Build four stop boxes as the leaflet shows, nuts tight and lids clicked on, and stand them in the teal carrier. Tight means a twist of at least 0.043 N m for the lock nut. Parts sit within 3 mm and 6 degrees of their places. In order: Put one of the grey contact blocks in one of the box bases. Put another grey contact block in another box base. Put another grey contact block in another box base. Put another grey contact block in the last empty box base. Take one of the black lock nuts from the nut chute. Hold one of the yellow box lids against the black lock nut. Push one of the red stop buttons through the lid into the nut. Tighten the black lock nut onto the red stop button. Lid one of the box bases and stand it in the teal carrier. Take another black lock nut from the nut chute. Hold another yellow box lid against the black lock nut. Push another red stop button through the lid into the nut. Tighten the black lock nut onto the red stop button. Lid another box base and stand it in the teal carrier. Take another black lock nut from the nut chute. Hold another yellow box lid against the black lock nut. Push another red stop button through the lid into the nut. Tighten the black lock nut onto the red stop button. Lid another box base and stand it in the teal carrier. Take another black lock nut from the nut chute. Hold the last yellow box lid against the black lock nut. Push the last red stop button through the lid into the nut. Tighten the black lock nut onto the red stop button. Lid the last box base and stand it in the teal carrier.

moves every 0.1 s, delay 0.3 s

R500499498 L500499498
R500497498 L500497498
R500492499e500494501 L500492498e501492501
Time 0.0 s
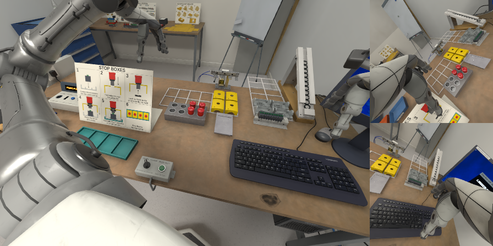C545 R593561317500600500558500582104t509490633i525612635m507613635r489613631e641528238 L470547387500600500442500418104t509510633i525388635m507387635r489387631e387545337 E535545

R501485499e500487501 L500485498e501485501
R500479498e500481500 L500478498e500478500
R500476498e500480500 L500475498e501475500
R500477498e500480501 L500476498e501477501
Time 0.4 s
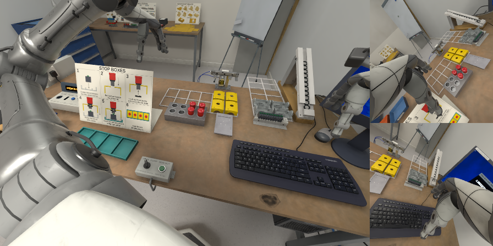C545 R593560317500600500558500582104t509490633i525612635m507613635r489613631e641528238 L470547387500600499442499418104t509510633i525388635m507387635r489387631e387545337 E535545

R501477499e500480501 L500477498e501478501
R500478499e500480501 L500478499e501478500
R500480498e500482501 L500479499e500479500
R500480498e500481500 L500479498e500480500
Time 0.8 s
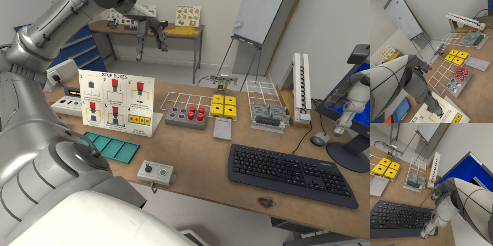C545 R593559317500600500558500582104t509490633i525612635m507613635r489613631e640527238 L470546387500600500442499418104t509510633i525388635m507387635r489387631e387544337 E535545

R500481498e500482500 L500480497e500481501
R500480498e500483501 L500481498e500481500
R500482498e500484501 L500482498e500482501
R501482499e500483501 L500482498e500482501
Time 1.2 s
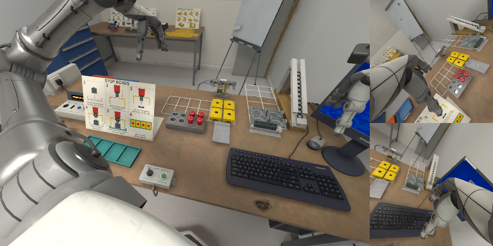C545 R593559317500600500558500582104t509490633i525612635m507613635r489613631e640527238 L470545387500600500442499418104t509510633i525388635m507387635r489387631e387543337 E535545

R501480499e500481501 L500479498e501479501
R500478498e500480501 L500478498e501477500
R500481497e500482500 L500481498e500480500
R500487498e501486500 L500487498e500487501
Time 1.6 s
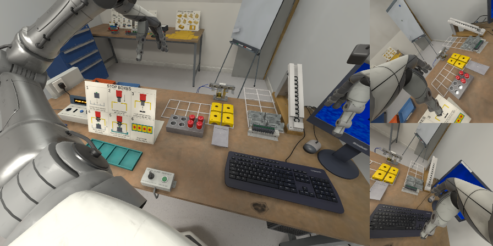C545 R593559317500600500558500582104t509490633i525612635m507613635r489613631e640527238 L470546387500600499442499418104t509510633i525388635m507387635r489387631e387544337 E535545

hold
hold
hold
hold
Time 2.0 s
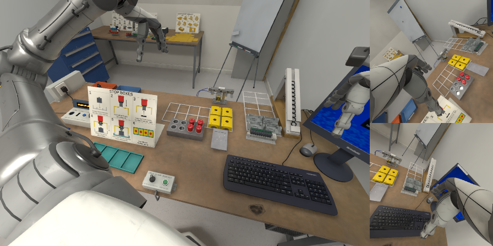C545 R593561317500600500558500582104t509490633i525612635m507613635r489613631e641528238 L470547387500600500442500418104t509510633i525388635m507387635r489387631e387545338 E535545

hold
hold
B506498504
B515496510
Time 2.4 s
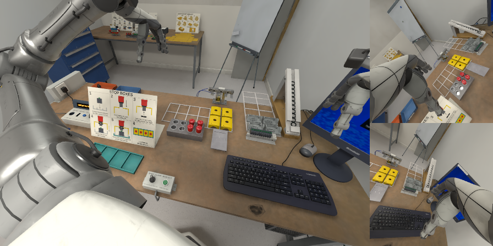C545 R593561317500600500558500582104t509490633i525612635m507613635r489613631e641528238 L470547387500600500442499418104t509510633i525388635m507387635r489387631e387545337 E535545

B525493517
B533491523
B541488528
B547487532
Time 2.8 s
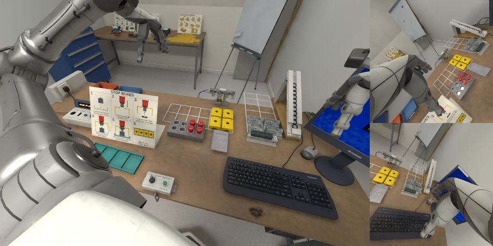C545 R594560318500600500558500582104t509490633i525612635m507613635r489613631e642528239 L471547387500600500442500418104t509510633i525388635m507387635r489387631e388545339 E536545

B552486536
B554486537
B554486537
B552486536
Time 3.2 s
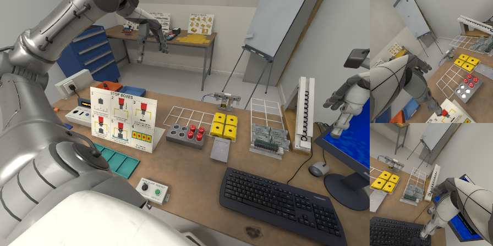C545 R593561317500600500558500582104t509490633i525612635m507613635r489613631e641528238 L470547387500600500442500418104t509510633i525388635m507387635r489387631e387545338 E535545

B549487534
B544488530
B536490525
B528492519
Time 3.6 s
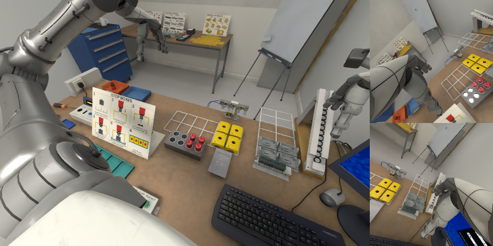C545 R593561317500600500558500582104t509490633i525612635m507613635r489613631e640528238 L470547387500600499442499418104t509510633i525388635m507387635r489387631e386545337 E535545

B518495512
B508497506
hold
hold
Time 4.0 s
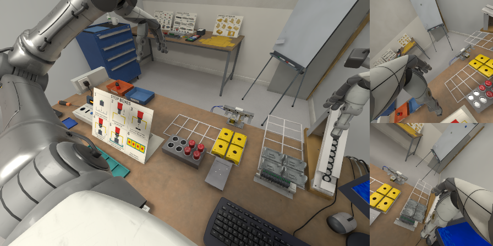C545 R592561317500600500558500582104t509490633i525612635m507613635r489613631e640527237 L470547386500600499442499418104t509510633i525388635m507387635r489387631e386545336 E535545

hold
hold
hold
hold
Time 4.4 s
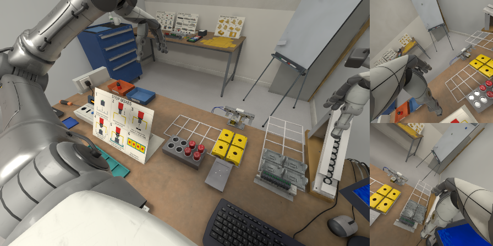C545 R593560317500600500558500582104t509490633i525612635m507613635r489613631e641528238 L470547387500600500442500418104t509510633i525388635m507387635r489387631e387545338 E535545

hold
hold
hold
hold
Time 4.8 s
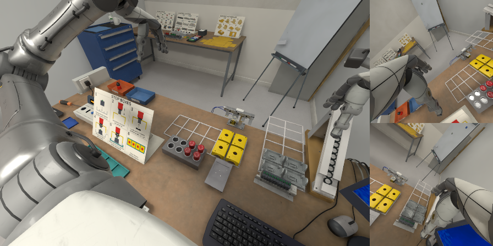C545 R593561317500600500558500582104t509490633i525612635m507613635r489613631e640528238 L470547387500600499442499418104t509510633i525388635m507387635r489387631e387545337 E535545

E493501
E470506
E438512
E407518
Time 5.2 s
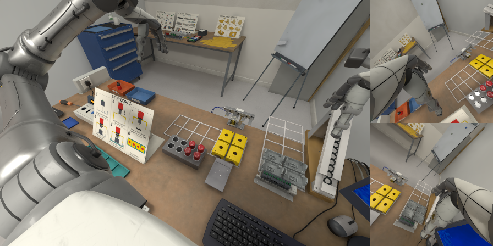C545 R593560318500600500557500582104t509490633i525612635m507613635r489613631e641528239 L470547387500600500443499418104t509510633i525388635m507387635r489387631e386545337 E535545

E390521
E393521
E416516
hold
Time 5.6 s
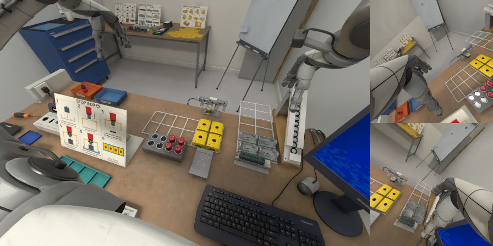C549 R560559343500600500529500596104t509490633i525612635m507613635r489613631e631527283 L422546370500600499471499404104t509510633i525388635m507387635r489387631e359544297 E517549

hold
hold
hold
hold
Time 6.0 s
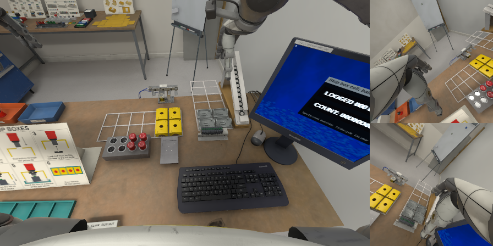C552 R527558357500600500501500600104t509490633i525612635m507613635r489613631e611526319 L386545343500600499499499400104t509510633i525388635m507387635r489387631e346543255 E501552

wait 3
Ri498500500m499486499r500495501
Ri495500500m498458489r499471498
Ri493500500m499441463r499437474
Ri494500499m501454449r500439447
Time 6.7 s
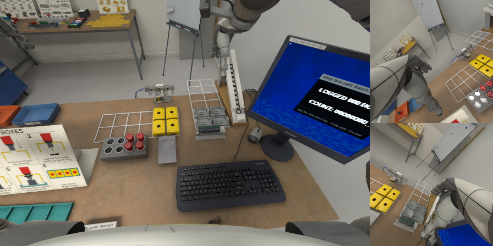C552 R526558357500600500500500600104t509490633i524612635m506609635r489612632e610526320 L385545342500600499500499400104t509510633i525388635m507387635r489387631e346543254 E500552

Rm502479460r506467449
Rm501495482r502493469
Rm501499495r500499491
Rm500500498r500500495
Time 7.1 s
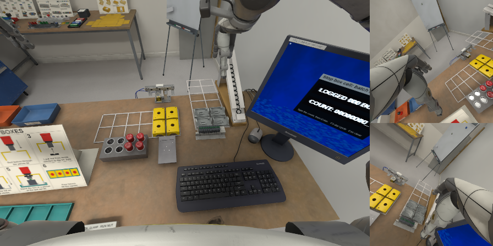C552 R526558357500600500500500600072t509490633i517609635m506548585r490543584e610526320 L385545342500600499500499400104t509510633i525388635m507387635r489387631e346543254 E500552

hold
Lr500505501
Lr499529498
Li501500500r499563474
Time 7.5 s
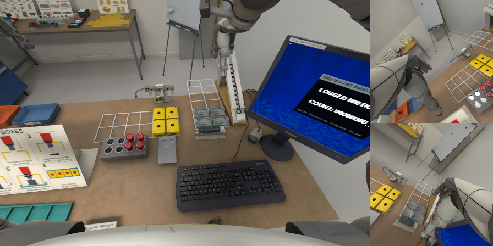C552 R526558357500600500500500600071t509490633i517608636m507547580r490543572e610526320 L385545342500600499500499400104t509510633i525388635m507387635r489387631e346543254 E500552

Lr501561447
Lr505532448
Lr502507471
Lr500502491
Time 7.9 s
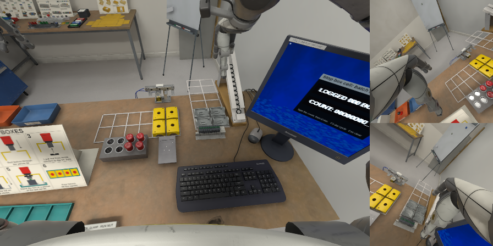C552 R526558357500600500500500600071t509490633i517608636m507547580r490543572e610526320 L385545342500600499500499400104t509510633i526388635m507387635r488450604e346543254 E500552

Lr500500495
R503502490498498500500t501505501i499500500 L504505498501505500500t501495501i500503501m500503500
R509507467493494501500t501508501i499497500 L510520498503518499500t501492501i500507501m500506500
R514513450487496503500t502510501i500494500 L517536499503528500500t502490500i500510500m500509500
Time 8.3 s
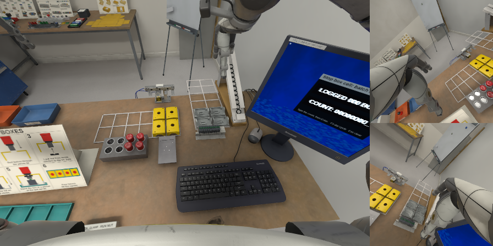C552 R526558357500600500500500600071t509490633i517608636m507547580r490543572e610526320 L385545342500600499500499400104t509510633i526388635m507387635r490458574e346543254 E500552

R516516446481510507500t501510500i500491500e518508488 L523547500500531504500t502490500i500510500m500510500
R515516453477527510500t501510500i500491500e514498488 L527551501497530507500t502490500i500509499m500511500
R513515463477540510500t501509500i500491500e511497491 L529552501496529508500t502490500i500509500m500511500
R511513472478547508500t501509500i500491500e507492492 L530552501495528507500t502490500i500510500m500511500
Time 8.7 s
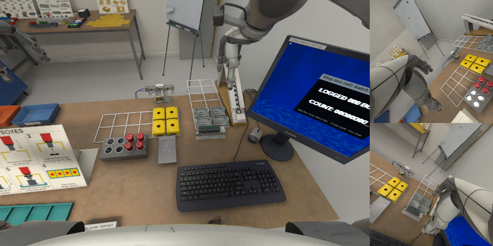C552 R530563339495599484500516599056t510501634i516600636m507547580r490543572e617528316 L391559343499600502467501406085t511499634i526399636m506397635r489456572e346558256 E500552

R509512477480550505500t501509500i500491500e504490494 L530551500495527506500t502490500i500510500m500511500
R508511480482551502500t501509500i500491500 L530550499496527505500t502490500i500511500m500511500
R507511482484551499500t501509500i500491500 L531550498496527504500t502491500i500511500m500511500e512529521
R506511485485551495500i500496500 L531551497496526504500t501495500i500503500m500503500e515530523
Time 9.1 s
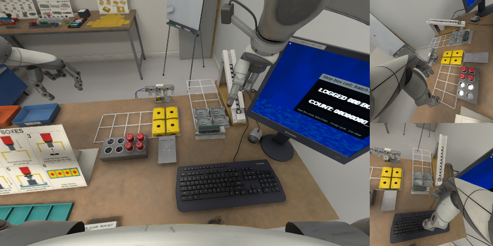C552 R533569326466588468553546571039t512513634i516589636m507547580r490543572e621525311 L403581343488599497432490428059t513486634i526411636m506411635r489456572e348566262 E500552

R504510487485552493500t500501500i500497500 L531550496495526504500t500493499i499504499m500504499r500500499e517529524
R503511488485551491500t500501500 L530548496495525504500t500502500i500501500m500501500r499500500
R503511488484550488500t500501499i500495499 L527543495495523504500t500500501i500505500m500505500r499500500
R502512490484550486500t500502500i500499500e492501508 L522534496496518503500t500500501i500501500m500501500r500500501
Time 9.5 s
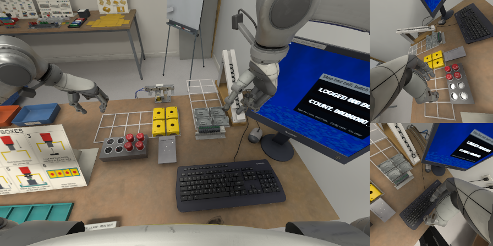C552 R534573320450585482585552505027t514521634i516581636m507547580r490543572e619525313 L415603343480598497410480460041t514477634i525420635m506420635r489456571e354578270 E500552

R501513492484550485500 L514522497498512502500t501481496i499508498m500508497r501500498
R500514494484550485500i500501500 L508512497499507501500t500499500i500501500m501500500r501500500
R500516495483549486500 L504505497t500497499i500501500m500501500
R500517498483549488500 L503501499500501500500t499507502i501497501m500498502r500500501
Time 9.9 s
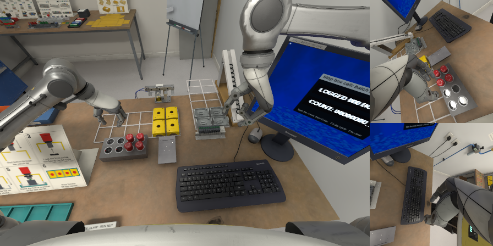C552 R535579317459591497571529436025t514522634i516580636m507547580r490543572e616526315 L424618342474597497404474487032t515473634i525425635m506425634r489456571e360586277 E500552

R500520501484551490500 Lm500499501
R501522504485551494500 L501499499
R501523507485550499500 Lt500501500
R500524510487548503500
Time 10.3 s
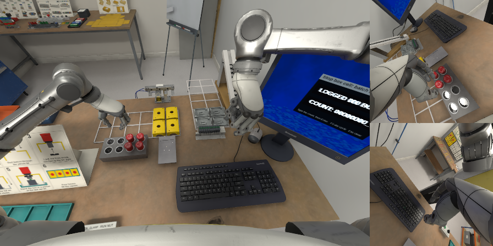C552 R536587316476597498511501401025t514522634i516579636m507547580r490543572e619531314 L425620341474597497404474490033t515474634i526424635m507425635r490456571e361586278 E500552

R499524512489544506500
R498524514491541509500
R498524515492538511500
R497524516492536512500
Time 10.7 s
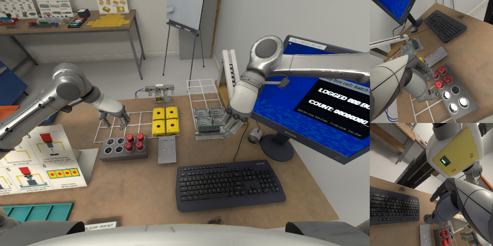C552 R535597321473596496446481418025t514522634i516579636m507547580r490543572e631540304 L425620341474597498404474490034t514474634i526424635m507424635r490456571e360586278 E500552

R496524517492535512500
R496524519491535512500
R495524521490535512500
R494524521488534511500
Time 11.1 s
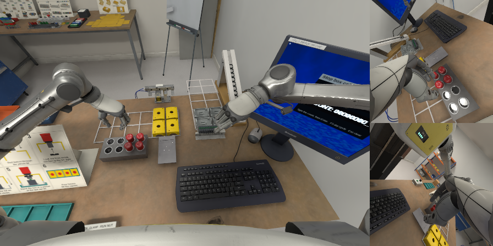C552 R532607328458591501417462459025t514522634i516579636m507547580r490543572e640550292 L425620341474597498404474490034t514474634i526424635m507424635r490456571e360587278 E500552

R494521519488532509500
R494518518488531506500
R494516516488530504500 L500499499
R493515516489528503500
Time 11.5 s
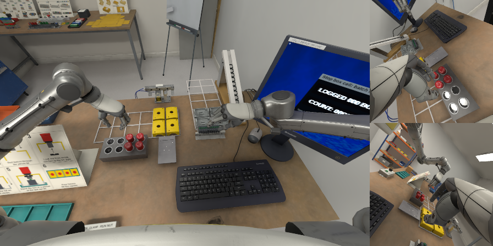C552 R529616337448585508416447508025t514522634i516579636m507547580r490543572e643564284 L425620341474597497404474490034t514474634i526424635m507424635r490456571e360587278 E500552

R494513514491525501500
R494511513492523499500
R494511513493522498500
R493511513493522497500e489519509
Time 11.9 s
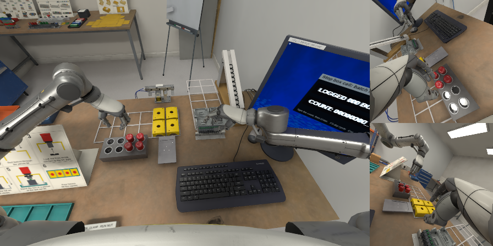C552 R527622345449585514429449549025t514522634i516579636m507547580r490543572e642574281 L425620341474597497404474490034t514474634i526424635m507424635r490456571e360587278 E500552

R493511513494520495500e486516515
R493512514495518493500e484510522
R493512515495517492500
R493513516494517491500
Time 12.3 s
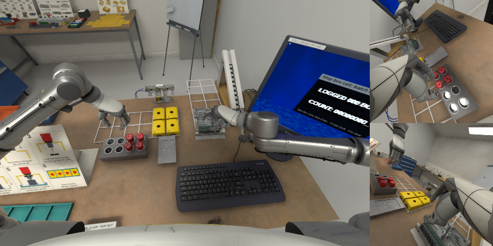C552 R525628351457589519446459573025t514522634i516579636m507547580r490543572e638580285 L425620342474596498404474490034t514474634i526424635m507424635r490456571e361587278 E500552

R492514517493518490500
R491515517491519489500
R491516517489519488500
R492518516487519487500
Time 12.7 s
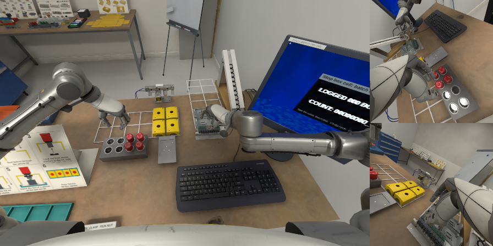C552 R523634358473594519462472588025t514522634i516579636m507547580r490543572e629583296 L425620341474596497404474490034t514474634i526424635m507424635r490456571e361586278 E500552

R493519514487517486500
R495518509489513487500e463497530
R498517503494507492500
R500514500
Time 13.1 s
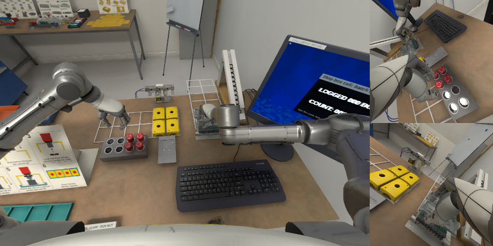C552 R520642364493600506484493598025t514522634i516579636m507547580r490543572e614585310 L425620341474596497404474490034t514474634i526424635m507424635r490456571e361586278 E500552

R501509499
R501504499
R500502499500500500500
R500501499
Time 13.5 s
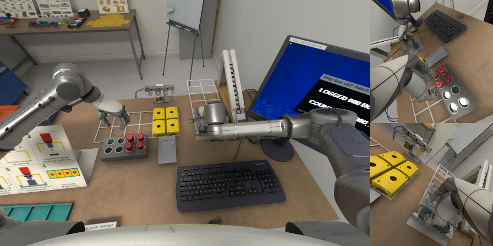C552 R520648365500600500490500599025t514522634i516579636m507547580r490543572e608586314 L425620341474597498404474490034t514474634i526424635m507424635r490456571e361586278 E500552

hold
hold
hold
hold
hold
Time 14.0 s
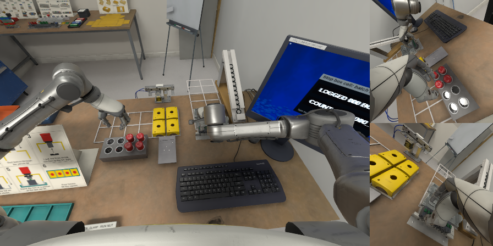C552 R520649365500600500490500599025t514522634i516579636m507547580r490543572e608586314 L425620341474597497404474490034t514474634i526424635m507424635r490456571e361586278 E500552

hold
hold
R502499499 L501498498
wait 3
R501507499500501500500 L501499499
R501516499500502500500
R501519499500502500500
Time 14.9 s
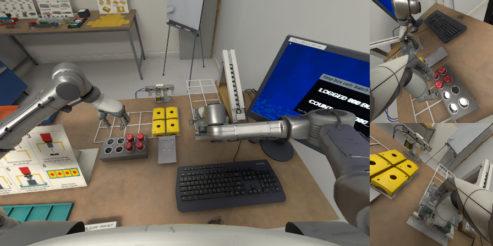C552 R520649365500600500490500599025t514522634i516579636m507547580r490543572e608586314 L425620341474597497404474490034t514474634i526424635m507424635r490456571e361586278 E500552

R501515500500502500500
R502510500
R501506499t501503500i500498500
Rt501506500i500494500
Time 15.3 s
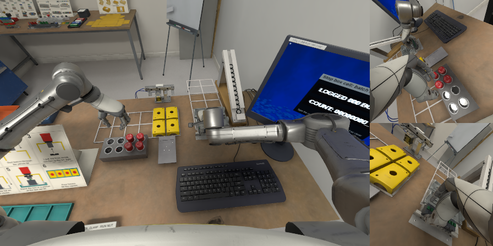C552 R520656365500600500492500600025t514522634i516579636m507547580r490543572e606591312 L425620341474597497404474490034t514474634i526424635m507424635r490456571e361586278 E500552

hold
Rt501505500i500494500
Rt500503499i500497499
Rt501509498i501491498m500500498r500501498
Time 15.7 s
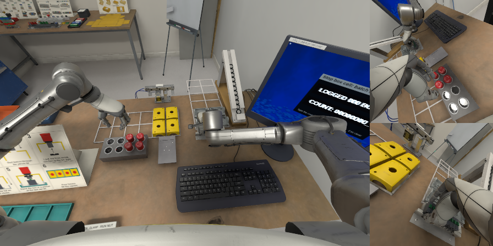C552 R520658365500600500493500600018t515527634i517575636m507547580r490543572e606592312 L425620341474597497404474490034t514474634i526424635m507424635r490456571e361586278 E500552

Rt501515496i502485496m500500496r500500497
Rt501517495i502483495r500500497
R501497500t501517495m500500497r500500497
R501486499t501517495m500500497r500500497e501490505
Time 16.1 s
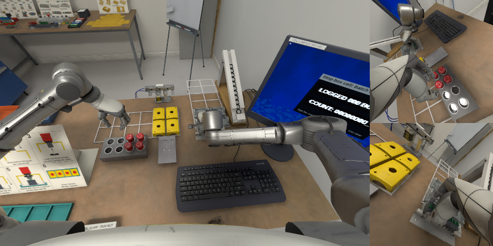C552 R520658365500600500493500600015t515529634i517572635m507547578r490544570e606592312 L425620341474597497404474490034t514474634i526424635m507424635r490456571e361586278 E500552

R501474500500501500500t501516496m500500497r500500497e502483508
R504465505499505500500t501516496m500500497r500500497e501480510
R508461514498510500500t501516496m500500497r500501497e499479512
R515466528497520500500t501517496m500500497r500501497e491481515
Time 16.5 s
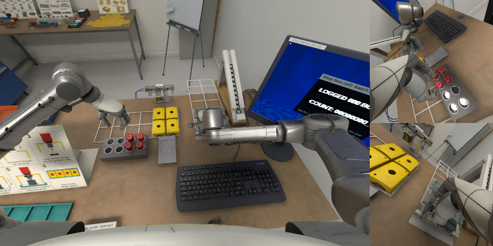C552 R520653365500600500493500600014t515530634i517572635m507547574r490543566e607589313 L425620341474597497404474490034t514474634i526424635m507424635r490456571e361586278 E500552

R522473541497530499500t501517496m500500497r500501497
R527483547499538499500t501517496m500501497
R530492548500541498500t501517495r499501499
R530500542501541498500t501517495m500501499r499502499e468503514
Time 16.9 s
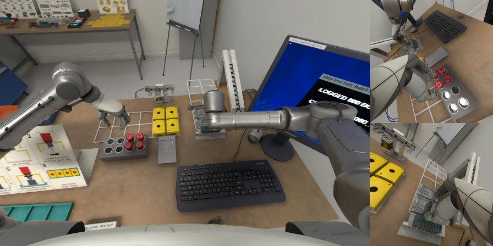C552 R526639377499600496521504598014t515529634i516572635m507547570r490544562e604581319 L425620341474597498404474490034t514474634i526424635m507424635r490456571e361586278 E500552

R529505536502539498500t501517495e467503513
R528511530503535497500t501517495e466506511
R526516524503533496500t501517495e465509509
R522519516503532496500t501517495
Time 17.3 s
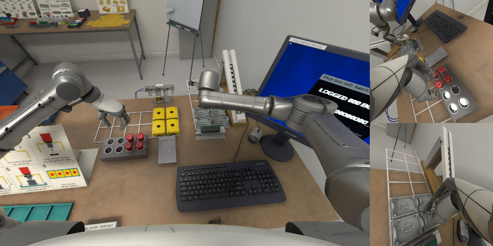C552 R538638395498600497571503570015t515530634i516572635m507548568r489546560e592582324 L425620341474597497404474490034t514474634i526424635m507424635r490456571e361586278 E500552

R519520510503531497500t501516495
R515520505502527499500t501516495
R510519502501522501500t500517496
R506518500500513501500t500517496
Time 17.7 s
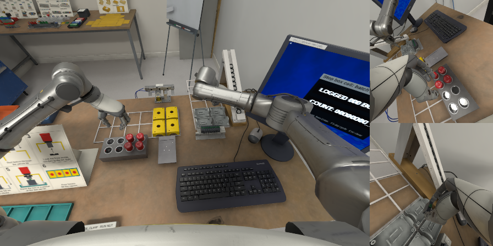C552 R548645403502600500595499530015t515530634i516572635m507548568r489547560e579586326 L425619341474597498404474490034t514474634i526424635m507424635r490456571e361586278 E500552

R503516499t500517496
R502511498t500517495
R501506498501500500500t500517495
Rt500517495
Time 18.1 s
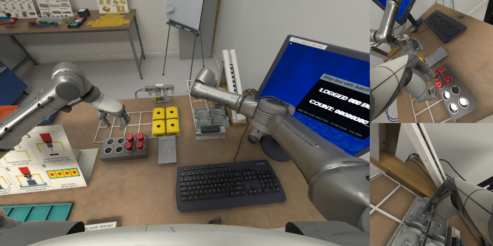C552 R550653404500600499599500510015t515529634i516572635m507548568r489547560e571589326 L425619341474597498404474490034t514474634i526424635m507424635r490456571e361586278 E500552

R501501499t500517495
Rt500517495
Rt500517495
Rt500517495
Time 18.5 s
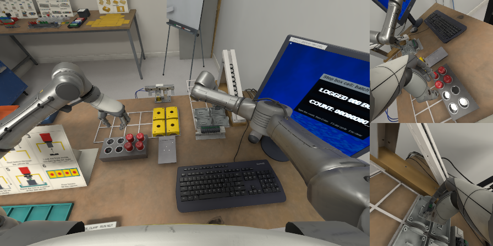C552 R550655404500600500599500510015t515530634i516572635m507548568r489547560e570590326 L425619341474597498404474490034t514474634i526424635m507424635r490456571e361586278 E500552

Rt500517495
Rt500517495
Rt500517495
Rt500517495
Rt500517495
Rt500517495
R500503498t500517495
R499506497t500517495
R499506497t500517495
R500505498t500517495
R501506498t500517495
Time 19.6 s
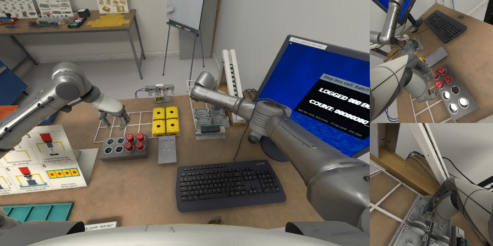C552 R550657404500600500600500510015t515530634i516572635m507548568r489547560e570591326 L425619341474597497404474490034t514474634i526424635m507424635r490456571e361586278 E500552

R501507498t500517495
R501506498t500517495
R501504499t500517495
R501502499t500516495
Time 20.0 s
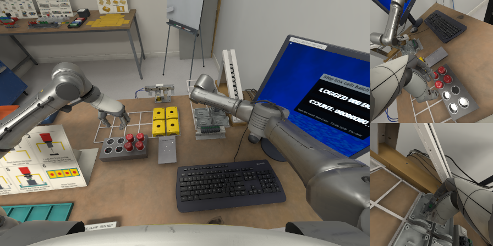C552 R550660404500600500600500510015t515530634i516572635m507548568r489547560e569592325 L425619341474597497404474490034t514474634i526424635m507424635r490456571e361586278 E500552

Rt499516495
R501499498t499517495
Rt499517496
Rt499517496
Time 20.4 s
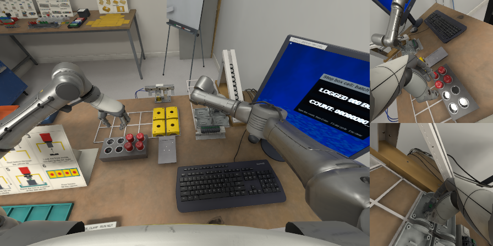C552 R550661404500600500599500510015t515529634i516572635m507548568r489547560e568593325 L425619341474597497404474490034t514474634i526424635m507424635r490456571e361586278 E500552

Rt499517496
Rt499517495
Rt499517495
Rt499513497i502488497
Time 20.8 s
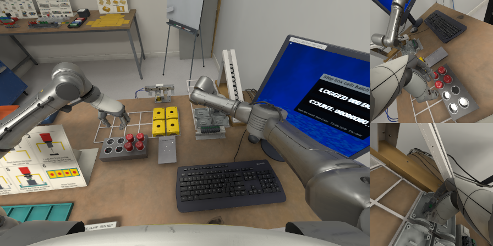C552 R550661404500600500599500510015t515529634i516572635m507548568r489547560e568593325 L425619341474597497404474490034t514474634i526424635m507424635r490456571e361586278 E500552

Rt500504499i501496499
Rt500499500i500501500
hold
Rt500499500
Rt500499500i500501500
Rt500497500i500503500
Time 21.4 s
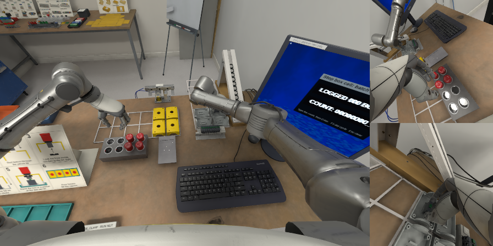C552 R550661404500600500599500510017t515528634i517574635m507548568r489547560e568593325 L425619341474597497404474490034t514474634i526424635m507424635r490456571e361586278 E500552

Rt499496500i500504500
Rt499495500i500505500
Rt499494500
Ri499505500
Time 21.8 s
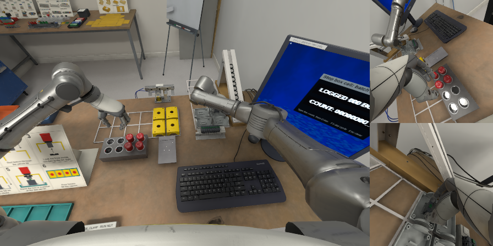C552 R550661404500600500599500510018t515527634i517574635m507548568r489547560e568593325 L425619341474597497404474490034t514474634i526424635m507424635r490456571e361586278 E500552

Rt499494500i499506500
R501498499e497496502
R501486499i500507500e504490503
R500472498500498500500t499494501i500507501
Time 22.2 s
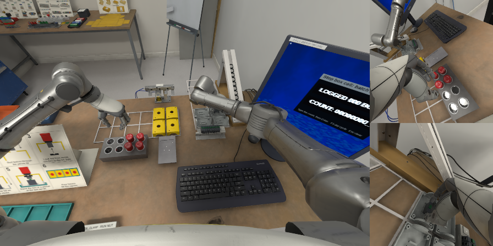C552 R550661404500600500599500510020t515526634i517575635m507548568r489547560e568592325 L425620341474597498404474490034t514474634i526424635m507424635r490456571e361586278 E500552

R497467497500491498500i500503501m500499502r500499502
R495470496500483497500t500502500m500499512r501497511
R490474494500475498500t501508499i501495499m500499511r501497509
R485477490499468501500t500502500i500499500m500500508r500499507
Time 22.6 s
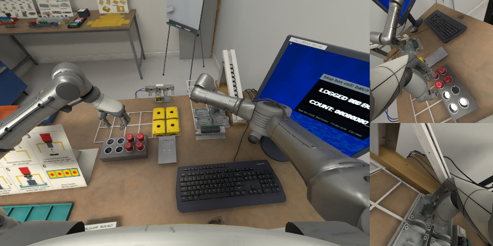C552 R549654404500600500599499513029t514520634i516582635m507548568r489547560e574589326 L425620341474597497404474490034t514474634i526424635m507424635r490456571e361586278 E500552

R480479482498466502500t500499500i500499500e534488495
R477480474498466502500e533488494
R474483466498464502500r500500501e532490492
R473488459498462502500t500499500e533493489
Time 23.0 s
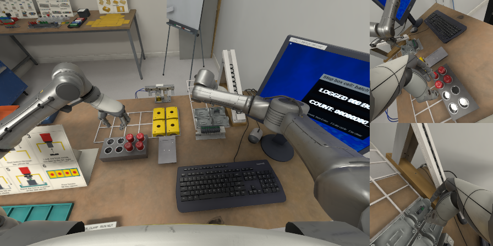C552 R544643401502600501587498550023t514524634i517580635m507547579r489544570e587585325 L425620341474597497404474490034t514474634i526424635m507424635r490456571e361586278 E500552

R473494451499459502500e534494486
R474501445499457501500e533495484
R478513448499458501500
R483524456499463501500
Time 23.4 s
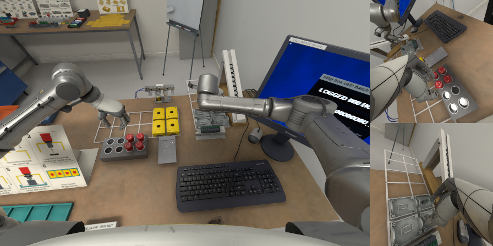C552 R533637386501600500549499587025t514522634i517580635m507547580r489544571e601581320 L425620341474597497404474490034t514474634i526424635m507424635r490456571e361586278 E500552

R490526473500478501500
R497521490500492502500
R500514498
R501507500
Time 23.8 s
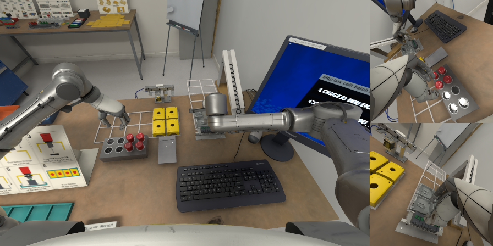C552 R524644367501600501496500600025t514522634i517580635m507547580r489544572e610583314 L425620341474597498404474490034t514474634i526424635m507424635r490456571e361586278 E500552

R500503499
R500501498
R500500498500500500500
R501500499
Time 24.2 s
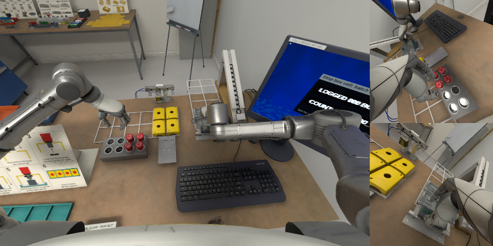C552 R524649366500600500493500600025t514522634i517580635m507547580r489544572e610586312 L425620341474597497404474490034t514474634i526424635m507424635r490456571e361586278 E500552

hold
hold
hold
R500507499e497501502
R500514499
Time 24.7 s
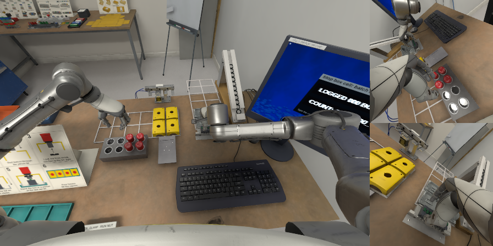C552 R524649366500600500493500600025t514522634i517580635m507547580r489544572e610586312 L425620341474597497404474490034t514474634i526424635m507424635r490456571e361586278 E500552

R500516499
R500513499500500500500
R500509499
R501506499t500501500i499499500
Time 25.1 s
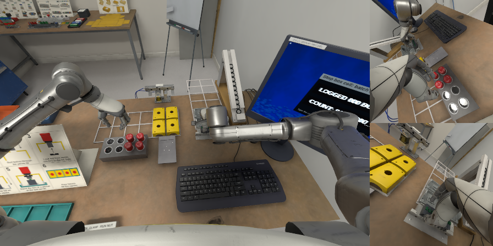C552 R523654365500600500493500600025t514522634i517580635m507547580r489544572e609588312 L425619341474597497404474490034t514474634i526424635m507424635r490456571e361586278 E500552

Rt501505500i500496500
Ri500496500
R500499499t501504500i500495500
Rt501504500i500495500
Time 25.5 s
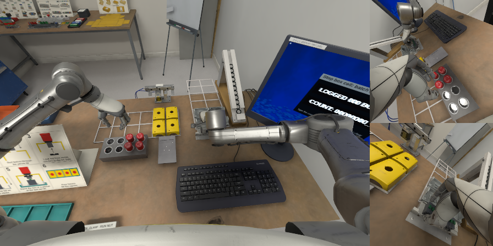C552 R523657365500600500493500600023t514523634i516578635m507547580r489544572e609590311 L425619341474597498404474490034t514474634i526424635m507424635r490456571e361586278 E500552

Ri500495500
Rt500501500i500499500
Rt500505499i501494499m500500499r500500499
Rt501512497i502488497m500500497r500500497
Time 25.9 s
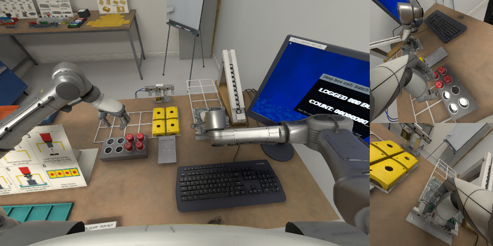C552 R523657366500600500493500600017t515528634i516573636m507547580r489544572e609590311 L425619341474597497404474490034t514474634i526424635m507424635r490456571e361586278 E500552

Rt501516496i502483495m500500496
R501497499t501516496r500500497
R501485499t501517495i502483495m500500497r500500497
R501472500500499500500t501517495m500500497r500500497
R503466504497497501500t501517496m500500497r500500497e507474508
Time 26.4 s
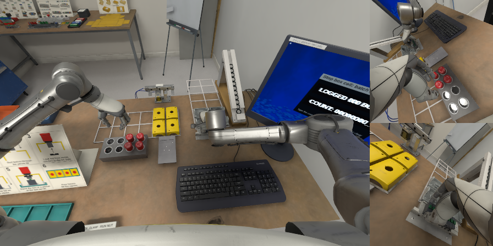C552 R523657365500600500493500600015t515529634i517572635m507547576r489544569e609590311 L425619341474597497404474490034t514474634i526424635m507424635r490456571e361586278 E500552

R505467510494497502500t501517496m500500497r500501497e507469510
R509473517490506501500t501517496m500500497r500501497e498471514
R514480521488519499500t501517495m500500497r500501497e488480516
R521485523491534497500t501517495m500500497e482489516
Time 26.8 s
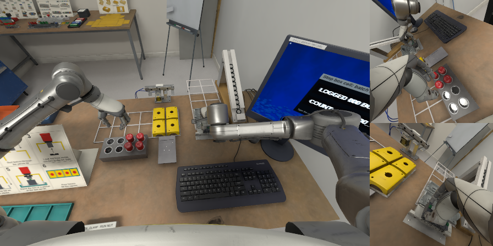C552 R524646367499600498490502599014t515529634i517572635m507547573r489544565e611581314 L425620341474597497404474490034t514474634i526424635m507424635r490456571e361586278 E500552

R527489522495544496500t501517495m500501498r500501498e480497514
R537495522500550495500t501517495e482505509
R544503521504553495500t501517495m500501499r500501499e484511505
R546515517503554497500t501517496e485519501
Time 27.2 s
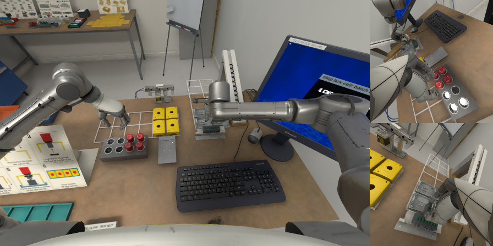C552 R531639375497599485524516596014t515529634i517572635m507547569r489545561e606575320 L425620341474597497404474490034t514474634i526424635m507424635r490456571e361586278 E500552

R539525511502553499500t501517496e481525500
R525527504504547494500t501517495e471525504
R510524499506538487500t501517495
R502519498504522489500t501517495
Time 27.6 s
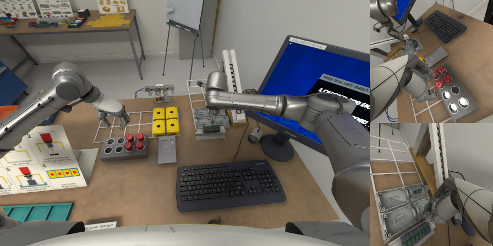C552 R547642384490599491584513552015t515529634i517572635m507549568r489546560e601582320 L425620341474597498404474490034t514474634i526424635m507424635r490456571e361586278 E500552

R500517498502508495500t501517495
R502513498t501517495
R501508498501500499500t501517495
R501503499t501517496
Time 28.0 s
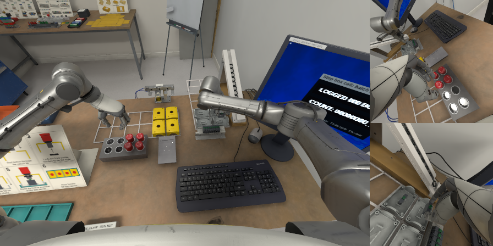C552 R552651385499600499599501511015t515529634i517572635m507549568r489546560e591589321 L425620341474597497404474490034t514474634i526424635m507424635r490456571e361586278 E500552

Rt501517496
Rt501517495
Rt501517495
Rt501517495
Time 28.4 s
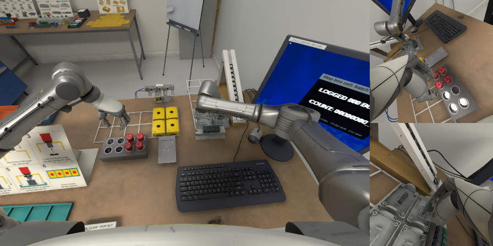C552 R552654385500600500599500510015t515529634i517572635m507549568r489546560e589590321 L425619341474597498404474490034t514474634i526424635m507424635r490456571e361586278 E500552

Rt501517495
Rt501517495
Rt501517495
Rt501517495
Rt501517496
R501500499t501517496
R501504498501500501500t501517495
R501508497501500502500t501517495
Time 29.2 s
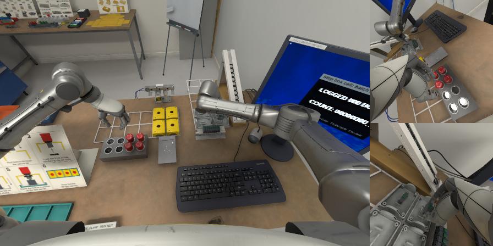C552 R552654385500600500599500510015t515529634i517572635m507549568r489546560e589590321 L425620341474597497404474490034t514474634i526424635m507424635r490456571e361586278 E500552

R502508497t501517495
R502506498501500501500t501517495
R501507499501500501500t501517495
R501508499t501517495
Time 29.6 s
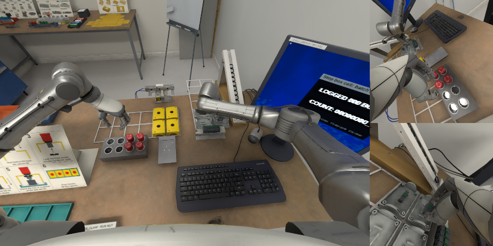C552 R552657384499600501599501510015t515529634i517572635m507549568r489546560e590592320 L425620341474597497404474490034t514474634i526424635m507424635r490456571e361586278 E500552

R501507499t501517496
R501504499t501517496
Rt501517495
Rt501517495
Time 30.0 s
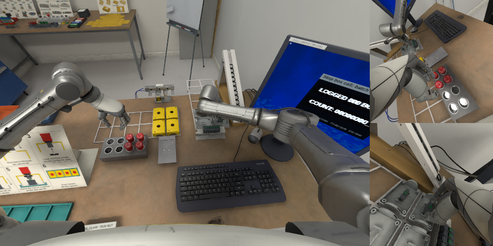C552 R552661384498600501599502510015t515529634i517572635m507549568r489546560e590593319 L425620341474597497404474490034t514474634i526424635m507424635r490456571e361586278 E500552

Rt501517495
Rt501517495
Rt501517495
Rt501517495
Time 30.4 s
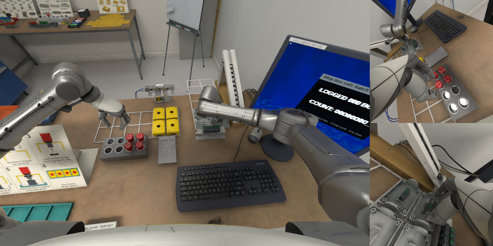C552 R552661384498600502599502510015t515529634i517572635m507549568r489546560e590594319 L425620341474597497404474490034t514474634i526424635m507424635r490456571e361586278 E500552

Rt501517496
Rt501517496
Rt501513497i502488497
Rt500504499i500496499
Rt500500499i500501500
Rt500499500
Ri500501500
Rt500499500
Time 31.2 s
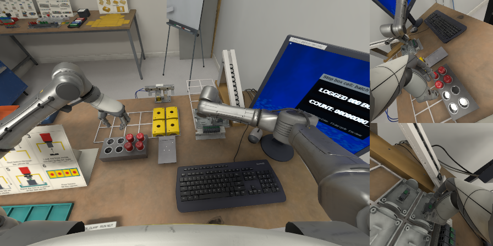C552 R552661384498600502599502510016t515528634i516572635m507549568r489546560e590594319 L425620341474597497404474490034t514474634i526424635m507424635r490456571e361586278 E500552

Rt500498500i500503500
Rt499496500i500504500
Rt499498500i500504500
Ri500504500
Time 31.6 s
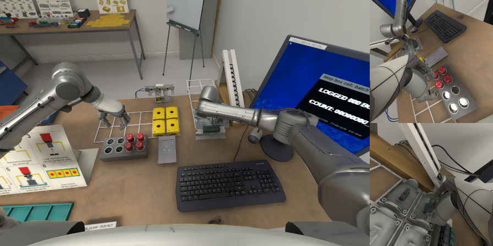C552 R552661384498600502599502510019t515526634i516574635m507549568r489546560e590594319 L425620341474597497404474490034t514474634i526424635m507424635r490456571e361586278 E500552

R501497499t499497500
R501486499i500505500e502491504
R501473499500499501500
R500468499499490503500m500499502r500499502
R498471498499479504500t500499500m500499506r500499505
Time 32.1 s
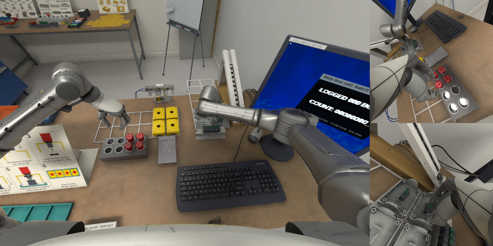C552 R552659384498600502599502510023t514524634i517577635m507549568r489546560e590592320 L425620341474597497404474490034t514474634i526424635m507424635r490456571e361586278 E500552

R490473496499465502500t500499500m500498508r500499506
R479474491500454500500m500499508r500499506e525474499
R465478481500451498500m499500506r500499505e518477500
R454484472501451498500r500499504e511484500
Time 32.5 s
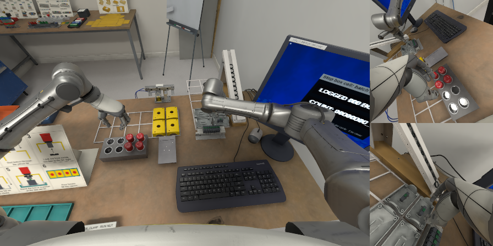C552 R550647384494600499592505539025t514523634i517580635m507547573r489545565e599585319 L425620341474597497404474490034t514474634i526424635m507424635r490456571e361586278 E500552

R453493466501451499500m500501502r500499503e510490498
R460500465501452500500e514492495
R475507472501457501500m500500501
R489512482501464501500
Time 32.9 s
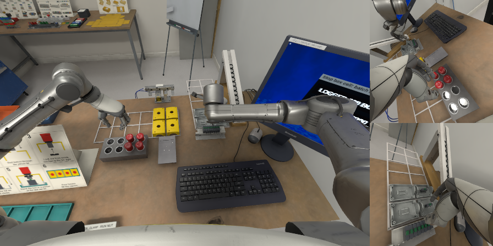C552 R533640374500600498543502590025t514522634i517580635m507547579r489544571e606577319 L425620341474597497404474490034t514474634i526424635m507424635r490456571e361586278 E500552

R497516491501478501500
R500516497
R501512500
R501507500
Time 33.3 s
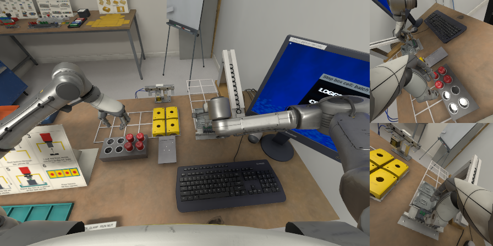C552 R526644366501600500494500600025t514522634i517580635m507547580r489543571e612576316 L425619341474597497404474490034t514474634i526424635m507424635r490456571e360586278 E500552

R501503499
R501501499
hold
hold
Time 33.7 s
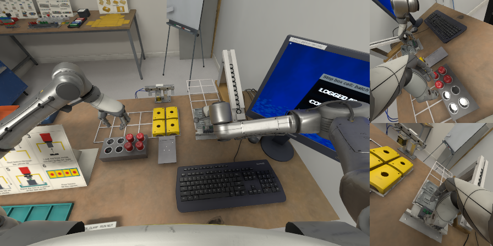C552 R526648366500600500493500600025t514522634i517580635m507547580r489543571e612579315 L425620341474597497404474490034t514474634i526424635m507424635r490456571e361586278 E500552

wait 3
R500508499e498502501
R500516499
R500518498500499500500
R500515498
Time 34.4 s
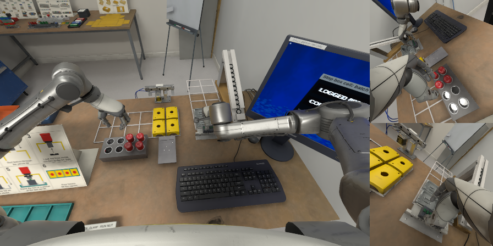C552 R526650366500600500493500600025t514522634i517580635m507547580r489543571e612579315 L425620341474597497404474490034t514474634i526424635m507424635r490456571e361586278 E500552

R500510499
R501506499t500501500
Rt501504500i500496500
Ri500493500
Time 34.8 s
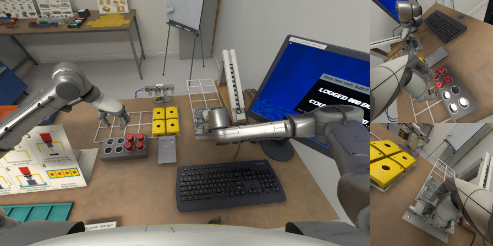C552 R526656366500600500493500600025t514522634i517580635m507547580r489543571e610583314 L425619341474597497404474490034t514474634i526424635m507424635r490456571e361586278 E500552

Rt501504500i500492500
Rt500503500i499497500
Rt500503500i499497500
Rt500501500i500498500
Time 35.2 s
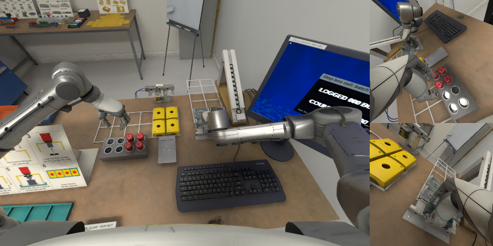C552 R526657366500600500493500600018t515526634i517574635m507547580r489543571e610584313 L425619341474597497404474490034t514474634i526424635m507424635r490456571e361586278 E500552

Rt500507498i501491498m500500498r500500498
Rt501514497i503485496m500500496r500500497
Rt501516496i502485496r500500497
R500497499t501516496i502484496m500500497r500500497
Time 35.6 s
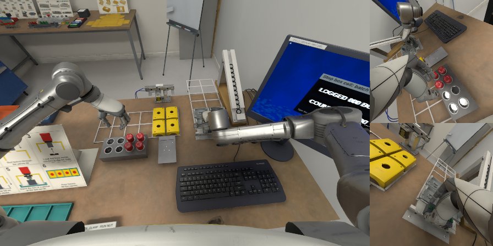C552 R526657366500600500493500600016t515527634i516572635m507547580r489543571e610584313 L425619341474597497404474490034t514474634i526424635m507424635r490456571e361586278 E500552

R500486499t501516496m500500497r500500497
R500473500500502500500t501516496m500500497r500500497
R500468504499508500500t501516496m500500497r500501497e496482510
R499469512498517500500t501516496m500500497r500501497e486486515
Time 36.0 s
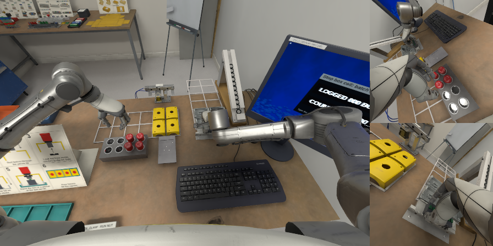C552 R526655365500600500493500600015t515528634i517571635m507547575r489543567e611583314 L425619341474597497404474490034t514474634i526424635m507424635r490456571e361586278 E500552

R497474529498528500500t501516496m500500497r500501497e470492522
R497479544498537499500t501517496m500500497r500501497e457497526
R497486550498540499500t501517496m500501497e449501525
R498494546499538499500t501516496r500501499e447504521
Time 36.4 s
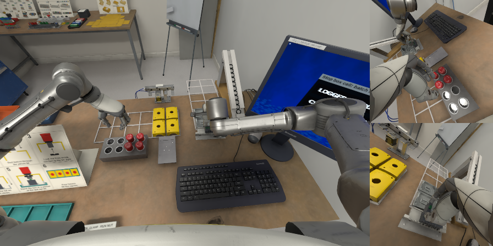C552 R525643372499600498516502599015t515528634i517571635m507547571r489544563e606577319 L425620341474596498404474490034t514474634i526424635m507424635r490456571e360586278 E500552

R500500539501535499500t501516496i502484495m500501499r500502499e450506516
R501503532502533498500t501516496e450507513
R501508526502532499500t501516496e451509509
R501512521502532500500t500516496e453509505
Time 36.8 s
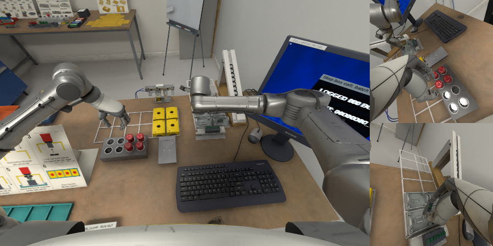C552 R525640391498600496565504576015t515528634i517571635m507548568r489546561e586579327 L425620341474597497404474490034t514474634i526424635m507424635r490456571e361586278 E500552

R501514514502531500500t500516496
R501514507502530498500t500516496
R500513503501526497500t500516496
R500513501501520497500t500516496
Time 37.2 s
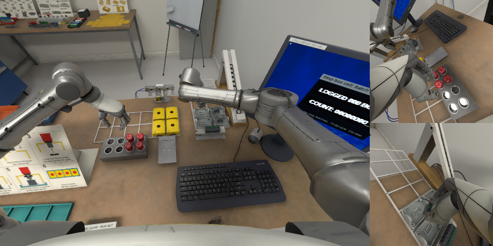C552 R525645401497600498592504539015t515528634i517571635m507548568r489547560e568582330 L425620341474597497404474490034t514474634i526424635m507424635r490456571e361586278 E500552

R501514499501511498500t500516495
R502515498t500516495
R502511498t500516496
R501506498t500516496
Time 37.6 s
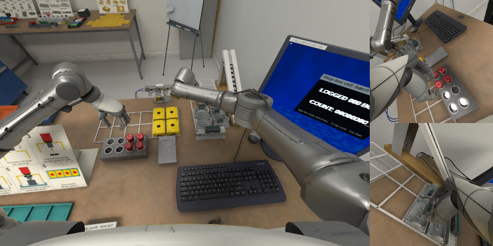C552 R525651402500600499599500511015t515528634i517571635m507548568r489547560e553585329 L425620341474597497404474490034t514474634i526424635m507424635r490456571e361586278 E500552

R500502498t500516496
R501501499t500517496
Rt500517496
Rt500517496
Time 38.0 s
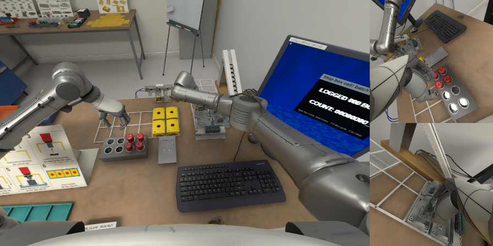C552 R525654402500600500599500510015t515528634i517571635m507548568r489547560e551586328 L425620341474597498404474490034t514474634i526424635m507424635r490456571e361586278 E500552

R501499498t500517496
Rt500517496
Rt500517496
Rt500517495
Rt500517495
Rt500517495
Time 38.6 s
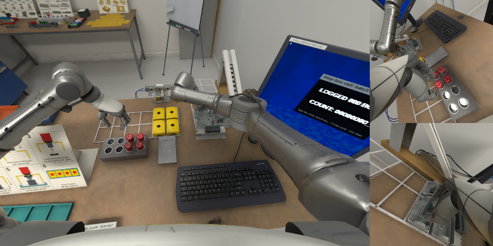C552 R525655402500600500599500510015t515528634i517571635m507548568r489547560e551586328 L425620341474597497404474490034t514474634i526424635m507424635r490456571e361586278 E500552

Rt500516496
Rt500516496
R501498498t500516496
Rt500516496
Rt500516496
R502499498t500516496
Rt500516496
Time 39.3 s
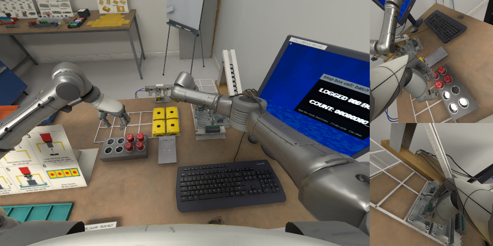C552 R525655402500600500599500511015t515528634i517571635m507548568r489547560e551586328 L425620341474597497404474490034t514474634i526424635m507424635r490456571e361586278 E500552

Rt500516496
R501501498t500516496
R501506497500499499500t499516496
R502508497500499498500t499516496
R502506497500499498500t499516496
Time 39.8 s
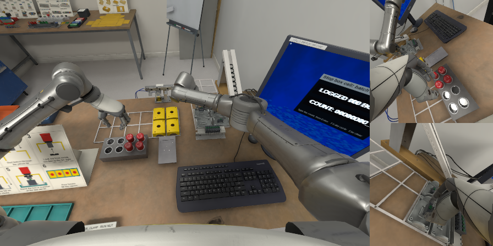C552 R525655402500600500599500510015t515528634i517571635m507548568r489547560e551586328 L425620341474597497404474490034t514474634i526424635m507424635r490456571e361586278 E500552

R502505498t499516496
R501507498501499500500t499516495
R501507498t499517495
R501505498t499516496
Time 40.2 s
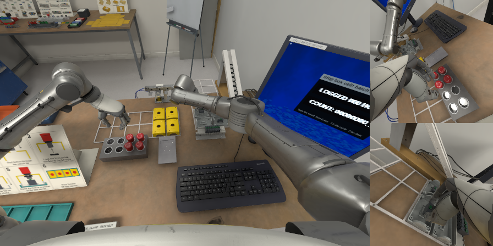C552 R526658401502600500599498512015t515528634i517571635m507548568r489547560e550588327 L425620341474597497404474490034t514474634i526424635m507424635r490456571e361586278 E500552

R501504498500500500500t499517496
Rt499517496i502486496
Rt499518495
Rt499518495
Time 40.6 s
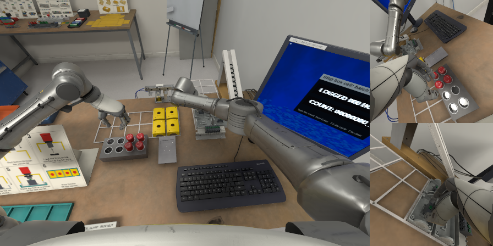C552 R526660402503600501599497512016t515527634i517570635m507548568r489547560e549589327 L425620341474597498404474490034t514474634i526424635m507424635r490456571e361586278 E500552

Rt499518495
Rt499518495
Rt499518495
Rt499518495
Rt499518496
R502501498t499518496
R502498498t499518495
R502493499t499519495e501494503
R501487499t499518495
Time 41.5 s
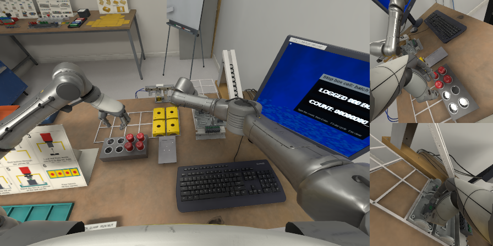C552 R526660402503600501599497512016t515527634i517569634m507548568r489547560e549589327 L425620341474597498404474490034t514474634i526424635m507424635r490456571e361586278 E500552

R501485498t499518496
R502487498t499517496
R502492498t499517496
Rt499517495
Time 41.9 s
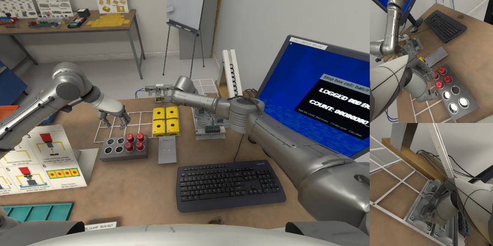C552 R525657401503600500599497512016t515527634i516570635m507548568r489547560e551587328 L425620341474597497404474490034t514474634i526424635m507424635r490456571e361586278 E500552

Rt499517495
Rt499517495
Rt499517496
Rt499517496
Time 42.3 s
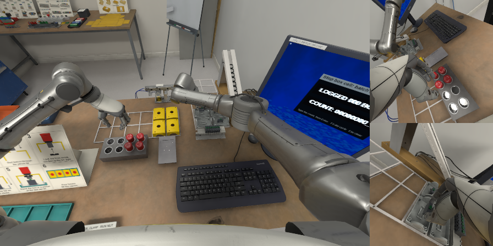C552 R526654401503600500599497512016t515528634i516570635m507548568r489547560e552586328 L425620341474597497404474490034t514474634i526424635m507424635r490456571e361586278 E500552

Rt499517496
Rt499517496
Rt499517495
R501501499500500501500t499517495
R501505499501501504500t499517495
R501508498501501505500t499517496
R502507498501500504500t499517496
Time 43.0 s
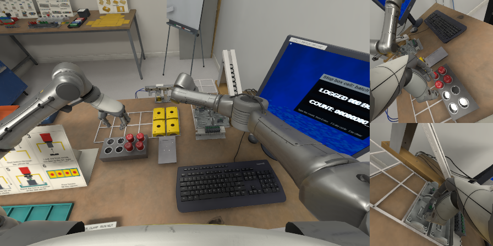C552 R526655401503600500599497512015t515528634i516570635m507548568r489547560e552586328 L425620341474597497404474490034t514474634i526424635m507424635r490456571e361586278 E500552

R502506499t499517496
R501507499500500501500t499517495
R500507498500500501500t498517495
R501505498t498517495
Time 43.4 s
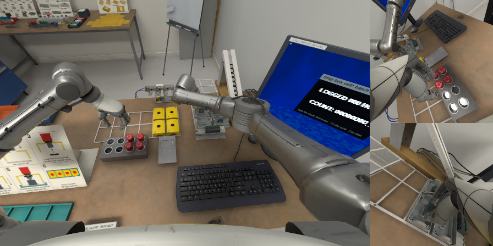C552 R526658401497600501599503512016t515528634i516570635m507548568r489547560e554588328 L425620341474597497404474490034t514474634i526424635m507424635r490456571e361586278 E500552

R501503498t498517496
Rt498517496
Rt498517496
Rt498517495
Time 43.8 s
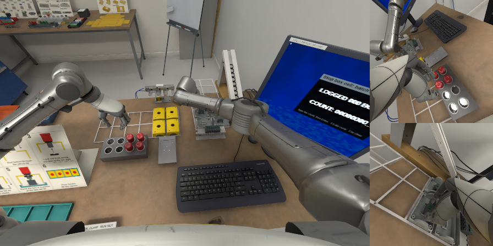C552 R526661401496600501599503512015t515528634i516570635m507548568r489547560e553589327 L425620341474597497404474490034t514474634i526424635m507424635r490456571e361586278 E500552

Rt498517495
Rt498517495
Rt498517496
Rt498517496
Rt498517496
Rt499509498i501492498
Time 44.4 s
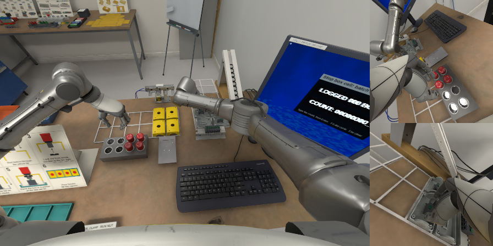C552 R525661401496600501599504512016t515528634i516570635m507548568r489547560e553589327 L425620341474597497404474490034t514474634i526424635m507424635r490456571e361586278 E500552

Rt500500499i500500501
Rt500499500i500501500
hold
Rt500499500i500500499
Ri500501500
Rt499497500i500504500
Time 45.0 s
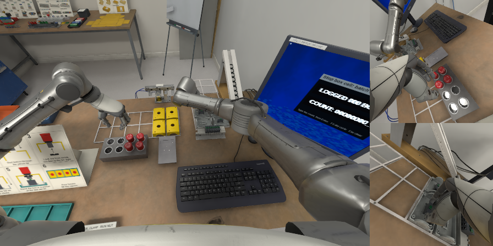C552 R525661401496600501599503512018t515526634i516572636m507548568r489547560e553589327 L425620341474597497404474490034t514474634i526424635m507424635r490456571e361586278 E500552

Ri500504500
Rt500498500i500504500
hold
R502492499i500504500
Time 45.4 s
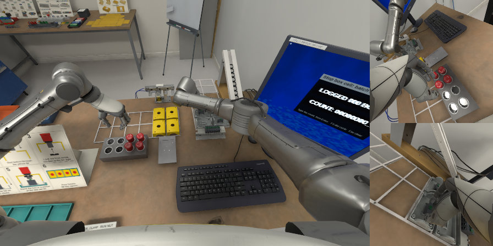C552 R525661401496600501599503512020t514525634i516574635m507548568r489547560e553589327 L425620341474597497404474490034t514474634i526424635m507424635r490456571e361586278 E500552

R502479499i500504500
R502471498500498500500i500503500
R501471497500494501500m500499504r500498504e518487506
R501475496500486502500t500499500i500501500m500498507r500497507
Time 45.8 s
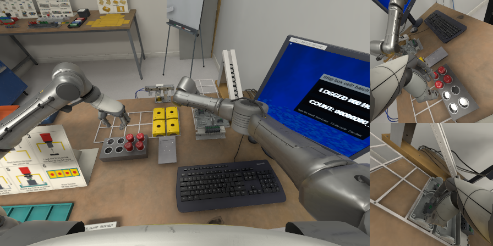C552 R526659401496600501599503512023t514524634i517576635m507548568r489547560e555588328 L425620341474597497404474490034t514474634i526424635m507424635r490456571e361586278 E500552

R502479495500478502500m500498508r500497507
R503482491499473501500m500500507r500499506
R503482484499471500500m500501505r500500504
R502483478499471499500r500500503e540488496
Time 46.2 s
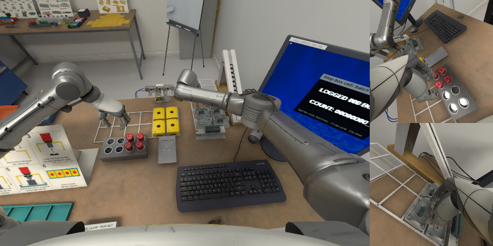C552 R526648401495600501596505526024t514523634i517579635m507546573r489544565e567584329 L425620341474597497404474490034t514474634i526424635m507424635r490456571e361586278 E500552

R503485473499471499500i500501500
R503488468498469500500m500500501
R503492463498467501500
R504497457500465501500e546492483
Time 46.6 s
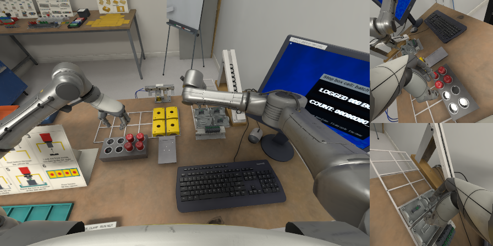C552 R526641394496600499578504563025t514522634i517579635m507547579r489544571e584580327 L425620341474597497404474490034t514474634i526424635m507424635r490456571e361586278 E500552

R505503451501462500500e548491479
R506509454502461500500
R505515467502463500500
R504518481502473499500
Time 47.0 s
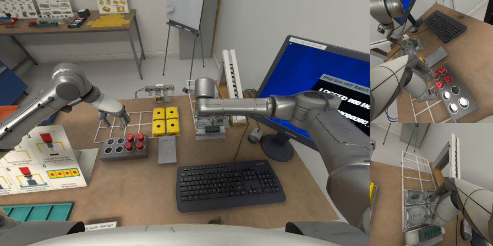C552 R527638377498600497539503592025t514522634i517580635m507547580r489544571e604576320 L425620341474597497404474490034t514474634i526424635m507424635r490456571e361586278 E500552

R502518492501487500500
R501515498
R501510499
R500504499
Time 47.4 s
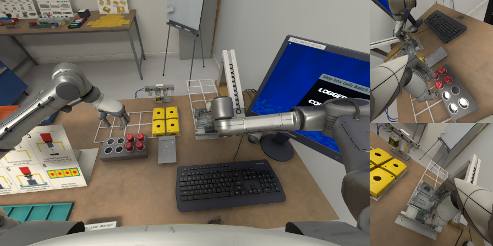C552 R529644366501600500494500600025t514522634i517580635m507547580r489544571e614578314 L425620341474597498404474490034t514474634i526424635m507424635r490456571e360586278 E500552

R500501499
hold
hold
hold
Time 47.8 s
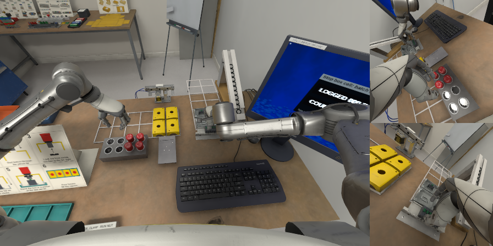C552 R529648366500600500493500600025t514522634i517580635m507547580r489544571e614579313 L425620341474597497404474490034t514474634i526424635m507424635r490456571e361586278 E500552

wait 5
R500500499
hold
hold
hold
R500507499500499500500e498501501
R500515499
R501518499
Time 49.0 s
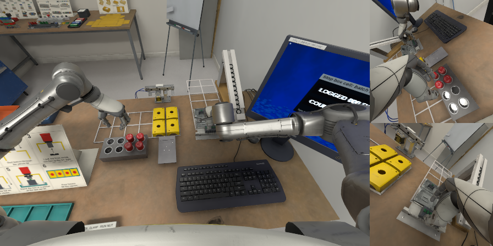C552 R529648366500600500494500600025t514522634i517580635m507547580r489544571e614580313 L425620341474597497404474490034t514474634i526424635m507424635r490456571e361586278 E500552

R501516498
R501511498
R500506499t500501500
R500502499t501504500i500496500
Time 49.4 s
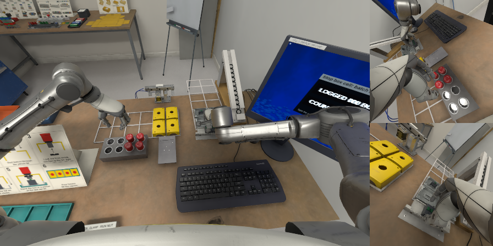C552 R529655366500600500493500600025t514522634i517580635m507547580r489544571e613583312 L425620341474597497404474490034t514474634i526424635m507424635r490456571e361586278 E500552

Ri500493500
Rt501504500i500492500
Rt501503500i500497500
Rt500503500i499497500
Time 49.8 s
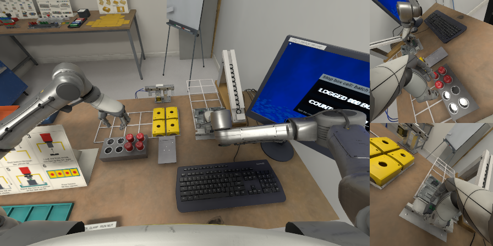C552 R528657366500600500493500600020t514525634i517576635m507547580r489544571e613584311 L425620341474597497404474490034t514474634i526424635m507424635r490456571e361586278 E500552

Rt500501500i500498500
Rt500507498i501491498m500500498r500500498
Rt501514497i502485496m500500496r500500497
Rt501515496i502485496r500500497
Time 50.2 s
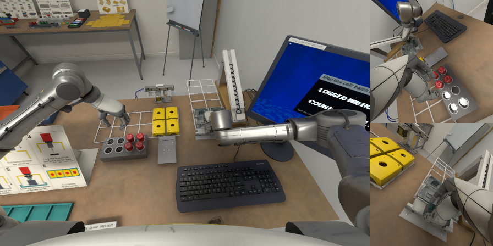C552 R528657366500600500493500600017t515527634i516573635m507547580r489544571e613584311 L425620341474597497404474490034t514474634i526424635m507424635r490456571e361586278 E500552

R501497499t501516496i502484496m500500497r500500497
R501485499t501516496m500500497r500500497
R500473500500499500500t501516496m500500497r500500497e504482506
R497470502502493502500t501516496m500500497r500501497e507479504
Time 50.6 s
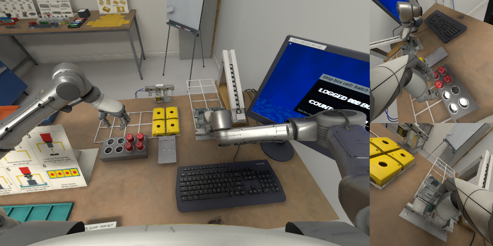C552 R528657366500600500493500600015t515528634i516571635m507547576r489544567e613584311 L425620341474597497404474490034t514474634i526424635m507424635r490456571e361586278 E500552

R494474506504487503500t501516496m500500497r500501497
R491480512502481502500t501516496m500500497r500501497
R489486516498478500500t501516496m500500497
R489488517494482497500t501516496m500501497r500501498
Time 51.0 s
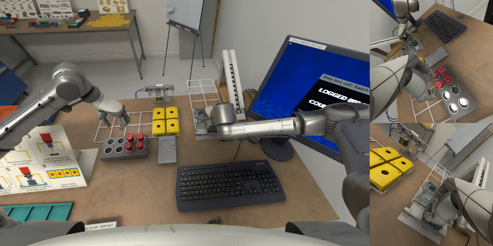C552 R527646367498600503483497599015t515528634i516571635m507547572r489544563e616577313 L425620341474597498404474490034t514474634i526424635m507424635r490456571e361586278 E500552

R490489516491489494500t501516496
R491489515489500494500t501516496r500502499
R494488515488512494500t501516496m500501499e469476524
R499489515488529495500t501516496e468484521
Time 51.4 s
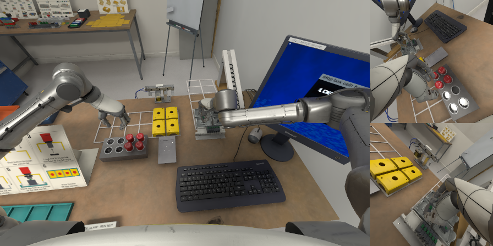C552 R523642374502600495459506591015t515528634i516571635m507548568r489546561e611566319 L425620341474596497404474490034t514474634i526424635m507424635r490456571e361586278 E500552

R502490515490543496500t501516496e467494518
R504493512494550496500t500516496e469502514
R506497508499553495500t500516496e468506513
R508502504504553493500t500516496e468511511
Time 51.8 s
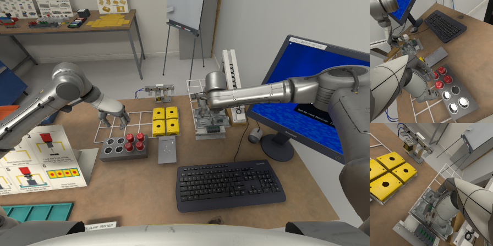C552 R522637380502597476496524597016t515528634i516571635m507549567r489547560e600559327 L425620341474597497404474490034t514474634i526424635m507424635r490456571e361586278 E500552

R508507502507553491500t500516496e466516509
R509515500508553492500t500516496e464523507
R510522498509552492500t500516496e464528504
R508526496509546491500t500516496e464530501
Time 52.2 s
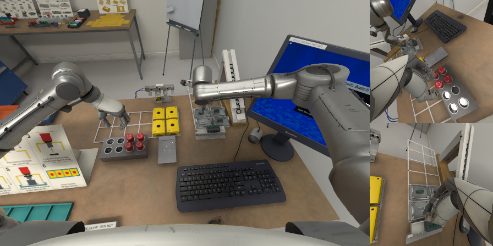C552 R524638383492598481566519573016t515528634i516571635m507549567r489547560e588563331 L425619341474597497404474490034t514474634i526424635m507424635r490456571e361586278 E500552

R505526495509537489500t500516496e462528500
R502523496506522492500t500516496
R501518498t500516496
R502512498501502499500t500516496
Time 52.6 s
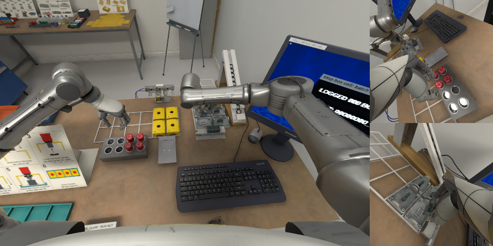C552 R527648382497600497598504518016t515528634i516571635m507549567r489547560e574574332 L425620341474597497404474490034t514474634i526424635m507424635r490456571e361586278 E500552

R502507498t500516496
R501503499t500516496
Rt500516496
Rt500516496
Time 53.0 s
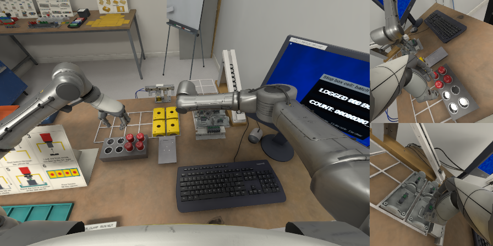C552 R527654382500600499599500510016t515528634i516571635m507549567r489547560e571578331 L425620341474597497404474490034t514474634i526424635m507424635r490456571e361586278 E500552

Rt500516496
Rt500516496
Rt500516496
Rt500516496i503484495
Rt500516496
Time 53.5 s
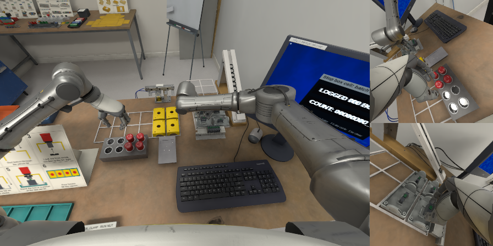C552 R527654382500600500599500510016t515528634i516571635m507549567r489547560e570578331 L425620341474597497404474490034t514474634i526424635m507424635r490456571e361586278 E500552

Rt499516496
Rt500516496
R501500499t500516496
R502504499501498501500t500517496
R503508498501497502500t500517496
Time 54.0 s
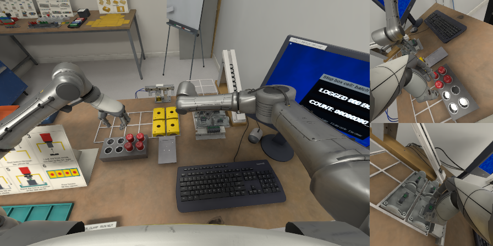C552 R527654382500600500599500510016t515528634i517571635m507549567r489547560e571578331 L425620341474597497404474490034t514474634i526424635m507424635r490456571e361586278 E500552

R503508498t500516496
R503507498500499501500t500516496
R502507499t500516496
R501507499t500517496
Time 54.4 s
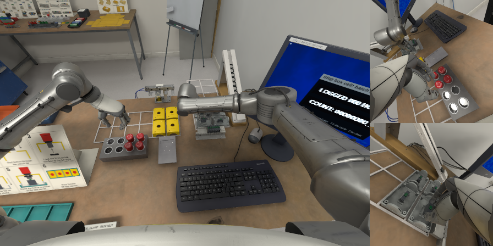C552 R527657382498600500599502513016t515528634i517571635m507549567r489547560e572580330 L425620341474597497404474490034t514474634i526424635m507424635r490456571e361586278 E500552

R500506499t500517496
R501504499t500517496
R501502499t500516495
Rt500516495
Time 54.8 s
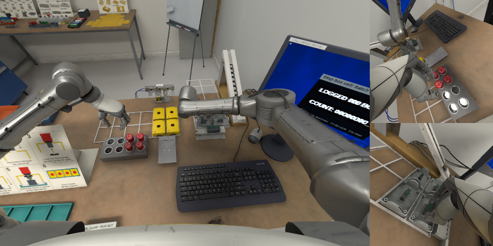C552 R528660382498600500599502513016t515528634i517571635m507549567r489547560e571582330 L425620341474597497404474490034t514474634i526424635m507424635r490456571e361586278 E500552

Rt500517496
Rt500517496
Rt500517496
Rt500517496i502485496
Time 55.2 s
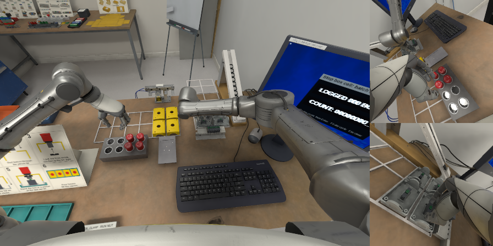C552 R528661382498600500599502513016t515528634i517570635m507549567r489547560e571582330 L425620341474597497404474490034t514474634i526424635m507424635r490456571e361586278 E500552

Rt500517496
Rt500517496
Rt500513497i501488497
Rt500504499i500496499
Rt500499500i500500499
Ri500501500
Rt500499500
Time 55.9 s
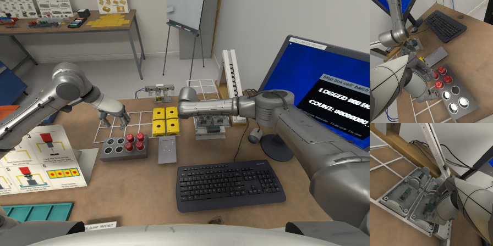C552 R528661382498600500599502513016t515528634i517571635m507549567r489547560e571582330 L425620341474597497404474490034t514474634i526424635m507424635r490456571e361586278 E500552

Ri500501500
Rt500497500i501503500
Rt500496500i501504500
Rt500498500i501504500
Rt500498500i500504500
R501498499
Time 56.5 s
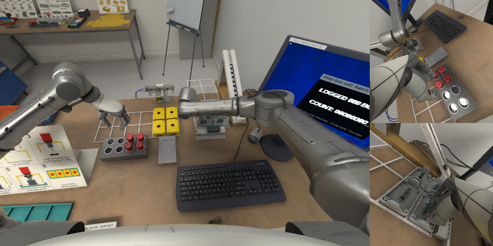C552 R528661382498600500599502513020t514525634i518574635m507549567r489547560e571582330 L425620341474597497404474490034t514474634i526424635m507424635r490456571e361586278 E500552

R501492499t499497500i499505501
R502486499i499505501
R502480499e504487504
R501476499t500501500i499500500m500499505r500498504
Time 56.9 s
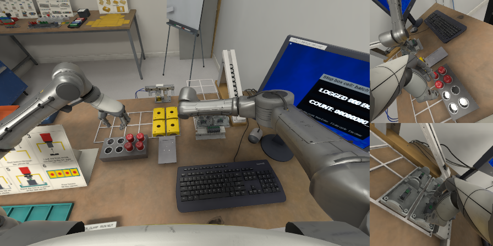C552 R527661382498600500599502513021t514525634i518574635m507549567r489547560e572581330 L425620341474597497404474490034t514474634i526424635m507424635r490456571e361586278 E500552

R500474499t500501500m500499506r500499505
R500475499m500500506r500499506
R501478499m499500506r500499506
R502482499500500500500m499499506
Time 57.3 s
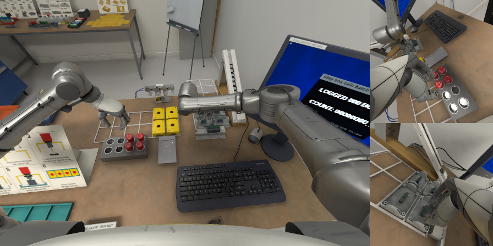C552 R528652382498600501599502513024t514523634i517578636m507548570r489546562e574576331 L425619341474597497404474490034t514474634i526424635m507424635r490456571e361586278 E500552

R501489499m500499505r500498504
Rm500500502
Rm500500501
Rm500500501
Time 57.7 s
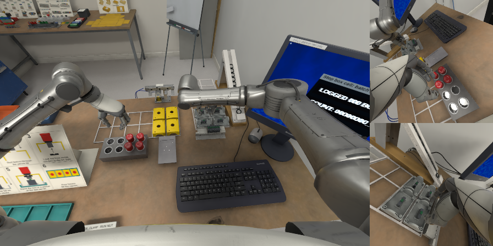C552 R528644382498600501599502513023t514523634i517578636m506547578r489544569e576573332 L425619341474597497404474490034t514474634i526424635m507424635r490456571e361586278 E500552

hold
Rt499497501i499505501
Rt498487502i499516502
Rt496476501i500524501
Rt496472498i501527497
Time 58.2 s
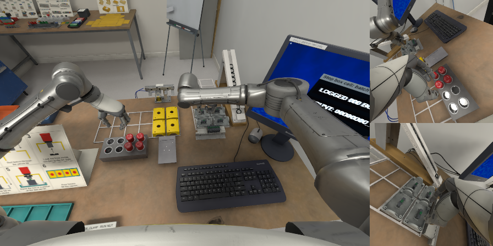C552 R528643382498600501599502513025t514522634i516579636m507547580r489543571e576573332 L425619341474597497404474490034t514474634i526424635m507424635r490456571e361586278 E500552

Rt497480497
Ri500508498
hold
hold
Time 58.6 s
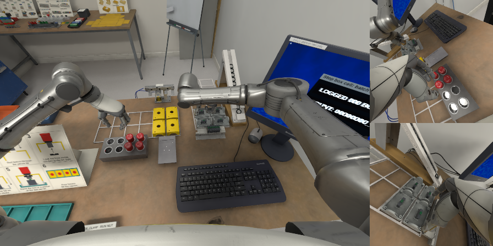C552 R528644382498600501599502513067t509493634i517607636m507547580r489543571e576573332 L425619341474597497404474490034t514474634i526424635m507424635r490456571e361586278 E500552

R519497510502491502500t501504501i500497501
R538494520504483503500t501508501i500493501e538484495
R553490522505490501500t502510501i500490501
R559487518506502498500t502510500i500490500
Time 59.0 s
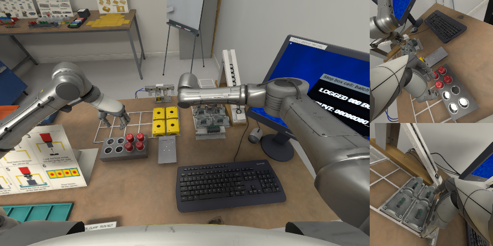C552 R530643384497600501598503518072t509491633i516611635m507547580r489543571e579572332 L425620341474597497404474490034t514474634i526424635m507424635r490456571e361586278 E500552

R562489512506508497500t502510499i500490499
R562493506505509497500t502510496i500490496e532493488
R557503500505509500500t502510493i500490493e532498485
R549511496505509503500t503509490i500490490e530503483
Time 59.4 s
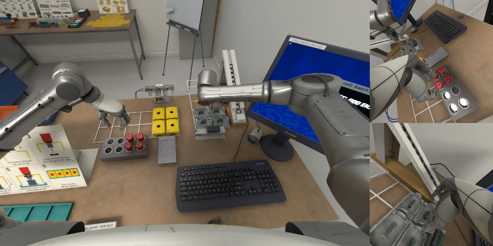C552 R553639392498600509598500522051t511505634i516597635m507547580r489543571e595567328 L425620341474597498404474490034t514474634i526424635m507424635r490456571e360586278 E500552

R536512495504506502500t502509492i500491492
R523508497t501506498i500500501
R512505499t500503501i500497501m500500499r500500499
R506503499t499497500i500498498m499500500r500501500
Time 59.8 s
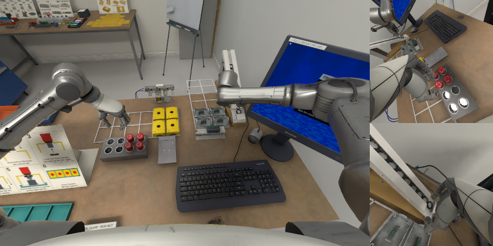C552 R573642392498599515599500510031t514518624i517583625m507547580r489543571e608566321 L425620341474597498404474490034t514474634i526424635m507424635r490456571e360586278 E500552

Rt500499498i500498496m499500500
R501500498t500501498i500499498m500500501r500500501
R501499499t501504499i501498500m501500500
R501499499t500501500i500499500
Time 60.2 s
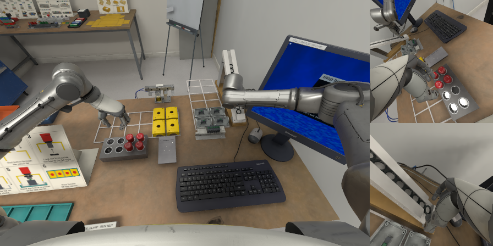C552 R577644392499599516599500510030t514518623i517581624m506547580r489544571e610567320 L425620341474597497404474490034t514474634i526424635m507424635r490456571e361586278 E500552

Rt500503500i501495499m500500499r500500499
Rt500499500i500499500m499500500r500500499
Rt500502500m500500501r501500500
Rr500500501
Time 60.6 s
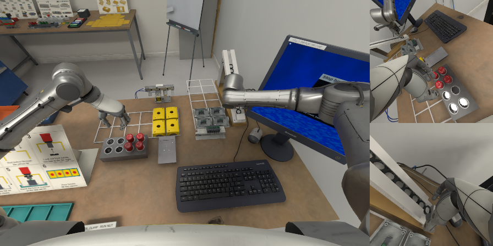C552 R577644392499599516599500510026t515521623i517579623m507547580r489543571e610567320 L425620341474597497404474490034t514474634i526424635m507424635r490456571e361586278 E500552

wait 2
R502507499502500501500m500500499 L523508508501499499500
R503515499503500501500 L545517518501498499500
R504519499503500500500 L557521524502496500500
R503516499503500500500 L558520524503495499500e543528534
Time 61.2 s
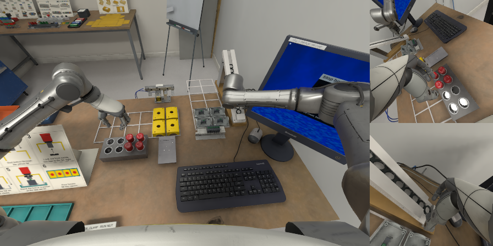C552 R577644392498599516599500510024t515523623i517578624m507547581r489543572e610568320 L426620341474597498404474490034t514475634i526424635m507424635r490456571e363588280 E500552

R502510498 L558518523503493498500e544528530
R501504498502500501500t500502500i500498500 L557515523504492497500e545524527
Rt501506500i500495500 L556513525504491495500e544521523
R501500499t502509500i501491500 L556512526503491494500e545518521
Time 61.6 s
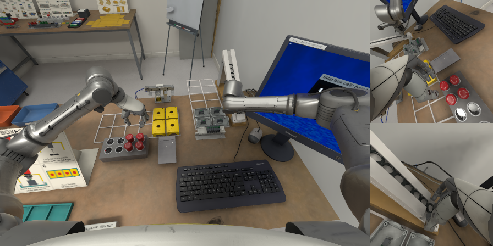C552 R578652392498598520599500510024t515523623i517578624m507547580r489543572e610572318 L448629351475597498404475484034t514475634i526424635m507424635r490456571e379599294 E500552

Rt501505500i501495500 L555512528501498499500e551507530
R500499499t501505500i501495500 L553514529498507505500
Rt500503499i500497499r500500499 L544521525497513506500
Rt501508497i501493497m500500498r500500497 L531528519498514503500
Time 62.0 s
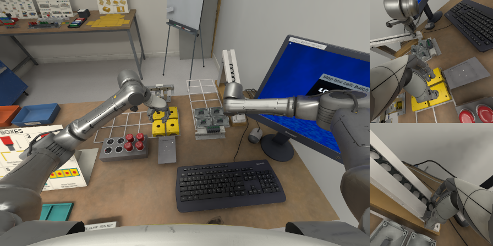C552 R578653392497598521599501510014t516529623i518572624m507547580r489543572e610572318 L472635363481598497406481471034t514475634i526424635m507424635r490456571e398605305 E500552

Rt501513496i502489495m500500496 L516526509499509500500
Rt501514496r500500497 L505519502500504499500
R500497499t501514496m500500497r500500497 L500512499
R500496499t501513496m500500497r500500497 L499506499
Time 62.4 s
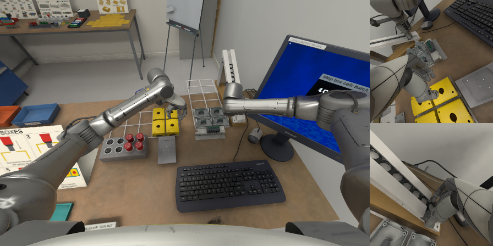C552 R577653392497598521599501510013t516529622i518570623m507547579r489544570e610572317 L487645372474596496404473489034t514475634i526424635m507424635r490456571e414603315 E500552

R500494498t501512496i501489496m500500497r500500497 L500503499
R499492497t501512496m500500497r500501497
R497490498498500499500t501512496m500500497r500501497e497493504
R495487499497500499500t501512497m500500497r500501497e494490507
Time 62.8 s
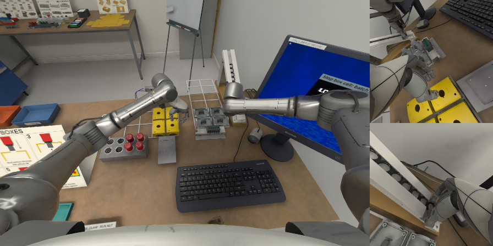C552 R578652392497598521599501510011t516531622i518570623m507547574r489544566e611572317 L488649373474597497404474490034t514475634i526424635m507424635r490456571e415604314 E500552

R494485499496500500500t501512497m500500497r500501497
R495486499496500500500t501512497m500501497
R497491499t501512496r500501499 L499499499
hold
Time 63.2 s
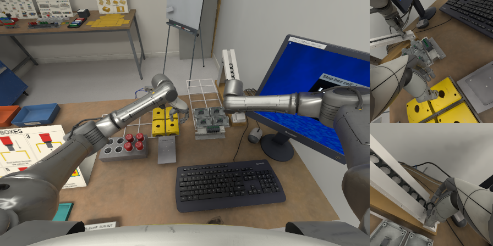C552 R577647391498598519599500510011t516531622i518570623m507547570r489545562e610568319 L488650373474597497404474490034t514475634i526424635m507424635r490456571e415604314 E500552

hold
Rt501512496m500501500r500501499
Rt501512496
Rt501512496
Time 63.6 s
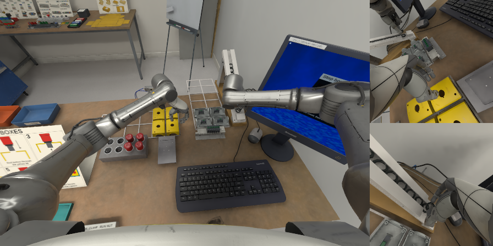C552 R576644391498599516599501510012t516531623i518570624m507548568r489546561e610567319 L488650373475597497404474490034t514475634i526424635m507424635r490456571e415604314 E500552

R499499499t501512496 L499499499
R498499499t501512496 L498499499
Rt501512496
Rt501512496
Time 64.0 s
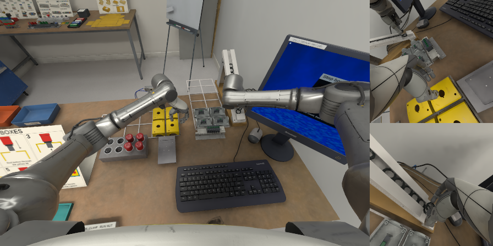C552 R576645391498599515599501510012t516531623i518570624m507549568r489547560e609567319 L488650373475597497404474490034t514475634i526424635m507424635r490456571e415604314 E500552

Rt501512496
Rt501512496
Rt501512496
Rt501512496
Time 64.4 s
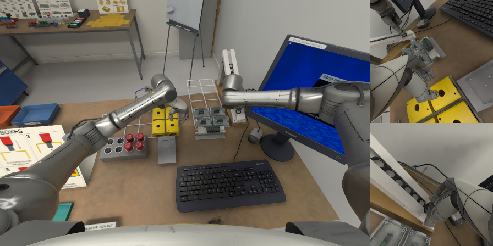C552 R576645391498599515599501510012t516531623i518570624m507549568r489547560e609567320 L488650373475597497404474490034t514475634i526424635m507424635r490456571e415604314 E500552

Rt501512496
Rt501512496
Rt501512496
Rt501512496
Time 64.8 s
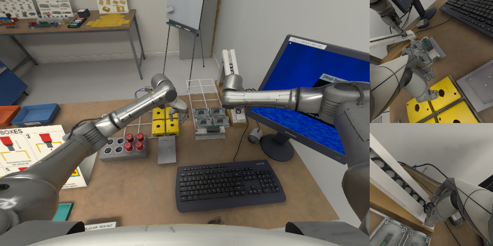C552 R576645391498599515599501510012t516531623i518570624m507549568r489547560e609567320 L488650373475597497404474490034t514475634i526424635m507424635r490456571e414604314 E500552

Rt501512496
Rt501512496
Rt501512496
Rt501512496
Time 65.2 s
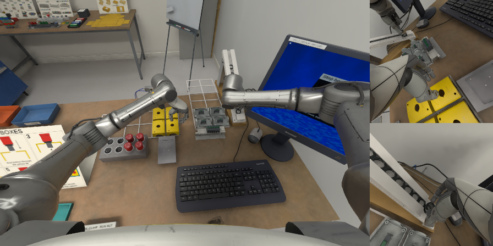C552 R576645391498599515599501510012t516531623i518570624m507549568r489547560e609567320 L488650373475597497404474490034t514475634i526424635m507424635r490456571e415604314 E500552

Rt501512496
R493496498500497499500t501512496 L500505499
R481490497498491499500t501512496 L499514498
R471485497496479499500t501512496 L499520498501500500500
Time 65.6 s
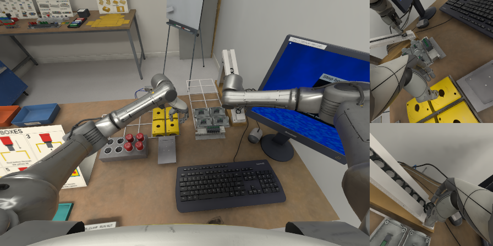C552 R576645391498599515599501510012t516531623i518570624m507549568r489547560e609567320 L488650373475597497404474490034t514475634i526424635m507424635r490456571e415604314 E500552

R469483497494464499500t501512496e504482501 L499520498
R471482495496455500500t501512496e516480493 L499515498
R474482492502454504500t501512496e527483484 L499510498
R477483490508459507500t501512496e530490479 L500505498t501496500i500503500m500504500
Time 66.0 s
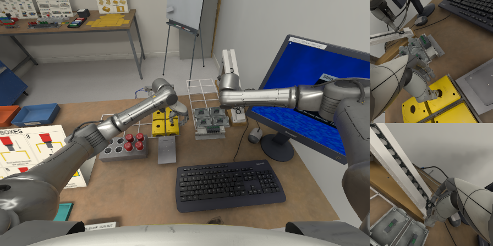C552 R566640390496599509592500539012t516531623i518570624m507549568r489547560e609563320 L488657372475597497404474490034t514475634i526424635m507424635r490456571e416607312 E500552

R480484489512466506500t501512496e529496477 Lt501494500i500505500m500505500
R482485490514472506500t501512496e525501478 Lm500505500
R483487490514476506500t501512496 Lt500498500i500505500m500505500
R485487490514480506500t501512496 Lt500501500i500505500m500504500
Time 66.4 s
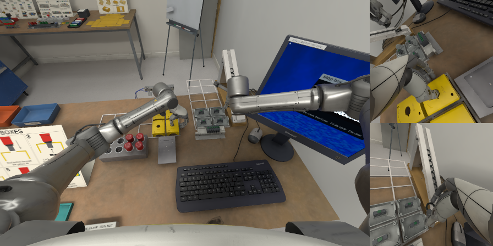C552 R555633387485598512554498584012t517531623i518570624m507549568r489547560e620558313 L488660372474597498404474490028t515471634i526427635m507427635r490456571e416608311 E500552

R487487489515483506500t501512496 Lt500497499i499500500m500501499
R489488489515485505500t501512496 Lt501491498i499500499m500502499r500500498
R489488489516487503500t501512496 Lt501490498i500500499r500500497
R489489489516489501500t501512496 Lt501492498i500503499m500503499r500500497
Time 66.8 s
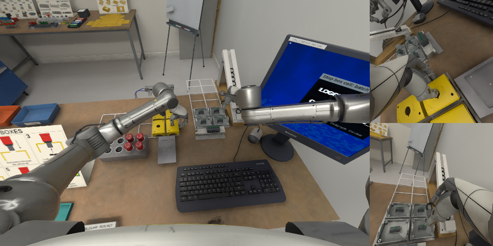C552 R548627384473593525527482595012t517531623i518570624m507549568r489547560e629560304 L488660372474597498404474490025t515472635i526431636m507431636r490456571e416608311 E500552

R489489489516490500500t501512496e506515488 Lt500494498m500504498r500500497
R490489489517491499500t501512496e504516489 Lt500494498r500500497
R490489489518493498500t501512496e503517490 Lt500494499r500500497
R490490489518494498500t501512496e501518492 Lt500494499r500500497
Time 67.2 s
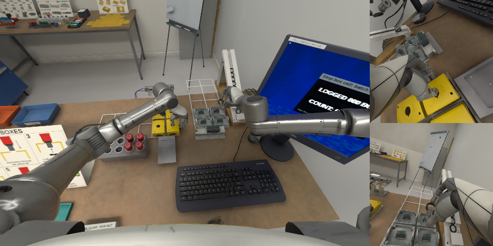C552 R543622380467585540511461591012t517531623i518570624m507549568r489547560e633566298 L488660372474597498404474490023t515469634i526430635m507430635r490456568e416608311 E500552

R490490488518495498500t501512496
R491490488519495497500t501512496 Lt500493499r500499498
R492490488520495496500t501512496
R492491488521495495500t501512496e497515496 L499492499
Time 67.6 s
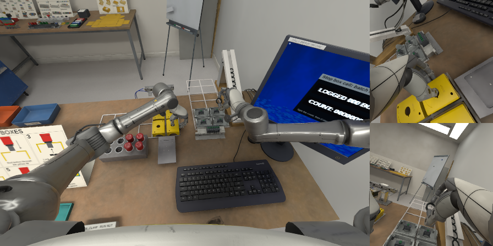C552 R539617377465574558501439579012t517531623i518570624m507549568r489547560e634572294 L488660372474597498404474490023t515469634i526430635m507430635r490456564e416608311 E500552

R491490488522496493500t501512496e496512499 L499478499t500493498r499499499
R491490488523496491500t501512496e495511501 L499467502501504500500
R491490488524496490500t501512496e495510502 L498464507502509500500
R491491487527497486500t501512496e493510504 L497463516504520499500t500494499
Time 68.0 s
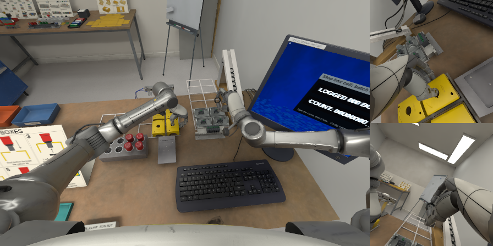C552 R536613373467557575491419557012t517531623i518570624m507549568r489547560e633578292 L487656372475597498404474490023t515469634i526430635m507430635r489455563e415607312 E500552

R490490486531500482500t501512496e490510507 L494461527506532498500t500494499
R489490486535504477500t501512496 L492454530504535496500t500494499
R489489486538508474500t501512496 L492445525498529494500t500493498
R488490485539513473500t501512496 L494438513493519493500t500493498
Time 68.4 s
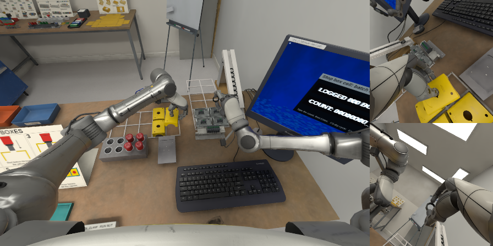C552 R533607368473530591471407522012t517531623i518570624m507549568r489547560e631583294 L486641380477597511404475516023t515469634i526430635m507430635r489454562e415596320 E500552

R487490486540519473500t500512496e478520512 L497435501489509493500t500493498
R487490487539525473500t500512496e475521513 L500435492488502494500t500494499
R487490489538529474500t500512496 L502435486488497495500t500494499
R487490491535533476500t500512496 L504437481488493497500t500494499
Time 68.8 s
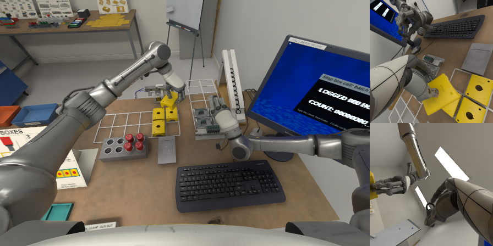C552 R529602362494482598437425482012t517531623i518570624m507549568r489547560e624590297 L485617386490599509412487546022t515469634i526430635m507430635r489454562e418579328 E500552

R488490492532538478500t500512496 L507438478489489499500t500493498
R489491493529541480500t500512496 L510439476489486501500t500493498e492466505
R489490494525544481500t500512496 L512440475490483503500t500493498e491462505
R490490495521547483500t500512496 L514441474490477506500t500494499m499504499e494464504
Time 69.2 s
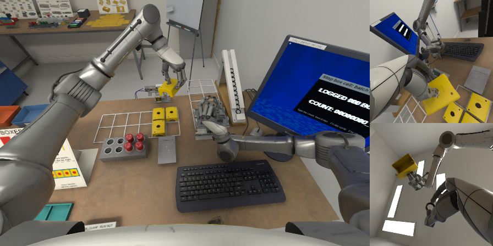C552 R525596357520433571408462491012t517531623i518570624m507549568r489547560e613600300 L487590379495600493408499539023t515469634i526430635m507430635r489454562e417569331 E500552

R490490495518548484500t500512496 L517445474490470509500t500494499
R491490496516549485500t500512496 L517452476490464512500t499494499
R491490496513551486500t500512496e468521498 L516462479492460513500t500493499
R492491496510552489500t500512496 L514471483494457514500t499493499
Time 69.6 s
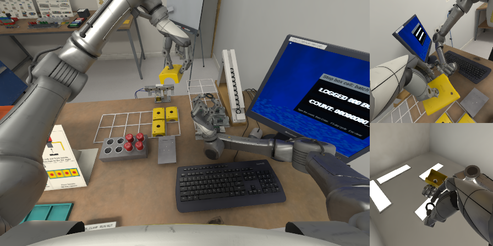C552 R522590354532409526412481544012t516531623i518570624m507549568r489547560e601611300 L493566368492597478401494508023t515469634i526430635m507430635r489454562e414553333 E500552

R491490495507553491500t500512496 L512479485496455514500t499493498
R491490495504553493500t500512496 L511485487499454513500t499493498
R490491496501554494500t500512496 L510491488501453512500t499493498
R490491496498554495500t500512496 L508497490505453511500t499494499
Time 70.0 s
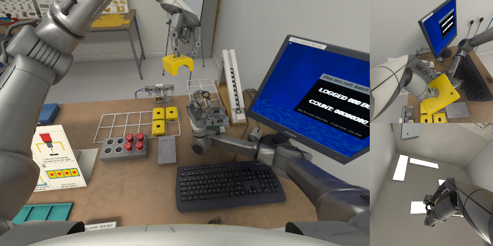C552 R518586351520403488463482591012t517531623i518570624m507549568r489547560e588620297 L499553361491592463417472451023t515469634i526430635m506430635r489454562e412539332 E500552

R490490496494553495500t500512496e461512494 L507504491509454511500t499494499
R488490495492553497500t500512496 L506511492511459510500t499494499e510470497
R487490495491553500500t500512496 L505516493511469508500t499493498e510471496
R486489496492550503500t500512496 L503519495508480506500t499493498m500503499e508477496
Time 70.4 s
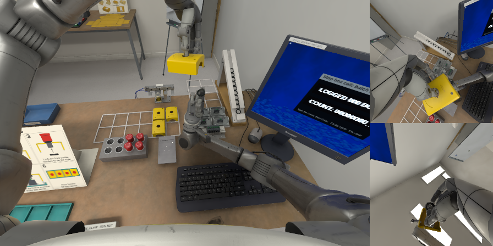C552 R513583350498401483537483591012t517531623i518570624m507549568r489547560e572627294 L503552357500594466472468410023t515469634i526430635m506430635r489454562e414527331 E500552

R485489498494545507500t500512496 L501518497504491503500t499493498e502490498
R487491500497534507500t500512496 L500514499t499494499
R491494500498522505500t500512496e475486515 L499509500t499494499
R496495499499512503500t500512496e490488515 L500505499t499494499
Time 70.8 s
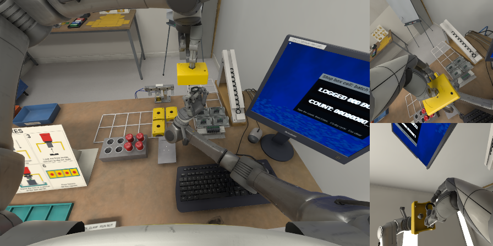C552 R507579349495400498589494544012t517531623i518570624m507549568r489547560e552628294 L505560356501597478505478403023t515469634i526430635m507430635r489454562e417517330 E500552

R500497498500505502500t500512496 Lt499493498
R501498498501502501500t500512496 L502500498t498493498
Rt500512496 L501499498t498493498
Rt500512496 Lt498494499
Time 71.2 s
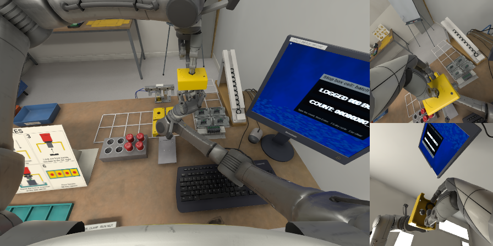C552 R505577349500400501597500523012t517531623i518570624m507549568r489547560e545624297 L504563356501597478505478403023t515469634i526430635m507430635r489454562e417519330 E500552

Rt500512496 Lt498494499
Rt500512496 Lt498494498
Rt500512496 Lt498493498
Rt500512496 Lt498493498
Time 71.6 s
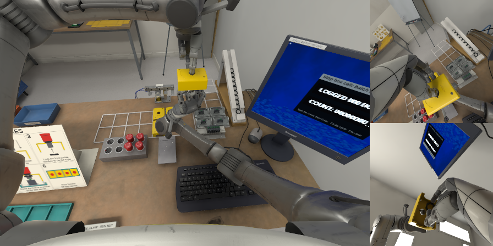C552 R505577349500400500597500522012t517531623i518570624m507549568r489547560e545624298 L505563356501597478505478403023t515469635i526430635m507430635r489454562e417519330 E500552

Rt500512496 Lt498494499
Rt500512496 Lt498494499
R501499499t500512496 Lt498494499
Rt500512496 Lt498493498i500502500
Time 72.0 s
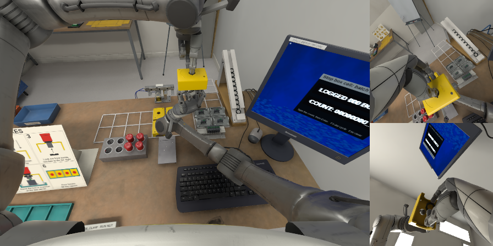C552 R505577349500400500597500523012t517531623i518570624m507549568r489547560e545624298 L505563356501597478505478403023t515469634i526430635m507430635r489454562e417519330 E500552

R502499499t500512496 L502499498t498493498
Rt500512496 Lt498493498
Rt500512496 Lt497494498i500503499
R501499498t500512496 Lt497494498
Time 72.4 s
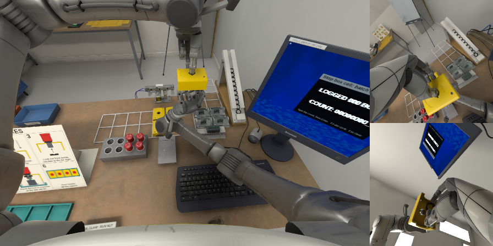C552 R505577350500400500597500523012t517531623i518570624m507549568r489547560e545624298 L505563356501597478505478403023t515469634i526430635m507430635r489454562e417519330 E500552

Rt500512496 Lt497494498
Rt500512496 L500500499t497494499
Rt500512496 L501504498t497494499
Rt500512496 L501508498501500499500t497494499
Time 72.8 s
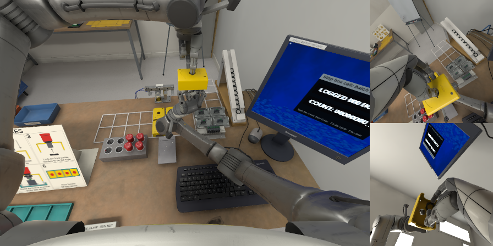C552 R505577349500400500597500523012t517531623i518570624m507549568r489547560e545624298 L505563356501597478505478403023t515469634i526430635m507430635r489454562e417519330 E500552

Rt500512496 L501512498502500499500t497494498
Rt500512496 L500514498502500499500t497494498
Rt500512496 L500513497t497494498
Rt500512496 L500511497501500499500t497494499
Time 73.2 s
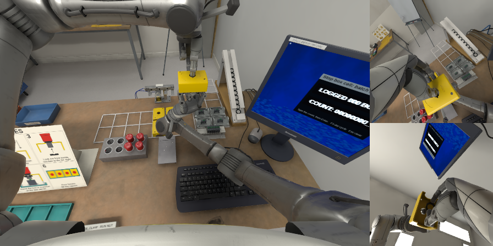C552 R505577349500400500597500523012t517531623i518570624m507549568r489547560e545624298 L505566356502598479505479402023t515469634i526430635m507430635r489454562e417521331 E500552

Rt500512496 L501509498t497494499
Rt500512496 L501508499t497494499
Rt500512496 L501507499t497493498m500504498
Rt500512496 L500506498t497493498
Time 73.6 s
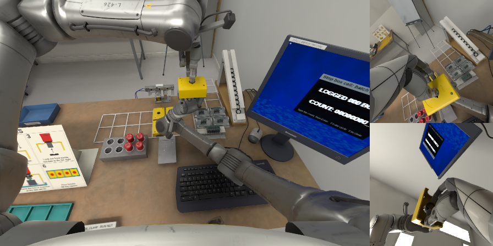C552 R505577349500400500597500523012t517531623i518570624m507549568r489547560e546624298 L505571355503598480505480402023t515469634i526430635m507430635r489454562e416524331 E500552

Rt500512496 L500504498t497493498m500504499
Rt500512496 L500502499t497493498
Rt500512496 L501501499t497494499
Rt500512496 L501501499t498495499m500503499
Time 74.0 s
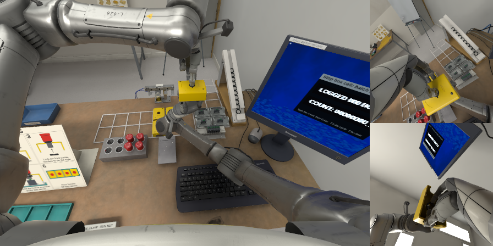C552 R505577349500400500597500523012t516531623i518570624m507549568r489547560e545624298 L505574355503598480505480402022t515469634i526430635m507430635r489454562e415526332 E500552

Rt500512496 Lt499498500i500501500m500501500
Rt500512496 Lt500500499i500499500m500499500
Rt500512496 Lt500501500
Rt500512496 Li500498500m500499500
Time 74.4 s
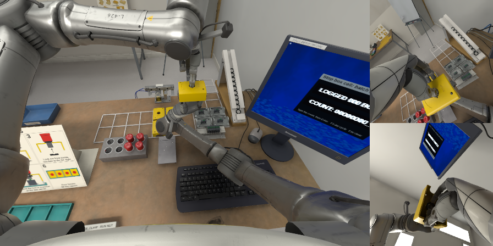C552 R505577349500400500597500523012t517531622i518570624m507549568r489547560e545624298 L505575356503598480505480402023t515469634i526430635m507431635r489454562e415527332 E500552

Rt500512496 Lt500501500m500498500
Rt500512496 Lt500501500i500498500m500498500
Rt500512496 Li500499500
Rt500512496 Lt500501500
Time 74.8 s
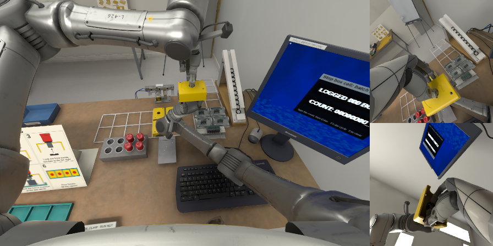C552 R505577349500400500597500523012t517531622i518570624m507549568r489547560e545624298 L505575356503598480505480402026t515471634i526428635m507429636r489454562e415527332 E500552

Rt500512496 Lt500502500
Rt500512496 L500497499
Rt500512496 L500485499
Rt500512496 L500471498500502500500
Rt500512496 L497465498500513498500m500499500r500501503
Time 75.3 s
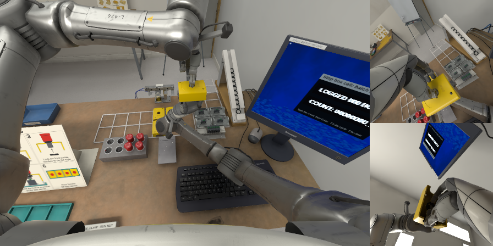C552 R505577349500400500597500523012t517531622i518570624m507549568r489547560e545624298 L505575356503598480505480402027t515471634i526427635m507428636r489454562e415527332 E500552

Rt500512496 L491469499500526496500t500501500i500498500m500497500r500501505
Rt500512496 L481481500501537494500t499505500i500494500m500494500r500501506
Rt500512496 L473495500502543493500t499506500i500493500m500493500r501501505e451522484
Rt500512496 L466509499502544493500t499505500r501501504e448528480
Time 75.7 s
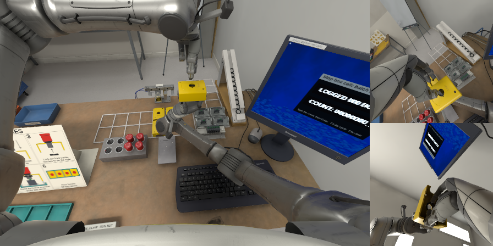C552 R505577349500400500597500523012t517531622i518570624m507549568r489547560e545624298 L503562356502598480486480403030t515473634i526427635m507426636r489455565e410522329 E500552

Rt500512496 L462520499502542494500
Rt500512496 L459530498503539495500
Rt500512496 L457537497503537495500
Rt500512496 L456543496503535496500
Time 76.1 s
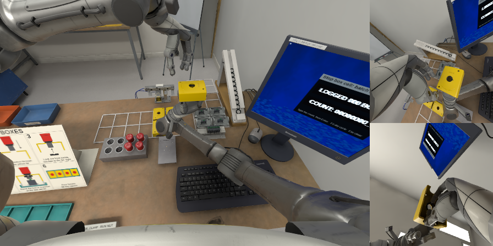C552 R505577349500400500597500523012t517531622i518570624m507549568r489547560e546624298 L490565356498598483430487430042t514478634i526420635m507420636r490457571e390532321 E500552

Rt500512496 L456547495503532497500
Rt500512496 L457550494503530498500
Rt500512496 L459551493503529498500
Rt500512496 L461552492502528498500
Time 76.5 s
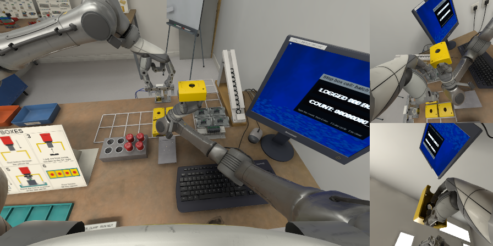C552 R505577349500400500597500523012t517531622i518570624m507549568r489547560e546624298 L471582355497599489404494473043t514479634i526420635m507419636r490457571e375546310 E500552

Rt500512496 L463553492502528498500
Rt500512496 L466556491502529498500
Rt500512496 L470558490503529498500e500526494
Rt500512496 L477559491503529498500
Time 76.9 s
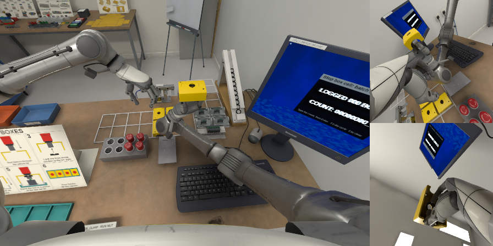C552 R505577350500400500597500523012t517531622i518570624m507549568r489547560e546624298 L454604353498600495401499514043t514479634i526420635m507419636r490457571e368558302 E500552

Rt500512496 L483557492503528498500
Rt500512496 L491550494502521499500
Rt500512496 L496542496501513502500
Rt500512496 L500530497500506503500
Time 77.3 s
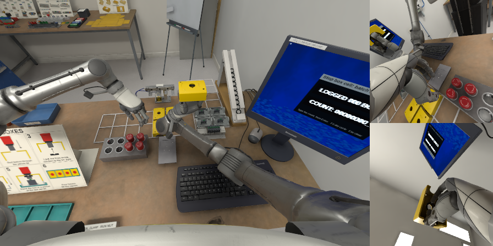C552 R505577350500400500597500523012t517531622i518570624m507549568r489547560e546624298 L444629349502600500415502553043t514479634i526420635m507419636r490457571e369570300 E500552

Rt500512496 L501520498
Rt500512496 L501511498
Rt500512496 L501506499
Rt500512496 L501503499
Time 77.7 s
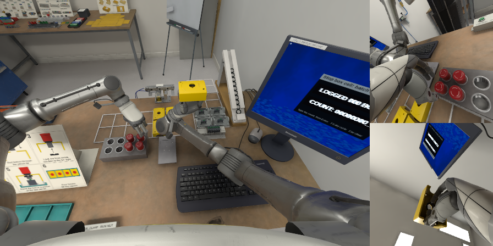C552 R505577349500400500597500523012t517531622i518570624m507549568r489547560e546624298 L443643349500600500422500563043t514479634i526420635m507419636r490457571e372577301 E500552

Rt500512496
Rt500512496
Rt500512496
Rt500512496
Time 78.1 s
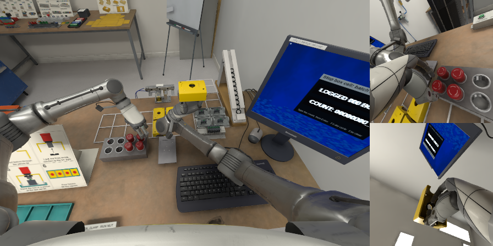C552 R505577349500400500597500523012t517531622i518570624m507549568r489547560e546624298 L443645348500600500422500563043t514479634i526420635m507419636r490457571e373579301 E500552

Rt500512496
Rt500512496
Rt500512496
Rt499512496
Rt499512496
Rt499512496 L501500499
Rt499512496 L501508498
Rt499512496 L501515498
Rt499512496 L501517498
Rt499512496 L501515497
Rt499512496 L501511497
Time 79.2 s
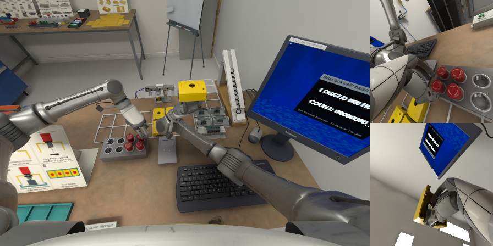C552 R505577350500400500597500523012t517531622i518570624m507549568r489547560e546624298 L443647348500600500422500563043t514479634i526420635m507419636r490457571e373580300 E500552

Rt499512496 L501506498t500498500i500501500m500502500
Rt499512496 L501502499t501494500i500505500m500506500
Rt499512496 Lt501491500i500508500m500509500e502498503
Rt499512496 Lt502490500i500510500
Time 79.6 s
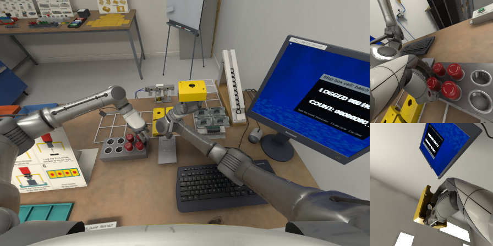C552 R505577349500400500597500523012t517531622i518570624m507549568r489547560e546624298 L443653348500600500422500563043t514479634i526420635m507420636r490457571e374583300 E500552

Rt499512496 Lt501497500i500504500m500506500
Rt499512496 Lt500500499i499500500m500501500
Rt499512496 Lt501489497i499505499m500506498r500500499
Rt499512496 Lt502477493i498510497m499510495r500500497
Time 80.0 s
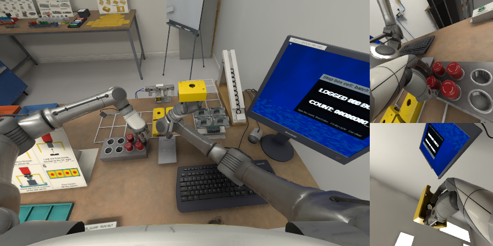C552 R505577349500400500597500523012t517531622i518570624m507549568r489547560e546624298 L443654348500600500422500563028t515472635i526427636m507428636r490457571e374583300 E500552

Rt499512496 Lt502479494
Rt499512496 Lt502480494i499510497m500510496r500500497
Rt499512496 Lt501480494r500500497
Rt499512496 Lt501480495r500500497
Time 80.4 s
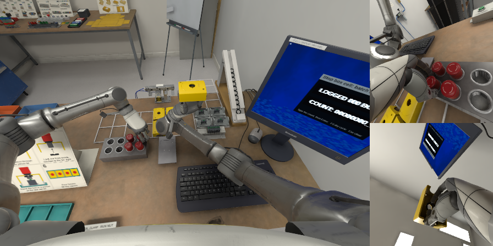C552 R505577349500400500597500523012t517531622i518570624m507549568r489547560e546624298 L443654348500600500422500563026t515470634i525428635m506429635r490457569e374583300 E500552

Rt499512496 Lt501480494r500500497
Rt499512496 Lt501480494r500499497
Rt499512496 Lt501480494r500499497
Rt499512496 Lt501480494
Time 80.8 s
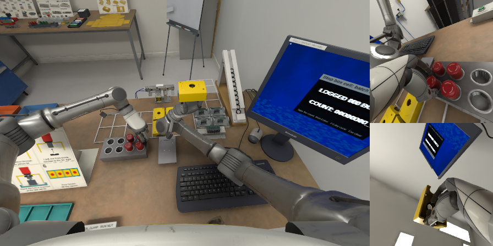C552 R505577349500400500597500523012t517531622i518570624m507549568r489547560e546624298 L443654348500600500422500563026t515471634i526428635m507429635r490457565e374583300 E500552

Rt499512496 L501497499t501480494r499499498
Rt499512496 L500485499t501480494
Rt499512496 L500470499t501480494r500498499
Rt499512496 L501458499501501498500t501480494
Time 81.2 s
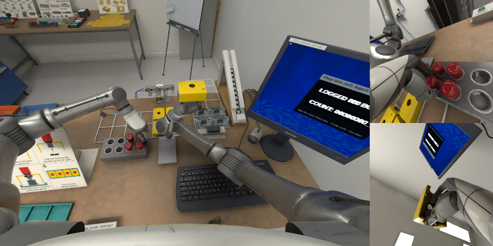C552 R505577349500400500597500523012t517531622i518570624m507549568r489547560e546624298 L443654348500600500422500563026t515471634i526428635m507429635r490456562e374583300 E500552

Rt499512496 L503451498501500496500t501478493i498510497m499510496
Rt499512496 L506444500500495497500t502475492i498512497m499512496
Rt499512496 L512438502499489500500t502473491i498513496m499513495e494470505
Rt499512496 L519437502498484502500t502471490i498514496m499514495e497467508
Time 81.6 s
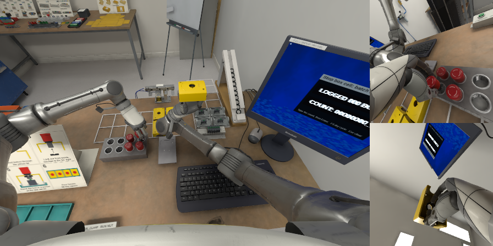C552 R505577349500400500597500523012t517531622i518570624m507549568r489547560e546624298 L443641348502600501423501563026t515471634i526428635m507429635r489454560e371575300 E500552

Rt499512496 L525438502497481503500t502472490
Rt499512496 L529440503498480502500t502472490
Rt499512496 L532441503499480501500t502472490
Rt499512496 L534443502499480501500t502472490m500514494
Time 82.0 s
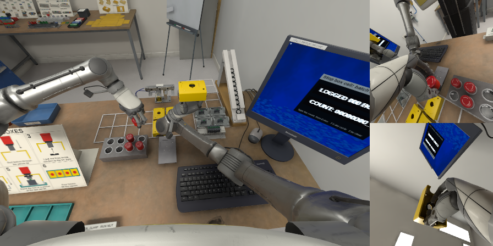C552 R505577349500400500597500523012t517531622i518570624m507549568r489547560e546624298 L448615349501600501413500549025t515470634i526428635m506429635r489453560e369562302 E500552

Rt499512496 L536444501499479501500t502472490
Rt499512496 L537445500499478501500t502472490
Rt499512496 L539445500499476500500t502472490e515469515
Rt499512496 L541446500499474500500t502472490e520466517
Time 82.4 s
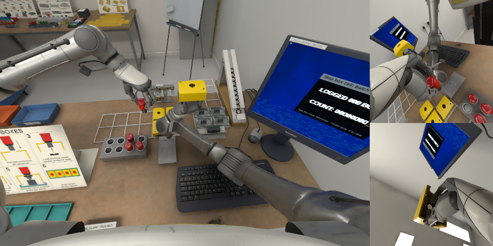C552 R505577349500400500597500523012t517531622i518570624m507549568r489547560e546624298 L462591350498600499402498521025t515470634i526428635m506429635r489453560e372551307 E500552

Rt499512496 L541448499500472501500t502472490
Rt499512496 L541452498500468502500t502472490
Rt499512496 L541455497499465502500t501472490
Rt499512496 L538463497499462501500t501472490
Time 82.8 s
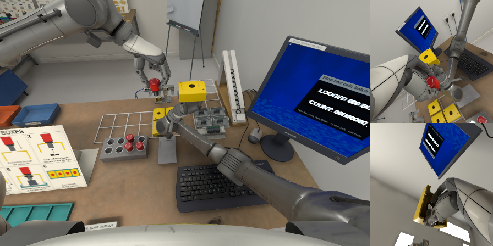C552 R505577349500400500597500523012t517531622i518570624m507549568r489547560e546624298 L478568351497600496401496485025t515470634i526428635m507429635r489453560e380536314 E500552

Rt499512496 L534471497501460501500t501472490
Rt499512496 L530482497502459501500t501472490
Rt499512496 L527492497503458501500t501472490
Rt499512496 L522506498505457500500t501472490
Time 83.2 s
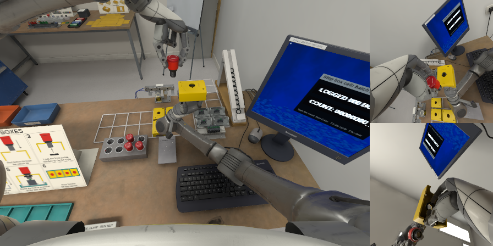C552 R505577349500400500597500523012t517531622i518570624m507549568r489547560e546624298 L493551350497600493422493438025t515470634i526428635m507429635r489453560e393520320 E500552

Rt499512496 L516518497507460500500t501472490
Rt499512496 L509521498505474500500t501472490
Rt499512496 L503519499t501472490
Rt499512496 L499514499t501472490
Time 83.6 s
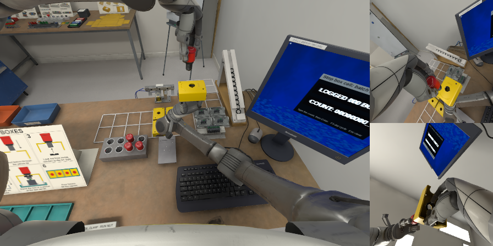C552 R505577350500400500597500523012t517531622i518570624m507549568r489547560e545624298 L504550350500600497472497404025t515470634i526428635m507429635r489453560e409511325 E500552

Rt499512496 L499508499t501472490
Rt499512496 Lt501472490
Rt499512496 L501501498t501472490
Rt499512496 Lt501472490
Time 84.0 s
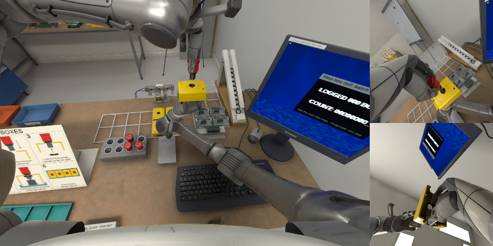C552 R505577349500400500597500523012t517531622i518570624m507549568r489547560e546624298 L505557350501600500487500401025t515470634i526428635m507429635r489453560e412514327 E500552

Rt499512496 Lt501472490
Rt499512496 Lt501472490i498515495
Rt499512496 Lt500472490
Rt499512496 Lt500472490
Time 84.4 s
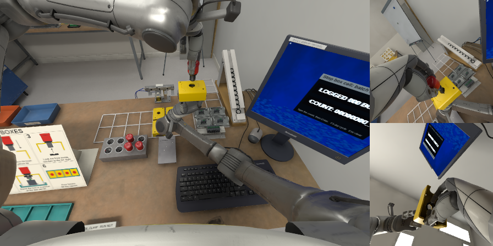C552 R505577349500400500597500523012t517531622i518570624m507549568r489547560e545624298 L505558350500600500487500401025t515470634i526428635m507429635r489453560e412514327 E500552

Rt499512496 Lt500472490
Rt499512496 Lt500472490
Rt499512496 Lt500472490
Rt499512496 L501500499t500472490
Rt499512496 L500504498t500472490
Rt499512496 L500508497t500472490
Rt499512496 L500508497t500472490
Rt499512496 L501506498t500472490
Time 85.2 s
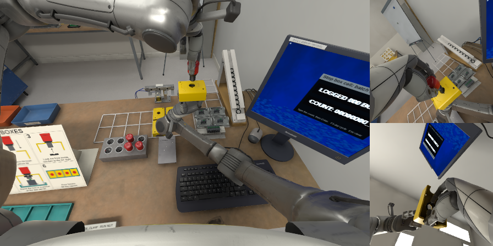C552 R505577349500400500597500523012t517531622i518570624m507549568r489547560e545624298 L505558350500600500487500401025t515470634i526428635m507429635r489453560e412514327 E500552

Rt499512496 L501505498t500472490
Rt499512496 L501505498t500472490
Rt499512496 L500504498t500472490
Rt499512496 L500503499t500472490
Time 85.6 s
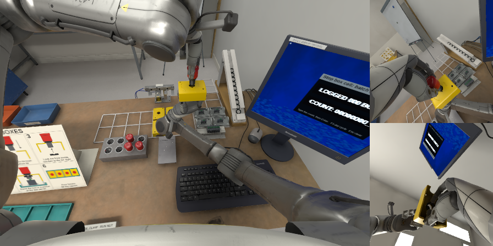C552 R505577349500400500597500523012t517531622i518570624m507549568r489547560e545624298 L505562349500600500487500401025t515470634i526428635m507429635r489453560e412516328 E500552

Rt499512496 L500502499t500472490
Rt499512496 L501503499t500472490
Rt499512496 L501503500t500472490
Rt499512496 L501503500t500472490
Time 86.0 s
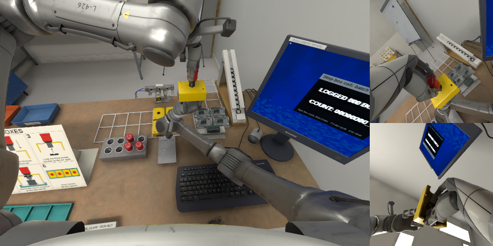C552 R505577349500400500597500523012t517531622i518570624m507549568r489547560e546624298 L505563349500600500487500401025t515470634i526428635m507429635r489453560e412518328 E500552

Rt499512496i502489496 Lt500472490i498514496
Rt499512496 Lt500472490m500513495
Rt499512496 Lt500472490
Rt499512496 Lt500472490
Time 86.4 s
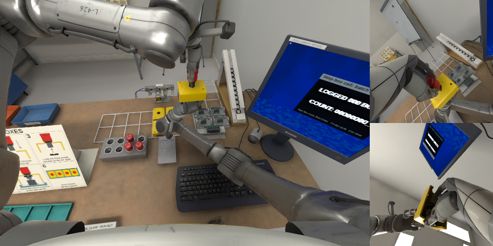C552 R505577349500400500597500523012t516531623i518570623m507549568r489547560e545624298 L505564350500600500487500401025t515470634i526429635m507430635r489453560e412518329 E500552

Rt499512496 Lt500472490
Rt499512496 Lt500472491
Rt499512496 Lt500472491
Rt499512496 Lt500472490
R500497499500499500500t499512496 L501501498500501500500t500472490
R500497499500492500500t499512496 L501501498500506500500t500472490e494502499
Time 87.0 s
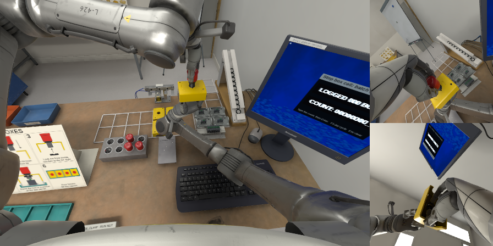C552 R505577349500400500597500523012t517531623i518570623m507549568r489547560e545624298 L505564350500600500487500401025t515470634i526429635m507430635r489453560e412518329 E500552

R501497499500483500500t499512496 L501501499500514500500t500472490
R501497499500473499500t499512496 L500501499500522500500t500472490
R501498499500465499500t499512496 L500502498500529500500t500472490
R501498499500461500500t499512496 L501502498500532500500t500472490
R501498499500460500500t499512496 L501502499500533500500t500472490
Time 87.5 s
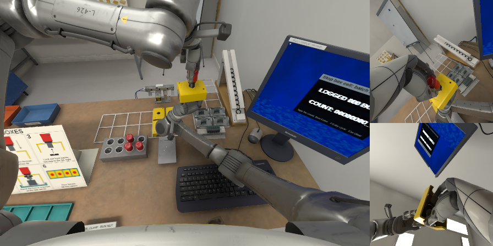C552 R505577350500400500592500539012t516531622i518570623m507549568r489547560e549627295 L505565350500600500474500403025t515470634i526429635m507429635r489453560e407520327 E500552

R501497499500460500500t499512496 L501501499500533499500t500472490m499513495
R502497499500461499500t499512496 L501501499500533499500t500472490
R502497499500461499500t499512496e544490509 L501501499499532500500t500472490
R501497500500461499500t499512496 L501501500499532500500t500472490e494505498
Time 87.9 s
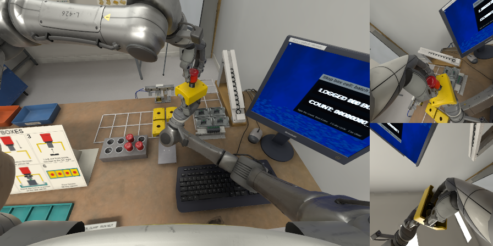C552 R505577350501400500557500582012t516531622i518570623m507549568r489547560e563629293 L505565350499600500434500425025t515470634i526429635m507429635r489453560e399525325 E500552

R501497500500461499500t499512496 L501501500500533499500t500472490
R501497500501461499500t499512496 L501500499500533499500t500472491
R501498499501461499500t499512496 L501501498499533500500t500472491
R501497499501461499500t499512496 L501500499499532500500t500472490
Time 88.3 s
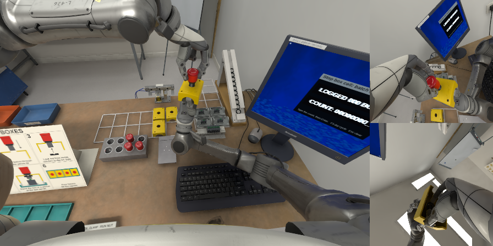C552 R505577350500400501502501600012t517531622i518570624m507549568r489547560e581623296 L505565350499600500407499463025t515470634i526429635m507430635r489453560e396527324 E500552

R501497500501461500500t499512496 L501500499500532500500t500472490
R500497500501461500500t499512496e524456526 L501500499500533500500t500472490
R500497500501461499500t499512496 L501500499500533500500t500472490
R500497500501461499500t499512496 L501500499499533500500t500472490
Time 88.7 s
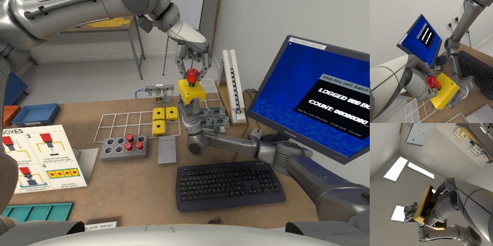C552 R505577350500400500447500585012t517531622i518570624m507549568r489547560e596610304 L505565350500600500400500509025t515470634i526429635m507429635r489453560e400532327 E500552

R499497500501460500500t499512496 L501500498499533500500t500472490
R499497499501460500500t499512496 L501499498500533500500t500472490
R499496499501460500500t499512496 L500499498500532500500t500472490
R499497499501461500500t499512496 L500500498500532501500t500472490e534500508
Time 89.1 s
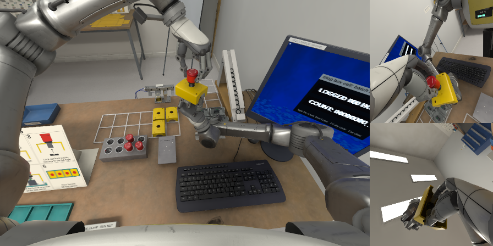C552 R505577350500400501409500542012t517531622i518570624m507549568r489547560e601593314 L505565350500600500416500554025t515470634i526428635m507429635r489453560e411536332 E500552

R499497499501461500500t499512496e477477522 L500500498500533501500t499472490
R499497499501462500500t499512496 L501499498500532501500t499473490e534493505
R499496499501468501500t499512496 L500499498500526501500t499472490e525487502
R498497498501477501500t500512496 L500500498500519501500t499472490e520484501
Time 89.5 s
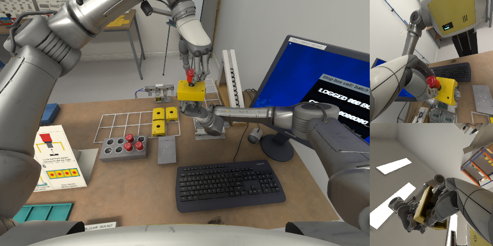C552 R505577350499400501401501485012t516531622i518570624m507549568r489547560e596581322 L505565350500600500450500586025t515470634i526428635m507429635r489453560e424536335 E500552

R498497498501488501500t500512496 L500499497500511500500t499472490
R499498498501496501500t500512496 Lt499473490
Rt500512496 Lt499472490
Rt500512496 Lt499472490
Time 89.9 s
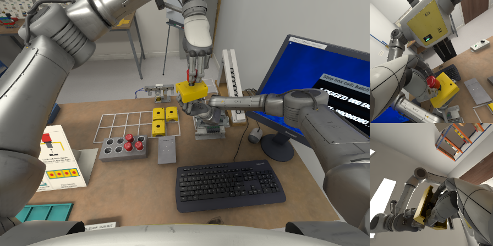C552 R505576350498400500415501447012t517531622i518570624m507549568r489547560e589578326 L505565350499600500481500598025t515470634i526428635m507429635r489453560e431531335 E500552

Rt500512496 Lt499473490
R499498499t500512496 Lt499473490
Rt499509498i501492497 Lt499473490
Rt500503499i501497499 Lt499473490
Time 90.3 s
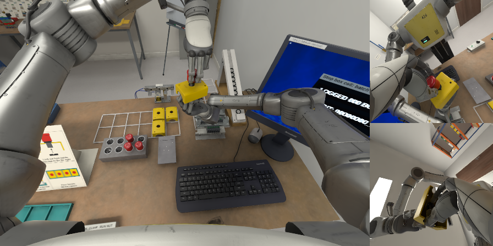C552 R505576350499400499416501446012t517531622i518570624m507549568r489547560e589578326 L505565350500600500483500599025t515470634i526428635m507429635r489453560e431531335 E500552

Rt500499500i500501500 Lt499473491
Lt499473491
Rt500499500i500502500 Lt499473491
Rt500499500i500502500 L499499499t499472491
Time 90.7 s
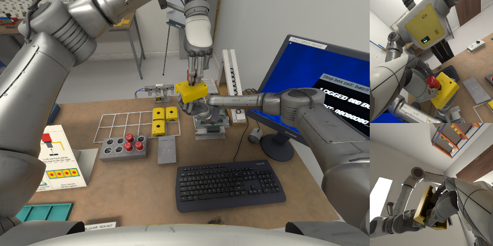C552 R505576350500400499416501446012t516531622i518570624m507549568r489547560e588578326 L505565350499600500483500599025t515470634i526428635m507429635r489453560e431531335 E500552

Rt499497500i499503500 Lt499472491
Rt499493500i499506500m500499504r500499503 Lt499472490
Rt499492500m500498507r500497506 Lt499472490i497515495
Rt499496500m500498508r500497508 Lt499472490
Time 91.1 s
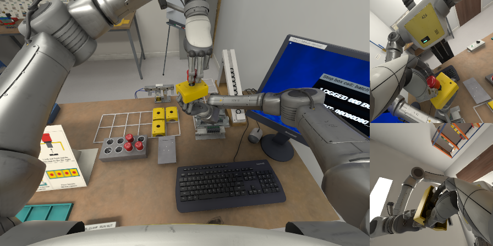C552 R505576350500400499416501446016t516529622i518572624m507549568r489547560e588578326 L505565350500600500483500599025t515470634i526428635m507429635r489453560e431531335 E500552

Rt500498500m500500506r500498507 Lt499472490
R500500499m500500505r500500505 Lt499472490
R500501499500501500500r500500503 L499499498500499500500t499472490
R499501498500507500500m500500502 L499499498500492500500t499472490
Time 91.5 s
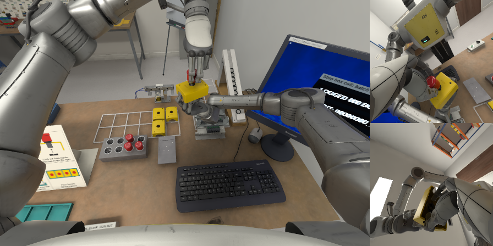C552 R505576350500400499416501446023t515523622i517577624m507547576r489543568e588578326 L505565350500600500483500598025t515470634i526428635m507429635r489453560e431531335 E500552

R499501498500515500500t500501500r500500501 L499499499500484500500t499472490
R500500499500525500500 L499499499500474500500t499472490e478499497
R500500499500533500500 L499499499500467500500t499472490
R500499498500536500500 L498499499500463500500t499472490e465496492
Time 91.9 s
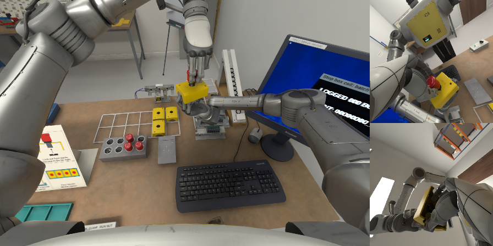C552 R504577350500400500411500455024t515522622i517578624m507547580r489543571e590579325 L505565350499600500472500596025t515470634i526428635m507429635r489453560e428531335 E500552

R500500498499537499500 L498499499500462499500t499472490
R500499498499537499500 L498498498500462499500t499472490
R501500498500536499500 L498499498500462499500t499472490e465491486
R501500498500536500500 L498499499500463499500t499472490
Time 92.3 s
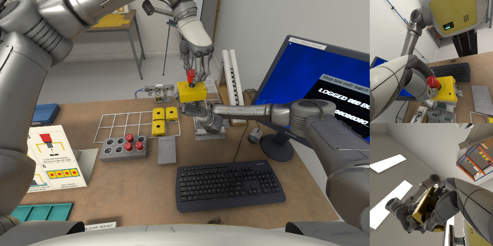C552 R505577350500400500400500504023t515523622i517578624m507547580r489544571e599586319 L505565350498600500428499570025t515470634i526428635m507429635r489453560e415530332 E500552

R500499499499537500500e496534480 L499499499501463499500t499472490
R500499498499537500500 L499499499501462499500t499472490
R500500498499537500500 L499498498501462499500t499472490e481477484
R500500498499537500500 L499499498501462499500t499472490
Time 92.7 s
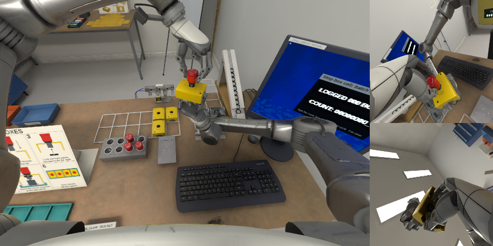C552 R505577350500400500416500554023t515523622i517578624m507547580r489544571e601599310 L505565350498600499402499522025t515470634i526428635m507429635r489453560e402524326 E500552

R500499498500537500500 L499499498501463499500t499472490
R500500498500536500500 L500499498500463499500t499472490
R500500499499536501500e464530484 L500499498500462500500t499472490
R500500499499537501500 L500499498501462500500t499472490
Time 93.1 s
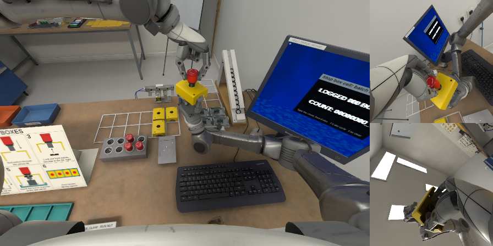C552 R505577350499400500456500590023t515523622i517578624m507547580r489544571e593615301 L505565350499600499405499468025t515470634i526428635m507429635r489453560e396514320 E500552

R500499498500537501500 L500499498501462500500t499472490
R500499498500537501500 L501499498501462500500t498472490
R500499498500537501500 L501500499501462501500t498472490e528485507
R500500498500537501500 L501499499501463501500t498472490
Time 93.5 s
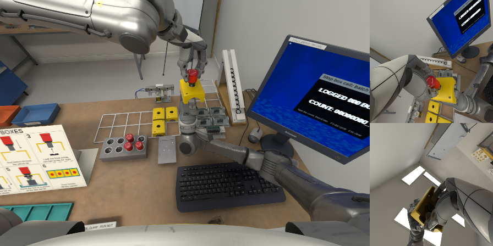C552 R505577350499400500507500600023t515523622i517578624m507547580r489544571e578626294 L504565350500600498436499423025t515470634i526428635m507429635r489453560e399509320 E500552

R500499498500536501500 L501499498501463501500t498472490
R500499498500536501500e462497505 L501499498500462501500t498472490
R500498498500536501500 L501499498500462502500t498473490
R500497499500536501500 L501499499500462502500t498473490
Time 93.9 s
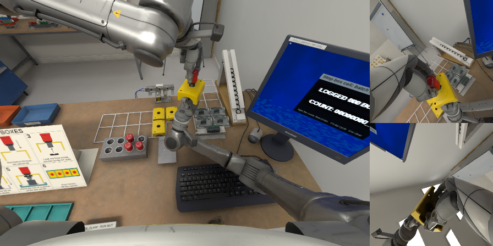C552 R505577350500400500558500582023t515523622i517578624m507547580r489544571e561630292 L505565350502600499486499401025t515470634i526428635m507429635r489453560e411503323 E500552

R500497499501535501500t500501500i500498500 L502498498500463502500t498473490e540486501
R499496498501529500500t501505500i500495500 L501498498501470502500t498473491
R499495498500521500500t501508500i500492500e488488513 L501498498501478502500t498473491
R500496498500511501500t501506500i500495500e495490511 L500499498500488501500t498473491
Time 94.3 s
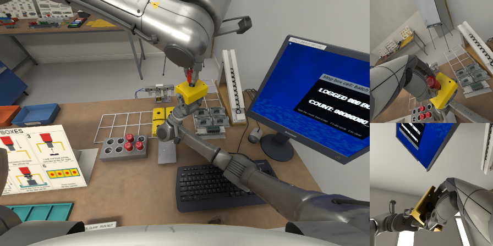C552 R505577350500400501591500541023t515523622i517577624m507547580r489544571e548627295 L505565350502600499539498408025t515470634i526428635m507429635r489453560e427497324 E500552

Rt501504500i500501500e498495506 Lt498472491
R499499499501500500500i500499500 Lt498472491
Rt500504499i501495498r500500499 Lt498472491i498514496
Ri501493498m500500497r500500497 Lt498472490
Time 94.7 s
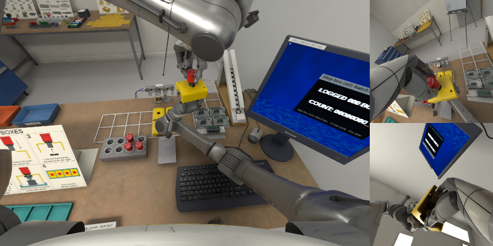C552 R505576350501400501597501522013t516530622i518572624m507547580r489544571e545624298 L505565350501600499557499418025t515470634i526429635m507430635r489453560e432495324 E500552

Rt500504499 Lt498472490
Rt500504499m500500497r500500497 Lt498472490
Rt500504499m500500498r500501498 Lt498472490
Rm500500498r500501498 Lt498472490
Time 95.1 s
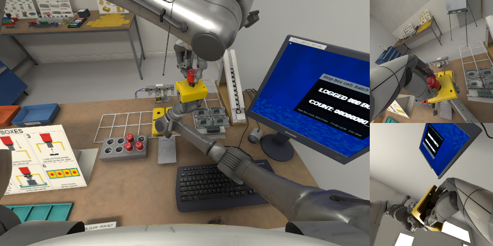C552 R505576350501400500597501523011t517531622i518570623m507547577r489544569e545623299 L505565350500600499557499418025t515470634i526428635m507429635r489453560e433495324 E500552

Rt500505499i501494499m500500498 Lt498472490
R501498498500499500500t500506498i501494498m500500498r500500498 L501499499500501500500t498473490
R501498498500493500500t500507498i501493498m500500497 L501499499500507500500t498473490
R501498499500485500500t501509498i501492498r500501498 L500500499500516500500t498473490
R500498499500475500500t501509497i502491497m500501498r500501498 L500500499501526500500t498473491
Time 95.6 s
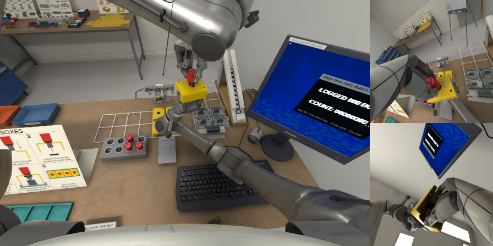C552 R505576350501400500597501523011t517531622i518570623m507547574r489545566e546624299 L505565350500600499557499418025t515470634i526428635m507429635r489453560e433495324 E500552

R499498498500467500500t501510497i502490496m500501498r500501498 L499500499501533500500t498473491
R500498498500464500500t501511497i502489496m500501498r500501498 L499500499500537499500t497473491
R501497498500463500500t501512497m500500498 L500500499500538499500t497472491e460516497
R501498499500463499500 L500500499500538499500t497472491
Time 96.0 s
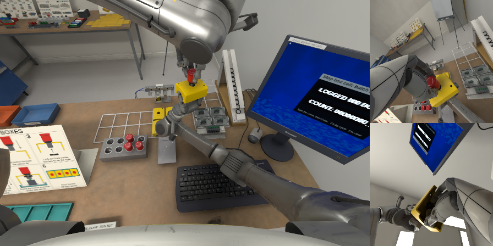C552 R505576350501400500588501548012t517531622i518570624m507548571r489545563e551627296 L505565350499600500532500405025t515470634i526429635m507430635r489453560e424498324 E500552

R501498499500463499500t501512496i501488495m500500498r500500498 L500500499500538500500t497472491
R501498499500464500500 L500500499500538499500t497472490
R501498500500464500500 L500500499500538499500t497472490
R501498500500463499500e542482512 L499500499500537499500t497472490e474514493
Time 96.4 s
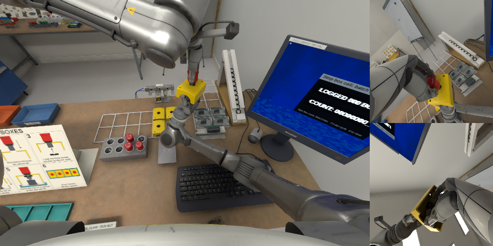C552 R505576350500400501551501586011t517532622i519570624m507548569r489546562e566628294 L505565350499600500478499402025t515470634i526428635m507429635r489453560e409504322 E500552

R502498500500463499500 L500500499500537499500t497473490
R502497500500463500500 L500500499500538499500t497473490
R502497500501464500500 L500500499500538499500t497473490
R501497500501464499500 L500499499500538500500t497473490
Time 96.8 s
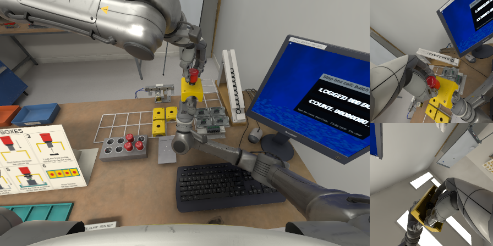C552 R505575350500400501499501600012t516531622i518570624m507548568r489546560e583622297 L505565350499600500431499428025t515470634i526428635m507429635r489453560e398510319 E500552

R501497500501463499500e530460522 L500500499499537500500t497473491
R501497500501463499500 L501500499499537500500t497473491
R501497501501464499500 L501499499499538500500t497473491
R501497500501464500500 L500500499500538500500t497473490
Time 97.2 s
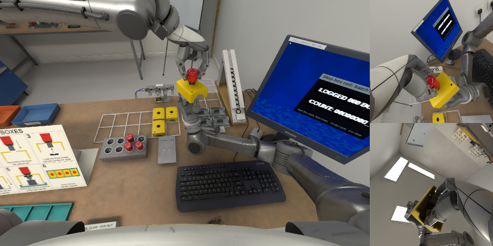C552 R505575350500400501448501586012t517531622i518570624m507548568r489546560e596609304 L505565350499600501403500476025t515470634i526428635m507429635r489453560e396514320 E500552

R500497500501463500500 L501500498500538500500t497472490
R500497500501463499500e500462524 L501499498499537501500t497473490e531517517
R500497499501463499500 L501499498499537501500t497473490
R500496499501463500500 L501499498500538501500t497473490
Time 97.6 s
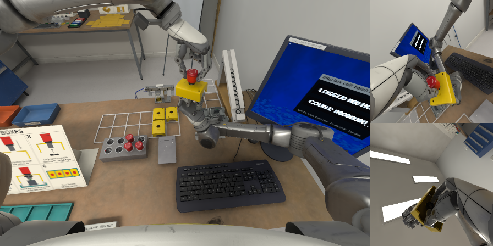C552 R505575350500400501412500547012t517531622i518570624m507548568r489546560e602594313 L505565350500600502405500530025t515470634i526428635m507429635r489453560e403524327 E500552

R499497500501464500500 L500499498500538501500t497473491e539508513
R499497500501464500500 L500500498500537501500t497473491
R498497499501464500500 L500500497500536501500t497473491
R498497499501470500500 L500499497500530501500t497473491
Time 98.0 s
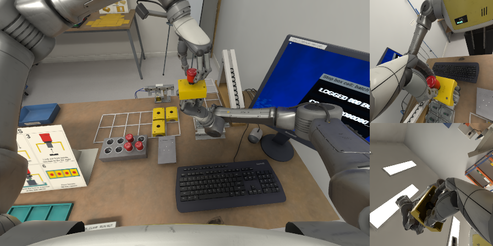C552 R505575350499400501400501496012t516531622i518570624m507548568r489546560e599582321 L505565350501600501434500575025t515470634i526429635m507430635r489453560e417528332 E500552

R499497499501478501500t501509497i501492497 L501499497500522502500t497472491
R499497499501488501500t500503499i500497499 L501499497500512502500t497472491
Rt500499500i500501500 Lt497472490
Lt497472490
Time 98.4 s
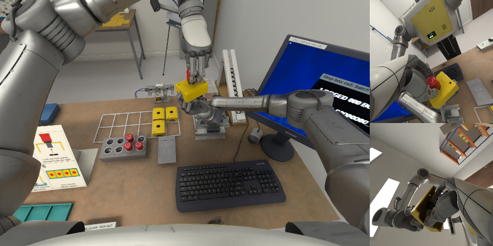C552 R505574350498400500413501451012t516531622i518570624m507548568r489546560e591577326 L505565350502600501476500597025t515471634i526429635m507430635r489453560e429530335 E500552

Rt500499500i500502500 L499500499500500500500t497472490
Rt500499500 Lt497472491
Rt499496500i499504500 L499500499t497473491
Rt499492500i499508500m500499504r500499503 Lt496472491
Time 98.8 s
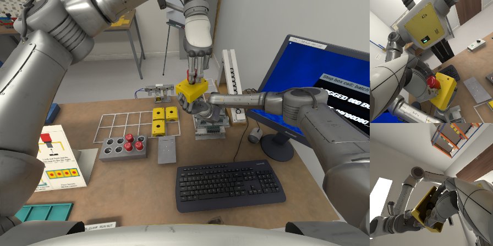C552 R505574350499400500416501445013t516530622i518570624m507548568r489546560e590577326 L505565350500600501482499598025t515470634i526429635m507430635r489453560e430530335 E500552

Rt499492500i499509500m500499507r500498506 Lt496472490
Rt499494500i499508500m500498508r500498508 Lt496472490
Rt500498500i500502500m500500507r500499506 Lt496472490
R499500499t500501500i500499500m500500506r500499505 Lt496472490
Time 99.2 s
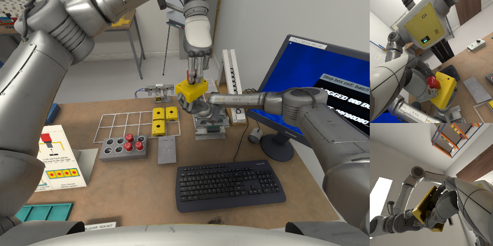C552 R505574350499400499416501446021t515525622i517576623m507548570r489545562e590577326 L505565350500600501483500598025t515470634i526429635m507430635r489453560e430530335 E500552

R499501499500501500500t500504500i500497500m500501503 L499499498500499500500t496472490
R500501498500508500500t501508499i501493498m500500499r500500499 L499499498500492500500t496472490i498514495e496497500
R500501498500516500500t501512498i502489497m500500496r500500497 L499499499500484500500t496472490
R500500498500525500500t500509498r500500497e514506492 L499498499500474500500t496472491
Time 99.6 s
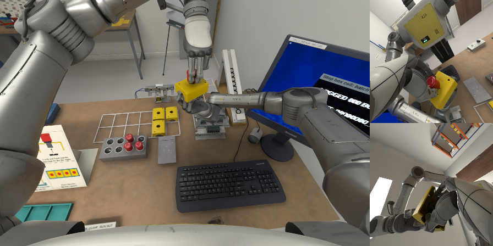C552 R505574350499400499416501446025t515522622i517579623m507547580r489543570e589577326 L505565350500600501482499598025t515470634i526429635m507430635r489453560e430530335 E500552

R500500498500532500500t499495501i499505502m500500503r500500503 L499499499500467499500t496472491
R499499498500536499500t498491502 L498498499500463499500t496472491
R499500498500537499500t498491501 L498498498500462499500t496472490e464493489
R500500499500536499500t499497500 L499499498500462499500t496472490
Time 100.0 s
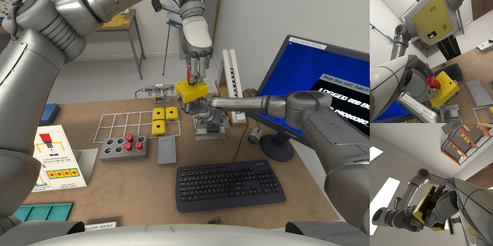C552 R505575350500400499404500471010t517531621i519569621m507547576r489543568e596580323 L505565350499600501456499590025t515471634i526429635m507430635r489453560e421529333 E500552

R501500499499536500500 L499499498500462499500t496472490
R501499498499537500500t500501500 L499498499500462499500t496472490e471485485
R500500498499537500500t500501500 L499498499500463499500t496472490
R500500498500537500500e490536480 L499499498501463499500t496472490
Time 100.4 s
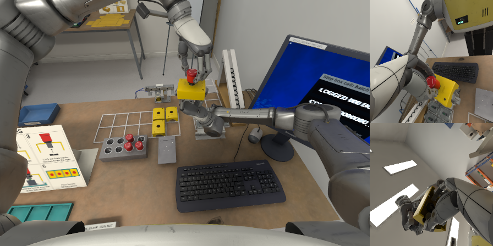C552 R505575350499400499403501524023t515523622i517577623m507547581r489543572e602590315 L505565350499600500415499553025t515471634i526429635m507430635r489453560e407525328 E500552

R500500498500537500500 L499499498501462499500t496472490
R500499498499536500500 L499498498501462499500t496472490
R500500498499536501500 L500499497500462499500t496472490
R500500499499537501500e467534482 L501499497500462499500t496472490
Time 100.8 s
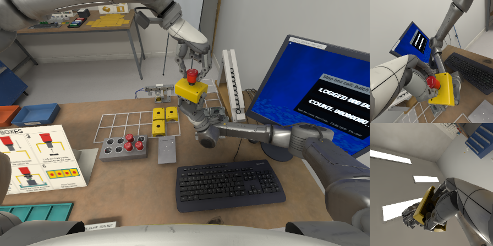C552 R505575350499400499429500570023t515523622i517577623m507547581r489543572e598606306 L505565350499600500400499501025t515470634i526429635m507430635r489453560e398515321 E500552

R500500499499537501500 L500499498501463499500t496472490
R500500498500537501500 L500499499501463500500t496472490
R500500498500537501500 L501499499501462500500t496472490
R500499499500537501500 L501499498501462500500t496472490
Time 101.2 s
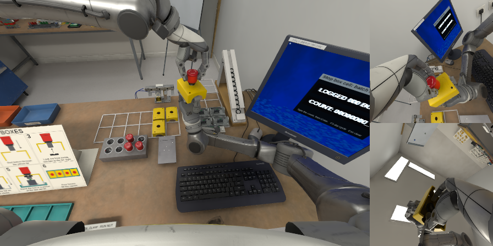C552 R505575350499400500474500597023t515523622i517577623m507547581r489543572e586620299 L505565350499600499414499449025t515470634i526429635m507430635r489453560e397508318 E500552

R500499498500537501500 L501499498501462500500t496472490e528485506
R500499498500537501500 L501499498500462501500t496472490
R500499498500537501500e461502501 L502498498500462501500t496472490
R500499498500536501500 L502499499501462501500t496472490
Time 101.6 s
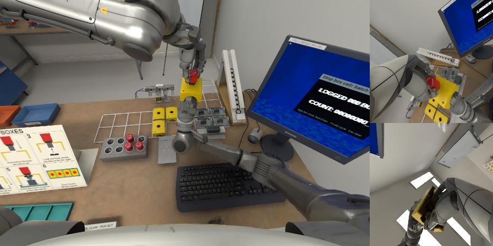C552 R505575350499400500527500596023t515524622i517577623m507547581r489543572e570628294 L505565350501600499454500411025t515470634i526429635m507430635r489453560e405504320 E500552

R500499498500536501500 L502499499501462501500t496472490
R499498498500536501500 L501499499500463501500t496472490e541485502
R499497499500535501500t500502500i500498500 L501498498500464501500t496472490
R500496499501529501500t501505500i501495500 L501498498500470501500t496472490
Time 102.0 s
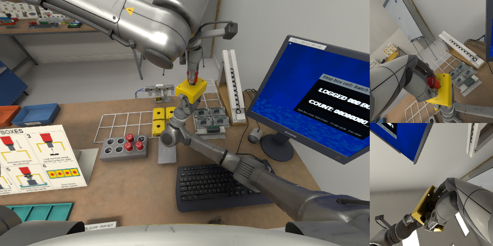C552 R505575350500400501573500569023t515524622i517577623m507547581r489543572e555628294 L505565350501600499507499400025t515470634i526429635m507430635r489453560e420497322 E500552

R500496498501521500500t501508500 L501498498500478502500t496472490
R499497498500511500500t501505500i501495500 L501499498500488502500t496472490
R500498499t501505500i500501500 Lt496472490
Rt500501500i500498500 L500499498501499500500t496472490
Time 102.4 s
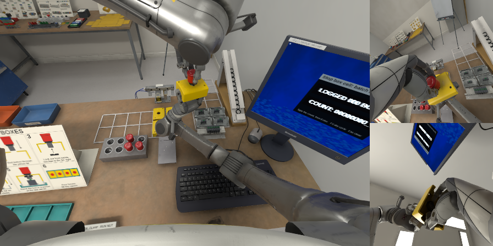C552 R505575350500400500596500528018t516527622i518574623m507547581r489543572e546625297 L505565350502600499551499414025t515470634i526429635m507430635r489453560e432493322 E500552

Rt500505499i501494498m500500498r500500498 Lt496472490
Rt501508497i502488496m500500496r500500497 L500499499500500500500t496472490
Rt500508498i501490497r500500497 Lt496472490
Rt500504499i500496499m500500497r500500497 Lt496472490
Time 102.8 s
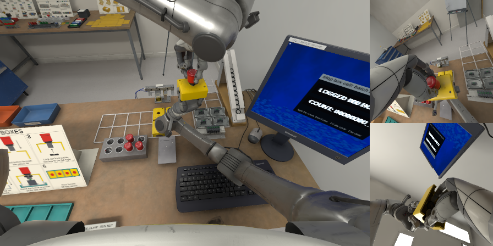C552 R505574350500400501597501522013t516531622i518573624m507547581r489543572e545624298 L505565350501600500558500418025t515471634i526429635m507430635r489453560e434492322 E500552

Rt500504499m500500497r500500497 Lt496472490
Rt500504499m500500497 Lt496472490
Rt500503499i500498499r500501498 Lt496472490
R500498498500499500500 L501500499500501500500t496472490
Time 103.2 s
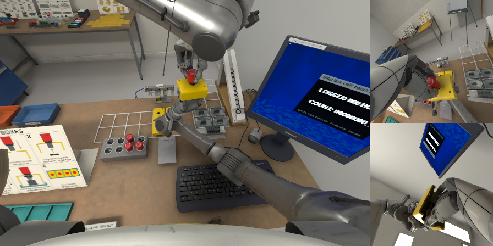C552 R505575350501400500597501522011t517532622i518571623m507547576r489544568e545624298 L505565350500600500557500418025t515470634i526429635m507430635r489453560e434492322 E500552

R500498498500493500500 L501500499500507500500t496472490
R500498499501485500500t500503499r500500501 L500500499500515500500t496472490
R500498499501476500500t500503499m500500501 L499500499500525500500t496472490
R500498499500469500500t500503499i501496499 L499500499500532500500t496472490
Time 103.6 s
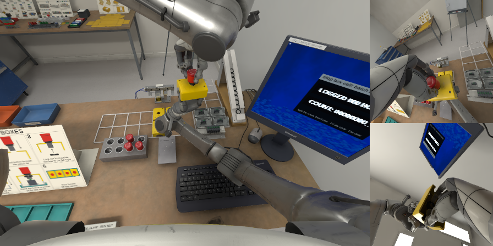C552 R505574350501400501597501524011t517532622i518571622m507547574r489545565e545625297 L505565350500600500556499417025t515470634i526429635m507430635r489453560e433493322 E500552

R501498499499466499500t500505499i501494499m500500499r500500499e528507495 L500500498501536500500t496472490e463514499
R501498499500465499500t500506499 L500500498501536499500t496472490
R501498499500465500500t500507498i501493498m500501498r500501498 L500500499500536499500t496472490
R501498499500466500500t500509498i501492498m500501498r500501498 L500500499499537499500t496472490
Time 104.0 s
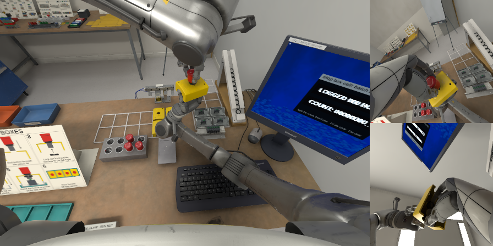C552 R505574350501400500581501558011t517532622i518571622m507547574r489544566e554628294 L505565350499600499521499402025t515470634i526429635m507430635r489453560e421496322 E500552

R501498499500466499500t500510497m500501498r500501498 L500500499500537500500t496472490e466517495
R501498499500465499500t501511497i501491497m500500498r500501498 L499500499500536499500t496472490
R502497500500465499500t501512497i501490497m500500498 L500500499500536499500t496472490
R501497500500466499500t501512496m500500498r500500498e539480513 L500500499500536499500t496472490
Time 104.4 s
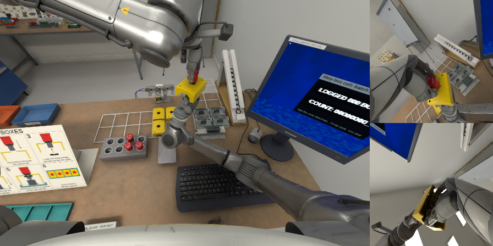C552 R505574350501400500542501591012t517532622i518571623m507548572r489545564e568628294 L505565350499600499469499405025t515470634i526429635m507430635r489453560e407503320 E500552

R501498500501466500500t501513496r500500498 L500500499500536499500t496472490i498514496
R501497500501466500500t501513496i502490496m500500499 L500500499500536499500t496472490
R501497500501466499500t501513496 L500500499500536500500t496472490
R501497500501465499500t501512496m500501499 L501500499500536500500t496472490
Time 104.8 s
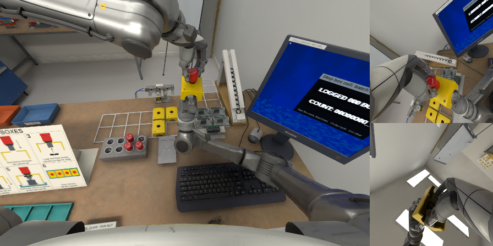C552 R505574350500400501492501600012t517531622i518570624m507548569r489546561e584621298 L505565350499600500426499433025t515470634i526429635m507430635r489453560e398508318 E500552

R502497500501465499500t501512496 L501500499499536500500t496472490
R501497500501465499500t501512496e522459523 L501500499499536500500t496472490
R500496500501466500500t501512496 L501500498500536500500t496472490
R500496500501466500500t501512496 L500500498500536500500t496472490
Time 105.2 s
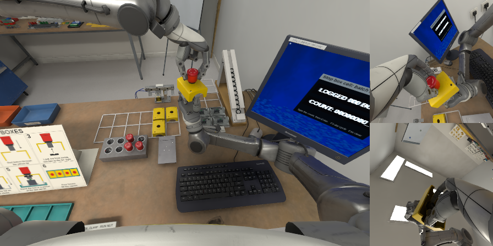C552 R505574350500400501444501583012t517531622i518570624m507549568r489546560e598608305 L505565350499600501402499480025t515470634i527429635m507430635r489453560e397513320 E500552

R500496500501465500500t501512496 L500500498500536500500t496472490e526521518
R500496500502465500500t501513496 L501500498500536501500t496472490
R499496500502465500500t501512496 L501500498500536501500t496472490
R499496500502465500500t501512496 L500500498499536501500t496472490e536513515
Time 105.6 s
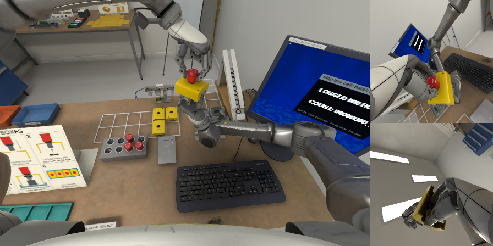C552 R505574350500400501411501546012t517531622i518570623m507549568r489546560e603593313 L505565350500600501405500532025t515471634i527429635m507430635r489453560e404522327 E500552

R499496500501465500500t501513496 L500500498499536501500t496472490
R499496500501466500500t501513496e478479520 L501500498500536501500t496472490m499512495
R498497499501471500500t501512496 L500500497500531501500t496471490
R498496499502476501500t501513496 L500500497501524501500t496471490
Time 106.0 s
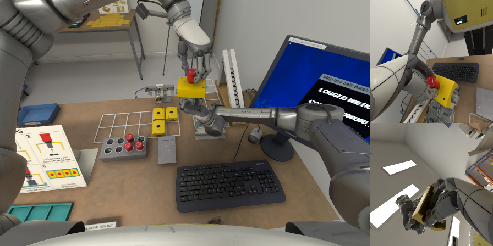C552 R505573350499400501400501496012t516531622i518570623m507549568r489546560e600582320 L505565350501600500434500575025t515471634i527429635m507430635r489453560e417527332 E500552

R498496499501482501500t501513496 L500500497501518501500t496471490
R498497499501486501500t501513496 L500500498501514501500t496471490m500511496e518500503
R498497499501490501500t501513496 L500501498500511502500t496471490
R498497499501492500500t501513496 L500500498500508501500t496471490
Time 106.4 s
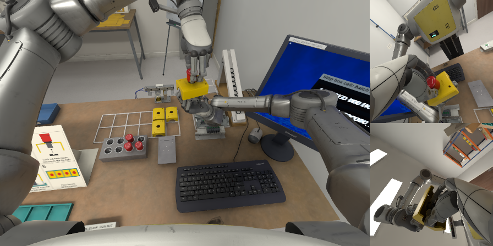C552 R505573350499400500410501457012t516531622i518570623m507549568r489546560e593577325 L505565350501600500469500595025t515471634i527430635m506431635r489453560e427529334 E500552

Rt501513496 L500500498501504501500t496471490
Lt496471490
Lt496471490
L500500499t496471490
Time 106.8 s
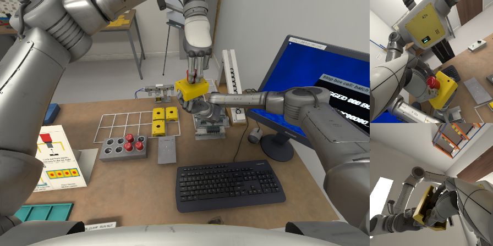C552 R505573350499400500417501445012t516531622i518570623m507549568r489546560e590576326 L505565350501600500484500599025t515471634i527430635m507431635r489453560e430529335 E500552

Lt496471490
R499497500 Lt496471490
L500501499501501500500t496471490
L500500499501509500500t496471490e510496500
L500500498501517501500t496471490e517487499
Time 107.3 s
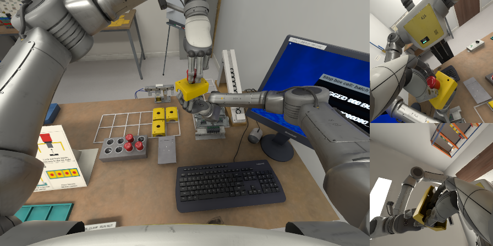C552 R505573350499400500417501445012t516531622i518570623m507549568r489546560e590576326 L505565350500600500484500599025t515471634i527430635m507431635r489453560e431529335 E500552

L500500498501520501500t496471490e520481498
L501500498501520501500t496471490e520480497
L500501499501513501500t496471490
Lt496471490
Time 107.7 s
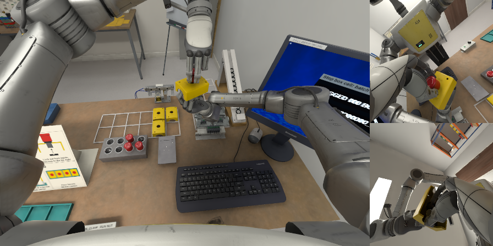C552 R505573350499400499417501445012t516531622i518570623m507549568r489546560e590576326 L505565350501600500504500600025t515471634i527430635m507431635r489453560e435524334 E500552

L499501499t496471490
Lt496471490
Lt496471490
Lt496471490
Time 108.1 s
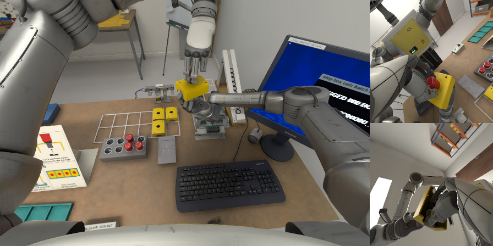C552 R505573350499400499417501445012t516531623i518569623m507549568r489546560e590576326 L505565350501600500515500599025t515471634i527430635m507431635r489453560e438521334 E500552

Lt496471490
Lt496471490
L499500499501502500500t496471490e503498499
L499500499501509500500t496471490e509489497
Ri501492497 L500500498501516501500t496471490e517484496
L500500498501521501500t496471490e520483495
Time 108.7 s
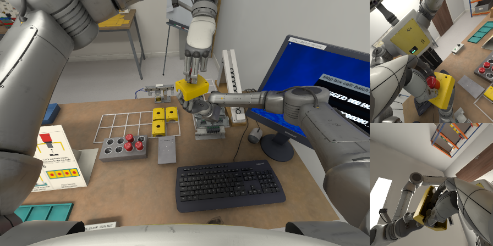C552 R505573350499400499417501445012t516531623i518569623m507549568r489546560e590576326 L505565350501600500516500599025t515471634i527430635m507431635r489453560e438520334 E500552

L500500498501521501500t496471490e517484494
L499500499502513501500t496472490
Lt496472490
L498501500t496472490i497515495m500510496
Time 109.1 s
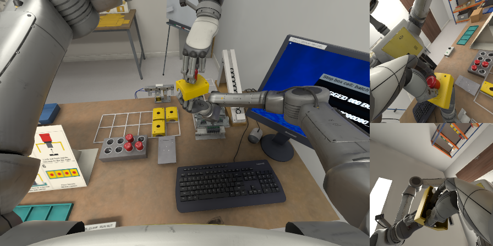C552 R505573350499400499416501445012t516531623i518570623m507549568r489546560e590576327 L505565349501600499541500591024t515471634i527429635m507431635r489453560e444513332 E500552

L498501500501501501500t496472490
Lt496473490
Lt496473490
Lt496473491
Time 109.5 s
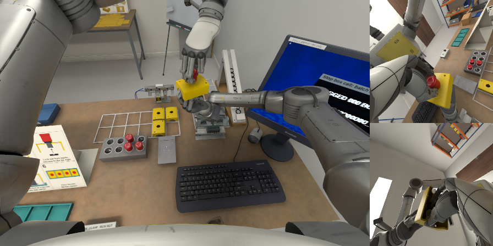C552 R505573350499400499416501445012t516531623i518570623m507549568r489546560e590576326 L505565350500600500545500589024t515470634i526428635m507431635r489453560e445512331 E500552

Lt496473491
Rt502510497i501494498 Lt496473491
Rt500503499i500498499 Lt496473491
Rt500499500i500501500 Lt496473491
Lt496473490
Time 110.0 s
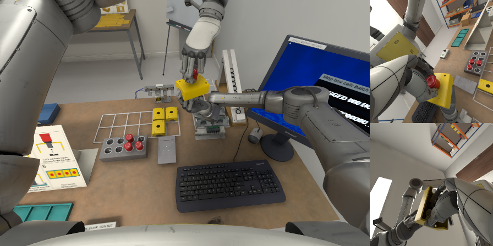C552 R505573350499400499416501445012t516531623i519570623m507549568r489546560e590576327 L505565350500600500545500589024t515470634i526428635m507431635r489453560e445512331 E500552

Rt500499500i500502500 Lt496472490
Rt500499500 Lt495472490
Rt499496500i499504500 Lt495472490
Rt499493500i499507500m500499503r500499502 Lt495473490
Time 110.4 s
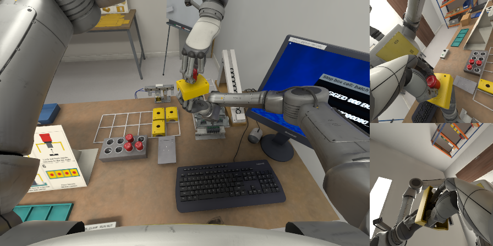C552 R505573350499400499416501445014t516529622i519571623m507549568r489546560e590576327 L505565350500600500545500589025t515470634i526428635m507431635r489453560e445512331 E500552

Ri498508501m500498507r500499505 Lt495472490
Rt499494500i498508501m500498508r500498510 Lt495473490
Rt499495500m500499508r500499510 Lt495473491
Rr500500508 Lt495473490
R499498498m500500503r500500507 L499500499t495472490
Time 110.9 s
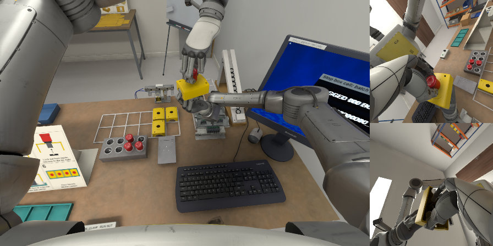C552 R505573350499400499416501445021t515525622i517577623m507547574r489544565e590576327 L505565350500600500545500589025t515470634i526428635m507431635r489453560e445512331 E500552

R499502498t500499500r500500503 L499495499t495472490e503494497
R499509499t500505499i500496499r500500498 L498489499t495472490e505487495
R499518498t501511498i502490497m500500497 L498485499t495472490e505484493
R499525498499500500500t501511498i502489497 L499485499t493480494i498511497m500506498e506487494
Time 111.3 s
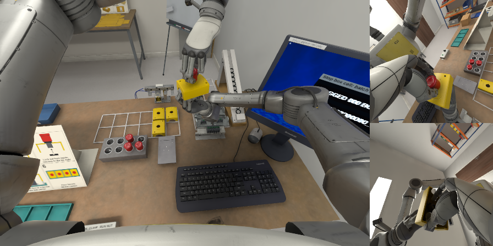C552 R505573350499400499416501445025t515522622i517580624m507547579r489543575e589576326 L505564349500600500545500589025t515470634i526428635m507431635r489453560e445511331 E500552

R502529497496504497500t500505499i501495499m500500498 L499490499t493481494e505492496
R507532496492509494500t499495501i499504501m500500502 Lt493481495
R520531493486516493500t498490502i498509503m500500503 L499498499t493479494m500507497
R534526490482520495500 Lt494476492i498513496m500508496
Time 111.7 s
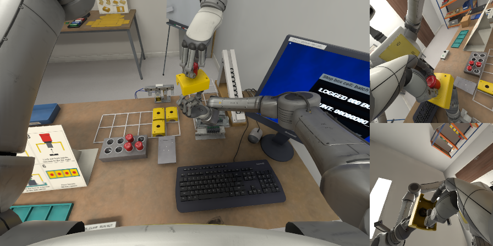C552 R505583350498400501415501447009t517533620i519569621m507547577r489544571e588583325 L505559350500600500545500589025t515471634i526428635m507431635r489453560e447504328 E500552

R547508488479515500500i499504501 Lt495473491i498515496m500510496
R553489488477508505500 Lt495472490i498515495
R553474490477503508500t500499500i500501500 Lt495472490m499510496
R550466492477499510500e548472472 L497503499501501499500t495472490
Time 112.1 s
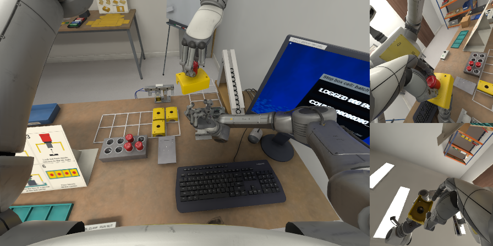C552 R518593348495404527405495468023t515524622i517578624m507547580r489544571e605588314 L505559350500600500545500589025t515471634i526428635m507431635r489453560e446504328 E500552

R547459494478495510500e544462474 L496519498505505494500t495473490
R544455495479492509500e542452473 L495538496508511490500t495473490
R541451496481491508500 L495551496508522492500t495473491
R539450497483492509500 L497555497508530495500t495473491m500511496e494530511
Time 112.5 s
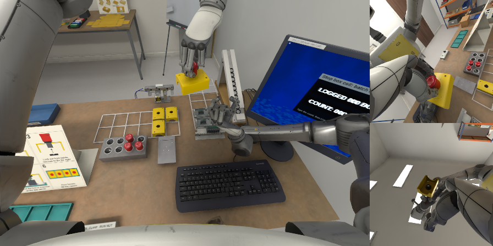C552 R540581347506419559407474473024t515523622i517579624m507547580r489544571e627576301 L505562350503600503548496588025t515470634i526428635m507431635r489453560e443505329 E500552

R536453498485494509500 L501554499509531498500t495473491e500527509
R530458498488495509500 L502550500511525498500t495473490e499524507
R519470498492497507500 L503544501515507494500t495473490e491520505
R509482499496498504500 L503539502518488490500t495473490
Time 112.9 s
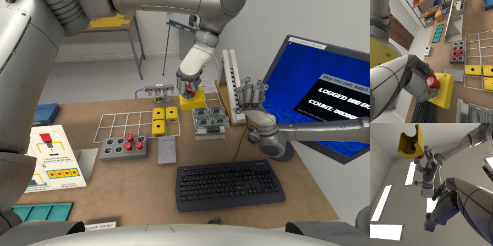C552 R557562347507439579414456474024t515523622i517579624m507547580r489544571e642554286 L505585350514598512576482563025t515470634i526428635m507431635r489453560e439516333 E500552

R503490499 L503531503516471486500t495473490
R501494500 L505523503512459484500t494473491
R501497499500500500500 L507517503508452483500t494473491
L507514503504450483500t494473491e483517501
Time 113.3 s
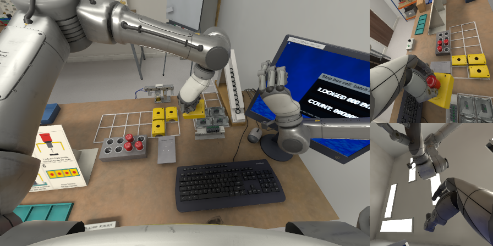C552 R563554347508447584418448475024t515523622i517579624m507547580r489544571e646546279 L507602352522591535566459564025t515470634i526428635m507431635r489453560e433524335 E500552

R499499498 L507511504501450483500t495473490e483515500
L507508506498450484500t495473490e485516500
L507507508495450484500t495473490e486518500
L508506510494449484500t494473491e485516499
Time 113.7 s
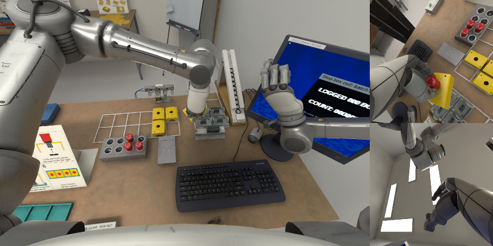C552 R564554347508447585418448475024t515523622i517579624m507547580r489544571e646545279 L510608355509583555500445584025t515470634i526428635m507431635r489453560e426530335 E500552

L508505510493449485500t494473491
L508504511492450486500t494473491
L509503514491451487500t494473491
L508504516490452487500t494473490
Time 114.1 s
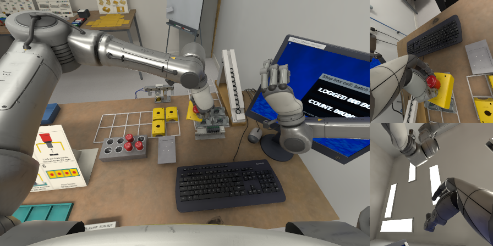C552 R563553347508447585418448475024t515523622i517579624m507547580r489544571e646545279 L513612358489588547433459562025t515470634i526428635m507431635r489453560e421536335 E500552

L509504519491452487500t495473490m499510496
L509504522492452486500t495473490
L511505526492452485500t494473491
L512507529493454485500t494473491
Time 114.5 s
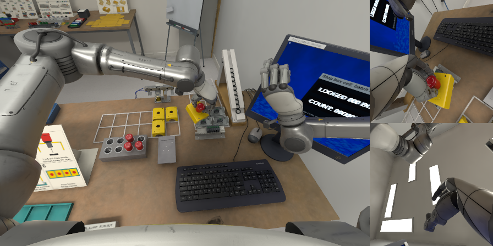C552 R563553347508447585418448475024t515523622i517579624m507547580r489544571e646545279 L517614364480595522402479506025t515470634i526428635m507431635r489453560e418545335 E500552

L512514534496458486500t494473491
L512522535498462487500t494473491
L508527526499473491500t494473491
L504527514500484495500t494473490
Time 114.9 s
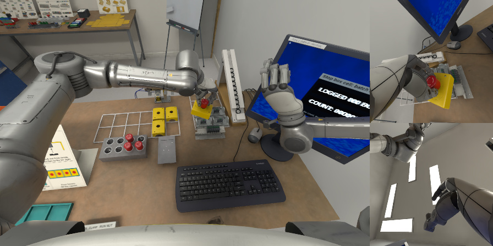C552 R564553347508447585418448475024t515523622i517579624m507547580r489544571e646545279 L523618375492600502416495445025t515470634i526428635m507431635r489453560e420559334 E500552

L500523505501492498500t494473490e507519496
L499518501501497499500t494473490
L499511500t494473491
L499506500t494473491i498516495
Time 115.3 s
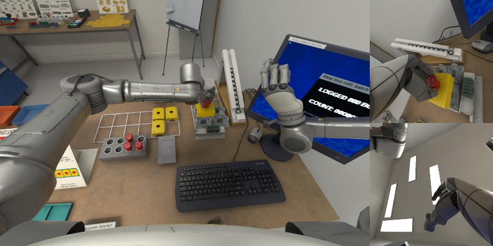C552 R563553347508447585418448475024t515523622i517579624m507547580r489544571e646545278 L525630382501600500434500425025t515470634i526428635m507431635r489453560e425572332 E500552

L499502500t494473491
L499501499t494473490
Lt494473490i497515495
Lt494473490
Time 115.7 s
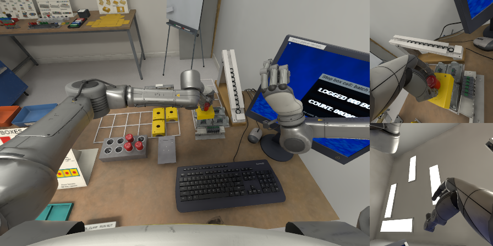C552 R563554347508447585418448475024t515523622i517579624m507547580r489544571e646545279 L526633383501600500434501425024t515470634i527428635m507431635r489453560e425574332 E500552

Lt494473491
Lt494473491
Lt494473491
Lt494473491
Lt494473490
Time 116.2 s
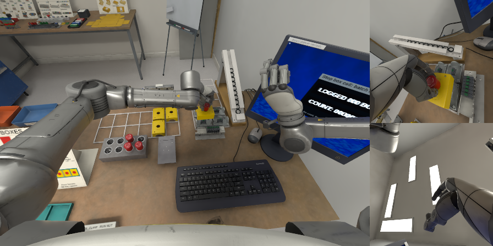C552 R563554347508447585418448475024t515523622i517579624m507547580r489544571e646545279 L526634383501600500434501425025t515470634i526428635m507431635r489453560e425575332 E500552

Lt494473490
Lt494473490
Lt494473491
R498499499 L498498499t494473491i497516495
R497499498 Lt494473491
L498498499t494473491
Lt494473490
Lt494473490
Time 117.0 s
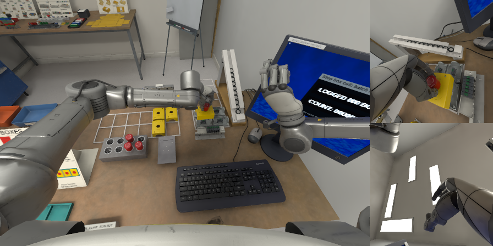C552 R563554347508447585418448475024t515523622i517579624m507547580r489544571e646546279 L525633383501600500434501424025t515470634i526428635m507431635r489453560e425575332 E500552

Lt494473490
L499501499t496465486i497520493m500515494
R498499499 L499507498t497462484i497521492m499516493
L499514498499501500500t497462484i497522492
L500520498t497462484
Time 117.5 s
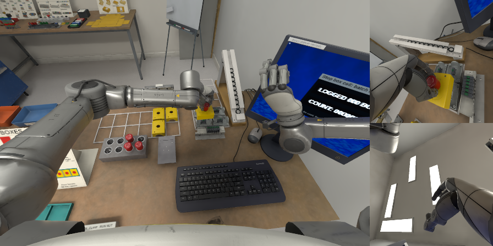C552 R563554347508447585418448475024t515523622i517579624m507547580r489544571e646546279 L525634383501600500434501424024t515470634i526428635m507431635r489453560e425575332 E500552

L500523498500501500500t497462484
L500521497t497462484
L499515498t497462484
L499512498t497462483
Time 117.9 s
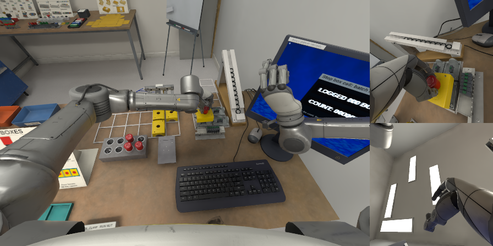C552 R563554347508447585418448475024t515523622i517579624m507547580r489544571e646546279 L526642383501600499433500425024t515470634i527429635m506431635r489453560e426580330 E500552

L499509499t497462483
L499508499500500499500t497462484
L499507499t496463484
L499507499t496463484e504502500
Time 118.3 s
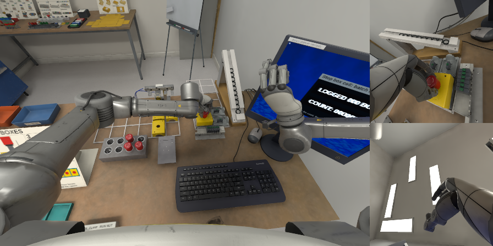C552 R563554347508447585418448475024t515523622i517579624m507547580r489544571e646546279 L526648382501600499433500425024t515469633i527428635m506431635r489453560e427584329 E500552

L499510499t497462483
L499513499t497462483
L498514499t505461483i496519494m499517492
L498513499t505460483
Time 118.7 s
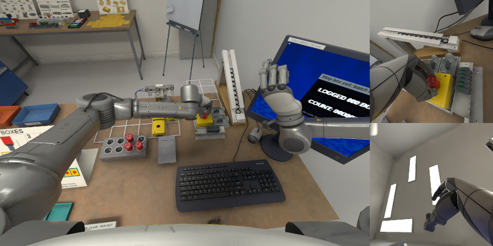C552 R563554347508447584418448475024t515523622i517579624m507547580r489544571e646546280 L526650383502600500433501426023t515470633i527429635m506432635r489453560e428584329 E500552

Lt505461483m500517492
Lt505461483
Lt505461483
Lt505461483
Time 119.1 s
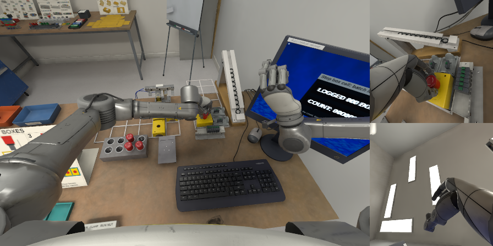C552 R563554347508447584418448475024t515523622i517579624m507547580r489544571e646546281 L526650384502600500433501426023t515470633i527429635m505433634r489453560e428585330 E500552

Lt505461483
Lt505461483
Lt505461483
L499509499t505461483
L499502499t505461483
L499492498t505461483
L499480499t505461483
L499467498t504462483i496521493
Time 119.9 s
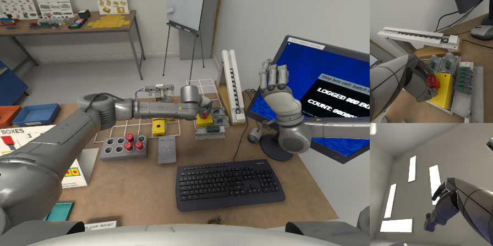C552 R563554347508447585418448475024t515523622i517579624m507547580r489544571e646546280 L526650383502600500433501425023t515470633i527428635m506432634r489453560e428585329 E500552

L497461497500500500500t504462483
L494457495498500501500t504462483e494470509
L488451493496500502500t504462484e488461509
L481447489495503502500t504462484e481457507
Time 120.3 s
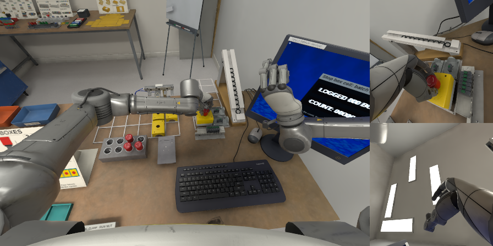C552 R563554347508447585418448475024t515523622i517579624m507547580r489544571e646546279 L525639382501600499433501425023t515469633i527428635m506432635r489453560e425579330 E500552

R499499499 L472450483495509503500t504462483
L465456479495515503500t504462483
L462464476496520503500t504462483m500518491
L460472474497524503500t504462484
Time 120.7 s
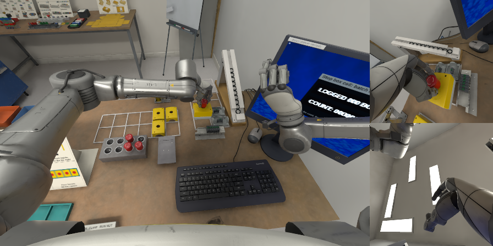C552 R563554347508447585418448475024t515523622i517579624m507547580r489544571e646546279 L518619378498600494430495429023t515469633i527428635m506432635r489453560e416562333 E500552

L459479472498527502500t504462484
L456485471499528500500t504462484
L453489469500529499500t504462484
L450493467500529498500t504462484
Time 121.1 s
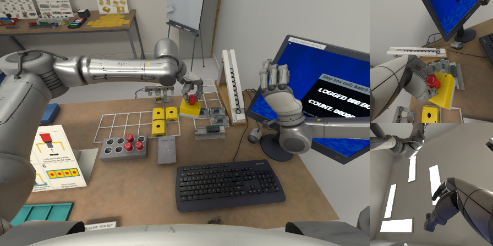C552 R563553347508447585418448475024t515523622i517579624m507547580r489544571e646546279 L502607367492599493411490456023t515469633i527428635m507432635r489453560e400550328 E500552

L448497466500526496500t505462483
L448501465500522495500t505462483
L447504465500518496500t505462484
L448506465500515497500t505462484e462496462
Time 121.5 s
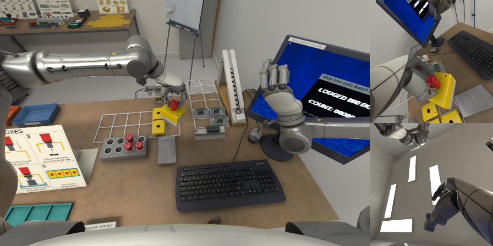C552 R563553347508447585418448475024t515523622i517579624m507547580r489544571e646546279 L482604354494600498400494494023t515469633i527428635m507432635r489453560e382547317 E500552

L448508465500512497500t505462484e465494460
L451508466500510498500t505462484e469492459
L456508469499508499500t505462484
L464506475499507500500t505462484
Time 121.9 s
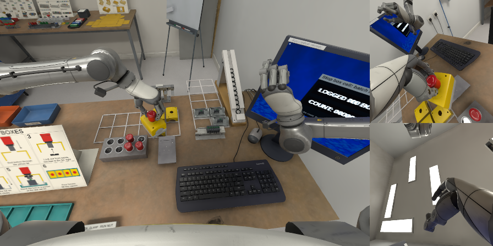C552 R563554347508447585418448475024t515523622i517579624m507547580r489544571e646546279 L461607340499600500401499517023t515469633i527428635m507432635r489453560e364546299 E500552

L476505483t505462484i496521493
L487503490499502501500t505462484
L494501496t505462484
L497499498t505463484
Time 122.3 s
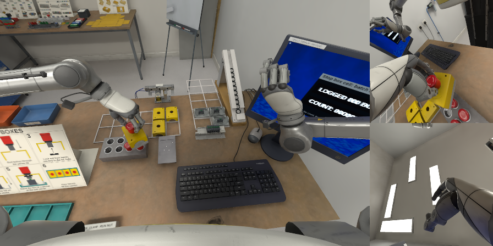C552 R563553347508447584418448475024t515523622i517579624m507547580r489544571e647545279 L446609330501600501403501526023t515469634i527428635m507432635r489453560e356542286 E500552

L499499498t505463484
Lt505463484
Lt505463484
Lt505463484
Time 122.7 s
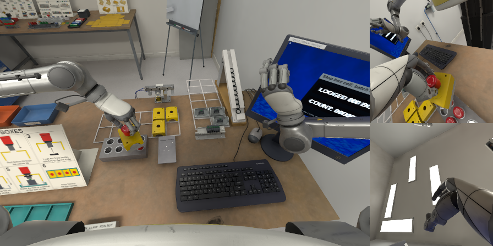C552 R563553347508447585418448475024t515523622i517579624m507547580r489544571e647546279 L444610329500600500404500526023t515469634i527428635m507432635r489453560e355542284 E500552

Lt505463484
Lt505463483
Lt505463483
L501499499t505462483
Lt505462483m499519490
Lt505462484
Lt505463484
Lt505463484
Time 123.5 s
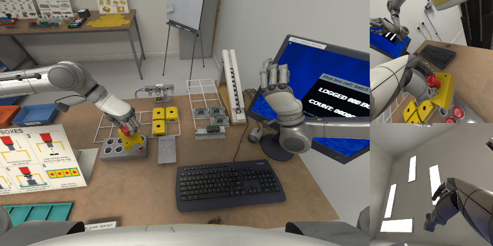C552 R563553347508447585418448475024t515523622i517579624m507547580r489544571e647546279 L445610329500600500404500526023t515469633i527428635m507431635r489453560e355542285 E500552

Lt505463484 B497505507
Lt505463484 B489514521
L497499498t505463484 B480525537
Lt505463484 B473535551
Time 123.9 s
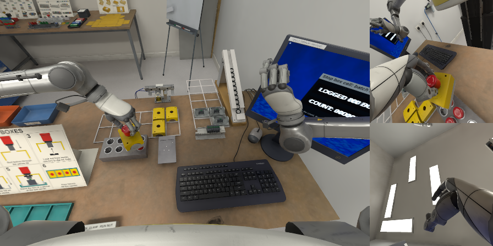C552 R563553347508447585418448475024t515523622i517579624m507547580r489544571e646545280 L445610329500600500404500526023t515469634i527428635m506431635r489453560e354542283 E500552

Lt505463484 B467542563
Lt505463484 B463545568
Lt505463484 B462545569
Lt505463484 B465542565
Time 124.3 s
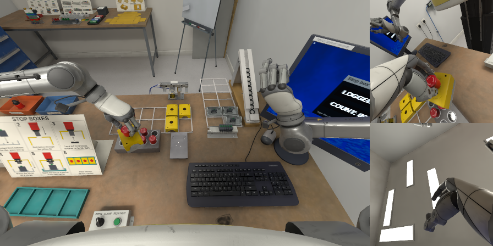C552 R562553346508447585418448475024t515523622i517579624m507547580r489544571e641545281 L444610328500600500404500526023t515469634i527428635m506431635r489453560e350542278 E500552

Lt505463484 B471536556
Lt505463484 B478528542
Lt505463484 B487517526
Lt505463484
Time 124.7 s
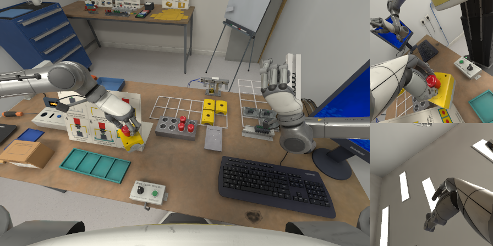C552 R563553347508447584418448475024t515523622i517579624m507547580r489544571e645546281 L445610329500600500404500526023t515469634i527428635m506431635r489453560e354542281 E500552

Lt506463484
Lt506463484
Lt506463484
Lt506463484
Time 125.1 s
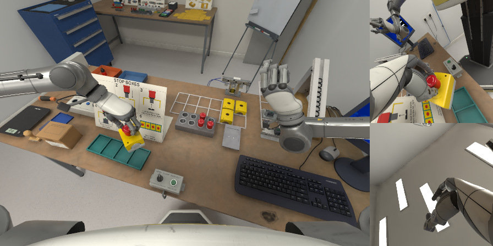C552 R564553348508447584418448475024t515523622i517579624m507547580r489544571e648546280 L446610329500600500404500526023t515469634i527428635m506431635r489453560e357542286 E500552

Lt506463484
Lt506463484
Lt506463484
Lt506463484
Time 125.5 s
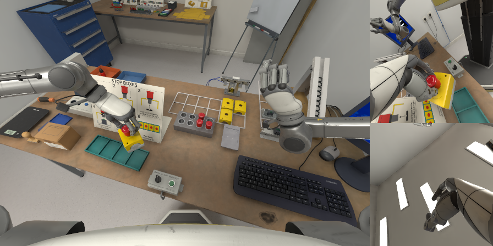C552 R563553347508447584418448475024t515523622i517579624m507547580r489544571e647545279 L445610329500600500404500526023t515469634i527428635m506431635r489453560e355542285 E500552

Lt506463484
Lt506463484
L499499498500501500500t506463484
L497508498500513500500t506463484
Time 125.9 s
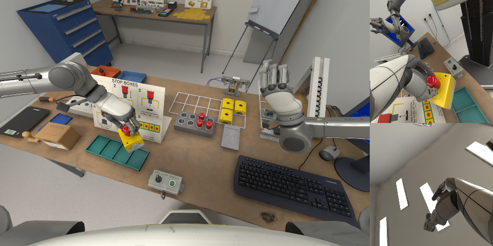C552 R563553347508447585418448475024t515523622i517579624m507547580r489544571e646546279 L445610329500600500404500526023t515469634i527428635m506431635r489453560e355542285 E500552

L494519497500528501500t506463484
L491525496499538501500t506463484
L491526495499542501500t506463484
L492528495499542501500t506463484e524523532
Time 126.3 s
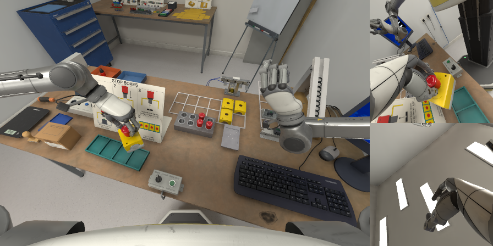C552 R563553347508447584418448475024t515523622i517579624m507547580r489544571e647546280 L444613329500600500408500539023t515469634i527428635m506431635r489453560e357546289 E500552

L493531496498541501500t506463484e525523531
L496528497499528501500t506463484
L499523498t506463484
L499518499500502501500t506463484i496520493
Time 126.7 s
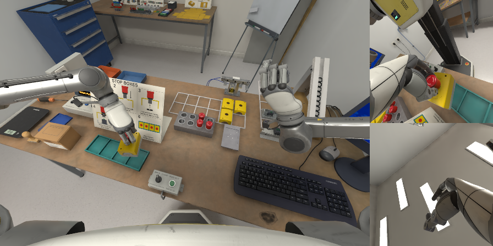C552 R563554347508447585418448475024t515523622i517579624m507547580r489544571e647546279 L440625327499600499445501584023t515469634i527428635m506431635r489453560e365556300 E500552

L499515499t506463484
L500510499t506463484
L500506498t506463484i496521493
Lt506463484
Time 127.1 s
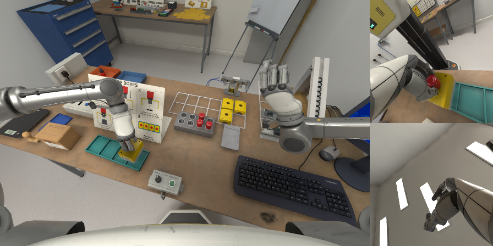C552 R563553347508447585418448475024t515523622i517579624m507547580r489544571e647546279 L439635327498600498460501592023t515469633i527427635m506431635r489453560e368561302 E500552

L499501499t506463484
Lt506463484i497521493
L500499499t506463484
Lt506463484
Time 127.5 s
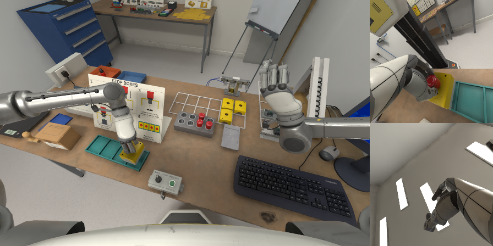C552 R563553347508447585418448475024t515523622i517579624m507547580r489544571e646546279 L439637326498600498460501592023t515469634i526427635m506431635r489453560e368563302 E500552

Lt506463484
Lt506463484i496520493
Lt506463484
Lt506464484
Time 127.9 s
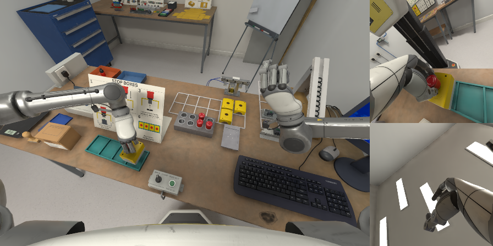C552 R563553347508447585418448475024t515523622i517579624m507547580r489544571e647546279 L439637326498600498460501592023t515469633i528428635m507431635r489453560e368563302 E500552

Lt506464484
Lt506464484
L499506498500500498500t506463484
L498514496500500496500
L497516496500500496500
L497514496501500496500
L499509497
L500505498
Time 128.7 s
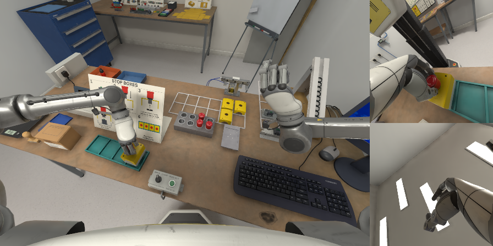C552 R563553347508447585418448475024t515523622i517579624m507547580r489544571e647546279 L439642326502600498460503592023t515469633i528428635m507431635r489453560e367565300 E500552

L499502499
L497501498
L498502498499500501500
L501505499499500503500
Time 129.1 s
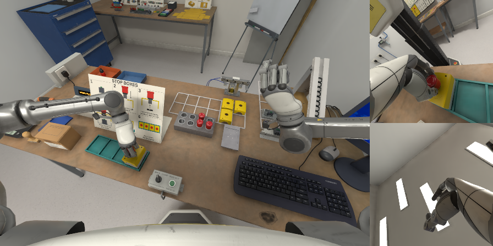C552 R563553347508447585418448475024t515523622i517579624m507547580r489544571e647546279 L438645325504600498460503592023t515469633i528428635m507431635r489453560e367567299 E500552

L504506501499500505500
L505504501499500505500
L503502500
L501501499500500501500
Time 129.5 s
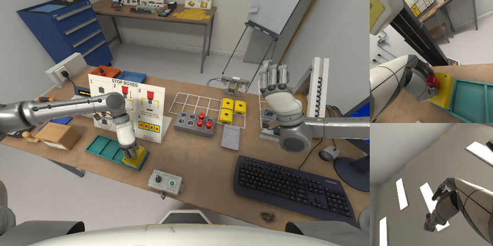C552 R563553347508447585418448475024t515523622i517579624m507547580r489544571e647546279 L439648325501600497460503592023t515469634i528428635m506432635r489453560e369569301 E500552

hold
hold
hold
L500499499
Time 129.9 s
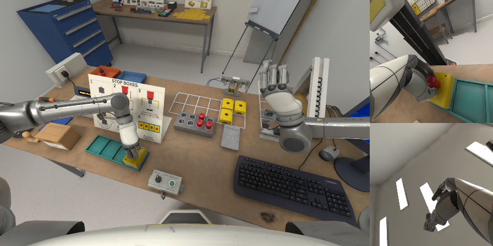C552 R563554347508447585418448475024t515523622i517579624m507547580r489544571e646546279 L439648326498600496460503592023t515469633i528428635m507431635r489453560e370569302 E500552

hold
Lm499520489
hold
R498503500498501502500 Lt505473491i497515496m499514493
R491517507489503510500 Lt501492498i499504499m500504498
R484532514479505518500 Lt500501500i500499500m501499500
R481538516475506521500
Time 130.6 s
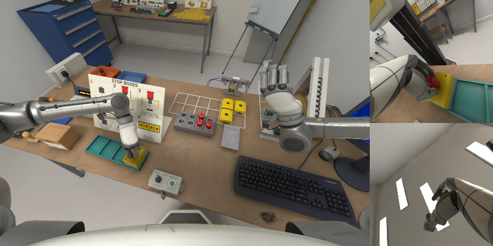C552 R563554347509448585419447476024t515523622i517579624m507547580r489544571e646546280 L439648325498600496460503592023t515469634i528428635m505432634r489453560e370569302 E500552

R482538515474506522500e478545527 Lm501499501
R482537514475506522500e477542525 L499500499t500501500i500499500m500499500
R483537513475505521500e476539520 L499497499t500503500i500497500m500496500
R484535513475505520500e477535516 L499485499t499508500i499493500m500492500r500501503
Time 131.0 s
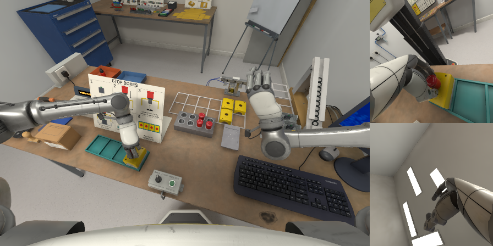C552 R557570354526483595437422503024t515523622i517579624m507547580r489544571e639564290 L440648325498600496460503592027t515471634i528425636m506430635r489453560e370569302 E500552

R485534512476505520500e478531514 L500472499500498500500m501489500r500503507
R486533511477505521500e478528512 L501461499501491500500i498497500m501494500r500503507
R486533510477505520500e480526509 L503455501501481500500t500501500i499501500r500501506
R487532509477505520500e482523507 L506451503502466500500i499502500m500501500r500500504
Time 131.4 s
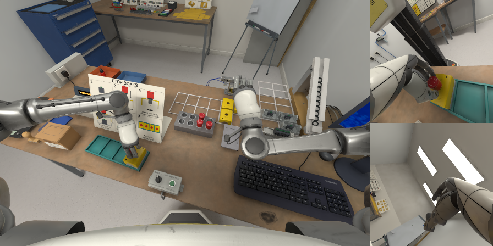C552 R551587361531526591463415537024t515523622i517579624m507547580r489544571e630578297 L440642325498600496459503591041t514477634i527419636m506422635r489455564e369566302 E500552

R488532508478505520500e483520505 L508450505502456500500
R488531507479505519500 L509454506501456499500
R488530507479505519500 L508462506501462498500r500500501
R489531507479505519500 L506474505501474498500
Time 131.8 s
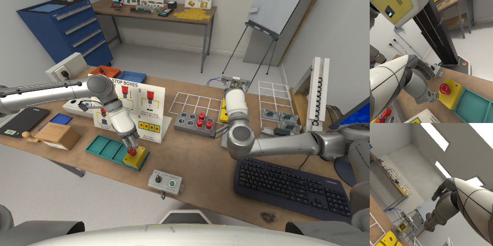C552 R546603365525562575491425565024t515523622i517579624m507547580r489544571e623588300 L442623327498600499424499565042t514478634i526420636m507420635r489456570e361553293 E500552

R490530507479505518500e490512501 L503484503501485499500t500499501i500503500m500501501
R492528506481505517500e493509500 L502492501500493499500i500501500
R493523505485504514500e494508499 L501496500500497499500t501489498i499506499m500505499r500500499
R496515502490503510500e496506499 Lt500498500i500502500m500502500r500501500
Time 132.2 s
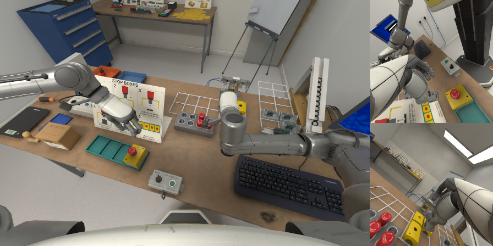C552 R540617367509586550513449585024t515523622i517579624m507547580r489544571e618595300 L444611329499600500405499530041t514478634i526421636m507420635r489456571e356545286 E500552

R497508500494502506500 Lt500494499i500503500m500503499r500501500
R499503499497501503500 Lt501486497i500507499m500507498r500500498
Lt500501500i500499500m500501500r500499500
R501500499 Lt499506501i500497500
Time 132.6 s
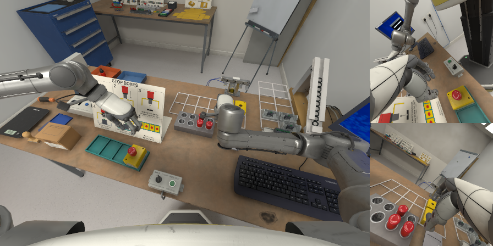C552 R537625368497594535524467591024t515523622i517579624m507547580r489544571e616598300 L444610330500600500404500527033t515473634i525425635m507424635r489457571e356544285 E500552

R501500499500500500500
Lr500500501
hold
hold
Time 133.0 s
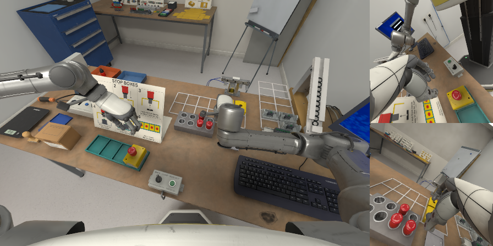C552 R537625368497594534525468591024t515523622i517579624m507547580r489544571e616598300 L444610330500600500404500527032t515473634i525424635m507425635r489456571e355544285 E500552

hold
R502499499
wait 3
B502497495
B509488483
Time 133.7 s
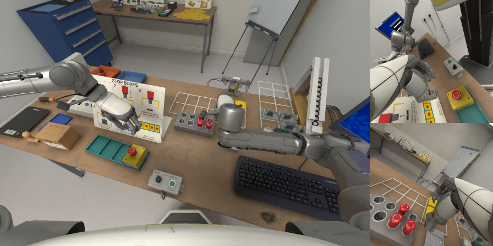C552 R537625368497594534525468591024t515523622i517579624m507547580r489544571e616598300 L444610330500600500404500527033t515474634i525424635m507425635r489456572e356544285 E500552

B517476466
R506502503 B524465451
B529457439
B533452432
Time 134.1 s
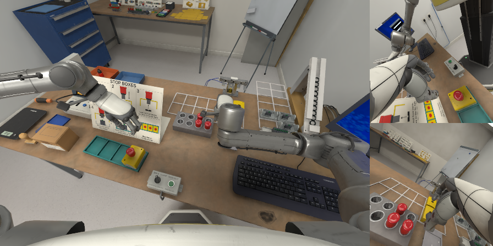C552 R538625369497594534525467591024t515523622i517579624m507547580r489544571e622598300 L445610330501600500404501527033t515474634i525424635m507425635r489456572e361544291 E500552

L501499497 B533451431
B531453434
B528459441
B523468453
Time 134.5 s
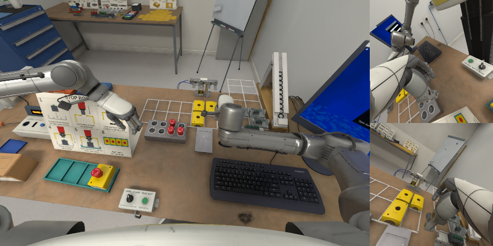C552 R538626368497594534525468591024t515523622i517579624m507547580r489544571e621598298 L445610330500600499404500527033t515474634i525424635m507425635r489456572e360544290 E500552

B515479469
B506491486
hold
hold
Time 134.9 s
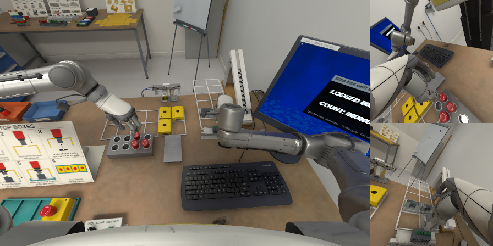C552 R537626368496594534525468592024t515523622i517579624m507547580r489544571e616598298 L444610329500600499404500527034t515474634i525424635m507425635r489456572e355544285 E500552

hold
hold
hold
hold
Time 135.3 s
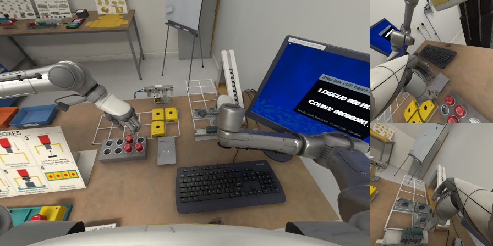C552 R538625369497594534525468591024t515523622i517579624m507547580r489544571e617598300 L445610329500600500404500527034t515474634i525424635m507425635r489456572e356544286 E500552

hold
hold
hold
hold
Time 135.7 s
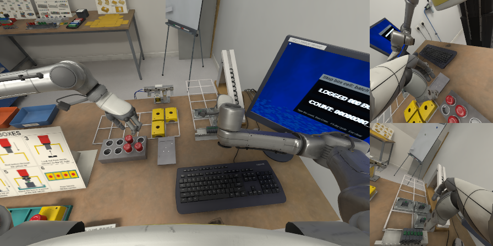C552 R537625368497594534525468591024t515523622i517579624m507547580r489544571e616598299 L444610329500600500404500527034t515474634i525424635m507425635r489456572e355544285 E500552

R512501512499495498500 L515505521500499503500
R523502525498491497500 L528510542500497505500
R530503533494495500500 L536513553500495506500
R532504534490504503500e509479506 L537513553501494506500
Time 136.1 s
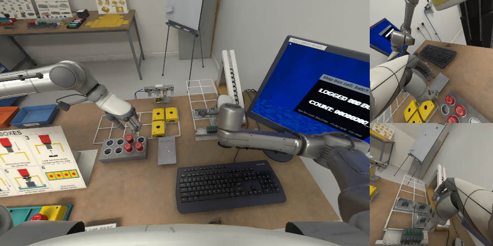C552 R538625369497594534524468592024t515523622i517579624m507547580r489543571e618596299 L445610330500600500404500527034t515474634i525424635m507425635r489456572e358546289 E500552

R531506533488519507500e494489514 L535513551502494506500e543512546
R531509530488533509500e480502518 L534513550502493506500
R530514523489542508500e470512520 L534514550503492506500
R529519517491546506500e464517520 L534517550504492506500
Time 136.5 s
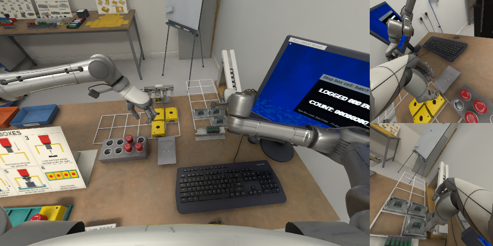C552 R549628382496597523524479595024t515523622i517579624m507547580r489543571e621589301 L458616352491600498403492521034t515474634i525424635m507425635r489456572e373554309 E500552

R529522509494547503500e462519517 L533521549505492507500
R528521503497547500500e463518514 L532525548506492508500
R524517497501543501500e468518509 L529531544506492507500
R519512495504537502500e476516504 L525536540505492505500
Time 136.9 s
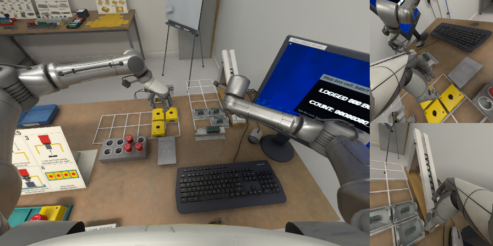C552 R562635391494599511576498565024t515523622i517579624m507547580r489543571e609595308 L472623373482598499402483510034t515474634i525424635m507425635r489456572e394558324 E500552

R516509496503523501500 L519538532502491502500
R514507497 L512537523500490500500
R510505498 L506529512500493499500
R505502498501500499500 L502520503
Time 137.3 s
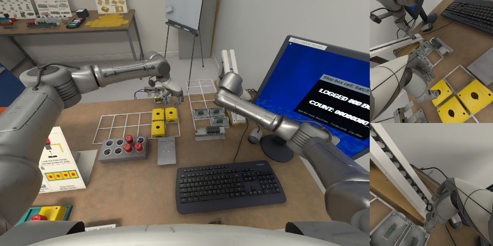C552 R572642391497599515599501514024t515523622i517579624m507547580r489543571e600601308 L483637392474596500404474498034t515474634i525424635m507425635r489456572e415565331 E500552

R501500498 L499512499
L499506499501500500500
R500499499 L499503499
hold
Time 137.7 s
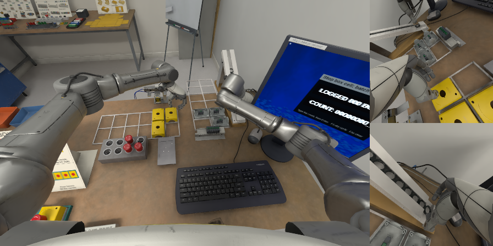C552 R576644391498599515599500511024t515523622i517579624m507547580r489543571e601602307 L485649396474597497404474490034t515474634i525424635m507425635r489456572e421572331 E500552

hold
hold
hold
hold
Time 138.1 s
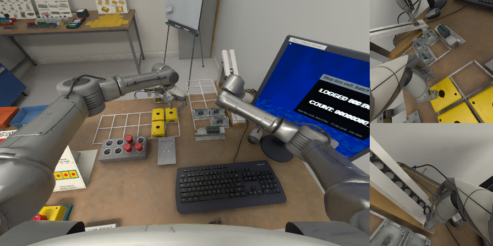C552 R576644391498599516599500511024t515523622i517579624m507547580r489543571e601602307 L485650396474597497404474490034t515474634i525424635m507425635r489456572e422572331 E500552

hold
R499498499
R498498499 L499498498
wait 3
R501507498501500500500
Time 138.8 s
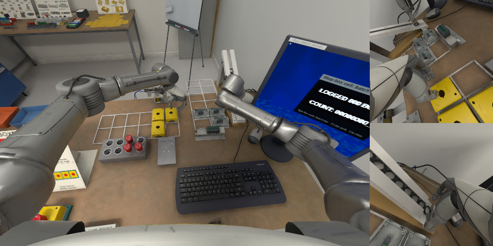C552 R576644391498599516599500511024t515523622i517579624m507547580r489543571e601602307 L485650396474597497404474490034t515474634i525424635m507425635r489456572e421572331 E500552

R501515498503500500500
R501517498503500500500
R501514498503500501500
R501510498
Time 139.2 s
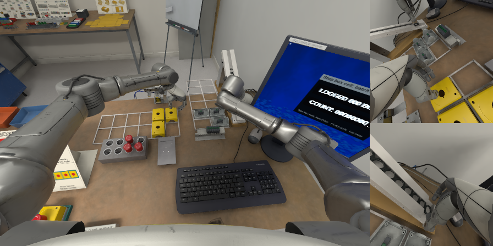C552 R576647391498598517599500510024t515523622i517579624m507547580r489543571e601603306 L485650396474597497404474490034t515474634i525424635m507425635r489456572e421572331 E500552

R500506498502500500500t500502500i500498500
R500502499t501505500i501495500
Rt501508500i501492500
Rt502510500i501490500
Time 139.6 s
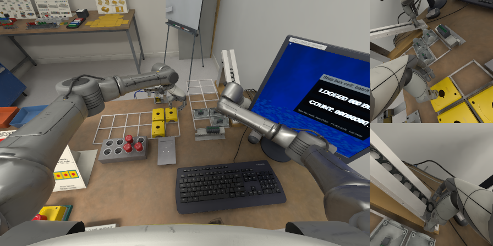C552 R576652391498598520599500510023t515523622i517578624m507547580r489543571e601606304 L485650396474597497404474490034t515474634i525424635m507425635r489456572e421572331 E500552

Rt500503499i500497499
Rt500505498i501494497m500500498r500500497
R499499499t500509497i502489495m500500496
Rt501510498r500500497
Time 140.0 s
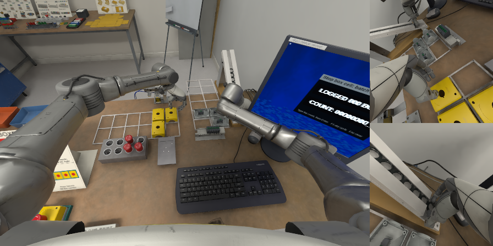C552 R577652391498598521599500511013t516530622i518572624m507547580r489543571e602606304 L485650396474597497404474490034t515474634i525424635m507425635r489456572e421572331 E500552

Rt501511498i502488496m500500497r500500497
Rt500510497m500500497r500500497
Rt500510497m500500497r500500497
Rt500510497m500500497r500501497
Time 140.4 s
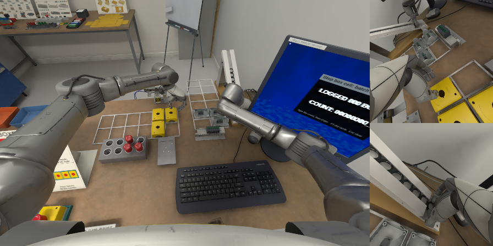C552 R577652391498598521599500511011t517531622i518571623m507547576r489544567e602606304 L485650396474597497404474490034t515474634i525424635m507425635r489456572e421572331 E500552

Rt500510497m500500497r500501497
Rt500510497m500500497r500501497
Rt500510497m500500497
R498498499t500510497m500501498r500501498
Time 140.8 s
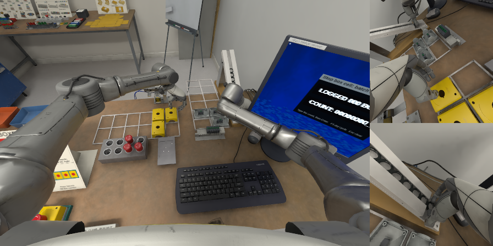C552 R577652391498598521599500510011t517531622i518571623m507547572r489544563e602606304 L485650396474597497404474490034t515474634i525424635m507425635r489456572e421572331 E500552

R498496499t500510497m500501498
R499494498t500510497m500502499r500502499
R500492497t500511497
R498490497498500500500t500511497
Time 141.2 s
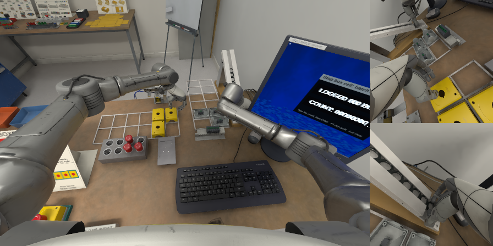C552 R576652391498598521599500511012t516531622i518570623m507548568r489546561e602606304 L485650396474597497404474490034t515474634i525424635m507425635r489456572e421572331 E500552

R496487499497500500500t500511497e497492509
R494485500496500499500t500511496
R495486499496500499500t500511496
R496491499t500511496
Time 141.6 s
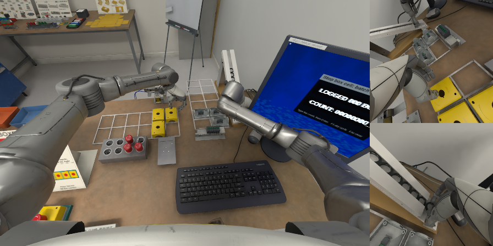C552 R576648390498598519599500511012t516531623i518570623m507549568r489547560e602604305 L485650396474597497404474490034t515474634i525424635m507425635r489456572e421572331 E500552

Rt500511497
Rt500511497
Rt500511497
Rt500511496
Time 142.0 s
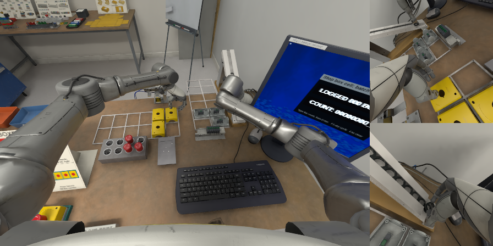C552 R575645390498599515599500511012t516531622i518570623m507549568r489547560e601602307 L485650396474597497404474490034t515474634i525424635m507425635r489456572e421572331 E500552

Rt500511496
Rt500511496
Rt500511496
Rt500511497
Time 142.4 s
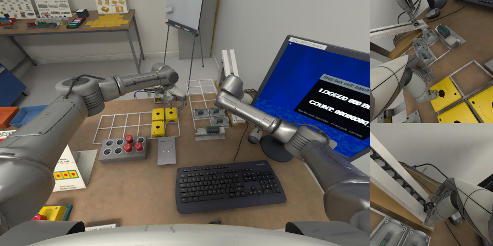C552 R575645390498599515599500511012t516531622i518570623m507549568r489547560e601602307 L485650396474597497404474490034t515474634i525424635m507425635r489456572e421572331 E500552

Rt500511497
Rt500511497
R497498499500499500500t500511496 L499501499
R487493498500494500500t500511496 L499509498
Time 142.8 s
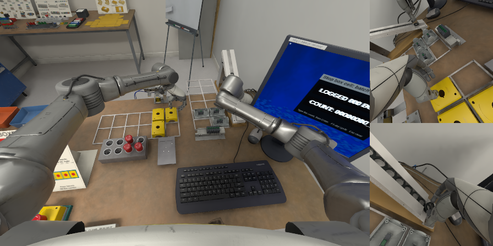C552 R575645390498599515599500511012t516531622i518570623m507549568r489547560e601602307 L485650396474597497404474490034t515474634i525424635m507425635r489456572e421572331 E500552

R476488498500487499500t500511496 L498517498500499500500
R472486499500472498500t500511496e510489502 L498520498
R472486500501459497500t500511496e525483496 L499517498
R475485498508457498500t500511497e532485488 L499512497
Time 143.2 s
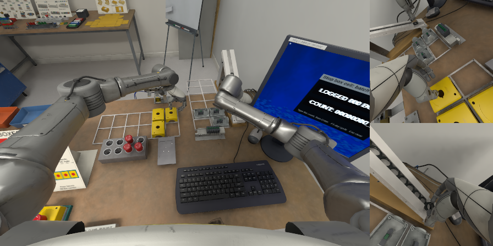C552 R569642390497599515598499520012t516531622i518570623m507549568r489547560e600602308 L484654396474596497404474490034t515474634i525424635m507425635r489456572e422574331 E500552

R476484496514462501500t500511497e533491480 L499507497t500498500i500501500m500501500
R477483494519468503500t500511497e531497476 Lt501495500i500504500m500505500
R478483493521472504500t500511496 Li500508500
R480484492521477503500t500511496 Lt501496500i500504500m500505500
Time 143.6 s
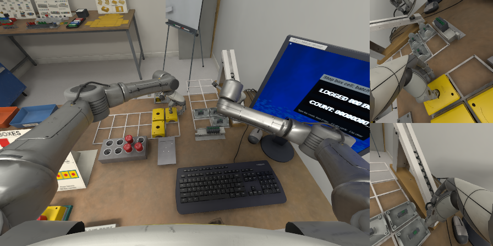C552 R558637390491597522572491569012t516531622i518570624m507549568r489547560e612596303 L484660396474597497404474489033t515474634i525424635m507425635r489456572e424578330 E500552

R483485491521482502500t500511496 Lt500501500i500504500m500505500
R485486491520485500500t500511496 Lt500497500i500501500m500501500
R486487490519487499500t500511497e508507483 Lt501492498i500502499m500502499r500500497
R486487490519489497500t500511497e505507486 L499499499t501491498m500501499
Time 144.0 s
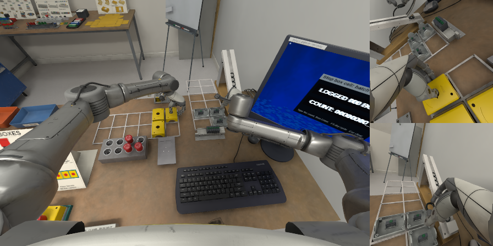C552 R549629388478587544546470584012t516531622i518570624m507549568r489547560e621597294 L484660396474597497404474489025t515471634i526430635m507430636r489456572e424578330 E500552

R487487490519490496500t500511496 Lt501492498i499504499m500504499r500500497
R488488490518492494500t500511496 Li499505499r500500497
R489488490518494493500t500511496 Lt500494499r500500497
R489487490519496492500t500511496 Lt500495499r500500497
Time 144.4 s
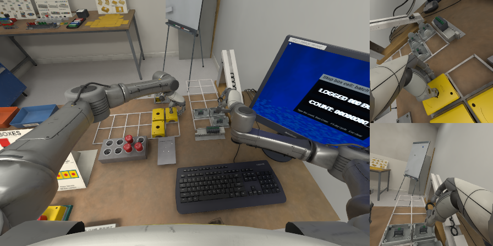C552 R543624385473574561530446579012t516531622i518570624m507549568r489547560e624601287 L484660396474597497404474489023t515469634i526430635m507430636r489456569e424578330 E500552

R489487490519497491500t500511496e495508497 Lt500495499i500503500m499503499r500499497
R488488490520497489500t500511497e495506500 Lt500495499
R488487490520498487500t500511497e494506502
R488487488522501484500t500511497e491507504 Lm500502499
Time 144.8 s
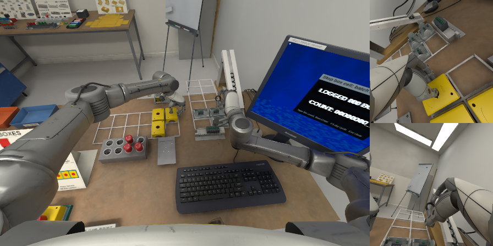C552 R539618382477559577517424563012t517531622i518570624m507549568r489547560e623605284 L484660396474597497404474489023t515470634i525431635m507431636r489456565e424578330 E500552

R487486488524503481500t500511496e488506508
R485486487525507477500t500511496e485507511
R484485486527511473500t500511496
R483485485528517468500t500511496
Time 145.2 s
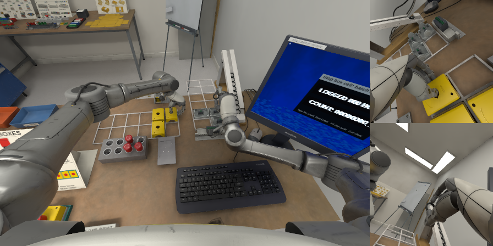C552 R535611378489536593497407536012t516531622i518570624m507549568r489547560e620607285 L484660396474597497404474489023t515470634i526431636m507430636r489455564e424578330 E500552

R482485486527522466500t500511496
R482485487525528465500t500511497
R483485488523533466500t500511497
R483486489520537468500t500511497
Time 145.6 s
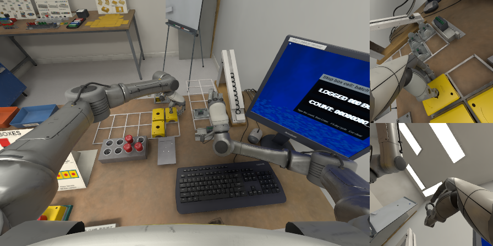C552 R529604372518496598460409504012t517531622i518570624m507549568r489547560e610612290 L484660396474597497404474489023t515470634i526431636m507430635r489455564e424578330 E500552

R484487490517540470500t500511496e462512513
R485487490514543472500t500511496e462510512
R486487491511545474500t500511496 L500497499
R487488492507547476500t500511496 L500485498
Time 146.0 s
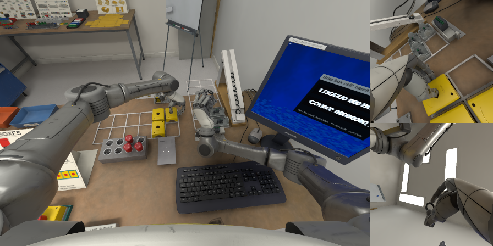C552 R524596367552452571425435512012t516531622i518570624m507549568r489547560e596618295 L484660396474597497404474489023t515470634i526431636m507430635r489455564e424578330 E500552

R489488492504549478500t500511497 L500471498501499500500
R490488492502550480500t500511497 L500460497501497500500t500494499r500500501e487477504
R490488492499550481500t500511497 L501455495500494501500t500493499m500503499
R491489492496551484500t500511496 L502446492500489502500t500492499i499504499m500504499r500499500
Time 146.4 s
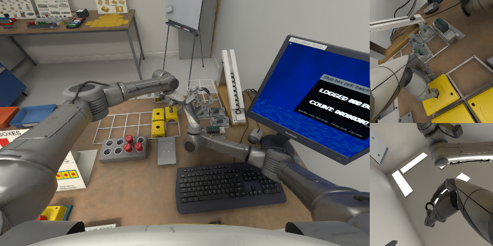C552 R519590361562424522429459558012t517531622i518570624m507549568r489547560e580623297 L484655396474597497404474489023t515470634i526430636m507430635r489455564e421575330 E500552

R492489492494551486500t500511496 L503440489501485502500t500492498r500499498
R492489491492551488500t500511496 L504436487501484500500t500492498i499505498e481463500
R492490491491551489500t500511496e471501500 L505435487500485498500t500492498
R493490491489551490500t500511496 L506435487500485497500t500493498m500504498
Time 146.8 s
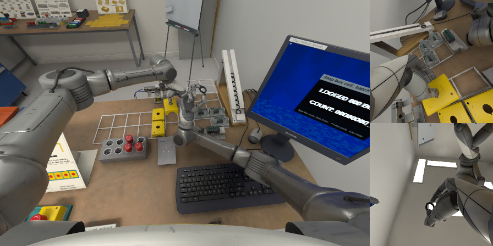C552 R515585357543411485480475595012t516531622i518570624m507549568r489547560e567626297 L485633393473596495407472474023t515469635i525430636m507430636r489454564e413562331 E500552

R493490490487551492500t500511497 L508436487500485496500t500493498i500504499
R491490489486551495500t500511497 L509436486500485496500t500492498
R491490489486550497500t500511497 L510436484499484497500t500492498
R491491490486546498500t500511496e475495502 L511437481499482498500t500492498
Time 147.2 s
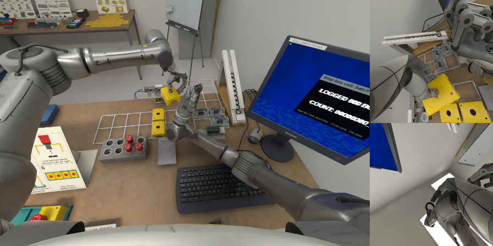C552 R510581353513403479549488586012t517531622i518570624m507549568r489547560e556627295 L488606388479597491414477454022t515469634i525431635m507431635r489454562e406547330 E500552

R493493491487539500500t500511496e482491509 L513439478499481498500t500492498
R495494494491527501500t500511496e490489513 L515441475499479499500t500492498
R497496496496516501500t500511496e496490513 L516443472499477499500t500492498
R500497498498508500500t500511496 L518445467499474499500t500492498
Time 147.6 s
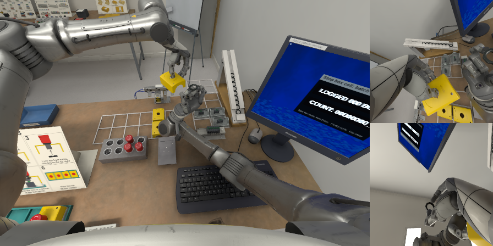C552 R506578350500400496592498539012t517531622i518570624m507549568r489547560e546626295 L492580381486598486428480433022t515469634i526431635m507431635r489454562e404533329 E500552

R500498498499504500500t500511496 L519450463499470500500t500493498
R501498498t500511497 L519462462499465501500t500493498e522460496
R501499498501500500500t500511497 L517478464498463501500t500493499e526466497
Rt500511497 L512501474498468502500t500492499e523482501
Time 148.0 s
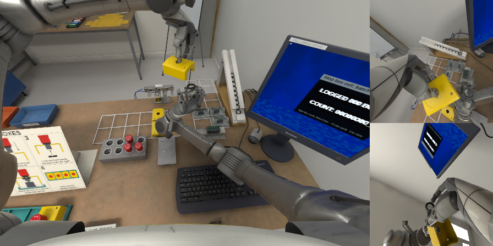C552 R505577350500400501597500523012t517531622i518570624m507549568r489547560e546624298 L499557367494598482458481411022t515469634i526431635m507431635r489454562e408517326 E500552

Rt500511496 L507520485497477503500t500492499
Rt500511496 L503524494498488502500t500492498
R500499500t500511496 L501520498499496501500t500492498
Rt500511496 L500512498t500493498m500503499
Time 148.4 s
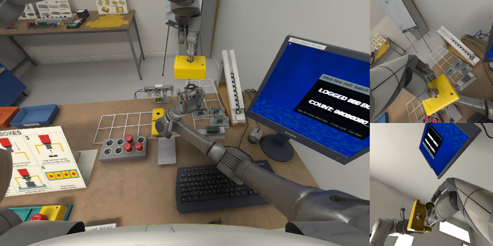C552 R504577350500400500597500523012t516531622i518570624m507549568r489547560e545623299 L504556357501598479502479402022t515469635i526431635m507431635r489454562e416508327 E500552

Rt500511496 L500506498t499495498i499503499
Rt500511496 L501502498t499495498r500501501
Rt500511497 L501501499t499494499
Rt500511497 Lt500494499
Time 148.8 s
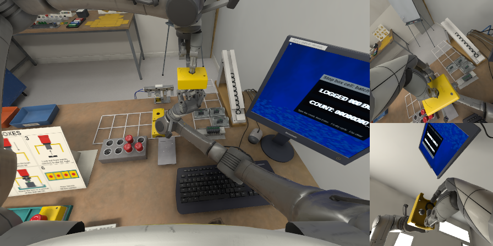C552 R505577350500400500597500523012t517531622i518570624m507549568r489547560e545623299 L505562356501597478506478403023t515470634i526431635m507431635r489454562e417511328 E500552

Rt500511497 Lt500494499i500503500r500500501
Rt500511496 Lt500494499
Rt500511496 Lt499494499
Rt500511496 Lt499494499
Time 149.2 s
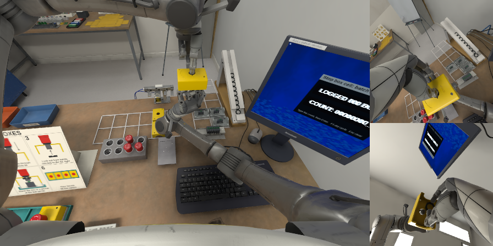C552 R505577350500400500597500523012t516531622i518570624m507549568r489547560e545623299 L505563356501597478505478403023t515470634i525431635m507431635r489455563e417511328 E500552

Rt500511496 Lt499494499
Rt500511496 Lt499494498
Rt500511496 Lt500494498
Rt500511497 Lt499494499
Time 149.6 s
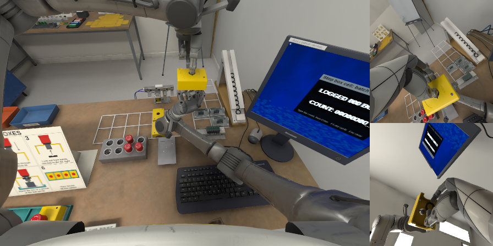C552 R505577350500400500597500523012t517531622i518570624m507549568r489547560e545623299 L505563356501597478505478403023t515470634i526431636m507431635r489455564e417511328 E500552

Rt500511497 Lt499494499
R501499498t500511497 L501499498t499494499
R502499498t500511496 L502499498t500494499
Rt500511496 Lt500494499
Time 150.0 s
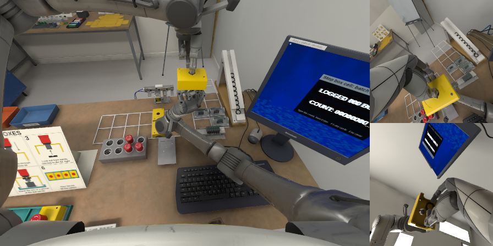C552 R505577350500400500597500523012t516531622i518570624m507549568r489547560e545623299 L505563356501597478505478403023t515470634i526431636m507431635r489455564e417511328 E500552

Rt500511496 Lt500494499
Rt500511496 Lt500494499
Rt500511496 Lt500494499
Rt500511496 L500502499t500494498m500502499
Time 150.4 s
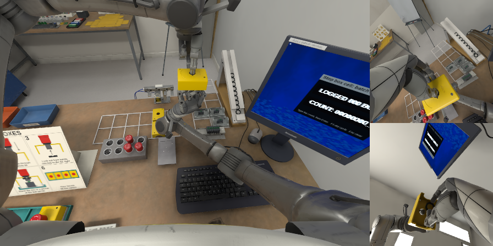C552 R505577350500400500597500523012t517531622i518570624m507549568r489547560e546624298 L505563356501597478505478403023t515470635i526431636m507431635r489455564e417511328 E500552

Rt500511497 L500506498500500499500t500494498
Rt500511497 L501510498500500498500t500494499
Rt500511497 L500513498501500498500t499494499
Rt500511496 L500514498501500498500t499494499
Rt500511496 L501512498501500498500t500494499
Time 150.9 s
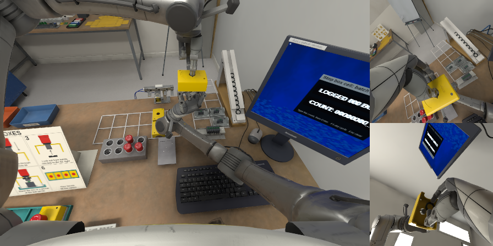C552 R505577350500400500597500523012t516531622i518570624m507549568r489547560e546624299 L505565356502597478505478403023t515469634i526431636m507430635r489455564e416513328 E500552

Rt500511496 L500510498t500494499
Rt500511496 L500508499500500499500t500494499
Rt500511496 L501507499t500494499
Rt500511496 L501506499t500494499
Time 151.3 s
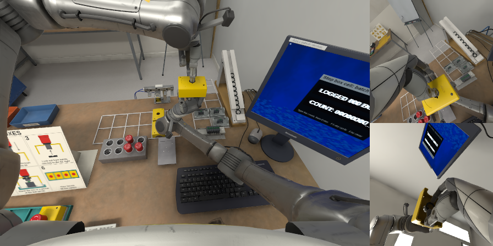C552 R505577350500400500597500523012t517531622i518570624m507549568r489547560e546624298 L505571356505598479504479402023t515470635i526431636m507430635r489455564e415517329 E500552

Rt500511497 L501505498t500494499
Rt499511497 L500503498t500494499
Rt499511497 L500502499t500494499
Rt500511496 L501501499t500494499
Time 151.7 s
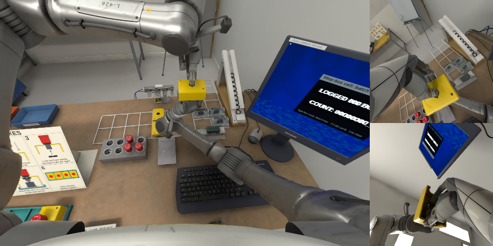C552 R505577350500400500597500523012t517531622i518570624m507549568r489547560e546624298 L505574356505598479504478402023t515469635i526431636m507430635r489455564e414519330 E500552

Rt500511496i502490496 L501501499t500497499i500502499m500501500
Rt500511496 Lt500499500i500499500m500499500
Rt499511496 Lt500501500
Rt499511497 Li500499500m500499500
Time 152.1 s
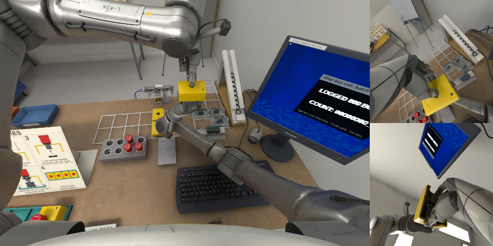C552 R505577350500400500597500523012t517531622i518570624m507549568r489547560e546624298 L505575356505598479504478402023t515470635i526431636m507430635r489455564e414520330 E500552

Rt499510497 Lt500501500i500499500m500499500
Rt499510497 Lt500501500i500498500m500498500
Rt499511496 Lt500503500i500496500m500497500
Rt500512496i502488495
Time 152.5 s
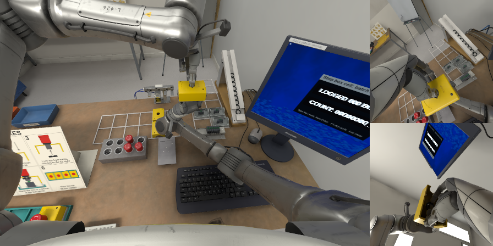C552 R505577350500400500597500523012t517531622i519570624m507549568r489547560e546624298 L505575356505598479504478402026t515471635i526429636m507429635r489455564e414520330 E500552

Rt500512496 Lr500501503
Rt500512496 Lt500500499r500501504
Rt500512496
Rt500512496
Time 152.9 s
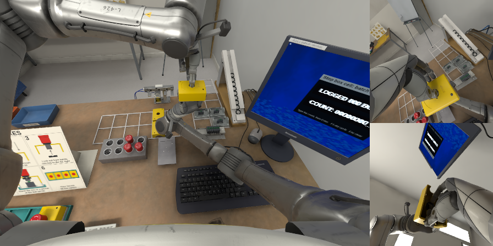C552 R505577350500400500597500523012t517531622i519570624m507549568r489547560e546624298 L505575356505598479504478402031t515473635i526426636m507426635r489455565e414520330 E500552

Rt500512496 L501491498r500500502
Rt500512496i501488495 L501478498i500501500r500500503
Rt500512496 L498468499500506499500e494484493
Rt500512496 L494466499500517497500
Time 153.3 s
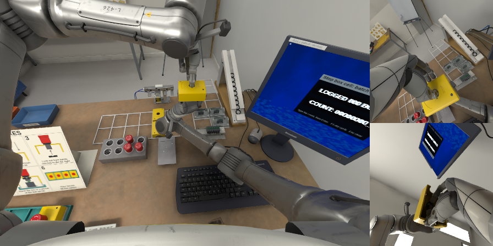C552 R505577350500400500597500523012t517531622i519570624m507549568r489547560e546624298 L505574356505598479504478402031t515473634i526426636m507426635r489456568e414519330 E500552

Rt500512496 L488472499501529495500t499504500i500496500m499496500
Rt500512496 L479485499502538493500t499506500i500493500m499493500
Rt500512496 L471498499503541493500
Rt500512496 L465510498503541493500m500497500
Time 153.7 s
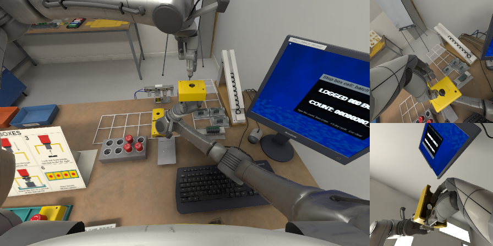C552 R505577350500400500597500523012t517531622i519570624m507549568r489547560e545624299 L502561356504597478481479404032t515474634i526426636m507425635r489456571e407515326 E500552

Rt500512496 L461520497503539494500
Rt500512496 L458529496504537495500
Rt500512496 L456537495504534496500e460531475
Rt500512496 L455541494504531497500
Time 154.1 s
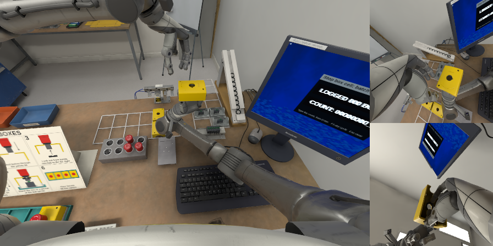C552 R505577350500400500597500523012t517531622i519570624m507549568r489547560e546624298 L489564355501598481429487431043t514479634i526420636m507420635r489456571e388526318 E500552

Rt500512496 L456543493503528497500
Rt500512496 L456545493503526498500
Rt500512496 L457547492502525499500
Rt500512496 L459548491502524500500
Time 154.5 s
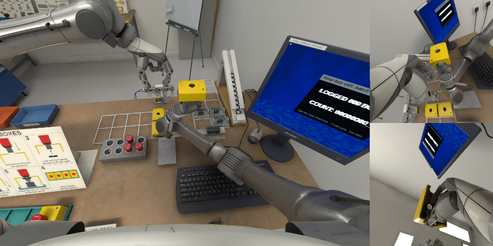C552 R505577350500400500597500523012t517531622i519570624m507549568r489547560e546624299 L470581354499599488405495469043t514479634i526420636m507420635r489456571e373539308 E500552

Rt500512496 L460548491502523500500
Rt500512496 L460548490502523500500e491522487
Rt500512496 L462549490502524500500e494521490
Rt500512496 L464550490502525500500e497520494
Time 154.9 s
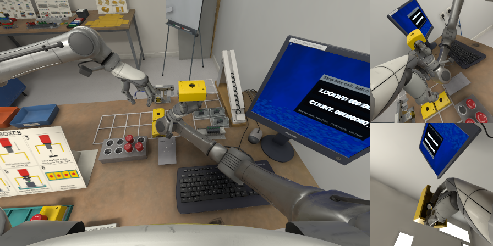C552 R505577350500400500597500523012t517531622i519570624m507549568r489547560e546624299 L452601351497600493400498504043t514479634i526420636m507420635r489456571e365549299 E500552

Rt501512496 L468552490502525499500
Rt501512496 L473551492502525499500
Rt501512496 L480548492502523499500
Rt501512496 L486542494502518499500
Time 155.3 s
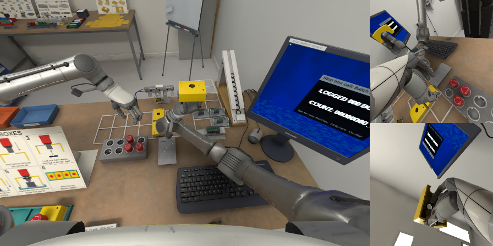C552 R505577350500400500597500523012t517531622i519570624m507549568r489547560e546624299 L436622347498600497408499539043t514479634i526419636m507420635r489456571e362558295 E500552

Rt501512496 L493533496501512499500
Rt501512496 L498523498
Rt501512496 L500515499
Rt501512496 L501508499
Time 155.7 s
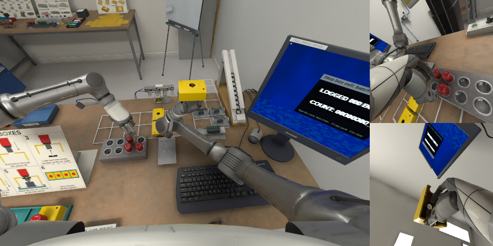C552 R505577350500400500597500523012t517531622i519570624m507549568r489547560e546624299 L430640345501600500421501562043t514479634i526419636m507420635r489456571e365568295 E500552

Rt501512496 L501503498
Rt501512496 L501501498
Rt501512496 L501500499
Rt501512496
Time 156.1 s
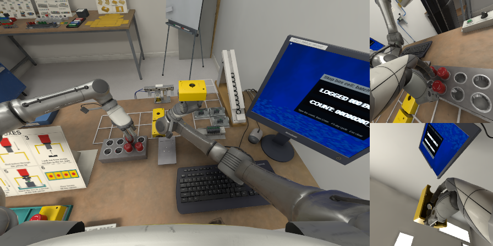C552 R505577350500400500597500523012t517531622i519570624m507549568r489547560e546624299 L429644345501600500422501562043t514479634i526419636m507420635r489456571e365570295 E500552

Rt501512496
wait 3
L501507498
L501515498
L501518498e505508503
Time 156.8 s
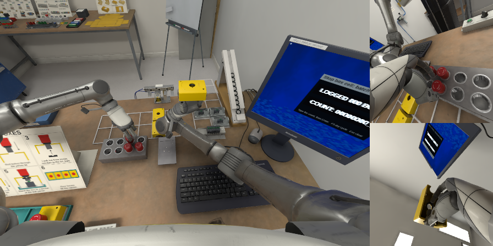C552 R505577350500400500597500523012t517531622i519570624m507549568r489547560e546624299 L429645345500600500422500562043t514479634i526419636m507420635r489456571e366570295 E500552

L501515498
L501510498
L501505498t500498500i500503500m500501500
L500502499t501495500i500506500m500505500
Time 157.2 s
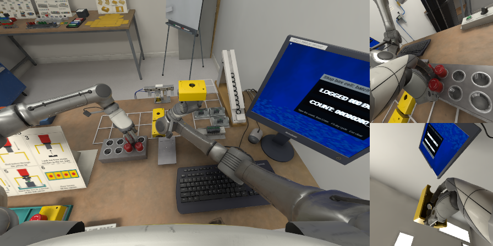C552 R505577350500400500597500523012t517531622i519570624m507549568r489547560e546624299 L429651345500600500422501562043t514479634i526419636m507420635r489456571e367573296 E500552

Lt501492500i500509500m500508500
L501499499t502490500i500506500m500510500
Lt500497500i500506500m500505500
Lt500501500i500502500m500500499
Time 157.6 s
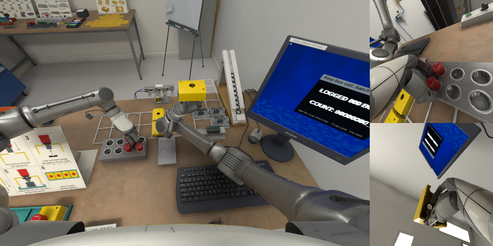C552 R505577350500400500597500523012t517531622i519570624m507549568r489547560e546624299 L429654345500600500422501562036t514476634i526424636m507423635r489456571e367574296 E500552

Lt501490497i499507498m500504498r500500499
Lt502477493i498511496m500509496r500500497
Lt502474492i498512496m500511496
Lt501481495i498510497m500509497r500500497
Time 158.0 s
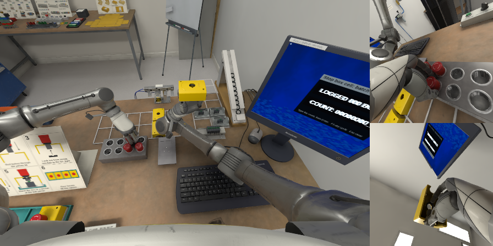C552 R505577350500400500597500523012t517531622i519570624m507549568r489547560e546624299 L429654345500600500422500562029t515473634i526428636m507428635r489456571e367574296 E500552

Lt501481495r500500497
Lt501481494r500500497
Lt501481494i499510497r500500497
Lt501481494r500499497
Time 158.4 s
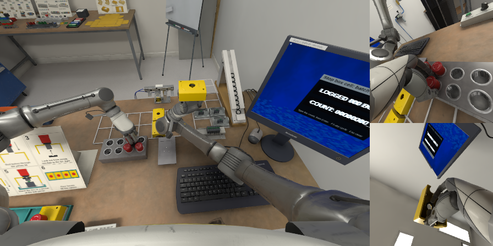C552 R505577350500400500597500523012t517531622i519570624m507549568r489547560e546624299 L429654345500600500422500562026t515471634i526429635m507429634r489456567e367574296 E500552

Lt501481495r500499497
Lt501481495r500499497
L501496499t501481495r500499498
L501485499t501481494
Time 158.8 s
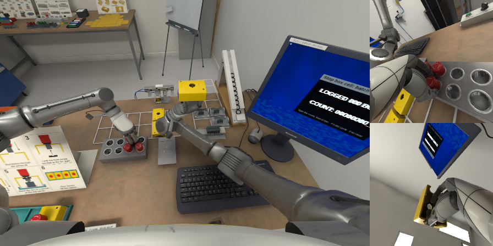C552 R505577350500400500597500523012t517531622i519570624m507549568r489547560e546624299 L429654345500600500422500562026t515471634i526429635m507429635r489455563e367574296 E500552

L501471499t501481494r499499499
L504460499500496501500t501481494
L508454500500491502500t501480494i498511497
L516448502500485502500t502477493i498512496m499511496e494474500
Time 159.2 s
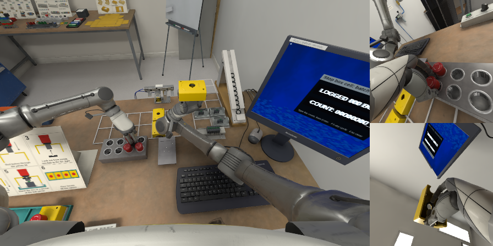C552 R505577350500400500597500523012t517531622i519570624m507549568r489547560e546624298 L429650345500600500422500562026t515471634i526429635m507429635r489454561e366571295 E500552

L523444504500481502500t502474492i498514496m499512496e496471502
L529443505500478502500t502473491m499513495
L532444505500478501500t502473490m500512495
L535446505500478501500t502473491
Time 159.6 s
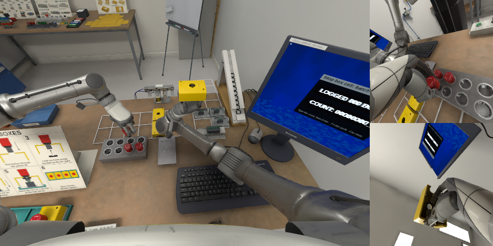C552 R505577350500400500597500523012t517531622i519570624m507549568r489547560e546624299 L434630346497600500413498549025t515471634i526429635m506429635r488454560e363560294 E500552

L537447505500478500500t502473491
L538448504500478500500t502473491i497515495
L538449503500478499500t502473490e510476513
L539449502500478499500t502473490
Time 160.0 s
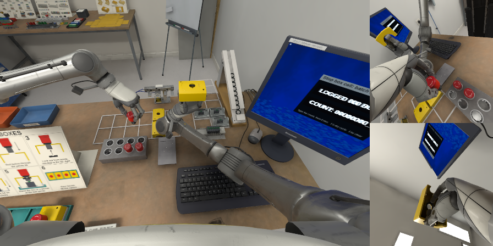C552 R505577350500400500597500523012t517531622i519570624m507549568r489547560e546624299 L447607349494600499402495519025t515470634i527429635m507429635r488454560e364550297 E500552

L540449502500478499500t502473490
L541449501500477499500t502473491
L541450500500475499500t502473491
L542451499501474499500t502473491
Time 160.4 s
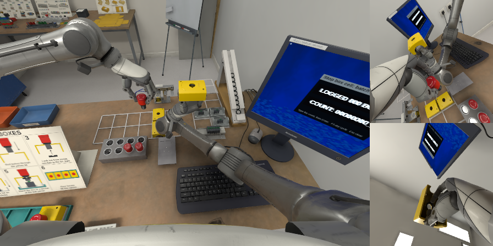C552 R505577350500400500597500523012t517531622i519570624m507549568r489547560e546624299 L463585350495600497401495487025t515470633i526429635m507429635r488454560e369540304 E500552

L543452498501472499500t502473491
L544454497501469499500t502473491
L544457496501466499500t502473491
L542466496501463499500t502473490
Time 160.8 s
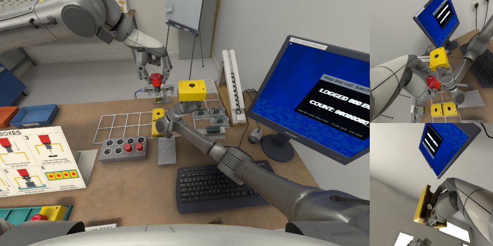C552 R505577350500400500597500523012t517531622i519570624m507549568r489547560e546624299 L480564351497600496413495452025t515470634i526429635m507429635r488454560e380528313 E500552

L538479496502461500500t502473490
L531499496503460500500t502473491
L523516496504463501500t502473491
L512522497503476501500t502473491
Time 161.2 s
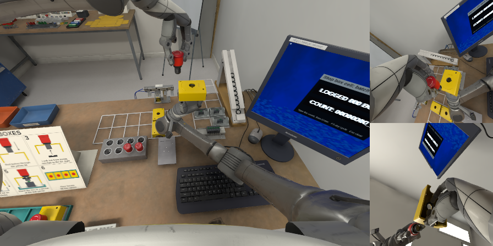C552 R505577350500400500597500523012t517531622i519570624m507549568r489547560e546624299 L497549350500600496447497415025t515470633i526429635m507429635r488454560e400513322 E500552

L504520499t502473491e512504506
L499513499t502473491
L498507498t501480494i498511497m500509497
L500503498t501482495i498510497m500508497
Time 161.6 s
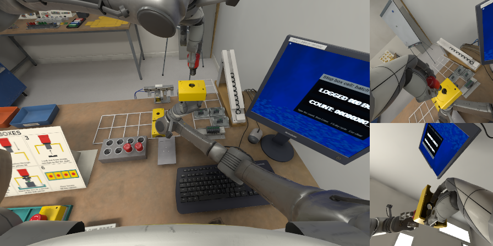C552 R505577350500400500597500523012t517531622i519570624m507549568r489547560e545623299 L505554350500600500488500401025t515470634i526429635m507429635r488454560e412510326 E500552

Lt501481495
Lt501481495
Lt501481494
Lt501481494
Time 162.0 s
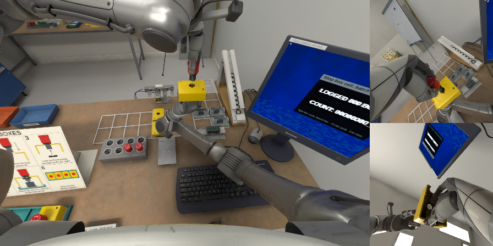C552 R505577350500400500597500523012t517531622i519570624m507549568r489547560e546624299 L505557350500600501487501401026t515471634i526429635m507429635r488454560e413511327 E500552

Lt501481494
Lt501481494
Lt501481495
Lt501481495
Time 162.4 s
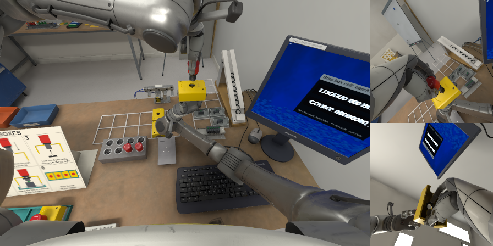C552 R505577350500400500597500523012t517531622i519570624m507549568r489547560e546624299 L505557350500600500487500401026t515471634i526429635m507429635r488454560e413511327 E500552

Lt501481495
L500500499t501481494
L500505499t501481494
L500509498t501481494
L500509498t501481495
L500506499t501481495
L500505499t501481495
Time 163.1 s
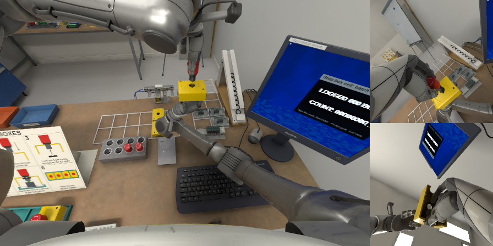C552 R505577350500400500597500523012t517531622i519570624m507549568r489547560e546624299 L505559350500600500487500401026t515471634i526429635m507429635r488454560e412513327 E500552

L500505498t501481494
L501504498t501481494
L501503499t501481494
L501502500t501481495
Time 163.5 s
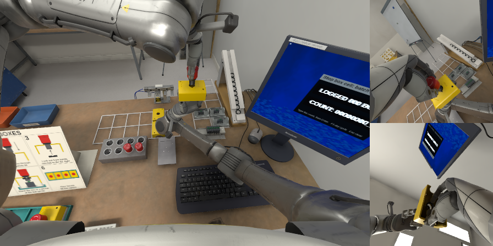C552 R505577350500400500597500523012t517531622i519570624m507549568r489547560e546624299 L505562350500600500487500401026t515471634i526429635m507429635r488454560e412515327 E500552

L500502500t501481495
L501502499t501479494m499509497
L501502499t501481494m500508497
Rt503512496 L501502499t501478493i498511497m500509496
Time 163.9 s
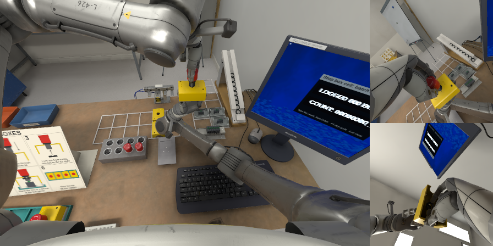C552 R505577350500400500597500523012t517531622i519570624m507549568r489547560e546624298 L505564350500600500487500401026t515471634i526429635m507429635r488454560e412516328 E500552

Lt502475492i498512496m500511496
Lt502472491i498514496m499512496
Rt504512497 Lt502472491
Rt504512497 Lt502472491
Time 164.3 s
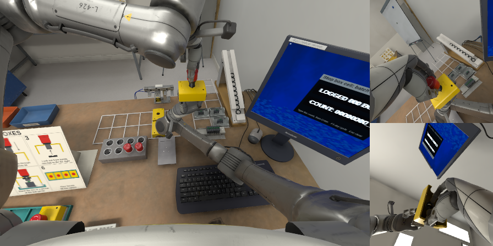C552 R505577350500400500597500523012t517531622i519570624m507549568r489547560e546624298 L505564350500600500487500401025t515471634i526429635m507430634r488454560e412516328 E500552

Rt504512497 Lt502472490
Rt504512496 Lt502472490m500512495
Rt504512496 Lt502473490
R500497499500499500500t504512496 L500501499500501500500t502473491
R500497499500492500500t504512496 L500501499500506500500t502473491
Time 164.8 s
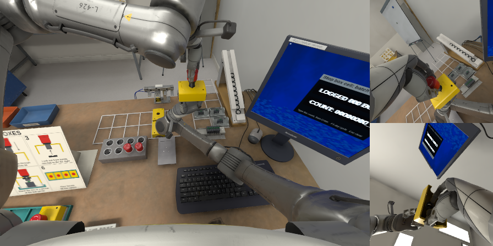C552 R505577350500400500597500523012t517532622i519570624m507549568r489547560e546624298 L505564350500600500487500401025t515470634i526429635m506430635r488454560e412516328 E500552

R501498498500483500500t504512496 L500501499500513500500t502473491
R501498498500473500500t504512496 L501501498500522500500t502473491
R501497498500465500500t504512497 L501501498500529500500t501473490
R501497499500461499500t504512497i501488496 L500501499500532500500t501473491
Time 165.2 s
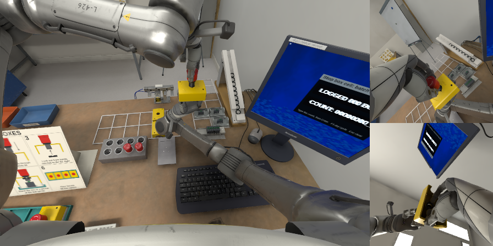C552 R505577350500400500595500531012t517531622i519570624m507549568r489547560e547625297 L505564350500600500481500402025t515471634i526429635m506430634r488454560e409517327 E500552

R501498499500461499500t504512497 L500501499500533500500t501473491
R501498499500461500500t504512496 L500501499500533499500t501473491e480511493
R502498499500460500500t504513496 L500501500500532499500t501473491
R502498499500460499500t504513496e545488509 L500501500500532499500t501473491
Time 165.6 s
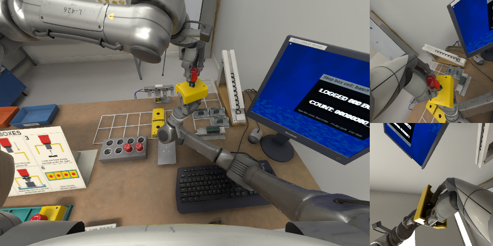C552 R505577350500400500568500573012t516531622i518570624m507549568r489547560e560628294 L505564350499600501444500417025t515471633i526429635m506430634r488454560e401522325 E500552

R502498499501461499500t504513496 L501501499500533499500t501473491
R502497500501461499500t504512496 L501500500500533500500t501473491
R501497500500461499500t504512496 L501500500500532500500t501473491
R501497499500461499500t504512496 L501500499500532500500t501473491
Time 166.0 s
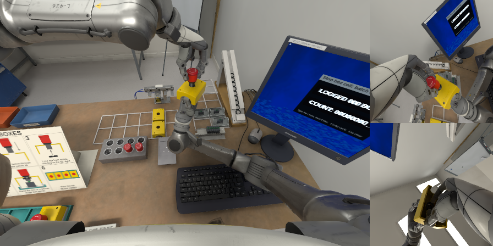C552 R505577350500400501517501599012t517531622i518570624m507549568r489547560e577625296 L505564350500600501412500452025t515471634i526429635m506430634r488454560e395525323 E500552

R501497499501460500500t504512496 L500500499499533500500t501473491
R501497500501460500500t504512496i502488495e530458525 L501500499499533500500t501473491
R501498500501461499500t504512496 L501500499500533500500t501473491
R501497500501461499500t504512496 L501500499500533500500t501473491
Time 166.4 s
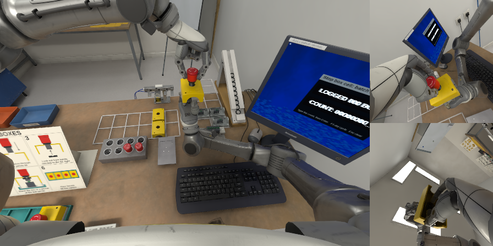C552 R505577350500400501460501592012t517531622i518570624m507549568r489547560e593613302 L505564350500600501400500497025t515471634i526429635m506430634r488454560e398529326 E500552

R500497499501461499500t504512496 L500500499500533500500t501473490
R500497499502461500500t504512496 L500499498500533500500t501473490
R499497499502460500500t504512496e495463525 L500499498500532500500t501473490
R499497500501460500500t504512496 L500500499500532501500t501473491
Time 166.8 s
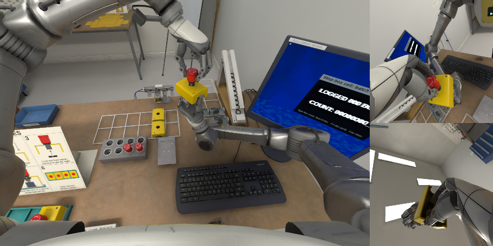C552 R505577350500400501416501555012t517531622i518570624m507549568r489547560e601596312 L505565350501600500410500543025t515471633i526429635m506430634r488454560e407535330 E500552

R499497499501461500500 L501500499500533501500t500473491e536500509
R499497499501461500500 L501499498500533501500t500473491
R499497498501462500500 L501499498500532501500t500473491e532493504
R498498498501468500500 L500500498500526500500t500473491e526488503
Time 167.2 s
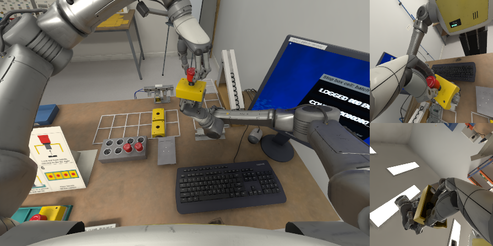C552 R505576350500400500400500500012t517531622i518570624m507549568r489547560e598583320 L505564350501600500439501579025t515470633i526429635m506429635r488454560e420536334 E500552

R498497499501477501500 L500499498500519500500t500473491e519484501
R498498498501488501500 L499499498500511501500t500473491
R499498498 Lt500473491
Lt500473491
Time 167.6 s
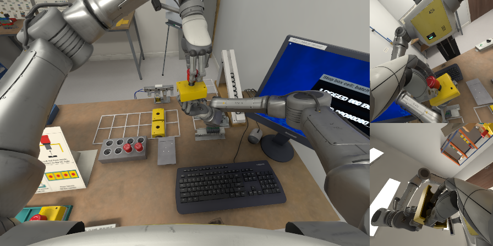C552 R505576350499400500413501452012t517531622i518570624m507549568r489547560e589578326 L505565350501600499476501597025t515470633i526429635m506430635r488454560e429532335 E500552

R499498499500500500500 Lt499481494i498511497m501508497
Lt499482495i498510497
Lt499482495
Rt502509498i501491496 Lt499481495m500508497
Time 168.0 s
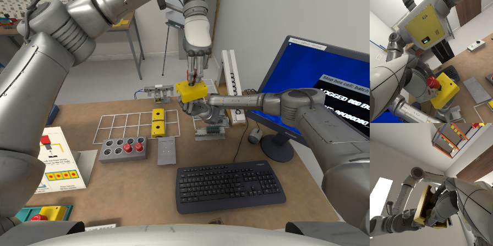C552 R505576350499400499416501446012t517531622i518570624m507549568r489547560e589578326 L505565350500600499482501598025t515470633i526429635m506430635r488454560e431531335 E500552

Rt501503499i501497499 Lt499481494
Rt500499500i500501500 Lt499481494
Lt499481494
Rt500499500i500502500 Lt499481495
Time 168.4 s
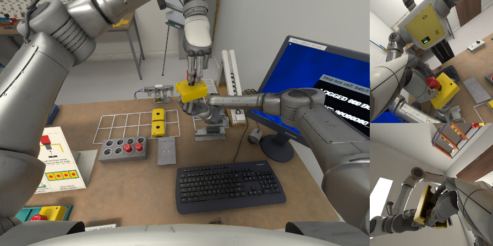C552 R505576350499400499416501446012t517531622i518570624m507549568r489547560e589578326 L505565350500600499482501598026t515471634i526429635m507429635r488454560e431531335 E500552

Rt500498500 Lt499481495
Rt499496500i499503500 Lt499481495
Rt499492500i499507500m500499503r500498503 Lt499481494
Ri499506500m500498507r500498504 Lt499481494
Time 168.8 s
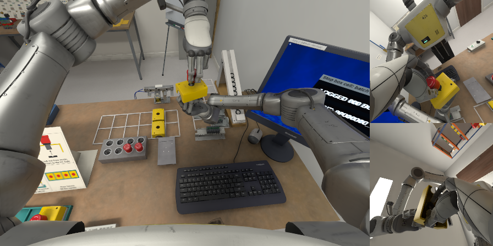C552 R505576350499400499416501446014t516530622i518572624m507549568r489547560e589578326 L505565350500600499482501598026t515471634i526429635m507429635r488454560e431531335 E500552

Rm500498508r500499506 Lt499481494
Rt500499500m500499508r500499506 Lt499481495
R500500499i500500499r500499506 Lt499481495
R500501499500501500500r500499504 L500499499500498500500t499481495
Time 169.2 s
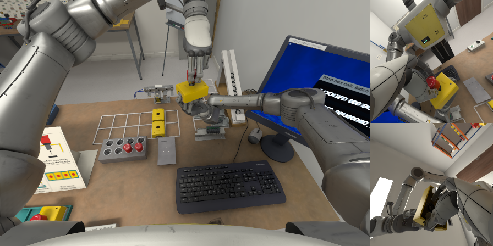C552 R505576350499400499416501446024t515523622i517578624m507547574r489545564e589578326 L505565350500600499482501598026t515471633i526429635m507429635r488454560e431531335 E500552

R499501498500507500500m499500501 L500499499500492500500t499481494
R499501498500515500500r500499501 L499499498500484500500t499481494
R500501498500525500500t500501500m500500501 L498499498500475499500t499479494e475499496
R500500498500533500500r500500501 L498499498500467499500t499479494
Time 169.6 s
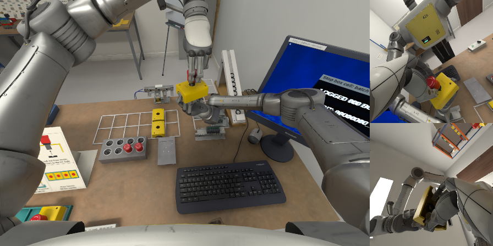C552 R505577350499400499414501449023t515523622i517578623m507547579r489544570e589578326 L505565350500600499477501597026t515471634i526429635m507429635r488454560e430531335 E500552

R500499499500536500500 L498498499500463499500t500477493i498512496m499510496
R500499499500537499500e516518485 L498499498500462499500t500474492i498514496m499511496e463494490
R500499498500537499500 L499499499500462499500t500473490m499512495
R500499498499537500500 L499498499500462499500t500473490m500512495
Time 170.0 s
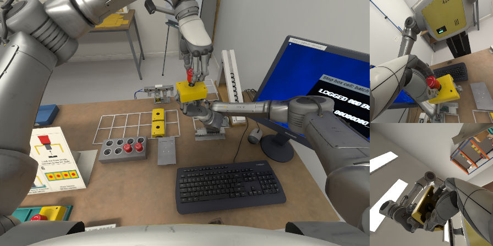C552 R505577350500400499401500490023t515524622i517578623m507547580r489543571e597584320 L505565350500600500438500579026t515471634i526429635m507429635r488454560e417530333 E500552

R500500498499537500500 L499498498500462499500t500473490i497514495
R500500498499536500500 L499499498500462499500t500474491i497515495e472482483
R500500498500536500500e491535480 L499499498500463499500t500474491
R500500498500537500500 L499499498501463499500t500473491
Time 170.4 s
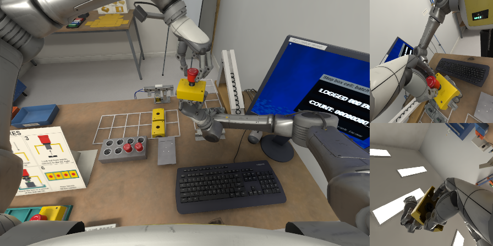C552 R505577350500400500410500543023t515524622i517578623m507547580r489544572e601595313 L505565350500600500406500534025t515470633i526429635m507429635r488454560e403525327 E500552

R500500499499537500500 L499499498501462499500t500473491
R500500499499537500500 L499499497500462499500t500473491
R500499499499537501500e468533483 L500499497500463500500t500473491
R500500498499537501500 L500499498501463500500t500473491
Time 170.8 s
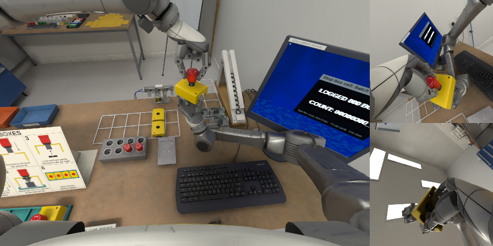C552 R505577350499400500444500583023t515524622i517578623m507547580r489544572e596610304 L505565351500600500402500480025t515470633i526429635m507429635r488454560e396515320 E500552

R500500498499537501500 L501500498501462500500t500473491
R500500499500537501500 L501499498501462500500t500473491
R500499499500536501500 L501499498501462500500t500473491
R500499498500536501500 L501499498501462500500t500473491
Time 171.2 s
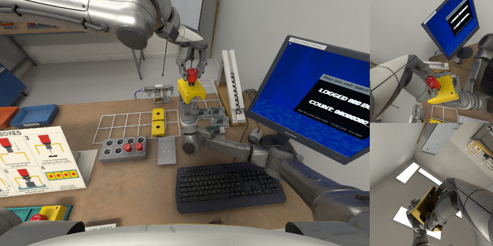C552 R505577350500400500494500600023t515524622i517578623m507547580r489544572e582623297 L504565350500600500427500432025t515470633i526429635m507429635r488454560e397509319 E500552

R500499498500537501500 L501499498500462500500t500473491
R500500498500537501500e460502501 L501499499500463501500t500473491e537482506
R499500499500537501500 L501499499500462501500t500473491
R499499499500537501500 L502499498500462501500t500473491
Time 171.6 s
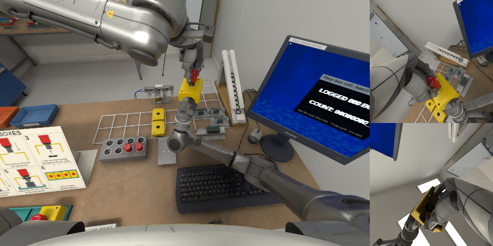C552 R505577350500400500546500589023t515524622i517578623m507547580r489544572e565629293 L505565350501600500473501404025t515470633i526429635m507429635r488454560e408504322 E500552

R500497498500537501500 L502499498500462502500t500473491
R500496498500535501500t500501500i500499500 L501499499500463502500t500473491
R500496499500529501500t501505500i501495500 L501499498501470502500t500473491
R500496499500521501500t501508500i501492500 L501499498501478502500t500473491e524493500
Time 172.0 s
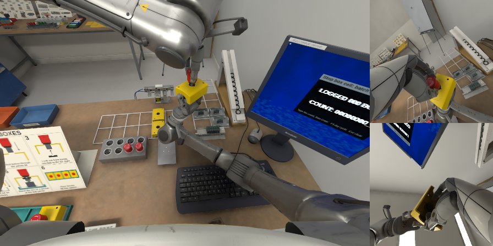C552 R505577350500400500585500552023t515524622i517578623m507547580r489544572e551627295 L505565350501600500527500404025t515470633i526429635m507429635r488454560e423498323 E500552

R500496498501511500500t501503500 L500499498500488501500t500473491
Rt500504499i500496499m500500499r500500499 Lt500473491
Rt500504499i500497499m500500497r500500497 Lt500476492i498513496m500510496
Rt500505499i500496499m500500497r500500497 Lt499482495i498510497m500508497
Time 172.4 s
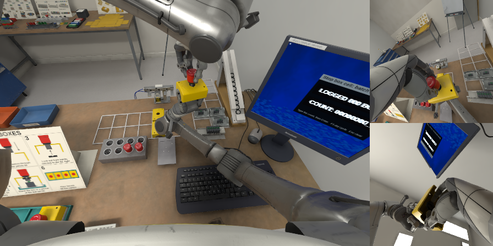C552 R505576350501400500597501523013t516530622i518571623m507547580r489544572e544624298 L505565350500600501557500418025t515470633i526429635m507429635r488454560e433495323 E500552

Rm500500497r500500497 Lt499482495
R500499499i501496499m500500497r500501497 Lt499482495
Lt499481494
Lt499481494
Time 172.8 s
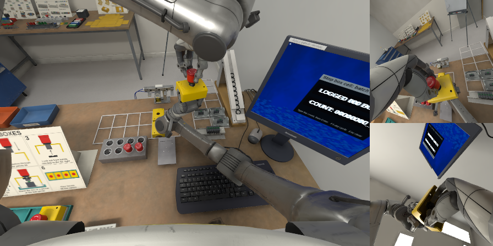C552 R505576350501400500597501522011t517531622i518571623m507547577r489544568e545624298 L505565350500600500558500418026t515471634i526429635m507429635r488454560e433494323 E500552

Rt500504500 Lt499481494
Lt499481495
R500498499500499500500 L501499499500501500500t499481495
R500498499500493500500t500505499i500494499m500501499r500500499 L500499499500507500500t499481494
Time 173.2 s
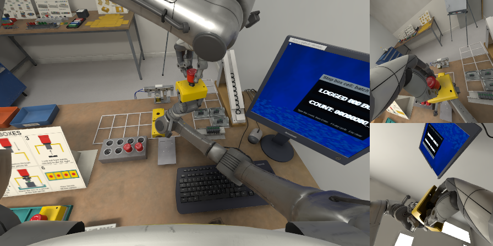C552 R505576350501400500597501523011t517531622i518571623m507547575r489545566e545624298 L505565350500600500558501418026t515471633i526429635m507429634r488454560e433495323 E500552

R501498499500485500500t500506498i500493498 L500500498500515500500t499481494
R501498498500475500500t501507498i501492498m500501498r500500498 L500500498500526500500t499479494
R500498498500467500500t501508498i502491497m500500498 L499500498500534500500t499478494i498511497m500509497
R500498498500464500500t501509498m500500498r500501498e528507495 L499500498500537499500t500476492i498513496m500511496e461514499
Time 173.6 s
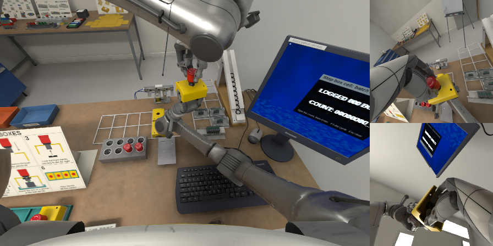C552 R505576350501400500594501533011t517532622i518570623m507548574r489545565e546625297 L505564350499600500549501413026t515471633i526429635m507429634r488454560e431495323 E500552

R500498499500464500500t501510497i502490496m500500498 L499500499500538499500t500473491i498515496m499512496
R501498499500464500500t501511497i501489496m500500498r500501498 L500500499500538499500t500473491
R501498499500464500500t501512496m500500498 L500500499500538499500t500473491
R501498499500464499500t501513496i501488495m500501498r500501498 L500500499500538499500t500473491i497514495m500512495e465518494
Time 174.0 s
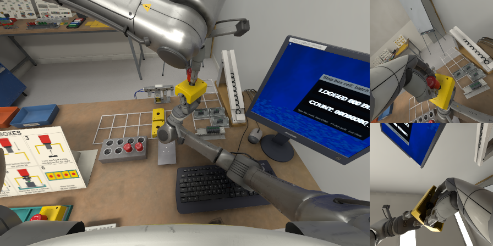C552 R505575350501400500567501574011t517531622i519570623m507548571r489545563e558628294 L505564350499600500499500400025t515471634i526429635m507429634r488454560e416500323 E500552

R501498499500463499500 L500500499500538499500t500473491
R501498499500463499500 L500500499500538499500t500473491
R501498500500464499500e541479514 L500500499500538499500t500473490
R501498500501464500500 L500500499500537499500t500473490
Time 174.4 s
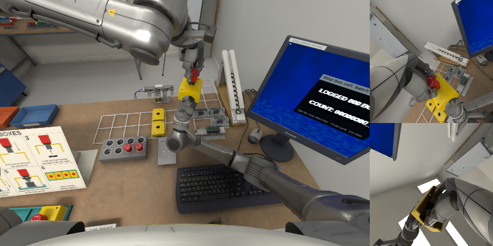C552 R505575350501400501519501598012t516531622i518570624m507549569r489547561e573627294 L505564350500600501447500415025t515471634i526429635m507429634r488454560e402507320 E500552

R502497500501464500500 L500500499500537499500t500473490
R501497500501464499500 L500499499500537499500t500473491
R501497500501464499500 L501499499500538500500t500474491
R501497500501464499500e525459524 L501500499500538500500t500473491
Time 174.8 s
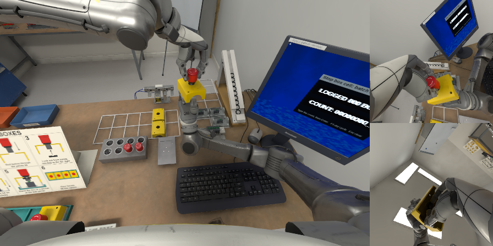C552 R505575350501400501466501594012t516531622i518570624m507549569r489547561e589617300 L505565350500600501410500455025t515470633i526429635m507429634r488454560e395511319 E500552

R501497500501464500500 L501500499500537500500t500473491
R500497500501464500500 L501499499500538500500t500473491
R500497499501463500500 L500499499499538501500t500473491
R500497499502463499500 L501499498499538501500t500473491e532517518
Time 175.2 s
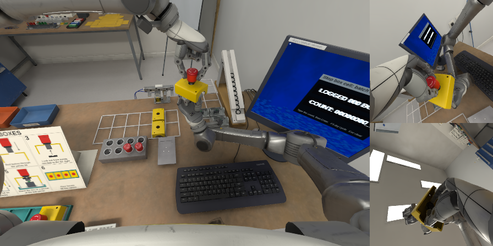C552 R505575350500400502423501564012t516531622i518570624m507549569r489547561e600602309 L505564350501600501400501508025t515470633i526429635m507429634r488454560e398518323 E500552

R500497500502464500500 L501500498500538501500t500473491
R499497500502464500500 L501499498500538501500t500473491
R499497499502463500500e482474521 L500499498500537501500t500473491
R499497499501463500500 L500500498500537501500t500473491
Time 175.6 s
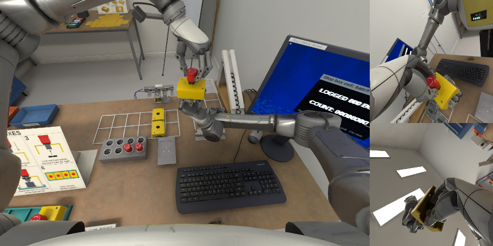C552 R505575350500400502401500516012t516531623i518570624m507549569r489547561e602587317 L505565350501600500420501560025t515471634i526429635m507430634r488454560e409526330 E500552

R498497499501464500500 L500500498500537501500t500473491e541503509
R498497499502471501500 L500500498500531502500t500473491
R499497499502479501500t501510497i501491497m500500499 L501499498500522502500t500473491
R499497499501489501500t500503499i500497499 L500499498501512501500t500473491
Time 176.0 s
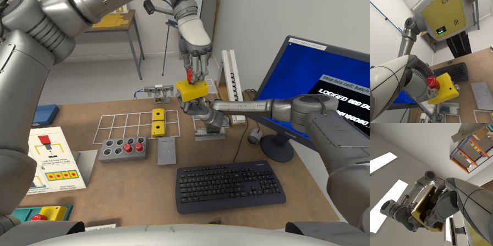C552 R505575350499400501407501463012t516531623i518570624m507549569r489547561e595579324 L505565350502600499462501593025t515471634i526429635m507430634r488454560e424529334 E500552

R498497499501496500500t500499500i500501500m500500501 Lt500473491
Rm500500501 Lt500473491
R499498499501500501500t500499500i500502500 Lt500473491
Rt500499500i500502500 Lt498480494i498511497m500508497
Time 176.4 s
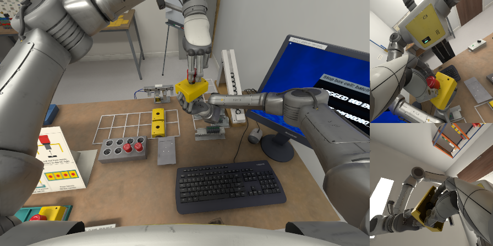C552 R505574350499400501416501445013t516530623i518569624m507549568r489547561e590577326 L505564350501600499482501598025t515471634i526429635m507429634r488454560e430529335 E500552

Rt499496500i499504500 Lt498482494i498510497
Rt499492500i499508500m500499503r500499503 Lt498481494
Rt499492500i499509500m500499506r500498506 Lt498481495m500508497
Ri499507500m500500506r500497507 Lt498481495
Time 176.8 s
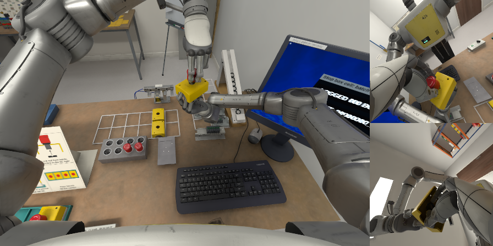C552 R505574350500400500416500445015t516529623i518572623m507549569r489547561e590577326 L505564350501600500482501598025t515471634i526429635m507429635r488454560e430529335 E500552

Rt500498500i500502500m500500506r500499506 Lt498481494
Rt500501500i500499500m500499506r500499505 Lt498481494
R499500499500501500500t501506499i501495499m500499503r500500502 L500499498500499500500t498481494
R499501498500508500500t501511498i501490498m500500498r500500497 L500499498500492500500t498481494
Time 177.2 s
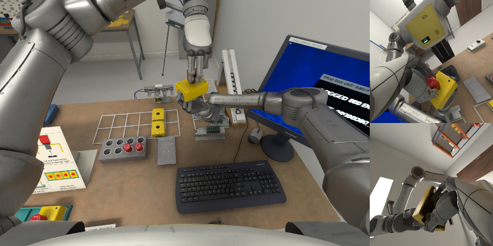C552 R505574350500400500416500445027t515521622i517580623m507548576r489544568e590577326 L505564350500600500482500598026t515471634i526429635m507429635r488454560e430529335 E500552

R500502498500516500500t501512498i502489497m500500496r500500497 L499499499500484500500t498481494
R500501499500525500500t499497501i499503501m500500502r500500502 L498499499500474500500t498480494
R500500498500532499500t499493501i499507502 L498499499500467500500t498480494i498511497e469498494
R499499498500536499500t499492501 L498498498500463499500t499477493i498512497m500510497
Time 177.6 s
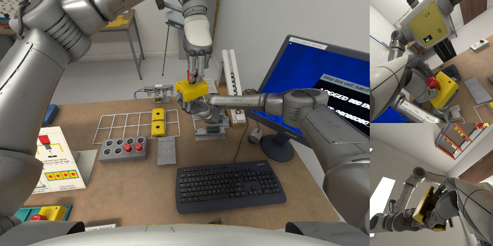C552 R505575350500400500410500455013t516530621i518571622m507547577r489544568e592579325 L505564350500600500471500596026t515471633i526429635m507429635r488454560e427529335 E500552

R500499498500537499500e515518484 L499498498500462499500t499474492i498514496m500511496e464492489
R500500498499537500500t500499500 L499499498500462499500t500473490m500512495
R500500499499536500500 L499499499500463499500t499473491
R500500499499536499500 L498499499500463499500t499473491e470485484
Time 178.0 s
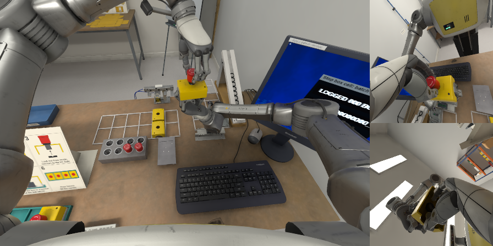C552 R505575350500400500400500504023t515523622i517577623m507547580r489544572e600585319 L505565350500600500428500569025t515471633i526429635m507429635r488454560e413527331 E500552

R500500498499537499500 L498498499501462499500t499473491i497515495
R500499498499537500500e490537480 L499498498501462499500t500473491
R500499498500536500500 L500498497501463499500t500473490
R500500498500536500500 L499499498501463499500t500473490
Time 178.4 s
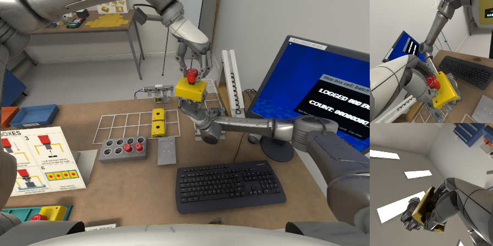C552 R505575350500400500416500554023t515523622i517577623m507547580r489544572e601598310 L505565350500600500402500521025t515471634i527429635m507429635r488454560e401520324 E500552

R500500499499537500500 L499499498501462499500t500473490
R500500499499537501500 L500499498500462499500t500473491
R500500498499537501500e462530483 L501499498500463500500t500473491
R500500498500537501500 L501499498501463500500t500473491
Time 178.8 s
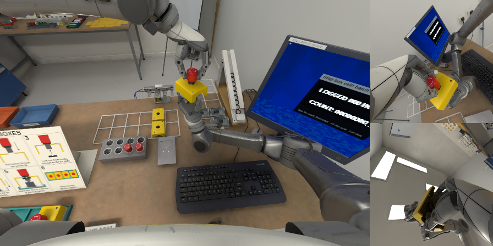C552 R505575350499400500455500589023t515523622i517577623m507547580r489544572e593614302 L504564350500600500406500467025t515470633i526429635m507429635r488454560e396510318 E500552

R500500499500537501500 L501500498501462500500t500473490
R500500499500537501500 L501500498501462500500t500473490
R499499498499536501500 L501499499501462501500t500473491
R500499498499536501500 L501498499501462501500t500473491e534483506
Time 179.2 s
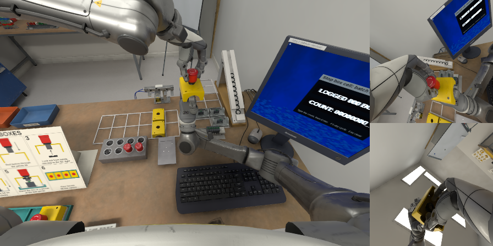C552 R505575350500400500508500600023t515523622i517577623m507547580r489544572e578625295 L505565350501600500437500423025t515471633i526429635m507429635r488454560e399505318 E500552

R500499498500537501500 L501499498501462501500t500473491
R500499498501537501500 L502499498501462501500t500473491
R499499498500536501500e465493508 L501499499500462501500t500473491e542483504
R500498499500536501500 L501499499500462501500t500473491
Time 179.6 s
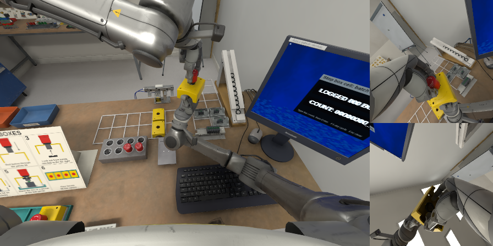C552 R505575350500400501557501582023t515523622i517578623m507547580r489544572e561629293 L505565350501600500487500401025t515470633i526429635m507429635r488454560e412499321 E500552

R500496499500535500500t500502500i500498500 L501498498500464502500t500473491
R500496499500529500500t501505500i501495500 L502498498500470502500t500473491
R500496498501521501500t501509500i501492500 L501498498500478502500t500473491
R499497498501511501500t501505500i501495500 L500498498501488501500t500473491
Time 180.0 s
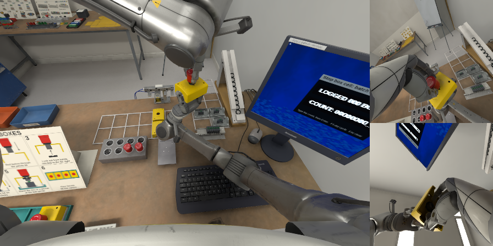C552 R505575350500400501591501542022t515524622i517577623m507547580r489544572e548626296 L505565350501600500540500408025t515471633i526429635m507429635r488454560e428493322 E500552

Rt501505500i500501500 Lt500473490
Rt500502499i500498499 Lt500476492i497513496m499510496
Rt500504499i500494498m500500498r500500498 Lt500477493i497512496
Rt500503499i501493498m500500497r500500497 L501500499t499482495i498510497m500508497
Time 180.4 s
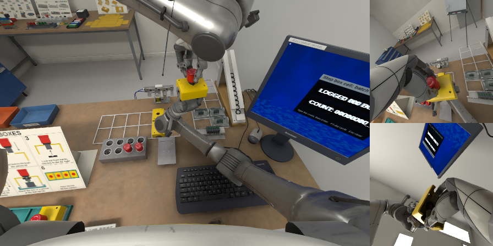C552 R505574350501400500597501523013t516531622i518572624m507547580r489544572e544624298 L505565350500600501558501418025t515471633i526429635m507429635r488454560e434491321 E500552

R501499499m500500496r500500497 Lt499482495m500508497
Rt500504499m500500497r500500497 Lt499480494i498511497
Rt500504499m500500497 Lt500476492i498512496m500510496
Rt500504499 Lt500477492
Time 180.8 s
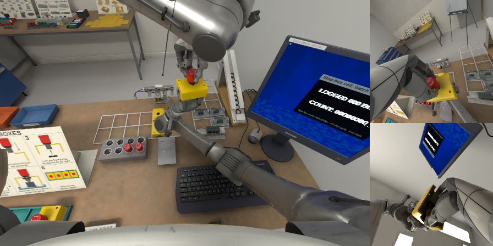C552 R505574350501400500597501523012t517531622i518571623m507547577r489544569e544624298 L505565350500600501558501418026t515471634i526429635m507429634r488454560e434491321 E500552

Rt500504499r500501499 Lt499481495i498510497m500508497
R500498498500499500500 L500499499500501500500t499481495
R500498498500493500500 L500499499500507500500t499480494
R500498499500486500500 L500500499500515500500t500478493i498511497m500509497
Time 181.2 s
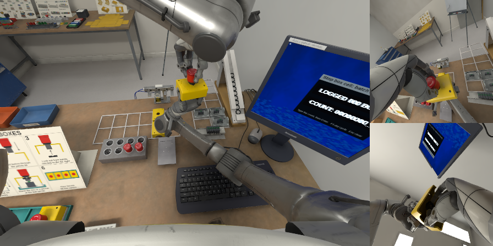C552 R505574350501400500597501523012t517531622i518571623m507547574r489544567e544624298 L505565350500600501558501418025t515471633i526429635m507429634r488454560e434491321 E500552

R500498499500476500500 L500500499500525500500t500476493i498512497
R501498499500469499500 L500500499500532500500t500474491i498513496m500511496e468510500
R501498498500466499500 L500500498500535500500t500472491i498514496
R501498498500465500500 L500500498500536499500t500473490m499512495
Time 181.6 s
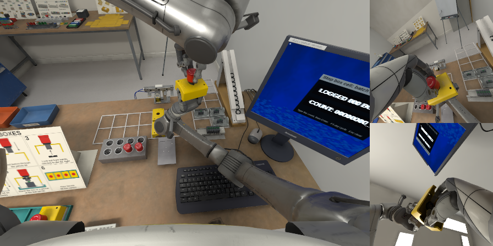C552 R505574350501400500591501542012t517531622i518571623m507547574r489545566e547626296 L505564350499600500540501408026t515471634i526429635m507429634r488454560e428493322 E500552

R501498499500465500500 L499500499500536499500t500473490
R500498500500465500500 L499500500500536499500t500473490e462518497
R501498499500465500500 L499500500500536499500t500474491i497515495
R502498499500465499500e540490507 L500500499500536499500t500474491
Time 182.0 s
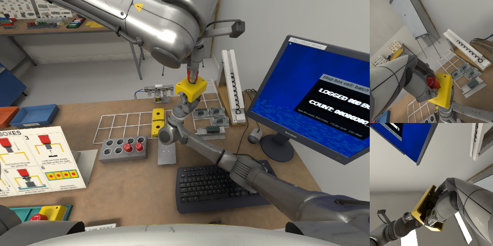C552 R505574350501400501559501581012t516531622i518571623m507547574r489545566e560629293 L505564350499600500489500401025t515470633i526429635m506429634r488454560e414498321 E500552

R502498499500466499500 L500500499500536499500t500474491
R502498500500466499500 L500500499500537499500t500474491
R501498499501465500500t500506499r500500499 L500500499500537499500t500474491
R501497500501465500500t500507499i500495499m500500499 L499499499500536499500t500474491
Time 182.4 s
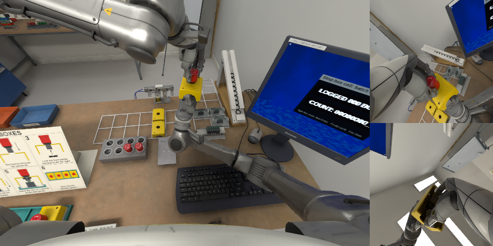C552 R505574350500400501511501599012t516531622i518570623m507547574r489545566e576626295 L505565350500600500441500419025t515470633i526429635m506429634r488454560e401505319 E500552

R502497500501465499500t501508498i501494498m500500498r500500498e536467520 L500499500500536499500t500474491
R502497500501466499500 L500500499500536500500t500474491
R502497500501465499500t500509497i501492497m500501498r500500498 L501500499499536500500t500474491
R501497500500465499500t500509498i501491497m500501498r500501498 L501500499499536500500t500474491
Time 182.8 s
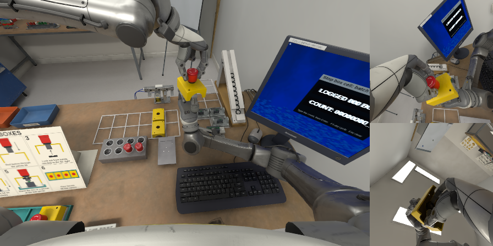C552 R505574350500400501461501592011t517531622i518570623m507547573r489545565e591616300 L505565350500600501408501461025t515470633i526429635m506429634r488454560e396509318 E500552

R501497500501465500500t501510497i502490496 L500499499499535500500t500474491
R500497500501465500500t501511497i502489496m500500498e511459524 L500499498500536500500t500473491e521523518
R500497500501465499500t501512497i502488496m500500498r500500499 L500499498500536500500t499474491
R500496500501465500500t501512496i502488495m500500498r500501498 L501499498499536501500t499473491
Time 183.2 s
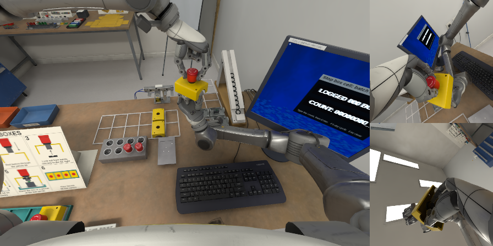C552 R505573350500400501421501561012t517531622i518571624m507548571r489546563e601601308 L505565350501600500401501512025t515470633i526429635m506429634r488454560e399517323 E500552

R500497500501465500500t501513496 L501500498499536501500t499473491e536516518
R500497500502465500500t501512496 L501500498499536501500t499473491
R500496500502465500500t501513496m500500499 L501500498500536501500t499473491
R499496499501466500500t501513496 L501500497500535501500t499473491e538508511
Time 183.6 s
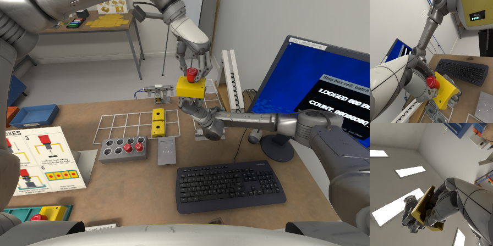C552 R505573350499400502401501514012t516531622i518570624m507548569r489547561e602587317 L505565350501600500420501560025t515471633i525429635m506430634r488454560e410525329 E500552

R499497499501471500500t501513496 L501500497500530501500t499472491i498514496
R499496499501476500500t501513496i502489496 L501499497500525501500t499472490
R498496500501482500500t501513496 L500500497500519501500t499472490m500510496
R498497500501486500500t501513496i502490496 L500500498500515501500t499472490
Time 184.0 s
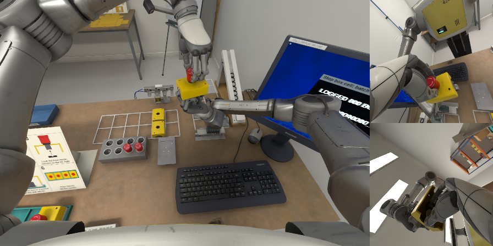C552 R505573350499400500405501467012t516531623i518569624m507548568r489547561e596579323 L505564350501600499458501591025t515471634i525430635m506430634r488454560e423528334 E500552

R498497500501490501500t501513495 L500500498500511501500t499472490
R499497499500492501500t501514495 L500500497500508501500t499472490e511499501
R499497499500495500500t501514495 L500500497500505501500t499472490
Rt501514495 Lt499472490
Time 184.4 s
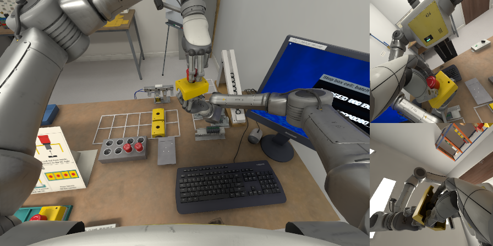C552 R505573350499400500415501448013t516530623i518569624m507548568r489547561e592577325 L505564350501600499479501598025t515471634i525430635m506430634r488454560e430529335 E500552

Rt501514495 L500500498t499472490
Rt501514495 Lt499472490
Rt501514495 Lt499472490
Rt501514495 Lt498472490
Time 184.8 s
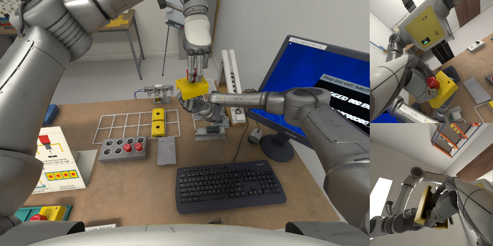C552 R505573350499400500417501445013t516530623i519569624m507548568r489547561e591577326 L505564350500600498483502599025t515471633i525429635m506430634r488454560e431528335 E500552

R499499498500500500500t501514495 Lt498472490
Rt501514495 Lt498472490
Rt501514495 Lt498473490
Rt501514495 Lt498473490
R499499499500500500500 Lt498473490
Lt498473490
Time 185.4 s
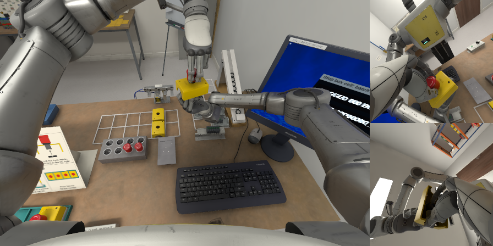C552 R505573350499400500417501445013t516530623i519569624m507548568r489547561e591577326 L505564350500600499483501599025t515471633i525429635m506430634r488454560e431528335 E500552

Lt498473491
Lt498473491
Rt501513496i501490496 Lt498473490
Rt501507498i501495498 Lt498472490
Rt500499500i501500500 Lt498473490
Ri500501500 Lt498473491
Rt500499500 Lt498473490
Rt500499500i499502500 Lt497473491
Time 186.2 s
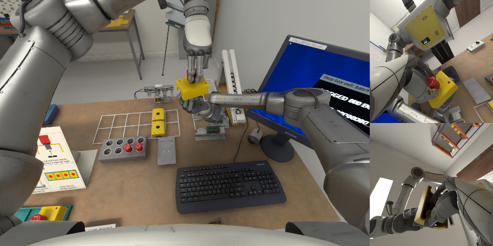C552 R505573350499400500416501445013t516529623i519569624m507548568r489547561e591577326 L505564350500600499483501599025t515471633i526429635m506430634r488454560e431528335 E500552

Rt500498500i500503500 Lt497473491
Rt499494500i499506500m500500501r500499501 Lt497473491
Rt499494499m500499506r500498505 Lt497473491
Rt499495499m500498508r500498505 Lt497473491
Ri499502500m500499508r500498510 Lt496477493i498512496m501508498
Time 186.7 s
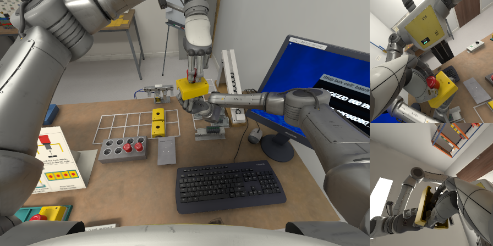C552 R505573350499400500416501445017t516527623i518572624m507548568r489547560e591577326 L505564350500600499484501599025t515471633i526429635m506430634r488454560e431528335 E500552

Rm500500506r500499509 Lt496477493
Ri500502500r499500509 Lt496477493
R500501499m500501502r499500506 L499496499t497474491i498513495m500510496
R499505500501499500500t500499500 L499490498t497472490i498514495
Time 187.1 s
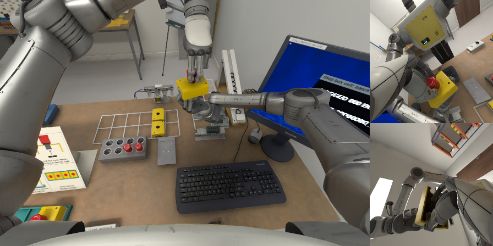C552 R505573350499400500417501445022t515523622i517576624m507546577r490543569e591577326 L505564350500600499484501599025t515471633i526430635m507430634r488454560e431528335 E500552

R499512500t500501500r500500499 L500486498t496476493i498512497m500508497
R499520499t500501500i499501500m500500501r501500496 L500485499t495481495i498510498m500506498
R501527498497503498500r501500496 L501499505505494499500t495481495
R504531496494507495500r500500497 L502522514511485497500t495482495i498511497
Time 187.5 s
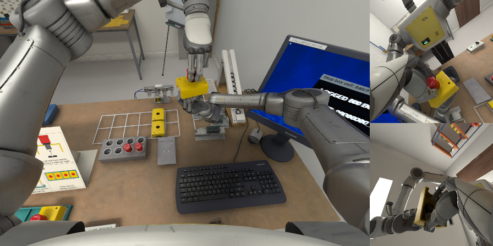C552 R505575350499400499417501444025t515522622i517578624m507547580r489543576e589579326 L505562350500600499484501599025t515471633i526430635m507430635r488454560e432526335 E500552

R514532493489513494500 L502536520513475497500t496480493i498511496m500508497e475513499
R527529491484520495500 L504538522511469497500t496477493i498513496m500509497
R541515488479520499500 L506534521509464498500t497474491i498514495m500510496
R551496486477513504500 L507530520506460498500t497473491m499511496
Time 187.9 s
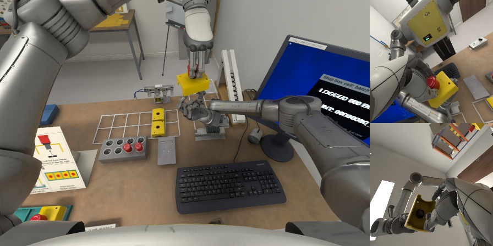C552 R506587350495400505413502450024t515523622i517579624m507547580r489543572e593586321 L506566354501600508470492595026t515471634i526429636m507429635r488454560e426528334 E500552

R554479487476506508500 L507526520504457498500t497473491e482508497
R552469489476500509500 L507525521503456497500t497473491e486504497
R548462492478496509500e546464474 L508524522502456497500t497473491e491503498
R546457494480492509500e543454474 L509522522501457497500t497473491e498503499
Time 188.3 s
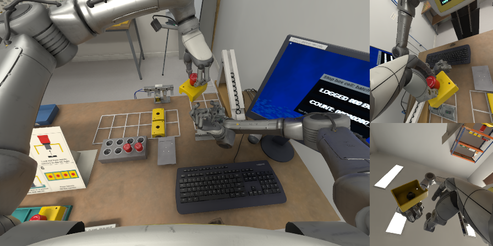C552 R524591347500407537404489473024t515523622i517579624m507547580r489543571e616587306 L508580364494598518425484564025t515471634i527430635m507429635r488454560e417532333 E500552

R544452496482490509500e539449472 L509520522501458498500t497473491
R541450497483491509500e535448468 L509518520500460498500t497473491
R537452497484492509500e528450467 L509518519500461497500t497473491
R532456497487494509500 L508518519500461495500t497473491
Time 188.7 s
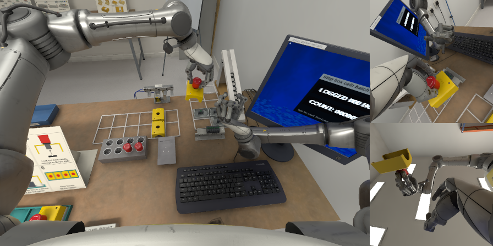C552 R545575345507425566409469474024t515523622i517579624m507547580r489543571e635569294 L512590374486598513401485507025t515471634i527430635m507429635r488454560e416532333 E500552

R523466498491496508500 L507520521500462494500t497473490i497514495
R513477499495498505500 L508522523501462493500t497473490
R506487500498499503500 L510527526502462493500t497473491
R503494500 L512534527502461492500t497474491
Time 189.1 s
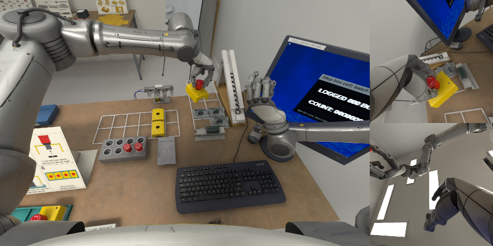C552 R560558346508443582416452474024t515523622i517579624m507547580r489543571e645550281 L515598383485599502413488452025t515471634i527430635m507429635r488454560e420536335 E500552

R501497499500500501500 L511540526503460493500t497474491
L509545523504459495500t497473491
L507542515504466496500t497473491
L504535508504477497500t497473491
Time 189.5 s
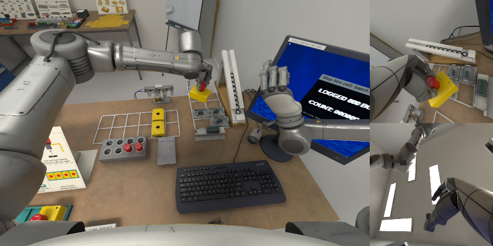C552 R563554346509447584419448475024t515523622i517579624m507547580r489543571e647548278 L520611394496600497451495413025t515470634i526429635m507429635r488454560e430550337 E500552

L501527503503487499500t497473491e518522497
L499521500t497473491e511513498
L499514499t497473491
L499508498t497473491
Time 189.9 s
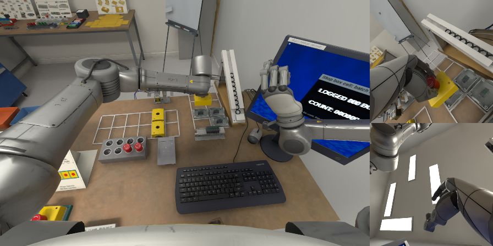C552 R563554346509447584419447475024t515523622i517579624m507547580r489543571e646548278 L523627400501600500491500400025t515470634i526429635m507429635r488454560e440564335 E500552

L499503498t497473490
Lt497473490
L499499499t497473491
Lt497473491
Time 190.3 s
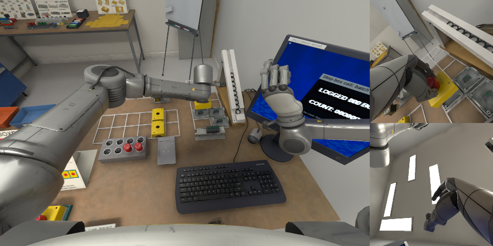C552 R563553346509447584419447475024t515523622i517579624m507547580r489543571e646547278 L523633400501600501494501400025t515470634i526429635m507429635r488454560e441566335 E500552

Lt497474491
Lt497473490m500512495
Lt497473490
Lt497473491
Lt497473491
Lt497473491
Lt497473491
Lt497473491
Lt497473491
R497499498 L498498499t497473491
Lt497473491
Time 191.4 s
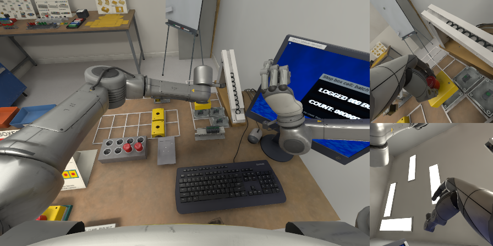C552 R563553346509447584419447475024t515523622i517579624m507547580r489543571e646547278 L523633401501600501493501400025t515471634i526429635m507429635r488454560e441566335 E500552

L498499499t497473491
Lt497473491
Lt497473491
Lt498468488i497517495m500514495
L499504498t499463484i497520493m499516493
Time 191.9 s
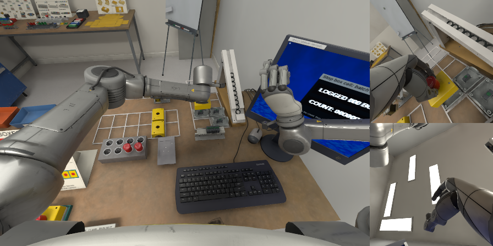C552 R563553346509447584419447475024t515523622i517579624m507547580r489543571e646548278 L523633401501600501493501400025t515471634i526429635m507429635r488454560e441566335 E500552

L499511498t499462484m499517493
R498499499 L500519497500499501500t499462484i496520493
L500523497t499463484m500517492
L500521498t499463484
L499516499t499463483
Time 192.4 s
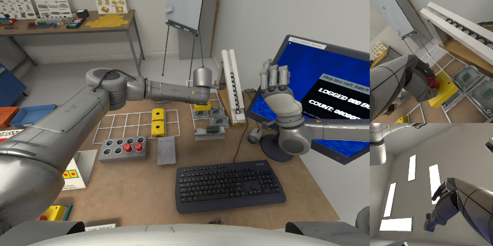C552 R563553346509447584419447475024t515523622i517579624m507547580r489543571e646548278 L523638400500600501494501400024t515470633i527429635m507429635r488454560e442569335 E500552

L499512498t499463484e506506498
L498510499t499463484
L499508499t499463484
R499499499 L499508498t499463484
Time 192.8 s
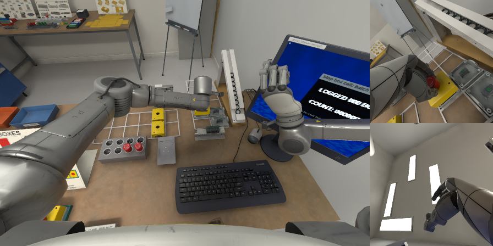C552 R563553346509447584419447475024t515523622i517579624m507547580r489543571e646548278 L523646400500600501494501400025t515470633i526429635m508429635r488454560e444574333 E500552

L499507498t499463484
L499508499t500462484
L499511499t500463484
L499514499t500462484
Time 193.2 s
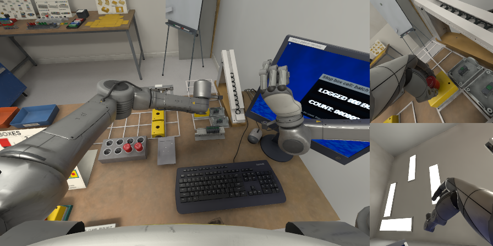C552 R563553346509447584419447475024t515523622i517579624m507547580r489543571e646548278 L523649400500600501494501400025t515470633i526429635m508429634r488454560e445575333 E500552

L498514499t504462484m498517493
Lt504462484
Lt504462484
Lt504462484
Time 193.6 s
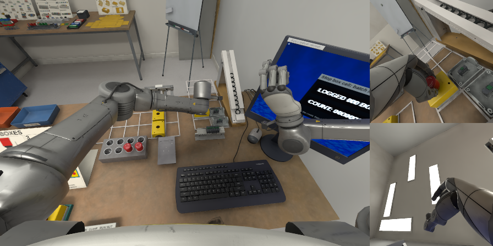C552 R563553346509446584419447475024t515523622i517579624m507547580r489543571e646548280 L523650401500600502494502400024t515470633i526430635m507430634r488454560e446577334 E500552

Lt504462484
Lt504462483
Lt504462483
Lt504462484
L498511498t504462484
L498504498t504462484
L498495499t504462484
L498482499t504462484e497487504
L498468498t504462484m500517493e495480506
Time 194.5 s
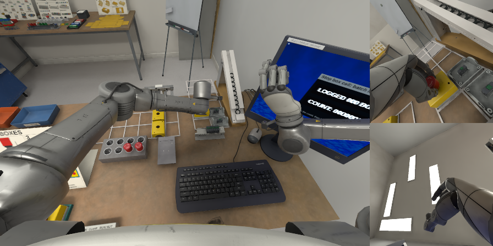C552 R563554347509446584419447475024t515523622i517579624m507547580r489543571e646548280 L523650401500600502494502400024t515470633i526430635m506430634r488454560e445576333 E500552

L497458496499501500500t504462484e493474507
L495455495498503501500t504462484
L490449491495508501500t504463484
L482444486492514501500t504463484
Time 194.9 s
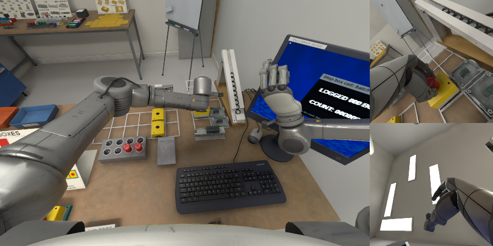C552 R563553346509447584419447475024t515523622i517579624m507547580r489543571e646547278 L523641400500600501494501400024t515470633i526429635m506430634r488454560e442569334 E500552

L473445480491522501500t504463484e459458502
L467450474491530501500t504463484e452459497
L462458467492536500500t504463484m500518492
L459465463494540500500t504463484
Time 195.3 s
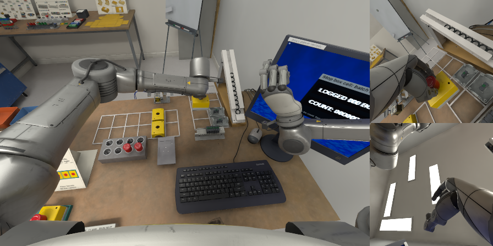C552 R563554346509447584419447475024t515523622i517579624m507547580r489543571e646548278 L518620395498600494479493402024t515470633i526429635m506430634r488454560e428554336 E500552

L458474461496541500500t504463484
L457481461498541499500t504463484
L455488459499541498500t504463484
L452493457500539496500t504463484
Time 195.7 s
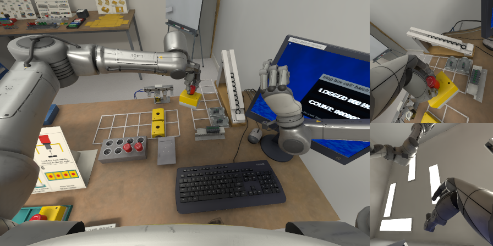C552 R563553346509447584419447475024t515523622i517579624m507547580r489543571e647548278 L502605382492599488433485427024t515470633i526429635m506430634r488454560e406542331 E500552

L451499455500535495500t504463484e453500470
L450503455500531494500t504463484e455503467
L451506455500526494500t504463484e457504464
L451509455500521495500t504463484e459504461
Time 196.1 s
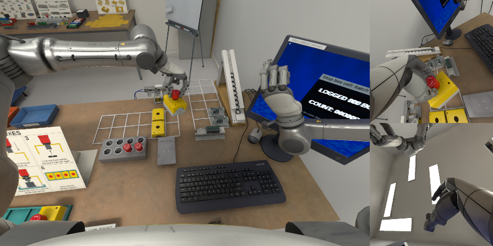C552 R563554346509447584419447475024t515523622i517579624m507547580r489543571e647548278 L483601365490599495404489475024t515470633i526429635m506430634r488454560e384540319 E500552

L452510456500517496500t504463484
L453512457500514497500t504463484
L457512460499512498500t504463484
L464510465499509499500t504463484
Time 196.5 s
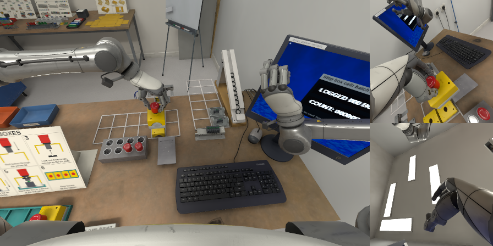C552 R563553346509447584419447475024t515523622i517579624m507547580r489543571e647548278 L464604346497600500400497509024t515470633i526429635m506430634r488454560e366541301 E500552

L475507476499506499500t504463484
L485504486499504500500t504463484
L493502493t504463485
L497500496t504463485
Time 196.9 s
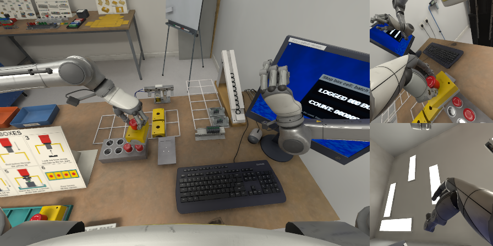C552 R563554346509446584419447475024t515523622i517579624m507547580r489543571e647548279 L448609331500600501403500524024t515470633i526429635m506430634r488454560e357540287 E500552

Lt504463484
Lt504463484
Lt504463484
Lt504463484
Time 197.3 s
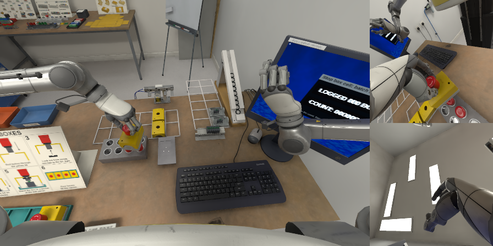C552 R563554346509447584419447475024t515523622i517579624m507547580r489543571e647548278 L445610329500600500404500527024t515470633i526429635m506430634r488454560e355540285 E500552

Lt504463484
Lt504463484
L500500499t504463484
L501500499t504463484
Lt504463484
Lt504463484
Lt504463484
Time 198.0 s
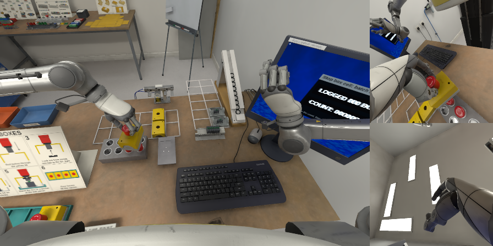C552 R563554346509447584419447475024t515523622i517579624m507547580r489543571e647548279 L445610329500600500404500527024t515470633i526429635m506430634r488454560e356540285 E500552

Lt504463484
Lt504463484 B498503504
Lt504463484 B492510516
Lt504463484 B483521532
Lt505463484 B474531547
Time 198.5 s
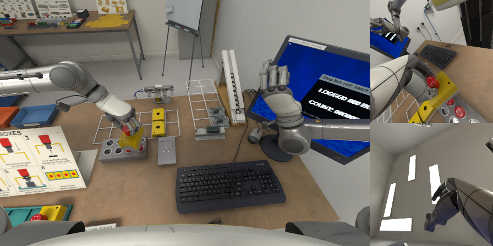C552 R563554346509447584419447475024t515523622i517579624m507547580r489543571e646548278 L445610329500600500404500527024t515470633i526429635m506430634r488454560e355540285 E500552

Lt505463484 B468539559
Lt505463484 B463543566
Lt505463484 B461545569
R503500499500500500500 Lt505463484 B463543567
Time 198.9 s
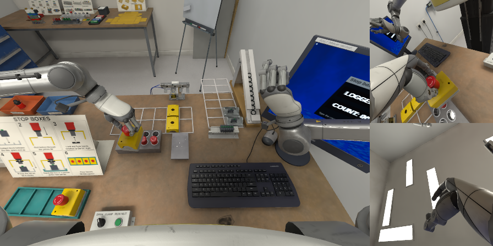C552 R562553345509446584419447475024t515523622i517579624m507547580r489543571e646548278 L444610328500600500404500527024t515470633i526429635m506430634r488454560e354540284 E500552

Lt505463484 B468538560
Lt505463484 B474531549
Lt505463484 B482522534
Lt505463484 B491511517
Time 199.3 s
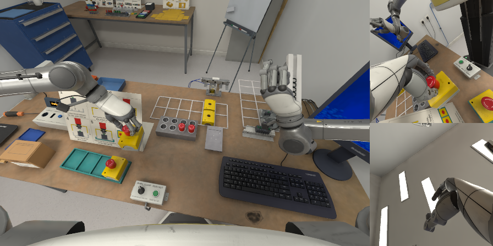C552 R563553346508446584418448475024t515523622i517579624m507547580r489543571e648548279 L445610329500600500404500527024t515470633i526429635m506430634r488454560e357540286 E500552

Lt505463484
Lt505463484
Lt505463484
Lt505463484
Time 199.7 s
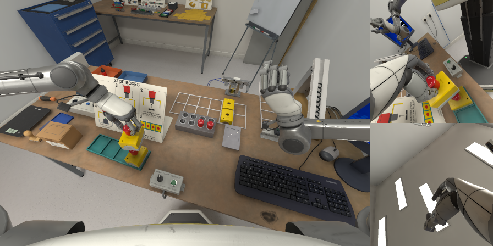C552 R564553347509446584419448475024t515523622i517579624m507547580r489543571e648548279 L446610329500600500404500527024t515470633i526429635m506430634r488454560e357541287 E500552

Lt505463484
Lt505463484
Lt505463484
Lt505463484m500519491
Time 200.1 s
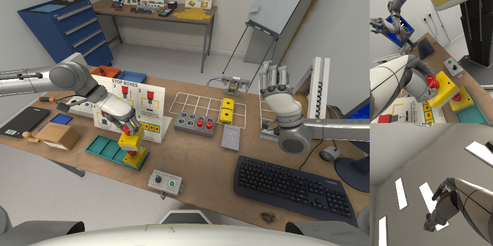C552 R563553346508446584419448475024t515523622i517579624m507547580r489543571e647548278 L445610329500600500404500527024t515470633i526429635m506430634r488454560e356540285 E500552

Lt505463484
Lt505463484
Lt505463484
L491501501t505463484
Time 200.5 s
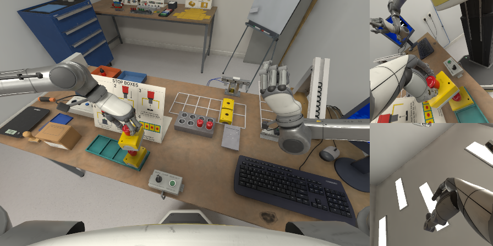C552 R563554346509447584419448475024t515523622i517579624m507547580r489543571e647548278 L445610329500600500404500527024t515470633i526429635m507430634r488454560e355540285 E500552

L472506507500502501500t505463484
L455513511500505502500t505463484
L449520509500509502500t505463484
L454527505500512501500t505463484
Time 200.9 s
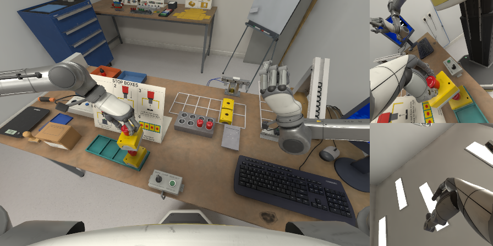C552 R563554346508447584419448475024t515523622i517579624m507547580r489543571e647548278 L440611330499600500404500528024t515470633i526429635m507429634r488454560e354540283 E500552

L469535500499514499500t505463484
L484538496499512498500t505463484e503519510
L494532497499507499500t505463484
L499522498t505463484
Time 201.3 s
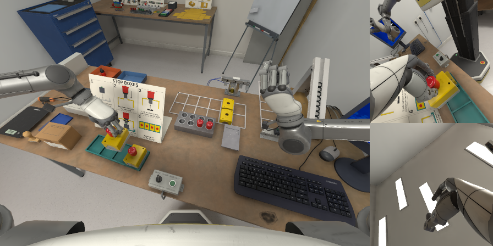C552 R563553346508447584419448475024t515523622i517579624m507547580r489543571e647548279 L422623333500600499410500543024t515470633i526429635m507429634r488454560e353545280 E500552

L501516498t505463484
L500512498t506463484
L500508499t506463484
L501504499t506463484
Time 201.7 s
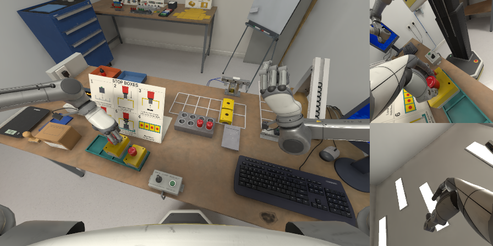C552 R563554346508447584419448475024t515523622i517579624m507547580r489543571e647548278 L420634332501600498412502548024t515470633i526429635m507429634r488454560e354550283 E500552

L501501499t506463484i497520493
Lt506463484
L500499499t506463484
Lt506463484m498519491
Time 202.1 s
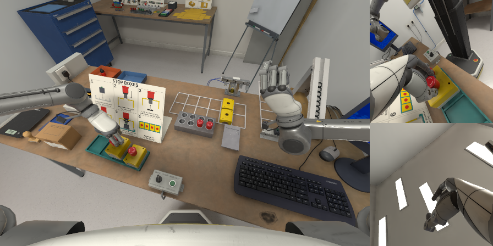C552 R563554346508447584419448475024t515523622i517579624m507547580r489543571e647548278 L420637332501600498412501548024t515470633i526429635m507429634r488454560e355552283 E500552

Lt506463484
Lt506463484
Lt506463484
Lt506463485
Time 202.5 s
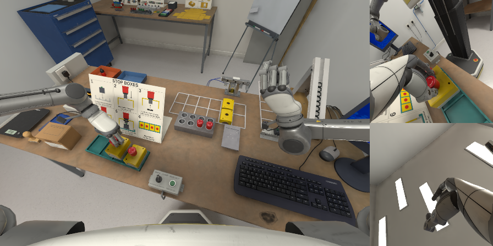C552 R563554346508447584419448475024t515523622i517579624m507547580r489543571e647548278 L420637332501600498412501548024t515470633i526429635m505430634r488454560e355552283 E500552

Lt506463485
Lt506463485
L500502499501500499500t506463484
L499510498502501497500t506463484
L497516497503501496500t506463484
L497517497504500496500t506463484
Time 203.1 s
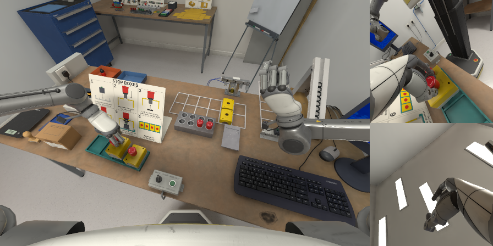C552 R563554346508447584419448475024t515523622i517579624m507547580r489543571e647548278 L420638332501600499412502548024t515470633i526429635m505430634r488454560e354552283 E500552

L498513498503500497500t506463484
L499508498t506463484
L499503499501500499500t506463484
L498501498t506463484
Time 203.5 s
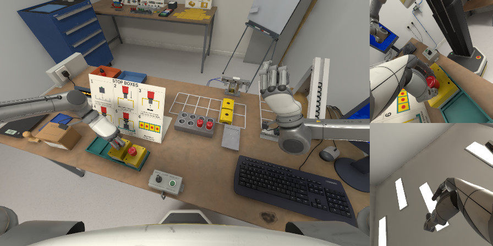C552 R563554346508447584419448475024t515523622i517579624m507547580r489543571e647548278 L420645331506600503413504549024t515470633i526429635m505430634r488454560e354556281 E500552

L498501498500500501500t506463484
L501504498499500503500t506463484
L503505500499500504500t506463484
L504506502499500504500t506463485
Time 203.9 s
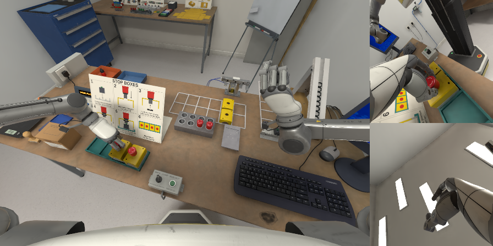C552 R563554346508446584419448475024t515523622i517579624m507547580r489543571e647548278 L419646331507600503413504549024t515470633i526429635m505430634r488454560e354557281 E500552

L504506502499500504500t506464485
Lt506463485m501518492
Lt506463484
Lt506463484
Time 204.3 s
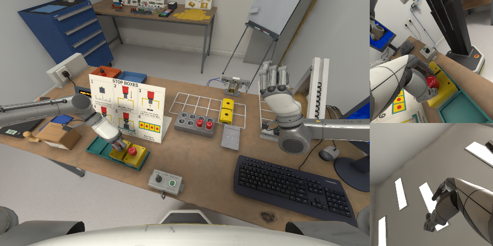C552 R563554346509446584419448475024t515523622i517579624m507547580r489543571e647548279 L420647332501600502413500549024t515470633i526429635m505430634r488454560e355558284 E500552

Lt504462484m500517493
Lt504463484
Lt504463484
Lt504463484
Lt504463484
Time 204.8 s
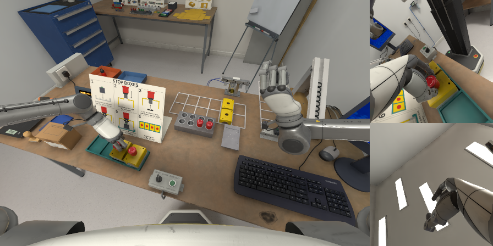C552 R563554346508446584419448475024t515523622i517579624m507547580r489543571e647548279 L420647332501600502413500549024t515470633i527429635m505430634r488454560e355558284 E500552

Lt504463484
Lt504463484
Lt504463484
L500504500t504463484
L500501500t504463484
L500495499t504463484m501517493
L500489499t504463484e499492500
L500483499t504463484e499489500
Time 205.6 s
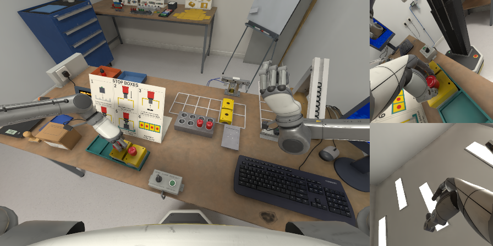C552 R563554346508446584419448475024t515523622i517579624m507547580r489543571e647548279 L420647332501600502413500549024t515469633i527429635m505430634r488454560e355557284 E500552

L501480498t504463484e500489501
L501482498t504463484
L500487499t504463484
L500491500t504463484
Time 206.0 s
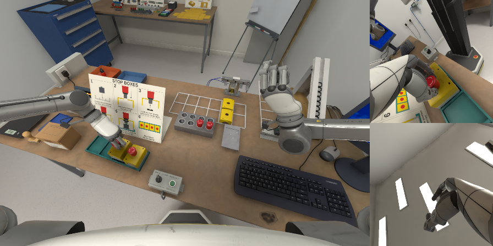C552 R563553346508446584419448475024t515523622i517579624m507547580r489543571e647548278 L420641332501600502413500549024t515469633i527429635m506430634r488454560e354553283 E500552

Lt504463484
L500498499t504463484
Lt504463484m500518492
Lt504463484
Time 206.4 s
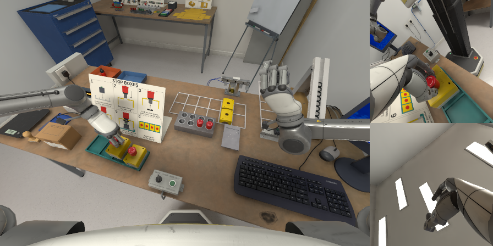C552 R563553346508446584419448475024t515523622i517579624m507547580r489543571e647548278 L420637332501600501413500549024t515469633i527429635m506430634r488454560e354551282 E500552

Lt504463484
Lt504463484
Lt504463484
Lt504463484
L500503499500500499500t504463484
L499511499499499497500t504463484
L498516499499499497500t504463484
L498515499499499497500t504463484
L498511499500499498500t504463484
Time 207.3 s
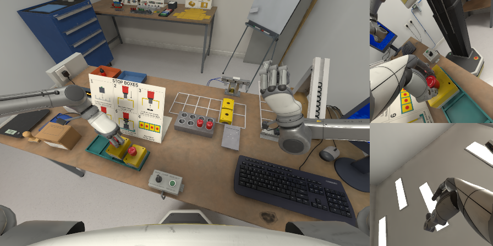C552 R563553346508447584419448475024t515523622i517579624m507547580r489543571e647548278 L420640332503600501413502549024t515469633i527429635m506430634r488454560e354553282 E500552

L499507499t504463484
L499503499t504463484
L498501498t504463484
L498501498t504463484
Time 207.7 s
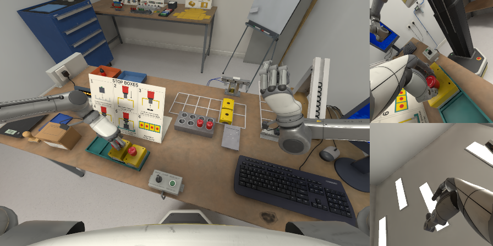C552 R563553346508447584419448475024t515523622i517579624m507547580r489543571e647548278 L420645332506600500412505548024t515469633i527429635m506430634r488454560e354556282 E500552

L501504499499500502500t504463484
L503506500499500504500t504463484
L505505501499500505500t504463484
L504503500499500504500t504463484
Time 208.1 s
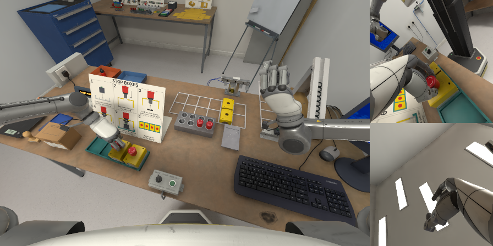C552 R563553346508446584419448475024t515523622i517579624m507547580r489543571e647548279 L419646331505600499412504548024t515469633i527429635m506430634r488454560e355557283 E500552

Lt504463484
Lt504463484
Lt504463484
L501501499t504463484
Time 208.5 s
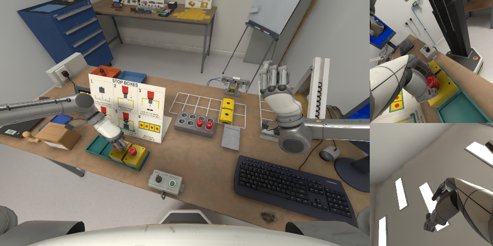C552 R563553346508447584419448475024t515523622i517579624m507547580r489543571e647548278 L420648332500600498412501548024t515470633i527429635m506430634r488454560e356558285 E500552

Lt504463484
Lt504463484
Lt504463484
Lt505463484
L500499499t505463484
Lt505463484
Lt505463484m500518491
Lt505463484
L500499499t505463484
Lt505463484
Lt505463484
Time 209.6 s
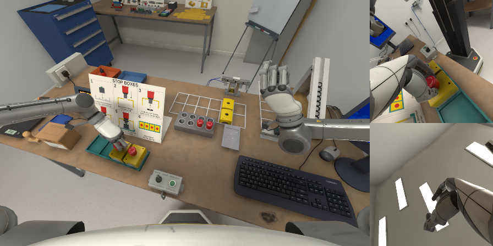C552 R563553346508447584419448475024t515523622i517579624m507547580r489543571e647548278 L420648332500600498412501548024t515470633i527429635m505430634r488454560e356558285 E500552

Lt505463484
R499502500498500502500 Lt503471490i497515495m500514494
R492516506489502509500 Lt501490498i499505499m500505499
R486530513480505517500 Lt500501500i500499500m500499500
R482538517475506522500
R482538517474505522500e477546527 Li500499500m500499500
R483537516474505521500e477540524 Lt500500499i500499500m500499500
R485536515474505521500e477538519 L500498499t500502500i500497500m500497500
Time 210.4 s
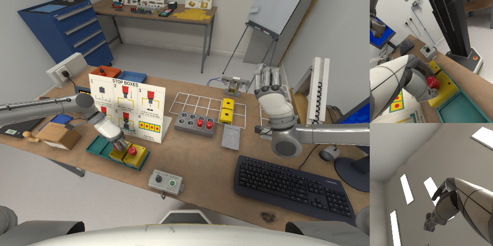C552 R560563351520466592428431490024t515523622i517579624m507547580r489543571e642561286 L420648332500600498412501548027t515472634i527428636m505429635r488454560e356558285 E500552

R485536513475505521500e477537516 L500489498t499507500i499493500m501492500r500501503
R486535513476504521500e478532513 L501478498m501492501r500501506
R486534512476504521500e479528511 L502470499500499500500m501495501
R487534511476505520500e480525510 L504466499500498500500t500501501i499500500m501499501r501501506
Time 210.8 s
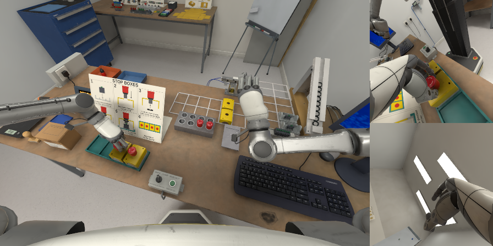C552 R554580358530510595453415524024t515523622i517579624m507547580r489543571e633577294 L420647332500600498412501548032t515473633i527425636m505426635r488454560e356557285 E500552

R488533510477505519500e481522508 L513460498500494500500m501501500r501501505
R488532509478505519500e483520506 L523456497500491500500r501502504
R489531508479505519500e484518504 L533457496500490500500r500501503
R490530508479505519500e486516503 L539462495500491500500
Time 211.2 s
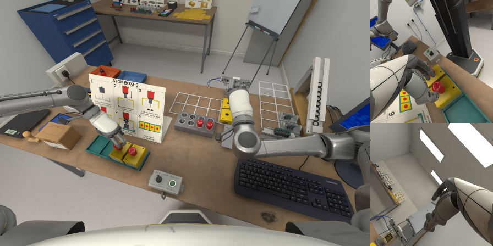C552 R548597363527549583480419555024t515523622i517579624m507547580r489543571e625588298 L422634332500600499411500545043t514479634i526420636m507420636r489455568e354549282 E500552

R490531507478505519500e487515502 L538468495500492499500
R490530506479505518500e488514501 L533473495500494499500t500498500i500502500m500502500
R491527505481505516500e489512501 L523481496500496499500t500496499
R492523504484505514500e491510500 L514489497501497499500t501486497i500507499m499507498r500500498
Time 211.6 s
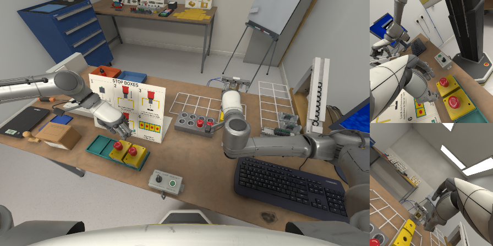C552 R542611367515578561505438578024t515523622i517579624m507547580r489543571e619595299 L436617331499600499406499533042t514478634i525421636m507420635r489457571e355543284 E500552

R495516503489504510500e494506500 L507495498t500498500i500502500m500502500r500500499
R497508501494502506500 L503497498t500494499i500504499m500504499
R499504500497501503500 Lt499505501i500498500m500499501r500500501
L501499499
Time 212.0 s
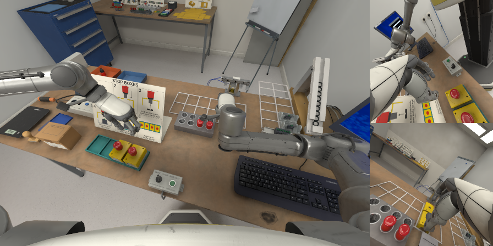C552 R538623368500593538522463590024t515523622i517579624m507547580r489543571e616599299 L444611330500600500404500527029t515470633i525425635m507425634r489457570e356541285 E500552

hold
R501499499500500500500 Lm500499500
hold
hold
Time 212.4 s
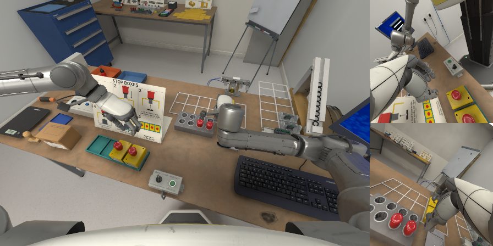C552 R537625368496594534525468591024t515523622i517579624m507547580r489543571e616600299 L445610329500600500404500527033t515474634i525424635m507425635r489457571e356541285 E500552

hold
hold
R502499499
hold
hold
R501500499
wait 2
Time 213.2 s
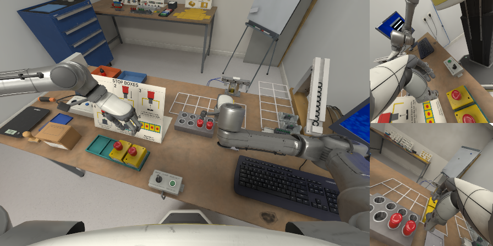C552 R538625368496594534525468591024t515523622i517579624m507547580r489543571e616600298 L445611329500600500404500527034t515474634i525424635m507424635r489457571e356541285 E500552

B504495492
L501499499 B511485477
B518473461
B524463448
B528455437
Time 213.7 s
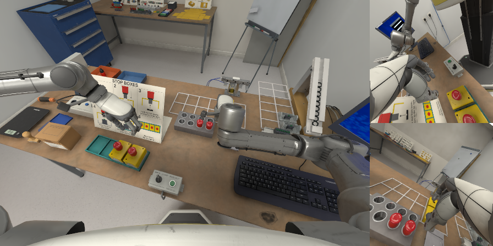C552 R538625369497594534525468591024t515523622i517579624m507547580r489543571e620600299 L445611330501600500404501527034t515474634i525424635m507424635r489457571e360541289 E500552

B530451431
B530451430
B529455435
B525461445
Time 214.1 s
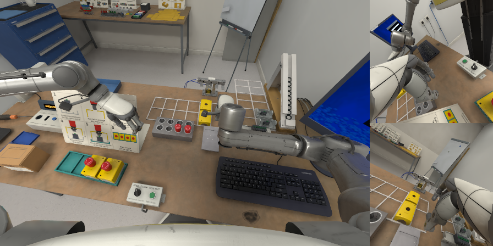C552 R539626368497594534525468591024t515523622i517579624m507547580r489543571e622599296 L445611330500600500404500527034t515474634i525424635m507424635r489457571e361541291 E500552

B519471458
B511483474
hold
hold
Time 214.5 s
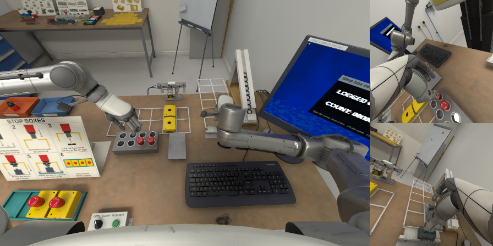C552 R537626368496594534525468592024t515523622i517579624m507547580r489543571e617600297 L444610329500600500404500527034t515474634i525424635m507424635r489457571e357541287 E500552

hold
hold
hold
hold
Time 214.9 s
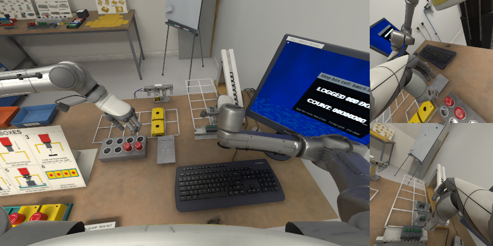C552 R537625368496594534525468591024t515523622i517579624m507547580r489543571e616600299 L444610329500600500404500527034t515474634i525424635m507424635r489457571e356541285 E500552

hold
hold
hold
hold
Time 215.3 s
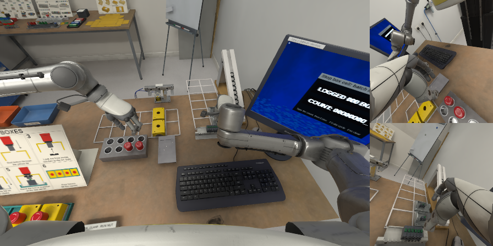C552 R537626368496594534525468591024t515523622i517579624m507547580r489543571e616600298 L444611329500600500404500527034t515474634i525424635m507424635r489457571e356541285 E500552

R515502517498497499500 L513510519500498504500
R528504535495495499500 L524520539500497507500
R537506545491505503500e510478507 L531526549500495509500
R538508544488519507500e495487515 L531526549501493509500
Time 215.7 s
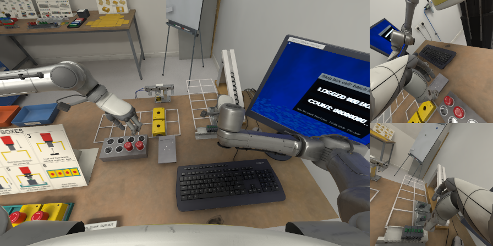C552 R538626369496594534524468592024t515523622i517579624m507547580r489543571e618598298 L445611330500600500404500527034t514474634i525424635m507424635r489457571e358543289 E500552

R537511538487535509500e478501520 L529527546502492509500
R536516530489546509500e464512523 L528529544503491509500
R536522519491551505500e459516522 L527533542504489510500
R535525510493551502500e458517519 L525538539504487510500
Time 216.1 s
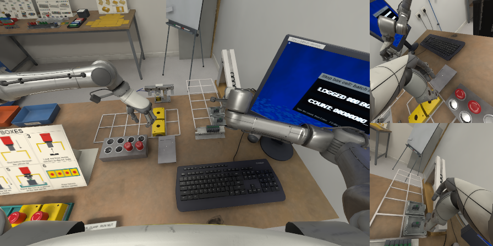C552 R552630386495598520540484590024t515523622i517579624m507547580r489543571e616593302 L456622350487599498403488519034t514474634i525424635m507424635r489457571e373552308 E500552

R529521502499549502500e462517512 L519541530504485506500
R522515496504544503500e469516506 L512539519504485502500
R518509494504528502500 L504531508504490500500
R515507496 L501520502
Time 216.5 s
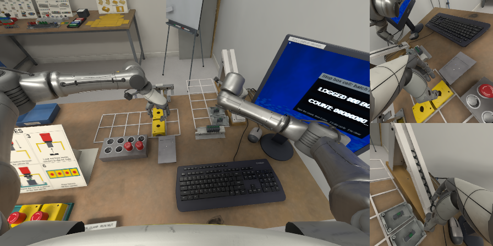C552 R568639394497599511590498543024t515523622i517579624m507547580r489543571e601600309 L466637367474597497403474502034t514474634i525424635m507424635r489457571e389561320 E500552

R511504498 L500511499
R507503499500501500500 L500507499
R504501499
hold
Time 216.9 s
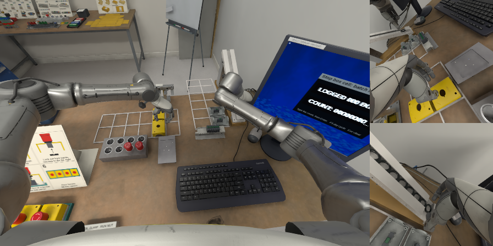C552 R575644393498599516599500511024t515523622i517579624m507547580r489543571e599603308 L468649371474596497404474490034t514474634i525424635m507424635r489457571e392568321 E500552

L500499499
hold
hold
hold
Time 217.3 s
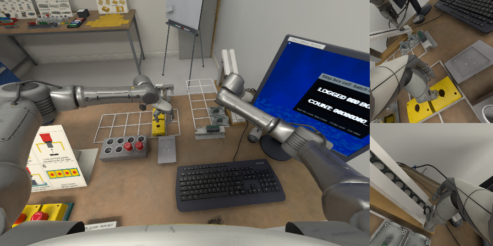C552 R576644393498599516599500510024t515523622i517579624m507547580r489543571e599603308 L468650371474596497404474490034t514474634i525424635m507424635r489457571e392568320 E500552

hold
R501507498502500500500
R502515498503500500500
R502518498503500500500
R501514499503500500500
R500510498
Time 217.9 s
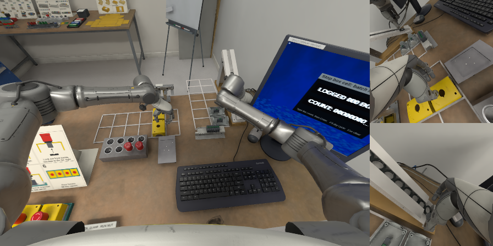C552 R577648393498598517599500510024t515523622i517579624m507547580r489543571e599605306 L468650371474597498404474490034t514474634i525424635m507424635r489457571e392568320 E500552

R501506498502500500500t500502500i500498500
Rt501505500i501494500
Rt501508500i501491500
Rt502510500i501494500
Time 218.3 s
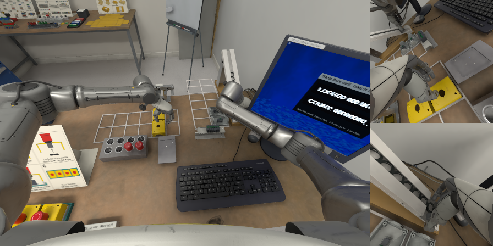C552 R577653393498598520599500510024t515523622i517578624m507547580r489543571e599607304 L468650371474597497404474490034t514474634i525424635m507424635r489457571e392568320 E500552

Rt501504500i501494500
Rt500501500i501497499
Rt500504498i501492496m500500497r500500498
Rt501510497i502489495r500500497
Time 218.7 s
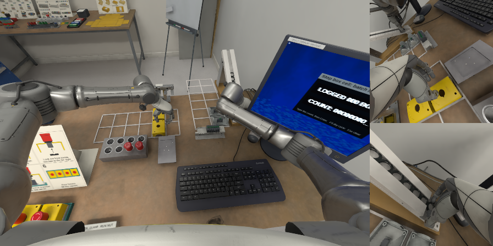C552 R577653393498598521599500510013t516530622i518572624m507547580r489543571e599608304 L468650371474597498404474490034t514474634i525424635m507424635r489457571e392568321 E500552

Rt501511497i502489495m500500496r500500497
Rt501512497i502488496m500500497r500500497
Rt501511497m500500497r500500497
Rt501511497m500500497r500500497
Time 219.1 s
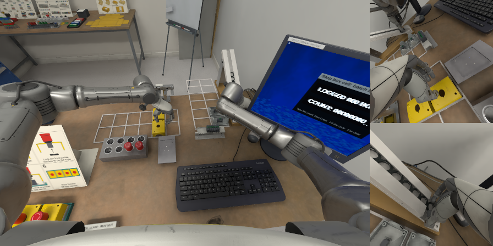C552 R577653393498598521599500510012t516531622i518570623m507547577r489543569e599608304 L468650371474596498404474490034t514474634i525424635m507424635r489457571e392568321 E500552

Rt501511497m500500497r500501497
Rt501511497m500500497r500501497
Rt501511496m500500497r500501497
R499498499t501511496m500500497r500501497
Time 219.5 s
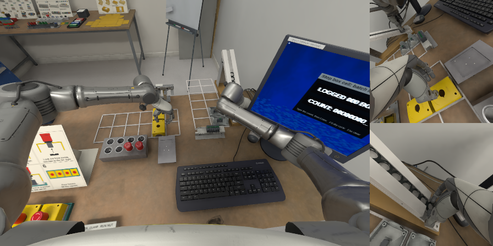C552 R577653393498598521599500510012t516531622i518570624m507547573r489544565e599608304 L468650371474596498404474490034t514474634i525424635m507424635r489457571e392568321 E500552

R499497499t501511496m500500497
R499494498t501511497i502488495m500501498r500501499
R500492498t501511497r500502499
R499489498498500500500
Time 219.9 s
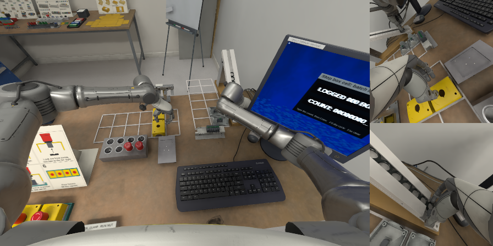C552 R577652393498598521599500510012t516531622i518570624m507547569r489545561e599607304 L468650371474596497404474490034t514474634i525424635m507424635r489457571e392568321 E500552

R497487498497500500500
R495486499497500499500e496491510
R495487499497500499500
R497491499
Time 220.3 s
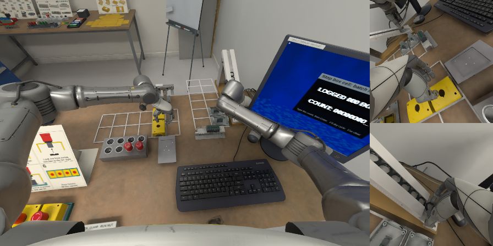C552 R576648392498598519599500510012t516531622i518569624m507548568r489547560e599606305 L468650371474596497404474490034t514474634i525424635m507424635r489457571e392568320 E500552

hold
R500499499499500500500
R500499499
hold
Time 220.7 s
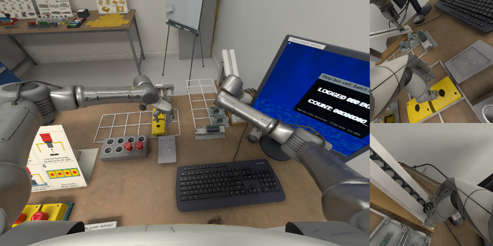C552 R575645392499599516599500510012t516531622i518569624m507548568r489547560e599604307 L468650371474597497404474490034t514474634i525424635m507424635r489457571e392568320 E500552

hold
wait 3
R488494498500494500500 L500509498
R476488498500487499500 L499519498500499500500
R471485499500472497500 L499521497
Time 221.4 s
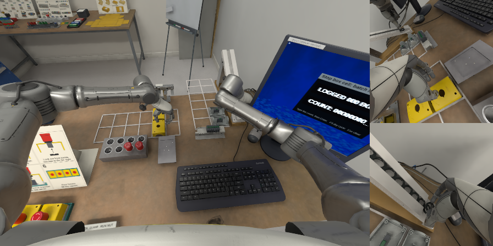C552 R575645392499599515599500510012t516531622i518569624m507548568r489547560e599604307 L468650371474597498404474490034t514474634i525424635m507424635r489457571e392568320 E500552

R472485500501458495500e526485496 L498517498
R474485498508457497500e535486488 L500512498
R476484495514462501500e535492480 L501507498t500499500i500501500m500502500
R477483493519468502500e532497475 Lt501496500i500504500m500505500
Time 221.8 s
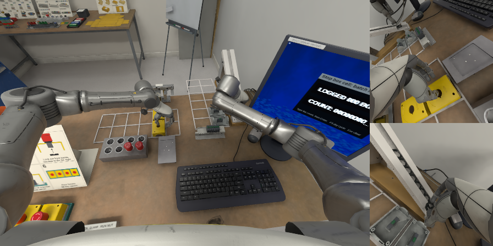C552 R565640392498599515588495547012t516531622i518569624m507548568r489547560e604601307 L468658371474597497404474489034t514474634i525424635m507424635r489457571e393573320 E500552

R479483492521472502500 L499500499i500507500
R481484491521477502500 L499500499t501496500i500504500m500505500
R483485491521481501500 Lt500497500i500504500m500505500
R485486490520484499500 Lt499500500i500499500m500501500
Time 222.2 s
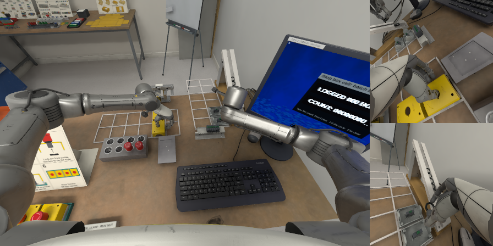C552 R554633391486593534557479580012t516531622i518569624m507548568r489547560e616599298 L468660371474596497404474489027t515472634i525428635m507428635r489457571e393574320 E500552

R487486490519486498500 Lt500496499i500502500m500501499r500500499
R487486490519488497500e507506485 Lt500493498i500502499m500501498r500500497
R488487490519490495500e505506488 Lt501492499i500504500m500503499
R489487490518492493500 Lt500494499i500503499r500500497
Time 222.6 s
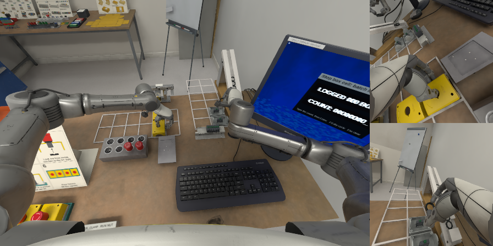C552 R547626388477581554536455582012t516531622i518569624m507548568r489547560e622601290 L468661371474597497404474489025t515471634i525430635m507430635r489457571e393574320 E500552

R489488489518494492500 Lt500495499m500504499r500500497
R489488489519495491500 Lt500494499i499503499r500500497
R489488489519496489500e497506496 Lt500494499r500500497
R489487489519497488500e497503500
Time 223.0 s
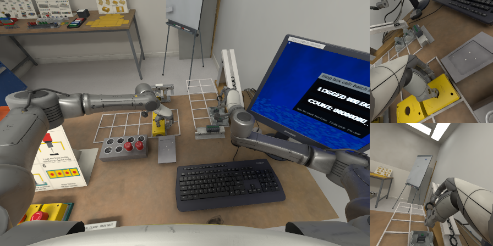C552 R542620385477567571521432570012t516531622i518569624m507548568r489547560e623604285 L468660371474597497404474489023t515470634i526431635m507430635r489456567e393574320 E500552

R489487489520498487500e496504502 Lt500494498m500503499r500499498
R488488487521500483500e493505504
R487486487523503479500e491504507 L500496499
R486485486526506474500 L500484499t500494499r500499499
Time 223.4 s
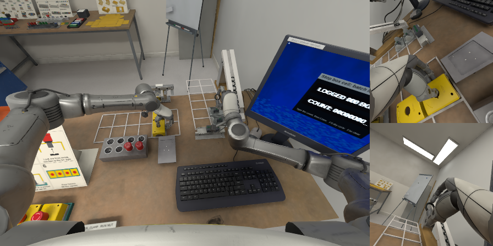C552 R538614381484548586505413549012t516531622i518569624m507548568r489547560e622606284 L468660371474597497404474489023t515470634i525431635m507431635r489456564e393574320 E500552

R485485485527510470500 L499471500500499499500e495482503
R484485484527516467500 L498461503499495500500
R483485485527522465500 L495456508499491501500
R483486486526528464500 L493448515501488502500
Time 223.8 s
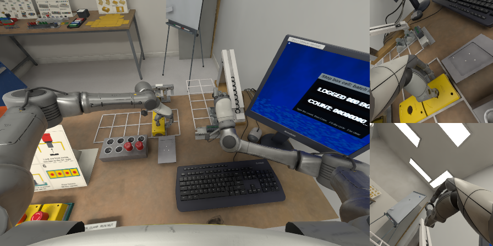C552 R533607375505517599473405517012t516531622i518569624m507548568r489547560e617609287 L468655371474597497404474489023t515470634i525431635m507431635r489455562e392570320 E500552

R483487487523532465500e468512515 L492442520504487503500
R484487488520536467500 L496437520504484501500
R486487489518539469500 L501435515503480499500
R487488490514541471500 L507435509502477497500e499467502
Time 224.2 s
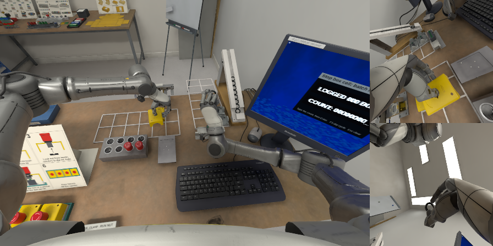C552 R528600369538469587432427504012t516531622i518569624m507548568r489547560e605614293 L465633377473596495408472473023t515470634i525431635m507431635r489455562e389558321 E500552

R488488491512543473500 L514435503501476496500
R489489491509545475500 L519436497500477496500
R490490491507547477500 L522437493500479497500
R491490492505548479500e466507502 L525439488500480498500
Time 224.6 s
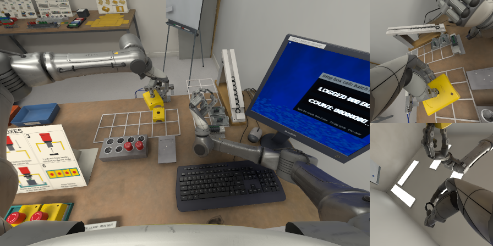C552 R523593364557432546418457537012t516531622i518569624m507548568r489547560e592620296 L468606382479597490420477444023t515470634i525431635m507431635r489455562e388544321 E500552

R491490492503549480500e468505502 L527440485500480498500
R492490492500550482500e470506500 L530442481500481498500
R493490491498550484500 L532445478500481498500
R493489491496550486500 L534447475499480499500
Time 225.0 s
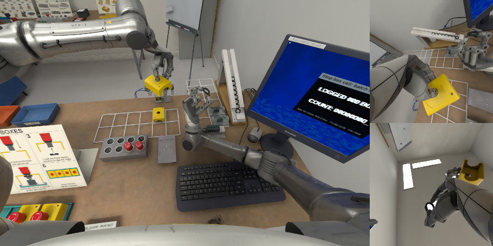C552 R518589359547412501451474583012t516531622i518569624m507548568r489547560e578624296 L478581378487598486440480422023t515470634i525431635m507431635r489455562e392531322 E500552

R492489491495551487500 L535451471499478499500
R492490491493551488500 L538461467499474499500e537464505
R491489490492551490500 L538473465498471500500e541466504
R491489490491551493500 L528496473497473501500
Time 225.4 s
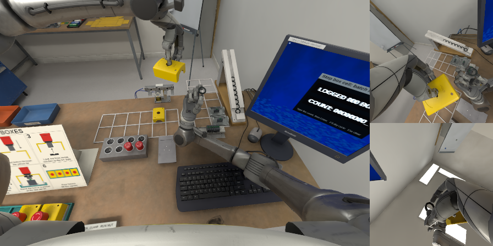C552 R513584354518404480516483597012t516531622i518569624m507548568r489547560e567627295 L492559368494598482465481408023t515470634i525431635m507431635r489455562e402517324 E500552

R490489490490550497500 L516516484497479502500
R488490492490546502500 L506523494497489501500
R487491493492539506500e463490507 L501519498t500494498
R490493494495527506500e476486514 L499512499t500494498
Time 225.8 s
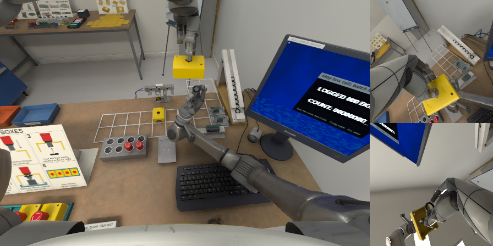C552 R508579351495401489577489563012t516531622i518569624m507548568r489547560e554629293 L504556357501598479502479402023t515470634i525431635m507431635r489455562e415508327 E500552

R495494496498516504500e489487515 L500507498t500494498
R499496497499508502500t502512496i501489496e496491512 Lt500494499
R501497498500503501500e499493509 L502500499t500494499
Lt500494499
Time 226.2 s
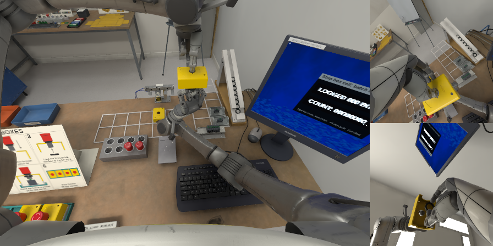C552 R505577350499400500597499525012t516531622i518569624m507548568r489547560e546625296 L505562356501597477504477403023t515470633i525431635m507431635r489455562e417511327 E500552

L500500499t500494499
R500499499 Lt500494499
L500499498t500494499
Lt500494499
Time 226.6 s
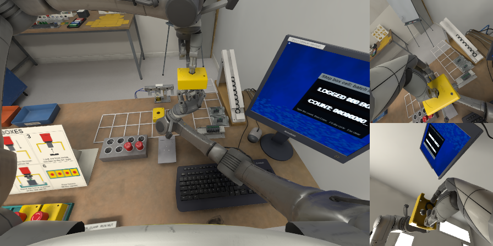C552 R505577349500400500597500523012t517531622i518570624m507548568r489547560e545624298 L505563357501597477504477403023t515470634i525431635m507431635r489455562e416511328 E500552

Lt500494499
Lt500494498
R501499499500501500500 Lt500494498
Lt500494498
Lt499494499
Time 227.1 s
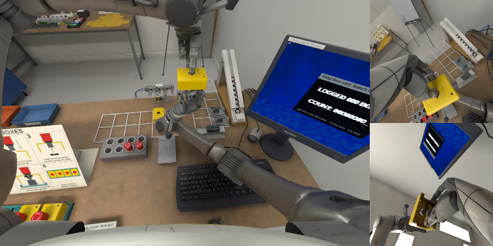C552 R505577350500400500597500523012t517531622i518570624m507548568r489547560e545624298 L505563356501597477504477403023t515470634i525431635m507431635r489455562e416511328 E500552

R500499498 Lt499494499i500503499
Lt499494499
Lt499494499
R501499498 L501499498t499494499
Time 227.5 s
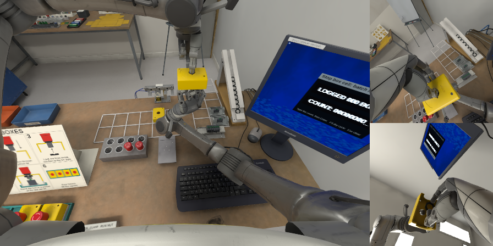C552 R505577350500400500598500522012t517531622i518570624m507548568r489547560e545624298 L505563356501597477504477403023t515470634i525431635m507431635r489455562e416511328 E500552

Lt499494499
Lt500494499
Lt500494499
Lt500494499i500502500
L501501499t500494499
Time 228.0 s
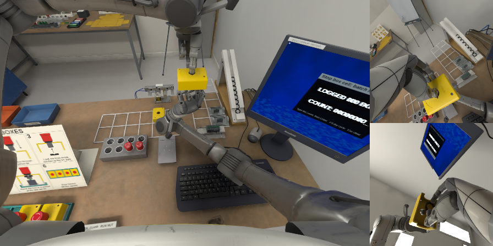C552 R505577349500400500598500522012t517531622i518570624m507548568r489547560e545624298 L505563356501597477504477403023t515470634i526431635m507431635r489455562e416511328 E500552

L501506498t500494498
L501511497t500494498
L501514497499499501500t500494498
L501514498t499494499i499503499
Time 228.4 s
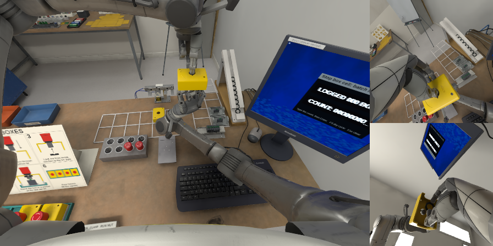C552 R505577349500400500598500522012t517531622i518570624m507548568r489547560e545624298 L505564356501597477504477403023t515469634i526430635m507430635r489455562e416512328 E500552

L501512498499500501500t499495499
L501510497t500495499
R500499498 L501509497t500494498i500503499
L501507498t500494498
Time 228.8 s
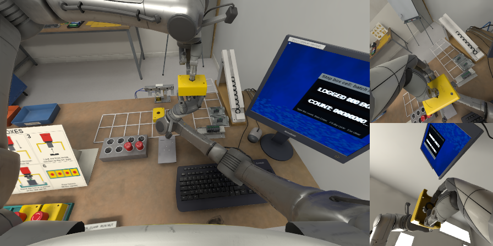C552 R505577349500400500598500522012t517531622i518570624m507548568r489547560e545624298 L505570356500597476505476403023t515470634i525430635m507430635r489455562e417515329 E500552

L501506499t500494499
L500505499t500494499
L500504499t500494499
Lt500494499
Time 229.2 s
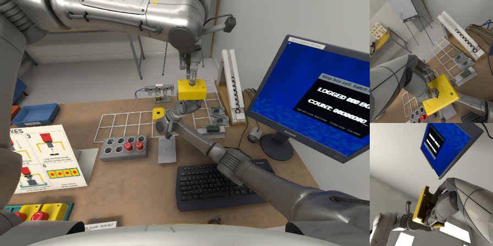C552 R505577349500400500598500522012t517531622i518570624m507548568r489547560e545624298 L505573355500597476505476403023t515470633i526431635m507430635r489455562e417517330 E500552

L501501499t500494499
Lt500497500i500501500m500501500
Lt500499500i500499500m500499500
Lt500500499
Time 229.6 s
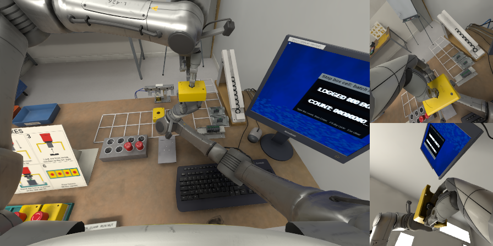C552 R505577349500400500598500522012t517531622i518570624m507548568r489547560e545624298 L505575355500597476505476403023t515470634i526431635m507431635r489455562e417518330 E500552

Lt500501500i500499500m500499500
Lt500501500i500499500m500499500
Rt501510497i502488495 Lt500501500i500498500m500498500
Rt502509497i502489495m500500499
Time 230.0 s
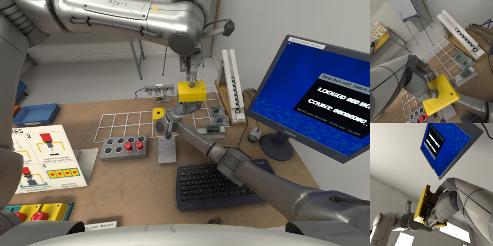C552 R505577349500400500598500522012t517531622i518570624m507548568r489547560e545624298 L505575355500597476505476403025t515471634i526430635m507430635r489455562e417518330 E500552

Rt501505499i501493497
Rt501504499i501494498 L500491498
Rm500500501r500499501 L500478498
L498468498500507498500m500499500r500500501
Ri501495498 L494465498500520495500i500499500r500501505
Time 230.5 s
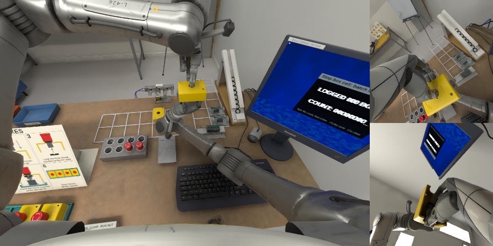C552 R505577349500400500598500522012t516531622i518570624m507548567r489547560e545624298 L505575355500597476505476403028t515472634i526428635m507428635r489455562e417517330 E500552

L485472497501532493500t499503500i500496500m500495500r500501506e463504488
L474485496501541491500t499507500i500492500m500492500r500501506e449516484
L465501494502544491500r500501504
L459514493503543491500
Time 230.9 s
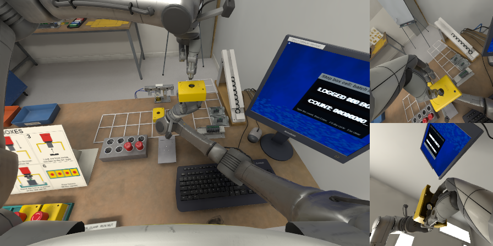C552 R504577349500400500598500522012t516531622i518569624m507548568r489546561e545624298 L503562355500597476486476404029t515472634i526427635m507427635r489455565e408514326 E500552

L456525492503541493500
L454534490503538494500r500500501
L455541487503535495500
L457546486503533496500
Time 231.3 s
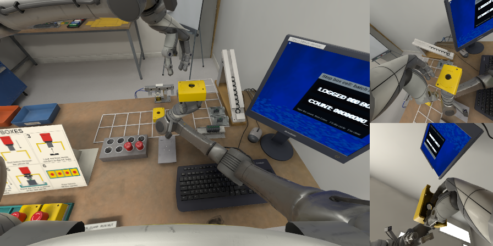C552 R505577349500400500598500522012t516531622i518569624m507548568r489546561e546624298 L488564353498598481430485430043t514479634i526420635m507419635r489457571e386527317 E500552

L460550485502531497500
L462552485502530498500
L465553484503529498500e483526481
L468555484503529498500
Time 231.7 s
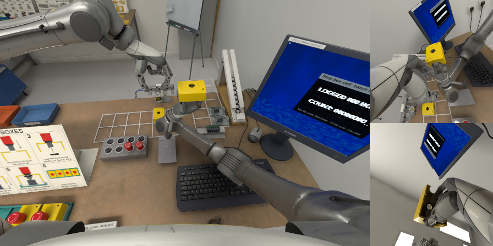C552 R505577349500400500598500522012t516531622i518569624m507548568r489546561e546624298 L469581349496599488404493473043t514479634i526420635m507419635r489457571e370541305 E500552

L470557484503529498500
L473558484503530498500
L477558486503529498500
L482557488502527498500e504529500
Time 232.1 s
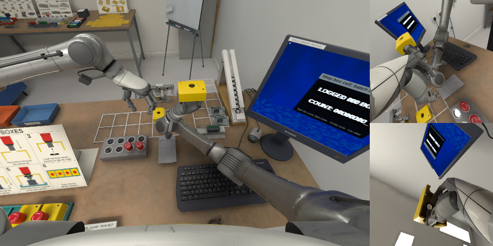C552 R505577349500400500598500522012t516531622i518569624m507548568r489546561e546624298 L455604343496600495401497515043t514479634i526420635m507419635r489457571e364552298 E500552

L487553490502522498500e507528502
L493545494501516499500e508524504
L497535496501509500500
L499524498
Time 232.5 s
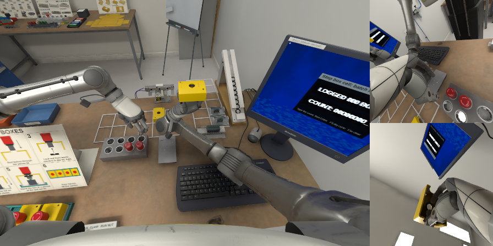C552 R505577349500400500598500522012t516531622i518569624m507548568r489546561e546624298 L445629338500600499415500553043t514479634i526420635m507419635r489457571e365564296 E500552

L500515498500501501500
L501508499
L502504499
hold
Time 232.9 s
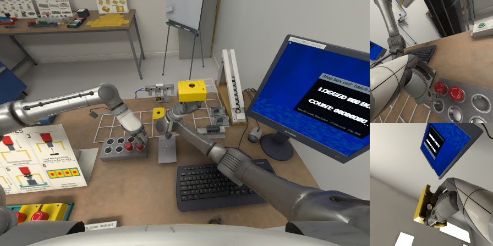C552 R505577349500400500598500522012t516531622i518569624m507548568r489546561e546624298 L444643336501600500422501562043t514479634i526420635m507419635r489457571e367571297 E500552

L501500499
hold
hold
hold
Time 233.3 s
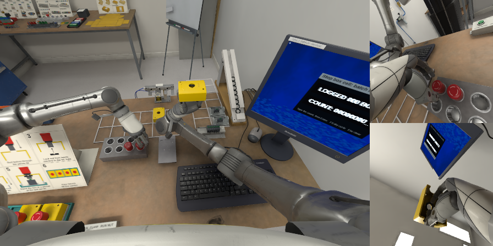C552 R505577349500400500598500522012t516531622i518569624m507548568r489546561e546624298 L444645337500600500422500563043t514479634i526420635m507419635r489457571e367572297 E500552

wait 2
L501507498
L501516497
L501519497
L501515498
L501510498
L501506498t500499500i500501500m500502500
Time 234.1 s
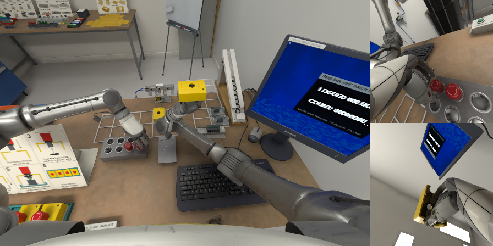C552 R505577349500400500598500522012t516531622i518569624m507548568r489546561e546624298 L444649336500600499422500563043t514479634i526420635m507419635r489457571e368575297 E500552

Lt501496500i500505500m500505500
L501500499t501492500i500508500m500508500
Lt502490500i500510500m500510500
Lt501491500i500504500m500505500
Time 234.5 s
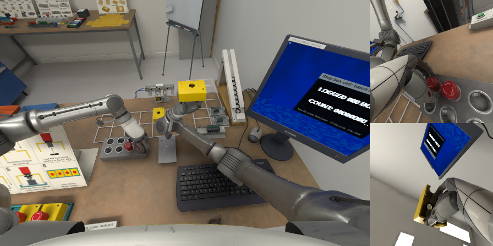C552 R505577349500400500598500522012t516531622i518569624m507548568r489546561e546624298 L444654336500600500422500563042t514478634i526420635m507420635r489457571e368577296 E500552

Lt499503500i500504500m500505500
Lt500491498i499504499m499505498r500500499
Lt502480494i498510497m499510496r500500497
Lt503469490i498512496m499512495
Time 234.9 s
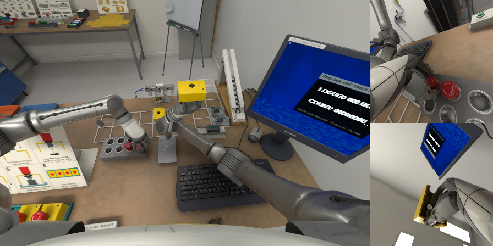C552 R505577349500400500598500522012t516531622i518569624m507548568r489546561e546624298 L444654336500600500422500563029t515473634i526428635m507428636r489457571e368577296 E500552

Lt503471490m500512495r500500497
Lt503471490i498514496m500513495r500500497
Lt503471490r500500497
Lt502471490m499514494r500500497
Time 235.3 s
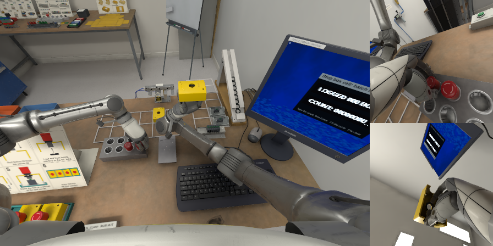C552 R505577349500400500598500522012t516531622i518569624m507548568r489546561e546624298 L444654336500600500422500563025t515471634i526430635m506430635r489457568e368577296 E500552

Lt502471490r500499497
Lt502471490r500499497
Lt502471490r500499497
L501497499t502471490i498515495r500499498
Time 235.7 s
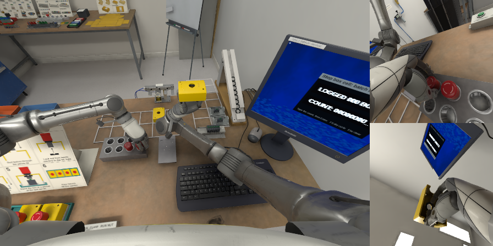C552 R505577349500400500598500522012t516531622i518569624m507548568r489546561e546624298 L444654336500600500422500563025t515471634i526430635m506430635r489456564e368577296 E500552

L501485499t502471490r500499498
L501471499501500500500t502471490r500499499
L502461499502500500500t502471490r500499499
L503455501504500501500t502471490e494474502
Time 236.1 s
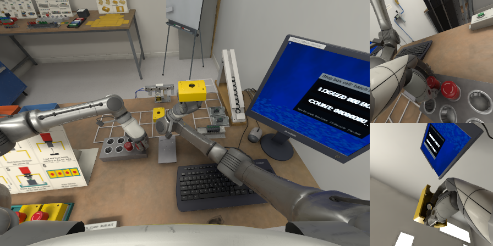C552 R505577349500400500598500522012t516531622i518569624m507548568r489546561e546624298 L444652336500600500422500563025t515471634i526430635m506430635r489455561e368576296 E500552

L507447504506498502500t502471490e496471504
L511442508507493504500t502471490e497469505
L517442512506483505500t502471490e500470507
L523443516504474505500t502471490
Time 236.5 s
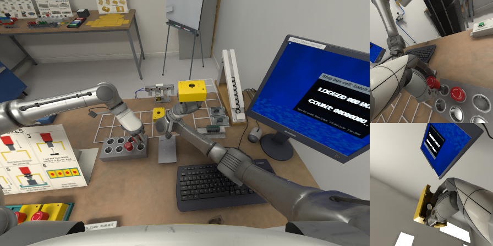C552 R505577349500400500598500522012t516531622i518569624m507548568r489546561e546624298 L445633337499600506421495562025t515471634i526430635m506430635r489454560e365565296 E500552

L527445518503467502500t502471490
L530447519502464500500t502471490
L533449518501464497500t501471490
L536450516500466495500t501471490
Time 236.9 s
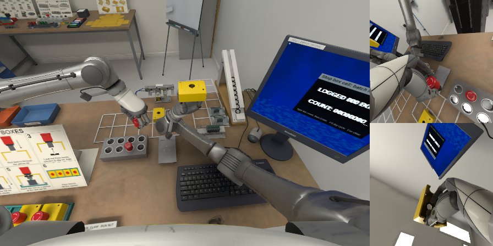C552 R505577349500400500598500522012t516531622i518569624m507548568r489546561e546624298 L453609344489599511406486531025t515471634i526430635m506430635r489454560e365553300 E500552

L537450513501470495500t501471490
L539451511502473495500t501471490
L540451507503475495500t501471490
L541452504503476495500t501471490
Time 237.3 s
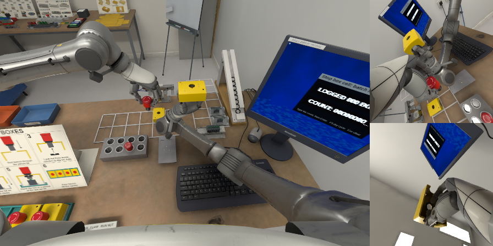C552 R505577349500400500598500522012t516531622i518569624m507548568r489546561e546624298 L467588351489599506402490482025t515471634i526430635m506430635r489454560e371545306 E500552

L541452501502476494500t501471490
L541452498501475494500t501471490e533473522
L542452494501473494500t501471490
L542457490500471494500t501471490
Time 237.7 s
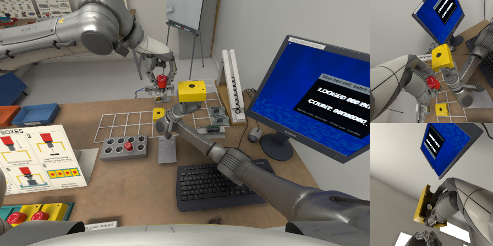C552 R505577349500400500598500522012t516531622i518569624m507548568r489546561e545624298 L484568354494600505414498449025t515471634i526430635m506430635r489454560e382537316 E500552

L538475488498468496500t501471490
L531496489496469498500t501471490
L519509493497480499500t501471490
L507514497499492500500t501471490m500513495
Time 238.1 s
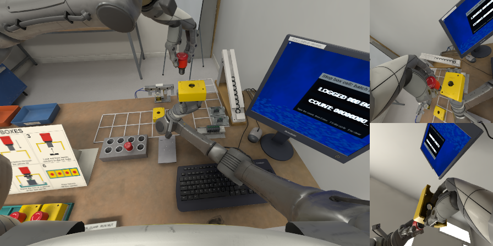C552 R505576349500400500598500522012t516531622i518569624m507548568r489546561e545624298 L500551351500600503443502418025t515471634i526430635m506430635r489454560e399523325 E500552

L499512498t501471490
L498507498t500472490
L500502498500501500500t500472490
Lt500472490
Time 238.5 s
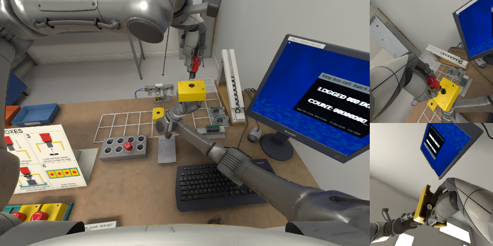C552 R504577349500400500598500522012t516531622i518569624m507548568r489546561e545624298 L505556349500600500460500409025t515471634i526430635m507430635r489454560e407523328 E500552

L502500499t500472490
L501500499t500472490
Lt500472490
Lt500472490
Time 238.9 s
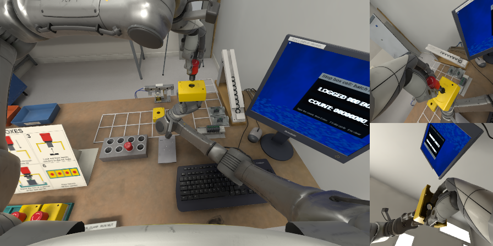C552 R505577349500400500598500522012t516531622i518569624m507548568r489546561e545624298 L505557349500600500459500409025t515471634i526430635m507430635r489454560e406524328 E500552

Lt500472490
Lt500472490
Lt500472490
Lt500472490i497515495
L501500499t500472490
L500504498t500472490
L500508497t500472490
L500508497t500472490
L501507498t500472490
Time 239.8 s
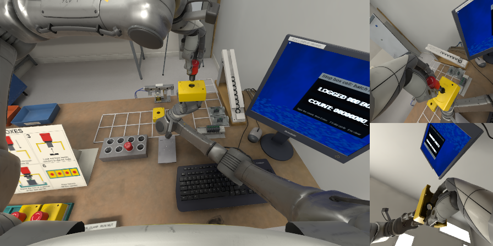C552 R505577349500400500598500522012t516531622i518569624m507548568r489546561e545624298 L505557349500600500459500409025t515471634i526430635m507430635r489454560e406524328 E500552

L501506498t500472490
L501505498t499472490
L501503499t499472490
L501502499t499472490
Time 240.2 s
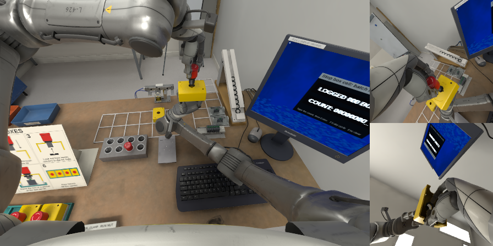C552 R505577349500400500598500522012t516531622i518569624m507548568r489546561e545624298 L505561349500600500459500409025t515471634i526430635m507430635r489454560e406527328 E500552

L501502499t499472490
L501503499t499472490
L501503499t499472490
Rt502505499i501494498 L500502499t499472490
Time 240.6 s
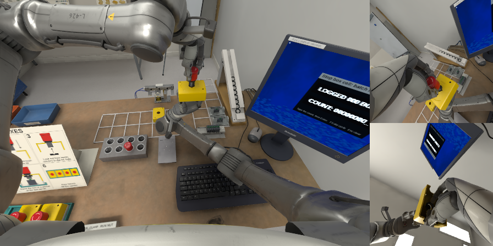C552 R505577349500400500598500522012t516531622i518569624m507548568r489546561e545624298 L505563349500600500459500409025t515471634i526430635m507430635r489454560e406528329 E500552

Rt500502499i501496498 L501502499t499472490
Rm500500502r500499502 Lt499472490
Rt499499500m500499503 Lt499471490
Ri500498500m500499504r500499503 Lt499471490
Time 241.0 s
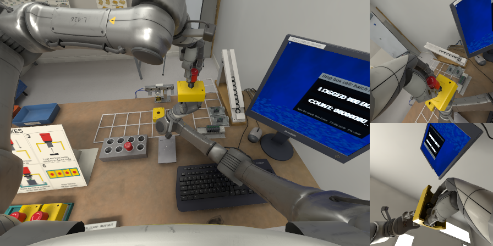C552 R505577349500400500598500522007t517535621i519567623m507548568r489546561e545624298 L504564349500600500459500409025t515471634i526430635m507430635r489454560e406528329 E500552

Lt499471490
Rm500500502r500500502 Lt499471490
L501500499t499471490
Rm500500501r500500501 Lt498471490
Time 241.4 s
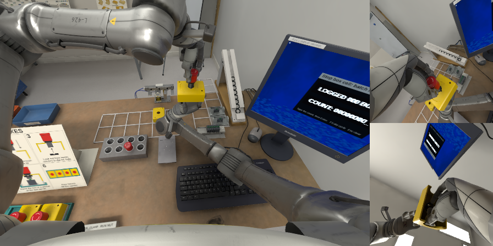C552 R505577349500400500598500522006t517535621i519567622m507547572r489545564e545624298 L505564349500600500459500409025t515471634i526430635m507430635r489454560e406528329 E500552

R500497498500498500500 Lt498472490
R500497498500492500500 L501500499500505500500t498472490
R500497499501483500500 L501500499500512500500t498472490
R500497499501472500500 L501500499500520500500t498472490
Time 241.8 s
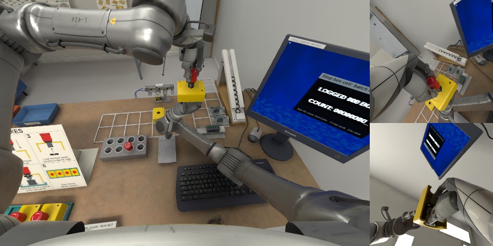C552 R505577349500400500597500523006t517535621i518567622m507547574r489545565e545624298 L505564349500600500459500409025t515471634i526430635m507430635r489454560e406528329 E500552

R500498498500465500500 L501500499500526499500t498472490
R500498498500461500500t499501500i500496499 L501501499500529499500t498472490
R501498498500460500500 L500500499501529499500t498472490
R501498498500460499500e540499500 L501500500501529499500t498472491
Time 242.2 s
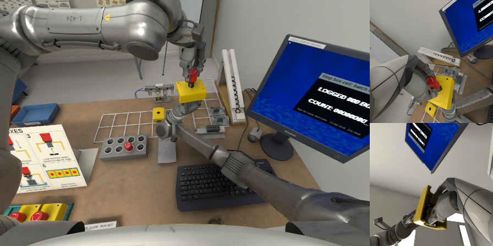C552 R505577349500400499583500556006t517535621i519567623m507547574r489545565e552627295 L505564349499600500437499423025t515471633i526430635m507430635r489454560e401531327 E500552

R501498498500459499500t500501500 L501500500500530499500t498472490
R501498498500459499500 L501500500500529500500t498472490
R500498498500460499500t500501501 L501500500500529500500t498472490
R500498498500460499500t500502500i501497499 L501499499500529499500t497472490
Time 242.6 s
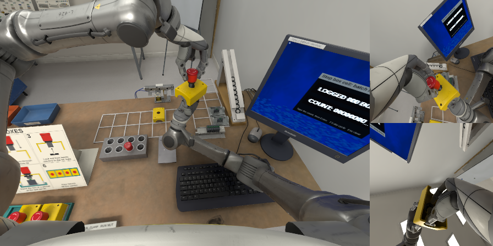C552 R505577350500400499539500592005t517535621i519565622m507547574r489545565e567628294 L505564349500600500410500456025t515471633i526430635m507430635r489454560e397535326 E500552

R501498498501460499500t500502500i501496499e543473517 L500499499500529499500t497472490
R501498498501460499500t500503500i501495499m500500499r500500499 L500500500500529500500t497472490
R501498499501460499500t500503500i501494499 L500500500500529500500t497472491
R501497499500460499500t500504499i501493498m500500498r500500498 L500500500500529500500t497472491
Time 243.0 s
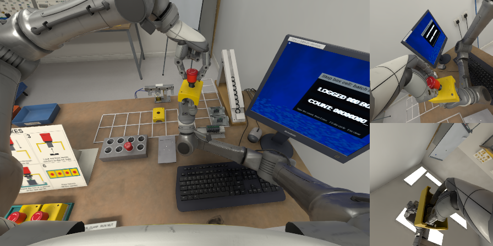C552 R505577349501400500482499598003t518537621i519565622m507547574r489545565e585621298 L505564349500600500400500497025t515471633i526430635m507430635r489454560e399538327 E500552

R501497498500460499500t500503500m500500497r500501497e526457525 L500499499501530500500t497472491
R500497498501459500500t499500500i500495498 L499499499501530501500t497472490
R501497498501459500500t499498501i500497499m500501498 L499499500501529501500t497472490
R501497499501460499500t499496501m500500501r500500501 L499500500500529501500t497472490e528499509
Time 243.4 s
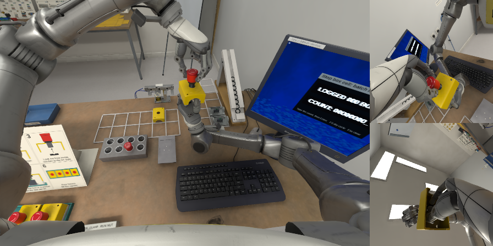C552 R505576349501400500431500572000t518541620i519564623m507547571r489545563e598605307 L505564349501600500408501538025t515471634i526429635m507430635r489454560e406541330 E500552

R501498498501460499500i500497499m500500502r500499502 L498500500500529501500t497473490m500514494
R500497498501460500500t499496501i499501500m500500507r500499506 L498499499501529501500t497472490
R500498498501461500500m500500507r500499506 L499500499501529501500t497472490
R500497499501475500500i500501500m499501505r500499506 L499500499501519502500t497472490m500513495
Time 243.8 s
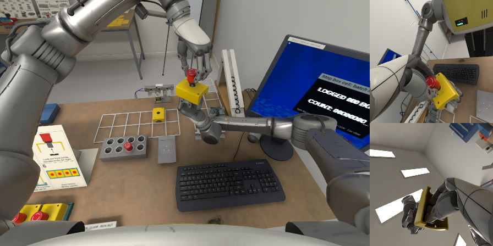C552 R504577349501400500402499522002t518538621i519565624m507548571r489546563e600590316 L505565349501600499431501573025t515471634i526429635m507430635r489454560e416542334 E500552

R500498499501490500500m499500502r500499504 Lt496472490
R499497498501498500500t500498501i500499499m500500502 Lt496472490
R499497498 L499499498t496472490
Rm500500502 L499500499500500500500t496472490
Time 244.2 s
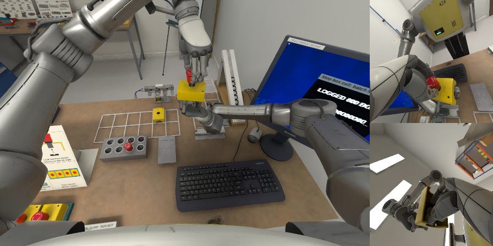C552 R505577349501400500401499485006t517536621i518568624m507548578r489544570e597583321 L505565349500600500454500589025t515471634i526430635m508430635r489454560e424542335 E500552

Ri500498500 Lt496472490
Rt499498502i500497500 L499500499t496472490
R500499499 Lt496472490
L499499498t496472490
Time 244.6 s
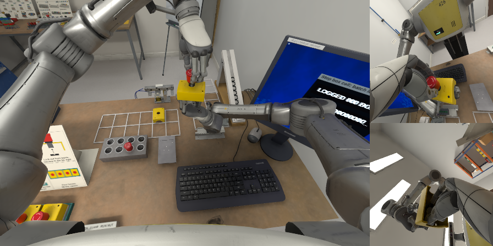C552 R505577349501400500401499485006t517536621i518568624m507547580r489544571e597583321 L505565349500600500454500589025t515471634i526430635m508430635r489454560e424542336 E500552

Lt496472490
Ri501497499 Lt496472490m499513495
Lt496472490
Lt496472490
R499499498i500496498 Lt496472490
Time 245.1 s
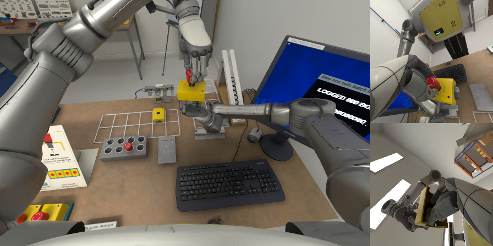C552 R505577349501400500401499485006t517535623i519567624m507547580r489544571e597583321 L505565349500600500454500589025t515471634i526430635m507430635r489454560e424542335 E500552

R499500498t500499500 Lt496472490
Lt496472490
R500500499 Lt496472490
R500500499 Lt496472490
Rt500501500 Lt496472490
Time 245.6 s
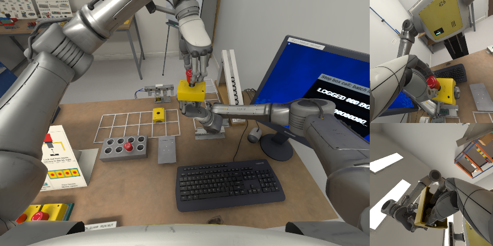C552 R505577349501400500401499485007t517534623i518567624m507547580r489544571e596583321 L505565349500600500454500589025t515471634i526430635m507430635r489454560e424542335 E500552

Lt496472490
Lt496472490
Rt500501499 Lt496472490
Lt496472490
Lt496472490
Lt496472490
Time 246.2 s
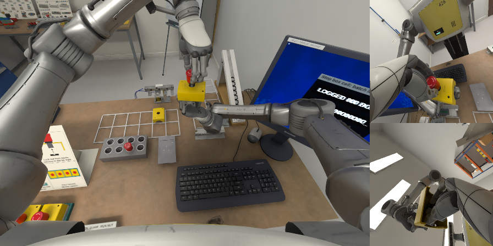C552 R505577349501400500401499485005t517535622i518567624m507547580r489544571e596583321 L505565349500600500454500589025t515471634i526430635m507430635r489454560e424542335 E500552

R500500499 Lt496472490
R500501499 Lt496472490
R500502498 Lt496472490
Ri499500500 Lt496472490
Ri500502501 Lt496472490
R499499499 Lt496472490
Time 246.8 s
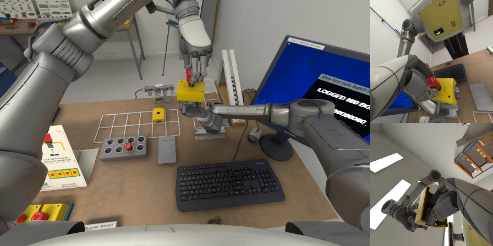C552 R505578349501400500401499485004t517535622i519564623m507547580r489544571e596584321 L504565349500600500454500589025t515471634i526430635m507430635r489454560e424542335 E500552

Lt496472490
Lt496472490
Lt496472490
Lt496472490
Lt496472490
Lt496472490
Lt495472490
R499499499 Lt495472490
Lt495472490
R499499499 Lt495472490
Lt495472490
Lt495472490
Rt500499500i500501500 Lt495472490
Rt499495500i499505500 Lt495472490
Rt499492500i499508500 Lt495472490
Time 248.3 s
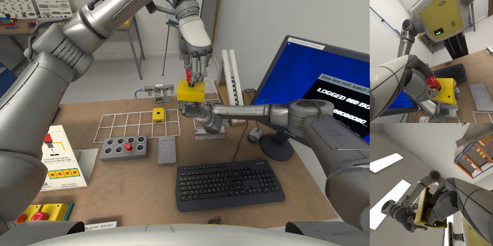C552 R505578349501400500401499485005t517535622i519566624m507548580r489544571e596584321 L505565349500600500454500589025t515471634i526430635m507430635r489454560e424542335 E500552

Rt498490500i498510500 Lt495472490
Lt495472490
Lt495472490
Lt495472490
Lt495472490
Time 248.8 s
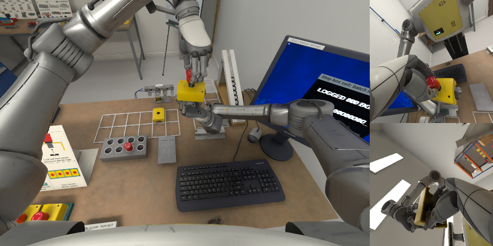C552 R505578349501400500401499485021t516525622i517577624m507548580r489544571e596584321 L505565349500600500454500589025t515471634i526430635m507430635r489454560e424542335 E500552

R499497498 Lt495472490
R499497498500505500500 L500499499500494500500t495472490
R500498499500513500500 L500499499500486500500t495472490
R500499499500523500500 L499499498500475500500t495472490
R499499498500532500500 L498499498500466499500t495472490
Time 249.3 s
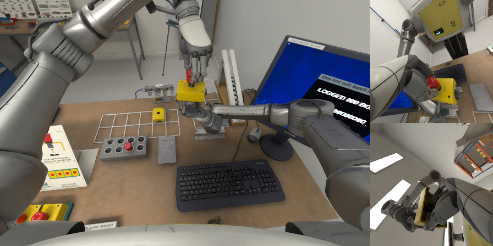C552 R504578349501400499401499488022t515524622i517578624m507548580r489544571e597584321 L505565349500600500451500587025t515471634i526430635m507430635r489454560e423542335 E500552

R499499498500537500500 L498499498500461499500t495472490
R500500498500538499500 L498498498500460499500t495472490e464496488
R501500498499538499500e496534479 L499498498500459499500t495472490
R500500498499538500500 L499499499500459499500t495472490
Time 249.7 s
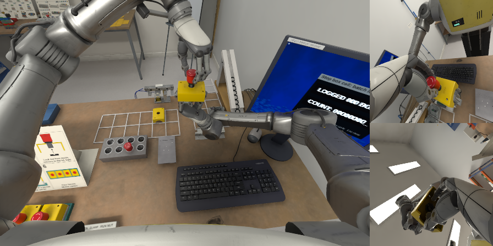C552 R504577349501400499405499530022t515524622i517578624m507548580r489544571e600593314 L505565349500600500418500557025t515471634i526430635m507430635r489454560e412542332 E500552

R500500499499538500500 L499499499500459499500t495472490
R500500499500538501500 L499499498501460499500t495472490
R500500498500539501500 L500499498501460499500t495472490
R500500498499539500500e466534481 L500499498501459499500t495472490
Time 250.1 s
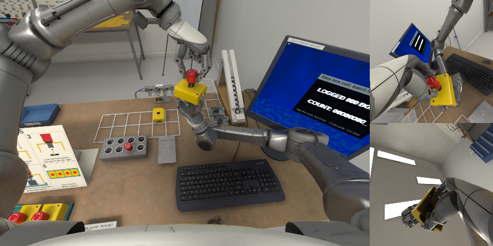C552 R505577349500400499435499576022t515524622i517578624m507548580r489544571e597608305 L504565349499600499400499501025t515471634i526430635m507430635r489454560e399538327 E500552

R500500498499538500500 L501499498500459500500t495472490
R501500499500538501500 L501499498500460500500t495472490i498514496
R501499499500538501500 L501499499501460500500t495472490
R500499498500538501500 L501499499501459500500t495472490
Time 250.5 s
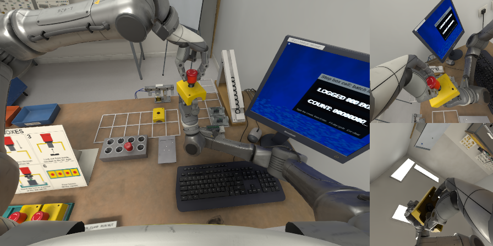C552 R505577349498400499485499599022t515524622i517578624m507548580r489544571e585622296 L504565349500600500416500445025t515471634i526430635m507430635r489454560e397532325 E500552

R500500498500539501500 L501499498500459500500t495472490
R500499498500539501500 L501498498501459501500t494472490
R500499498500538501500e459499502 L501498499501459501500t494473491e537475508
R500498498500537501500t500501500i500499500 L502499499500459501500t494473491e537455500
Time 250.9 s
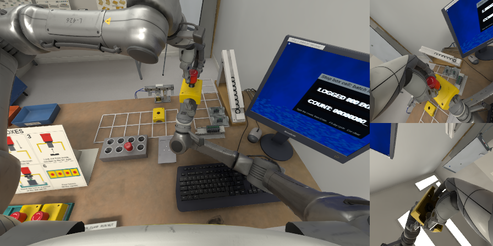C552 R505577349498400499540499592022t515524622i517578624m507548580r489544571e567630291 L505565349501600499461500408025t515471634i526430635m507430635r489454560e405528329 E500552

R499497498500532501500t501504500i501496500 L502499498500465502500t494473491e533446493
R499496498501525501500t501508500i501492500 L501497498501473502500t494473491e528452489
R500496498501515501500t501505500i501495500 L500497498501484501500t494473491e517470491
Rt501504500i501495500 Lt494473490
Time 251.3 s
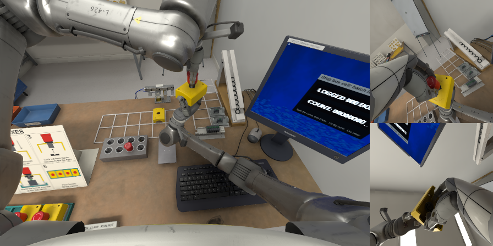C552 R505578349498400501581499559021t516525622i517576624m507548580r489544571e553629292 L505566349501600500516499401025t515471634i526430635m507430635r489454560e420512329 E500552

Rt500501500i500499500 Lt494473490
R500499499500500500500t500504499i500495498m500500499r500500499 Lt494472490
R500499499t500504499m500500497r500500497 Lt494472490
Rt500505499i500495498m500500496 Lt494472490
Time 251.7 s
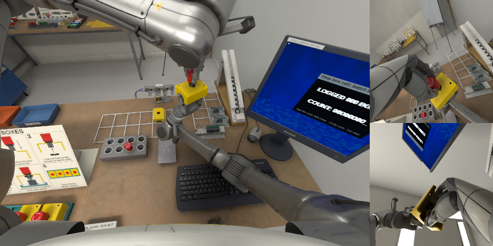C552 R505577349499400500588499548012t516531622i518571624m507547580r489544571e549628294 L505565349500600500530500405025t515471634i526430635m507430635r489454560e424503326 E500552

Rt500505499i501495499r500500497 Lt494472490
Rt500506498i501494498m500500497r500501497 Lt494472490
Rt500507498i501493498m500500497 Lt494472490
Rt500508498i501492498m500500497r500501497 Lt494472490
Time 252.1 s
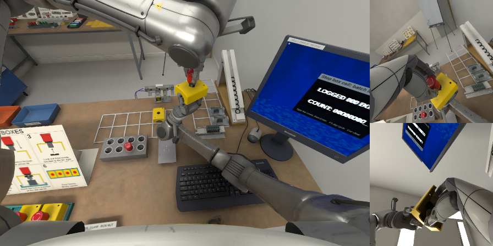C552 R505577349499400500588499548011t516531622i518570623m507547576r489544568e549628294 L505565349500600500530500405025t515471634i526430635m507430635r489454560e424504326 E500552

Rt500509497i501491497m500500497 Lt494472490
Rt500508498i501492498m500500497r500501497 Lt494472491
Rt500506498i501495498m500500497r500501497 Lt494472490
R501498499t500506498m500501497 Lt494472490
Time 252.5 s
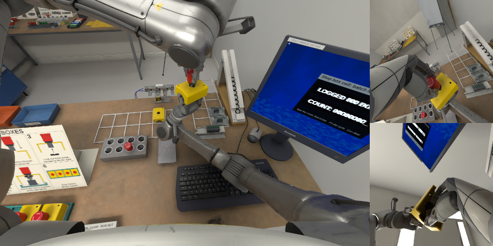C552 R505577349499400500588500548011t516531622i518570624m507548573r489545564e549628294 L505565349500600500530500405025t515471634i526430635m507430635r489454560e424504326 E500552

Rt500506498 Lt494472490
Rt500506498 Lt494472490
Lt494472490
Lt494472490
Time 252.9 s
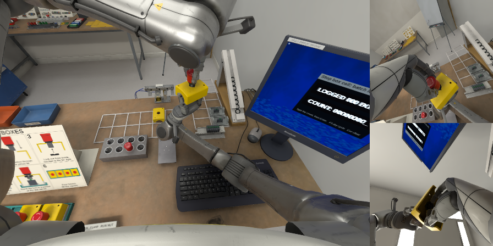C552 R505577349499400500588499548012t517531622i518570624m507549569r489546561e549628294 L505564349500600500530500405025t515471634i526430635m507430635r489454560e424503326 E500552

R501498498500498500500 L500499499500502500500t494472490
R501498498500491500500 L500499499500509500500t494472490
R500498499500482500500 L500500499500517500500t494472490
R500498499500473500500t500506498i501494498 L500500499500527500500t494472490
R501498499500467500500t500508498i501492498r500501499 L500500499500534500500t494472491
R501498499500464500500t500509497i501491497 L499500498500537500500t494472491e463517495
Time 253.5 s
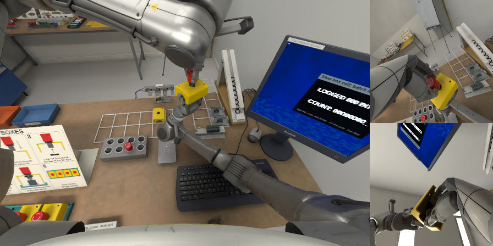C552 R505576349499400500581500559012t517531622i518570623m507549569r489546561e552629293 L505564349500600500518500402025t515471634i526430635m507430635r489454560e420505326 E500552

R501498499500464500500t500511497i501490497m500500499 L499500498500538499500t494472490
R501498499500464499500t501512496i502490496 L500500499500538499500t494472490
R501498499500464499500t501514496i502490496e542487510 L500500499500538499500t494472490
R501498500500464500500t501514496 L499500499500537500500t494472490
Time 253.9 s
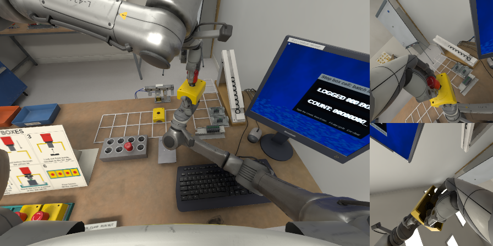C552 R505576349500400500542500591012t516530622i518569624m507549568r489547560e566630291 L505565349500600500467500406025t515471634i526430635m507430635r489454560e407511324 E500552

R502497500501463500500t501514496 L499499499500537499500t494472490
R502497500501463499500t501513496 L500499499499538499500t494473490i498515495
R502497500501464499500t501514496 L500499499499538500500t494473490
R502498500501464500500t501513496 L500500499500537500500t494473490
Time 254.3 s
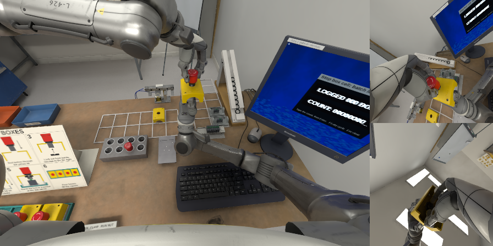C552 R505576349500400500490500599012t516530622i518569624m507549568r489547560e582624295 L505565349500600501423500437025t515471634i526430635m507430635r489454560e397517322 E500552

R502498500501464500500t501513496 L500500499500537500500t494473491
R501497501501464499500t501513496i502489495e525458525 L499499499499538500500t494473491
R501497500501464499500t501512496 L499499498499538500500t494473491
R501497500501463499500t501512496 L500499498499538500500t494472490
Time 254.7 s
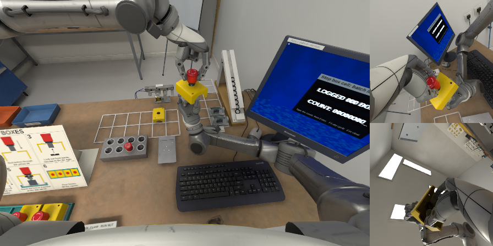C552 R505576349501400500440499580012t516531622i518570624m507549568r489547560e596611303 L505565349500600501401500486025t515471634i527430635m508430635r489454560e396522323 E500552

R501497500501463500500t501512496 L500499498499537500500t494472490e528516516
R501496500501464500500t501512496 L500499499500537501500t495472490
R500496499501464500500t501512496 L500499498500537501500t495472490
R500496500502463500500t501513496 L500500498499537501500t495472490
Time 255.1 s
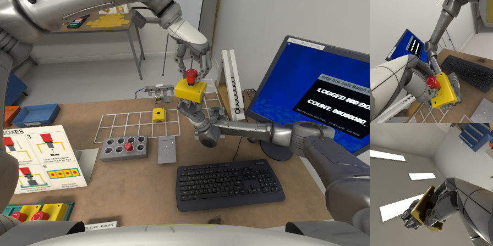C552 R505576349500400500408500539012t516531622i519570624m507549568r489547560e602595312 L504565349501600500408501540025t515471634i527430635m508430635r489454560e404529328 E500552

R500497500502463500500t501513496 L500500498499537501500t495472490e540505512
R499496500501463500500t500509498i501489496e478479520 L500500498500537501500t495472490
R499496499501466500500t500509498e475484518 L501500498500535501500t495472490
R499496499501477501500t500509498 L501500498500523501500t495472490
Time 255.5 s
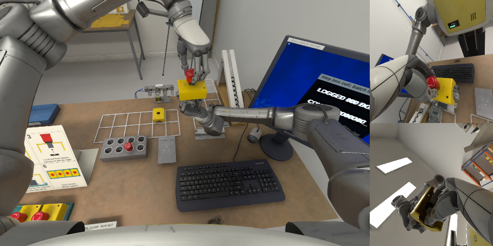C552 R505576349500400500401500486007t517535621i519568623m507549568r489547560e598584320 L504564349501600500442501582025t515471634i527430635m507430635r489454560e418532333 E500552

Rt500500501i500500501m500498509r500497508 L500501497500510501500t495472490
Rt500499501i500500501m500499509 Lt495472490
Ri500499500r500499507 Lt495472491
Rt500499501i500499499m500500502r500499505 Lt495472491i497513496
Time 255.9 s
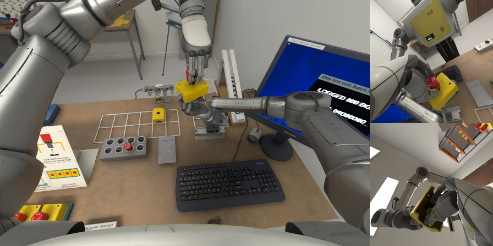C552 R505576349500400501411500454007t517535621i518568624m507548570r489546562e592579324 L504564349501600500474500596025t515472633i527431635m507431635r489454560e427532335 E500552

Ri500498499m500500502 L500500499t495472491
Rm500500502 Lt495471490
Rm500500502 Lt495472490
R499499498m500500502 L499499498500500500500t495472490
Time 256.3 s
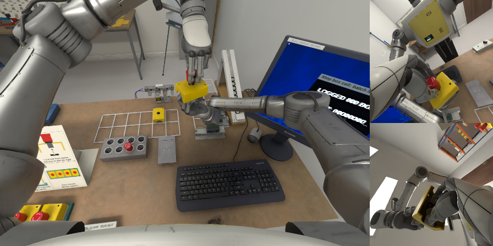C552 R505575349501400500411499454008t517534622i518569624m507547577r489543571e592579325 L505564349500600500474501597025t515472634i527431635m507430635r489454560e428532335 E500552

Rm500500502 Lt495472490i497514495
Rt500501500i500497499 Lt495472490
R500499499 Lt495472490
Lt495472490
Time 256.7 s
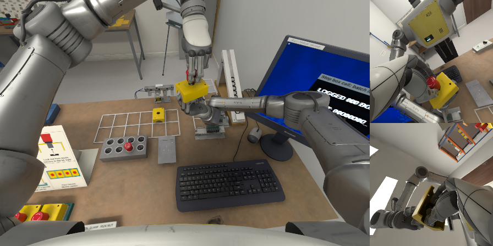C552 R505575349501400500411499454008t517533623i518568624m507547579r489543572e592579325 L505564349501600499475501597025t515472633i526430635m507430635r489454560e428532335 E500552

Rt500500499i500498499 Lt495472490
Rt499496499i500502499 Lt495472490
Rt498491499i499507499 Lt495472490
Ri499508499 Lt495472490
Rt499496500i499505500 Lt495472490
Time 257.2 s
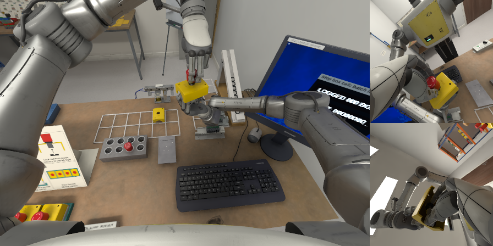C552 R505575349501400500411499454008t517533622i518568624m507547580r489543572e592579325 L505564349500600499474501597025t515472633i526430635m507430635r489454560e428532335 E500552

Lt495472490
Ri500500501 Lt495472490
Lt495472490
Lt495472490
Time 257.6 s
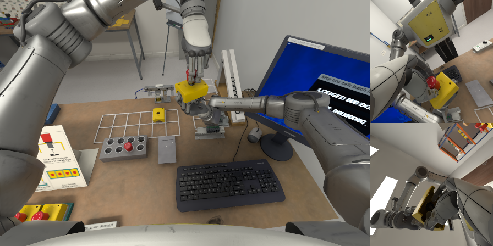C552 R505575349501400500411499454020t516526622i517576624m507547580r489543572e592579325 L505564349500600499474501597025t515472633i526430635m507430635r489454560e428532335 E500552

Lt495472491
Lt495472491
Lt495472490
Lt495472490
Lt495472490
Lt495472490
Lt495472490
Lt495472490
R499499499 Lt495472490
Lt495472490
Lt495472490
R499499498 Lt495472490
Lt495472490
Lt495472490
Lt495472490
R499498499 Lt495472490
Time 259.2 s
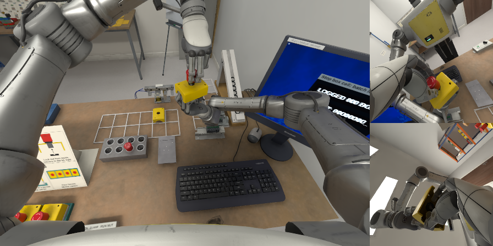C552 R505575349501400500411499454020t516526622i517576624m507547580r489543572e592579325 L505564349500600499474501597025t515472633i526430635m507430635r489454560e428532335 E500552

R499497499t500503500i500497500 Lt495472491
Rt501504500i501495500 Lt495472491
Rt501504500i501495500 Lt495472490
Rt501504500i501495500 Lt495472490
Rt501504500i500496500 Lt495472490
Rt500501500i500498499 Lt495472490
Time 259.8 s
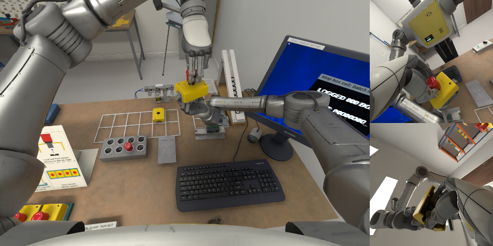C552 R504575349501400500411499454015t516528622i518572624m507547580r489543572e592579325 L505564349500600499474501597025t515472634i526430635m507430635r489454560e428532335 E500552

Rt500505498i500494497m500500498r500501498 Lt495472490
Rt501510497i502490495m500500496r500500497 Lt495472490
Rt501511497r500500497 Lt495472491
Rt501512497i502489496m500500497r500500497 Lt495472491
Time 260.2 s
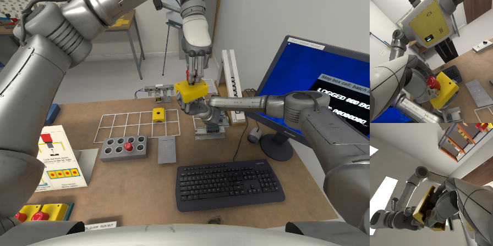C552 R504575349501400500411499454012t516530622i518569624m507547580r489543572e592579325 L505564349500600499474501597025t515472633i526430635m507430635r489454560e428532335 E500552

Rt501512497m500500497r500500497 Lt495472491
Rt501512496m500500497r500500497 Lt495472490
Rt501512496m500500497r500501497 Lt495472490
Rt501512496m500500497r500501497 Lt495472490
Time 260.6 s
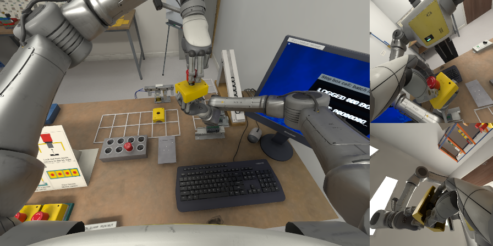C552 R504575349501400500411499454012t516530622i518569623m507547575r489544567e592579325 L505564349500600499474501597025t515472634i526430635m507430635r489454560e428532335 E500552

Rt501512496m500500497r500501497 Lt495472490
Rt501512496m500500497r500501497 Lt495472490
Rt501512496m500501497 Lt495472491
Rt501512496r500501498 Lt495472491
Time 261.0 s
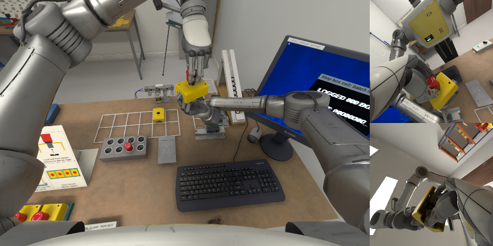C552 R504575349501400500411499454012t516530622i518569623m507547571r489544564e592579325 L505564349500600499474501597025t515472633i526430635m507430635r489454560e428532335 E500552

Rt501512496m500501499r500501499 Lt495472491
R500499499500497500500t501512496r500501499 L500499499500502500500t495472490
R500499499500492500500t501512496 L500499499500507500500t495472490e508497500
R499499498500491500500t501507498i501494498 L499499499500509500500t495472490
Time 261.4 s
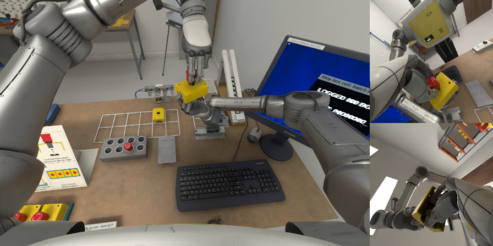C552 R504575349501400500411499454012t516530622i518569623m507548568r489546561e592579325 L505564349500600499474501597025t515472634i526430635m507430635r489454560e428532335 E500552

Rt500501500i500499500 L499499498t495472490
R499499498500498500500t500499500i500501500 Lt495472491
Lt495472491
R500498499t500498500i500502500 Lt495472491
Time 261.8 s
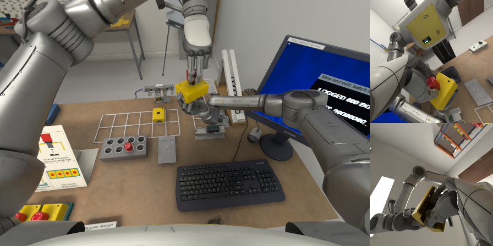C552 R504575349501400500416499446012t516530622i519569623m507548568r489546560e590579326 L505564349500600499483501599025t515472633i526430635m507430635r489454560e430531335 E500552

Rt500498500i500502500 Lt495472490
Rt499495500i499506500m500499502r500499502 Lt495472490
Rt499494500i498508500m500499506r500499505 Lt495472490
Rm500500506r500499506 Lt495472490
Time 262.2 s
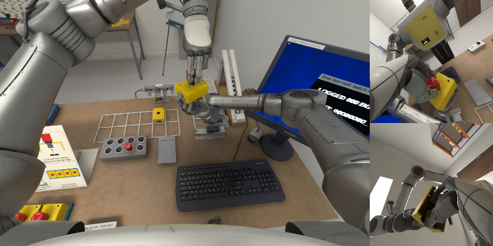C552 R505574349501400500416499446014t516529622i518570623m507548568r489546560e590578326 L505564349500600499483501599025t515472634i526430635m507430635r489454560e430531335 E500552

Ri499504500m500500507r500499506 Lt495472491
R499500498i500501500m500500506r500499505 Lt495472491
Ri500499500m500500505r500499505 Lt495472491
R499501499500504500500 L500499499500497500500t495472490
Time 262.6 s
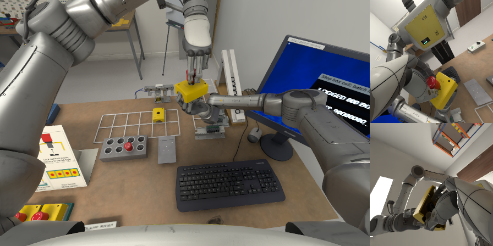C552 R505574349501400500416499446024t515523622i517578623m507547574r489545565e590578326 L505564349500600499483501599025t515472633i526430635m507430635r489454560e430531335 E500552

R499502499500511500500t500501500 L499499499500489500500t495472490e492498499
R500502499500519500500 L499499499501480500500t495472490
R500500498500528500500 L499498498501471499500t495472490
R500499498500534499500 L498499498500465499500t495472490e466498493
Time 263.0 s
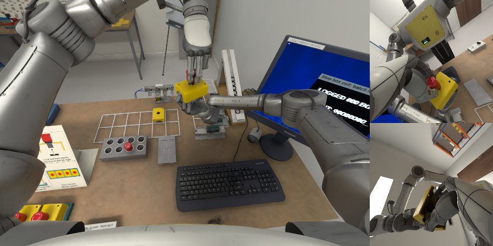C552 R504575349501400500414499449024t515523622i517578623m507547580r489544571e591579325 L505564349500600499479501598025t515472634i526430635m507430635r489454560e429531335 E500552

R500499498500537499500 L498499498500462499500t495472491
R500499499500537499500 L499499498500462499500t495472491
R500500499500536499500 L499498499500462499500t495472491e467490487
R500499499500536500500 L499499499500462499500t495472490
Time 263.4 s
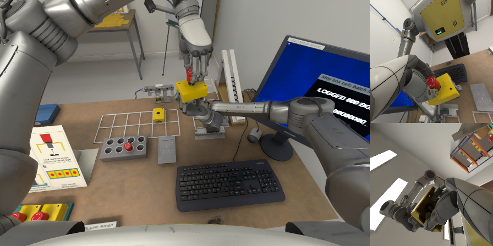C552 R505576349501400500401499489023t515523622i517578623m507547580r489544571e599585319 L505565349500600500440500580025t515472633i526430635m507430635r489454560e415529332 E500552

R500499498499537500500e499532480 L499499498500462498500t495472490
R500500498499537500500 L499498498500462498500t495472490
R500500498500537500500 L499498498501463499500t495472490
R501500499500537500500 L500499498501463499500t495472490
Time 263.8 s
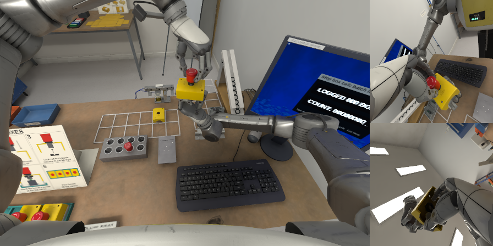C552 R505575349501400499409499541023t515523622i517578623m507547580r489544571e601597311 L505565349500600500407500537025t515472634i526430635m507430635r489454560e402523326 E500552

R501499499499537500500 L500499498500462499500t495472491
R500499499499537501500 L500499498500462499500t495472491
R500500498499536501500e466532483 L500499498501463500500t495472491
R500500498500536500500 L501499498501463500500t495472490
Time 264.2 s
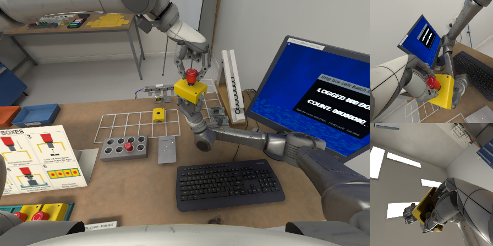C552 R505576350499400498443499582023t515523622i517578623m507547580r489544571e595614301 L504565349500600500402500483025t515472634i526430635m507430635r489454560e395515320 E500552

R500500499500537500500 L501499498501462499500t495472490e513490503
R500499499500537501500 L501499499501462500500t495472490
R500499498500537501500 L501499499501462500500t495472490
R500500498500537501500 L502499498501462500500t495472490e531485508
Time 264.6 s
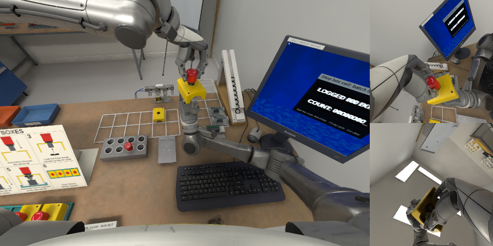C552 R505575349498400499493499600023t515523622i517578623m507547580r489544571e580625294 L504564349500600500425500434025t515472634i526430635m507430635r489454560e398509319 E500552

R500499498500537501500 L502499499500462501500t495472491
R500499498500536501500 L501499499500462501500t495472491
R500499498500536501500 L501499498500462501500t495472490
R500499498500536501500 L501499498501462501500t495472490e542483503
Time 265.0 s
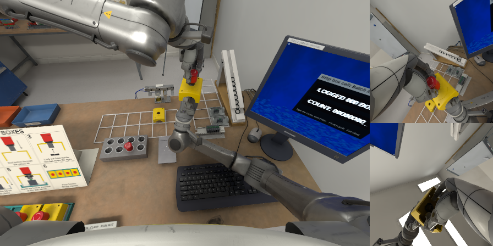C552 R505576349498400499545498589023t515523622i517578623m507547580r489544571e563630291 L505565349501600501471501404025t515472634i526430635m507430635r489454560e409503322 E500552

R500497498501536501500 L501498499501462501500t495472490
R500496499501533501500t500503500i500497500 L501498499500465502500t495472490
R499496499501526501500t501507500i501494500e484487515 L501498499500473502500t495472490
R499496499500517500500t502510500i501494500e493489515 L501499498500482501500t495472491
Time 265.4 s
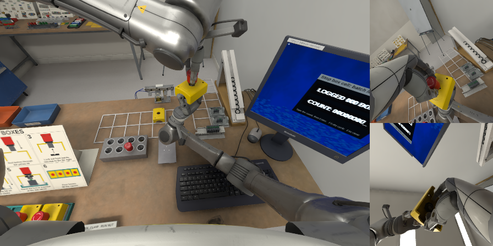C552 R505576349498400501584499554023t515523622i517578623m507547580r489544571e549629292 L505565349501600501525500403025t515472634i526430635m507430635r489454560e425497323 E500552

R500497499500508500500t501505500i501495500 Lt495472491
Rt501504500i501495500 Lt495472490
R500498498t500502499i500498499 Lt495472490
Rt500506498i500496498m500500498r500500498 Lt495472490
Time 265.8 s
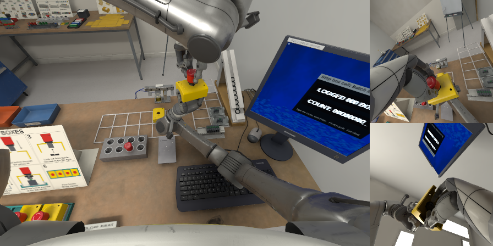C552 R505575349499400501597499522012t516531622i518572623m507547580r489544571e545625297 L505564349500600500557500418025t515472634i526430635m507430635r489454560e433494323 E500552

Rm500500497r500500497 Lt495472490
Rt501506499i501495499m500500496r500500497 Lt495472490
Rt501507498m500500497r500500497 Lt495472491
Rt501508498i501494498m500500497r500500497 Lt495472491
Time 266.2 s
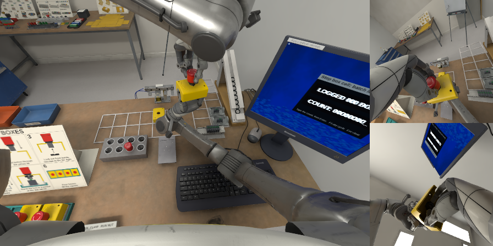C552 R505574349499400501598499522011t517532622i518571623m507547579r489544570e545625297 L505564349500600500557501418025t515472634i526430635m507430635r489454560e433494323 E500552

Rt501508498i501493498m500500497r500501497 Lt495472490
Rt501509497i501492497m500500497r500501497 Lt495472490
R500499499500497500500t501510497i501491497m500500497 L500500499500503500500t495472490
R500498499500490500500t501511497i501490497r500501498 L500500499500510500500t495472490
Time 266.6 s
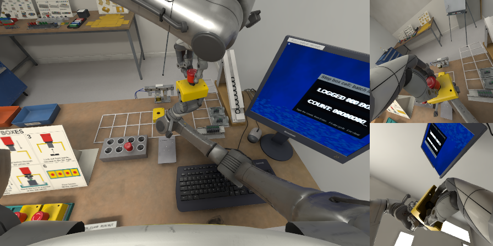C552 R505575349499400501598499522011t517532622i518571623m507548574r489544566e545625297 L505564349500600500557500418025t515472634i526430635m507430635r489454560e433494323 E500552

R501498499500480500500t501512496i502489496m500500498r500501498 L500499499500519500500t495472491
R501498498501471500500t501512496m500501498r500501498 L500499498501529500500t495472491
R500498498500466500500t501513496i502488495m500501498 L500500498501535500500t495472491e465511499
R500498499500464500500t501513496r500500498 L499500499500538500500t495472490
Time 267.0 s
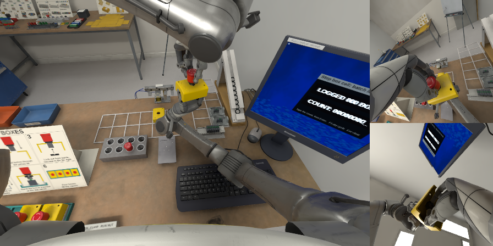C552 R505574349499400501595499532011t517532623i518571624m507548571r489546563e548626295 L505564349500600500548500412025t515472634i526430635m507430635r489454560e429495323 E500552

R501498499500463500500t501513496m500500499 L499500499500538500500t495472490
R501499499500463499500t501513496 L499500499500538500500t495472490
R502499500500464499500t501513496m500500499r500501500e540495504 L500500498500538500500t495472491
R502498500500464500500t501513495 L500500499500538499500t495473491
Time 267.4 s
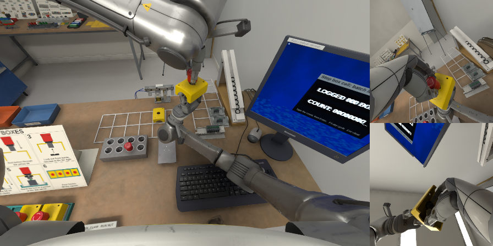C552 R505574349500400499568499573011t517532623i518570624m507549569r489546561e559629293 L505564349499600501500501400025t515472634i526430635m507430635r489454560e415500322 E500552

R502498500500463500500t501514495 L499500499499538499500t495473491e469516493
R501498500500463499500t501514496 L499500498499538499500t495473491
R502497500500464499500t502514496i502490496 L499499498500538499500t495473491
R502498500500464499500t502514496 L500499498500537500500t495473491
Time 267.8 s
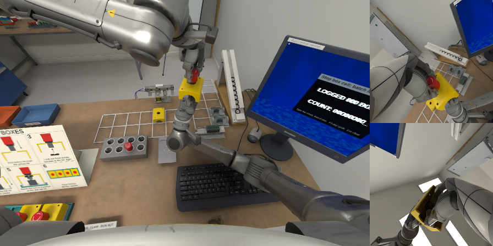C552 R505574349500400499521499598012t516531623i518570623m507549568r489547560e575626294 L505564349499600501447501415025t515471634i526430635m507430635r489454560e401507320 E500552

R502498501500463499500t502514496 L500500499499537500500t495473491
R502497501501463500500t501514495e534463523 L500500499499538500500t495473491
R502497501501464500500t501514495 L500499499499538500500t495473491
R502497501501464499500t501514495 L499499498499538500500t495473491
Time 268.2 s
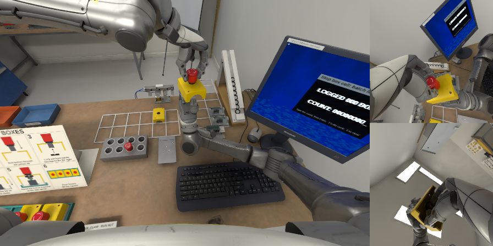C552 R505574349500400499468499595012t516531623i518570624m507549568r489547560e591617300 L505564349500600501411500455025t515471634i526430635m507430635r489454560e395511319 E500552

R501497500501463499500t501513496 L499499498499538500500t495473491
R501497500501463499500t501513496i501488495 L500500498499537500500t495473491
R501497500501464500500e504460524 L501500498500537501500t495473491e528519518
R501497500501464500500 L501499498500538501500t495473491
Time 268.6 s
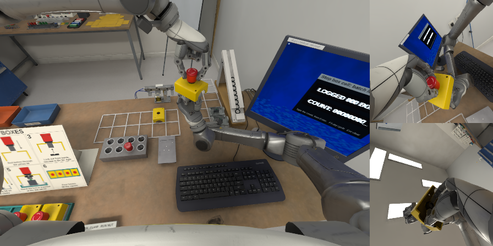C552 R505574349500400499424499565011t517532622i518571624m507549568r489547560e601601309 L504564349501600501400501509025t515471634i526430635m507430635r489454560e399520323 E500552

R500497500501463500500 L500499498499538501500t495472491
R499497500501463500500 L500499499499537501500t495472491e539510515
R499497500501463500500 L500500499500537501500t495472491
R499496499501463500500 L501499498500538501500t495472490
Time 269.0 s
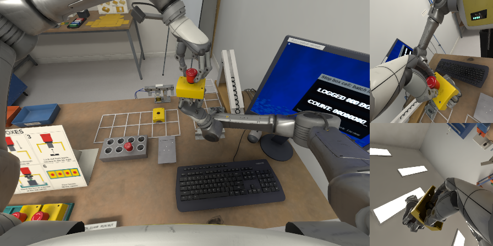C552 R505574349501400500402499518011t517532623i518570624m507549568r489547560e601586317 L504564349501600501420500559025t515471634i526430635m507430635r489454560e410527330 E500552

R499497499501467500500 L501499497500534501500t495472490
R499497499501474500500 L501500498500527501500t495472490e530501505
R499497499501483501500t501507498i501494498 L500500498500517501500t495472490m499512495
R499497499501491501500t500501500i500499500 L500499498500508501500t495472490
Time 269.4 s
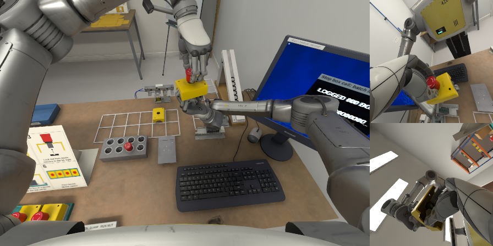C552 R505573349500400501406499465011t517532623i518570624m507549568r489547560e594579324 L504564349501600500462501593025t515472634i526430635m507431635r489454560e425530334 E500552

Rt500499500i500501500 Lt495472491
R499498499501500500500 Lt495472491
Rt500498500i500502500 Lt495472491
Rt500498500 Lt495472491
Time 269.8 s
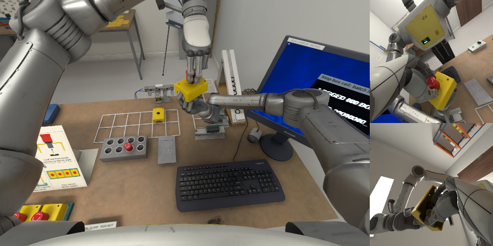C552 R505573349500400500416499445012t517532623i518571624m507549568r489547560e590578326 L505564349501600499483501599025t515472633i526430635m507430635r489454560e430529335 E500552

Rt499495500i499505500 Lt495472490
Rt499490500i499508500m500499505r500498504 Lt495472490
Rt499491499i499508500m500499506r500497507 Lt495472490
Rt499492499i499508500m500500506r500497507 Lt495472491
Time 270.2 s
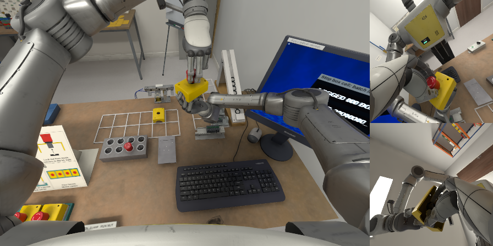C552 R505573349501400500416500446014t516530623i518572624m507549568r489547560e590578326 L505564349500600499483501599025t515472634i526430635m507430635r489454560e430529335 E500552

Ri499505500m500500507r500499506 Lt495472491
Rt500499500i500501500m500499507r500500505 Lt495472491
Rt500504500i500497499m500499504r500500503 Lt495472490
Rt500509499i501491498m500500499r500500498 Lt495472490
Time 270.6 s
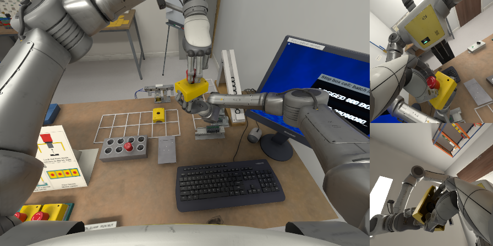C552 R505573349501400500416500446027t515521622i517580623m507548574r489544568e590578326 L505564349500600499483501598025t515472634i526430635m507430635r489454560e430529335 E500552

Rt501513498i502488497m500500496 Lt495472490
Rt501511498i502489498r500500497 Lt495472490
Rt499496501i499505502m500500503r500500503 Lt495472491
R499500499t499492502r500500503 Lt495472491
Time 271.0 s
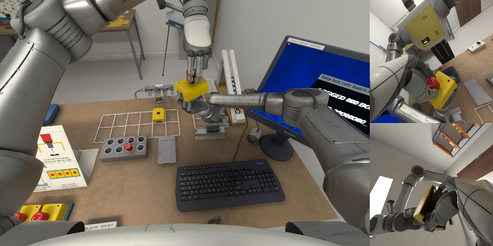C552 R505573349501400500416500446019t516526621i517575622m507547578r489544570e590578326 L505564349500600499483501598025t515472634i526430635m507430635r489454560e430529335 E500552

R499501499500507500500i498508502 L499499498500493500500t495472491
R499502498500520500500i500502501 L499499498500480500500t495472490
R500501498500531500500t500499500 L499499498500469500500t495472490
R500498498500535500500t500501500e519512487 L498498498500464499500t495472490e466496492
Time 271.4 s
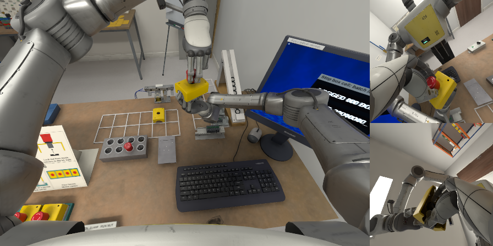C552 R504573349501400500415500447021t515525622i517577623m507547580r489544571e591578326 L505564349500600499482501598025t515472634i526430635m507430635r489454560e429529335 E500552

R500497499500535500500t501504500i500497500 L498498499501463499500t495472490
R499496499500535500500t501507500i500494500 L498498499501463499500t494472491
R500497499500529499500t501505500 L499499499500470499500t494472491
R500498499499515499500t501505500i501494500 L499499499499484499500t494472491
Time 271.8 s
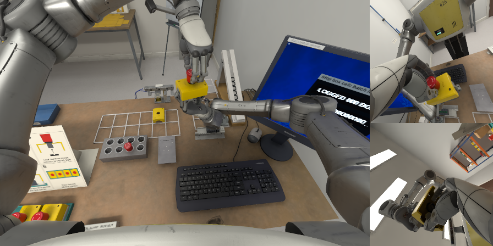C552 R505573349501400499401499488023t515523622i517578624m507547580r489544571e599583320 L505564349500600500441500581025t515472634i526430635m507430635r489454560e416527332 E500552

Rt501505500i501495500 L500499499t494472490
R501499499500501500500t500502499i500497499 Lt494472490
Rt500504498i501495497m500500498r500500498 Lt494472490
Rm500500496r500500497 Lt494472490
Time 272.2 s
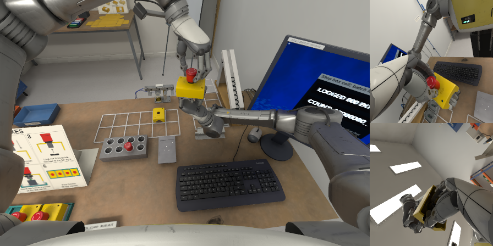C552 R505572350501400499402499520013t516530622i518571624m507547580r489544571e602588317 L505564349500600500418500557025t515472634i526430635m507430635r489454560e409526330 E500552

Rt500505499i501494498r500500497 Lt494472490
Rt501506499m500500497r500500497 Lt494472491
Rt501507499i501493499m500500497r500500497 Lt494472491
Rt501508498i501492498m500500497r500501497 Lt494472490
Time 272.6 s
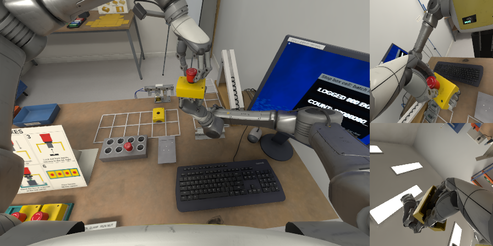C552 R505572349501400499402499521012t516531622i518570623m507547577r489544569e602588316 L505564349501600499418501557025t515471634i526430635m507430635r489454560e408526329 E500552

Rt500508498i501491497m500500497r500501497 Lt494472490
Rt501509497m500500497 Lt494472490
R499498499500497500500t501510497i502490496r500501498 L499500498501503500500t494472491
R499498499500491500500t501511497i502489496m500501498r500501498 L499500498501509500500t494472491e509502504
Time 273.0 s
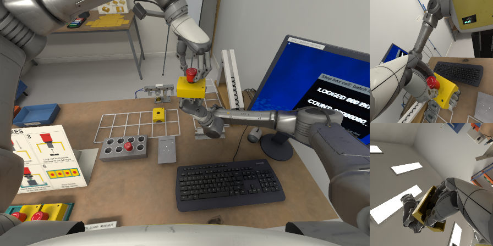C552 R505572349500400499402499521011t516531622i518570624m507547574r489544565e602588316 L505564349501600499418501557025t515471634i526430635m507430635r489454560e408526329 E500552

R500498499500485500500t501512496i502488495m500501498 L500500499500516500500t494472490
R500498499500478500500t501512496m500501498r500501498 L500500499500524500500t494472490
R500498499500473500500t501512496m500501498 L500500499500529500500t494472490
R500497499500471500500t501512496 L500500499500531501500t494472490e533505509
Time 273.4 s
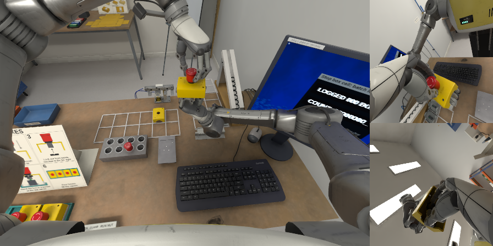C552 R505573350501400499401499512011t516531622i518570624m507548571r489546562e601585318 L504564349501600500423500564025t515472634i526430635m507430635r489454560e411527331 E500552

R499498498501471500500t501512496m500500499 L500500499500531501500t494472491
R499497498501471501500t501512496 L500499498500531501500t494472491
R499497498500473501500t501512496 L500500498500528501500t494473491
R499497498500478500500t501513496 L499500499501524501500t494472490e524497502
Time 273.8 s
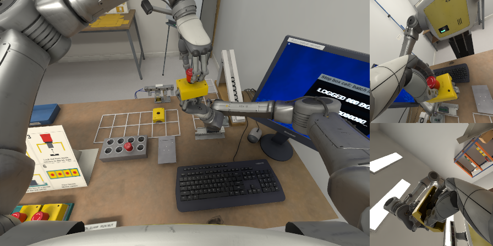C552 R505573349500400500404500473012t516531623i518570624m507549568r489546561e596579323 L504564349501600500456501590025t515471634i526430635m507430635r489454560e423529334 E500552

R499498499501483500500t501513496 L499500499501519501500t494472490e519489500
R499497498501487500500t501513496 L500500498501514501500t494472490e516484499
R499497498500489501500t501514495 L500500498500511500500t494472490e511487498
R499497498499492501500 L499500498500509500500t493472491i498515495e510490499
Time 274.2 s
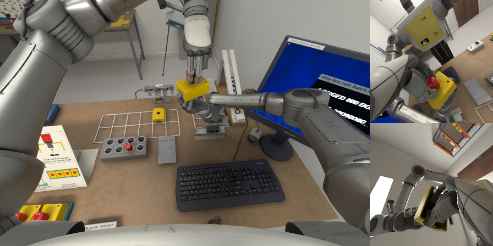C552 R505572349501400500419500441013t516530623i518569624m507549568r489546561e589577326 L504564349501600499492501600025t515472634i526430635m506431635r489454560e433528335 E500552

R499498499500494500500 L498501499501506501500t493473491m500510496
Lt493473491i498516495
L498501499501502500500t493472491
Lt493472491
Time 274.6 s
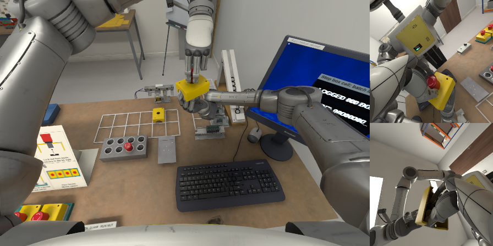C552 R504572349501400500428499431013t516530623i518570624m507549568r489546561e585577328 L505564349500600499507501600024t515471634i526429635m506432634r489454560e436523334 E500552

Lt493472491
Lt493472490m501509497
Lt493472490
Rt501508498i501494498 Lt493472490
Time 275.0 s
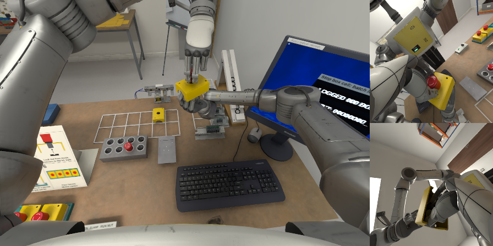C552 R504572349501400499429500429013t516530623i518570624m507549568r489546561e585577328 L505564349500600500509500600024t515471634i526429635m507433634r489454560e436523334 E500552

Rt500501500i500499500 L498500499t493473491m500508497
Rt500499500i500501500 Lt493473491
Lt493473491
Rt500498500i500501500 Lt493473490
Rt499497500i499502500 Lt493473490
Rt499493500i499506500 Lt493473490
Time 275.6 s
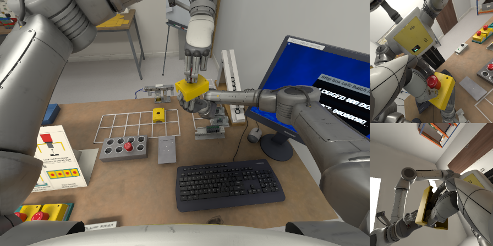C552 R504572349501400499429500429013t516530623i519571624m507549568r489546561e585577328 L505564349500600500509500600024t515471634i526429635m507433634r489454560e436523334 E500552

Rt499491500i498508500m500499505r500497504 Lt493473491
Rt499492499i498509500m500499506r500497506 Lt492473491
Rt499494499i497508500m500500506r500498510 Lt492473491
Ri497508500m500500506r500500509 Lt492473491
Ri498507501m500499506r500501508 Lt492473491
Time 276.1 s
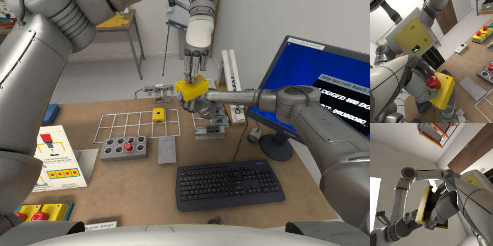C552 R505572349501400499429500429020t515525622i518574623m507548572r489544564e585577328 L505564349500600499509501600024t515471633i526429635m507432634r489454560e436523334 E500552

Rt500498500i499504501r500500504 Lt492473490
Rt500502500i500499500r500500499 Lt492473490
R500499498t500507500i501493499m500500498r500500497 L500499499t492473490
R500505498t501512498i502489497m500500496r500500497 L500493499t492473490
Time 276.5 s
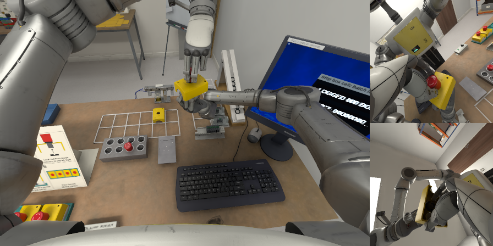C552 R504573349501400499429500429024t515523621i517578623m507547579r489544574e585577328 L504564349500600500509500600024t515471633i527429635m507433634r489454560e436522334 E500552

R500513498t501512498i502490497r500500497 L499487498t492473490i497517494
R499521498t499496501i499505502m500500503r501500500 L499484498t492473491
R500526498499502498500t498491502i498509503r500500501 L499487498t492473491
R504531497497505493500t498490502i498510503r500500501 L499493499t492473491
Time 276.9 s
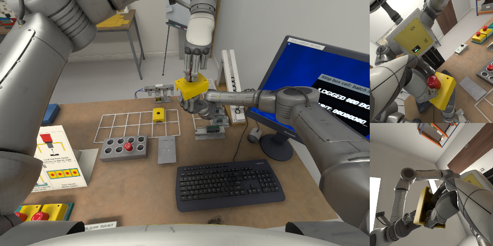C552 R505575349501400499429500429008t517533620i519568620m507547576r489543571e584579327 L505561349500600500509500600024t515471633i527429635m507432634r489454560e436521334 E500552

R511532495492511490500 L500497499t492473490
R520528491485519492500e538513480 Lt492473490e503499499
R532518488480521497500e548513473 Lt492473490
R546502487478516503500e553507469 Lt492473490
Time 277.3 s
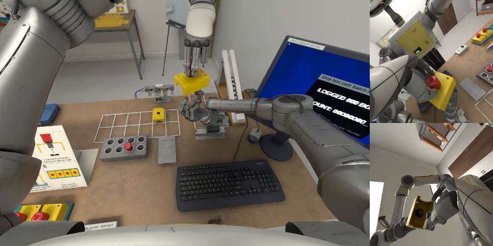C552 R506588349493400505424502435023t515524622i517578624m507547580r489543571e588585324 L505558349500600500509500600024t515471633i527429635m507433634r489454560e437520333 E500552

R553485489478509507500e553495470 Lt492473491
R554472492477502508500 Lt492473491m500507497
R551463495477498507500 Lt492473491
R549458496477497506500 Lt492473491
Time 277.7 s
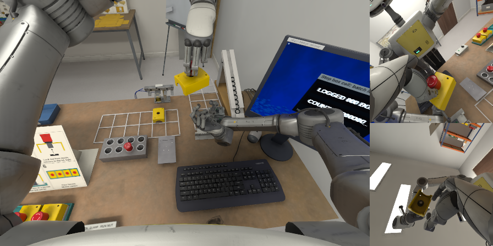C552 R524590346500407537412483457024t515523622i517579624m507547580r489544571e609586312 L505558349500600500509500600024t515471633i527429635m507433634r489454560e436519334 E500552

R546454497479497505500 L500509499503499498500t492473491
R544451498480497505500e541448466 L505529501508497494500t492473491
R541452499482498505500e536445464 L509547503513495492500t492473491e483523504
R536456500484499504500 L513556505515495493500t493473491e488526504
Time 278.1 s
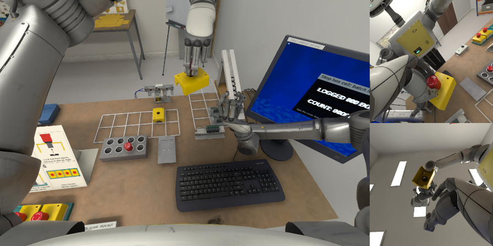C552 R545574346505425566415462464024t515523622i517579624m507547580r489544571e631570299 L505559349501600501508498600024t515471633i527429635m507433634r489454560e436520334 E500552

R528464500488500503500 L516555507515489495500t493473491e493526504
R518476499493500503500 L518546507512478495500t493473491e490522502
R509487499497500502500 L518536508509466494500t493473491e485517500
R503493499 L517529509506458492500t493473491m499507498e486514500
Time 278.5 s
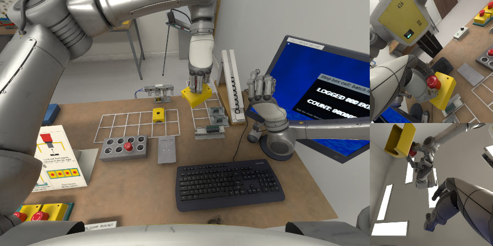C552 R561558347507444583418450474024t515523622i517579624m507547580r489544571e644549283 L511581353508597521498479598024t515471633i527429635m507433634r489454560e431530336 E500552

R500496499500500500500 L518525510502453491500t493473491e486512499
L519522512499451491500t493473491
R500499499500500500500 L520518513497451492500t493473491m500507497
R500499499 L520515514496452492500t493473491
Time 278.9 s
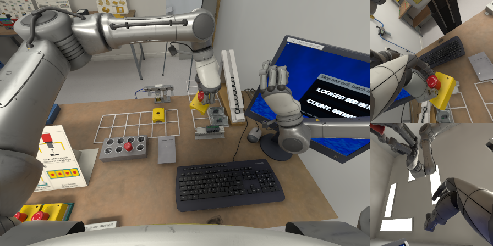C552 R564554347508447584419448475024t515523622i517579624m507547580r489544571e646545280 L519595358500595532444473578024t515471633i527429635m507433635r489454560e425535336 E500552

L520514515495454492500t493473491
L520513516494455492500t493473491
L520512518494455492500t493473491
L521512520494456491500t493473491
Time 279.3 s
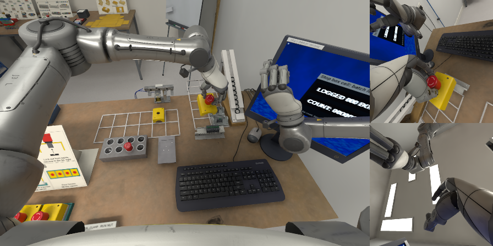C552 R564554348508447585419447475024t515523622i517579624m507547580r489544571e646545280 L527603364489597522404483524024t515471633i527429635m507433635r489454560e426539336 E500552

L522514522494457490500t493473491
L525518526495457489500t493473491
L527524529496458489500t493473491
L527533530496459490500t493473491e539542496
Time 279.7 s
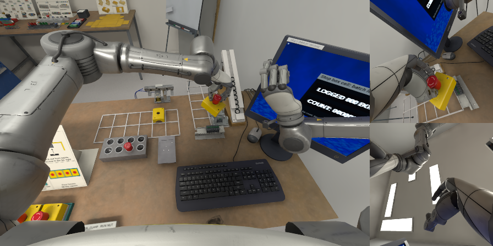C552 R564554348508447585419447475024t515523622i517579624m507547580r489544571e646545280 L536609372491600505407494463024t515471633i527429635m507433635r489454560e432547337 E500552

L523538526497464492500t493473491
L515536516499474495500t493473491i496517494
R498499498 L506530507500485498500t493473491m500506498
L500523502t493473491i497518494
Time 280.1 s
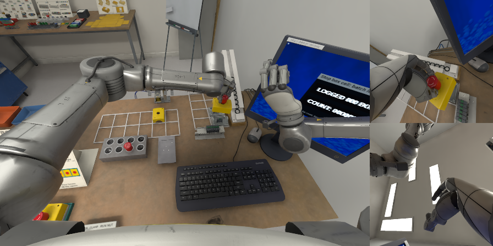C552 R564554348508447585419447475024t515523622i517579624m507547580r489544571e646545279 L548622384504600496442499418024t515471633i527429635m507433635r489454560e446563335 E500552

L499516500501498499500t493473491
L499509499t493473491
L499504499t493473491
Lt493473491
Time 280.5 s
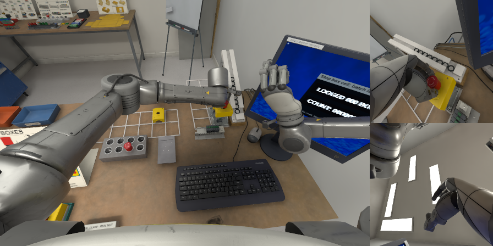C552 R564554347508447584419447475024t515523622i517579624m507547580r489544571e646545280 L550633386507600496453499412024t515471633i527429635m507433635r489454560e451572333 E500552

L499500498t492473491i496517494
Lt492474491
Lt492474491
Lt493473491i497518494
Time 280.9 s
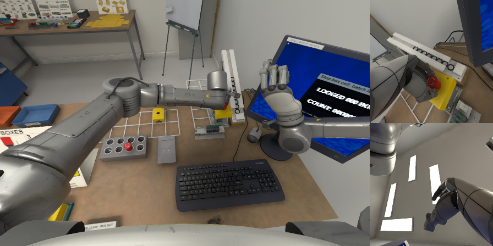C552 R564554347508447584419447475024t515523622i517579624m507547580r489544571e645545280 L550634386507600496454500411024t515471633i527429635m507433635r489454560e451573333 E500552

Lt493473491
Lt493473491
Lt493473491
Lt492473491
Lt492473491
Lt492473491
Lt492473491
L498498499t492473491
L497498499t492473491
Lt492473491
Lt492473491
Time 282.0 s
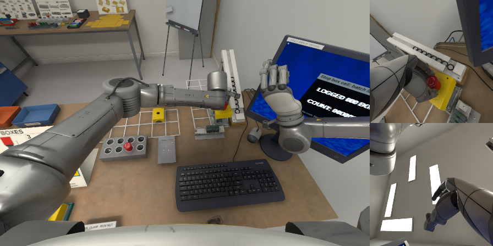C552 R564554347508447584419447475024t515523622i517579624m507547580r489544571e645545280 L550634386507600496454500411024t515471633i526429635m507433635r489454560e451573333 E500552

Lt492473491
L499499499t493469489i497520493m500508497
L500504499t495463485i497523491m499512495
L500510498501501501500t495462484i496524491
L500517498502503501500t495462484e506508497
L500522498503503501500t495462484e507511496
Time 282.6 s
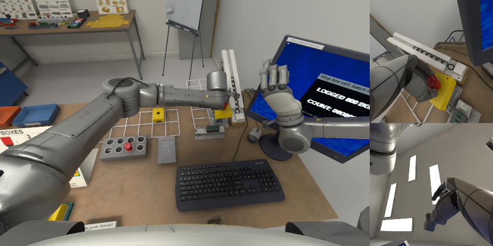C552 R564554347508447584419447475024t515523622i517579624m507547580r489544571e646545280 L549634386507600496454500411024t515471633i526429635m507433635r489454560e451574333 E500552

L499521499t495462484e506513495
L499517498t495463484i497525490e505512495
L499512499t495463484m500512494e505509496
L499510498t495463484e505507496
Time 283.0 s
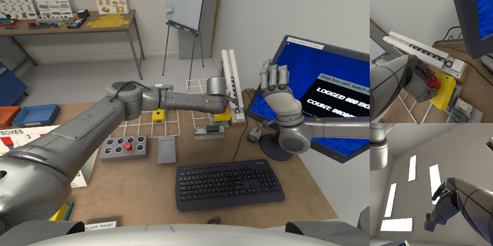C552 R564554347508447585419447475024t515523622i517579624m507547580r489544571e646545280 L550643386505600498451501413023t515470633i525429635m506433635r489454560e452578331 E500552

L499509499t494463484e504506496
L499508499t494463484e504505497
L499507499t494463484m500512495
L499508499t494462484
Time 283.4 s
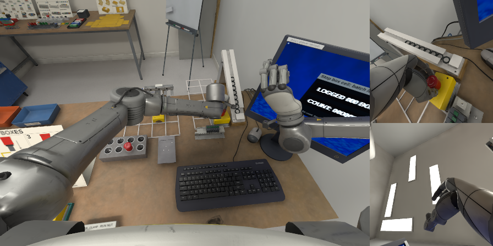C552 R564554347508447584419447475024t515523622i517579624m507547580r489544571e645546280 L550649386505600499451501413023t515470633i526429635m507433635r489454560e453581330 E500552

L499511499500500500500t494462484i496524491
L499514499t494462484
Lt505460483i497520493m499516492
Lt505460483
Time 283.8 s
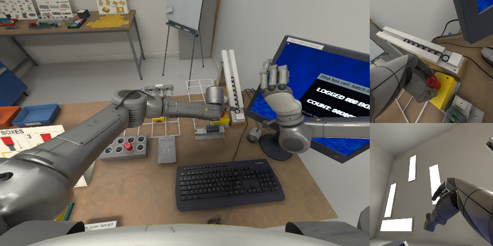C552 R564554348508447584419448475024t515523622i517579624m507547580r489544571e646546280 L550650387506600499451502413023t515471633i526430635m507433634r489454560e454582330 E500552

Lt505460483
L499513498t505460483
Lt505460483
Lt505460483
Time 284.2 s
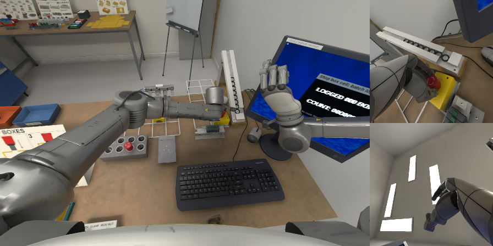C552 R564554348508447584419448475024t515523622i517579624m507547580r489544571e646546281 L550651387506600500451503413023t515471633i526430635m507433634r489454560e455583330 E500552

Lt505460483
Lt505460483
L499512498t505460483
L499505498t505460483
L499496498t505460483
L499484498t505461483
L499471498t505461483e496482507
L497460497t504461484e494475509
L495456496499499500500t504461484e494473509
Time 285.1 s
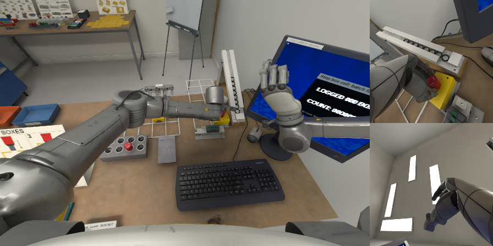C552 R564554348508447585419447475024t515523622i517579624m507547580r489544571e646545280 L550649386506600499451502413023t515470633i527429635m508433634r489454560e453581330 E500552

L487451494497499501500t504461484e487470510
L479447491495502503500t504462483i496522492e480463511
L469448487494508504500t504462484e470460510
L462452482493515504500t504462484
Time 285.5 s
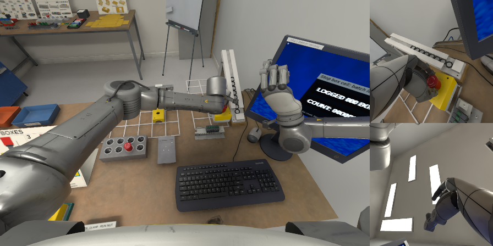C552 R564554347508447584419448475024t515523622i517579624m507547580r489544571e646546280 L549634385506600498452501412023t515470633i527429635m508432635r489454560e448571334 E500552

L455459478494521503500t504462484i496521493
L451465475496526502500t504462484
L447474473497530502500t504463484
L446479472498532502500t504463484
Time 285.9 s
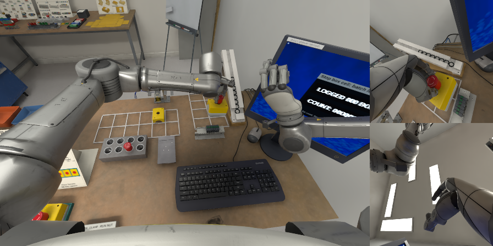C552 R564554347508447584419448475024t515523622i517579624m507547580r489544571e645545279 L535614379500600491439492421023t515470633i527429635m508432635r489454560e431555336 E500552

L445485470499533500500t504463485
L444490469500533499500t504463485e449489482
L443495469501531498500t504464485e449494478
L443498468501528497500t504464485e450499474
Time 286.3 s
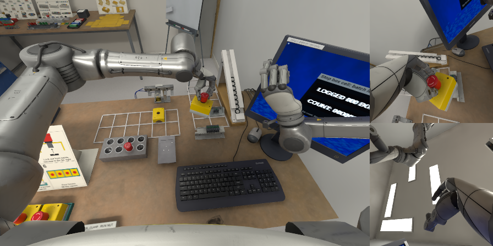C552 R564554347508447585419448475024t515523622i517579624m507547580r489544571e646545279 L514604368493599491412489454023t515470633i527429635m508432635r489454560e408547331 E500552

L443501468501523496500t504464485m498516492e451502470
L443504468500520496500t504464485e452503467
L443507468500516497500t504464485e455503464
L443508468500513497500t504464485e458499462
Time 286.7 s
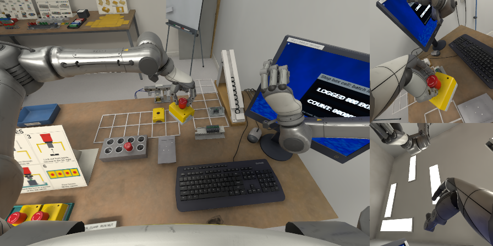C552 R564555347508447585419448475024t515523622i517579624m507547580r489544571e646545280 L491603355494600497400494494023t515470633i527429636m508432635r489454560e385546320 E500552

L444508468500511498500t504464485
L445509468500509499500t504464485
L450510470499507500500t504464485i496522492
L456509474499506500500t504464485
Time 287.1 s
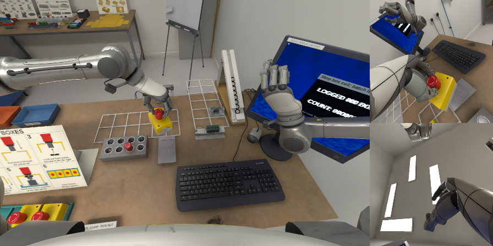C552 R564554348508447585419448475024t515523622i517579624m507547580r489544571e646545279 L467605342499600500401499516023t515470633i526428636m506433634r489454560e367546302 E500552

L469506482499504500500t504464485
L482503489t504463485i497523492
L491501494499501501500t503463484
L496500497500501501500t503463484
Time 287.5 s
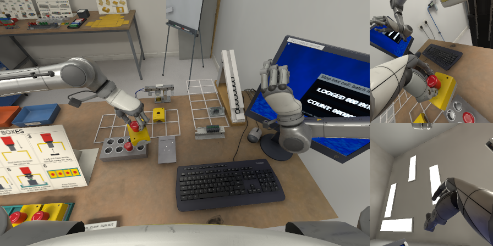C552 R564554348508447584419448475024t515523622i517579624m507547580r489544571e646545280 L448609331500600500403500525023t515470633i525428636m506433634r489454560e356543287 E500552

Lt503463485
L499499499t503464485
Lt503464485
Lt503464485
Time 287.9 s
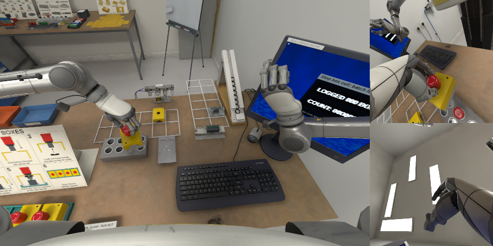C552 R564554348508447585419448475024t515523622i517579624m507547580r489544571e646545280 L445610329500600500404500527023t515470633i526428636m506433634r489454560e355543285 E500552

Lt502464485
Lt502464485
L501499499t502464485
Lt502464485
L501500499t502464485
Lt502464485
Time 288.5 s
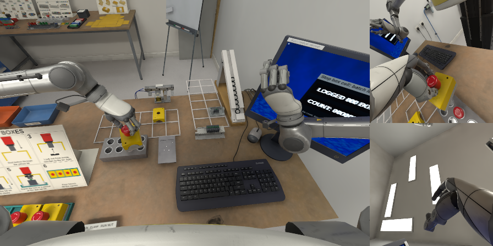C552 R564554348508447585419448475024t515523622i517579624m507547580r489544571e646545280 L444610329500600500404500527023t515470633i526428636m506433634r489454560e355543285 E500552

Lt502464485
Lt502464485
Lt502464485 B498502503
Lt501464485 B493509514
Lt501464485 B485520530
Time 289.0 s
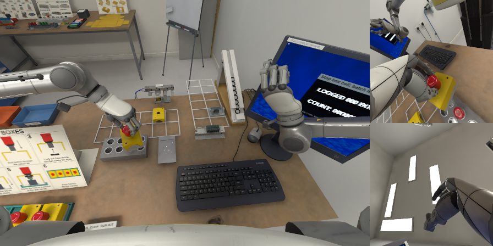C552 R564554348508447585419448475024t515523622i517579624m507547580r489544571e646545280 L445610329500600500404500527023t515470633i526428636m506433634r489454560e355543285 E500552

Lt501464485 B477530546
Lt501464485 B470538558
Lt501464485 B465543566
Lt501464485 B463545570
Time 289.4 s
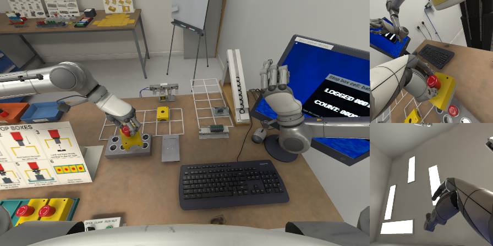C552 R563555347508447585419447475024t515523622i517579624m507547580r489544571e640545280 L444610328499600500404499527023t515470633i526428636m506433634r489454560e349543279 E500552

Lt501464485 B464543568
L503498499t501464485 B468539562
Lt500464485 B474532551
Lt500464485m500515493 B481524537
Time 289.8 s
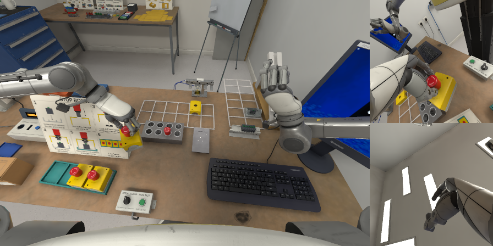C552 R564554347508447584418448475024t515523622i517579624m507547580r489544571e644545281 L445611329500600500404500527023t515470633i526428636m506433634r489454560e353543280 E500552

Lt500464485 B490513520
Lt500464485
Lt500464485
Lt500465485
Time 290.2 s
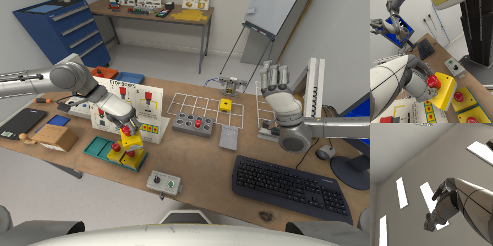C552 R565554348508447584418448475024t515523622i517579624m507547580r489544571e648546281 L446611329500600500404500527023t515470633i526428636m506433634r489454560e357543286 E500552

Lt500465485
Lt500465485m501514493
Lt499464485
Lt499464485i496523491
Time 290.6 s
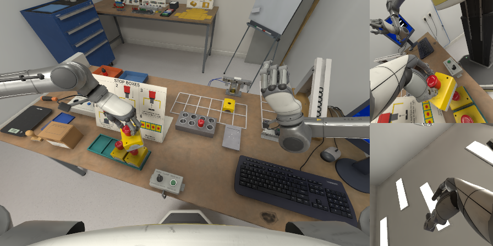C552 R564555348508447585419447475024t515523622i517579624m507547580r489544571e645545279 L444610329500600500404500527023t515470633i526428636m506433634r489454560e354543284 E500552

Lt499464485
Lt499465486
Lt499464485
Lt499464485
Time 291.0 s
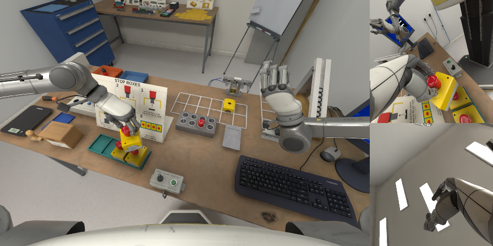C552 R564554348508447584419448475024t515523622i517579624m507547580r489544571e646546280 L445610329500600500404500527023t515470633i526428635m507433634r489454560e356543285 E500552

Lt499463484
Lt499463484
L495499501500502500500t499463484
L474501507500508501500t499463484
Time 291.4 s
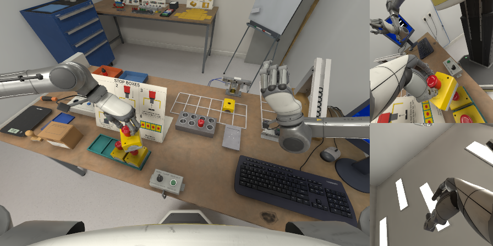C552 R564554348508447584419448475024t515523622i517579624m507547580r489544571e646545280 L445610329500600500404500527023t515470633i525428635m507433634r489454560e355543285 E500552

L452504513499515502500t499463484
L442505516498519502500t499463484
L440507516498521502500t499463484
L442512515498524502500t499463484e505507510
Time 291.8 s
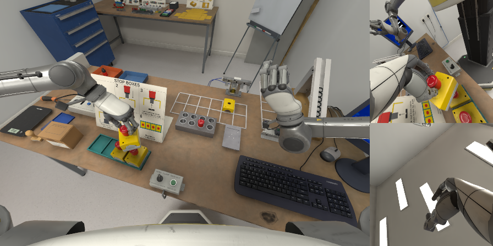C552 R564554348508447585419447475024t515523622i517579624m507547580r489544571e646545280 L437611331499600500406499534023t515470633i525428635m507433634r489454560e354543283 E500552

L448520513498527503500t499463484
L462533509497528502500t499463484
L476541504496525501500t499463484
L489537500497516501500t499463484
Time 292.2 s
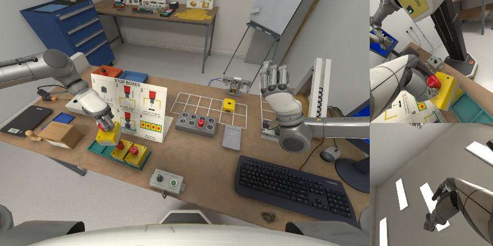C552 R564554348508447585419448475024t515523622i517579624m507547580r489544571e647545280 L413615338498600498422499563023t515470633i525428635m507433634r489454560e356546286 E500552

L497527499499506500500t499463484
L500521498t498463484
L500516498t498463484
L500510499501501501500t498463484
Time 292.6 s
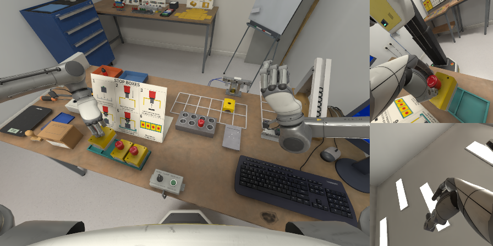C552 R564554348508447585419448475024t515523622i517579624m507547580r489544571e646545279 L404631339497600495443503582023t515470633i525428635m507433634r489454560e360556291 E500552

L500505500t498463484
Lt498463484
L500500499t498463484
Lt498463484
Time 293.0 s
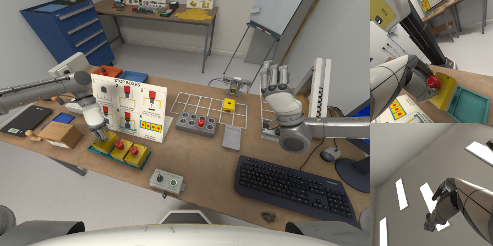C552 R564554348508447585419448475024t515523622i517579624m507547580r489544571e646545280 L404637340497600495444503583023t515470633i525428635m507433634r489454560e360559292 E500552

Lt498463484
Lt498463484
Lt498463484
Lt498463484
Lt498463484
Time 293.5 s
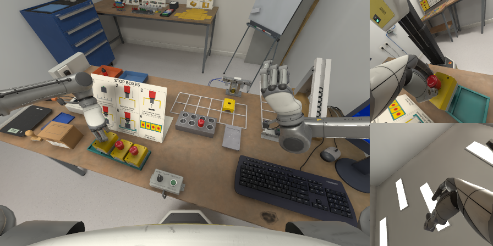C552 R564554348508447584419448475024t515523622i517579624m507547580r489544571e646545280 L404638340497600495444502583023t515470633i525428635m507433634r489454560e360559292 E500552

Lt498463484
Lt497463484
L500500499500499499500t497463484
L499507499500499497500t497463484e501504500
L497514499501499495500t497463484e501507500
L497516499501499494500t497463484e501510499
L497513498500499495500t497463484e501509499
L499508499t497463484e502506501
L500504499t497463484e502504502
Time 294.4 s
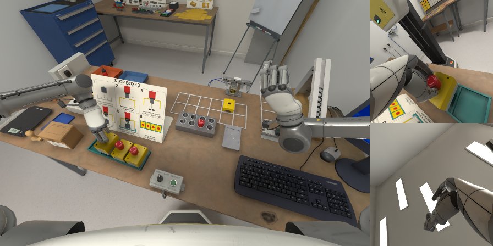C552 R564554348508447585419448475024t515523622i517579624m507547580r489544571e646545280 L403642340502600496443505582023t515470633i525428635m507433634r489454560e360561291 E500552

L499501498501500500500t497463484e501501502
L498501497t497463484
L500503498500500502500t497463484
L502505500499500504500t497463484
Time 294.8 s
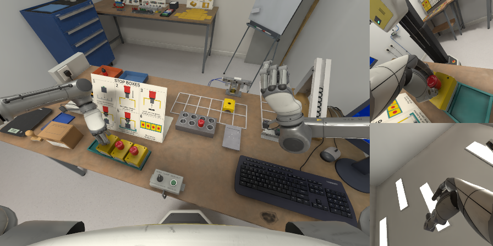C552 R564554348508447585419448475024t515523622i517579624m507547580r489544571e646545280 L403646340505600496443507582023t515470633i525428635m507433634r489454560e360563291 E500552

L505505501498500504500t497463484
L505504501499501504500t496463484
Lt496463484
L501500499500500501500t496463484
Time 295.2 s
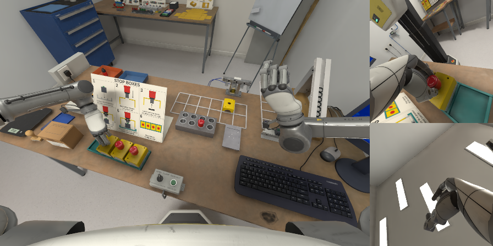C552 R564554348508447584419448475024t515523622i517579624m507547580r489544571e646545280 L403647340502600495442506581023t515470633i525428635m507433634r489454560e361564293 E500552

Lt496463484
Lt496463484
Lt496463484
Lt496463484
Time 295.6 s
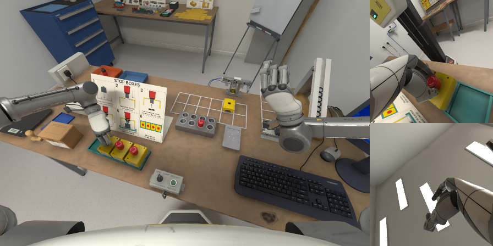C552 R564554348508447584419448475024t515523622i517579624m507547580r489544571e646545280 L404648340500600494442505582023t515470633i525429635m507433634r489454560e362564294 E500552

Lt496463484
Lt496463484
R498503500498501502500 Lt497473491i499516495m499511496
R491517507489503510500 Lt498492498i500505499m500503499
R484532513480505518500 Lt500501500i499500500m500499500
R481538516476507521500 Li499499500
R481538515475507522500e478546528 Li499499500m500499500
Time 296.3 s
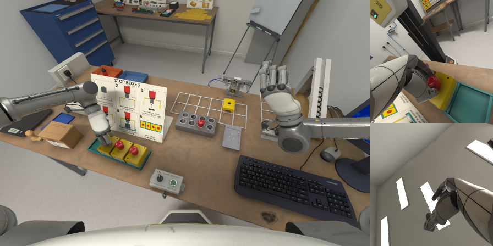C552 R563557349513453588421441480024t515523622i517579624m507547580r489544571e645549283 L404648340499600494442505582024t515471634i526428635m507433634r489454560e362564294 E500552

R482536513475506521500e476540525 Lt500500499i500499500m500499500
R483535512475505521500e477536520 L500497498t500503500i500497500m500496500
R485535512475505521500e477534516 L500486498t499507500i500493499m500490500r500501504
R486533511476505521500 L500473499t499507501i500493500m500489501r500501506
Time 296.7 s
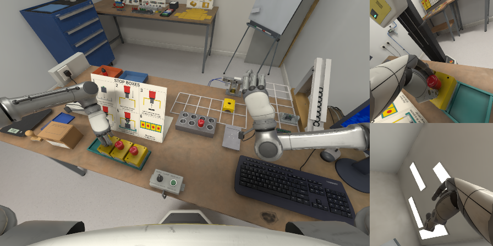C552 R556575356530493595443419512024t515523622i517579624m507547580r489544571e636568293 L404649340500600494442505582028t515472633i525426636m507431635r489454560e362564294 E500552

R486533510477505520500 L502465499500497500500t499504501i500496500m500493501r500501506
R486532510477505520500 L507463498501492501500t500501500i500501500r500501506
R487532509478505520500e482521508 L520461494501485501500t500499500i500501500r500501505
R488531508478505520500e484518506 L532460491502478501500r500501504
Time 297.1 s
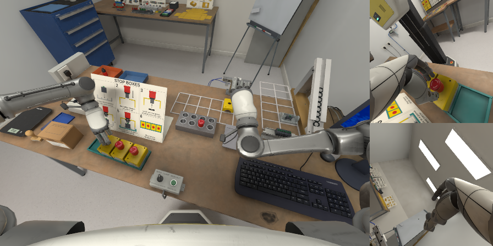C552 R550591362532535588470416544024t515523622i517579624m507547580r489544571e628581299 L404639340499600494441504581044t514480634i525419635m507420635r489455566e360559292 E500552

R489531508478505519500e486516504 L542465488502476501500
R489531507479505519500e488516502 L548470487502477500500
R489531507479505519500e489515501 L551474486502479499500
R490530507480505519500e491514499 L550477486501480499500t500498500i500502500m499502500
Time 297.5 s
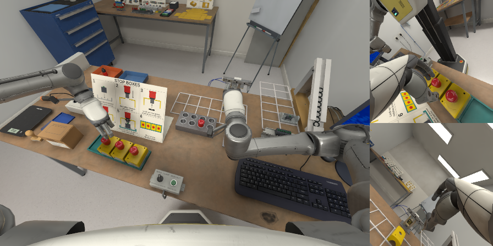C552 R545607366523569569496430571024t515523622i517579624m507547580r489544571e621590301 L416624337498600497421500562043t514479634i525420635m507420635r489456571e356550286 E500552

R491527506482505518500e493512498 L546479486501483498500t500499500i500501500m499501500
R493523504484504515500e495509498 L539482488501486498500t501488498i500506499m500506498r500500499
R495515502489503511500e497505499 L527488491501490498500t500499500i500502500m500502500r500501500
R497508501494501506500 L516493494501494498500t500498500m500501500
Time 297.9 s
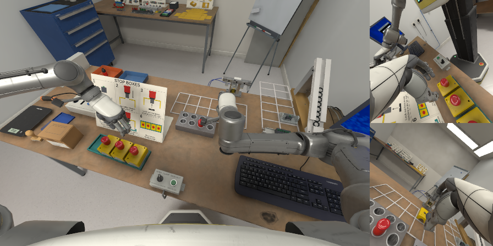C552 R539621368506589545518455588024t515523622i517579624m507547580r489544571e617596300 L436614332498600499407498537040t514478634i525421635m507421635r489456571e356545285 E500552

R499504500498501503500 L508496497t501487497i499507499m500507499r500500498
R500501500499500501500 L504498498500499499500t500501500i500501500m500501500r500499500
L502499499t500495499i500504499m500503499r500499499
R501499499500500500500 Lt499508502i501497501m500496501r500500502
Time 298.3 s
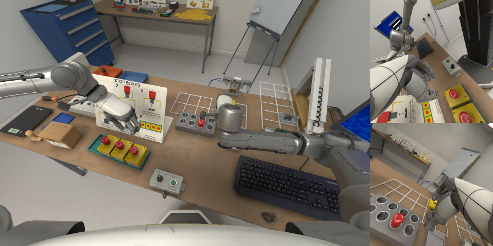C552 R537626368497594534525468591024t515523622i517579624m507547580r489544571e616597300 L444611330499600500404499527029t515471633i525425635m507425635r489457571e356544285 E500552

hold
hold
Li500499500
hold
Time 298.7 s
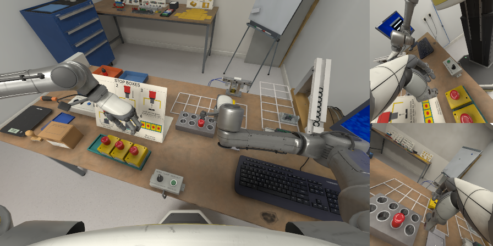C552 R537626368497594534525468592024t515523622i517579624m507547580r489544571e616597300 L445611330500600499404500527031t515472634i526426635m507425635r489457571e356544285 E500552

R501500499
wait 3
B502497495
B508489483
B516477467
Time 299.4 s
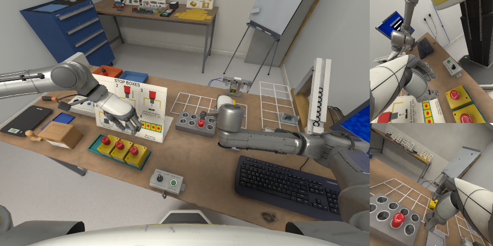C552 R537626368497594534525468592024t515523622i517579624m507547580r489544571e616598300 L445611330500600499404500527033t515474634i526425635m507424635r489457572e356544285 E500552

B524466452
B529458440
B531453432
B532451429
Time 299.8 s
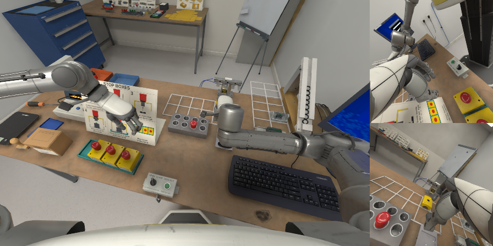C552 R539626369497594534525468591024t515523622i517579624m507547580r489544571e619597301 L446611331500600500404500527033t515474634i526425635m507424635r489457572e358544287 E500552

B531452432
B528457439
B523466450
B517476464
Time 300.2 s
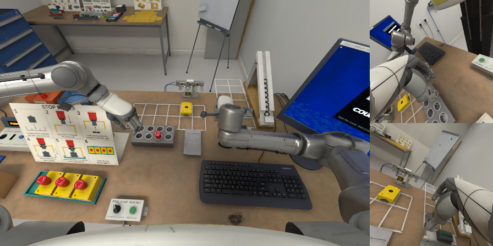C552 R537626368496594534525468592024t515523622i517579624m507547580r489544571e616597299 L445611329500600499404500527033t515474634i526425635m507424635r489457572e355544285 E500552

B509488481
hold
hold
R498498499
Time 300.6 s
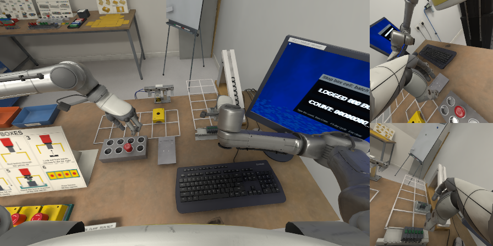C552 R536627368496594533525469592024t515523622i517579624m507547580r489544571e614597298 L444610329499600499404499527033t515474634i526425635m507424635r489457572e354544284 E500552

hold
hold
hold
hold
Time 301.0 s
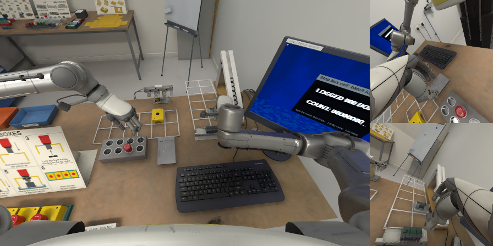C552 R538626369497594534525468591024t515523622i517579624m507547580r489544571e617598300 L445611330500600499404500527033t515474634i526425635m507424635r489457572e356544286 E500552

hold
hold
hold
R514501516498495499500 L509506524500498503500
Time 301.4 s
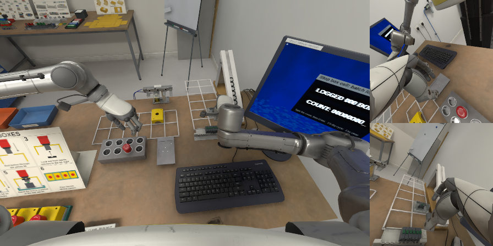C552 R537626369497594534525468592024t515523622i517579624m507547580r489544571e616597300 L445611330500600499404500527033t515474634i526425635m507424635r489457572e356544285 E500552

R526503532496493498500 L516513549500495506500
R535505542491502502500e512477505 L521517561500493507500
R536507541488516507500e497485513 L522518561501492507500
R534510536487533509500e480500519 L520518559502492507500
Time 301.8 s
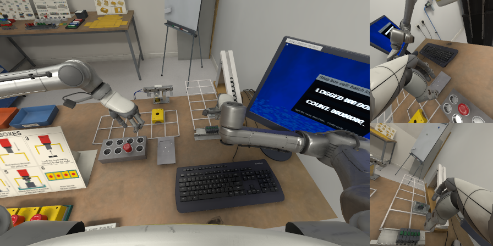C552 R542627375497595531519470594024t515523622i517579624m507547580r489544571e621593300 L447613340496600499403496524033t515474634i526425635m507424635r489457572e361548295 E500552

R534515530488546509500e465512523 L519519557503491507500
R535522520490552505500e458518522 L519522556503491507500
R535525511493553501500e456519519 L520525556504492508500
R530522502499552502500e461520513 L519532553505492509500
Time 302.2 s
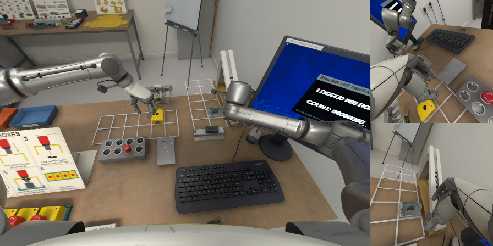C552 R556633390494599514559492580024t515523622i517579624m507547580r489544571e614592305 L455622365486599498402487513033t515474634i526425635m507424635r489457572e376555311 E500552

R524516497504547504500e469520506 L517537547506492508500
R519511495504529502500e484513500 L513540537504490505500
R515507496502511500500 L508539527502488501500
R511505497 L504532514501491500500
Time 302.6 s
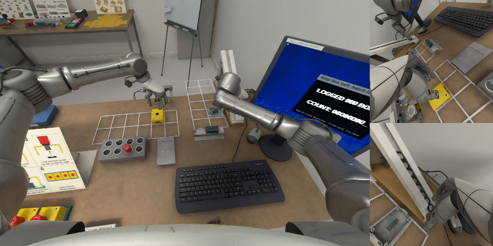C552 R569642392497599514598500521024t515523622i517579624m507547580r489544571e600600309 L462635387475597499403475501033t515474634i526425635m507424635r489457572e396562324 E500552

R507503498 L501522504
R504500499 L500512500
L499506499
L500503499
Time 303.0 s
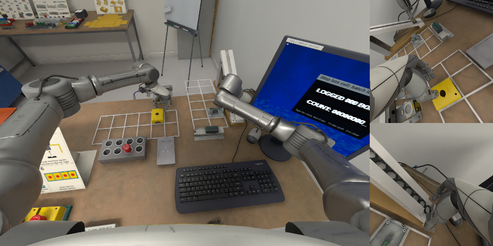C552 R574645392498599516599501512024t515523622i517579624m507547580r489544571e600602308 L464649394474596496404474489033t515474634i526425635m507424635r489457572e405570327 E500552

hold
hold
hold
hold
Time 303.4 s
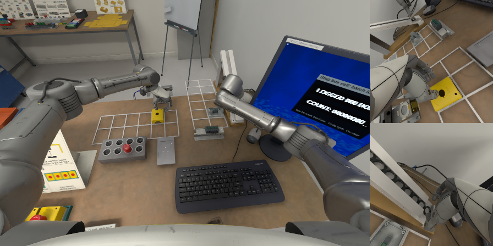C552 R575645392498599516599500512024t515523622i517579624m507547580r489544571e600602308 L464651395474597497404474489033t515474634i526425635m507424635r489457572e405572326 E500552

R500507498502500500500
R501515498503500500500
R501518498503500500500
R501514498503500500500
R501510498
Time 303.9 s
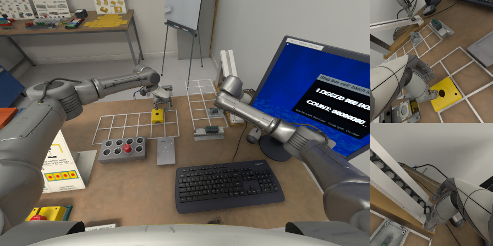C552 R575648392498598518599500512024t515523622i517579624m507547580r489544571e600603307 L464651395474597497404474489033t515474634i526425635m507424635r489457572e405572326 E500552

R501506499t500503500i500498500
R500502499501500501500t501506500i501494500
Rt501509500i501491500
Rt501505500i501495500
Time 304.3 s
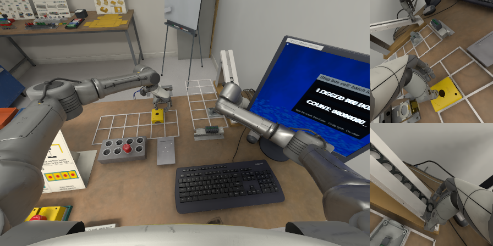C552 R575653392498598520599500512023t515523622i517578624m507547580r489544571e600606305 L464651395474597497404474489033t515474634i526425635m507424635r489457572e405572326 E500552

Rt501505500i501495500
Rt500503499i500496498
Rt500507498i501492497m500500497r500500497
Rt501511496i502488494
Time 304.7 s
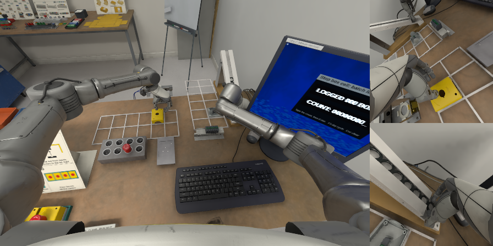C552 R575653392497598521599500512013t516530623i518572624m507547580r489544571e600606305 L464651395474597497404474489033t515474634i526425635m507424635r489457572e405572326 E500552

Rt501511496i502488495m500500496r500500497
Rt501512496i502487495m500500497r500500497
Rt501511497m500500497r500500497
Rt500511497m500500497r500500497
Rt501511497m500500497r500501497
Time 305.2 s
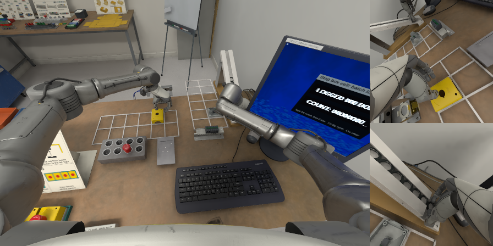C552 R575653392497598521599500512011t517532622i518571623m507547576r489544567e600606305 L464651395474597497404474489033t515474634i526425635m507424635r489457572e405572327 E500552

Rt501511497m500500497r500501497
Rt501511497m500500497r500501497
R500498499t501511497m500500497
R500497499t501511497m500501497r500501498
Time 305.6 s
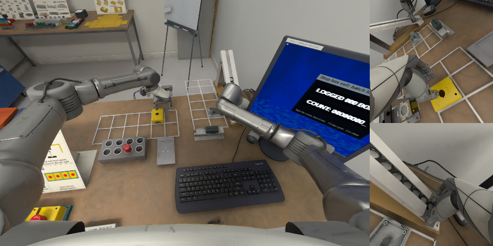C552 R575653392497598521599500512011t517532622i518571623m507547572r489544563e601606305 L464651395474597497404474489033t515474634i526425635m507424635r489457572e405572327 E500552

R500495498t501512496
R499492497t501512496i502489496r500502499
R498489497499500499500t501512496m500501499e499493506
R496487499497500499500t501512496
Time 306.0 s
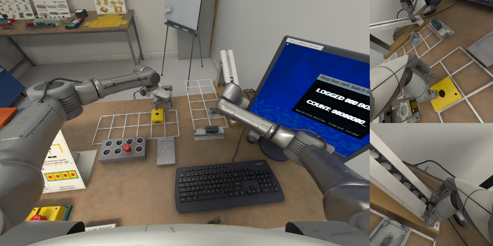C552 R575652392497598521599501512012t516531622i518570623m507548568r489546561e601606304 L464651395474597497404474489033t515474634i526425635m507424635r489457572e405572326 E500552

R495486499496500499500t501512496
R495487499497500500500t501512496
R497491499498500500500t501512496
R499496499t501512496
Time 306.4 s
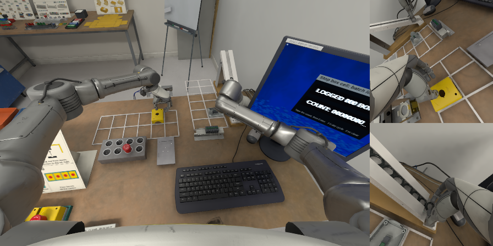C552 R574648391498598517599500512012t517531622i518570623m507549568r489547560e600603307 L464651395474597497404474489033t515474634i526425635m507424635r489457572e405572326 E500552

Rt501512496
Rt501512496
Rt501512496
Rt501512496
Rt501512496
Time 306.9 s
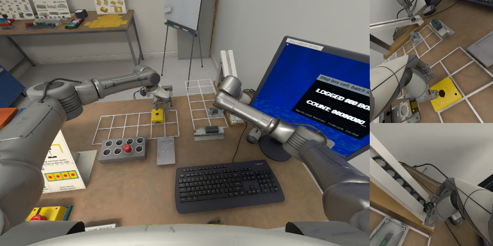C552 R573646391498599516599500512012t517531622i518570623m507549568r489547560e600603308 L464651395474597497404474489033t515474634i526425635m507424635r489457572e405572326 E500552

Rt501512496
Rt501512496
Rt501512496
Rt501512496
R498498499t501512496 L500501498
R487493498500495499500t501512496 L499509497
R476488498500487499500t501512496 L498517497
R471485499500471498500t501512496e511490502 L498520497e509510501
R472485500501459498500t501512496e526484496 L499517498
R474485497508458499500t501512496e532487488 L500511498
R476484495514463502500t501512496e533493480 L500506498t500498500i500502500m500501500
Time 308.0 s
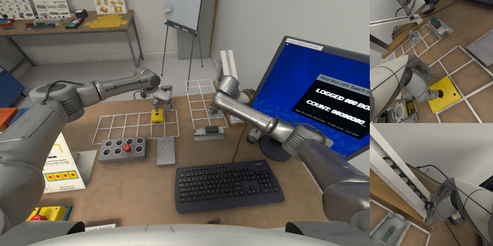C552 R566643391497599515597499525012t517532622i518570624m507549568r489547560e601601308 L464656394474597497404474489033t515474634i526425635m507424635r489457572e407575326 E500552

R477484493518468504500t501512496e531498475 Lt501494500i500505500m500505500
R478483492521472504500t501512496e528501474 L500500498500501500500i500505500
R480484491522477503500t501512496e523504475 Lt501495500i500505500m500505500
R483486491521482503500t501512496e517507476 Lt500501500i500505500m500505500
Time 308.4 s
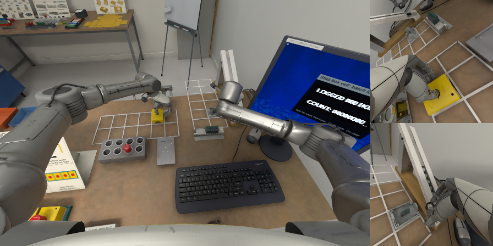C552 R555636390488596524568490573012t517532622i518570624m507549568r489547560e614597302 L463661394474597497404474489032t515473634i526426635m507425635r489457572e407576326 E500552

R485486490520485501500t501512496 Lt500497499i500501500m500501500r500500499
R486487489519487499500t501512496 Lt501491498i499502499m500501499r500500497
R487487489519489497500t501512496 Lt501490498
R488487490519490496500t501512496 Lt501491498i500504499m500503499r500500497
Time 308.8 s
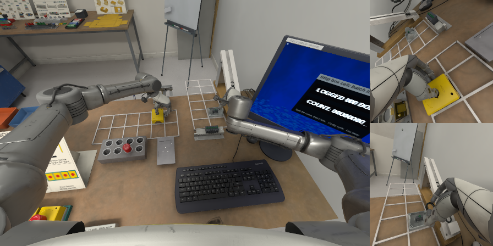C552 R547629388475585546544468584012t517532622i518570624m507549568r489547560e622599292 L463661394474597497404474490025t515471635i526431636m507431636r489457572e408576326 E500552

R488488490518492495500t501512496e500509490 Lt501493498i500505499r500500497
R489488489518494494500t501512496e498508493 Lt500493499r500500497
R489487489519496492500t501512496e496510494 Lt500493499r500500497
R489488489519497490500t501512496e494510496
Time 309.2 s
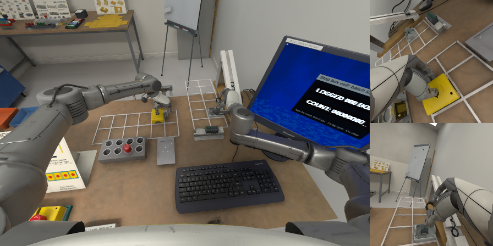C552 R541623385471572563529444578012t517532622i518570624m507549568r489547560e623603286 L463661394474597497404474490023t515468634i526430636m507430635r489456568e408576326 E500552

R488488488519498489500t501512496e494509498 Lt501492498r500499497
R488488488520499488500t501512496e493507501 L499497499
R488487488522501485500t501512496 L499486499
R488486487524503481500 L500473499t501492498r500499499
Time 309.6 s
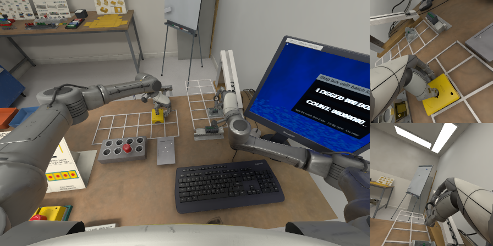C552 R537618381476557578516423561012t517532622i518570624m507549568r489547560e622606284 L463661394474597497404474490023t515469635i526430636m507430635r489456565e408576326 E500552

R486485485525506477500 L501464498500498500500
R485485485527511473500 L502458496500495501500
R483485485527517468500e475510516 L505451493500490501500
R483485485527523466500e471510518 L509444491500486502500
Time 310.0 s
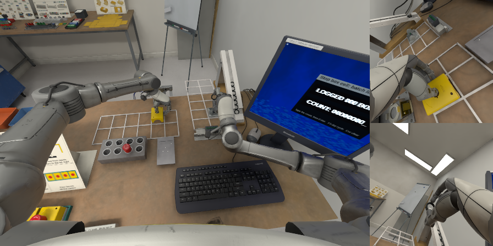C552 R533611376490533594496406533012t517532622i518570624m507549568r489547560e617610286 L463654394474597497404474490022t515469634i526430636m507430635r489455562e404572326 E500552

R483484486525529465500 L512441489500485501500
R483485487523534466500 L515440489500486499500e493468501
R483486488519538467500 L517441488500486497500e495468501
R485486489515540469500 L518441488500485497500
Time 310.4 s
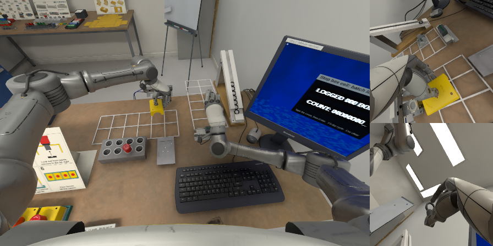C552 R527603371523492597456410503012t517532622i518570624m507549568r489547560e606614292 L466633391473596494407472474022t515469634i526430636m507430635r489455562e398559326 E500552

R486487490511543472500 L519442487500485497500
R488487491509545474500 L521442487500484497500
R489488492506547475500 L522443485500483498500
R490488493503548477500 L522444484500483499500e507468501
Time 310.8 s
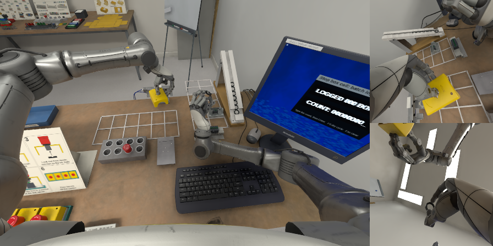C552 R522596365556450566424438518012t517532622i518570624m507549568r489547560e590621295 L474609387478597489414476455022t515469634i526430636m507430635r489455562e395546325 E500552

R491488493500549479500 L522445482500482499500e510465501
R492488493498550481500 L523445480500481499500
R492488493496550483500e468502503 L524446477500480499500
R493489493493550484500 L525448475500479499500
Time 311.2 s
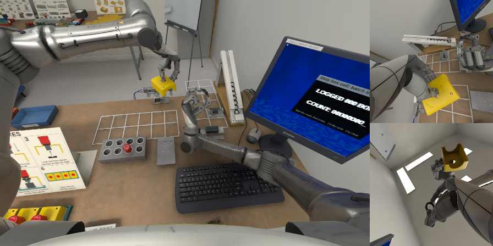C552 R518590360563424517435461565012t517532622i518570624m507549568r489547560e575625297 L483585380484598485427479435022t515469634i526430636m507430635r489455562e397532325 E500552

R493489492491551486500 L526451471500476499500
R494490492490551488500 L526456468500473500500
R493489491488551490500 L525469466499468500500
R493490491487551491500 L523486468498466501500
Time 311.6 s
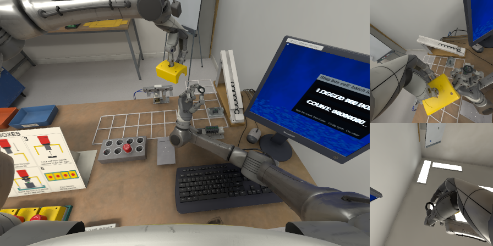C552 R513585356541410484490478597012t517532622i518570624m507549568r489547560e563626297 L493563371491598482450480416022t515469634i526430636m507430635r489455562e404518325 E500552

R492490491486551493500 L516506477498472502500
R492490491485550495500 L508520488498481502500
R492491492486545497500e478494504 L503523495498491501500
R492493493488539499500e485490511 L500519498
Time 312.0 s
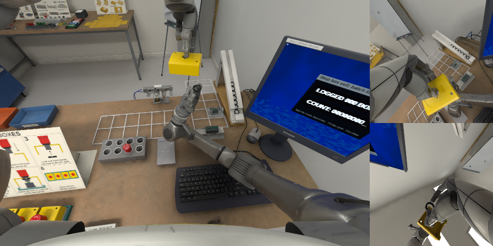C552 R509581353511403480558490581012t517532622i518570624m507549568r489547560e552627295 L503552358500598479493480402022t515469634i526430636m507430635r489455562e415507326 E500552

R494494494492527500500e491489513 L500512499
R497495496495516501500e494492509 L500506499
R500497497498508501500e496495505 L501502498
R500498498500504500500
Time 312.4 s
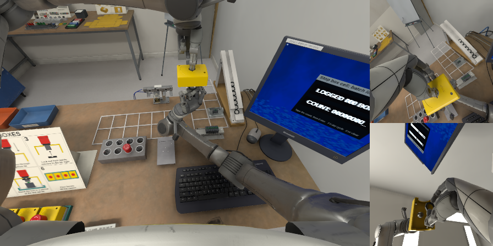C552 R505577350500400497594499533012t517532622i518570624m507549568r489547560e546625297 L504561356501597477505477403022t515469634i526430636m507430635r489455562e416511327 E500552

hold
hold
hold
Lt500493499
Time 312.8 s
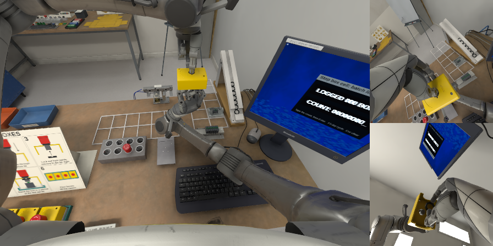C552 R504577350500400500598500522012t517532622i518570624m507549568r489547560e545623299 L504562356501597477505477403022t515469634i526430636m507430635r489455562e416511328 E500552

hold
R501499498
hold
hold
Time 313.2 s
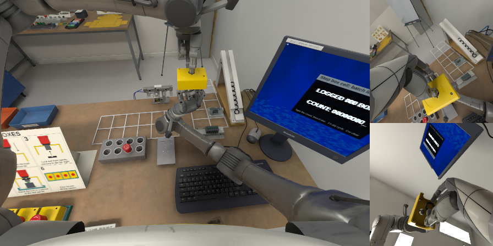C552 R504577350500400500598500522012t517532622i518570624m507549568r489547560e545623299 L504562356501597477504477403023t515469635i526430636m507430635r489455562e416511328 E500552

L501504499
L501508499
L501513499
L501514499
L501514498e501506502
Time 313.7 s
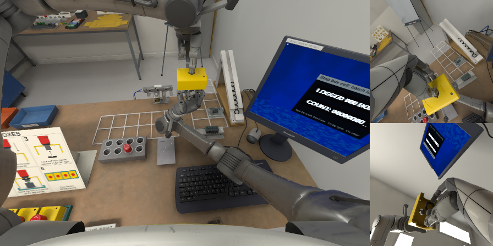C552 R504577350500400500597500522012t517532622i518570624m507549568r489547560e545623299 L504564356501597477504477403023t515469635i526430636m507430635r489455562e416512328 E500552

L501511498
L501508498
L500508498
L500507499
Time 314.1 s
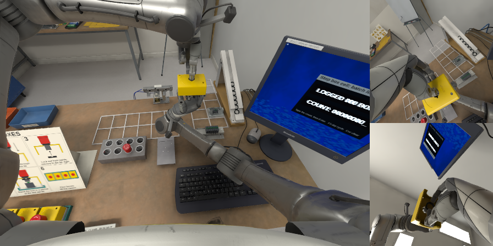C552 R504577350500400500597500522012t517532622i518570624m507549568r489547560e545623298 L505570356501597477505477403023t515469635i526430636m507430635r489455562e416514329 E500552

L500506499
L501504499
L501503499
hold
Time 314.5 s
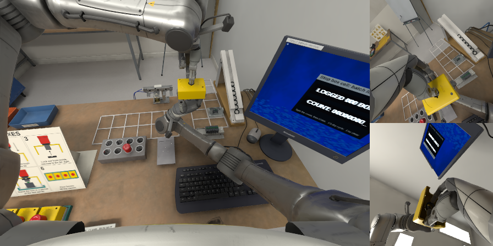C552 R504577350500400500597500522012t517532622i518570624m507549568r489547560e545623299 L505573356501597477504477403023t515469635i526430636m507430635r489455562e416516329 E500552

L501501498t501494498i499503499
Lt500498500i500501500m500501500
Lt500501500i500499500m500499500
hold
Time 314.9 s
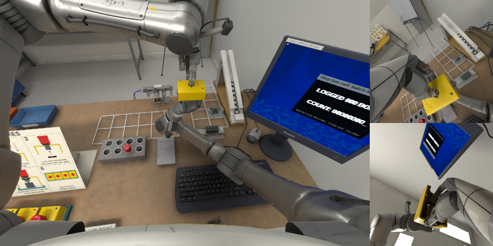C552 R504577350500400500597500522012t517532622i518570624m507549568r489547560e545623298 L505574356501597477504477403022t515469635i526430636m507430635r489455562e416517329 E500552

Lt500501500i500499500m500499500
Li500498500m500498500
Lt500503500i500497500m500497500
Li500497500m500497500
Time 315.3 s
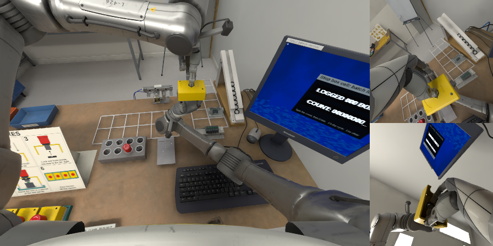C552 R504577350500400500597500522012t517532622i518570624m507549568r489547560e545623298 L505574356501597477504477403025t515470635i526429636m507429635r489455562e416517330 E500552

Lm500499500r500501504
Lr500501505
Lr500501504
hold
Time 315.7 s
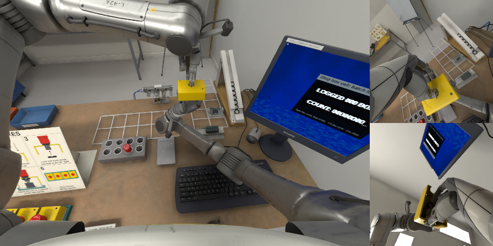C552 R504577350500400500597500522012t517532622i518570624m507549568r489547560e545623299 L505575356501597477504477403030t515472635i526426636m507426635r489455562e416517330 E500552

L500497499
L500485499t500502499
L500472499501501500500t500501499r500500501
L497466498501511498500i500501500r500500502
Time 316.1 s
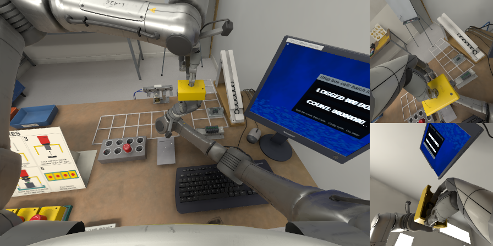C552 R504577350500400500597500522012t517532622i518570624m507549568r489547560e545623299 L505574356501597477504477403030t515472635i526426636m507426635r489456567e416517329 E500552

L491467496500524495500t500501500i500499500m500498500r500500503
L481478495500535493500t499504501i500495500m500494500
L471491495501541492500t499505501i500493500m500493500r500501502
L463506493502543492500t499504500e444528480
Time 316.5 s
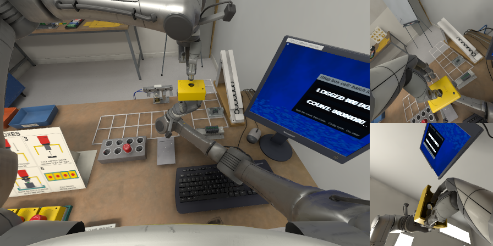C552 R504577350500400500597500522012t517532622i518570624m507549568r489547560e545623299 L503564356501598478493478403031t515474634i526426636m507426635r489456568e410513326 E500552

L459517491503541493500r500500501
L456528489503538494500
L455535488503535495500
L455540487502532496500
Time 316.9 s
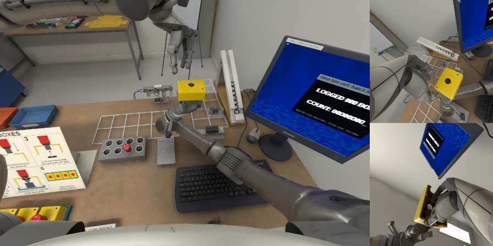C552 R505577350500400500597500522012t517532622i518570624m507549568r489547560e545623298 L491562354498598481438484423043t514478634i526419636m507419635r489457571e389523318 E500552

L456543486502529497500
L458545486502527498500
L459546485502525498500
L460547484502524499500
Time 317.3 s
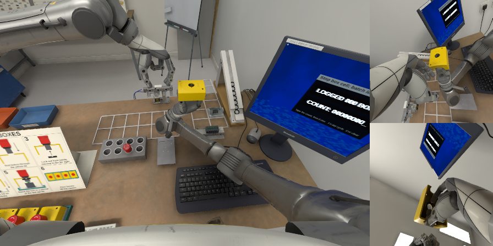C552 R505577350500400500597500522012t517532622i518570624m507549568r489547560e545623299 L472577349497599487408492461044t514479634i526419636m507419635r489456571e371536306 E500552

L461547484502524499500e484518479
L462548484501524500500
L463549484501523500500
L465550484501524499500
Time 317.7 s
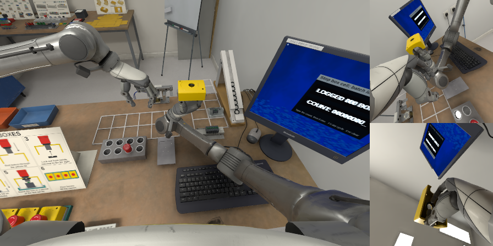C552 R505577350500400500597500522012t517532622i518570624m507549568r489547560e545624299 L455596344496600492400496497044t514479634i526419636m507419635r489456571e362545295 E500552

L467551485502524499500
L472551486502524499500
L477550488502523498500
L484544491502520498500e504522502
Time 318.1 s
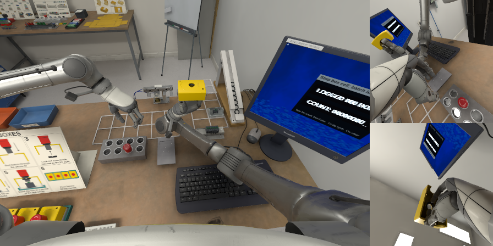C552 R505577350500400500597500522012t517532622i518570624m507549568r489547560e545624299 L439617338496600496405498531044t514479634i526419636m507419635r489456571e358554289 E500552

L490537493501515498500e505518504
L496526496501508499500
L500518498
L501510499
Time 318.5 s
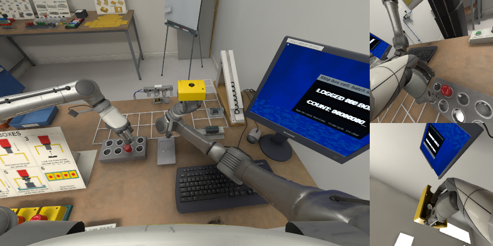C552 R505577350500400500597500522012t517532622i518570624m507549568r489547560e546624299 L430637334500600500419500559044t514479634i526419636m507419635r489456571e359563288 E500552

L501506499
L501503499
hold
hold
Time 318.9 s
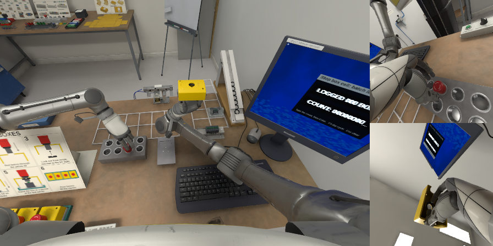C552 R505577350500400500597500522012t517532622i518570624m507549568r489547560e546623299 L429645333501600500422500562044t514479634i526419636m507419635r489456571e360566289 E500552

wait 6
L502499499
hold
hold
hold
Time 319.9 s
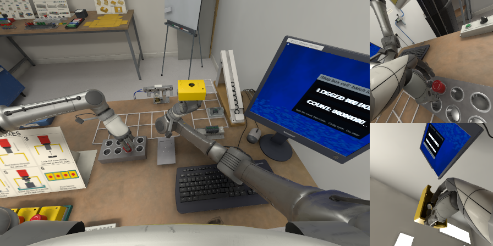C552 R505577350500400500597500522012t517532622i518570624m507549568r489547560e546623299 L429645333500600500421500562044t514479634i526419636m507419635r489456571e360566289 E500552

L501507498
L501516498
L501518497
L500515498
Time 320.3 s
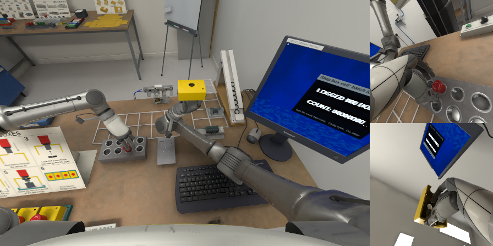C552 R505577350500400500597500522012t517532622i518570624m507549568r489547560e545623299 L430646333500600500421500562044t514479634i526419636m507419635r489456571e360567289 E500552

L501511498
L501506498t500498500i500503500m500502500
Lt501494500i500507500m500506500
Lt501491500i500509500m500509500
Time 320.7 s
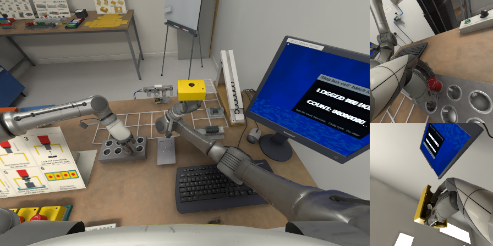C552 R505577350500400500597500522012t517532622i518570624m507549568r489547560e546623299 L430654332500600500422500562044t514479634i526419636m507419635r489456571e361571289 E500552

L501499499t502490500m500510500
Lt500499500i500507500m500505500
Lt500499499i500502499m500501499
Lt501488497i499506498m499505498r500500499
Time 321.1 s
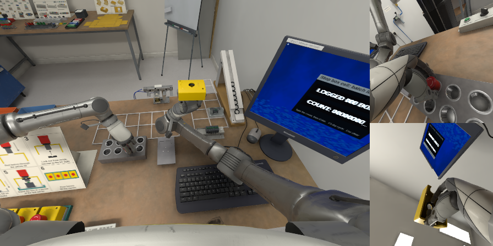C552 R505577350500400500597500522012t517532622i518570624m507549568r489547560e546623299 L430654332500600500422500562029t515472635i526427636m507428636r489456571e361571289 E500552

Lt503475493i498510497m499509496r500500497
Lt502476493
Lt502479494i498511497m500509497r500500497
Lt502479494r500500497
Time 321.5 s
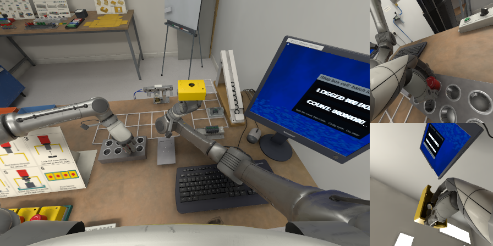C552 R505577350500400500597500522012t517532622i518570624m507549568r489547560e545623299 L430654332500600500421500562026t515471634i526429635m506429635r489456570e361571289 E500552

Lt501480494r500500497
Lt501479494r500500497
Lt501479494r500499497
Lt501479494r500499497
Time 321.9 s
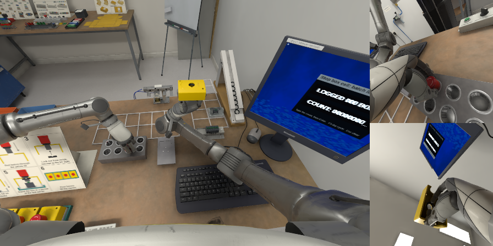C552 R505577350500400500597500522012t517532622i518570624m507549568r489547560e546623299 L430654332500600500422500562026t515471634i526429636m507429635r489456566e361571289 E500552

Lt501479494r500499497
L501497499t501479494
L501484499t501479494r500499498
L502470499500500501500t501479494
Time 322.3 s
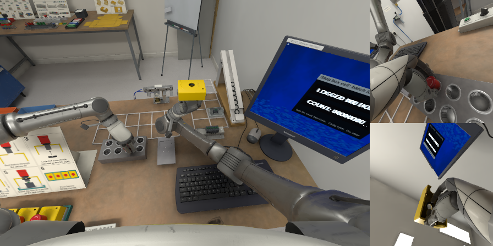C552 R505577350500400500597500522012t517532622i518570624m507549568r489547560e546623299 L430654332500600500422500562026t515471634i526429636m507429635r489455562e361571289 E500552

L505458502501499503500t501479494r499498499
L511452504503498504500t501476493i498513496m500511496e499473507
L520448511505493506500t502474491i498514495m500512495
L529446516506487506500t502471490i498516495m500514494
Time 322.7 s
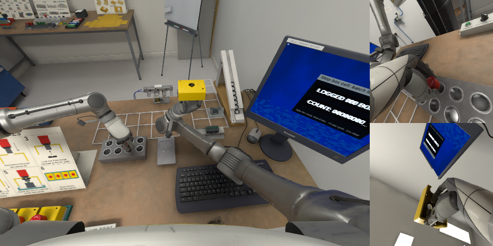C552 R505577350500400500597500522012t517532622i518570624m507549568r489547560e546623299 L430644333498600501421498562026t515471634i526429636m507429635r489454560e360566289 E500552

R501499499 L536447520506481505500t501474491i498514496m499512495
L538449521505477503500t501478493i498511497m499510496
L540450521504473501500t501475492i498513496m499511496
L540450521503470498500t501473491i497515495m500513495
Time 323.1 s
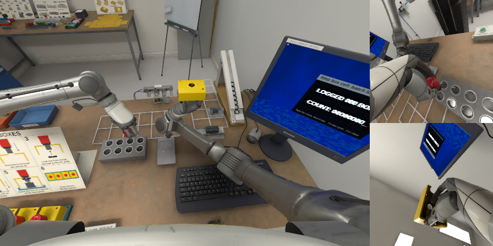C552 R505577350500400500597500522012t517532622i518570624m507549568r489547560e545623299 L441622340489599508412486546025t515471634i526429635m507429635r488453560e362555294 E500552

L541450519502468496500t502471490i497516495
L541450517502468495500t502472490
L542450515502471494500t501472490
L542450512503474494500t501472490e520483521
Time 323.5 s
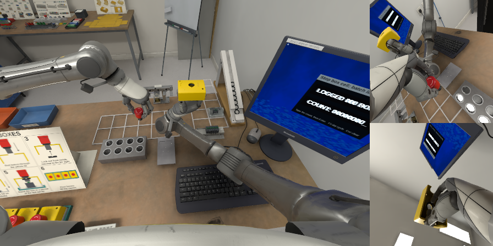C552 R505577350500400500597500522012t517532622i518570624m507549568r489547560e545623299 L457601349486599507401486505025t515470634i526429635m507429635r488453560e367549302 E500552

L543449508503475495500t501472490e524480523
L543449505503475495500t501472490e528479524
L543449501502474494500t501472490e529479523
L542448497502473494500t501472490
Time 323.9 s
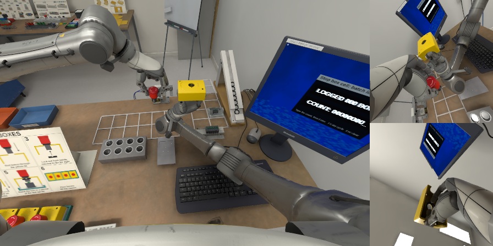C552 R505577350500400500597500522012t517532622i518570624m507549568r489547560e545623298 L474580355491599505406493466025t515470634i526429635m507429635r488453560e376541311 E500552

L542449493501470494500t501472490
L542454490500467494500t501472490
L539473488498463496500t501472490
L533494488496463498500t501472490
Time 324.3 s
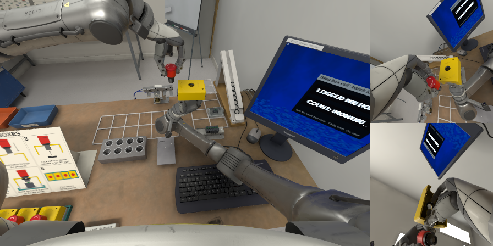C552 R504577350500400500597500522012t517532622i518570624m507549568r489547560e545623299 L492558354497600505427501431025t515470634i526429635m507429635r488453560e390529320 E500552

L520508492497476499500t501472490
L507514497499491500500t501472490
L499513499t501472490
L498508499t499479493i498512496m500510496
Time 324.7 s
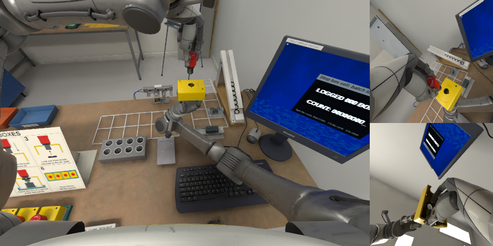C552 R504577350500400500597500522012t517532622i518570624m507549568r489547560e544623299 L505553351500600500466500406025t515470634i526429635m507429635r488453560e407520328 E500552

L500503498t499480494i499511497m500509497
L501501498t499480494
Lt499480494
Lt499480494
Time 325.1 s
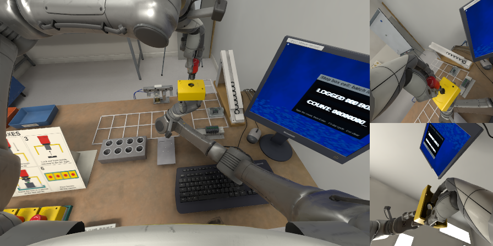C552 R504577350500400500597500522012t517532622i518570624m507549568r489547560e545623299 L505557351500600500467500406025t515471634i526429635m507429635r488453560e409522328 E500552

Lt499480494
Lt499480494
Lt499480494
Lt499480494
Lt499480494
Lt499480494
L501500498t499480494
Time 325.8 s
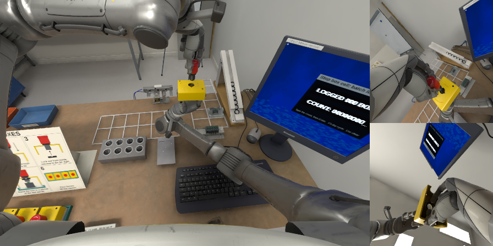C552 R504577350500400500597500522012t517532622i518570624m507549568r489547560e545623299 L505557351500600500467500406025t515471634i527429635m507429635r488453560e408522328 E500552

L501504498t499480494
L500508497t499480494
L500509497t499480494
L500507498t499480494
L500505499t499480494
L501504499t499480494i497511497
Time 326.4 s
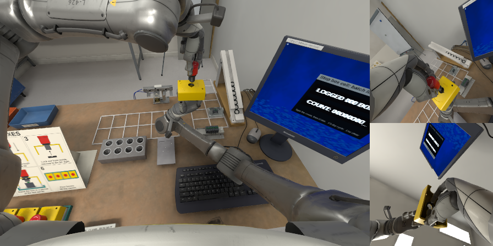C552 R504577350500400500597500522012t517532622i518570624m507549568r489547560e545623299 L505560350500600500467500406025t515471634i527429635m507429635r488453560e408524329 E500552

L501504498t499480494
L501503498t499480494
L501502499t499480494
L501502500t499480494
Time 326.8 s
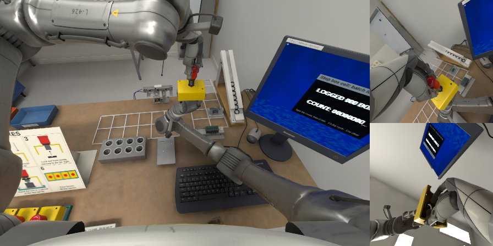C552 R504577350500400500597500522012t517532622i518570624m507549568r489547560e545623299 L505562350500600500467500406026t515471634i526429636m507429635r488453560e408526329 E500552

L501502500t499480494
L500502499t499479494i498512497m500510496
L500502499t499476492i498514496m500512495
Lt500473491i498515495m499513495
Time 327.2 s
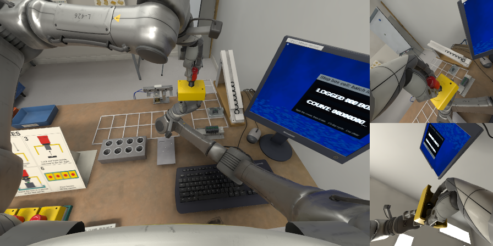C552 R504577350500400500597500522012t517532622i518570624m507549568r489547560e545623299 L505563350500600500467500406026t515471634i526429636m507429635r488453560e408526329 E500552

L501501499t500471490i498516495
Lt500471490i498515495m499513495
Lt500471490
Lt500471490
Lt500471490
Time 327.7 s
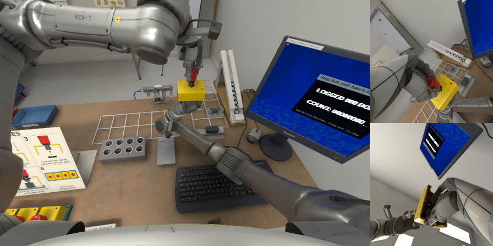C552 R504577350500400500597500522012t517532622i518570624m507549568r489547560e545623298 L504564350500600500467500406025t515471634i526430635m506430635r488453560e408527329 E500552

Lt500471490
R501497498500499500500 Lt500471490
R501497498500492500500 L501501499500505500500t500471490
R501497499500483500500 L501501499500513500500t500471490
R501497499500473500500 L500501499500521500500t500471490e484509495
R501497499500465500500 L500501499500526500500t500471490
R501498498500461500500 L500501499500529500500t500471490
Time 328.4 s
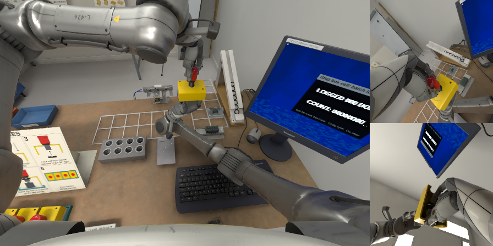C552 R504577350500400500594500534012t517532622i518570624m507549568r489547560e547625297 L505564350500600500459500409025t515471634i526430635m506430635r488453560e406528329 E500552

R501498498500460500500 L501501499500530500500t499471490
R502498499500460499500 L501501499500530499500t499471490
R502498499500460499500 L501501499500530499500t499471490
R501498499500460499500 L500501499500531500500t499471490
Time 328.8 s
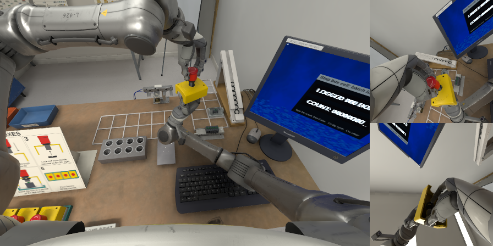C552 R505577350501400500564501577012t517532622i518570624m507549568r489547560e559628294 L505564351499600500427499432025t515471634i526430635m506430635r488453560e399531326 E500552

R501498500500460500500e545484511 L500501499500530500500t499471490
R501497500500460500500 L500500500500530499500t499471490
R501497500501460499500 L501500500500530500500t499471490
R501498499501460499500 L501500499500530500500t499471490
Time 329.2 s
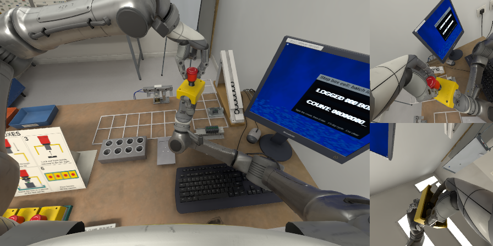C552 R505577350501400500510500599012t517532622i518570624m507549568r489547560e576626295 L505564350499600501405499470025t515471634i526430635m506430635r488453560e397534326 E500552

R502498499501460499500 L501500498499530500500t499471490
R501497499500461499500 L501500499499530500500t499471490
R500497500500461499500e525457525 L500500499500530500500t499471490i497515495
R500497500501461499500 L500500499500530500500t499471490
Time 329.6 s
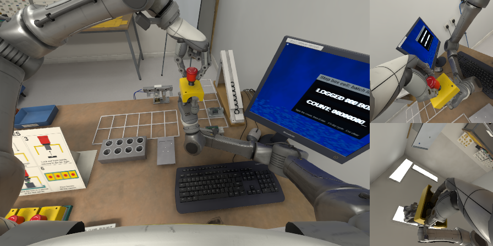C552 R505577350500400500453500588012t517532622i518570624m507549568r489547560e593614302 L504564350500600500401500513025t515471634i526430635m506430635r488453560e401538328 E500552

R500497500501461500500 L500500498500530500500t499471490
R500497500501460500500 L501500498500530501500t499471490
R499497499501460500500 L501500498500530501500t499471490e531499509
R499497499501461500500e489466524 L501499498500530501500t499471490
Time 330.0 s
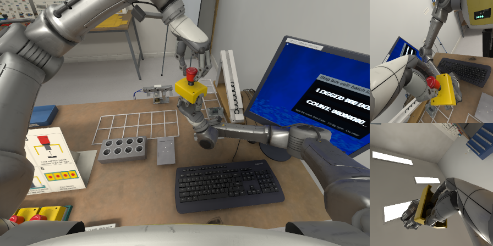C552 R505576350500400501413500549012t517532622i518570624m507549568r489547560e601597311 L504564351501600500416500554025t515471634i526430635m506430635r488453560e410541332 E500552

R499497500501461500500 L500499498500531500500t499471490
R498497500502460500500 L500499498500531500500t499471490e530493505
R498498499501461500500 L500500498500529501500t499471490e525480502
R498497498501468500500 L500499498500524501500t499471490e520475500
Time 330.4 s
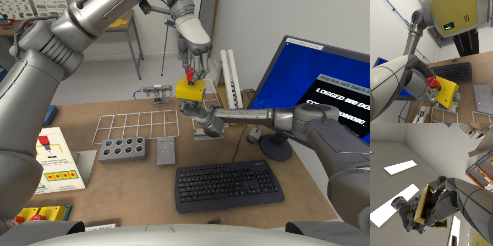C552 R505576350500400501400500493012t517532622i518570624m507549568r489547560e598583320 L504564350501600500447500585025t515471634i526430635m506430635r488453560e422540335 E500552

R498497498501477500500 L500499498500517501500t498471490e517479500
R498498498501488501500 L500499498500509500500t498471490
Lt498471490
L500499499501501500500t498471490
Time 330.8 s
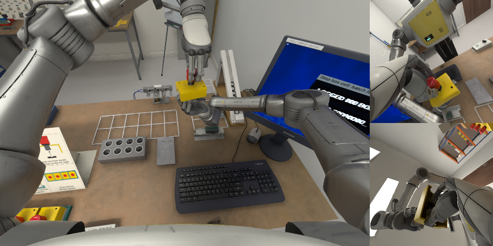C552 R504576350499400500414501449012t517532622i518570624m507549568r489547560e590578326 L504564350500600500479500598025t515471634i526430635m506430635r488453560e430531335 E500552

Lt498471490
R499498499 Lt498471490
Lt498471490
Rt503509498i501492497 Lt498471490
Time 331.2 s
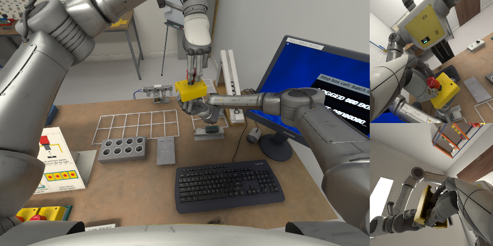C552 R504576350499400500416500445012t517532622i518570624m507549568r489547560e589578326 L505564350500600500483500599025t515471634i526430635m506430635r488453560e431531335 E500552

Rt501503499i500497499 Lt498471490
Rt500499500i500501500 Lt498471490
Lt498471490
Rt500499500i500502500 Lt497474492i498513496m500511496
Rt500499500i500502500 Lt496480494i498511497m501508497
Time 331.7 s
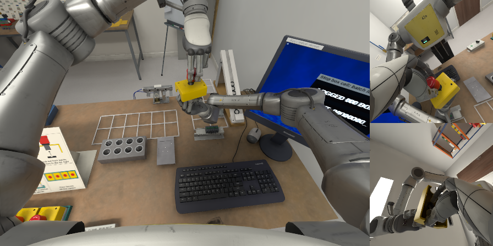C552 R504576350500400500416500446012t516531622i518570624m507549568r489547560e588578326 L505564350500600500483500598025t515471634i526430635m506430635r488453560e431531335 E500552

Rt500497500i500503500 Lt496480494
Rt499493500i499506500m500499504r500499503 Lt496480494
Rt499493500m500498507r500497507 Lt496480494
Rt499496500m500498508r500497507 Lt496479494
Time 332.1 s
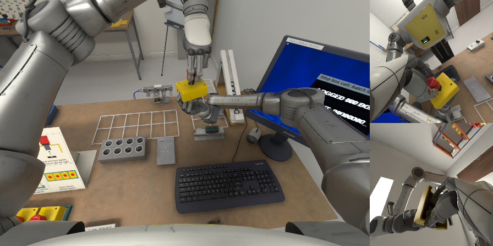C552 R504576350500400500416500446016t516529622i518573624m507549568r489547560e588578327 L505564350500600500483500598026t515471634i526430635m508429635r488453560e431531335 E500552

Rt500499500m500500507r500498506 Lt496479494
R500500498m499500505r500499504 Lt496479494
R500501499500501500500t500501500r500500503 L499499498500498500500t496479494
R499502499500507500500m500500502 L499499499500492500500t496479494
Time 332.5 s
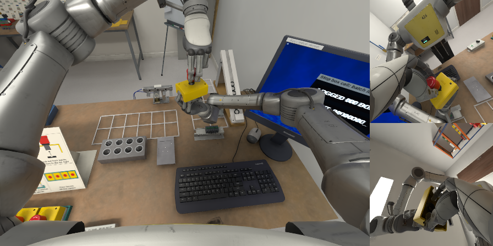C552 R504575350500400500416500446023t515523622i517578624m507547576r489544568e588578327 L505564350500600500483500598026t515471634i526430636m508429635r488453560e431531335 E500552

R499501499500515500500 L499499499500484500500t496479494
R500500498500525500500 L499499498500475500500t496478493m499509496
R500500498500533500500 L499499498500467500500t497476492i498512496m499510496e470496494
R500499498500536499500 L498499498500463499500t497473491i498514495m499511495
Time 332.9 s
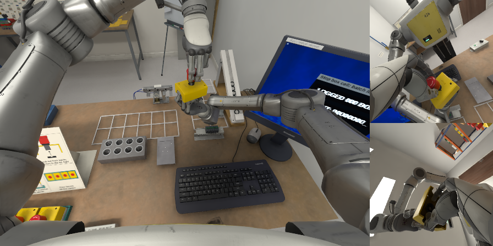C552 R504576351500400500411500455022t515524622i517578624m507547580r489544571e590579325 L505564350500600500471500596026t515471634i526430636m508429635r488453560e428531335 E500552

R500499498499537499500 L498498498500462499500t498471490i498515495m499513495
R500499498499537499500 L498498499500462499500t498471490
R501500499500537500500e507526482 L499499499500462499500t498471490e467489486
R501500499500536500500 L499499499500462499500t497471490
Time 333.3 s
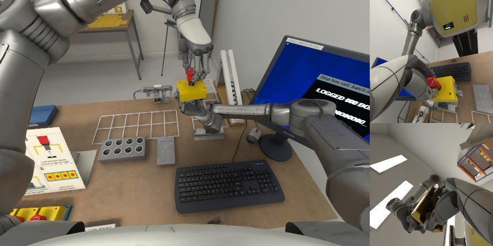C552 R504576350500400500400500504022t515524622i517578624m507547580r489544571e599586319 L505564350499600500428499569025t515471634i526430635m507430635r488453560e414529332 E500552

R500500498499536500500 L499499498501463499500t497471490
R500500498499537500500 L499499498501463499500t497471490
R500499498500537500500 L500499498501462499500t497471490
R500499498500537500500 L500499498501462499500t497471490i497515495e488477486
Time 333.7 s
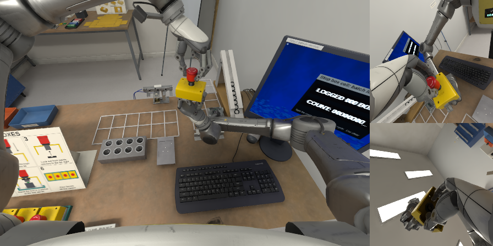C552 R505577350500400500416500554022t515524622i517578624m507547580r489544571e600599311 L504564351499600500402499522025t515471634i527430635m507430635r488453560e401523325 E500552

R500500498499537500500 L500499498501463499500t497471490
R500500498499537501500e468533482 L500499498501463499500t497471490
R500500498499537501500 L500499498500462500500t497471490
R500499499500537501500 L500499498500462500500t497471490
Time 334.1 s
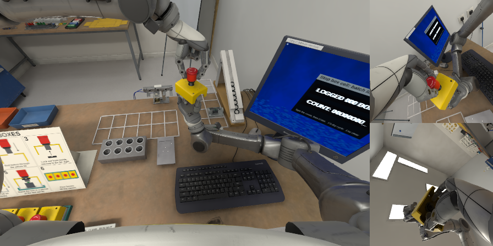C552 R505577350499400500456500590022t515524622i517578624m507547580r489544571e592615301 L504564351499600500405499467025t515471634i526430635m507430635r488453560e396513320 E500552

R501499499500537501500 L501499499501462500500t497471490
R500499498500537501500 L501499499501462500500t497471490
R500500498499537501500 L501499498501462500500t497471489
R500500498500537501500 L501499498501462501500t497471489
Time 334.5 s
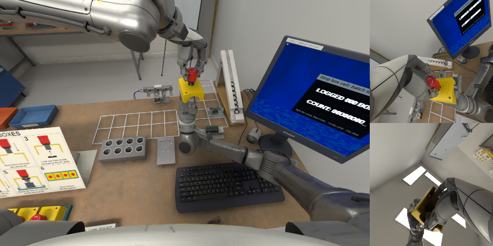C552 R505576350500400499508499600022t515524622i517578624m507547580r489544571e577625295 L504564351500600499437499423025t515471634i526430635m507430635r488453560e400508320 E500552

R500499498500536501500e460501501 L501499498501463501500t497471490e537482506
R500499498500536501500 L501499499501463501500t497471490
R500499498500537501500 L501499499500462501500t497471490
R500498499500537501500 L501499499500462502500t497471490
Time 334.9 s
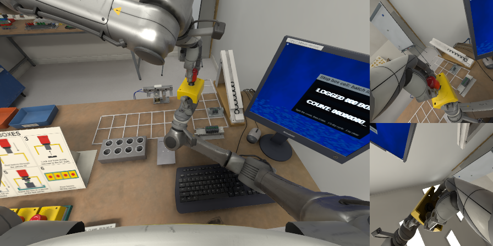C552 R505577350500400500558500582022t515524622i517578624m507547580r489544571e561629293 L504564350501600499486500401025t515471634i526430635m507430635r488453560e411503322 E500552

R499496499501535501500t500502500i500498500 L501499498500463502500t497471490e540486501
R499495498501529501500t501505500i501495500 L502498498500470502500t497471490
R500495498500521501500t501508500i501491500e489487514 L501498498500478501500t497471490e525488497
R500496499500511501500t501505500i501495500e497490512 L500499498501488501500t497471490
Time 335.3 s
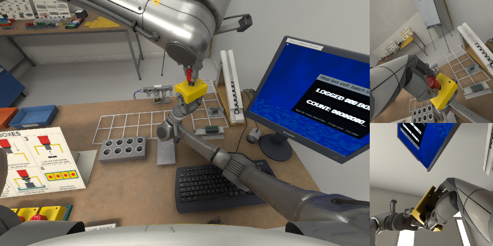C552 R505576350500400500591500541022t515524622i517577624m507547580r489544571e547626295 L504564350501600499540499408025t515471634i526430635m507430635r488453560e427497323 E500552

Rt501504500i500501500e498495506 Lt497471490
R500499498501500500500t500501500i500498499 Lt497471490
Rt500504499i501494498m500500498r500500499 Lt495479494i498511497m501509497
Rm500500497r500500497 Lt495480494m501508497
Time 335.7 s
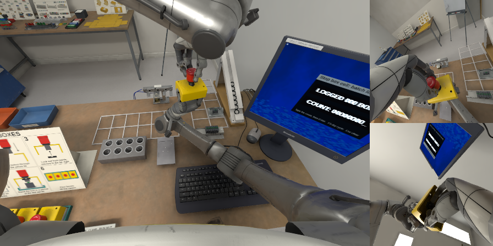C552 R504575350501400500598501522013t516531622i518572624m507547580r489544571e545623299 L504564350500600500558500418025t515471634i526430635m507430635r488453560e433493322 E500552

Rt500504499m500500497 Lt495480494
R500498499t500505499m500500497r500500497 Lt495479494
Rt500505499r500501498 Lt495479494
Rm500500498 Lt495479494
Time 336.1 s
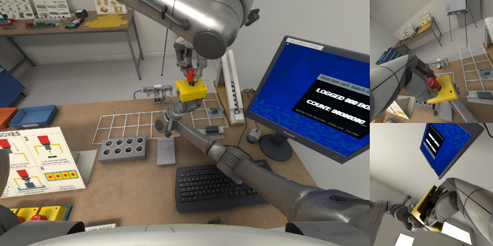C552 R504576350501400499598501522011t517531622i518570623m507547577r489544568e545623299 L504564350500600500558500418026t515471634i526430635m508429635r488453560e433493322 E500552

Ri500495499 Lt495479494
R500498498500499500500t500506498i500494498m500500498r500500499 L501499498500501500500t495479494
R500498498500493500500t501507498i501493498r500500498 L501499498500507500500t495479494
R501498499500484500500t500508498i501492498m500501498 L501500499500516500500t495479494
R500498499500475500500t501509497i502491497m500501498r500501498 L500500499500526500500t496476492i497512496m499509496
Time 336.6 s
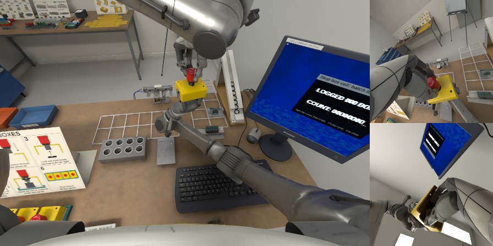C552 R504575350501400499597501522011t517532622i518570623m507547574r489545566e545623299 L504564350499600500557500418026t515472634i526430635m508429635r488453560e433493322 E500552

R500498499500468499500 L499500499500533499500t496478493i497511497m499509497e466511500
R500498499500464499500t501510497i502489496m500500498r500501498 L499500498500537499500t496475492i497513496m499510496
R501498498500463500500t501511497m500500497r500501498 L500500498500538499500t497472491i498514496m500511496
R501498499500463500500t501512497i501488496r500501498 L500500499500538499500t497471490i498515495m500512495
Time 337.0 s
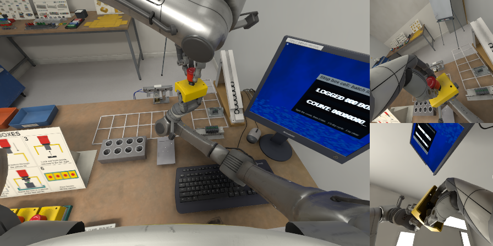C552 R504575350501400500588501548011t517532622i518570623m507548572r489545564e551626296 L505564350499600500533500406026t515471634i526430635m507429635r488453560e424495322 E500552

R501498499500464500500t501512496r500500498 L500500499500538499500t497471490
R501498499500464499500e539493505 L500500499500538499500t497471490e465517494
R501498499500464499500 L500500499500538499500t497471490
R501498499500464499500 L500500499500538499500t497471490
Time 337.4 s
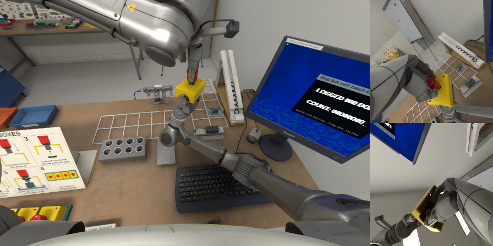C552 R505575350501400500550500586012t516531622i518570624m507548569r489546562e565628294 L505564350499600500479500402025t515471634i526430635m508429635r488453560e409503321 E500552

R501498499500464499500 L500500499500538499500t497471490
R501498500500464499500t501512496m500501499r500501500 L500500500500538499500t497471490
R502498500501464500500e537469519 L500500500500537499500t497471490
R501497500501464500500 L500499499500537499500t497471490
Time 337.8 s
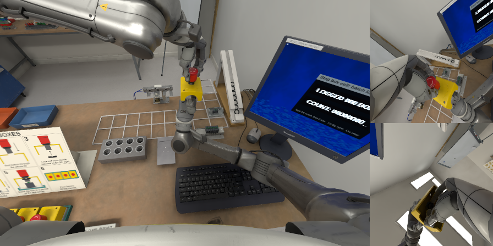C552 R505575350501400501499501600012t517531622i518570624m507548569r489546560e582622297 L505564350499600500430500428025t515471634i526430635m508429635r488453560e398508319 E500552

R501497500501464499500 L500499499500538500500t497471490
R501497500501464499500 L500499499499538500500t497471490
R501497500501464500500 L501499499499538500500t497471490
R500497500501463500500e512458524 L500499499499538500500t497471490
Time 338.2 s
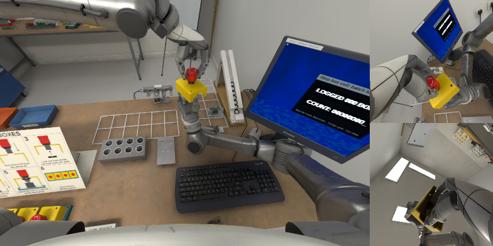C552 R505575350501400501448501586012t517531622i518570624m507549568r489547560e596609305 L504564350500600501403500475025t515471634i526430635m508429635r488453560e396513320 E500552

R500497499501463499500 L500499499499538500500t497471490
R500497499502464500500 L501499498499538500500t497471490m499512496e531518518
R500497499502464500500 L501500498500538500500t497471490
R500497499501463500500t501512497 L500499498500538500500t497471489
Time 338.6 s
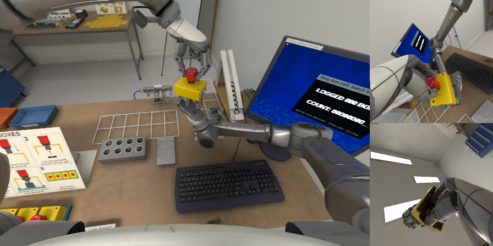C552 R504574351500400502412501547012t517531622i518570624m507549568r489547560e602593313 L504564351500600501404500529025t515471634i526430635m508429635r488453560e403522326 E500552

R499497499501463500500 L500499498499538501500t497471490
R498497499501464501500t501512496 L500500498499538501500t497471490e542506512
R498497499501465501500 L501500498500536501500t497472490
R499497499502471500500 L501499498500530501500t497471490
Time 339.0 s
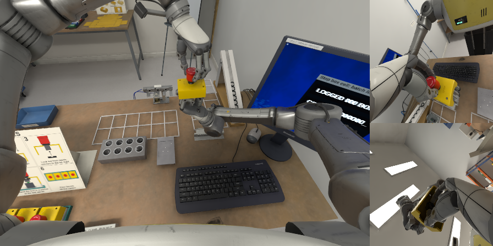C552 R505574350499400502400501495012t517531622i518570624m507549568r489547560e599582321 L504564350501600501434500575025t515471634i526430635m507429635r488453560e417528332 E500552

R499497498502479500500t501509497i502491496 L500499498500522501500t497472490
R498497498501488501500t500503500i500497499 L500500498500512501500t497472490
Rt500499500i500501500 Lt497472490
L500499498500501500500t497472490m499513495
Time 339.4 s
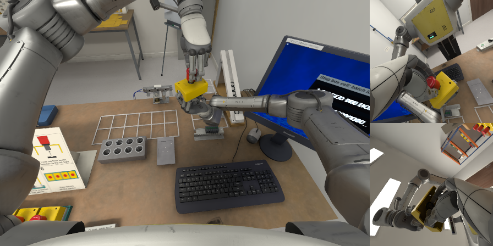C552 R504574350498400501413501451012t517531622i518570624m507549568r489547560e591577326 L504564350501600500475500597025t515471634i526430635m507429635r488453560e429529335 E500552

Rt500499500i500502500 Lt497472490
Rt500499500i500502500 L499500498t496475492i498514496m500511496
Rt499497500i499504500 Lt495480494i498511497m500509497
Rt499493500i499508500m500499504r500499503 Lt495480494
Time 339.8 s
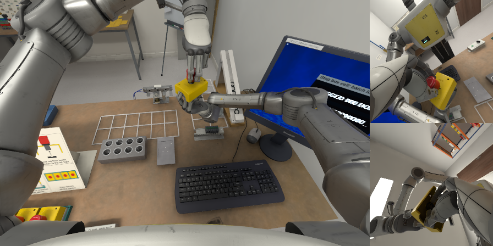C552 R504574350499400500416501445014t516530622i518570624m507549568r489547560e590577326 L505564350501600500482500598025t515471634i526430635m507429635r488453560e430529335 E500552

Rt499492500i499509500m500498507r500497506 Lt495481494
Rt499493500i499508500m500498508r500497507 Lt495481494m500509496
Rt500498500i500502499m500500506r500498506 Lt495480494
R500500499t500501500i500499500m500500506r500499505 Lt495480494
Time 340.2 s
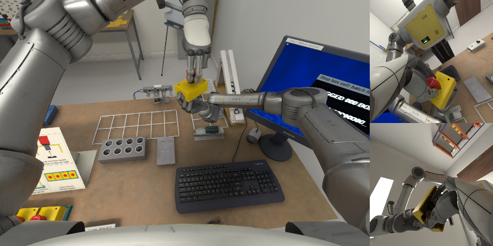C552 R504574350499400500416501445021t515525622i517576624m507548570r489546562e589577326 L504564350501600500482500598026t515471634i526429636m507429636r488453560e430529335 E500552

R500501499500502500500t500505499i500495499m500500503 L500499499500499500500t495480494
R499502498500508500500t501509499i501491498m500500499r500501499 L500499499500492500500t495480494
R500501498500515500500t501512498i502488497m500500496r500500497e508503496 L499499498500484500500t495480494
R500500499500525500500t500498501i500503501m500500501r500500501 L498498498500474500500t495478493i498512496e477496496
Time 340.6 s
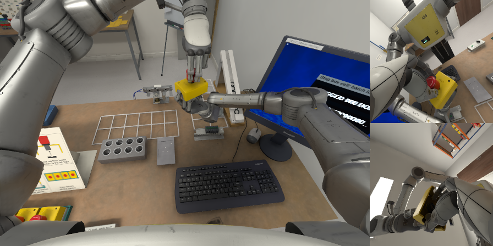C552 R504574350499400500416501446025t515522622i517579623m507547579r489543570e589577326 L505564350501600500482500598026t515471634i526430635m508429635r488453560e430529335 E500552

R499500499500532499500t499494501 L498498498500467500500t496475492i497513496m499510496
R499500498500536499500t499492501 L499498499500463500500t496472490i497515495m499512495
R500500498500537499500t499497500 L499499499500462499500t497471490e464494489
R501499498500537500500 L499499499501462499500t497471490m499512495
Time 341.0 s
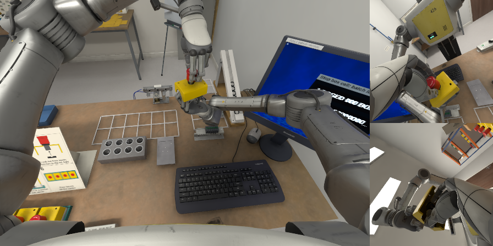C552 R504575350500400500404500471016t516528622i518573623m507547578r489543570e595580323 L505564350500600500455500589026t515471634i526430635m508429635r488453560e421528333 E500552

R501499498499537500500t500501500 L498499499501463499500t497471490
R500500498499536500500 L499498498500463499500t497471490e470485484
R500500498499536500500e496534481 L499498498500462499500t497471490m500513495
R500500498500537500500 L499498498501462499500t496471490
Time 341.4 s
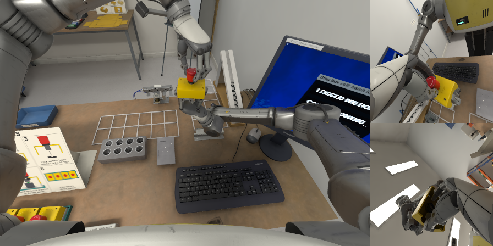C552 R505574350500400500403500524023t515523622i517578623m507547580r489543571e601591315 L505564350499600500415499553025t515471634i526430635m507429635r488453560e407524328 E500552

R500500498500537500500 L499499498501462499500t496471490
R500500499499537500500 L500499498501463499500t496471490m500512495
R500500499499537500500e473536481 L500499498501463499500t496471490
R500499498499537500500 L500499498501462499500t496471490
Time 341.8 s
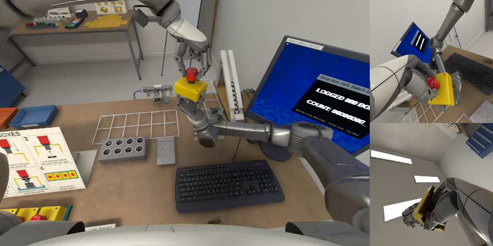C552 R505574350500400500429500570023t515524622i517578623m507547580r489543571e598606307 L504564350499600500400499501025t515471634i526430635m507430635r488453560e397514321 E500552

R500499498500536501500 L500499498501462500500t496471490
R500500498500536501500 L500499499501463500500t496471490
R500500499500537501500 L501499499501463500500t496471490
R500500499499537501500 L501499499501462500500t496471490
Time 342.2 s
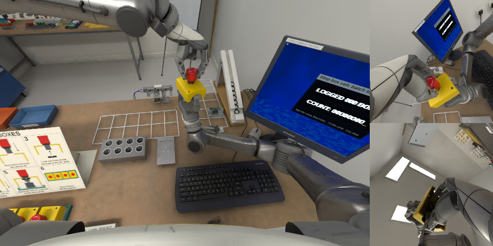C552 R505574350499400500474500597023t515524622i517578623m507547580r489543571e586620299 L504564350500600500414499448025t515471634i526430635m508429635r488453560e397505317 E500552

R500499498500537501500e458511494 L501499499501462501500t496471490e529484506
R500499498500537501500 L502499498500462501500t496471490
R500499498500537501500 L502498498501462501500t496471490
R500499498500536501500 L501499498501462501500t496471490
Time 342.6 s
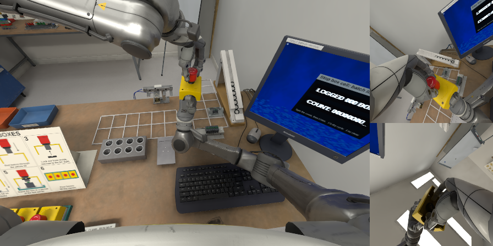C552 R505575350500400500527500596023t515524622i517578623m507547580r489543571e569627294 L504564351500600500454500411025t515471634i526430635m508429635r488453560e405501319 E500552

R500499498501536501500 L501499499501462501500t496471490e541484503
R500498498501537501500 L501499499500462501500t496471490
R499497498500535501500t500502500i500498500 L501498499500464502500t496471490
R499496499500529501500t501505500i500495500e480487512 L501498498500470502500t496471490
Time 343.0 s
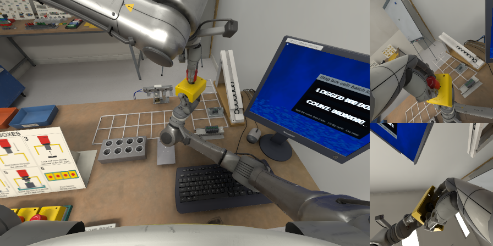C552 R505575350500400500573500569023t515524622i517578623m507547580r489543571e554628294 L504564350501600499507499400025t515471634i526430635m508429635r488453560e420494321 E500552

R500496499501521501500t501508500i500492500 L501498498501478502500t496471490
R500497499501511500500t501505500i501495500 L501499498501488501500t496471490
Rt501505500i500501500 Lt496471490
Rt500502499i500498499 Lt496471490
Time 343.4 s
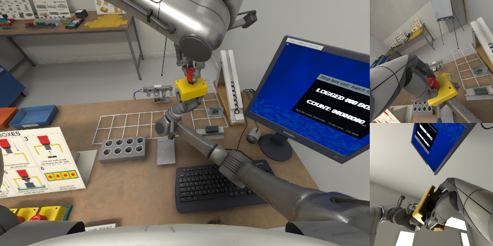C552 R504574350500400500596500528018t516527622i517575624m507547580r489543571e545624298 L504564350500600499552499415025t515471634i526430635m508429635r488453560e433490321 E500552

R500498498t500504499i501494498m500500498r500500498 Lt496471490
Rt500503499i501493498m500500497r500500497 L500499499t496471490
Rt500503499m500500497r500500497 Lt496471490
Rt500504499m500500497r500501497 Lt496471490
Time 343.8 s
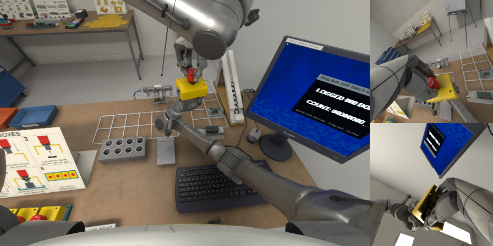C552 R504574350500400499597500522013t517531622i517573623m507547580r489543571e545623299 L505564350500600500558500418025t515471634i526430635m508429635r488453560e434490321 E500552

Rt500504499 Lt496471490
Rt500504499m500500498r500501498 Lt496471490
Rt500504499 Lt496471490
R500498499500499500500t500504499m500500499 L500500499500501500500t496471490
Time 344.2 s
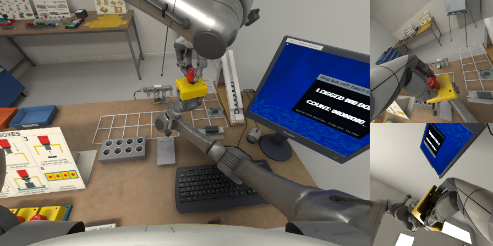C552 R504574350500400499597500522012t517531622i518571623m507547576r489544567e545623299 L504564350500600500557500418025t515471634i526430635m508430635r488453560e434490320 E500552

R500498499500493500500t500504499 L500500499500507500500t496471490
R500498498500485500500t500504499 L500500499500515500500t496471490
R500498498500475500500t500504499 L500500498500526500500t496471490
R500498498500468500500t500504499 L500499498500533500500t496471490e466510500
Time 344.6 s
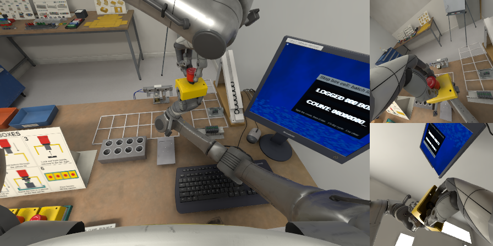C552 R504574350500400499596500526012t517531622i518571623m507547574r489545566e545624298 L504564350500600500554500416025t515471634i526430635m508430635r488453560e433490320 E500552

R500498498500465500500t500504499 L499500498500537500500t496471490
R501498499500464500500 L499500499500537499500t496471490
R501498499500464500500t500506499i501494499m500500499r500500499 L499500499500537499500t496471490e460518498
R501498499500464499500 L500500499500538499500t496471490
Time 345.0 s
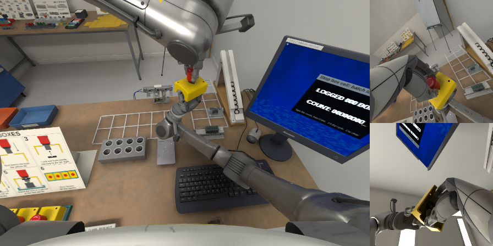C552 R505573350501400500577500564012t517531622i518571623m507547574r489545566e554627295 L505564350499600500513500401025t515471634i526430635m508430635r488453560e421493320 E500552

R501498499500465499500t500507499i501493498m500501498r500500498 L500500499500538499500t496471490
R502498499500465500500t500509498i501491497m500501498r500501498e540489508 L500500499500537499500t496471490
R502497500500464500500t501510497i502490496m500501498 L499500499500537499500t496471490
R501497500500464499500t501511497i502489496m500500498r500501498 L500500499500538499500t496471490e479512495
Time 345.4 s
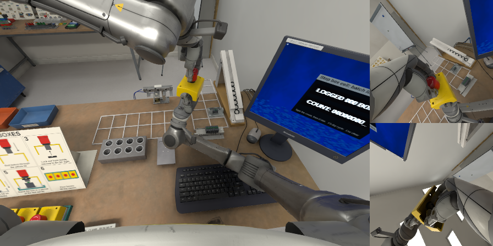C552 R505573350501400500534500594012t516531622i518571624m507547573r489545565e568628294 L505564350499600500460499408025t515471634i526430635m508429635r488453560e406501319 E500552

R501497500501465499500t501512497m500500498 L500500499500537499500t496471490
R502497500501465500500t501512496i502488495m500500498r500500498 L500500499500537499500t496471490
R502497500501464500500t501512496 L500500499500537499500t496471490
R501497500501464499500t501512496m500501498r500501499 L500500499500537500500t496471490
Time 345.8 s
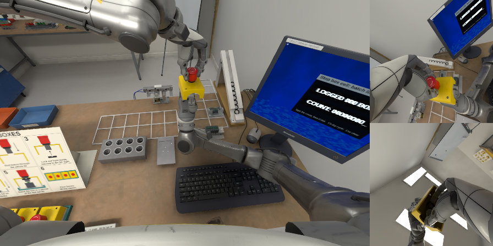C552 R505573350501400501482501598012t516531622i518571624m507548570r489546562e585620299 L505564351499600500419500442025t515471634i526430635m508429635r488453560e397505317 E500552

R501497500501464499500t501512497 L500500499500537500500t496471490
R501496500501464499500t501512497e522458523 L500500499499537500500t496471490
R501496500501465500500t501512497e516457524 L500499499499537500500t496471490
R500496500501465500500t501512496 L500500498499538500500t496471490
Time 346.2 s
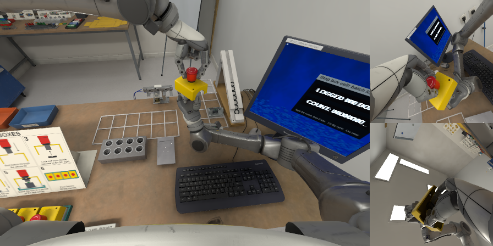C552 R505573350501400501435500576012t517531622i518571624m507549568r489547561e598607306 L504564351500600501400500492025t515471634i526430635m508429635r488453560e397512320 E500552

R500496500501464499500t501512496 L500500498500538500500t496471490
R500496499501464499500t501512496 L500500498500537501500t496471490e533517518
R500496499502464500500t501512496 L501500498500537501500t496471490
R500496499502464500500t501512496 L501500498500537501500t496471490m499512496
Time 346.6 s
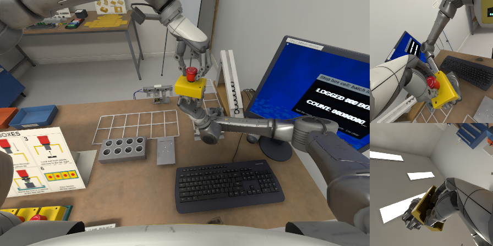C552 R505573350500400502406500534012t517531622i518571624m507549568r489547561e602591314 L504564351501600501411501545025t515471634i526430635m508430635r488453560e405522327 E500552

R499496500501464500500t501512496 L500501498500537501500t496471490e542509514
R498496499501465500500t501512496 L500500498500536501500t496471490
R498496499501470500500t501512496 L500500498500532502500t496471490
R498496499501476500500t501513496 L500500497500526502500t496471490
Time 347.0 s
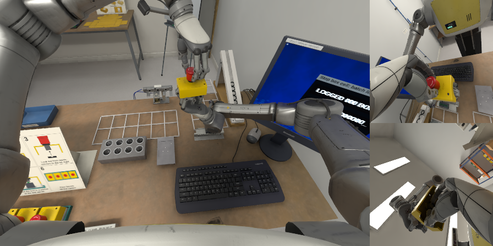C552 R505572350499400501402500482013t516531622i518570624m507549568r489547561e598580322 L504564351502600500446501584025t515471634i526430635m507430635r488453560e419527333 E500552

R498496499501481501500t501513496 L501500497500519501500t496471490e523499503
R498497499500485501500 L501501497500515501500t496471490
R498497499500489500500 L500501498501512501500t496471490
R498497499501492500500 L500500498501509501500t496471490e512498501
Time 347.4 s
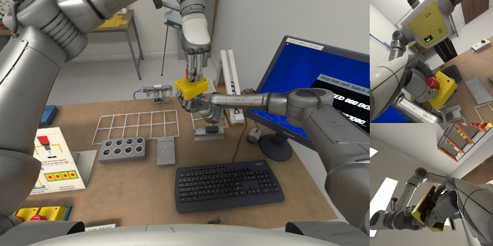C552 R505572350499400500415500447013t516530622i518569623m507549568r489547561e591577326 L504564350501600499482501598025t515471634i526430635m507430635r488453560e429527335 E500552

R498496499 L500500498t496471490
R498496499500498500500 L500501498500502501500t496471490
L500501498t496471490
Rt502514496i502490496r500500499 Lt496471490
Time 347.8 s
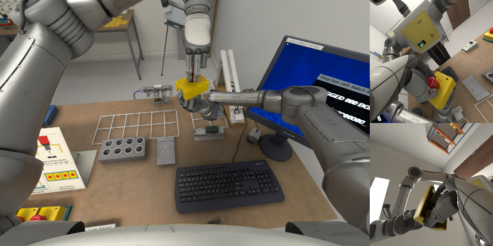C552 R504572350499400500422501438014t516529623i518569623m507549568r489547561e588576327 L504564350501600499494501600025t515471634i526430635m507430635r488453560e433526335 E500552

Lt496471490
Lt496471490
Rt501511497i500493497 Lt496471490
Rt500504499i500497499 Lt496471490
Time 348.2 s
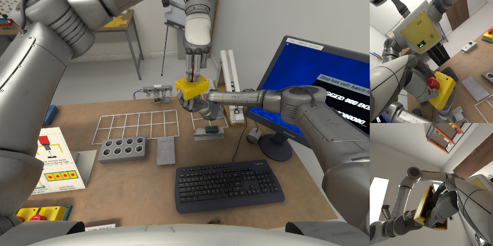C552 R504572350499400500422500438014t516529623i519569623m507549568r489547560e588576327 L504564350501600499494501600025t515471634i526430635m507430635r488453560e433526335 E500552

Rt500499500i500501500 Lt496471490
Lt496471490
Rt500499500i500502500 Lt496471490
Rt500499500i500502500r500500501 Lt495471490
Rt500497500i500503500 Lt495471490i498514496
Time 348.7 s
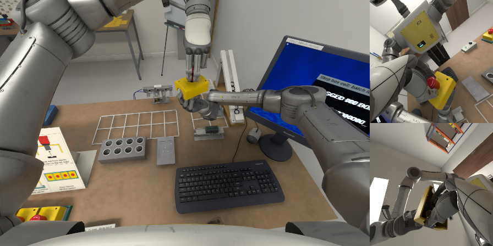C552 R504572350499400500422500437015t516528623i519569623m507549568r489547560e588576327 L504564350501600499494501600025t515471634i526430635m507430635r488453560e433526335 E500552

Rt499494500i499506500m500499504r500499504 Lt495471490
Rm500498507r500498505 Lt495471490
Rt499495499m500498508r500498510 Lt495471490
Rt499496499i499502500m500499507r500499510 Lt495471490
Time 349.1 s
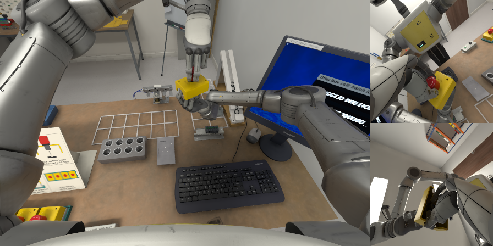C552 R504572350499400500422500437018t516527622i518573623m507549569r489546561e588576327 L505564350501600499495501600025t515471634i526430635m507430635r488453560e433526335 E500552

Rm500500505r500500509 Lt495471490
R500498498r500500508 L499500498t495471490
R500502498t500499501m500500502r500500504 L499496498t495471489
R499509498t500502501i500498500r500500499 L499490498t495471489
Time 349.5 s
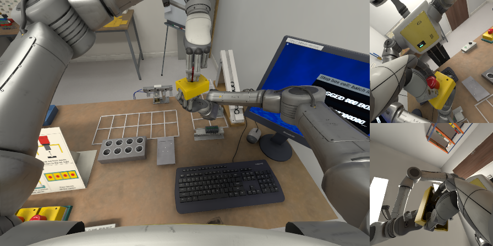C552 R504572350499400500422500437022t515524621i517577623m507547578r489543571e588576327 L505564350501600499495501600025t515471634i526430635m507430635r488453560e433526335 E500552

R499518498t500507500i501494499m500500498r500500496 L499485498t495471489
R500525498t500508499i501492498m500500497 L499484498t493479494i498511497m500509497e505488498
R502529498497504496500t500504499i501496499m500500498 L499490499t493481494i498510497m500508497e503492498
R507532496493509493500t499498500i499504501m500500501 Lt493481494e503499500
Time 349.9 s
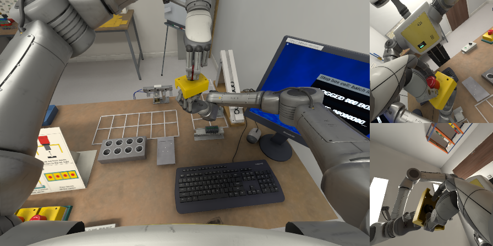C552 R504576350499400500422501437019t516525622i517575623m507547579r489543573e587579327 L505560350500600499495501600025t515471633i526430636m507429635r488453560e434525335 E500552

R519531492487517494500t499494501i499508502m500500503 Lt493479494
R531527488481522497500t499494501i499507501e544518472 Lt494476492i498512496m499510496
R543509486477517502500 Lt495473490i498514495m499512495
R551489487476509506500 L501500499502499500500t495471490
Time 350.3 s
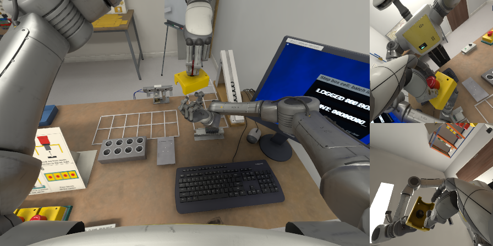C552 R508589349493401511414500448018t516526622i517575623m507547579r489543571e593586321 L504558350500600499495501600026t515471634i526430636m508429636r488453560e434522334 E500552

R552473489476503507500 L504513504508492497500t495471490i498514495
R549465492477499508500 L507528511514484495500t495472490
R545460494479496507500e546462474 L509535515515476496500t495471490
R544456496480493506500e544452473 L511535517512470497500t495472490
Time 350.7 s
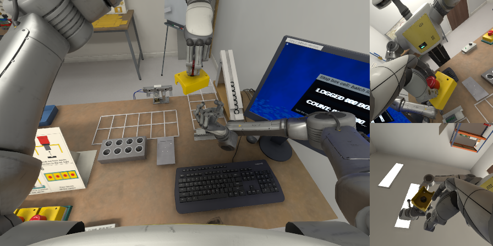C552 R528588346503411545408480467024t515523622i517578623m507547580r489543571e615585308 L505560351501600504490496599025t515471634i527430635m507429635r488453560e432523334 E500552

R543453497482493507500e541448470 L513531517509465497500t495472490e484509499
R541452497483494507500e536448466 L514528516507462496500t495472490e485507499
R536455497486495507500e529452466 L514524516505458496500t495472490m499512495e486505498
R530460497488497506500 L515524517503455495500t495472490e491505499
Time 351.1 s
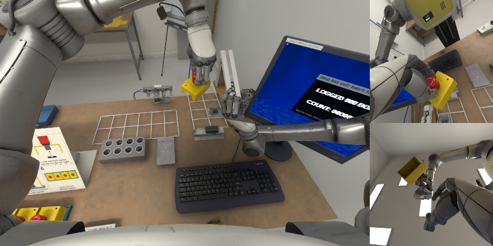C552 R547571346506430571413462470024t515523622i517578623m507547580r489543571e635566296 L511575359499598522451480585025t515471634i527430635m507429635r488453560e425528334 E500552

R520471498492498505500 L515522518502455494500t495472490
R511482499496499503500 L516520519501456495500t495472490
R505491500499500502500 L516518519500457495500t495472490
R502495500500500501500 L516516518499459495500t495472490
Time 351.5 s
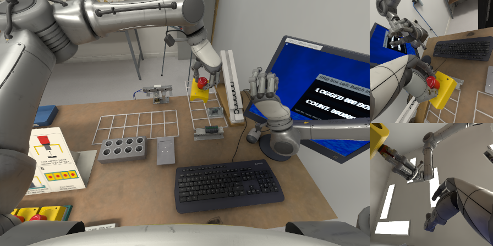C552 R560556346507445583418450474024t515523622i517578623m507547580r489543571e645548282 L517586368488597522410480539025t515471634i527430635m507430635r488453560e421529334 E500552

L516515518499460494500t495472490
L516515519499460493500t495472490
L517516521499460492500t495472490
L519518523500460491500t495472491m500513495
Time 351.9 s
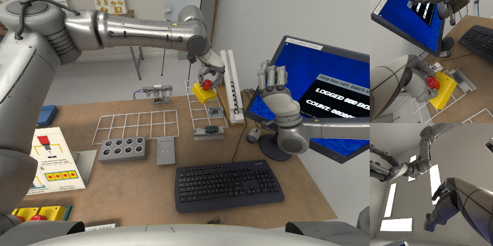C552 R562554347508447584419448475024t515523622i517578623m507547580r489543571e646547280 L524593375483598511403486480025t515471634i527430635m507430635r488453560e425530335 E500552

L522524527501461491500t495472491
L525529531502462490500t495472490e536534504
L527534534503466491500t495471490m500512495e543537500
L527537533504472493500t495471490i497514496e549540497
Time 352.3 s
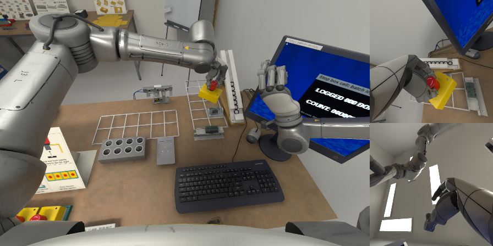C552 R562554347508447584419448474024t515523622i517578623m507547580r489543571e646547280 L533601385491600501428495430025t515471634i527430635m507430635r488453560e435539337 E500552

L522540528502480496500t495472490e546537493
L516540522500488498500t495472490e542531491
L510535515499494499500t495472490
L505529509498497499500t495472490
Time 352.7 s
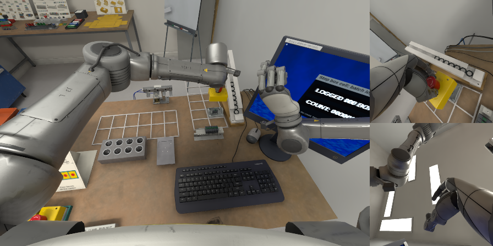C552 R562554346508447584419448475024t515523622i517578623m507547580r489543571e645547280 L544617399500600501462501408025t515471634i527430635m508429635r488453560e453554336 E500552

L501522503t495472490
L499517500t495472490
L498511499t495472490
L499506499t495472490
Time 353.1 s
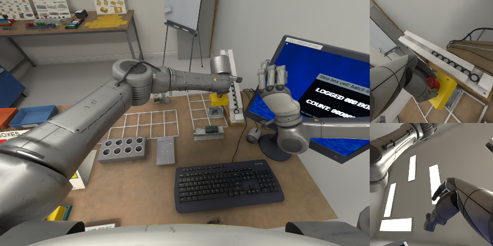C552 R562554346508447584419448474024t515523622i517578623m507547580r489543571e645547280 L547630404501600497467498406025t515471634i527430635m508429635r488453560e463562333 E500552

L499502498t495472490
L499500498t495472490
Lt495472490
Lt495472490
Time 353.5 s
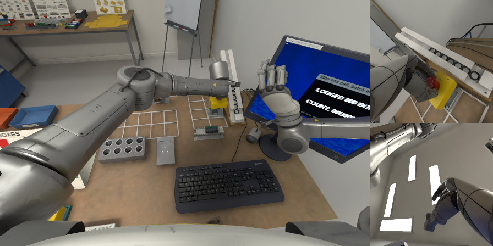C552 R562554346508447584419448474024t515523622i517578623m507547580r489543571e645547280 L547634404501600498467499406025t515471634i527430635m508429635r488453560e464565332 E500552

Lt495472490
Lt496472490
Lt496472490
Lt496472490
Lt496472490
Lt496472490
Lt496472490
Lt496472490
L497499498t496472490
R498499498 Lt496472490
L497498498t496472491
Lt496472491
R498499499 Lt496472491
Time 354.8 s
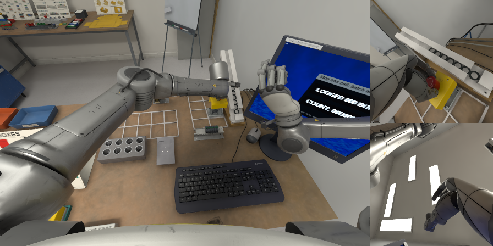C552 R562554346508447584419448474024t515523622i517578623m507547580r489543571e645547280 L547634404501600498467499406025t515471634i527430635m508429635r488453560e463565333 E500552

Lt496473491
L499501499t498463485i496519493m498517493
L499506498501501500500t499461484i496520493m498518492
L498513498502501501500t499461483i496521492
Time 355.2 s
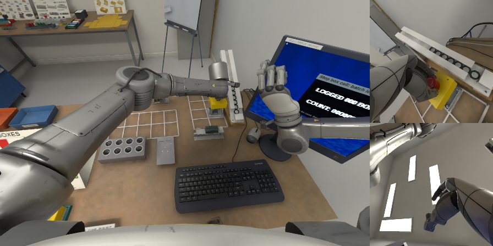C552 R561554346508447584419448474024t515523622i517578623m507547580r489543571e645547280 L546634404501600498467499406025t515471634i527430635m508429635r488453560e463565333 E500552

L497520498503501501500t499461483m499518491
L497523498503501501500t499461483e507515494
L497520498502500500500t499461483e507511495
L498514498t499461483e508510495
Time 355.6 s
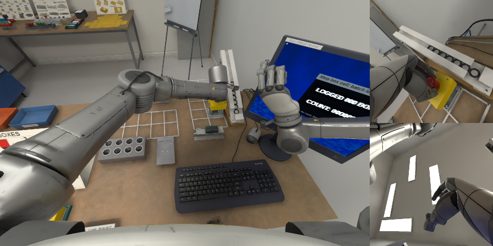C552 R561554346508447584419448474024t515523622i517578623m507547580r489543571e645547280 L546639404500600501466501406024t515470634i527430635m506430635r488453560e463569332 E500552

L499511498t499461483
L499509498t499461483
L498508499t499461483
L499507498t499461483
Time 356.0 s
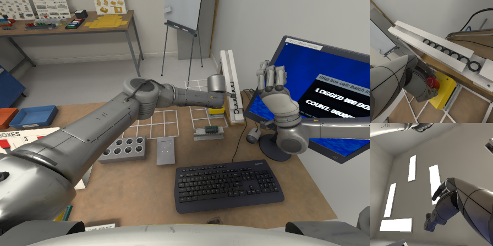C552 R561554346508447584419448474024t515523622i517578623m507547580r489543571e645547280 L546648404500600502466502406024t515470634i527430635m506430635r488453560e465573330 E500552

L499507498t499461483
L499509498t499461483m500518492
L498513498t499461483
L498514499t498461483
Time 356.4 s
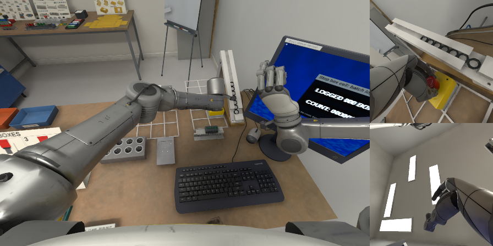C552 R561554347508446584419448474024t515523622i517578623m507547580r489543571e645547281 L546650404500600502466502406024t515470634i527430635m506430635r488453560e466575329 E500552

Lt505460483i496520493
L498513498t505460483
Lt505460483
Lt505460483
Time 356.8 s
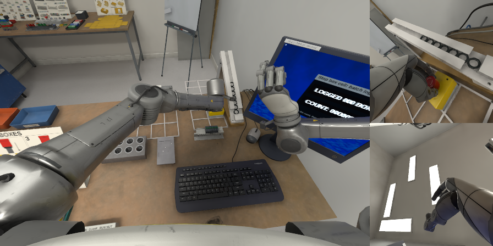C552 R562554347508446584419448474024t515523622i517578623m507547580r489543571e645547282 L546651405500600503466503406024t515470633i527430635m507430634r488453560e468576330 E500552

Lt505460483
Lt505460483
Lt505460483
Lt505460483
L498509498t505460483
L498501498t505460483
L499490498t505460483
L499477498t505460483
L498463497501500500500t505460483m499519491e491476510
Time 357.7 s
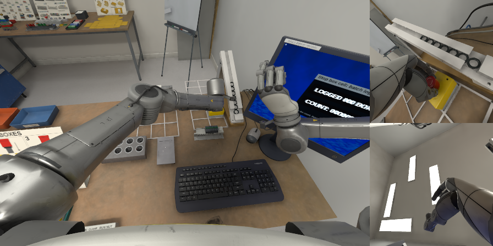C552 R561554347508447584419448474024t515523622i517578623m507547580r489543571e645547282 L546650405500600502466502406024t515470633i526430635m507430635r488453560e467576329 E500552

L495457494502498500500t505461483i496521492
L490454491502496501500t505461483
L483451486501493501500t505460483
L475449481497495501500t505460483e468466510
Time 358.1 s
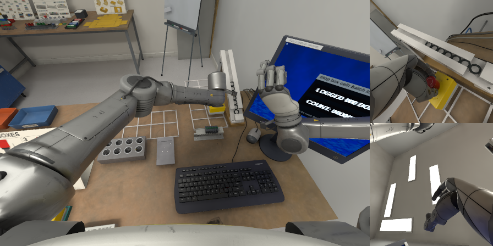C552 R561554346508447584419448474024t515523622i517578623m507547580r489543571e645547280 L545638403500600504467504406024t515470634i526430635m507430635r488453560e461567332 E500552

L466450476492502502500t505460483e460461509
L460453473488512503500t505460483e454461506
L455460469487522503500t505461483e447465502
L452466466489530503500t505461483
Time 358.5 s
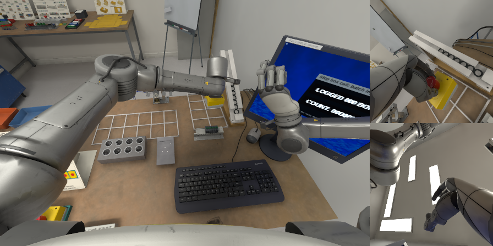C552 R561554346508447584419448474024t515523622i517578623m507547580r489543571e645547280 L536618396498600501471501404024t515470634i526430635m507430635r488453560e446554337 E500552

L450472464492536502500t505461483
L448479462494541501500t505460483
L446485461496543500500t505461483
L445490460498542498500t505461483
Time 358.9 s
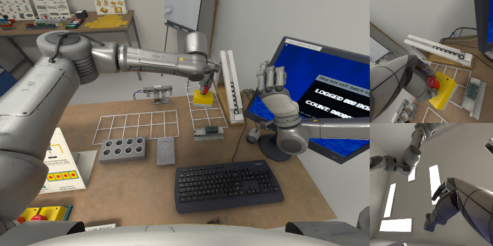C552 R561555346508447584419448474024t515523622i517578623m507547580r489543571e645547281 L517605382492599489437487424024t515470634i526430635m507430635r488453560e421542335 E500552

L445495459500539496500t505461483
L445500459500534495500t504461483
L444504460500529495500t504461483e449505468
L444507460500525495500t504461483e453505466
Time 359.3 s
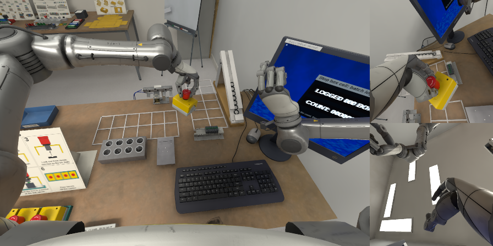C552 R562555346508447584419448474024t515523622i517578623m507547580r489543571e646547280 L494601366489599495405488473024t515470634i526430635m507430635r488453560e396540326 E500552

L445509460500520496500t504461483e454505462
L445511460499516496500t504461483e457503459
L446513460499513497500t504461483e461501457
L449513462499510498500t504461483e466498457
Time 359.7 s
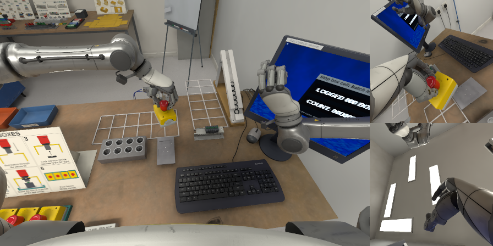C552 R562554347508447584419448474024t515523622i517578623m507547580r489543571e646547280 L472604349495600500401495509024t515470634i526430635m507430635r488453560e375541311 E500552

L454511466499508499500t504461483
L463509473499506499500t504461483
L476506482t504461483
L488503490499502500500t504461483
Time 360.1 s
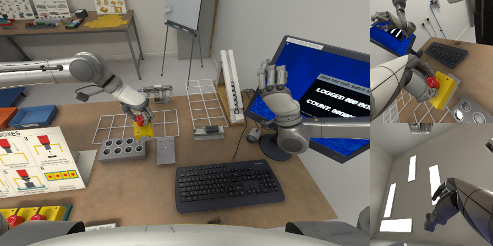C552 R562553347508447584419448474024t515523622i517578623m507547580r489543571e646546280 L451608334499600501403499524024t515470634i526430635m507430635r488453560e360539292 E500552

L495501495t504461483
L497500497t504461483
Lt504461483
Lt504461483
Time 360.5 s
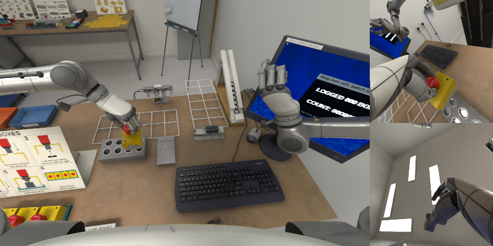C552 R562554347508447584419448474024t515523622i517578623m507547580r489543571e646547281 L445610329500600501404500528024t515470634i526430635m507430635r488453560e356539286 E500552

L500499499t504461483
Lt504461483
Lt504461483
Lt504461483
L501499499t504461483
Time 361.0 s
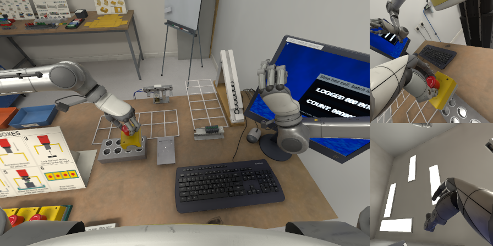C552 R562554347508447584419448474024t515523622i517578623m507547580r489543571e646547281 L444610329500600500404500528024t515470634i526430635m507430635r488453560e356539285 E500552

Lt504461483
Lt504461483
Lt504461483
L500499499t504461483
Lt504461483
Lt504461483 B496505508
Lt504461483 B489515522
Lt504461483 B481526538
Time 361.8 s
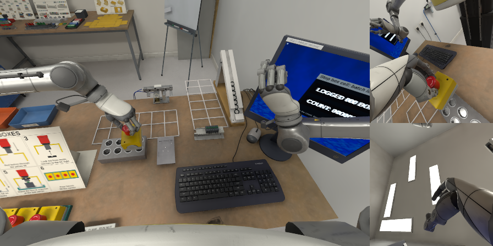C552 R562554347508447584419448474024t515523622i517578623m507547580r489543571e646547281 L445610329500600500404500528024t515470634i526430635m507430635r488453560e356539286 E500552

L493499496t504461483 B473535552
Lt504461483 B467542563
Lt504461483 B464545569
Lt504461483 B463546571
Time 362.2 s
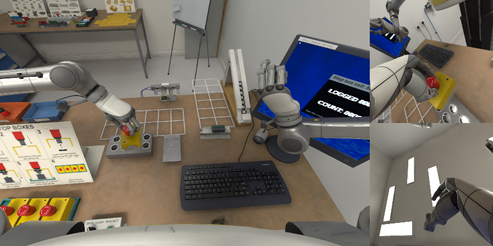C552 R561554346508447584419448474024t515523622i517578623m507547580r489543571e640546281 L443610328499600500404499528024t515470634i526430635m507430635r488453560e350538279 E500552

R504500499 Lt504461483 B465543567
Lt504461483 B470538558
Lt504461483 B477530546
Lt504461483 B485520531
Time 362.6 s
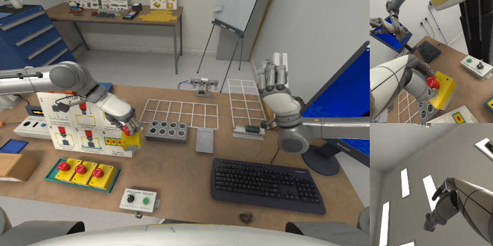C552 R562553346508446584419448474024t515523622i517578623m507547580r489543571e643546282 L445610329500600500404500528024t515470634i526430635m507430635r488453560e353539280 E500552

Lt504461483 B494509514
Lt504461483
Lt504461483
Lt504461483
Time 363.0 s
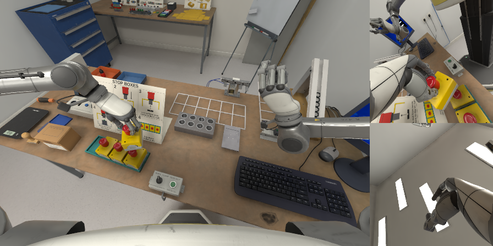C552 R563553347508446584418448474024t515523622i517578623m507547580r489543571e648547282 L446611330501600500404500527024t515470634i526430635m507430635r488453560e358539287 E500552

Lt504461483
Lt504461483
Lt504461483
Lt504461483
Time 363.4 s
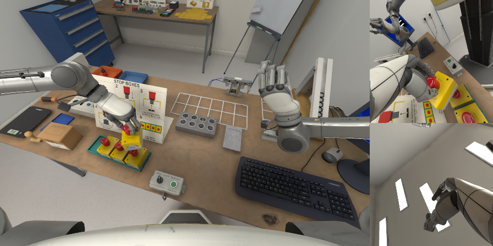C552 R562554347508447584419448474024t515523622i517578623m507547580r489543571e645546280 L444610329500600500404500528024t515470634i526430635m507430635r488453560e355539285 E500552

Lt504461483
Lt504461483
Lt504461483
Lt504461483
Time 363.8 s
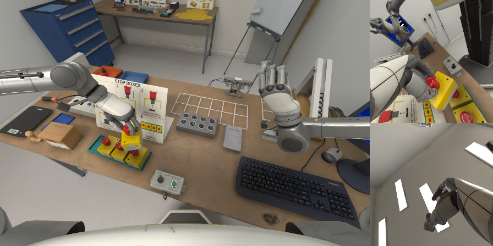C552 R562554347508447584419448474024t515523622i517578623m507547580r489543571e646546280 L445610329500600500404500528024t515470634i526430635m507430635r488453560e356539286 E500552

L486499503500502500500t504461483
L462500511500506501500t504461483
L443501517500510501500t503461483
L436501518500511501500t503461483
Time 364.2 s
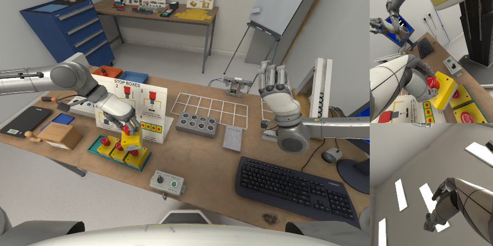C552 R562553347508447584419448474024t515523622i517578623m507547580r489543571e646546280 L444610329500600500404500528024t515470634i526430635m507430635r488453560e356539285 E500552

L435501517499512501500t503461483e498501496
L436502517499512501500t503461483e500501500
L437506516500514501500t503461483e502506506
L439512515500516502500t503461483e504510510
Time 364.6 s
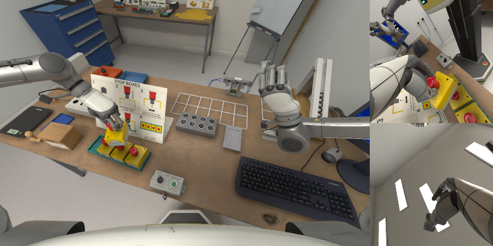C552 R562553347508447584419448474024t515523622i517578623m507547580r489543571e646546280 L421611336500600500409499541024t515470634i526430635m507430635r488453560e353538280 E500552

L446523512500518502500t503461483e506516515
L459536508499519501500t503461483e509524521
L474541504498516500500t503461483e510526521
L489536501499510500500t503461483m499520490
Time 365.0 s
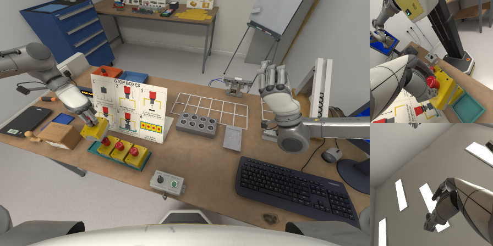C552 R562553347508447584419448474024t515523622i517578623m507547580r489543571e646546281 L395615343500600500419500559024t515470634i526430635m507430635r488453560e354542282 E500552

L498527499500504500500t503461483
L501521498500501500500t503461483
L501514499t503461483i497520493
L500508499t503461483
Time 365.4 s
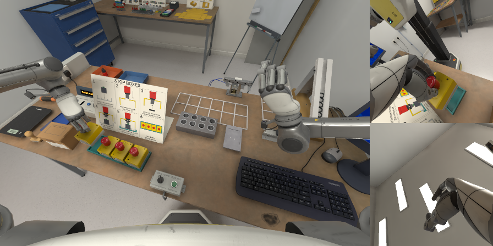C552 R562553347508447584419448474024t515523622i517578623m507547580r489543571e646546280 L385631344502600498432502573024t515470634i526430635m507430635r488453560e357551287 E500552

L500504500t503461483
Lt503461483
L501499499t503461483
Lt503461483
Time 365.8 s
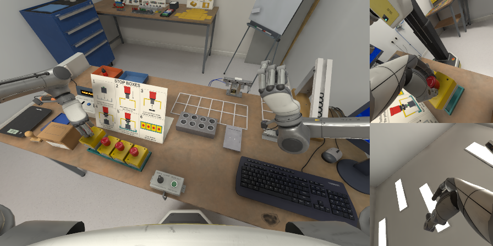C552 R562553347508447584419448474024t515523622i517578623m507547580r489543571e646546280 L385637345502600498432503573024t515470634i527430635m507430635r488453560e358554289 E500552

Lt503461483
Lt503461483
Lt503461484
Lt503461484
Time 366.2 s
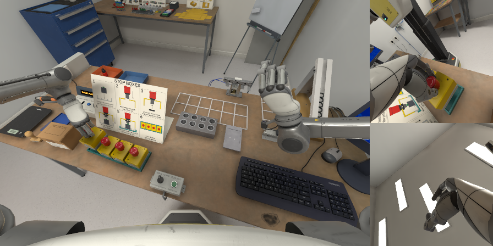C552 R562553347508447584419448474024t515523622i517578623m507547580r489543571e646546280 L385637345502600498432502573024t515470634i527430635m507430635r488453560e358554289 E500552

Lt503461483
Lt503461483
Lt503461483
L500503498t503461483
L499511498501500498500t503461483
L498516498501500497500t503461483
L498515498501500498500t504461483
L499511499501500499500t504461483
L500506499501500499500t504461483
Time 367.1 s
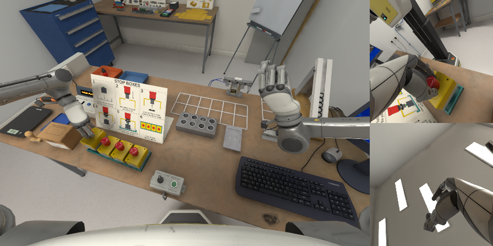C552 R562553347508447584419448474024t515523622i517578623m507547580r489543571e646546280 L385640345503600499432503573024t515470634i527430635m507430635r488453560e358557289 E500552

L500502498t504461483
L498500497t504461483
L498502498500500501500t504461483
L501504499499500503500t504461483
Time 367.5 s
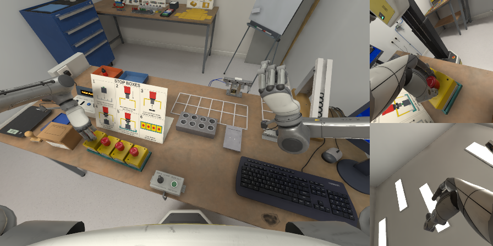C552 R562553347508447584419448474024t515523622i517578623m507547580r489543571e646546280 L384645344505600500432504573024t515470634i527430635m507430635r488453560e358559289 E500552

L504505500499500504500t504461483
L505504501499501505500t504461483
L504503501t504461483
L502501500500500502500t504461483
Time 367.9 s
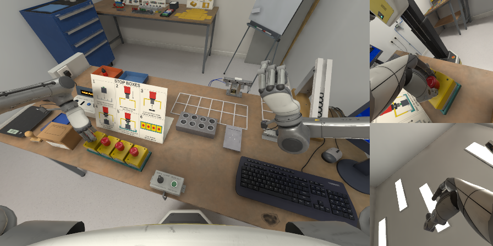C552 R562553347508447584419448474024t515523622i517578623m507547580r489543571e646546280 L384647344503600499432503573024t515470634i527430635m507430635r488453560e359560290 E500552

Lt504461483
Lt504461483
Lt504461483
Lt504461483
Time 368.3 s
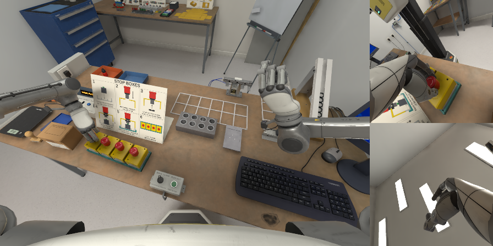C552 R562553347508447584419448474024t515523622i517578623m507547580r489543571e646546280 L385648345499600498432501573024t515470634i527430635m507430635r488453560e359560291 E500552

Lt504461483
Lt504461483
Lt504461483
L500500499t501479494i498510497m499510496
Lt500499500i500501500m500501500
Lt500501500i500499500m500499500
hold
Lt500500499i500499500m500499500
hold
Lt499504500i500495500m500496500
Lt499508500i499491499m500491500r500502505
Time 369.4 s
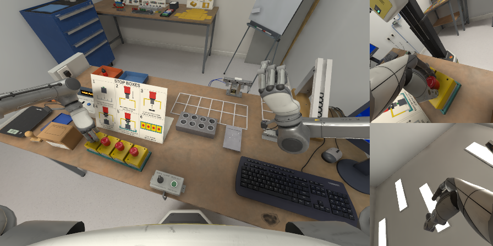C552 R562553347508447584419448474024t515523622i517578623m507547580r489543571e646546280 L385648345499600498432501573029t515473634i527427636m507427635r488453560e359560291 E500552

Lt499506501i499493500m500491500r501503507
Lt500502500i499497500m500496500r501503507
Lm500501500r500501506
Lt500499500
Lr500500503
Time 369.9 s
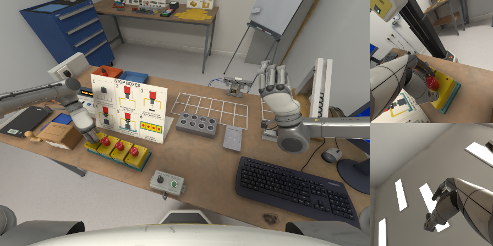C552 R562553347508447584419448474024t515523622i517578623m507547580r489543571e646546280 L385648345499600498432501574044t514479634i526419635m507418635r489456566e360560291 E500552

hold
L500497499
L500492499e501494503
L501483499
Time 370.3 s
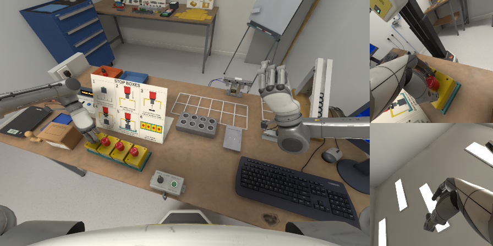C552 R562553347508447584419448474024t515523622i517578623m507547580r489543571e646546280 L385648345499600498432501574042t514478634i526420635m507420635r489456571e360560291 E500552

L501472499
L500463499
L500456499
L500456499
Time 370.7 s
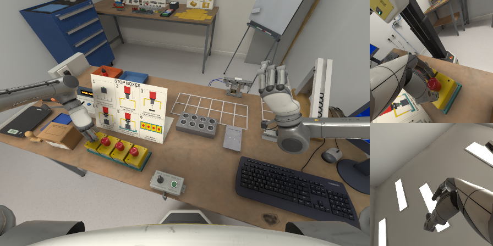C552 R562554347508447584419448474024t515523622i517578623m507547580r489543571e646546280 L385642345499600498432500573042t514478634i526420635m507420635r489456571e358556290 E500552

L500460499
L500468499e500485500
L500478499
L501488499
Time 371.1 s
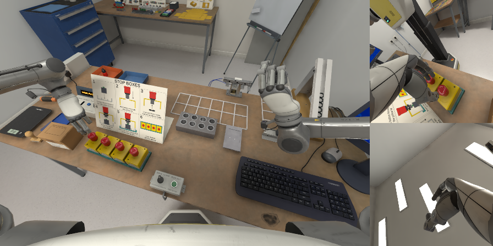C552 R562554347508446584419448474024t515523622i517578623m507547580r489543571e646547280 L385624345499600499432500574042t514478634i526420635m507420635r489456571e356548287 E500552

hold
hold
hold
hold
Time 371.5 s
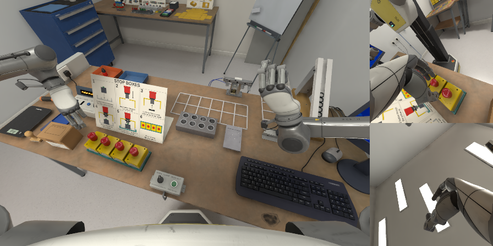C552 R562553347508447584419448474024t515523622i517578623m507547580r489543571e646546280 L385618345499600498432501573042t514478634i526420635m507420635r489456571e356544286 E500552

hold
hold
hold
hold
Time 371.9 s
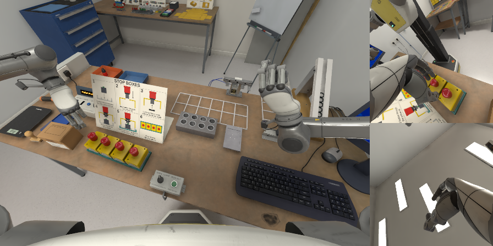C552 R562553347508447584419448474024t515523622i517578623m507547580r489543571e646546280 L385618345499600498432501573042t514478634i526420635m507420635r489456571e356544286 E500552

hold
hold
hold
hold
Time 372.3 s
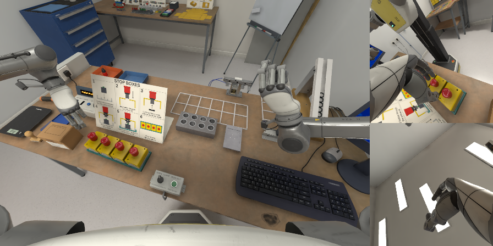C552 R562553347508447584419448474024t515523622i517578623m507547580r489543571e646546280 L385618345499600498432501573042t514478634i526420635m507420635r489456571e356544286 E500552

done
